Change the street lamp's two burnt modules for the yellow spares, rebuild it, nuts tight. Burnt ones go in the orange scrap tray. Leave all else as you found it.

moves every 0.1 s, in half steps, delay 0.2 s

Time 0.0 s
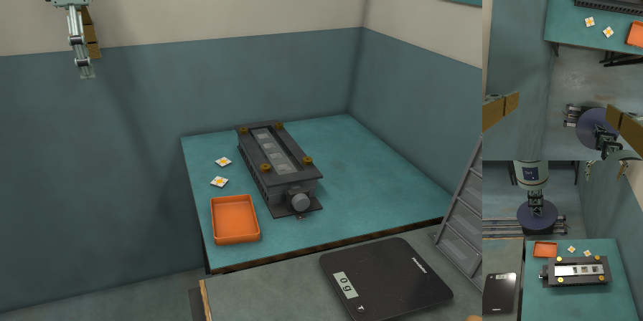C533 R396567473500600500527500404176e356396403

hold
R496500502 B500500499
R490500504500498500500 B500501496
R482500507500496500500 B500502492
R476500509500494500500 B500503488
R471500511500494500500 B500504484
R467500514500494500500 B500505481
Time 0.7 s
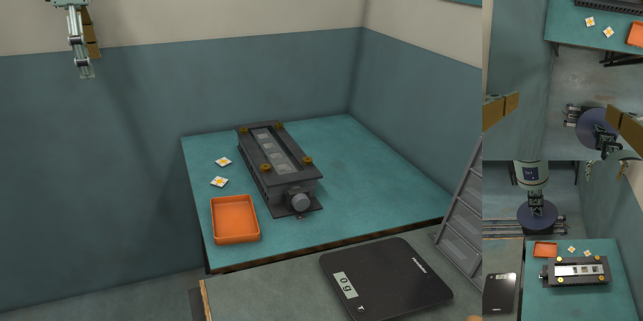C533 R395567473500600500527500404176e355395403

R463500516500492500500 B500506479
R459500516500492502500 B500506478
R459500516500492502500 B500505478
R461500514500492500500 B499505479
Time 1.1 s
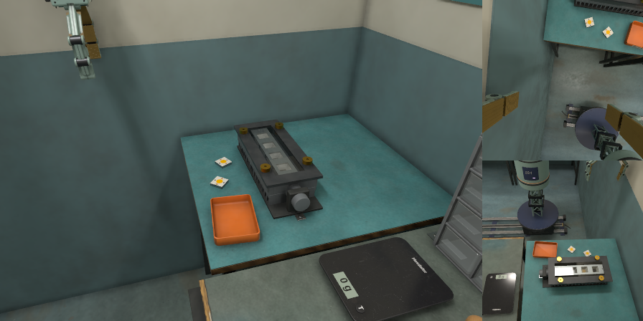C533 R396567473501600500527500404176e355395404

R463500514500492500500 B499505480
R467500514500492500500 B500505482
R475502511500494502500 B500504485
R480500507500496502500 B499503489
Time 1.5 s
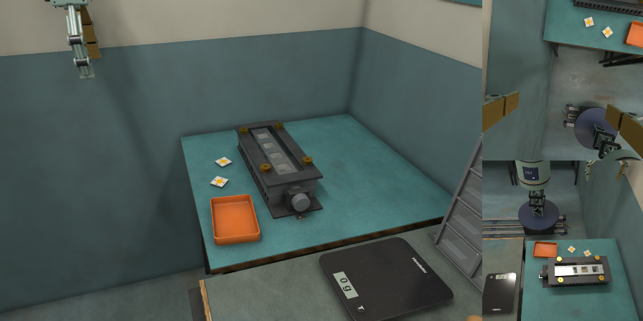C533 R396567473501600500527500404176e355394405

R486498505 B500502493
hold
hold
hold
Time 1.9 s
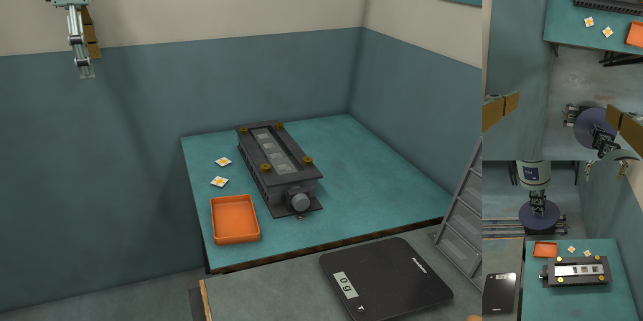C533 R396567473500600500526500403176e355394405

hold
hold
hold
hold
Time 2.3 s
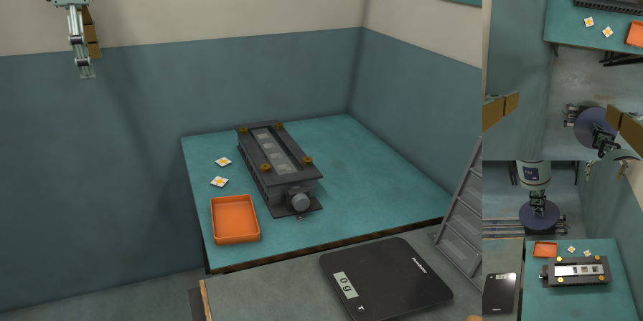C533 R396567472500600500526500403176e355394405

hold
R502500498 B499501500
R504500494 B499503500
R502500490 B500505500
R505500486 B499507500
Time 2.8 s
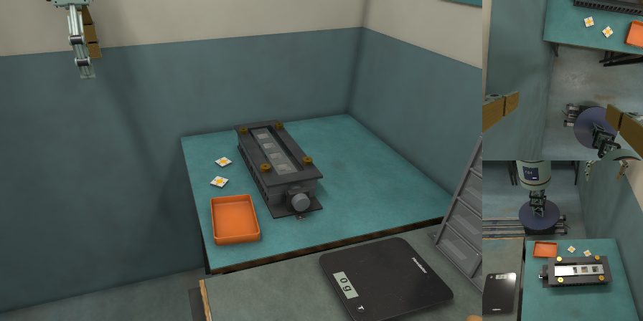C533 R396567472500600500526500403176e355394405

R505500482 B498509500
R505498480 B498511500
R509500478 B498512500
R507500474 B498513500
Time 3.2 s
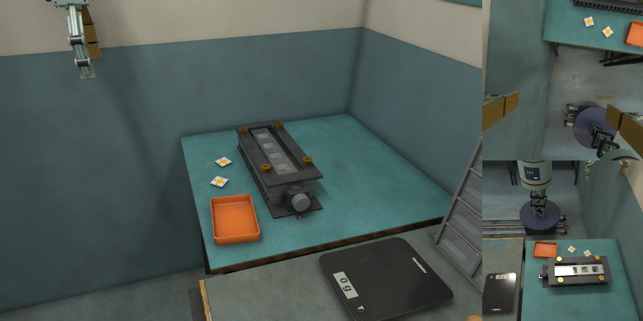C533 R396567472500600500526500404176e354393407

R507500472 B498514500
R509500472 B498516500
R506500468 B498517500
R510500467 B497517500
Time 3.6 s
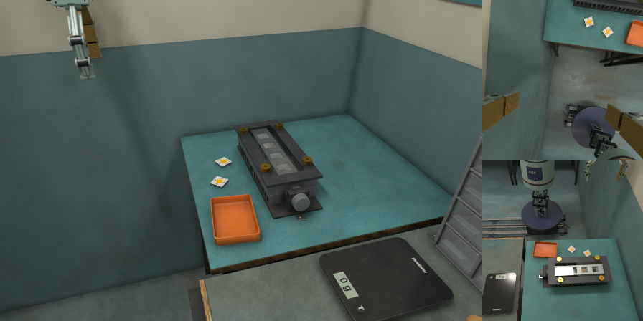C533 R396567472500600500526500404176e354392409

R510500467 B497516500
R508498468 B498516500
R508500468 B498516500
R509500472 B497515500
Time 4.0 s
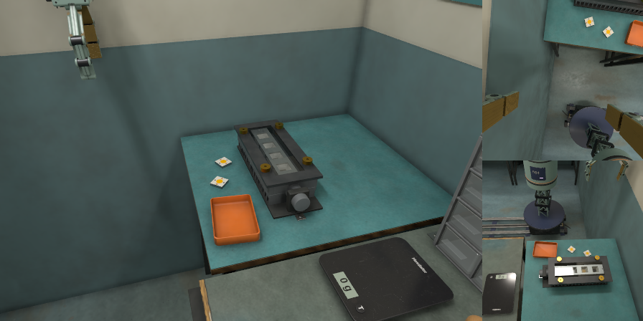C533 R396567472500600500526500404176e353390412

R507500474 B498514500
R507502476 B498513500
R507502478 B498512500
R503498480 B499510500
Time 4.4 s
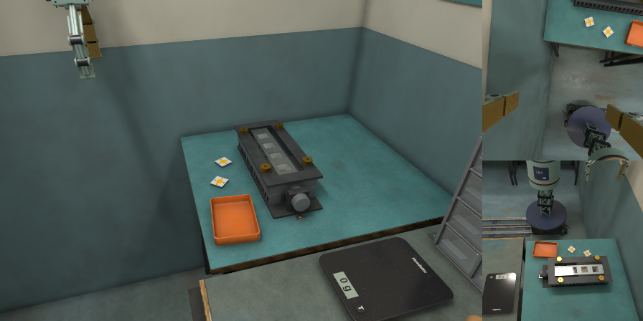C533 R396567472500600500526500404176e352389414

R505500484 B499508500
R503500488 B499506499
hold
hold
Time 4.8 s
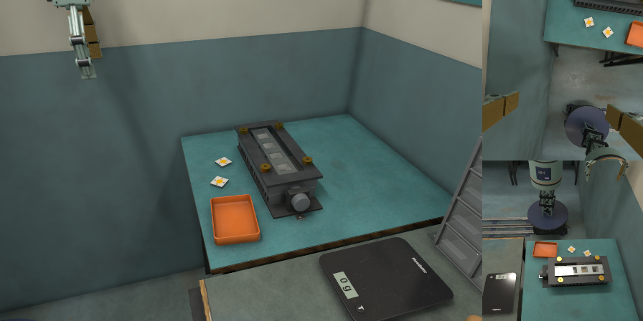C533 R397567472500600500526500403176e351389416

hold
hold
hold
hold
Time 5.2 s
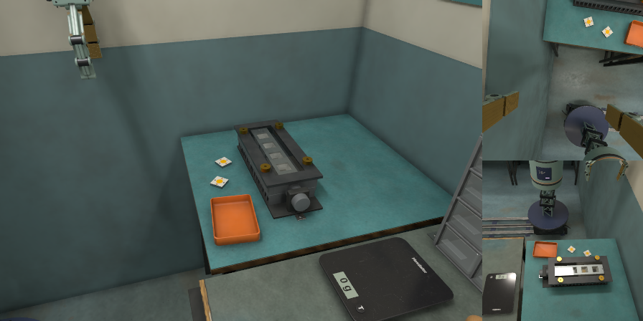C533 R397567472500600500526500403176e351389416

hold
R520496503500500500460
R542492506500500500460
R575494510500502500460
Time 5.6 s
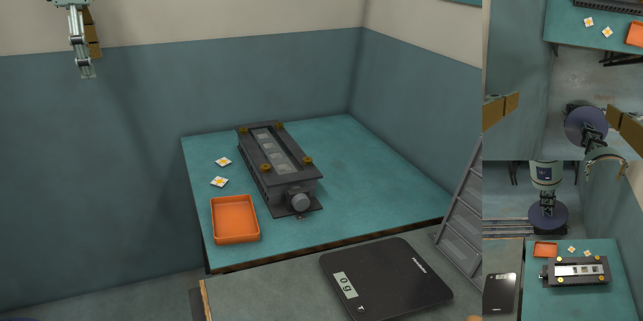C533 R397567472500600500526500403176e351389417

R595500511500502500460
R607502515500502500460
R613502515500502498460
R615500515500504496460
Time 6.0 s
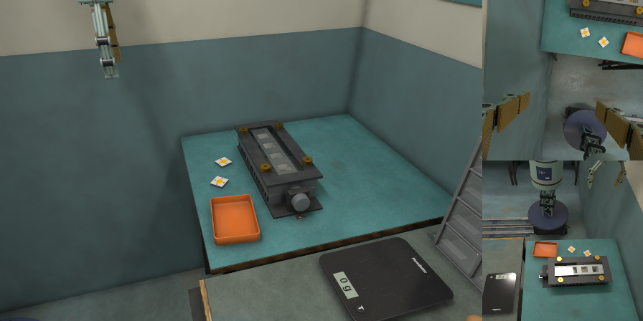C533 R413566474499600500525500403135e358392417

R615500515500504496460
R615500517502502496460
R615502517502502496460
R615502515
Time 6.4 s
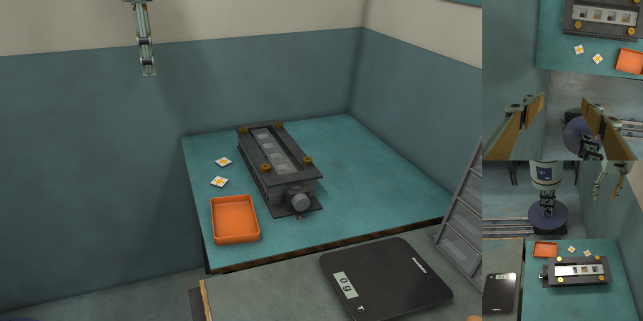C533 R439565478498600500523500403070e375401421

R615500517500504496500
R615500517
R615502517502502494500
R615506515502502494500
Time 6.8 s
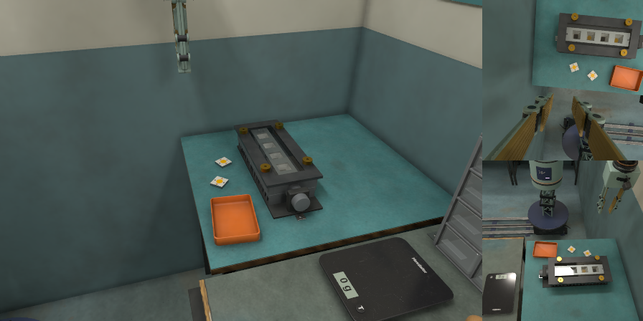C533 R463565481497600499521500402044e389411424

R613508515502504494500
R609526517
R599546515
R579576512
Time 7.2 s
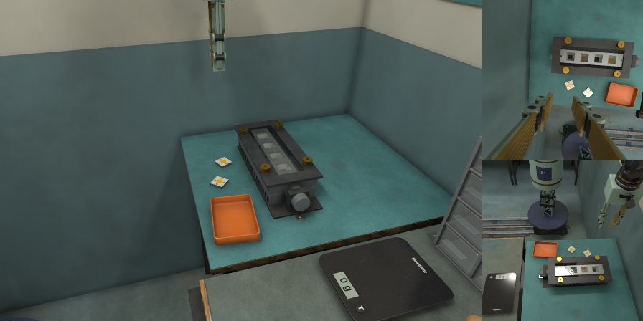C533 R486567483498600499519500402044e403424426

R554598507502502496500
R524610505
R508614504
R498612502
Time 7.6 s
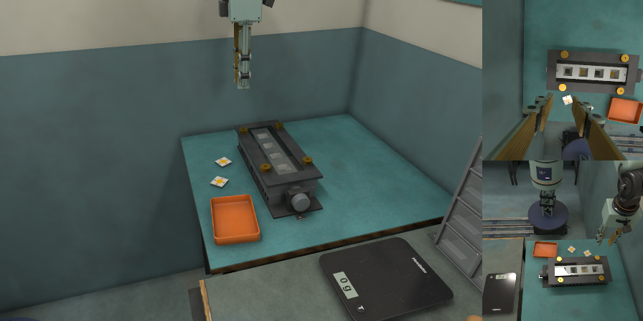C533 R498586485497600499518500402044e416440431

R498602500
R498580500
R498552502
R498526502
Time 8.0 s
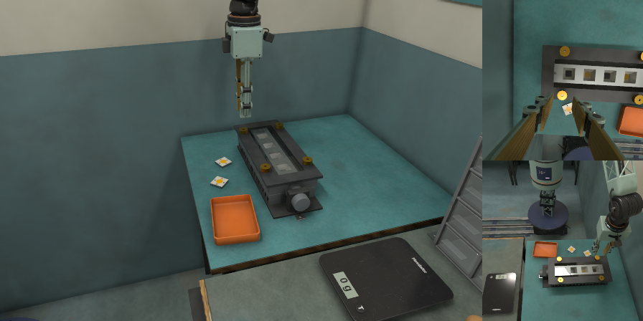C533 R499605485498600499518500402044e420448434

hold
hold
R498500500
hold
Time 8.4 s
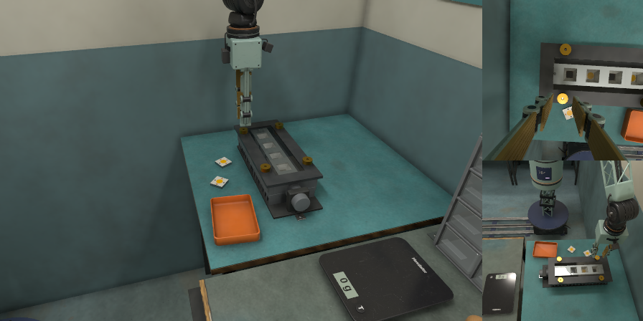C533 R498610485500600500518500402044e422451435

R500500500
R500510500
R500528500
R500540500
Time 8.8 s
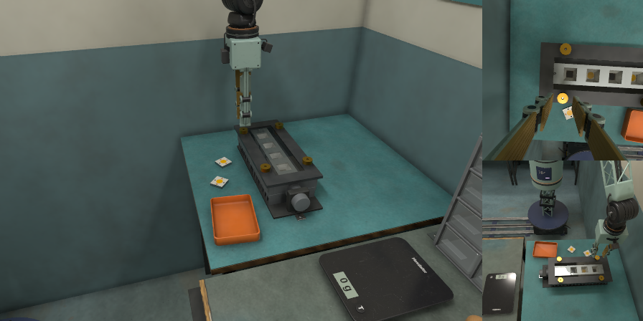C533 R498610485500600500518500402044e421451435

R500538500500500498500
R498528500
R498520500
R500512500
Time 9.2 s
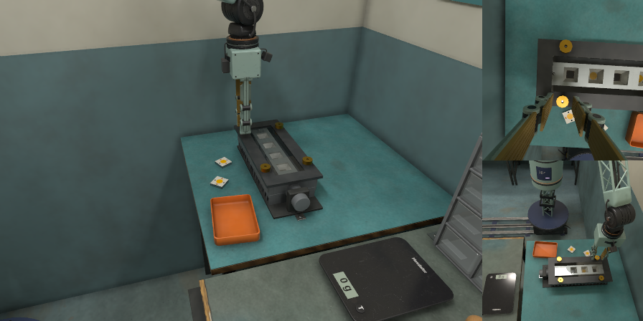C533 R498617485500600500518500402044e423455436

hold
R500500500
R500500500500500500472
hold
hold
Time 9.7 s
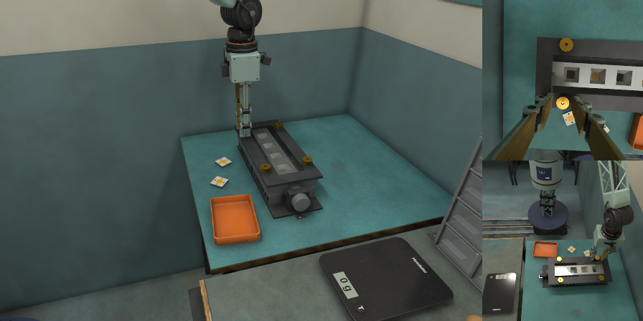C533 R498619485500600500518500402044e424456437

hold
hold
hold
hold
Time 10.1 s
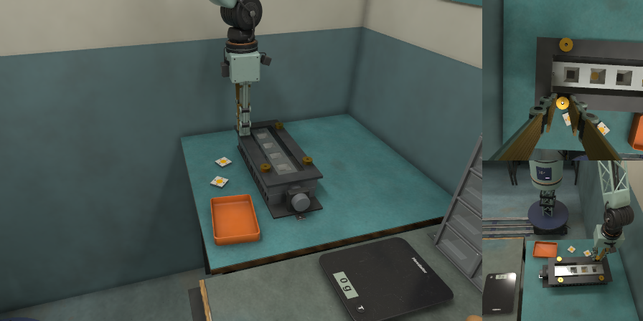C533 R498619485500600500518500402027e424456437

hold
R500500500500484500500
R500500500500468500500
R500500500500460500500
R500500500500458500500
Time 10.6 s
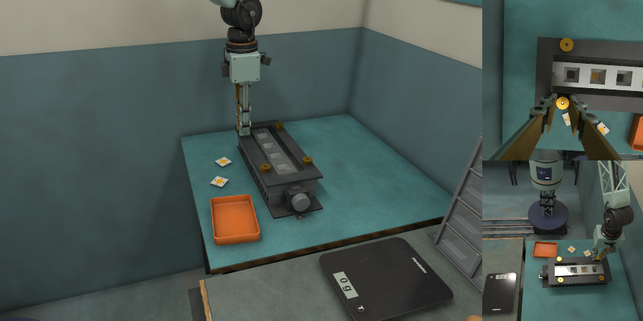C533 R498619485500600500522500402026e424456437

R500500500500442500500
R500500500500426500500
R500500500500418500500
R500500500500416500500
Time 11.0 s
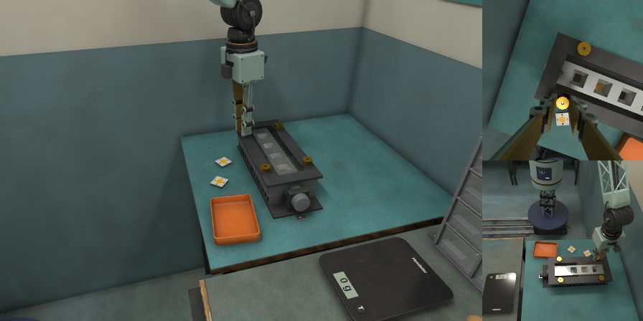C533 R498619485500600500553500415026e424456437

R500500500500414500500
R500500500500414500500
R500500500500414500500
R500500500500416500500
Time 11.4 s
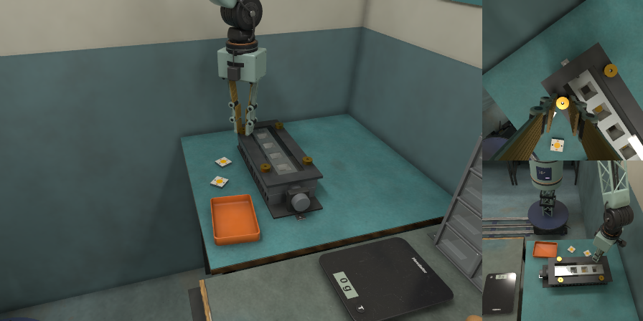C533 R498619485500600500592500461026e424456436

R500500500500416500500
R500500500500416500500
R500500500500414500500
R500500500500414500500
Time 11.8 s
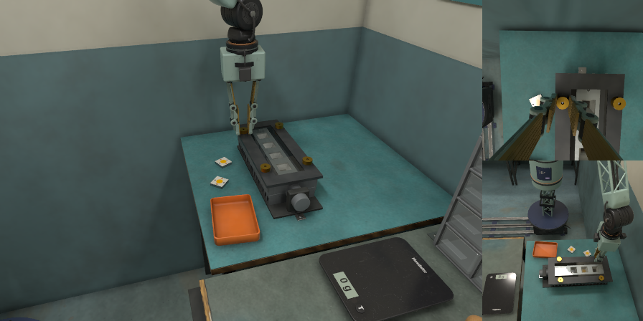C533 R498619485500600500598500521026e424456436

R500500500500416500500
R500500500500416500500
R500500500500414500500
R500500500500414500500
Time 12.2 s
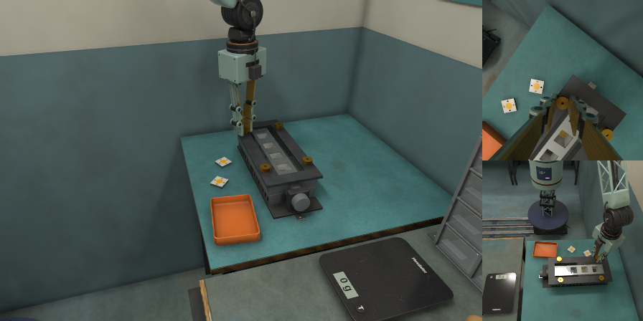C533 R498619485500600500561500579026e424457436

R500500500500414500500
R500500500500416500500
R500500500500418500511
R500500500500442500500
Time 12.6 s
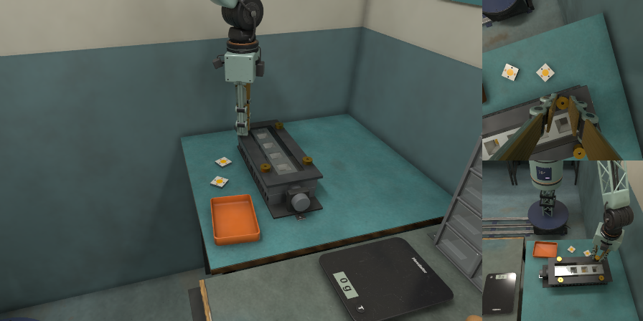C533 R498619485500600500503500600026e424457436

hold
hold
R500500500500504500500
R500500500500528500500
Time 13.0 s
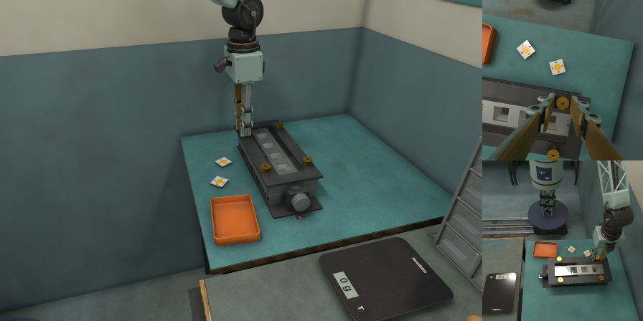C533 R498619485500600500470500595038e424457436

R500500500500560500500
R500500500500578500500
R500500500500582500500
R500500500500584500500
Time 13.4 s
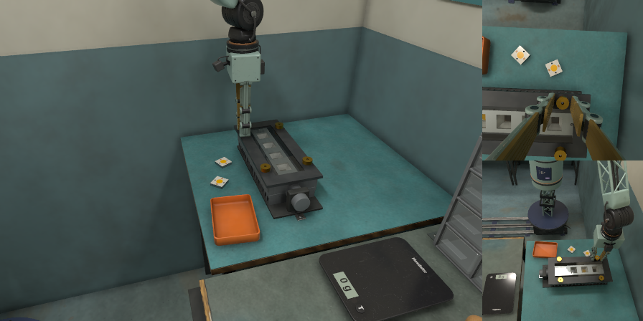C533 R498619485500600500498500600038e424457436

R500500500500584500500
R500500500500584500500
R500500500500584500500
R500500500500582500500
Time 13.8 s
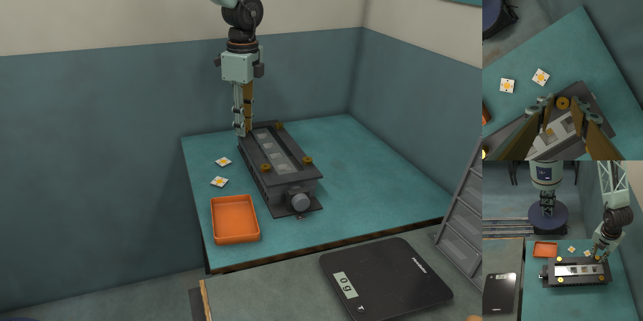C533 R498619485500600501549500587038e424457436

R500500500500582500500
R498500500500582500500
R498500500500584500500
R500500500500584500500
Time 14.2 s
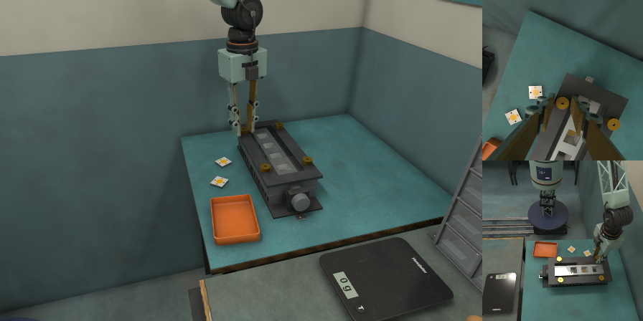C533 R498619485500600501590500544038e424456436

R500500500500582500500
R500500500500582500500
R500500502500582500500
R500500502500584502500
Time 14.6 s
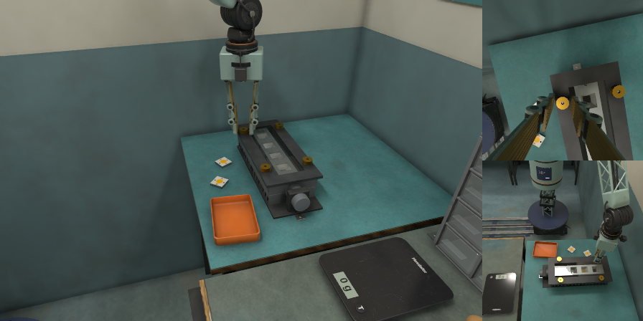C533 R498619485501600500599500485038e424456436

R500500500500584502500
R500500498500582500500
R500500500500582500500
R500500500500582500500
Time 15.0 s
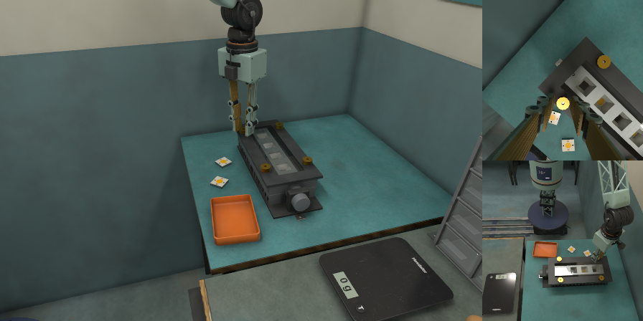C533 R498619485500600500567500426038e424456437

R500500500500584500500
R500500500500584500500
R500500500500582500500
R500500500500582500500
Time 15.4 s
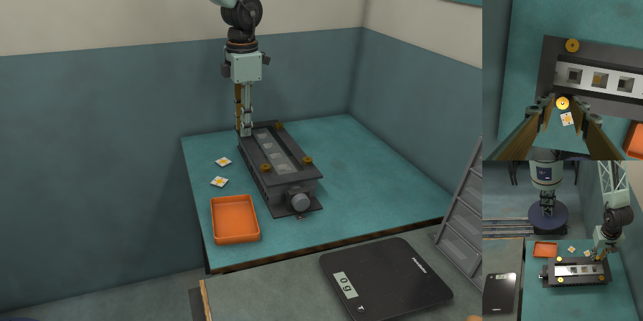C533 R498619485500600500513500401038e424456437

R500500500500584500500
R500500500500584500500
R500500500500582500500
R500500500500582500500
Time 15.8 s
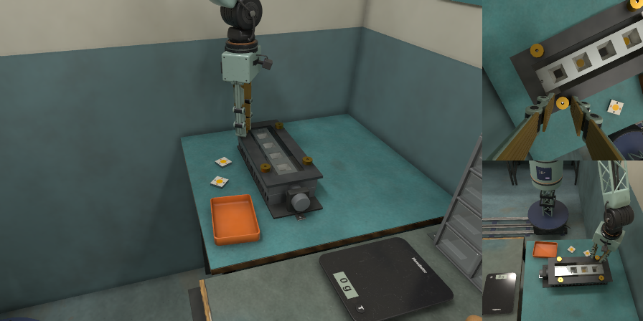C533 R498619485500600500461500408038e424456437

R500500500500582500500
R500500500500582500500
R500500500500584500500
R500500500500584500500
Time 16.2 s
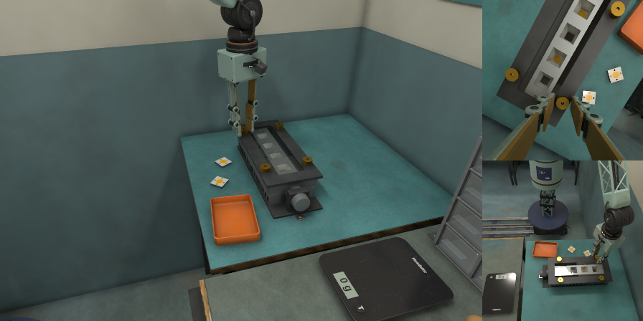C533 R498619485500600500416500446038e424457437

R500500500500582500500
R500500500500582500500
R500500500500582500500
R500500500500582500500
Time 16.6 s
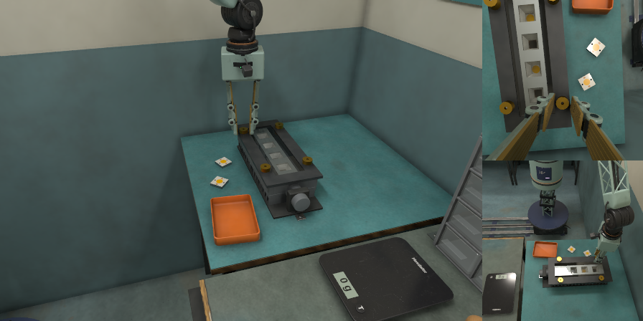C533 R498619485500600500400500504038e424457437

R500500500500578500500
R500500500500550500500
R500500500500518500500
hold
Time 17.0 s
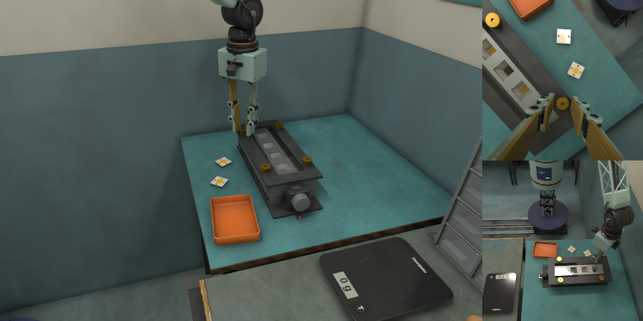C533 R498619485500600500422500563038e424457437

R500500502500500500478
hold
R500500500
hold
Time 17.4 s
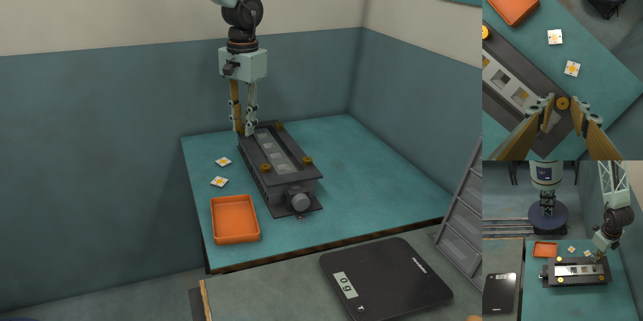C533 R498619485500600500424500566038e424457437

hold
hold
hold
hold
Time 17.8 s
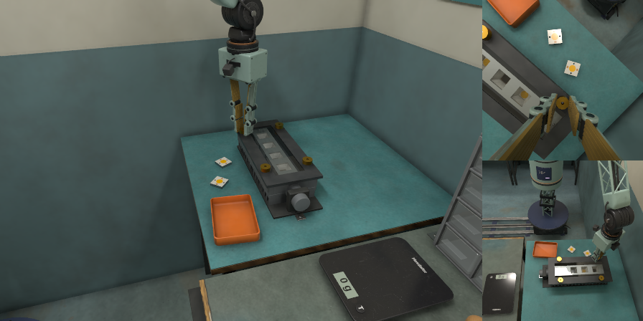C533 R498619485500600500424500566027e424457437

R500500500500466500500
R500500500500432500500
R500500500500416500500
R500500500500416500500
R500500500500418500500
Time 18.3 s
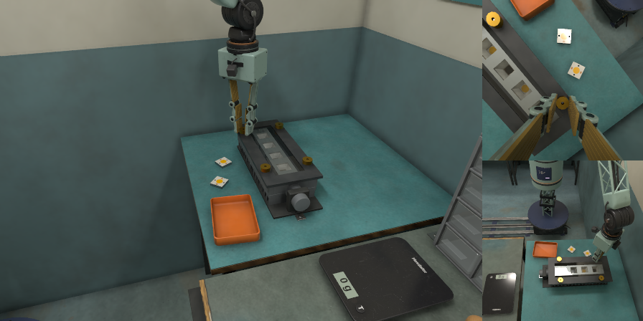C533 R498619485500600500408500539026e424457437

R500500500500418500500
R500500500500416500500
R500500500500416500500
R500500500500418500500
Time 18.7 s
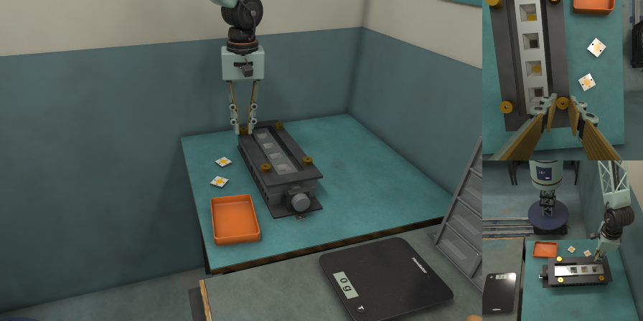C533 R498619485500600500401500487026e424457437

R500500500500418500500
R500500500500416500500
R500500500500416500500
R500500500500416500500
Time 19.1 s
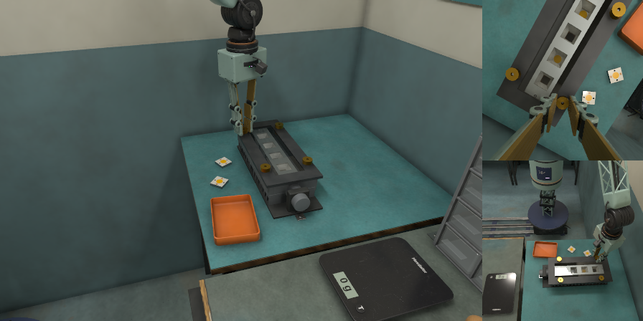C533 R498619485500600500431500428026e424457437

R500500500500418500500
R500500500500418500500
R500500500500418500500
R500500500500416500500
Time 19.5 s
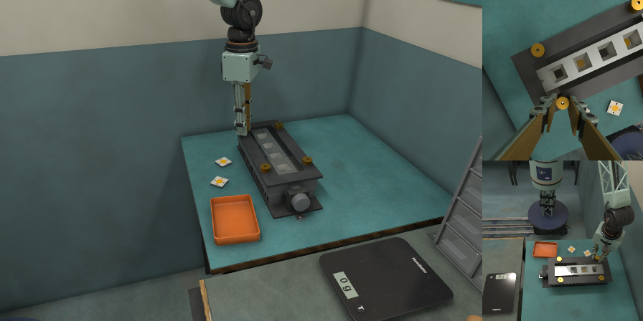C533 R498619485500600500484500401026e424456437

R500498500500416500500
R500498500500416500500
R500498500500418500500
R500498500500418500500
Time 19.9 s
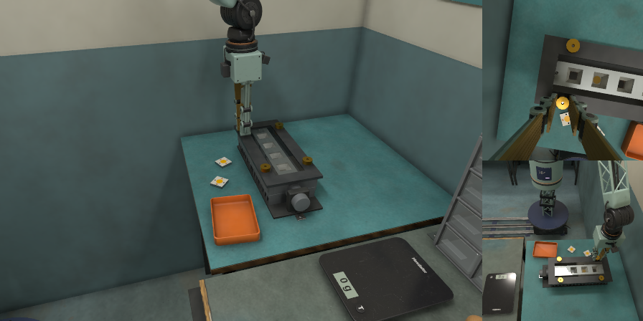C533 R498619485500600500537500407026e424456437

R500498500500418500500
R500498500500416500500
R500498500500416500500
R500498500500416500500
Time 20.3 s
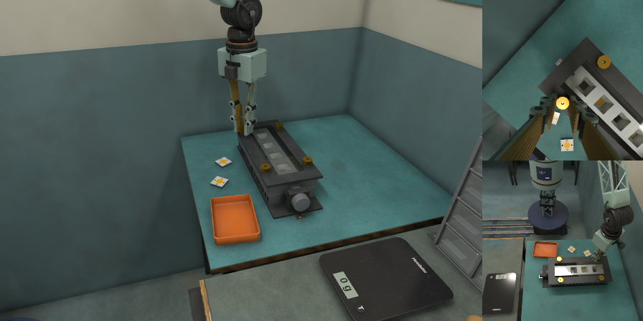C533 R498619485500600500587500450026e424456436

R500498500500418500500
R500498500500418500500
R500498500500418500500
R500498500500416500500
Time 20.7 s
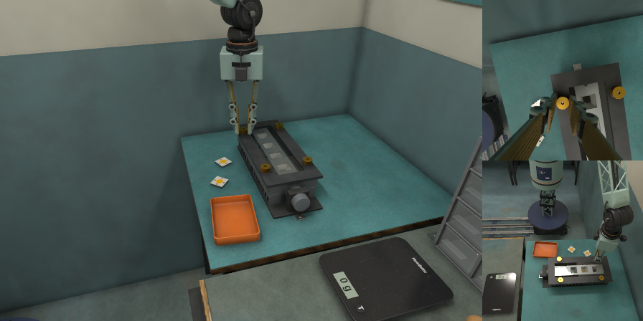C533 R498619485500600500600500509026e424456436

R500498500500416500500
R500498500500416500500
R500498500500418500500
R500498500500418500500
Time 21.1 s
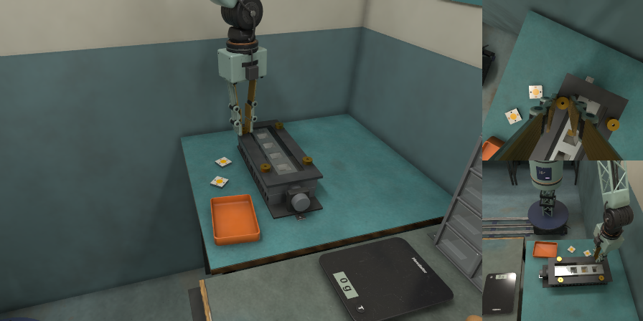C533 R498619485500600501581500558026e424456436

R500498500500416500500
R500498500500416500500
R500498500500418500500
R500498500500418500500
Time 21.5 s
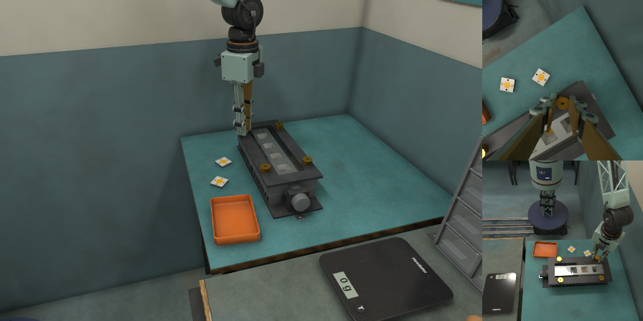C533 R498619485500600500534500594026e424456436

R500498500500426500511
R500498500500456500500
hold
hold
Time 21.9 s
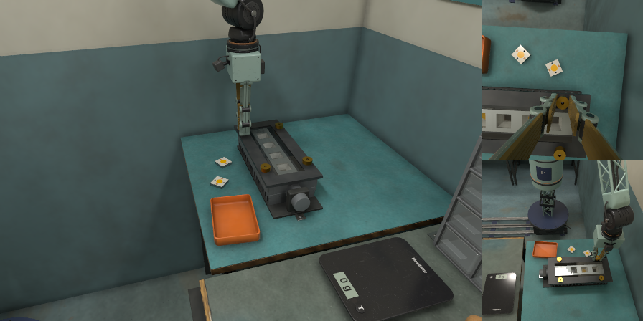C533 R498619485499600500472500596029e424457436

R500502500500512500500
R498502500500542500500
R500500500500568500500
R500500500500582500500
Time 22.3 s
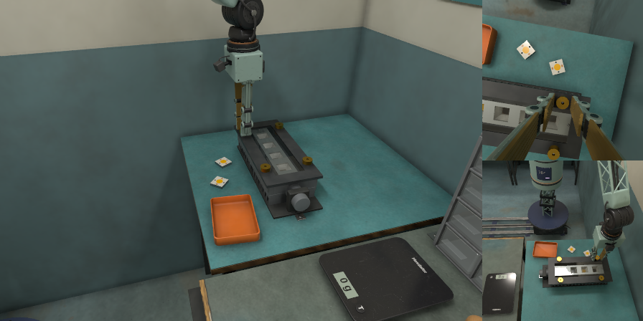C533 R498619485500600500476500597038e424457436

R500500500500584500500
R500500500500584500500
R500498500500582500500
R500500500500582500500
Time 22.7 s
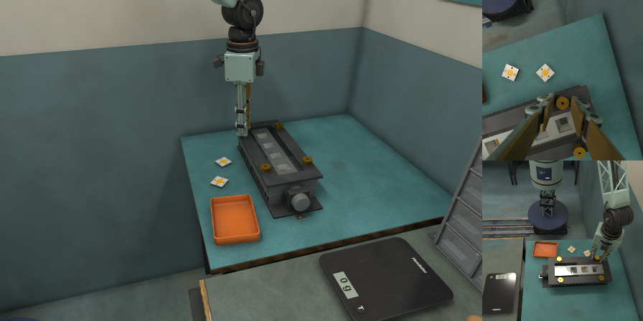C533 R498619485500600501534500594038e424456436

R500500500498582500500
R500500500498582500500
R500500500500584500500
R500500500500584500500
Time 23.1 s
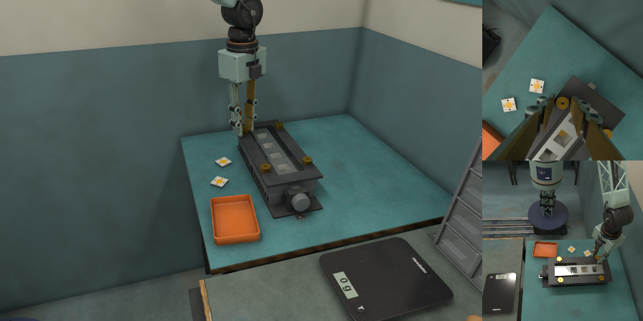C533 R498619485500600500581500558038e424456437

R500500500500584500500
R498500502500582500500
R500500500500582500500
R500500500500582500500
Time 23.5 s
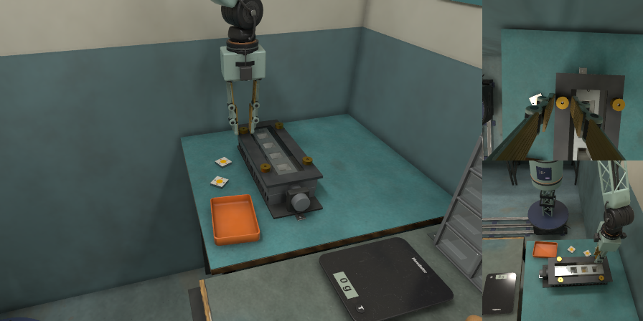C533 R498619485500600500600500501038e424456437

R500500500500584500500
R500500500500584500500
R500500500500582500500
R500500500500582500500
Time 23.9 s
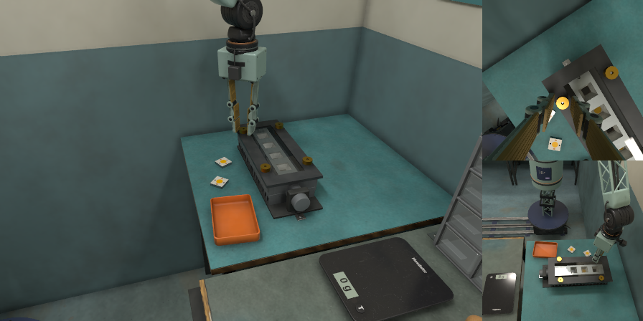C533 R498619485500600500583500444038e424456437

R500500500500582500500
R500500500500584500500
R500500500500584500500
R500500500500582500500
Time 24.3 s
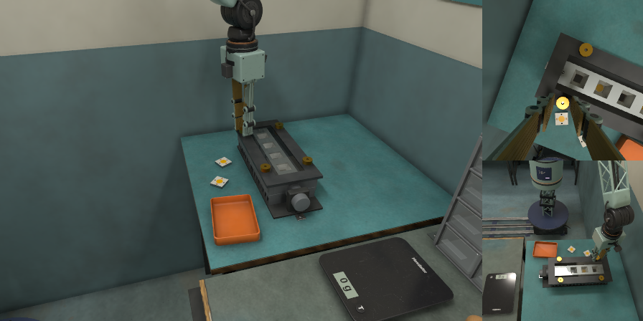C533 R498619485500600500537500407038e424456437

R500500500500582500500
R500500500500582500500
R500500500500582500500
R500500500500584500500
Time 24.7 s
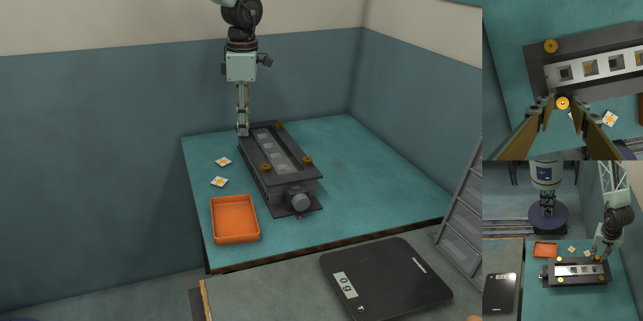C533 R498619485500600500485500401038e424456437

R500500500500584500500
R500500500500582500500
R500500500500582500500
R500500500500582500500
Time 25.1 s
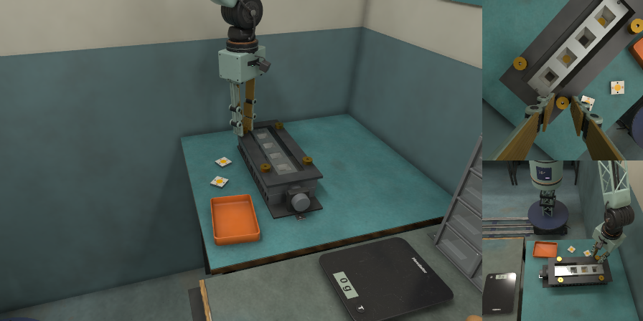C533 R498619485500600500426500433038e424456437

R500500500500584500500
R500500500500584500500
R500500500500582500500
R500500500500582500500
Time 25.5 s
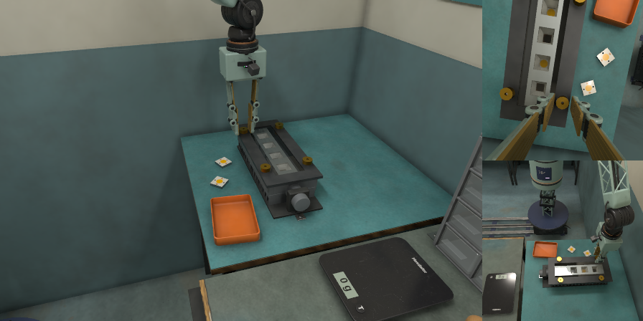C533 R498619485500600500401500487038e424457437

R500500500500582500500
R500500500500584500500
R500500500500568500500
R500500500500536500500
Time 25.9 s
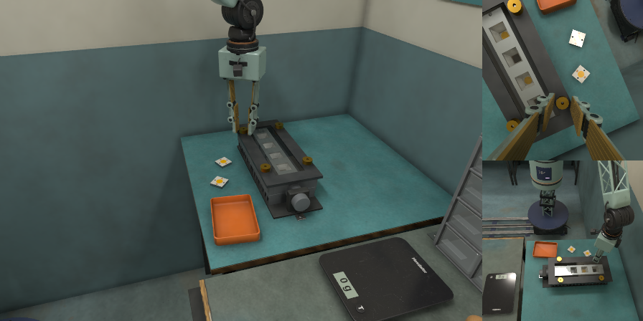C533 R498619485499600500411500546038e424457436

hold
hold
R500500500500498500478
hold
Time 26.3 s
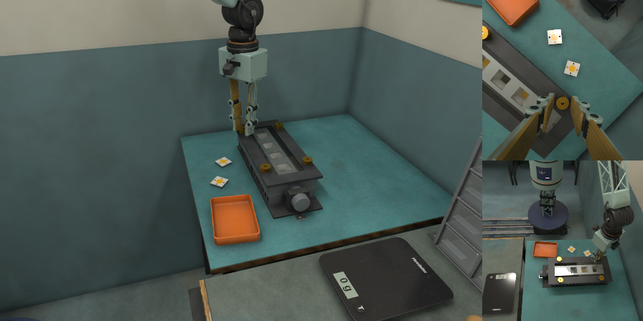C533 R498619485499600500425500566038e424457436

hold
hold
hold
hold
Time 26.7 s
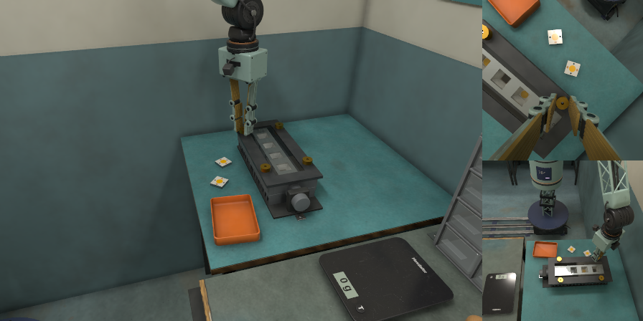C533 R498619485499600500424500565027e424457436

hold
hold
R500500502500466500500
R500500502500434500500
R500500500500418500500
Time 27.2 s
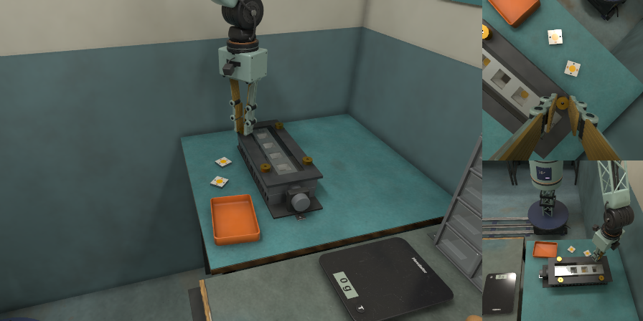C533 R498619485499600500419500559026e424457436

R500500500500416500500
R500500500500416500500
R500500502500418500500
R500500502500418500500
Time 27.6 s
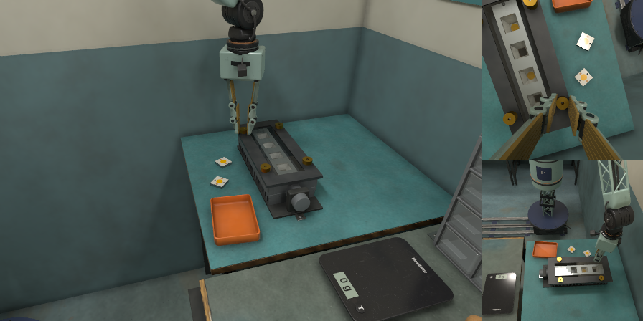C533 R498619485500600500400500502026e424457437

R500500500500416500500
R500500500500416500500
R500500500500418500500
R500500500502418500500
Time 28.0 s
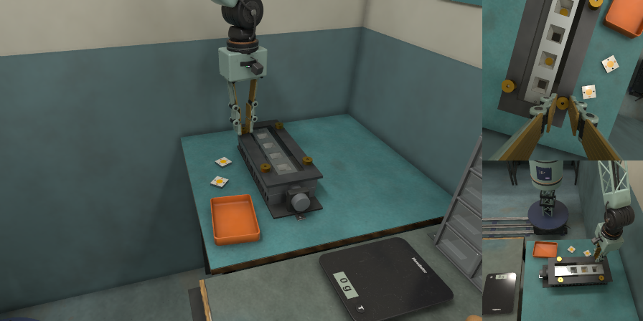C533 R498619485500600499417499445026e424457437

R498500500502416500500
R498500500500416500500
R498500500500418498500
R498500500500418500500
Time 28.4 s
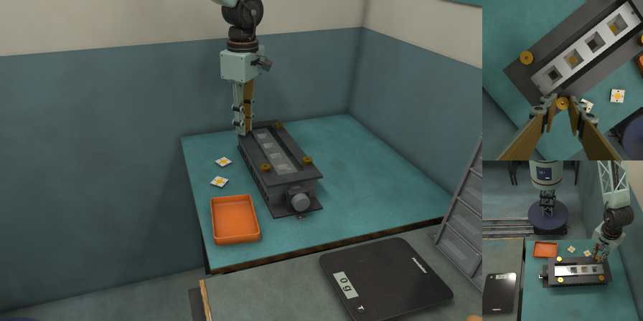C533 R498619485500600500456500410026e424456436

R500500500500416500500
R500500500500416502500
R500500500500416500500
R498500500500418500500
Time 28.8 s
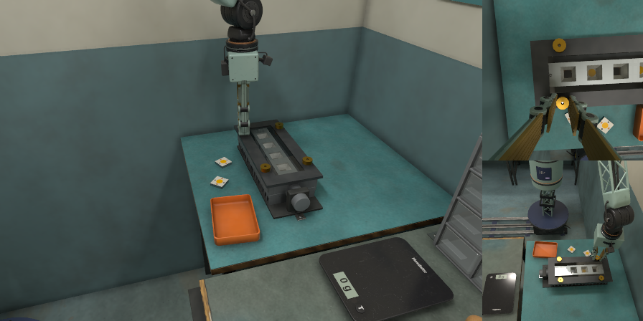C533 R498619485500600500515500401026e424456437

R498500500500418500500
R500500500500418500500
R500500500500416500500
R500500500500416500500
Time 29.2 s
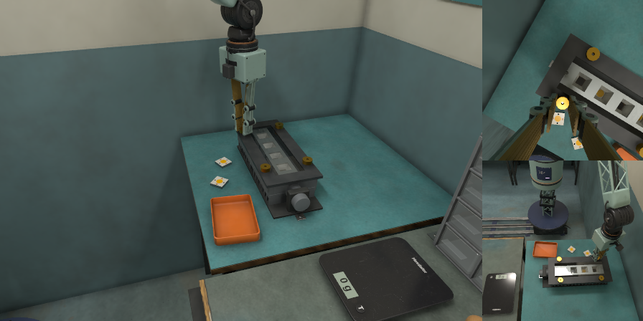C533 R498619485500600500573500432026e424456436

R500500500500416500500
R500500500500416500500
R500500500500418500500
R500500500500418500500
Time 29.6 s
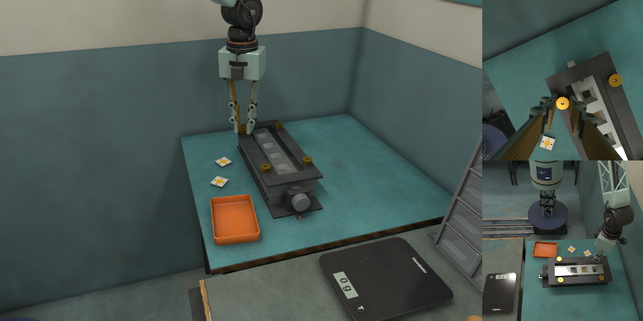C533 R498619485500600500598500479026e424456436

R500500500500416500500
R500500500500416500500
R500500500500418500500
R500500500500418500500
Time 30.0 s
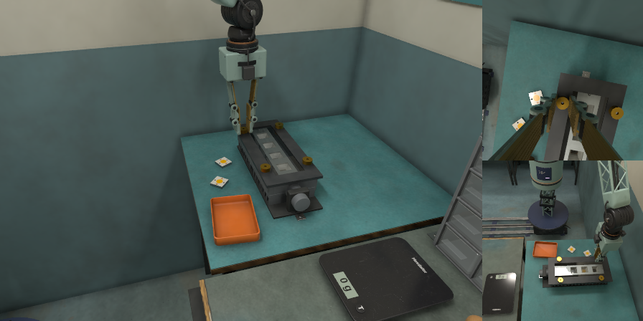C533 R498619485500600500592500538026e424456436

R500500500500416500500
R500500500500416500500
R500500500500418500500
R500500500500418500500
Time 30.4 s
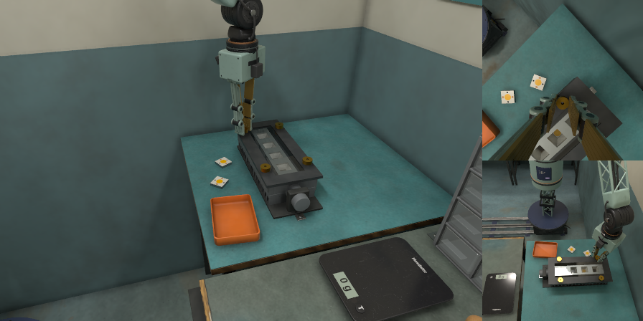C533 R498619485500600500554500584026e424456436

R500500500500416500500
R500500500500416500500
R500500500500426500511
R500500500500458500500
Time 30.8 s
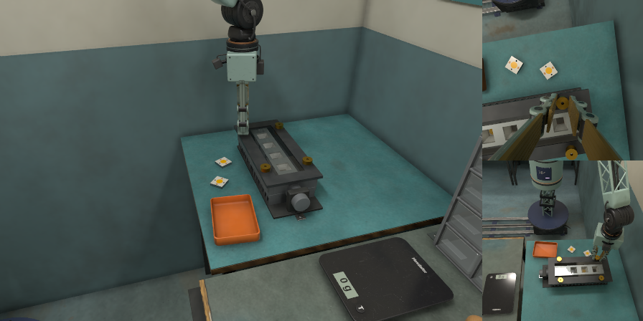C533 R498619485500600500489500599026e424456436

R500500500500486500500
hold
hold
hold
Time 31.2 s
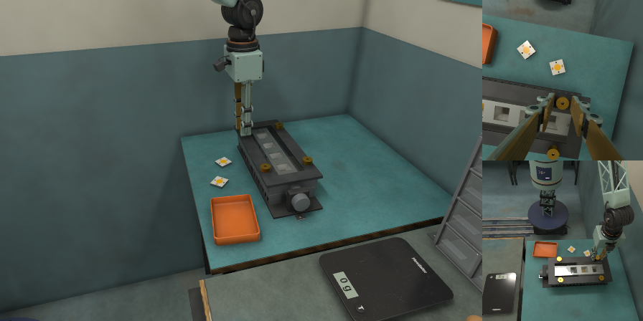C533 R498619485500600500470500595038e424456436

R500500500500510500500
R500500500500540500500
R500500500500568500500
R500500500500582500500
R500500500500584500500
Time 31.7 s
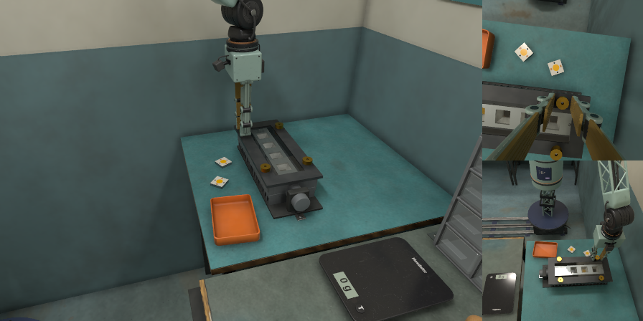C533 R498619485500600500482500598038e424456436

R500500500500584500500
R500500500500584500500
R500500500500582500500
R500500500500582500500
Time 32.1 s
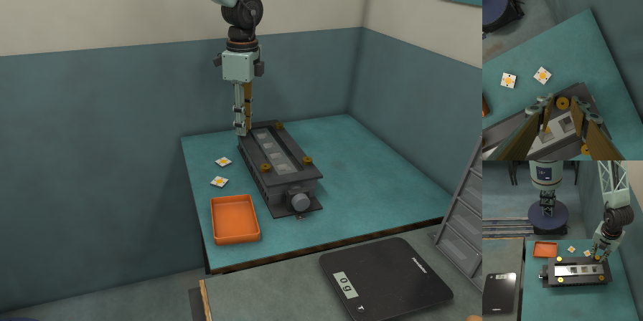C533 R498619485500600500548500588038e424456436

R500498500500582500500
R500498500500584500500
R500500500500584500500
R500502500500582500500
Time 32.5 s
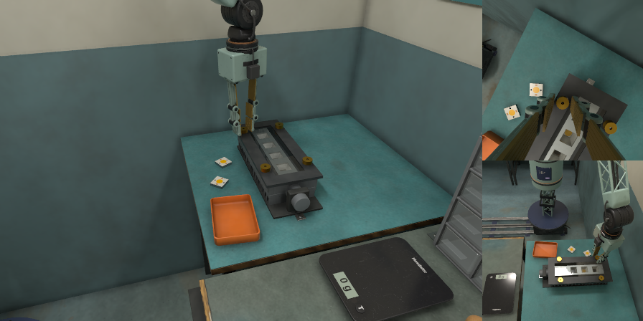C533 R498619485500600501589500545038e424456436

R500500500500582500500
R500500500500582500500
R500500500500582500500
R500500500500584500500
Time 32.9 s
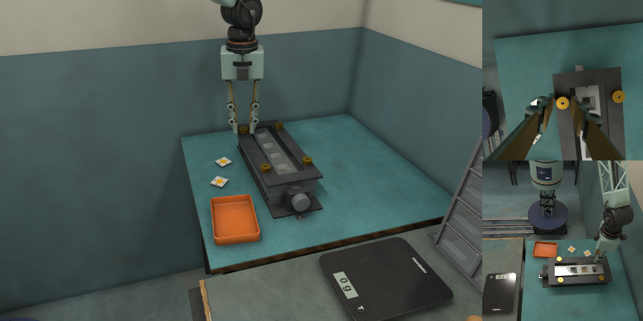C533 R498619485500600500599500486038e424456436

R500500500500584500500
R500500500500582500500
R500500500500582502500
R500500500500584500500
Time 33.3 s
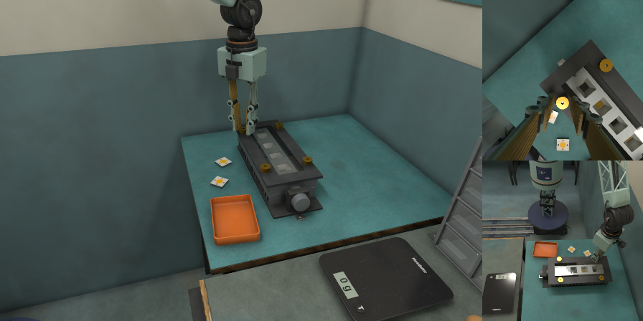C533 R498619485501600500579500438038e424456436

R500500500500584500500
R498500502500582500500
R500500500500582500500
R500500500500582500500
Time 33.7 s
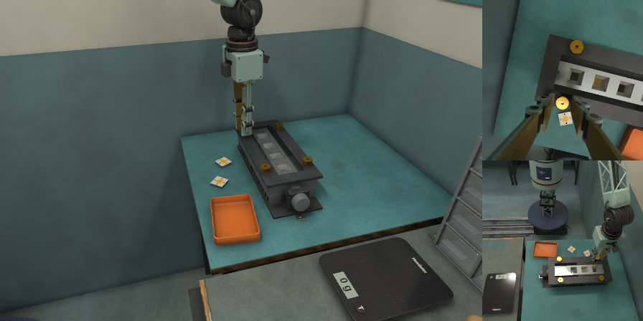C533 R498619485500600500529500404038e424456437

R500500500500582500500
R500500500500582500500
R500500500500584500500
R500500500500584500500
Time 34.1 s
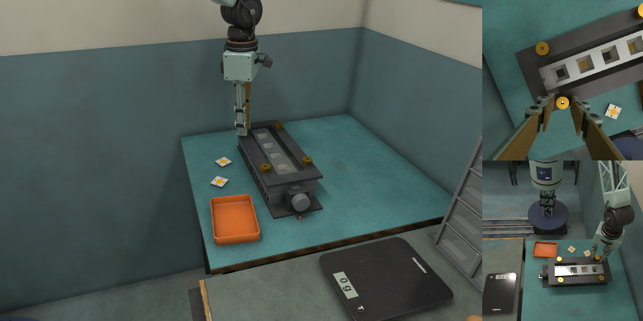C533 R498619485500600500470500405038e424456437

R500500500500582500500
R500500500500582500500
R500500500500582500500
R500500500500584500500
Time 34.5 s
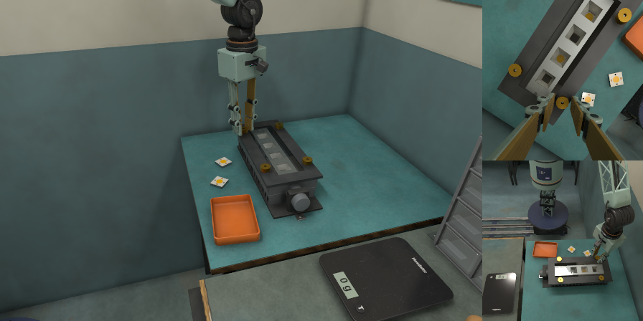C533 R498619485500600500417500445038e424456437

R500500500500584500500
R502500500500582500500
R500500500500582500500
R500500500500582500500
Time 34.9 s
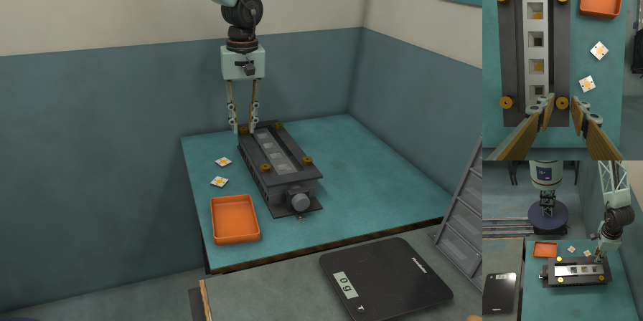C533 R498619485500600500400500495038e424456437

R500500500500584500500
R500500500500568500500
R500500500500536500500
hold
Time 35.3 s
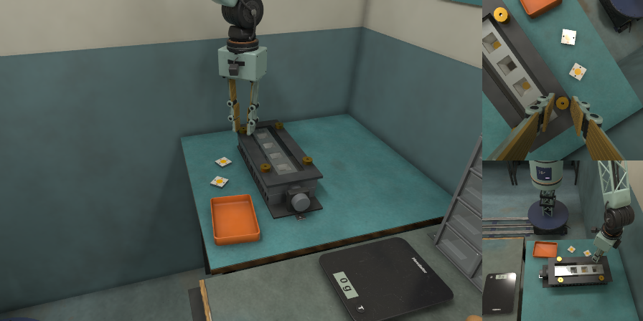C533 R498619485499600500415500552038e424456436

hold
R500500500500498500478
hold
hold
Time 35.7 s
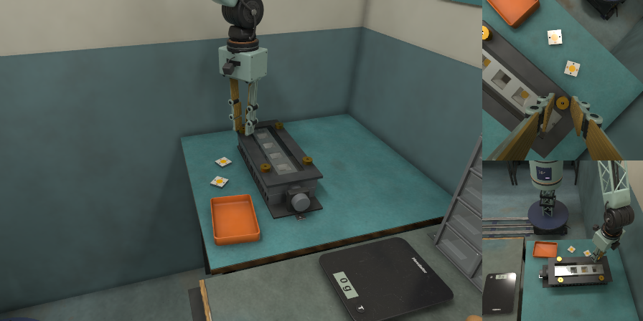C533 R498619485499600500424500566038e424456436

hold
hold
hold
hold
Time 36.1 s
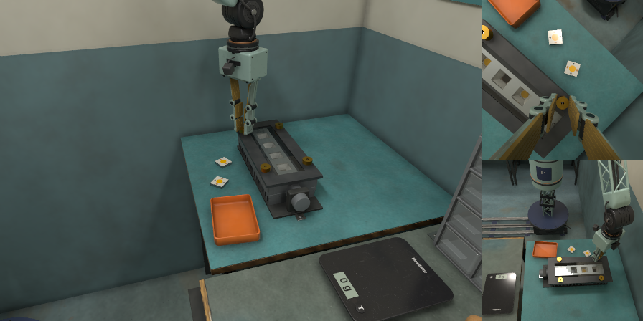C533 R498619485499600500424500565027e424456436

hold
R500500500500466500500
R500500500500434500500
R500500500500418500500
R500500500500416500500
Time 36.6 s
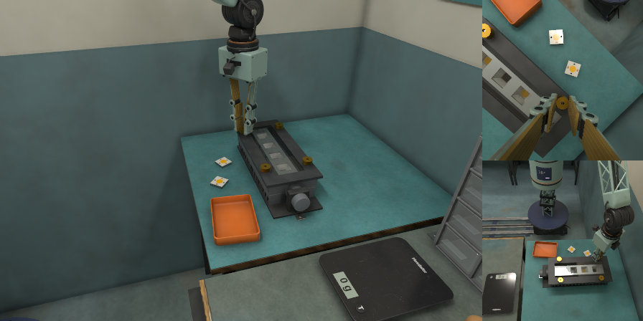C533 R498619485499600500419500558026e424456436

R500500500500416500500
R500500500500418500500
R500500500500418500500
R500500500500416500500
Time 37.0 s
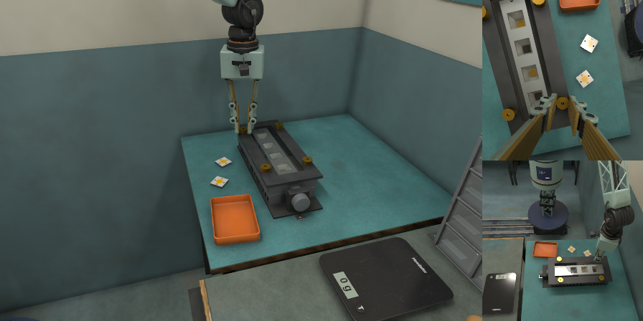C533 R498619485500600500400500502026e424456437

R500500500500416500500
R500500500500418500500
R500500500500418500500
R500500500500418500500
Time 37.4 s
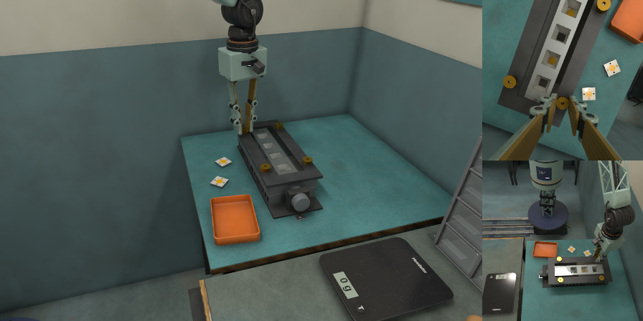C533 R498618485500600499421500439026e424456437

R500500500500416500500
R500500500500416500500
R500500500500416500500
R500500500500418500500
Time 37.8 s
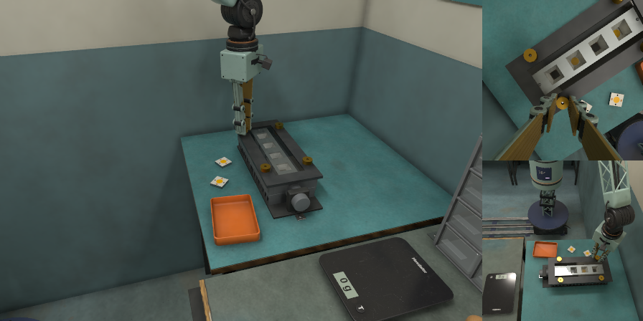C533 R498618485500600500463500407026e424456437

R500500500500418500500
R500500500500418500500
R500500500500416500500
R500500500500416500500
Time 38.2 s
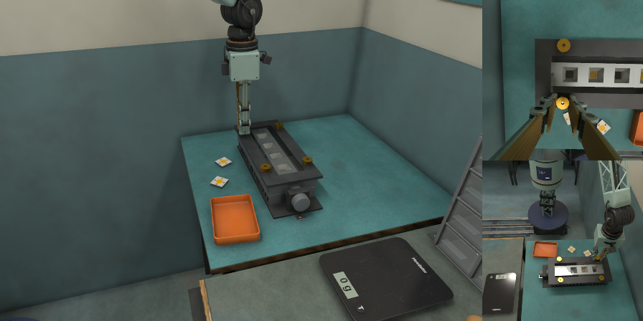C533 R498618485500600500522500402026e423456437

R500500500500418500500
R500500500500418500500
R500500500500416500500
R500500500500416500500
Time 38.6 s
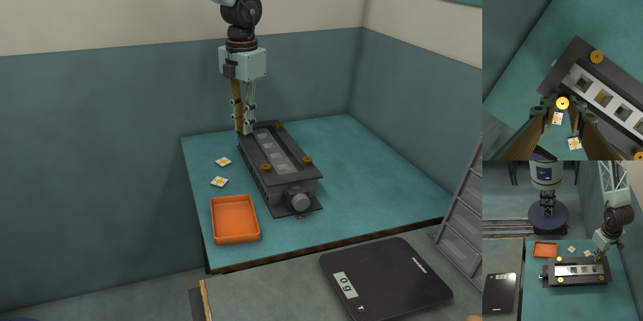C533 R498618485501600500578500438026e423456436

R500500500500416500500
R500500500500418500500
R500500500500418500500
R500500500500416500500
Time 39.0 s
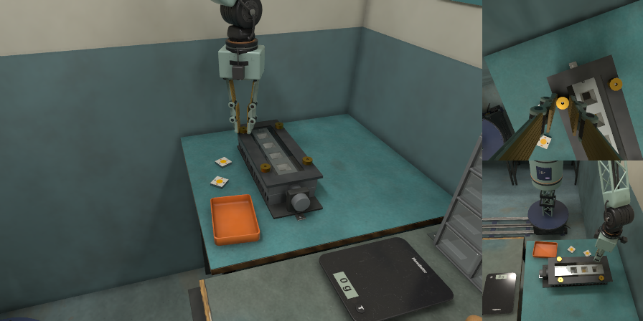C533 R498618485501600501600500494026e424456436

R500500500498416500500
R500500500498418500500
R500500500500418500500
R500500500500416502500
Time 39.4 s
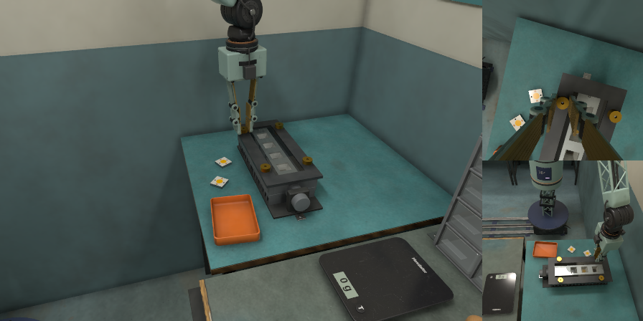C533 R498618485500600500589500545026e424456436

R500500500500416500500
R500500500500416500500
R500500500500416500500
R500500500500418500500
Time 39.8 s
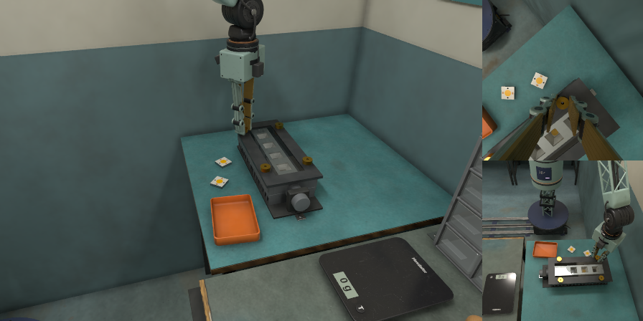C533 R498618485500600500541500591026e424456436

R500500500500418498500
R500500500500426500511
R500500500500456500500
hold
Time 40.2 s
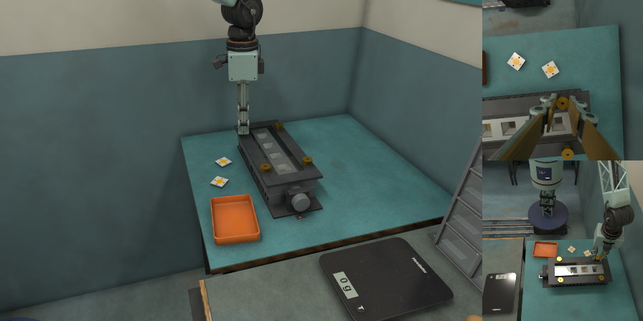C533 R498618485500600500482500598026e424456436

hold
hold
hold
R500498500500510500500
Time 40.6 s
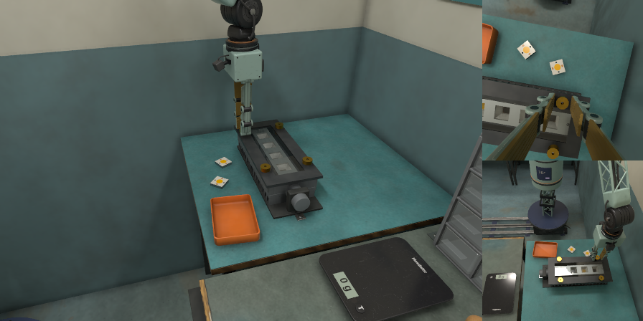C533 R498618485500600500470500596037e424456436

R500500500500540500500
R500500500500570500500
R500500500500582500500
R500500500500584500500
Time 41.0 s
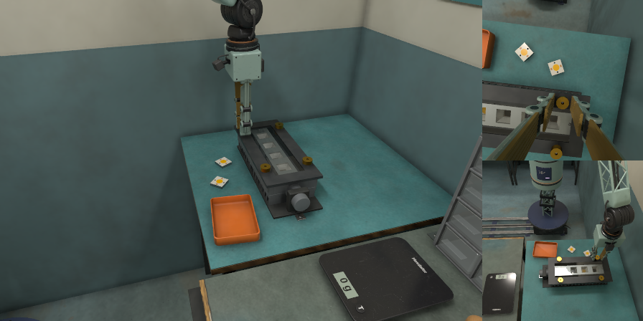C533 R498618485500600500482500598037e424456436

R500500500500584500500
R500500500500582500500
R500500500500582500500
R500500500500584500500
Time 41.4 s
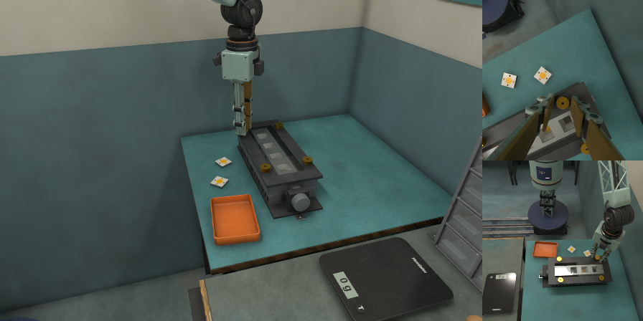C533 R498618485500600500541500591037e424456436

R500502500500584500500
R500500500500582500500
R500500500500582500500
R500500500500582500500
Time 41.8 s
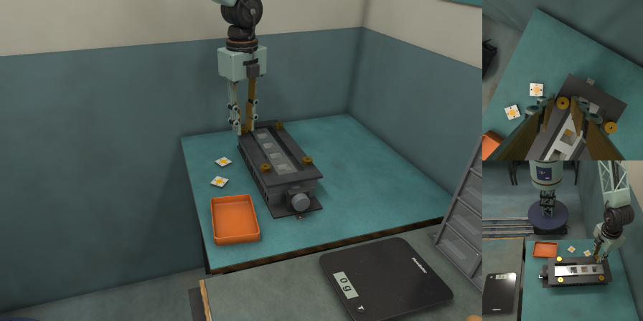C533 R498618485500600500586500552037e424456436

R500500500500584500500
R500500500500584500500
R500500502500582500500
R500500502500582500500
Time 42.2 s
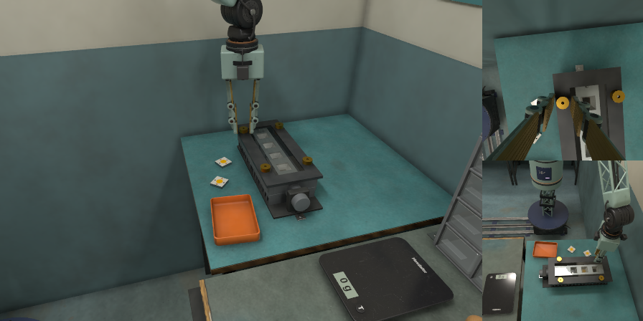C533 R498618485500600500600500494037e424456436

R500500500500582500500
R500500500500582500500
R500500500500584500500
R500500500500584500500
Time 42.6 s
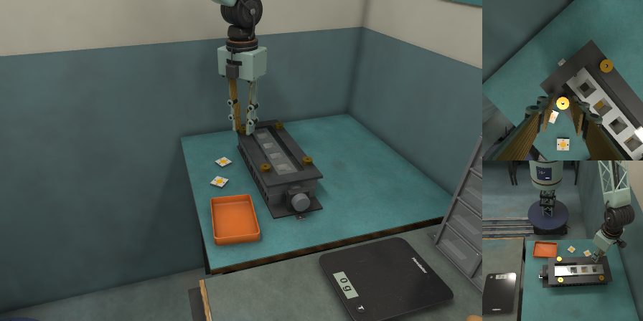C533 R498618485500600500574500433037e424456437

R500500500500584500500
R500500500500582500500
R500500500500582500500
R500500500500582500500
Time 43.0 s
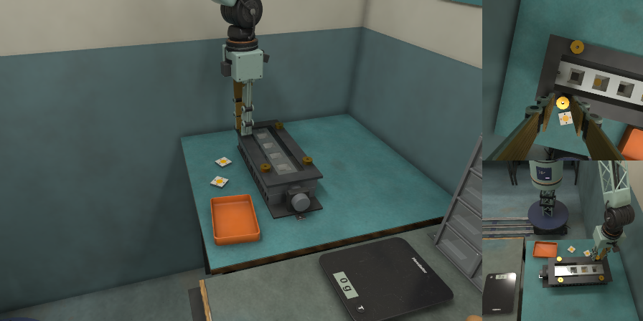C533 R498618485500600500522500402037e424456437

R500502500500582500500
R500502500500584500500
R500500500500584500500
R500500500500584500500
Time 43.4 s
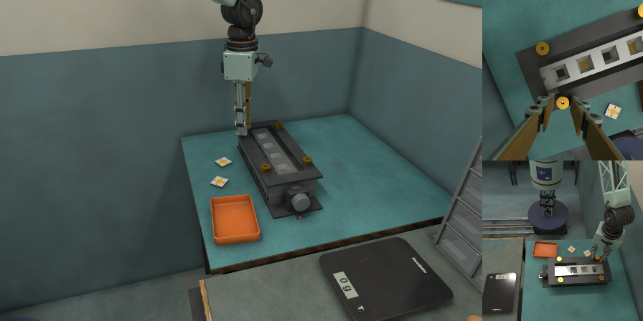C533 R498619485500600500463500407037e424456437

R500500500500582500500
R500500500500582500500
R500500500500582500500
R500500500500582500500
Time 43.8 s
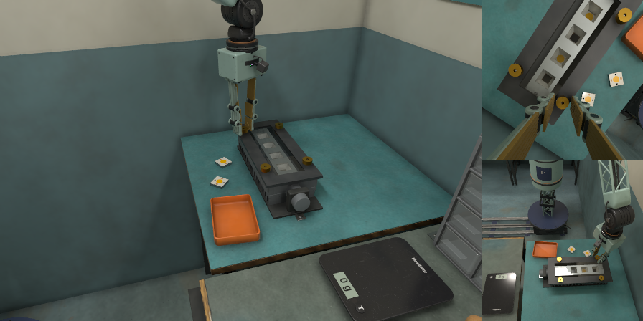C533 R498619485500600500421500439037e424456437

R500500500500584500500
R500500500500584500500
R500500500500582500500
R500500500500582500500
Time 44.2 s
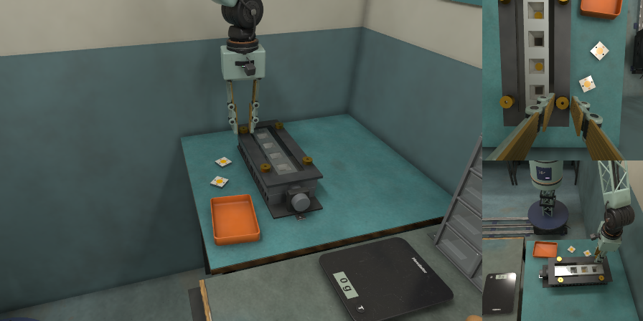C533 R498618485500600500400500502037e424456437

R500500500500584500500
R500500500500568500500
R500500500500536500500
hold
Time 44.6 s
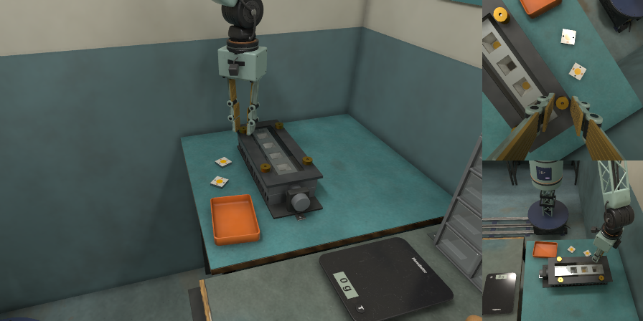C533 R498618485499600500415499552037e424456436

hold
R500500500500498500478
hold
hold
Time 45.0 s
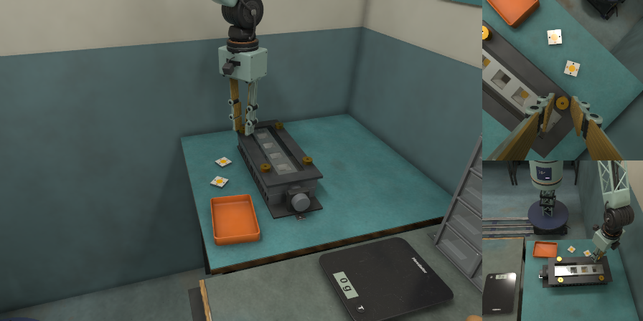C533 R498619485499600500424499566037e424456436

hold
hold
hold
hold
hold
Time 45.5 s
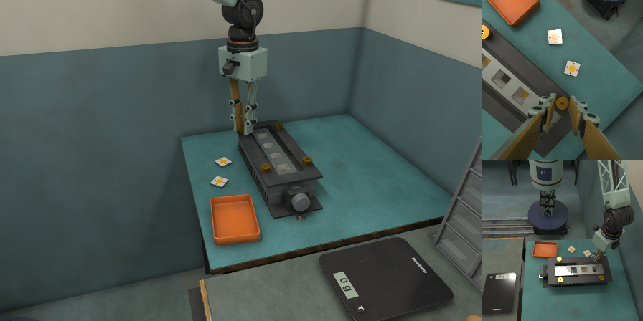C533 R498618485499600500424499565027e424456436

hold
hold
R500500500500466500500
R500500500500434500500
R500500500500418500500
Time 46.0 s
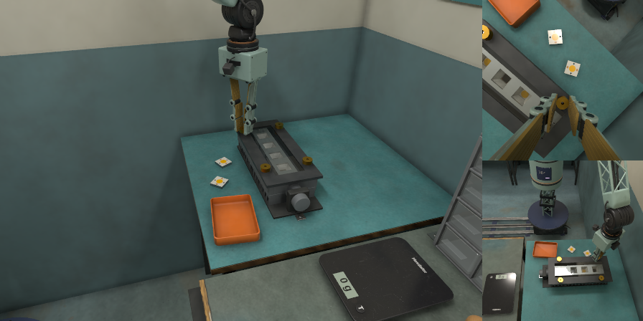C533 R498619485499600500423499564026e424456436

R500500500500418498500
R500500500500416498500
R500500502500416500500
R500500502498416500500
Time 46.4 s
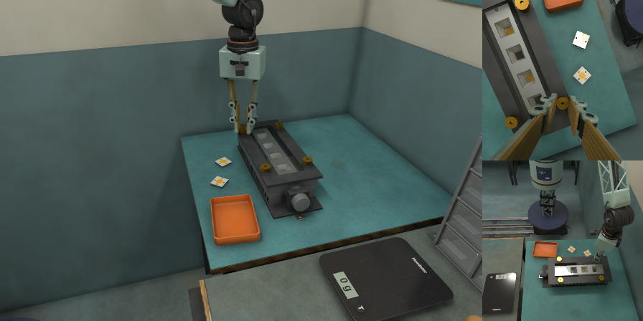C533 R498618485500600500402500518026e424456436

R500500500500418500500
R500500500500418500500
R500500500500416500500
R500500500500416500500
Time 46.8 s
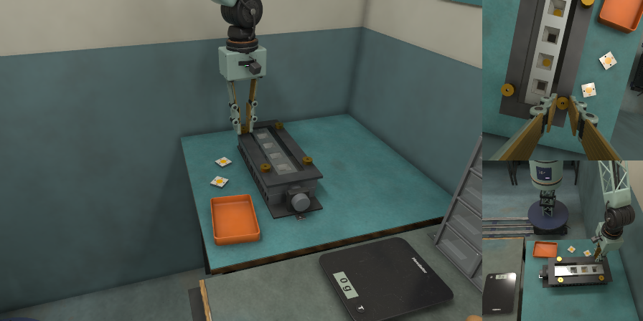C533 R498618485500600500412500452026e424456437

R500500500500416500500
R500500500500418500500
R500500500500418500500
R500500500500416500500
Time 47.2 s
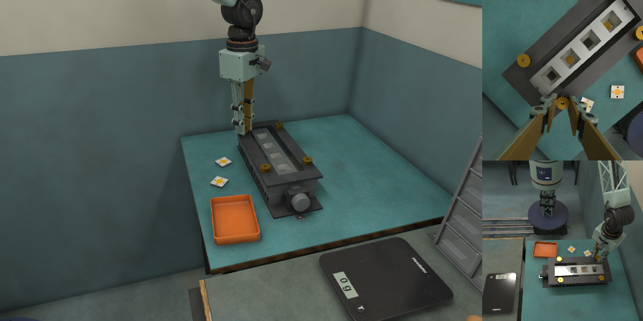C533 R498618485500600500456500410026e424456437

R500500500500416500500
R500500500500418500500
R500500500500418500500
R500500500500416500500
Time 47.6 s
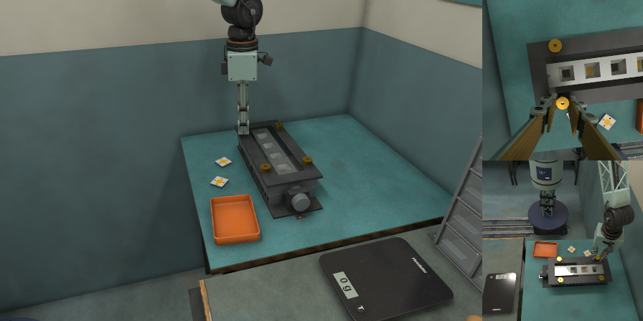C533 R498618485500600500515500401026e424456436

R500500500500416500500
R500500500500418500500
R500500500500418500500
R500500500500416500500
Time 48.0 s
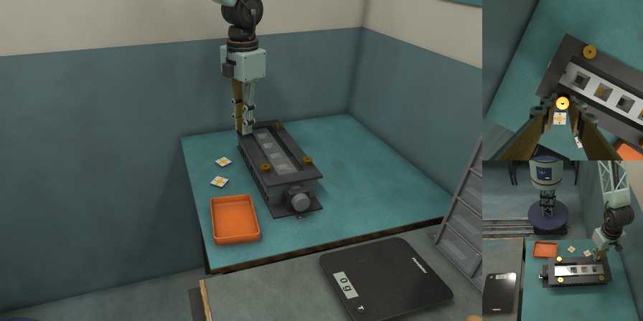C533 R498618485500600500568500427026e424456436

R500500500500416500500
R500500500500418500500
R500500500500418500500
R500500500500416500500
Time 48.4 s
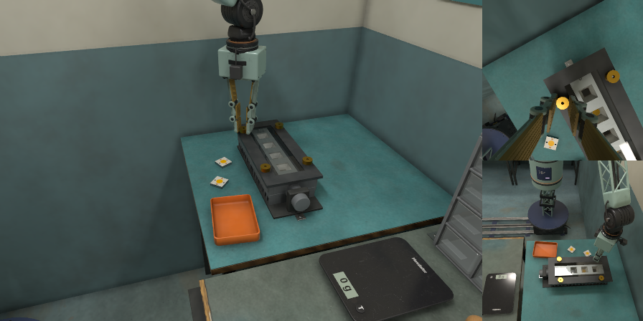C533 R498618485500600500598500479026e424456436

R500500500500416500500
R500500500500418500500
R500500500500418500500
R500500500500416500500
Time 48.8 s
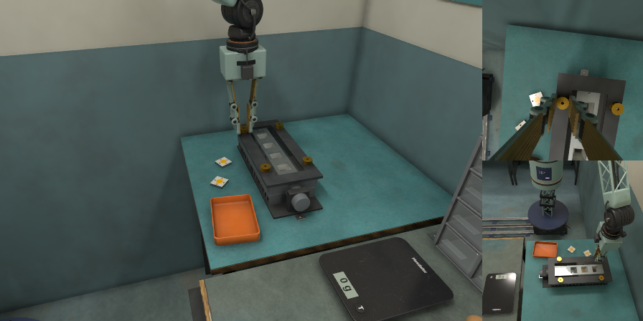C533 R498618485500600500592500538026e424456436

R500500500500416500500
R500498500500418500500
R500496500500418500500
R500496500500416500500
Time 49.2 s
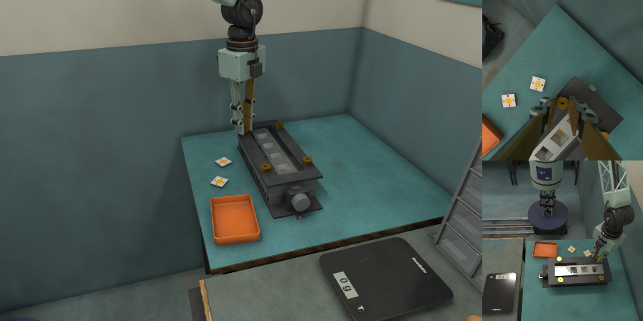C533 R498618485500600500560500580026e424456436

R500496500500416500500
R500494500500418500500
R500494500500428500500
R500496500500458500500
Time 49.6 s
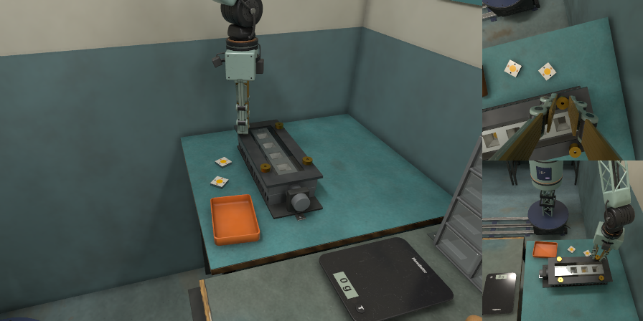C533 R498618485500600500504500600026e423456436

hold
hold
R498484500500502500500
R492472496500508500500
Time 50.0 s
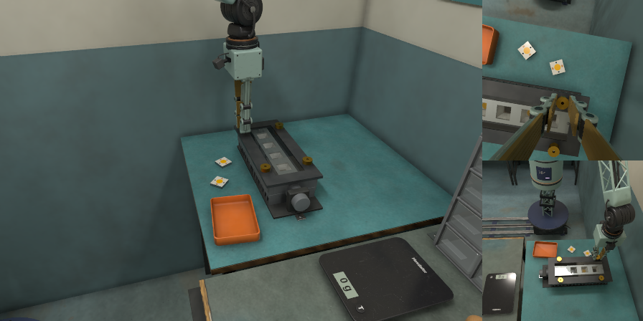C533 R498617485500600500471500596026e423455436

R471470489500530500500
R453484482500554502500
R443494481500570502500
R443496481498576502500
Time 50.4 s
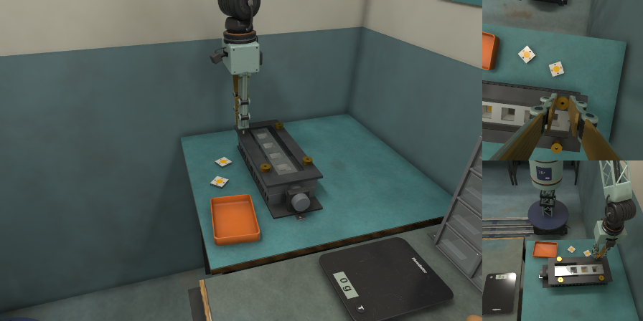C533 R496613484500600500480500598026e421451435

R445502481498578502500
R447502481498580504500
R447504479500580504500
R447508481500580502500
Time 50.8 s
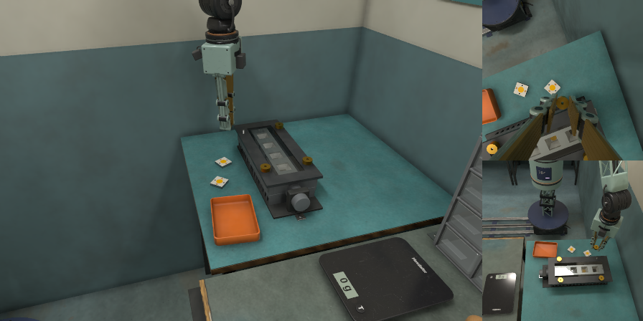C533 R484612480501600501533499595026e415442434

R445518481498580502500
R445528481498578502500
R447548481498568502500
R451570482500558502500
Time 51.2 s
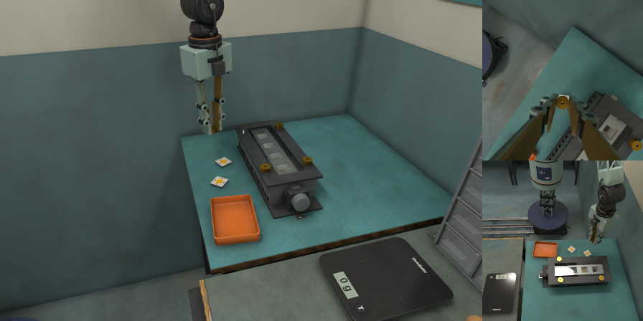C533 R471615476501600501584499555026e411437434

R467586490500536502500
R484588495500516502500
R496572498
R500550498
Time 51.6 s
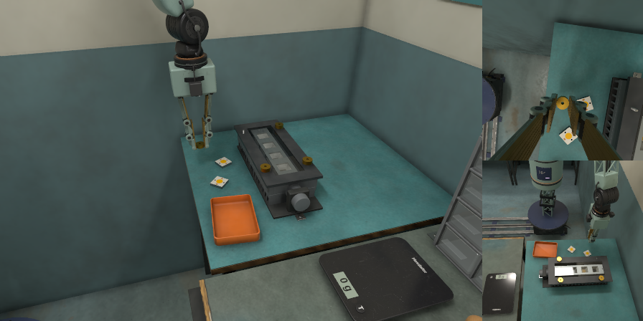C533 R463627473500600500597500524026e413442437

R500530500
R500520500500500498514
R500510500
hold
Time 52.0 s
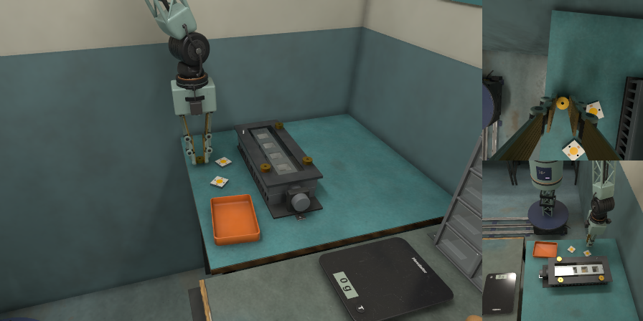C533 R462640473500600500598500522026e418451440

R500500500
hold
hold
hold
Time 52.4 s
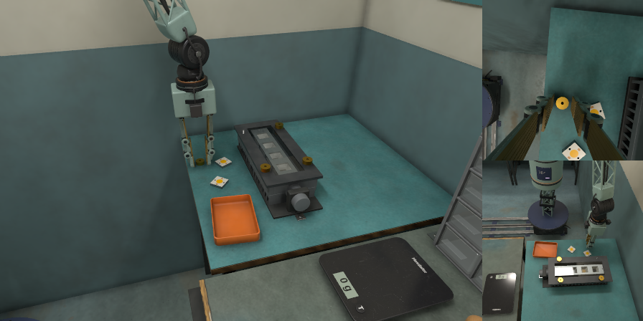C533 R462641473500600500598500522040e418452441

R500478500
R500452500
R500422500
R506410502500502502504
R528408509500512502500
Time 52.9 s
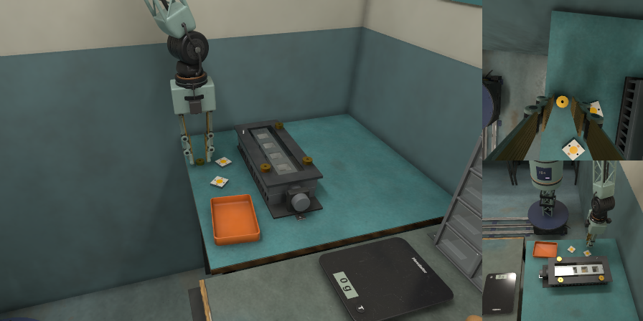C533 R462634473501600500598499522040e414445438

R553420515500526502500
R575448524500548502500
R590472530500566502500
R596492531498574500500
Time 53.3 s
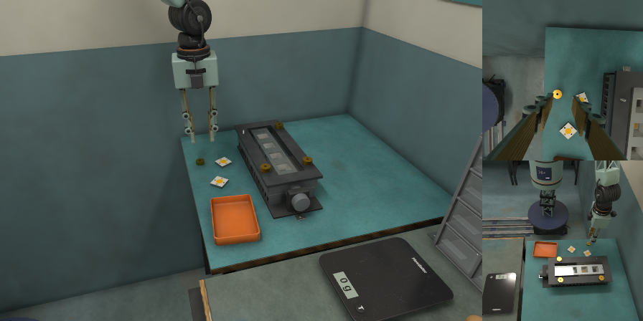C533 R470616475500600501600500509044e412438433

R598502531500576498500
R598504531500578498500
R598504529502578498500
R598504531502576496500
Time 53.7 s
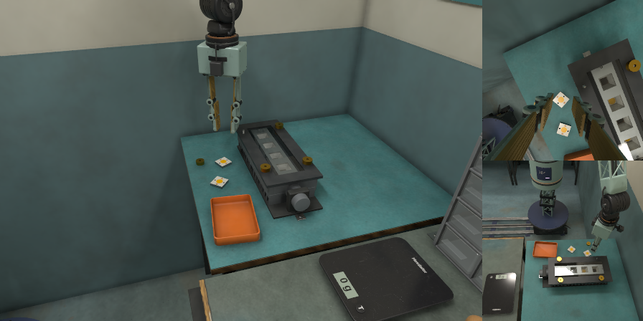C533 R489614481499600500591501458044e420449435

R596502531502576496500
R598502531500576496500
R596506529500574496500
R590506530502562496500
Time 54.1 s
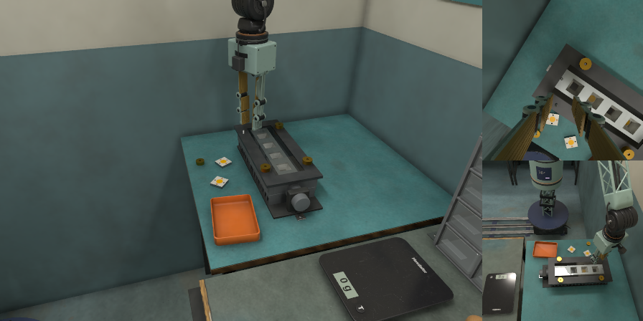C533 R509614487498600500555501416044e429465436

R579506526502548494500
R551516518502528494500
R522528509
R506530504
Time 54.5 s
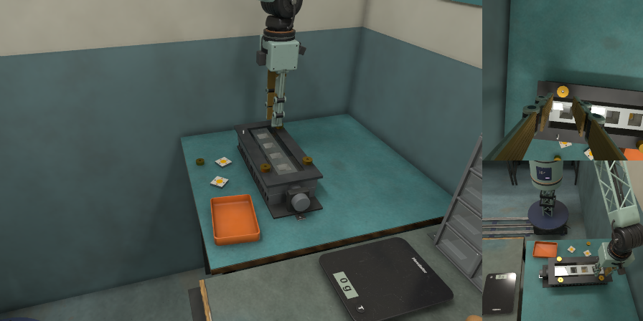C533 R525614492498600499520499402044e435479437

R502522502502500498472
hold
hold
hold
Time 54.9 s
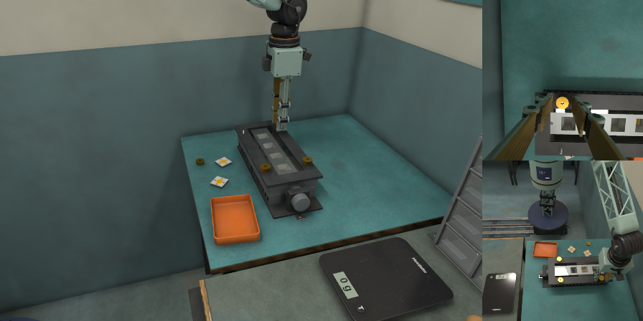C533 R528619493499600500515500401044e437484438

hold
hold
hold
hold
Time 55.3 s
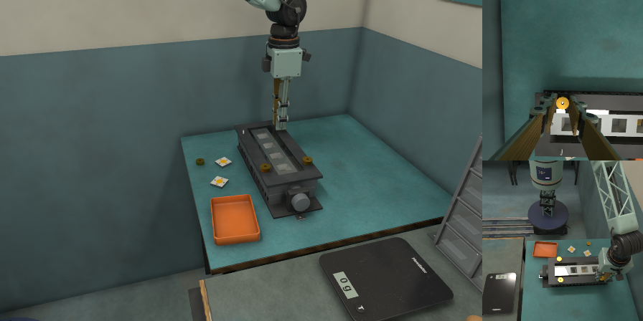C533 R528619493500600500515500401026e436484438

R500502500500484500500
R500502500500468500500
R500502500500462500500
R500502500500458500500
R500502500500442500500
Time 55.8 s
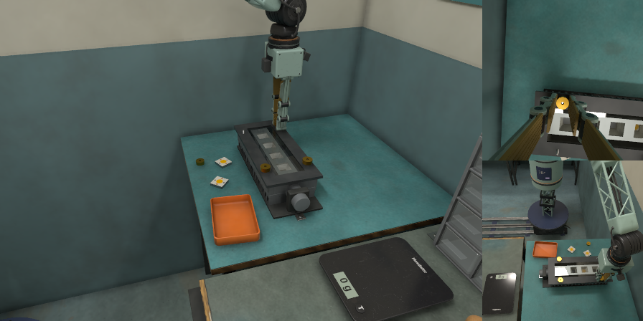C533 R528619493500600500526500403026e436484438

R500502500500426500500
R500502500500418500500
R500502500500416500500
R500502500500414500500
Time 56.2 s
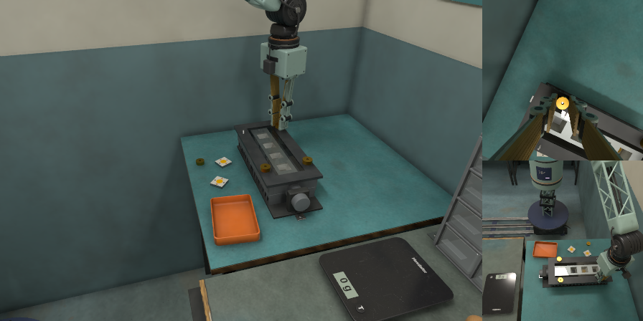C533 R528619493500600500562500422026e436484438

R500502498500414500500
R500502498500414500500
R500502498500416500500
R500502500500416500500
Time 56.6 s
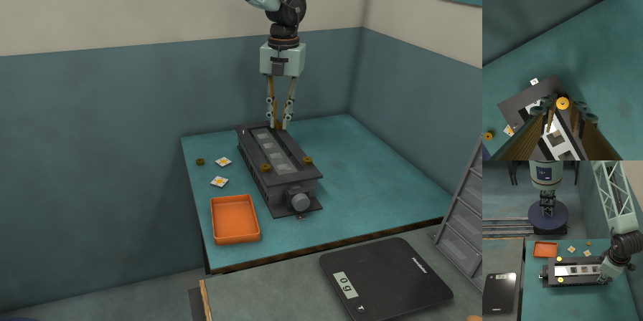C533 R528619493500600500598500480026e436483438

R500500500500414500500
R500500500500414500500
R500500498500416500500
R500500498500416500500
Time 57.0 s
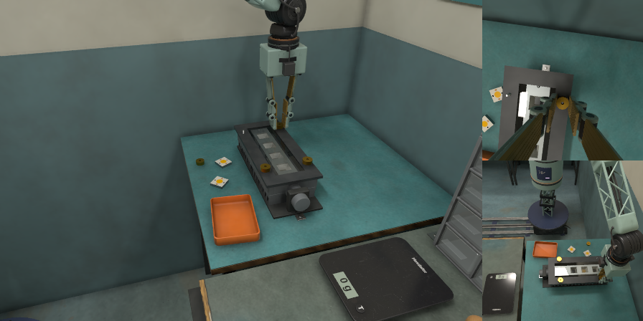C533 R527619493500600500594500533026e436483438

R502500498500414500500
R502500500500414500500
R502500500500416500500
R502500500500416500500
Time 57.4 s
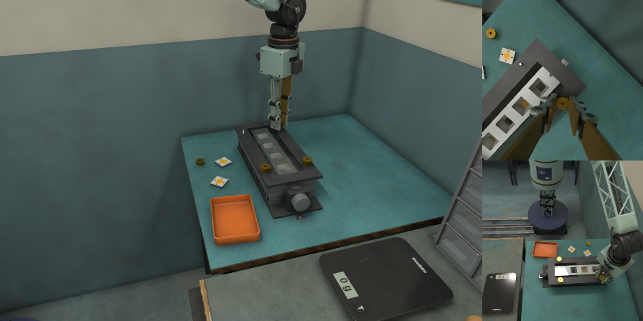C533 R527619493500600500558500582026e436483438

R502500500500414500500
R502500500500416500511
R502500500500442500500
hold
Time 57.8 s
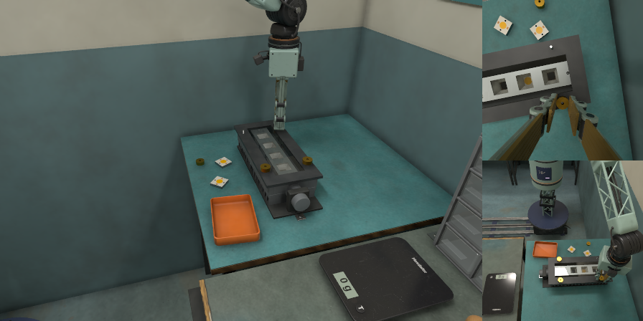C533 R527619493499600500500500600026e436484438

hold
R500500500
R500500500500528500500
R500500500500560500500
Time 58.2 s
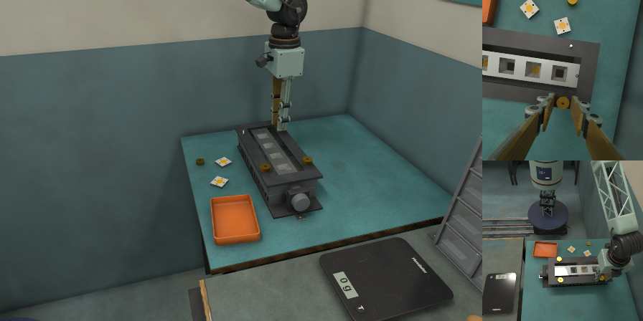C533 R528619493499600500474500597038e437484438

R500500500500580500500
R500500500500584500500
R500500500500584500500
R500500500500582500500
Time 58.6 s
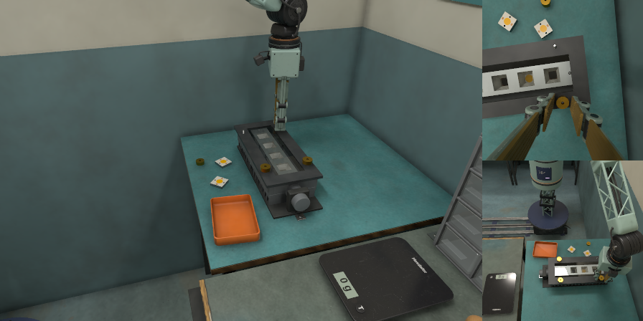C533 R528619493499600500509500600038e437484438

R500500500500582500500
R500500500500582500500
R500500500500584500500
R500500500500584500500
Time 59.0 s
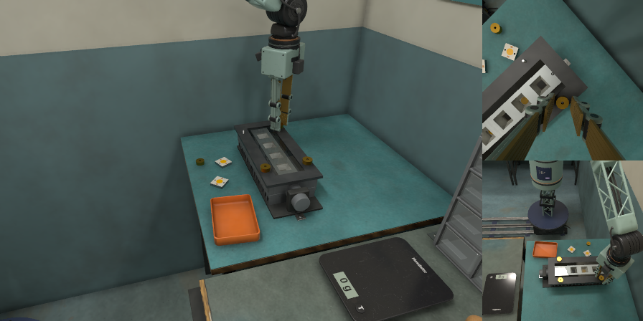C533 R528619493500600501564500577038e437484438

R500500500498582500500
R500500500498582500500
R500502500500582500500
R498500500500584500500
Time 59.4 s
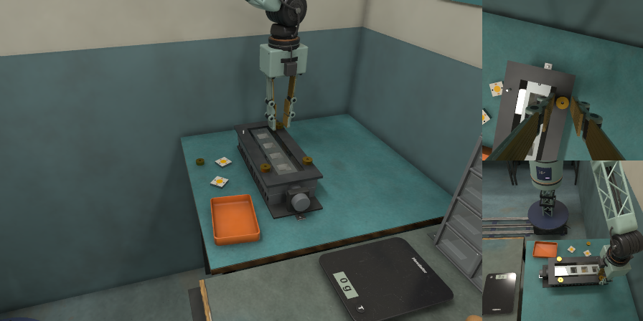C533 R528619493500600500596500526038e436484438

R500500500500584500500
R500500502500582500500
R500500500500582500500
R500500500500582500500
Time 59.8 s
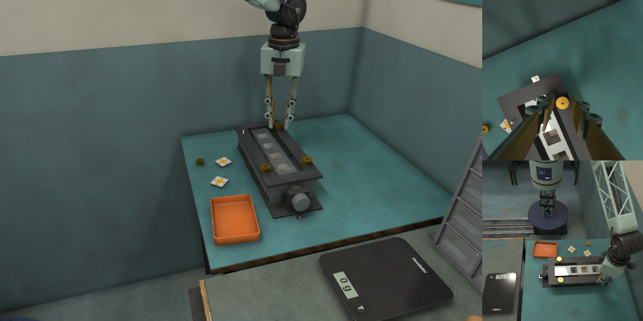C533 R528619493500600500591500460038e436484438

R500500500500584500500
R500500500500584500500
R500500500500582500500
R500500500500582500500
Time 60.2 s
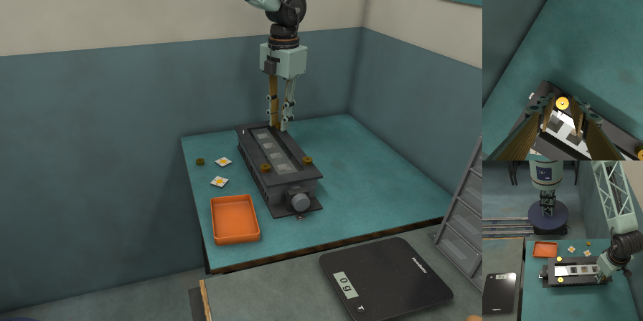C533 R528619493500600500552500415038e436484438

R500502500500582500500
R500500500500582500500
R500500500500582500500
R500500500500584500500
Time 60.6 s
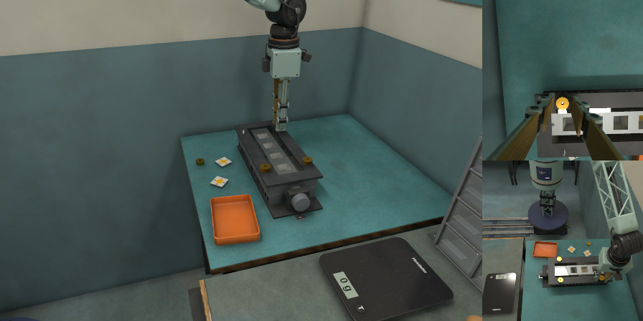C533 R528619493500600500502500400038e436484438

R500500500500584500500
R500500500500584500500
R500500500500582500500
R500502500500582500500
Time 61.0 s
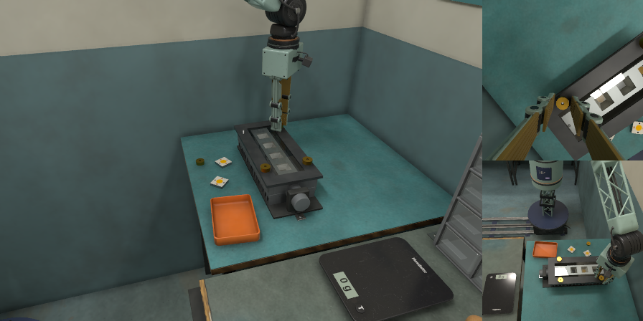C533 R528619493500600500445500417038e436484438

R500500500500582500500
R500500500500582500500
R500500500500584500500
R498500500500584500500
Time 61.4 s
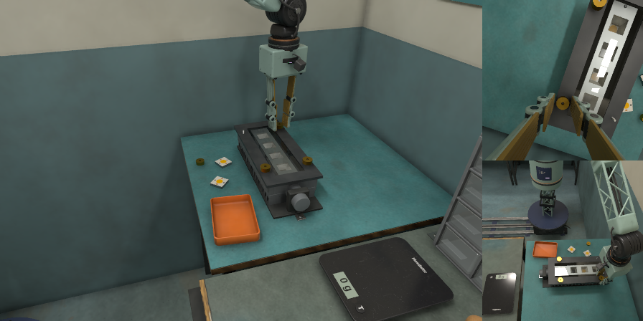C533 R528619493500600500407500462038e436484438

R500500500500582500500
R500500500500582500500
R500500500500582500500
R500500500500578500500
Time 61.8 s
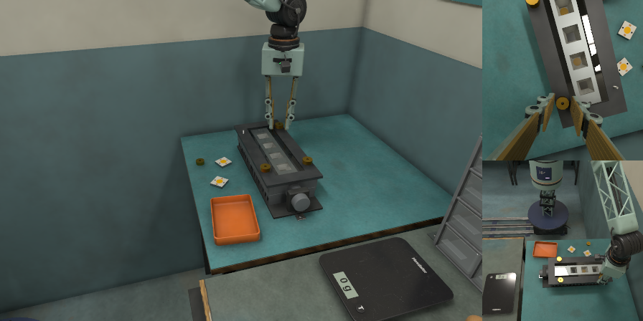C533 R528619493500600500402500522038e436484438

R500500500500550500500
hold
R500500500500502500500
R500498500500500500478
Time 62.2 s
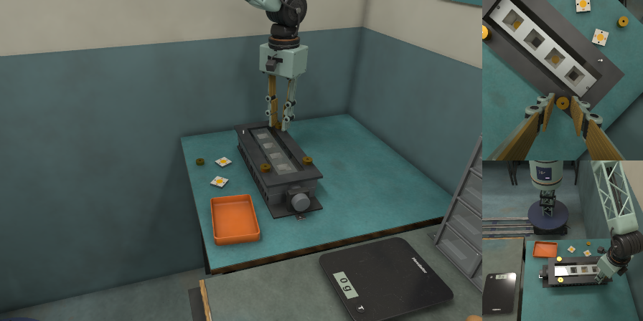C533 R528619493500600500426500567038e437484438

R500500500
hold
hold
hold
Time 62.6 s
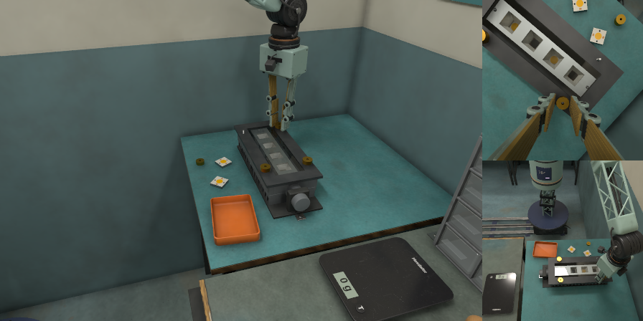C533 R527619493499600500427500568027e437484438

hold
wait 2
R500500500500466500500
R500500500500432500500
R500500500500416500500
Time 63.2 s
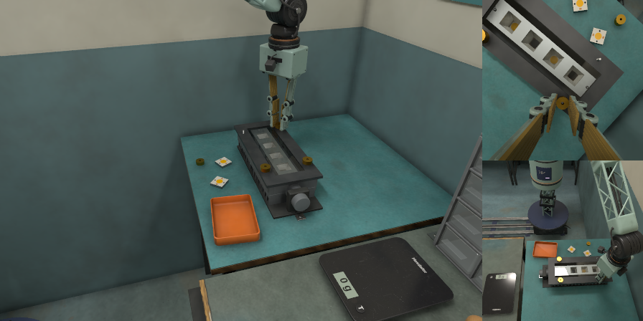C533 R527619493499600500427500568026e437484438

R500500500500418500500
R500500500500418500500
R500500500500416500500
R500500500500416500500
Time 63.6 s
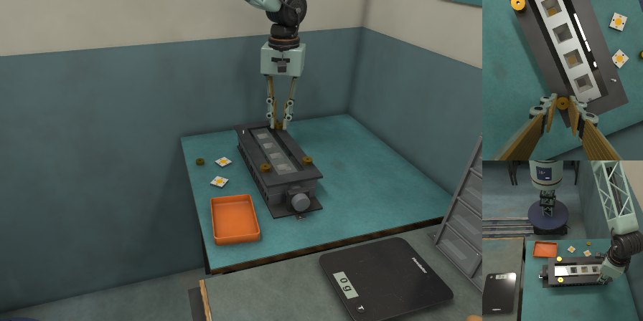C533 R528619493500600500401500514026e436484438

R500500500500418500500
R500500500500418500500
R500500500500416500500
R500500500500416500500
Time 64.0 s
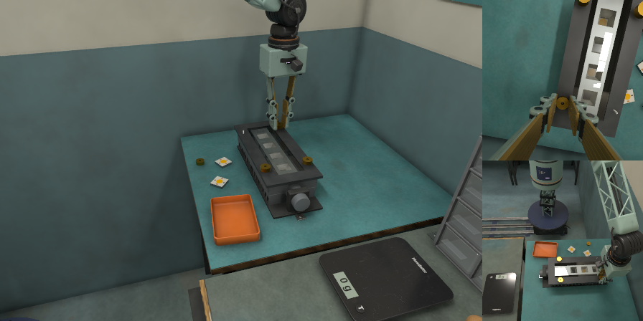C533 R528619493500600499411500455026e436484438

R500500500500416500500
R500500500500418500500
R500500500500418500500
R500500500500418500500
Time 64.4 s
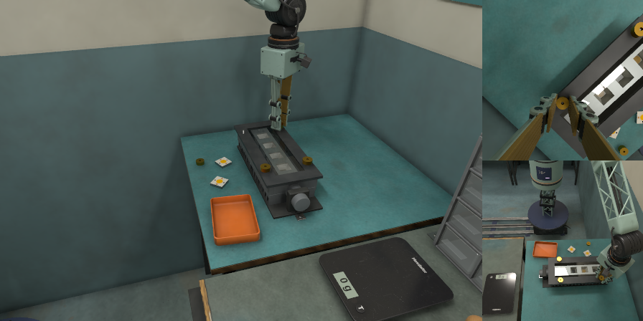C533 R528619493500600499453500412026e436484438

R500500500500416500500
R500500500500416500500
R500500500500416500500
R500500500500418500500
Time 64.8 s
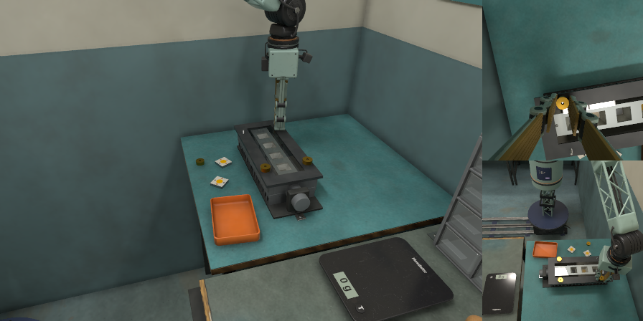C533 R528619493500600500511500401026e436483438

R500500500500418500500
R500500500500418500500
R500500500500416500500
R500500500500416500500
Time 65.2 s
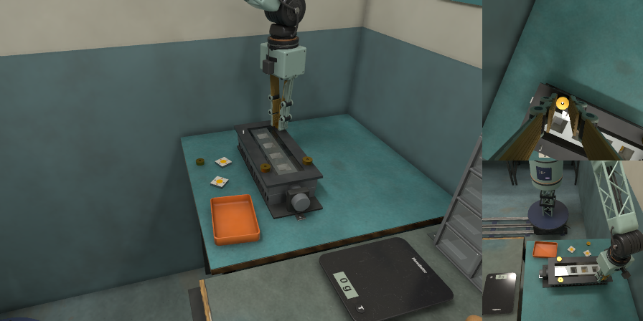C533 R527619493501600500559500420026e436483438

R500500500500416500500
R500500500500418500500
R500500500500418500500
R500500500500416500500
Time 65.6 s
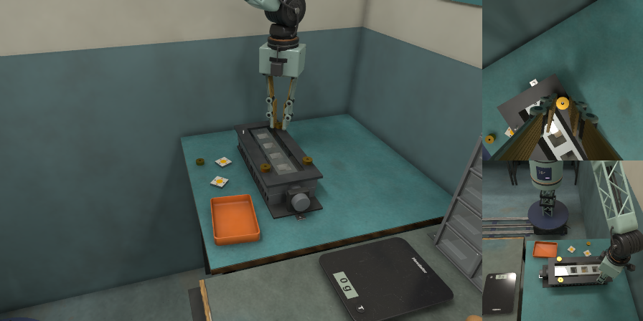C533 R527619493500600500595500468026e436483438

R500500500500416500500
R500500500500416500500
R500500500500418500500
R500500500500418500500
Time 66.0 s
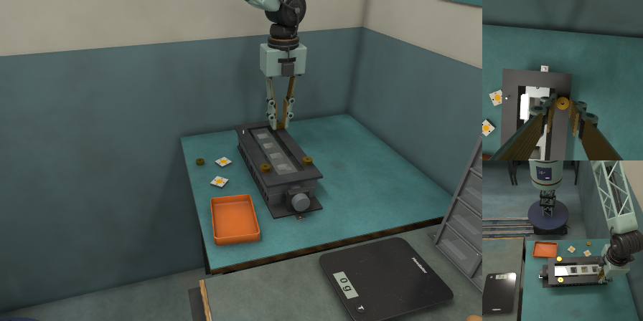C533 R527619493500600501594500535026e436483438

R500500500500416500500
R500500500500416500500
R500500500500416500500
R500500500500418500500
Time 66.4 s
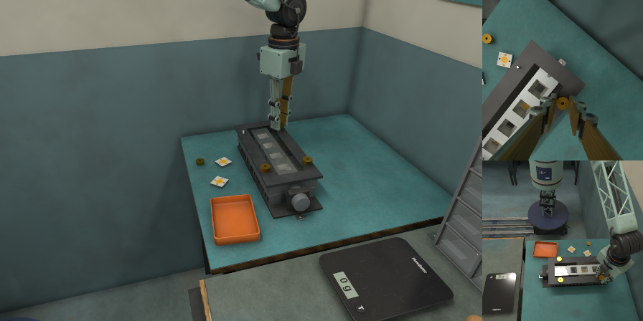C533 R527619493500600501563500577026e436483438

R500500500500418500500
R500500500500418500500
R500500500500426500511
R500500500500456500500
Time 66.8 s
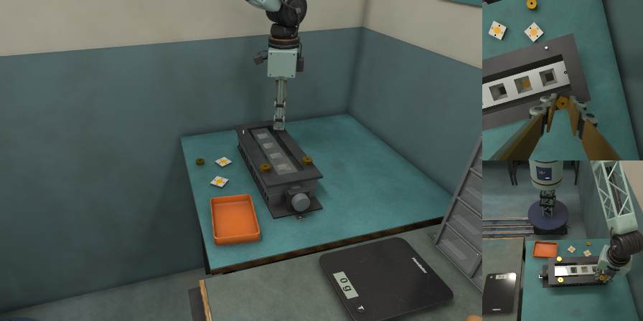C533 R527619493500600500501500600026e437484438

hold
hold
R500500500500512500500
R500500500500540500500
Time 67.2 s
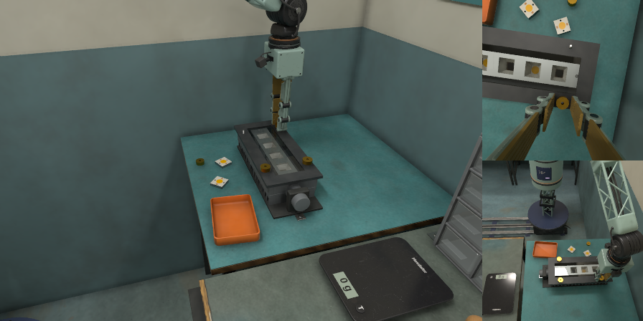C533 R527619493499600500474500596038e437484438

R500500500500568500500
R500500500500582500500
R500500500500584500500
R500500500500584500500
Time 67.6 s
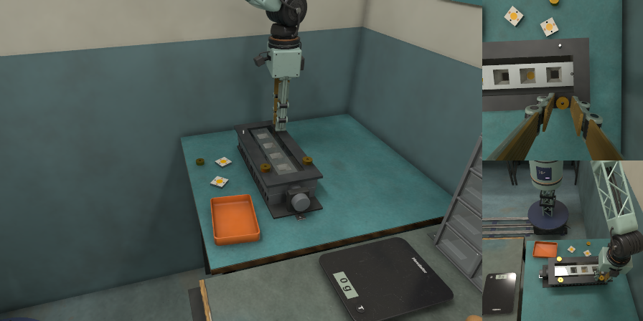C533 R528619493500600500507500600038e437484438

R500500500498584500500
R500500500498584500500
R500500500500582500500
R500500500500582500500
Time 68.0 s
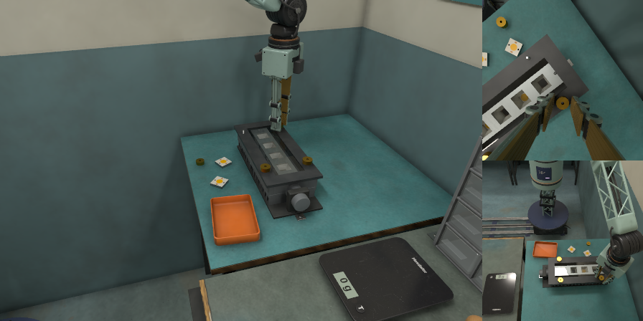C533 R528619493500600500557500582038e436484438

R500500500500582500500
R500500500500582500500
R500500500500584500500
R500498500500584500500
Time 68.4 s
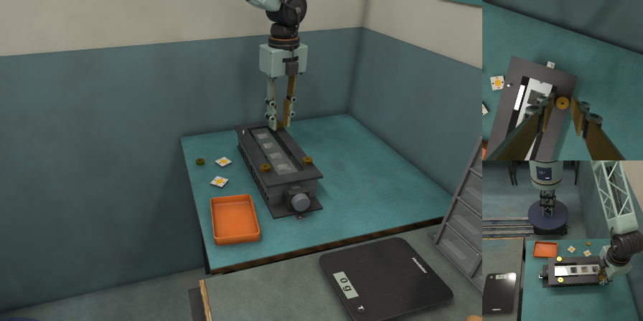C533 R528619493500600500594500535038e436484438

R500500500500582500500
R500500500500582500500
R500500500500582500500
R500502500500582500500
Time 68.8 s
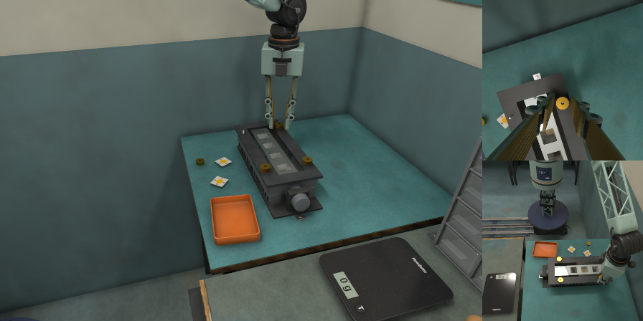C533 R527619493500600500597500476038e436483438

R500500500500584500500
R500500500500584500500
R500500500500582500500
R500498500500582500500
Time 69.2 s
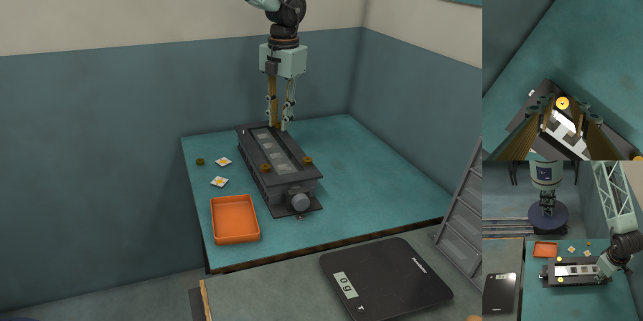C533 R528619493500600500560500420038e436483438

R500498502500582500500
R500500500500584500500
R500502500500584500500
R500500500500582500500
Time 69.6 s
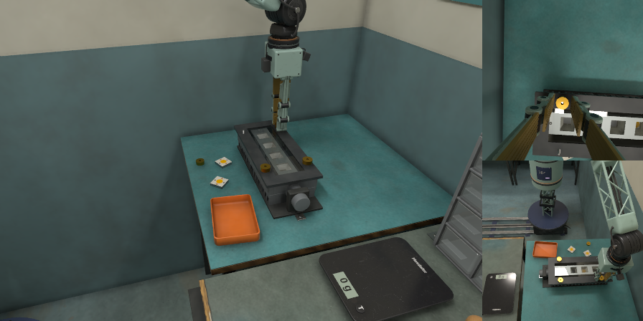C533 R528619493500600500504500400038e436483438

R500500500500582500500
R500500500500582500500
R500500500500584500500
R500500500500584500500
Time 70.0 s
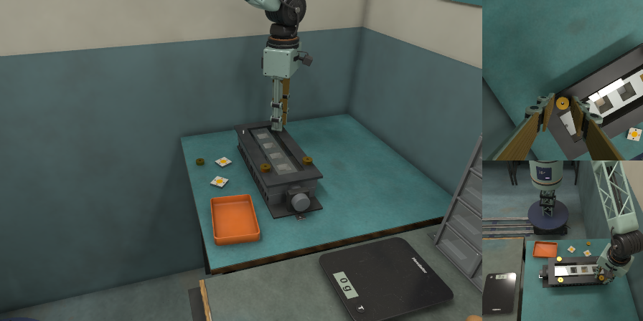C533 R528619493500600500453500412038e436483438

R500500500500584500500
R500500500500582500500
R500500500500582500500
R500500500500582500500
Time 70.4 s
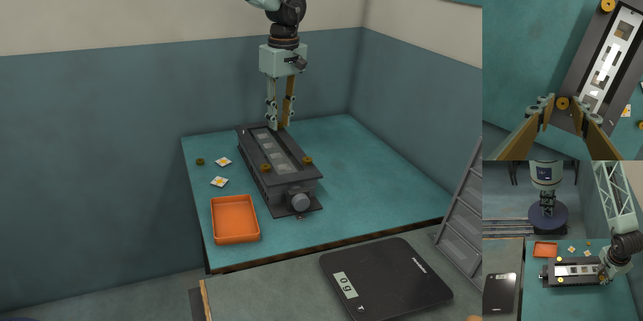C533 R528619493500600500408500462038e436484438

R500500500500582500500
R500500500500582500500
R500500500500584500500
R500500500500584500500
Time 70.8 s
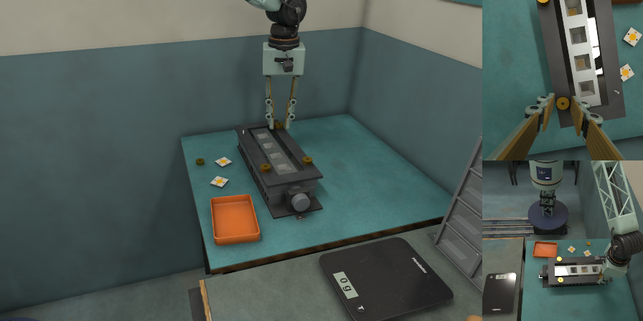C533 R528619493500600500402500520038e436484438

R500502500500568500500
R500500500500536500500
R500500500
hold
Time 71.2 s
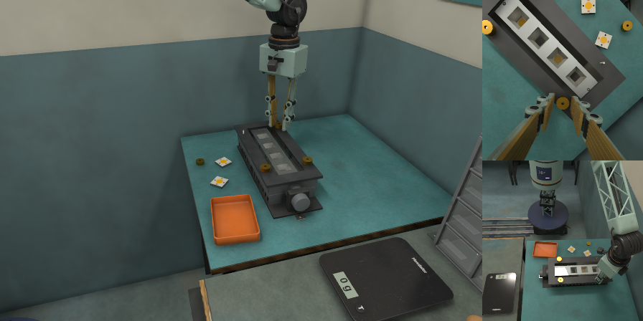C533 R528619493500600500426500567038e437484438

R500498500500498500478
hold
hold
hold
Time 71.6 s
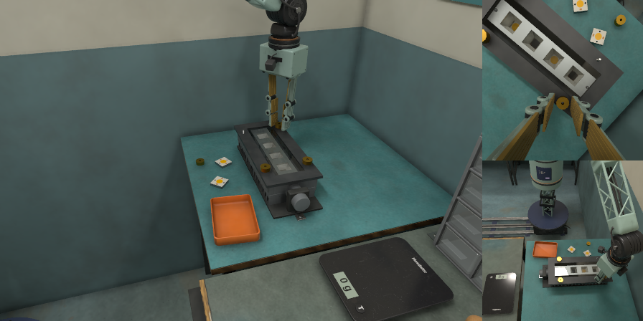C533 R528619493499600500426500568037e437484438

R500500500
hold
hold
hold
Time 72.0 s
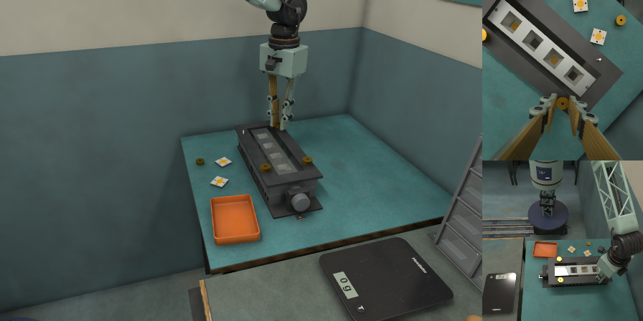C533 R527619493499600500426500568026e437484438

R500500500500468500500
R500500500500434500500
R500500500500416500500
R500500500500416500500
R500500500500418500500
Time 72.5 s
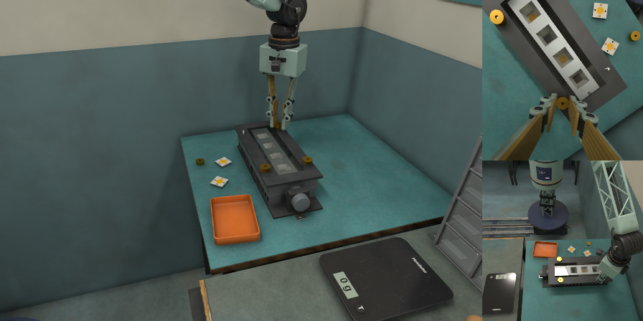C533 R527619493499600500409500543026e436484438

R500500500500418500500
R500500500500416500500
R500500500502416500500
R500500500502416500500
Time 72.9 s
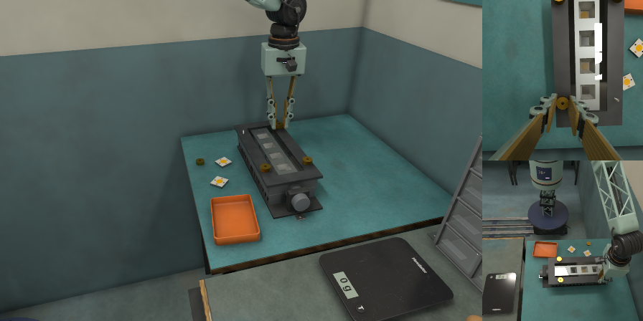C533 R528619493500600499403500476026e436484438

R500500500500418500500
R500500500500418498500
R500500500500418498500
R500500500500416500500
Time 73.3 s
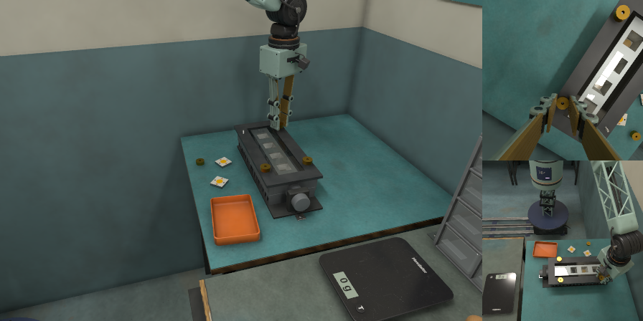C533 R528619493500600500428500430026e436484438

R500500500500416500500
R500500500500418500500
R500500500500418500500
R500500500500416500500
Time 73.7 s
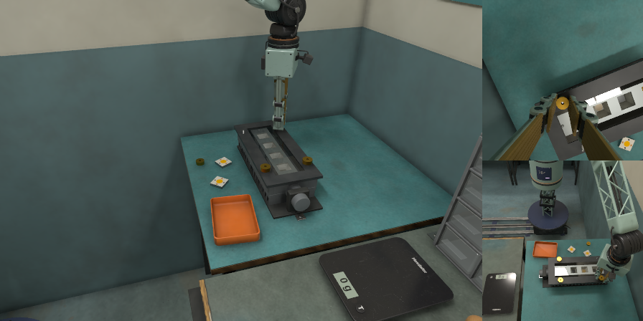C533 R528619493500600500481500402026e436483438

R500500500500416500500
R500500500500418500500
R500500500500418500500
R500500500500416500500
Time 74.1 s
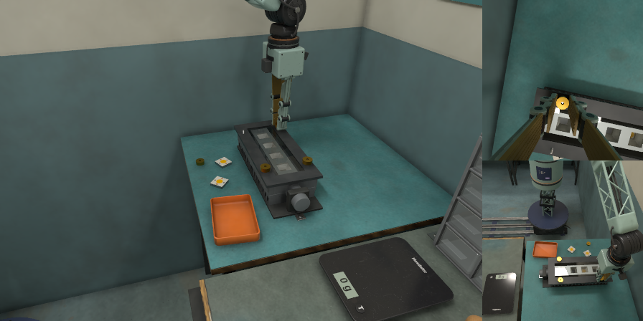C533 R528619493500600500540500408026e436483438

R500500500500416500500
R500500500500418500500
R500500500500418500500
R500500500500416500500
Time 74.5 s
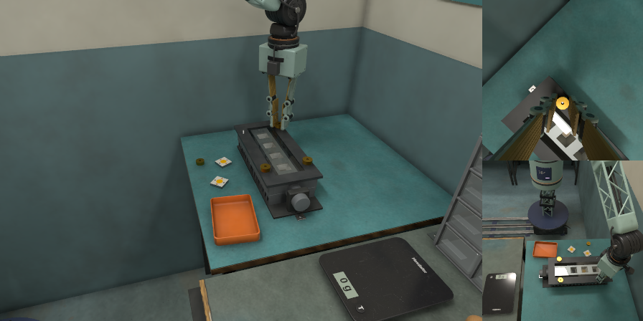C533 R528619493500600500585500448026e436483438

R500500500500416500500
R500500500500418500500
R500500500500418500500
R500500500500416500500
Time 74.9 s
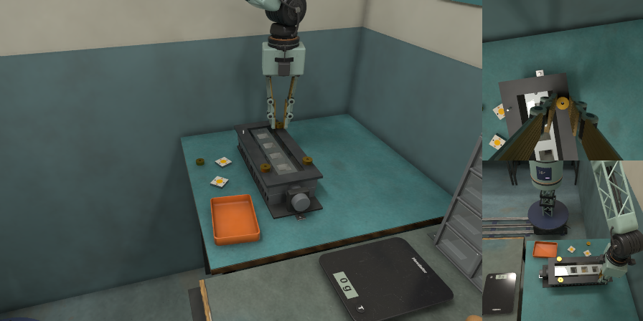C533 R527619493500600500599500513026e436483438

R500500500500416500500
R500500500500418500500
R500500500500418500500
R500500500500418500500
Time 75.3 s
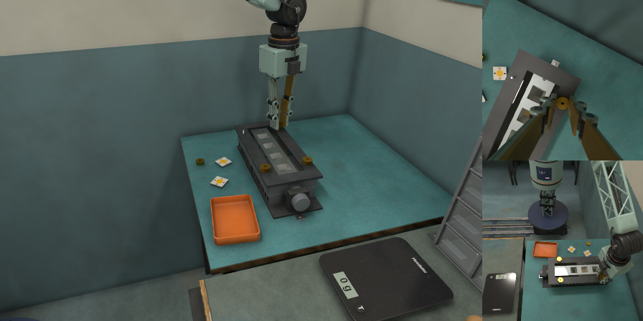C533 R527619493500600500579500561026e436483438

R500500500500416500500
R500500500500416500500
R500500500500416500500
R500500500500418500500
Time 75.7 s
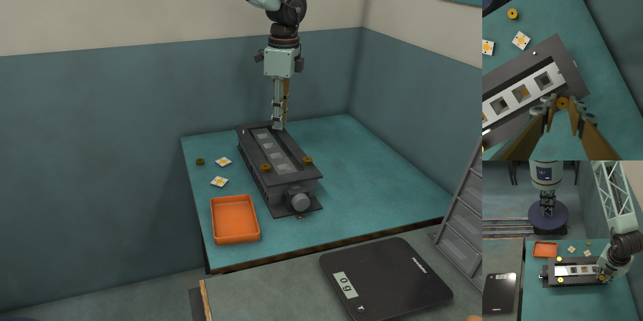C533 R527619493500600500523500597026e436484438

R500500500500428500511
R500500500500456500500
hold
hold
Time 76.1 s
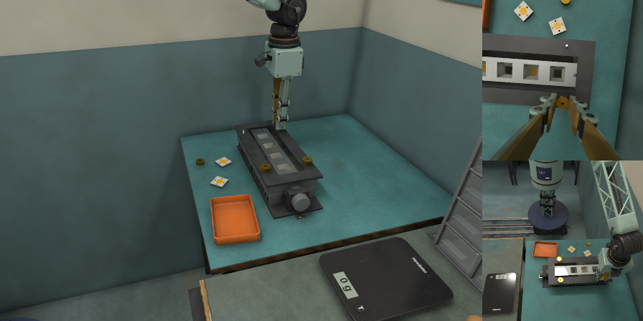C533 R527619493500600500476500597031e436484438

R500500500500512500500
R500500500500542500500
R500500500500570500500
R500500500500582500500
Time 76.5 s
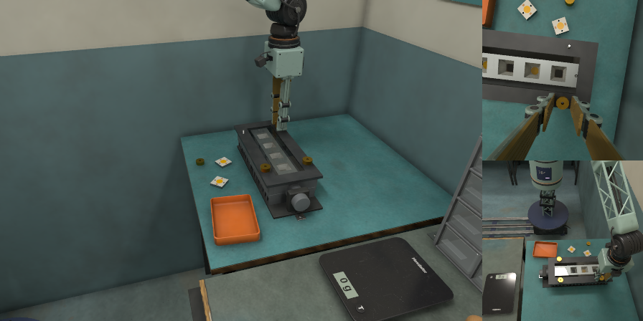C533 R527619493500600500479500598038e436484438

R500500500500582500500
R500500500500584500500
R500500500500584500500
R500498500500582500500
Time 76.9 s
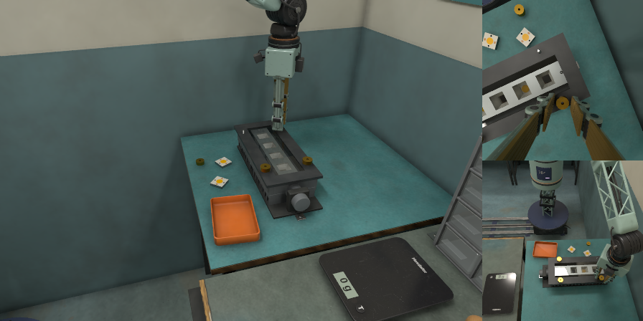C533 R527619493500600500537500593038e436484438

R500498500500582500500
R500500500500584500500
R500502500500582500500
R500500500500582500500
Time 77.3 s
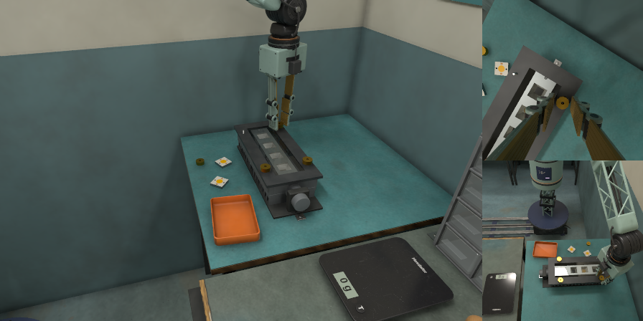C533 R527619493500600500587500548038e436483438

R500500500500582500500
R500500500500584500500
R500500500500584500500
R500498500500582500500
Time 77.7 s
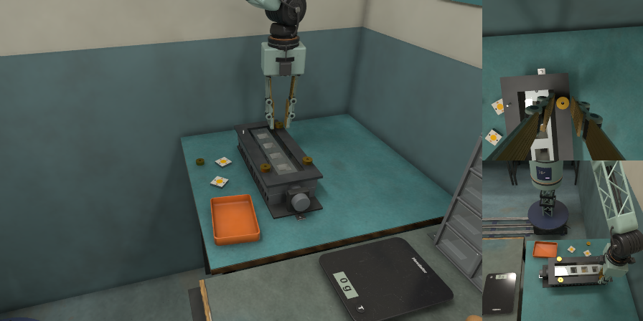C533 R527619493500600500600500498038e436483438

R500498500500582500500
R502500500500582500500
R500502500500582500500
R500500500500582500500
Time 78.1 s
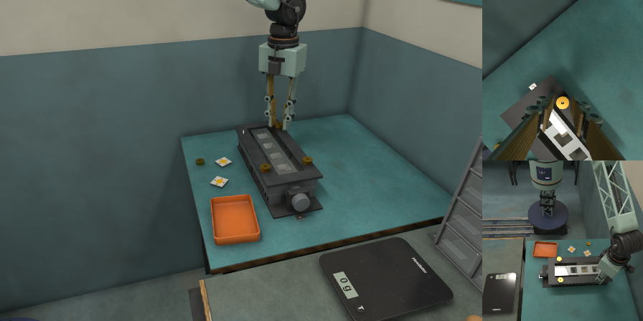C533 R527619493500600500581500441038e436483438

R500500500500584500500
R500500502500584500500
R500500500500582500500
R500500500500582500500
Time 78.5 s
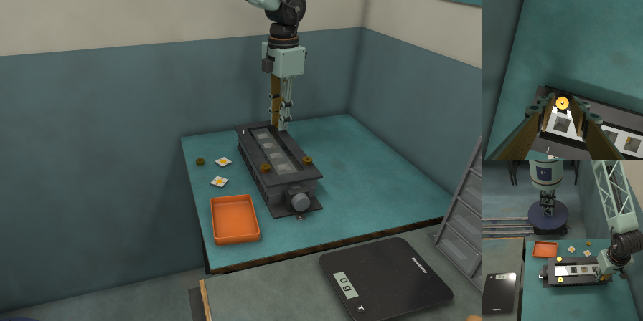C533 R528619493500600500533500406038e436483438

R500500500500582500500
R500500500500584500500
R500500500500584500500
R500500500500584500500
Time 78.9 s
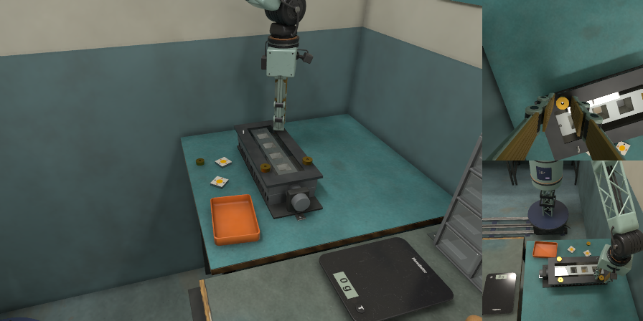C533 R528619493500600500467500406038e436483438

R500500500500582500500
R500502500500582500500
R500498500500582500500
R500500500500584500500
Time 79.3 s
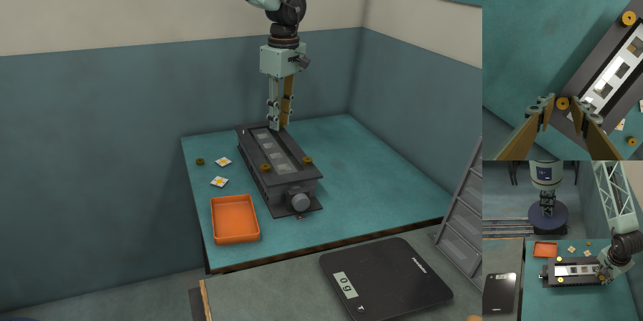C533 R528619493500600499419500441038e436484438

R500500500500584500500
R500500500500582500500
R500500500500582500500
R500500500500582500500
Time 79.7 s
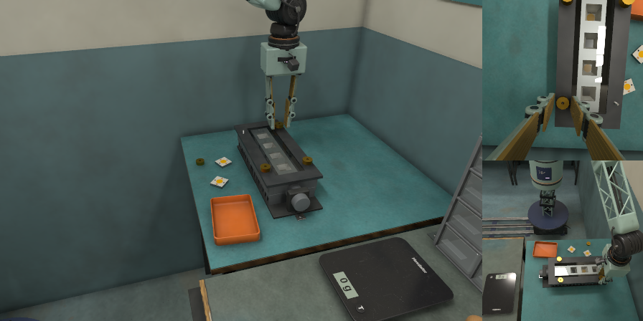C533 R528619493500600499400500491038e436484438

R500500500500584500500
R500500500500582500500
R500500500500568500500
R500500500500536498500
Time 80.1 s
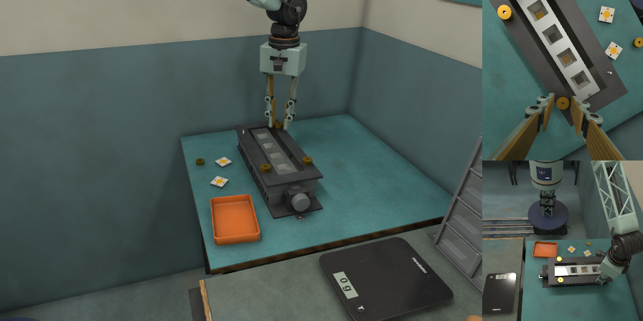C533 R528619493499600500413500549038e436484438

hold
hold
R500500500500498500478
hold
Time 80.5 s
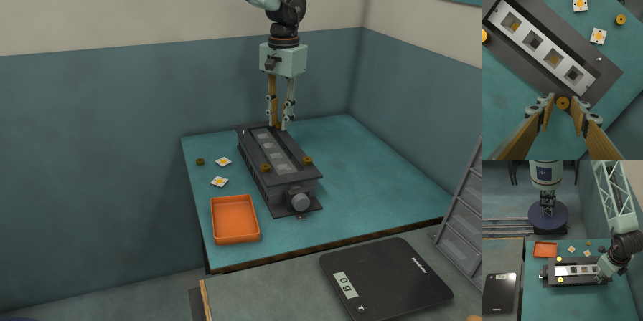C533 R528619493500600500427500568038e436483438

hold
hold
hold
hold
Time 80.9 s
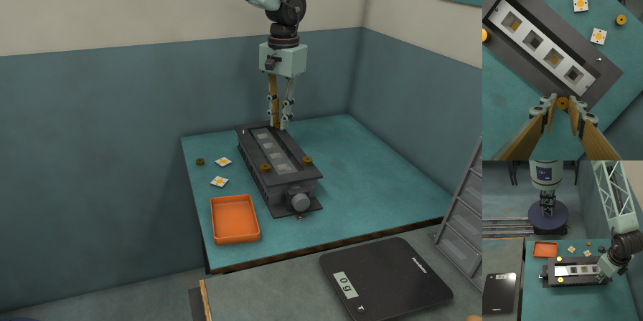C533 R528619493500600500426500568026e436483438

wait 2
R500500500500468500500
R500500500500434500500
R500500500500416500500
R500500500500416500500
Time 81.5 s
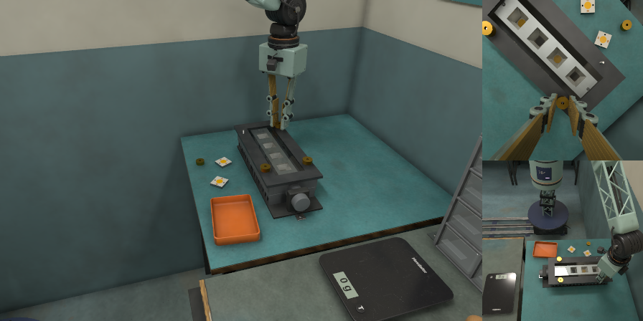C533 R528619493500600500413500549026e436483438

R500500500500418500500
R500500500500418502500
R500500500500416502500
R500500500500416500500
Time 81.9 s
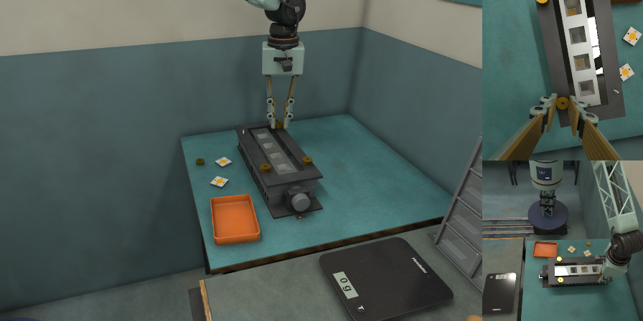C533 R527619493500600500400500498026e436483438

R500500500500416500500
R500500500500418500500
R500500500500418500500
R500500500500418500500
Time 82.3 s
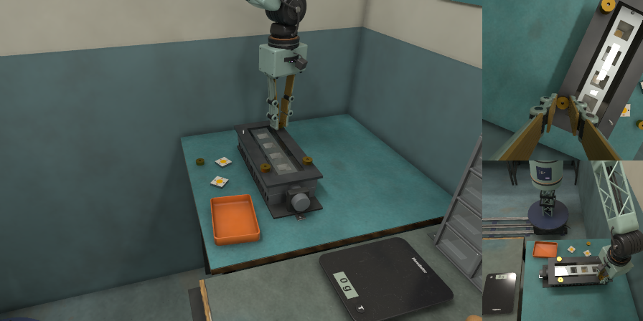C533 R527619493500600500424500436026e436483438

R500500500500416500500
R500500500500416500500
R500500500500418500500
R500500500500418500500
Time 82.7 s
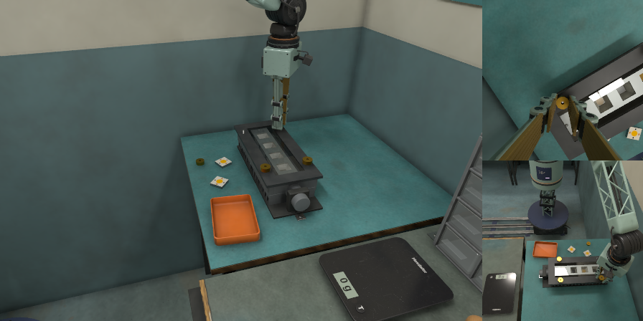C533 R527619493500600500474500403026e436483438

R500500500500416500500
R500500500500416500500
R500500500500418500500
R500500500500418500500
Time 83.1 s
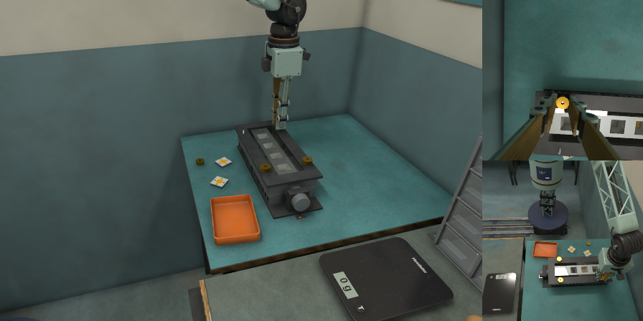C533 R527619493500600500533500406026e436483438

R500500500500416500500
R500500500500416500500
R500500500500418500500
R500500500502418500500
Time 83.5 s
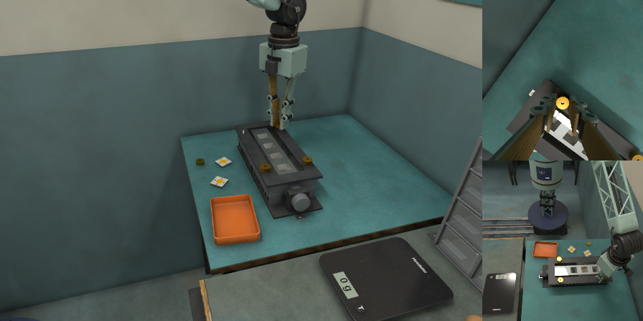C533 R527619493500600500581500442026e436483438

R500498500500416500500
R500498500500416500500
R500498500500418500500
R500498500500418500500
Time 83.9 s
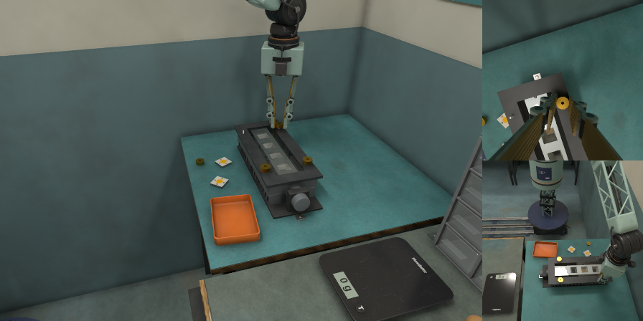C533 R527619493500600500600500490026e436483438

R500498500500416500500
R500498500500416500500
R500498500500418500500
R500498500500418500500
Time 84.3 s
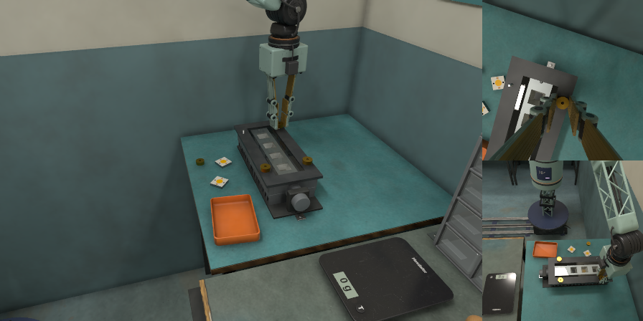C533 R528619493500600500583500555026e436483438

R500498500500416500500
R500498500500416500500
R500498500500418500500
R500498500500418500500
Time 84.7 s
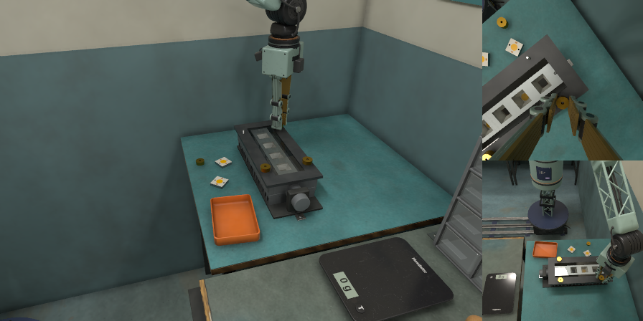C533 R528619493500600500544500590026e436483438

R500498500500418500500
R500498500500426500512
R500498500500456500500
hold
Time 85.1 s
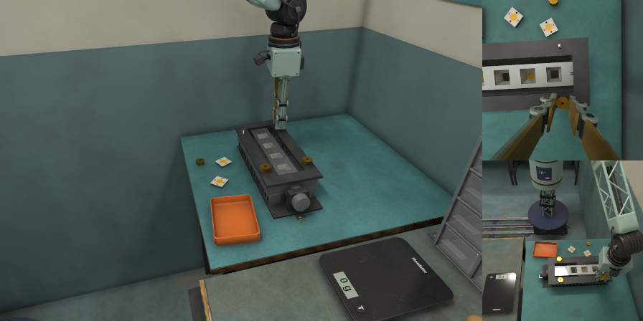C533 R528619493500600500486500599026e436483438

hold
hold
hold
R500500500500510500500
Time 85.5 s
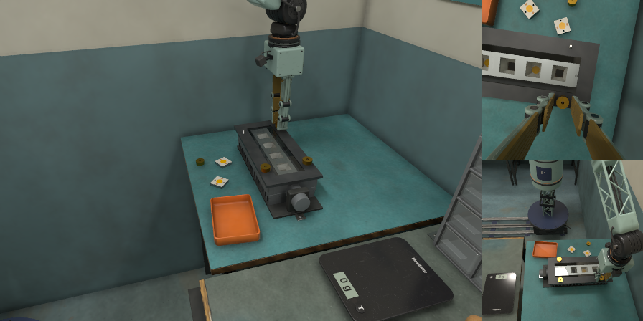C533 R528618493500600500474500597038e436483438

R500502500500540500500
R500500500500568500500
R500500500500582500500
R500500500500584500500
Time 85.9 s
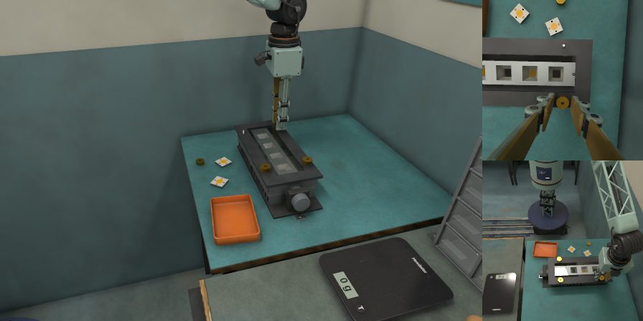C533 R528618493500600500500500600038e436483438

R500500500500584500500
R500500500500584500500
R500500500500582500500
R500500500500582500500
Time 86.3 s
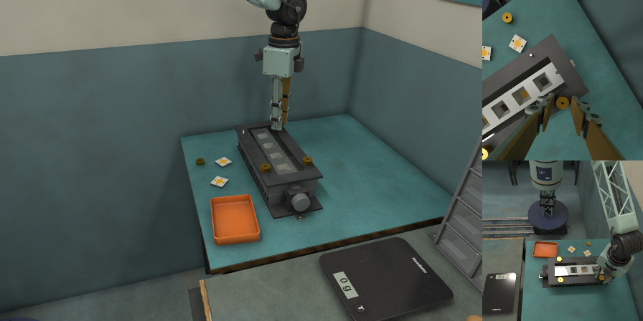C533 R528618493500600500557500582038e436483438

R500500500500582500500
R500500500500584500500
R500500500500584500500
R500500500500582500500
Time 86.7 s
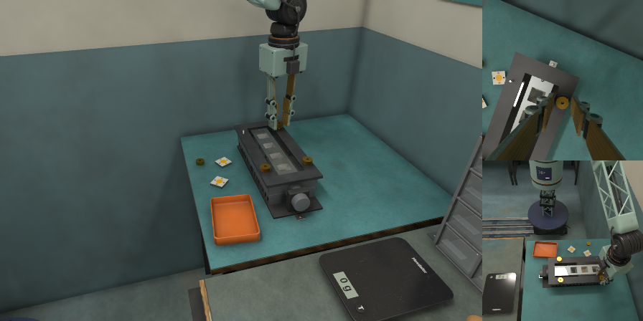C533 R528618493500600500594500535038e436483438

R500498500500582500500
R500500500500582500500
R500500500500584500500
R500500500500584500500
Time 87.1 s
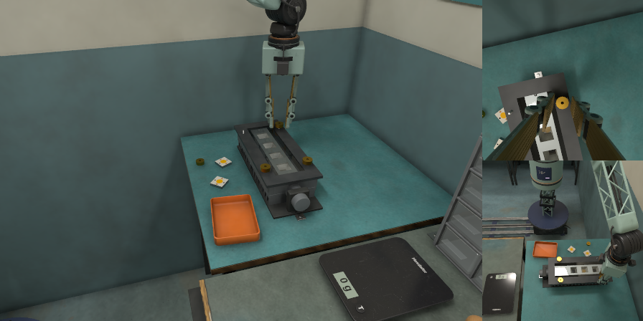C533 R528618493500600500599500483038e436483438

R500500500500582500500
R500500500500582500500
R500500500500584500500
R500500500500582500500
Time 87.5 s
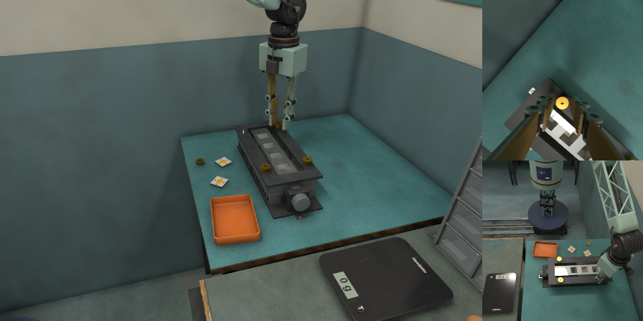C533 R528618493500600500571500430038e436483438

R500500500500582500500
R500500500500582500500
R500500500500584500500
R500500500500584500500
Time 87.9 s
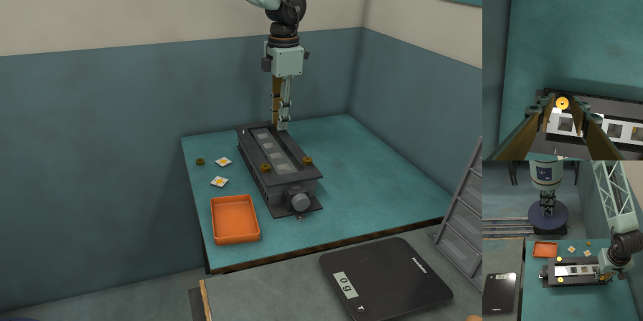C533 R528618493500600500511500401038e436483438

R500500500500584500500
R500500500500582500500
R500500500500582500500
R498500500500582500500
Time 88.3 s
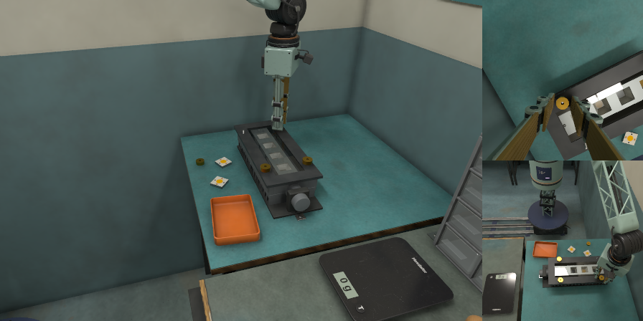C533 R528618493500600500452500412038e436483438

R498500500500582500500
R500500500500582500500
R500500500500584500500
R500500500500584500500
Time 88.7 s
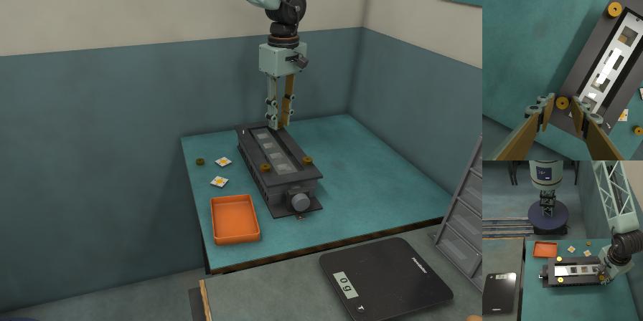C533 R527618493500600499411500454038e436483438

R500500500500582500500
R500502500500582500500
R500500500500582500500
R500500500500584500500
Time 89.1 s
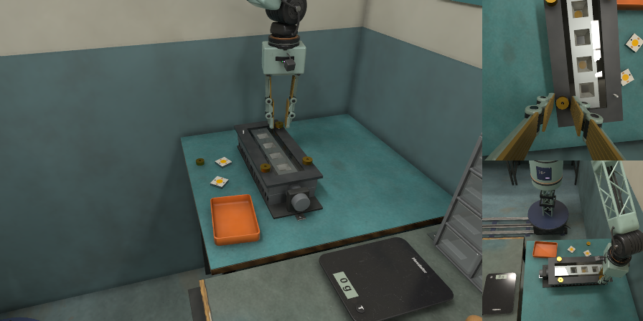C533 R527618493500600499400500505038e436483438

R502500500500584500500
R500500500500568498500
R500500500500536498500
hold
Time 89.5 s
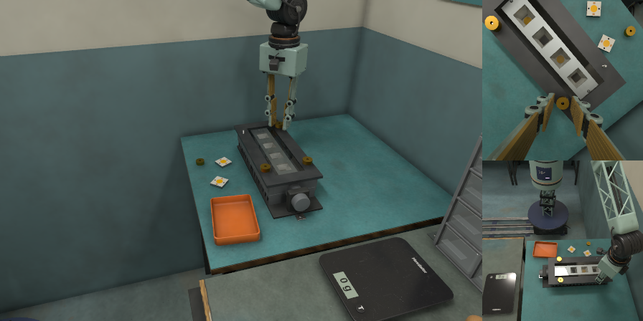C533 R528618493499600500421500561038e436484438

hold
R500500500500498500478
hold
hold
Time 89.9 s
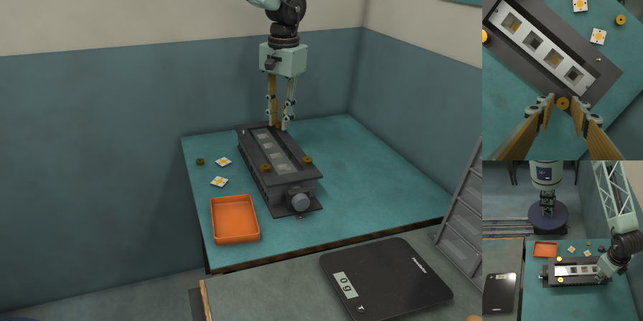C533 R528618493500600500427500568038e436483438

hold
hold
hold
hold
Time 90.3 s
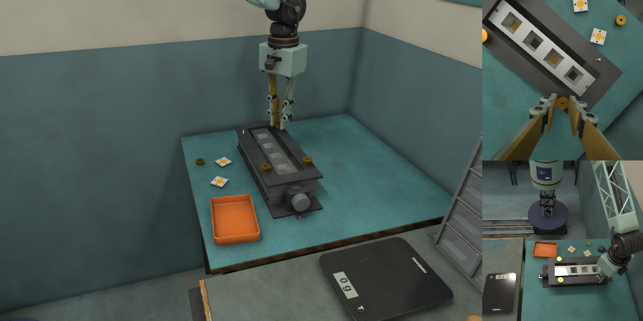C533 R527618493500600500426500568026e436483438

hold
R500500500500466500500
R500500500500432500500
R500500500500418500500
R500500500500418500500
R500500500500418500500
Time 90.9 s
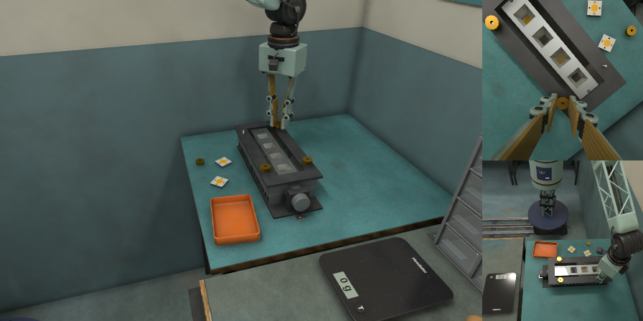C533 R527618493500600500413500549026e436483438

R500500500500416500500
R500500500500416500500
R500500500500418500500
R500500500498418500500
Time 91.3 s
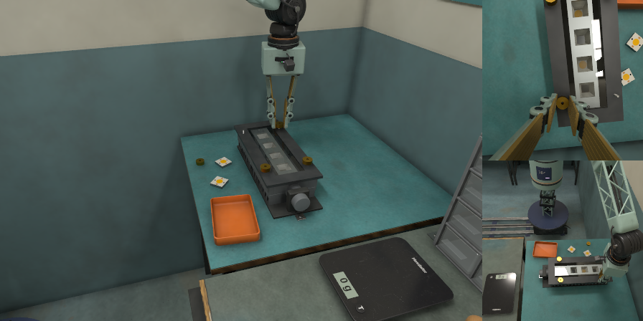C533 R527618493500600500401500483026e436483438

R500500500498416500500
R500500500500416500500
R500498500500418500500
R500498500500418500500
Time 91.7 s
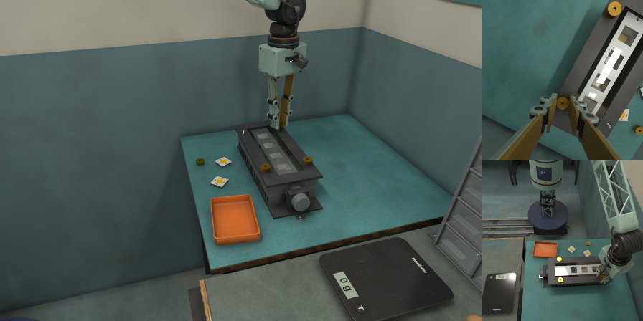C533 R527618493501600500429500430026e436483438

R500498500500416500500
R500498500500416500500
R500498500498418500500
R500498500500418500500
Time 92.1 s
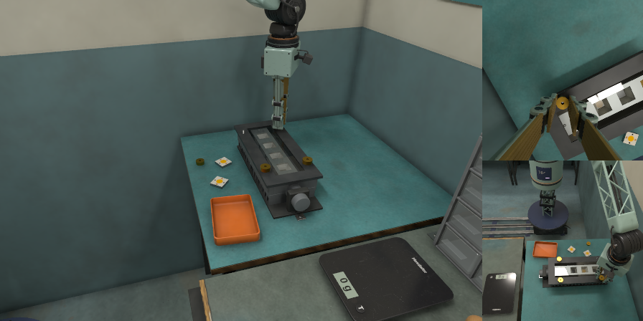C533 R528618493500600500481500402026e436483438

R500498500500416500500
R500498500500416500500
R500498500500418500500
R500498500500418500500
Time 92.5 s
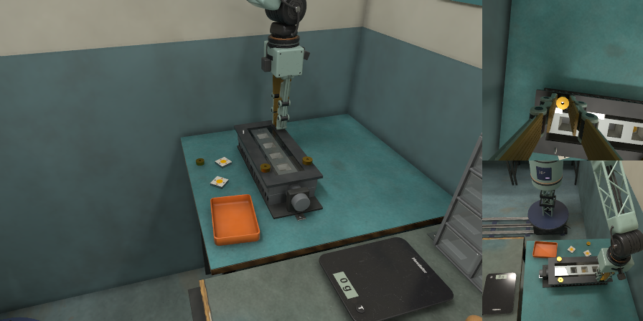C533 R528618493500600500533500406026e436483438

R500498500500418500500
R500498500500416500500
R500498500500416500500
R500498500500416500500
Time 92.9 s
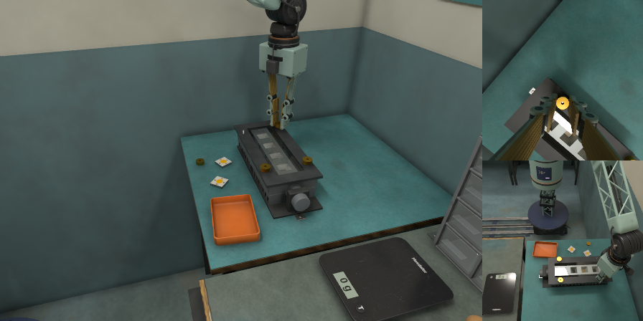C533 R528618493500600500581500441026e436483438

R500498500500418500500
R500498500500418498500
R500498500500418500500
R500498500500416500500
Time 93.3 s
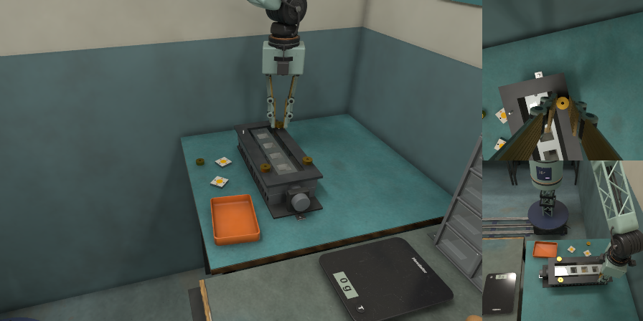C533 R528618493500600500600500498026e436483438

R500498500500416500500
R500498500500418500500
R500498500500418500500
R500498500500416500500
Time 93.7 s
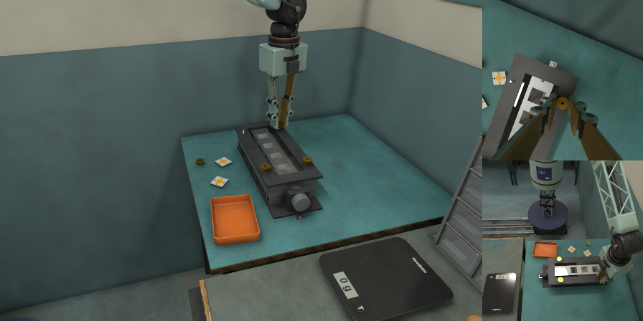C533 R527618493500600500583500555026e436483438

R500496500500416500500
R500494500500418500500
R500494500500418500500
R500496500500416500500
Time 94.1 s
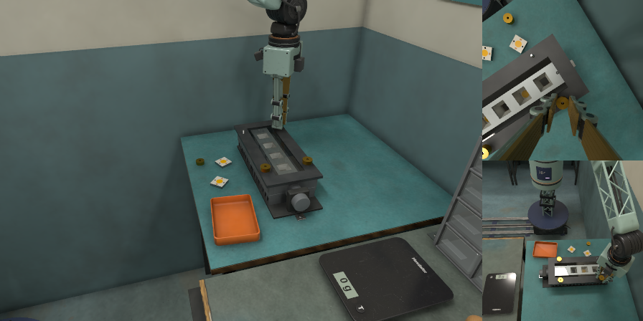C533 R528618493500600500537500593026e436483438

R500496500500426500500
R500496500500458500500
hold
hold
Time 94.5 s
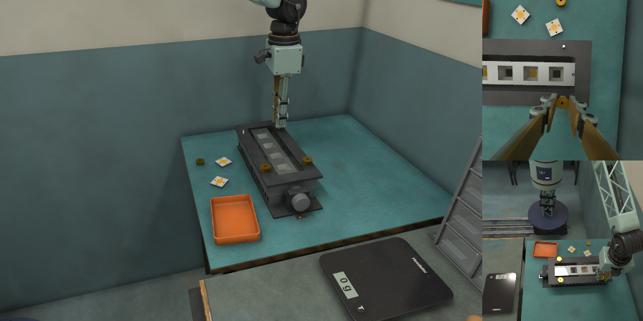C533 R528617493500600500480500598026e436483438

R498486500
R490472498500504500500
R462470496500518500500
R434482495500532500500
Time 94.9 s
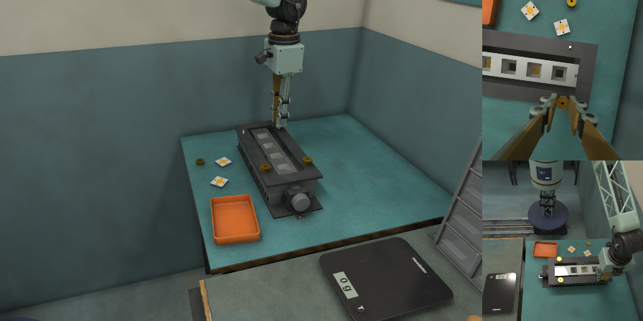C533 R527615493500600500475500597026e435480438

R410492492500552500500
R397494491498568502500
R391498489498576504500
R391498491498578506500
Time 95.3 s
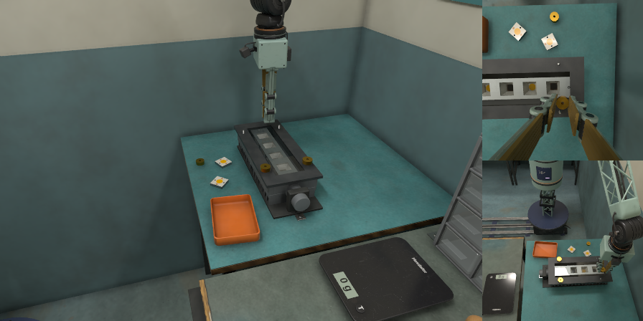C533 R513612492502600501503499600026e426461438

R393498491498578506500
R393500491498578504500
R391502491498578504500
R391502491498578504500
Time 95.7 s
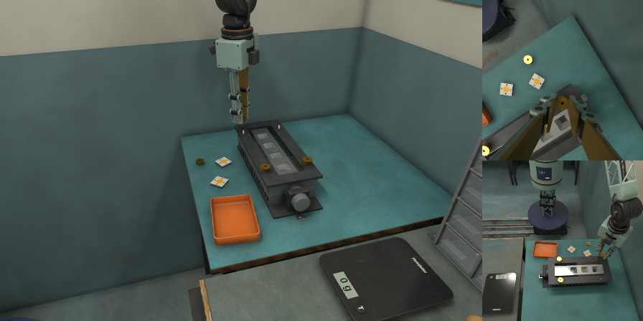C533 R493612490502600501550498586026e418450438

R395514491500576506500
R400530493500572506500
R414560494498554504500
R432580495498534504500
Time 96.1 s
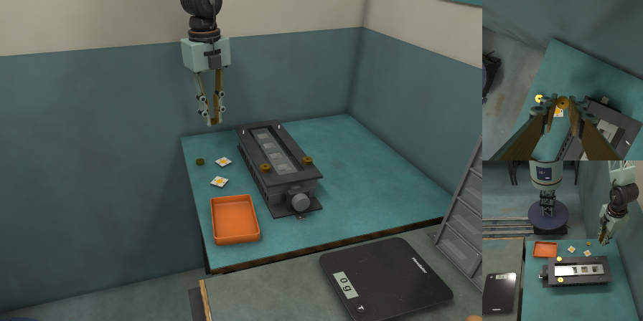C533 R471613489502600501589498546026e408439440

R462592496498516504500
R484588497
R498568500
R500548500
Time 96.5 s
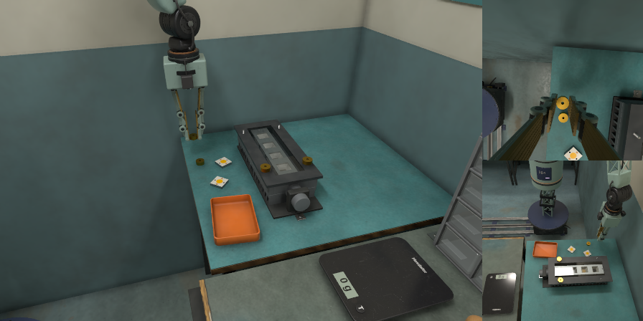C533 R456630487500600499598500519026e409447448

R500528500502502498500
R500520502502502498514
hold
hold
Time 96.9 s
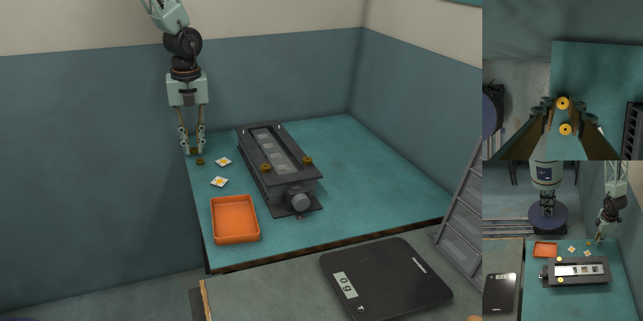C533 R456640487500600500598500518026e412453450

hold
hold
hold
R500478500
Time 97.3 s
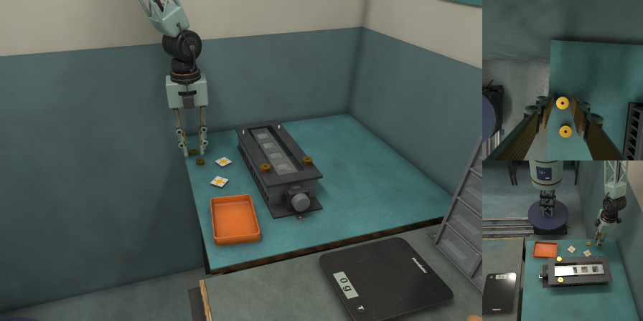C533 R456640488500600500598500518040e412453450

R500452500
R500422498
R506410496500502500504
R527410487500508500500
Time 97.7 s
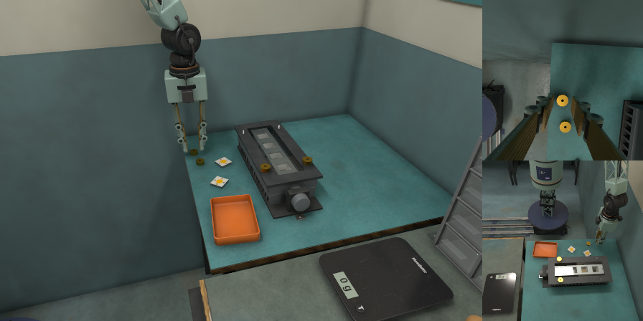C533 R456634488500600501598500518040e410450448

R553420473498520502500
R578448458498536502500
R592472450498552502500
R599492445500562502500
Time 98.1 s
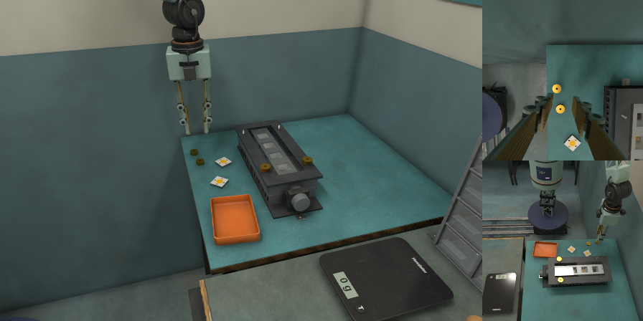C533 R465615482500600500600500504044e408437438

R602500447500564500500
R599502445500564498500
R599502445498566498500
R599502445498566498500
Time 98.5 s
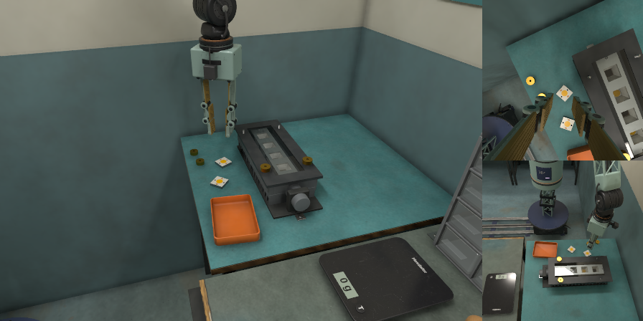C533 R483614473499600501594501466044e416441431

R599502445500564496500
R598502447500564496500
R599500445498564496500
R599502445498564496500
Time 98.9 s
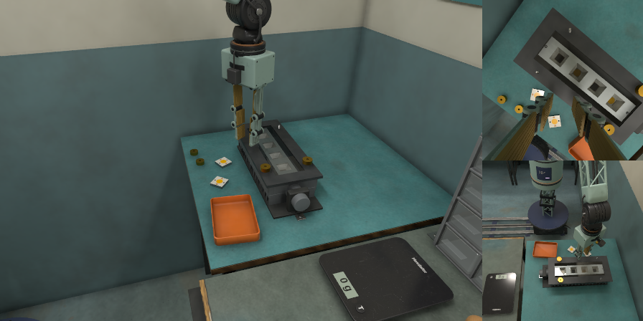C533 R506614460499600501563501422044e429450420

R600502447500564496500
R599500445500564496500
R598502447500562496500
R588502452500548496500
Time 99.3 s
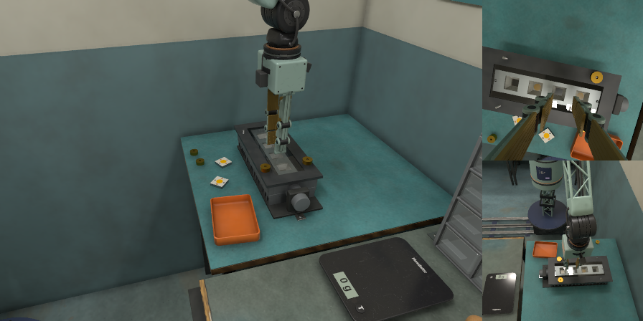C533 R524614450499600500527501404044e436457414

R574504460500532496500
R547516476498516496500
R521524489498506496500
R504526500
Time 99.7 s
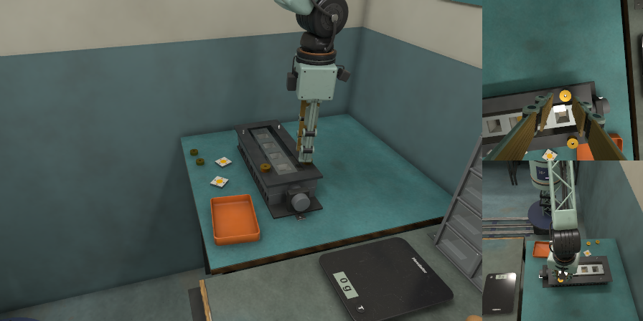C533 R540615440498600501496500400044e445469407

R500520502500500496472
R498510502
hold
hold
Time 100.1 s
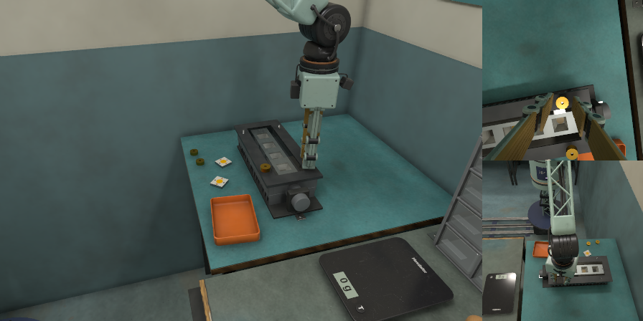C533 R542619440500600500494500400038e447473407

hold
hold
hold
hold
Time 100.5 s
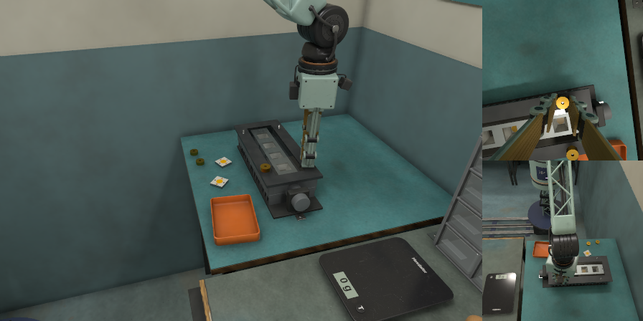C533 R542620440500600500494500400026e447473407

hold
hold
R502498498
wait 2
R502498500500484500500
R502498500500468500500
R502498500500462500500
R500498498500458500500
R500498498500442500500
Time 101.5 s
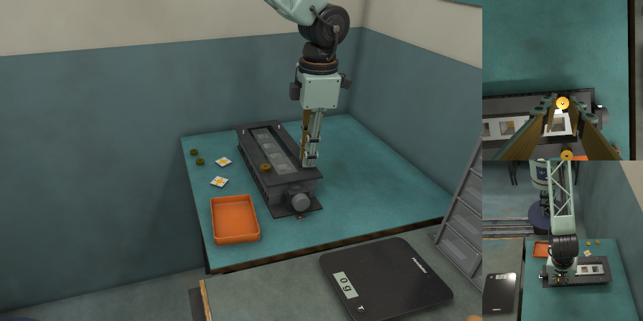C533 R542620440500600500511500401026e447473407

R500498498500424498500
R500498500500416500500
R500498500500414500500
R502498500500414500500
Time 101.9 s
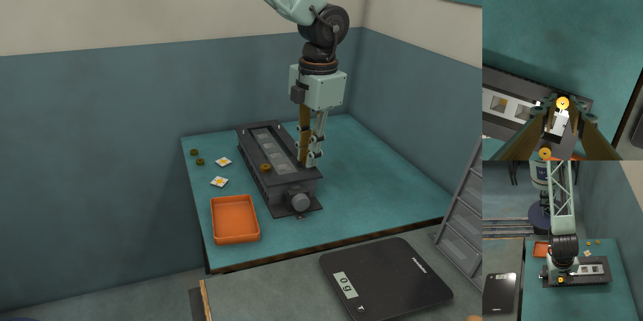C533 R542620440500600500557500418026e447473407

R500498498500414500500
R500498500500416500500
R500496500500416500500
R500496500500414500500
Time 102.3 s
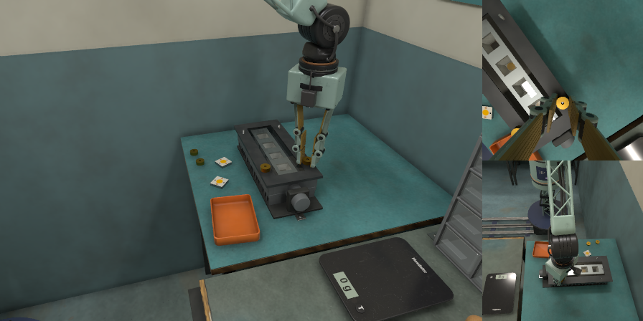C533 R542619440500600500592500460026e447473407

R500496500500414500500
R500496500500416500500
R500496500500416500500
R500496500500414500500
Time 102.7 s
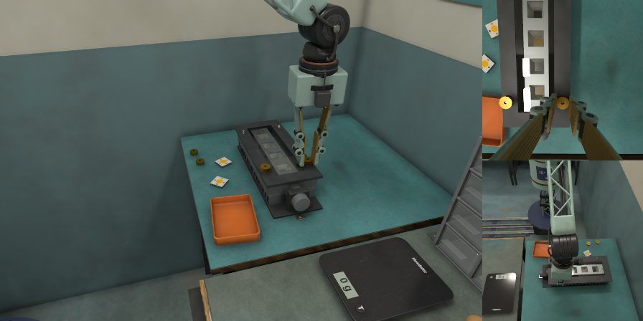C533 R542619440500600500598500520026e447473407

R500496500500414500500
R500496500500416500500
R500496500500416500500
R500496500500414500500
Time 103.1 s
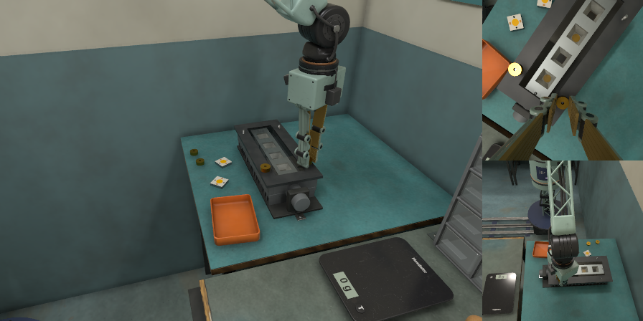C533 R542619440500600500568500573026e447473407

R500496500500414500500
R500496498500418500512
R500496498500444500500
R500496498500476500500
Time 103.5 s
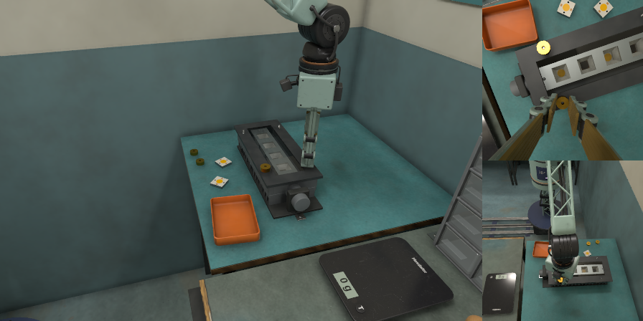C533 R542619440500600500505500600026e447473407

hold
hold
hold
R498502500500502500500
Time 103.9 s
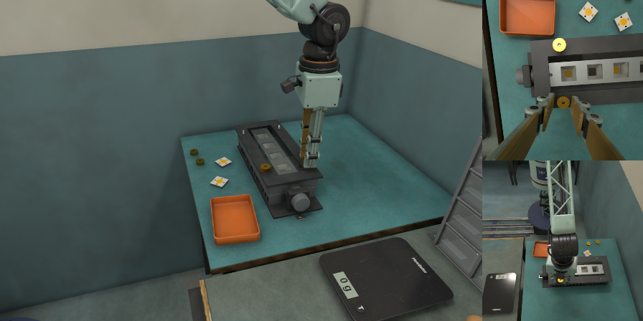C533 R542619440500600500495500600038e447473407

R500502502500528500500
R500500502500560500500
R500500500500578500500
R500500498500582500500
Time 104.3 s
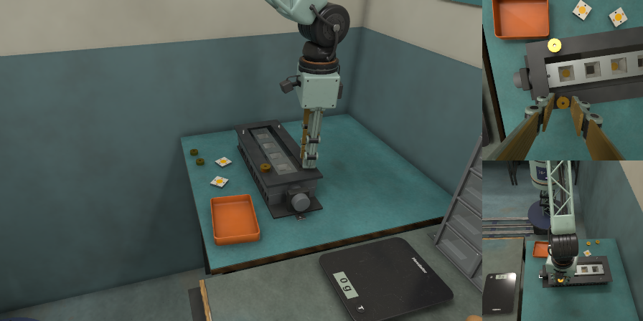C533 R542619440500600500515500599038e447473407

R500500500500584500500
R500500500500584500500
R500500500500584500500
R500500500500582500500
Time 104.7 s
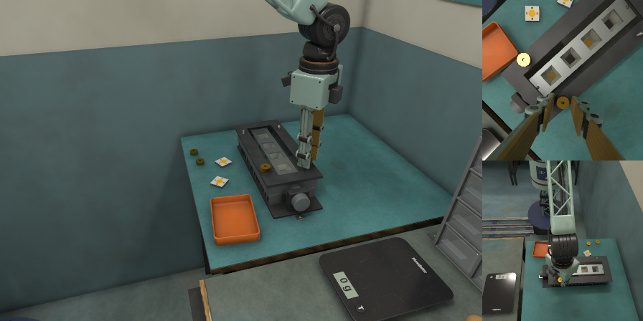C533 R542619440500600500569500573038e447473407

R500500500500582500500
R500500500500582500500
R500500500500584500500
R500500500500584500500
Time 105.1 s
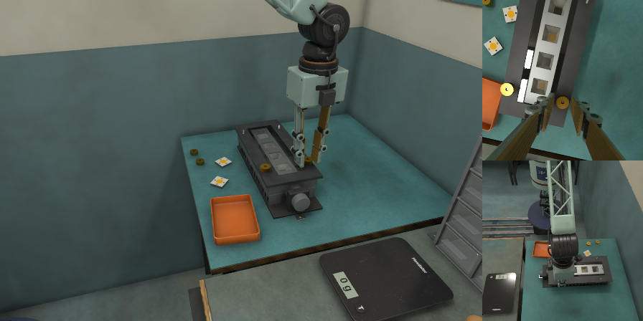C533 R542619440500600500596500528038e447473407

R500498500500582500500
R500500500500582500500
R500502500500582500500
R500500500500584500500
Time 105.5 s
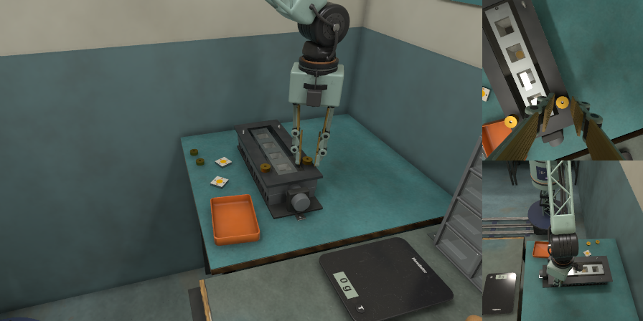C533 R542619440500600500595500469038e447473407

R500500500500582500500
R500500500500582500500
R500500500500582500500
R500500500500584500500
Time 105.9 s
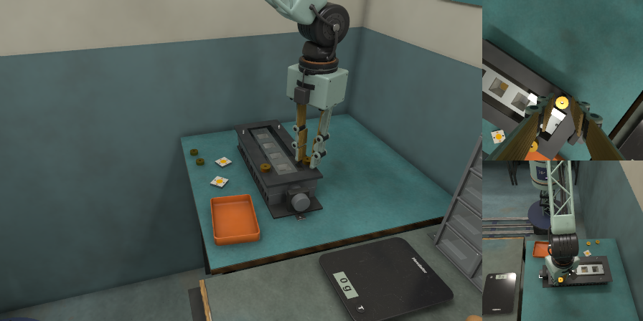C533 R542619440500600500554500416038e447473407

R500500500500584500500
R500500500500582500500
R500500500500582500500
R500500500500582500500
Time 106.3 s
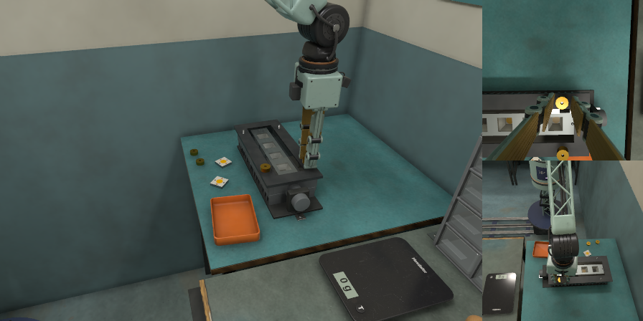C533 R542619440500600500504500400038e447473407

R500500500500582500500
R500500500500584500500
R500498500500584500500
R500500500500582500500
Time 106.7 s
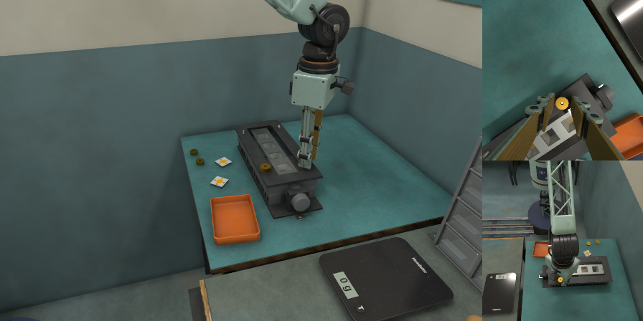C533 R542619440500600500447500415038e447473407

R500500500500582500500
R500500500500582500500
R500500500500584500500
R500500500500584500500
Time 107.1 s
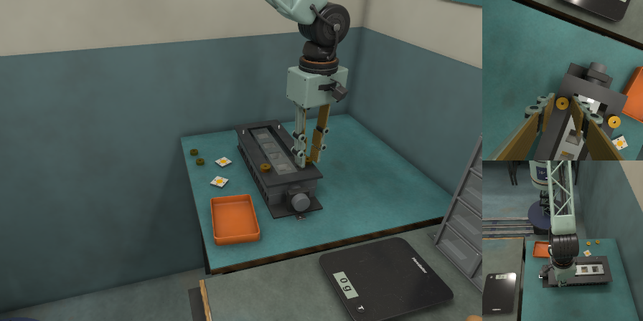C533 R542619440500600500405500468038e447473407

R500500500500584500500
R500500500500582500500
R500500500500582498500
R500500500500582498500
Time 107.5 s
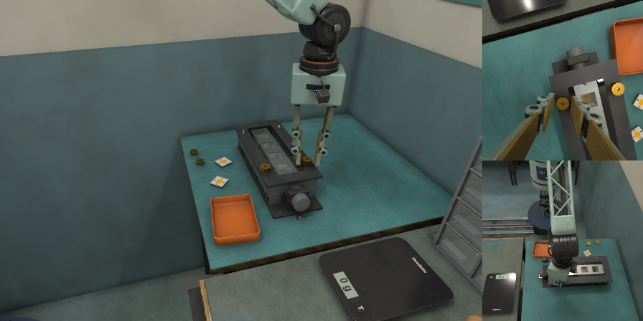C533 R542619440500600500402500521038e447473407

R498500502500582500500
R500500502500578500500
R500500500500550500500
hold
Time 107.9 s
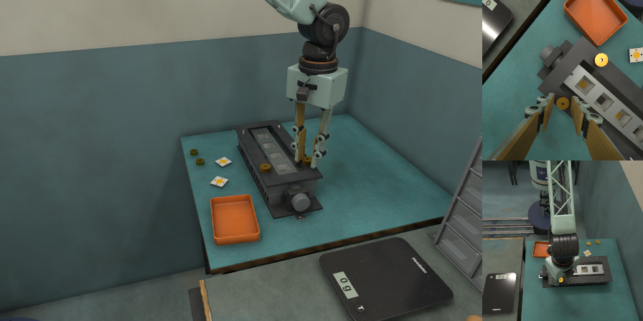C533 R542619440500600500436500577038e447473407

R500500500500502500500
R500500500500500500478
hold
hold
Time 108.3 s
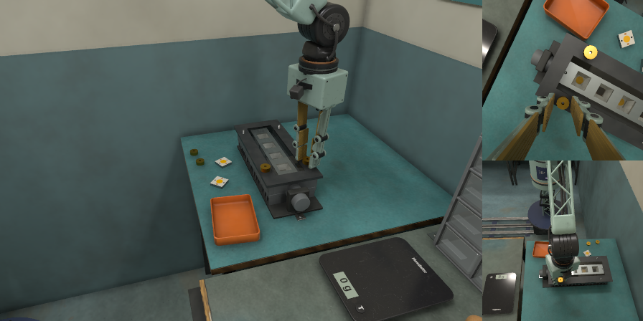C533 R542619440500600500443500582038e447473407

hold
hold
hold
hold
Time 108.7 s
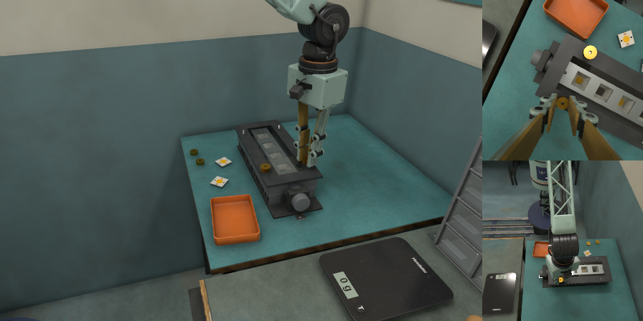C533 R542619440500600500443500582026e446473407

hold
R502500500500466500500
R502500500500432500500
R502500500500416500500
R502500500500416500500
R500500500500416500500
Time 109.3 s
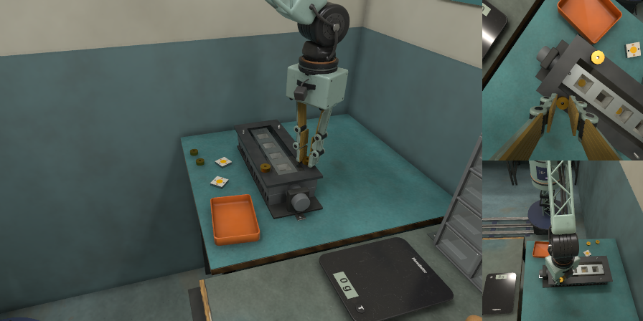C533 R542619440500600500425500567026e447473407

R500500500500416500500
R500500500500416500500
R500500500500416500500
R500500500500416500500
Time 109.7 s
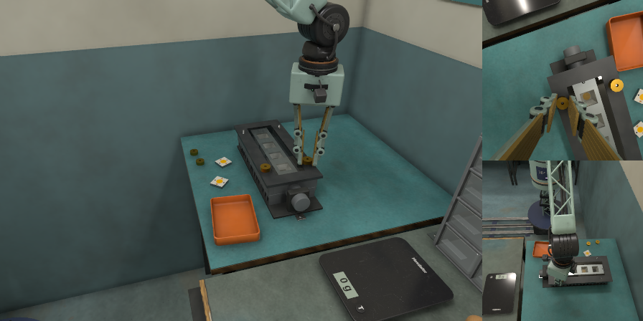C533 R542619440500600500401500512026e446473407

R500500500500416500500
R500500500500418500500
R500500500500418500500
R500500500500416500500
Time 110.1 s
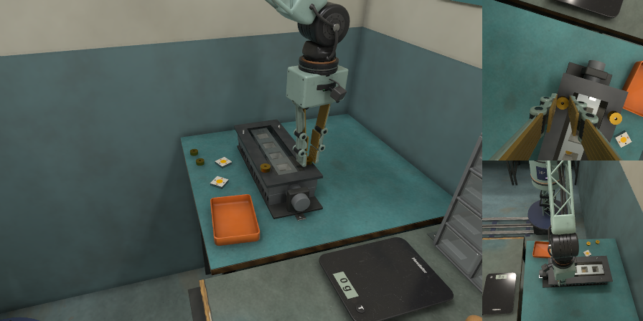C533 R542619440500600500416500446026e447473407

R500500500500416500500
R498500500500418500500
R498500500500418500500
R498500500500416500500
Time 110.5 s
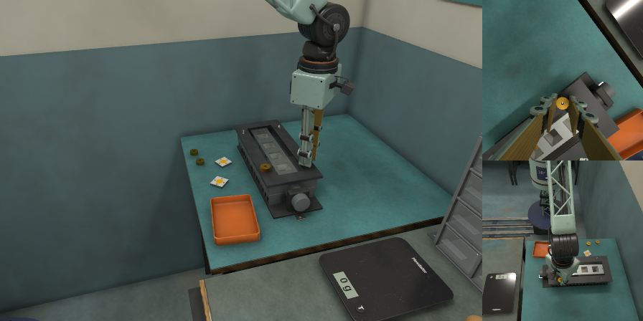C533 R542619440500600500454500411026e447473407

R498500498500416500500
R498500498500416500500
R498500498500418500500
R498500498500418500500
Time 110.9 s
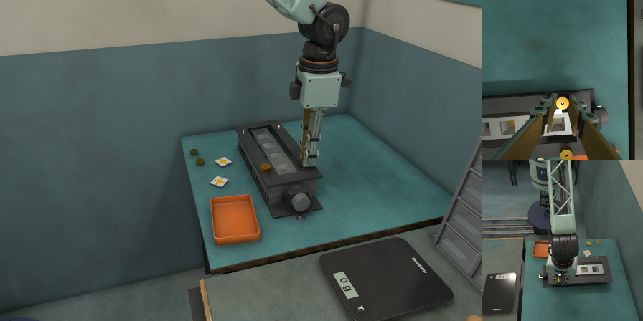C533 R542619440500600500520500402026e446472407

R498500498500418500500
R498500498500416500500
R500500498498416500500
R500500498498416500500
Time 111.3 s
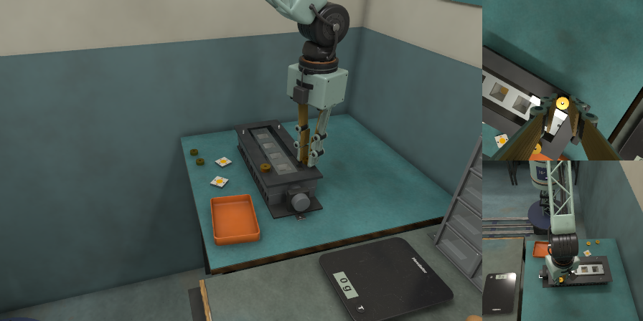C533 R542619440500600501572500431026e446472407

R500500498498418500500
R500500498500418500500
R500500498500416500500
R500500498500416500500
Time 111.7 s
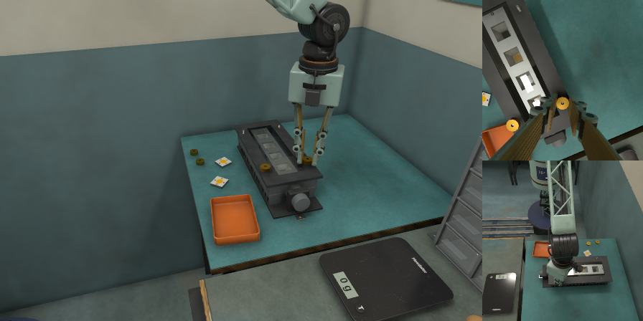C533 R542619440500600500599500484026e447473407

R500500498500418500500
R500500498500418500500
R500500498500416500500
R500500498500416500500
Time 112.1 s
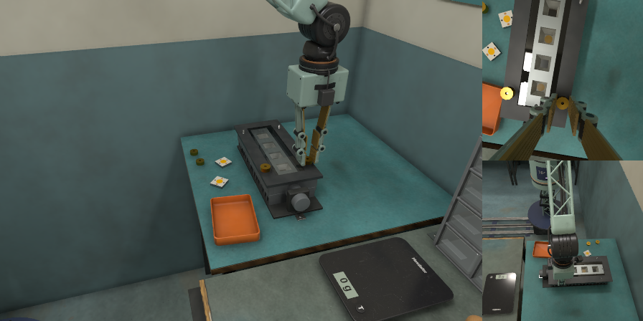C533 R542619440500600501590500543026e447473407

R502500498500418498500
R502500498500418498500
R502500498500416500500
R502500498500416500500
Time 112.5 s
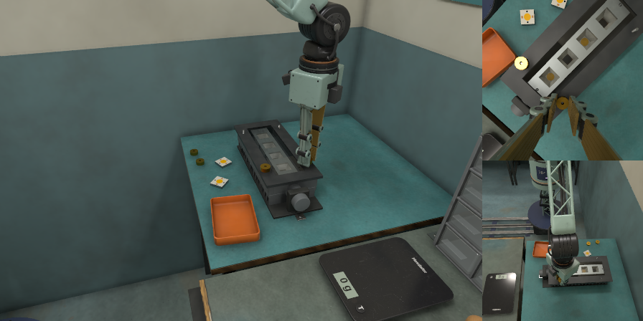C533 R542619440500600500556500583026e447473407

R502500498500428500512
R502500498500458498500
hold
hold
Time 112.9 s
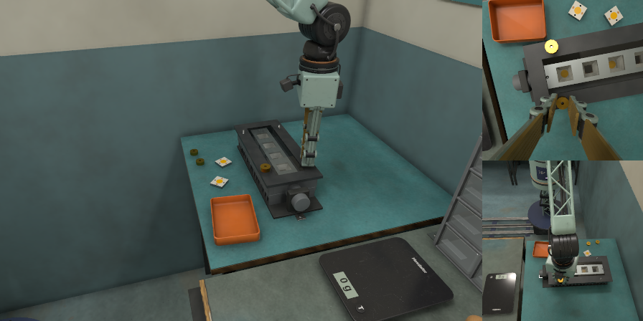C533 R542619440499600500501500600026e447473407

hold
R500500502500500500500
R500500502500510500500
R500500500500540500500
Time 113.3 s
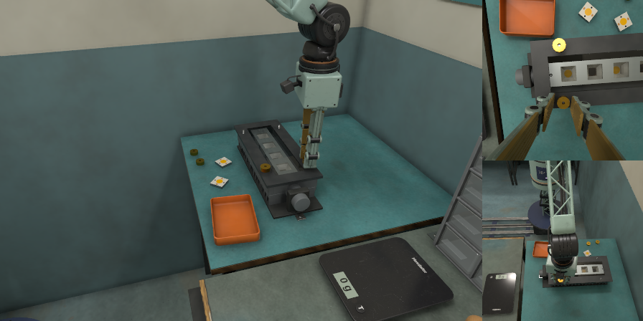C533 R542619440500600500495500600038e447473407

R500500500500568500500
R500500500500582500500
R500500500500584500500
R500500500500584500500
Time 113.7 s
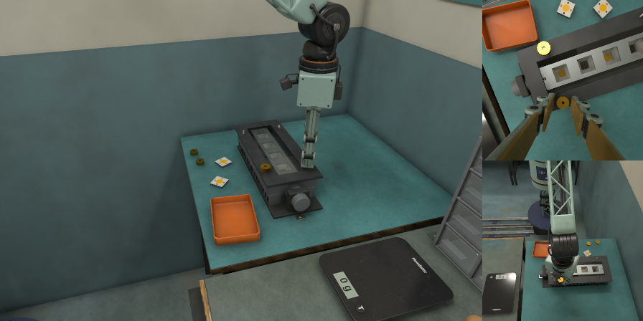C533 R542619440500600500528500596038e447473407

R500500500500584500500
R500500500500582500500
R500500500500582500500
R500500500500582500500
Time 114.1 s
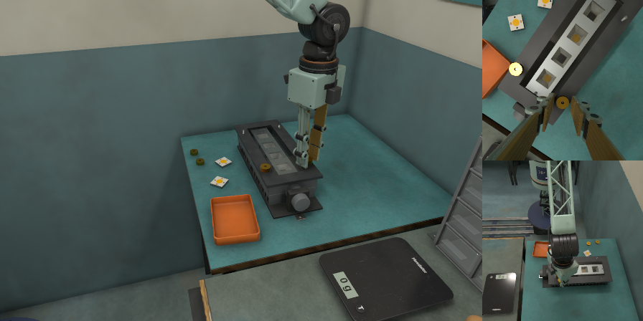C533 R542619440500600500582500557038e447473407

R500500500500584500500
R500500500500584500500
R500500500500584500500
R500502500500582500500
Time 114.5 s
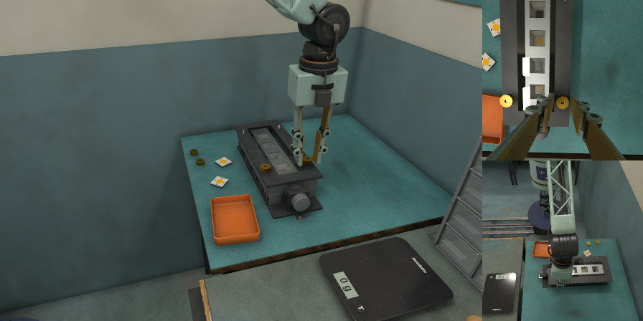C533 R542619440500600500600500500038e446472407

R500500500500582500500
R500498500500582500500
R500500500500582500500
R500502500500584500500
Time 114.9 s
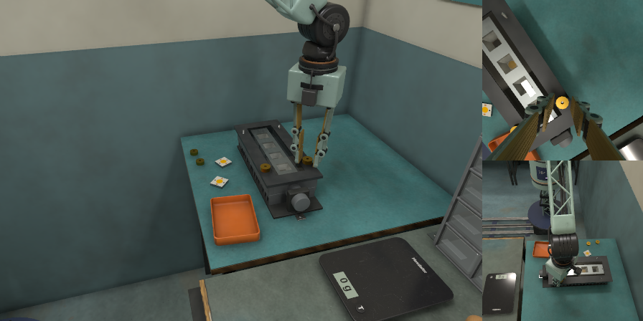C533 R542619440500600500582500443038e446472407

R500502500500584500500
R500500500500582500500
R500498500500582500500
R500500500500582500500
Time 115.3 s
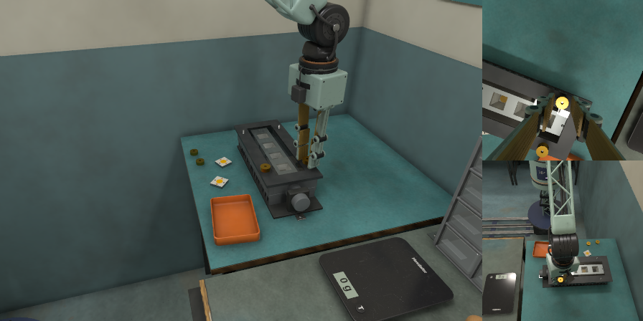C533 R542619440500600500535500406038e447473407

R500500500500582500500
R500500500500584500500
R500500500500584500500
R500500500500582500500
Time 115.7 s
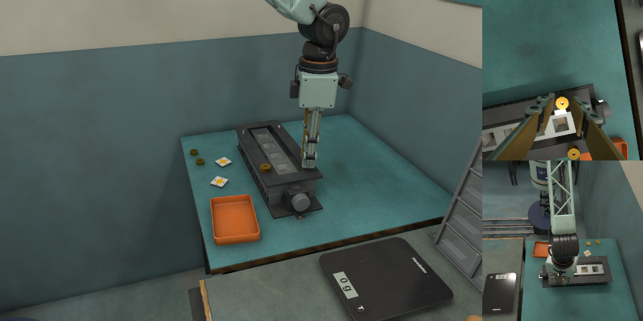C533 R542619440500600500476500403038e447473407

R500502500500582500500
R500500500500584500500
R500500500500584500500
R500500500500582500500
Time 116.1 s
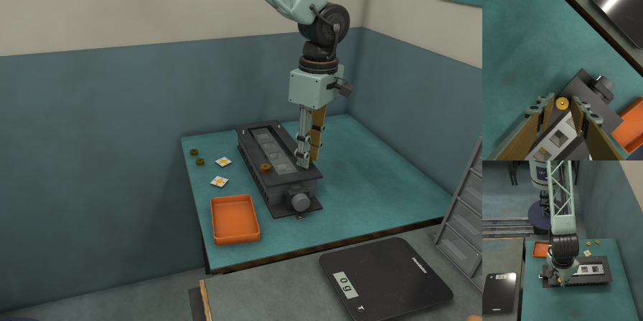C533 R542619440500600500425500434038e447473407

R500500500500582500500
R500500500500582500500
R500500500500584500500
R500500500500584500500
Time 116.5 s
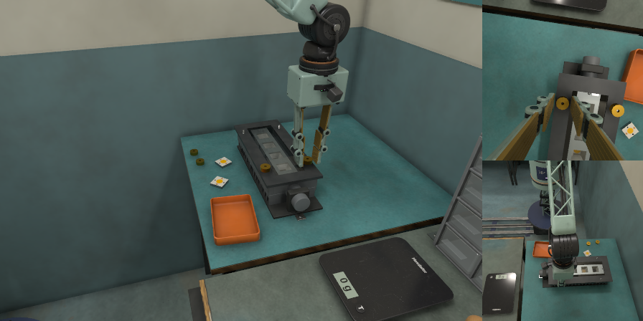C533 R542619440500600500401500489038e447473407

R500500500500582500500
R500500500500582500500
R500500500500582500500
R500500500500584500500
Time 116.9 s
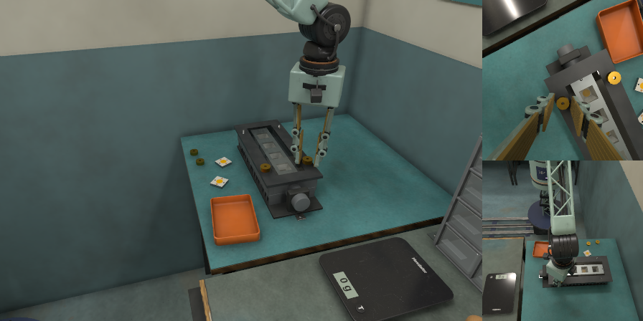C533 R542619440500600500408500540038e447473407

R500500500500568500500
R500500500500536500500
hold
hold
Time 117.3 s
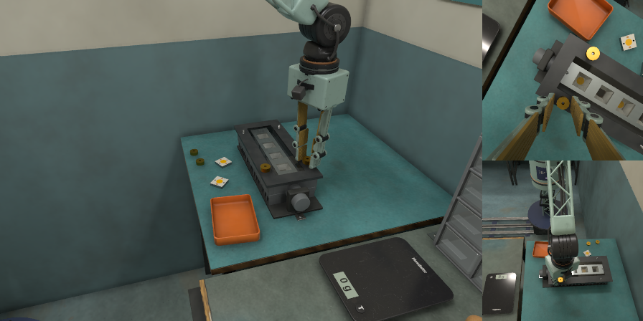C533 R542619440499600500442500582038e447473407

R500500500500500498478
hold
hold
hold
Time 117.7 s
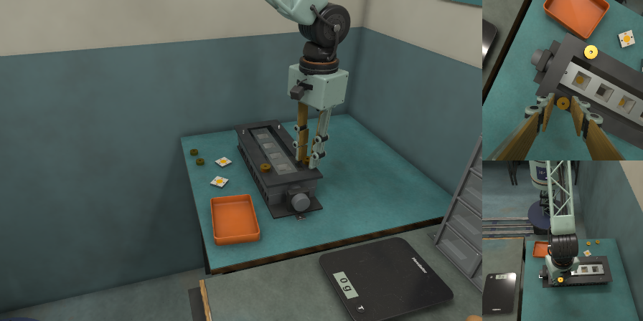C533 R542619440500600500443500582035e447473407

hold
R500500500
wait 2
R500500500500466500500
R500500500500432500500
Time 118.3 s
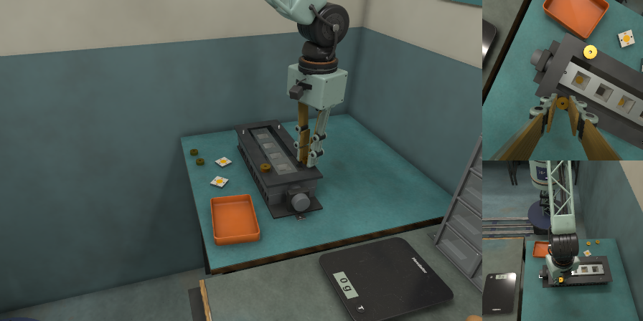C533 R542619440500600500443500582026e446472407

R500500500500416500500
R500500498500416500500
R500500500500418500500
R500500500498418500500
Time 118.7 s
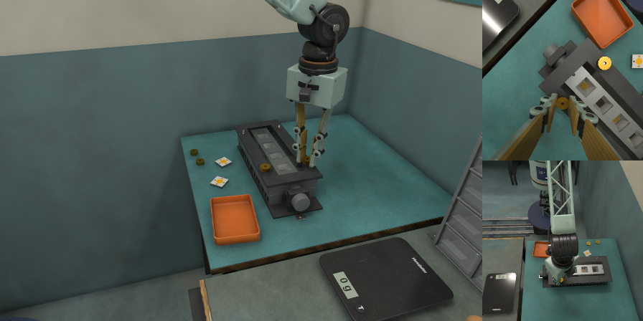C533 R542619440500600500412500547026e447473407

R500500500498418500500
R500500500500416500500
R500500500500416500500
R500500500500416500500
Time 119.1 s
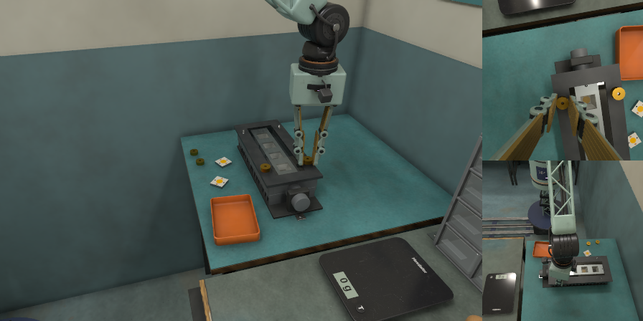C533 R542619440500600500400500497026e447473407

R500500500500418500500
R500500498500418500500
R500500500500416500500
R500500500500416500500
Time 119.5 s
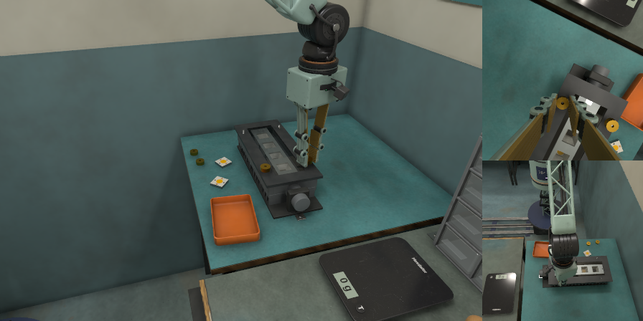C533 R542619440500600500424500435026e447473407

R500500500500418500500
R500500500500418500500
R500500498500418500500
R500500498500416500500
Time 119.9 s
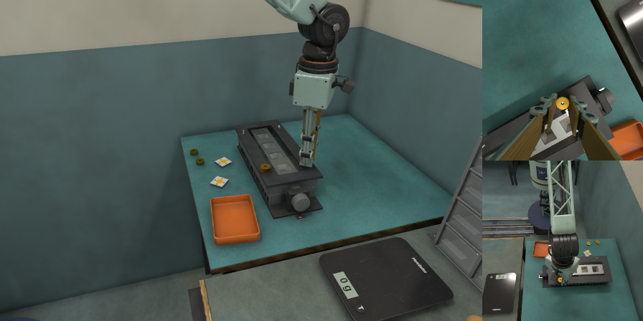C533 R542619440500600500468500405026e447473407

R500500498500416500500
R500500500500418500500
R500500500500418500500
R500500498500416500500
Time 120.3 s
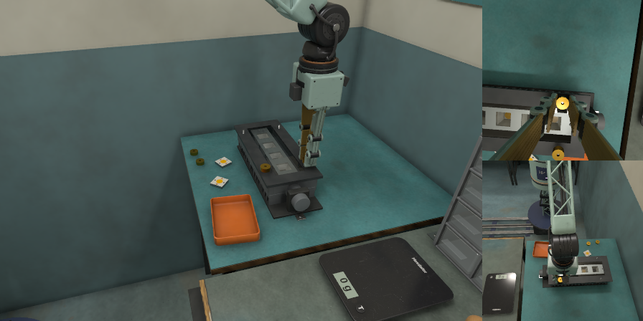C533 R542619440500600500535500406026e447473407

R500500498500416500500
R500500498500418500500
R500500498500418500500
R500500498500416500500
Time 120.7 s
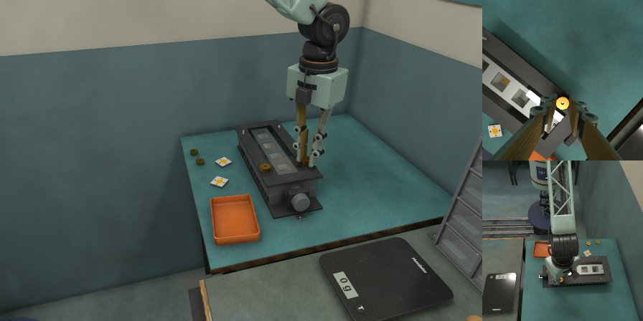C533 R542619440500600500578500437026e447473407

R500500498500416500500
R500500498500418500500
R500500498500418500500
R500500498500416500500
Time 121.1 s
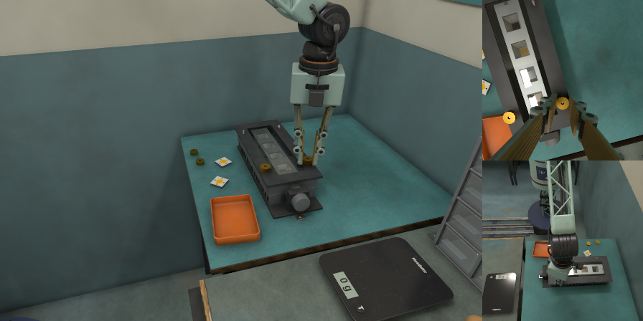C533 R542619440500600500600500500026e447473407

R500500498500416500500
R500500498500418500500
R500500498500418498500
R500500498500416498500
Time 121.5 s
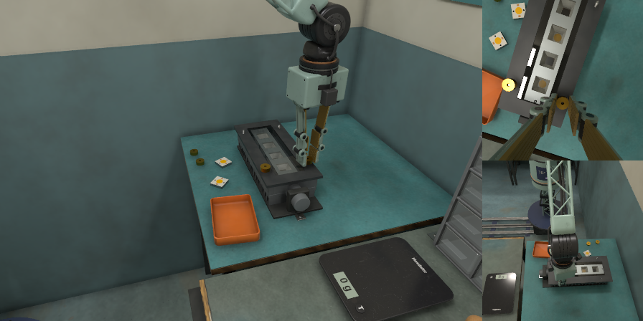C533 R542619440500600500582500557026e447473407

R500498498500416500500
R500498498500418500500
R500498498500418500500
R500498498500426500512
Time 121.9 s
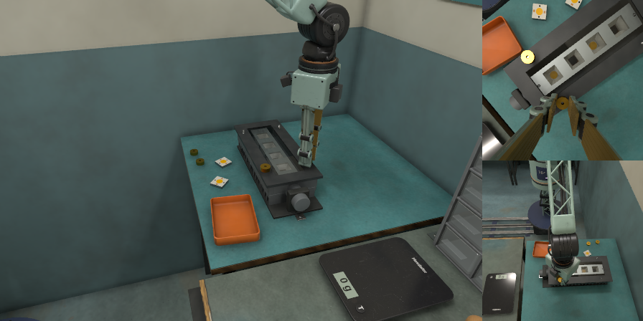C533 R542619440500600500536500593026e447473407

R500498498500456500500
hold
R500500502
R500502502500512500500
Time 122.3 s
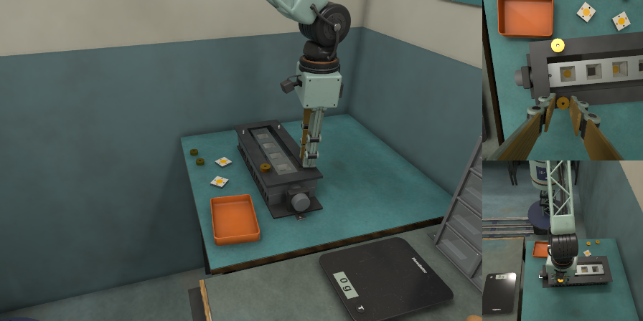C533 R542619439500600500495500600038e447473407

R500502500500540500500
R500500500500568500500
R500500500500582500500
R500500500500584500500
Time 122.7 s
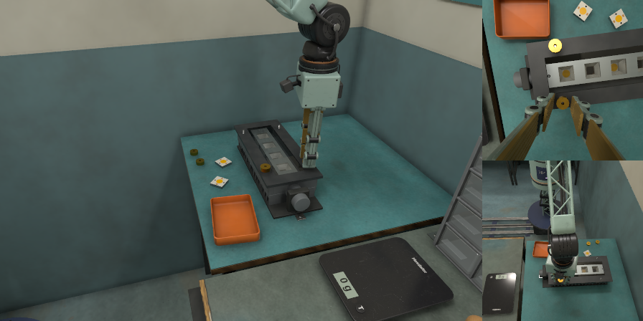C533 R542619440500600500513500599038e447472407

R500500500500584500500
R500500500500584500500
R500500500500582500500
R500500500500582500500
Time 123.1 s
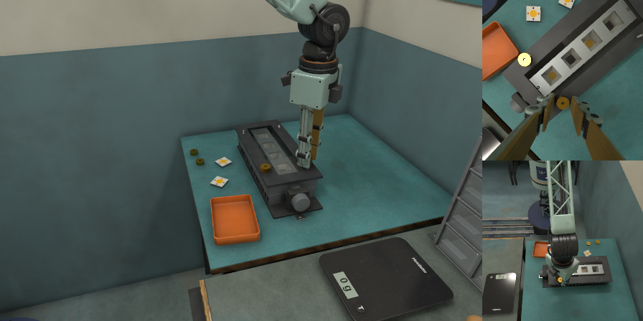C533 R542619440500600500562500579038e447472407

R500500500500582500500
R500500500500584500500
R500500500500584500500
R500500500500582500500
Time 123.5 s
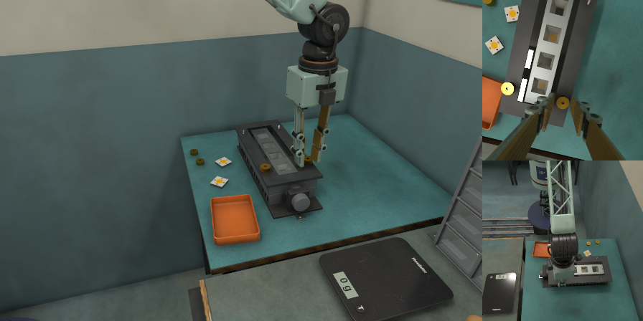C533 R542619440500600500595500530038e446472407

R500500500500582502500
R500500500500582502500
R500500500500584500500
R500500500500582500500
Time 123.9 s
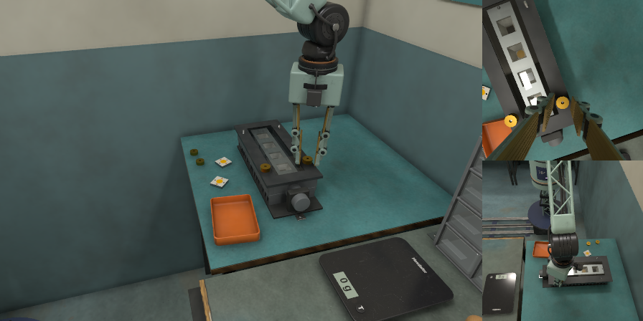C533 R542619440500600500595500470038e446472407

R500498500500582500500
R502502500500582500500
R500500500500584500500
R500500500500584500500
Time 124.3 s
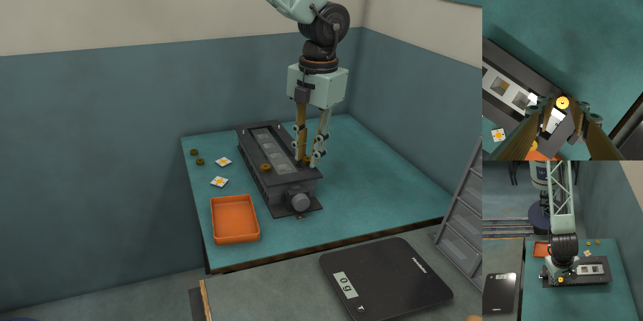C533 R542619440500600500562500421038e446472407

R500500500500582500500
R500500500500582500500
R500500500500582500500
R500500500500584500500
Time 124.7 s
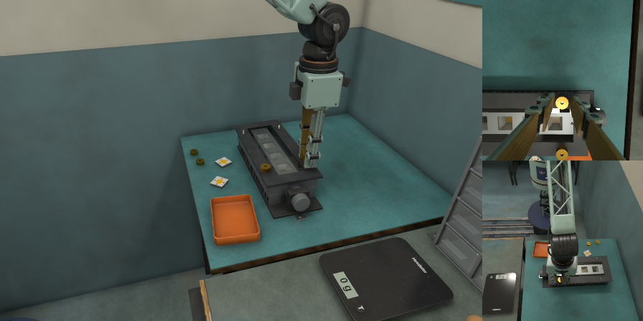C533 R542619440500600500498500400038e446472407

R500500500500584500500
R500500500500582500500
R500500500500582500500
R500500500500584500500
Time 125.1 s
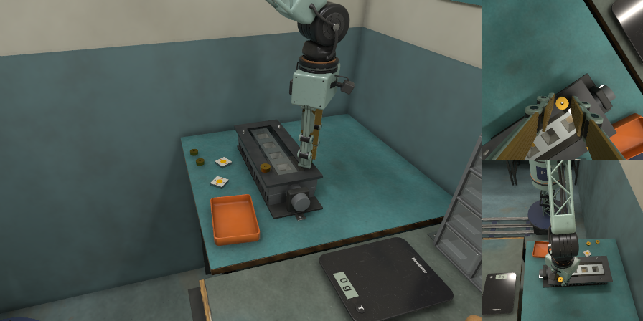C533 R542619440500600500447500415038e446472407

R500500500500584500500
R500500500500582500500
R500498500500582500500
R500500500500582500500
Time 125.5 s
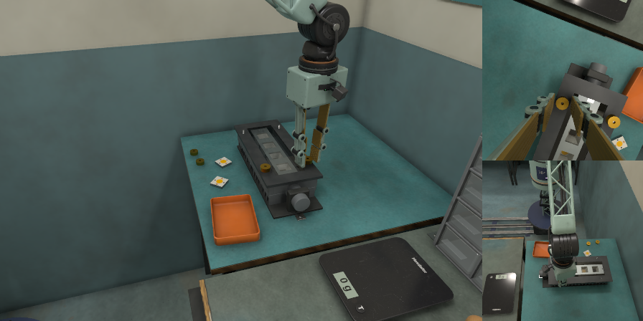C533 R542619440500600500406500467038e446473407

R500500500500584500500
R500500500500582500500
R500500500500582500500
R500500500500582500500
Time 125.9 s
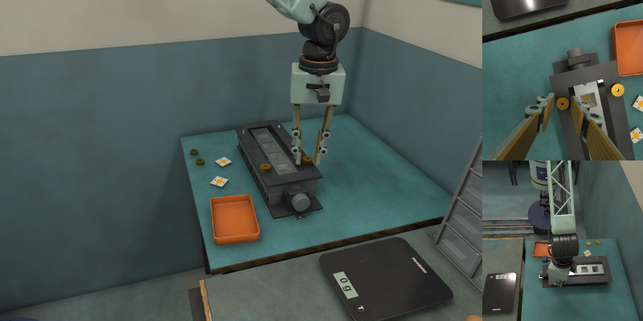C533 R542619440500600500404500527038e447473407

R500500500500584500500
R500500500500568500500
R500500500500536500500
hold
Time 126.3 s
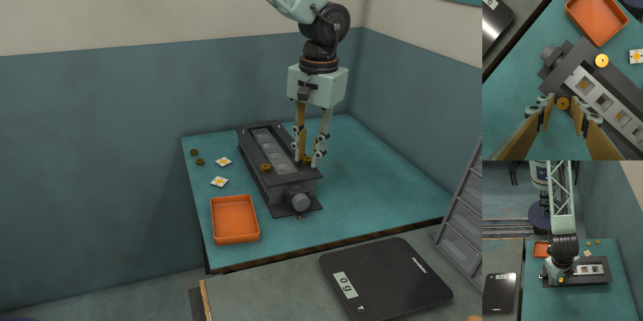C533 R542619440500600500430500571038e447473407

hold
R500500500500498500478
hold
hold
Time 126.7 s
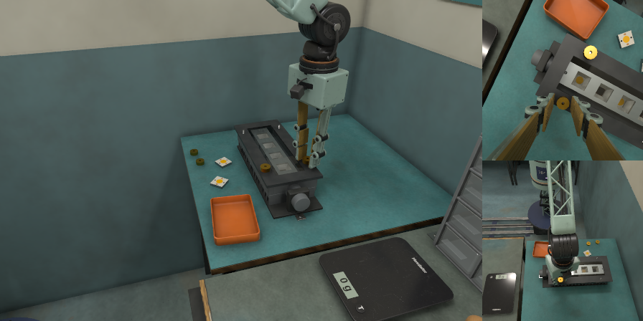C533 R542619440500600500442500582038e447473407

hold
hold
hold
hold
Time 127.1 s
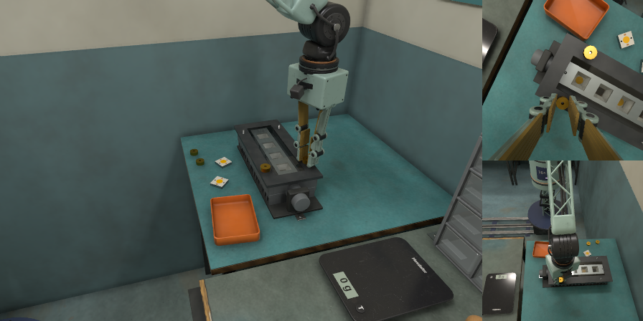C533 R542619440500600500442500581026e447473407

hold
R500500500500468500500
R500500500500434500500
R500500500500416500500
R500500500500416500500
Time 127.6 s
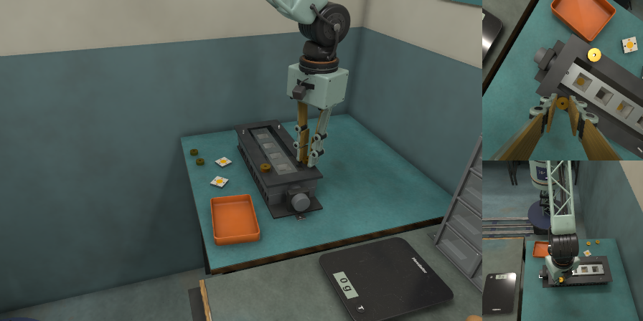C533 R542619440500600500425500566026e447473407

R500500500500418500500
R500500500500418500500
R500500500500416500500
R500500500500416500500
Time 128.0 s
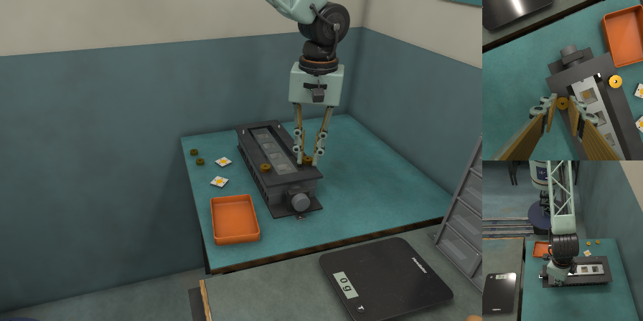C533 R542619440500600500401500512026e446473407

R500498500500418500500
R500498500500418500500
R500498500500416500500
R500498500500416500500
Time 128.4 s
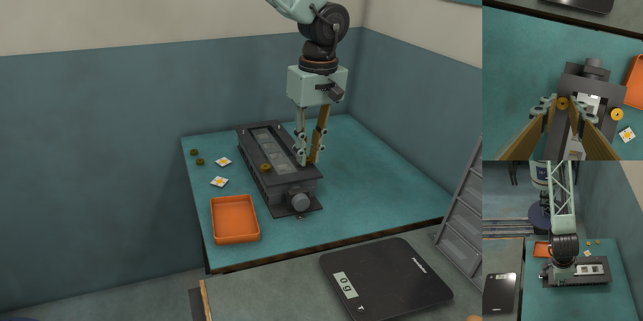C533 R542619440500600500412500453026e446472407

R500498500500418500500
R500498500500418500500
R500498500500416500500
R500498500500416500500
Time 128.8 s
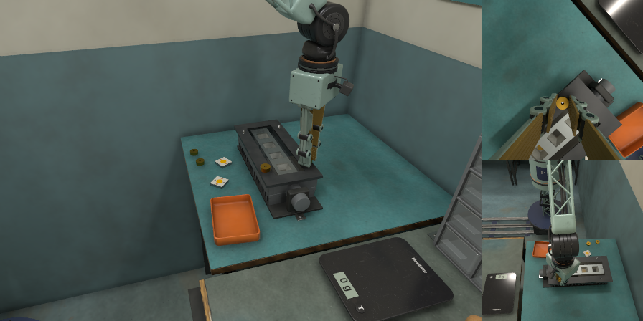C533 R542619440500600500447500415026e446472407

R500498500500416500500
R500498500500418500500
R500498498500418500500
R500498498500416500500
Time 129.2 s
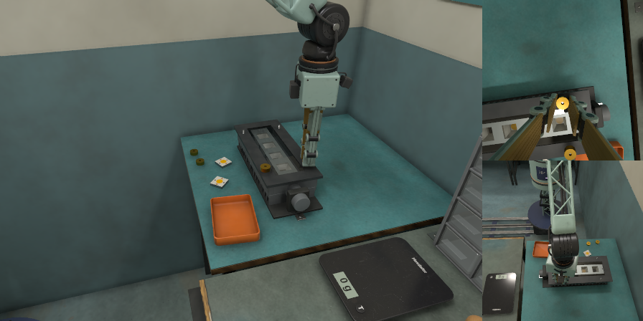C533 R542619440500600500513500401026e446472407

R500498498500416500500
R500498500500418500500
R500498498500418500500
R500498498500416500500
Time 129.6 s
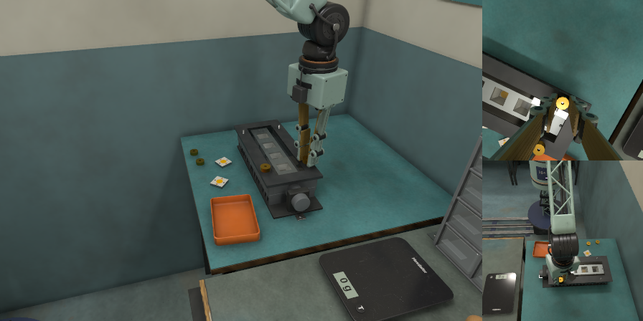C533 R542619440500600500567500426026e446472407

R500498498500416500500
R500498498498418500500
R500498498498418500500
R500498498500416500500
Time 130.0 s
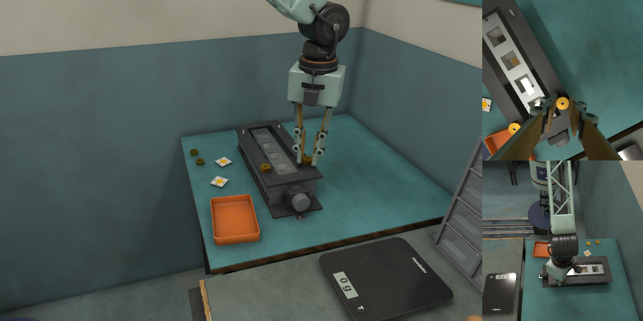C533 R542619440500600500597500477026e446472407

R500498498500416500500
R500498498500416500500
R500498498498418500500
R500498498498418500500
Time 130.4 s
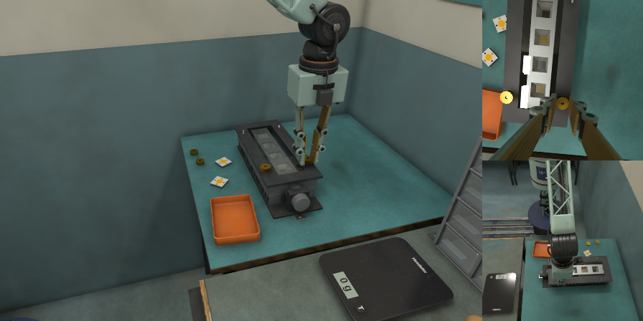C533 R542619440500600501593500537026e447472407

R500498498500416500500
R500498498500416500500
R500498498500418500500
R500498498500418498500
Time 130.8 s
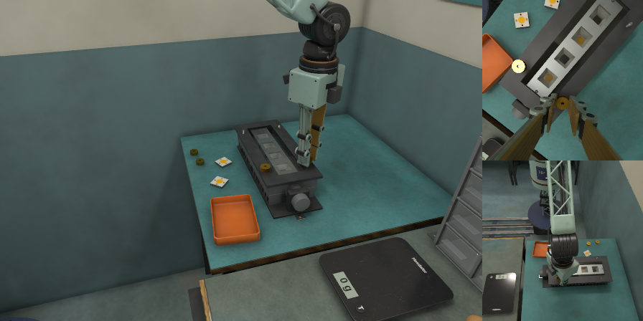C533 R542619440499600501562500579026e447473407

R500498498500416498500
R500498498500426498511
R502498498500458500500
R502498500500486500500
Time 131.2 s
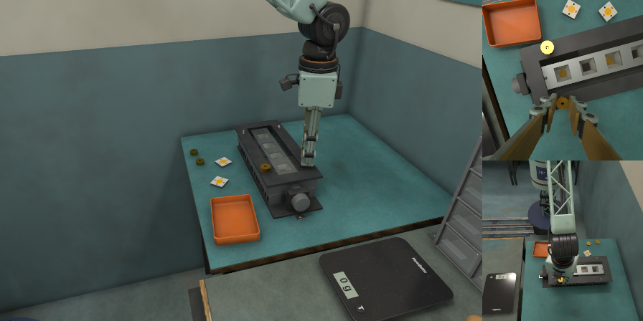C533 R542619440500600500506500600026e446472407

hold
R498502502500510500500
R498500500500542500500
R500500500500570500500
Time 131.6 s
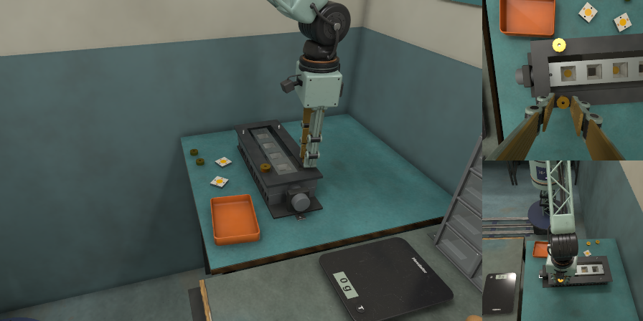C533 R542618440500600500495500600038e446472407

R500500500500582500500
R500502500500582500500
R500500500500584500500
R500498500500584500500
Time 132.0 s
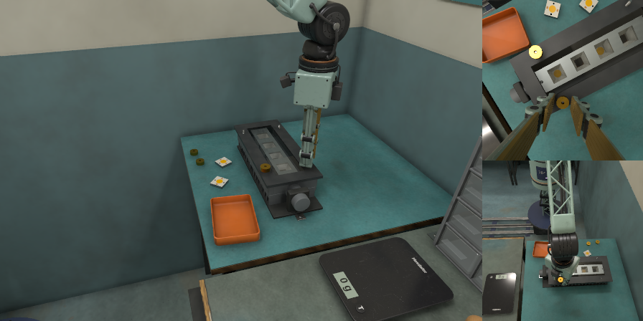C533 R542618440500600500549500587038e446472407

R500500500500582500500
R500502500500582502500
R500500500500584502500
R500500500500584500500
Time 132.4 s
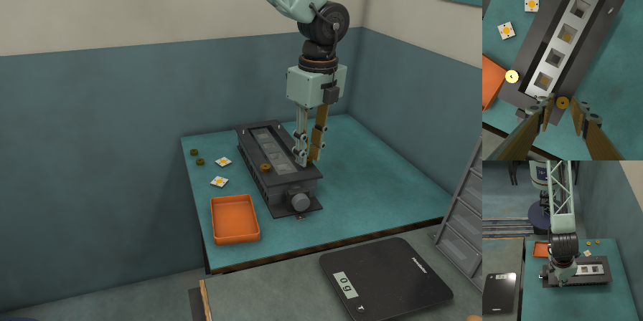C533 R542618440500600500590500544038e446472407

R500498500500582500500
R500500500500582500500
R500502500500582500500
R500500500500582500500
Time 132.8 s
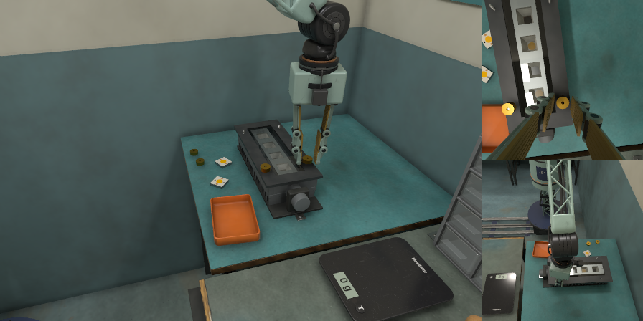C533 R542618440500600500600500492038e446472407

R500498500500584500500
R500500500500584500500
R500500500500582500500
R500500500500582500500
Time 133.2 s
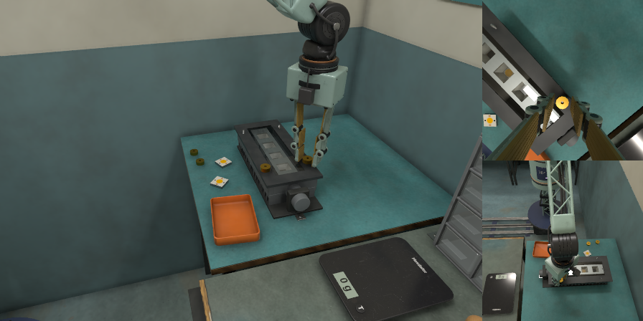C533 R542618440500600500572500431038e446472407

R500500500500584500500
R500500500500582500500
R500500500500582500500
R500500500500582500500
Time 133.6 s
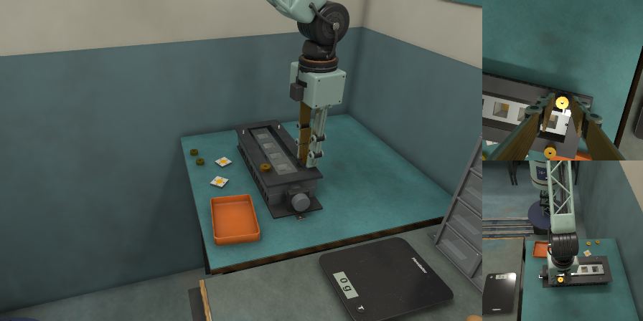C533 R542618440500600500528500404038e446472407

R500500500500584500500
R500502500500584500500
R500500500500582500500
R500500500500582500500
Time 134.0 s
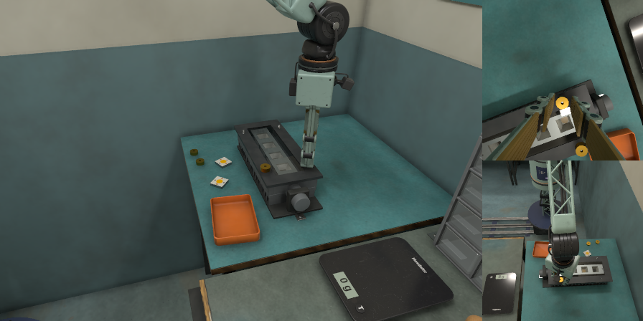C533 R542618440500600500461500408038e446472407

R500500500500584500500
R500500500500584500500
R500500500500582500500
R500498500500582500500
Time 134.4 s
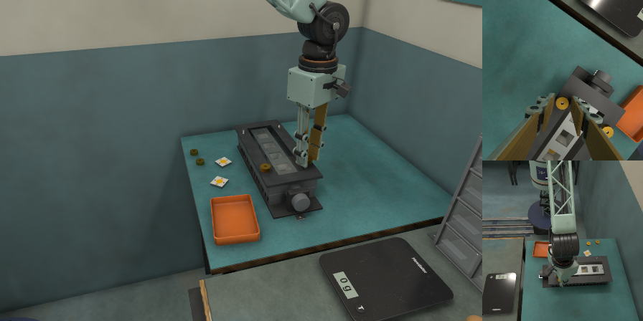C533 R542618440500600500420500440038e446472407

R500500500500584500500
R500500500500582500500
R500500500500582500500
R500500500500582500500
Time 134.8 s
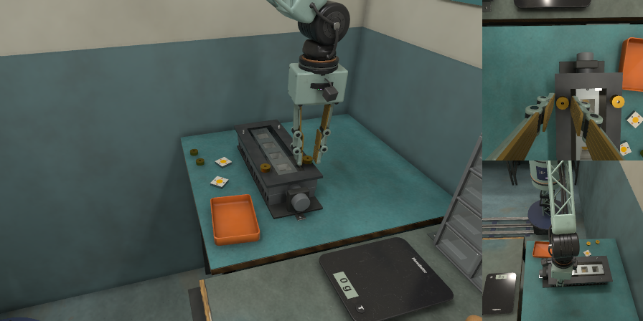C533 R542618440500600499400500504038e446473407

R500500500500584500500
R500500500500584500500
R500500500500582500500
R500500500500566500500
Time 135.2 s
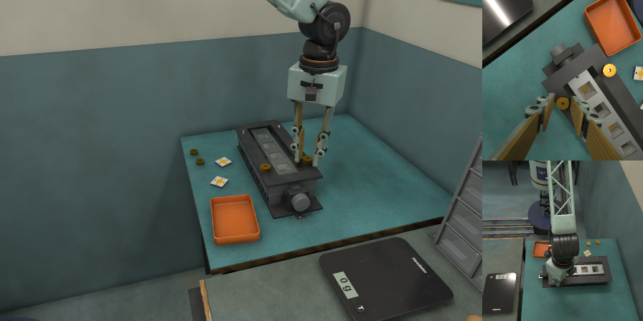C533 R542618440500600500416500554038e447473407

R500500500500536498500
hold
R500498500500500500500
R500500500500498500478
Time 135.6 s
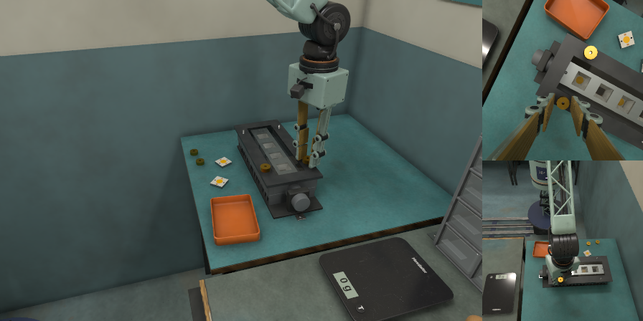C533 R542618440500600500443500582038e447473407

R500502500
R500500500500500500500
R502500500
hold
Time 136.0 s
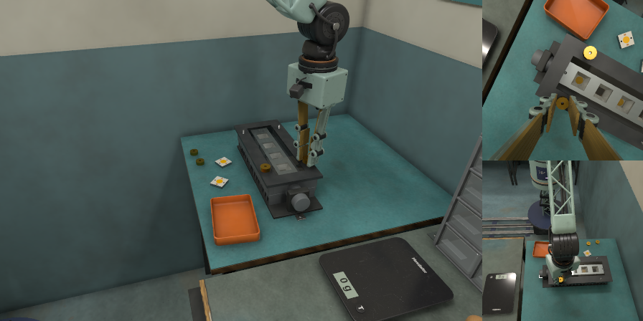C533 R542618440500600500442500582027e446472407

hold
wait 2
R502500500500466500500
R502500500500432500500
R502500500500416500500
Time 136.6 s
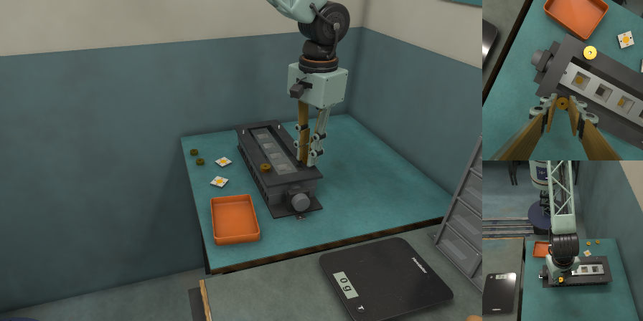C533 R542618440500600500436500577026e446473407

R502500500500416500500
R502500500500416500500
R500500500500416500500
R500500500500416500500
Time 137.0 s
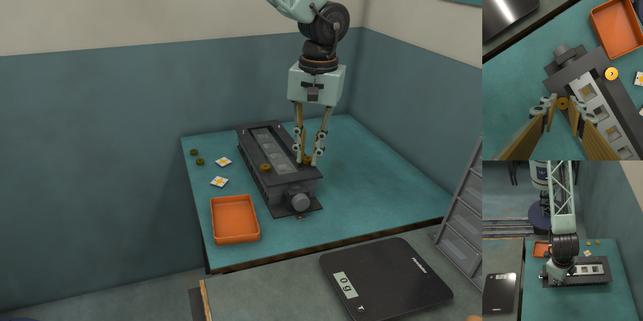C533 R542618440500600500406500534026e446472407

R500500500500416500500
R500500500500416500500
R500500500500418500500
R500500500500418500500
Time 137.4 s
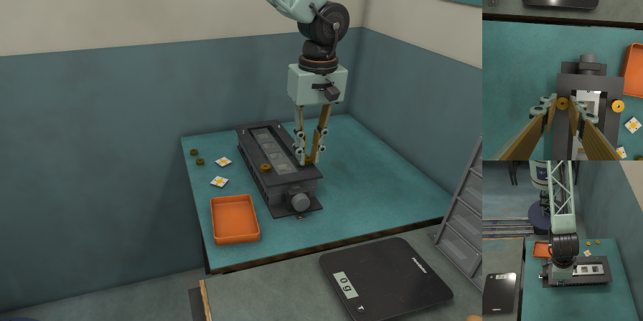C533 R542618440500600500406500467026e446472407

R500500500500416500500
R500500500500416500500
R500500500500416500500
R498500500500418500500
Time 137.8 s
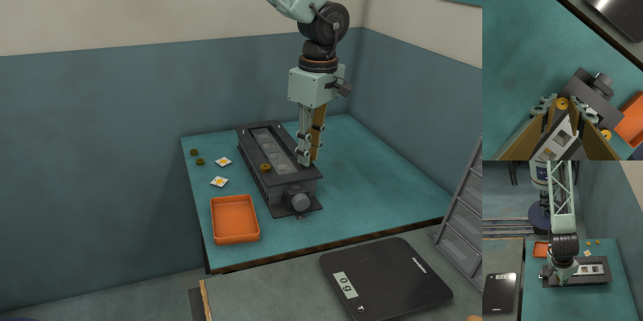C533 R542618440500600500435500424026e446472407

R498498500500418500500
R498498500500416500500
R498498500500416502500
R498498498500418500500
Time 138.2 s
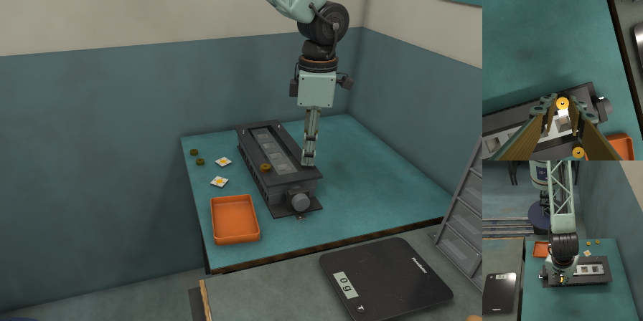C533 R542618440501600500490500401026e446472407

R498498498500418500500
R498498498498416500500
R498498498498416502500
R498498498498418500500
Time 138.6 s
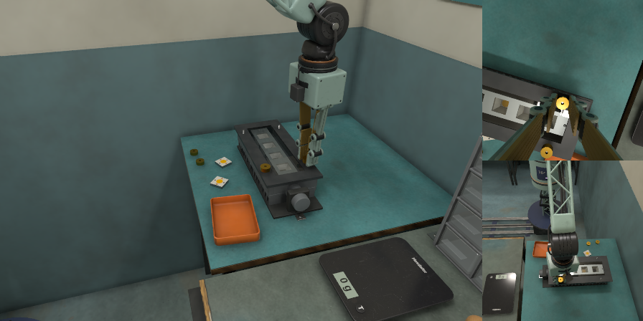C533 R542618440501600501548500413026e446472407

R498498498500418500500
R500498498500416500500
R500498498498416500500
R500498498498416500500
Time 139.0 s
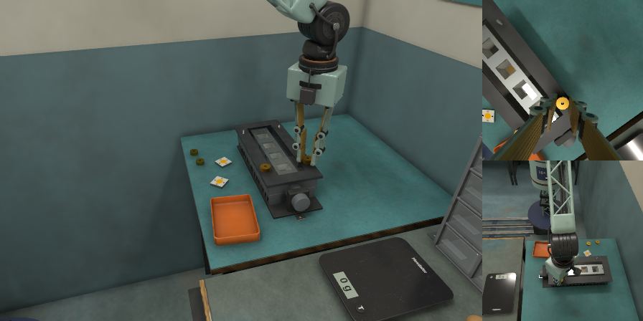C533 R542618440500600501593500463026e446472407

R500498498500418500500
R500498498500418500500
R500498498500418500500
R500498498498416500500
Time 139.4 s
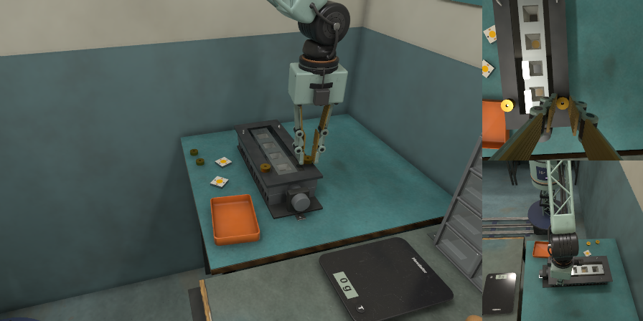C533 R542618440500600501598500522026e446472407

R500498498498416498500
R500498498498416500500
R502496498500418500500
R502494498500418500500
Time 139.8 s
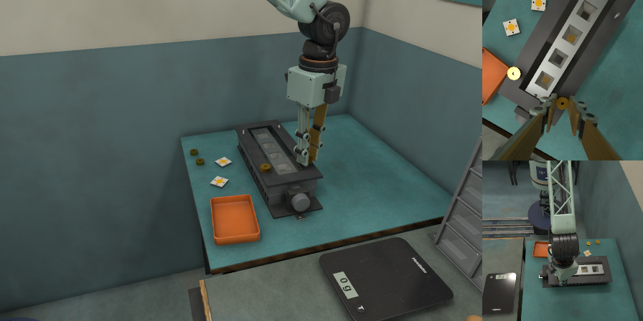C533 R542618440500600500567500574026e446472407

R500494498500418500500
R500494498500418500500
R500494500500426500500
R502496500500456500500
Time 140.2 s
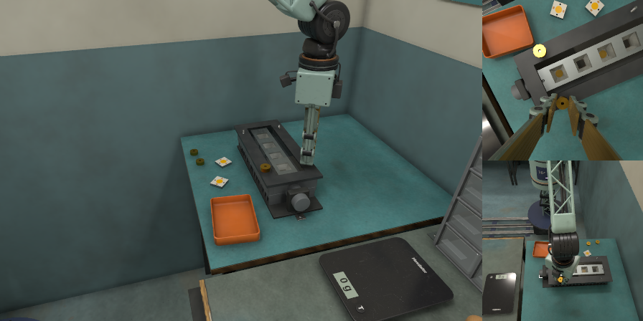C533 R542617440500600500521500598026e446472407

hold
hold
hold
R500486498
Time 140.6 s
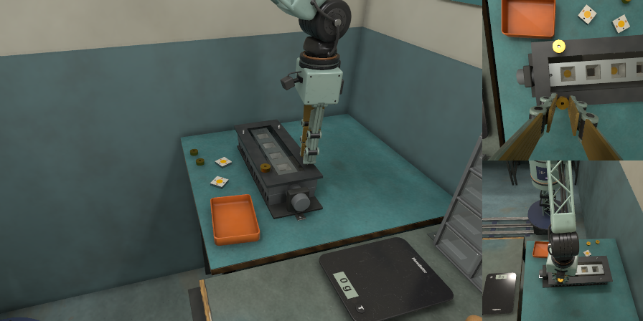C533 R542617440499600500494500600026e446472407

R502472492500506500500
R507466474500522500500
R514476455500542500500
R517488443500558500500
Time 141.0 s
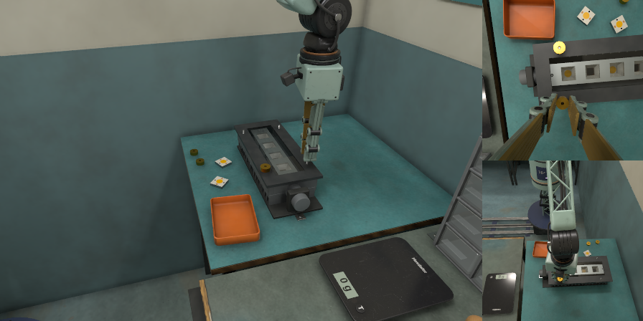C533 R542613439500600500498500600026e446470406

R517494439500568500500
R517500439500572500500
R517500441500574500500
R517502441498574500500
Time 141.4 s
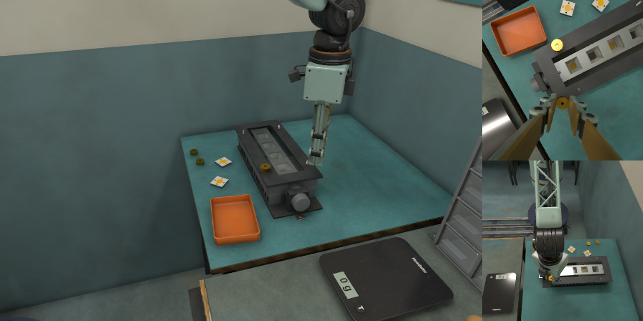C533 R545611427500600500540500592026e447467400

R517502441498574500500
R517508439498574500500
R517512439500572500500
R517524441500572498500
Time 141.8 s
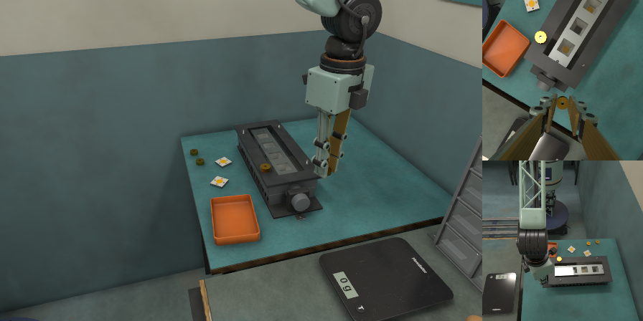C533 R549611415500600500582500558026e449468392

R517536441498570498500
R516562449498556498500
R512586459498536500500
R507592476500518498500
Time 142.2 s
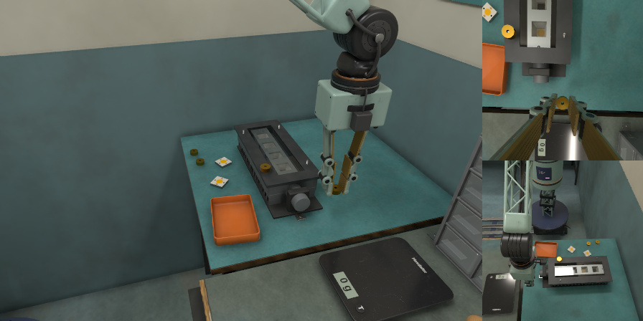C533 R552617402500600500599500510026e452471385

R502582492
R500558500
R500542502
R498524500
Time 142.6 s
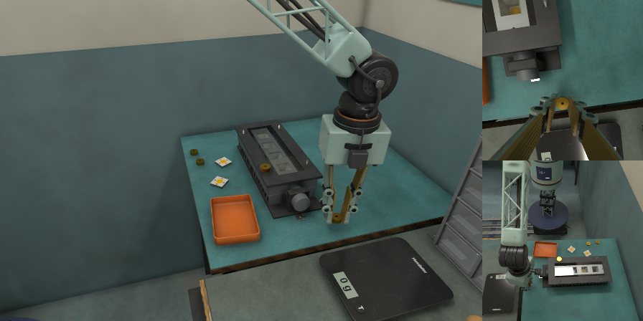C533 R554636398500600500600500498026e457485382

R500518500500500500513
R500510500
hold
hold
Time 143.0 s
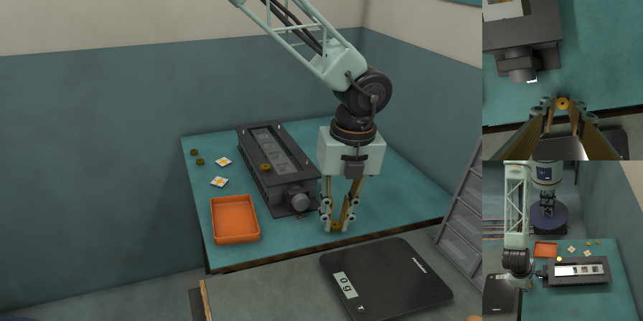C533 R553640398500600500600500498027e458488383

hold
hold
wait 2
R500480500
R500454500
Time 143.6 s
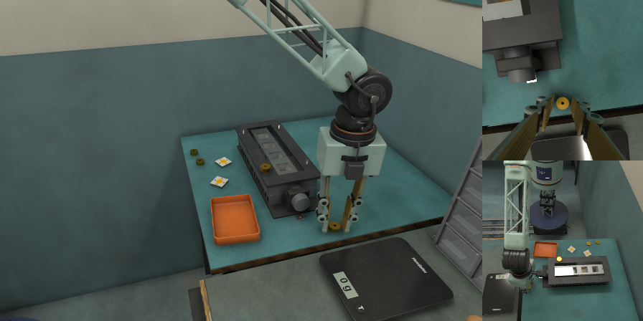C533 R553640398500600500600500498040e458488383

R500424500
R496414502500502500504
R483410515500512502500
R465414528500526502500
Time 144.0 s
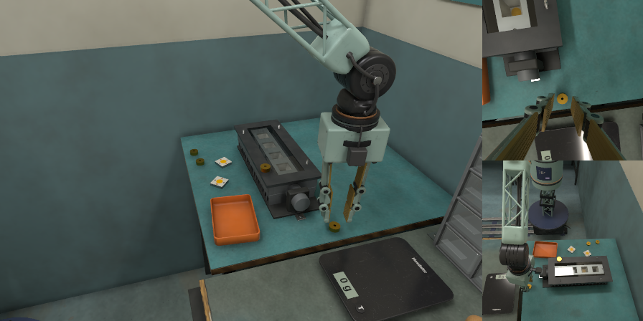C533 R554629398501600500600499498040e456482382

R452440540500546502500
R442466547500564502500
R438488549500572504500
R440494549500574504500
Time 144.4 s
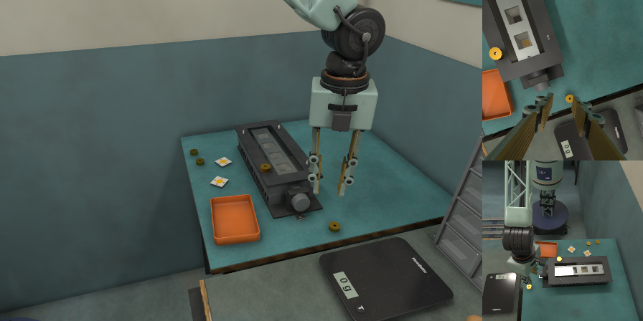C533 R546614404502600500597499474044e449466385

R440498551500574504500
R440500551500574502500
R438502549500572502500
R440498549500572502500
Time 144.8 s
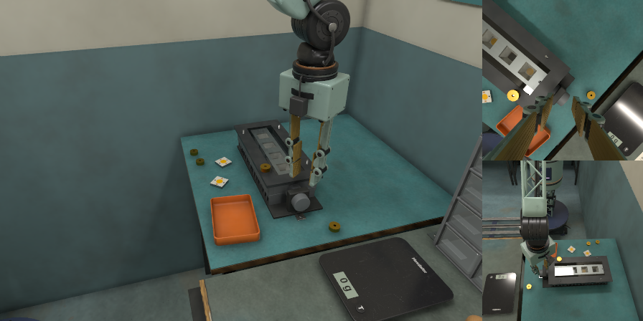C533 R533613415501600500569499428044e443456391

R440500549502572504500
R440500549502572504500
R442502545502562502500
R448508543500548502500
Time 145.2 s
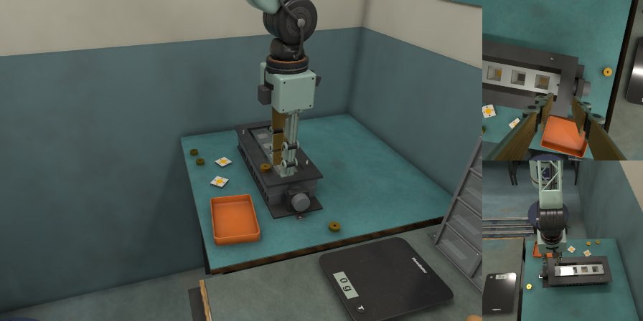C533 R521613425501600500524500403044e437450398

R467520526500526502500
R488526511
R500526500
R502518498502500502472
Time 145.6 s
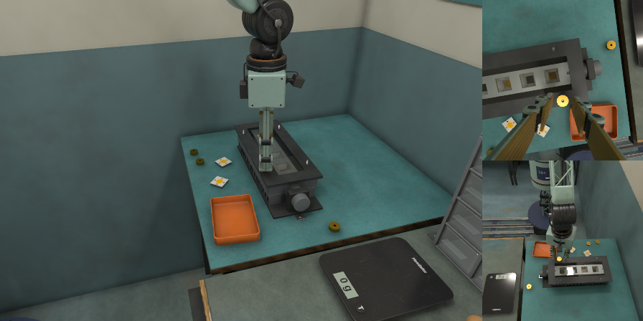C533 R512617432501600499495499400044e434447405

R500510498
hold
hold
R500500500
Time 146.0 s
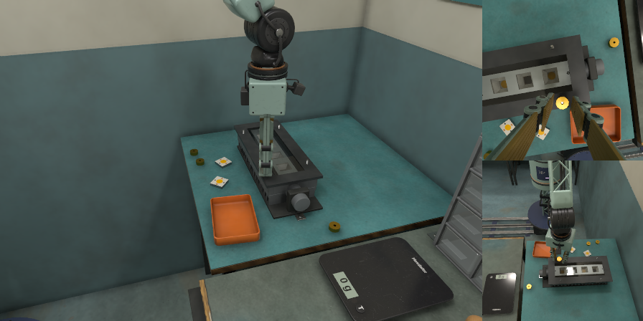C533 R512619432500600500495500400028e435449404

hold
hold
hold
R500500500500484500500
R500500500500468500500
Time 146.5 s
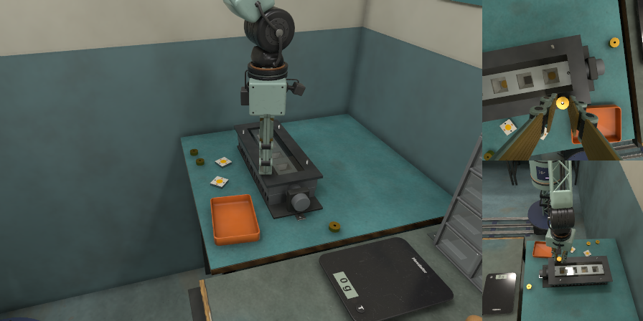C533 R512619432500600500495500400026e435449405

R500500500500462500500
R500500500500458500500
R500500500500442500500
R500500500500426500500
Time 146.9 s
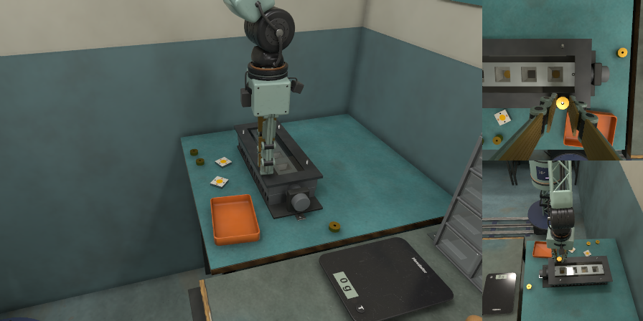C533 R512619432500600500516500401026e435449404

R500500500500418500500
R500500500500416500500
R500500500500414500500
R500500500500414500500
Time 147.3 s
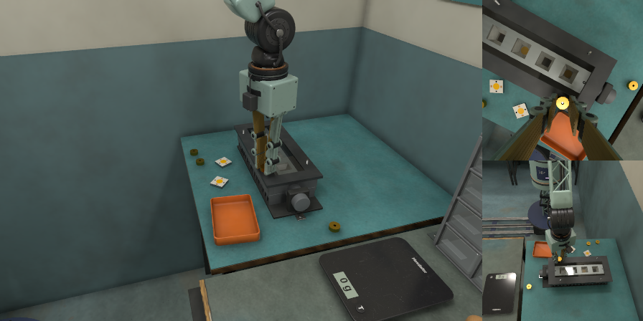C533 R512619432500600500564500423026e435449404

R500500500500414500500
R500500500500414500500
R500500500500416500500
R500500500500416500500
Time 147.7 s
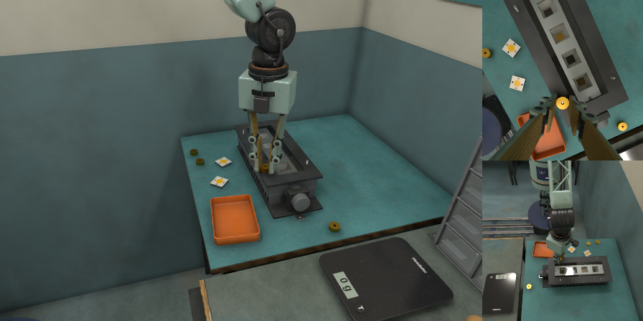C533 R512619432500600500599500483026e435449404

R500500500500416500500
R500500500500414500500
R500500500500414500500
R500500500500416500500
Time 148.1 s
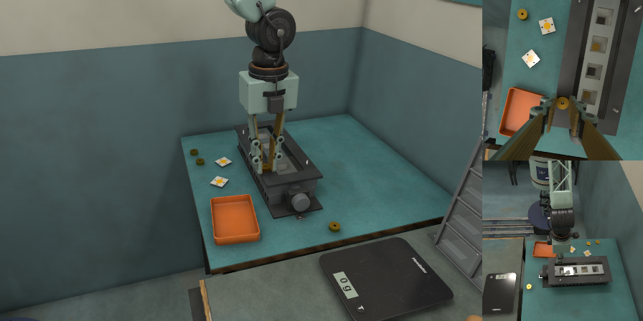C533 R512619432500600500590500543026e435450404

R500500500500416500500
R500500500500414500500
R500500500500414500500
R500500500500416500500
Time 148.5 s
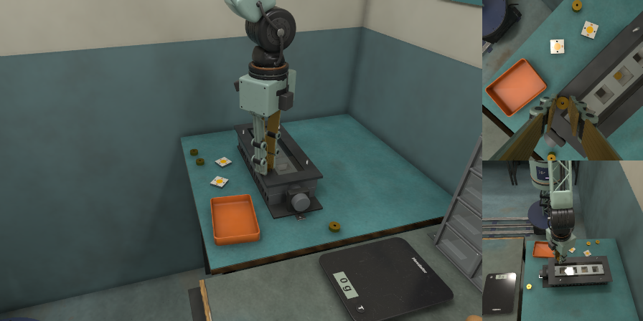C533 R512619432500600500555500583026e435450405

R500500500500418500512
R500500500500442500500
hold
hold
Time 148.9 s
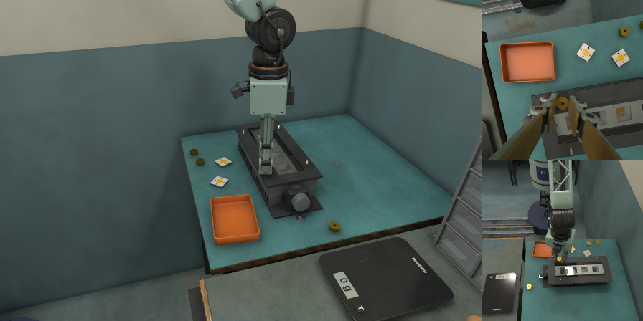C533 R512619432500600500499500600030e435450405

hold
R500500500500528500500
R500500500500560500500
R500500500500580500500
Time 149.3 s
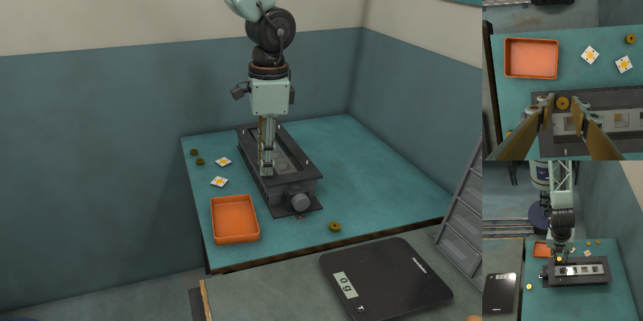C533 R512619432500600500501500600038e435450405

R500500500500584500500
R500500500500584500500
R500500500500584500500
R500500500500582500500
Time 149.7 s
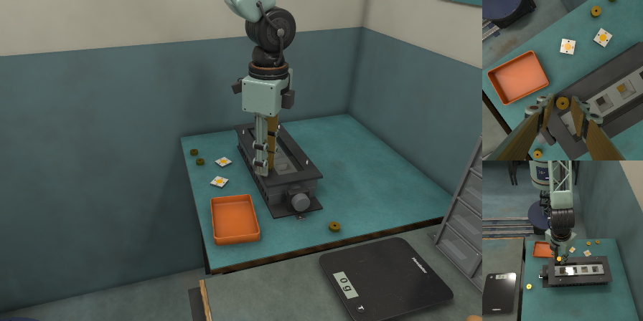C533 R512619432500600500550500587038e435450405

R500500500500582500500
R500500500500582500500
R500500500500584500500
R500500500500582500500
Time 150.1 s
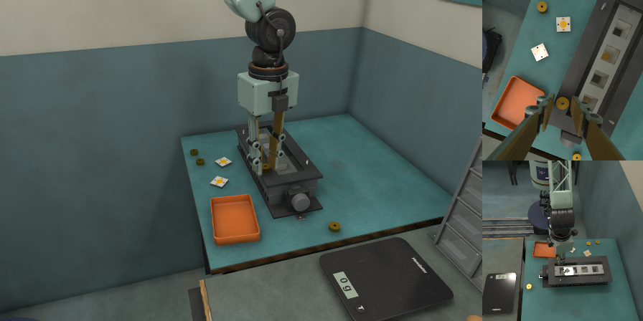C533 R512619432500600500590500543038e435449404

R500500500500582500500
R500500500500582500500
R500500500500584500500
R500500500500584500500
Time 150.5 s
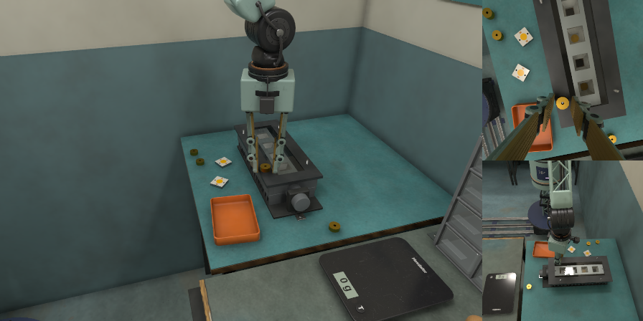C533 R512619432500600501599500484038e435449404

R500500500500584500500
R500500500500582500500
R500500500500582500500
R498500500500582500500
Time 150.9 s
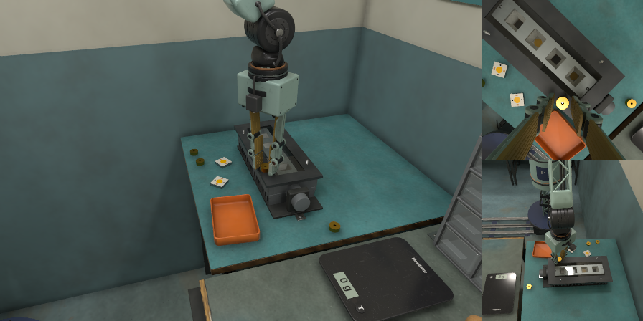C533 R512619432500600500567500425038e435449404

R498500500500584500500
R500500500500584502500
R500500500500582502500
R500500498500582500500
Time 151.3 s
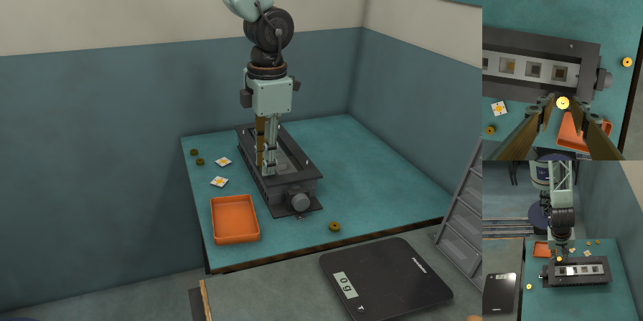C533 R512619432501600500519500402038e435449405

R500500500500584500500
R502500500500584500500
R502502500500582500500
R500500500500582500500
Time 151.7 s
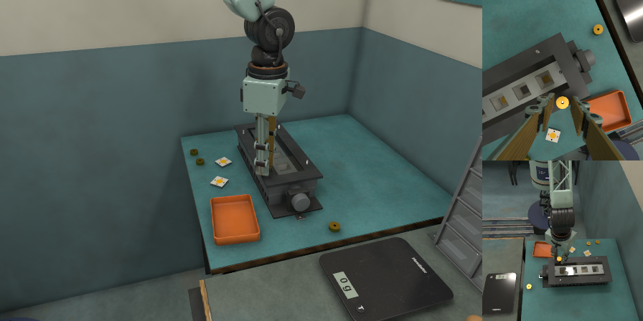C533 R512619432500600500460500408038e435449405

R500498500500582500500
R500500500500582500500
R500500500500584500500
R500500500500584500500
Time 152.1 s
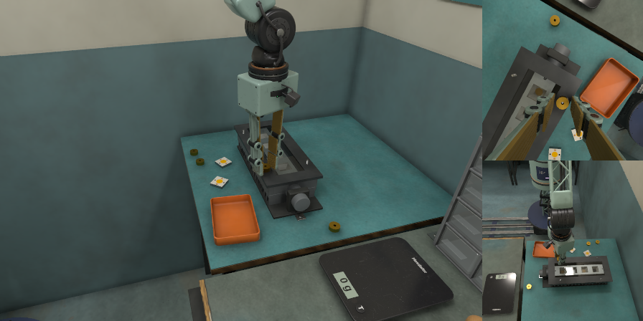C533 R512619432500600500415500447038e435449405

R500500500500582500500
R500500500500582500500
R500500500500584500500
R500500500500584500500
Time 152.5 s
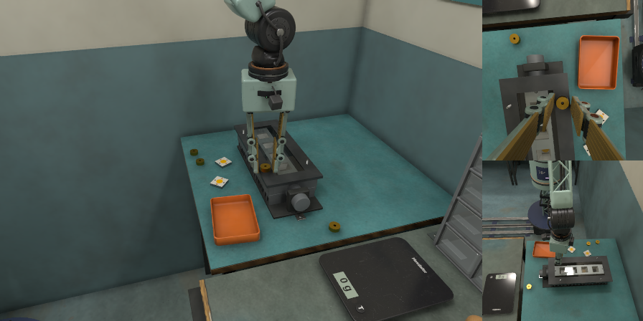C533 R512619432500600500400500504038e435449405

R500500500500582500500
R500500500500582500500
R500500500500578500500
R500500500500550500500
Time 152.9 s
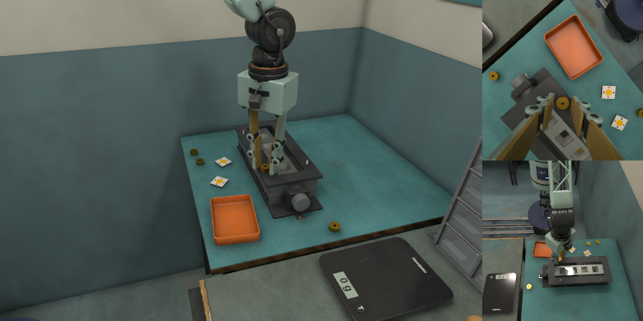C533 R512619432500600500425500566038e435449404

R500500500
hold
R500500500500498500478
R500500500
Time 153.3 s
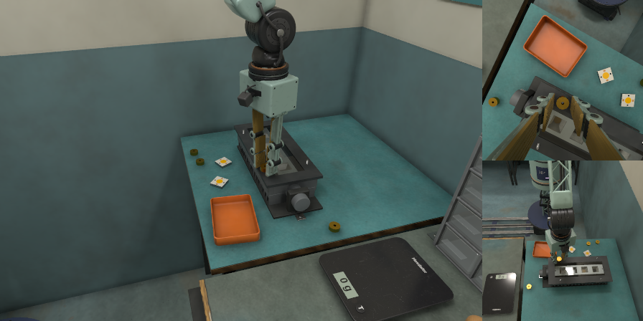C533 R512619432500600500442500581038e435449404

hold
hold
hold
hold
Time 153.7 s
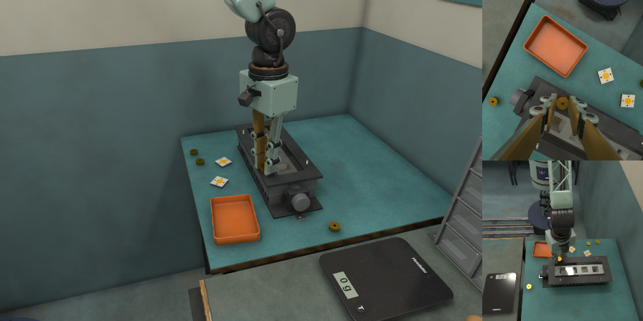C533 R512619432500600500441500581026e435450404

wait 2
R500498500500468500500
R500498500500434500500
R500498500500416500500
R500498500500416500500
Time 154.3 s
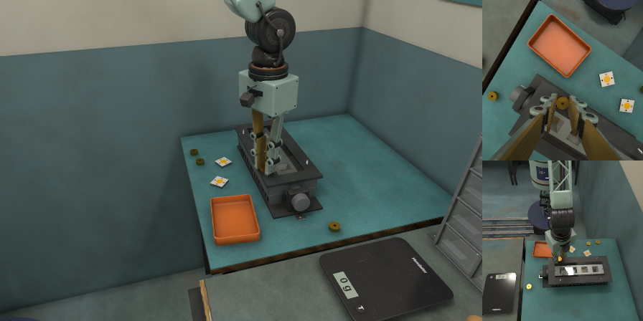C533 R512619432500600500430500571026e435449404

R500498500500418500500
R500498500500418500500
R500498500500416500500
R500498500500416500500
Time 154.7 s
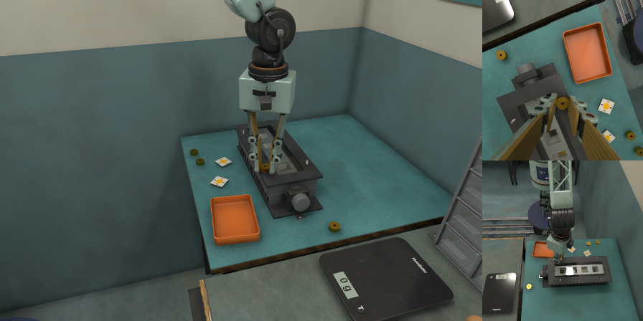C533 R512619432500600500401500511026e435449405

R500498500500418500500
R500498500500418500500
R500498500500416500500
R500498500500416500500
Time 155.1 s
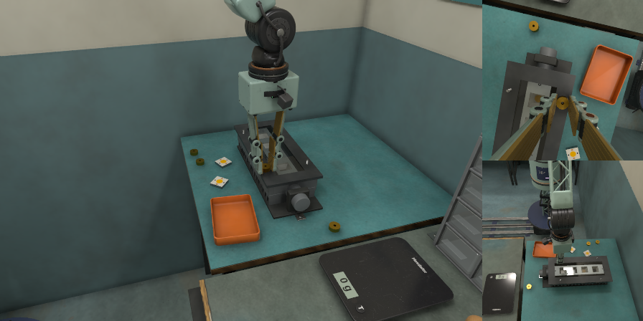C533 R512619432500600500412500453026e435449405

R500498500500416500500
R500498500500418500500
R500498500500418500500
R500498500500416500500
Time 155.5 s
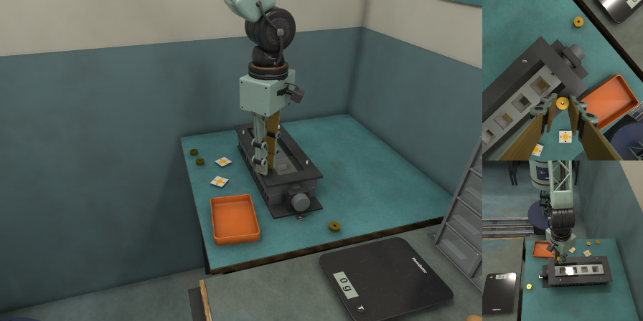C533 R512619432500600500455500411026e435449405

R500498500500416500500
R500498500500418500500
R500498500500418500500
R500498500500416500500
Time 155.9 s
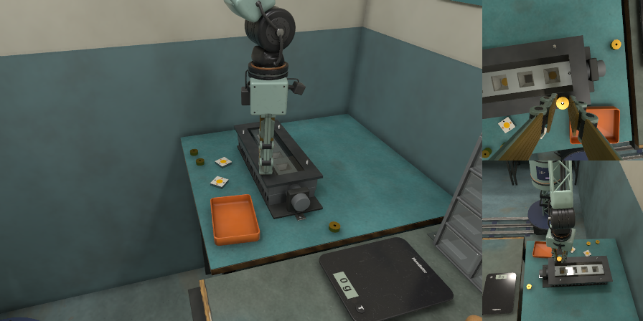C533 R512619432500600500513500401026e435449405

R500498500500416500500
R500498500500416500500
R500498500500418500500
R500498500500418500500
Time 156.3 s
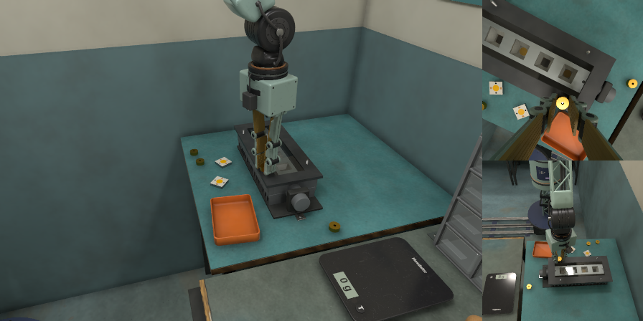C533 R512619432500600500568500426026e435449405

R500498500500416500500
R500498500500416500500
R500498500500418500500
R500498500500418500500
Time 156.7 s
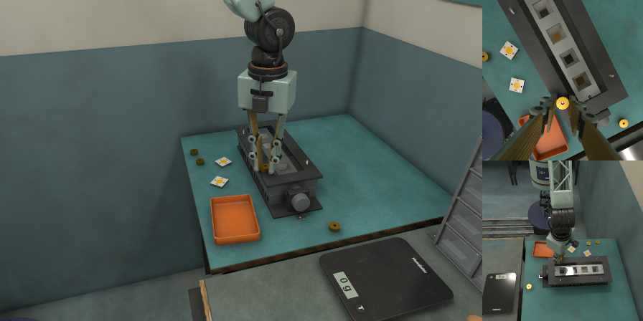C533 R512619432500600500598500478026e435449405

R500498500500416500500
R500498500500416500500
R500498500500418500500
R500498500500418500500
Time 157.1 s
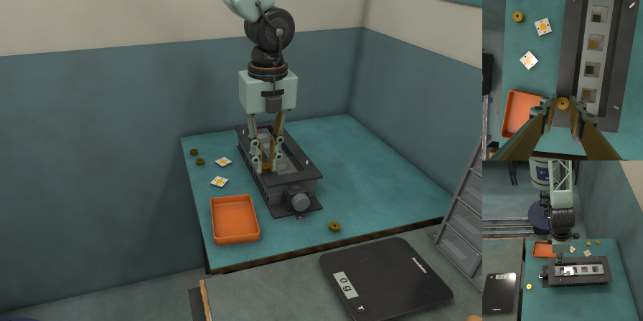C533 R512619432500600500595500530026e435449405

R500498500500418500500
R500498500500416500500
R500498500500416500500
R500498500500416500500
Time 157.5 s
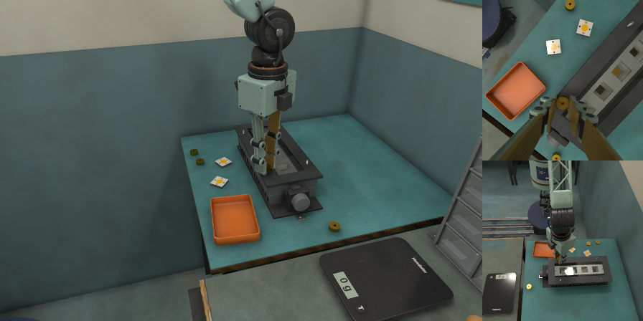C533 R512619432500600500555500583026e435449404

R500498500500418500500
R500498500500428500512
R500498500500456500500
hold
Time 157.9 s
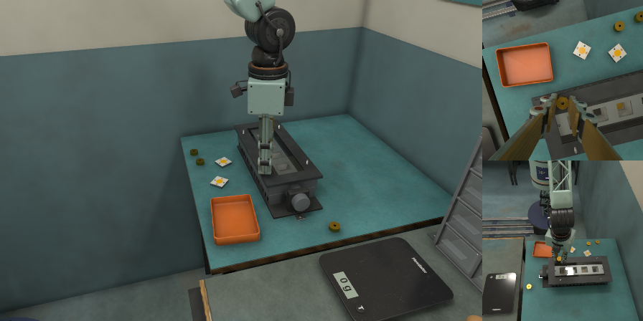C533 R512619432500600500506500600026e435449404

hold
hold
hold
hold
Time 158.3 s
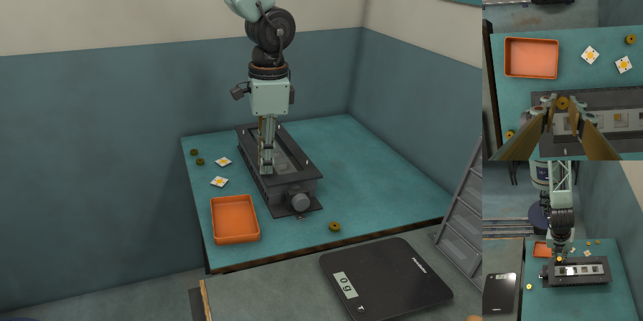C533 R512619432500600500494500600026e435449404

hold
R500500500500510500500
R500500500500540500500
R500500500500568500500
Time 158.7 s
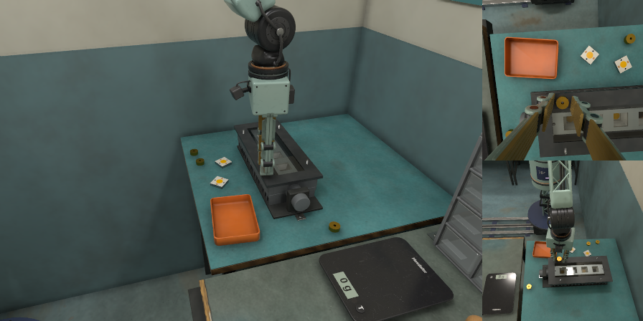C533 R512619432500600500494500600038e435449404

R500502500500582500500
R500500500500584500500
R500500500500584500500
R500500500500584500500
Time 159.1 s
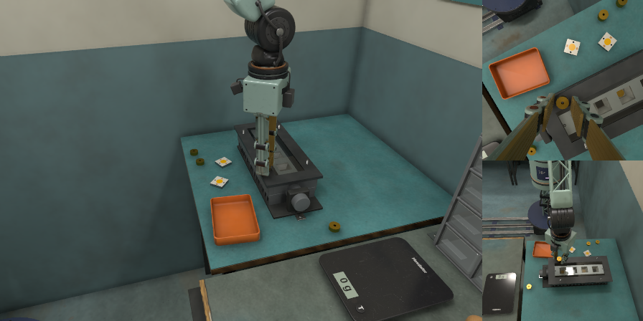C533 R512619432500600500541500591038e435449404

R500500500500584500500
R500500500500584502500
R498500500500582502500
R500500500500582500500
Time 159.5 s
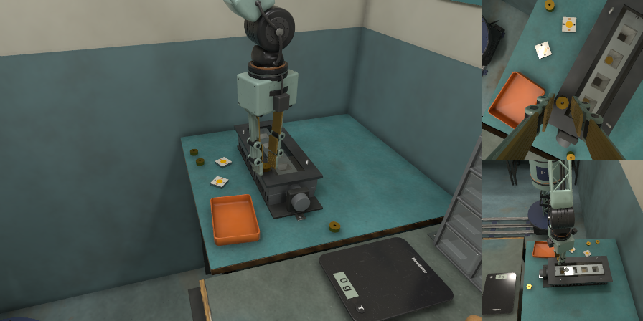C533 R512619432500600500590500544038e435449404

R500500500500582500500
R500500500500582500500
R500502500500584500500
R500500500500584500500
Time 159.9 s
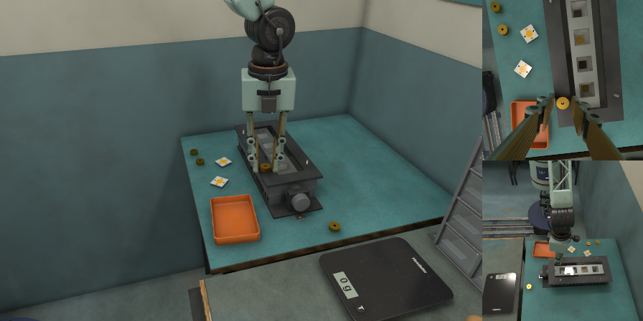C533 R512619432500600501600500493038e435449404

R500498500500582500500
R500500500500582500500
R500500500500584500500
R500500500500584500500
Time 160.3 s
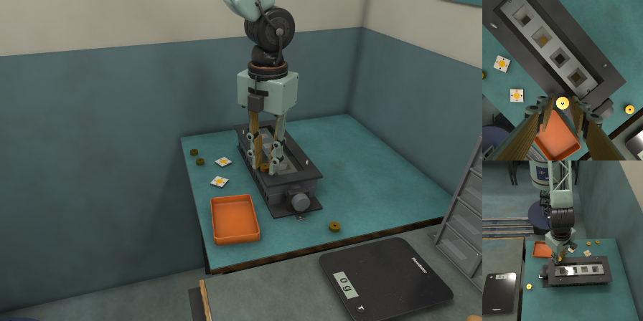C533 R512619432500600500578500438038e435449404

R500500500500582500500
R500500500500582500500
R500500500500582502500
R500500500500582502500
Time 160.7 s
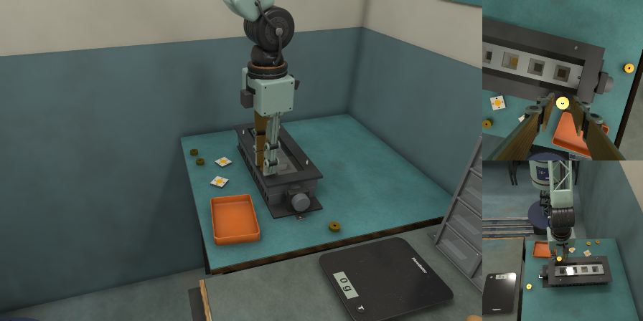C533 R512619432501600500529500404038e435449405

R500500500500582500500
R500500500500584500500
R500500500500584500500
R500500500500584500500
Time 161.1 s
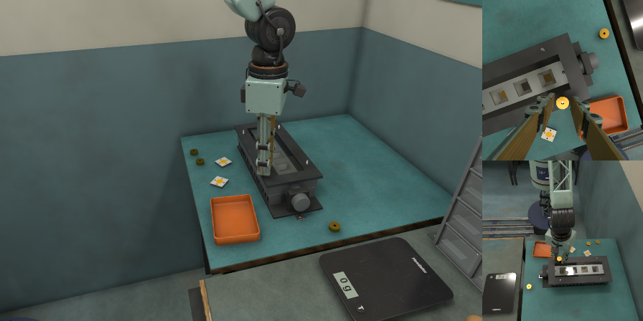C533 R512619432500600500462500408038e435449405

R500500500500582500500
R500500500500582500500
R500500500500582500500
R500500500500582500500
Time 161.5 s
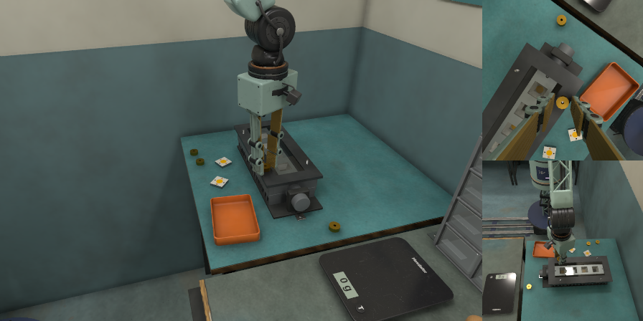C533 R512619432500600500420500439038e435449405

R500500500500584500500
R500500500500584500500
R500500500500582500500
R500500500500582500500
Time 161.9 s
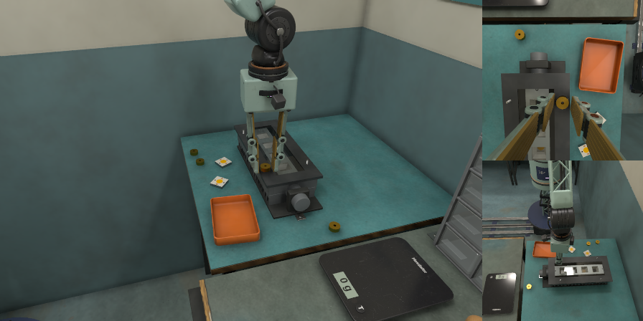C533 R512619432500600500400500496038e435449405

R500500500500582500500
R500500500500584500500
R500500500500584500500
R500500500500568500500
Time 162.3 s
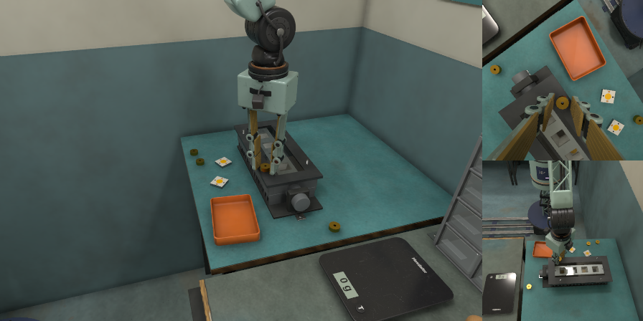C533 R512619432500600500415500553038e435449404

R500500500500536500500
hold
hold
R500500500500498500478
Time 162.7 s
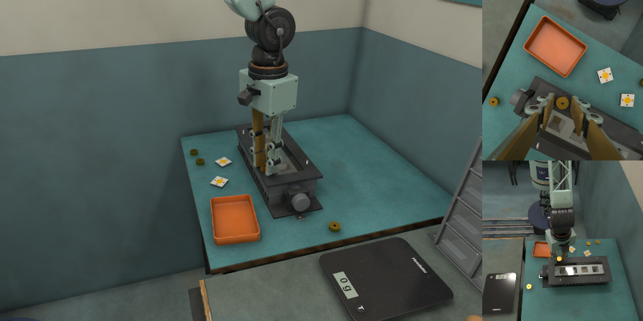C533 R512619432500600500442500582038e435449404

hold
hold
hold
hold
hold
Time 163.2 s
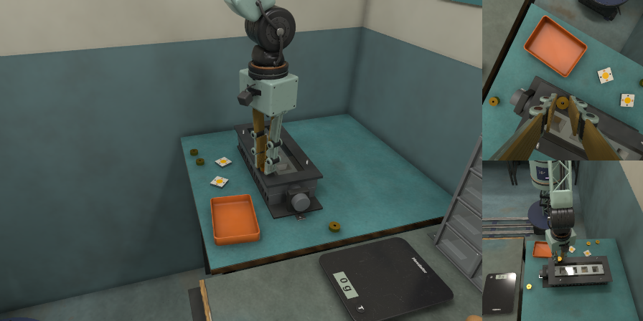C533 R512619432500600500442500581027e435449404

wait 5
R498502500
hold
hold
R500502500500466500500
R500502500500432500500
R498502500500418500500
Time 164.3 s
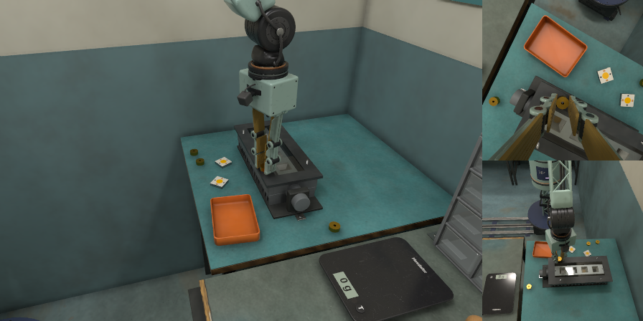C533 R512619432500600500435500576026e435449404

R498502500500416500500
R498502500500416500500
R498502500500416500500
R498502500500416500500
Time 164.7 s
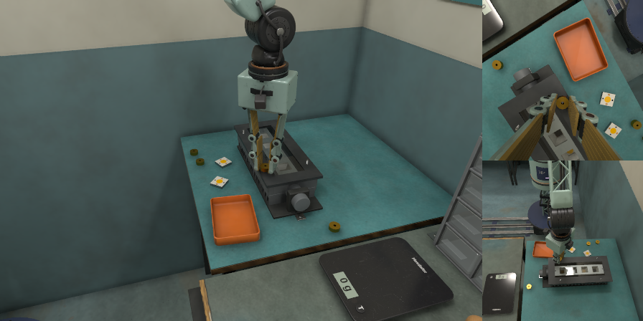C533 R512619432500600500406500533026e435449404

R498502500500416500500
R498502500500418500500
R498502500500416500500
R498502500500416500500
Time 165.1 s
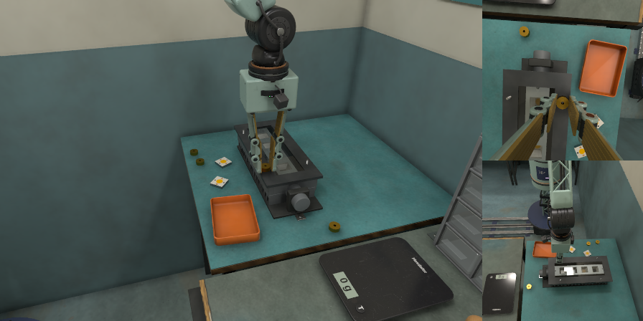C533 R512619432500600500406500467026e435449404

R498502500500416500500
R498502500500416500500
R498502500500416500500
R498502500500416500500
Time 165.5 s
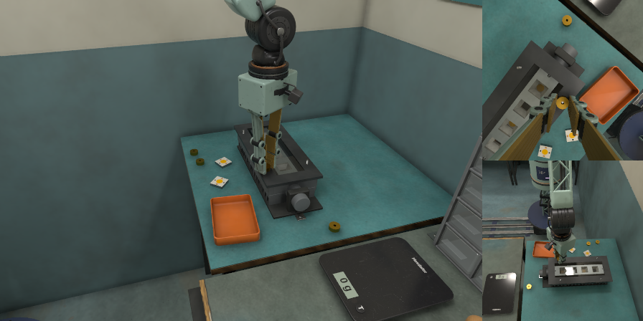C533 R512619432500600500442500419026e435449405

R498502500500418500500
R498502500500418500500
R498502500500416500500
R498502500500416500500
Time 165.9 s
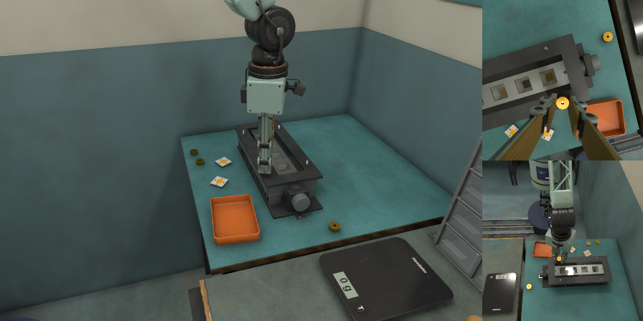C533 R512619432500600500498500400026e435449405

R498502500500416500500
R498502500500416500500
R498502500500416500500
R500502500500416500500
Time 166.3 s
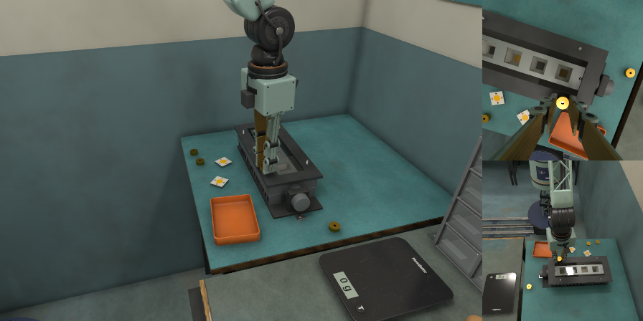C533 R512619432500600500555500417026e435449405

R500500500500416500500
R498500500500416500500
R498500500500418500500
R498500500500418500500
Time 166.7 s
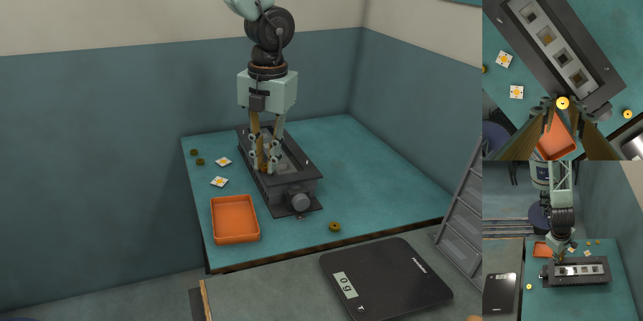C533 R512619432500600500593500464026e435449404

R500500500500418500500
R500500500500416500500
R498500500500416500500
R498500500500416500500
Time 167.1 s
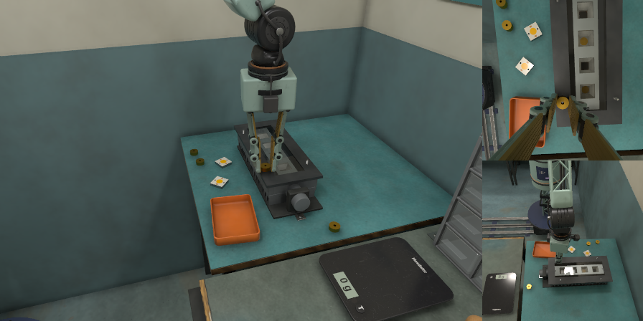C533 R512619432500600500599500515026e435449404

R498500500500418500500
R498500500500418500500
R498500500500416500500
R498500500500416500500
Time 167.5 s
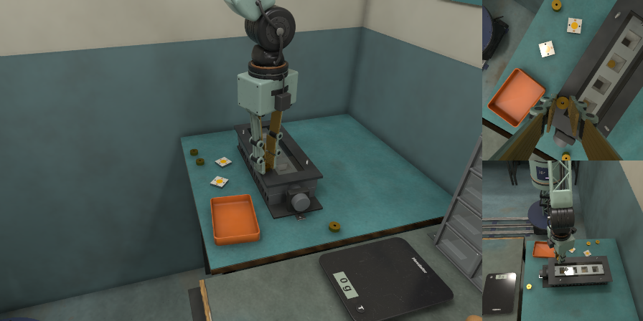C533 R512618432500600500568500574026e435449404

R498500500500418500500
R498500500500416500500
R498500500500426500511
R498500500500458500500
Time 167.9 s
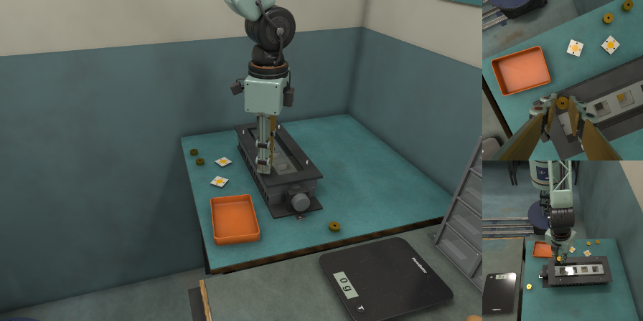C533 R512618432500600500521500598026e435449404

R498500500500486500500
hold
hold
hold
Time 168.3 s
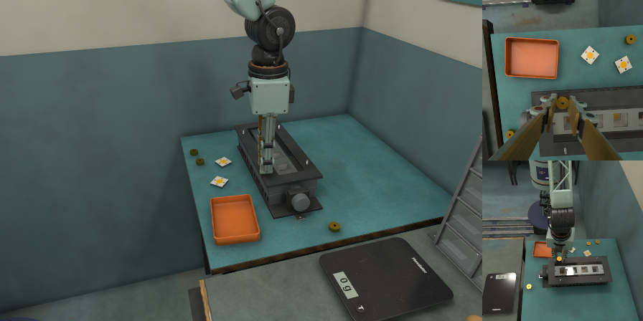C533 R512618432500600500493500600026e435449404

hold
hold
R502500500500510500500
R502500500500540500500
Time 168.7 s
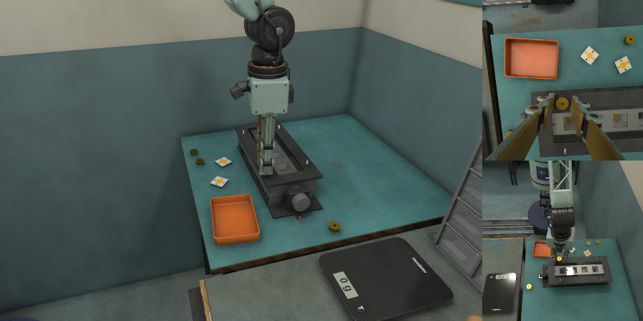C533 R512618432500600500494500600038e435449404

R500502500500570500500
R500500500500582500500
R500500500500584500500
R500500500500584500500
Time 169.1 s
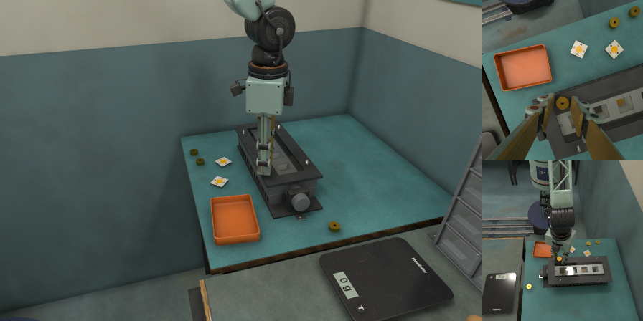C533 R512619432500600500535500594037e435449404

R500500500500582500500
R500500500500582500500
R500500500500582500500
R500500500500584500500
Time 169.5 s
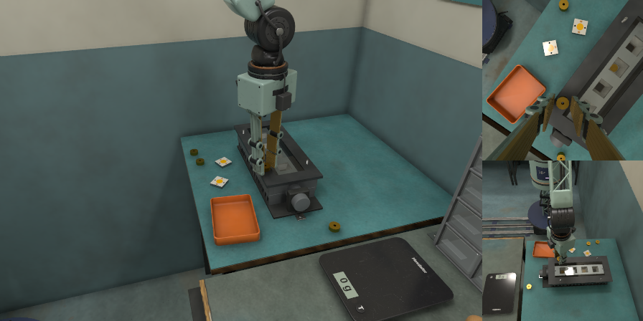C533 R512619432500600500577500563037e435449404

R500500500500584500500
R500500500500582500500
R500502500500582500500
R500502500500582500500
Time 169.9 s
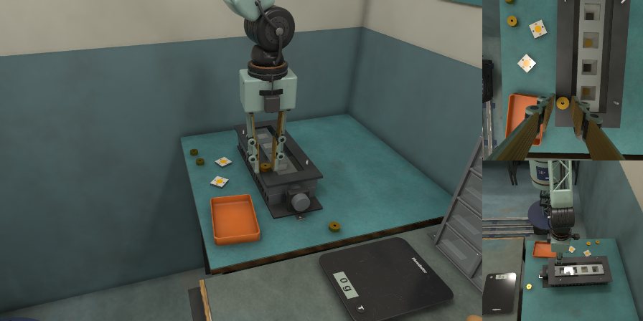C533 R512619432500600500600500500037e435449404

R500500500500582500500
R500500500500584500500
R500500500500584500500
R500500500500582500500
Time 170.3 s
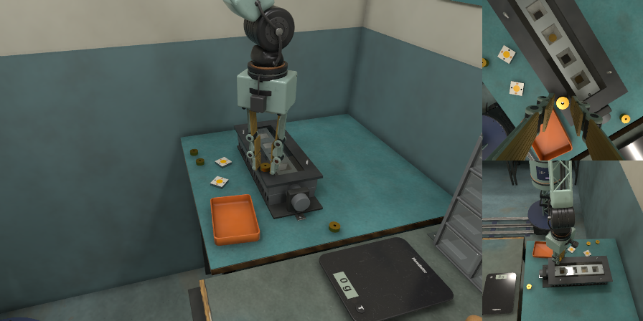C533 R512619432500600500587500450037e435449405

R500500500500582500500
R500500500500584500500
R500500500500584500500
R500500500500582500500
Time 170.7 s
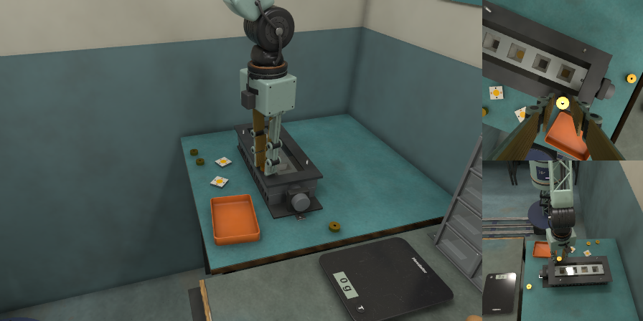C533 R512619432500600500543500410037e435449405

R500500500500582500500
R500500500502582500500
R500500500502582500500
R500500500500584500500
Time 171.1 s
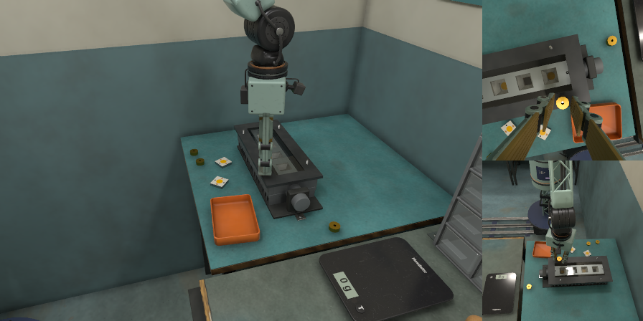C533 R512619432500600500476500403038e435449405

R500502500500584500500
R500500500500582500500
R500500500500582500500
R500500502500584500500
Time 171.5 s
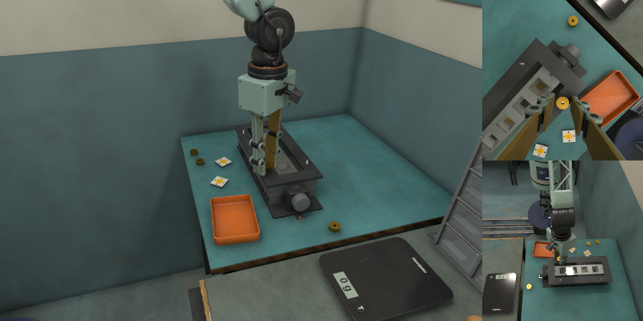C533 R512619432500600500425500434037e435449405

R500500500500584500500
R500500500500582500500
R500500500500582500500
R500500500500584500500
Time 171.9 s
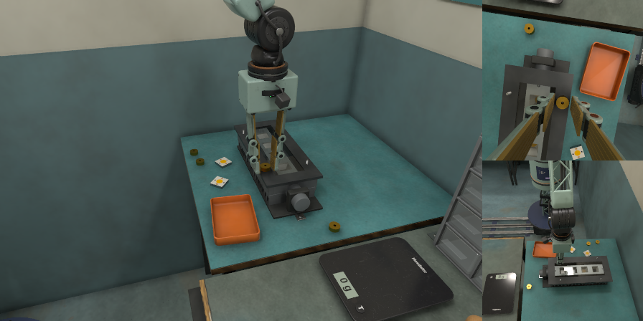C533 R512619432500600500401500488037e435449405

R500500500500584500500
R500500500500582500500
R500500500500582500500
R500500500500582500500
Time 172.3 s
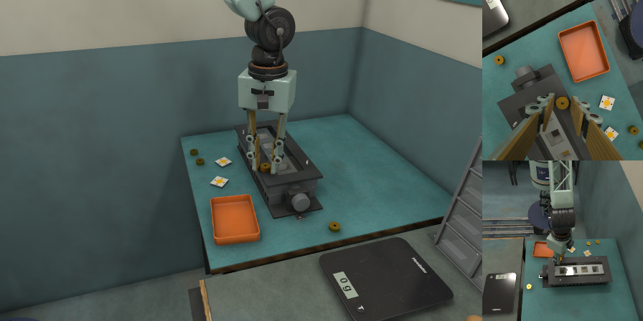C533 R512619432500600500408500540037e435449405

R500500500500568500500
R500502500500536500500
hold
R500500500
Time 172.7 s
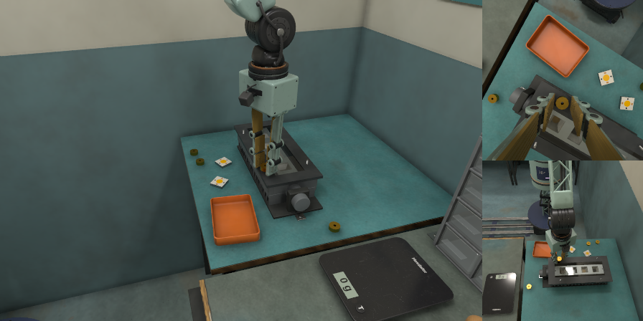C533 R512619432500600500442500581037e435449405

R500500500500500500478
hold
hold
hold
hold
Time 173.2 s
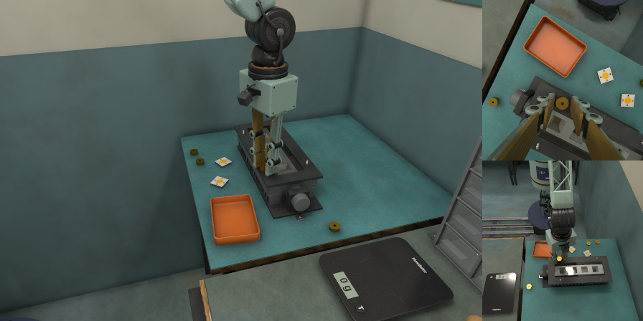C533 R512619432500600500442500582033e435449405

hold
hold
hold
R500500500500466500500
R500500500500432500500
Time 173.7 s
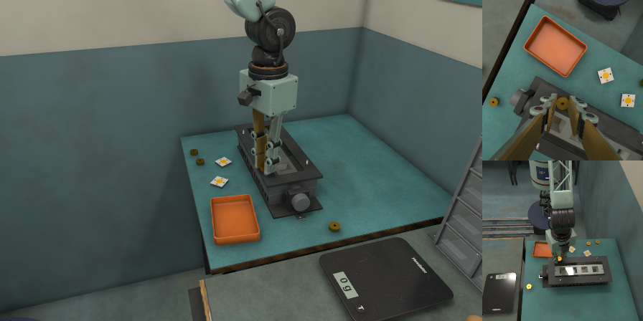C533 R512619432500600500442500581026e435449405

R500498500500416500500
R500498500500416500500
R500498502500418500500
R500498502500418500500
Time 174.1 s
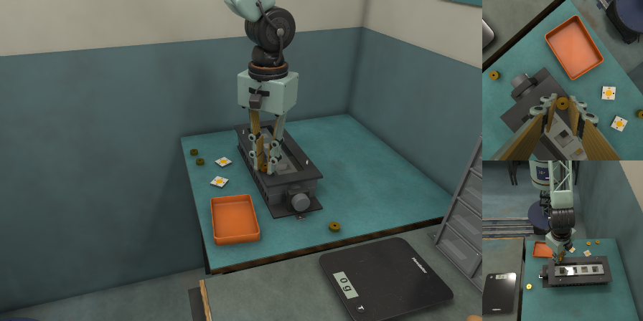C533 R512619432500600500412500547026e435449405

R500498500500416500500
R500498500500416500500
R498498500500416500500
R498498502500418500500
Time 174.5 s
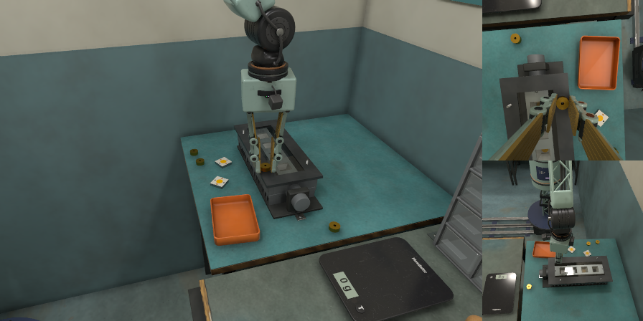C533 R512619432500600500402500481026e435449405

R498498500500418500500
R498498500500416500500
R498498500500416500500
R498498500500418500500
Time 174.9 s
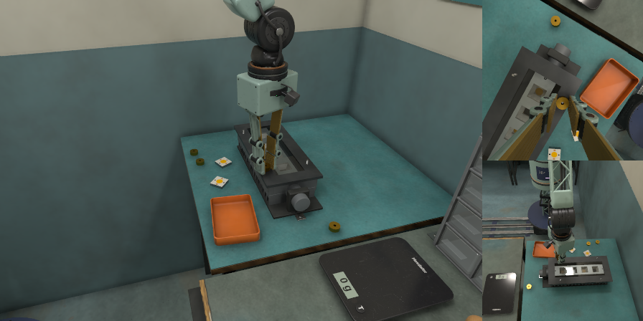C533 R512619432500600500430500428026e435449405

R498498500500418502500
R498498500500416502500
R498498500500416500500
R498498500500418500500
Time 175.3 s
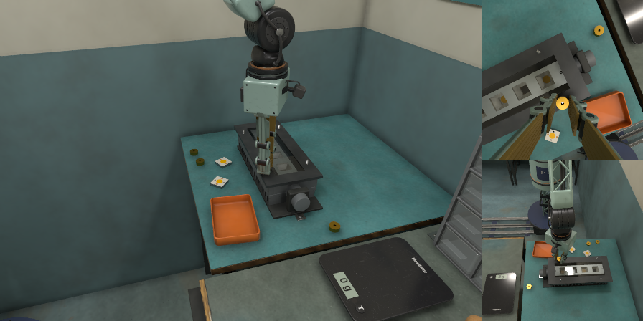C533 R512619432500600500476500403026e435449405

R498498500500418500500
R498498500500418502500
R498498500500416500500
R498498500500416500500
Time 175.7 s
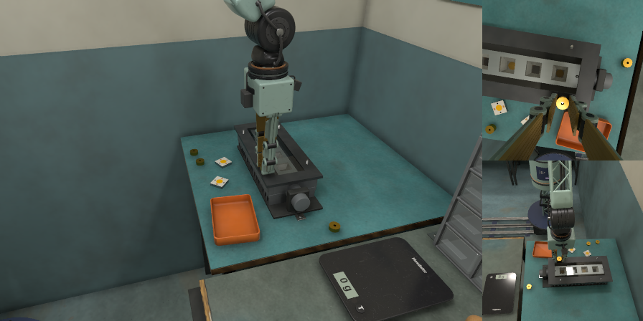C533 R512619432500600500542500409026e435449404

R498498500500416500500
R498498500500418500500
R498498500500418500500
R498498500500416500500
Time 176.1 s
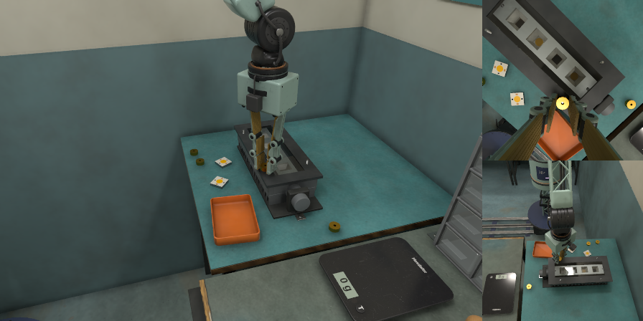C533 R512619432500600500586500450026e435449404

R498498500498416500500
R498498500500418500500
R498498500500418500500
R500498500500416500500
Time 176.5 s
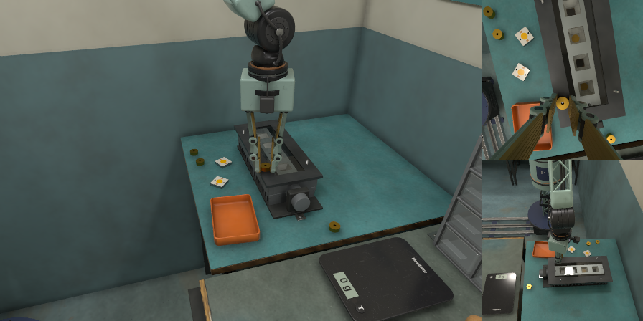C533 R512619432500600500600500508026e435449405

R500498500498416500500
R500498500500416500500
R500498500500418500500
R500498500500418500500
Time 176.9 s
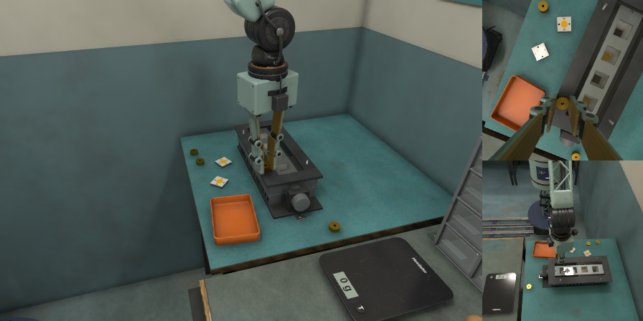C533 R512619432500600500577500563026e435449405

R500498500500416500500
R500498500500416500500
R500498500500418500500
R500498500500428500511
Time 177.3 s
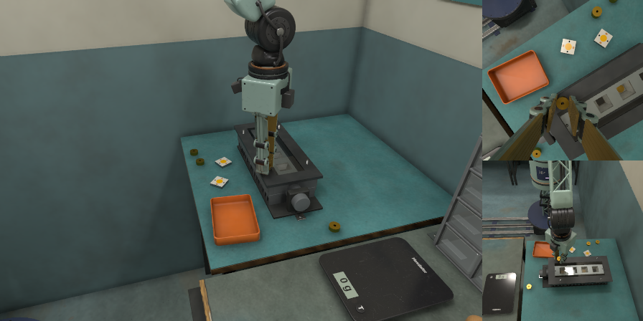C533 R512619432500600500528500596026e435449404

R500498500500458500500
R500498500500486500500
R500498500500498500500
R500502500500510500500
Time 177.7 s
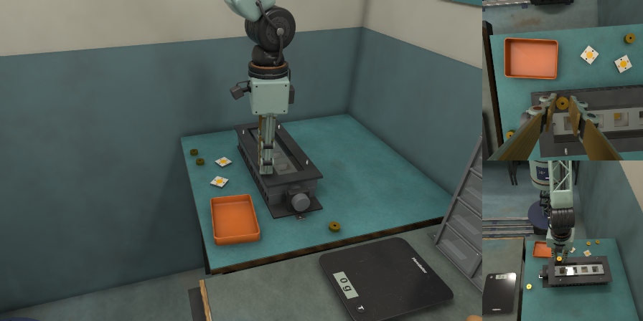C533 R512619432500600500494500600035e435449405

R498502500500540500500
R498500500500570500500
R500500500500582500500
R500500500500584500500
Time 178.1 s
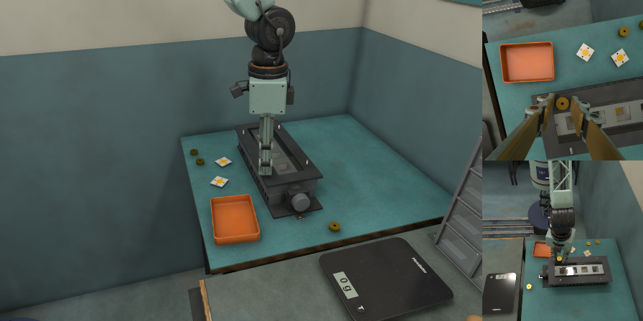C533 R512619432500600500520500598038e435449405

R500500500500584500500
R500500500500584500500
R500500500500582500500
R500502500500582500500
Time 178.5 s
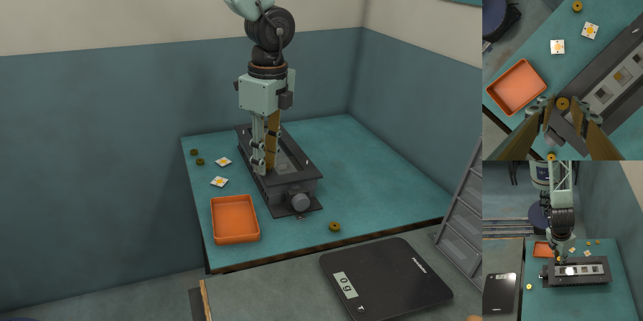C533 R512618432500600500572500569038e435449404

R500500500500584500500
R500498500500584500500
R500500500500582500500
R500500500500582500500
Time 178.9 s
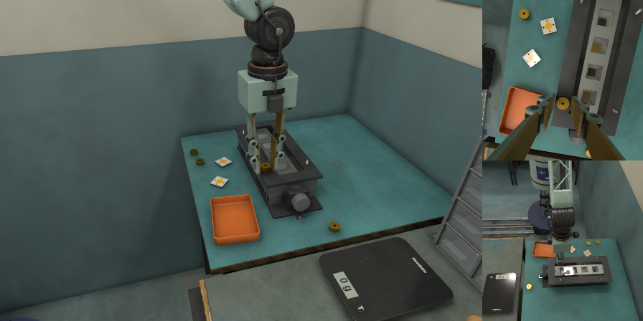C533 R512619432500600500597500523038e435449405

R500500500500582500500
R500500500500584500500
R500500500500584500500
R500500500500584500500
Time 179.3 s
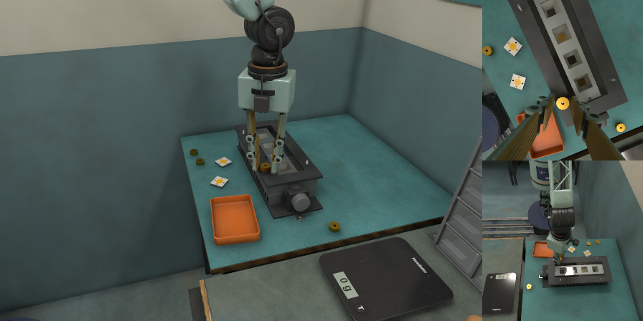C533 R512618432500600500590500457038e435449405

R500500500500582500500
R500500500500582500500
R500500500500582500500
R500500500500582500500
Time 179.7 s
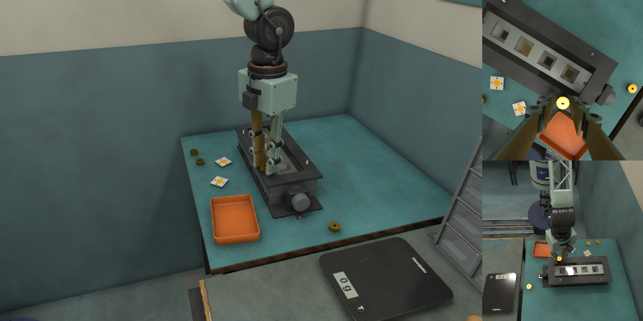C533 R512618432500600500556500417038e435449405

R500500500500582500500
R500500500500584500500
R500500500500584500500
R500500500500582500500
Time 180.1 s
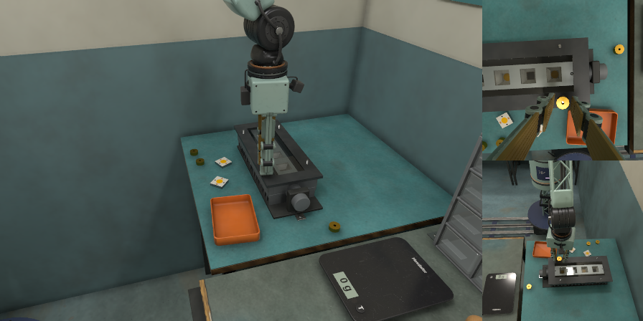C533 R512619432500600500491500400038e435449405

R500500500500582500500
R500500500500584500500
R500500500502584500500
R500500500502582500500
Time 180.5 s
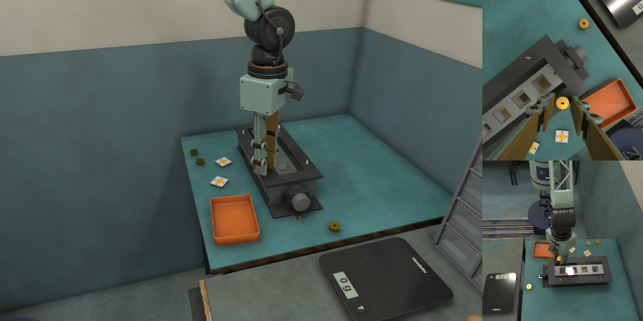C533 R512619432500600499442500418038e435449405

R500500500500582500500
R500500500500584500500
R500500500500584500500
R500500500500582500500
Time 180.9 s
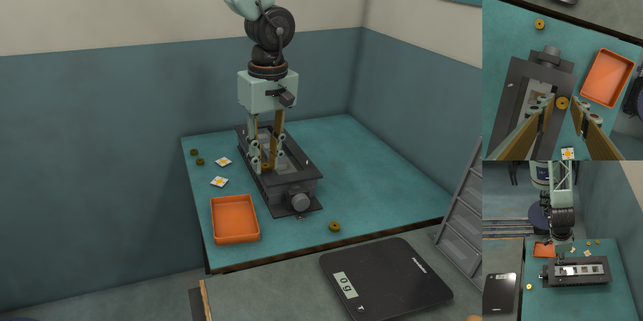C533 R512619432500600500404500474038e435449405

R500500500500582500500
R500502500500582500500
R500500500500582500500
R500498500500584500500
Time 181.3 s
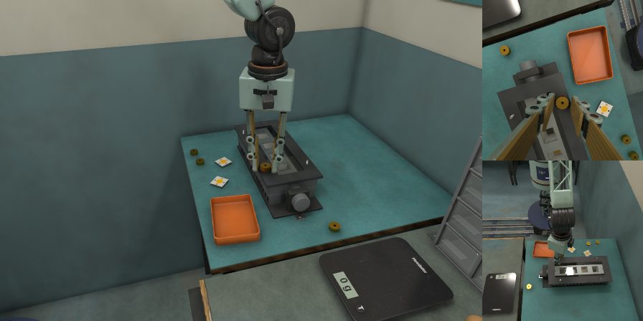C533 R512619432500600500403500526038e435449405

R500500500500584500500
R500500500500568500500
R500500500500536500500
hold
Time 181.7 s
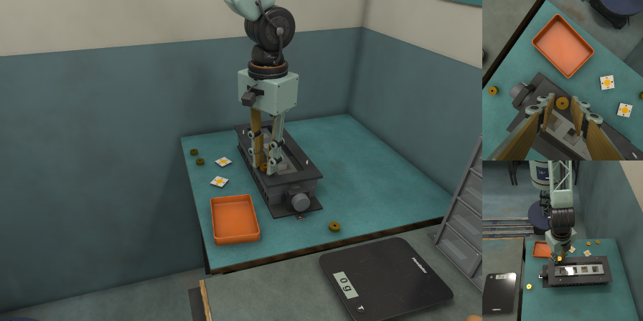C533 R512619432500600500438500579038e435449405

hold
R500500500500498500478
hold
hold
hold
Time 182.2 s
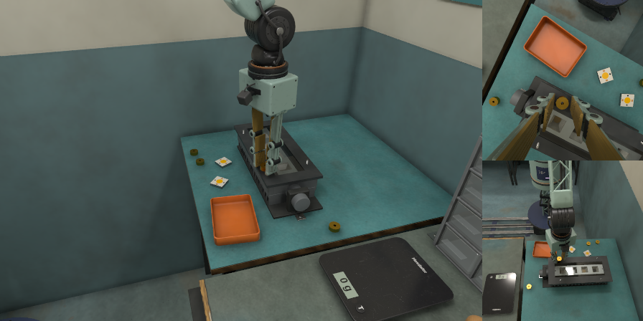C533 R512618432500600500442500581037e435449405

hold
hold
hold
hold
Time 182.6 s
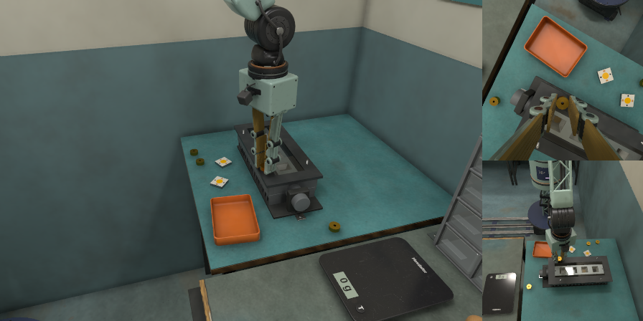C533 R512618432500600500442500581026e435449405

R500500500500466500500
R500500500500432500500
R500500502500418500500
R500500502500418500500
R500500502500416500500
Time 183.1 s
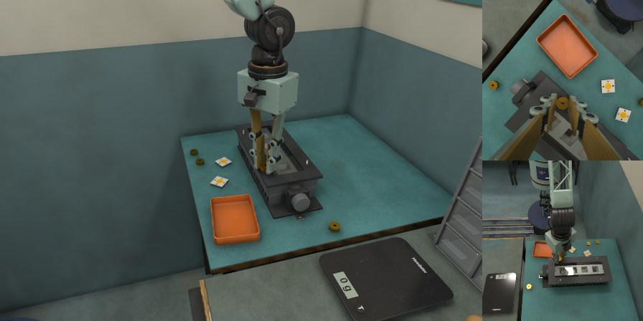C533 R512618432500600500416500553026e435449405

R500500500500416500500
R500500500500418500500
R500500500500418500500
R498500502500416500500
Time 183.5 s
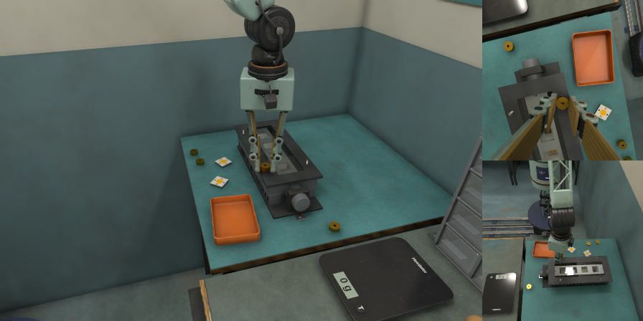C533 R512618432500600500400500503026e435449405

R498500502500416500500
R498500502500418500500
R498500500500418500500
R498500500500418500500
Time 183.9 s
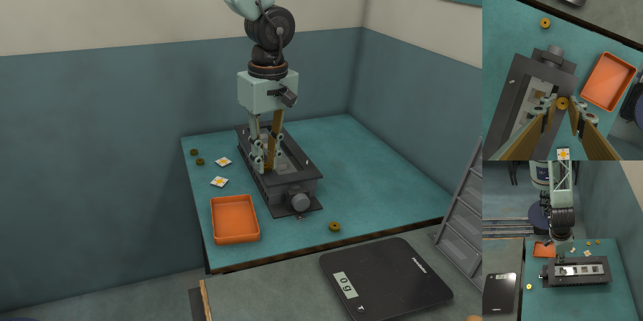C533 R512618432500600500416500446026e435449404

R498500500500416500500
R498500502500416500500
R498500502500416500500
R498500500500418500500
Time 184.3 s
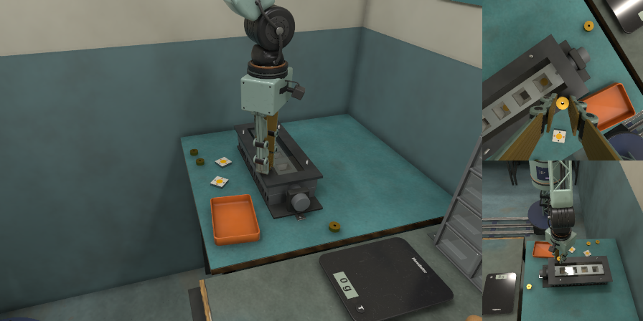C533 R512618432500600500469500405026e435449404

R498500500500418500500
R498500500500418500500
R498500500500416500500
R498500500500416500500
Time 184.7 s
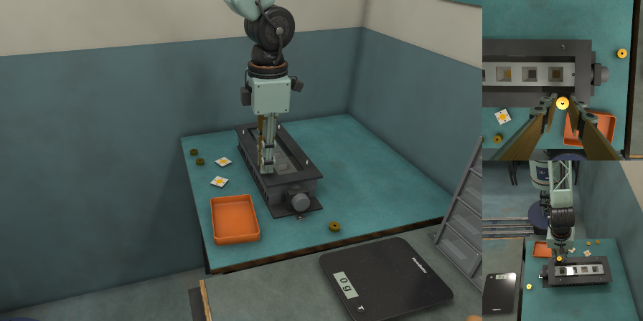C533 R512618432500600500528500404026e435449404

R498500500500416500500
R498500500500416500500
R498500500500418500500
R498500500498418500500
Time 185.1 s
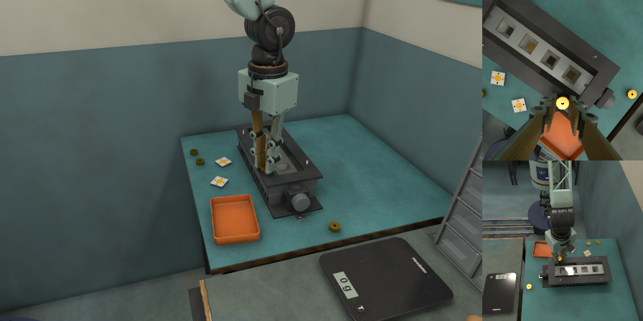C533 R512618432500600501578500438026e435449404

R498500500500416500500
R498500500500416500500
R498500500500418500500
R498500500498418500500
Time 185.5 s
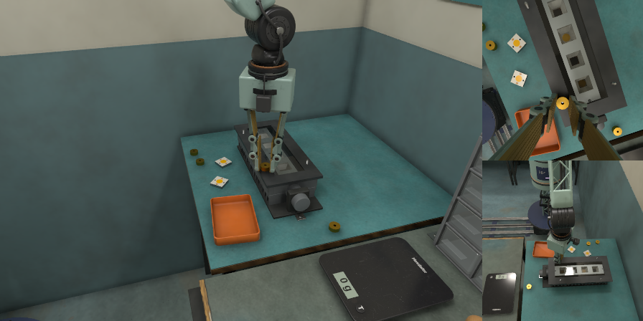C533 R512618432500600500599500485026e435449404

R498500500500416500500
R500500500500416500500
R500500500500416500500
R500498500500418500500
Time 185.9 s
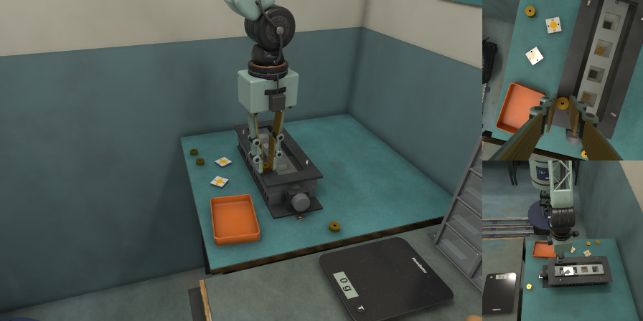C533 R512618432500600500590500544026e435449405

R500498500500418500500
R500496500500416500500
R500494500500416500500
R500494500500418500500
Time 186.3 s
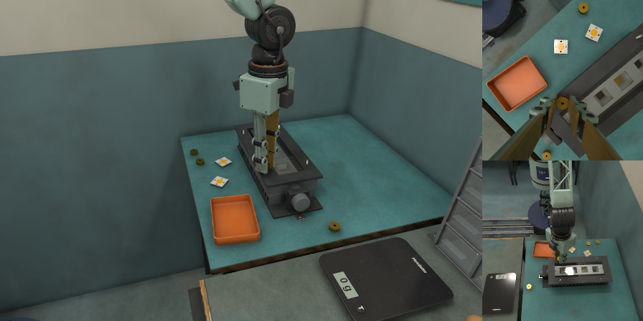C533 R512618432500600500549500587026e435449405

R500496500500428500500
R500498500500458500500
R500498500500486500500
hold
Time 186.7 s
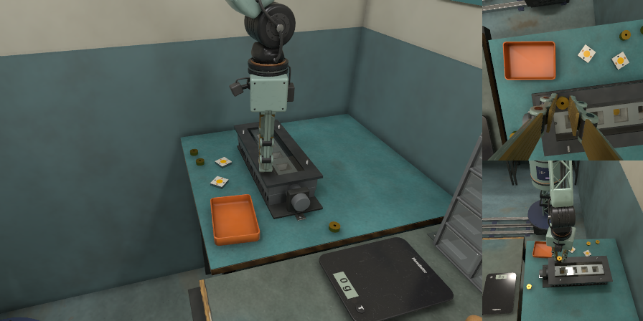C533 R512617432500600500495500600026e434448404

hold
R496486500500502500500
R490472500500510500500
R474470499500532500500
R462482498500556502500
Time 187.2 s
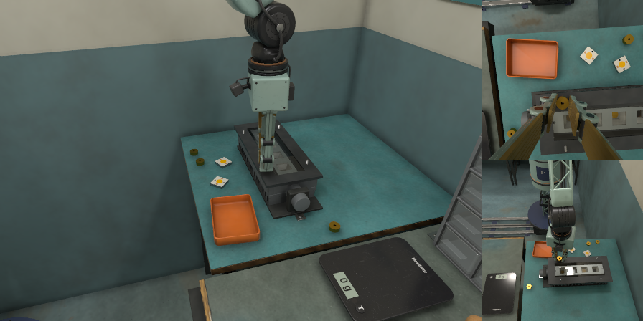C533 R512615432500600500495500600026e433446404

R454494498500572502500
R454498500500576502500
R456502500500576502500
R456506500500578502500
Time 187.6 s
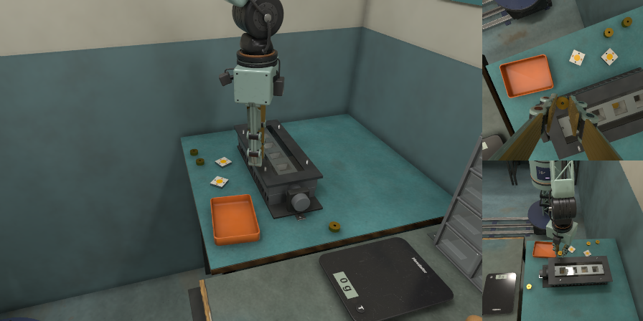C533 R504612432501600500537499593026e428439404

R456510500500578502500
R456510500498578502500
R456518498500576502500
R456530498500576502500
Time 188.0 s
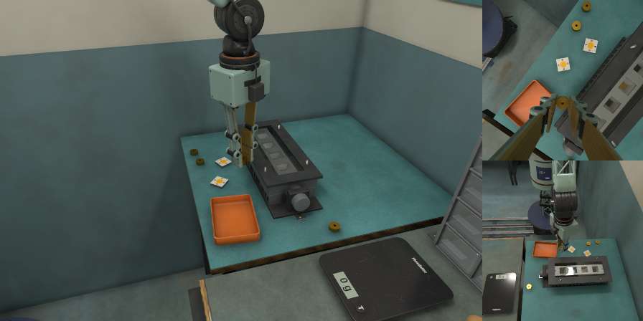C533 R495614432501600501581499559026e425436405

R456550498500570502500
R460570500500560502500
R472584499500536502500
R486582501500516500500
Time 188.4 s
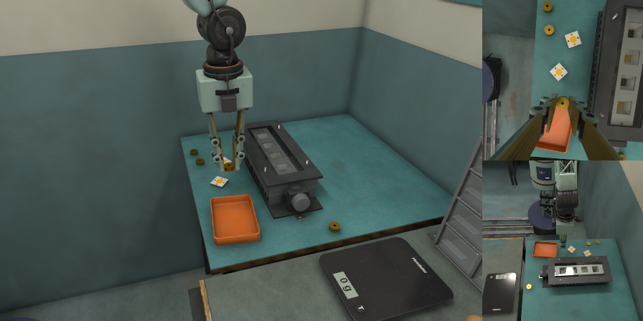C533 R487619432501600500599499516026e426437407

R496568500
R498546500
R500526500
R500520500500500500513
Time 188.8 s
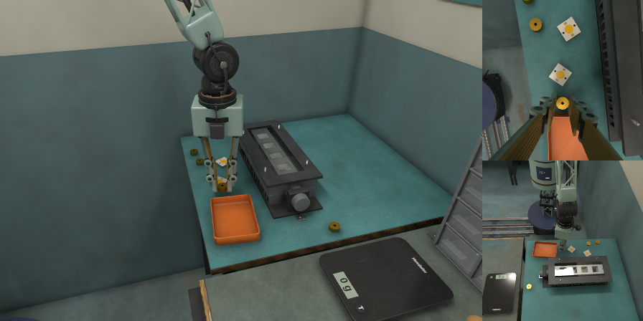C533 R483637432500600500600500499026e432449411

R500510500500500500500
hold
hold
R500500500
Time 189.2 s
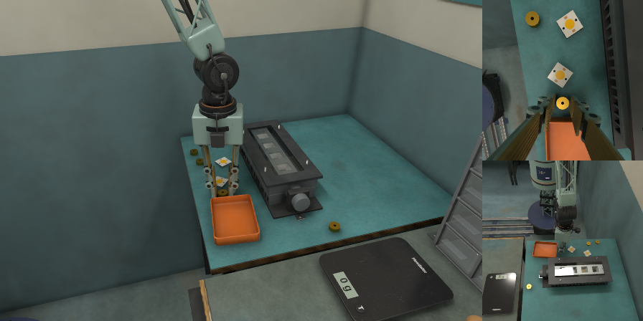C533 R483641432500600500600500499040e434451411

hold
hold
R500476500
R500450500
R500418500
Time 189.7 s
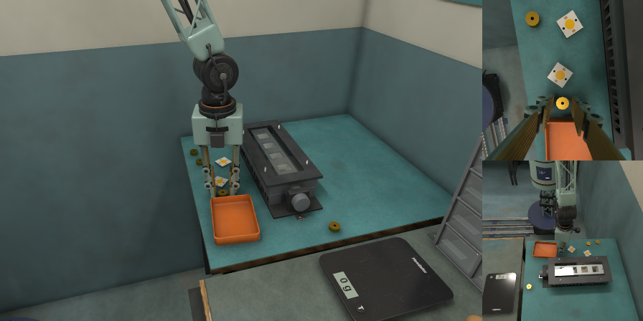C533 R483640432500600500600500499040e433450411

R500404500
R500390500
R504388504500500502540
R519402515500498502540
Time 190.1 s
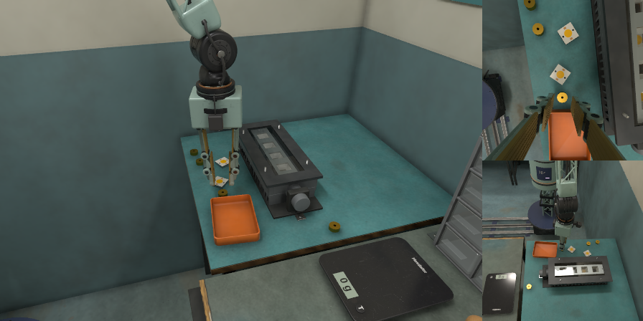C533 R483626432501600500600499499040e427440409

R533418528498494502540
R546446538498492502540
R550472542500490502540
R552490542500488500540
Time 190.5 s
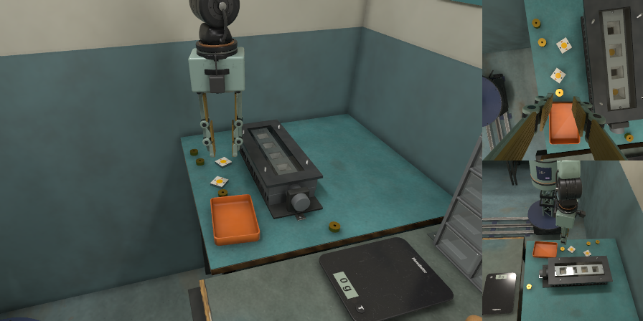C533 R487603435501600500600499501058e418428407

R552498544500488500540
R550500544500488500540
R552504544502488498540
R550504544502488498540
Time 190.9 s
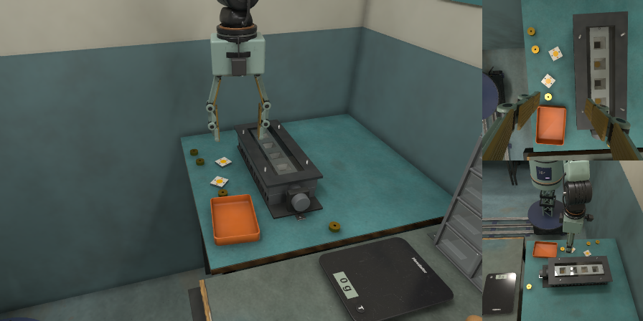C533 R496601443499600500600501508109e421432410

R550506542502488498539
R552516544502488498500
R550524542502488496500
R550542542502490496500
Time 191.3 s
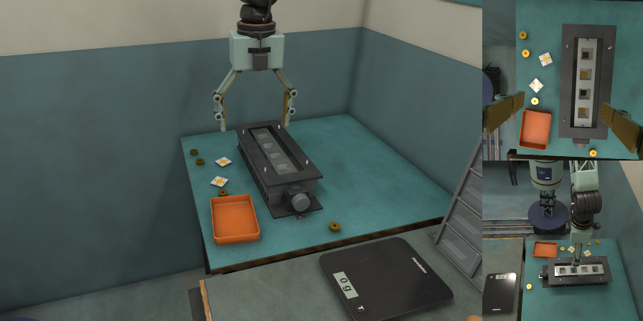C533 R507601452499600499599502517166e426441414

R546560540502492496500
R535578528502494498500
R521584517
R508570508
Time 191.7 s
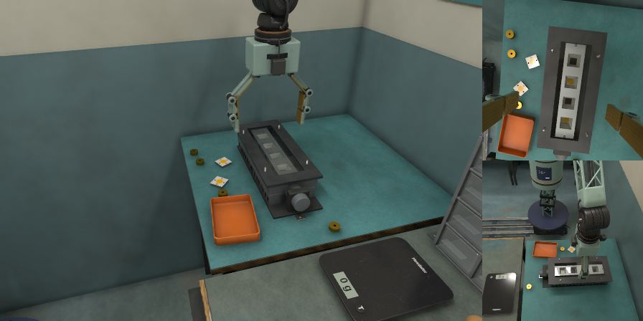C533 R517609460499600499597502524176e432455420

R502552502
R500530500
R500522500
R498512500
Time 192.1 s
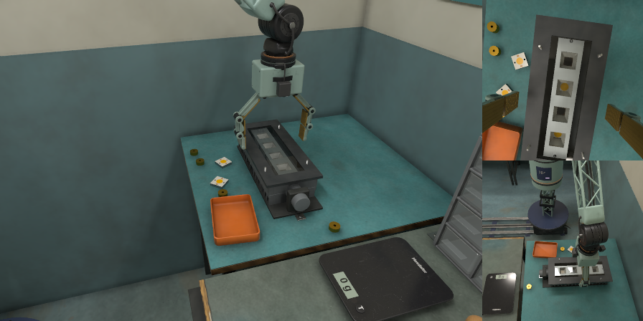C533 R520623463499600500597502526176e437466422

hold
hold
R500500500500500500464
hold
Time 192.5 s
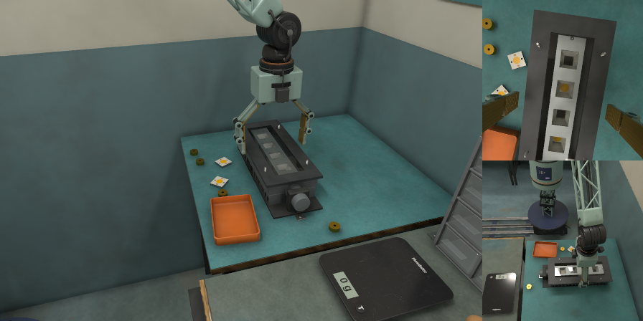C533 R520626463500600500597500526176e438467423

hold
hold
hold
hold
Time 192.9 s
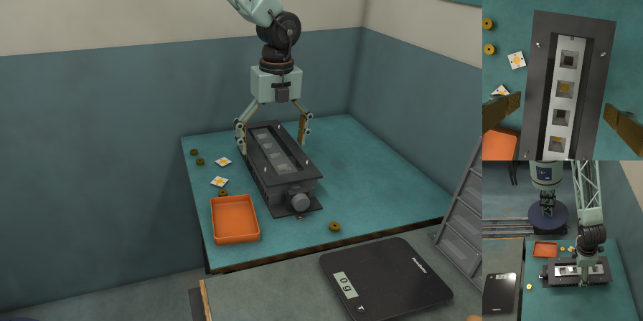C533 R520626463500600500597500526157e438467423

hold
hold
R500488500
R500472500
R500452496
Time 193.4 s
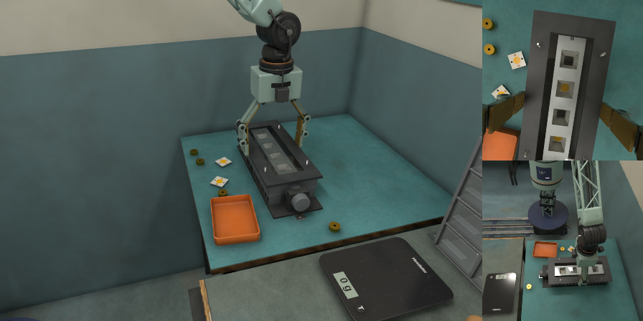C533 R520626463500600500597500526155e437466422

R499444486
R494450454
R490464420
R487478397
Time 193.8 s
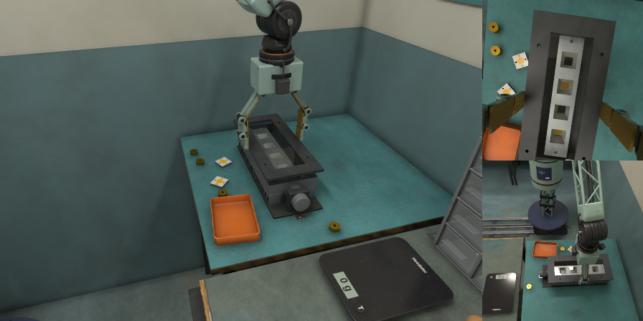C533 R520619461500600500597500526155e436462421

R487488389
R487496389
R487498389
R485496389
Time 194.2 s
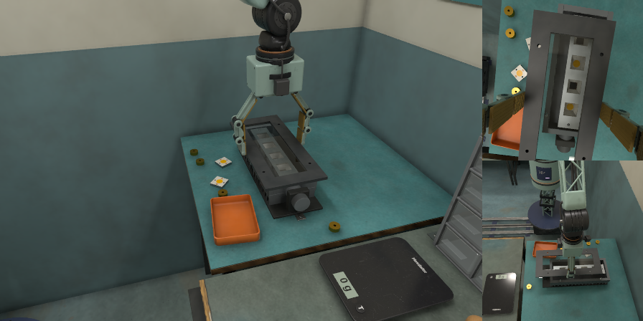C533 R517614439501600502597499526155e435449406

R487496389
R487498389
R487498389
R485498389
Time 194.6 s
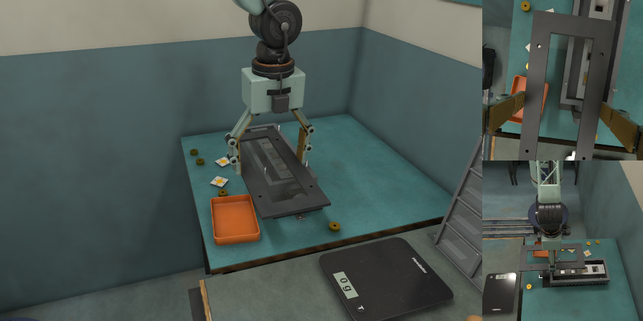C533 R514614419500600501597499526155e435444395

R487496389
R485496389
R487496389
R487498389
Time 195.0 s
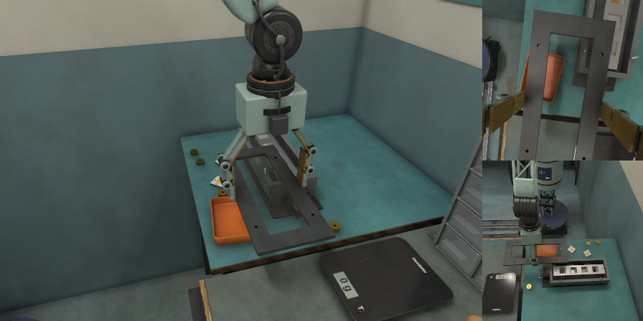C533 R511614396500600501597499526155e435440381

R487496389
R487498391
R485496391
R485500389
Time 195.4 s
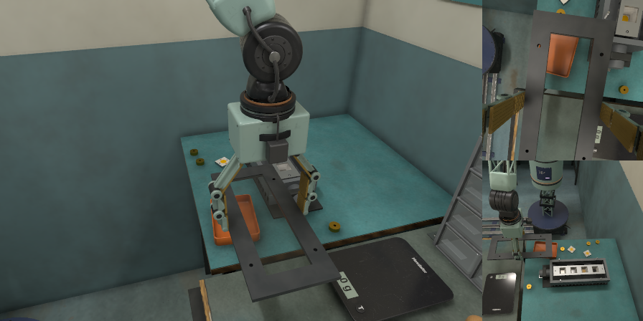C533 R508614373500600501597500526155e435437367

R487506391498502500500
R487524395
R487546404
R491572428
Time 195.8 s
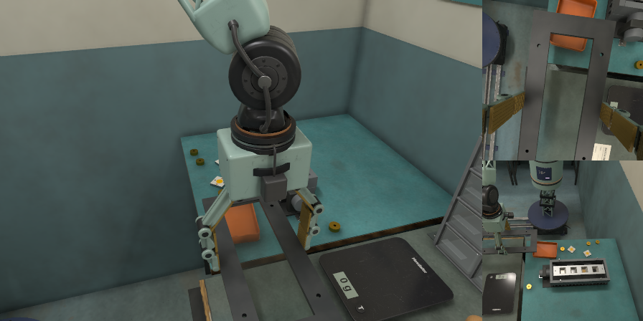C533 R505615350500600501597500526155e434436352

R494588454
R497594478
R498584494
R500562502
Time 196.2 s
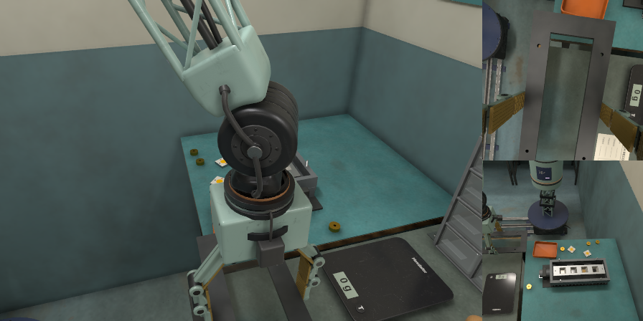C533 R503628334500600502597500525155e439445341

R502542502
R500526502
R500518502500500498521
R500508502
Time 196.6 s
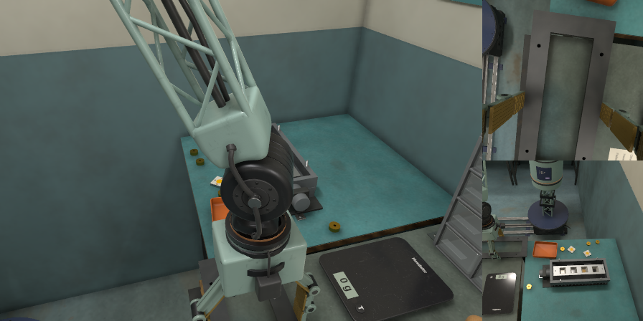C533 R502643333499600500597500525155e445455340

hold
R500500500
hold
hold
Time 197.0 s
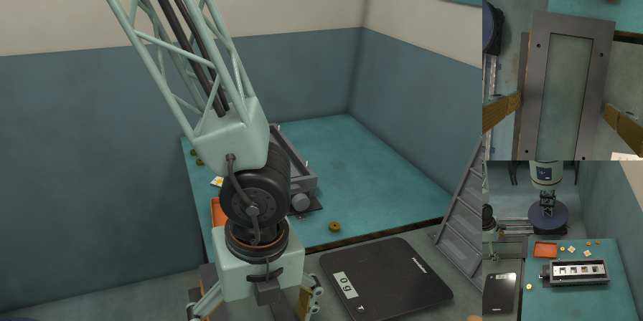C533 R503645333500600500597500525176e446457340

hold
R500478500
R500452500
R500422500
R500406500
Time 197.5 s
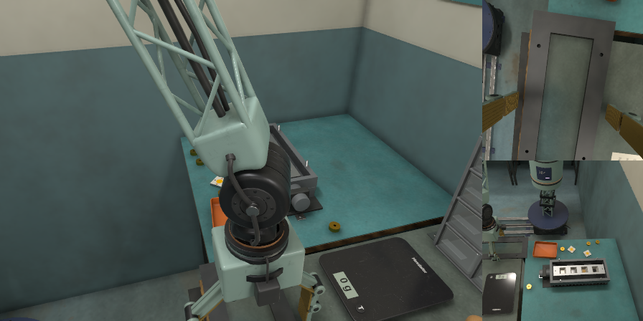C533 R503644333500600500597500525176e446456340

R500394500500500502500
R498390502500500502460
R503392512500500502460
R503398526500500504460
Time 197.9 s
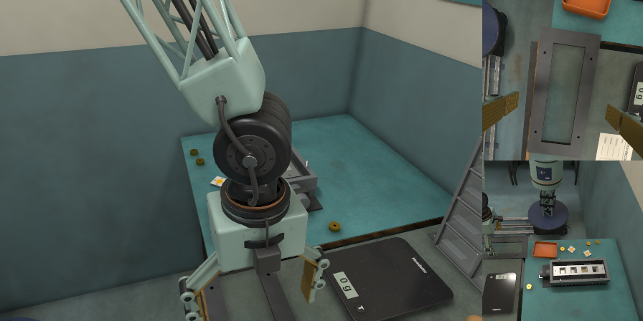C533 R502623333501600500597499525176e435438341

R509420558
R512450586500500502460
R515476605500500502460
R513492611500500502460
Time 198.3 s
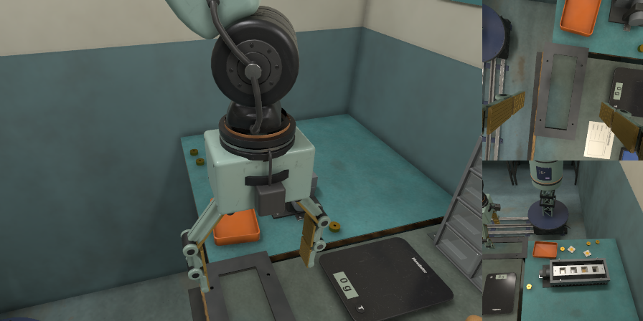C533 R503605339501600500597499525151e428429346

R515500613500500502460
R513502613502498500463
R513500613
R513500611
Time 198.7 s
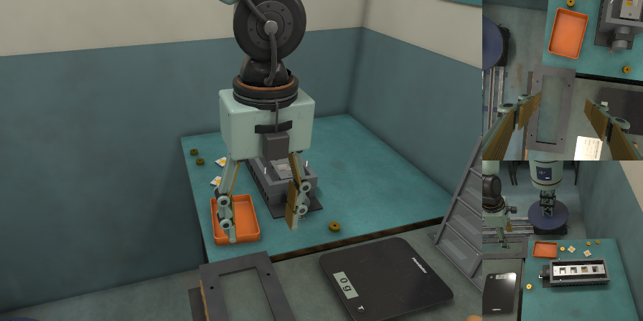C533 R506602361500600499597501525093e429429360

R515500611
R515500611
R515502611
R515500611
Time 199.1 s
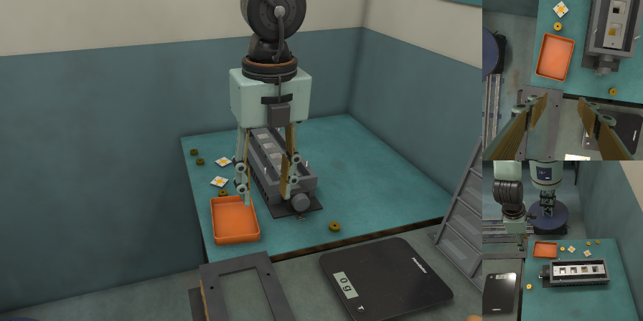C533 R510602387500600499597501526070e430432378

R513500611
R513500611
R513502609
R515502609
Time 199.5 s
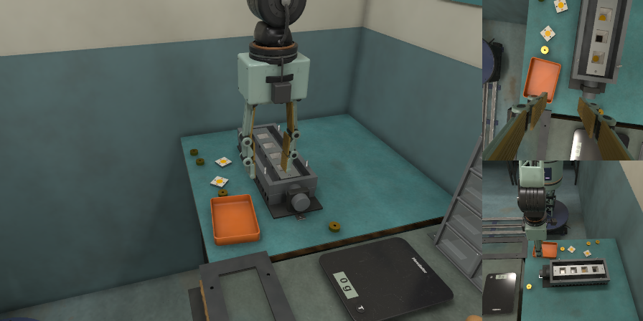C533 R513602411500600499597501526070e430436392

R515500611
R515500611
R513506611
R513514607
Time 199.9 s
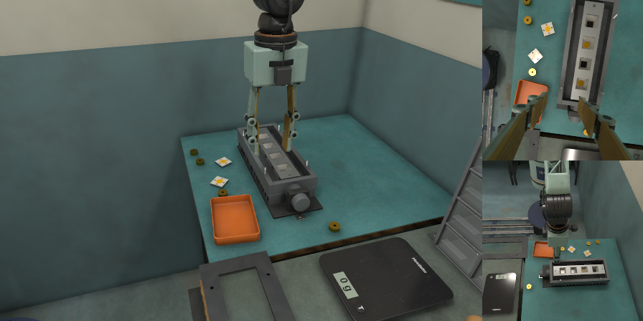C533 R516602434499600499597501526070e431443405

R513536602
R512556590
R509572562
R506576536
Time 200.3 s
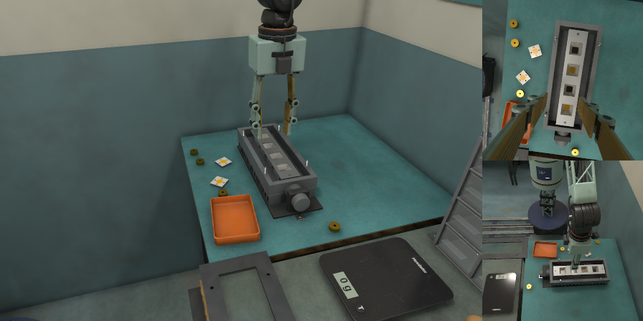C533 R519606455499600499597501526070e433455418

R503564514
R502546504
R500528498
R500518498
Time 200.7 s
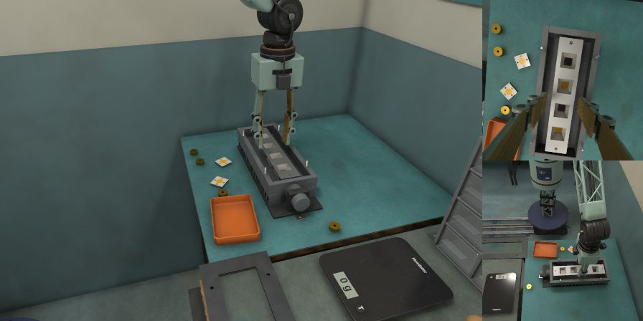C533 R520619463499600499597501526070e436463422

hold
R500504500500500500500
R500500500
R500502500500500500474
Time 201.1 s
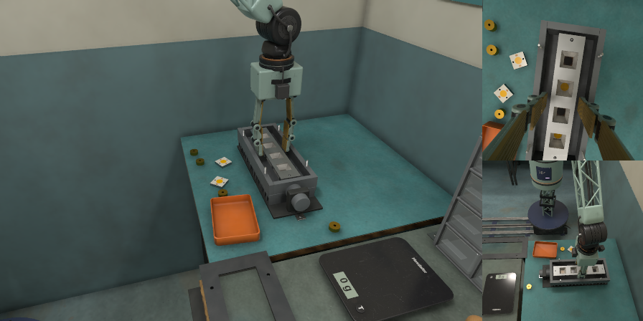C533 R520624462500600500597500526070e437465422

hold
hold
hold
hold
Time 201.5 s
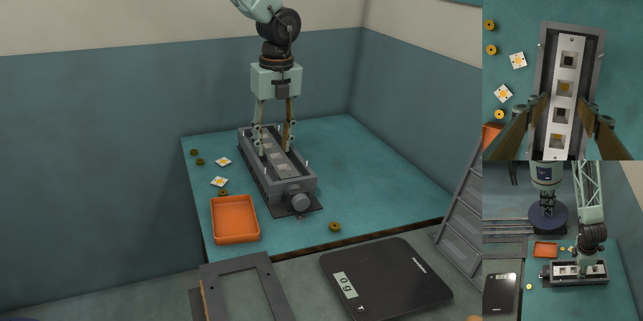C533 R520624462500600500597500526064e437465422

hold
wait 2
R500484500
R500466498
R500442492
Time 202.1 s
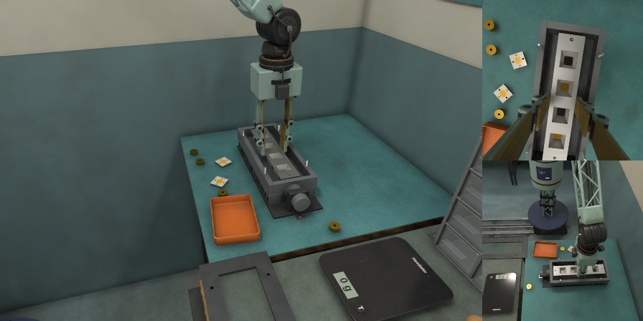C533 R520624462500600500597500526055e437465422

R501430478
R499434444
R500448412
R499472390
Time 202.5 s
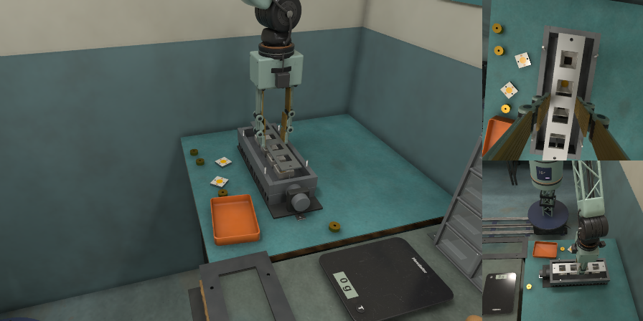C533 R520612459501600500597499526055e433455418

R496488384
R498498384
R498500382
R498500382
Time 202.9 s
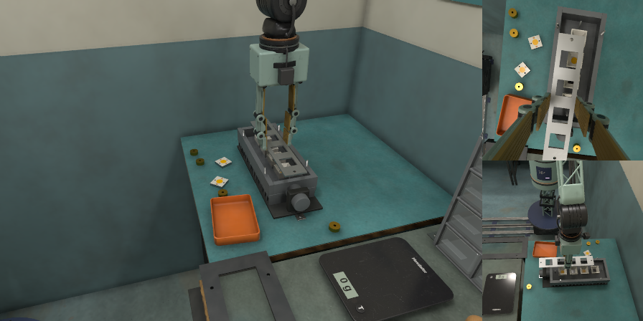C533 R519607437501600501597499526055e434446403

R498500382
R498500384
R498498384
R498498384
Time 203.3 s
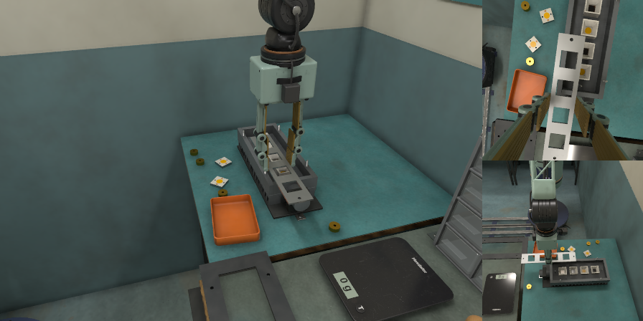C533 R519607412500600501597499526055e435441389

R498500382
R498500382
R498498382
R498498384
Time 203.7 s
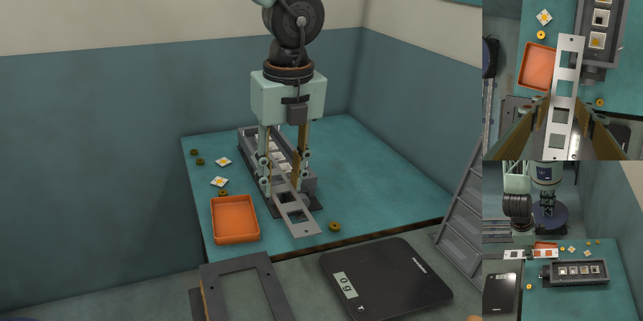C533 R518607388500600501597500526055e435439374

R498500384
R498502384
R498506384
R499524390
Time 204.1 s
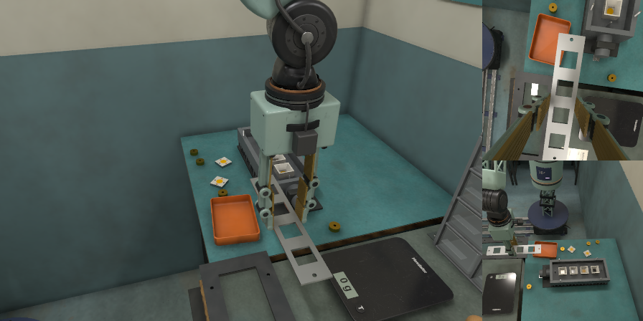C533 R518607364500600501597500526055e436438359

R499546398
R500576422
R500596450
R499602478
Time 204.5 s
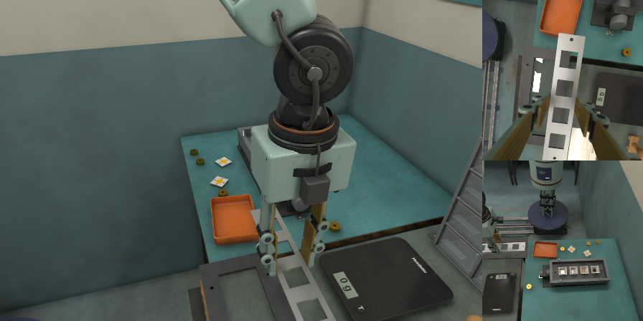C533 R517613341499600501597500526055e439444346

R500594494
R498572502
R498552504
R500530502
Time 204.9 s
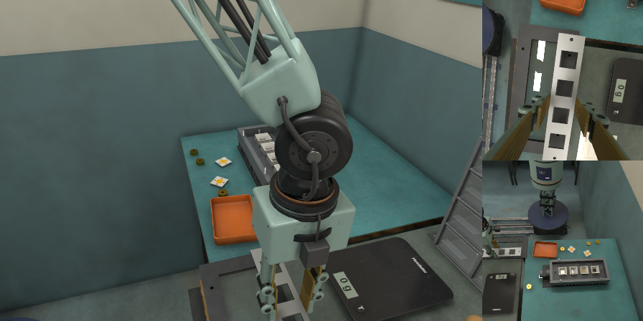C533 R517631336499600501597501526055e445454343

R500520502500502498515
R500510502
R498502500500500500500
R500500500
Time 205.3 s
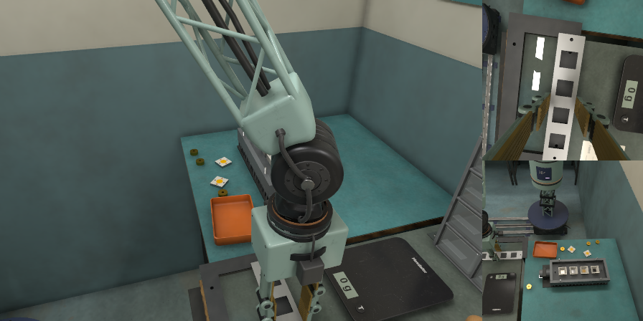C533 R517640337500600500597500526055e448459344

hold
hold
hold
hold
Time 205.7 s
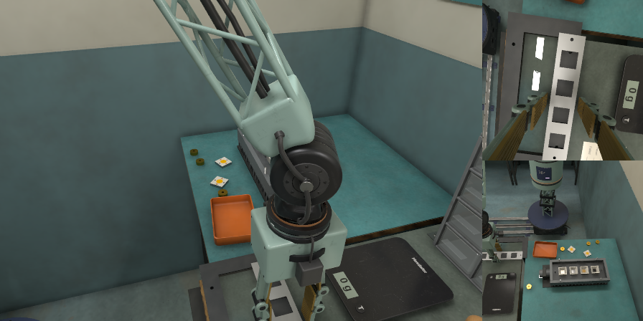C533 R517640337500600500597500526070e448460344

R500476500
R500448500
R500416500
R500404500500500500488
R500390502
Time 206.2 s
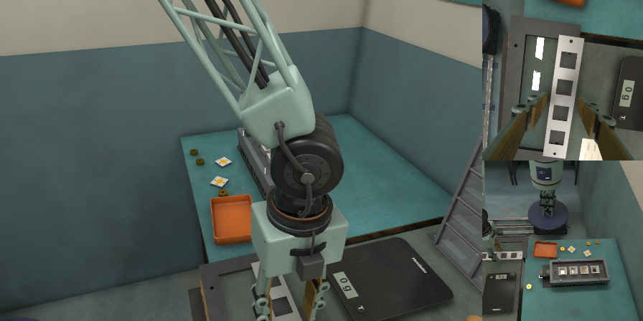C533 R517635337500600500597500526070e446456344

R500386510
R502402538
R503424572
R505456600
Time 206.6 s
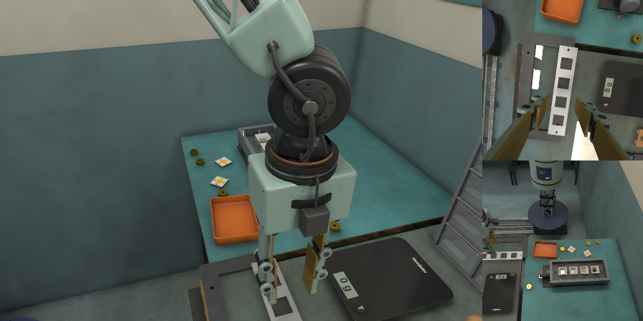C533 R517610338501600500597499525058e435438347

R503480614
R504498618
R506500620
R506500618
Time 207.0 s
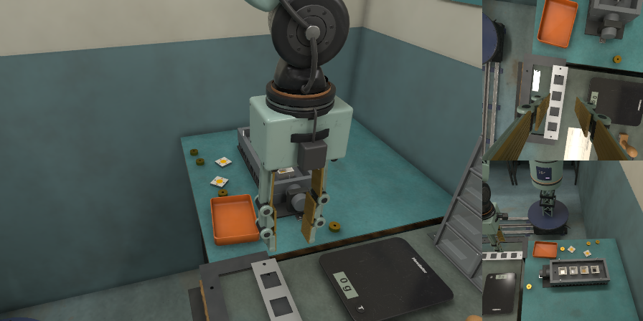C533 R518602356501600499597499525058e433434357

R504502618
R502502618
R504500618
R506500618
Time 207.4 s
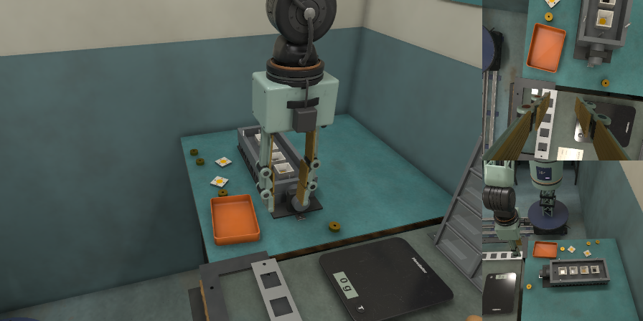C533 R519602383500600499597500525058e434437376

R506500616
R504500616
R504500616
R504502618
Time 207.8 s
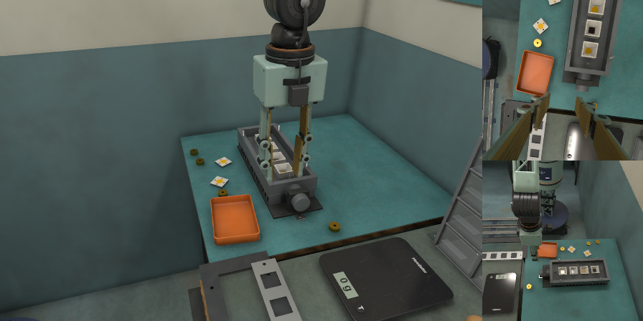C533 R520602405500600499597500525058e434439387

R504504618
R504506616
R503518614
R505542604
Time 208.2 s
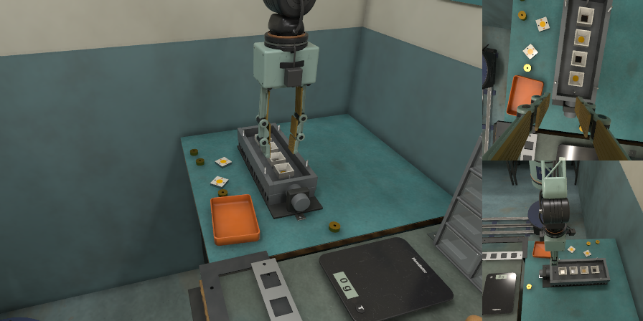C533 R521602429500600499597501525058e433444401

R504564590
R503582558
R501586530
R500572510
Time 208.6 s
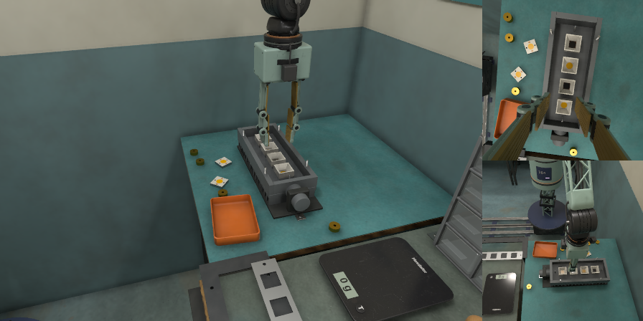C533 R522612453499600498597501525058e436459417

R502552502
R500530498
R500520498
hold
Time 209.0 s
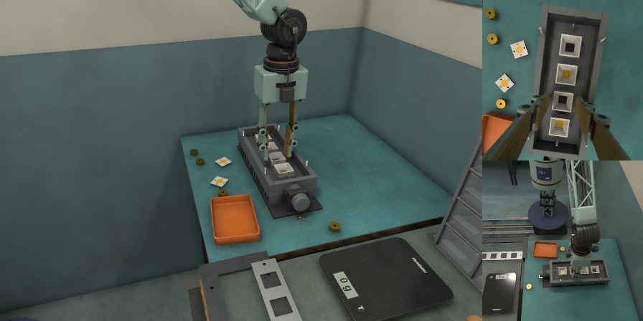C533 R522624455499600499597501525058e439465419

hold
hold
R500500500500500500482
hold
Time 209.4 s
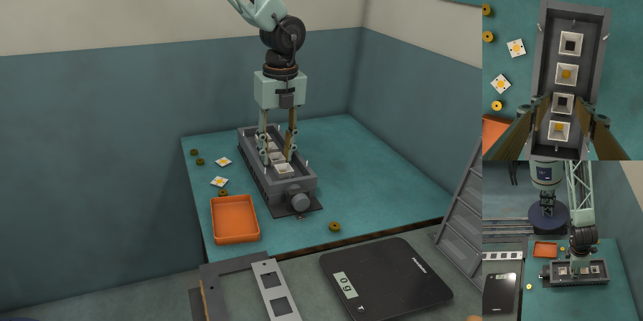C533 R522627455500600500597500526058e439466418

hold
hold
hold
hold
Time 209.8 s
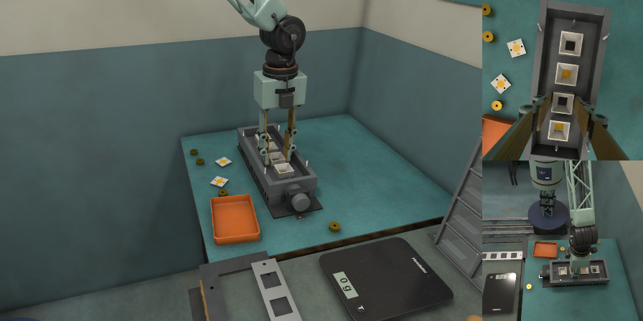C533 R522627455500600500597500526046e439466418

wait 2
R500486500
R500468500
R498446500
R494432504
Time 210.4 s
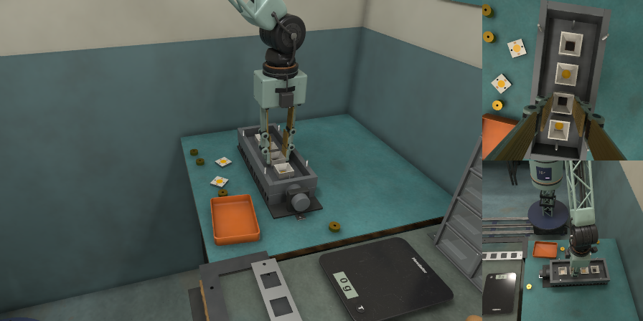C533 R522624455500600500597500526043e438464418

R477424517
R456428534
R432448549
R421472560
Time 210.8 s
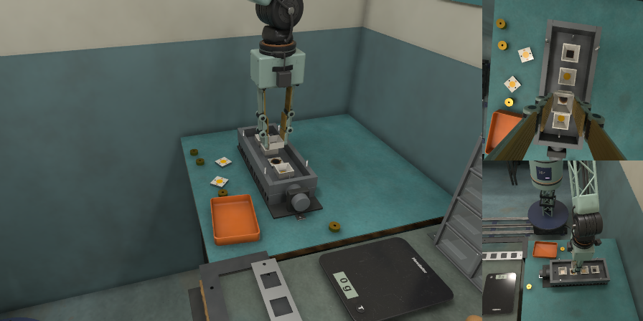C533 R519611457501600500597499525043e434456417

R415492564
R411500564
R413500564
R413500566
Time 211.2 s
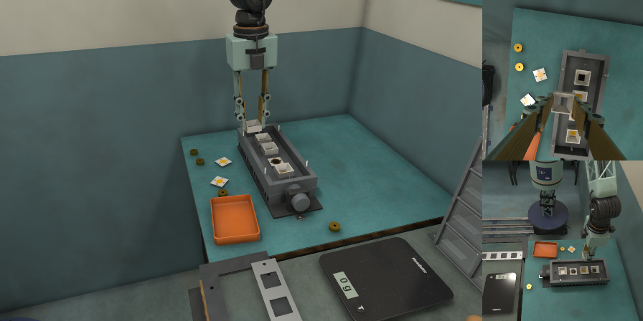C533 R502606470501600499597499525043e424446424

R415510564
R417520562
R425544556
R438566547
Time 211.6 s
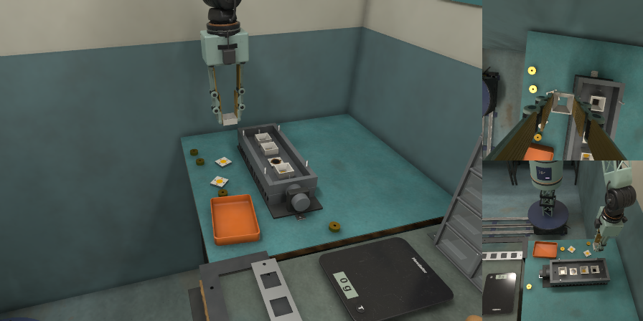C533 R484607483501600499597499525043e415441434

R459590530
R479598515
R492594506
R498582502
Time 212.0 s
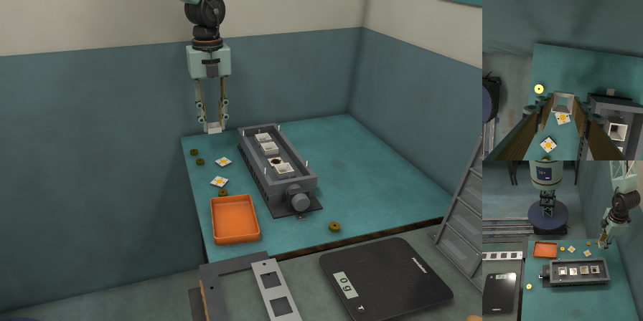C533 R473622492500600498597500526043e412447444

R502558500
R502542498
R500526498
R500518500502500500515
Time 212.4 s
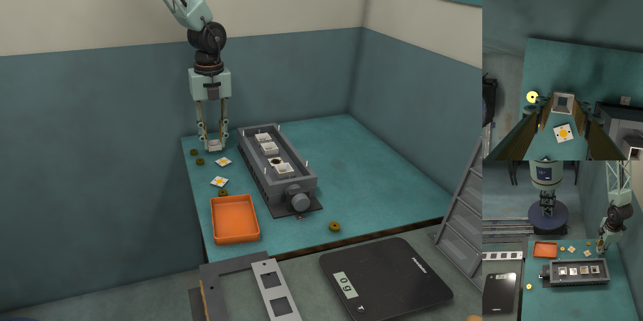C533 R473637492500600499597501525043e417458448

hold
R500502500
hold
hold
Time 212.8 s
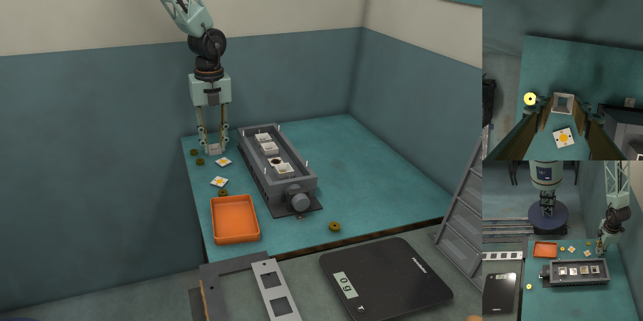C533 R473640492500600500597500525043e418461448

hold
hold
hold
hold
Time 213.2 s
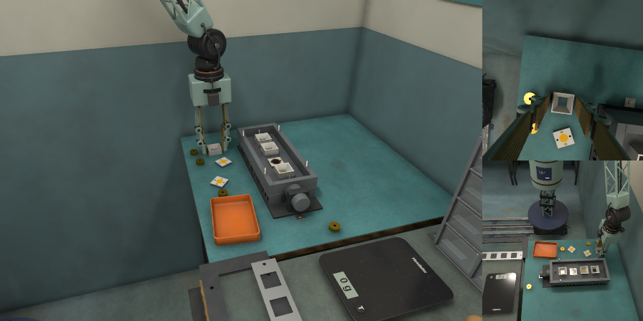C533 R473641492500600500597500525058e418461448

hold
R500476500
R500450500
R500420500
R500406500
R500394500
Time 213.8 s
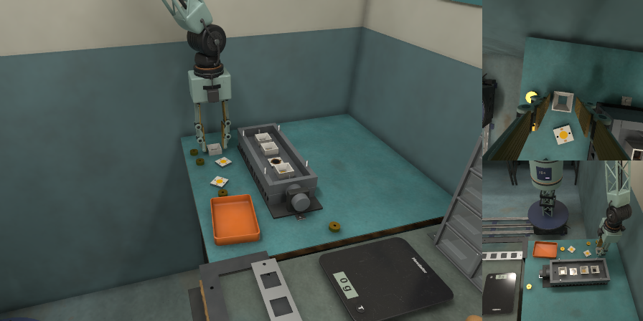C533 R473636492500600500597500525058e417457447

R504388496498500500496
R523400483
R546416466
R572446447
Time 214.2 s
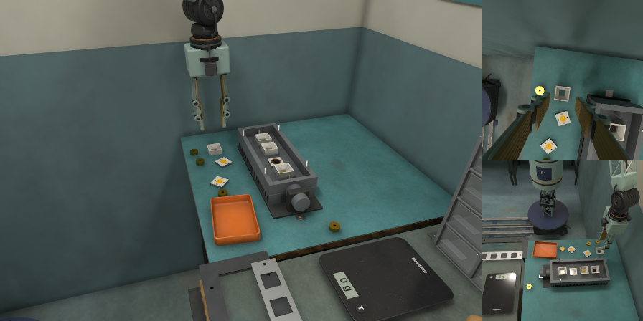C533 R473612492501600501597499526057e409440440

R587474436
R593494431
R595502431
R593502429
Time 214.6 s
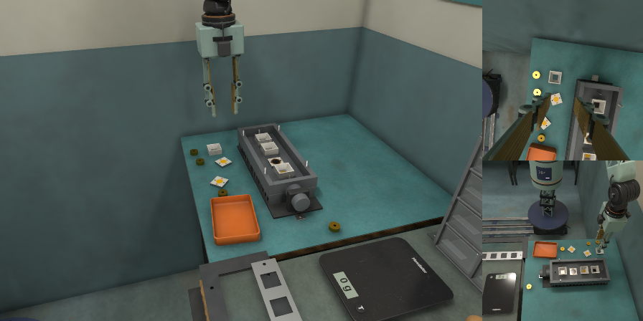C533 R486602482500600500597500526054e413438433

R595506429
R593516431
R587532436
R574558446
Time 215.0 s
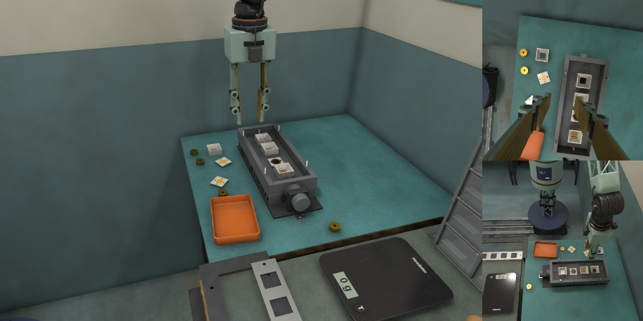C533 R507602466499600500597501526054e427447421

R556580457
R533592476
R514588489
R502568500
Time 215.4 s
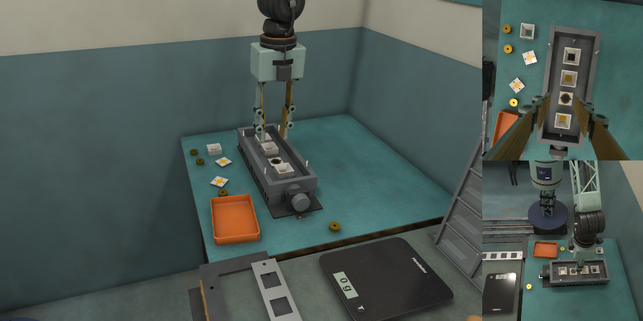C533 R521615455498600500597502525054e437461417

R500550502
R498530502
R498522500
hold
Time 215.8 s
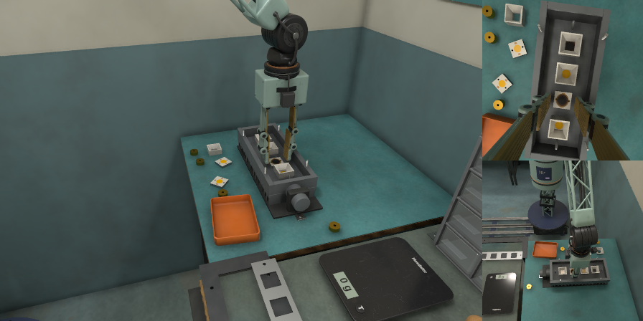C533 R522628455499600500597501525054e440468418

hold
hold
R500500502500500500481
hold
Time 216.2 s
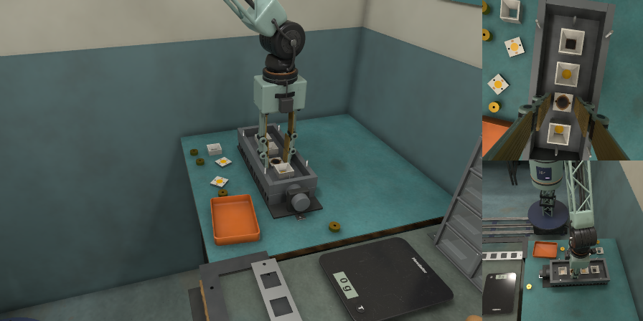C533 R522630455500600500597500525054e440468419

hold
hold
hold
hold
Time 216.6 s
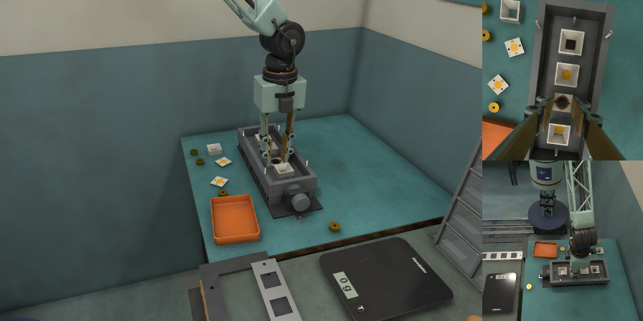C533 R522630455500600500597500525039e440468419

R500486500500500500495
R500470500
R500450500
R498440496
R491424482
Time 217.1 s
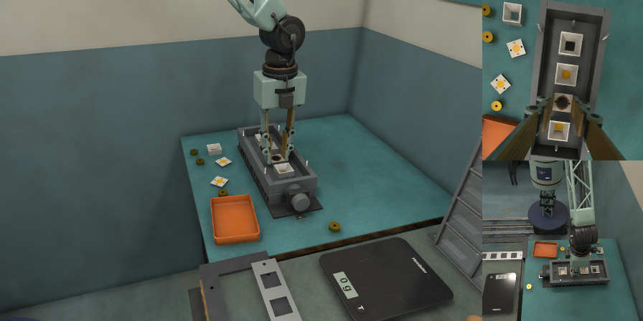C533 R522626455501600500597499525039e439466418

R482414465
R469430437500504502500
R456458414500506504500
R449484398498508504500
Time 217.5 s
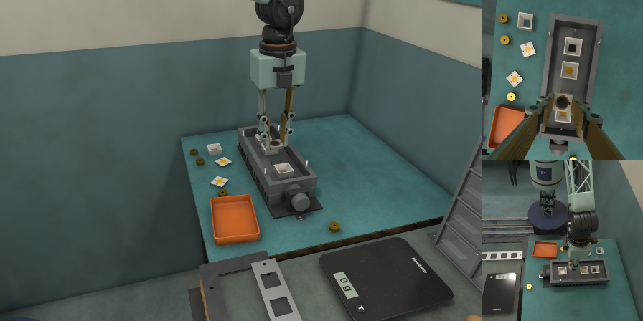C533 R519610450502600500597498525039e434454415

R447494396498508504500
R447500394498510504500
R447502396498510504500
R447506396496508504500
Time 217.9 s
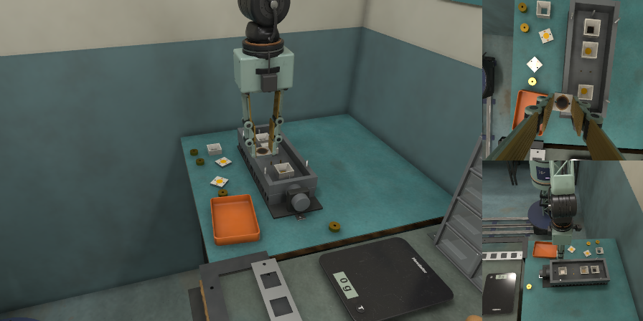C533 R509606430501600501598498520039e429440403

R449514398496508502500
R451532404496508502500
R458554416
R471580439
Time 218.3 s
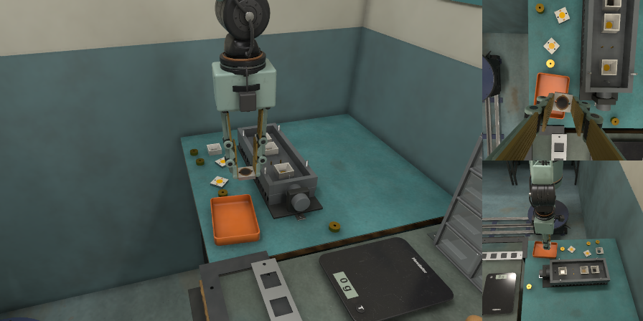C533 R496609407501600501599499513039e427431389

R482592465498502502500
R493580484
R498554496
R500524500
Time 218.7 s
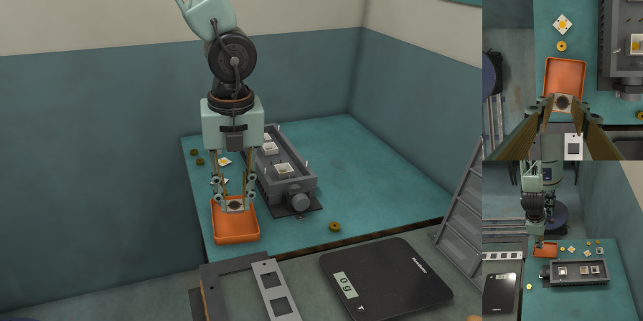C533 R492627398499600500599500511039e434440385

hold
hold
hold
R500520500500498500500
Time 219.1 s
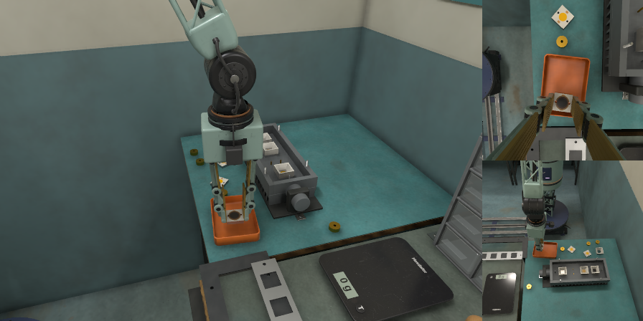C533 R492630398500600500599500511039e436442386

R500540498500496500500
R502548498
R500538498
R502524500
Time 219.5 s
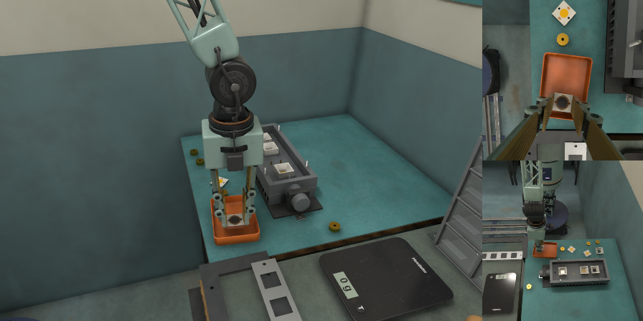C533 R492636397499600500599501513039e439447386

R500518500500500500511
R498510500
hold
hold
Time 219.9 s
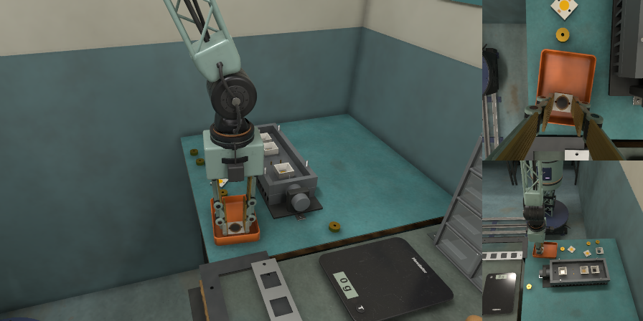C533 R492640397500600500599500513048e441450386

hold
hold
R500476504500500500504
R499454512500502500500
R488448543500514500500
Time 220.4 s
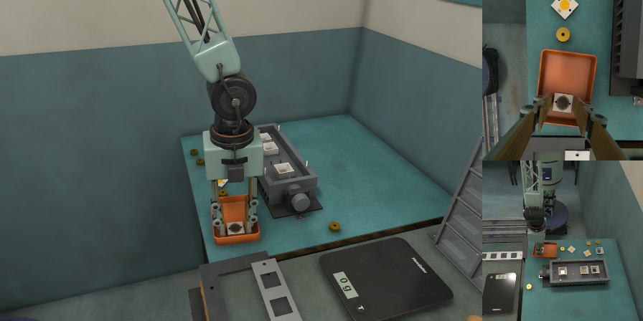C533 R492640397500600500599500513050e441450386

R480466577500526500500
R473484601498536500500
R469494612498542500500
R469502614500544502500
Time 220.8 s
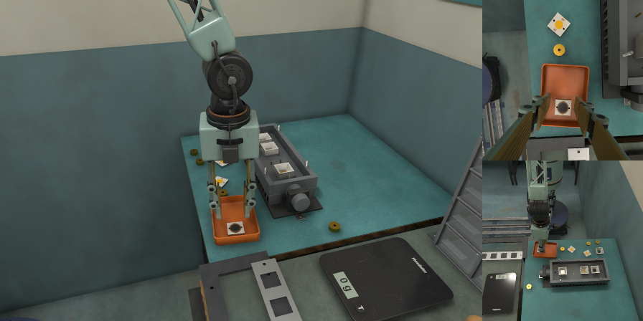C533 R489631408500600500600500500054e434443396

R469502614502544502500
R471500610502542500500
R473500601502538500500
R480504577502526500500
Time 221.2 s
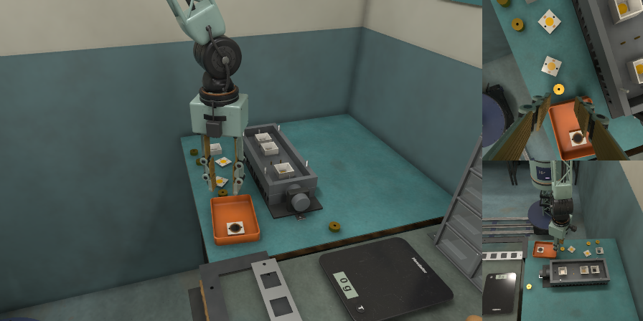C533 R484631429500600499596500473054e430444408

R486508551504514502500
R493508524504506502500
hold
hold
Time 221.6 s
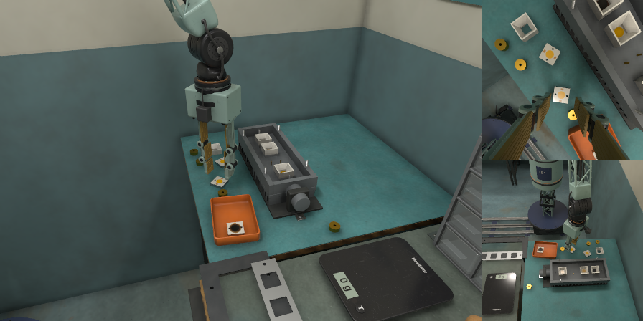C533 R479632446500600498589499454054e426446420

hold
hold
R502518498
R502534498
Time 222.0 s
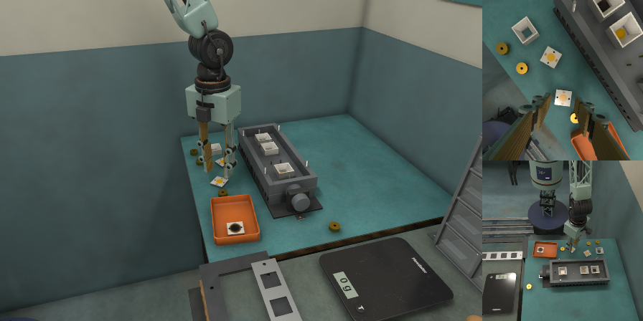C533 R479632447500600499588500453054e426446420

R502540500
R500530500
R500520500
R500516500
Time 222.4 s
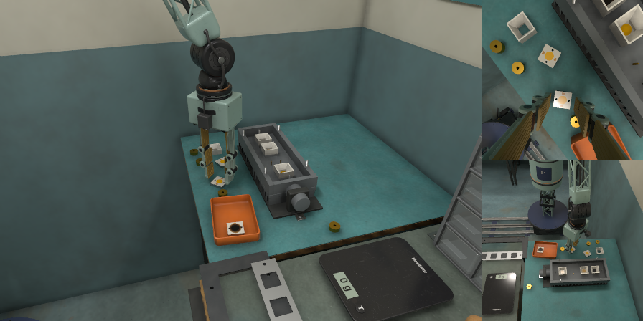C533 R480638446499600500588501453054e429451421

R500508500
hold
hold
R500500500500500498481
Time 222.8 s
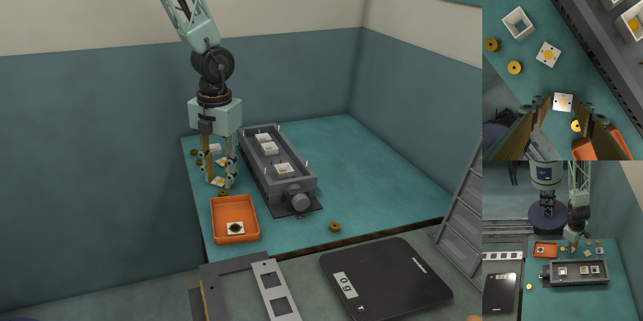C533 R480641446500600500588500453054e430452421

hold
hold
hold
hold
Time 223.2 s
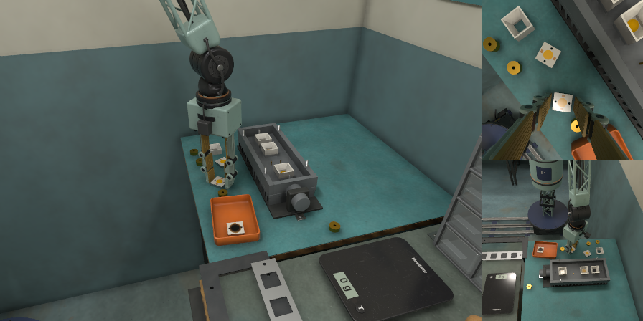C533 R480641446500600500588500453046e430452422

hold
R500500500500500500495
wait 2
R500478500
R500454500
R500424500
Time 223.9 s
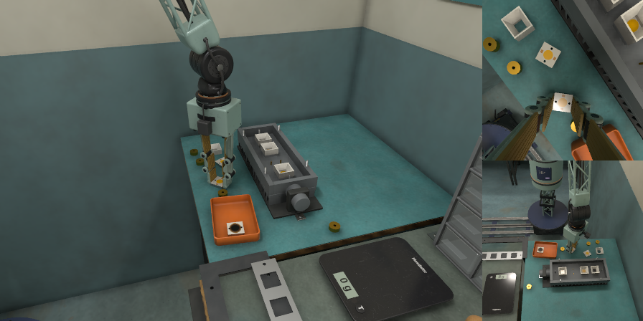C533 R480640446501600500588499453039e429451421

R500410500500500502500
R500398500
R504394500500498502500
R518398503500494502500
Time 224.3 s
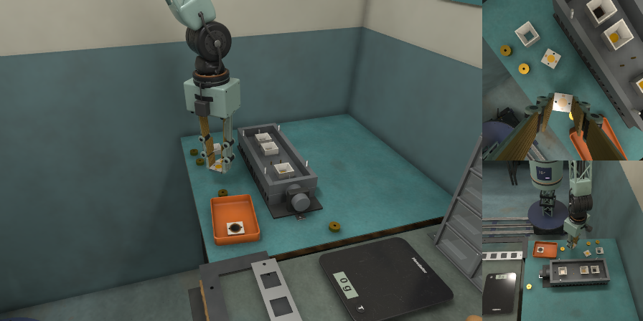C533 R480625446501600500588499453039e424442419

R538408508498486502500
R569434515498468502500
R593464522498452502500
R607488525500444500500
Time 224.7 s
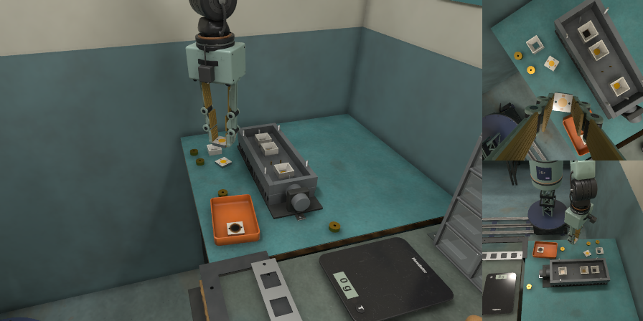C533 R485604447501600500592499460039e416430414

R607504525502442498500
R605520523502442496500
R599540521502446496500
R583566518502460496500
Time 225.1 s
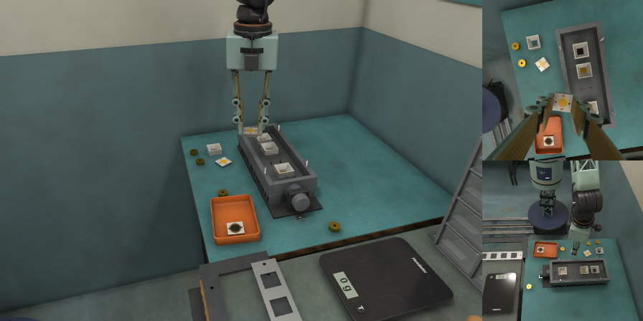C533 R508602452498600499600502504039e427443415

R561582513502474494500
R534586508504486494500
R514576505
R504556502
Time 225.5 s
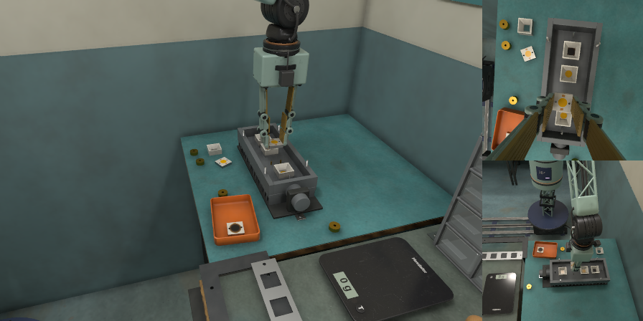C533 R521615455498600499597503525039e435458417

R500538500
R500516500500500498500
hold
hold
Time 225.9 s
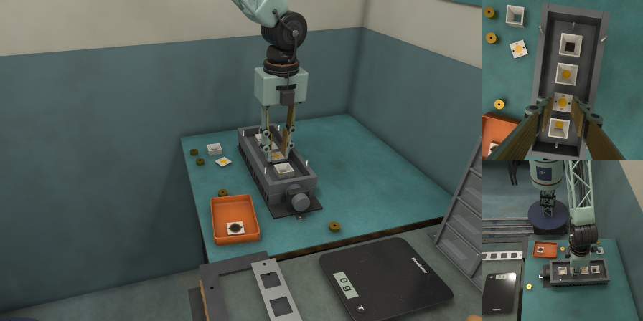C533 R522625455500600500597500526039e439465418

hold
R498504500
R498508500
R500510502
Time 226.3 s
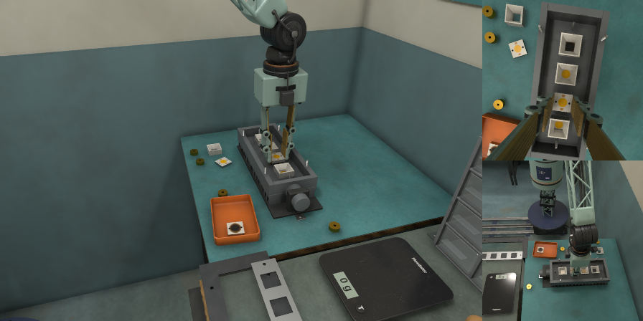C533 R522625455500600500597500526039e439465418

R500510502
R500508500
R500508500
R500508500
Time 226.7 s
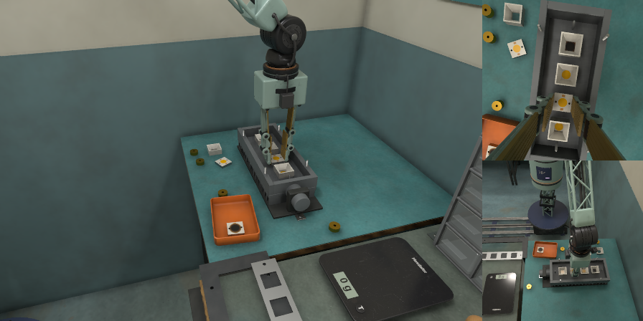C533 R522627455500600500597500526039e439467418

R500510500
R500510500
R500510500
R500506500
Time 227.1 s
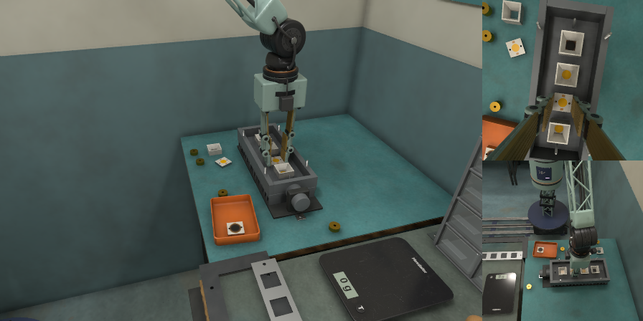C533 R522629455500600500597500526039e440468419

R500500500
hold
hold
hold
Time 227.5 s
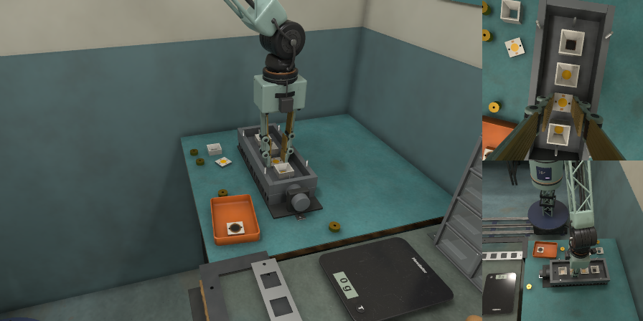C533 R522630455500600500597500526039e440468419

hold
hold
R500500500500500500515
hold
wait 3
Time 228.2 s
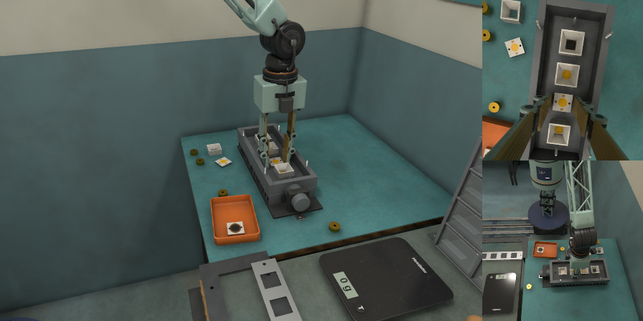C533 R522630455500600500597500526054e440468419

hold
R500478500
R500454500500500500504
R498426502
R490418506
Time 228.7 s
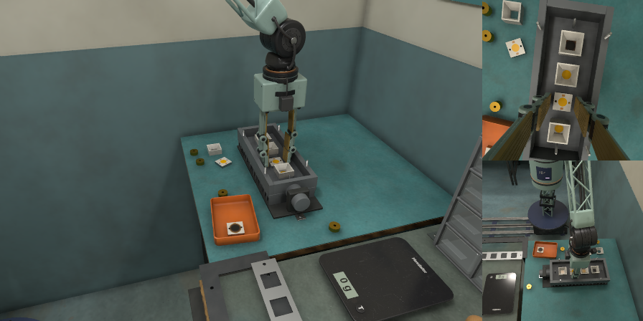C533 R522625455500600500597500526054e439465418

R471420521
R446430539
R428458553
R419480560
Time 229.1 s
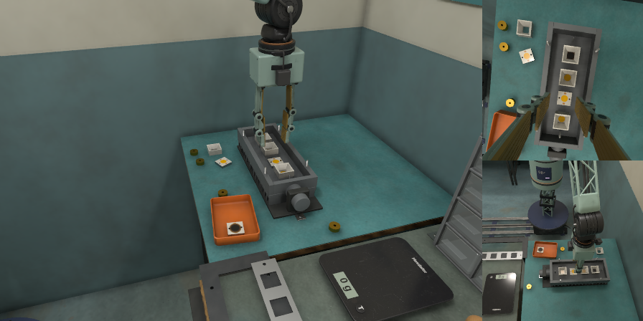C533 R518611458501600501597499526058e434456418

R415496564
R413500564
R413498564
R413502562
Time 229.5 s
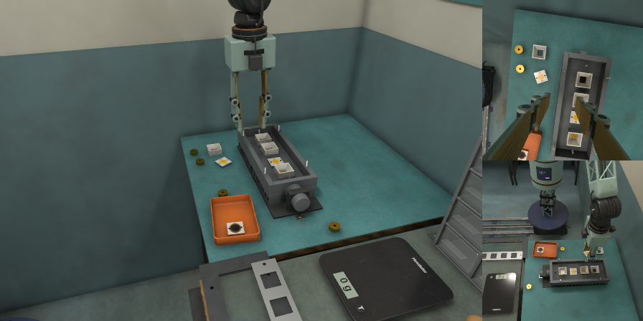C533 R499607472501600500597499526058e421445427

R415512562
R419524560
R430548553
R442570543
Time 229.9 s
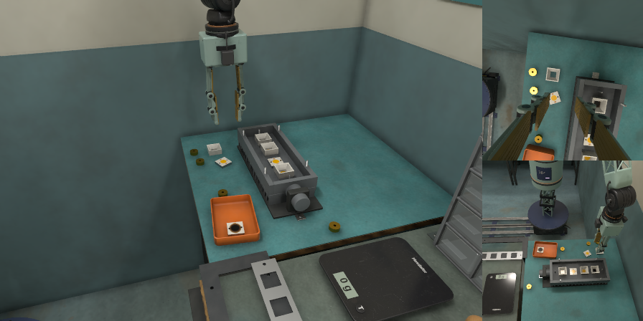C533 R483608484501600500597499526058e414441434

R463586528
R483586513
R496570504
R498548500
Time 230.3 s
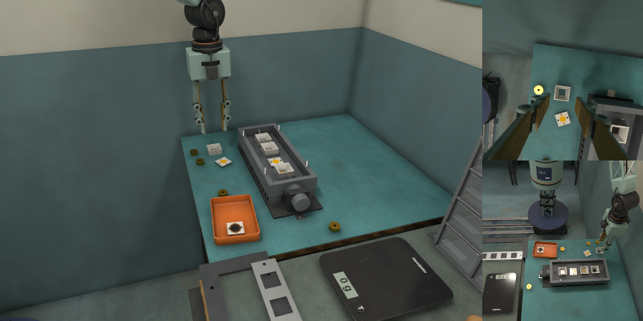C533 R473625492500600499597500526058e413450445

R500522500
hold
hold
hold
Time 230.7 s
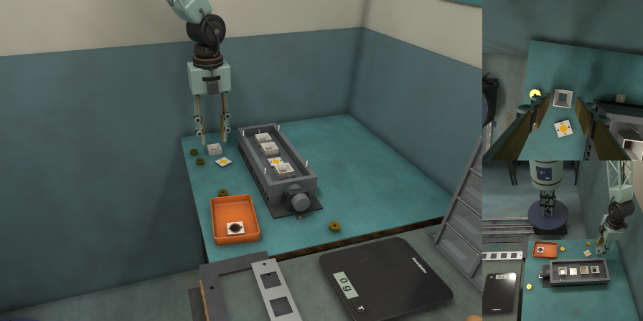C533 R473632492500600500597500526058e415455447

R500518500
R500536500
R500540500500498500500
R500530500
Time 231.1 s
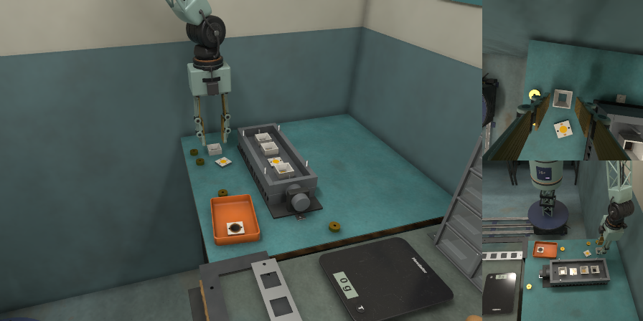C533 R473634492500600500597500526058e416455447

R498520500
R500516500
R500508500
hold
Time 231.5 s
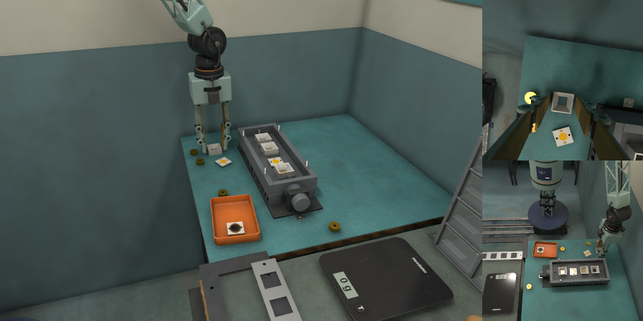C533 R473640492500600500596500527058e418461449

hold
R500500500500500498482
R500500500
R498500500500500500500
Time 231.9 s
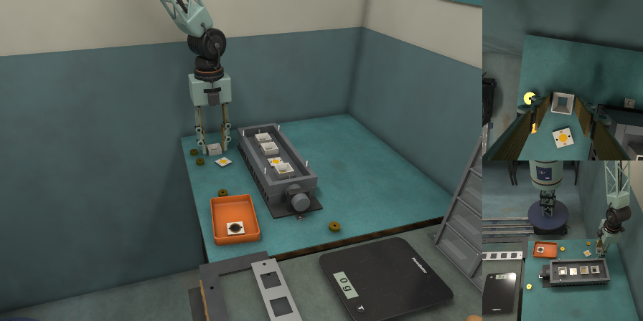C533 R473640492500600500596500527058e418461449

hold
hold
hold
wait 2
R500476500
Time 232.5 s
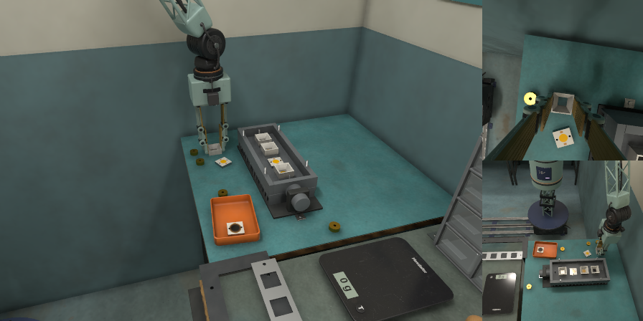C533 R473640492500600500596500527043e418461449

R500450500
R500418500
R500404500
R500392500
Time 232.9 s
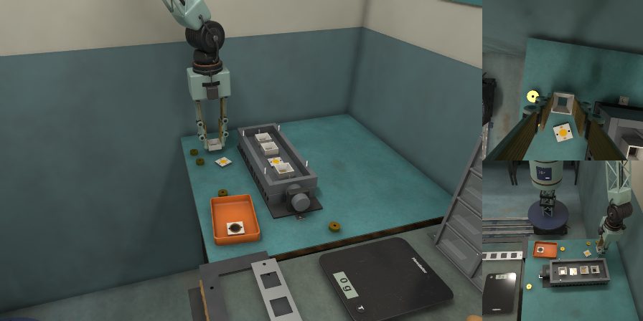C533 R473634492501600500596499527043e416457448

R506388496
R523398483
R545412468
R570442449
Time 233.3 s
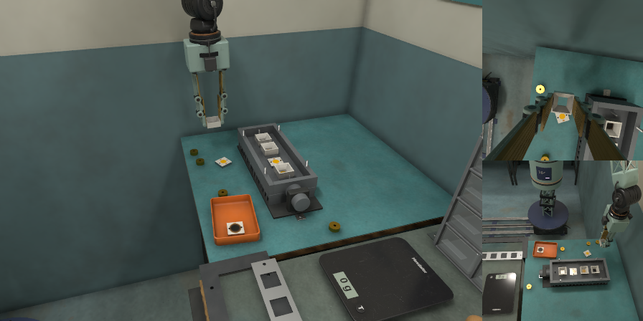C533 R473612492501600500596499527043e410442442

R585472436
R595494429
R595500429
R595502431
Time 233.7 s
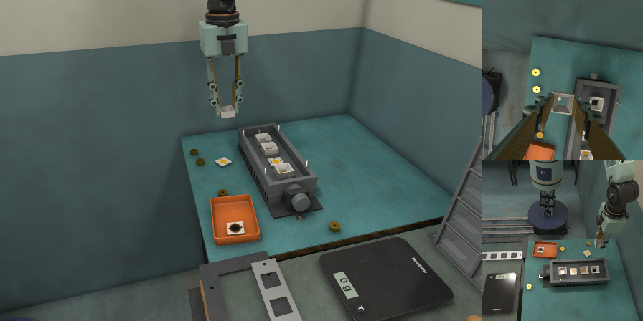C533 R490601479499600500596501527043e415439430

R593506431
R593514431
R589530434
R575558444
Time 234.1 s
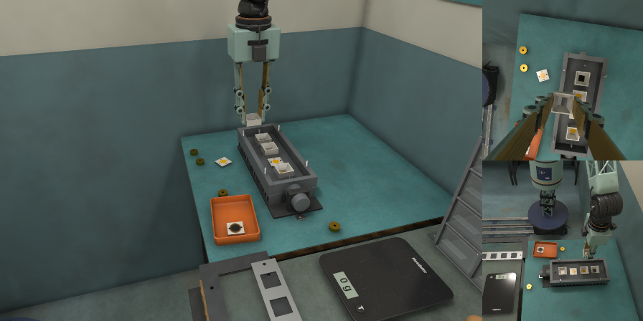C533 R509602465499600500596501527043e426446421

R558580457
R535588476
R516580489
R504560498
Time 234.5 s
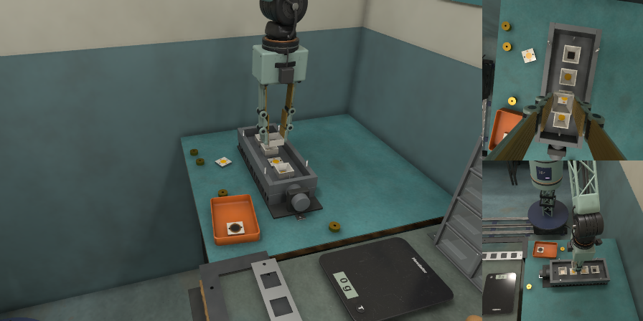C533 R522616455498600500596502527043e437460417

R498540500
R498518502
hold
hold
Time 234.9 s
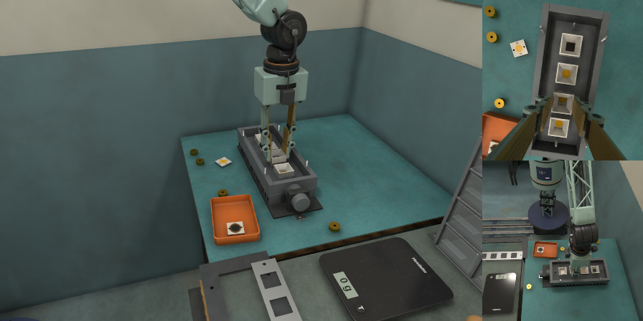C533 R522625455500600500596500527043e439465418

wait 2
R500504500
R498506500
R498510500
R500508500
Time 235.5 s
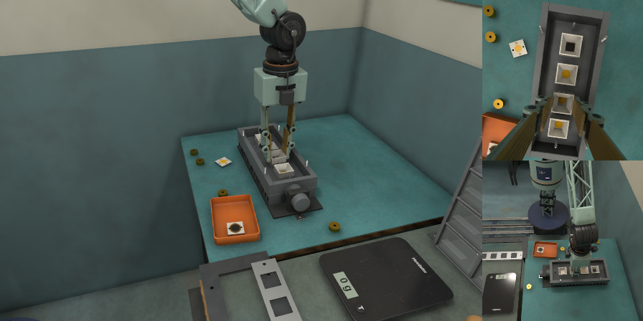C533 R522625455500600500596500527043e439465418

R500508500
R500508500
hold
hold
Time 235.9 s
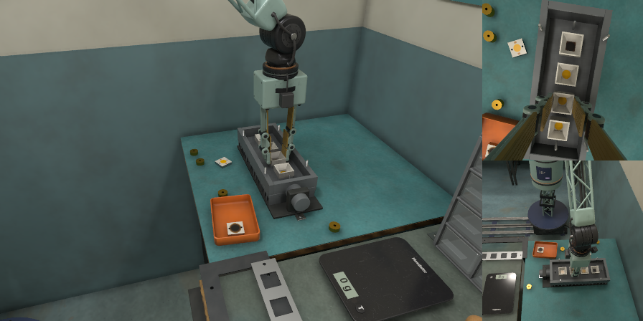C533 R522627455500600500596500527043e439466418

R500504500500500500515
hold
hold
hold
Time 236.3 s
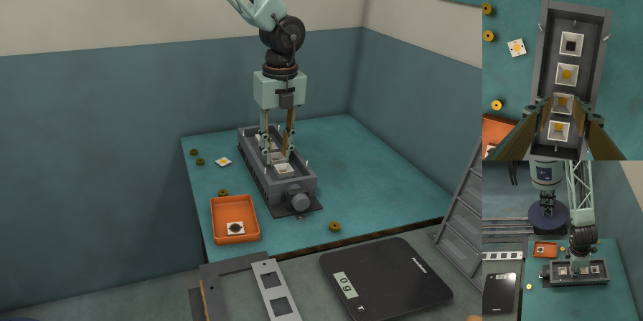C533 R522627455500600500596500527044e439466418

hold
hold
R500478500
R500454500
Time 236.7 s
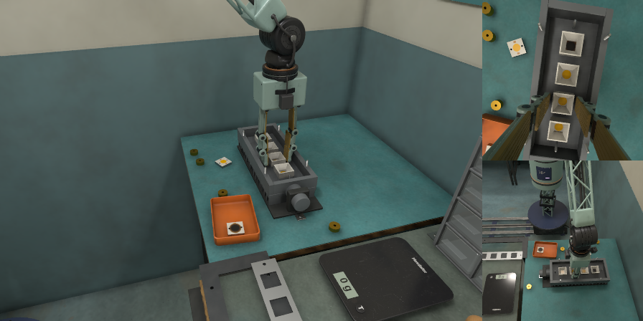C533 R522628455500600500596500527058e439467418

R500426500
R498416502
R495410518
R490414541
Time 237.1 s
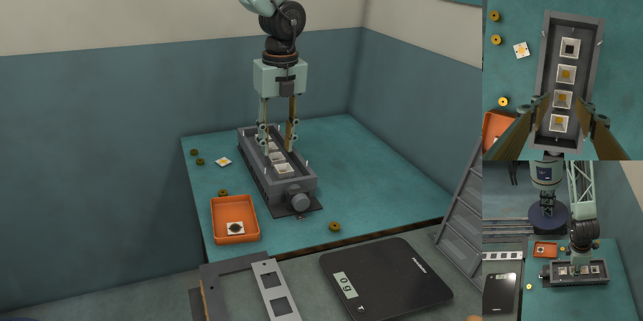C533 R522615455501600500596499527058e436458417

R481440569
R476472587
R475506597
R474532593500502502500
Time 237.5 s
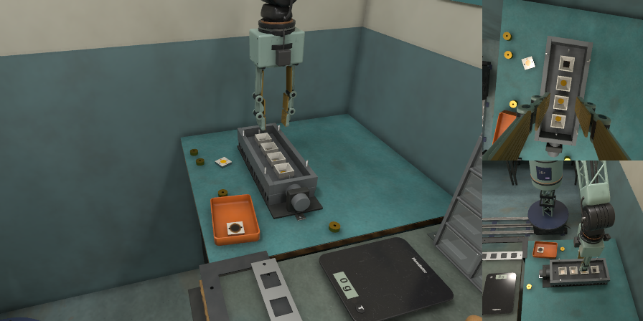C533 R519602465501600500596499527058e431452420

R478562575
R487582553
R493586528
R499576512
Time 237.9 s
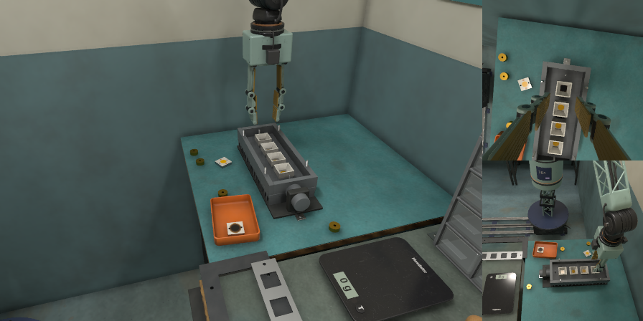C533 R514610482500600499597501526058e429460431

R500556502
R500542500
R500526500
R500516500
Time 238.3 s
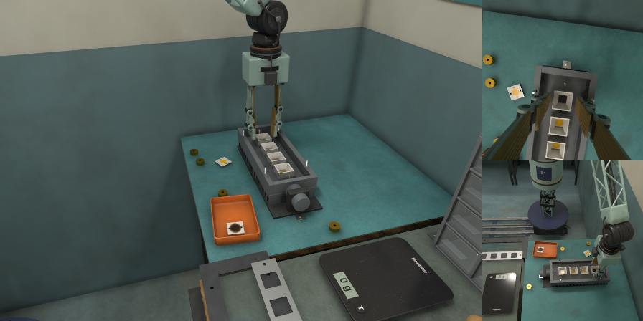C533 R514624485499600499597501526058e432470436

R500510500
hold
R500500500
R500500500500500500482
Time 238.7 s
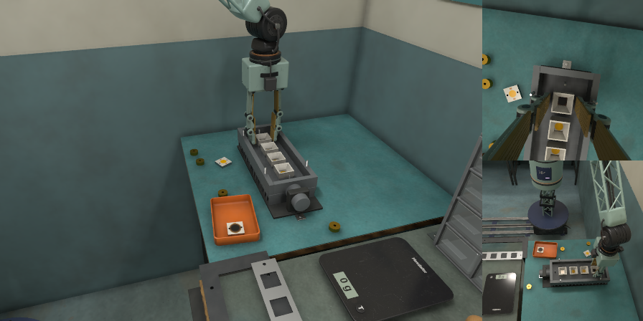C533 R514627485500600500597500526058e433472436

hold
hold
hold
hold
hold
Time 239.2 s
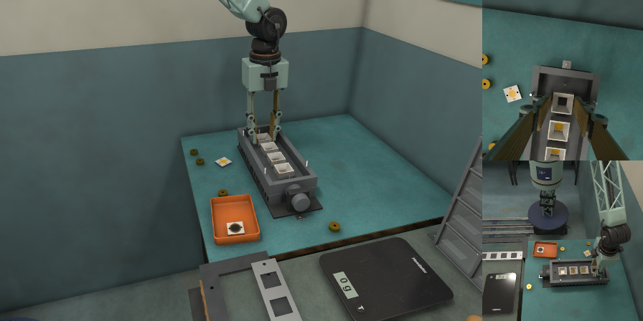C533 R514627485500600500597500526043e433472436

hold
R500500500500500500496
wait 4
R500486500
R500468500
R498442500
R492430500
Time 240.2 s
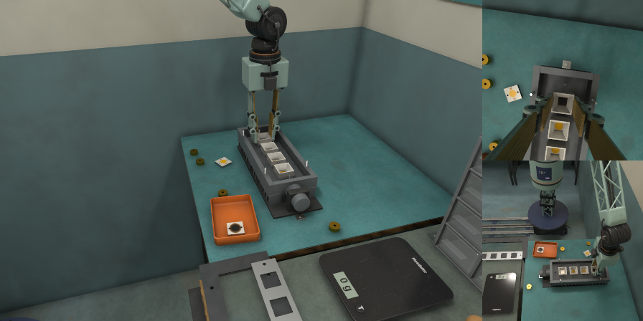C533 R514625485500600500597500526043e433471436

R466422506
R438430511
R413450514
R399476517
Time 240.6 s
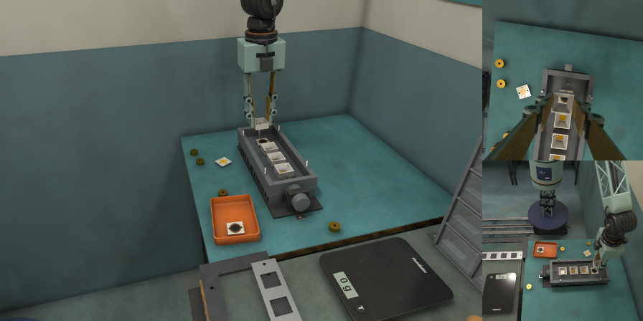C533 R508609486501600501597499526043e425456434

R391500519
R393516519
R403538517
R417562514
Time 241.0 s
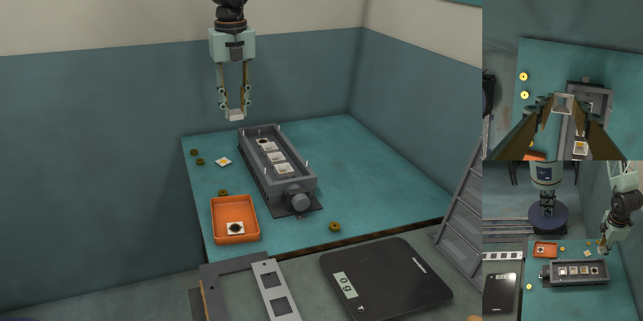C533 R486607490502600501597498526043e414444438

R442588509
R468600504
R488600503
R496586500
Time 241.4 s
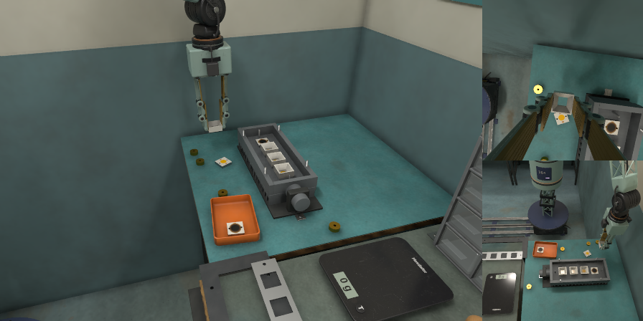C533 R473621492501600499597500526043e412446443

R500562500
R500542500
R500526500
R500518500500500498515
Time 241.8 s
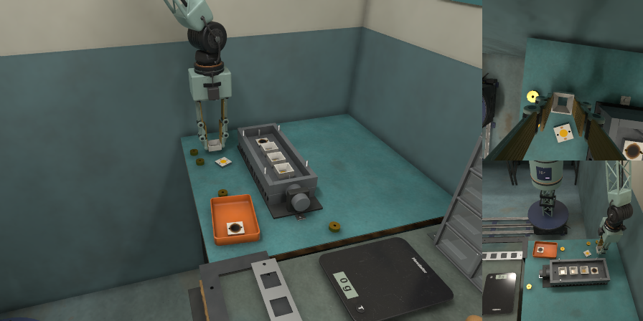C533 R473638492499600500597501526043e417459448

R500510500
hold
hold
hold
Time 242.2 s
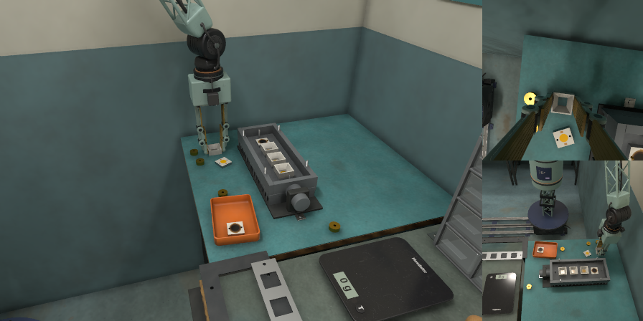C533 R473641492500600500597500526058e418461449

hold
R500478500
R500452500
R500424500
R500412500
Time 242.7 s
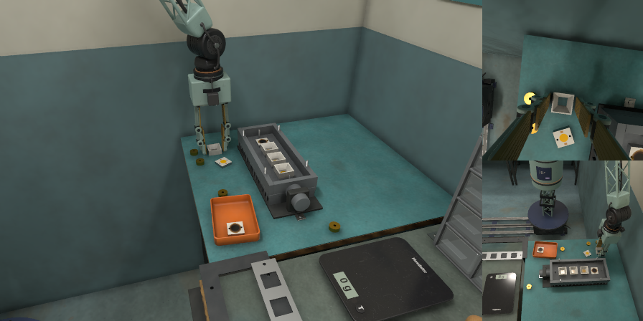C533 R473640492500600500597500526058e417460448

R500400500
R502394500500500502496
R518398497
R540408494
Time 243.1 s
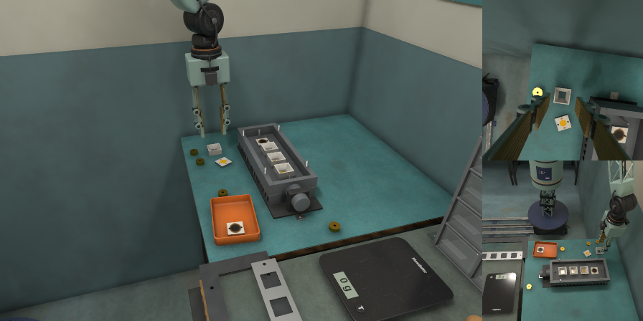C533 R473622492501600500597499526058e412447444

R570434489
R593462484
R607490481
R609506481
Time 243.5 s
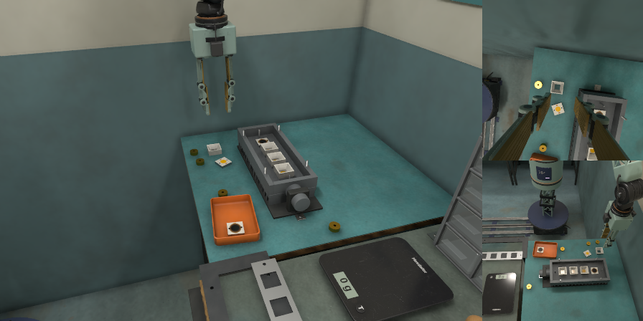C533 R480602491501600501597499526054e410439438

R605526483
R599546483
R577572486
R556590489500500496500
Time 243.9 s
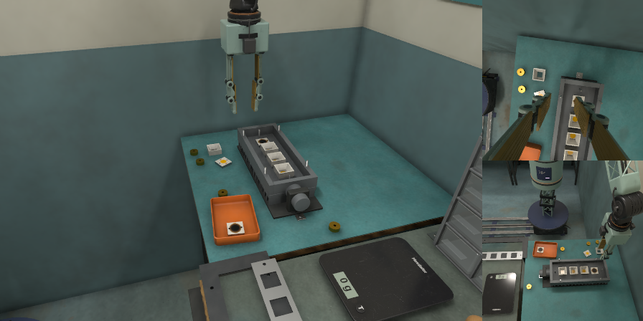C533 R502602487499600500597501526054e421450434

R530596495
R512586499
R502564500
R502546500
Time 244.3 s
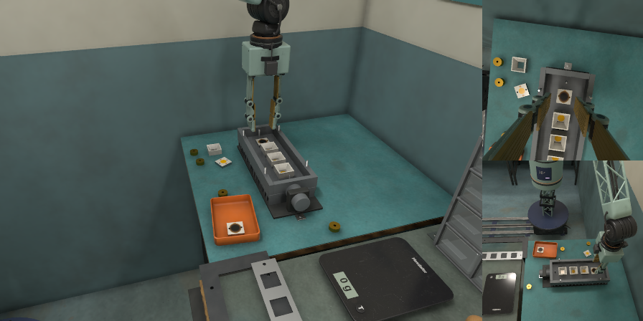C533 R514620485498600500597502526054e432470435

R500530498
R500520500
R500510500
hold
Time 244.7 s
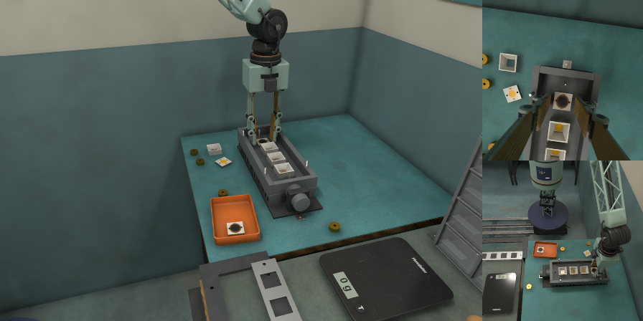C533 R514629485499600500597501526054e433474436

R500500500
R500500500500500500481
hold
hold
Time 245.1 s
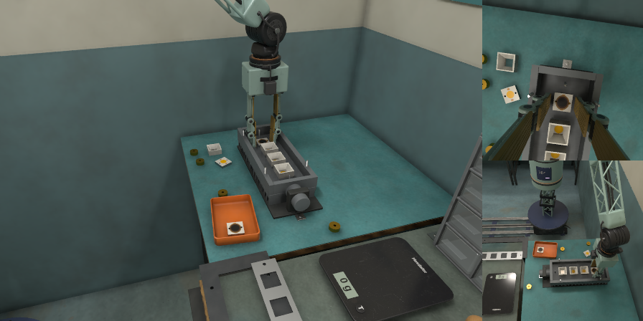C533 R514630485500600500597500526054e433474436

hold
hold
hold
hold
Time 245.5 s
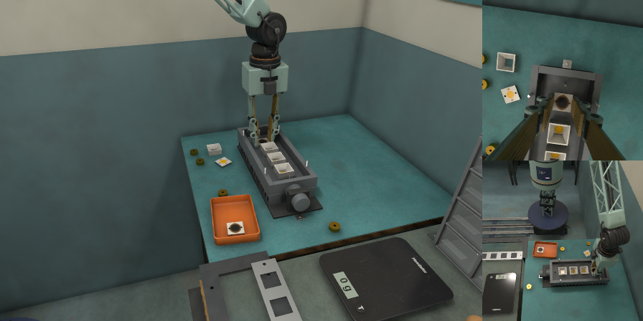C533 R514630485500600500597500526039e433474436

R500500500500500500495
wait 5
R500486500
R500470500
R500450500
R500440498
R493424484
R488414465
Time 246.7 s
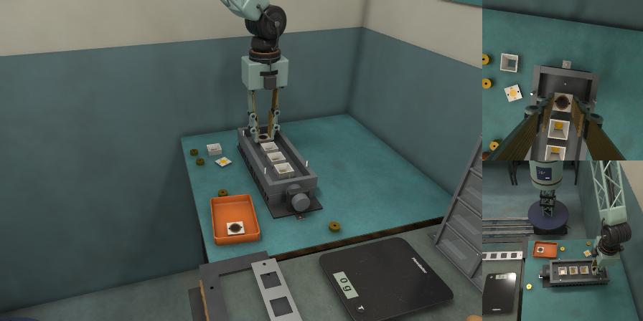C533 R514623485500600500597500526039e431468435

R479430433500504502500
R472458407500506502500
R465484392498506504500
R465492388498506504500
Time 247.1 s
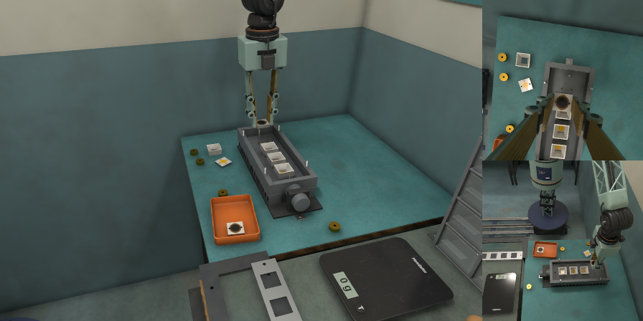C533 R511608475501600501597499524039e427451426

R465500388496506504500
R465500390496506502500
R465500390496506502500
R465502388496506502500
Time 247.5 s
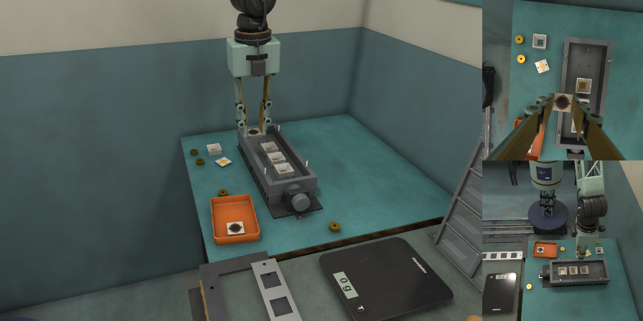C533 R504607455501600501598499521039e425442417

R467506389498506504500
R465514392498506504500
R469532399496504502500
R472556411496504502500
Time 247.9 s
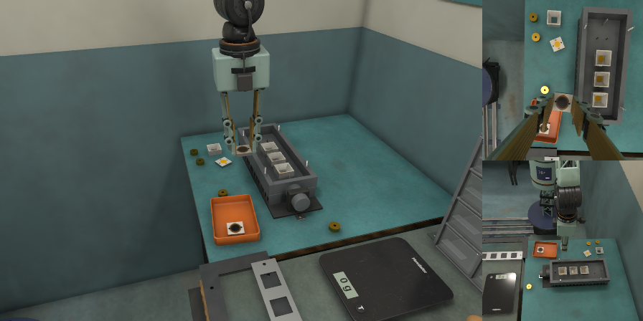C533 R496607430501600502599499516039e424432401

R481580437
R488592463
R495578486
R498554496
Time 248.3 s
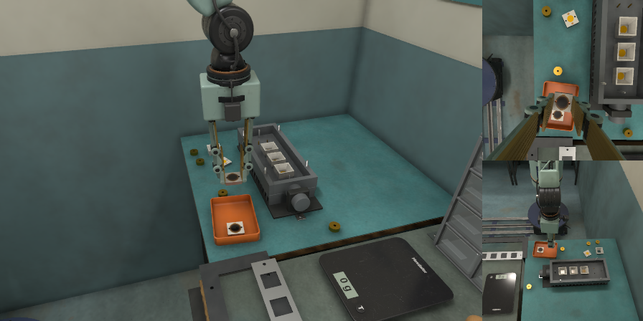C533 R491620413500600501599500514039e431438395

R500524498
R500508500
hold
hold
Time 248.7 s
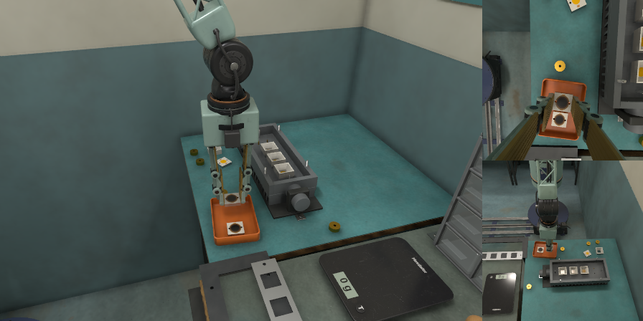C533 R490630412500600500599500514039e434443396

R500520502500502500500
R500540504
R500548502
R500538500
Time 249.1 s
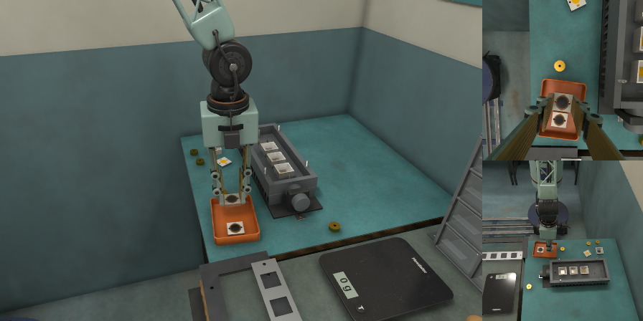C533 R490631413500600500599500513039e434444396

R500524500
R500520500500500498511
R500508500
hold
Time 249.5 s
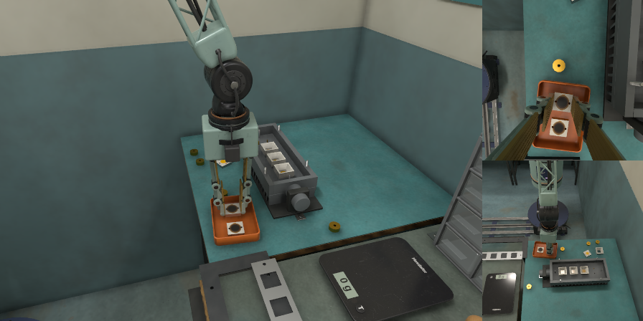C533 R490639413500600500599500513039e438450397

hold
R500500500
hold
hold
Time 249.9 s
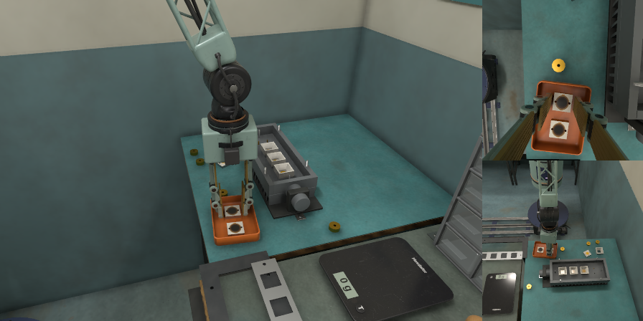C533 R490640413500600500599500513050e438451398

hold
R500476500
R500450500
R500420502
R498410508500498502504
R494408532500494502500
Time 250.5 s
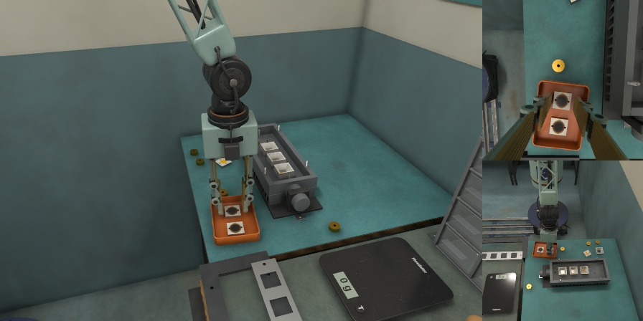C533 R490633413501600500599499513050e434444397

R491418563500486502500
R488450591500478502500
R485476605498470502500
R481494613500466502500
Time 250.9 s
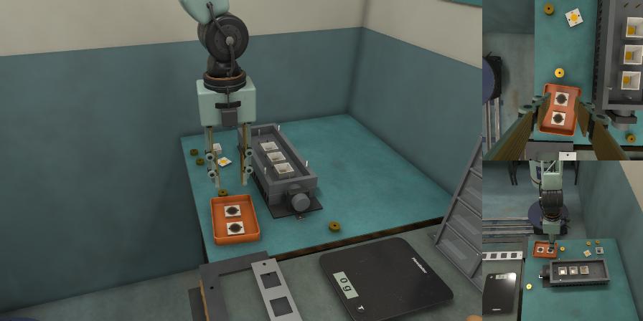C533 R489616421501600500598499520054e425433401

R482500617500466500500
R481502615502466500500
R481506615502466500500
R483520611502468502500
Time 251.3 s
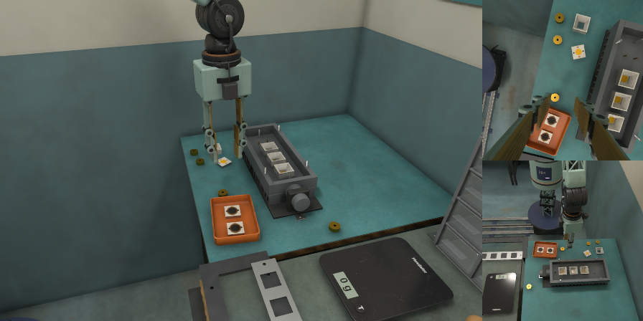C533 R486614445500600499591500542054e420436416

R485536605502470502500
R488560585504478500500
R489576561504488498500
R496572532
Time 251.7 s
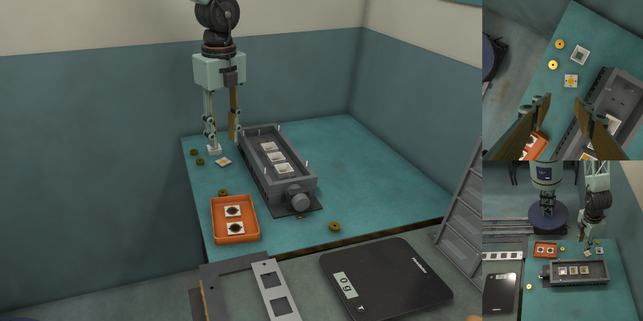C533 R482619467499600498579502561054e419445431

R499552512504498500500
R500524500
R500510500
hold
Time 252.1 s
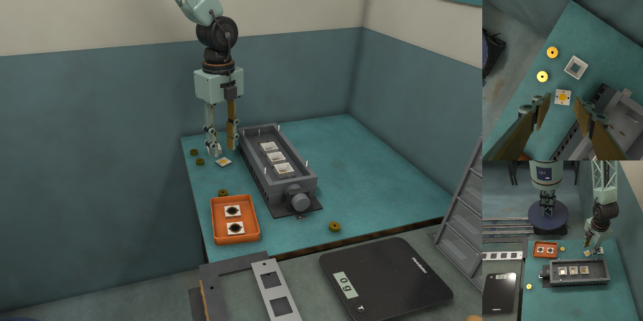C533 R481631473499600499576501565054e422453435

hold
R500518498
R500534498
R500540498
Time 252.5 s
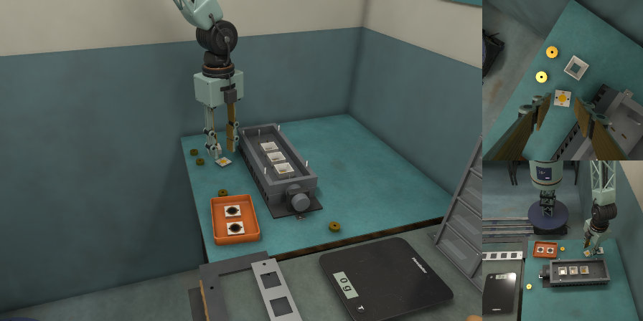C533 R481632473500600500576500564054e422453435

R500530500
R500520500502500498500
R500518500
hold
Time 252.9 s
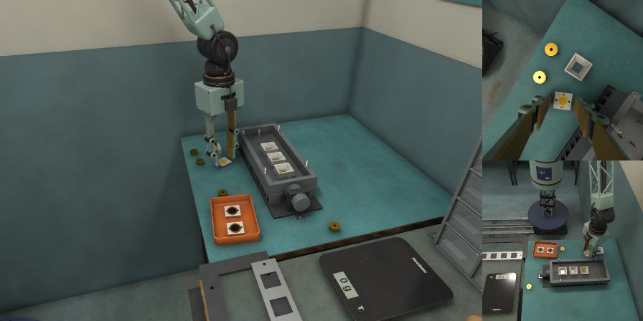C533 R481639473499600500576501564054e425458436

R500502500
hold
R500500500500500500481
hold
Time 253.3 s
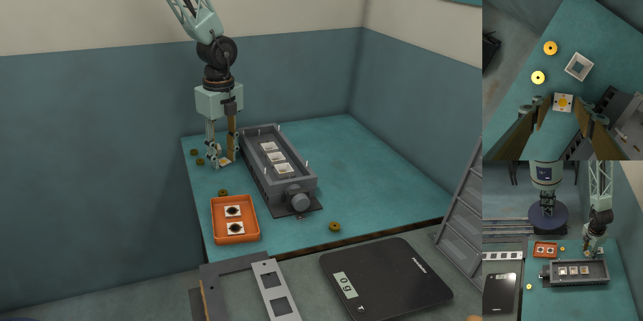C533 R481641473500600500576500564054e425459437

hold
hold
hold
hold
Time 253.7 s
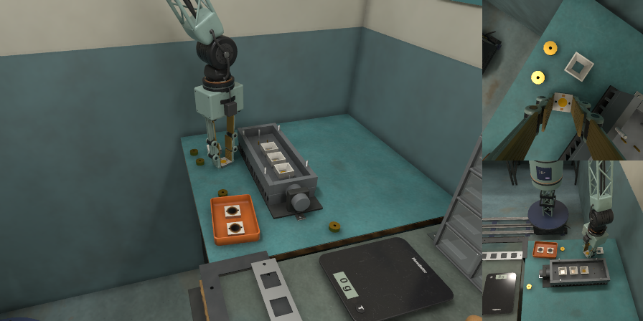C533 R481641473500600500576500564039e425459437

R500500500500500500495
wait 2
R500476500
R500450500
R500420500
R500408500
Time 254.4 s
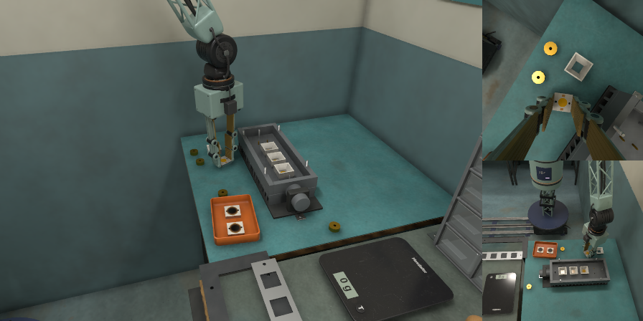C533 R481638473501600501576499564039e425458436

R500394500
R504390502
R522398509498506502500
R545412518498516502500
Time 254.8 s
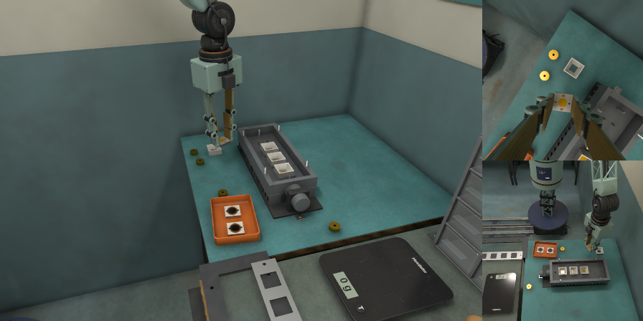C533 R481618473501600501576498564039e418444432

R573440529498528502500
R596472535500538502500
R604506539500542500500
R602532537502542498500
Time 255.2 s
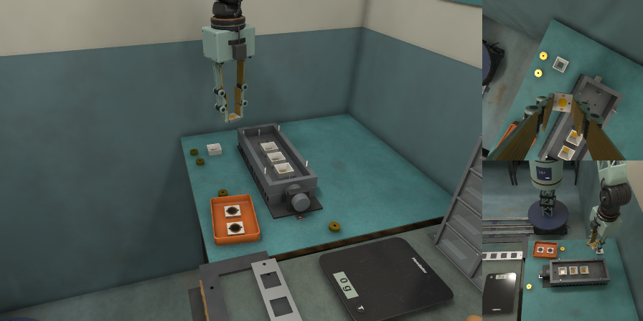C533 R495601478499600499587501550039e418442430

R584562530502534494500
R563584523504522494500
R537592514504512494500
R516580505
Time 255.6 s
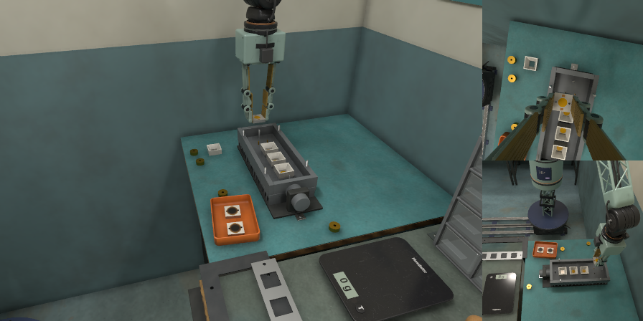C533 R512612484498600499596502528039e429462434

R506560502
R502540500
R500518500
hold
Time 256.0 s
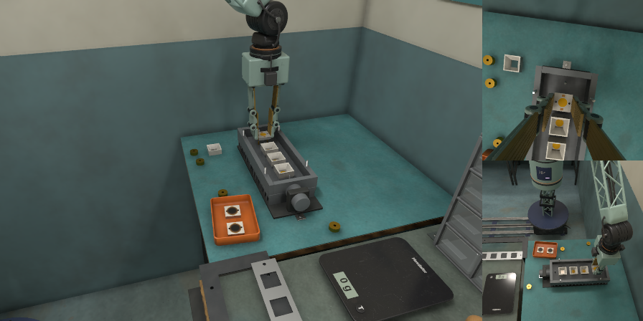C533 R514625485500600500597500526039e432470435

hold
hold
R500502500
R500506500
R500508500
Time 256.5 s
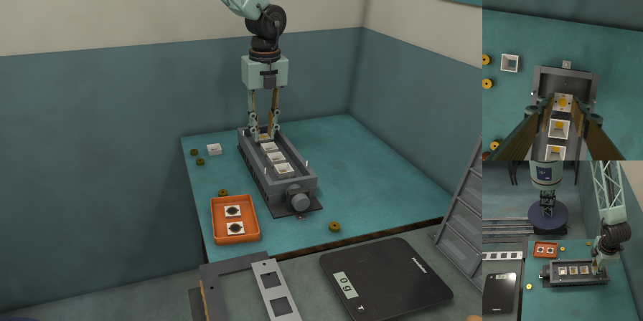C533 R514625485500600500597500526039e432471435

R500510500
R500510500
R500510502
R500510502
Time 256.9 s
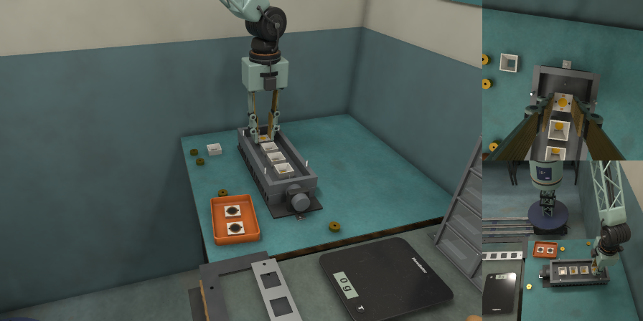C533 R514627485500600500597500526039e433472436

R500508500
R500508500
R500508500
R500508500
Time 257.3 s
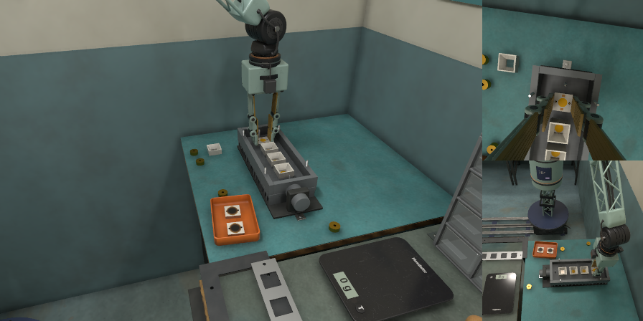C533 R514629485500600500597500526039e433473436

hold
R500500500
hold
hold
hold
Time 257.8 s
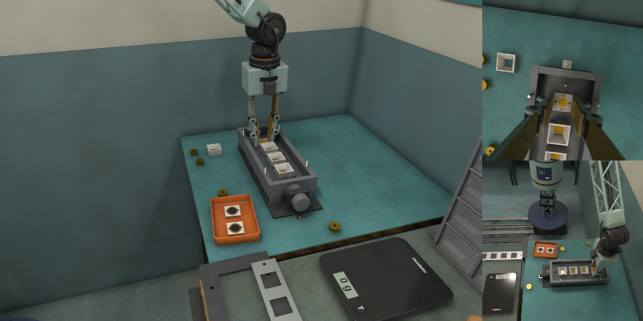C533 R514630485500600500597500526039e433474436

hold
hold
R500500500500500500515
hold
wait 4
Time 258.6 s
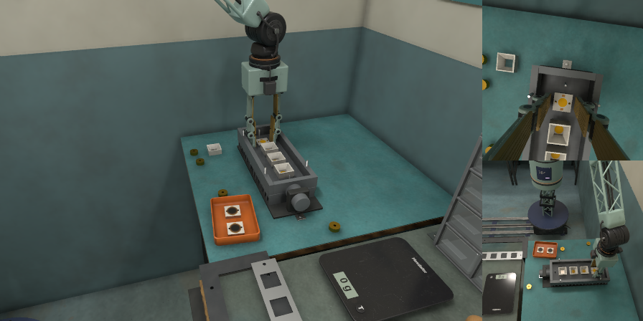C533 R514630485500600500597500526054e433474436

R500476500
R500450500500500500504
R498418500
R490408500
R462410506
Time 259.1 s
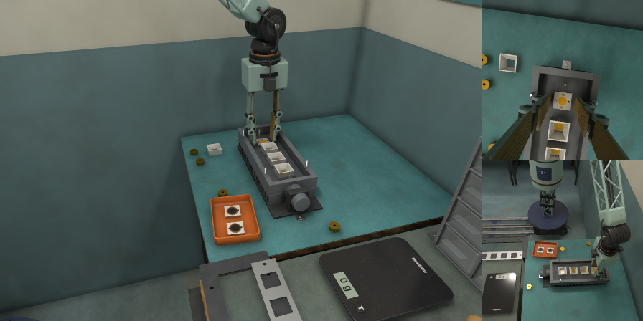C533 R514625485500600501597499526054e432470435

R430426511
R405456517
R393482517
R389506519
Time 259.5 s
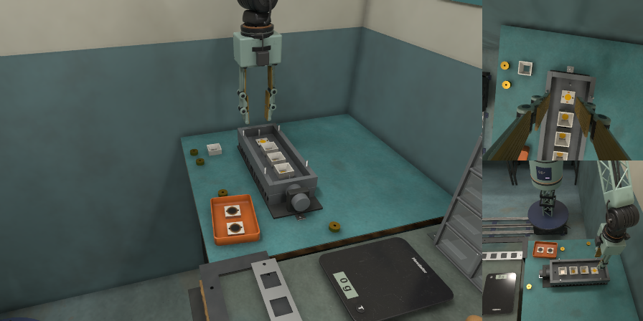C533 R504606487501600501597498526058e421450435

R391524517496500504500
R403550515
R422574512
R452592508
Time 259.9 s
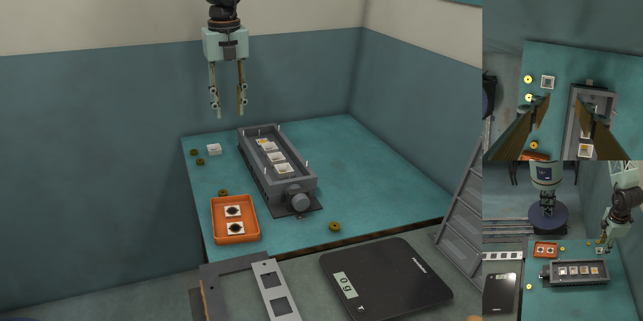C533 R482608490502600500597498526058e411442440

R476596503
R492580500
R498554500
R500524500
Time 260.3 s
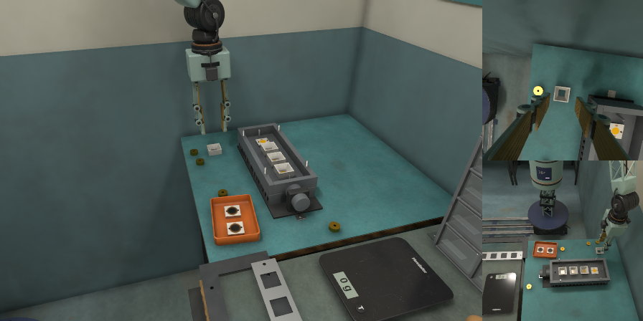C533 R473627492500600499597500526058e414452446

R500510500
hold
hold
R500518500
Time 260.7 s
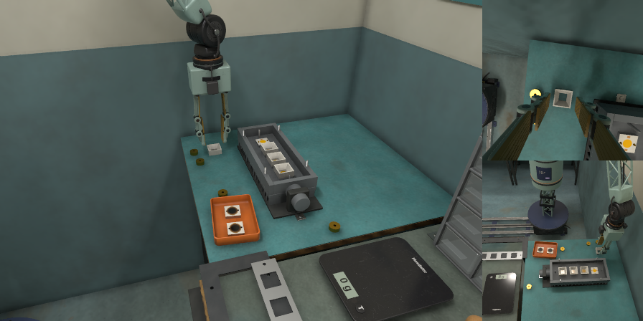C533 R473632492500600499597500526058e415455447

R500534500
R500540502
R500530502
R500520500
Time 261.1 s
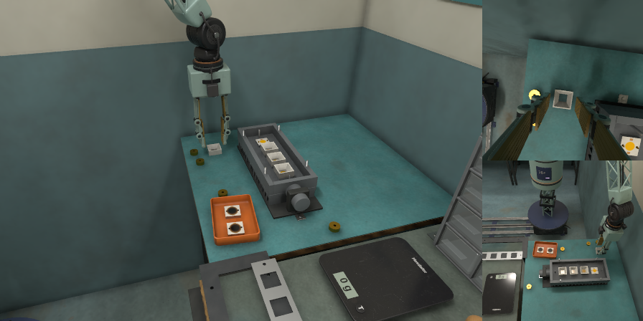C533 R473636492500600499597501526058e417459448

R500516500
R500508500
hold
hold
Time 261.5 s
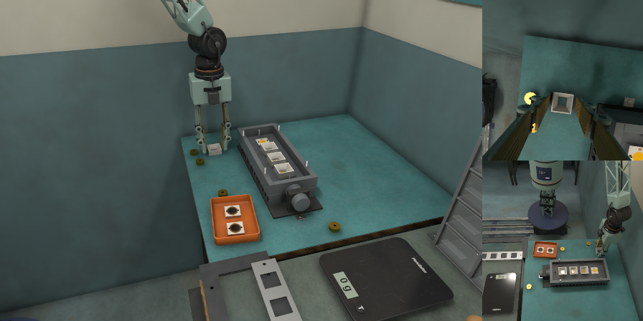C533 R473640492500600499597501526058e418461449

R500500498502500498482
hold
R500500500500500500500
hold
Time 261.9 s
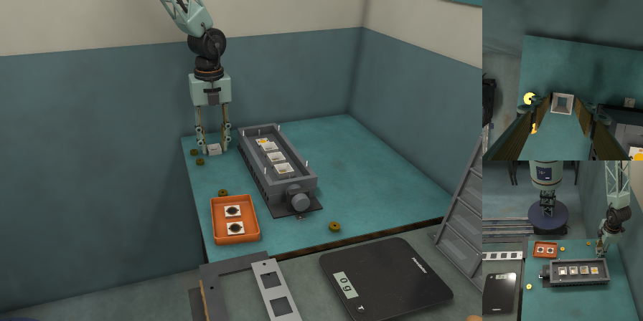C533 R473641492500600500597500526058e418461449

hold
hold
hold
hold
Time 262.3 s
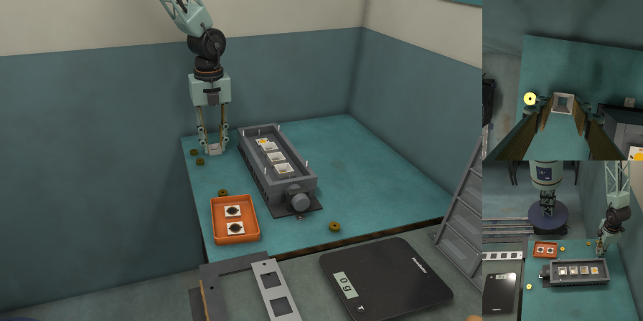C533 R473640492500600500597500526043e418461449

R500478500
R500454500
R500426500
R500414500
R498402500
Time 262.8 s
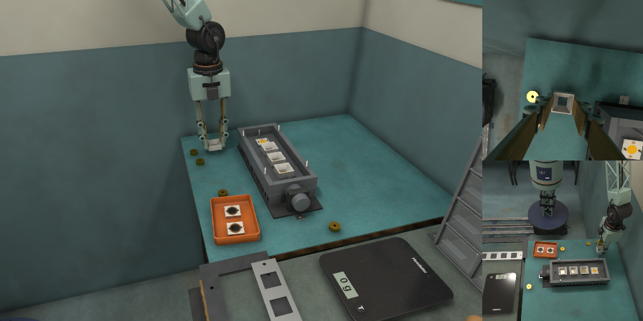C533 R473634492501600500597499526043e416457448

R502394500
R516398497
R538408494
R566434489
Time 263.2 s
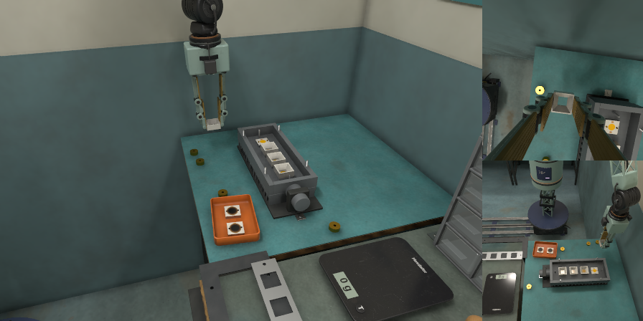C533 R474611492501600500597499526043e409441441

R591460484
R605486483
R607504483
R605524483
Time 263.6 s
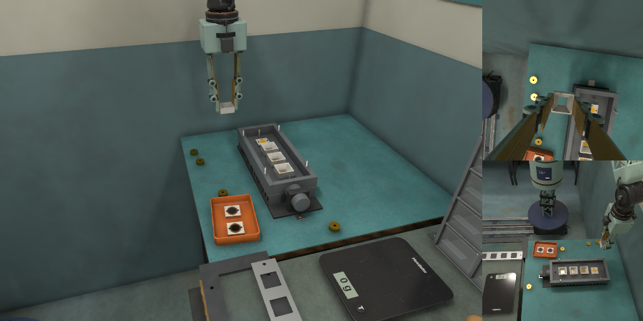C533 R487601490499600500597501526043e412441437

R601542483
R581566486
R560582489
R534586492
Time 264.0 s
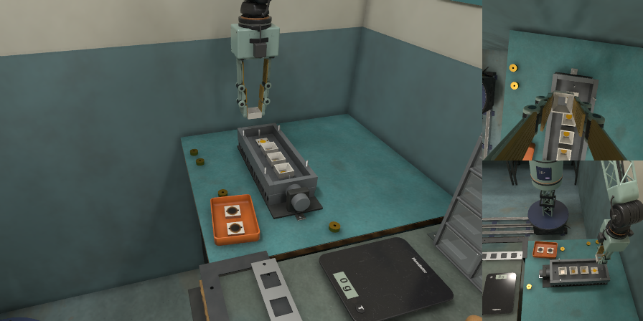C533 R509608486498600499597503526043e427459434

R516576497
R504554500
R500538500
R498518500
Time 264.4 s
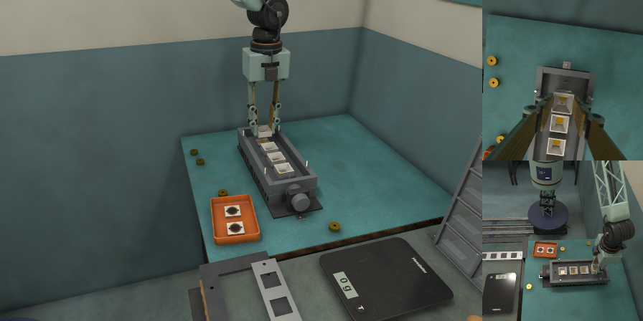C533 R514621485499600500597501526043e432468435

R500506500
R500502500500498500500
hold
hold
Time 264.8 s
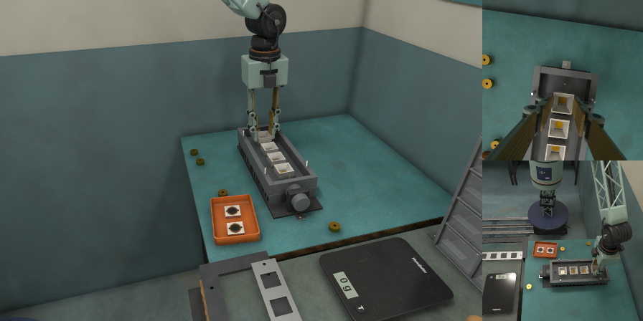C533 R514625485500600500597500526043e432471436

hold
R500502500
R500506500
R500508498
R500508498
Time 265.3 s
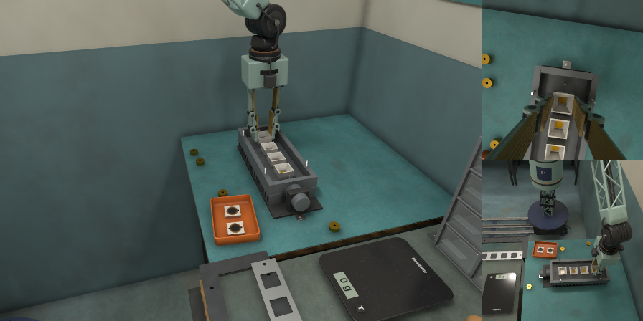C533 R514625485500600500596500526043e432471436

R500508500
R500508500
R500506500
R500500500
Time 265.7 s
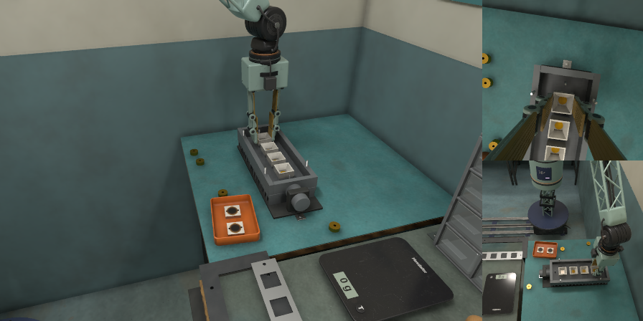C533 R514627485500600500596500526043e433472436

hold
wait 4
R500500500500500500515
hold
hold
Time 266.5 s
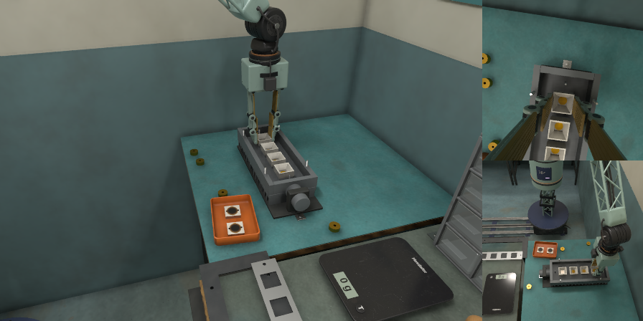C533 R514627485500600500596500526043e433472436

hold
hold
hold
R500478500
R500452500500502500512
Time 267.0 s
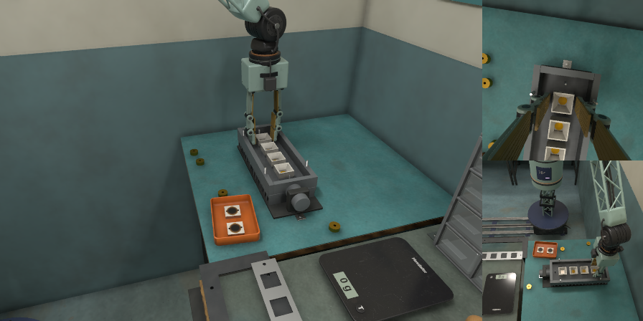C533 R514627485500600500596500526058e433472436

R500422494
R501414482
R502420452
R504438422
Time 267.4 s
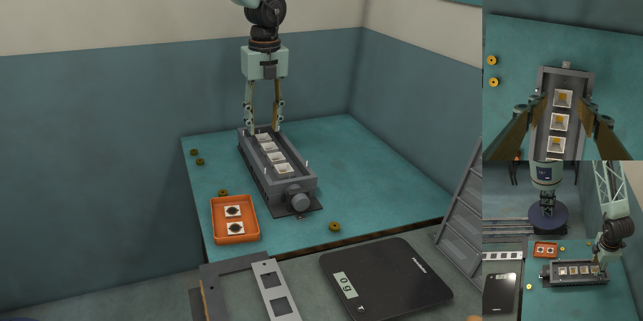C533 R514614483501600500597499526070e429462433

R503466398
R503486390
R503498388
R505500388
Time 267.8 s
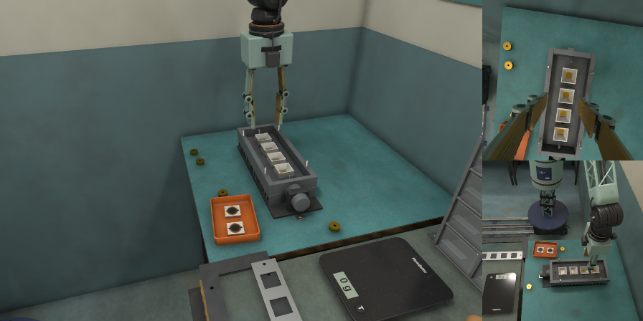C533 R514605464501600501597499526070e429450421

R503500388
R503500388
R503498388
R505500390
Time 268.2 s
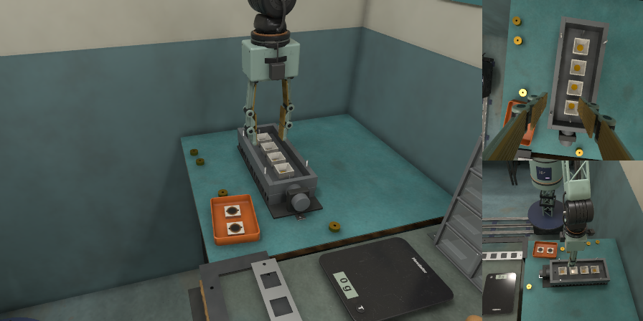C533 R515605444501600501597499526070e430445411

R505500390
R503500388
R503500388
R503500388
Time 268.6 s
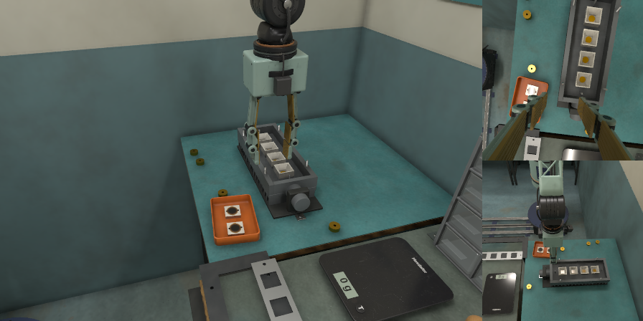C533 R515605418501600501597499526070e432440394

R505500390
R503498390
R503500390
R503500388
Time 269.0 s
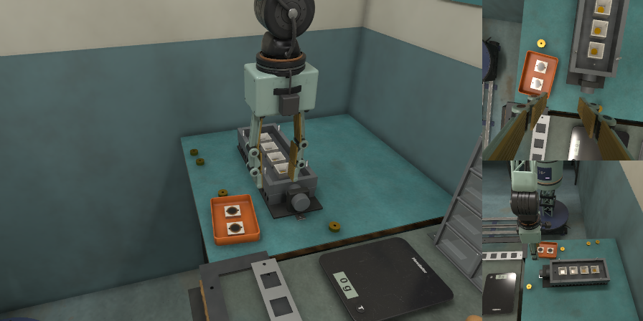C533 R516605398501600501597499526070e433437383

R505500388498502500500
R505500388
R503500388
R503504390
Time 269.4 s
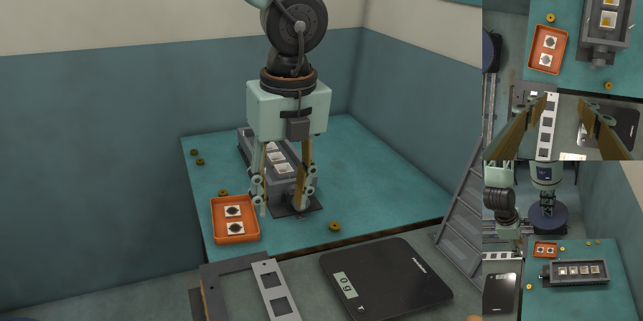C533 R516605374500600501597499525070e434436369

R503512392
R503524394
R504548406
R502570424
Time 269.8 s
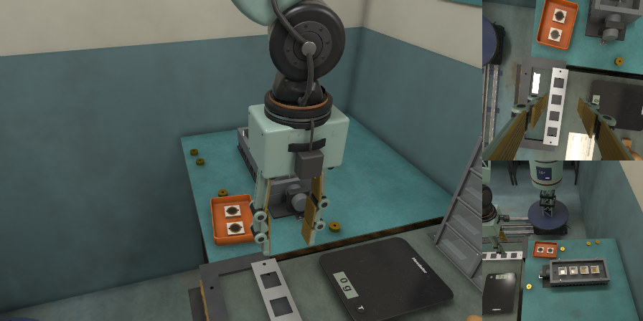C533 R517607348500600501597500525070e435437351

R502588454
R501592478
R500576494
R500552500
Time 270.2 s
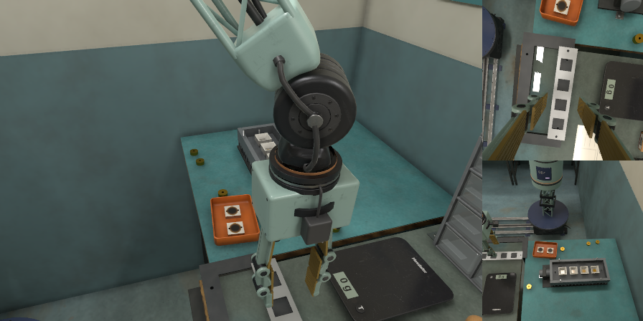C533 R517624337499600501597500525070e442449344

R500524502
hold
hold
hold
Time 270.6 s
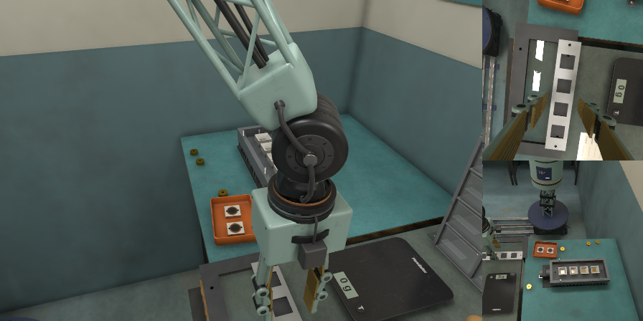C533 R517631337500600500597500525070e445453344

R498518500
R498534500
R500540500
R502528500
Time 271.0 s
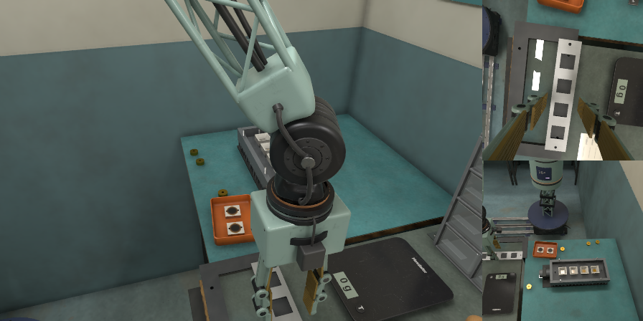C533 R517634337500600500597500525070e446455344

R500520500
R500518500
hold
hold
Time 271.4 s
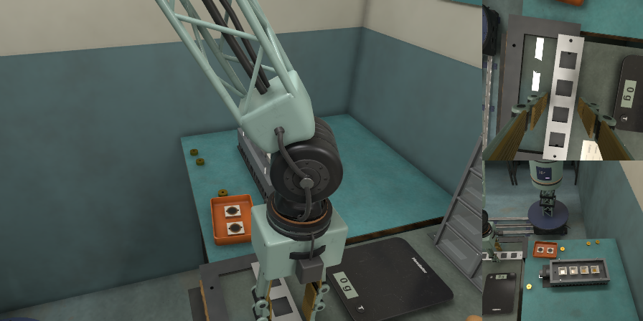C533 R517639337500600500597500525070e448459344

R498498500498500500474
hold
hold
hold
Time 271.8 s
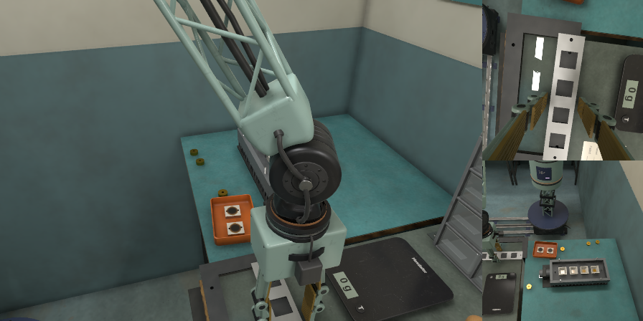C533 R517640337500600500597500525067e448459344

hold
hold
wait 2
R500476500
R500450500
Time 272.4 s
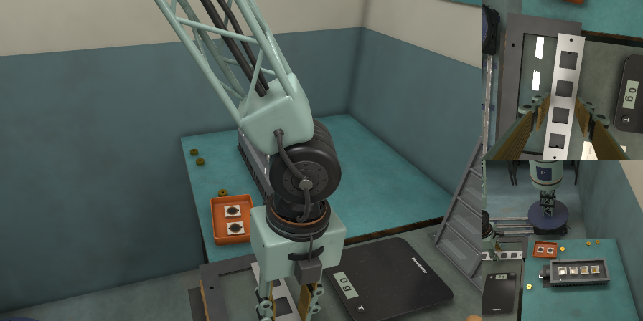C533 R517640337500600499597500525055e448459344

R500418500
R502404502
R501394514
R502396532
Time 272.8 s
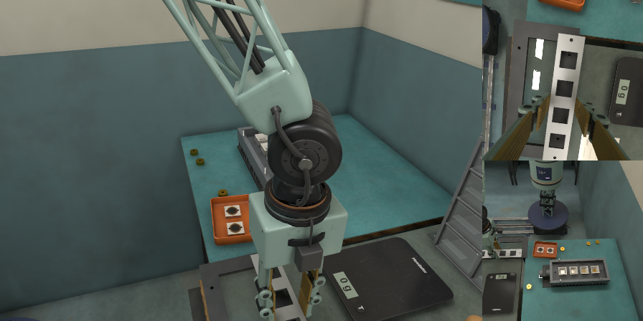C533 R517631337501600499597499525055e444452344

R501424564
R502454594
R503482612500500502500
R502492616
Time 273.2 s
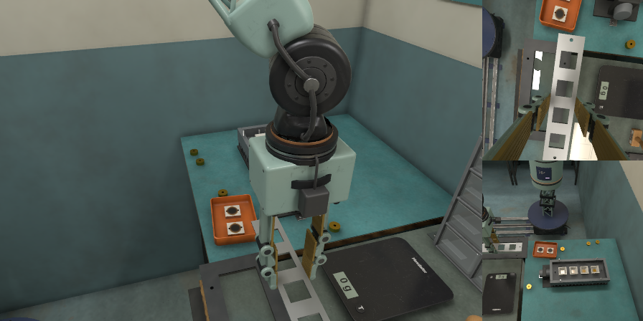C533 R517610343501600500597499525055e436439349

R502498616
R502500616
R504500616
R504500616
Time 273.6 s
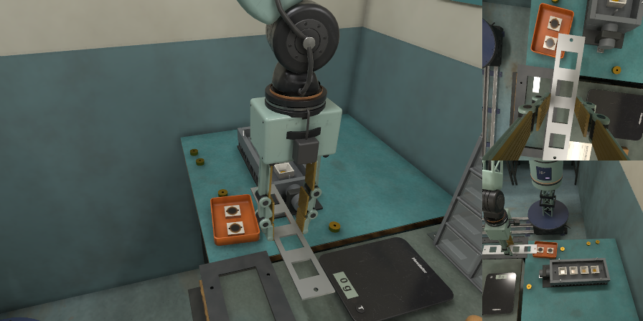C533 R518608370500600498597500525055e436438368

R502500616
R502502616
R501500614
R501500614
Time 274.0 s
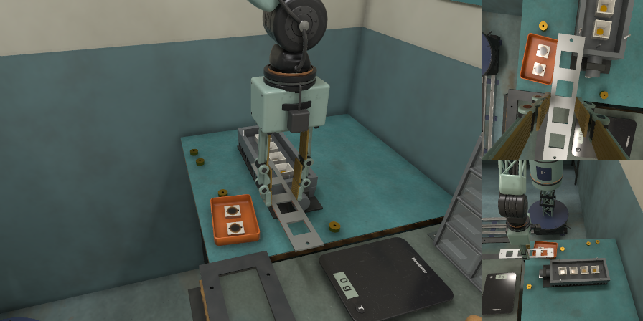C533 R518608394500600498597501525055e436441383

R502498616
R502500616
R501500614
R501500614
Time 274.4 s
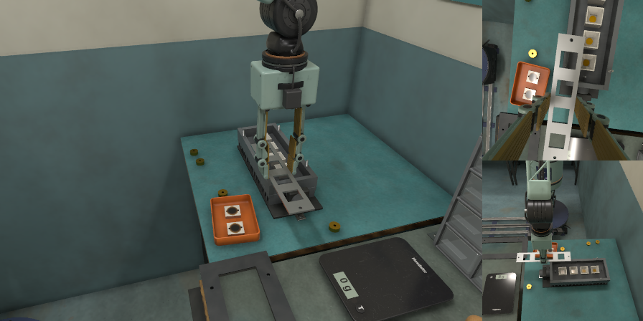C533 R519608415500600498597501525055e435444394

R501500614
R501502614
R501512612
R503524606
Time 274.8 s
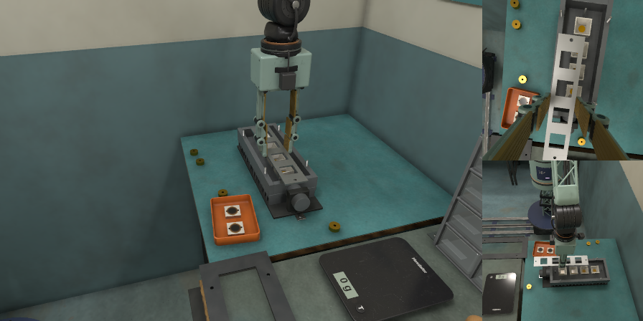C533 R519608442500600498597501525055e434451411

R502544578
R502558550
R501552520
R500536506
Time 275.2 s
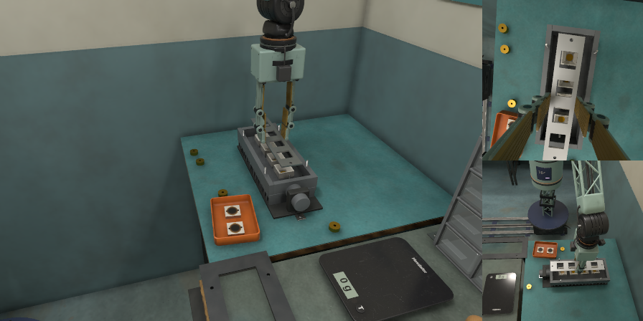C533 R520613460499600498597501525055e434459421

R500516498
R500506498
hold
hold
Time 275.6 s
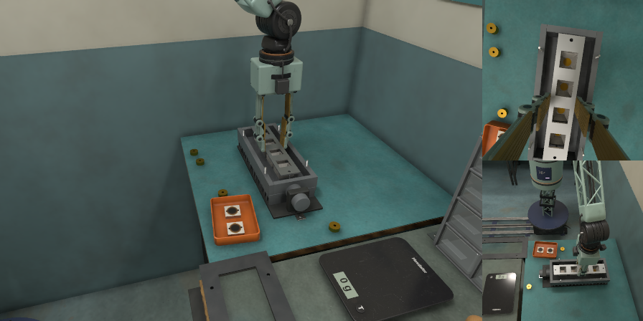C533 R520621463500600500597500525055e436464422

R500500500500498500500
R500502500
R500506498
R500510498
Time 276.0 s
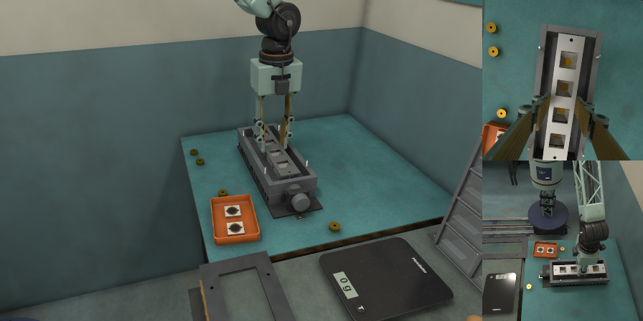C533 R520621463500600500597500526055e436464422

R500510500
R500510500
R500508500
R500506500
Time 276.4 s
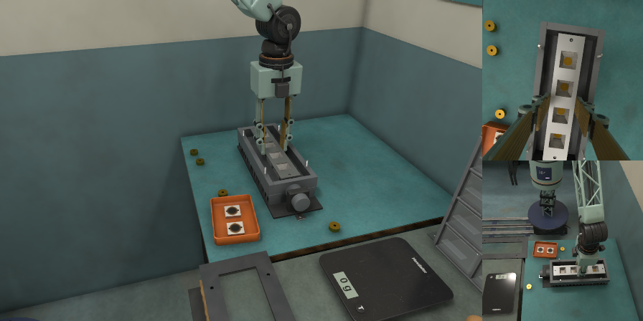C533 R520623463500600500597500526055e437465423

hold
R500500500
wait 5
R500500500500500500515
hold
hold
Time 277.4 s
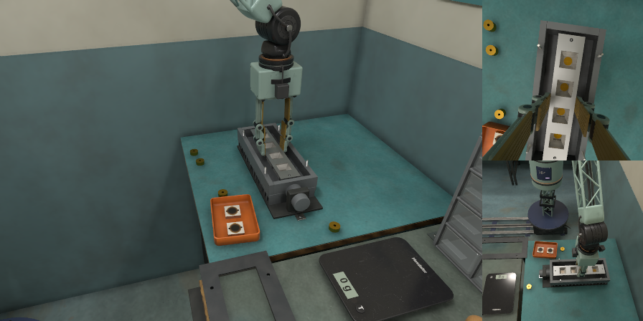C533 R520624463500600500597500526055e437465423

hold
hold
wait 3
R500476500
R500450496500500500540
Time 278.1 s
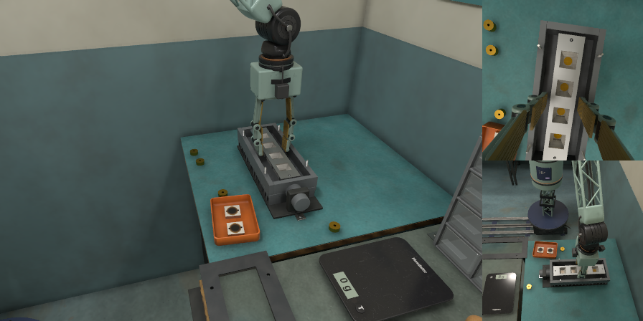C533 R520624463500600500597500526070e437465423

R497426476500500500540
R494426452500500500540
R490444420500500502540
R487466397500500502540
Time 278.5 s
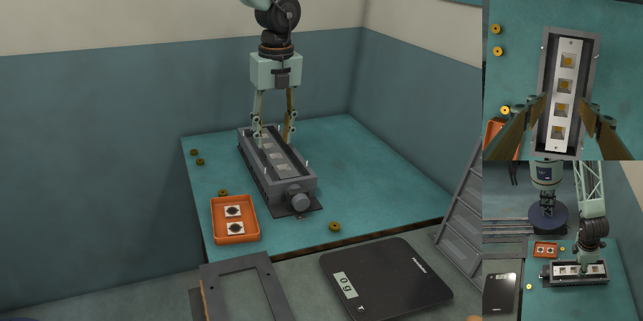C533 R519613460501600500597499526086e433455418

R486488385500500502540
R486496385498500502540
R486498385498500502540
R486502385
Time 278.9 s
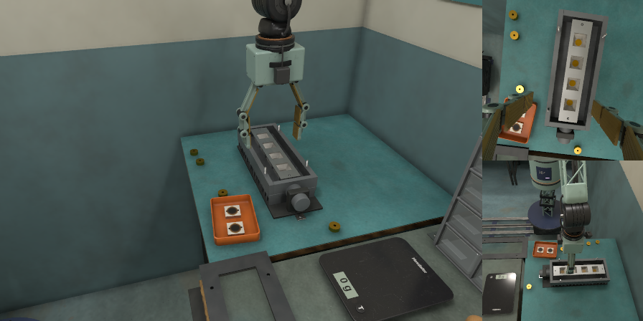C533 R516607439501600501597499526143e432444405

R484500383
R486500385
R484500385
R486500385
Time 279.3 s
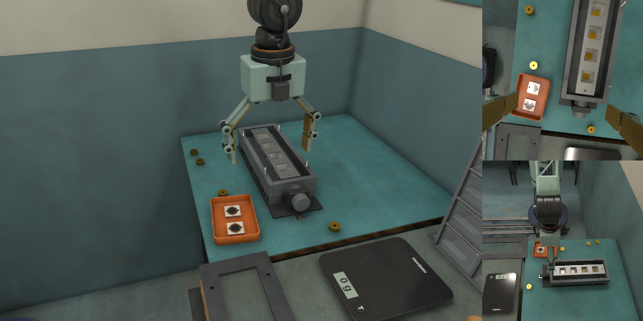C533 R513607415501600501597499526176e432438390

R486500385
R486502385
R484500385
R484498385
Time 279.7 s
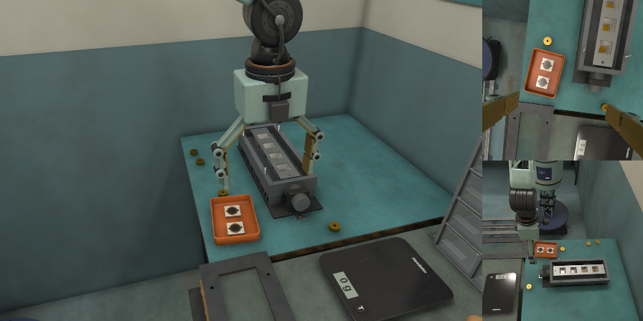C533 R511607394501600501597499526176e432435379

R486500385
R486500385
R484502385
R485506387
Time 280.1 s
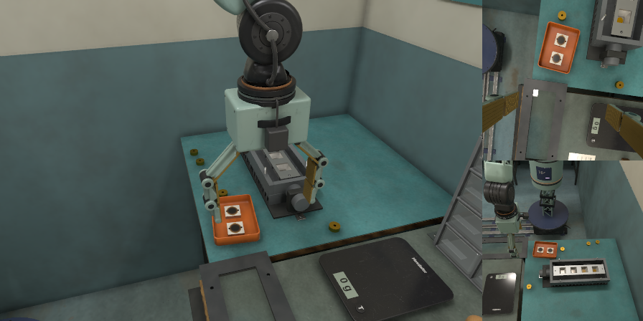C533 R508607370501600501597499526176e431432365

R487522389
R489542396
R490570420
R493594446
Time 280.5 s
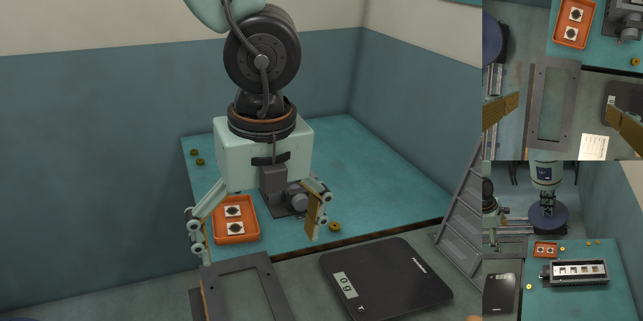C533 R504608346501600501597499526176e431431350

R497606474
R500604490
R500582500
R500556502
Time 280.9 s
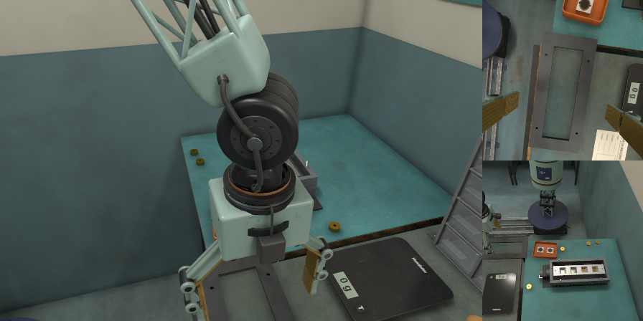C533 R503626333500600501597500526176e438443340

R498526502
R500508502
hold
hold
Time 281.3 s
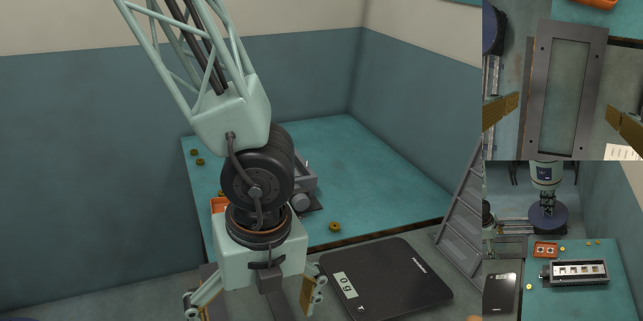C533 R503639333500600500597500526176e444452340

R500514500
R500528500
R500532500
R500524500
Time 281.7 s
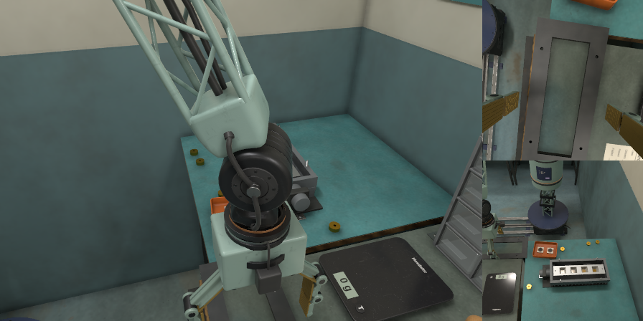C533 R503640333500600500597500526176e445454340

R502514500
R502512500
R500508500
hold
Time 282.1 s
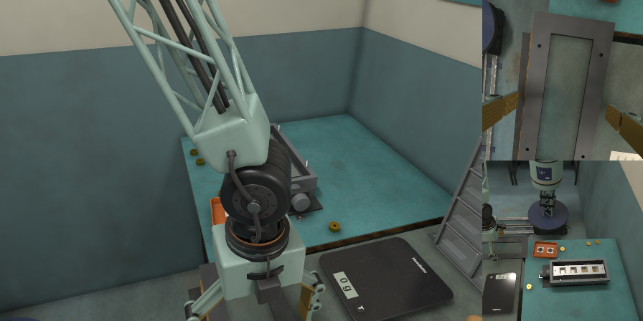C533 R503645333500600500597500526176e446457340

hold
R500498500500500500464
hold
R500500500
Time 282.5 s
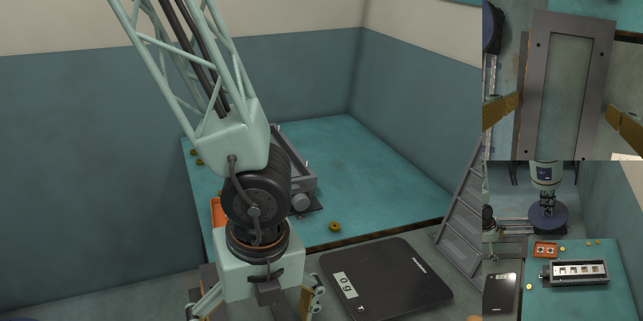C533 R503646333500600500597500526176e447457340

hold
hold
hold
hold
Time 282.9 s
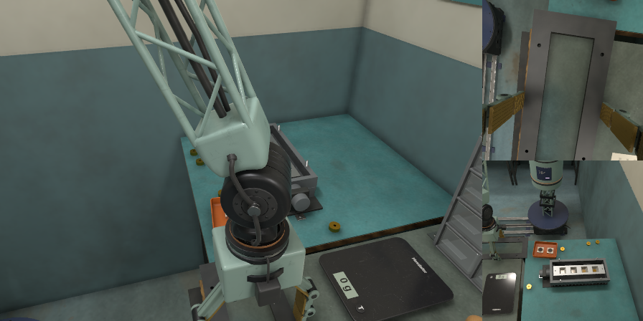C533 R503645333500600500597500526155e447457340

hold
R500478500
R500452500
R500420500
R500402504
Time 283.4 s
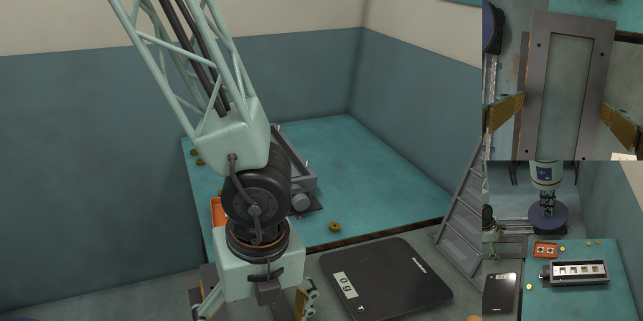C533 R503643333500600500597500526155e445454340

R503400524
R506408548
R512438578
R513464600500500502500
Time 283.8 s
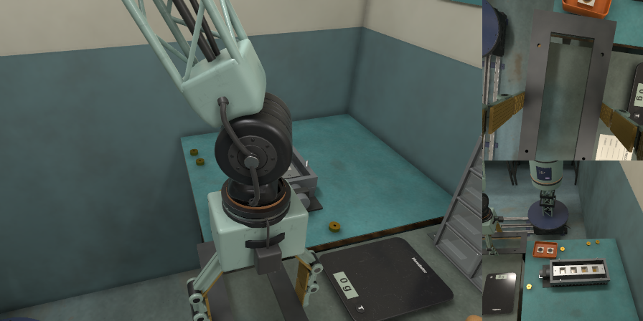C533 R503626335501600500597499526155e438443342

R515486611
R513494611
R515498611
R515498611
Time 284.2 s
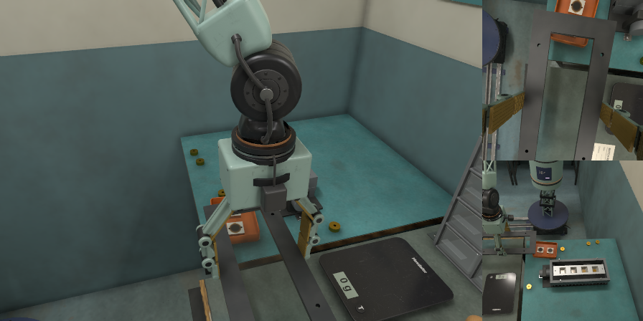C533 R505618354500600499597501525155e436438355

R513498611
R513498609
R513498609
R513498611
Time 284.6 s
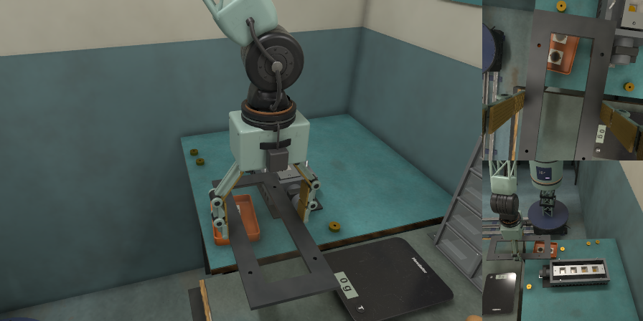C533 R508618377499600499597501525155e437440371

R515496611
R515498611
R513498609
R513498609502498498500
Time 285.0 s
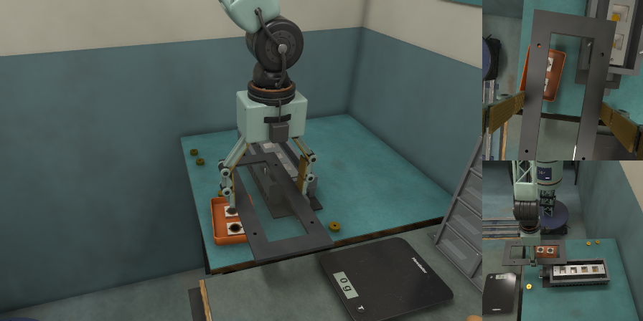C533 R512618400499600499597501525155e437443385

R513498609
R515498611
R513498611
R513498611
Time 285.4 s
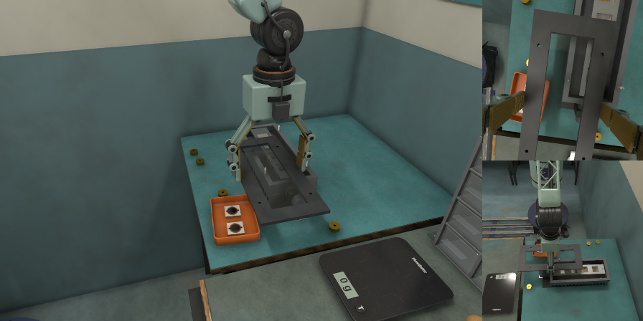C533 R515618423499600499597501526155e436448399

R513496609
R513500605
R512498594
R512500578
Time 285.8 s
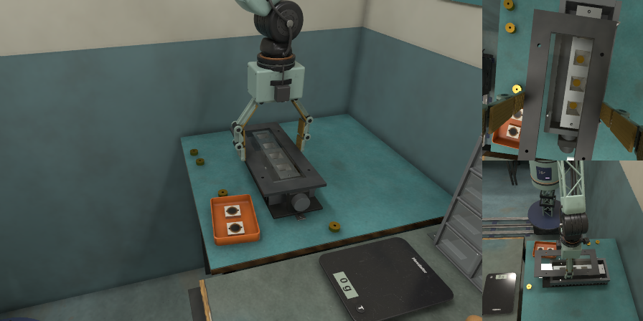C533 R518618446499600498597501526155e436456413

R506506548
R503510522
R500510504
hold
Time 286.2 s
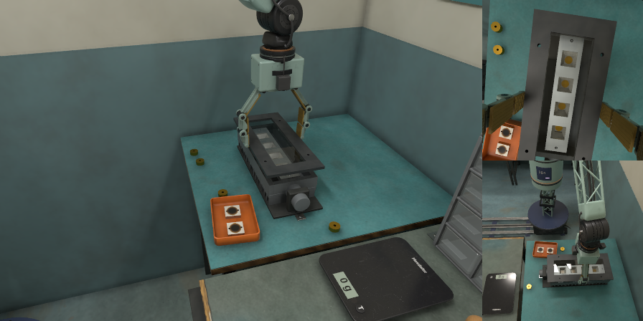C533 R520618462499600498597501526155e436463422

hold
hold
hold
R500502500
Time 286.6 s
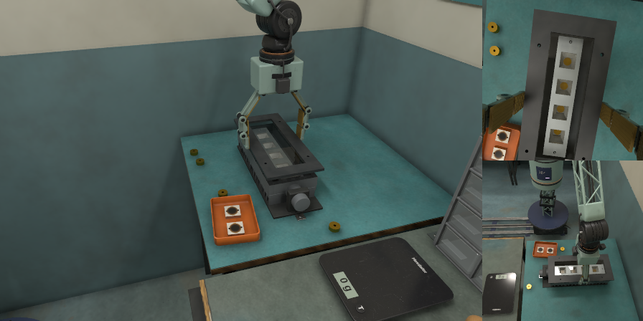C533 R520620463500600500597500526155e436463422

R500506500
R500508500
R498506500
R498506500
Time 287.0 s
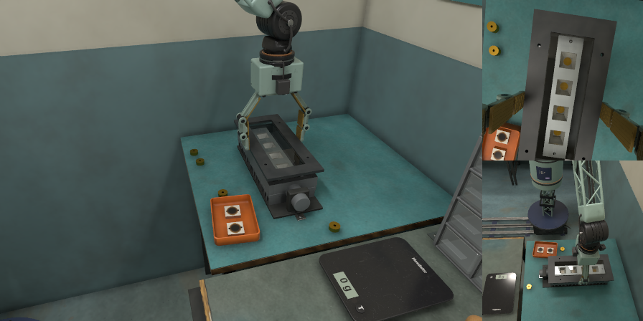C533 R520621463500600500597500526155e436464422

R500508500
R500508500
R500508500
R500508500
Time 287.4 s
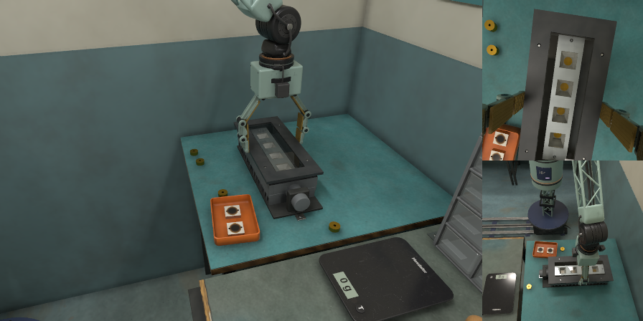C533 R520623463500600500597500526155e437465423

R500508500
R500508500
R500508500
hold
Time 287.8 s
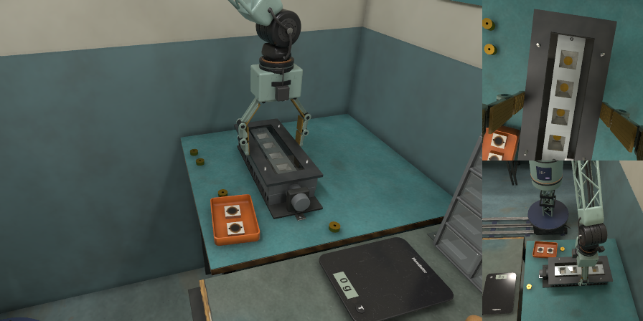C533 R520625463500600500597500526155e437466423

R500498500
hold
hold
hold
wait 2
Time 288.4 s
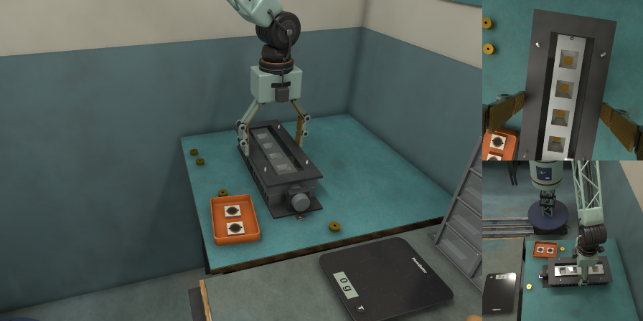C533 R520626463500600500597500526155e437467423

R500500500500500500521
hold
hold
hold
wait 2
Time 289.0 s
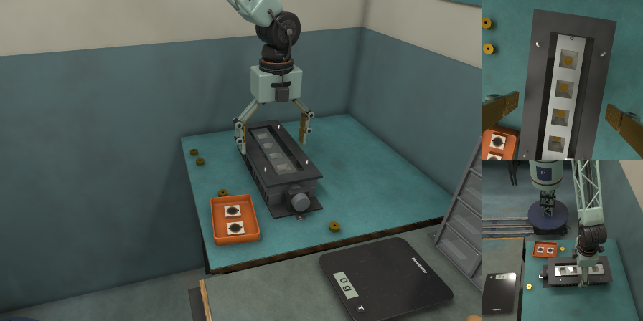C533 R520626463500600500597500526176e437467423

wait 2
R500478500
R498454500500500500460
R490426502500500500460
R478418503500500500460
R454428508500500502500
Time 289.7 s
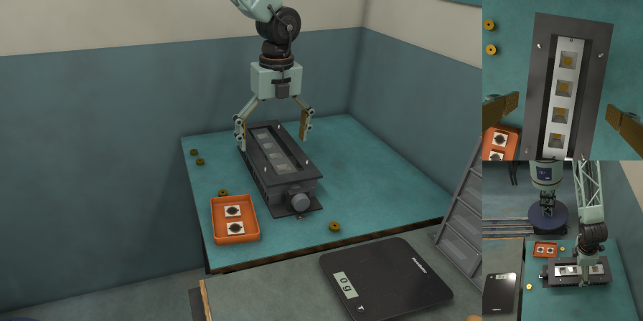C533 R520622463500600500597500526176e436464422

R434448511500500502460
R427474514498502502460
R424488512498502502460
R422498512498502504460
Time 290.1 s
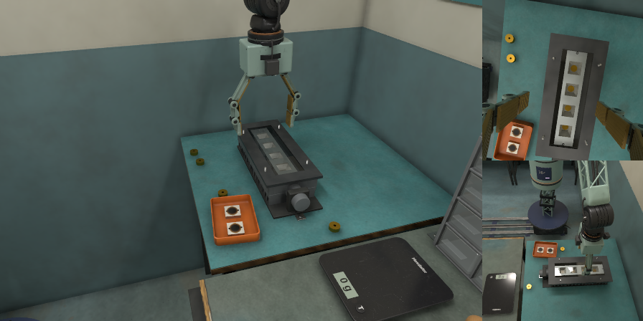C533 R509607465501600501597499526129e426447422

R422500512500502504460
R425500514500502504460
R425500514500502504466
R425502514
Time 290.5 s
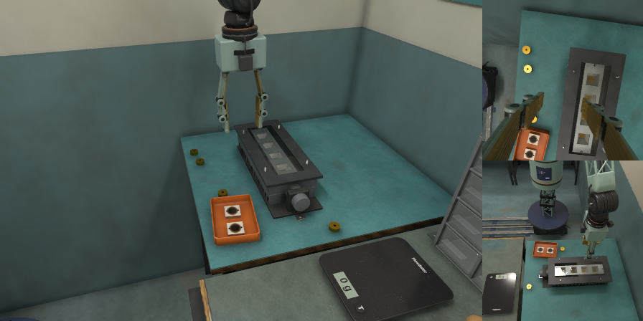C533 R496606467501600500597499525078e420440424

R424504512
R422512512498502502500
R424526512
R429548513
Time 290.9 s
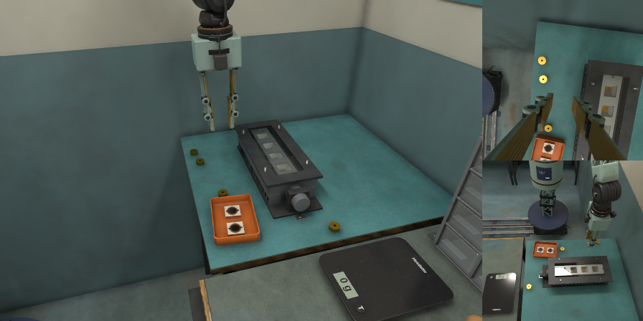C533 R480606470501600501597499524044e413434427

R440570511
R460588506
R480588503
R494572500502502502500
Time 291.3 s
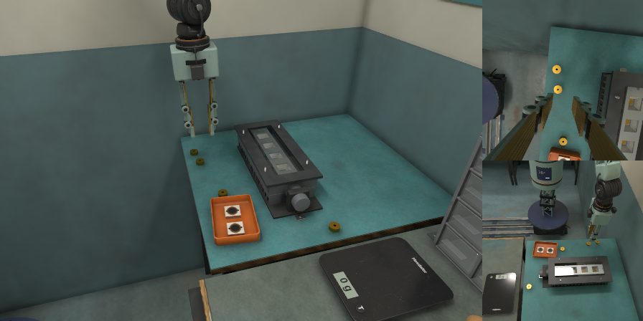C533 R464618472501600499597499523044e410437435

R498550500
R500522500502500500500
hold
hold
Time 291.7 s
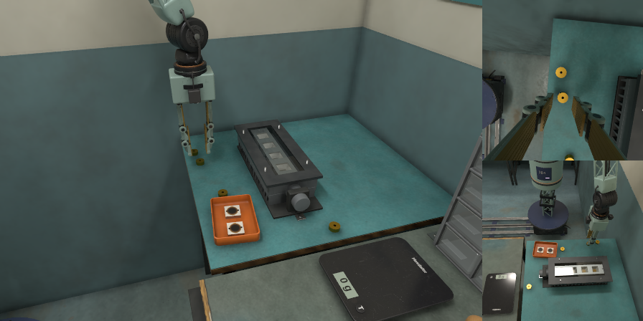C533 R462631473500600500598500522044e414444438

hold
R500518500
R500534500
R502540500
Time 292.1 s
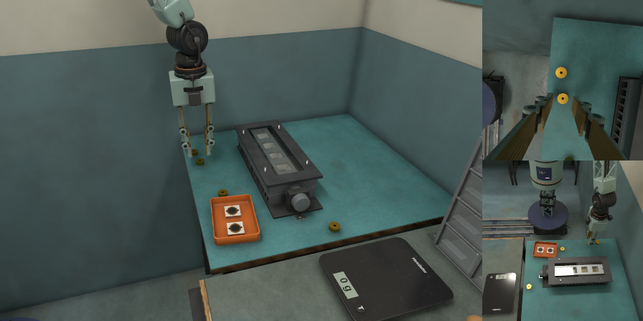C533 R462632473500600500597500522044e415445438

R502530500
R500520500
R500516500
hold
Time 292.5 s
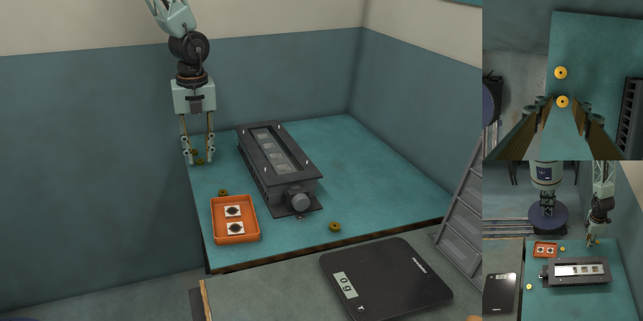C533 R463639473500600500597500522044e417450440

hold
hold
R500500500500500500472
hold
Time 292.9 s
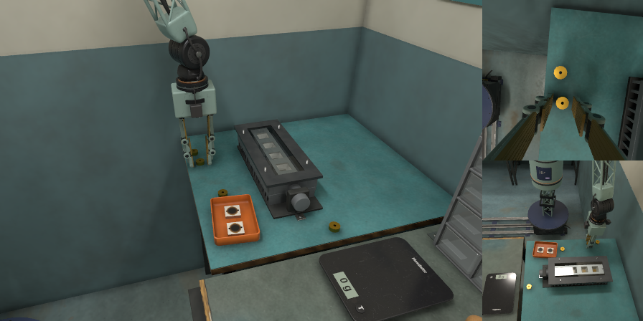C533 R463640473500600500597500522044e418452440

hold
hold
hold
hold
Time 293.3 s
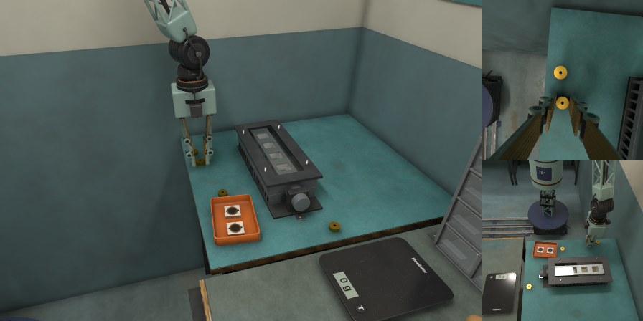C533 R463641473500600500597500522026e418452440

hold
hold
R500476500
R500448500
R500416500
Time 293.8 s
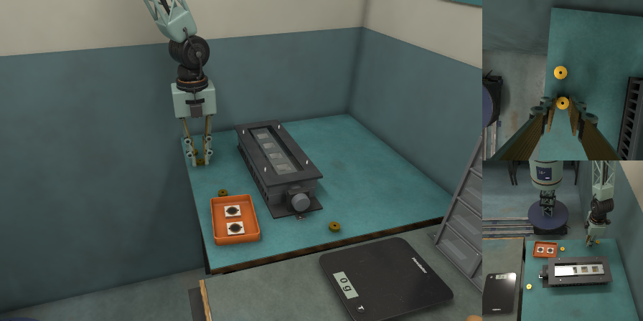C533 R463641473500600500597500522026e418452440

R504404502500496500500
R522406509498476502500
R541420514498454502500
R555450519498436502500
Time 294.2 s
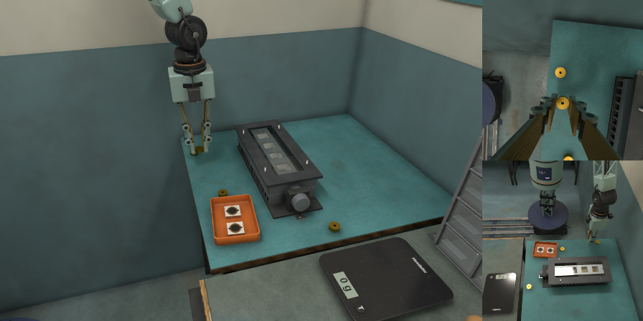C533 R463626473501600501597499523026e412441436

R555472519500426500500
R555490521500422500500
R555498521500420498500
R557500521502420498500
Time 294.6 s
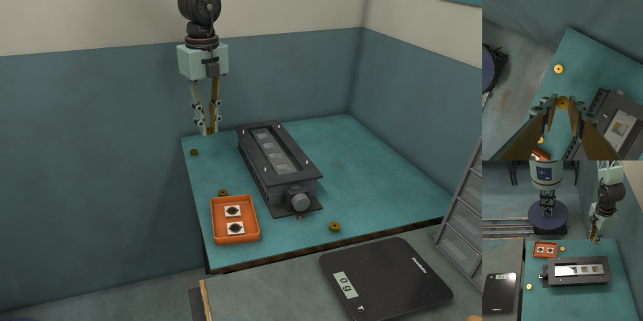C533 R472613476499600500579501561026e412438433

R555500519502420498500
R555500519502422498500
R553502517502422498500
R555502519502426498500
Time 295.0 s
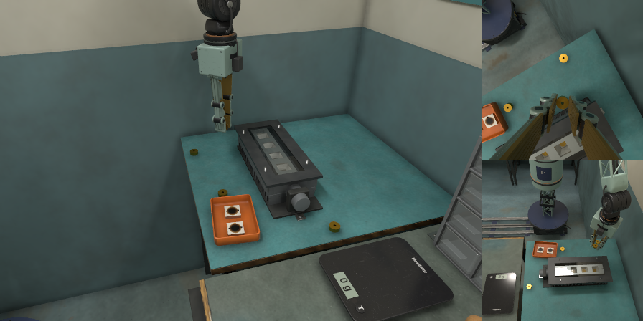C533 R485613481499600499526501597026e418446435

R555502519502434498500
R539508514502456498500
R520514507502478498500
R506510504
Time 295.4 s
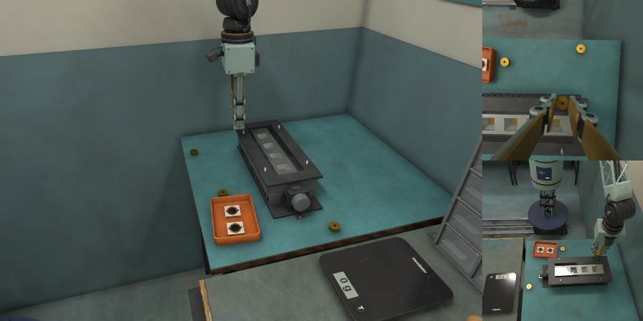C533 R495613484499600499480501598026e422452435

R502504502
hold
hold
hold
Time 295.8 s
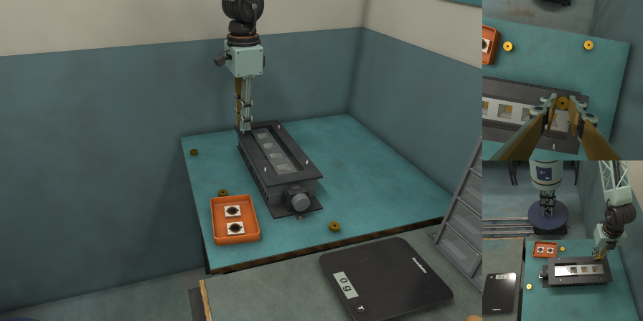C533 R498615485499600500471500596026e423455436

R500504500
R498508500
R498512500
R500510500
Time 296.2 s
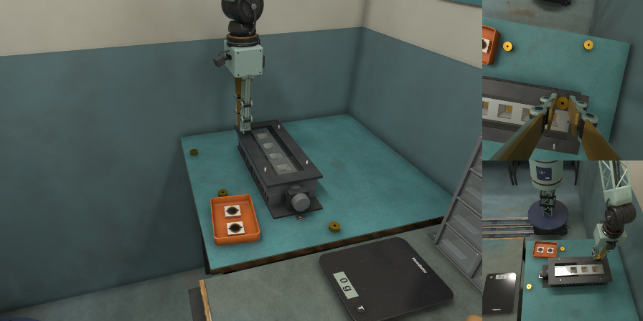C533 R498616485499600500471500596026e423455436

R500510500
R500510500
hold
hold
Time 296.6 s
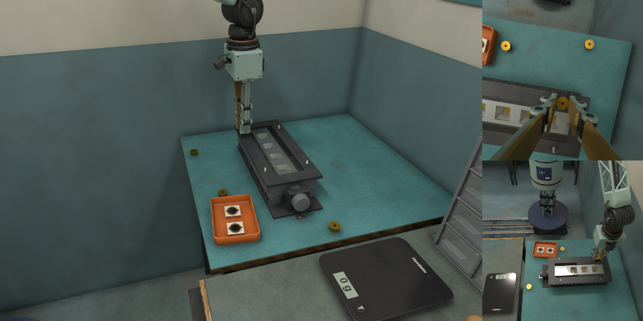C533 R498618485499600500471500596026e424456436

hold
R500502500500532500500
R500502500500566498500
R500502500500584500500
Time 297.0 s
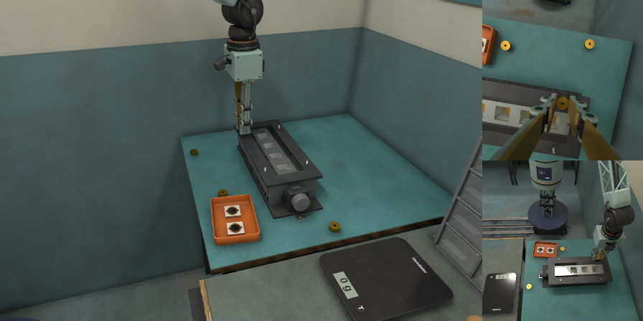C533 R498618485499600500473500596026e424456436

R500502500500584500500
R500502500500582500500
R500502500500582500500
R500502500500584500500
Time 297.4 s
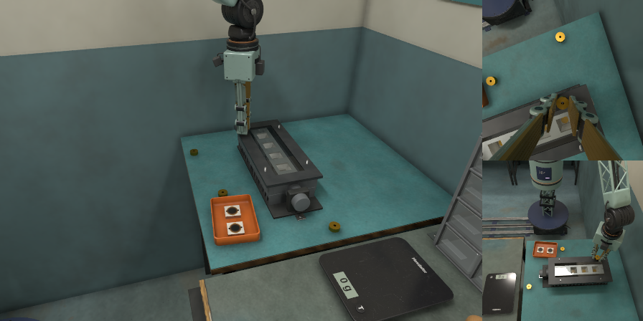C533 R498618485500600500531500595026e424456436

R500502500500584500500
R500502500500584500500
R500502500500584500500
R500502500500584500500
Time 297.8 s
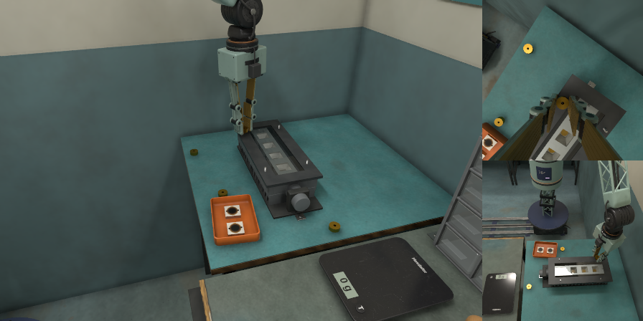C533 R498618485500600500579500561026e424456437

R500502500500582500500
R500502500500582500500
R500502500500584500500
R500502500500584500500
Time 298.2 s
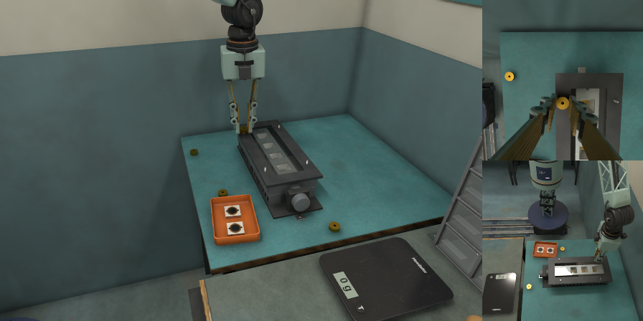C533 R498618485500600500600500497026e424456436

R500502500500582500500
R500502500500582500500
R500502500500584500500
R500502500500584500500
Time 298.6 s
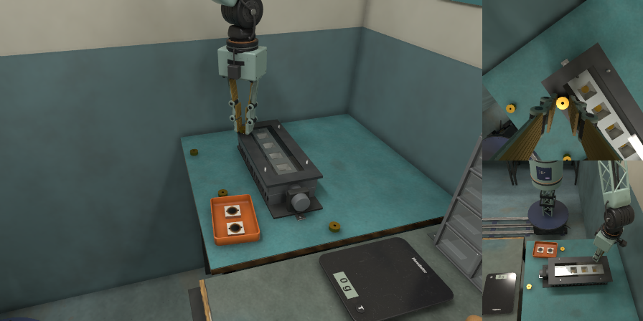C533 R498618485500600500585500447026e424456436

R498502500500582500500
R498502500500582500500
R500502500500584500500
R500502500500584500500
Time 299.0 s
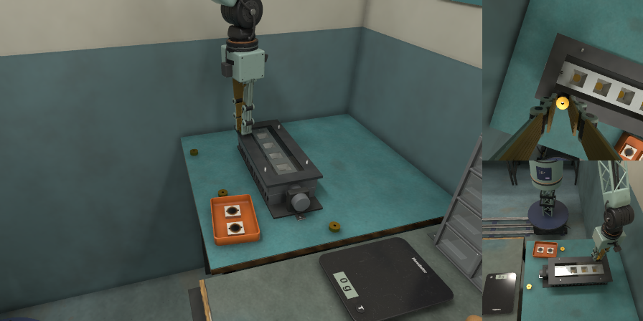C533 R498618485500600500540500408026e424456436

R500502500500582500500
R498502500500582500500
R498502500500584500500
R498502500500584500500
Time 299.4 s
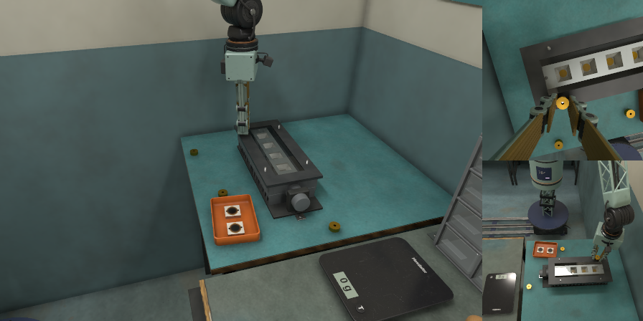C533 R498618485500600500481500402026e424456436

R500502500500582500500
R500502500500582500500
R500502500500582500500
R500502500500584500500
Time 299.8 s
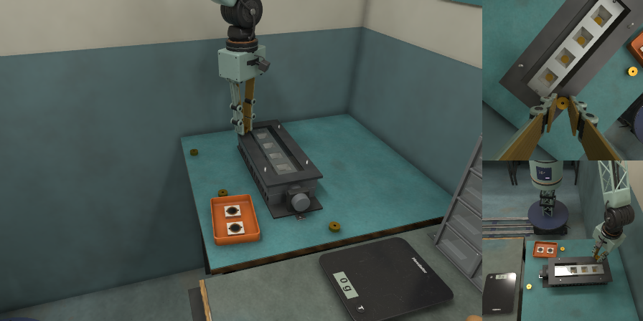C533 R498618485500600500428500431026e424456437

R500502500500584500500
R500502500500584500500
R500502500500582500500
R500502500500582500500
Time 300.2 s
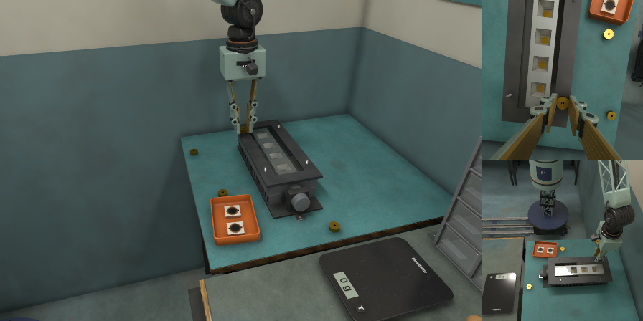C533 R498618485500600500401500484026e424456437

R500502500500582500500
R500502500500584500500
R500504500500574500512
R500504500500542500500
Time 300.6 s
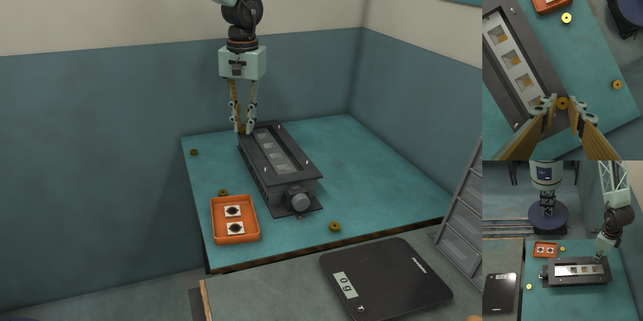C533 R498618485500600500413500550026e424456437

R500504500500514500500
hold
R500498500500490500500
R500498500500458500500
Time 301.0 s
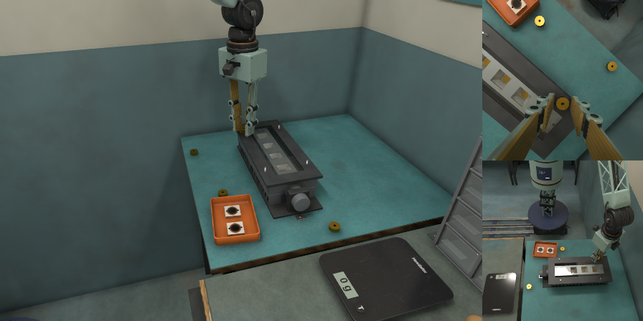C533 R498619485500600500424500566038e424457437

R500500500500430500500
R500500500500418500500
R500500500500416500500
R500500500500416500500
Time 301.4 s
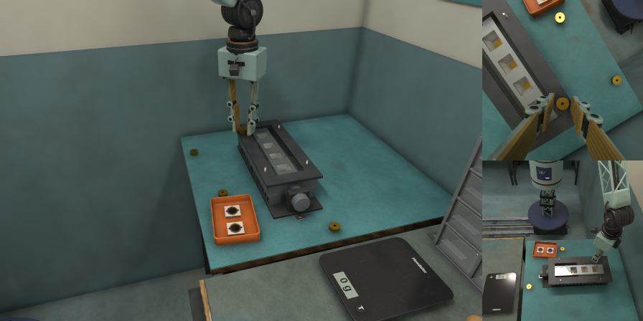C533 R498619485500600500407500536038e424456437

R500500500500418500500
R500500500500418500500
R500500500500418500500
R500500500500418500500
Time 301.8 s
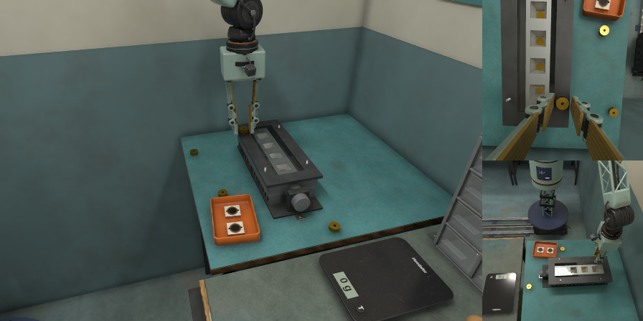C533 R498619485500600500405500469038e424456437

R500500500500416500500
R500500500500416500500
R500500500500418500500
R500500500500418500500
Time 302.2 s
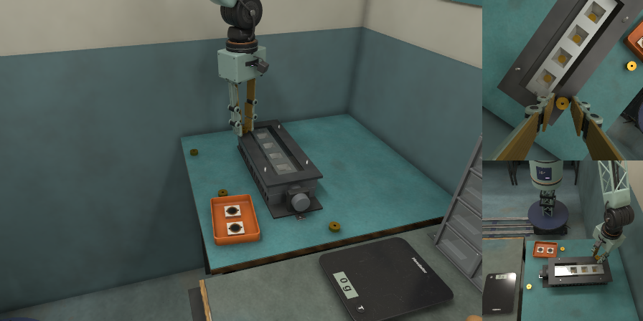C533 R498619485500600500433500425038e424456437

R500500500500416500500
R500500500500416500500
R500500500500418500500
R500500500500418500500
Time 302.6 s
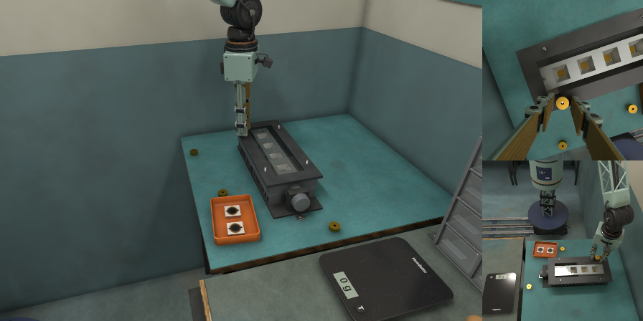C533 R498619485500600500495500400038e424456436

R500498500500418500500
R500500500500418500500
R500500500500416500500
R500500500500416500500
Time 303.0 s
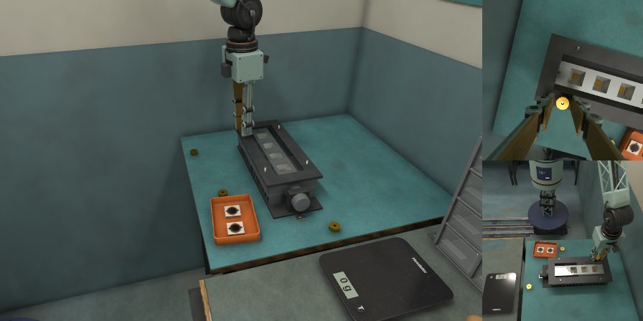C533 R498619485500600500546500411038e424456436

R500500500500418500500
R500500500500418500500
R500500500500418500500
R500502500498416500500
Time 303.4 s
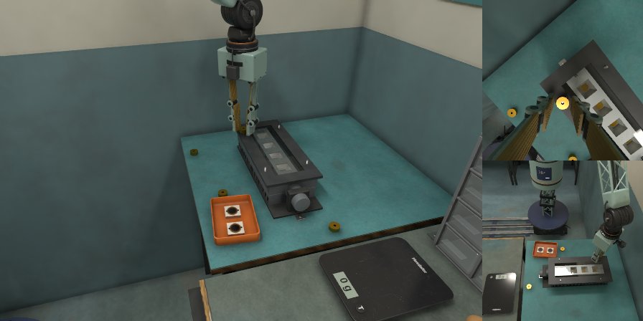C533 R498619485500600501592500460038e424456436

R500500500500416500500
R500500502500416500500
R500500500500418500500
R500500500500418500500
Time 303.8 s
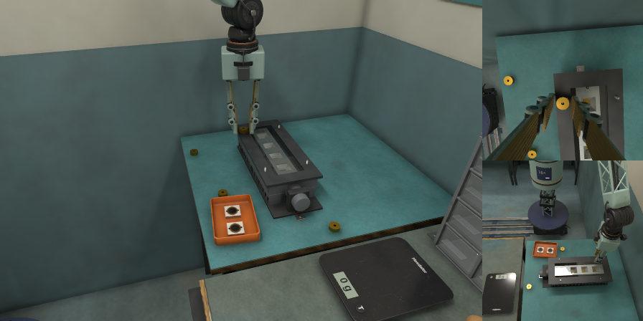C533 R498619485500600500598500520038e424456436

R500500500500418500500
R500500500500418500500
R500500500500416500500
R500500500500416500500
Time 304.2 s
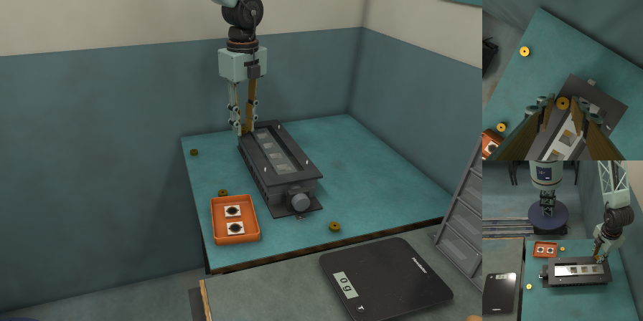C533 R498619485500600500570500572038e424457437

R500500500500418500500
R500500500500418500500
R500500500500418500500
R500500500502416500500
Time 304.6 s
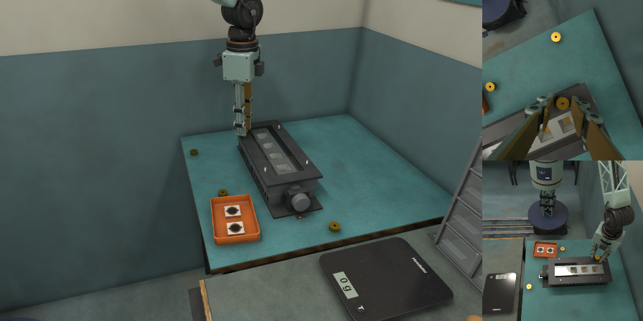C533 R498619485500600500517501599038e424457437

R500500500502432500500
R500500500500464500500
hold
hold
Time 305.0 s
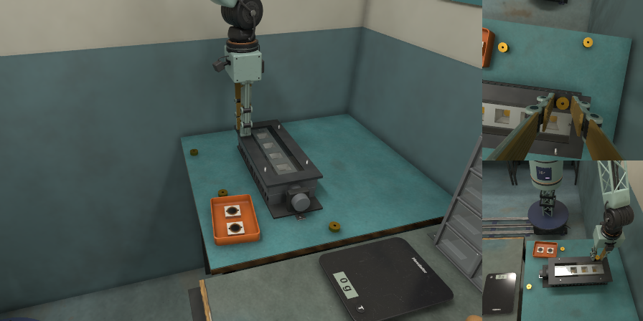C533 R498619485500600500472500596038e424456436

R500500500500502500478
hold
hold
R500500500
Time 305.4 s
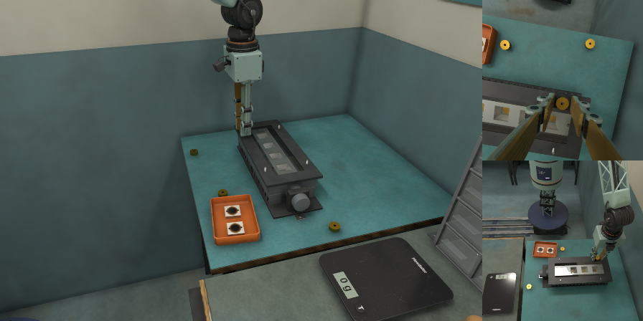C533 R498619485500600500471500596027e424456437

hold
hold
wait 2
R500500500500534500500
R500500500500566500500
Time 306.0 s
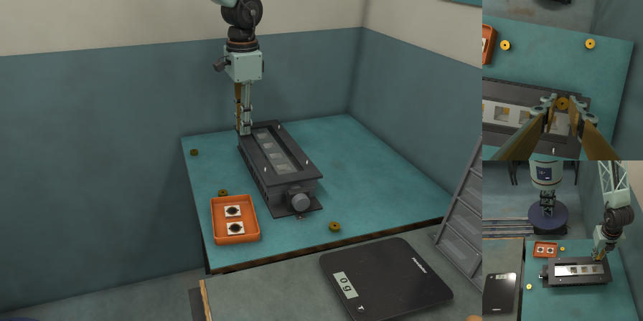C533 R498619485500600500471500596026e424456437

R500500500500582500500
R500500500500584500500
R500500500500584500500
R500500500500582500500
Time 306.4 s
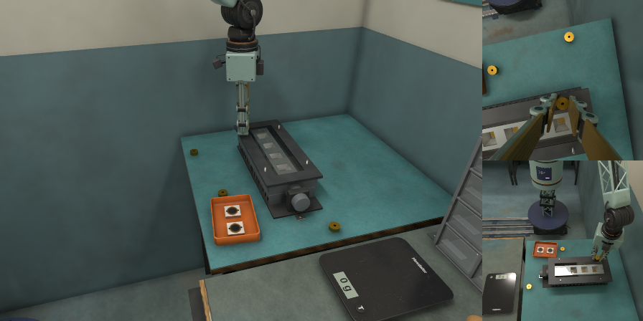C533 R498619485500600500524500597026e424456437

R500500500500582500500
R500500500500582500500
R500500500500584500500
R500500500500584500500
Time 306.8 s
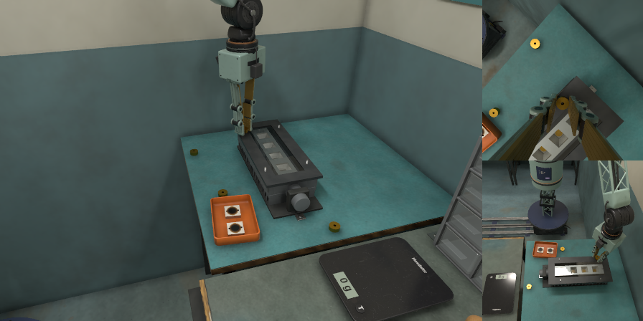C533 R498619485500600500569500572026e424456437

R500500500500584500500
R500500498500582500500
R500500498500582500500
R500500498500584500500
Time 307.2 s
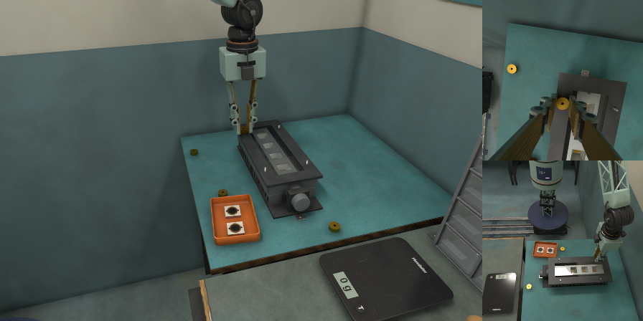C533 R498619485500600500599500512026e424456436

R500500500500584500500
R498500500500582500500
R498500500500582500500
R500500498500584500500
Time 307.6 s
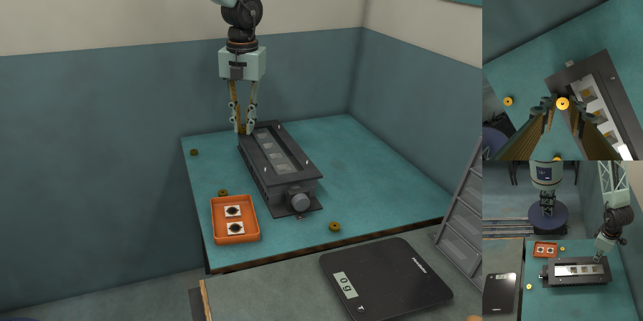C533 R498619485500600500589500454026e424456436

R500500498500584500500
R498500498500582500500
R498500500500582500500
R498500500500584502500
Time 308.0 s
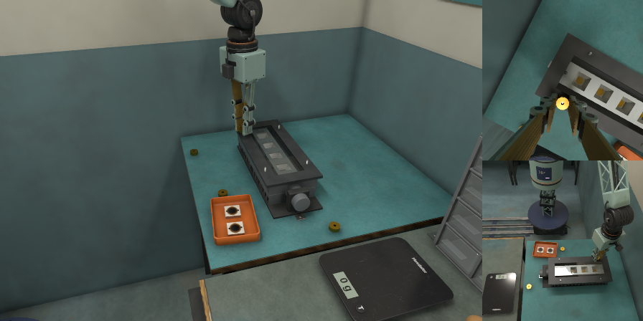C533 R498619485501600500553500415026e424456436

R498500500500584502500
R498500500500582500500
R498500500500582500500
R498502500500584500500
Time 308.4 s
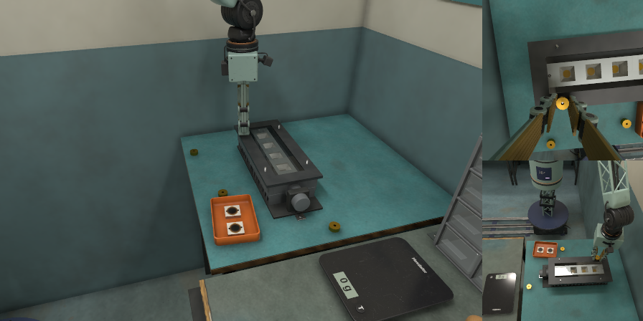C533 R498619485500600500495500400026e424456436

R500502500500584502500
R498502500500582500500
R498502500502582500500
R498502500502584500500
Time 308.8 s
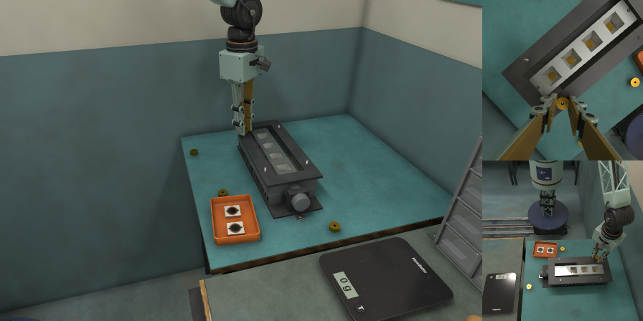C533 R498619485500600499439500421026e424456437

R500502500500584502500
R500502500500582500500
R500502500500582500500
R498502500500584500500
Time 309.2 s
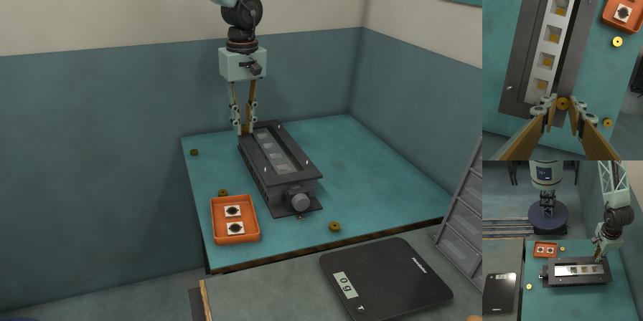C533 R498619485500600500405500469026e424456437

R500502500500584500500
R500502500500582500500
R500502500500582500500
R500502500500574500512
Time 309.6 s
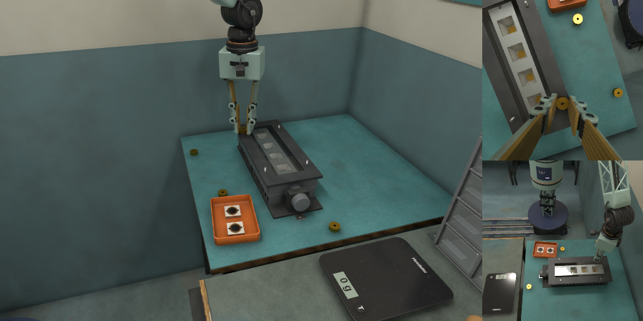C533 R498619485500600499407500536026e424457437

R500502500500544500500
hold
hold
hold
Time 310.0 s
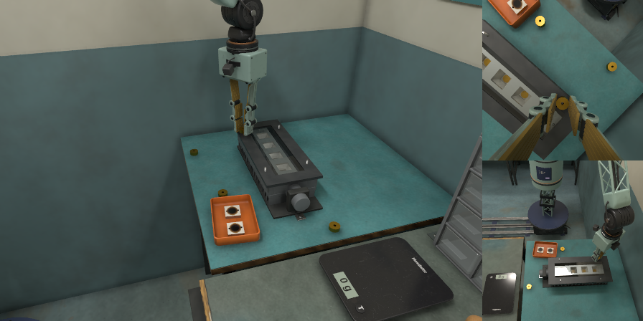C533 R498619485500600499424500566039e424457437

hold
R500498500502490500500
R500498500500460500500
R500500500500432500500
R500502502500418500500
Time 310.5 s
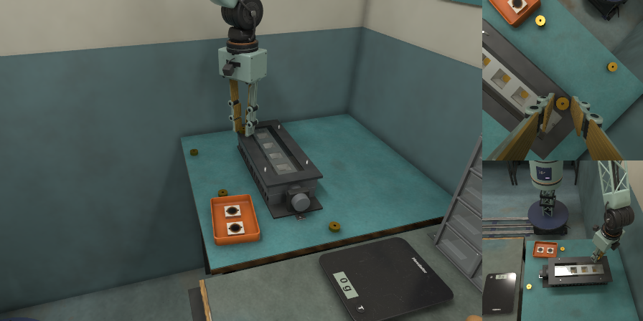C533 R498619485500600500423500563038e424457437

R500500500500416500500
R500498500500416500500
R500500500500418500500
R500500500500418500500
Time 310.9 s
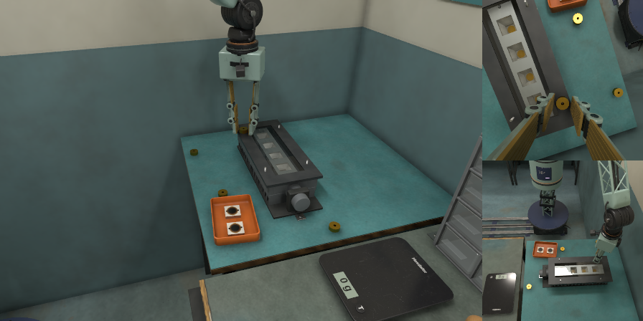C533 R498619485500600500400500507038e424457437

R500500500500416500500
R500500500500416500500
R500500500500418500500
R500500500500418500500
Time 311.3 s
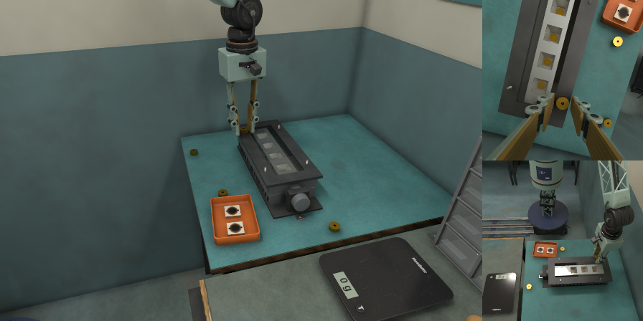C533 R498619485500600500411500455038e424456437

R500500500500418500500
R500500500500418500500
R500500500500416500500
R500500500500416500500
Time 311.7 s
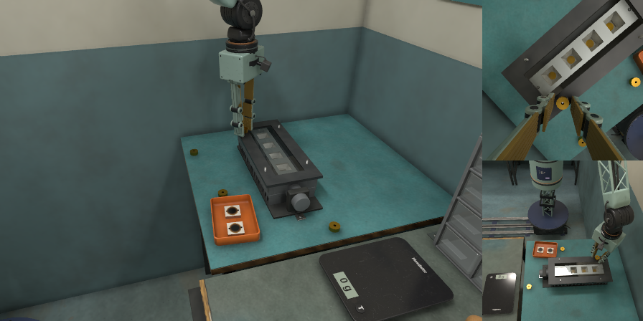C533 R498619485500600500452500412038e424456437

R500500500500418500500
R500500500500418500500
R500500500500418500500
R500500500500418500500
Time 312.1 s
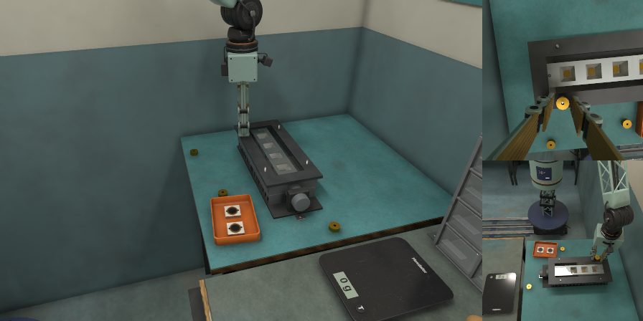C533 R498619485500600500517500402038e424456436

R500500500500416500500
R500500500500416500500
R500500500500418500500
R500500500500418500500
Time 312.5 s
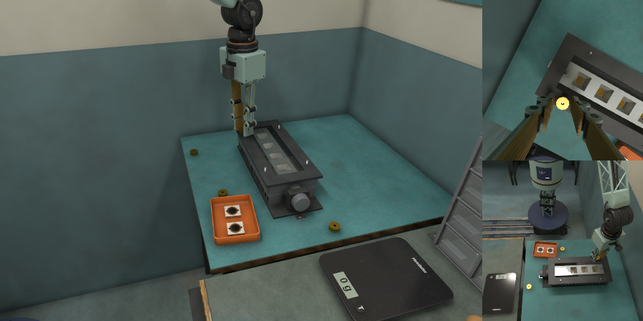C533 R498619485500600501571500429038e424456436

R500500500500416500500
R500500500500416500500
R500500500500418500500
R500500500500418498500
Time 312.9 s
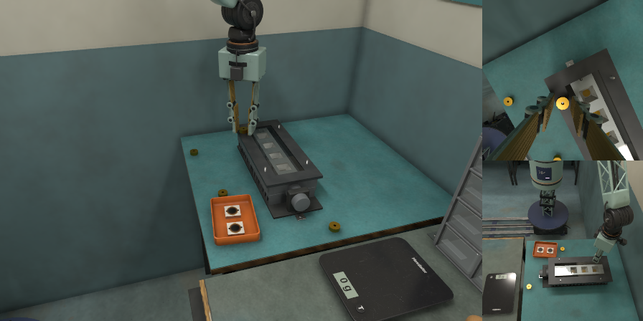C533 R498619485500600501597500474038e424457436

R500500500500418498500
R498500500500416500500
R500500500500418500500
R500502500500418500500
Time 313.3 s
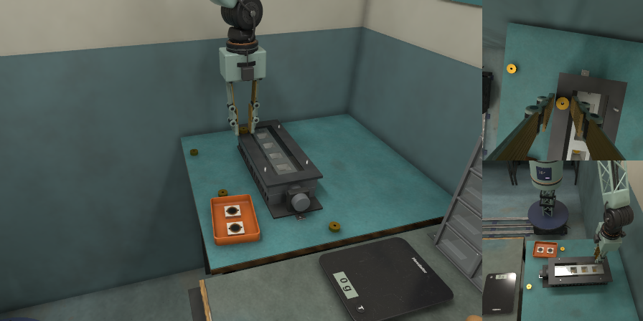C533 R498619485500600500594500534038e424456436

R500500500500416500500
R500500500500416500500
R500500500500418500500
R500500500500418500500
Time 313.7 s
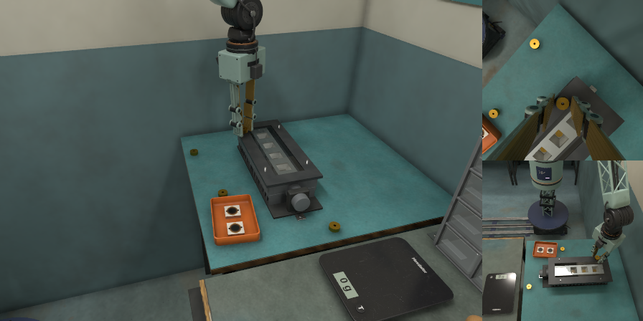C533 R498619485500600500558500581038e424457437

R500500500500418500500
R500500500500416500500
R500500500500432500500
R500500500500464500500
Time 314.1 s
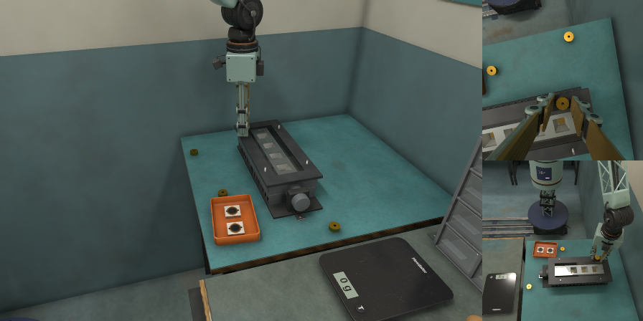C533 R498619485500600500494500600038e424457437

hold
hold
R500500500500502500478
hold
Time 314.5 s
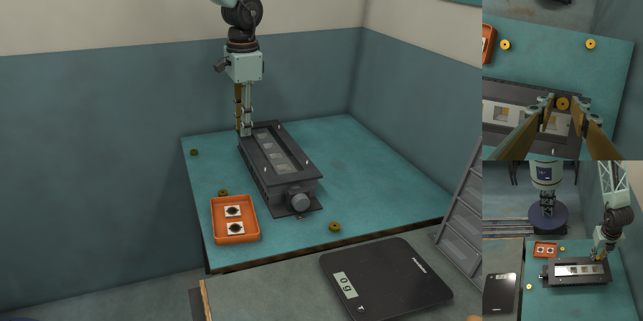C533 R498619485500600500470500596038e424457437

hold
hold
hold
hold
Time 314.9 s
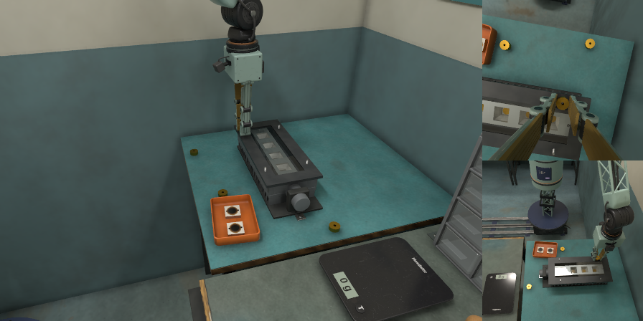C533 R498619485500600500471500596026e424457437

hold
hold
R500500500500534500500
R500500500500566500500
R500500500500582500500
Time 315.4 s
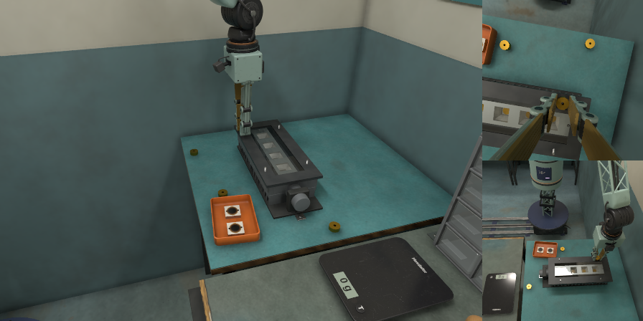C533 R498619485500600500479500598026e424457437

R500500500500582500500
R500500500500584500500
R500500500500584500500
R500500500500584500500
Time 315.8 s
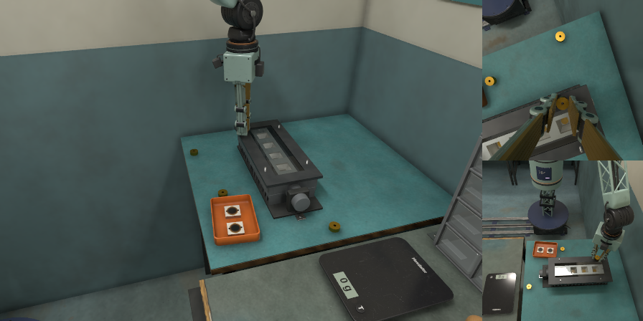C533 R498619485500600500531500595026e424457437

R500500500500582500500
R500500500500582500500
R500500500500582500500
R500500500500584500500
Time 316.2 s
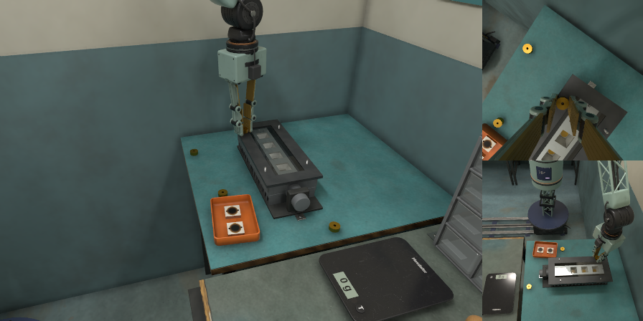C533 R498619485500600500584500555026e424457437

R500500498500584500500
R500500498500584500500
R500500498500582500500
R500500500500582500500
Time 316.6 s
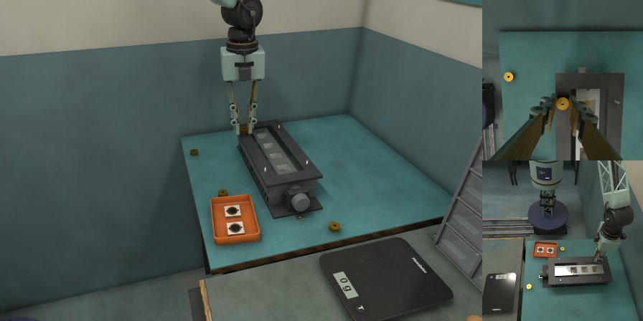C533 R498619485500600500600500504026e424457437

R498500500500582500500
R498500500500584500500
R500500498500584500500
R500500498500582500500
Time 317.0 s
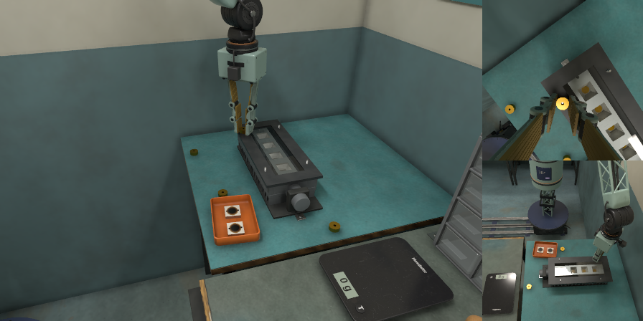C533 R498619485500600500580500441026e424456437

R498500498500582500500
R498500500500584500500
R498500500500584500500
R498500500500584502500
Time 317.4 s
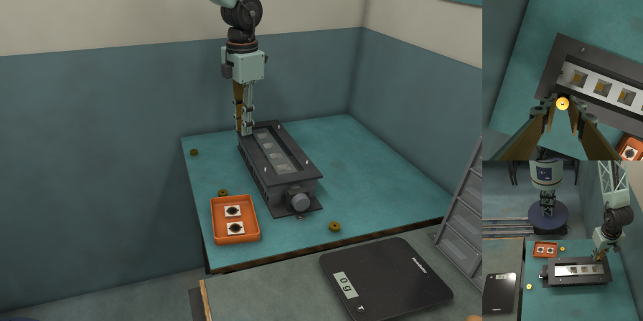C533 R498619485501600500540500408026e424456437

R498500500500582502500
R498500500500582500500
R498500500500582500500
R498500500500584500500
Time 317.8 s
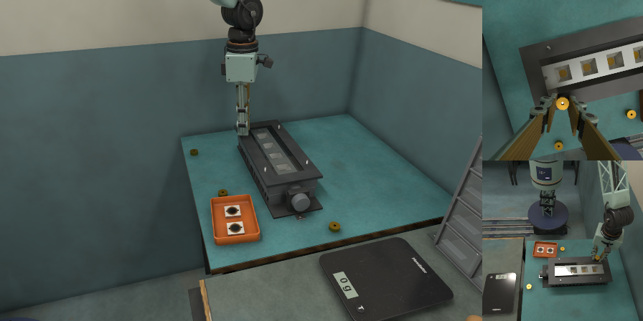C533 R498619485500600500473500404026e424457437

R498500500500584500500
R498500500500582500500
R498500500502582500500
R498500500502584500500
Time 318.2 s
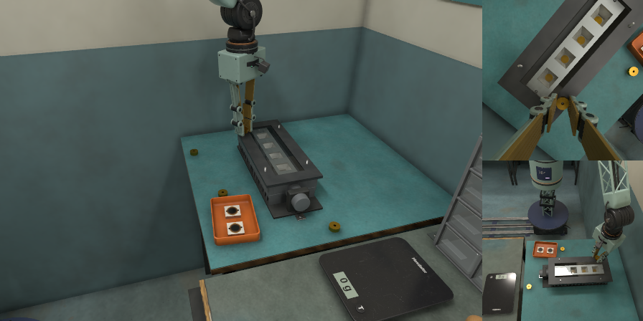C533 R498619485501600499428500431026e424457437

R500500500502584500500
R500500500500582500500
R500500500500582500500
R498500502500584500500
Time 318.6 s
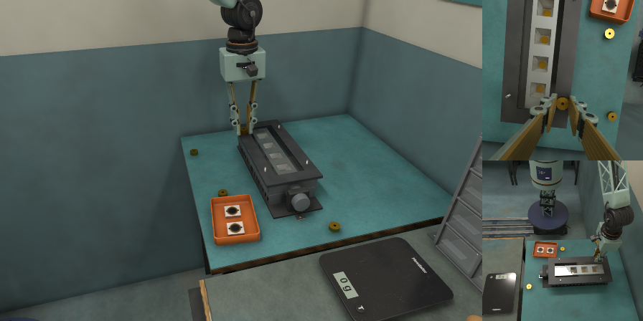C533 R498619485500600500401500484026e424457437

R500500500500584500500
R500500500500582500500
R500500500500572500512
R500500500500544500500
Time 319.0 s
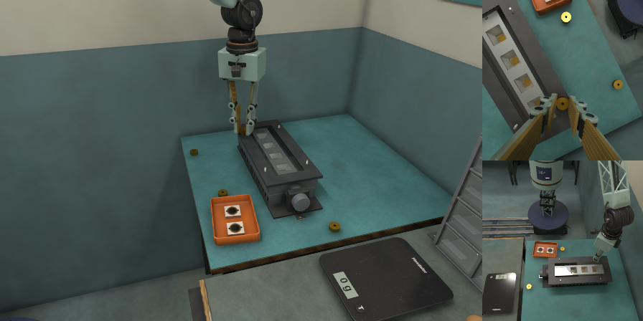C533 R498619485500600500413500549026e424457437

hold
hold
hold
hold
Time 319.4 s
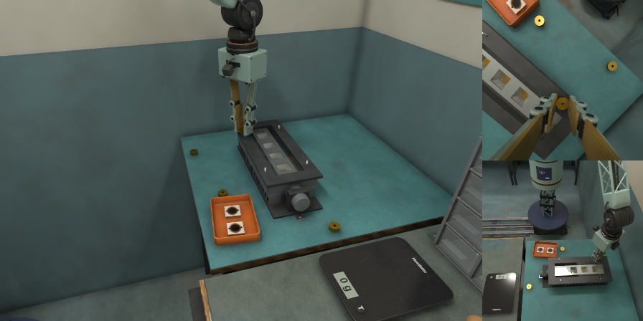C533 R498619485500600500425500566026e424457437

hold
hold
R500502500500490500500
R500500500500460500500
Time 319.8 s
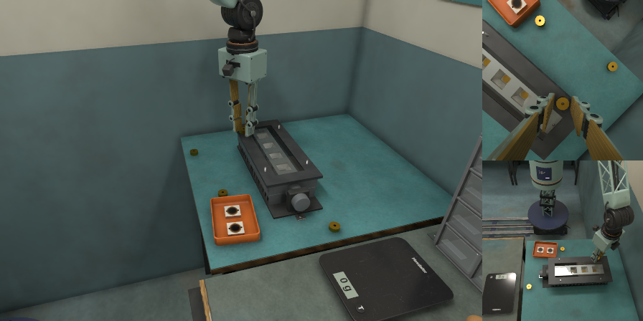C533 R498619485500600500424500565038e424457437

R500500502500432500500
R500500502500418500500
R500500500500416500500
R500500498500416500500
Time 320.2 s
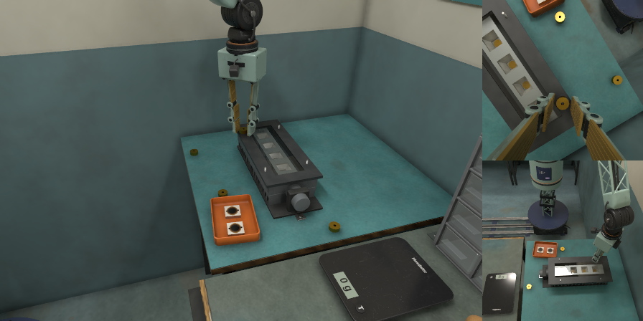C533 R498620485500600500404500529038e424457437

R500498500500418500500
R500500500500418500500
R500500500500418500500
R500500500500416500500
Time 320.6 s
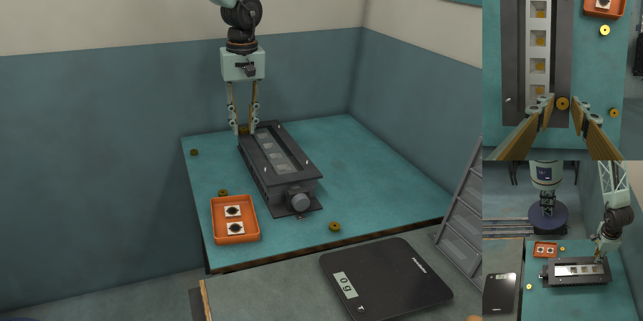C533 R498619485500600500405500470038e424457437

R500500500500416500500
R500500500500418500500
R500500500500418500500
R500500500500418500500
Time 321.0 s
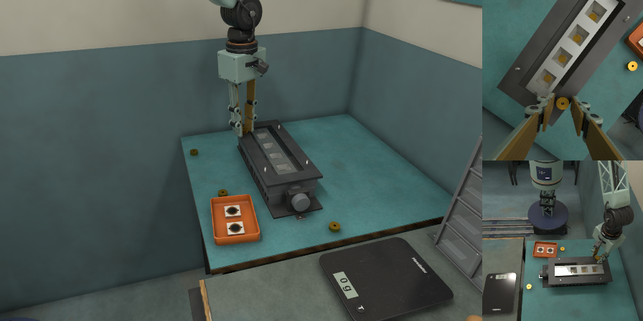C533 R498620485501600500433500425038e424456437

R500500500500416500500
R500500500500416500500
R500500500500418500500
R500500500500418500500
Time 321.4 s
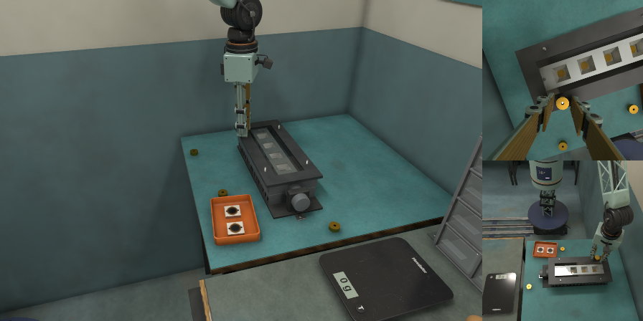C533 R498619485500600500495500400038e424456436

R500500500498418500500
R500500500498416500500
R498500500500416500500
R500500500500418500500
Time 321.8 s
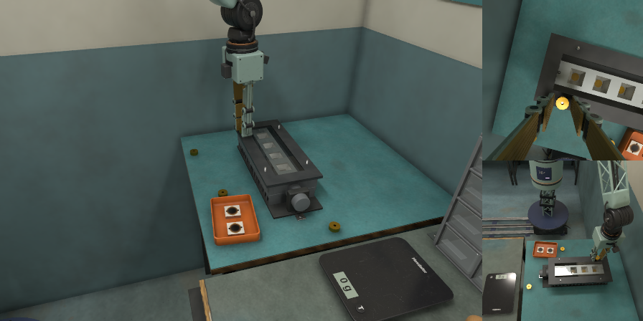C533 R498619485500600500546500411038e424456436

R500498500500418500500
R500500500500416500500
R500500500500418500500
R500500500500418500500
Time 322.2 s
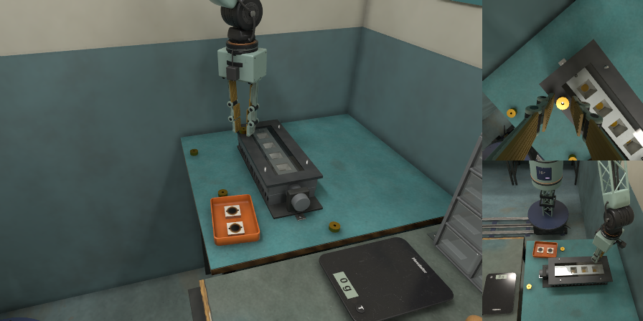C533 R498619485500600500592500460038e424456437

R500500500500418500500
R500500500500416500500
R500500500500416500500
R500500500500418500500
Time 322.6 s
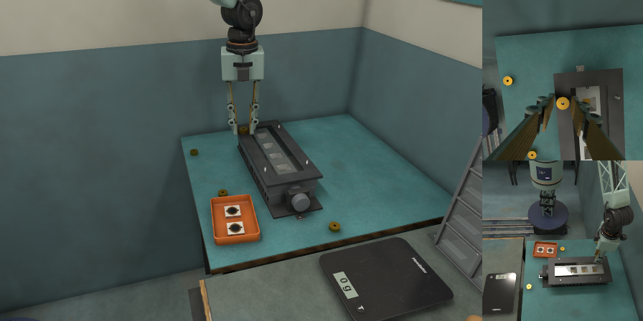C533 R498619485500600500599500512038e424457437

R500498500500418500500
R500500500500416500500
R500502500500416500500
R500500500500418500500
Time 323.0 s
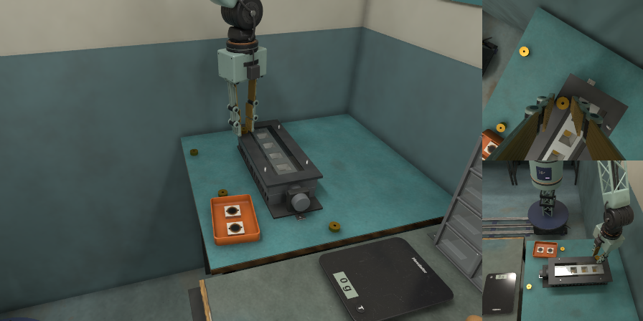C533 R498619485500600500570500572038e424457437

R500498500500418500500
R500500500500418500500
R500500500500416500500
R500500500500416500500
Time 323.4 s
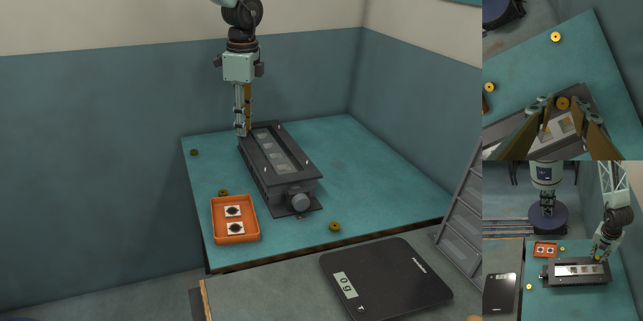C533 R498619485500600500517500599038e424457437

R500500500500432500500
R500500500500464500500
hold
hold
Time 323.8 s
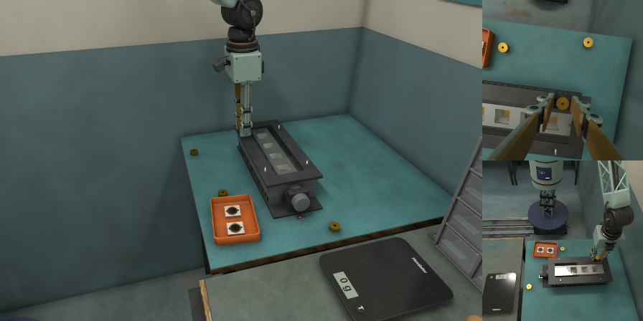C533 R498619485500600500470500596038e424457437

R500500500500502500478
hold
hold
hold
hold
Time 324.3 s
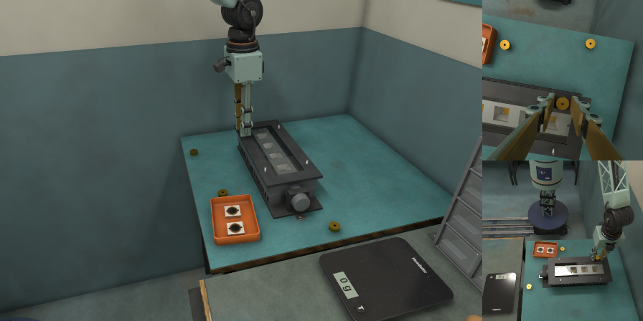C533 R498619485500600500471500596032e424457437

hold
hold
hold
R500500500500534500500
R500500500500568500500
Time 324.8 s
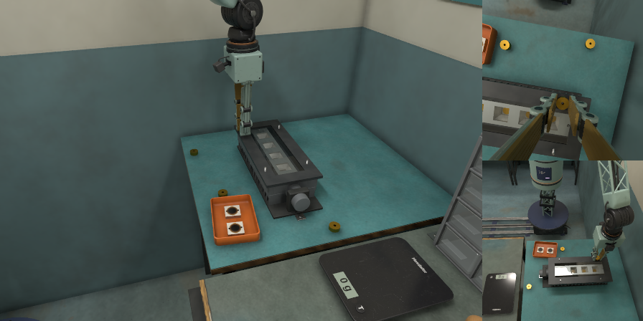C533 R498619485500600500471500596026e424457437

R500500500500582500500
R500500500500582500500
R500500500500582500500
R500500500500584500500
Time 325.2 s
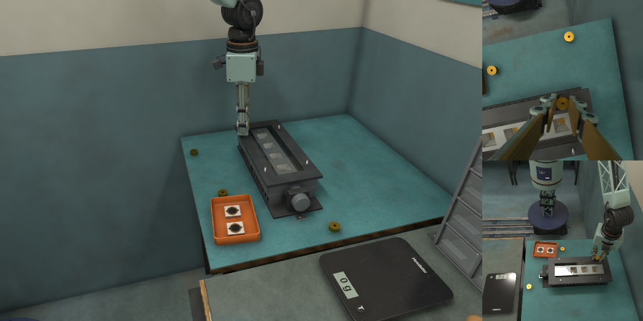C533 R498619485500600500516500599026e424457437

R500500500500584500500
R500500500500582500500
R500500500500582500500
R500500500500584500500
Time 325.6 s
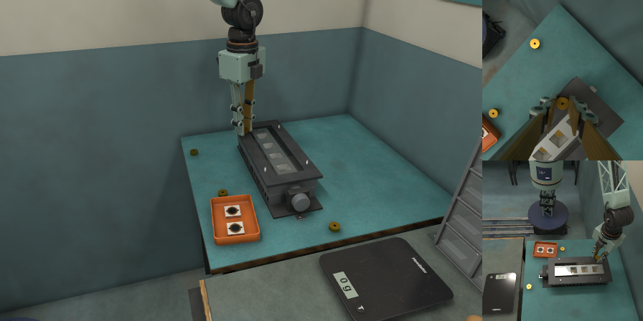C533 R498619485500600500569500572026e424457437

R500500500500584500500
R500500498500584500500
R500500498500582500500
R500500498500582500500
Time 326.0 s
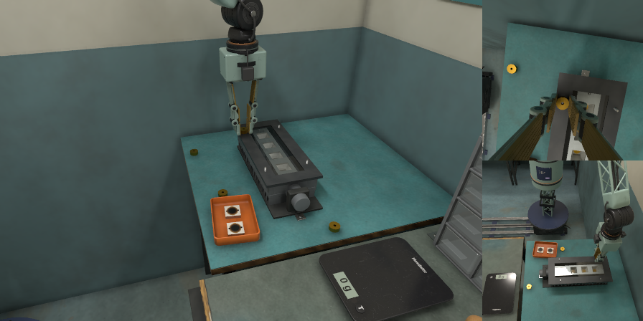C533 R498619485500600500599500512026e424457437

R500500500500582500500
R498500500500584500500
R498500500500584500500
R500500498500582500500
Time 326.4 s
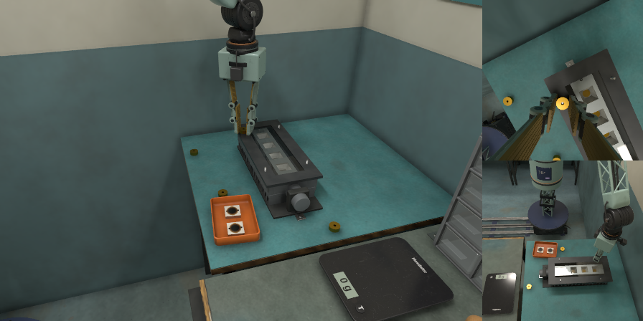C533 R498619485500600500592500461026e424457436

R500500498500582500500
R498500498500584500500
R498500500500584500500
R498500500500582502500
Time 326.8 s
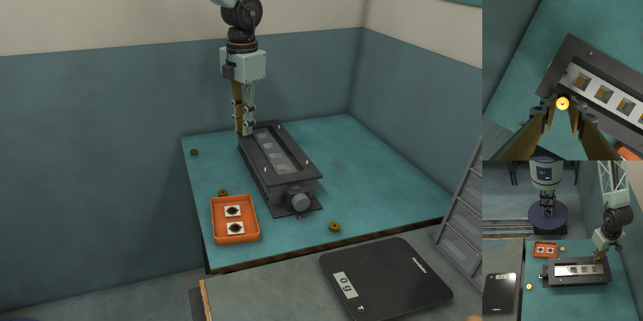C533 R498619485501600500546500411026e424456436

R498500500500582502500
R498500500500584500500
R498500500500584500500
R498500500500582500500
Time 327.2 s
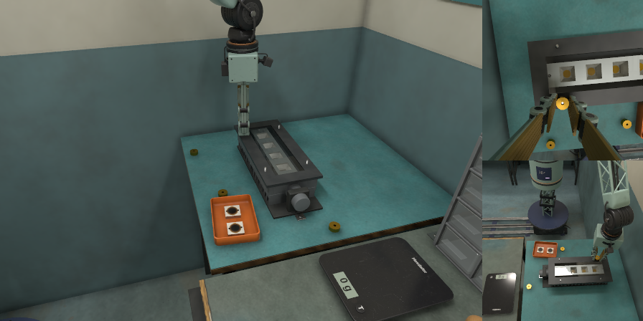C533 R498619485500600500495500400026e424457437

R500500500500582502500
R498500500500582502500
R498500500500584500500
R498500500500584500500
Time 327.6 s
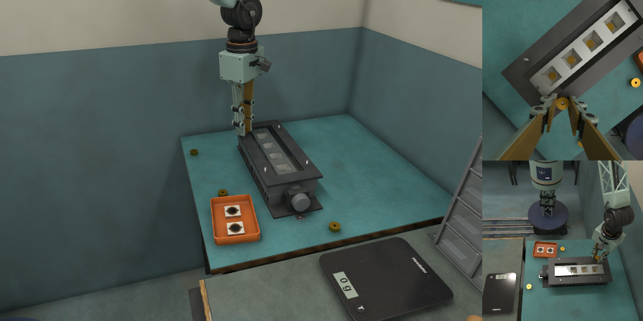C533 R498619485500600500439500420026e424457437

R498500500500584500500
R500500500502582500500
R500500500502582500500
R500500500502582500500
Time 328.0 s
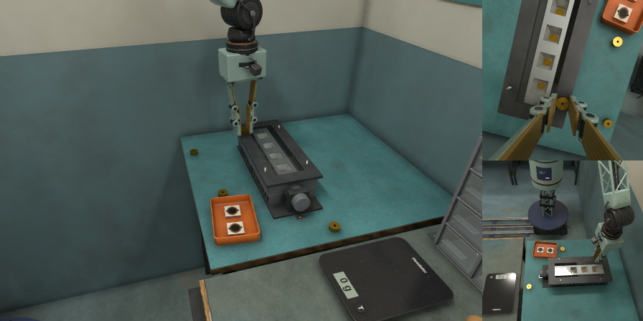C533 R498619485500600499403500477026e424457437

R500500500500584500500
R500500500500584500500
R500500502500582500500
R500500500500572500511
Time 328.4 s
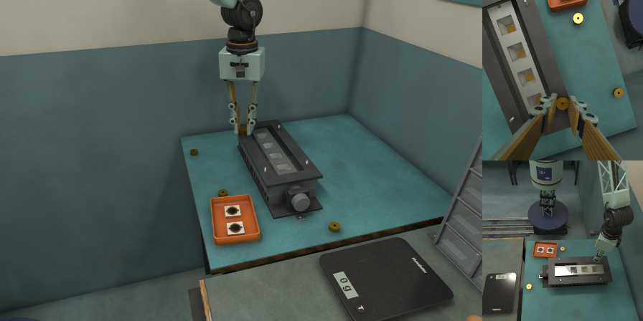C533 R498620485500600500407500536026e424457437

R500500500500544500500
hold
hold
R500500500500488500500
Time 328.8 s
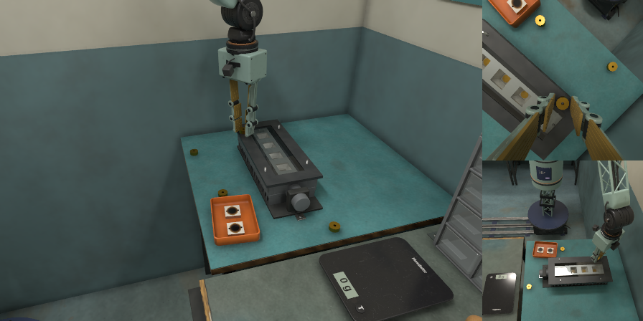C533 R498619485500600500425500566038e424457437

R500500500500458500500
R500500500500432500500
R500500500500418500500
R500500500500416500500
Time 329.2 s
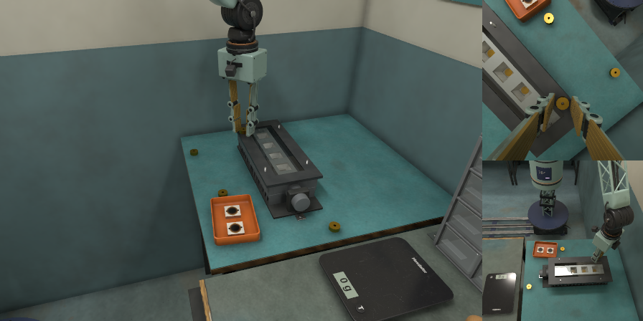C533 R498620485500600500413500550037e424457437

R500500500500416500500
R500500500500418500500
R500500500500418500500
R500500500500416500500
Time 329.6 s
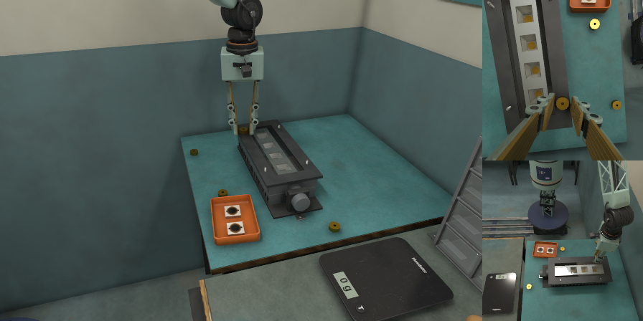C533 R498620485500600500401500484037e424457437

R500500500500416500500
R500500500500416500500
R500500500500418500500
R500500500500418500500
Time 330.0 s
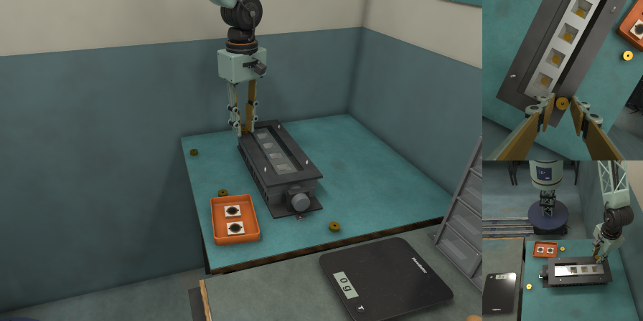C533 R498619485500600500423500436037e424457437

R500500500500418500500
R500500500500418500500
R500500500500416500500
R500500500500416500500
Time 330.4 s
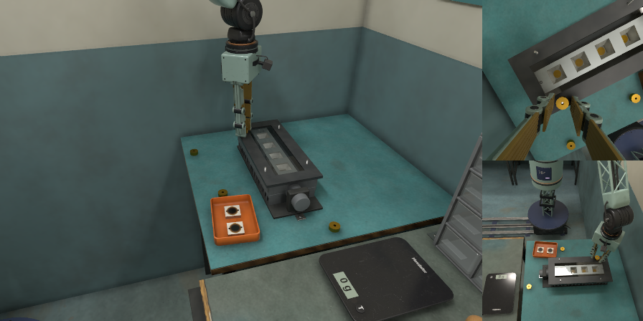C533 R498620485500600500480500402037e424456436

R500500500500416500500
R500500500500418500500
R500500500500418500500
R500500500500418500500
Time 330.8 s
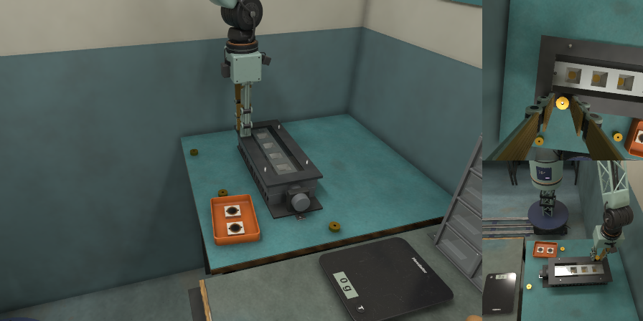C533 R498619485500600500533500405037e424456436

R500500500500416500500
R500500500500416500500
R500500500500418500500
R500500500500418500500
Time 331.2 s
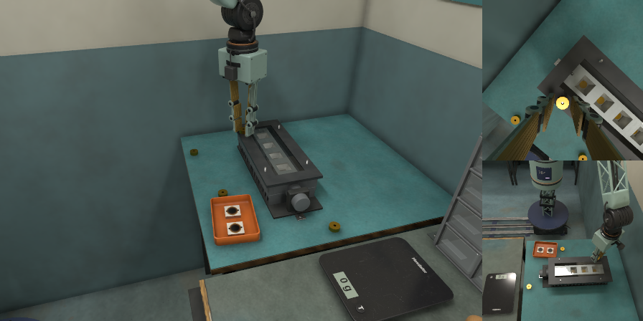C533 R498619485500600501581500441037e424457436

R500500500500418500500
R500500500500416498500
R500500500500416498500
R498500500500418500500
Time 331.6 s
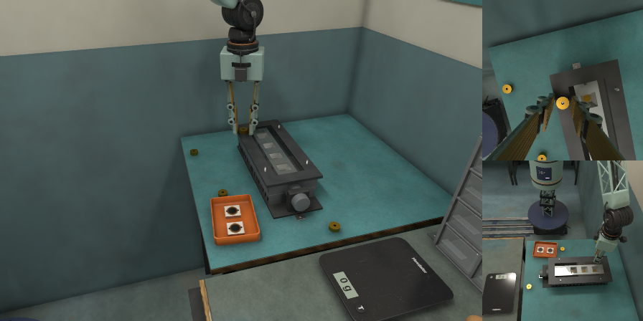C533 R498620485500600500600500505037e424457436

R500500500500418500500
R500502500500418500500
R500500500500418500500
R500500500500416500500
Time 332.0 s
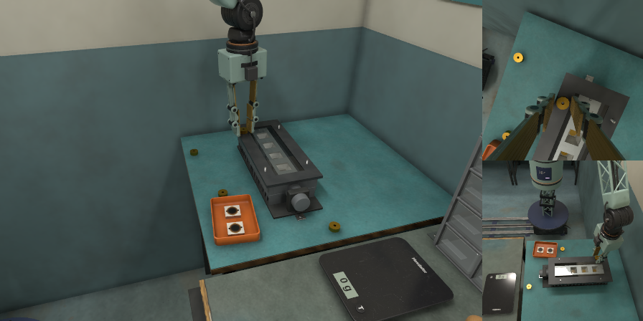C533 R498620485500600500584500554037e424457436

R500500500500416500500
R500500500500418500500
R500500500500418500500
R500500500500416500500
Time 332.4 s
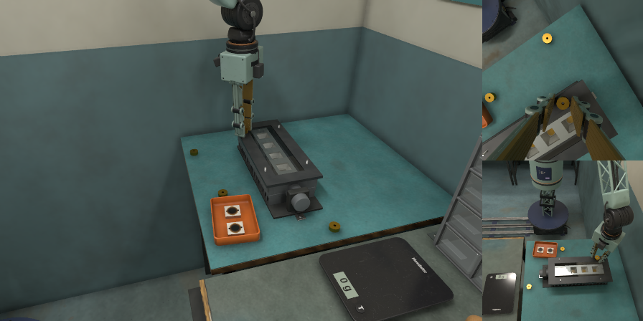C533 R498620485500600500531500595037e424457437

R500500500500416500500
R500500502500432500500
R500500500500464500500
R500500500
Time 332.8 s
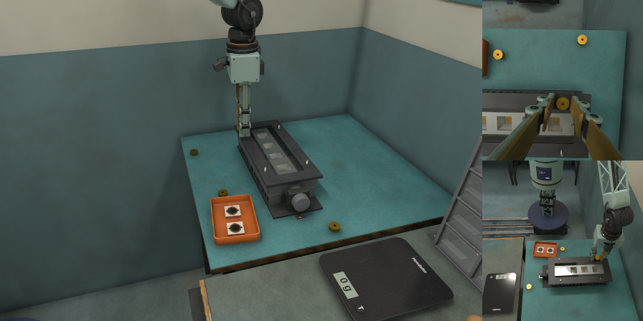C533 R498620485500600500475500597037e424457437

hold
R500500500500502500478
hold
hold
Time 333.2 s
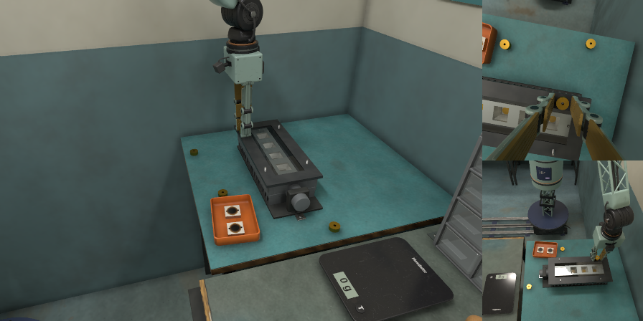C533 R498620485500600500470500595038e424457437

hold
hold
hold
hold
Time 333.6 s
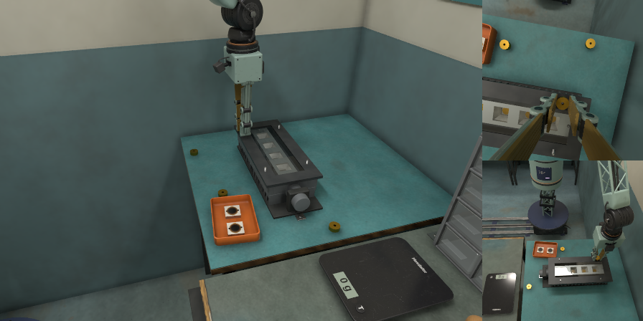C533 R498620485500600500471500596026e424457437

hold
R500500500500534500500
R500500500500568500500
R500500500500584500500
R500500500500584500500
R500500500500584500500
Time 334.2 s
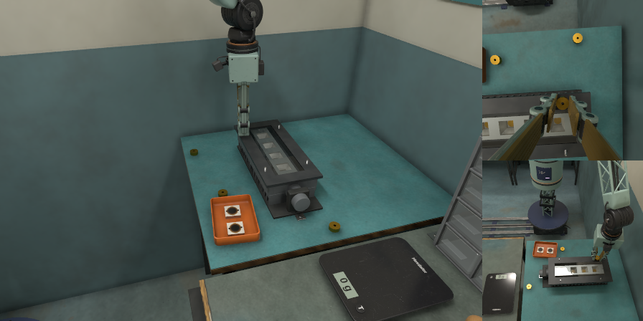C533 R498620485500600500509500600026e424457437

R500500500500584500500
R500500500500582500500
R500500500500584500500
R500500500500584500500
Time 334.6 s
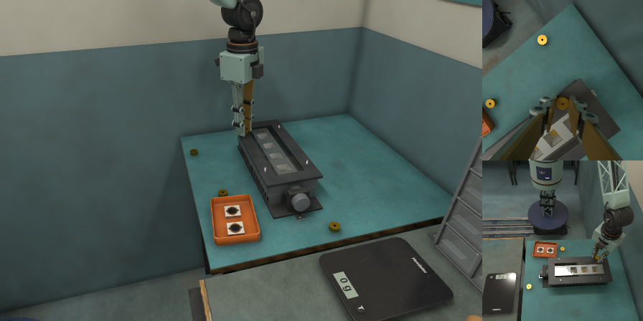C533 R498620485500600500558500581026e424457437

R500500500500584500500
R500500500500582500500
R500500500500582500500
R500500500500584500500
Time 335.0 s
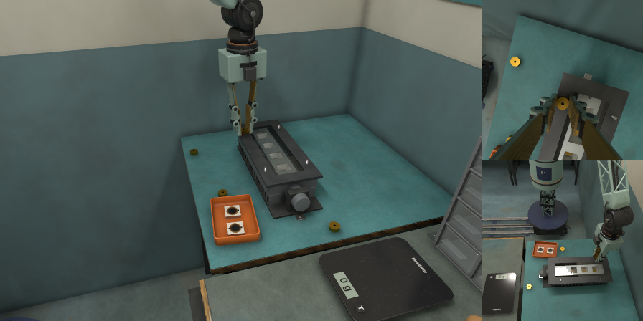C533 R498620485500600500594500533026e424457437

R500500500500584500500
R500500500500584500500
R500500500500582500500
R500500500500570500500
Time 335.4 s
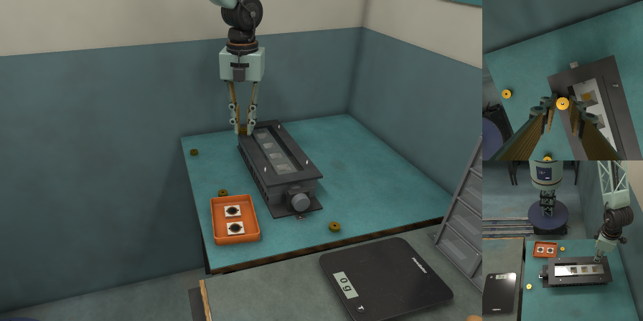C533 R498620485500600500596500474026e424457437

R500500500500554500500
R498500500500546500500
R498498500500542500500
R500498500500542500500
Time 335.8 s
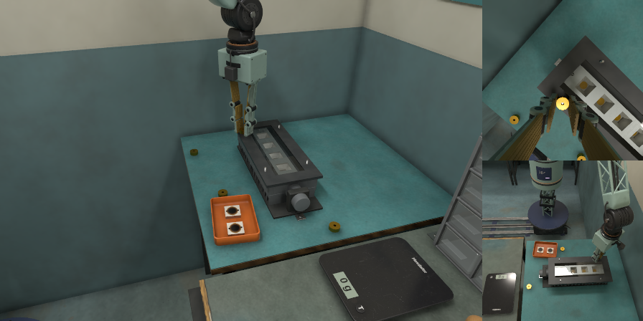C533 R498620485500600500574500433026e424457437

R500498500500542500500
R500498500500544500500
R500498500500544500500
R500498500500544500500
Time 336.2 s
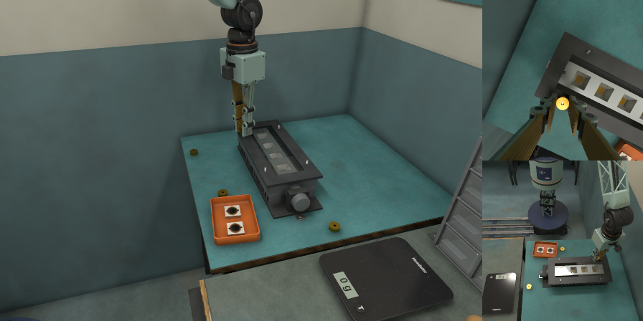C533 R498620485500600500552500415026e424457437

R500496500500544500500
R500496500500544500500
R500496500500542500500
R500496500500542500500
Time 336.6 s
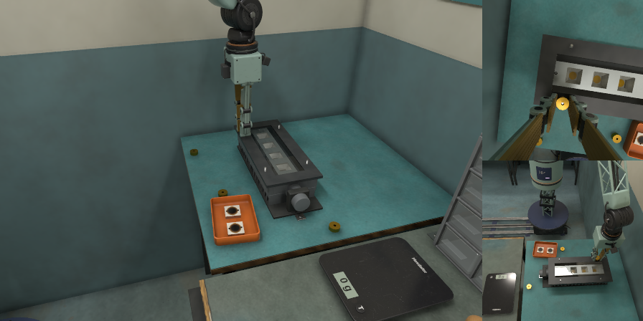C533 R498620485500600500524500403026e424457437

R500498500500540500500
R498498500500530500500
hold
hold
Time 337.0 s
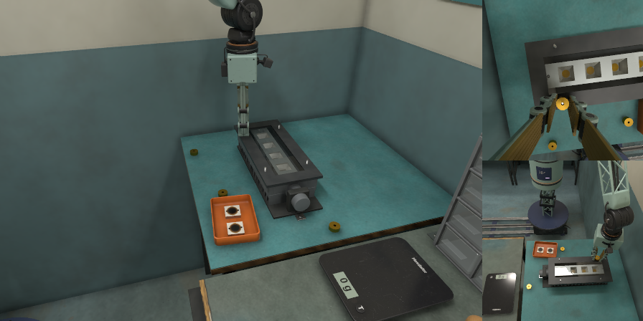C533 R498620485500600500496500400026e424457437

R500496500500502500514
hold
hold
hold
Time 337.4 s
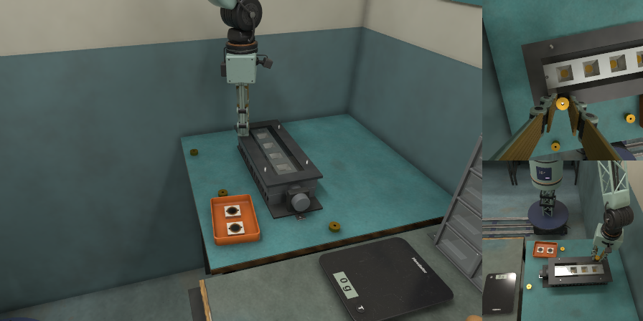C533 R498620485501600500493500400030e424457437

hold
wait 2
R500480498500500500504
R504458492500498500500
R520450467500490500500
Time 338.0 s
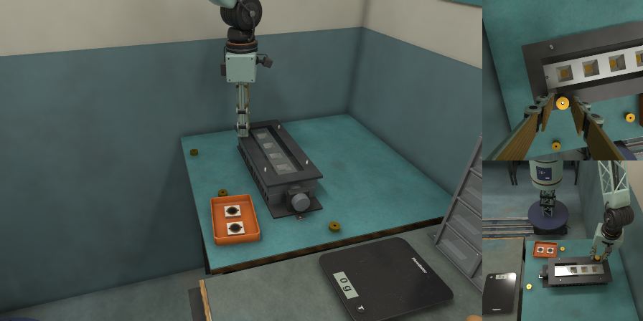C533 R498619485501600500493500400040e423456437

R539464438500480502500
R554486415500464502500
R560494407500452502500
R562498407500446500500
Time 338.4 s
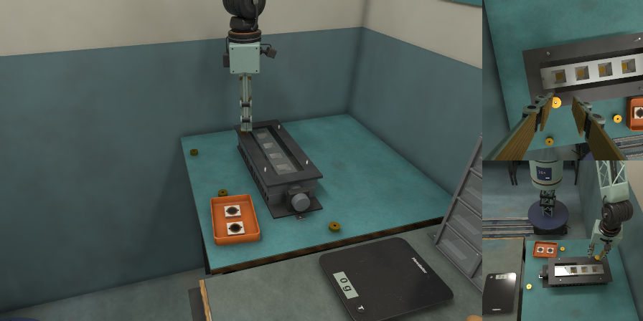C533 R502611479501600500500500400044e424451432

R562500407500446500500
R560500407498446500500
R560502407498446498500
R560502407498446498500
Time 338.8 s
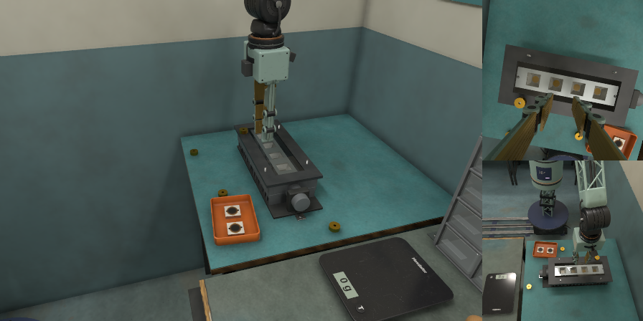C533 R514610459500600501536501407044e431452419

R560500405498446498500
R562500407498444498500
R560500407498444498500
R560500407500446498500
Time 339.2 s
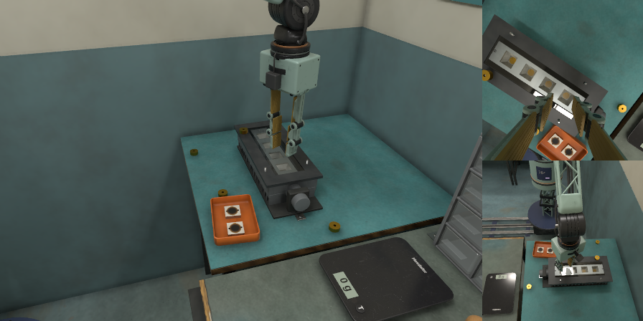C533 R527611440499600500569501428044e438456407

R560502407500446498500
R562506407498446498500
R560512409498448498500
R556532413498456498500
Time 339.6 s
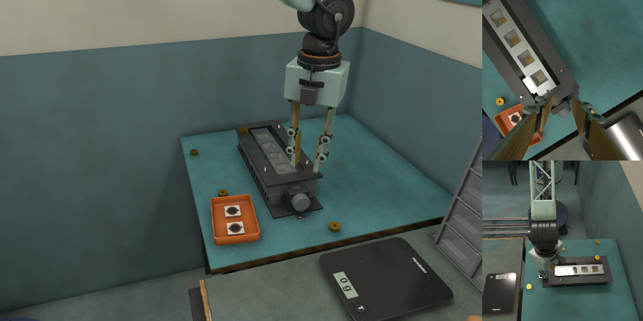C533 R540611418499600501594501465044e446462392

R550552422500466498500
R535574444500480496500
R522586465498490496500
R509572486498496496500
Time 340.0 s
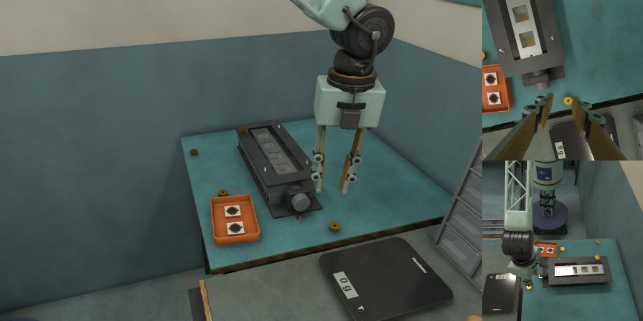C533 R550616402498600501600502492044e452471384

R504552498
R500524502
R500508502
hold
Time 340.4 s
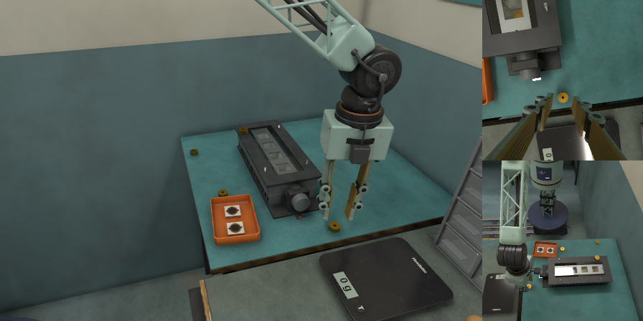C533 R553631397499600500600501498044e456482382

hold
R500520502
R500536502
R500540500500498500500
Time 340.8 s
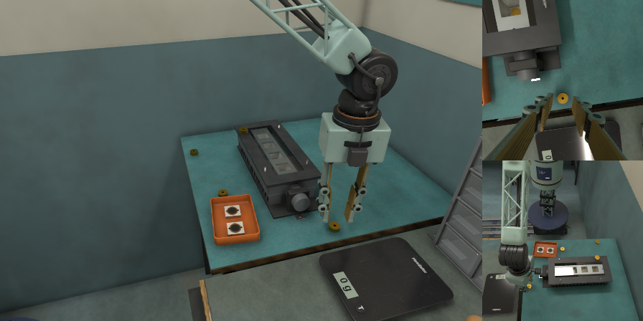C533 R553632398500600500600500497044e456482382

R500528500
R500520500500500498500
R500518500
R500508500
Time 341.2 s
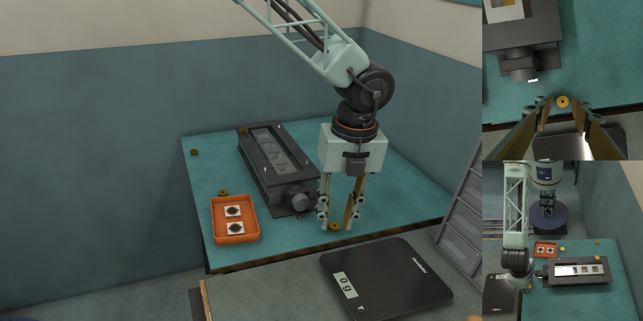C533 R553639398500600500600500498044e458488383

hold
R500500500
R500500500500500500472
R500500500
hold
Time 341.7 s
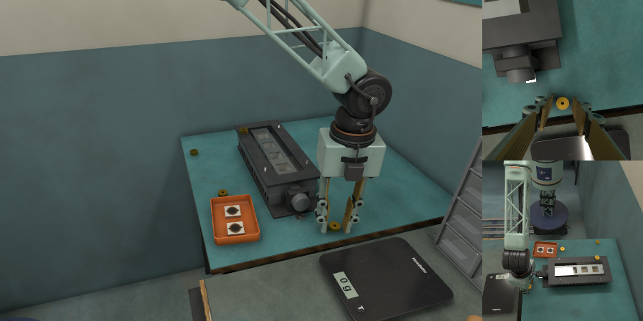C533 R553641398500600500600500498044e458488383

hold
hold
hold
hold
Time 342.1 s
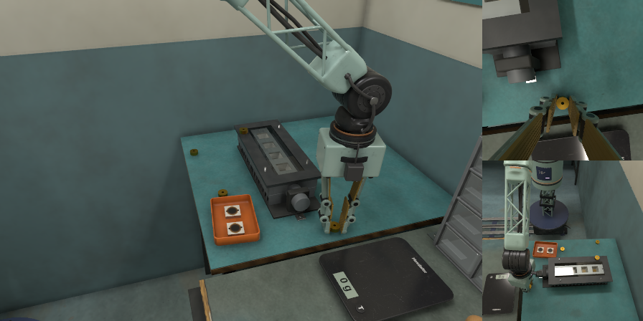C533 R553641398500600500600500498027e458488383

hold
R500478500
R500454500
R500426500
R498416502500498502500
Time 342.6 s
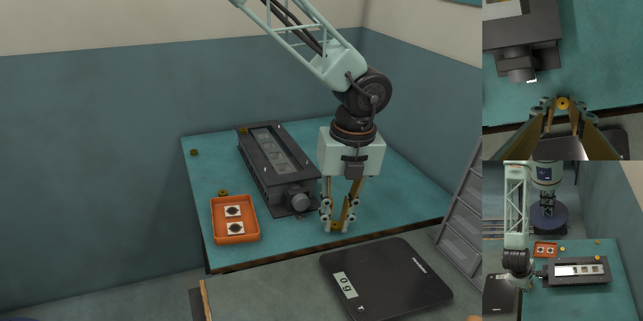C533 R554636398501600500600499498026e457485382

R493408518500486502500
R490412537500472502500
R486438551498452502500
R485468557498436502500
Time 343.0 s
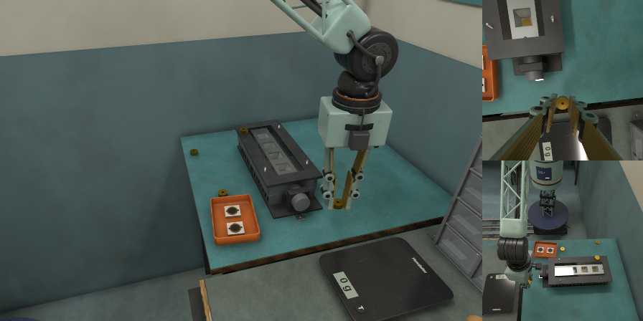C533 R552618401501600501600499508026e452472384

R483488559498428502500
R483494561500428502500
R483496561502428500500
R485498559502428500500
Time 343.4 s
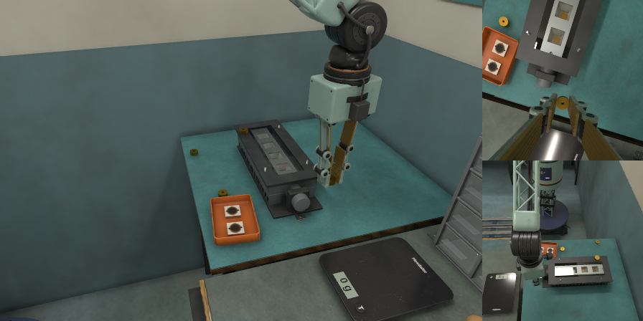C533 R549614413500600499584500554026e450469391

R483498559502428500500
R483500559500430502500
R483502559500428502500
R485500559502430500500
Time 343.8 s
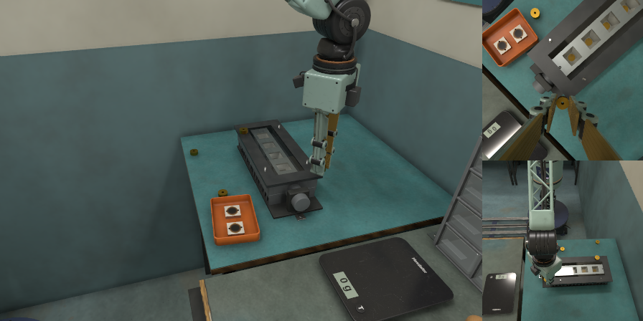C533 R546614426500600500546500589026e448469398

R485500557502436500500
R485500555502448500500
R490508537500468500500
R495514518502486500500
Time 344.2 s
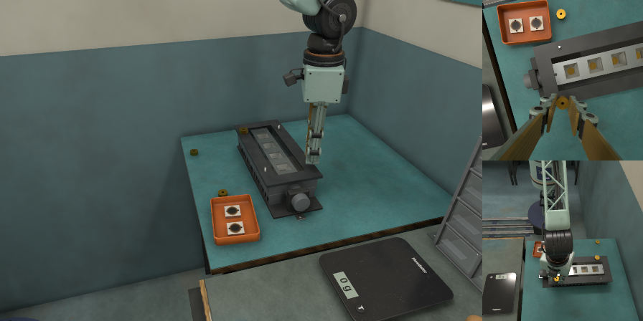C533 R542614438500600500502500600026e446469405

R498510504502496500500
R500504500
hold
hold
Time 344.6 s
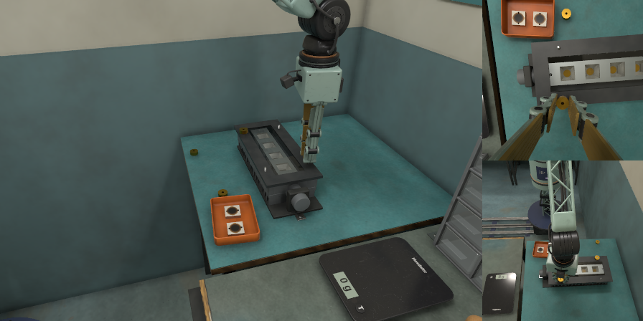C533 R542616440500600500495500600026e446470407

R498502500
R498504500
R500508500
R500510500
R500512500
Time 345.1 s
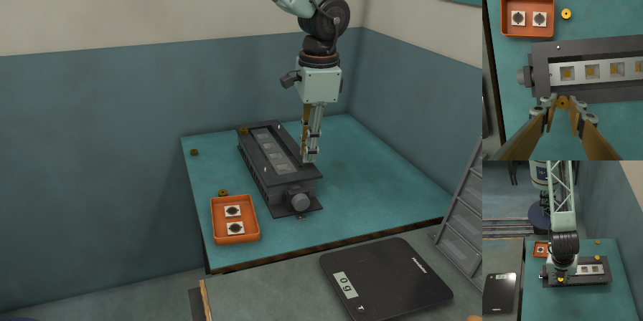C533 R542616440500600500495500600026e446471407

R500512500
R500510500
R500506500500498500500
R500500500500500500500
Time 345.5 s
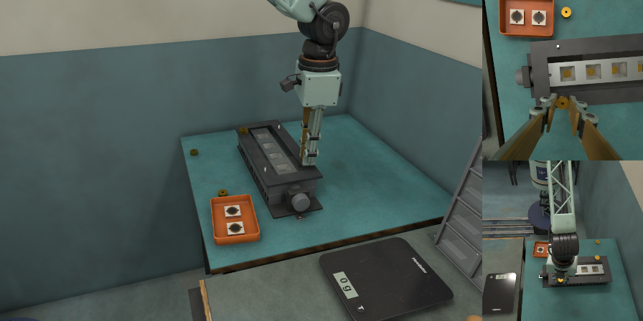C533 R542619440500600500495500600026e446472407

hold
hold
hold
hold
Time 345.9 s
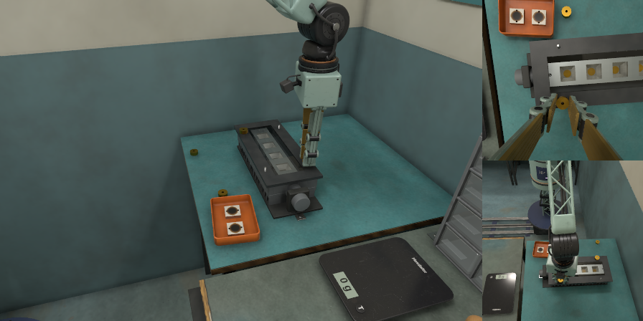C533 R542619440500600500495500600026e446472407

hold
R500500500500532500500
R500500500500566500500
R500500500500582500500
R500500500500582500500
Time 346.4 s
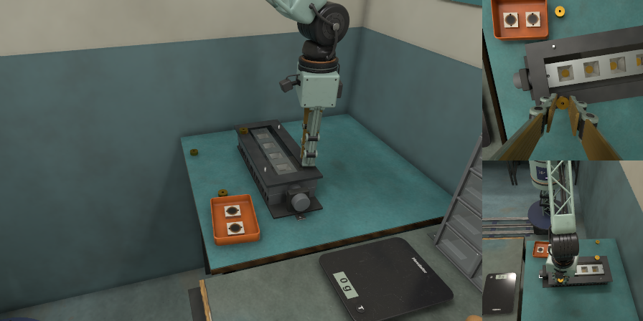C533 R542619440500600500510500599026e446472407

R500500500500582500500
R500500500500584500500
R500500500500582500500
R500500500500582500500
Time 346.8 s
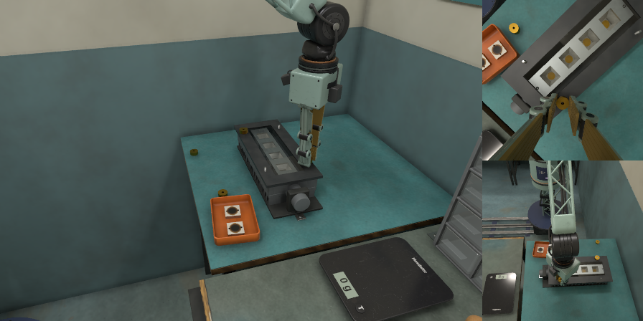C533 R542619440500600500571500571026e446472407

R500500500500584500500
R500500500500584500500
R500500500500582500500
R500500500500582500500
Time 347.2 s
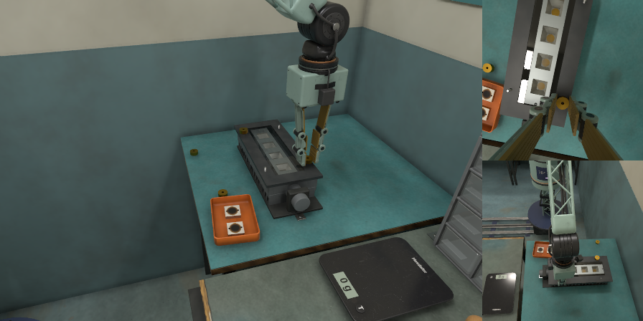C533 R542619440500600500597500525026e446472407

R500500500500582500500
R500500500500584500500
R498500500500584500500
R498500500500582500500
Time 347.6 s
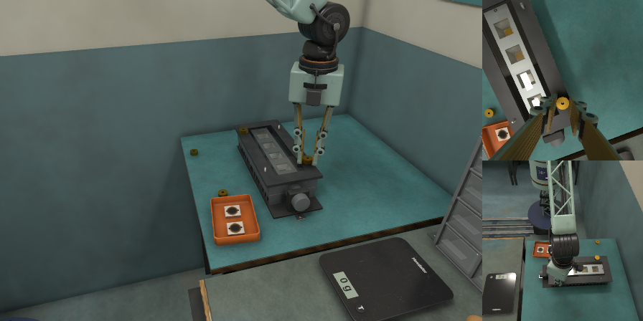C533 R542619440500600500594500467026e446473407

R498500500500582500500
R500500500500584500500
R500500500500584500500
R498500500500582500500
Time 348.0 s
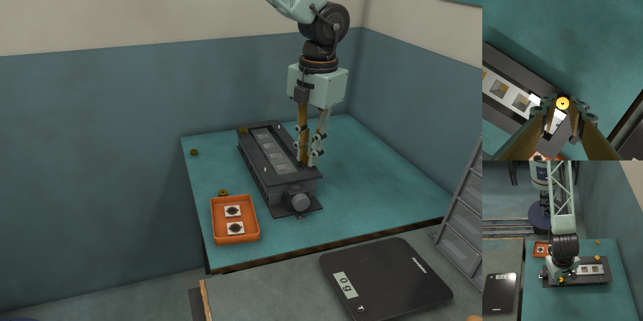C533 R542619440500600500552500414026e447473407

R498500500500582500500
R498500500500582500500
R498500500500582500500
R498500500500584500500
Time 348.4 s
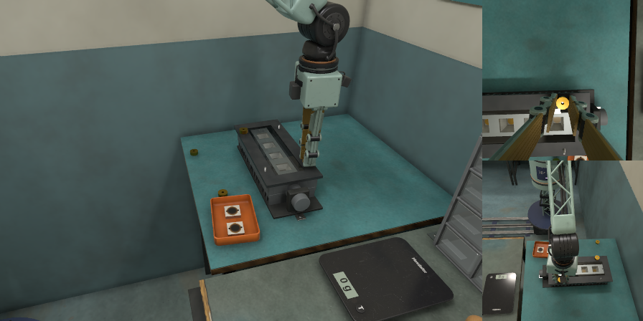C533 R542619440500600500502500400026e446472407

R498500500500584502500
R500500500500584502500
R498500500500582500500
R498500500500582500500
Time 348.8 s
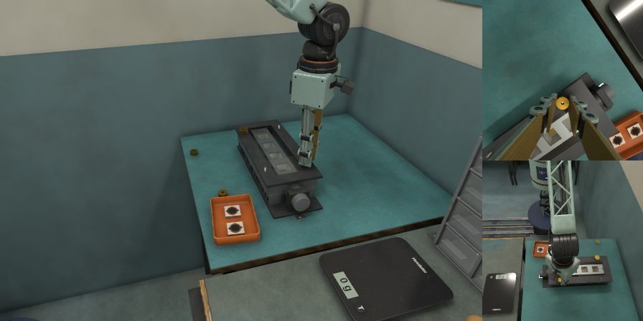C533 R542619440500600500438500421026e447473407

R498500500500582500500
R500500500500584502500
R498500500500584500500
R500500500500582500500
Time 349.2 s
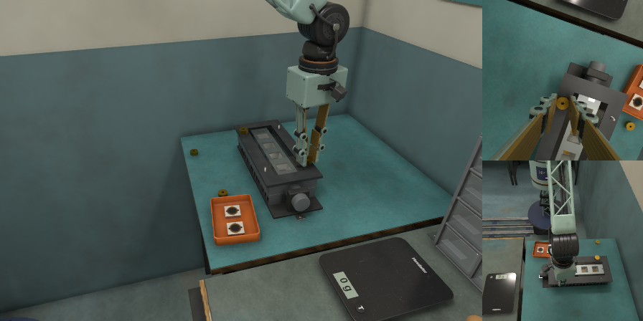C533 R542619440500600500405500470026e447473407

R498500500500582500500
R500500500500584500500
R500500500500584500500
R500500500500582500500
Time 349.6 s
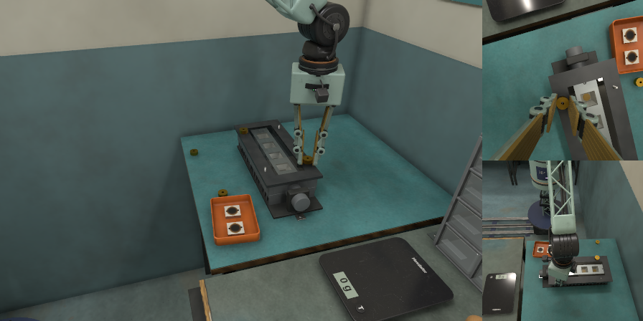C533 R542619440500600500403500523026e446472407

R500500500500582500500
R500500500500574500511
R500500500500546500500
hold
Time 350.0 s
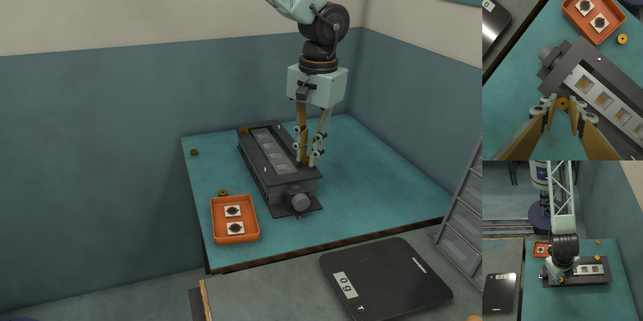C533 R542619440500600500432500574026e446473407

hold
R500500500500488500500
R500500500500458500500
R500500500500430500500
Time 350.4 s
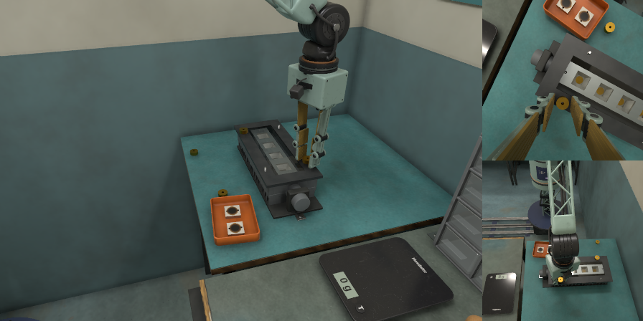C533 R542619440500600500440500580038e447473407

R500500500502418500500
R500500500502418500500
R500500500500418500500
R500500502500416500500
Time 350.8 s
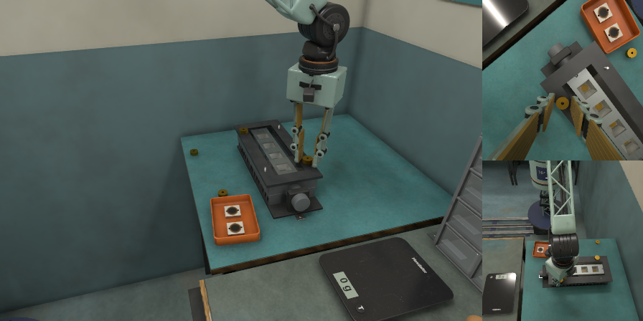C533 R542619440500600500411500545038e447473407

R500500502500416500500
R500500500500418500500
R500500500500418500500
R500500500500418500500
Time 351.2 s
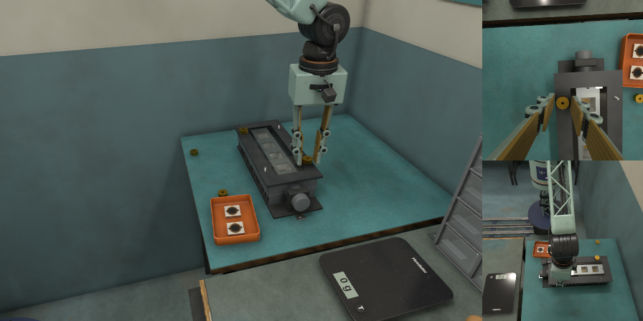C533 R542619440500600500402500478038e447473407

R500500500500416500500
R500500500500416500500
R500500500500416500500
R500500500500418500500
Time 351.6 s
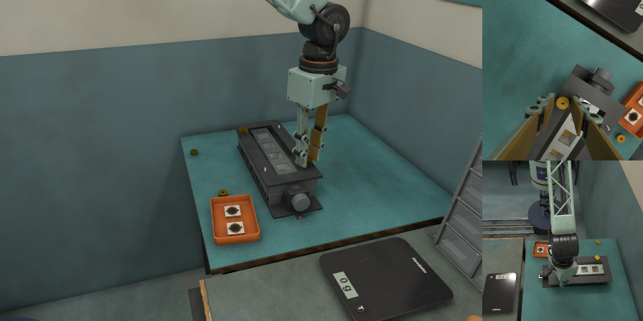C533 R542619440500600500432500426038e447473407

R500500500500418500500
R500500500500418500500
R500500500500418500500
R500500500500418500500
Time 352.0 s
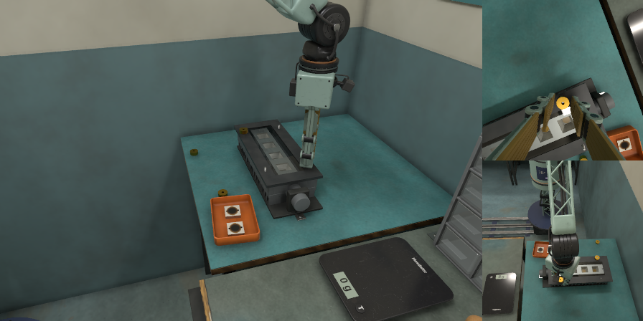C533 R542619440500600500486500401038e447473407

R500500500500416500500
R500500500500416500500
R500500500500418500500
R500500500500418500500
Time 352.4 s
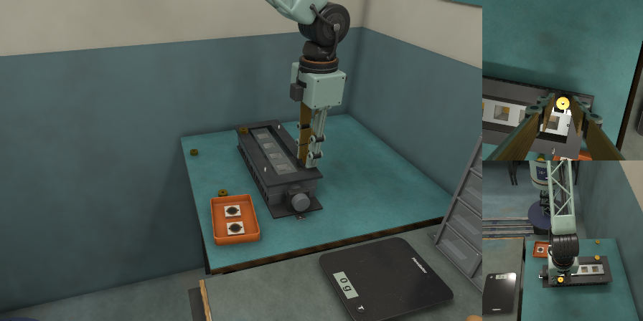C533 R542619440500600500538500407038e447473407

R500500500500418500500
R500500500500416500500
R500500500500416500500
R500500500500418500500
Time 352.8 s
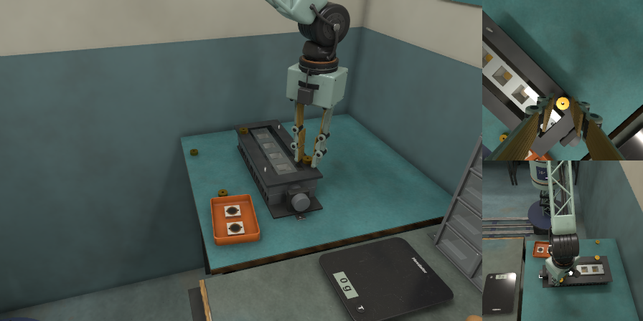C533 R542619440500600500584500445038e447473407

R500500500500418500500
R500500500500418500500
R500500500500416500500
R500500500500416500500
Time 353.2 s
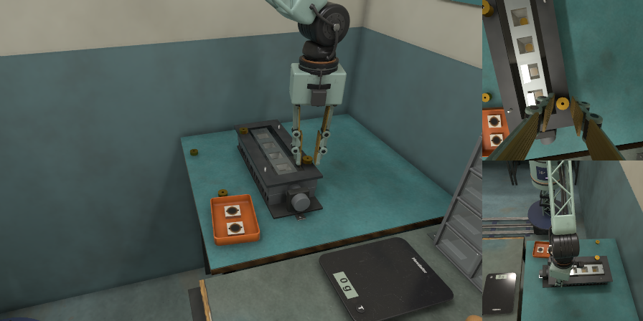C533 R542619440500600500599500510038e447473407

R500500500500418500500
R500500500500418500500
R500500500500418500500
R500500500500418500500
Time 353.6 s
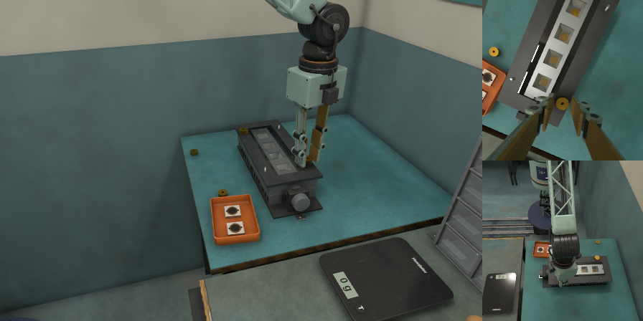C533 R542619440500600500581500559038e446473407

R500500500500418500500
R500500500502416500500
R500500500502416500500
R500500498500432500500
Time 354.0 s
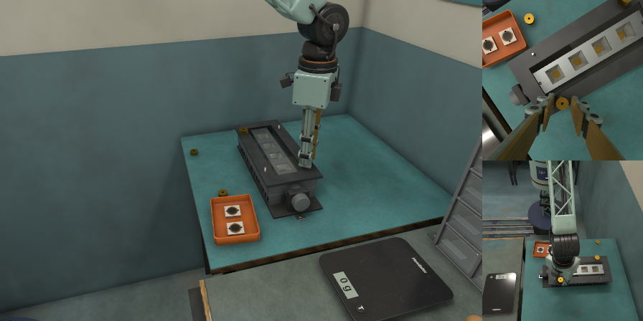C533 R542619440500600500533500594038e446473407

R500500500500464500500
hold
hold
R500500500500502500478
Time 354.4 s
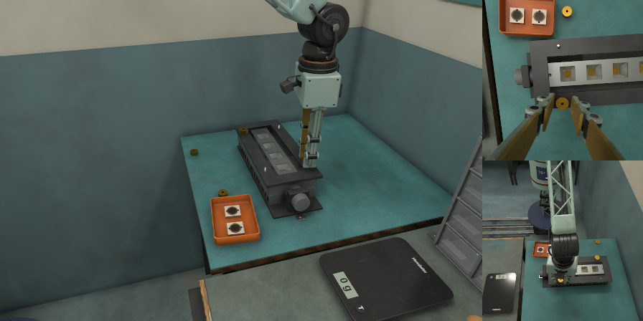C533 R542619440500600500494500600038e446472407

hold
hold
hold
hold
hold
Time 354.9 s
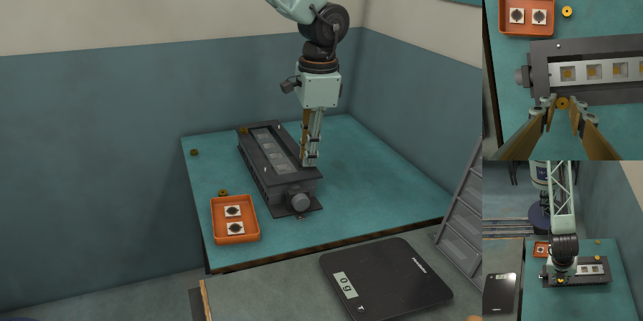C533 R542619440500600500495500600027e446472407

hold
hold
R500500500500534500500
R500500500500566500500
R500500500500582500500
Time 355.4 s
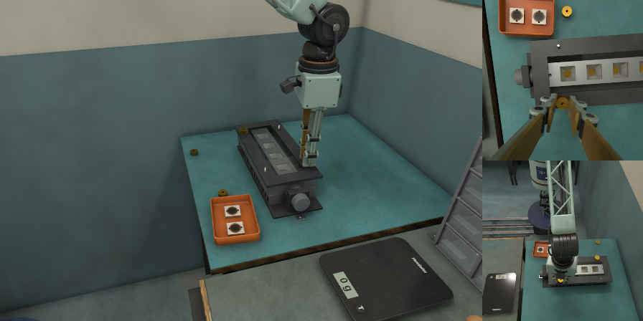C533 R542619440500600500497500600026e446472407

R500500500500584500500
R500500500500584500500
R500500500500582500500
R500500500500582500500
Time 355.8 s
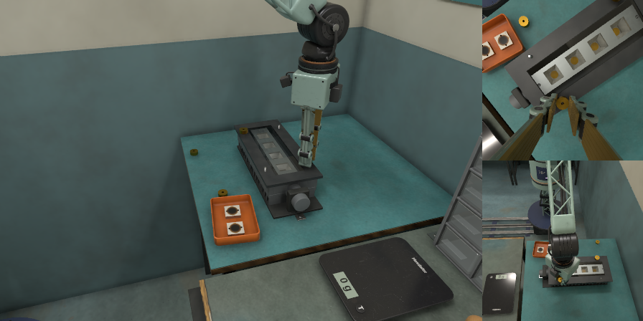C533 R542619440500600500553500585026e446472407

R500500500500582500500
R500500500500584500500
R500500500500584500500
R500500500500582500500
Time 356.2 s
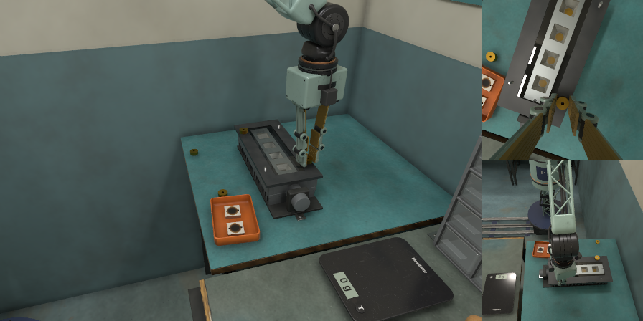C533 R542619440501600500595499533026e446472407

R500500500500582502500
R500500500500584500500
R500500500500584500500
R498500500500582500500
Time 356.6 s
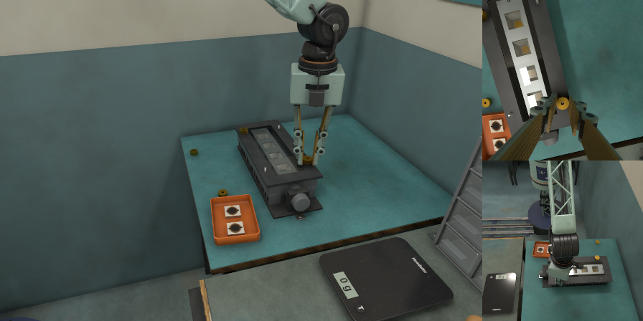C533 R542619440500600500596500473026e446472407

R500500500500582500500
R500500500500584500500
R500500500500584502500
R498500500500582500500
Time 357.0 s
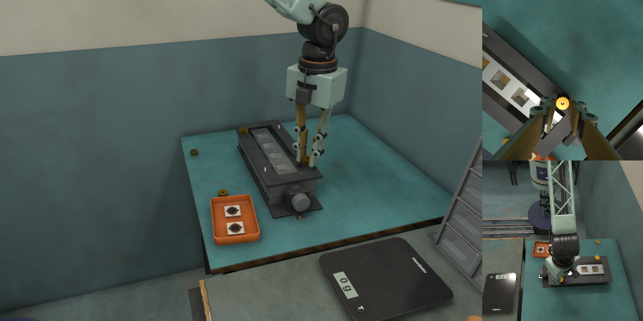C533 R542619440500600500570500428026e446473407

R498500500500582500500
R498500500500584500500
R498500500500584502500
R498500500500582500500
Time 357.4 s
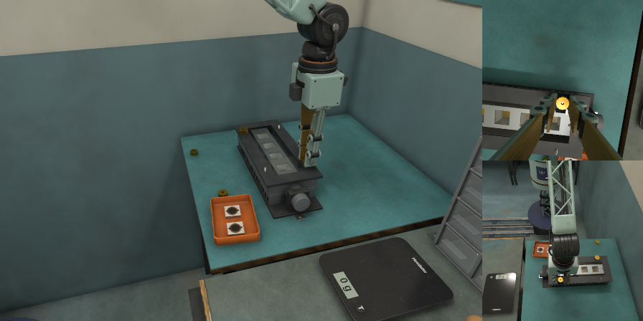C533 R542619440500600500516500401026e446473407

R498500500502582500500
R498500500500584500500
R500500500500584502500
R498500500502584502500
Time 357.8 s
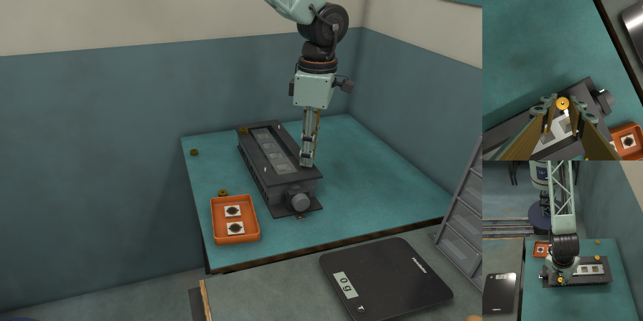C533 R542619440500600500451500413026e446473407

R498500500502584500500
R498500500500582500500
R498500500500582500500
R500500500500582500500
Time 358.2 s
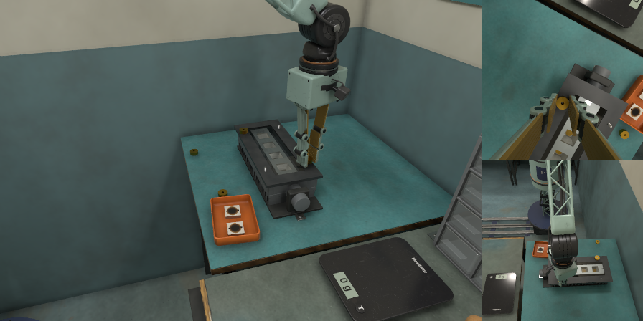C533 R542619440500600500413500450026e447473407

R498500502500584500500
R498500502500584500500
R500500500500584500500
R500500500502582500500
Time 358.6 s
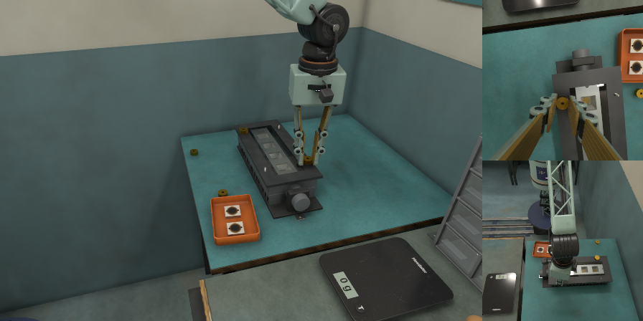C533 R542619440500600500401500516026e446473407

R500500500502582500500
R500500500500584500500
R500500500500574502512
R500500502500542500500
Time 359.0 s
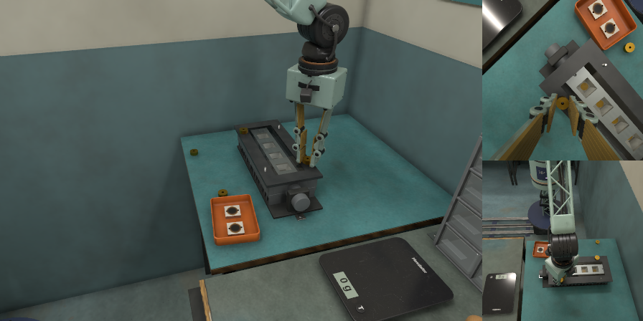C533 R542619440500600501423500563026e446472407

R500500500500514500500
hold
R500502500500488500500
R500500500500458500500
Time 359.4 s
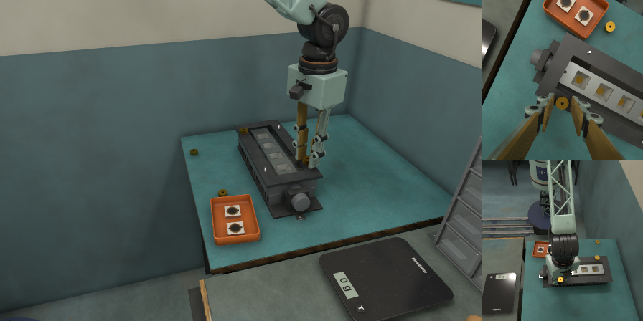C533 R542619440500600500443500582038e447473407

R500500500500432500500
R500500500500418500500
R500500500500416500500
R500500500500416500500
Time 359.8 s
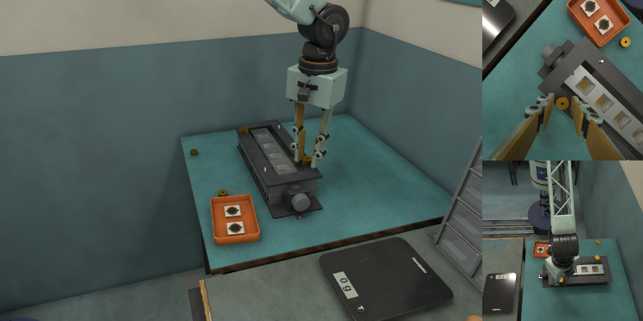C533 R542619440500600500414500551038e447473407

R500500500500418500500
R500500500500418500500
R500500500500416500500
R500500500500416500500
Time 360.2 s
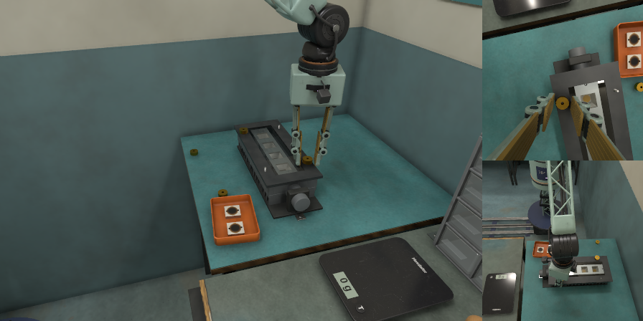C533 R542619440500600500400500494038e447473407

R500500500500418500500
R500500500500418500500
R500500500500416500500
R500500500500416500500
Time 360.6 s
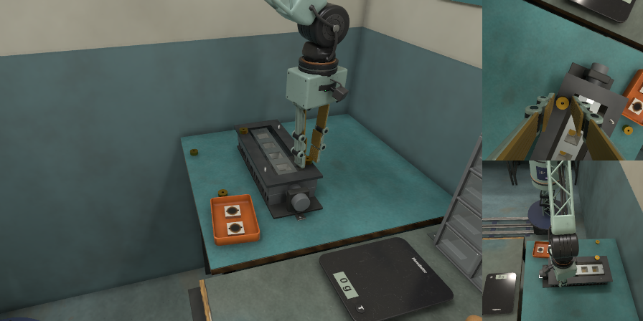C533 R542619440500600500417500444038e447473407

R500500500500418500500
R500500500500418500500
R500500500500418500500
R500500500500416500500
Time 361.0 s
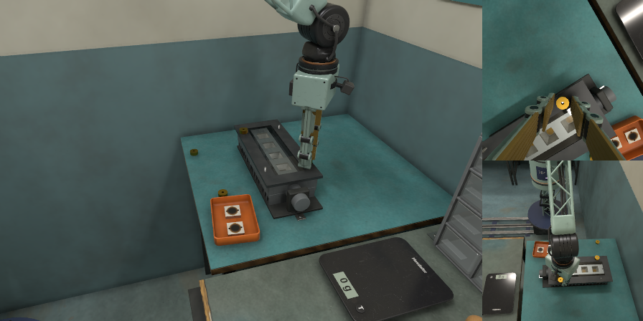C533 R542619440500600500464500407038e447473407

R500500500500416500500
R500500500500418500500
R500500500500418500500
R500500500500416500500
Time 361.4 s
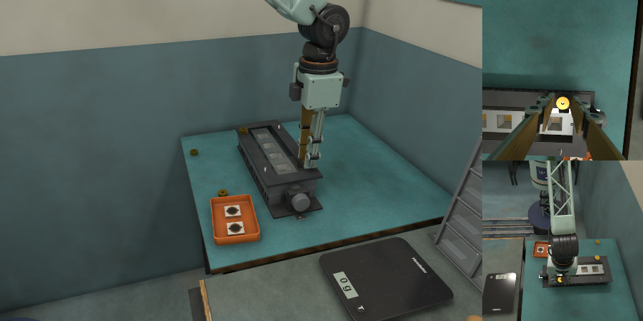C533 R542619440500600500531500405038e447473407

R500500500500416500500
R500500500500418500500
R500500500500418500500
R500500500500418500500
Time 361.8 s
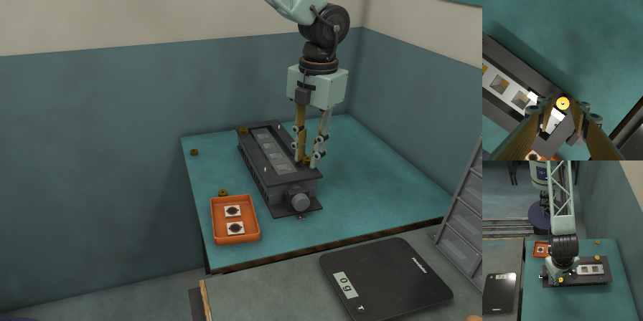C533 R542619440500600500575500434038e447473407

R500500500500418500500
R500500500500416498500
R500500500500416498500
R500498500500418500500
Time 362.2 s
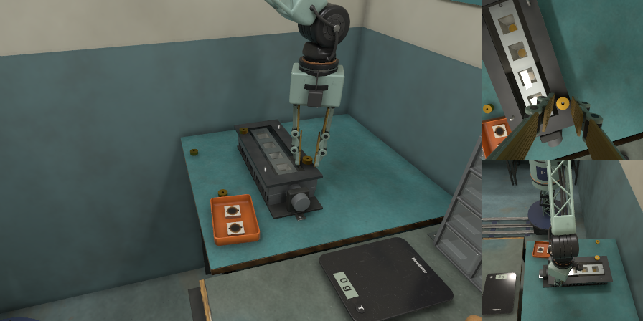C533 R542619440500600500600500495038e447473407

R500500500500418500500
R500502500500416500500
R500500500500416500500
R500500500500418500500
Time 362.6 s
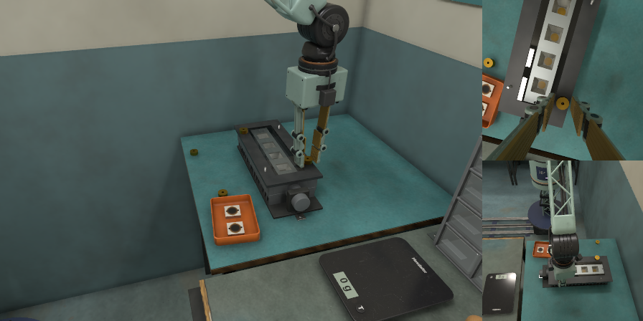C533 R542619440500600500589500546038e446473407

R500500500500418500500
R500500500500418500500
R500500500500416500500
R500500500500416500500
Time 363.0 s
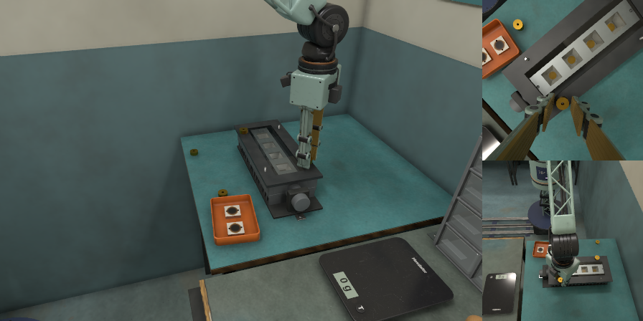C533 R542619440500600500547500588038e446473407

R500500500500432500500
R500500500500464500500
hold
hold
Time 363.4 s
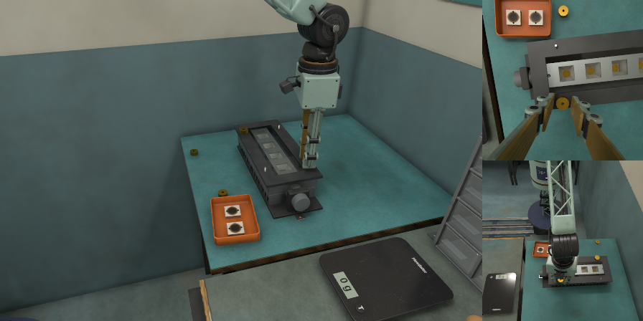C533 R542619440500600500494500600038e447473407

R500500500500502500478
hold
hold
hold
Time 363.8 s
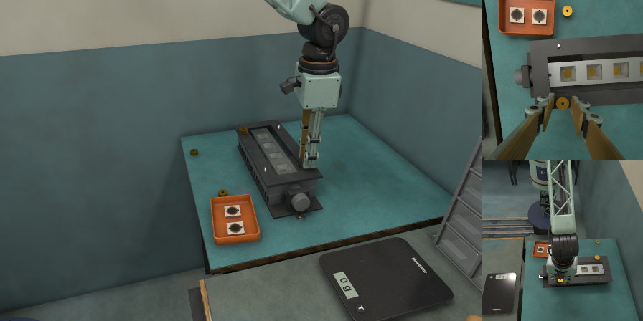C533 R542619440500600500494500600033e447473407

hold
hold
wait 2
R500500500500534500500
R500500500500568500500
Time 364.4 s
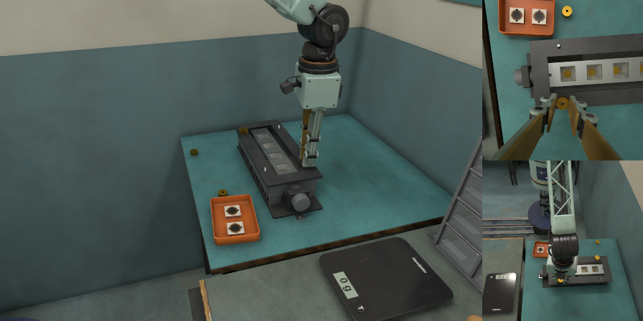C533 R542619440500600500495500600026e446473407

R500500500500582500500
R500500500500582500500
R500500500500584500500
R500500500500584500500
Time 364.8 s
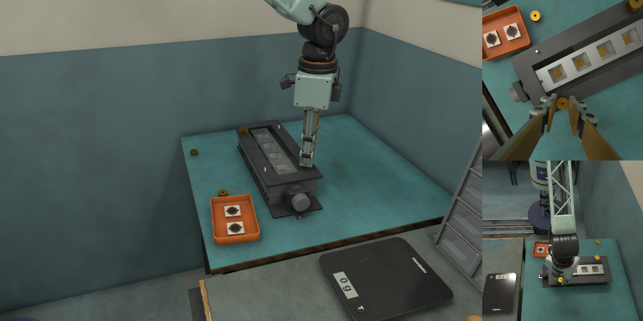C533 R542619440500600500546500589026e446473407

R500500500500582500500
R500500500500582500500
R500500500500582500500
R500500500500584500500
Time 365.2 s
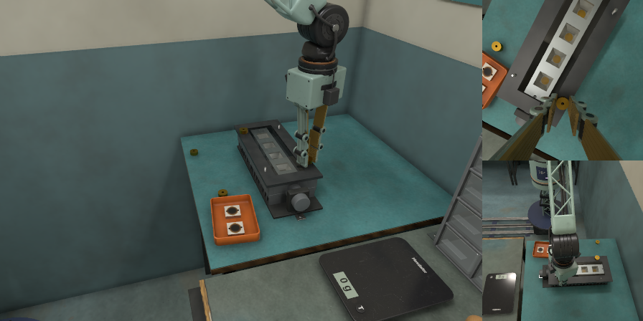C533 R542619440500600500588500547026e446473407

R500500500500584500500
R500500500500584500500
R500500500500582500500
R500500500500582500500
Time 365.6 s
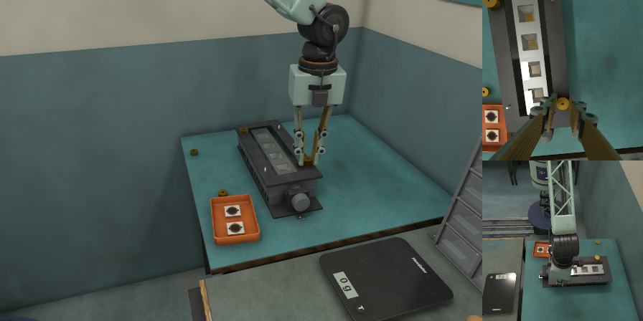C533 R542619440500600500600500495026e447473407

R498502500500582500500
R498502500500584500500
R498502500500584500500
R498502500500582500500
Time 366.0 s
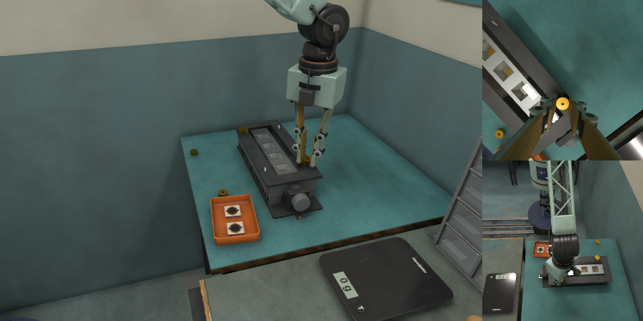C533 R542619440500600500580500440026e447473407

R498502500500582500500
R498502500500584500500
R498502500500584500500
R498502500500584500500
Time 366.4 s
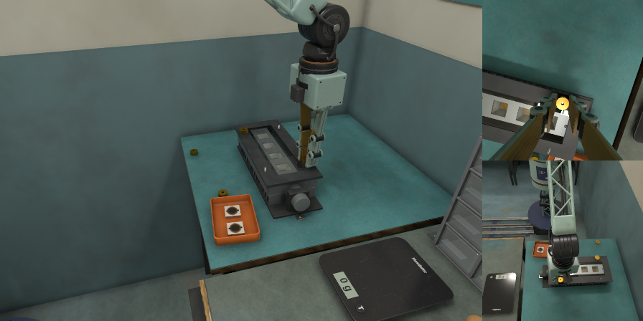C533 R542619440500600500524500403026e447473407

R498502500500582500500
R498502500500582500500
R498502500500584500500
R498502500500584500500
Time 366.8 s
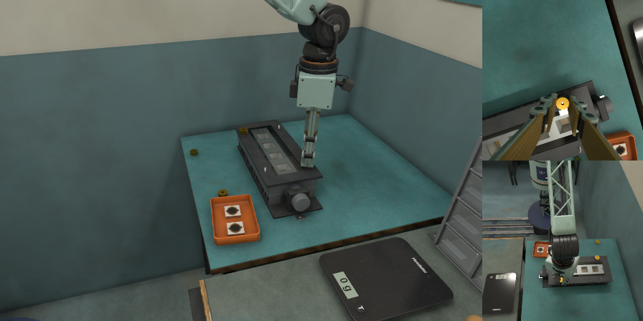C533 R542619440500600500472500404026e447473407

R498502502500582500500
R498502502500582500500
R498502502500582500500
R498502502500584500500
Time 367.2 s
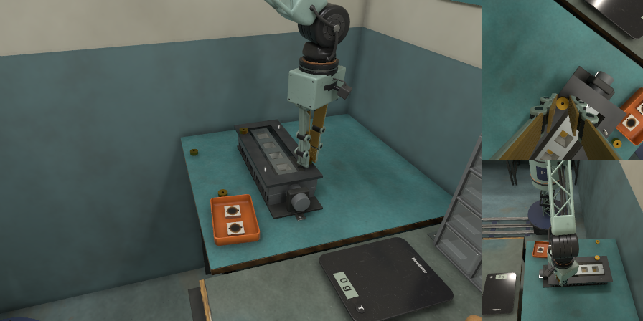C533 R542619440500600500417500444026e447473407

R498502502500584500500
R498502502500582500500
R498502502500582500500
R500502502500584500500
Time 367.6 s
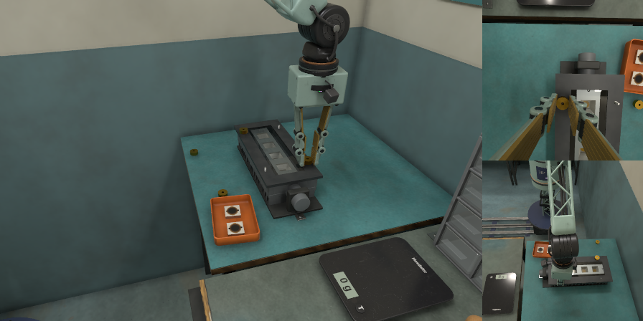C533 R542619440500600500400500493026e447473407

R500502502500584500500
R500502502500584500500
R500502502500582500500
R500502502500572500512
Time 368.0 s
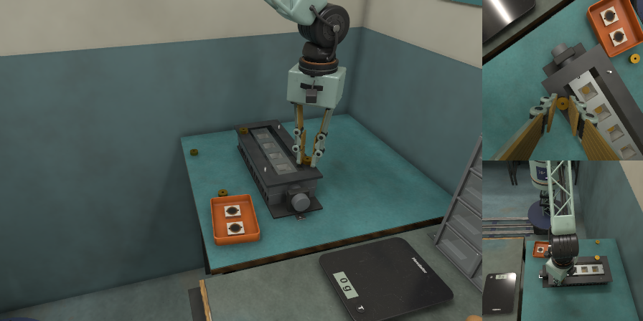C533 R542619440500600500418500558026e447473407

R500502502500542500500
hold
R500502502500502500500
hold
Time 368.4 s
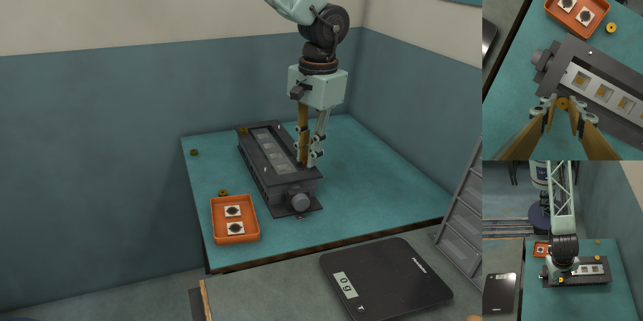C533 R542620440500600500442500582038e447473407

hold
R500498500500488500500
R500500500500458500500
R500500500500432500500
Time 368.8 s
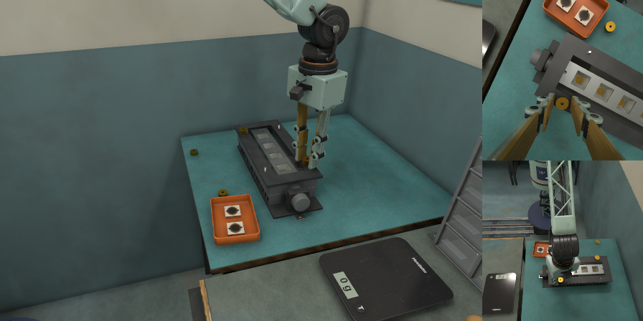C533 R542620440500600500440500580038e447473407

R500500500500418500500
R500498500500416500500
R500498500500416500500
R500500500500418500500
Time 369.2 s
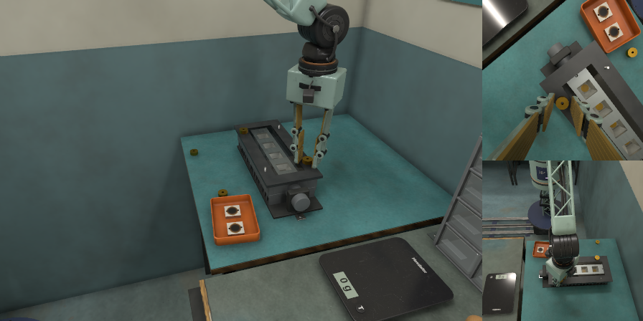C533 R542619440500600500407500538038e447473407

R500502500500418500500
R500500500500416500500
R500500500500416500500
R500500500500418500500
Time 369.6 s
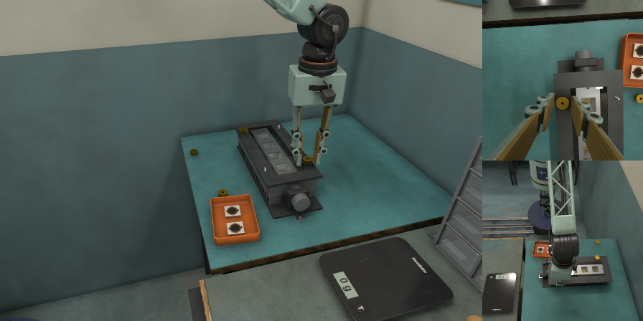C533 R542620440500600500401500486038e447473407

R500500500500418500500
R500500500500418502500
R500500500500416502500
R500500500500416500500
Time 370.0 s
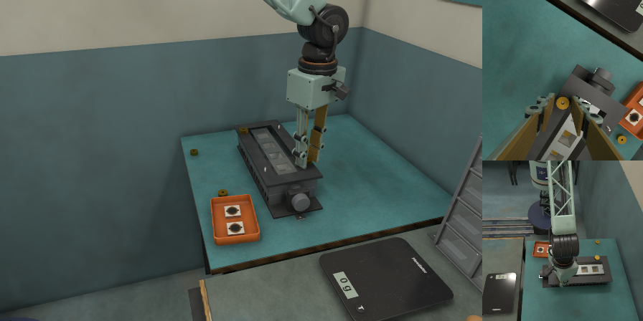C533 R542620440500600500427500432038e447473407

R500500500500418500500
R500498500500418500500
R500500500500418500500
R500500500500418500500
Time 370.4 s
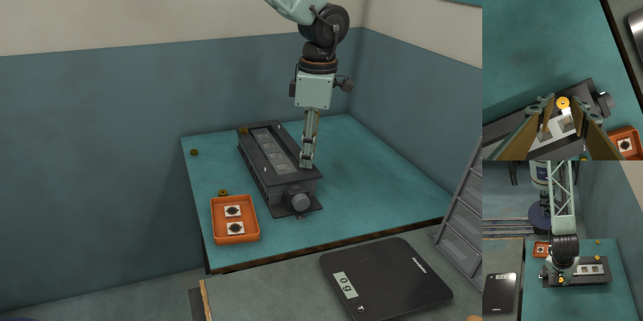C533 R542619440500600500486500401038e447473407

R500498500500416500500
R500502500500416500500
R500500500500418500500
R500500500500418500500
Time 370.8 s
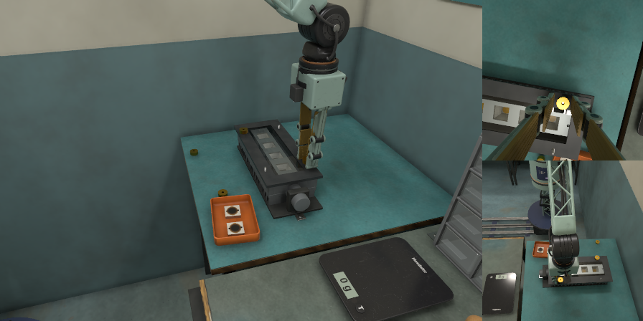C533 R542619440500600500538500408038e447473407

R500500500500416500500
R500500500500416500500
R500500500500418500500
R500500500500418500500
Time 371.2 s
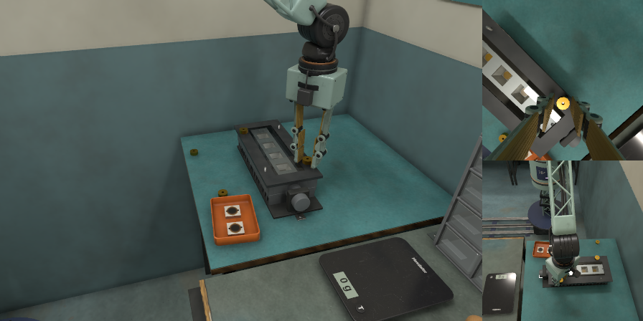C533 R542619440500600500584500446038e447473407

R500500500500418500500
R500498500500416500500
R500500500500416500500
R500500500500418500500
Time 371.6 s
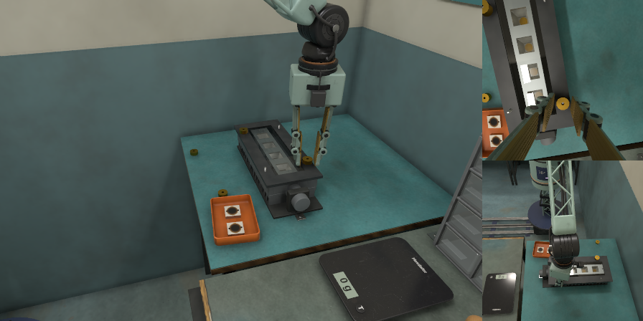C533 R542619440500600500600500503038e447473407

R500500500500418500500
R500500500500418500500
R500500500500416500500
R500500500500416500500
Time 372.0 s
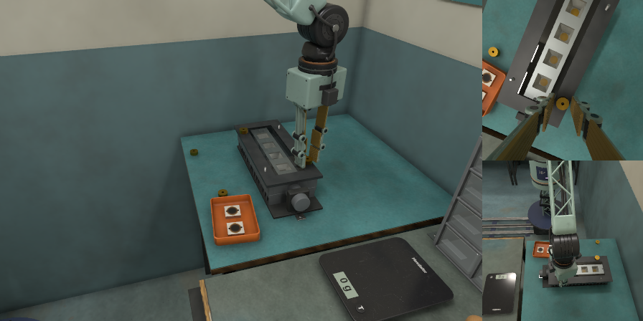C533 R542619440500600500576500565038e446473407

R500500500500418500500
R500500500500418500500
R500500500500416500500
R500500498500432500500
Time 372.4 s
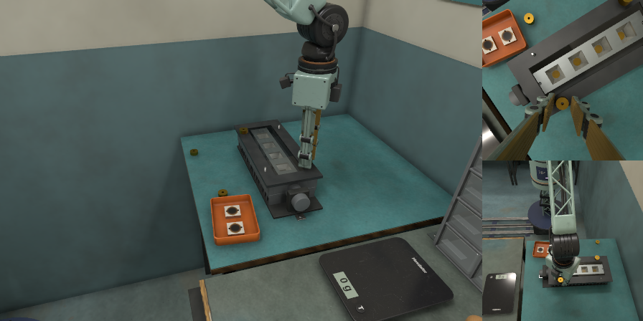C533 R542619440500600500525500597038e446473407

R500498498500464500500
R500500500
hold
R500500500500502500478
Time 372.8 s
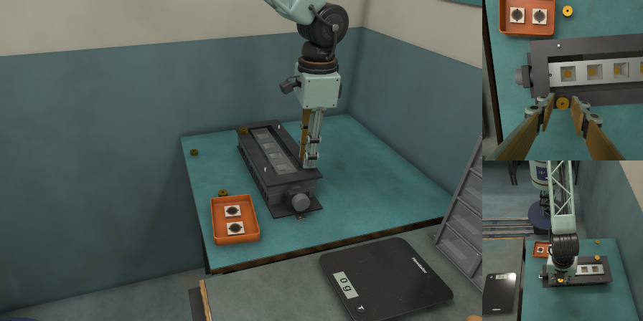C533 R542619440500600500494500600038e446472407

R500500500
hold
hold
hold
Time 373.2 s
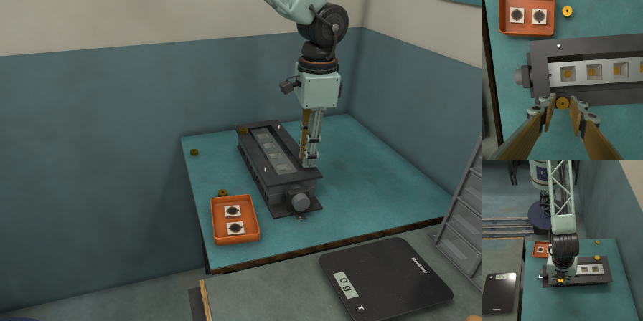C533 R542619440500600500494500600027e446472407

hold
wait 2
R500502500500534500500
R500502500500568500500
R500502500500582500500
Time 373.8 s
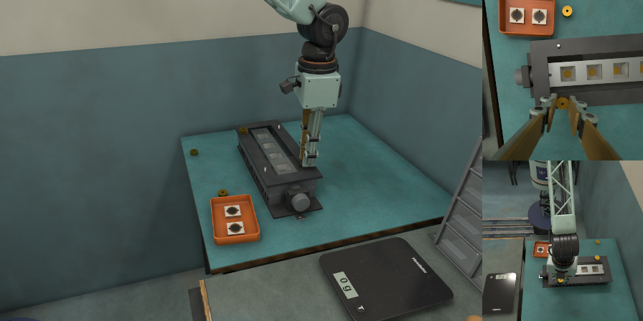C533 R542619440500600500495500600026e446472407

R500502500500582500500
R500502500500584500500
R500502500500584500500
R500502500500582500500
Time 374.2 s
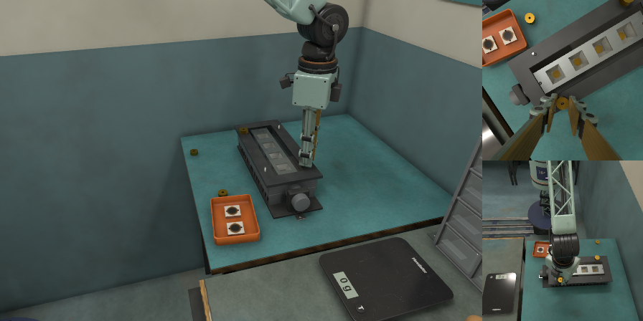C533 R542619440500600500553500585026e446473407

R500502500500582500500
R500502500500584500500
R500502500500584500500
R500502500500582500500
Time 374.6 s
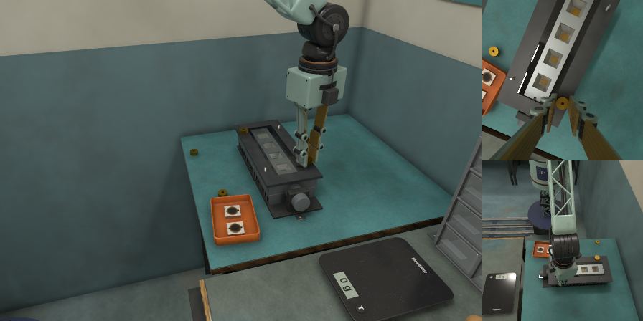C533 R542619440500600500588500547026e447473407

R500502500500582500500
R500502500500584500500
R498502500500584500500
R498502500500584500500
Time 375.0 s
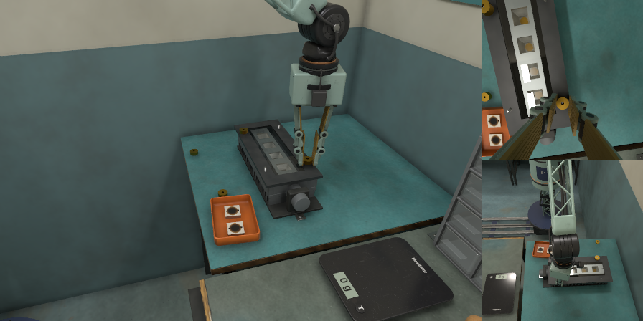C533 R542619440500600500599500488026e447473407

R498502500500582500500
R498502500500582500500
R498502500500584500500
R498502500500584500500
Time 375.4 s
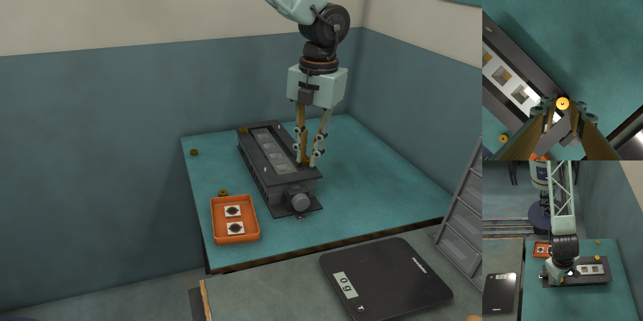C533 R542619440500600500570500428026e447473407

R498502500500582500500
R498502500500582500500
R498502500500584500500
R498502500500584500500
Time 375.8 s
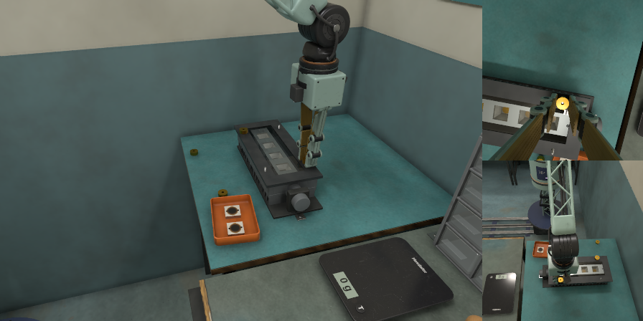C533 R542619440500600500517500401026e447473407

R498502500500584500500
R498502500500582502500
R498502502500582502500
R498502502500584500500
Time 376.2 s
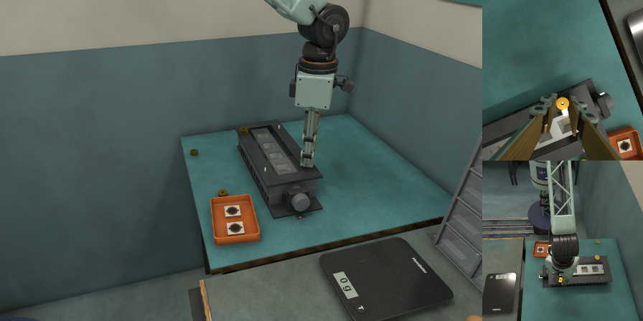C533 R542619440500600500457500410026e447473407

R498502502500584500500
R498502500500582500500
R498502500502582500500
R498502502502582500500
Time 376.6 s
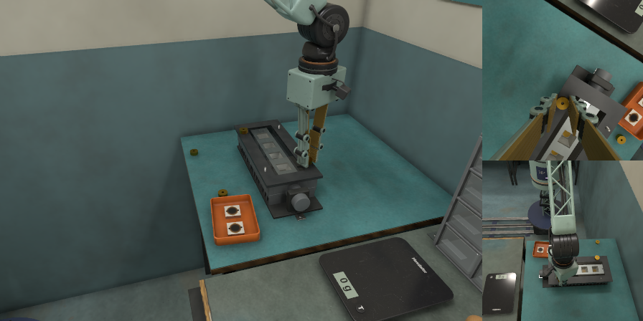C533 R542619440500600500413500450026e447473407

R498502502500584500500
R498502502500584500500
R500502502500584500500
R500502502502582500500
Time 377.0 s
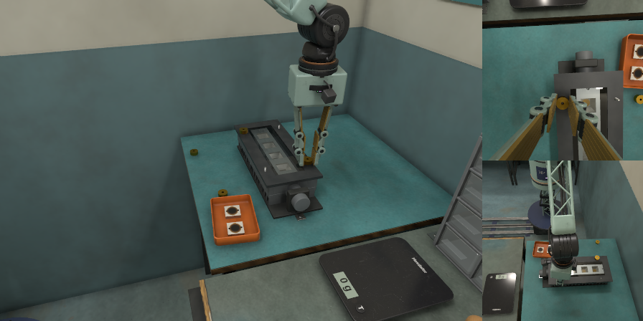C533 R542619440500600500400500501026e447473407

R500502502502582500500
R500502502502582500500
R500502502500574500512
R500502502500544500500
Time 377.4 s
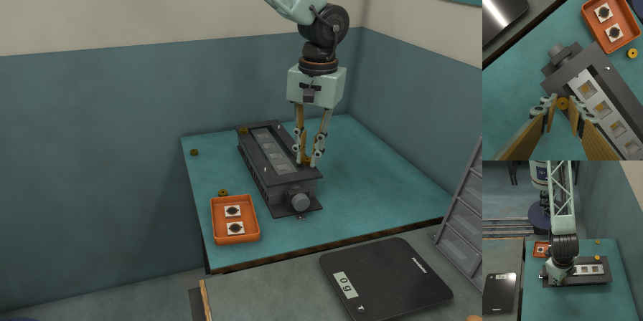C533 R542619440500600500418500557026e447473407

hold
hold
R500498500502488500500
R500498500502458500500
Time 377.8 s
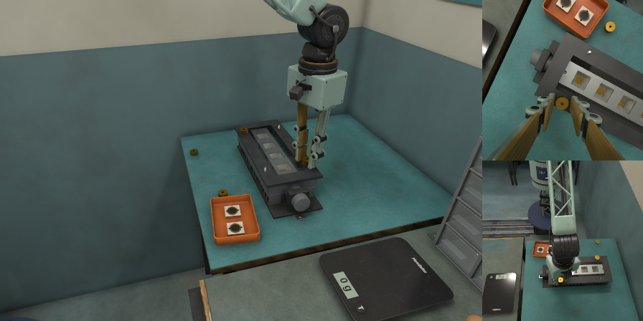C533 R542620440500600500443500582038e447473407

R500500498500432500500
R500500500500418500500
R500500500500416500500
R500500500500416500500
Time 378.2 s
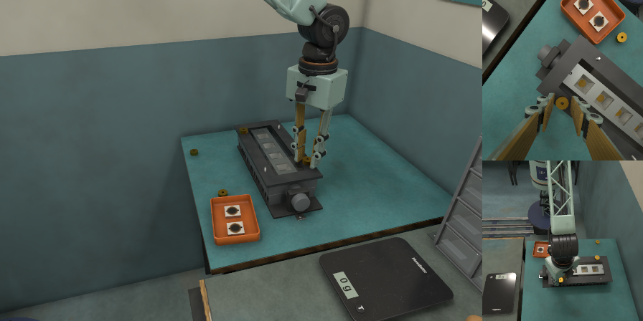C533 R542620440500600500419500558038e447473407

R500500500500418500500
R500500500500418500500
R500500500500416500500
R500500500500416500500
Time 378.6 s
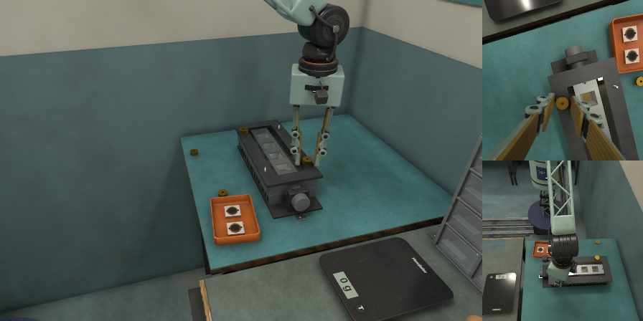C533 R542620440500600500400500508038e447473407

R500500500500418500500
R500500500500418500500
R500500500500418500500
R500502500500416500500
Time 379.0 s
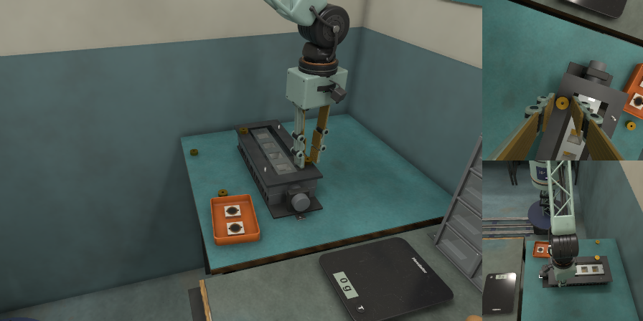C533 R542620440500600500413500450038e447473407

R500500500500416500500
R500500500500418500500
R500500500500418500500
R500500500500418500500
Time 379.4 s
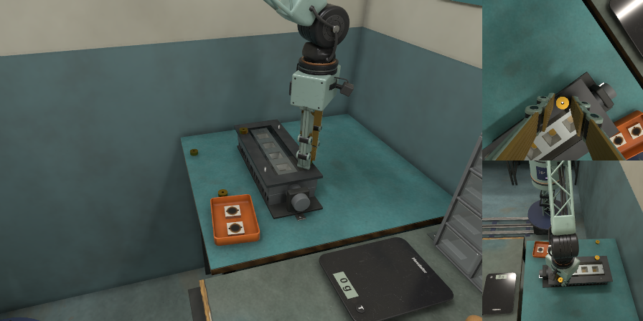C533 R542620440500600500464500407038e447473407

R500500500500416500500
R500500500500416500500
R500500500500418500500
R500500500500418500500
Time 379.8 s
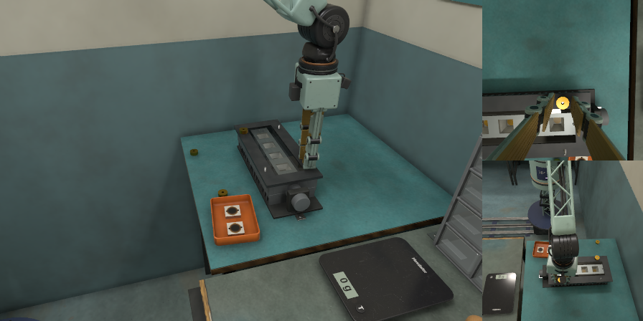C533 R542620440500600500516500401038e447473407

R500500500500418500500
R500500500500416500500
R500500500500416500500
R500500500500418500500
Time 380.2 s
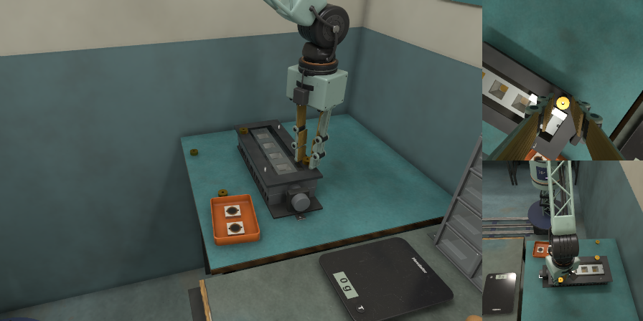C533 R542620440500600500574500433038e447473407

R500500500500418500500
R500500500500418500500
R500500500500416500500
R500500500500416500500
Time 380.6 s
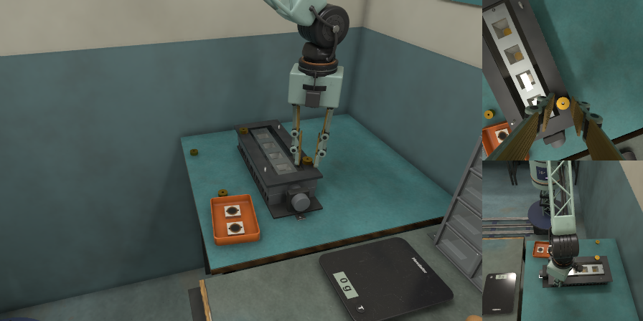C533 R542620440500600500599500488038e447473407

R500500500500418500500
R500500500500418500500
R500500500500418500500
R502498500500416500500
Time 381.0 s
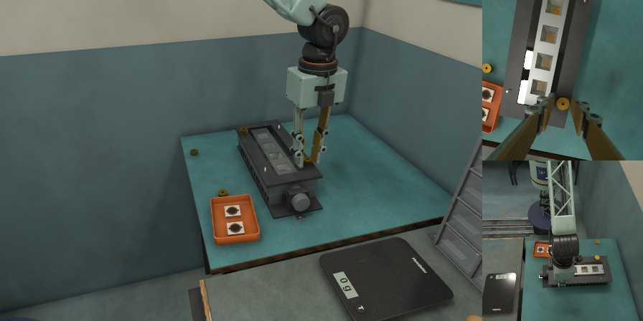C533 R542620440500600500589500546038e447473407

R500498500500416500500
R500500500500418500500
R500502500500418500500
R500500500500416500500
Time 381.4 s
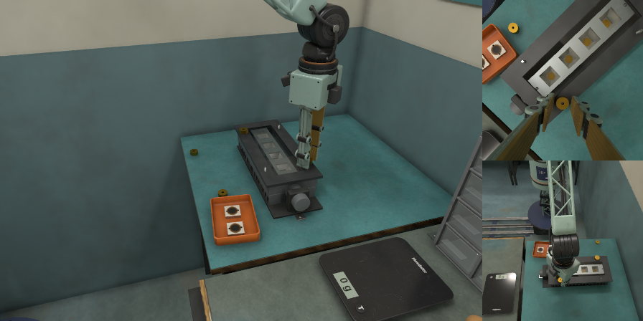C533 R542619440500600500546500589038e447473407

R500500500502432500500
R500498500502464500500
hold
hold
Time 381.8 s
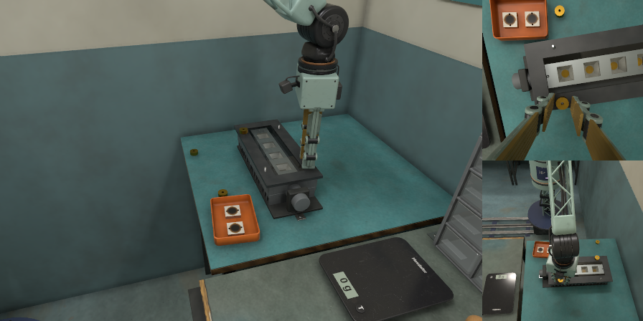C533 R542619440500600500499500600038e447473407

R500500500500502500478
hold
hold
hold
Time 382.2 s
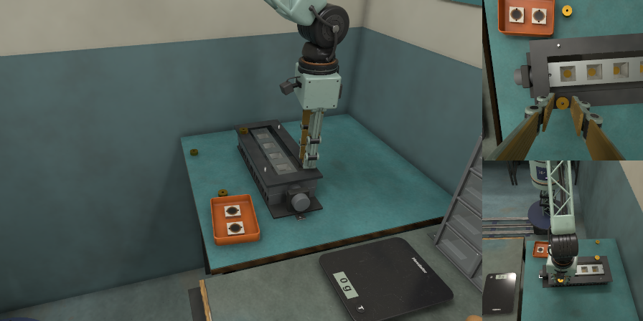C533 R542619440500600500494500600034e447473407

hold
hold
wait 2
R500500500500534500500
R500502500500568500500
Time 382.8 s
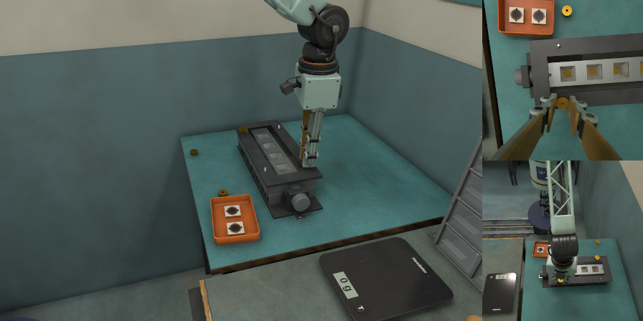C533 R542619440500600500495500600026e447473407

R500502500500584500500
R500502500500584500500
R500502500500586500500
R500502500500586500500
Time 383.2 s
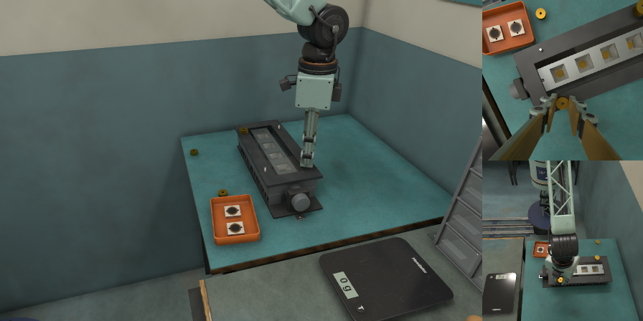C533 R542619440500600500540500592026e447473407

R500502500500584500500
R500502500500584500500
R500502500500586500500
R500502500500586500500
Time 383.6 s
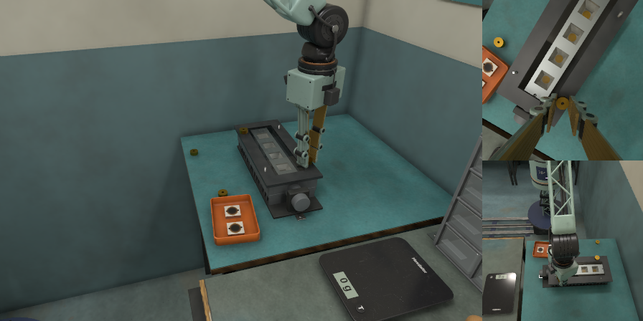C533 R542619440501600500586500552026e446473407

R500502500500584500500
R500502500500584500500
R500502500500584500500
R500502500500584500500
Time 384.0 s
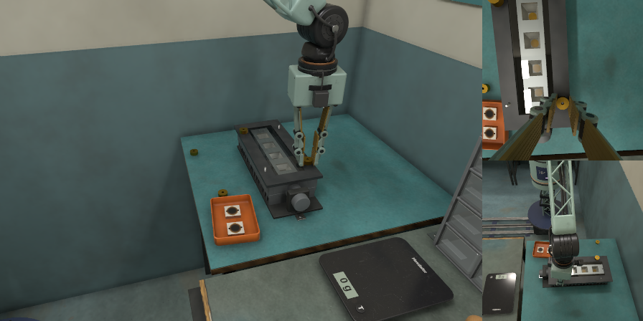C533 R542620440500600500600500500026e446473407

R500502500500584500500
R498502500500586500500
R498502500500580500500
R498502500500564500500
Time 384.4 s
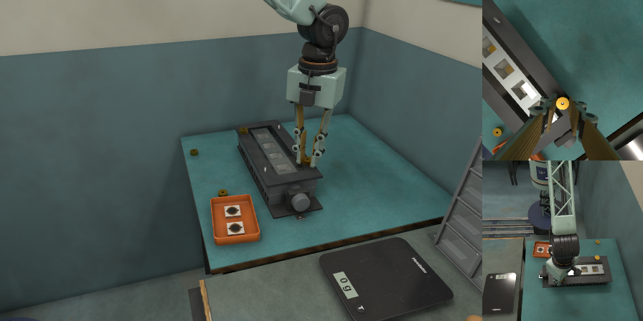C533 R542620440500600500577500436026e447473407

R498502500500550500500
R498502500500544500500
R498502500500544502500
R500502500500544502500
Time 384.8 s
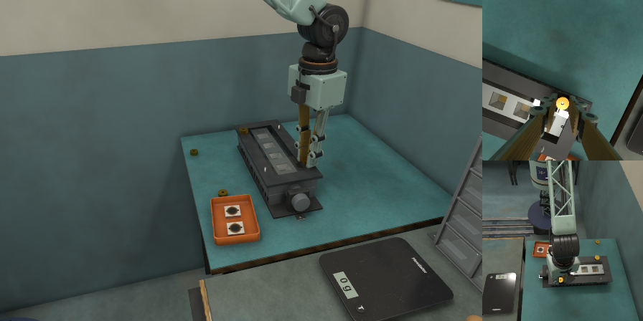C533 R542620440500600500546499411026e447473407

R500502500500544500500
R500502500500544500500
R500500500500542500500
R502500502500542500500
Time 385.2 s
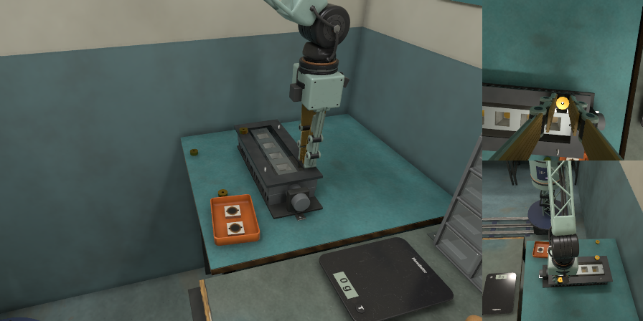C533 R542620440500600499514500401027e447473407

R500500502500542500500
R500500500500544500500
R500500500502544500500
R500500500502544500500
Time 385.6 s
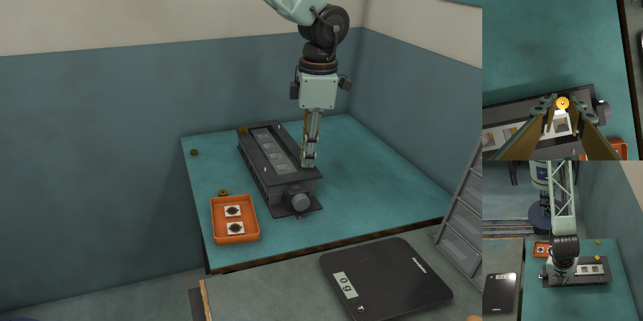C533 R542620440500600499488499401026e447474408

R500498500500538500500
R502498500498522500500
hold
hold
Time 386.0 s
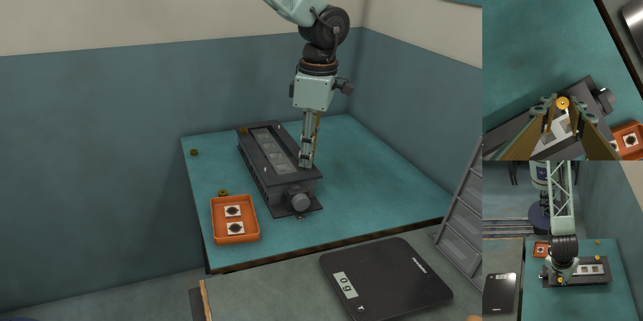C533 R542620440499600500460500408026e447473407

R500496500500500498514
hold
hold
R500500500
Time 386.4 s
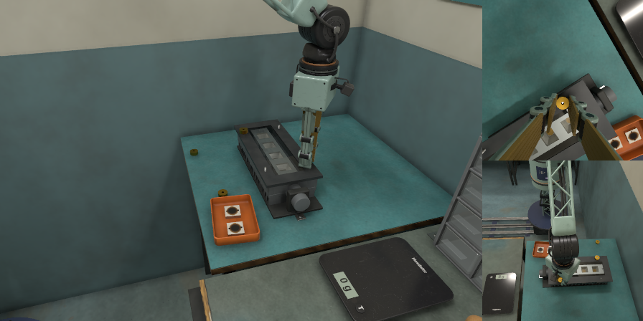C533 R542620440500600500457500410026e447474407

hold
hold
hold
R498478502500500500504
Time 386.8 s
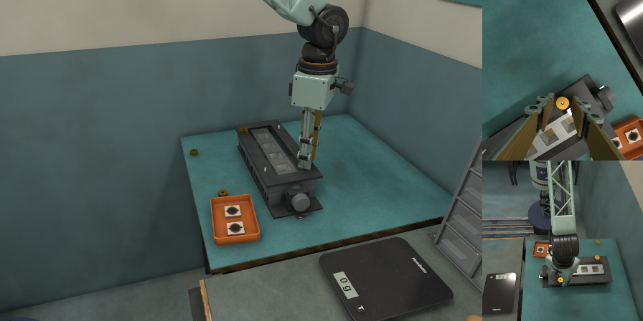C533 R542620440500600500457500410040e447473407

R492460504500496500500
R467454518500484500500
R438472533500470502500
R418486546500452502500
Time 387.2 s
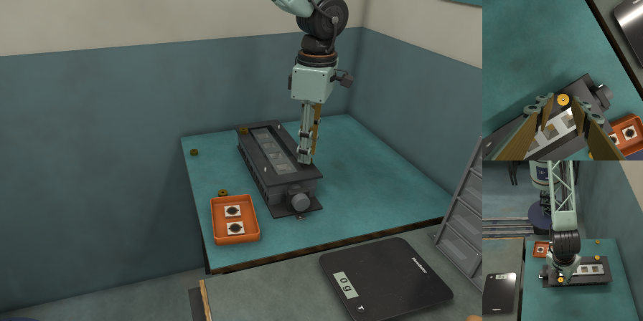C533 R540614441501600500459500409044e445470407

R410494548500436502500
R408500550498428502500
R408500550498426502500
R406498551498426502500
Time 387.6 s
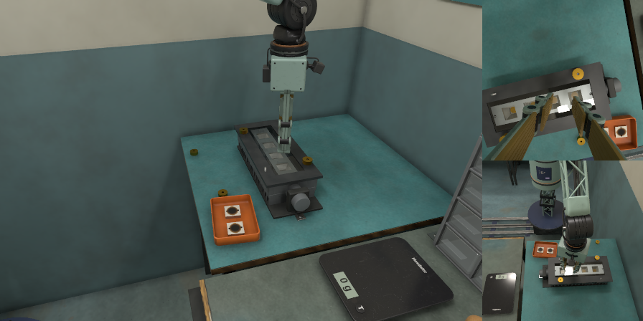C533 R524612450501600500495500400044e437458412

R408500548500426504500
R408500548500428504500
R410500550500428504500
R408498550500428504500
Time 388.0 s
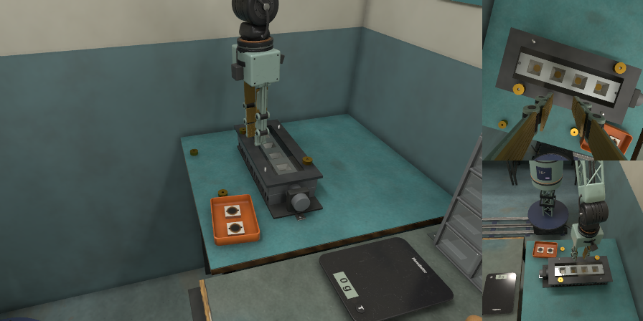C533 R502612462501600500553499415044e425446422

R408500548498428504500
R410502548500426502500
R408500550500426502500
R410502548500428504500
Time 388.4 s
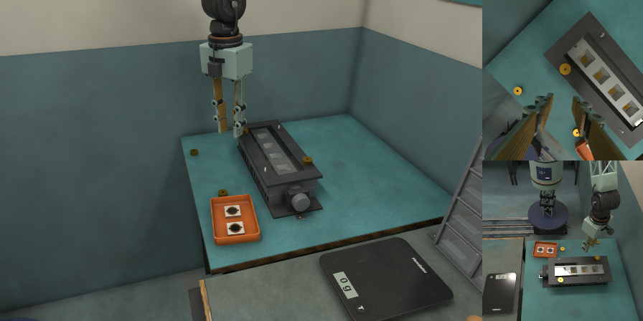C533 R483612472501600500589499454044e416439430

R410510550498430504500
R414530548500440504500
R422548544500452502500
R441570531500468502500
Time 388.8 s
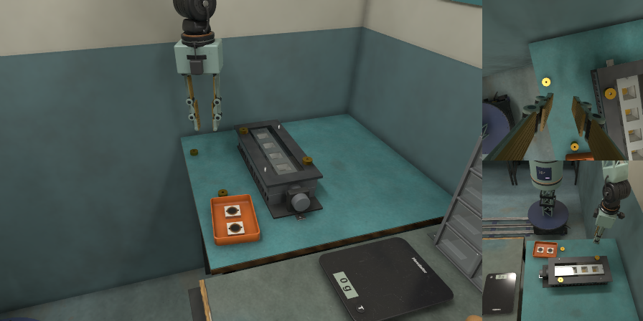C533 R467613481501600499600499497044e409436436

R461578520500482504500
R482570509502492504500
R496548502
R500522500
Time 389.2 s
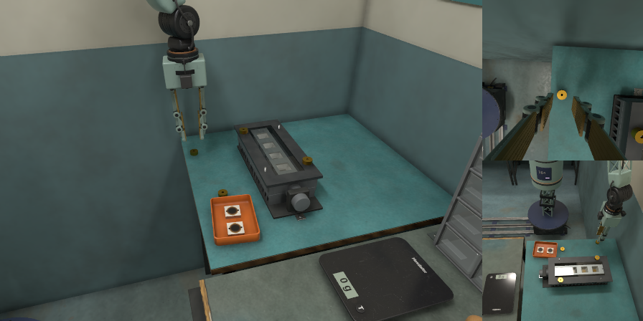C533 R456629488500600499598500519044e407445447

hold
hold
hold
R500518500
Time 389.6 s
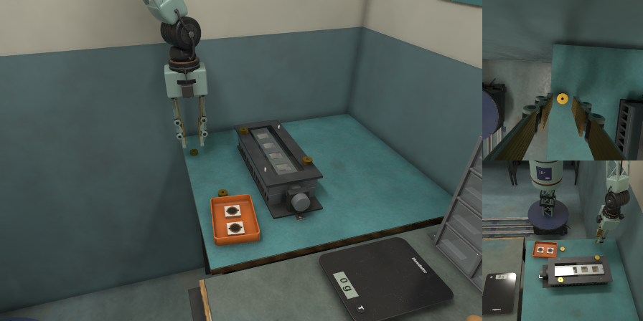C533 R456632488500600500598500519044e409447448

R500534500500502500500
R500540500
R498530500
R498520500
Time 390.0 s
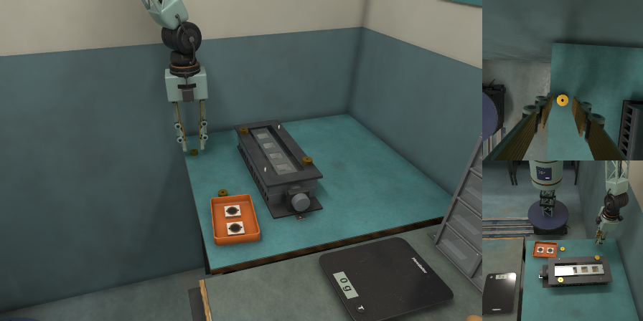C533 R456637488499600500598501518044e411451449

R500516500
hold
R500502500
R500500500500500498472
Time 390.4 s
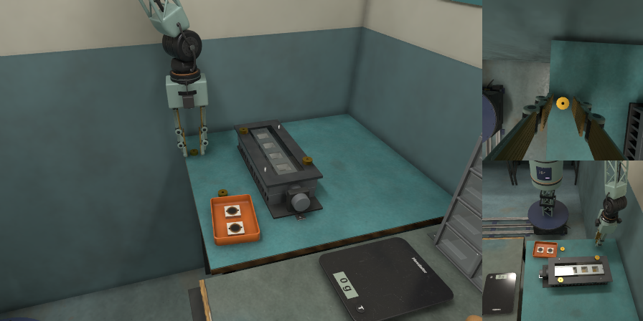C533 R456641488500600500598500518044e412453450

hold
R500500500500500500500
hold
hold
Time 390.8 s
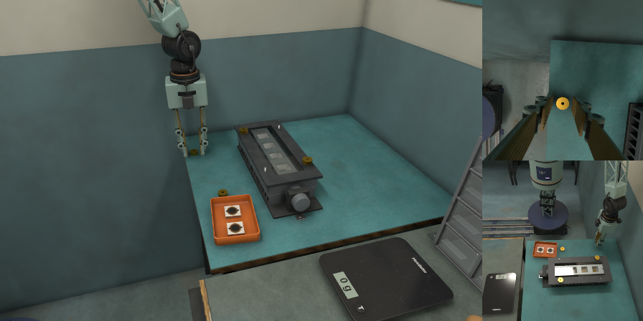C533 R456641488500600500598500518032e411453450

hold
hold
hold
R500478500
R500450500
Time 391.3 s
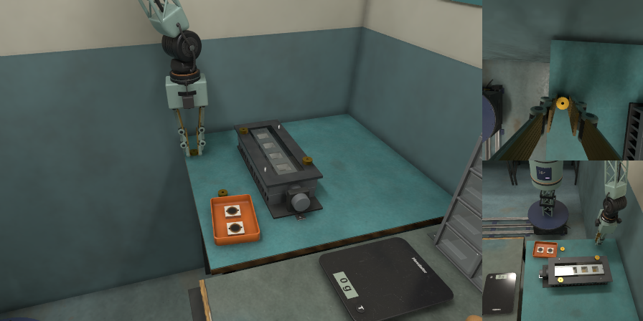C533 R456641488500600500598500518026e412453450

R500420500
R506406500500498500500
R526404503498488502500
R554412503498476502500
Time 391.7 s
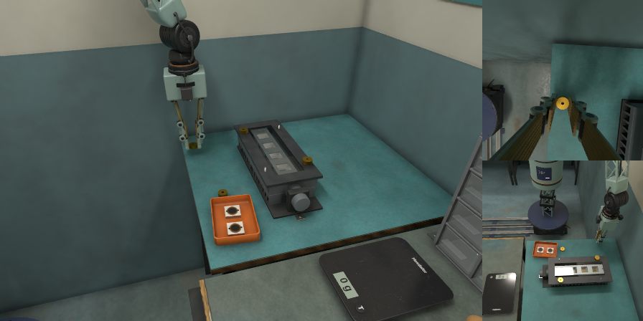C533 R456629488501600500598499518026e407443446

R582442508498454502500
R601472509500436502500
R611492509500426500500
R611502509502422498500
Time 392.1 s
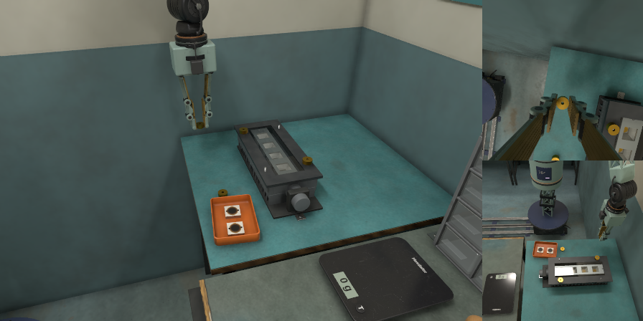C533 R465614488500600500594500535026e407439441

R611502509504422496500
R611504509504422494500
R611504509502422496500
R611502509502422496500
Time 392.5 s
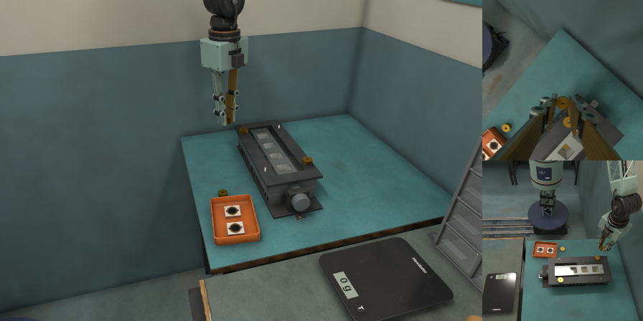C533 R487613490498600500561501579026e417450439

R611504509502422496500
R608504507504424496500
R599504509504438496500
R582506506502456496500
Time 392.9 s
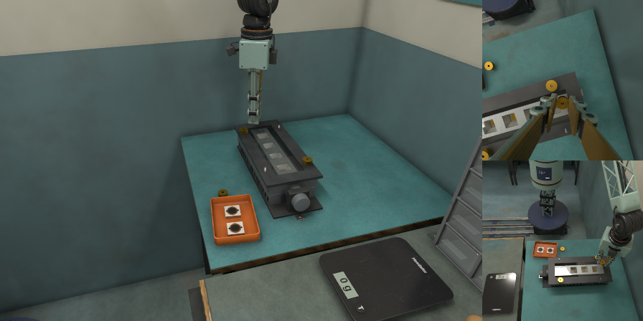C533 R510613492498600499510501600026e428465438

R554510503502474494500
R526516503502488494500
R508512502
R502508500
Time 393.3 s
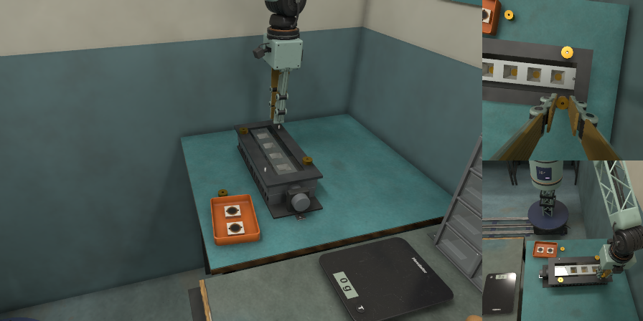C533 R527614493499600500475500597026e436481437

hold
hold
hold
R500504502
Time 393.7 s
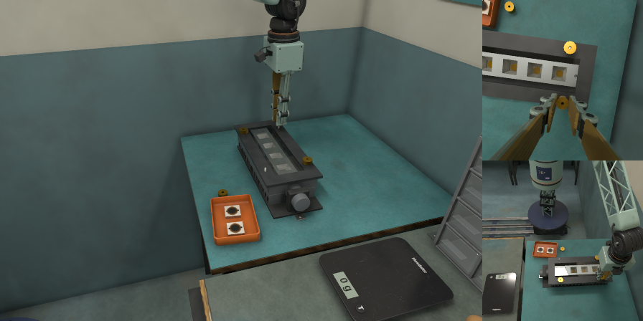C533 R527615493500600500474500597026e435480437

R500508502
R500512500
R500512500
R500510500
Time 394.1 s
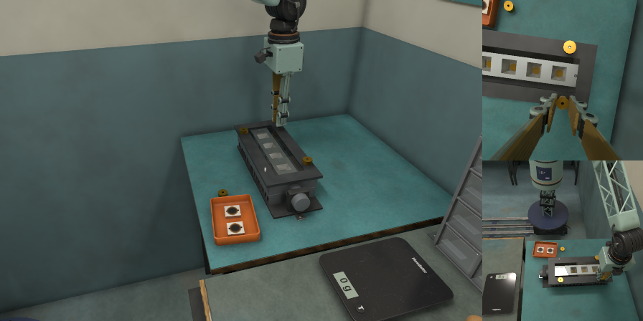C533 R527616493500600500474500597026e436481438

R500510500
R500506500
hold
hold
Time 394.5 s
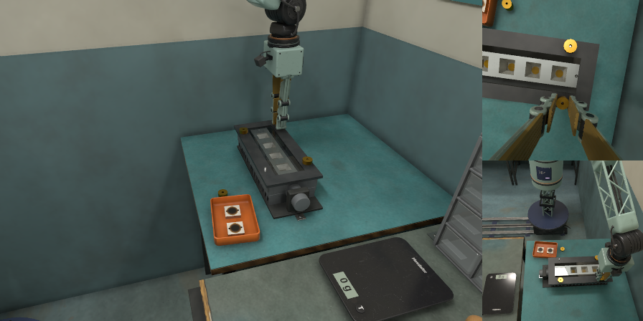C533 R527618493500600500475500597026e436483438

R500502500500532500500
R500502500500566500500
R500502500500584500500
R500502500500584500500
R500502500500584500500
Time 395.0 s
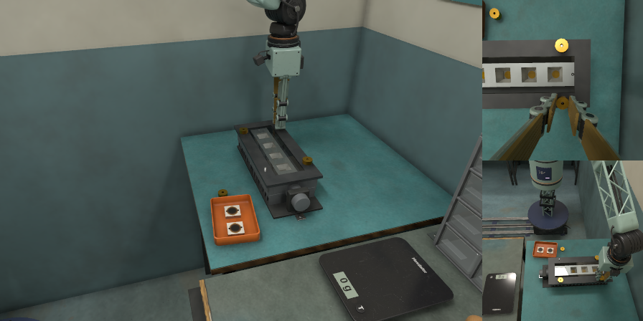C533 R527618493500600500504500600026e436483438

R500502500500584500500
R500502500500582500500
R500502500500582500500
R500502500500584500500
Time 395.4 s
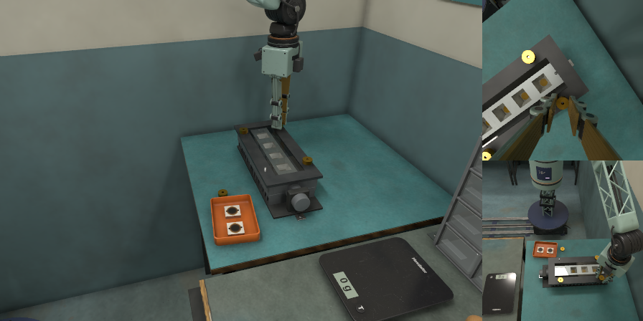C533 R527618493500600500561500579026e436483438

R500502500500584500500
R500502500500582500500
R500502500500582500500
R500502500500584500500
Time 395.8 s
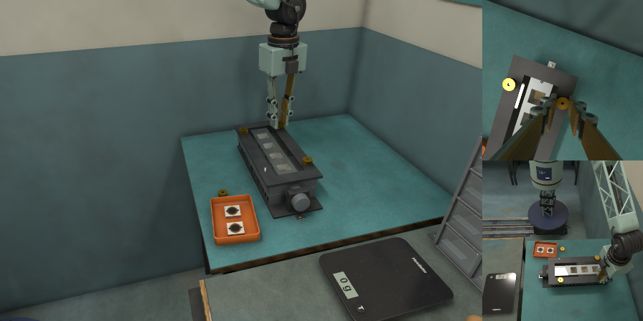C533 R527618493500600500595500531026e436483438

R498502500500584500500
R498502498500584500500
R498502498500582500500
R498502498500582500500
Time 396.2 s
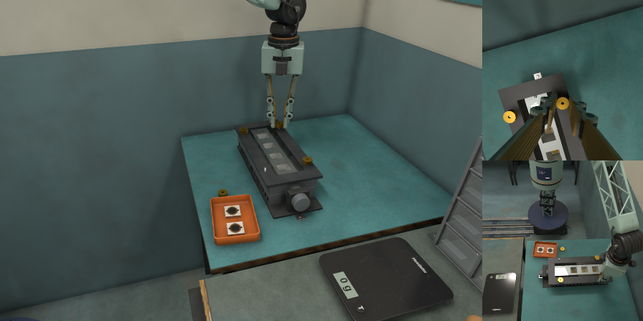C533 R528618493500600500598500478026e436483438

R498502500500582500500
R498502500500584500500
R498502500500584500500
R498502500500584500500
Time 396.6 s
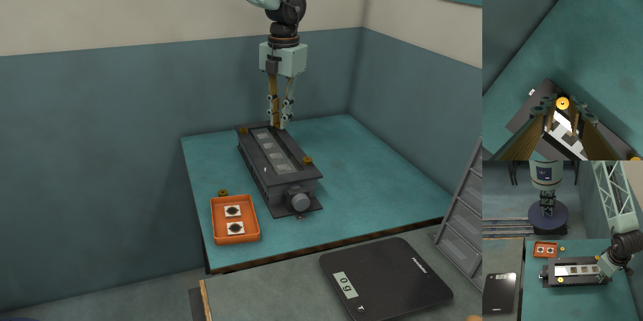C533 R528618493500600500562500422026e436483438

R498502500500582500500
R498502500500582500500
R498502500500582500500
R498502500500584500500
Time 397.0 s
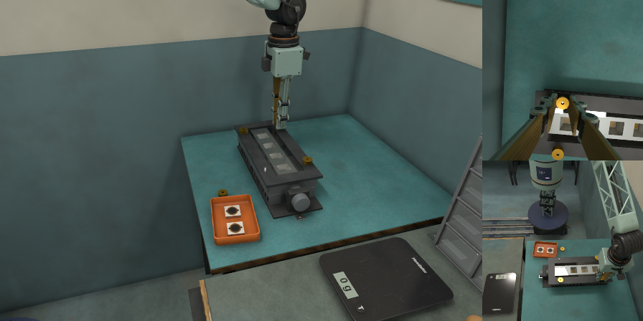C533 R528618493500600500514500401026e436483438

R498502500500584500500
R498502500500584500500
R498502500500582500500
R498504500500582500500
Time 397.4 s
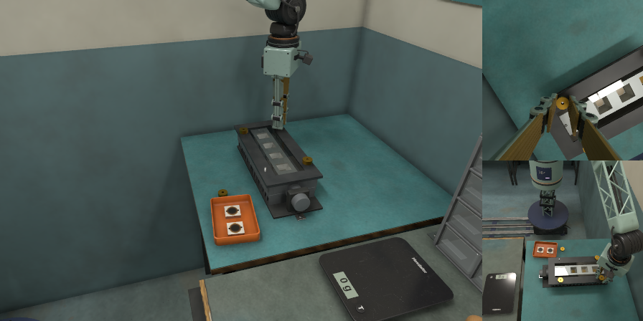C533 R528618493500600500448500414026e436483438

R498504500500582500500
R498504500502584500500
R498504502502584500500
R498504502500582500500
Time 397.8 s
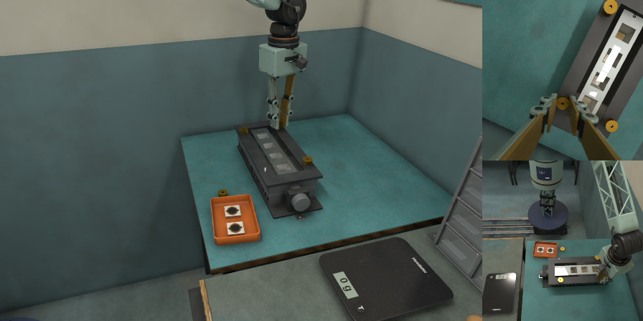C533 R528618493500600500412500452026e436483438

R498504502500582500500
R498504502500582500500
R500504500502584500500
R500504502500584500500
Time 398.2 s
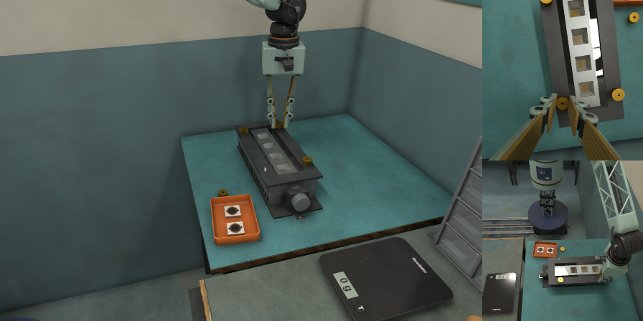C533 R527618493500600500402500518026e436483438

R500504502500574500512
R500504502500542500500
hold
hold
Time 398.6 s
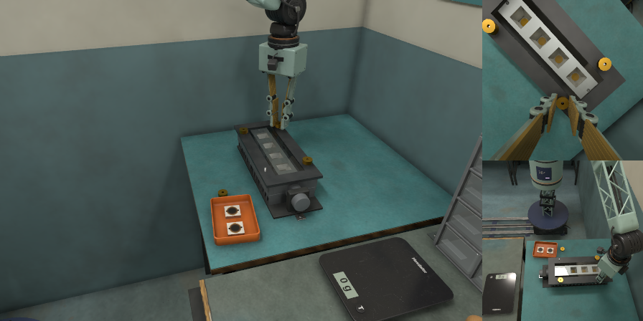C533 R527618493500600500423500563026e436483438

R500498500500490500500
R500498500500460500500
R500500500500432500500
R500500500500418500500
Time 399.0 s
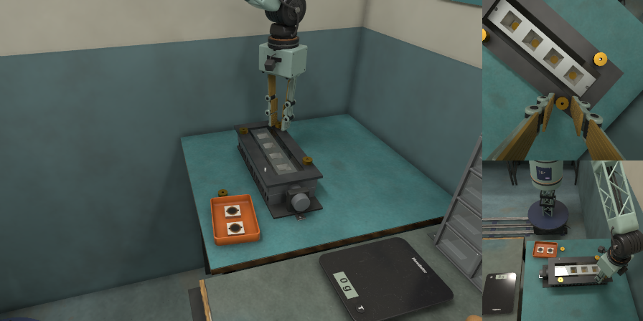C533 R527619493500600500423500564038e436483438

R500500500500416500500
R500500500500416500500
R500500500500416500500
R500500500500416500500
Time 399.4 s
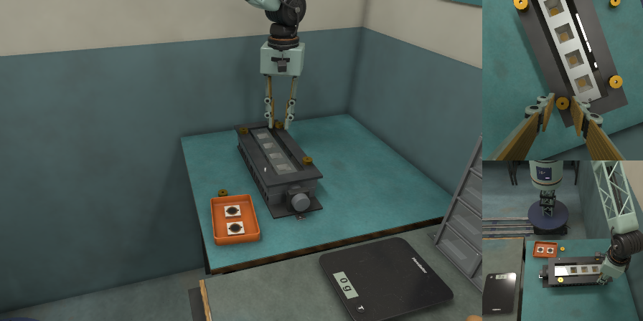C533 R527619493500600500401500511038e436483438

R500500500500418500500
R500500500500418500500
R500498500500418500500
R500500500500418500500
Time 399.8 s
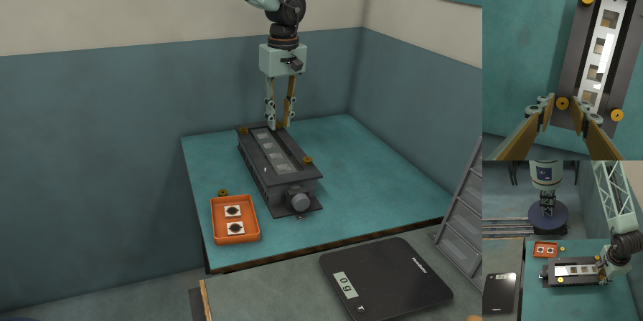C533 R527619493500600500409500459038e436483438

R500500500500418500500
R500500500500416500500
R500500500500416500500
R500500500500418500500
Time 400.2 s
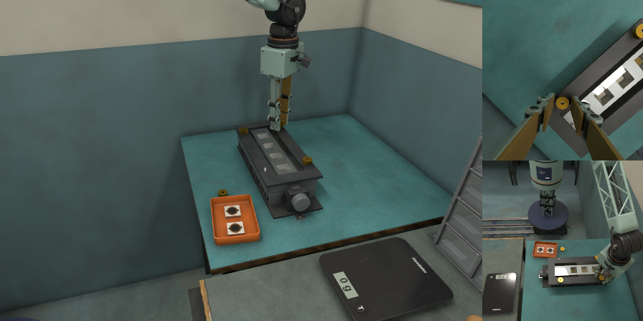C533 R527619493500600500448500414038e436483438

R500500500498418500500
R500500500498418500500
R500500502500416500500
R500502500500416500500
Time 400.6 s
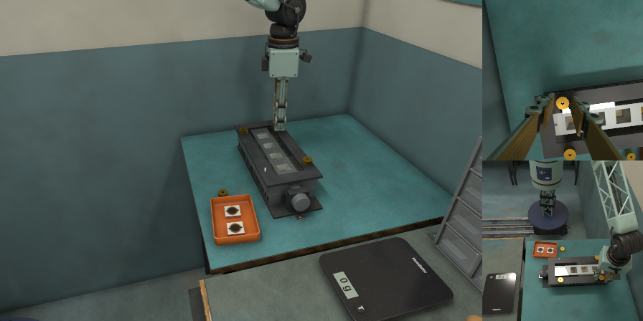C533 R527619493500600500514500401038e436483438

R500500500500418500500
R500498500500418500500
R500500500500418500500
R500500500500416500500
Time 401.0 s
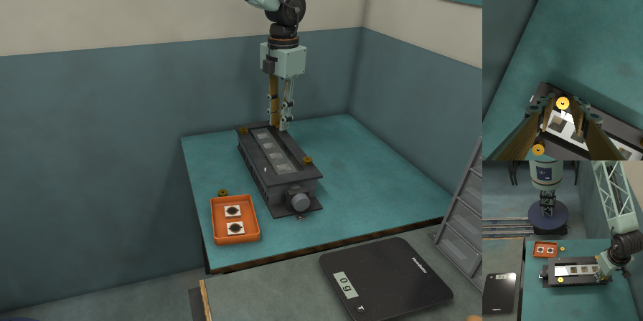C533 R527619493500600500562500422038e436483438

R500500500500416500500
R500500500500418500500
R500500500500418500500
R500500500500416500500
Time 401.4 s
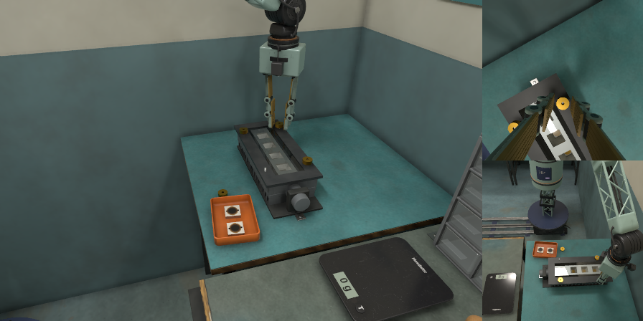C533 R527619493500600500598500478038e436483438

R500500500500416500500
R500500500500418500500
R500500500500418500500
R500500500500418500500
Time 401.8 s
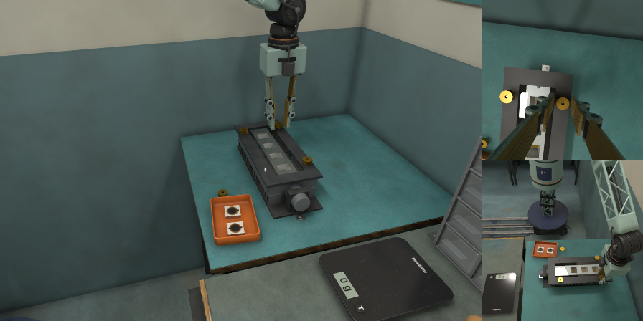C533 R527619493500600500595500531038e436483438

R500500500500416500500
R500500500500416500500
R500500500500418500500
R500500500500418500500
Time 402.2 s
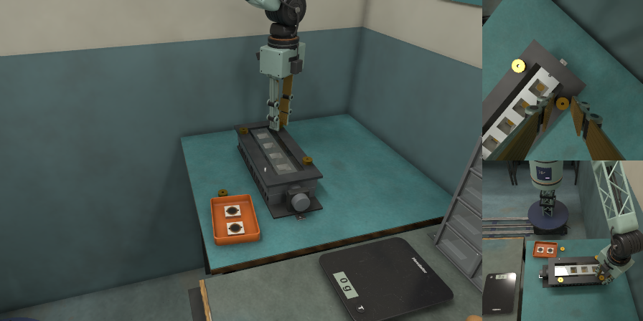C533 R527619493500600500561500579038e436483438

R500500500500418500500
R500500500500416500500
R500500500500432500500
R500500500500464500500
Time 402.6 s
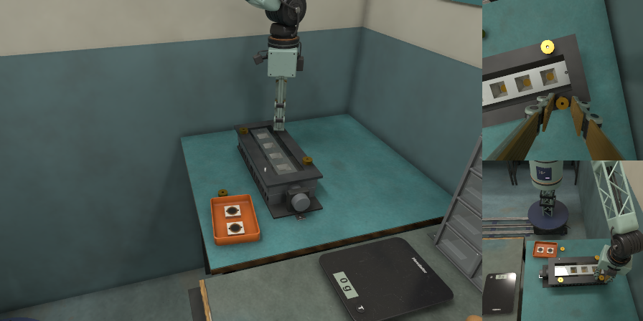C533 R527619493500600500498500600038e436483438

hold
hold
R500500500500502500478
hold
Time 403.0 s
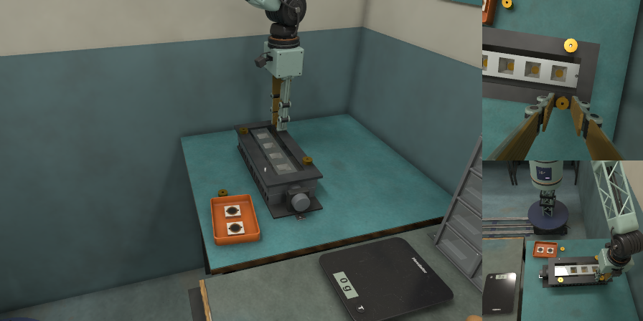C533 R527619493500600500474500597038e436483438

hold
hold
hold
hold
hold
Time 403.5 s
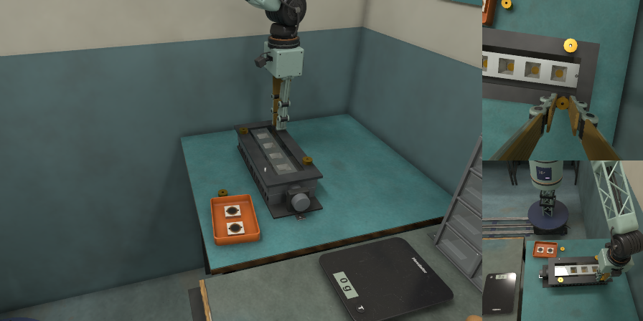C533 R527619493500600500475500597026e436483438

hold
R500500500500532500500
R500500500500566500500
R500500500500584500500
R500500500500584500500
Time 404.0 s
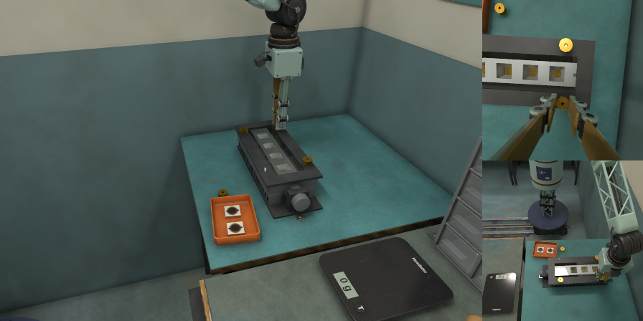C533 R527619493500600500489500599026e436483438

R500500500500582500500
R500500500500582500500
R500500500500584500500
R500500500500584500500
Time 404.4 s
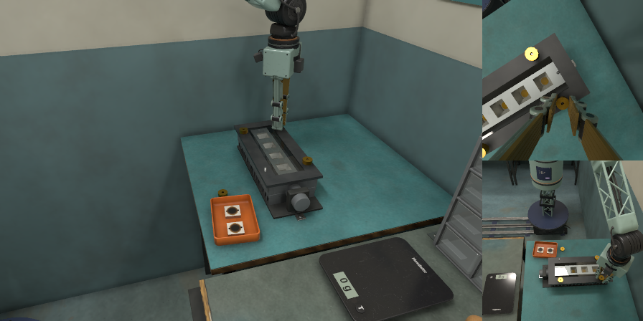C533 R527619493500600500548500588026e436483438

R500500500500582500500
R498500500500582500500
R498500500500584500500
R500500500500584500500
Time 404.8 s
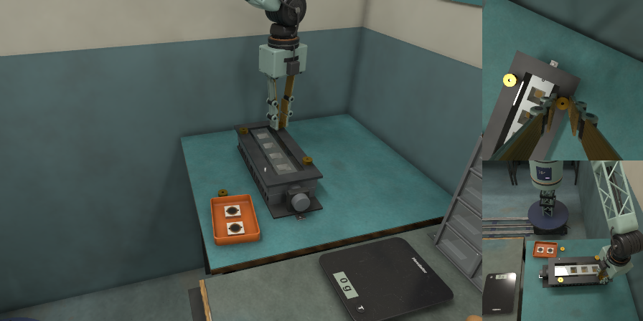C533 R527619493500600500589500545026e436483438

R500500500500582500500
R500500500500582500500
R498500500500584500500
R498500500500584500500
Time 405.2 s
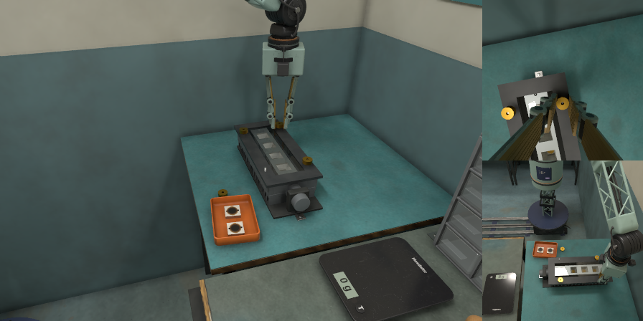C533 R527619493500600500599500486026e436483438

R498500500500582500500
R498500500500582500500
R498500500500584500500
R498500500500584500500
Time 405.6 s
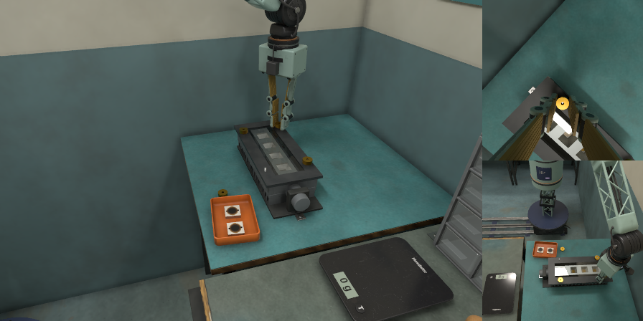C533 R528619493500600500574500432026e436483438

R498500500500582502500
R498500500500582502500
R498500500500584500500
R498500500500584500500
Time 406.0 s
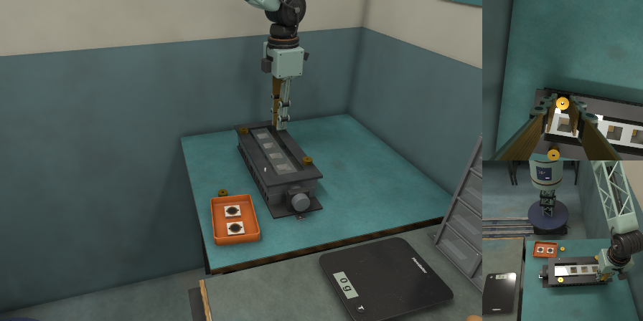C533 R528619493500600500514500401026e436484438

R498500500500582500500
R498500500500582502500
R498500500500584502500
R498500500500584502500
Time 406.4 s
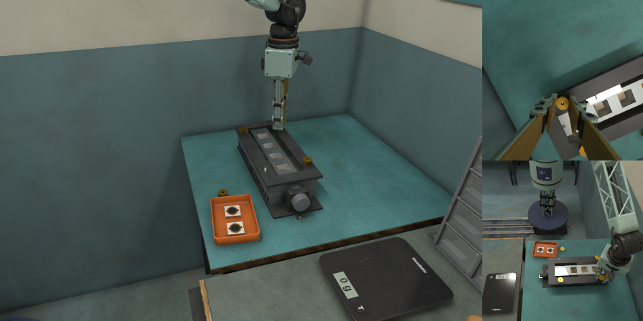C533 R528619493500600500462500407026e436483438

R498500500500582500500
R498500500500582500500
R498500500500584500500
R498500500500584500500
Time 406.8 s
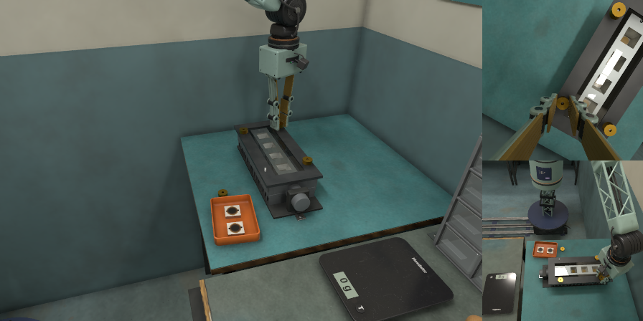C533 R528619493500600500416500445026e436484438

R498500500500582500500
R498500500500582500500
R498500500500582500500
R498500500500584500500
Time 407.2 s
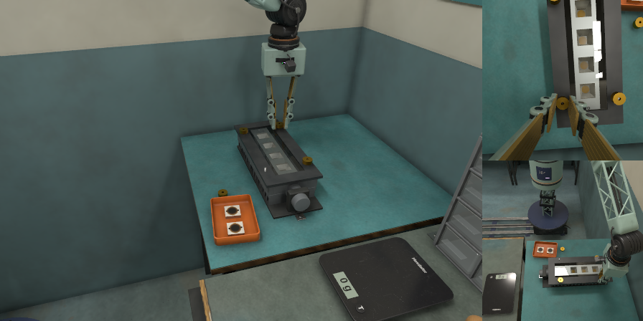C533 R527619493500600500401500510026e436484438

R498500500500584500500
R498500500500574500512
R498500500500542500500
R498500500500514500500
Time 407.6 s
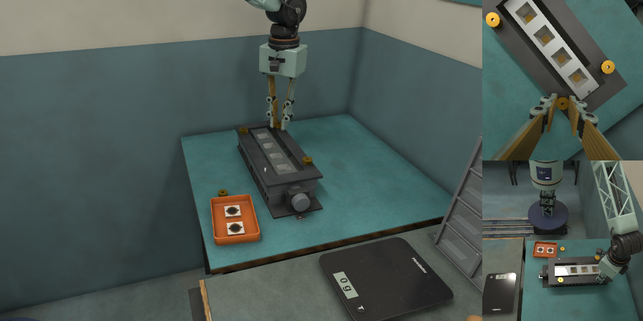C533 R527619493500600500419500559026e436484438

hold
hold
hold
R502500500500488500500
R502500500500460500500
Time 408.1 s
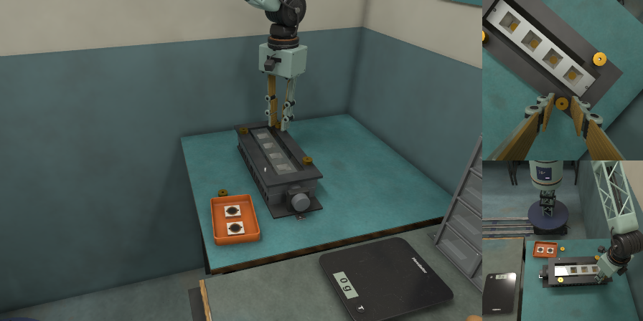C533 R527619493500600500427500568038e436483438

R500500500500432500500
R498500500500418500500
R500500500500416500500
R500500500500416500500
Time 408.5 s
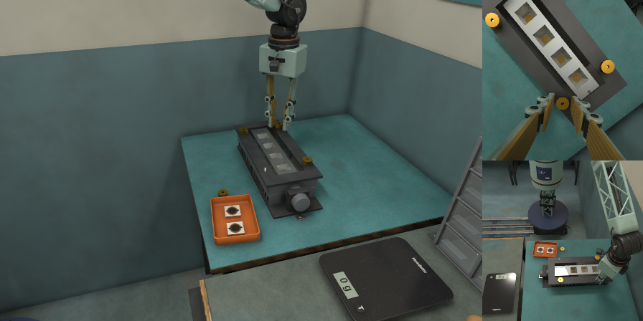C533 R527619493500600500412500547038e436484438

R500500500500416500500
R500500500500418500500
R500500500500418500500
R500500500500416500500
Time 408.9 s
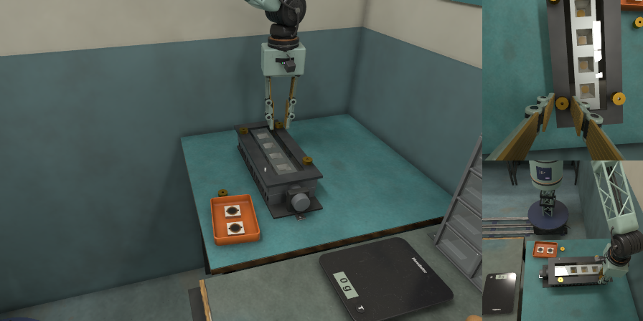C533 R527619493500600500402500480038e436483438

R500498500500416500500
R500500500500418500500
R500500500500418500500
R500500500500418500500
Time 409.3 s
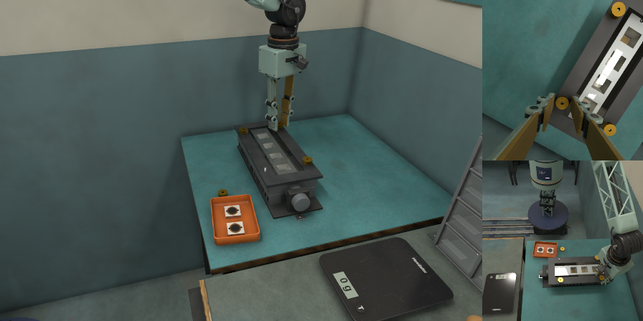C533 R527619493500600500431500428038e436483438

R500498500500418500500
R500500500500418500500
R502500500500416500500
R502500502500416500500
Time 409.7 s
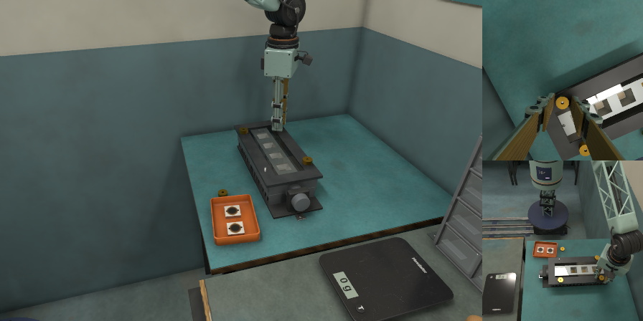C533 R527619493500600500484500401038e436483438

R500500500500418500500
R498500500500418500500
R500500500500418500500
R500500500500416500500
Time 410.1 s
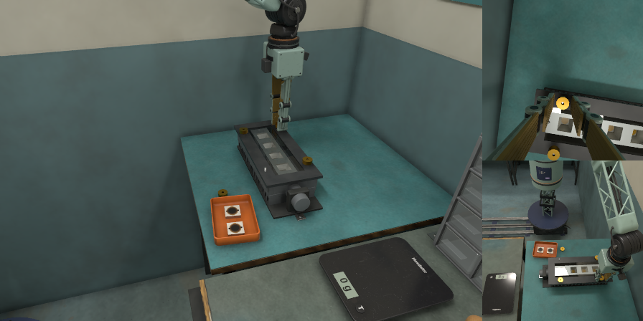C533 R527619493500600500536500407038e436483438

R500500500500416500500
R500500500500418500500
R500498500500418500500
R500500500500418500500
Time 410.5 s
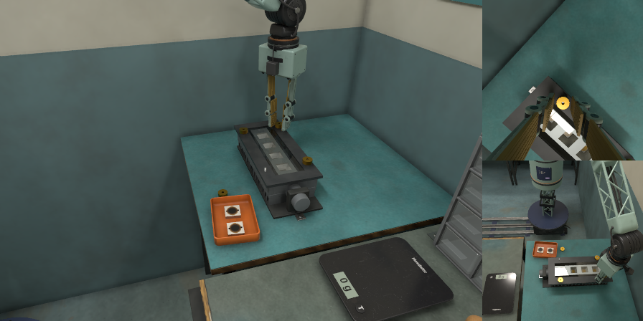C533 R527619493500600500583500444038e436483438

R500500500500416500500
R500500500500416500500
R500500500500418500500
R500500500500418498500
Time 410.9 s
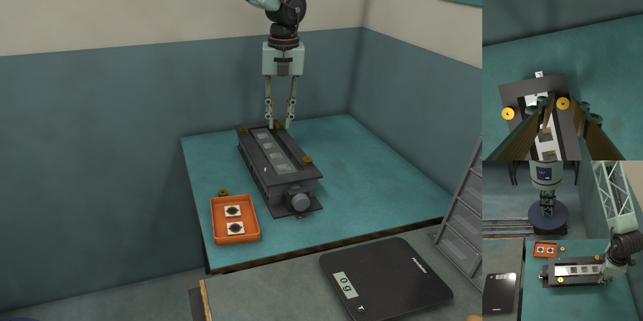C533 R527619493500600500600500501038e436483438

R500500500500418500500
R500498500500416500500
R502500500500416500500
R498502500500418500500
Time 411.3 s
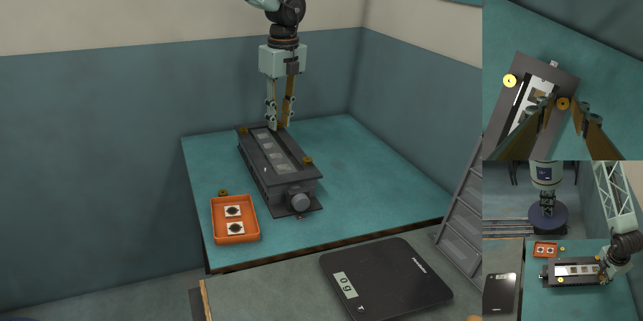C533 R527619493500600500582500557038e436483438

R500500500500418500500
R500500500500416500500
R500498500500416500500
R500500500500418500500
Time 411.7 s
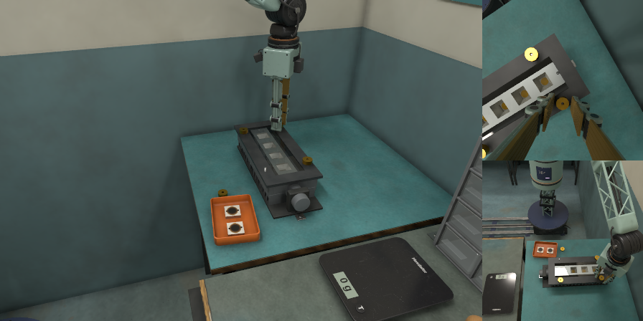C533 R527619493500600500535500594038e436483438

R500500500500434500500
R500500500500464500500
hold
hold
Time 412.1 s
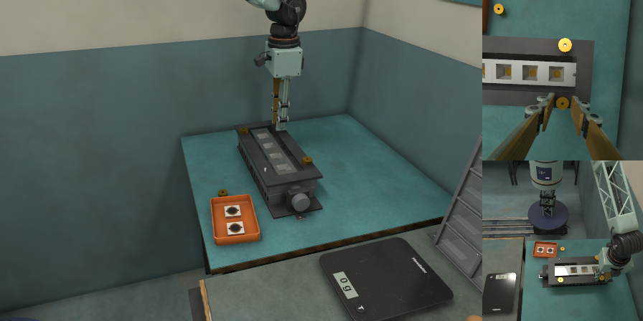C533 R527619493500600500479500598038e436483438

R500500500500502500478
hold
hold
hold
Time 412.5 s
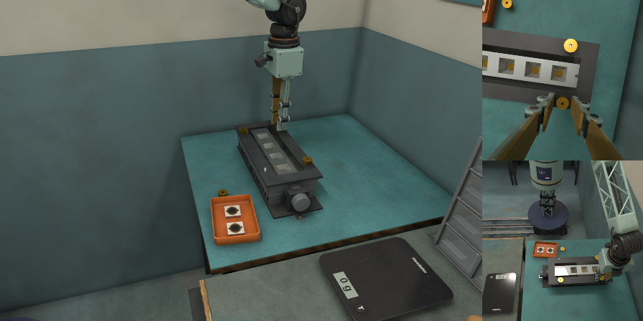C533 R527619493500600500474500597037e436483438

hold
hold
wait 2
R500500500500534500500
R500500500500566500500
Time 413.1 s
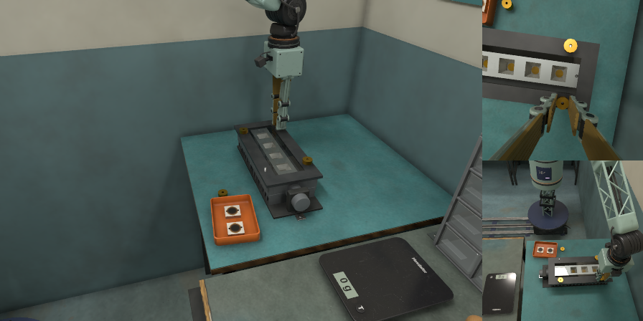C533 R527619493500600500474500597026e436483438

R500500500500582500500
R500500500500584500500
R500500500500584500500
R500500500500582500500
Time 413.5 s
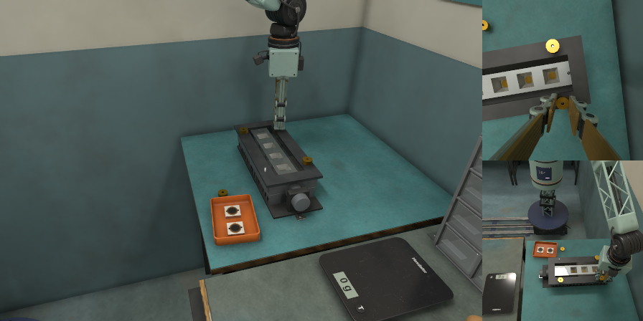C533 R527619493500600500520500598026e436483438

R500500500500582500500
R500500500500584500500
R500500500500584500500
R500500500500582500500
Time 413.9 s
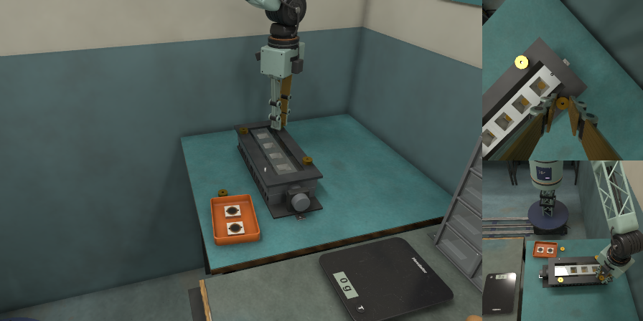C533 R527619493500600500566500575026e436483438

R500500500500582500500
R500500500500584500500
R498500500500584500500
R498502500500582500500
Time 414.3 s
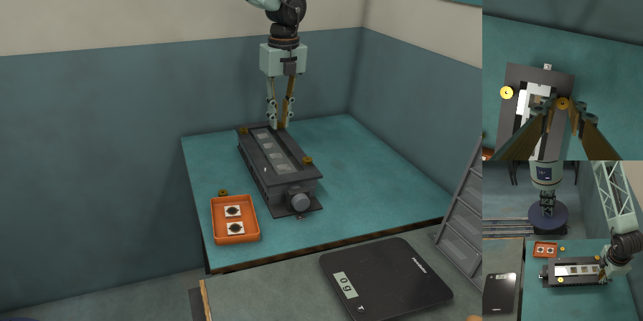C533 R527619493500600500597500524026e436483438

R498502500500582500500
R498502500500582500500
R498502500500584500500
R498502500500584500500
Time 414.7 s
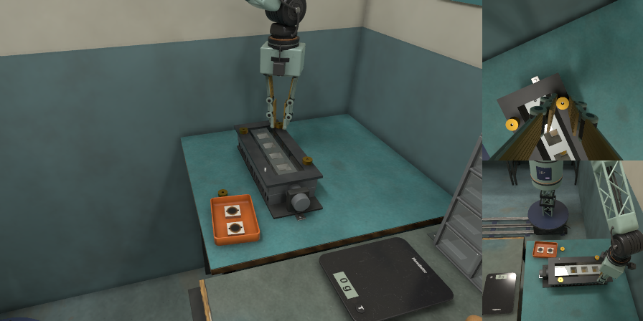C533 R528619493500600500590500457026e436483438

R498502500500584500500
R498502500500582500500
R498502500500582500500
R498502500500584502500
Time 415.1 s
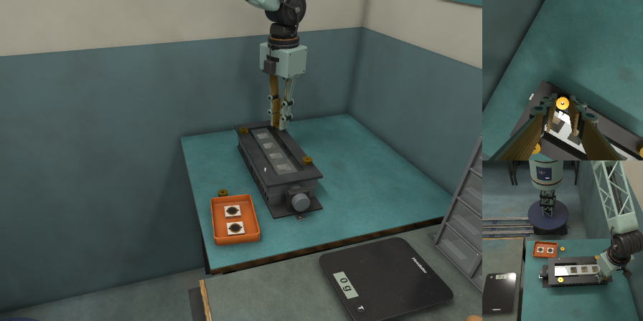C533 R528619493500600500550500413026e436483438

R498502500500584502500
R498502500500582502500
R498502500500582500500
R498502500500584500500
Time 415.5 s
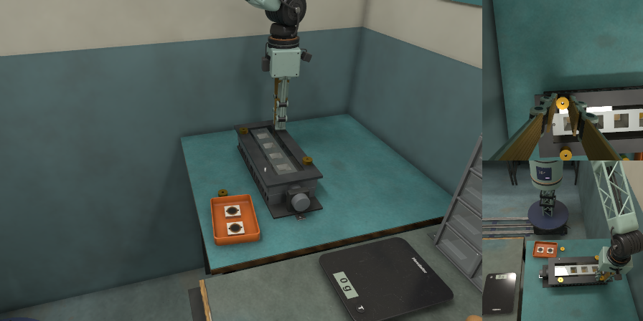C533 R528619493500600500491500400026e436484438

R498502500500584500500
R498502500500582500500
R498502500500582500500
R498502500500582500500
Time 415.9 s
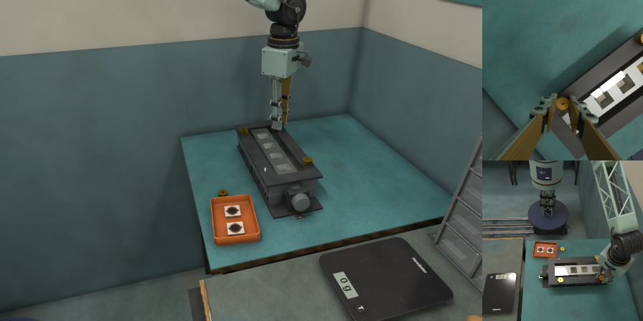C533 R528619493500600500436500423026e436483438

R498502500500584500500
R498502500500584500500
R498502500500584500500
R498502500502582500500
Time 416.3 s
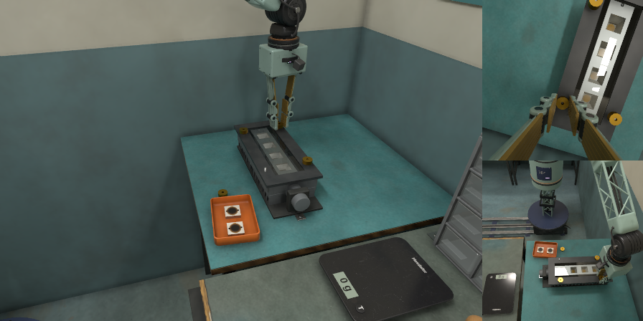C533 R528619493500600500406500466026e436484438

R498502500502582500500
R498502500500582500500
R500502502498584502500
R500502502500574502511
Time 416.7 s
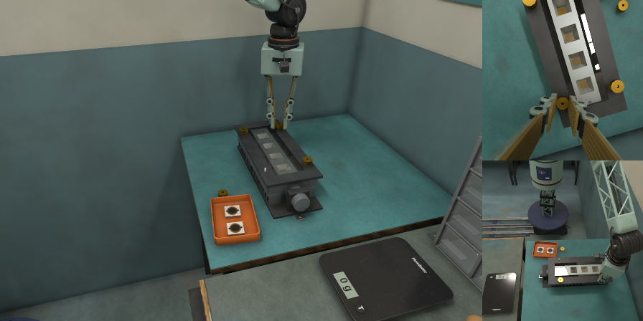C533 R527619493500600501403500525026e436483438

R500502502502542500500
R498502500502514498500
hold
R500498500500490500500
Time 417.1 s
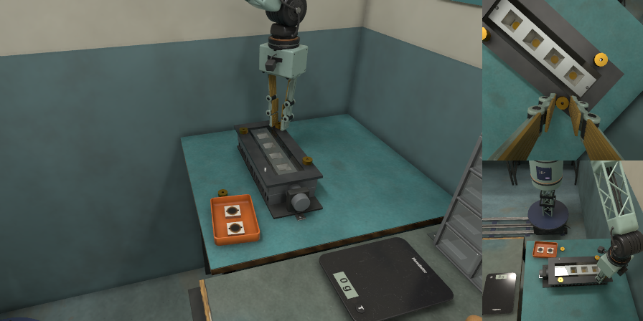C533 R527619493500600500426500568037e436484438

R502498502500458500500
R502500500500430500500
R500500500500418500500
R500500500500416500500
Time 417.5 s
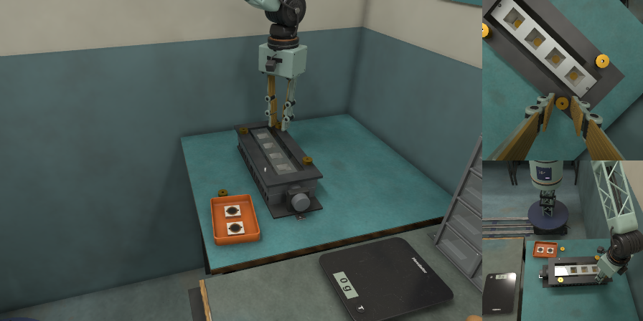C533 R527619493500600500419500559037e436483438

R500500500500416500500
R500498500500416500500
R500500500500418500500
R500502500500418500500
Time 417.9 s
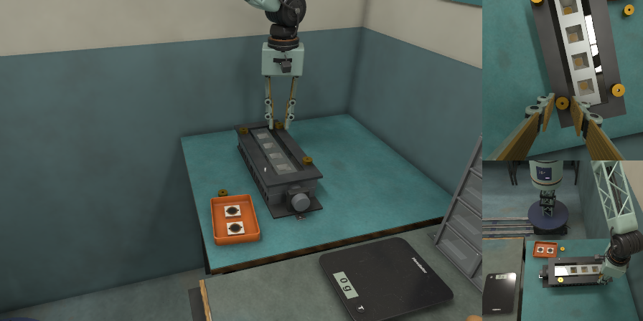C533 R527619493500600500400500503037e436483438

R500500500500418500500
R500500500500416500500
R500500500500416500500
R500500500500418500500
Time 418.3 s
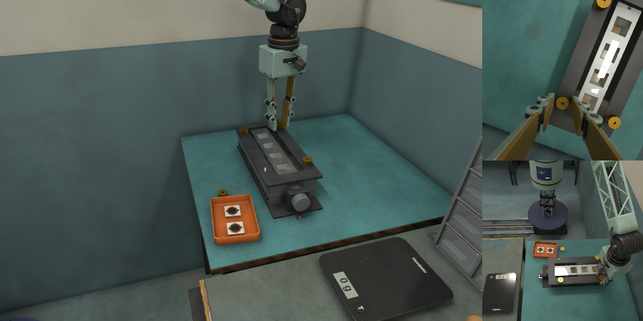C533 R527619493500600500416500446037e436483438

R500500500500418500500
R500500500500418500500
R500500500500416500500
R500500500500416500500
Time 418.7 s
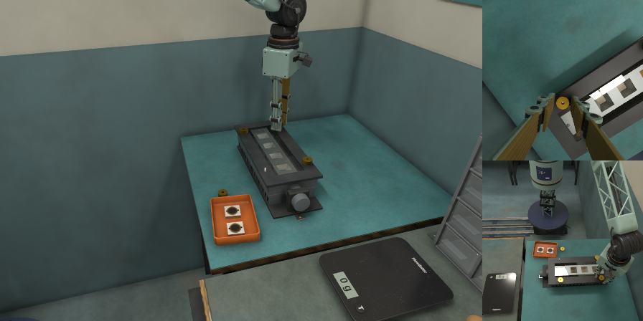C533 R527619493500600500462500408037e436484438

R500500500500418500500
R500500500500418500500
R500500500500416500500
R500500500500416498500
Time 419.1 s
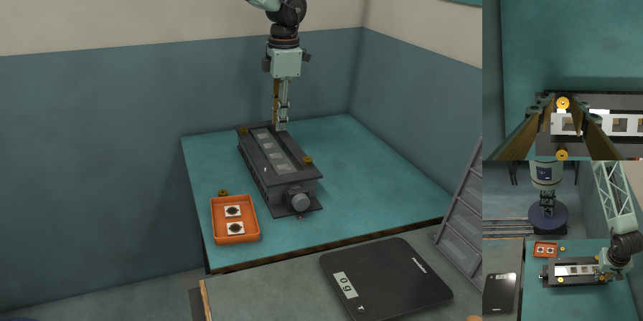C533 R527619493500600500521500402037e436484438

R500500500500418498500
R498500500500418500500
R500500500500418500500
R500500500500418500500
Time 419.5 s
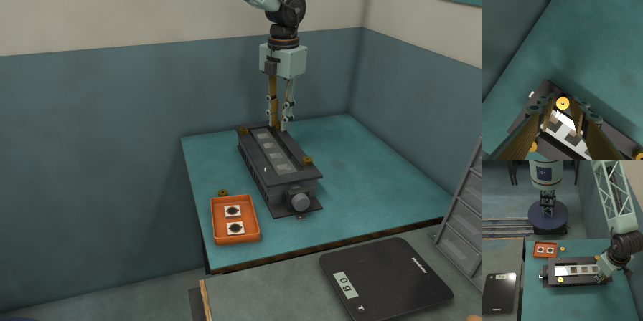C533 R527619493500600500573500432037e436483438

R500500500500416500500
R500500500500416500500
R500500500500418500500
R500500500500418500500
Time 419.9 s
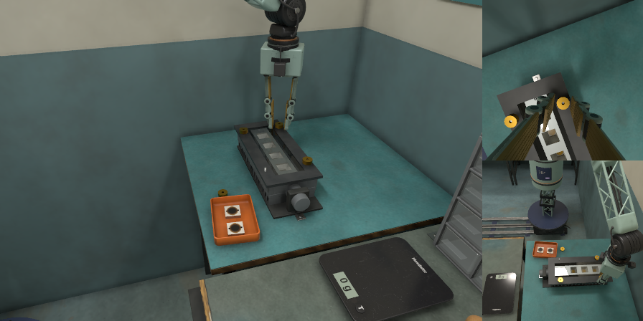C533 R527619493500600500600500493037e436483438

R500500500500416500500
R500500500500416500500
R500500500500418500500
R500500500500418500500
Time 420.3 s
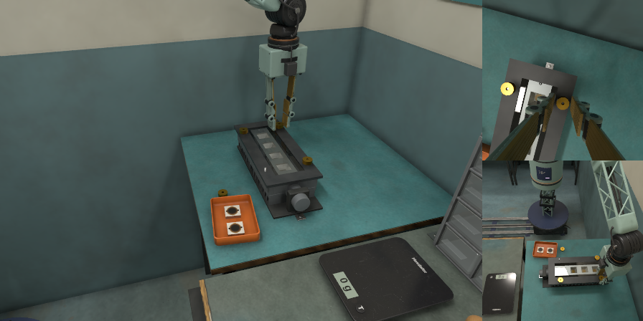C533 R527619493500600500589500545037e436483438

R500500500500418500500
R500500500500416500500
R500500500500416500500
R500500500500418500500
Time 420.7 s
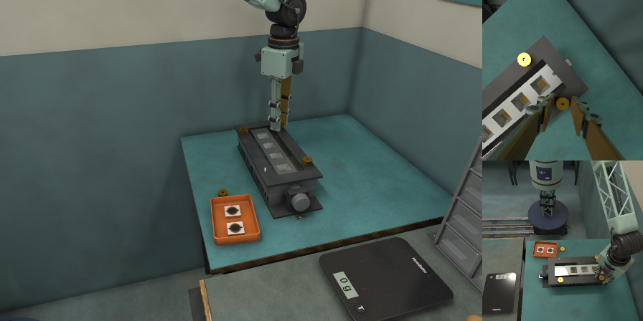C533 R527619493500600500542500591037e436484438

R500500500500418500500
R500500500500432500500
R500500500500464500500
R500500500
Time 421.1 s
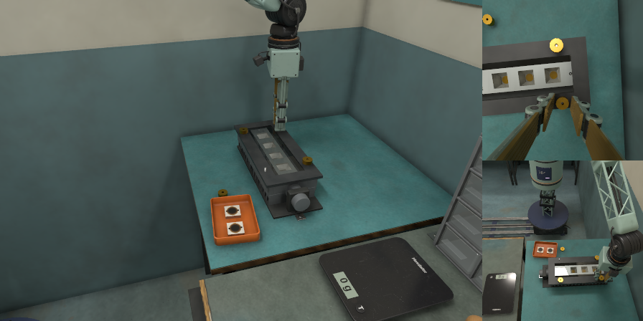C533 R527619493500600500490500600037e436484438

hold
R500500500500500500478
hold
R500500500
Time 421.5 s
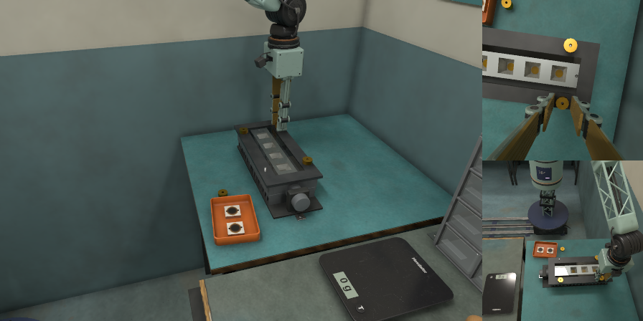C533 R527619493500600500474500597037e436484438

hold
hold
hold
hold
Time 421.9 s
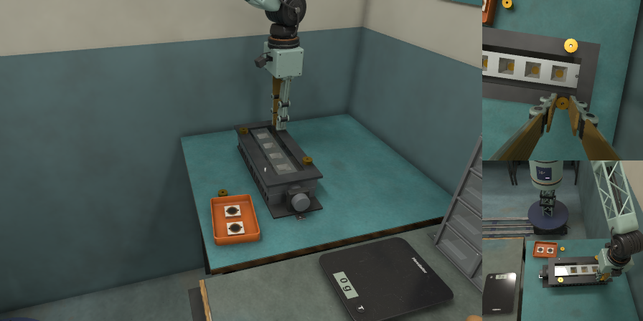C533 R527619493500600500474500597027e436484438

hold
R500502500500534500500
R500502500500568500500
R500502500500584500500
R500502500500584500500
R500502500500582500500
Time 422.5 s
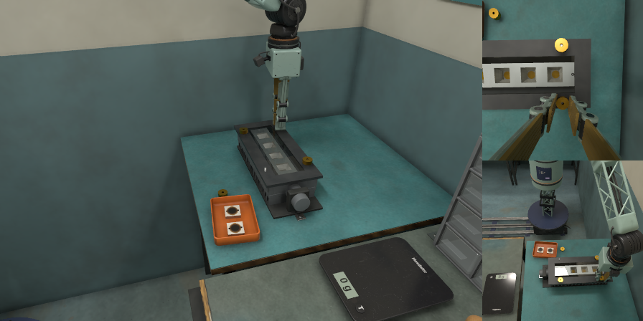C533 R527619493500600500505500600026e436484438

R500502500500582500500
R500502500500582500500
R500502500500584500500
R500502500500584500500
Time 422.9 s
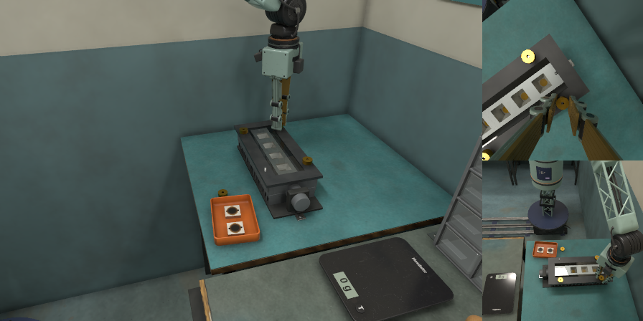C533 R527619493500600500560500580026e436484438

R500502500500584500500
R500502500500582500500
R500502500500582500500
R500502500500584500500
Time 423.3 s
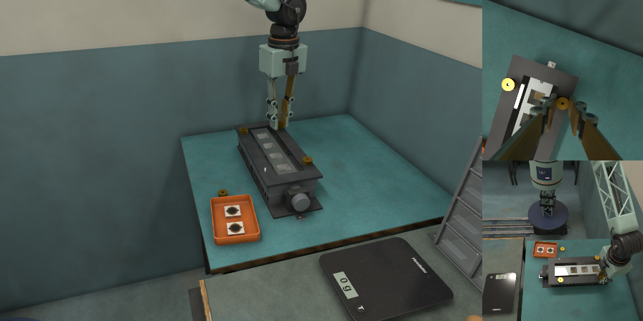C533 R527619493500600500595500531026e436484438

R498502500500584500500
R498502500500582500500
R498502500500582500500
R498502498500584500500
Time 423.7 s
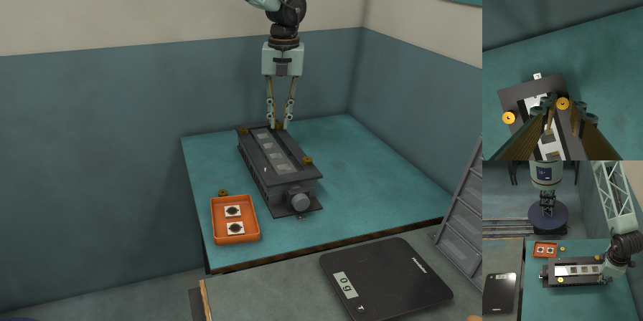C533 R528619493500600500598500478026e436484438

R498502498500584500500
R498502500500582500500
R498502500498582502500
R498502500498584502500
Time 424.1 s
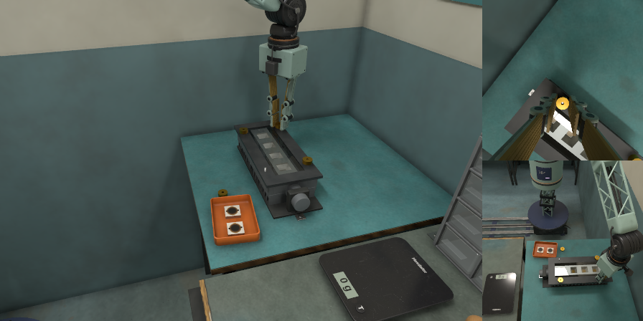C533 R528619493501600500562500422026e436483438

R498502500500584500500
R498502500500582500500
R498502500500582500500
R498502500500584502500
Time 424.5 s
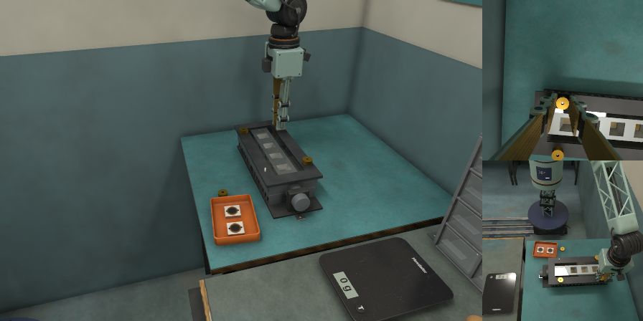C533 R528619493500600500514500401026e436484438

R498502500500584500500
R498502500500582500500
R498502500500582500500
R498502500500584500500
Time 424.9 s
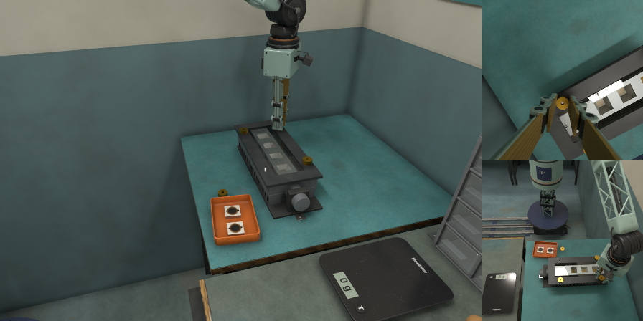C533 R528619493500600500455500411026e436484438

R498502500500584500500
R498502500500582500500
R498502502500582500500
R498502502500584500500
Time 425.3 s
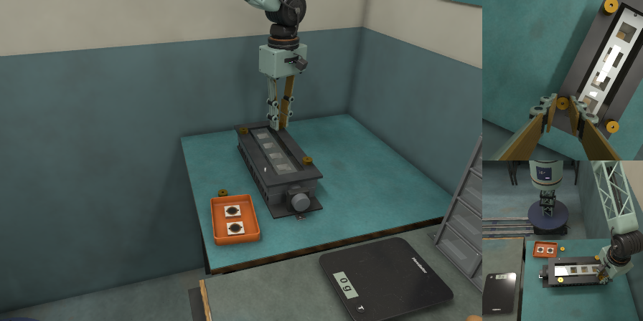C533 R528619493500600500412500452026e436484438

R498502502502584500500
R498502500502582500500
R500502500500582500500
R500502502500584500500
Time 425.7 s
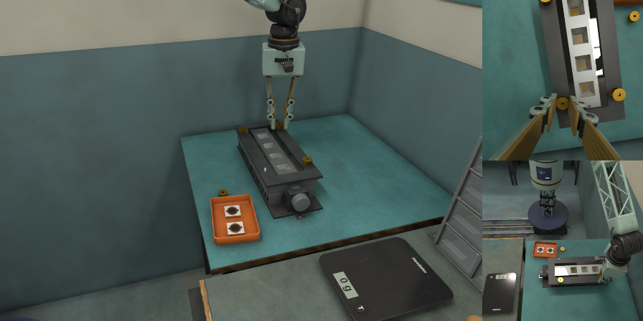C533 R527619493500600500401500511026e436484438

R500502502500574500511
R498502502500542500500
R500502502500514500500
hold
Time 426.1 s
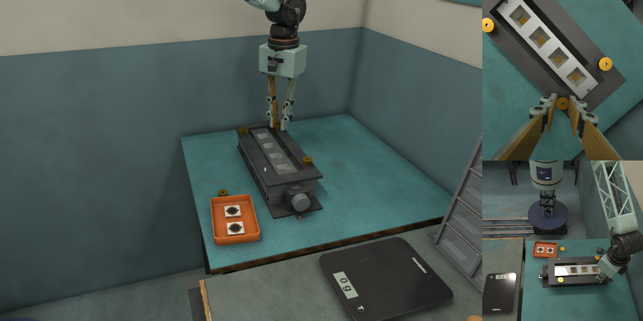C533 R527620493500600500426500567033e436484438

R500498500500488500500
R500500500500458500500
R500500500500432500500
R500500500500418500500
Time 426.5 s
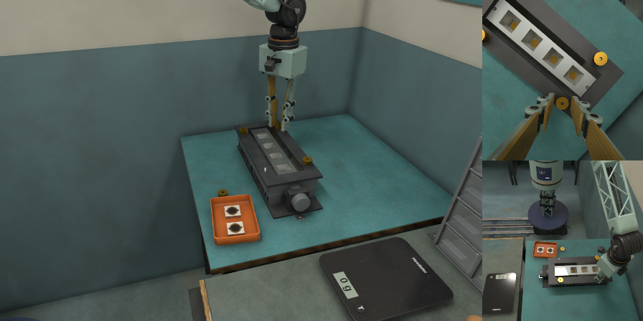C533 R527620493500600500425500566038e436484438

R500500500500416500500
R500500500500416500500
R500500500500416500500
R500500500500418500500
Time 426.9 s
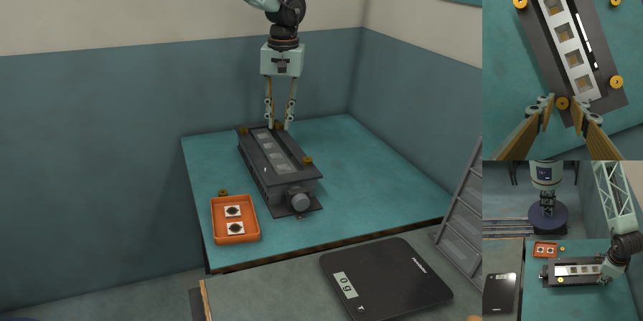C533 R527620493500600500401500511038e436484438

R500500500500418500500
R500500500500418500500
R500500500500416500500
R500498500500416500500
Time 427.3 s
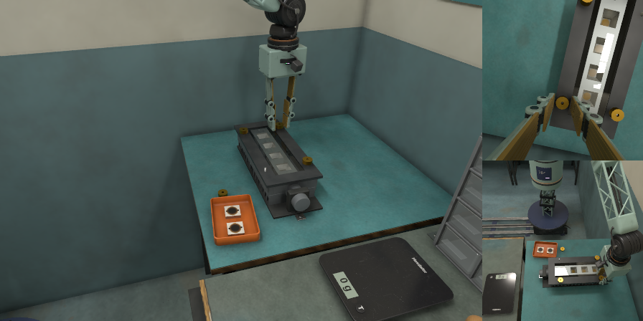C533 R527620493500600500409500459038e436484438

R500500500500418500500
R500500500500418500500
R500500500500416500500
R500500500500418500500
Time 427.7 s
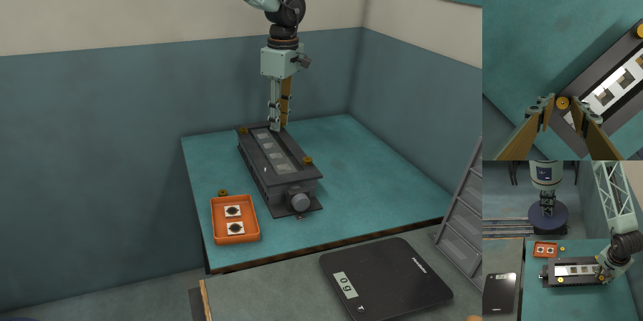C533 R527620493500600500448500414038e436483438

R500500500500418500500
R502500500500418500500
R502500500500416500500
R500500500498416500500
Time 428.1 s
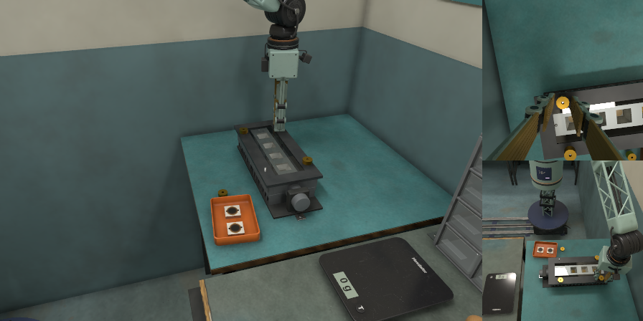C533 R527620493500600500506500400038e436483438

R498500500498418500500
R498500500500418500500
R500500500500418500500
R500500500500416500500
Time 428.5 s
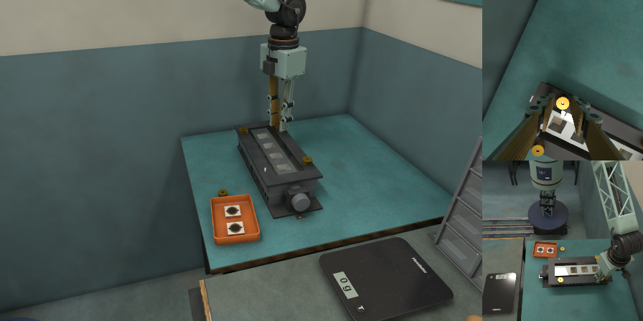C533 R527620493500600500568500426038e436484438

R500500500500416500500
R500500500500418500500
R500500500500418500500
R500500500500418500500
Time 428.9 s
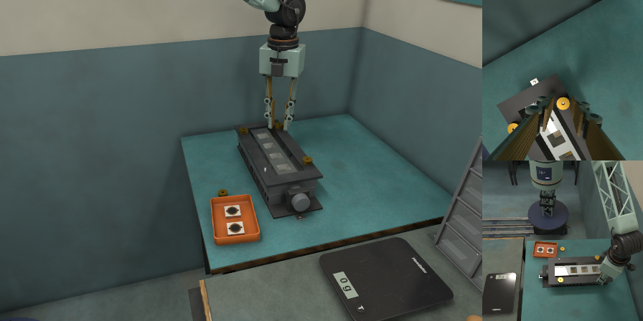C533 R527620493500600500596500471038e436483438

R500500500500416500500
R502500500500416500500
R500500500500418500500
R500500500500418500500
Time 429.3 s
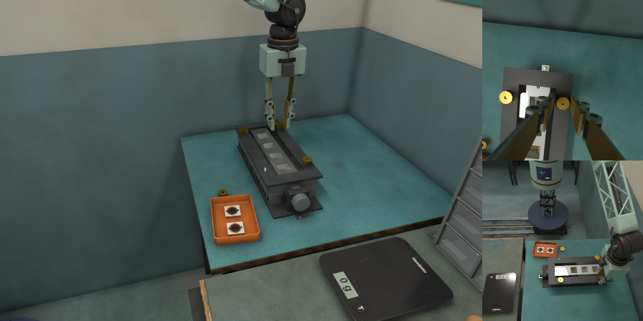C533 R527620493500600500593500538038e436484438

R500500500500416500500
R500500500500416500500
R500500500500418500500
R500500500500418500500
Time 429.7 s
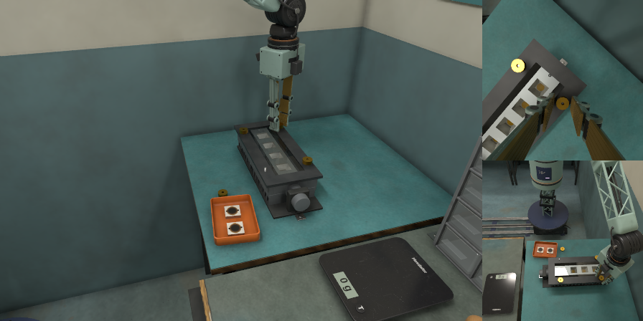C533 R527620493500600500561500579038e436484438

R500500500500418500500
R500500500500418500500
R500500500500432500500
R500500500500464500500
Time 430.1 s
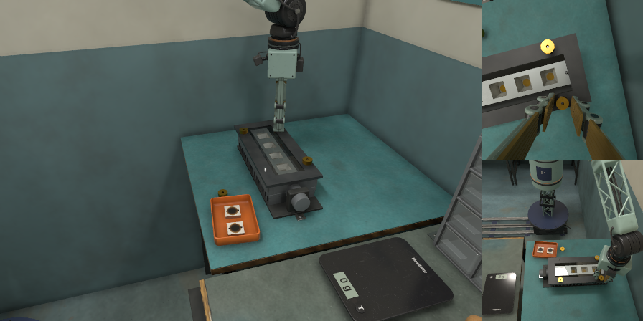C533 R527620493500600500498500600038e436483438

R500500500500490500500
hold
R500502500500500500478
hold
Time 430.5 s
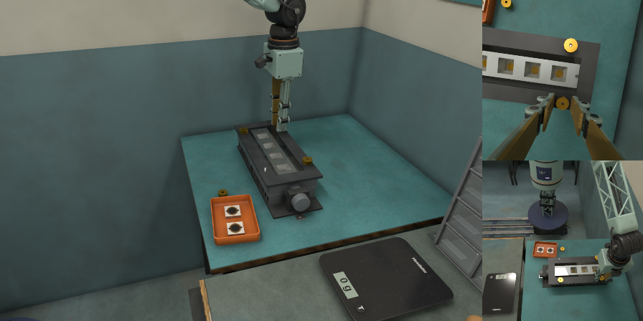C533 R527620493500600500474500597038e436484438

hold
hold
hold
hold
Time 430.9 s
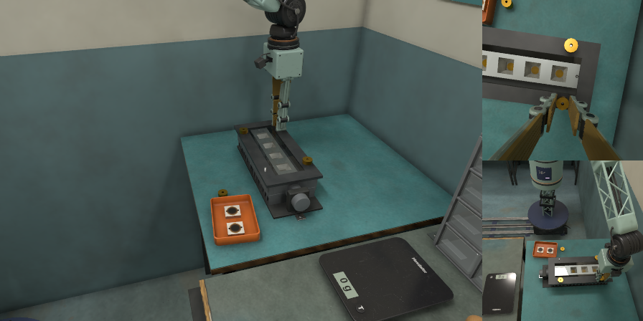C533 R527620493500600500474500596027e436483438

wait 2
R500500500500536500500
R500500500500570500500
R500500500500584500500
R500500500500584500500
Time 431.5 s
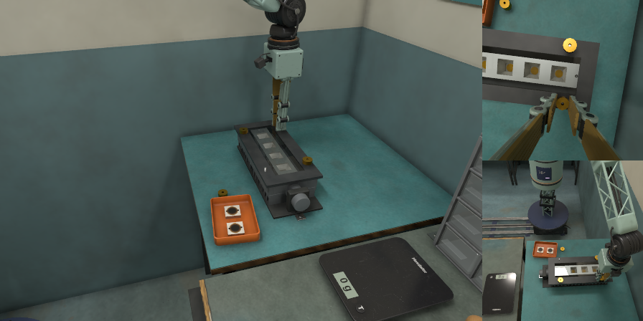C533 R527620493500600500490500600026e436484438

R500500500500584500500
R500500500500584500500
R500500500500584500500
R500500500500584500500
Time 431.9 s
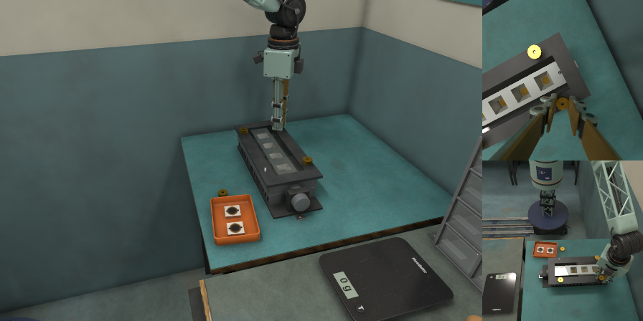C533 R527620493500600500542500591026e436484438

R500500500500584500500
R500500500500584500500
R500500500500584500500
R500500498500584500500
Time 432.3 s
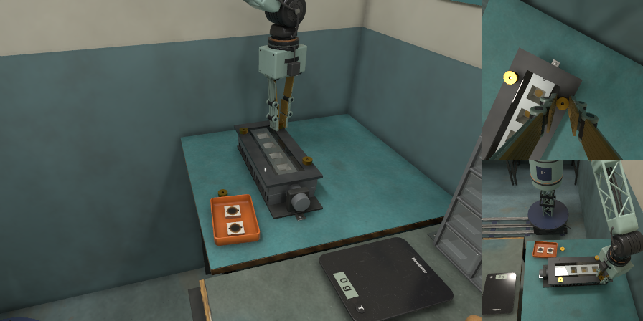C533 R527620493500600500587500550026e436484438

R500500498500584500500
R498500498500584500500
R498500500500584500500
R498500500500584500500
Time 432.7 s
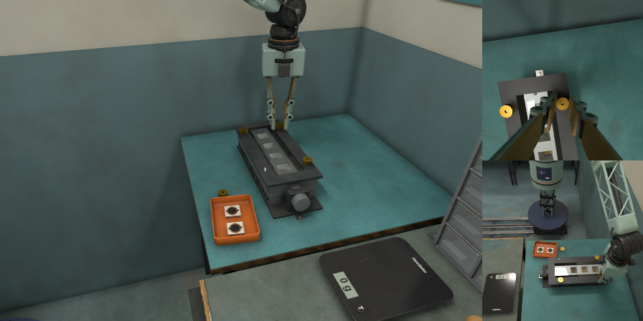C533 R528620493500600500599500483026e436484438

R498500498500580500500
R498500498500564500500
R498500498500548500500
R498498500498542500500
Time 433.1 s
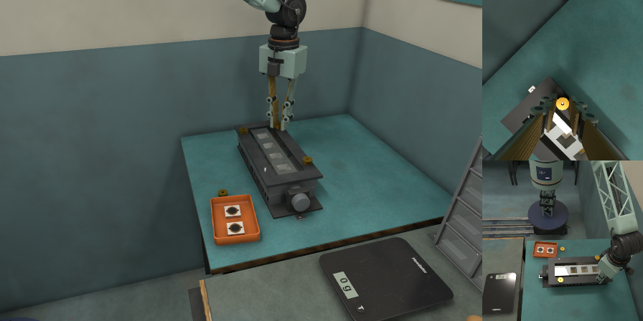C533 R528620493500600500577500436026e436484438

R500498500498542500500
R500498500500542500500
R500498500500542500500
R500498500500544500500
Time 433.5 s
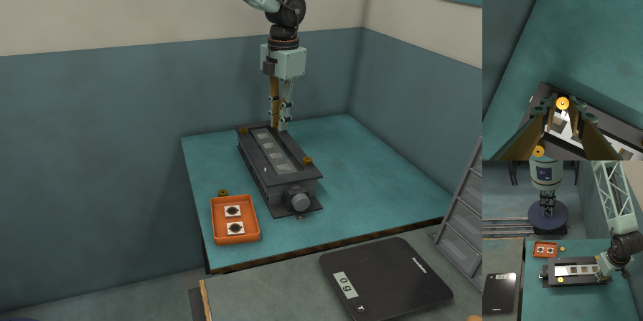C533 R527620493500600499549499413026e436484438

R500498500500544500500
R500498500500544500500
R500498500500544500500
R500498500500544500500
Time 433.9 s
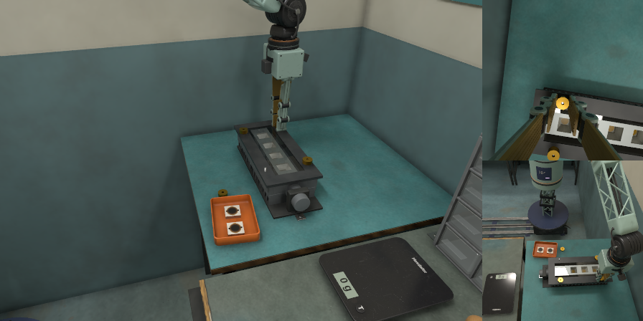C533 R527620493500600500522500402026e436484438

R498498500500544500500
R500498500500542500500
R500498500500536500500
R500498500500522500500
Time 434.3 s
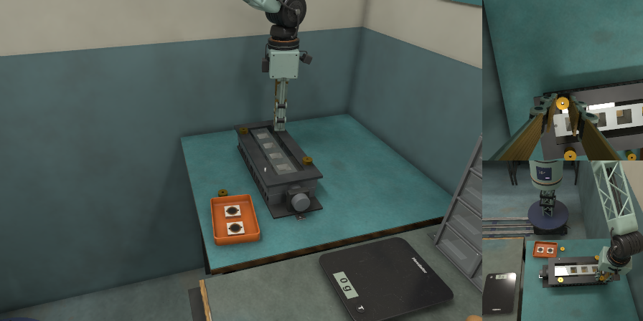C533 R527620493500600500491500400026e436484438

hold
hold
hold
hold
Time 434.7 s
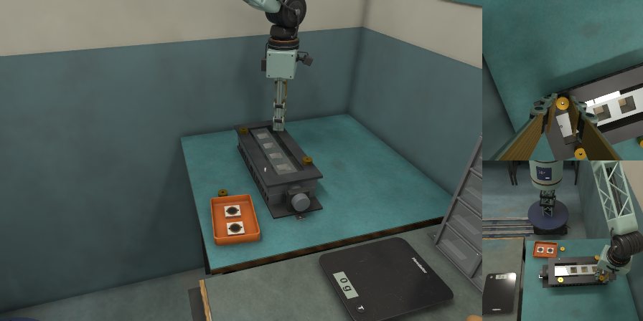C533 R527620493500600500479500402026e436484438

hold
R500496500
hold
hold
R500496500500502500514
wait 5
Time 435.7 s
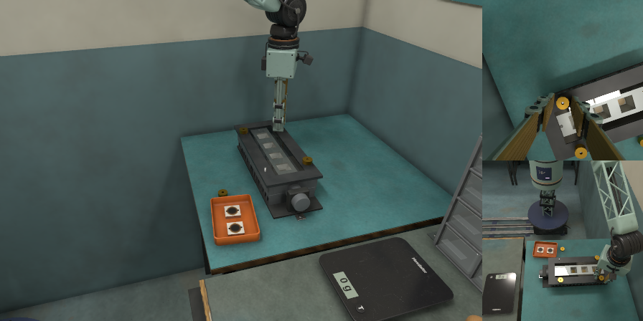C533 R527619493500600500478500402040e436484438

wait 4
R500502500
hold
hold
hold
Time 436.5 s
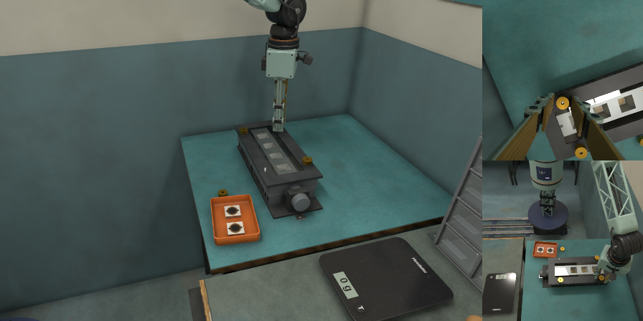C533 R527620493500600500478500402040e436484438

R498478498500500500504
R494458490500496500500
R476454467500480500500
R459470442500464500500
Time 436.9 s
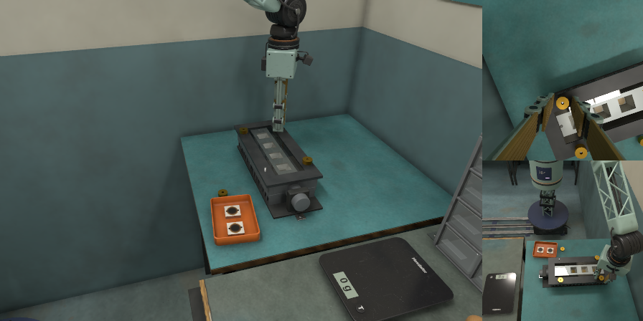C533 R527618493500600500478500402040e435480437

R446486424500446500500
R442492419500432502500
R442498417498426502500
R442500417498426502500
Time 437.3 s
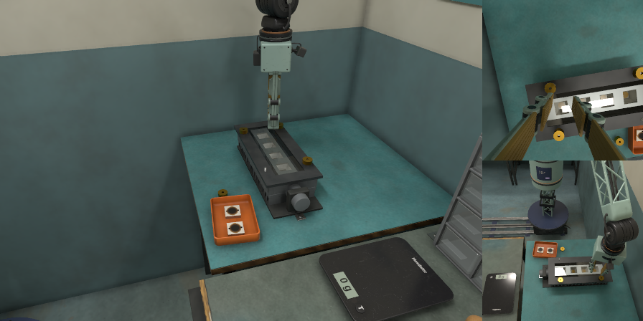C533 R520612483501600500502500400044e432466432

R440498419498426502500
R442500417496426504500
R442502419496426504500
R442500419496424502500
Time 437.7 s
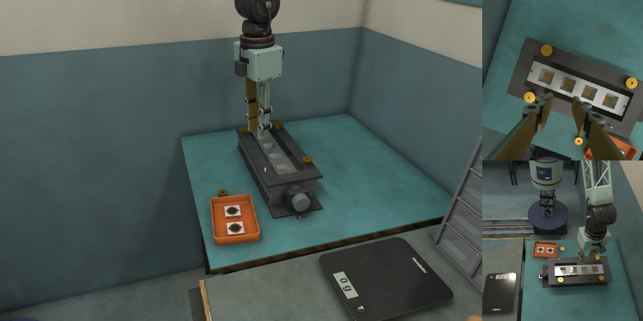C533 R507612466502600502553500415044e427449423

R442502417496424502500
R442510419496426504500
R444528421496434504500
R448546426496444502500
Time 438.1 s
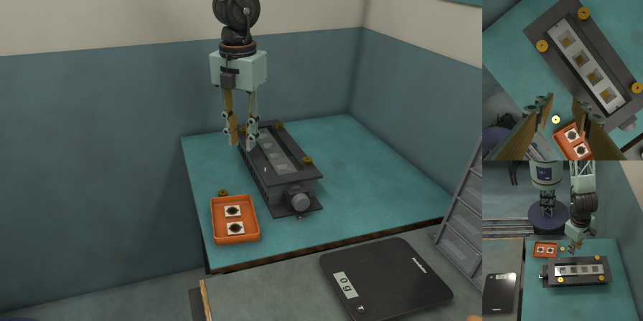C533 R495612449502600501589499455044e423438414

R459568444498460502500
R474580463498478502500
R489572481496492504500
R496548494498498502500
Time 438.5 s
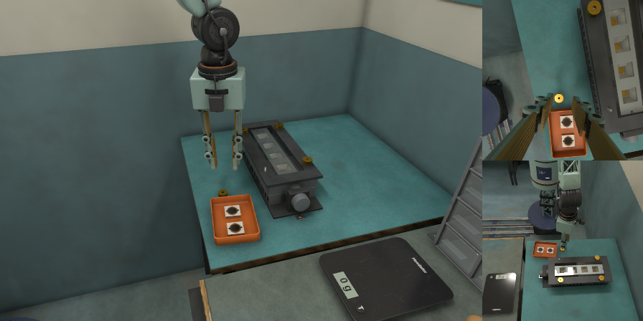C533 R484623433501600501600499496044e427439408

R500522500
R500508500
hold
hold
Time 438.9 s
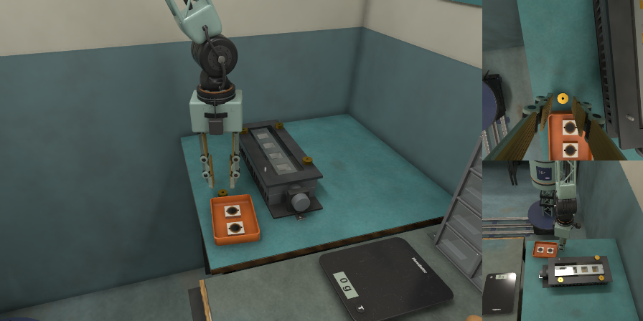C533 R483632432500600501600500499044e430444409

R500518500498500500500
R500534500
R500540502
R500530500
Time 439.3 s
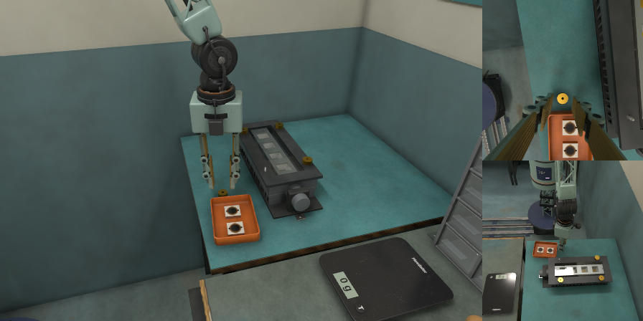C533 R483633431500600500600500499044e430445410

R500520500
R500516500
R500508500
hold
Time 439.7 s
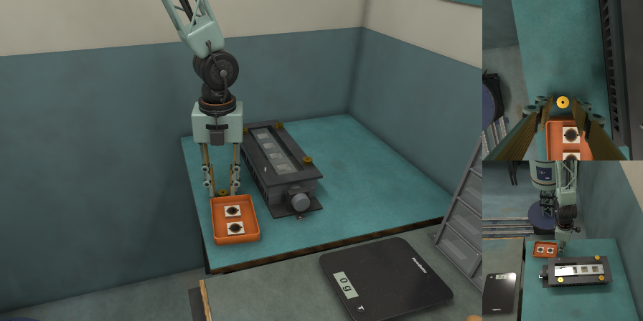C533 R483640432500600500600500499044e433450411

hold
R500498500500500500472
hold
hold
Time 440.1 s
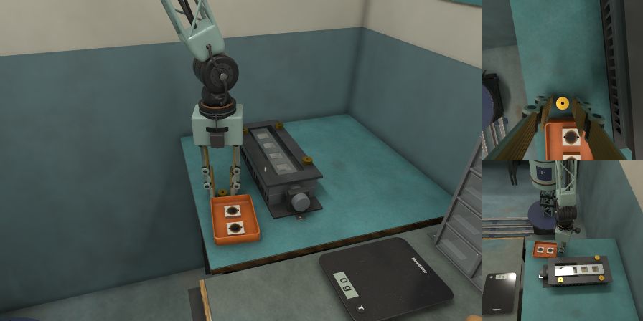C533 R483641432500600500600500499044e434451412

hold
hold
hold
hold
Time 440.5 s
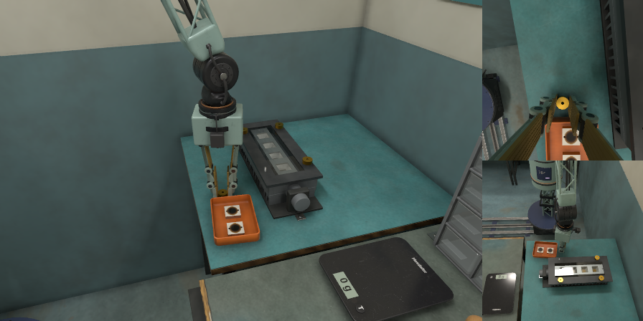C533 R483641432500600500600500499027e434451412

hold
R500476500
R500450500
R498420500
R504408500500494500500
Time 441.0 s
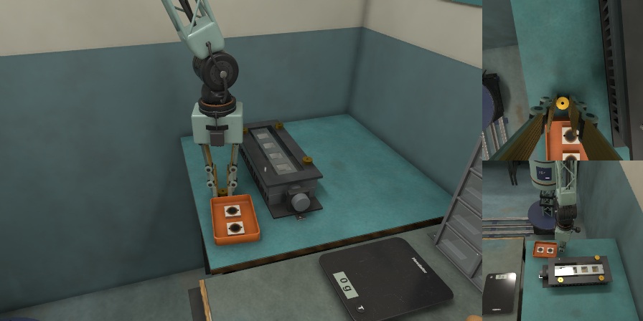C533 R483636432500600500600500499026e431447411

R520408501500474502500
R536420500500454502500
R546452502498436502500
R546472502498426502500
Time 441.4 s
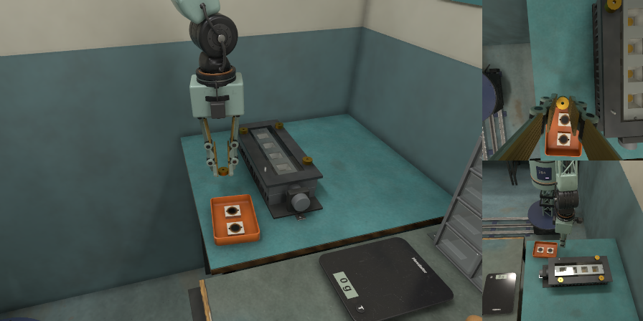C533 R485619432501600500599499511026e425437408

R546488502500424500500
R544494500500424498500
R544496500502422498500
R546498500502422498500
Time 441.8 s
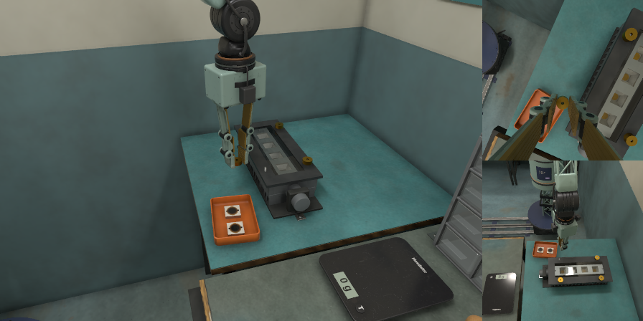C533 R494614432499600499581501559026e426437406

R546500500502424498500
R544500502500424498500
R546500502500424498500
R546502502500430498500
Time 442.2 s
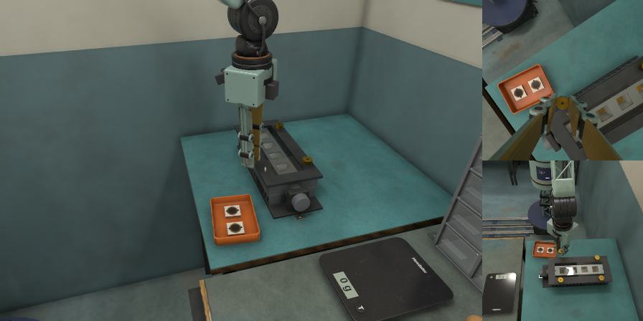C533 R505613432499600500530500595026e430442404

R534508500502454498500
R518514499502478498500
R506510500
hold
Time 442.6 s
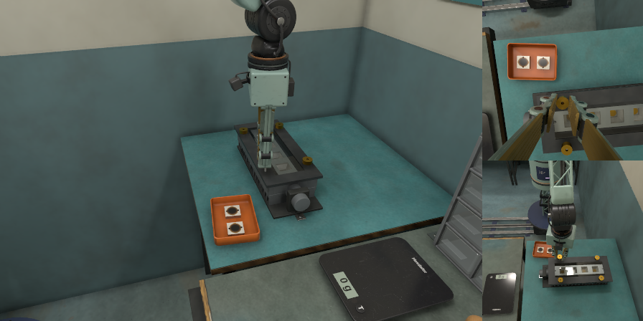C533 R512614432499600500496500600026e433446404

R500500500500500498500
hold
hold
hold
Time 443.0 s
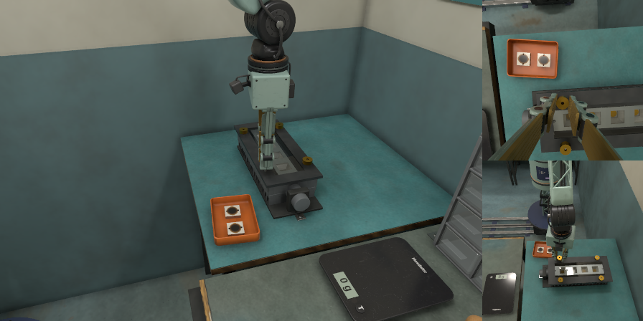C533 R512615432500600500494500600026e434447404

R500504500
R500508500
R500512500
R500510500
R500510500
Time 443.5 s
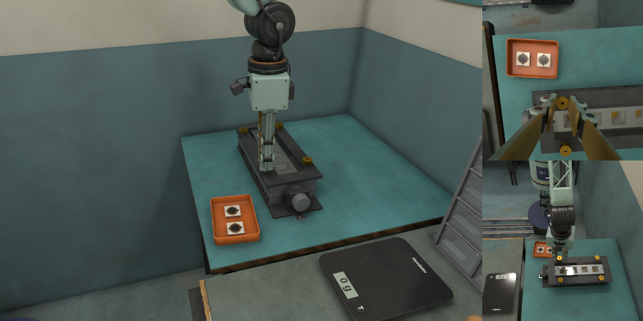C533 R512616432500600500494500600026e434447404

R500510500
hold
R500502500
R500500500
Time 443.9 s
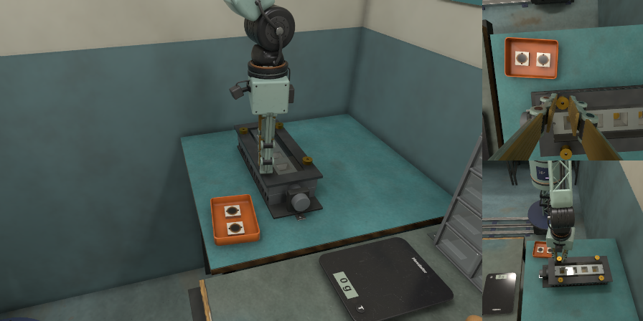C533 R512618432500600500494500600026e435449404

hold
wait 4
R500500500500534500500
R500500500500568500500
R500500500500582500500
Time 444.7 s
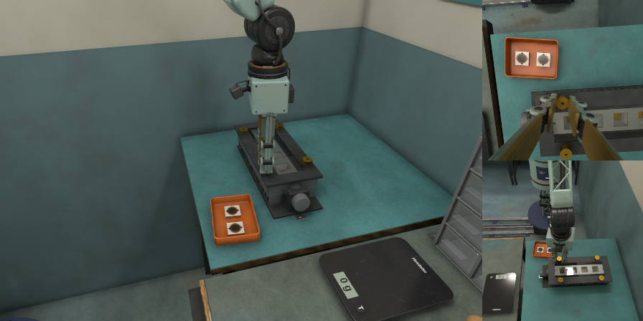C533 R512618432500600500496500600026e435449404

R500500500500582500500
R500500500500582500500
R500500500500582500500
R500500500500582500500
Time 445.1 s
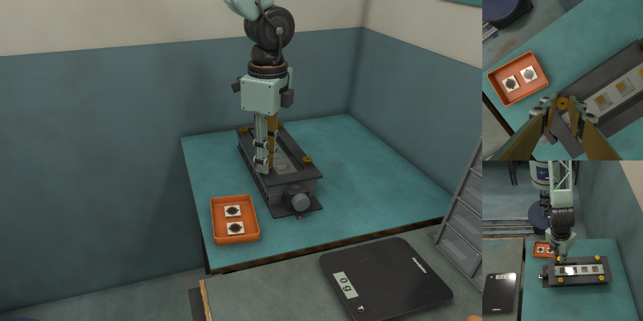C533 R512618432500600500552500585026e435449404

R500500500500584500500
R500500500500584500500
R500500500500582500500
R500500500500582500500
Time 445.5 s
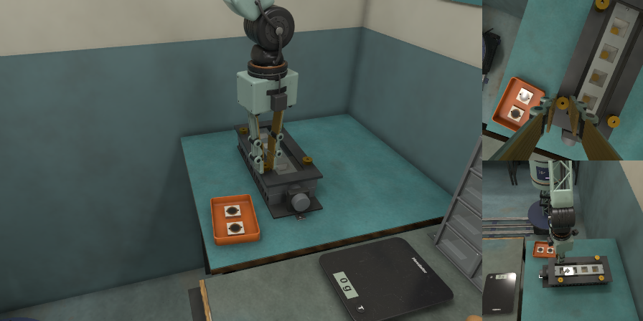C533 R512618432500600500591500540026e435449405

R498500500500582500500
R498500500500584502500
R498500500500584500500
R498500500500584500500
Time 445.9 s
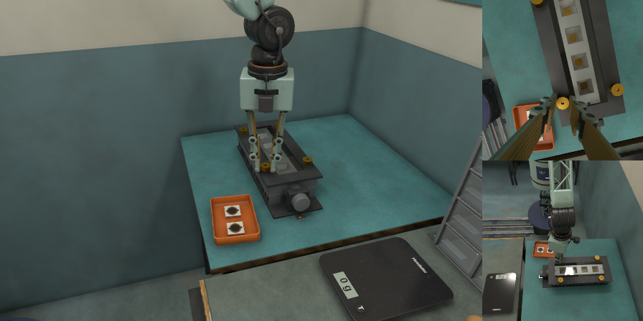C533 R512618432500600500598500482026e435449405

R498500500500582500500
R498500500500582502500
R498500500500584500500
R498500500500584500500
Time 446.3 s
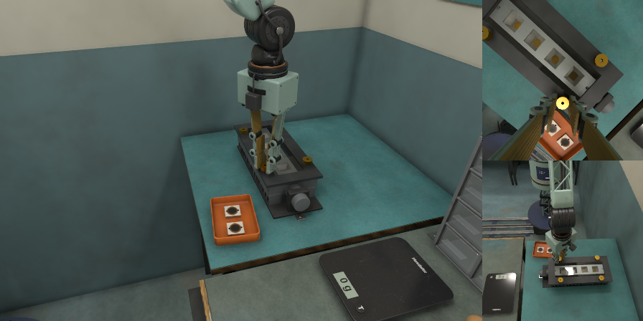C533 R512618432500600500570499429026e435449405

R498500500502582500500
R498500500502582502500
R498500500500584502500
R498500500500584500500
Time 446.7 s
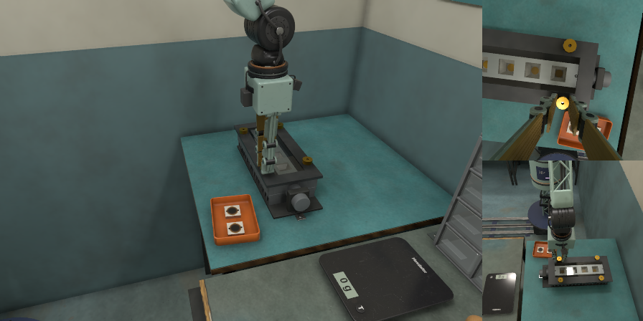C533 R512619432500600500510500401026e435449405

R498500500500582500500
R498500500502582500500
R498500500502584502500
R498500500502584502500
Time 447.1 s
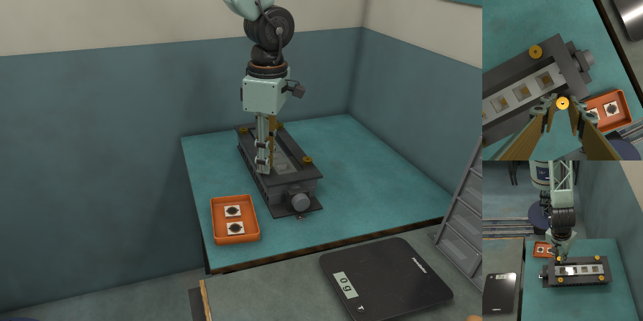C533 R512619432500600500452500412026e435449405

R498500500500584500500
R498500500500582500500
R498500500500582500500
R498500500502582500500
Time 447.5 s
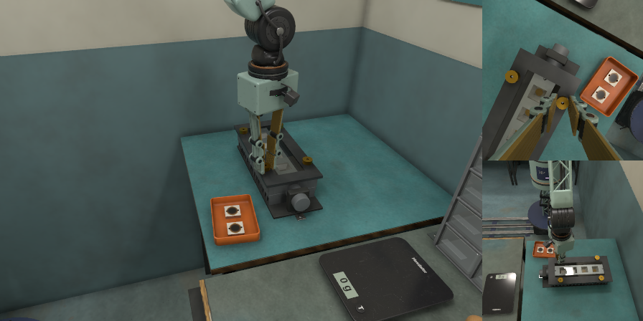C533 R512619432500600500410500456026e435449405

R498500500502584500500
R498500500500584500500
R498500500500584500500
R498500500500582500500
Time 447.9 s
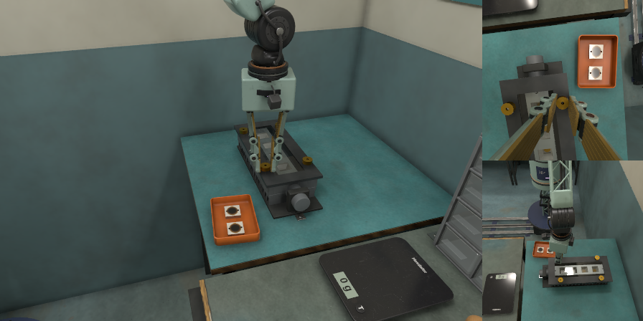C533 R512619432500600500401500515026e435449405

R498500500502582500500
R498500500500584500500
R500502500500576500511
R498502500500544500500
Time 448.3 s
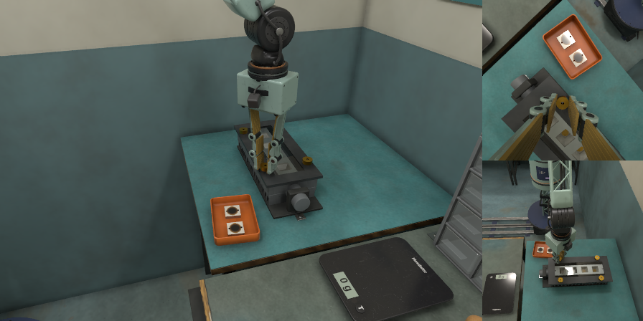C533 R512619432500600500422500562026e435449404

R500500500
hold
R500500500500490500500
R500500500500460500500
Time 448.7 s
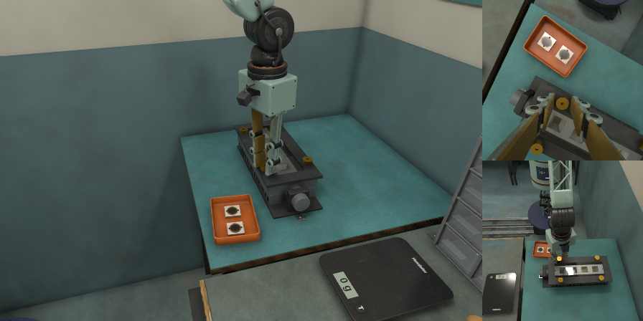C533 R512619432500600500442500581038e435449405

R500500500500432500500
R500500500500418500500
R500500500500416500500
R500500500500416500500
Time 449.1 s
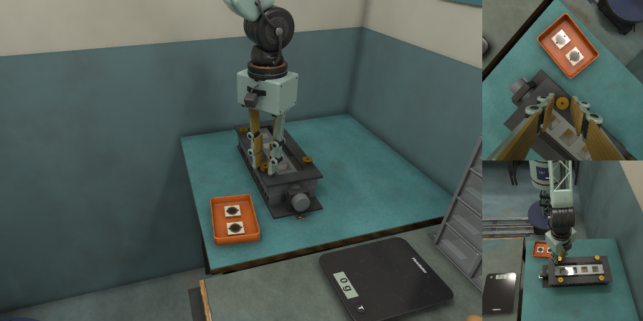C533 R512619432500600500418500558038e435449405

R500500500500416500500
R500500500500416500500
R500500500500418500500
R500500500500418500500
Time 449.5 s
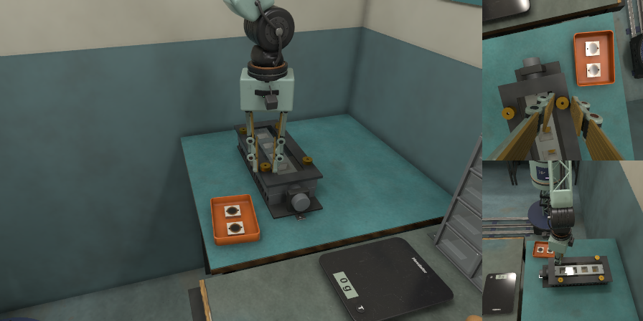C533 R512619432500600500400500492038e435449404

R500500500500418500500
R500500500498416500500
R500500500498416500500
R500500500500418500500
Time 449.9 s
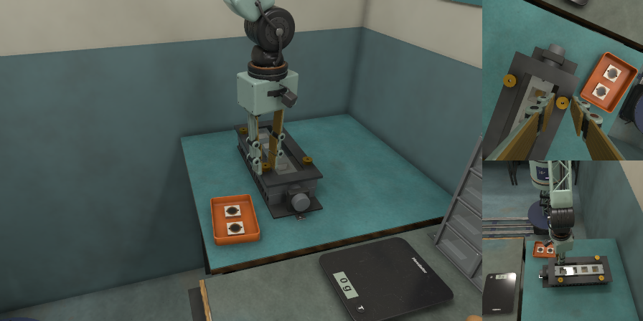C533 R512619432500600500422500437038e435449404

R500500500500418500500
R500500500500418500500
R500500500500416500500
R500500500500416500500
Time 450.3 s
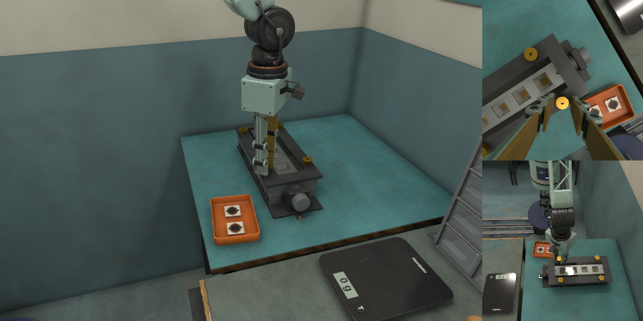C533 R512619432500600500464500407038e435449405

R500500500500418500500
R500500500500418500500
R500500500500418500500
R500500500500416500500
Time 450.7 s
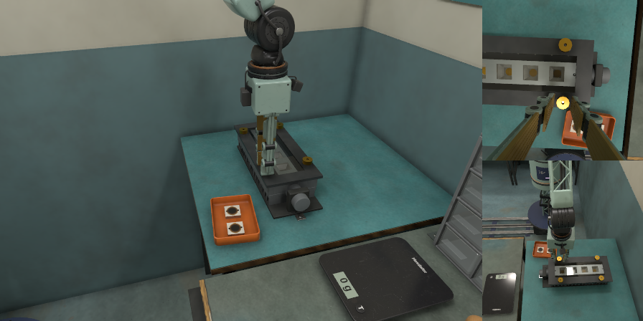C533 R512619432500600500524500403038e435449405

R500502500500416500500
R500502500500418500500
R500498500500418500500
R500498500500418500500
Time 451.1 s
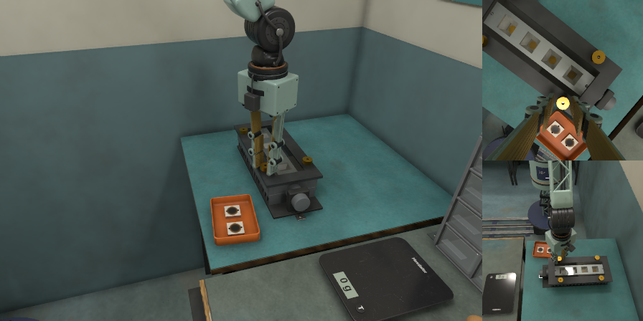C533 R512619432500600500575500434038e435449405

R500500500500416500500
R500500500500416500500
R500500500500418500500
R500500500500418500500
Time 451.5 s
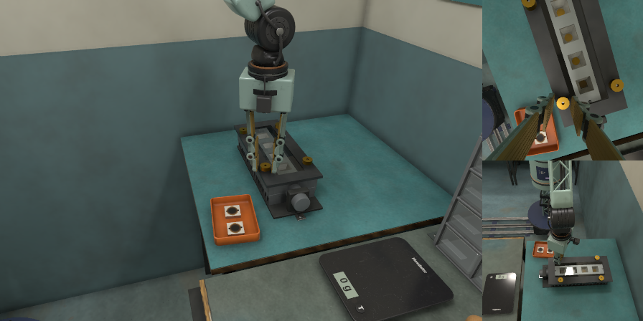C533 R512619432500600500599500488038e435449405

R500500500500418500500
R500500500500418500500
R500500500500416500500
R500500500500416500500
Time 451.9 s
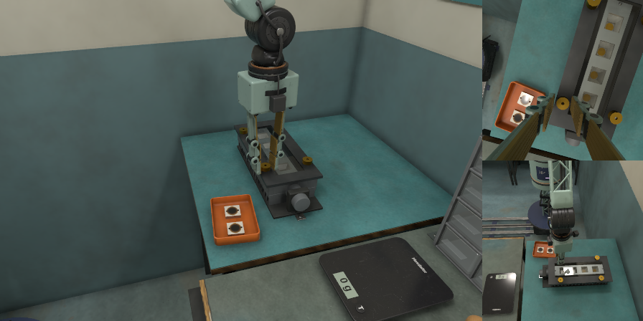C533 R512619432500600500589500547038e435449405

R500500500500418500500
R500500500500418500500
R500500500500418500500
R500500500500416500500
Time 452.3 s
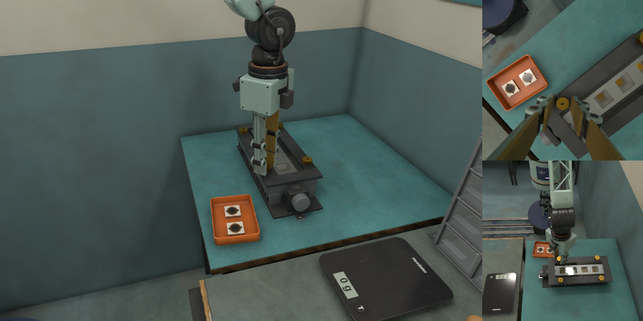C533 R512619432500600500546500589038e435449405

R500500500500432500500
R500500500500464500500
hold
hold
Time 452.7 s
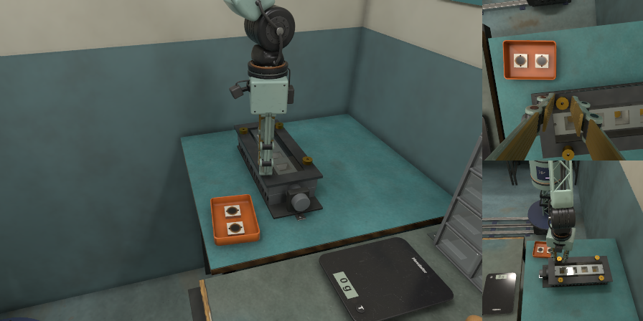C533 R512619432500600500494500600038e435449405

R500500500502502500478
hold
R500500498500500500500
R500500500
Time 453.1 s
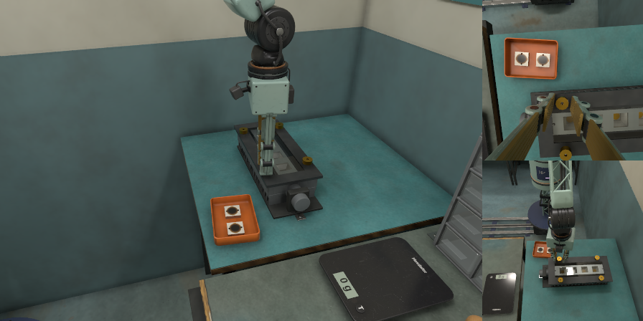C533 R512619432500600500494500600036e435449404

hold
hold
hold
hold
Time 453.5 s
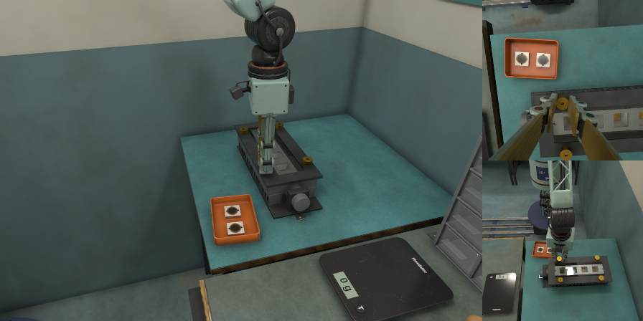C533 R512619432500600500494500600026e435449405

R500500500500534500500
R500500500500568500500
R500500500500582500500
R500500500500582500500
R500500500500582500500
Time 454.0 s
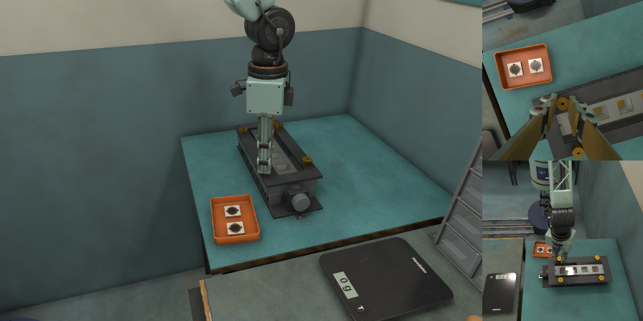C533 R512619432500600500525500597026e435449405

R500500500500584500500
R500500500500584500500
R500500500500584500500
R500500500500582500500
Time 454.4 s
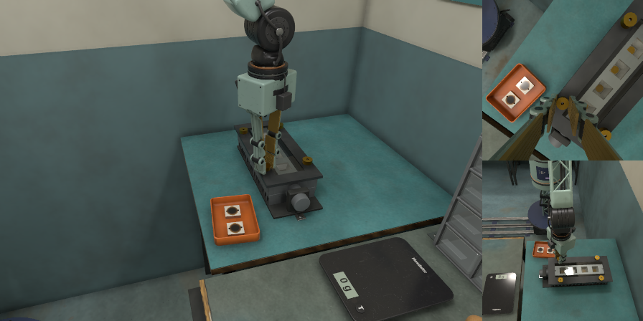C533 R512619432500600500576500565026e435449405

R500500500500582500500
R500500498500582500500
R500500498500584500500
R498500498500584500500
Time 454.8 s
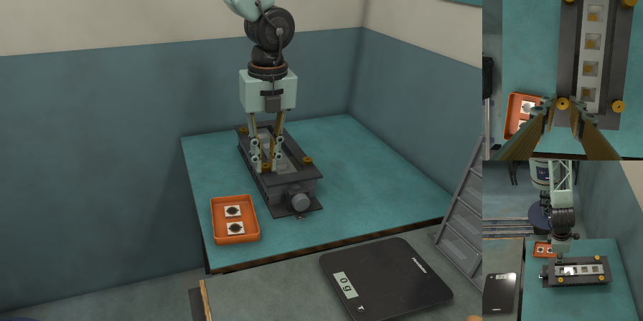C533 R512619432500600500600500504026e435449405

R498500500500584500500
R498500500500582500500
R498500498500582500500
R498500498500584502500
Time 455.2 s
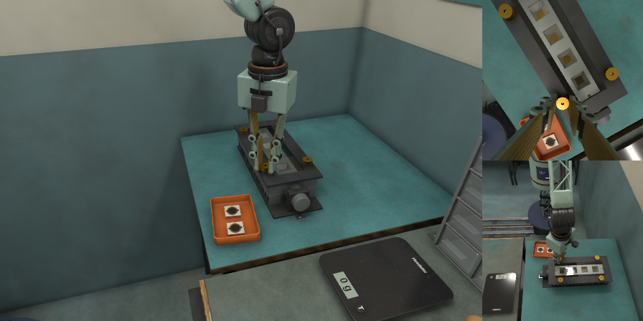C533 R512619432500600500588500452026e435449405

R498500498500584502500
R498500500500584500500
R498500500500582500500
R498502500500582502500
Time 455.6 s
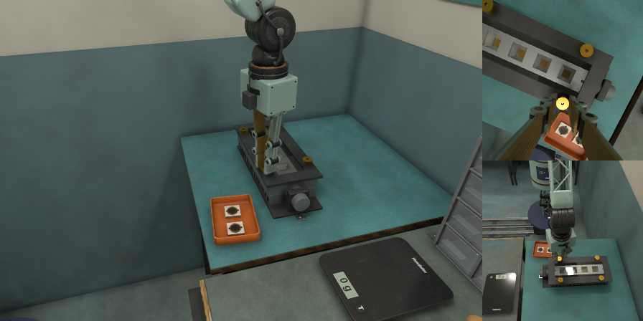C533 R513619432500600500545500411026e435449405

R498502500500582502500
R498502500500584500500
R498502500500584500500
R498502500500584502500
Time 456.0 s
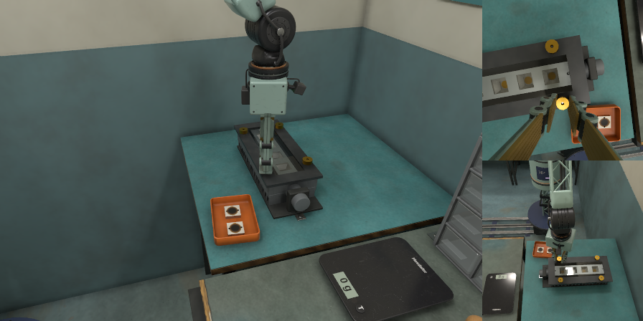C533 R513619432500600500487500401026e435449405

R498502500500584502500
R498502500500582500500
R498502500500582500500
R498502502500582500500
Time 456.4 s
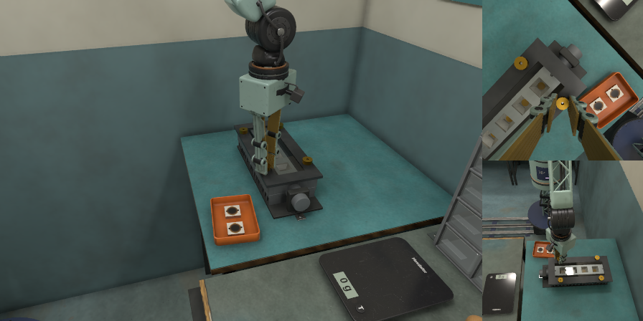C533 R512619432500600500432500426026e435449405

R498502502502584500500
R498502502502584500500
R498502502502582500500
R498502502500582500500
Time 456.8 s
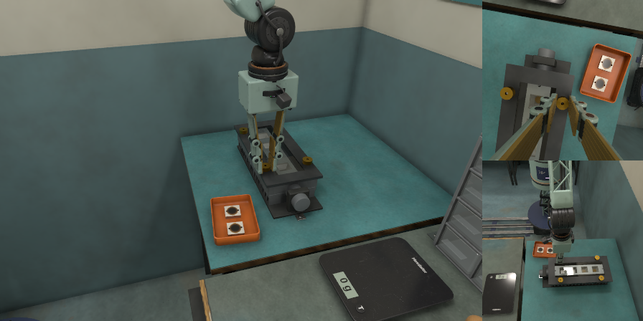C533 R512619432500600500401500486026e435449404

R498502502500582500500
R500502502500584500500
R500502502500584500500
R500502502500582500500
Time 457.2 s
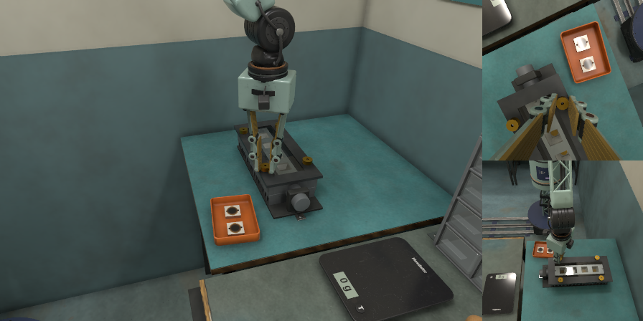C533 R512619432500600500410500544026e435449405

R500502502502572500512
R500502502502542500500
R500502502500516500500
R500500500500502500500
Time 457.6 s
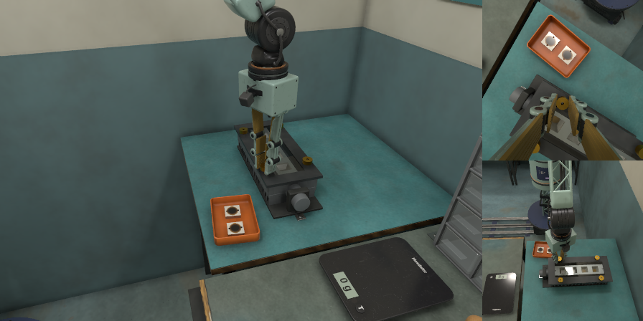C533 R512619432500600500441500581032e435449404

R500498500500488500500
R500498500500458500500
R500500500500432500500
R500502500500418500500
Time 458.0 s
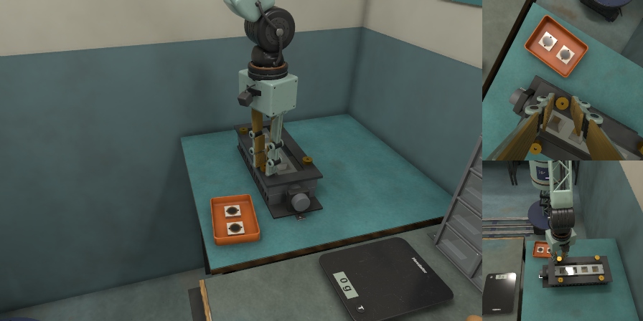C533 R512619432500600500437500578038e435449405

R500500500500416500500
R500500500500416500500
R500500500500416500500
R500500500500418500500
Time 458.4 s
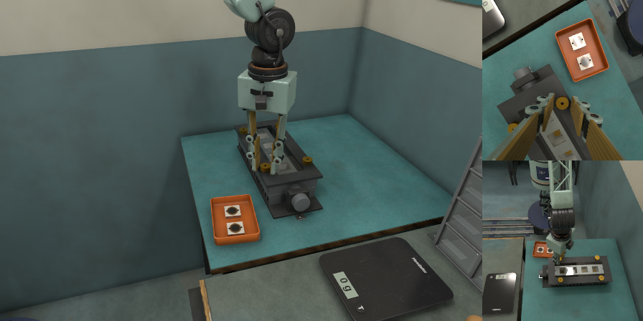C533 R512619432500600500403500523038e435449405

R500500500500418500500
R500500500500416500500
R500500500500416500500
R500502500500418500500
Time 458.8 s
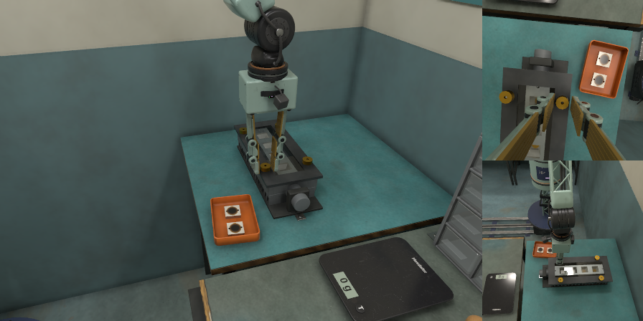C533 R512619432500600500407500463038e435449405

R500500500500418500500
R500500500500418500500
R500500500500416500500
R500500500500416500500
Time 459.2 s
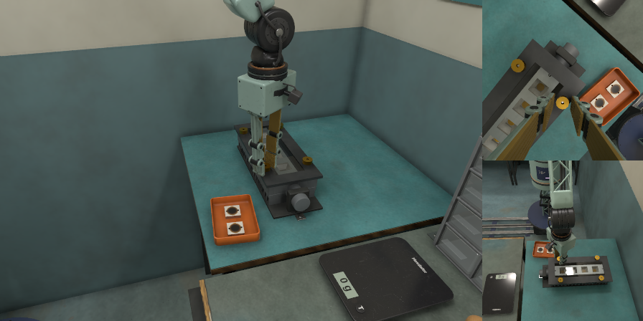C533 R512619432500600500438500422038e435449405

R500500500500418500500
R500500500500418500500
R500500500500418500500
R500500500500416500500
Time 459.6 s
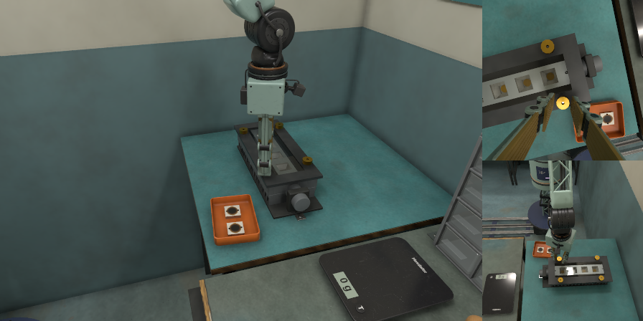C533 R512619432500600500501500400038e435449405

R500500500500416500500
R500500498500418500500
R500500500500418500500
R500500500500418500500
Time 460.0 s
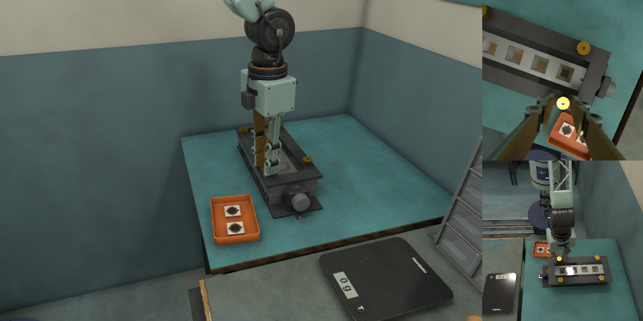C533 R512619432500600500552500415038e435449405

R500500500500418500500
R500500500500416500500
R500500500500416500500
R500500500500418500500
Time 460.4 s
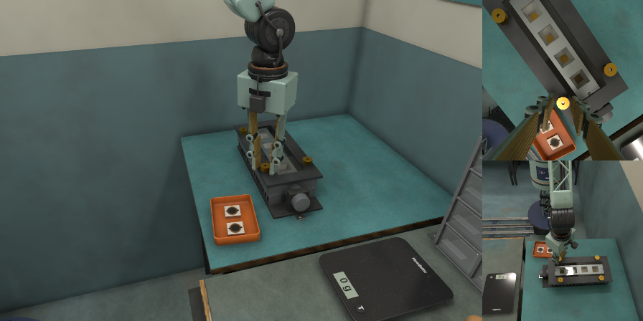C533 R512619432500600500591500459038e435449405

R500500500500418500500
R500500500500418500500
R500500500500416500500
R500498500500416498500
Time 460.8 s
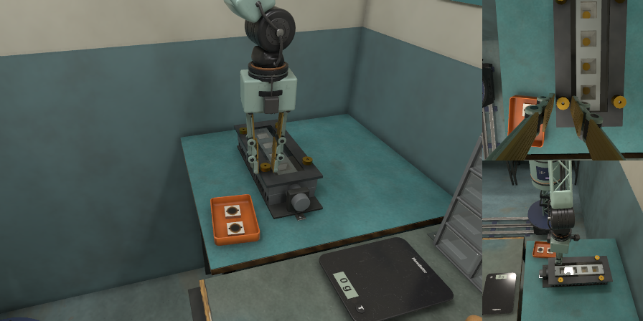C533 R512619432500600500597500525038e435449405

R500500500500418498500
R500500500500418500500
R500502500500418500500
R500500500500416500500
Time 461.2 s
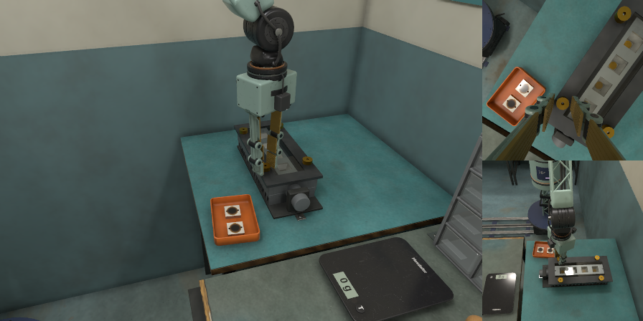C533 R512619432501600500571500571038e435449405

R500498500500416500500
R500500500500418500500
R500502500500434500500
R500500500500464500500
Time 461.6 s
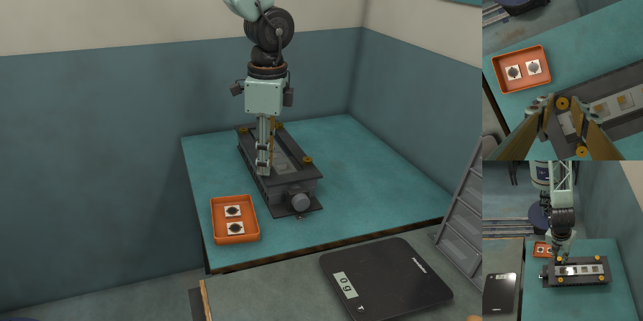C533 R512619432500600500510500599038e435449405

hold
hold
R500500500500500500478
R500500500500500500500
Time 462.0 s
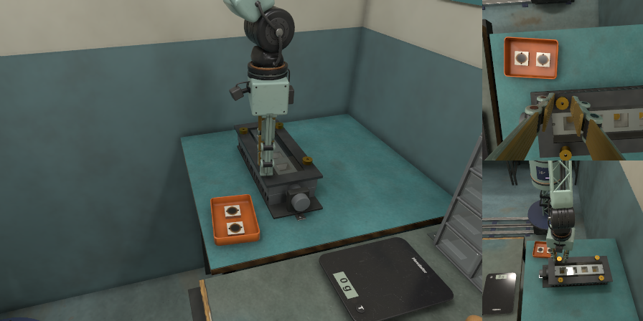C533 R512619432500600500494500600038e435449405

hold
hold
hold
hold
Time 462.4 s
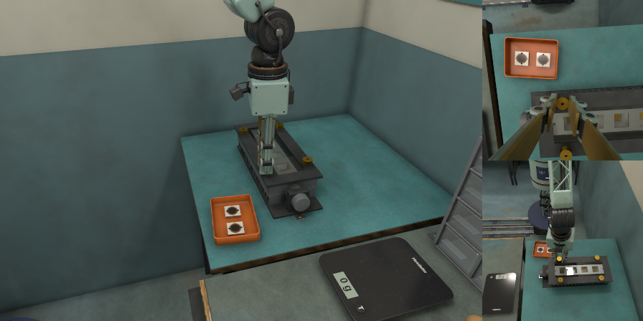C533 R512619432500600500494500600026e435449405

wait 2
R500500500500534500500
R500500500500568500500
R500500500500584500500
R500500500500582500500
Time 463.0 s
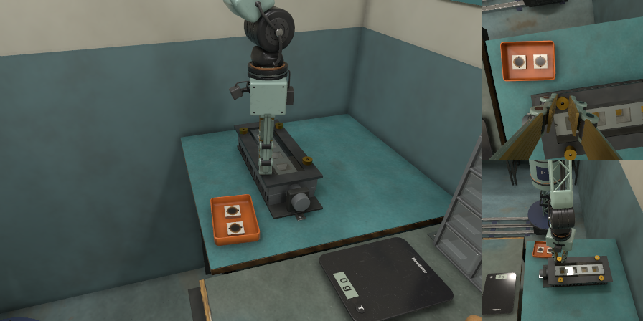C533 R512619432500600500510500600026e435449405

R500500500500582500500
R500500500500584500500
R500500500500584500500
R500500500500582500500
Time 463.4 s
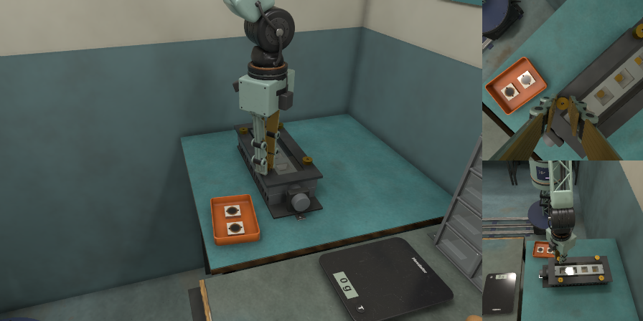C533 R512619432500600500570500571026e435449405

R500500500500582500500
R500500500500584500500
R500500500500584500500
R498500500500582500500
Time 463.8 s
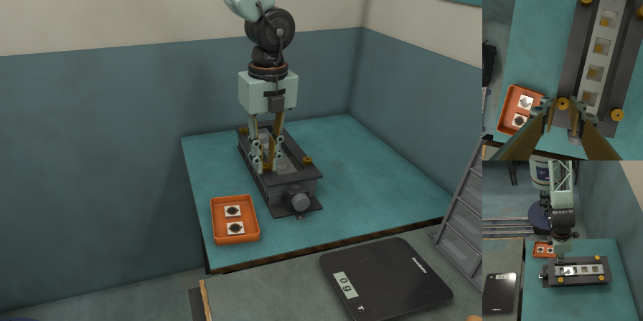C533 R512619432500600500597500526026e435449405

R498500500500582500500
R498500500500584500500
R498500498500584500500
R498500498500582500500
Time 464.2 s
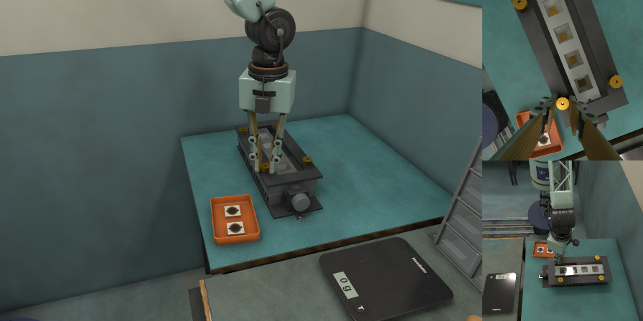C533 R512619432500600500591500459026e435450405

R498500500500582500500
R498500500500584500500
R498500500500584500500
R498500500500582500500
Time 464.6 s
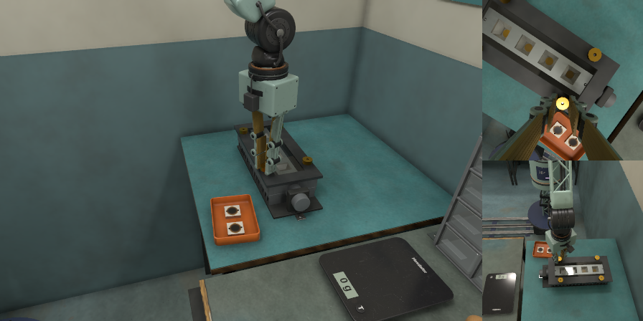C533 R512619432500600500558500419026e435449405

R498500500500582500500
R498500500500584500500
R498500500500584500500
R498500500500582500500
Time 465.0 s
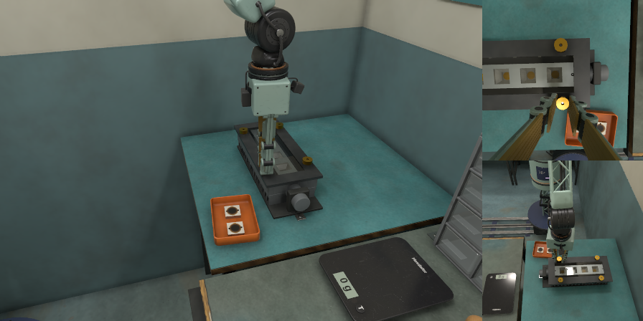C533 R512619432500600500494500400026e435449405

R498500500500582500500
R498500500500584500500
R498500500500584502500
R498500500500582500500
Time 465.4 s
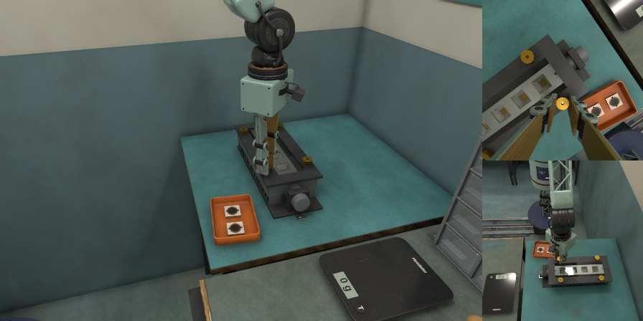C533 R512619432500600500445500417026e435449405

R498500500500582500500
R498500502500584500500
R498500502502584500500
R498500502502582500500
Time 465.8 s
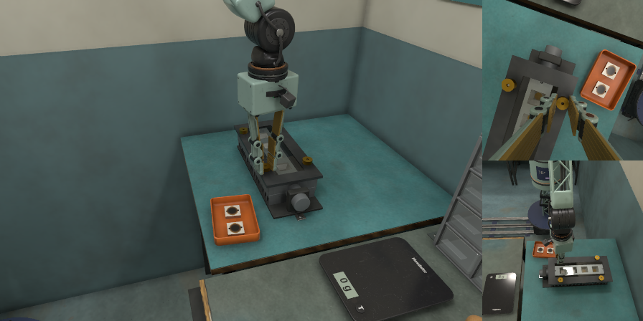C533 R512619432500600499404500471026e435449405

R498500500502582500500
R498500500500584500500
R500500500500584500500
R500500502500584500500
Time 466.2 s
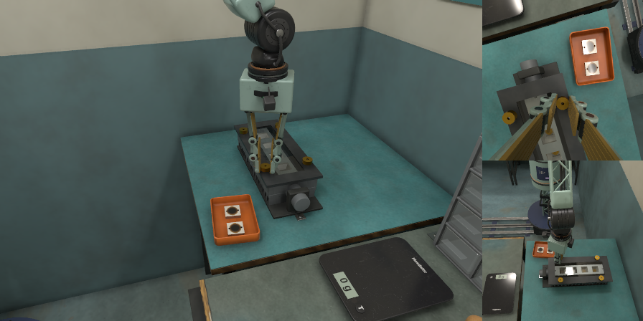C533 R512619432500600500405500530026e435449405

R500500502500582500500
R500500502500572500512
R500500500500544500500
hold
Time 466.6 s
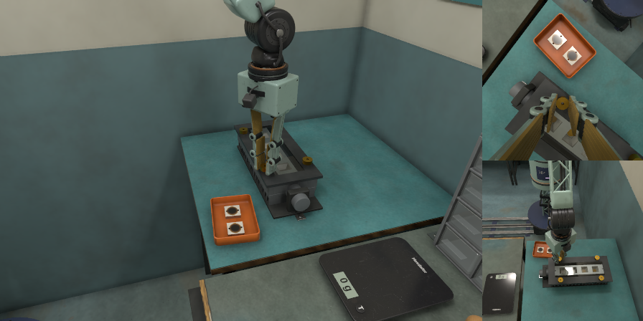C533 R512619432500600500437500577026e435450405

hold
hold
hold
R500500500500490500500
R500500500500460500500
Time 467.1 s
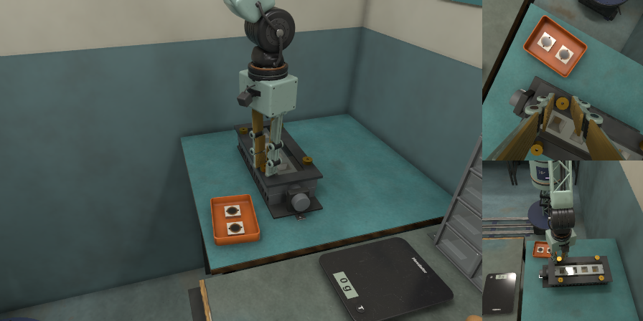C533 R512619432500600500442500582038e435450405

R500500500500430500500
R500500500500418500500
R500500500500416500500
R500500500500416500500
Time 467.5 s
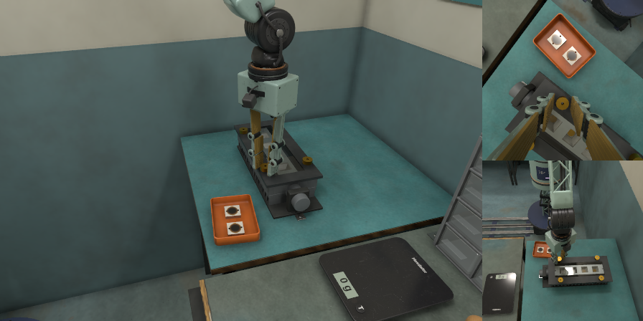C533 R512619432500600500423500563038e435450405

R500500500500418500500
R500500500500418500500
R500500500500416500500
R500500500500416500500
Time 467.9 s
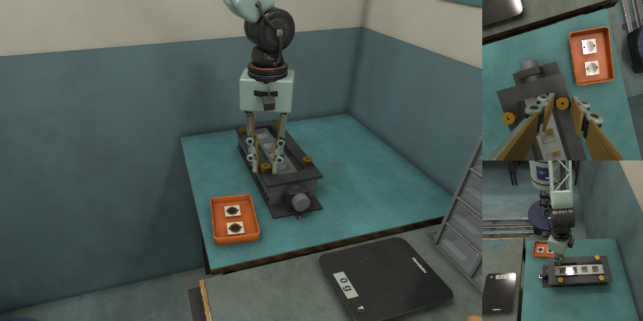C533 R512619432500600500400500501038e435449405

R500500500500418500500
R500500500500418502500
R500500500500418502500
R500500500500416500500
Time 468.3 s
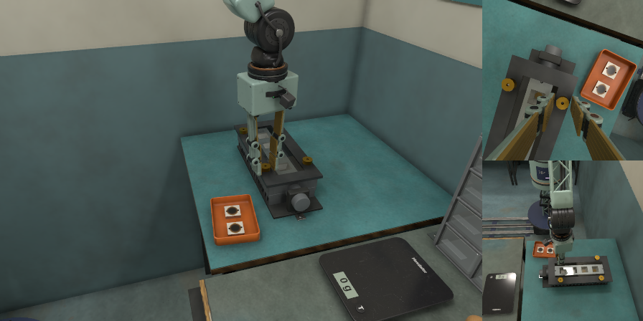C533 R512619432500600500414500450038e435449405

R500500500500418500500
R500498500500418500500
R500500500500416500500
R500500500500416500500
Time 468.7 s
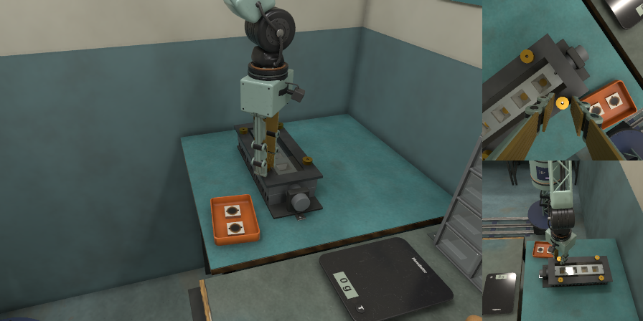C533 R512619432500600500457500410038e435450405

R500500500500418500500
R500500500500418500500
R500498500500416500500
R500500500500416500500
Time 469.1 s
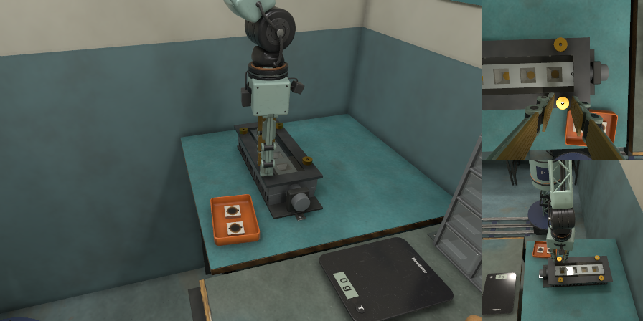C533 R512619432500600500516500401038e435450405

R500502500500418500500
R500500500500418500500
R500500500500418500500
R500500500500416500500
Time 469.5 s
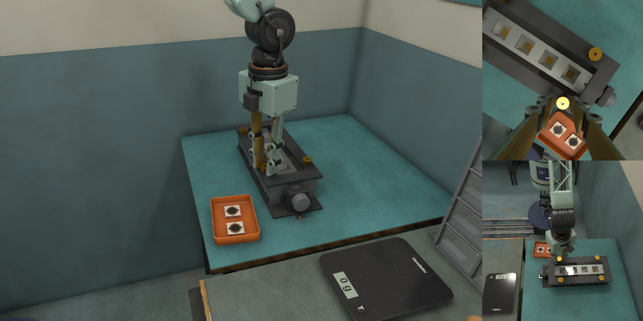C533 R512619432500600500570500428038e435450405

R500500500500416500500
R500498500500418500500
R500500500500418500500
R500500500500418500500
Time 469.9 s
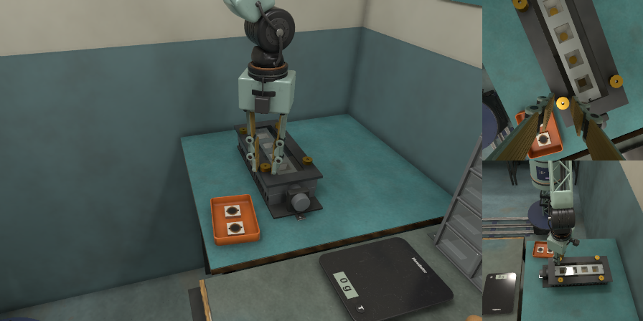C533 R512619432500600500599500488038e435449405

R500500500500416500500
R500500500500416500500
R500500500500418500500
R500500500500418500500
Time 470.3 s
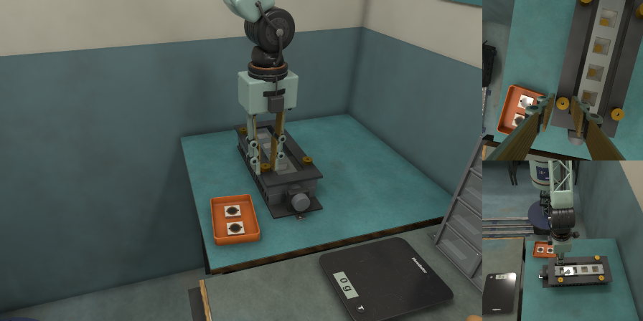C533 R512619432500600500588500547038e435449405

R500500500500418500500
R500500500500418500500
R500500500500416500500
R500500500500416500500
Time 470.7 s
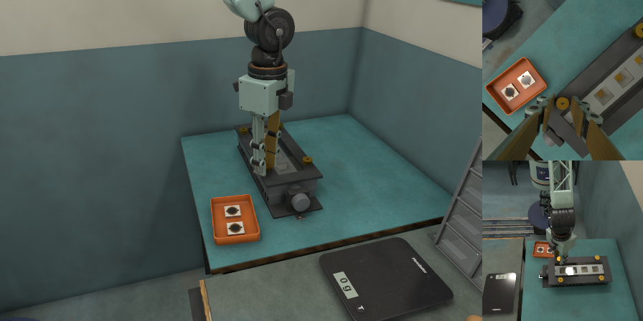C533 R512619432500600500553500585038e435449405

R500500500500432500500
R500500500500464500500
hold
hold
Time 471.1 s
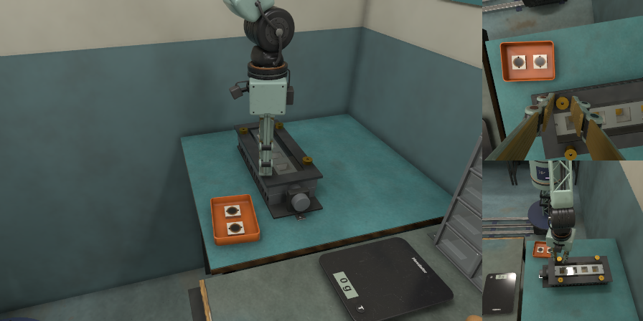C533 R512619432500600500498500600038e435449405

R500500500500502500478
hold
hold
hold
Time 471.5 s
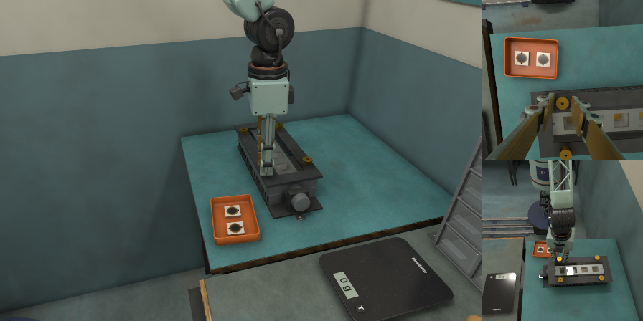C533 R512619432500600500494500600033e435449405

hold
hold
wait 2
R500500500500534500500
R500500500500568500500
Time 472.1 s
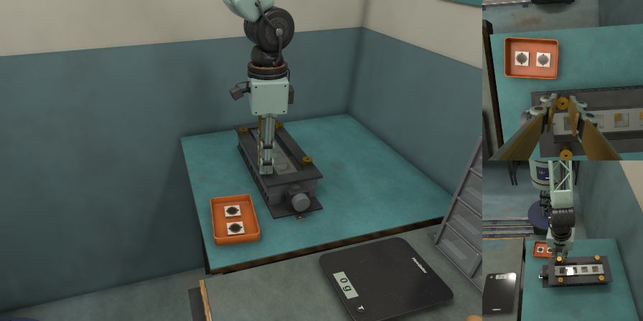C533 R512619432500600500494500600026e435449405

R500500500500582500500
R500500500500582500500
R500500500500584500500
R500500500500584500500
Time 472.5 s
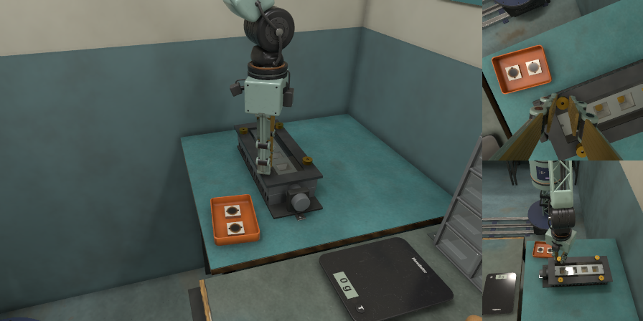C533 R512619432500600500532500595026e435449405

R500500500500582500500
R500500500500582500500
R500500500500584500500
R500500500500584500500
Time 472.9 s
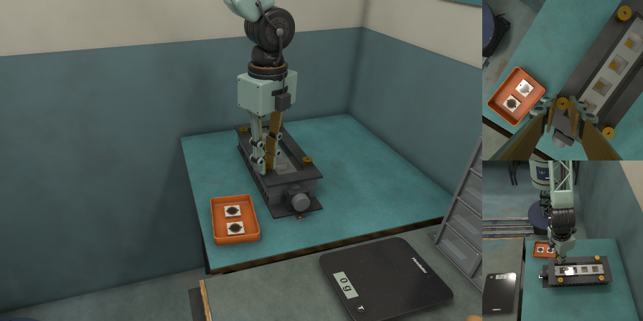C533 R512619432500600500580500560026e435449405

R500500500500582500500
R498502500500582500500
R498502500500584500500
R498502500500584500500
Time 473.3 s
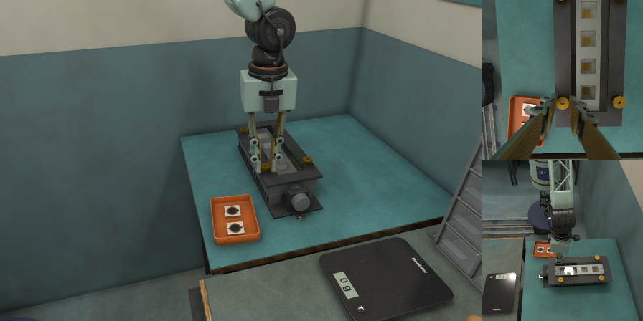C533 R512619432500600500600500503026e435450405

R498502500500582500500
R498502500500582500500
R498502500500584500500
R498502500500584500500
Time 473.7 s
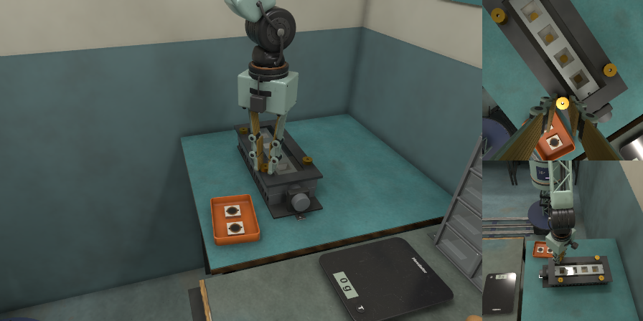C533 R512619432500600500584500446026e435450405

R498502500500584500500
R498502500500582500500
R498502500500582500500
R498502500500582500500
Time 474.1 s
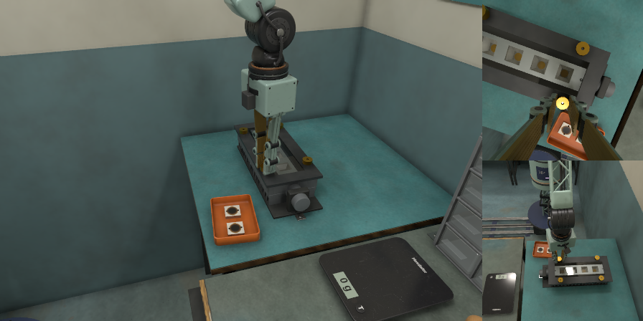C533 R512619432500600500538500408026e435449405

R498502500500584500500
R498502500500584502500
R498502500500582502500
R498502500500582500500
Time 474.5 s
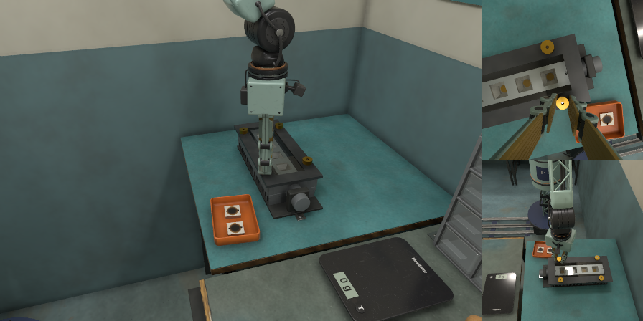C533 R512619432500600500472500404026e435449405

R498502500500584500500
R498502500500584500500
R498502500502582500500
R498502502500582500500
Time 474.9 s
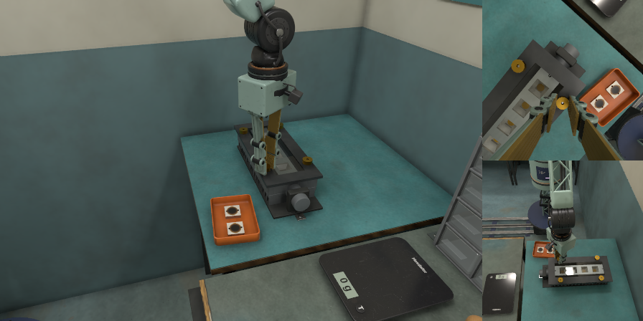C533 R512619432500600500427500432026e435449405

R498502500500584500500
R498502500500584500500
R498502500502582500500
R498502500502582500500
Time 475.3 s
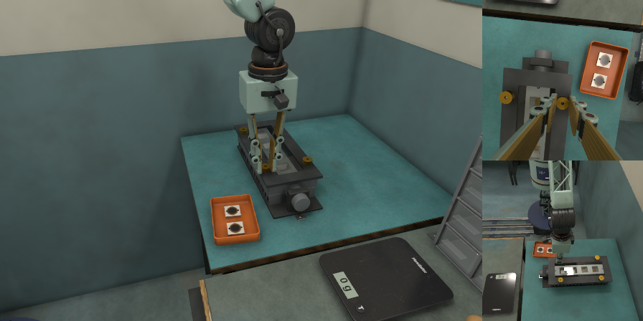C533 R512619432500600499400500493026e435449405

R498502500500584500500
R500502502500584500500
R500502502500582500500
R500502500500572500512
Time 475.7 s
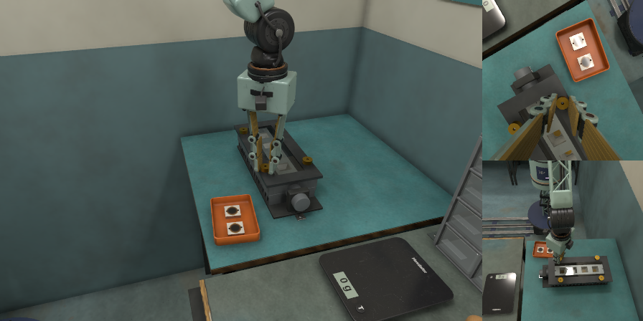C533 R512619432500600500410500544026e435449405

R500502500500542500500
R500502500502514500500
hold
R500500500500500500500
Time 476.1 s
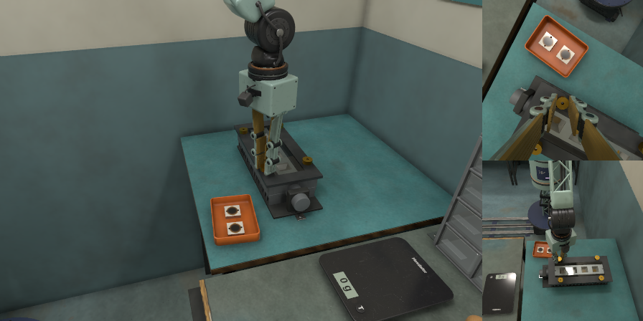C533 R512619432500600500441500581026e435449405

hold
R500500500500490500500
R500500500500458500500
R500500500500430500500
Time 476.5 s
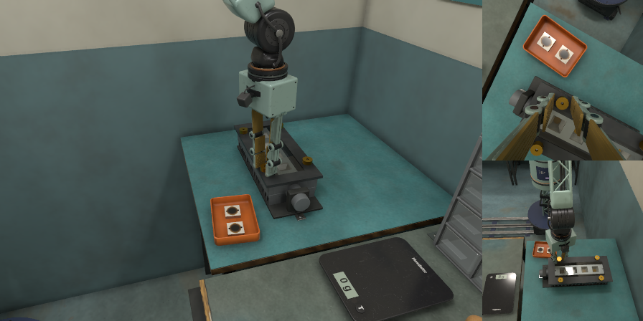C533 R512620432500600500442500582038e435449405

R500500500500418500500
R500500500500418500500
R500500500500418500500
R500500500500416500500
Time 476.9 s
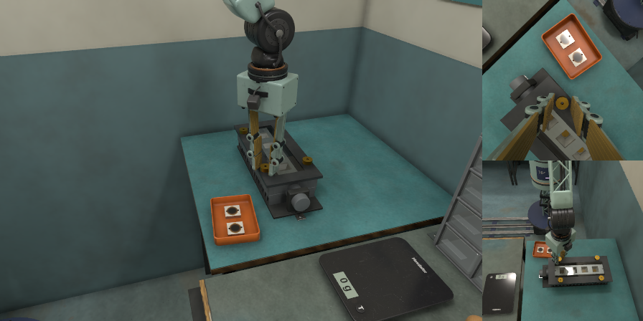C533 R512620432500600500414500551038e435449405

R500500500500416500500
R500500500500416500500
R500500500500418500500
R500500500500418500500
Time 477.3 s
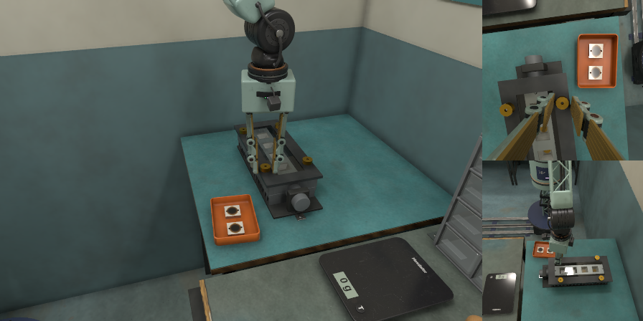C533 R512620432500600500400500493038e435449405

R500500500500418500500
R500500500500418500500
R500500500500416500500
R500500500500416500500
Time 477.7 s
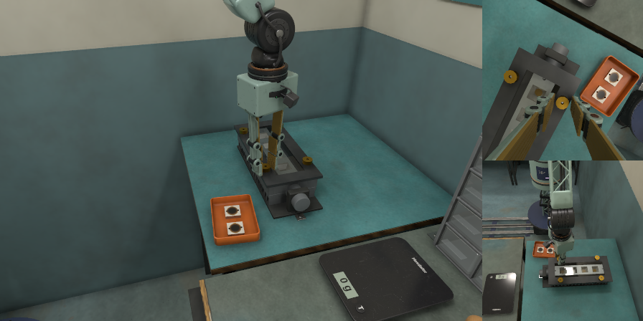C533 R512620432500600500422500438038e435449405

R500500500500418500500
R500500500500418500500
R500500500500416500500
R500500500500416500500
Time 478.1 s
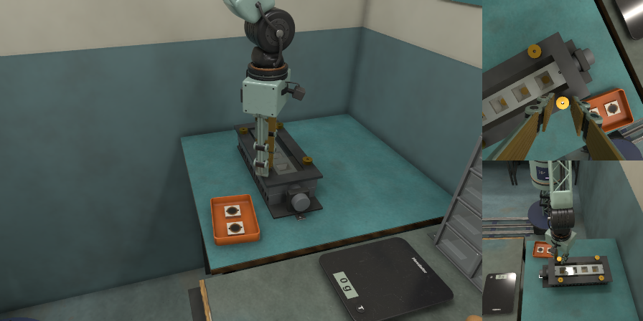C533 R512619432500600500471500404038e435450405

R500500500500418500500
R500500500500418500500
R500500500500418500500
R500500500500418500500
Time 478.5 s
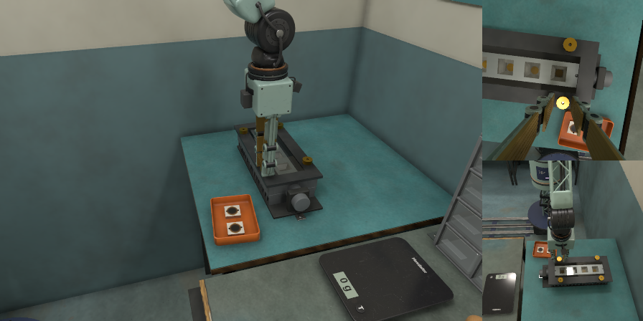C533 R512619432500600500531500405038e435450405

R500500500500416500500
R500500500500416500500
R500500500500418500500
R500500500500418500500
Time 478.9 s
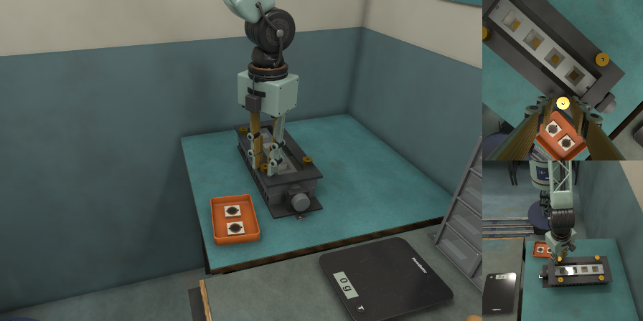C533 R512620432500600500580500440038e435450405

R500500500500418500500
R500500500500416500500
R500500500500416500500
R500500500500418500500
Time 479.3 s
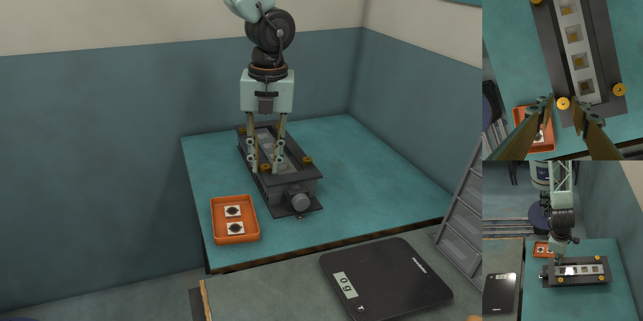C533 R512620432500600500600500495038e435450405

R500500500500418500500
R500500500500418500500
R500500500500418500500
R500500500500418500500
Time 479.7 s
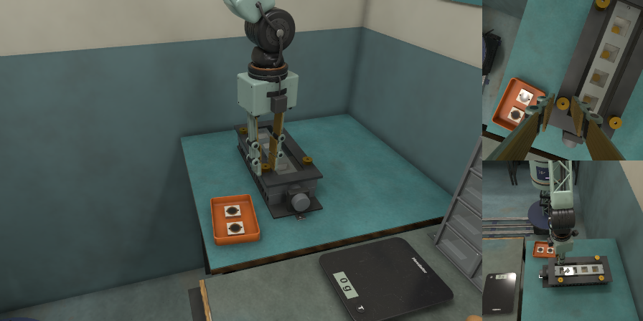C533 R512620432500600500580500560038e435450405

R500500500500416500500
R500500500502416500500
R500500500502416500500
R502500500500432500500
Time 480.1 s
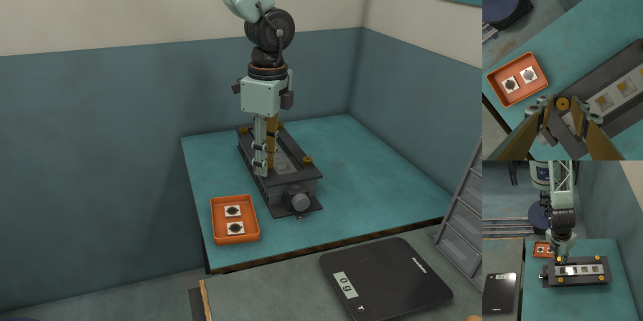C533 R512620432500600500539500592038e435450405

R500500500500464500500
R500500500
hold
R500500500500502500478
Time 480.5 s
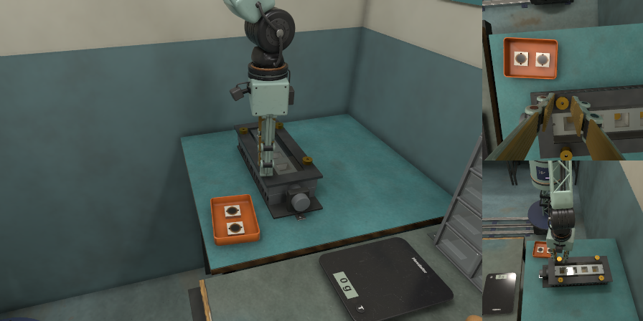C533 R512620432500600500494500600038e435450405

hold
hold
hold
hold
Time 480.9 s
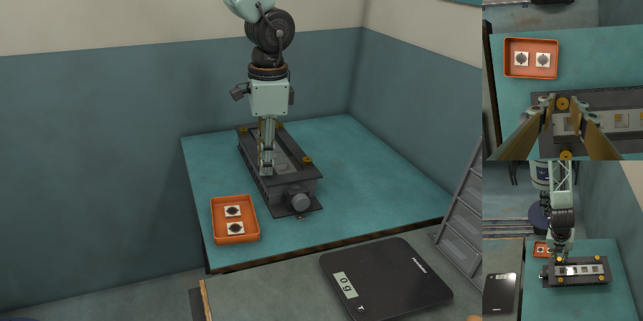C533 R512619432500600500494500600027e435450405

hold
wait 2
R500500500500534500500
R500500500500568500500
R500500500500582500500
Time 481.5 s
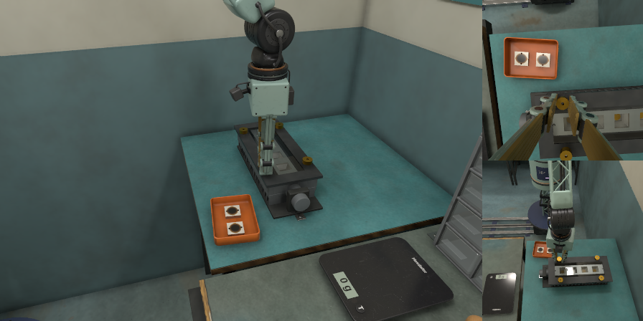C533 R512620432500600500496500600026e435449405

R500500500500582500500
R500500500500582500500
R500500500500582500500
R500500500500582500500
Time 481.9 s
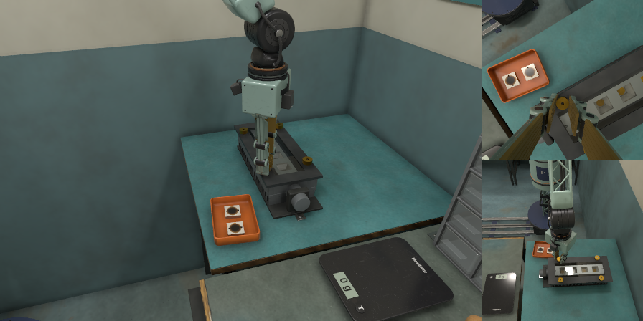C533 R512620432500600500546500589026e435449405

R500500500500584500500
R500500500500584500500
R500500500500582500500
R500500498500582500500
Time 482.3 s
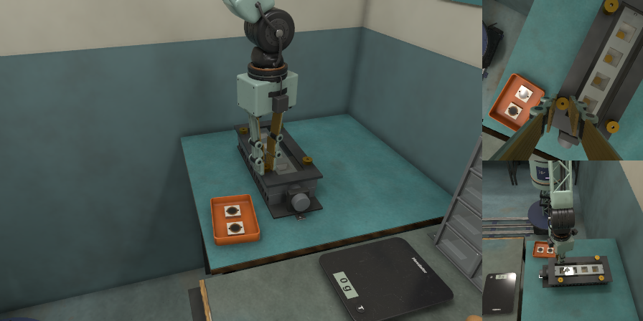C533 R512620432500600500591500540026e435450405

R500500498500582500500
R498500498500584500500
R498500500500586500500
R498500498500588500500
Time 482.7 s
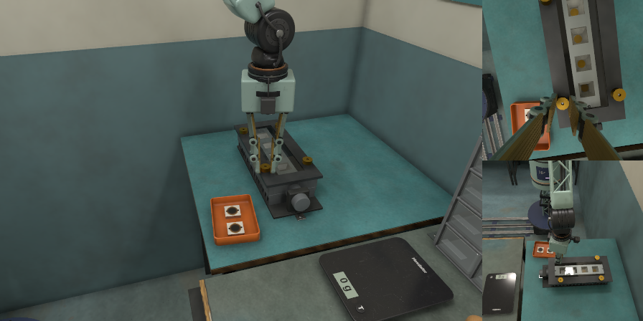C533 R512620432500600500598500482026e435450405

R498500498500586500500
R498500498500578502500
R498500500500560502500
R498500500500548502500
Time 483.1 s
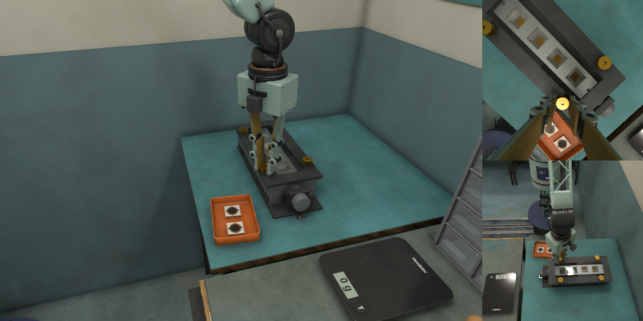C533 R512620432501600500569500428026e435450405

R498500500500544500500
R498500498500544500500
R498500500500542500500
R500500500500542500500
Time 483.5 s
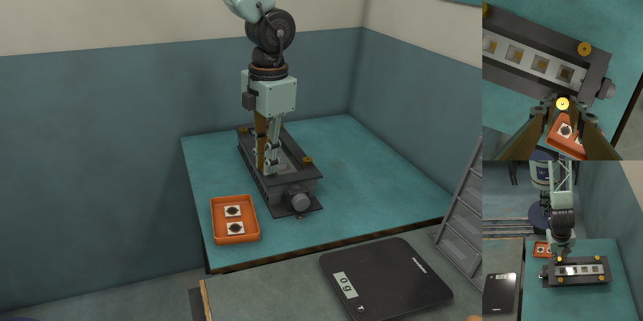C533 R512620432500600500541500409027e435450405

R500500500500544500500
R500500500500542500500
R500500500500542500500
R500500500500542500500
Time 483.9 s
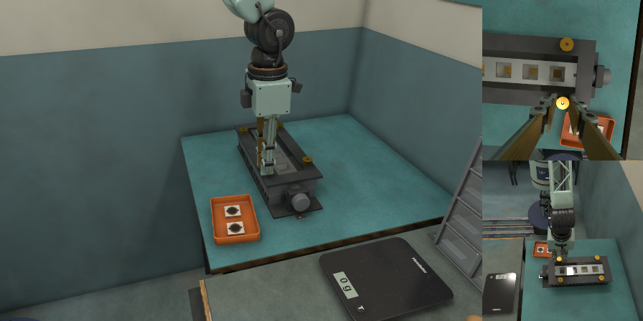C533 R512620432500600500511500401026e435450405

R500500500500544500500
R500500500500544500500
R500500500500544500500
R500500500500536500500
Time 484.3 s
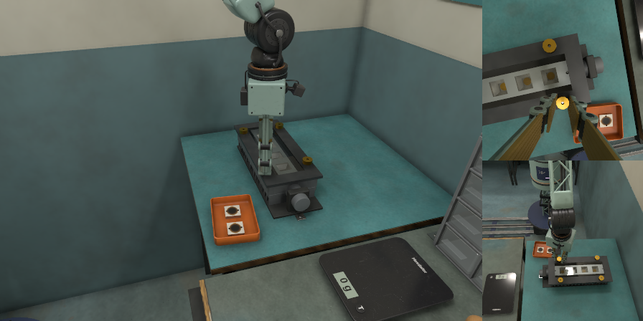C533 R512620432500600500486500401027e435450405

R500500500500520500500
hold
hold
R500500500500500500513
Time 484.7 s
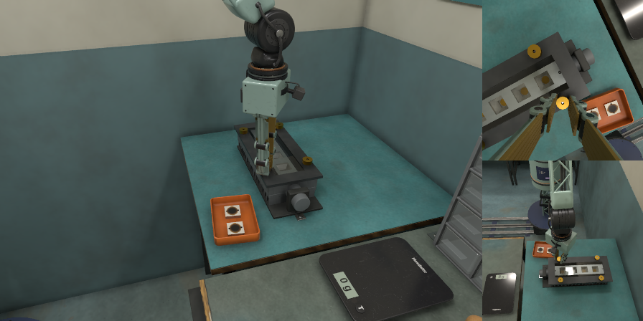C533 R512620432500600500463500407026e435450405

hold
hold
hold
hold
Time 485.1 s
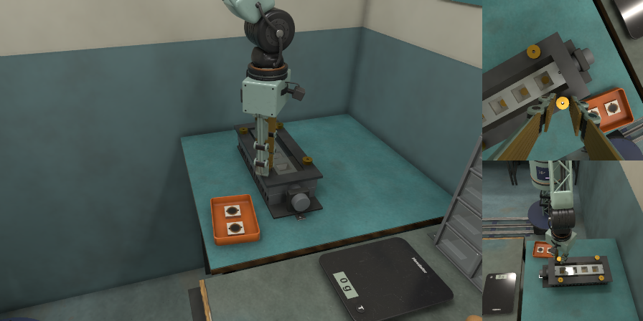C533 R512620432500600500463500407039e435450405

hold
R500478502500500500504
R498456506
R491438526
R484440551
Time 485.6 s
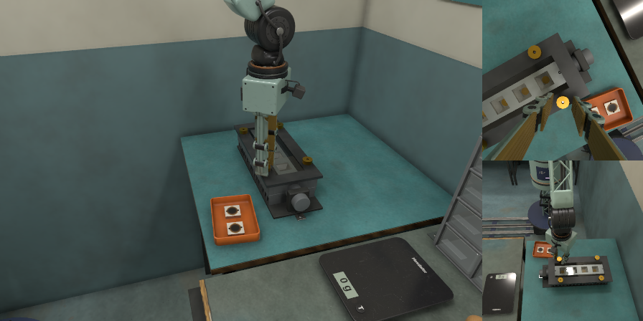C533 R512615433500600500463500407044e434447405

R478454579
R475472595
R473492605
R473498605
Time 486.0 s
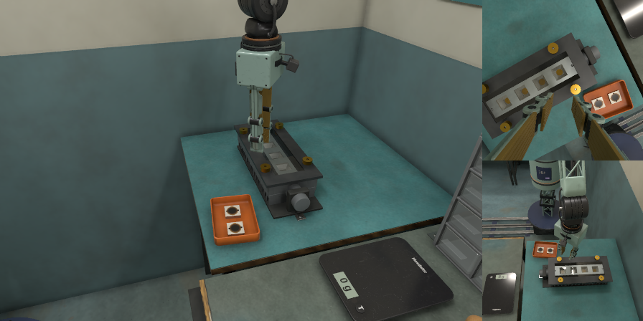C533 R509606444500600500463500407044e429442409

R471500604
R471502604
R471510602
R475520597504500500500
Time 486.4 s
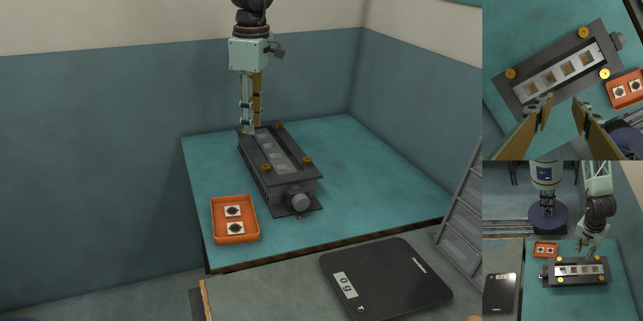C533 R502605469500600499463499407044e423445425

R481540573
R486554545
R495554520
R498540506
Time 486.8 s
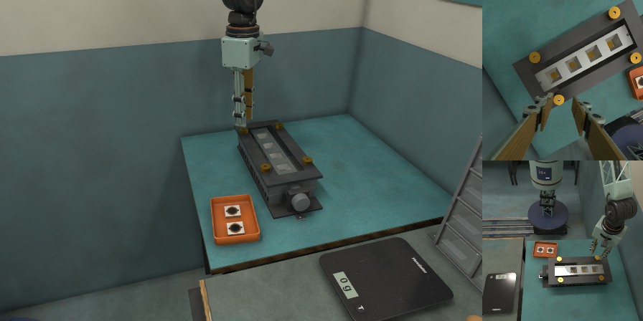C533 R498611484500600499463499407044e422450434

R500524498
R502518498
hold
R500504500
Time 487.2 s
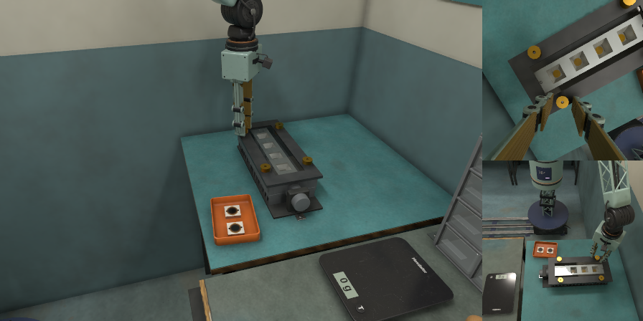C533 R498619485500600500463500407044e424456437

hold
R498500500500500500472
R500500500
hold
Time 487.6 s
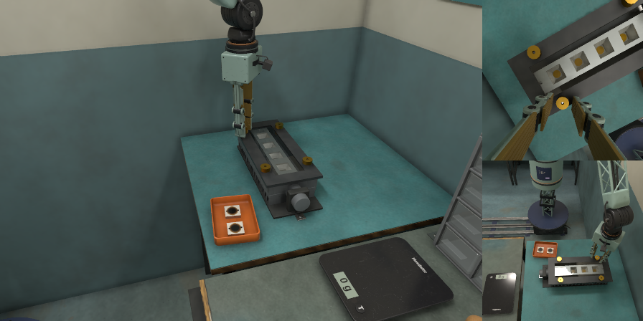C533 R498619485500600500463500407044e424457436

hold
hold
hold
hold
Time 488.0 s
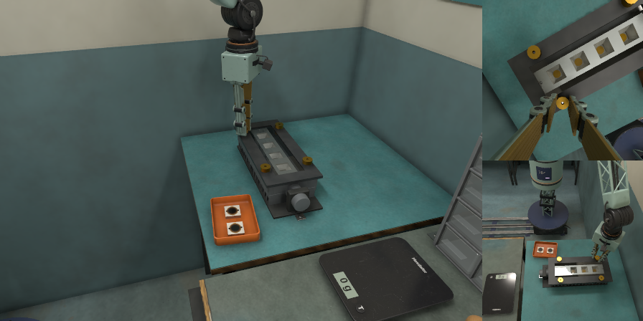C533 R498619485500600500463500407026e424457436

hold
R500500500500516500500
R500500500500534500500
R500500500500542500500
R500500500500544500500
R500500500500544500500
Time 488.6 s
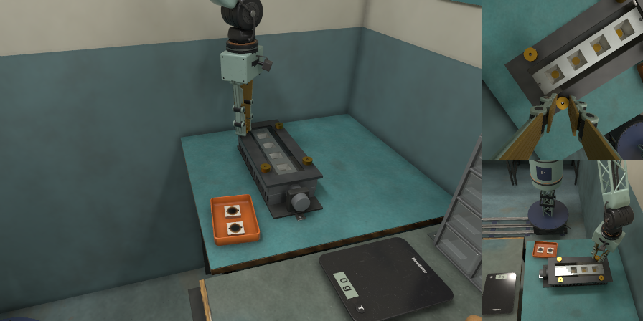C533 R498619485500600500453500412026e424457436

R500500500500544500500
R500500500500544500500
R500500500500544500500
R500500500500544500500
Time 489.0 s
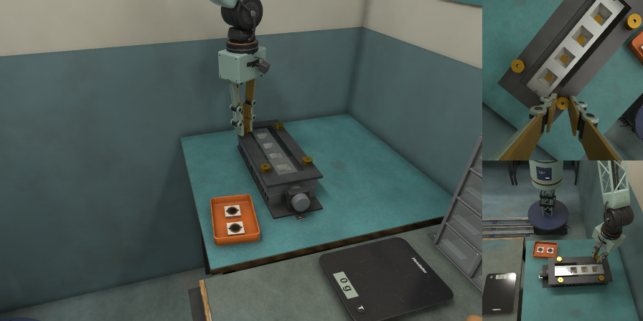C533 R498619485500600500430500429027e424457437

R500500500500544500500
R500500500500542500500
R500500500500540500500
R500500500500542500500
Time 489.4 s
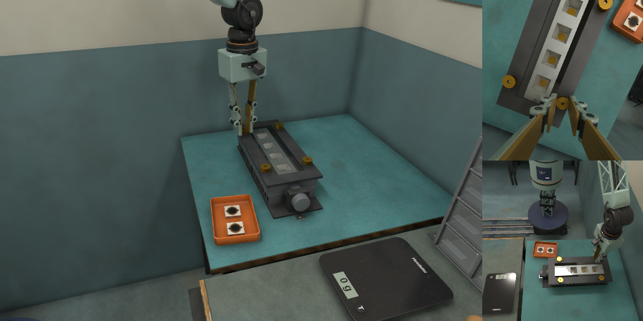C533 R498619485500600500411500454026e424457437

R500500500500542500513
R500500500500528500500
hold
hold
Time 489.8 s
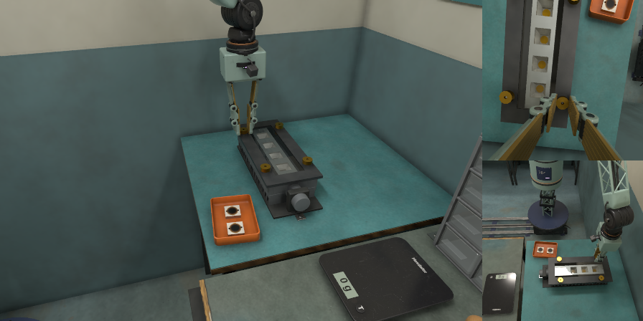C533 R498619485500600500401500483030e424457437

hold
hold
R502476498500500500504
R508452494
R525434475
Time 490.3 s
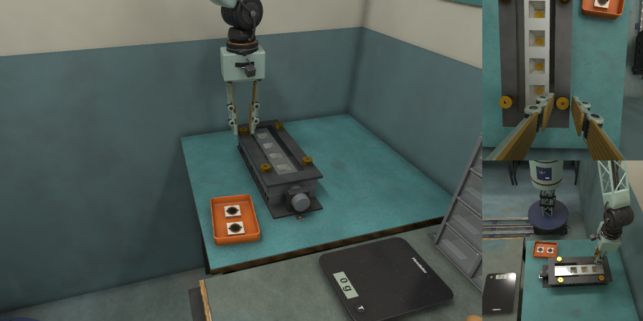C533 R498619485500600500401500486040e424457437

R546440454500498500500
R565460433500496502500
R576478422500494500500
R582496418500494500500
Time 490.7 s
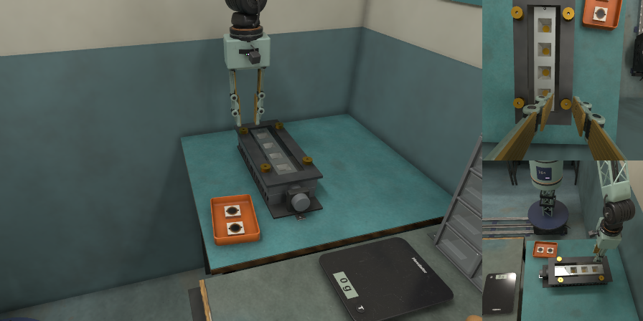C533 R505607478501600500401501485044e425451429

R582500416500494500500
R584500416500494500500
R582502416498494498500
R582504416
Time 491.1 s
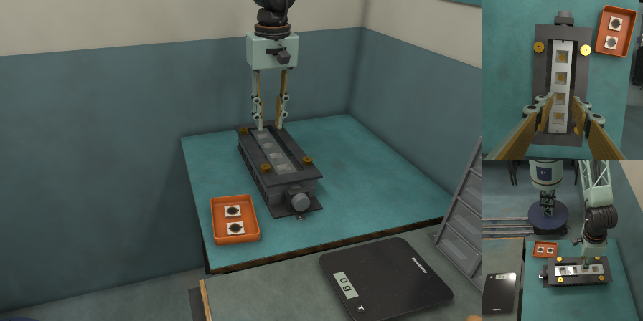C533 R521605461499600501402499480044e434456417

R578514420498496496500
R565536435500496498500
R544554454
R523558477
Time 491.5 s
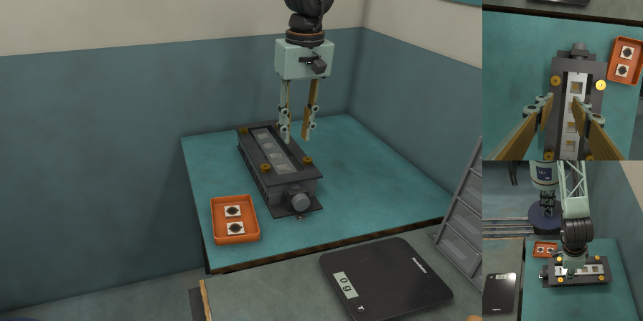C533 R538607444499600500403499477044e443466408

R508546494
R500530502
R498522502
R500512500
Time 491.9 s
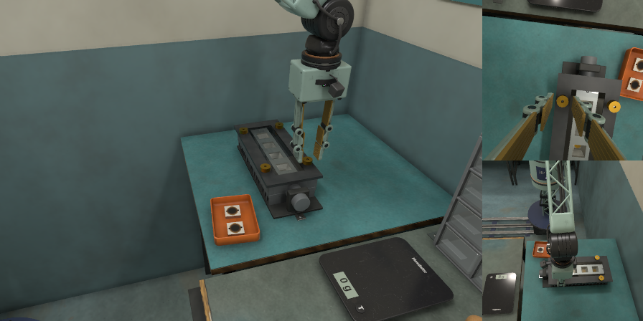C533 R542616440499600501403499477044e447472406

hold
hold
R500498502500500498472
hold
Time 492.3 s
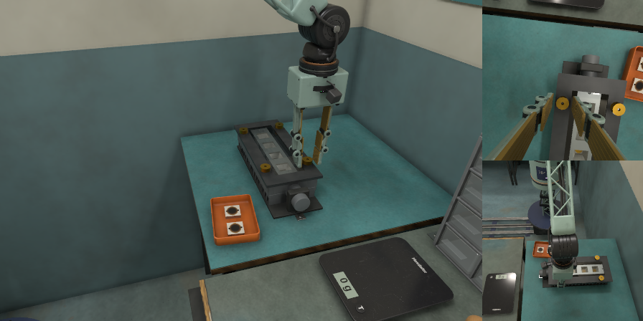C533 R542620440500600500403500477044e447473407

R500500500
hold
hold
hold
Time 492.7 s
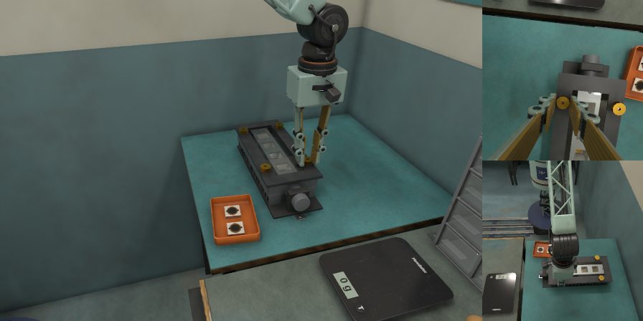C533 R542619440501600500403501477027e446472407

hold
hold
R500502500500516502500
R500502500500532502500
R500502500500542500500
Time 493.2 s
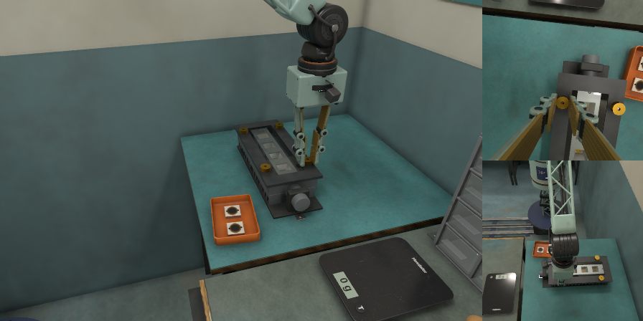C533 R542619440501600500403501477027e447473407

R500502500500544498500
R500500500500542500500
R500500500500542502500
R500500500500544500500
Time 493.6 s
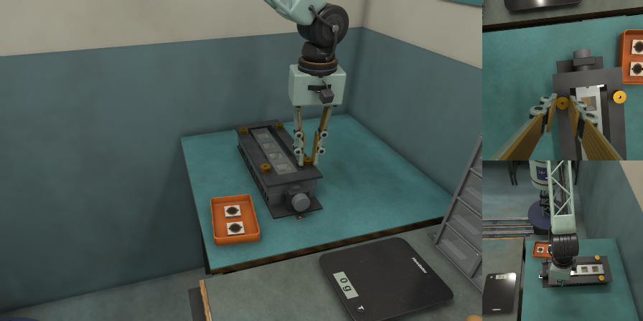C533 R542619440501600500400501505026e447473407

R500500500500546498500
R500500500500544500500
R500500500500544502500
R500500500500542500500
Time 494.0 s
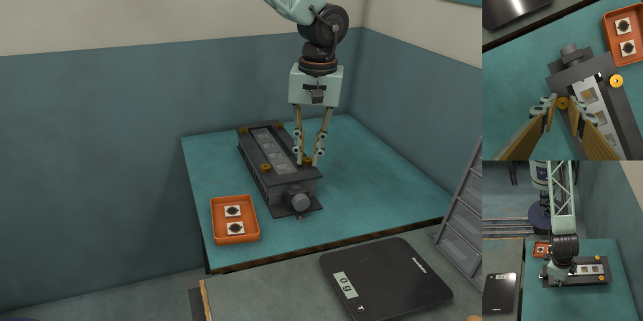C533 R542619440501600500406501535027e447473407

R500500500500542498500
R500500500500542500500
R500500500500540502513
R500500500500528500500
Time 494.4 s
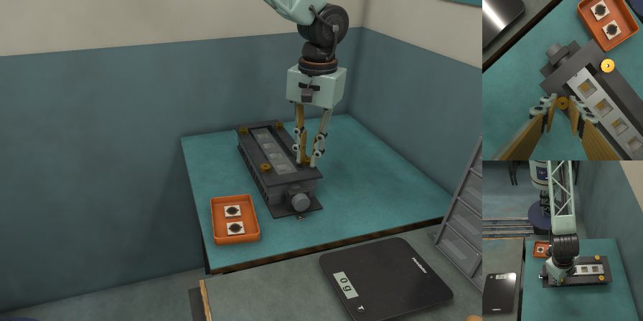C533 R542619440501600500418501558026e446473407

hold
hold
hold
hold
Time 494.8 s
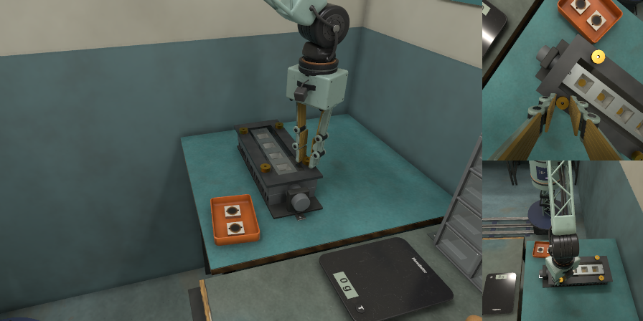C533 R542620440500600500431500572037e447473407

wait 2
R500478500
R500452500500500500540
R500422500500500500540
R498410500500500500540
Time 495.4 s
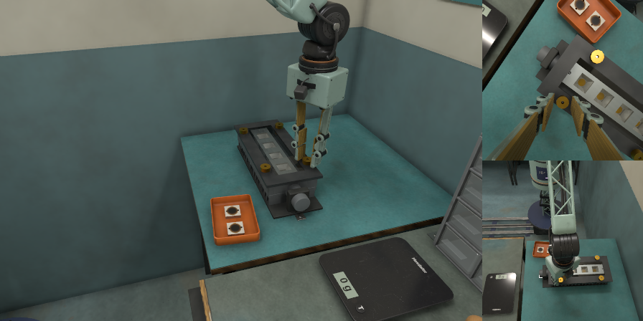C533 R542615440500600500431500572040e446470407

R496398498500500502540
R488394495500500502540
R463408488500500502540
R433430477500500502540
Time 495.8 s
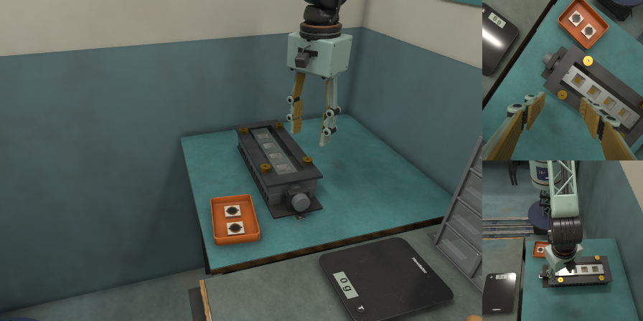C533 R541595440501600500431500572094e440458405

R410456470498500502540
R402480465498500502540
R402496467498500504539
R408498468
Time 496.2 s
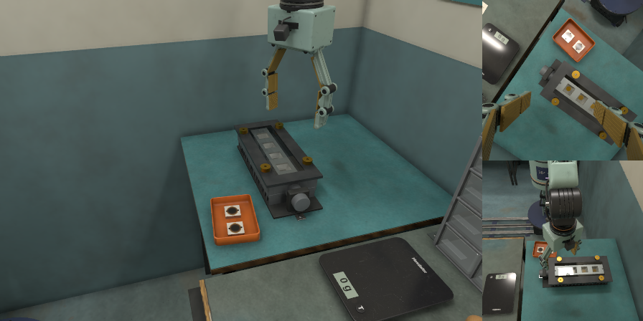C533 R527585435502600500431501572144e431442402

R431502477
R453502484
R478502491
hold
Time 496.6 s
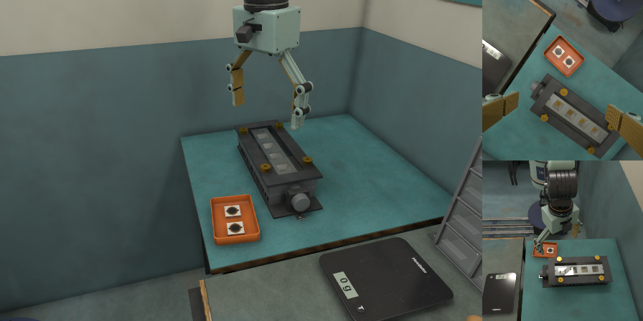C533 R510584429502600500431501572176e421428399

hold
R500502500500500502500
R500500500
hold
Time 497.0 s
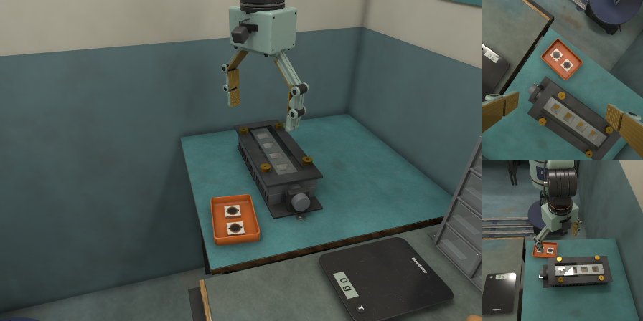C533 R509584429500600500431500572176e420427398

hold
hold
hold
hold
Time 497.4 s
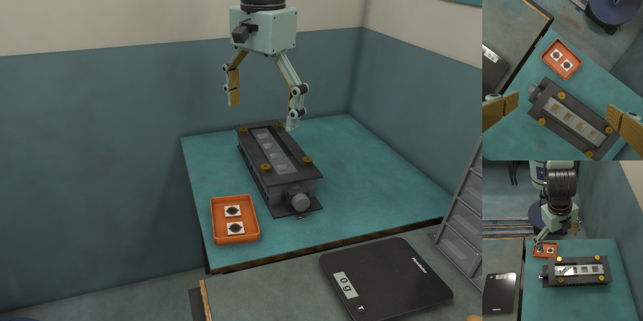C533 R509584429500600500431500572176e421427398

hold
hold
hold
hold
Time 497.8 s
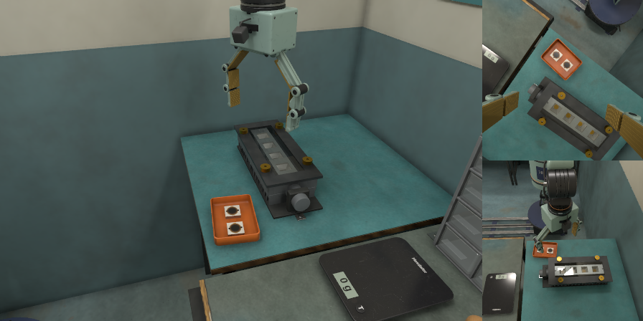C533 R509584429500600500431500572176e421427398

hold
hold
hold
hold
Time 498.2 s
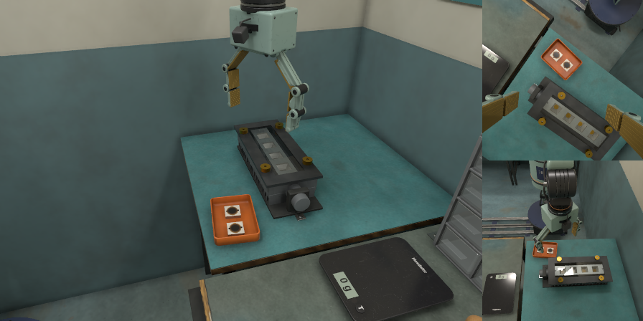C533 R509584429500600500431500572176e421427398

done
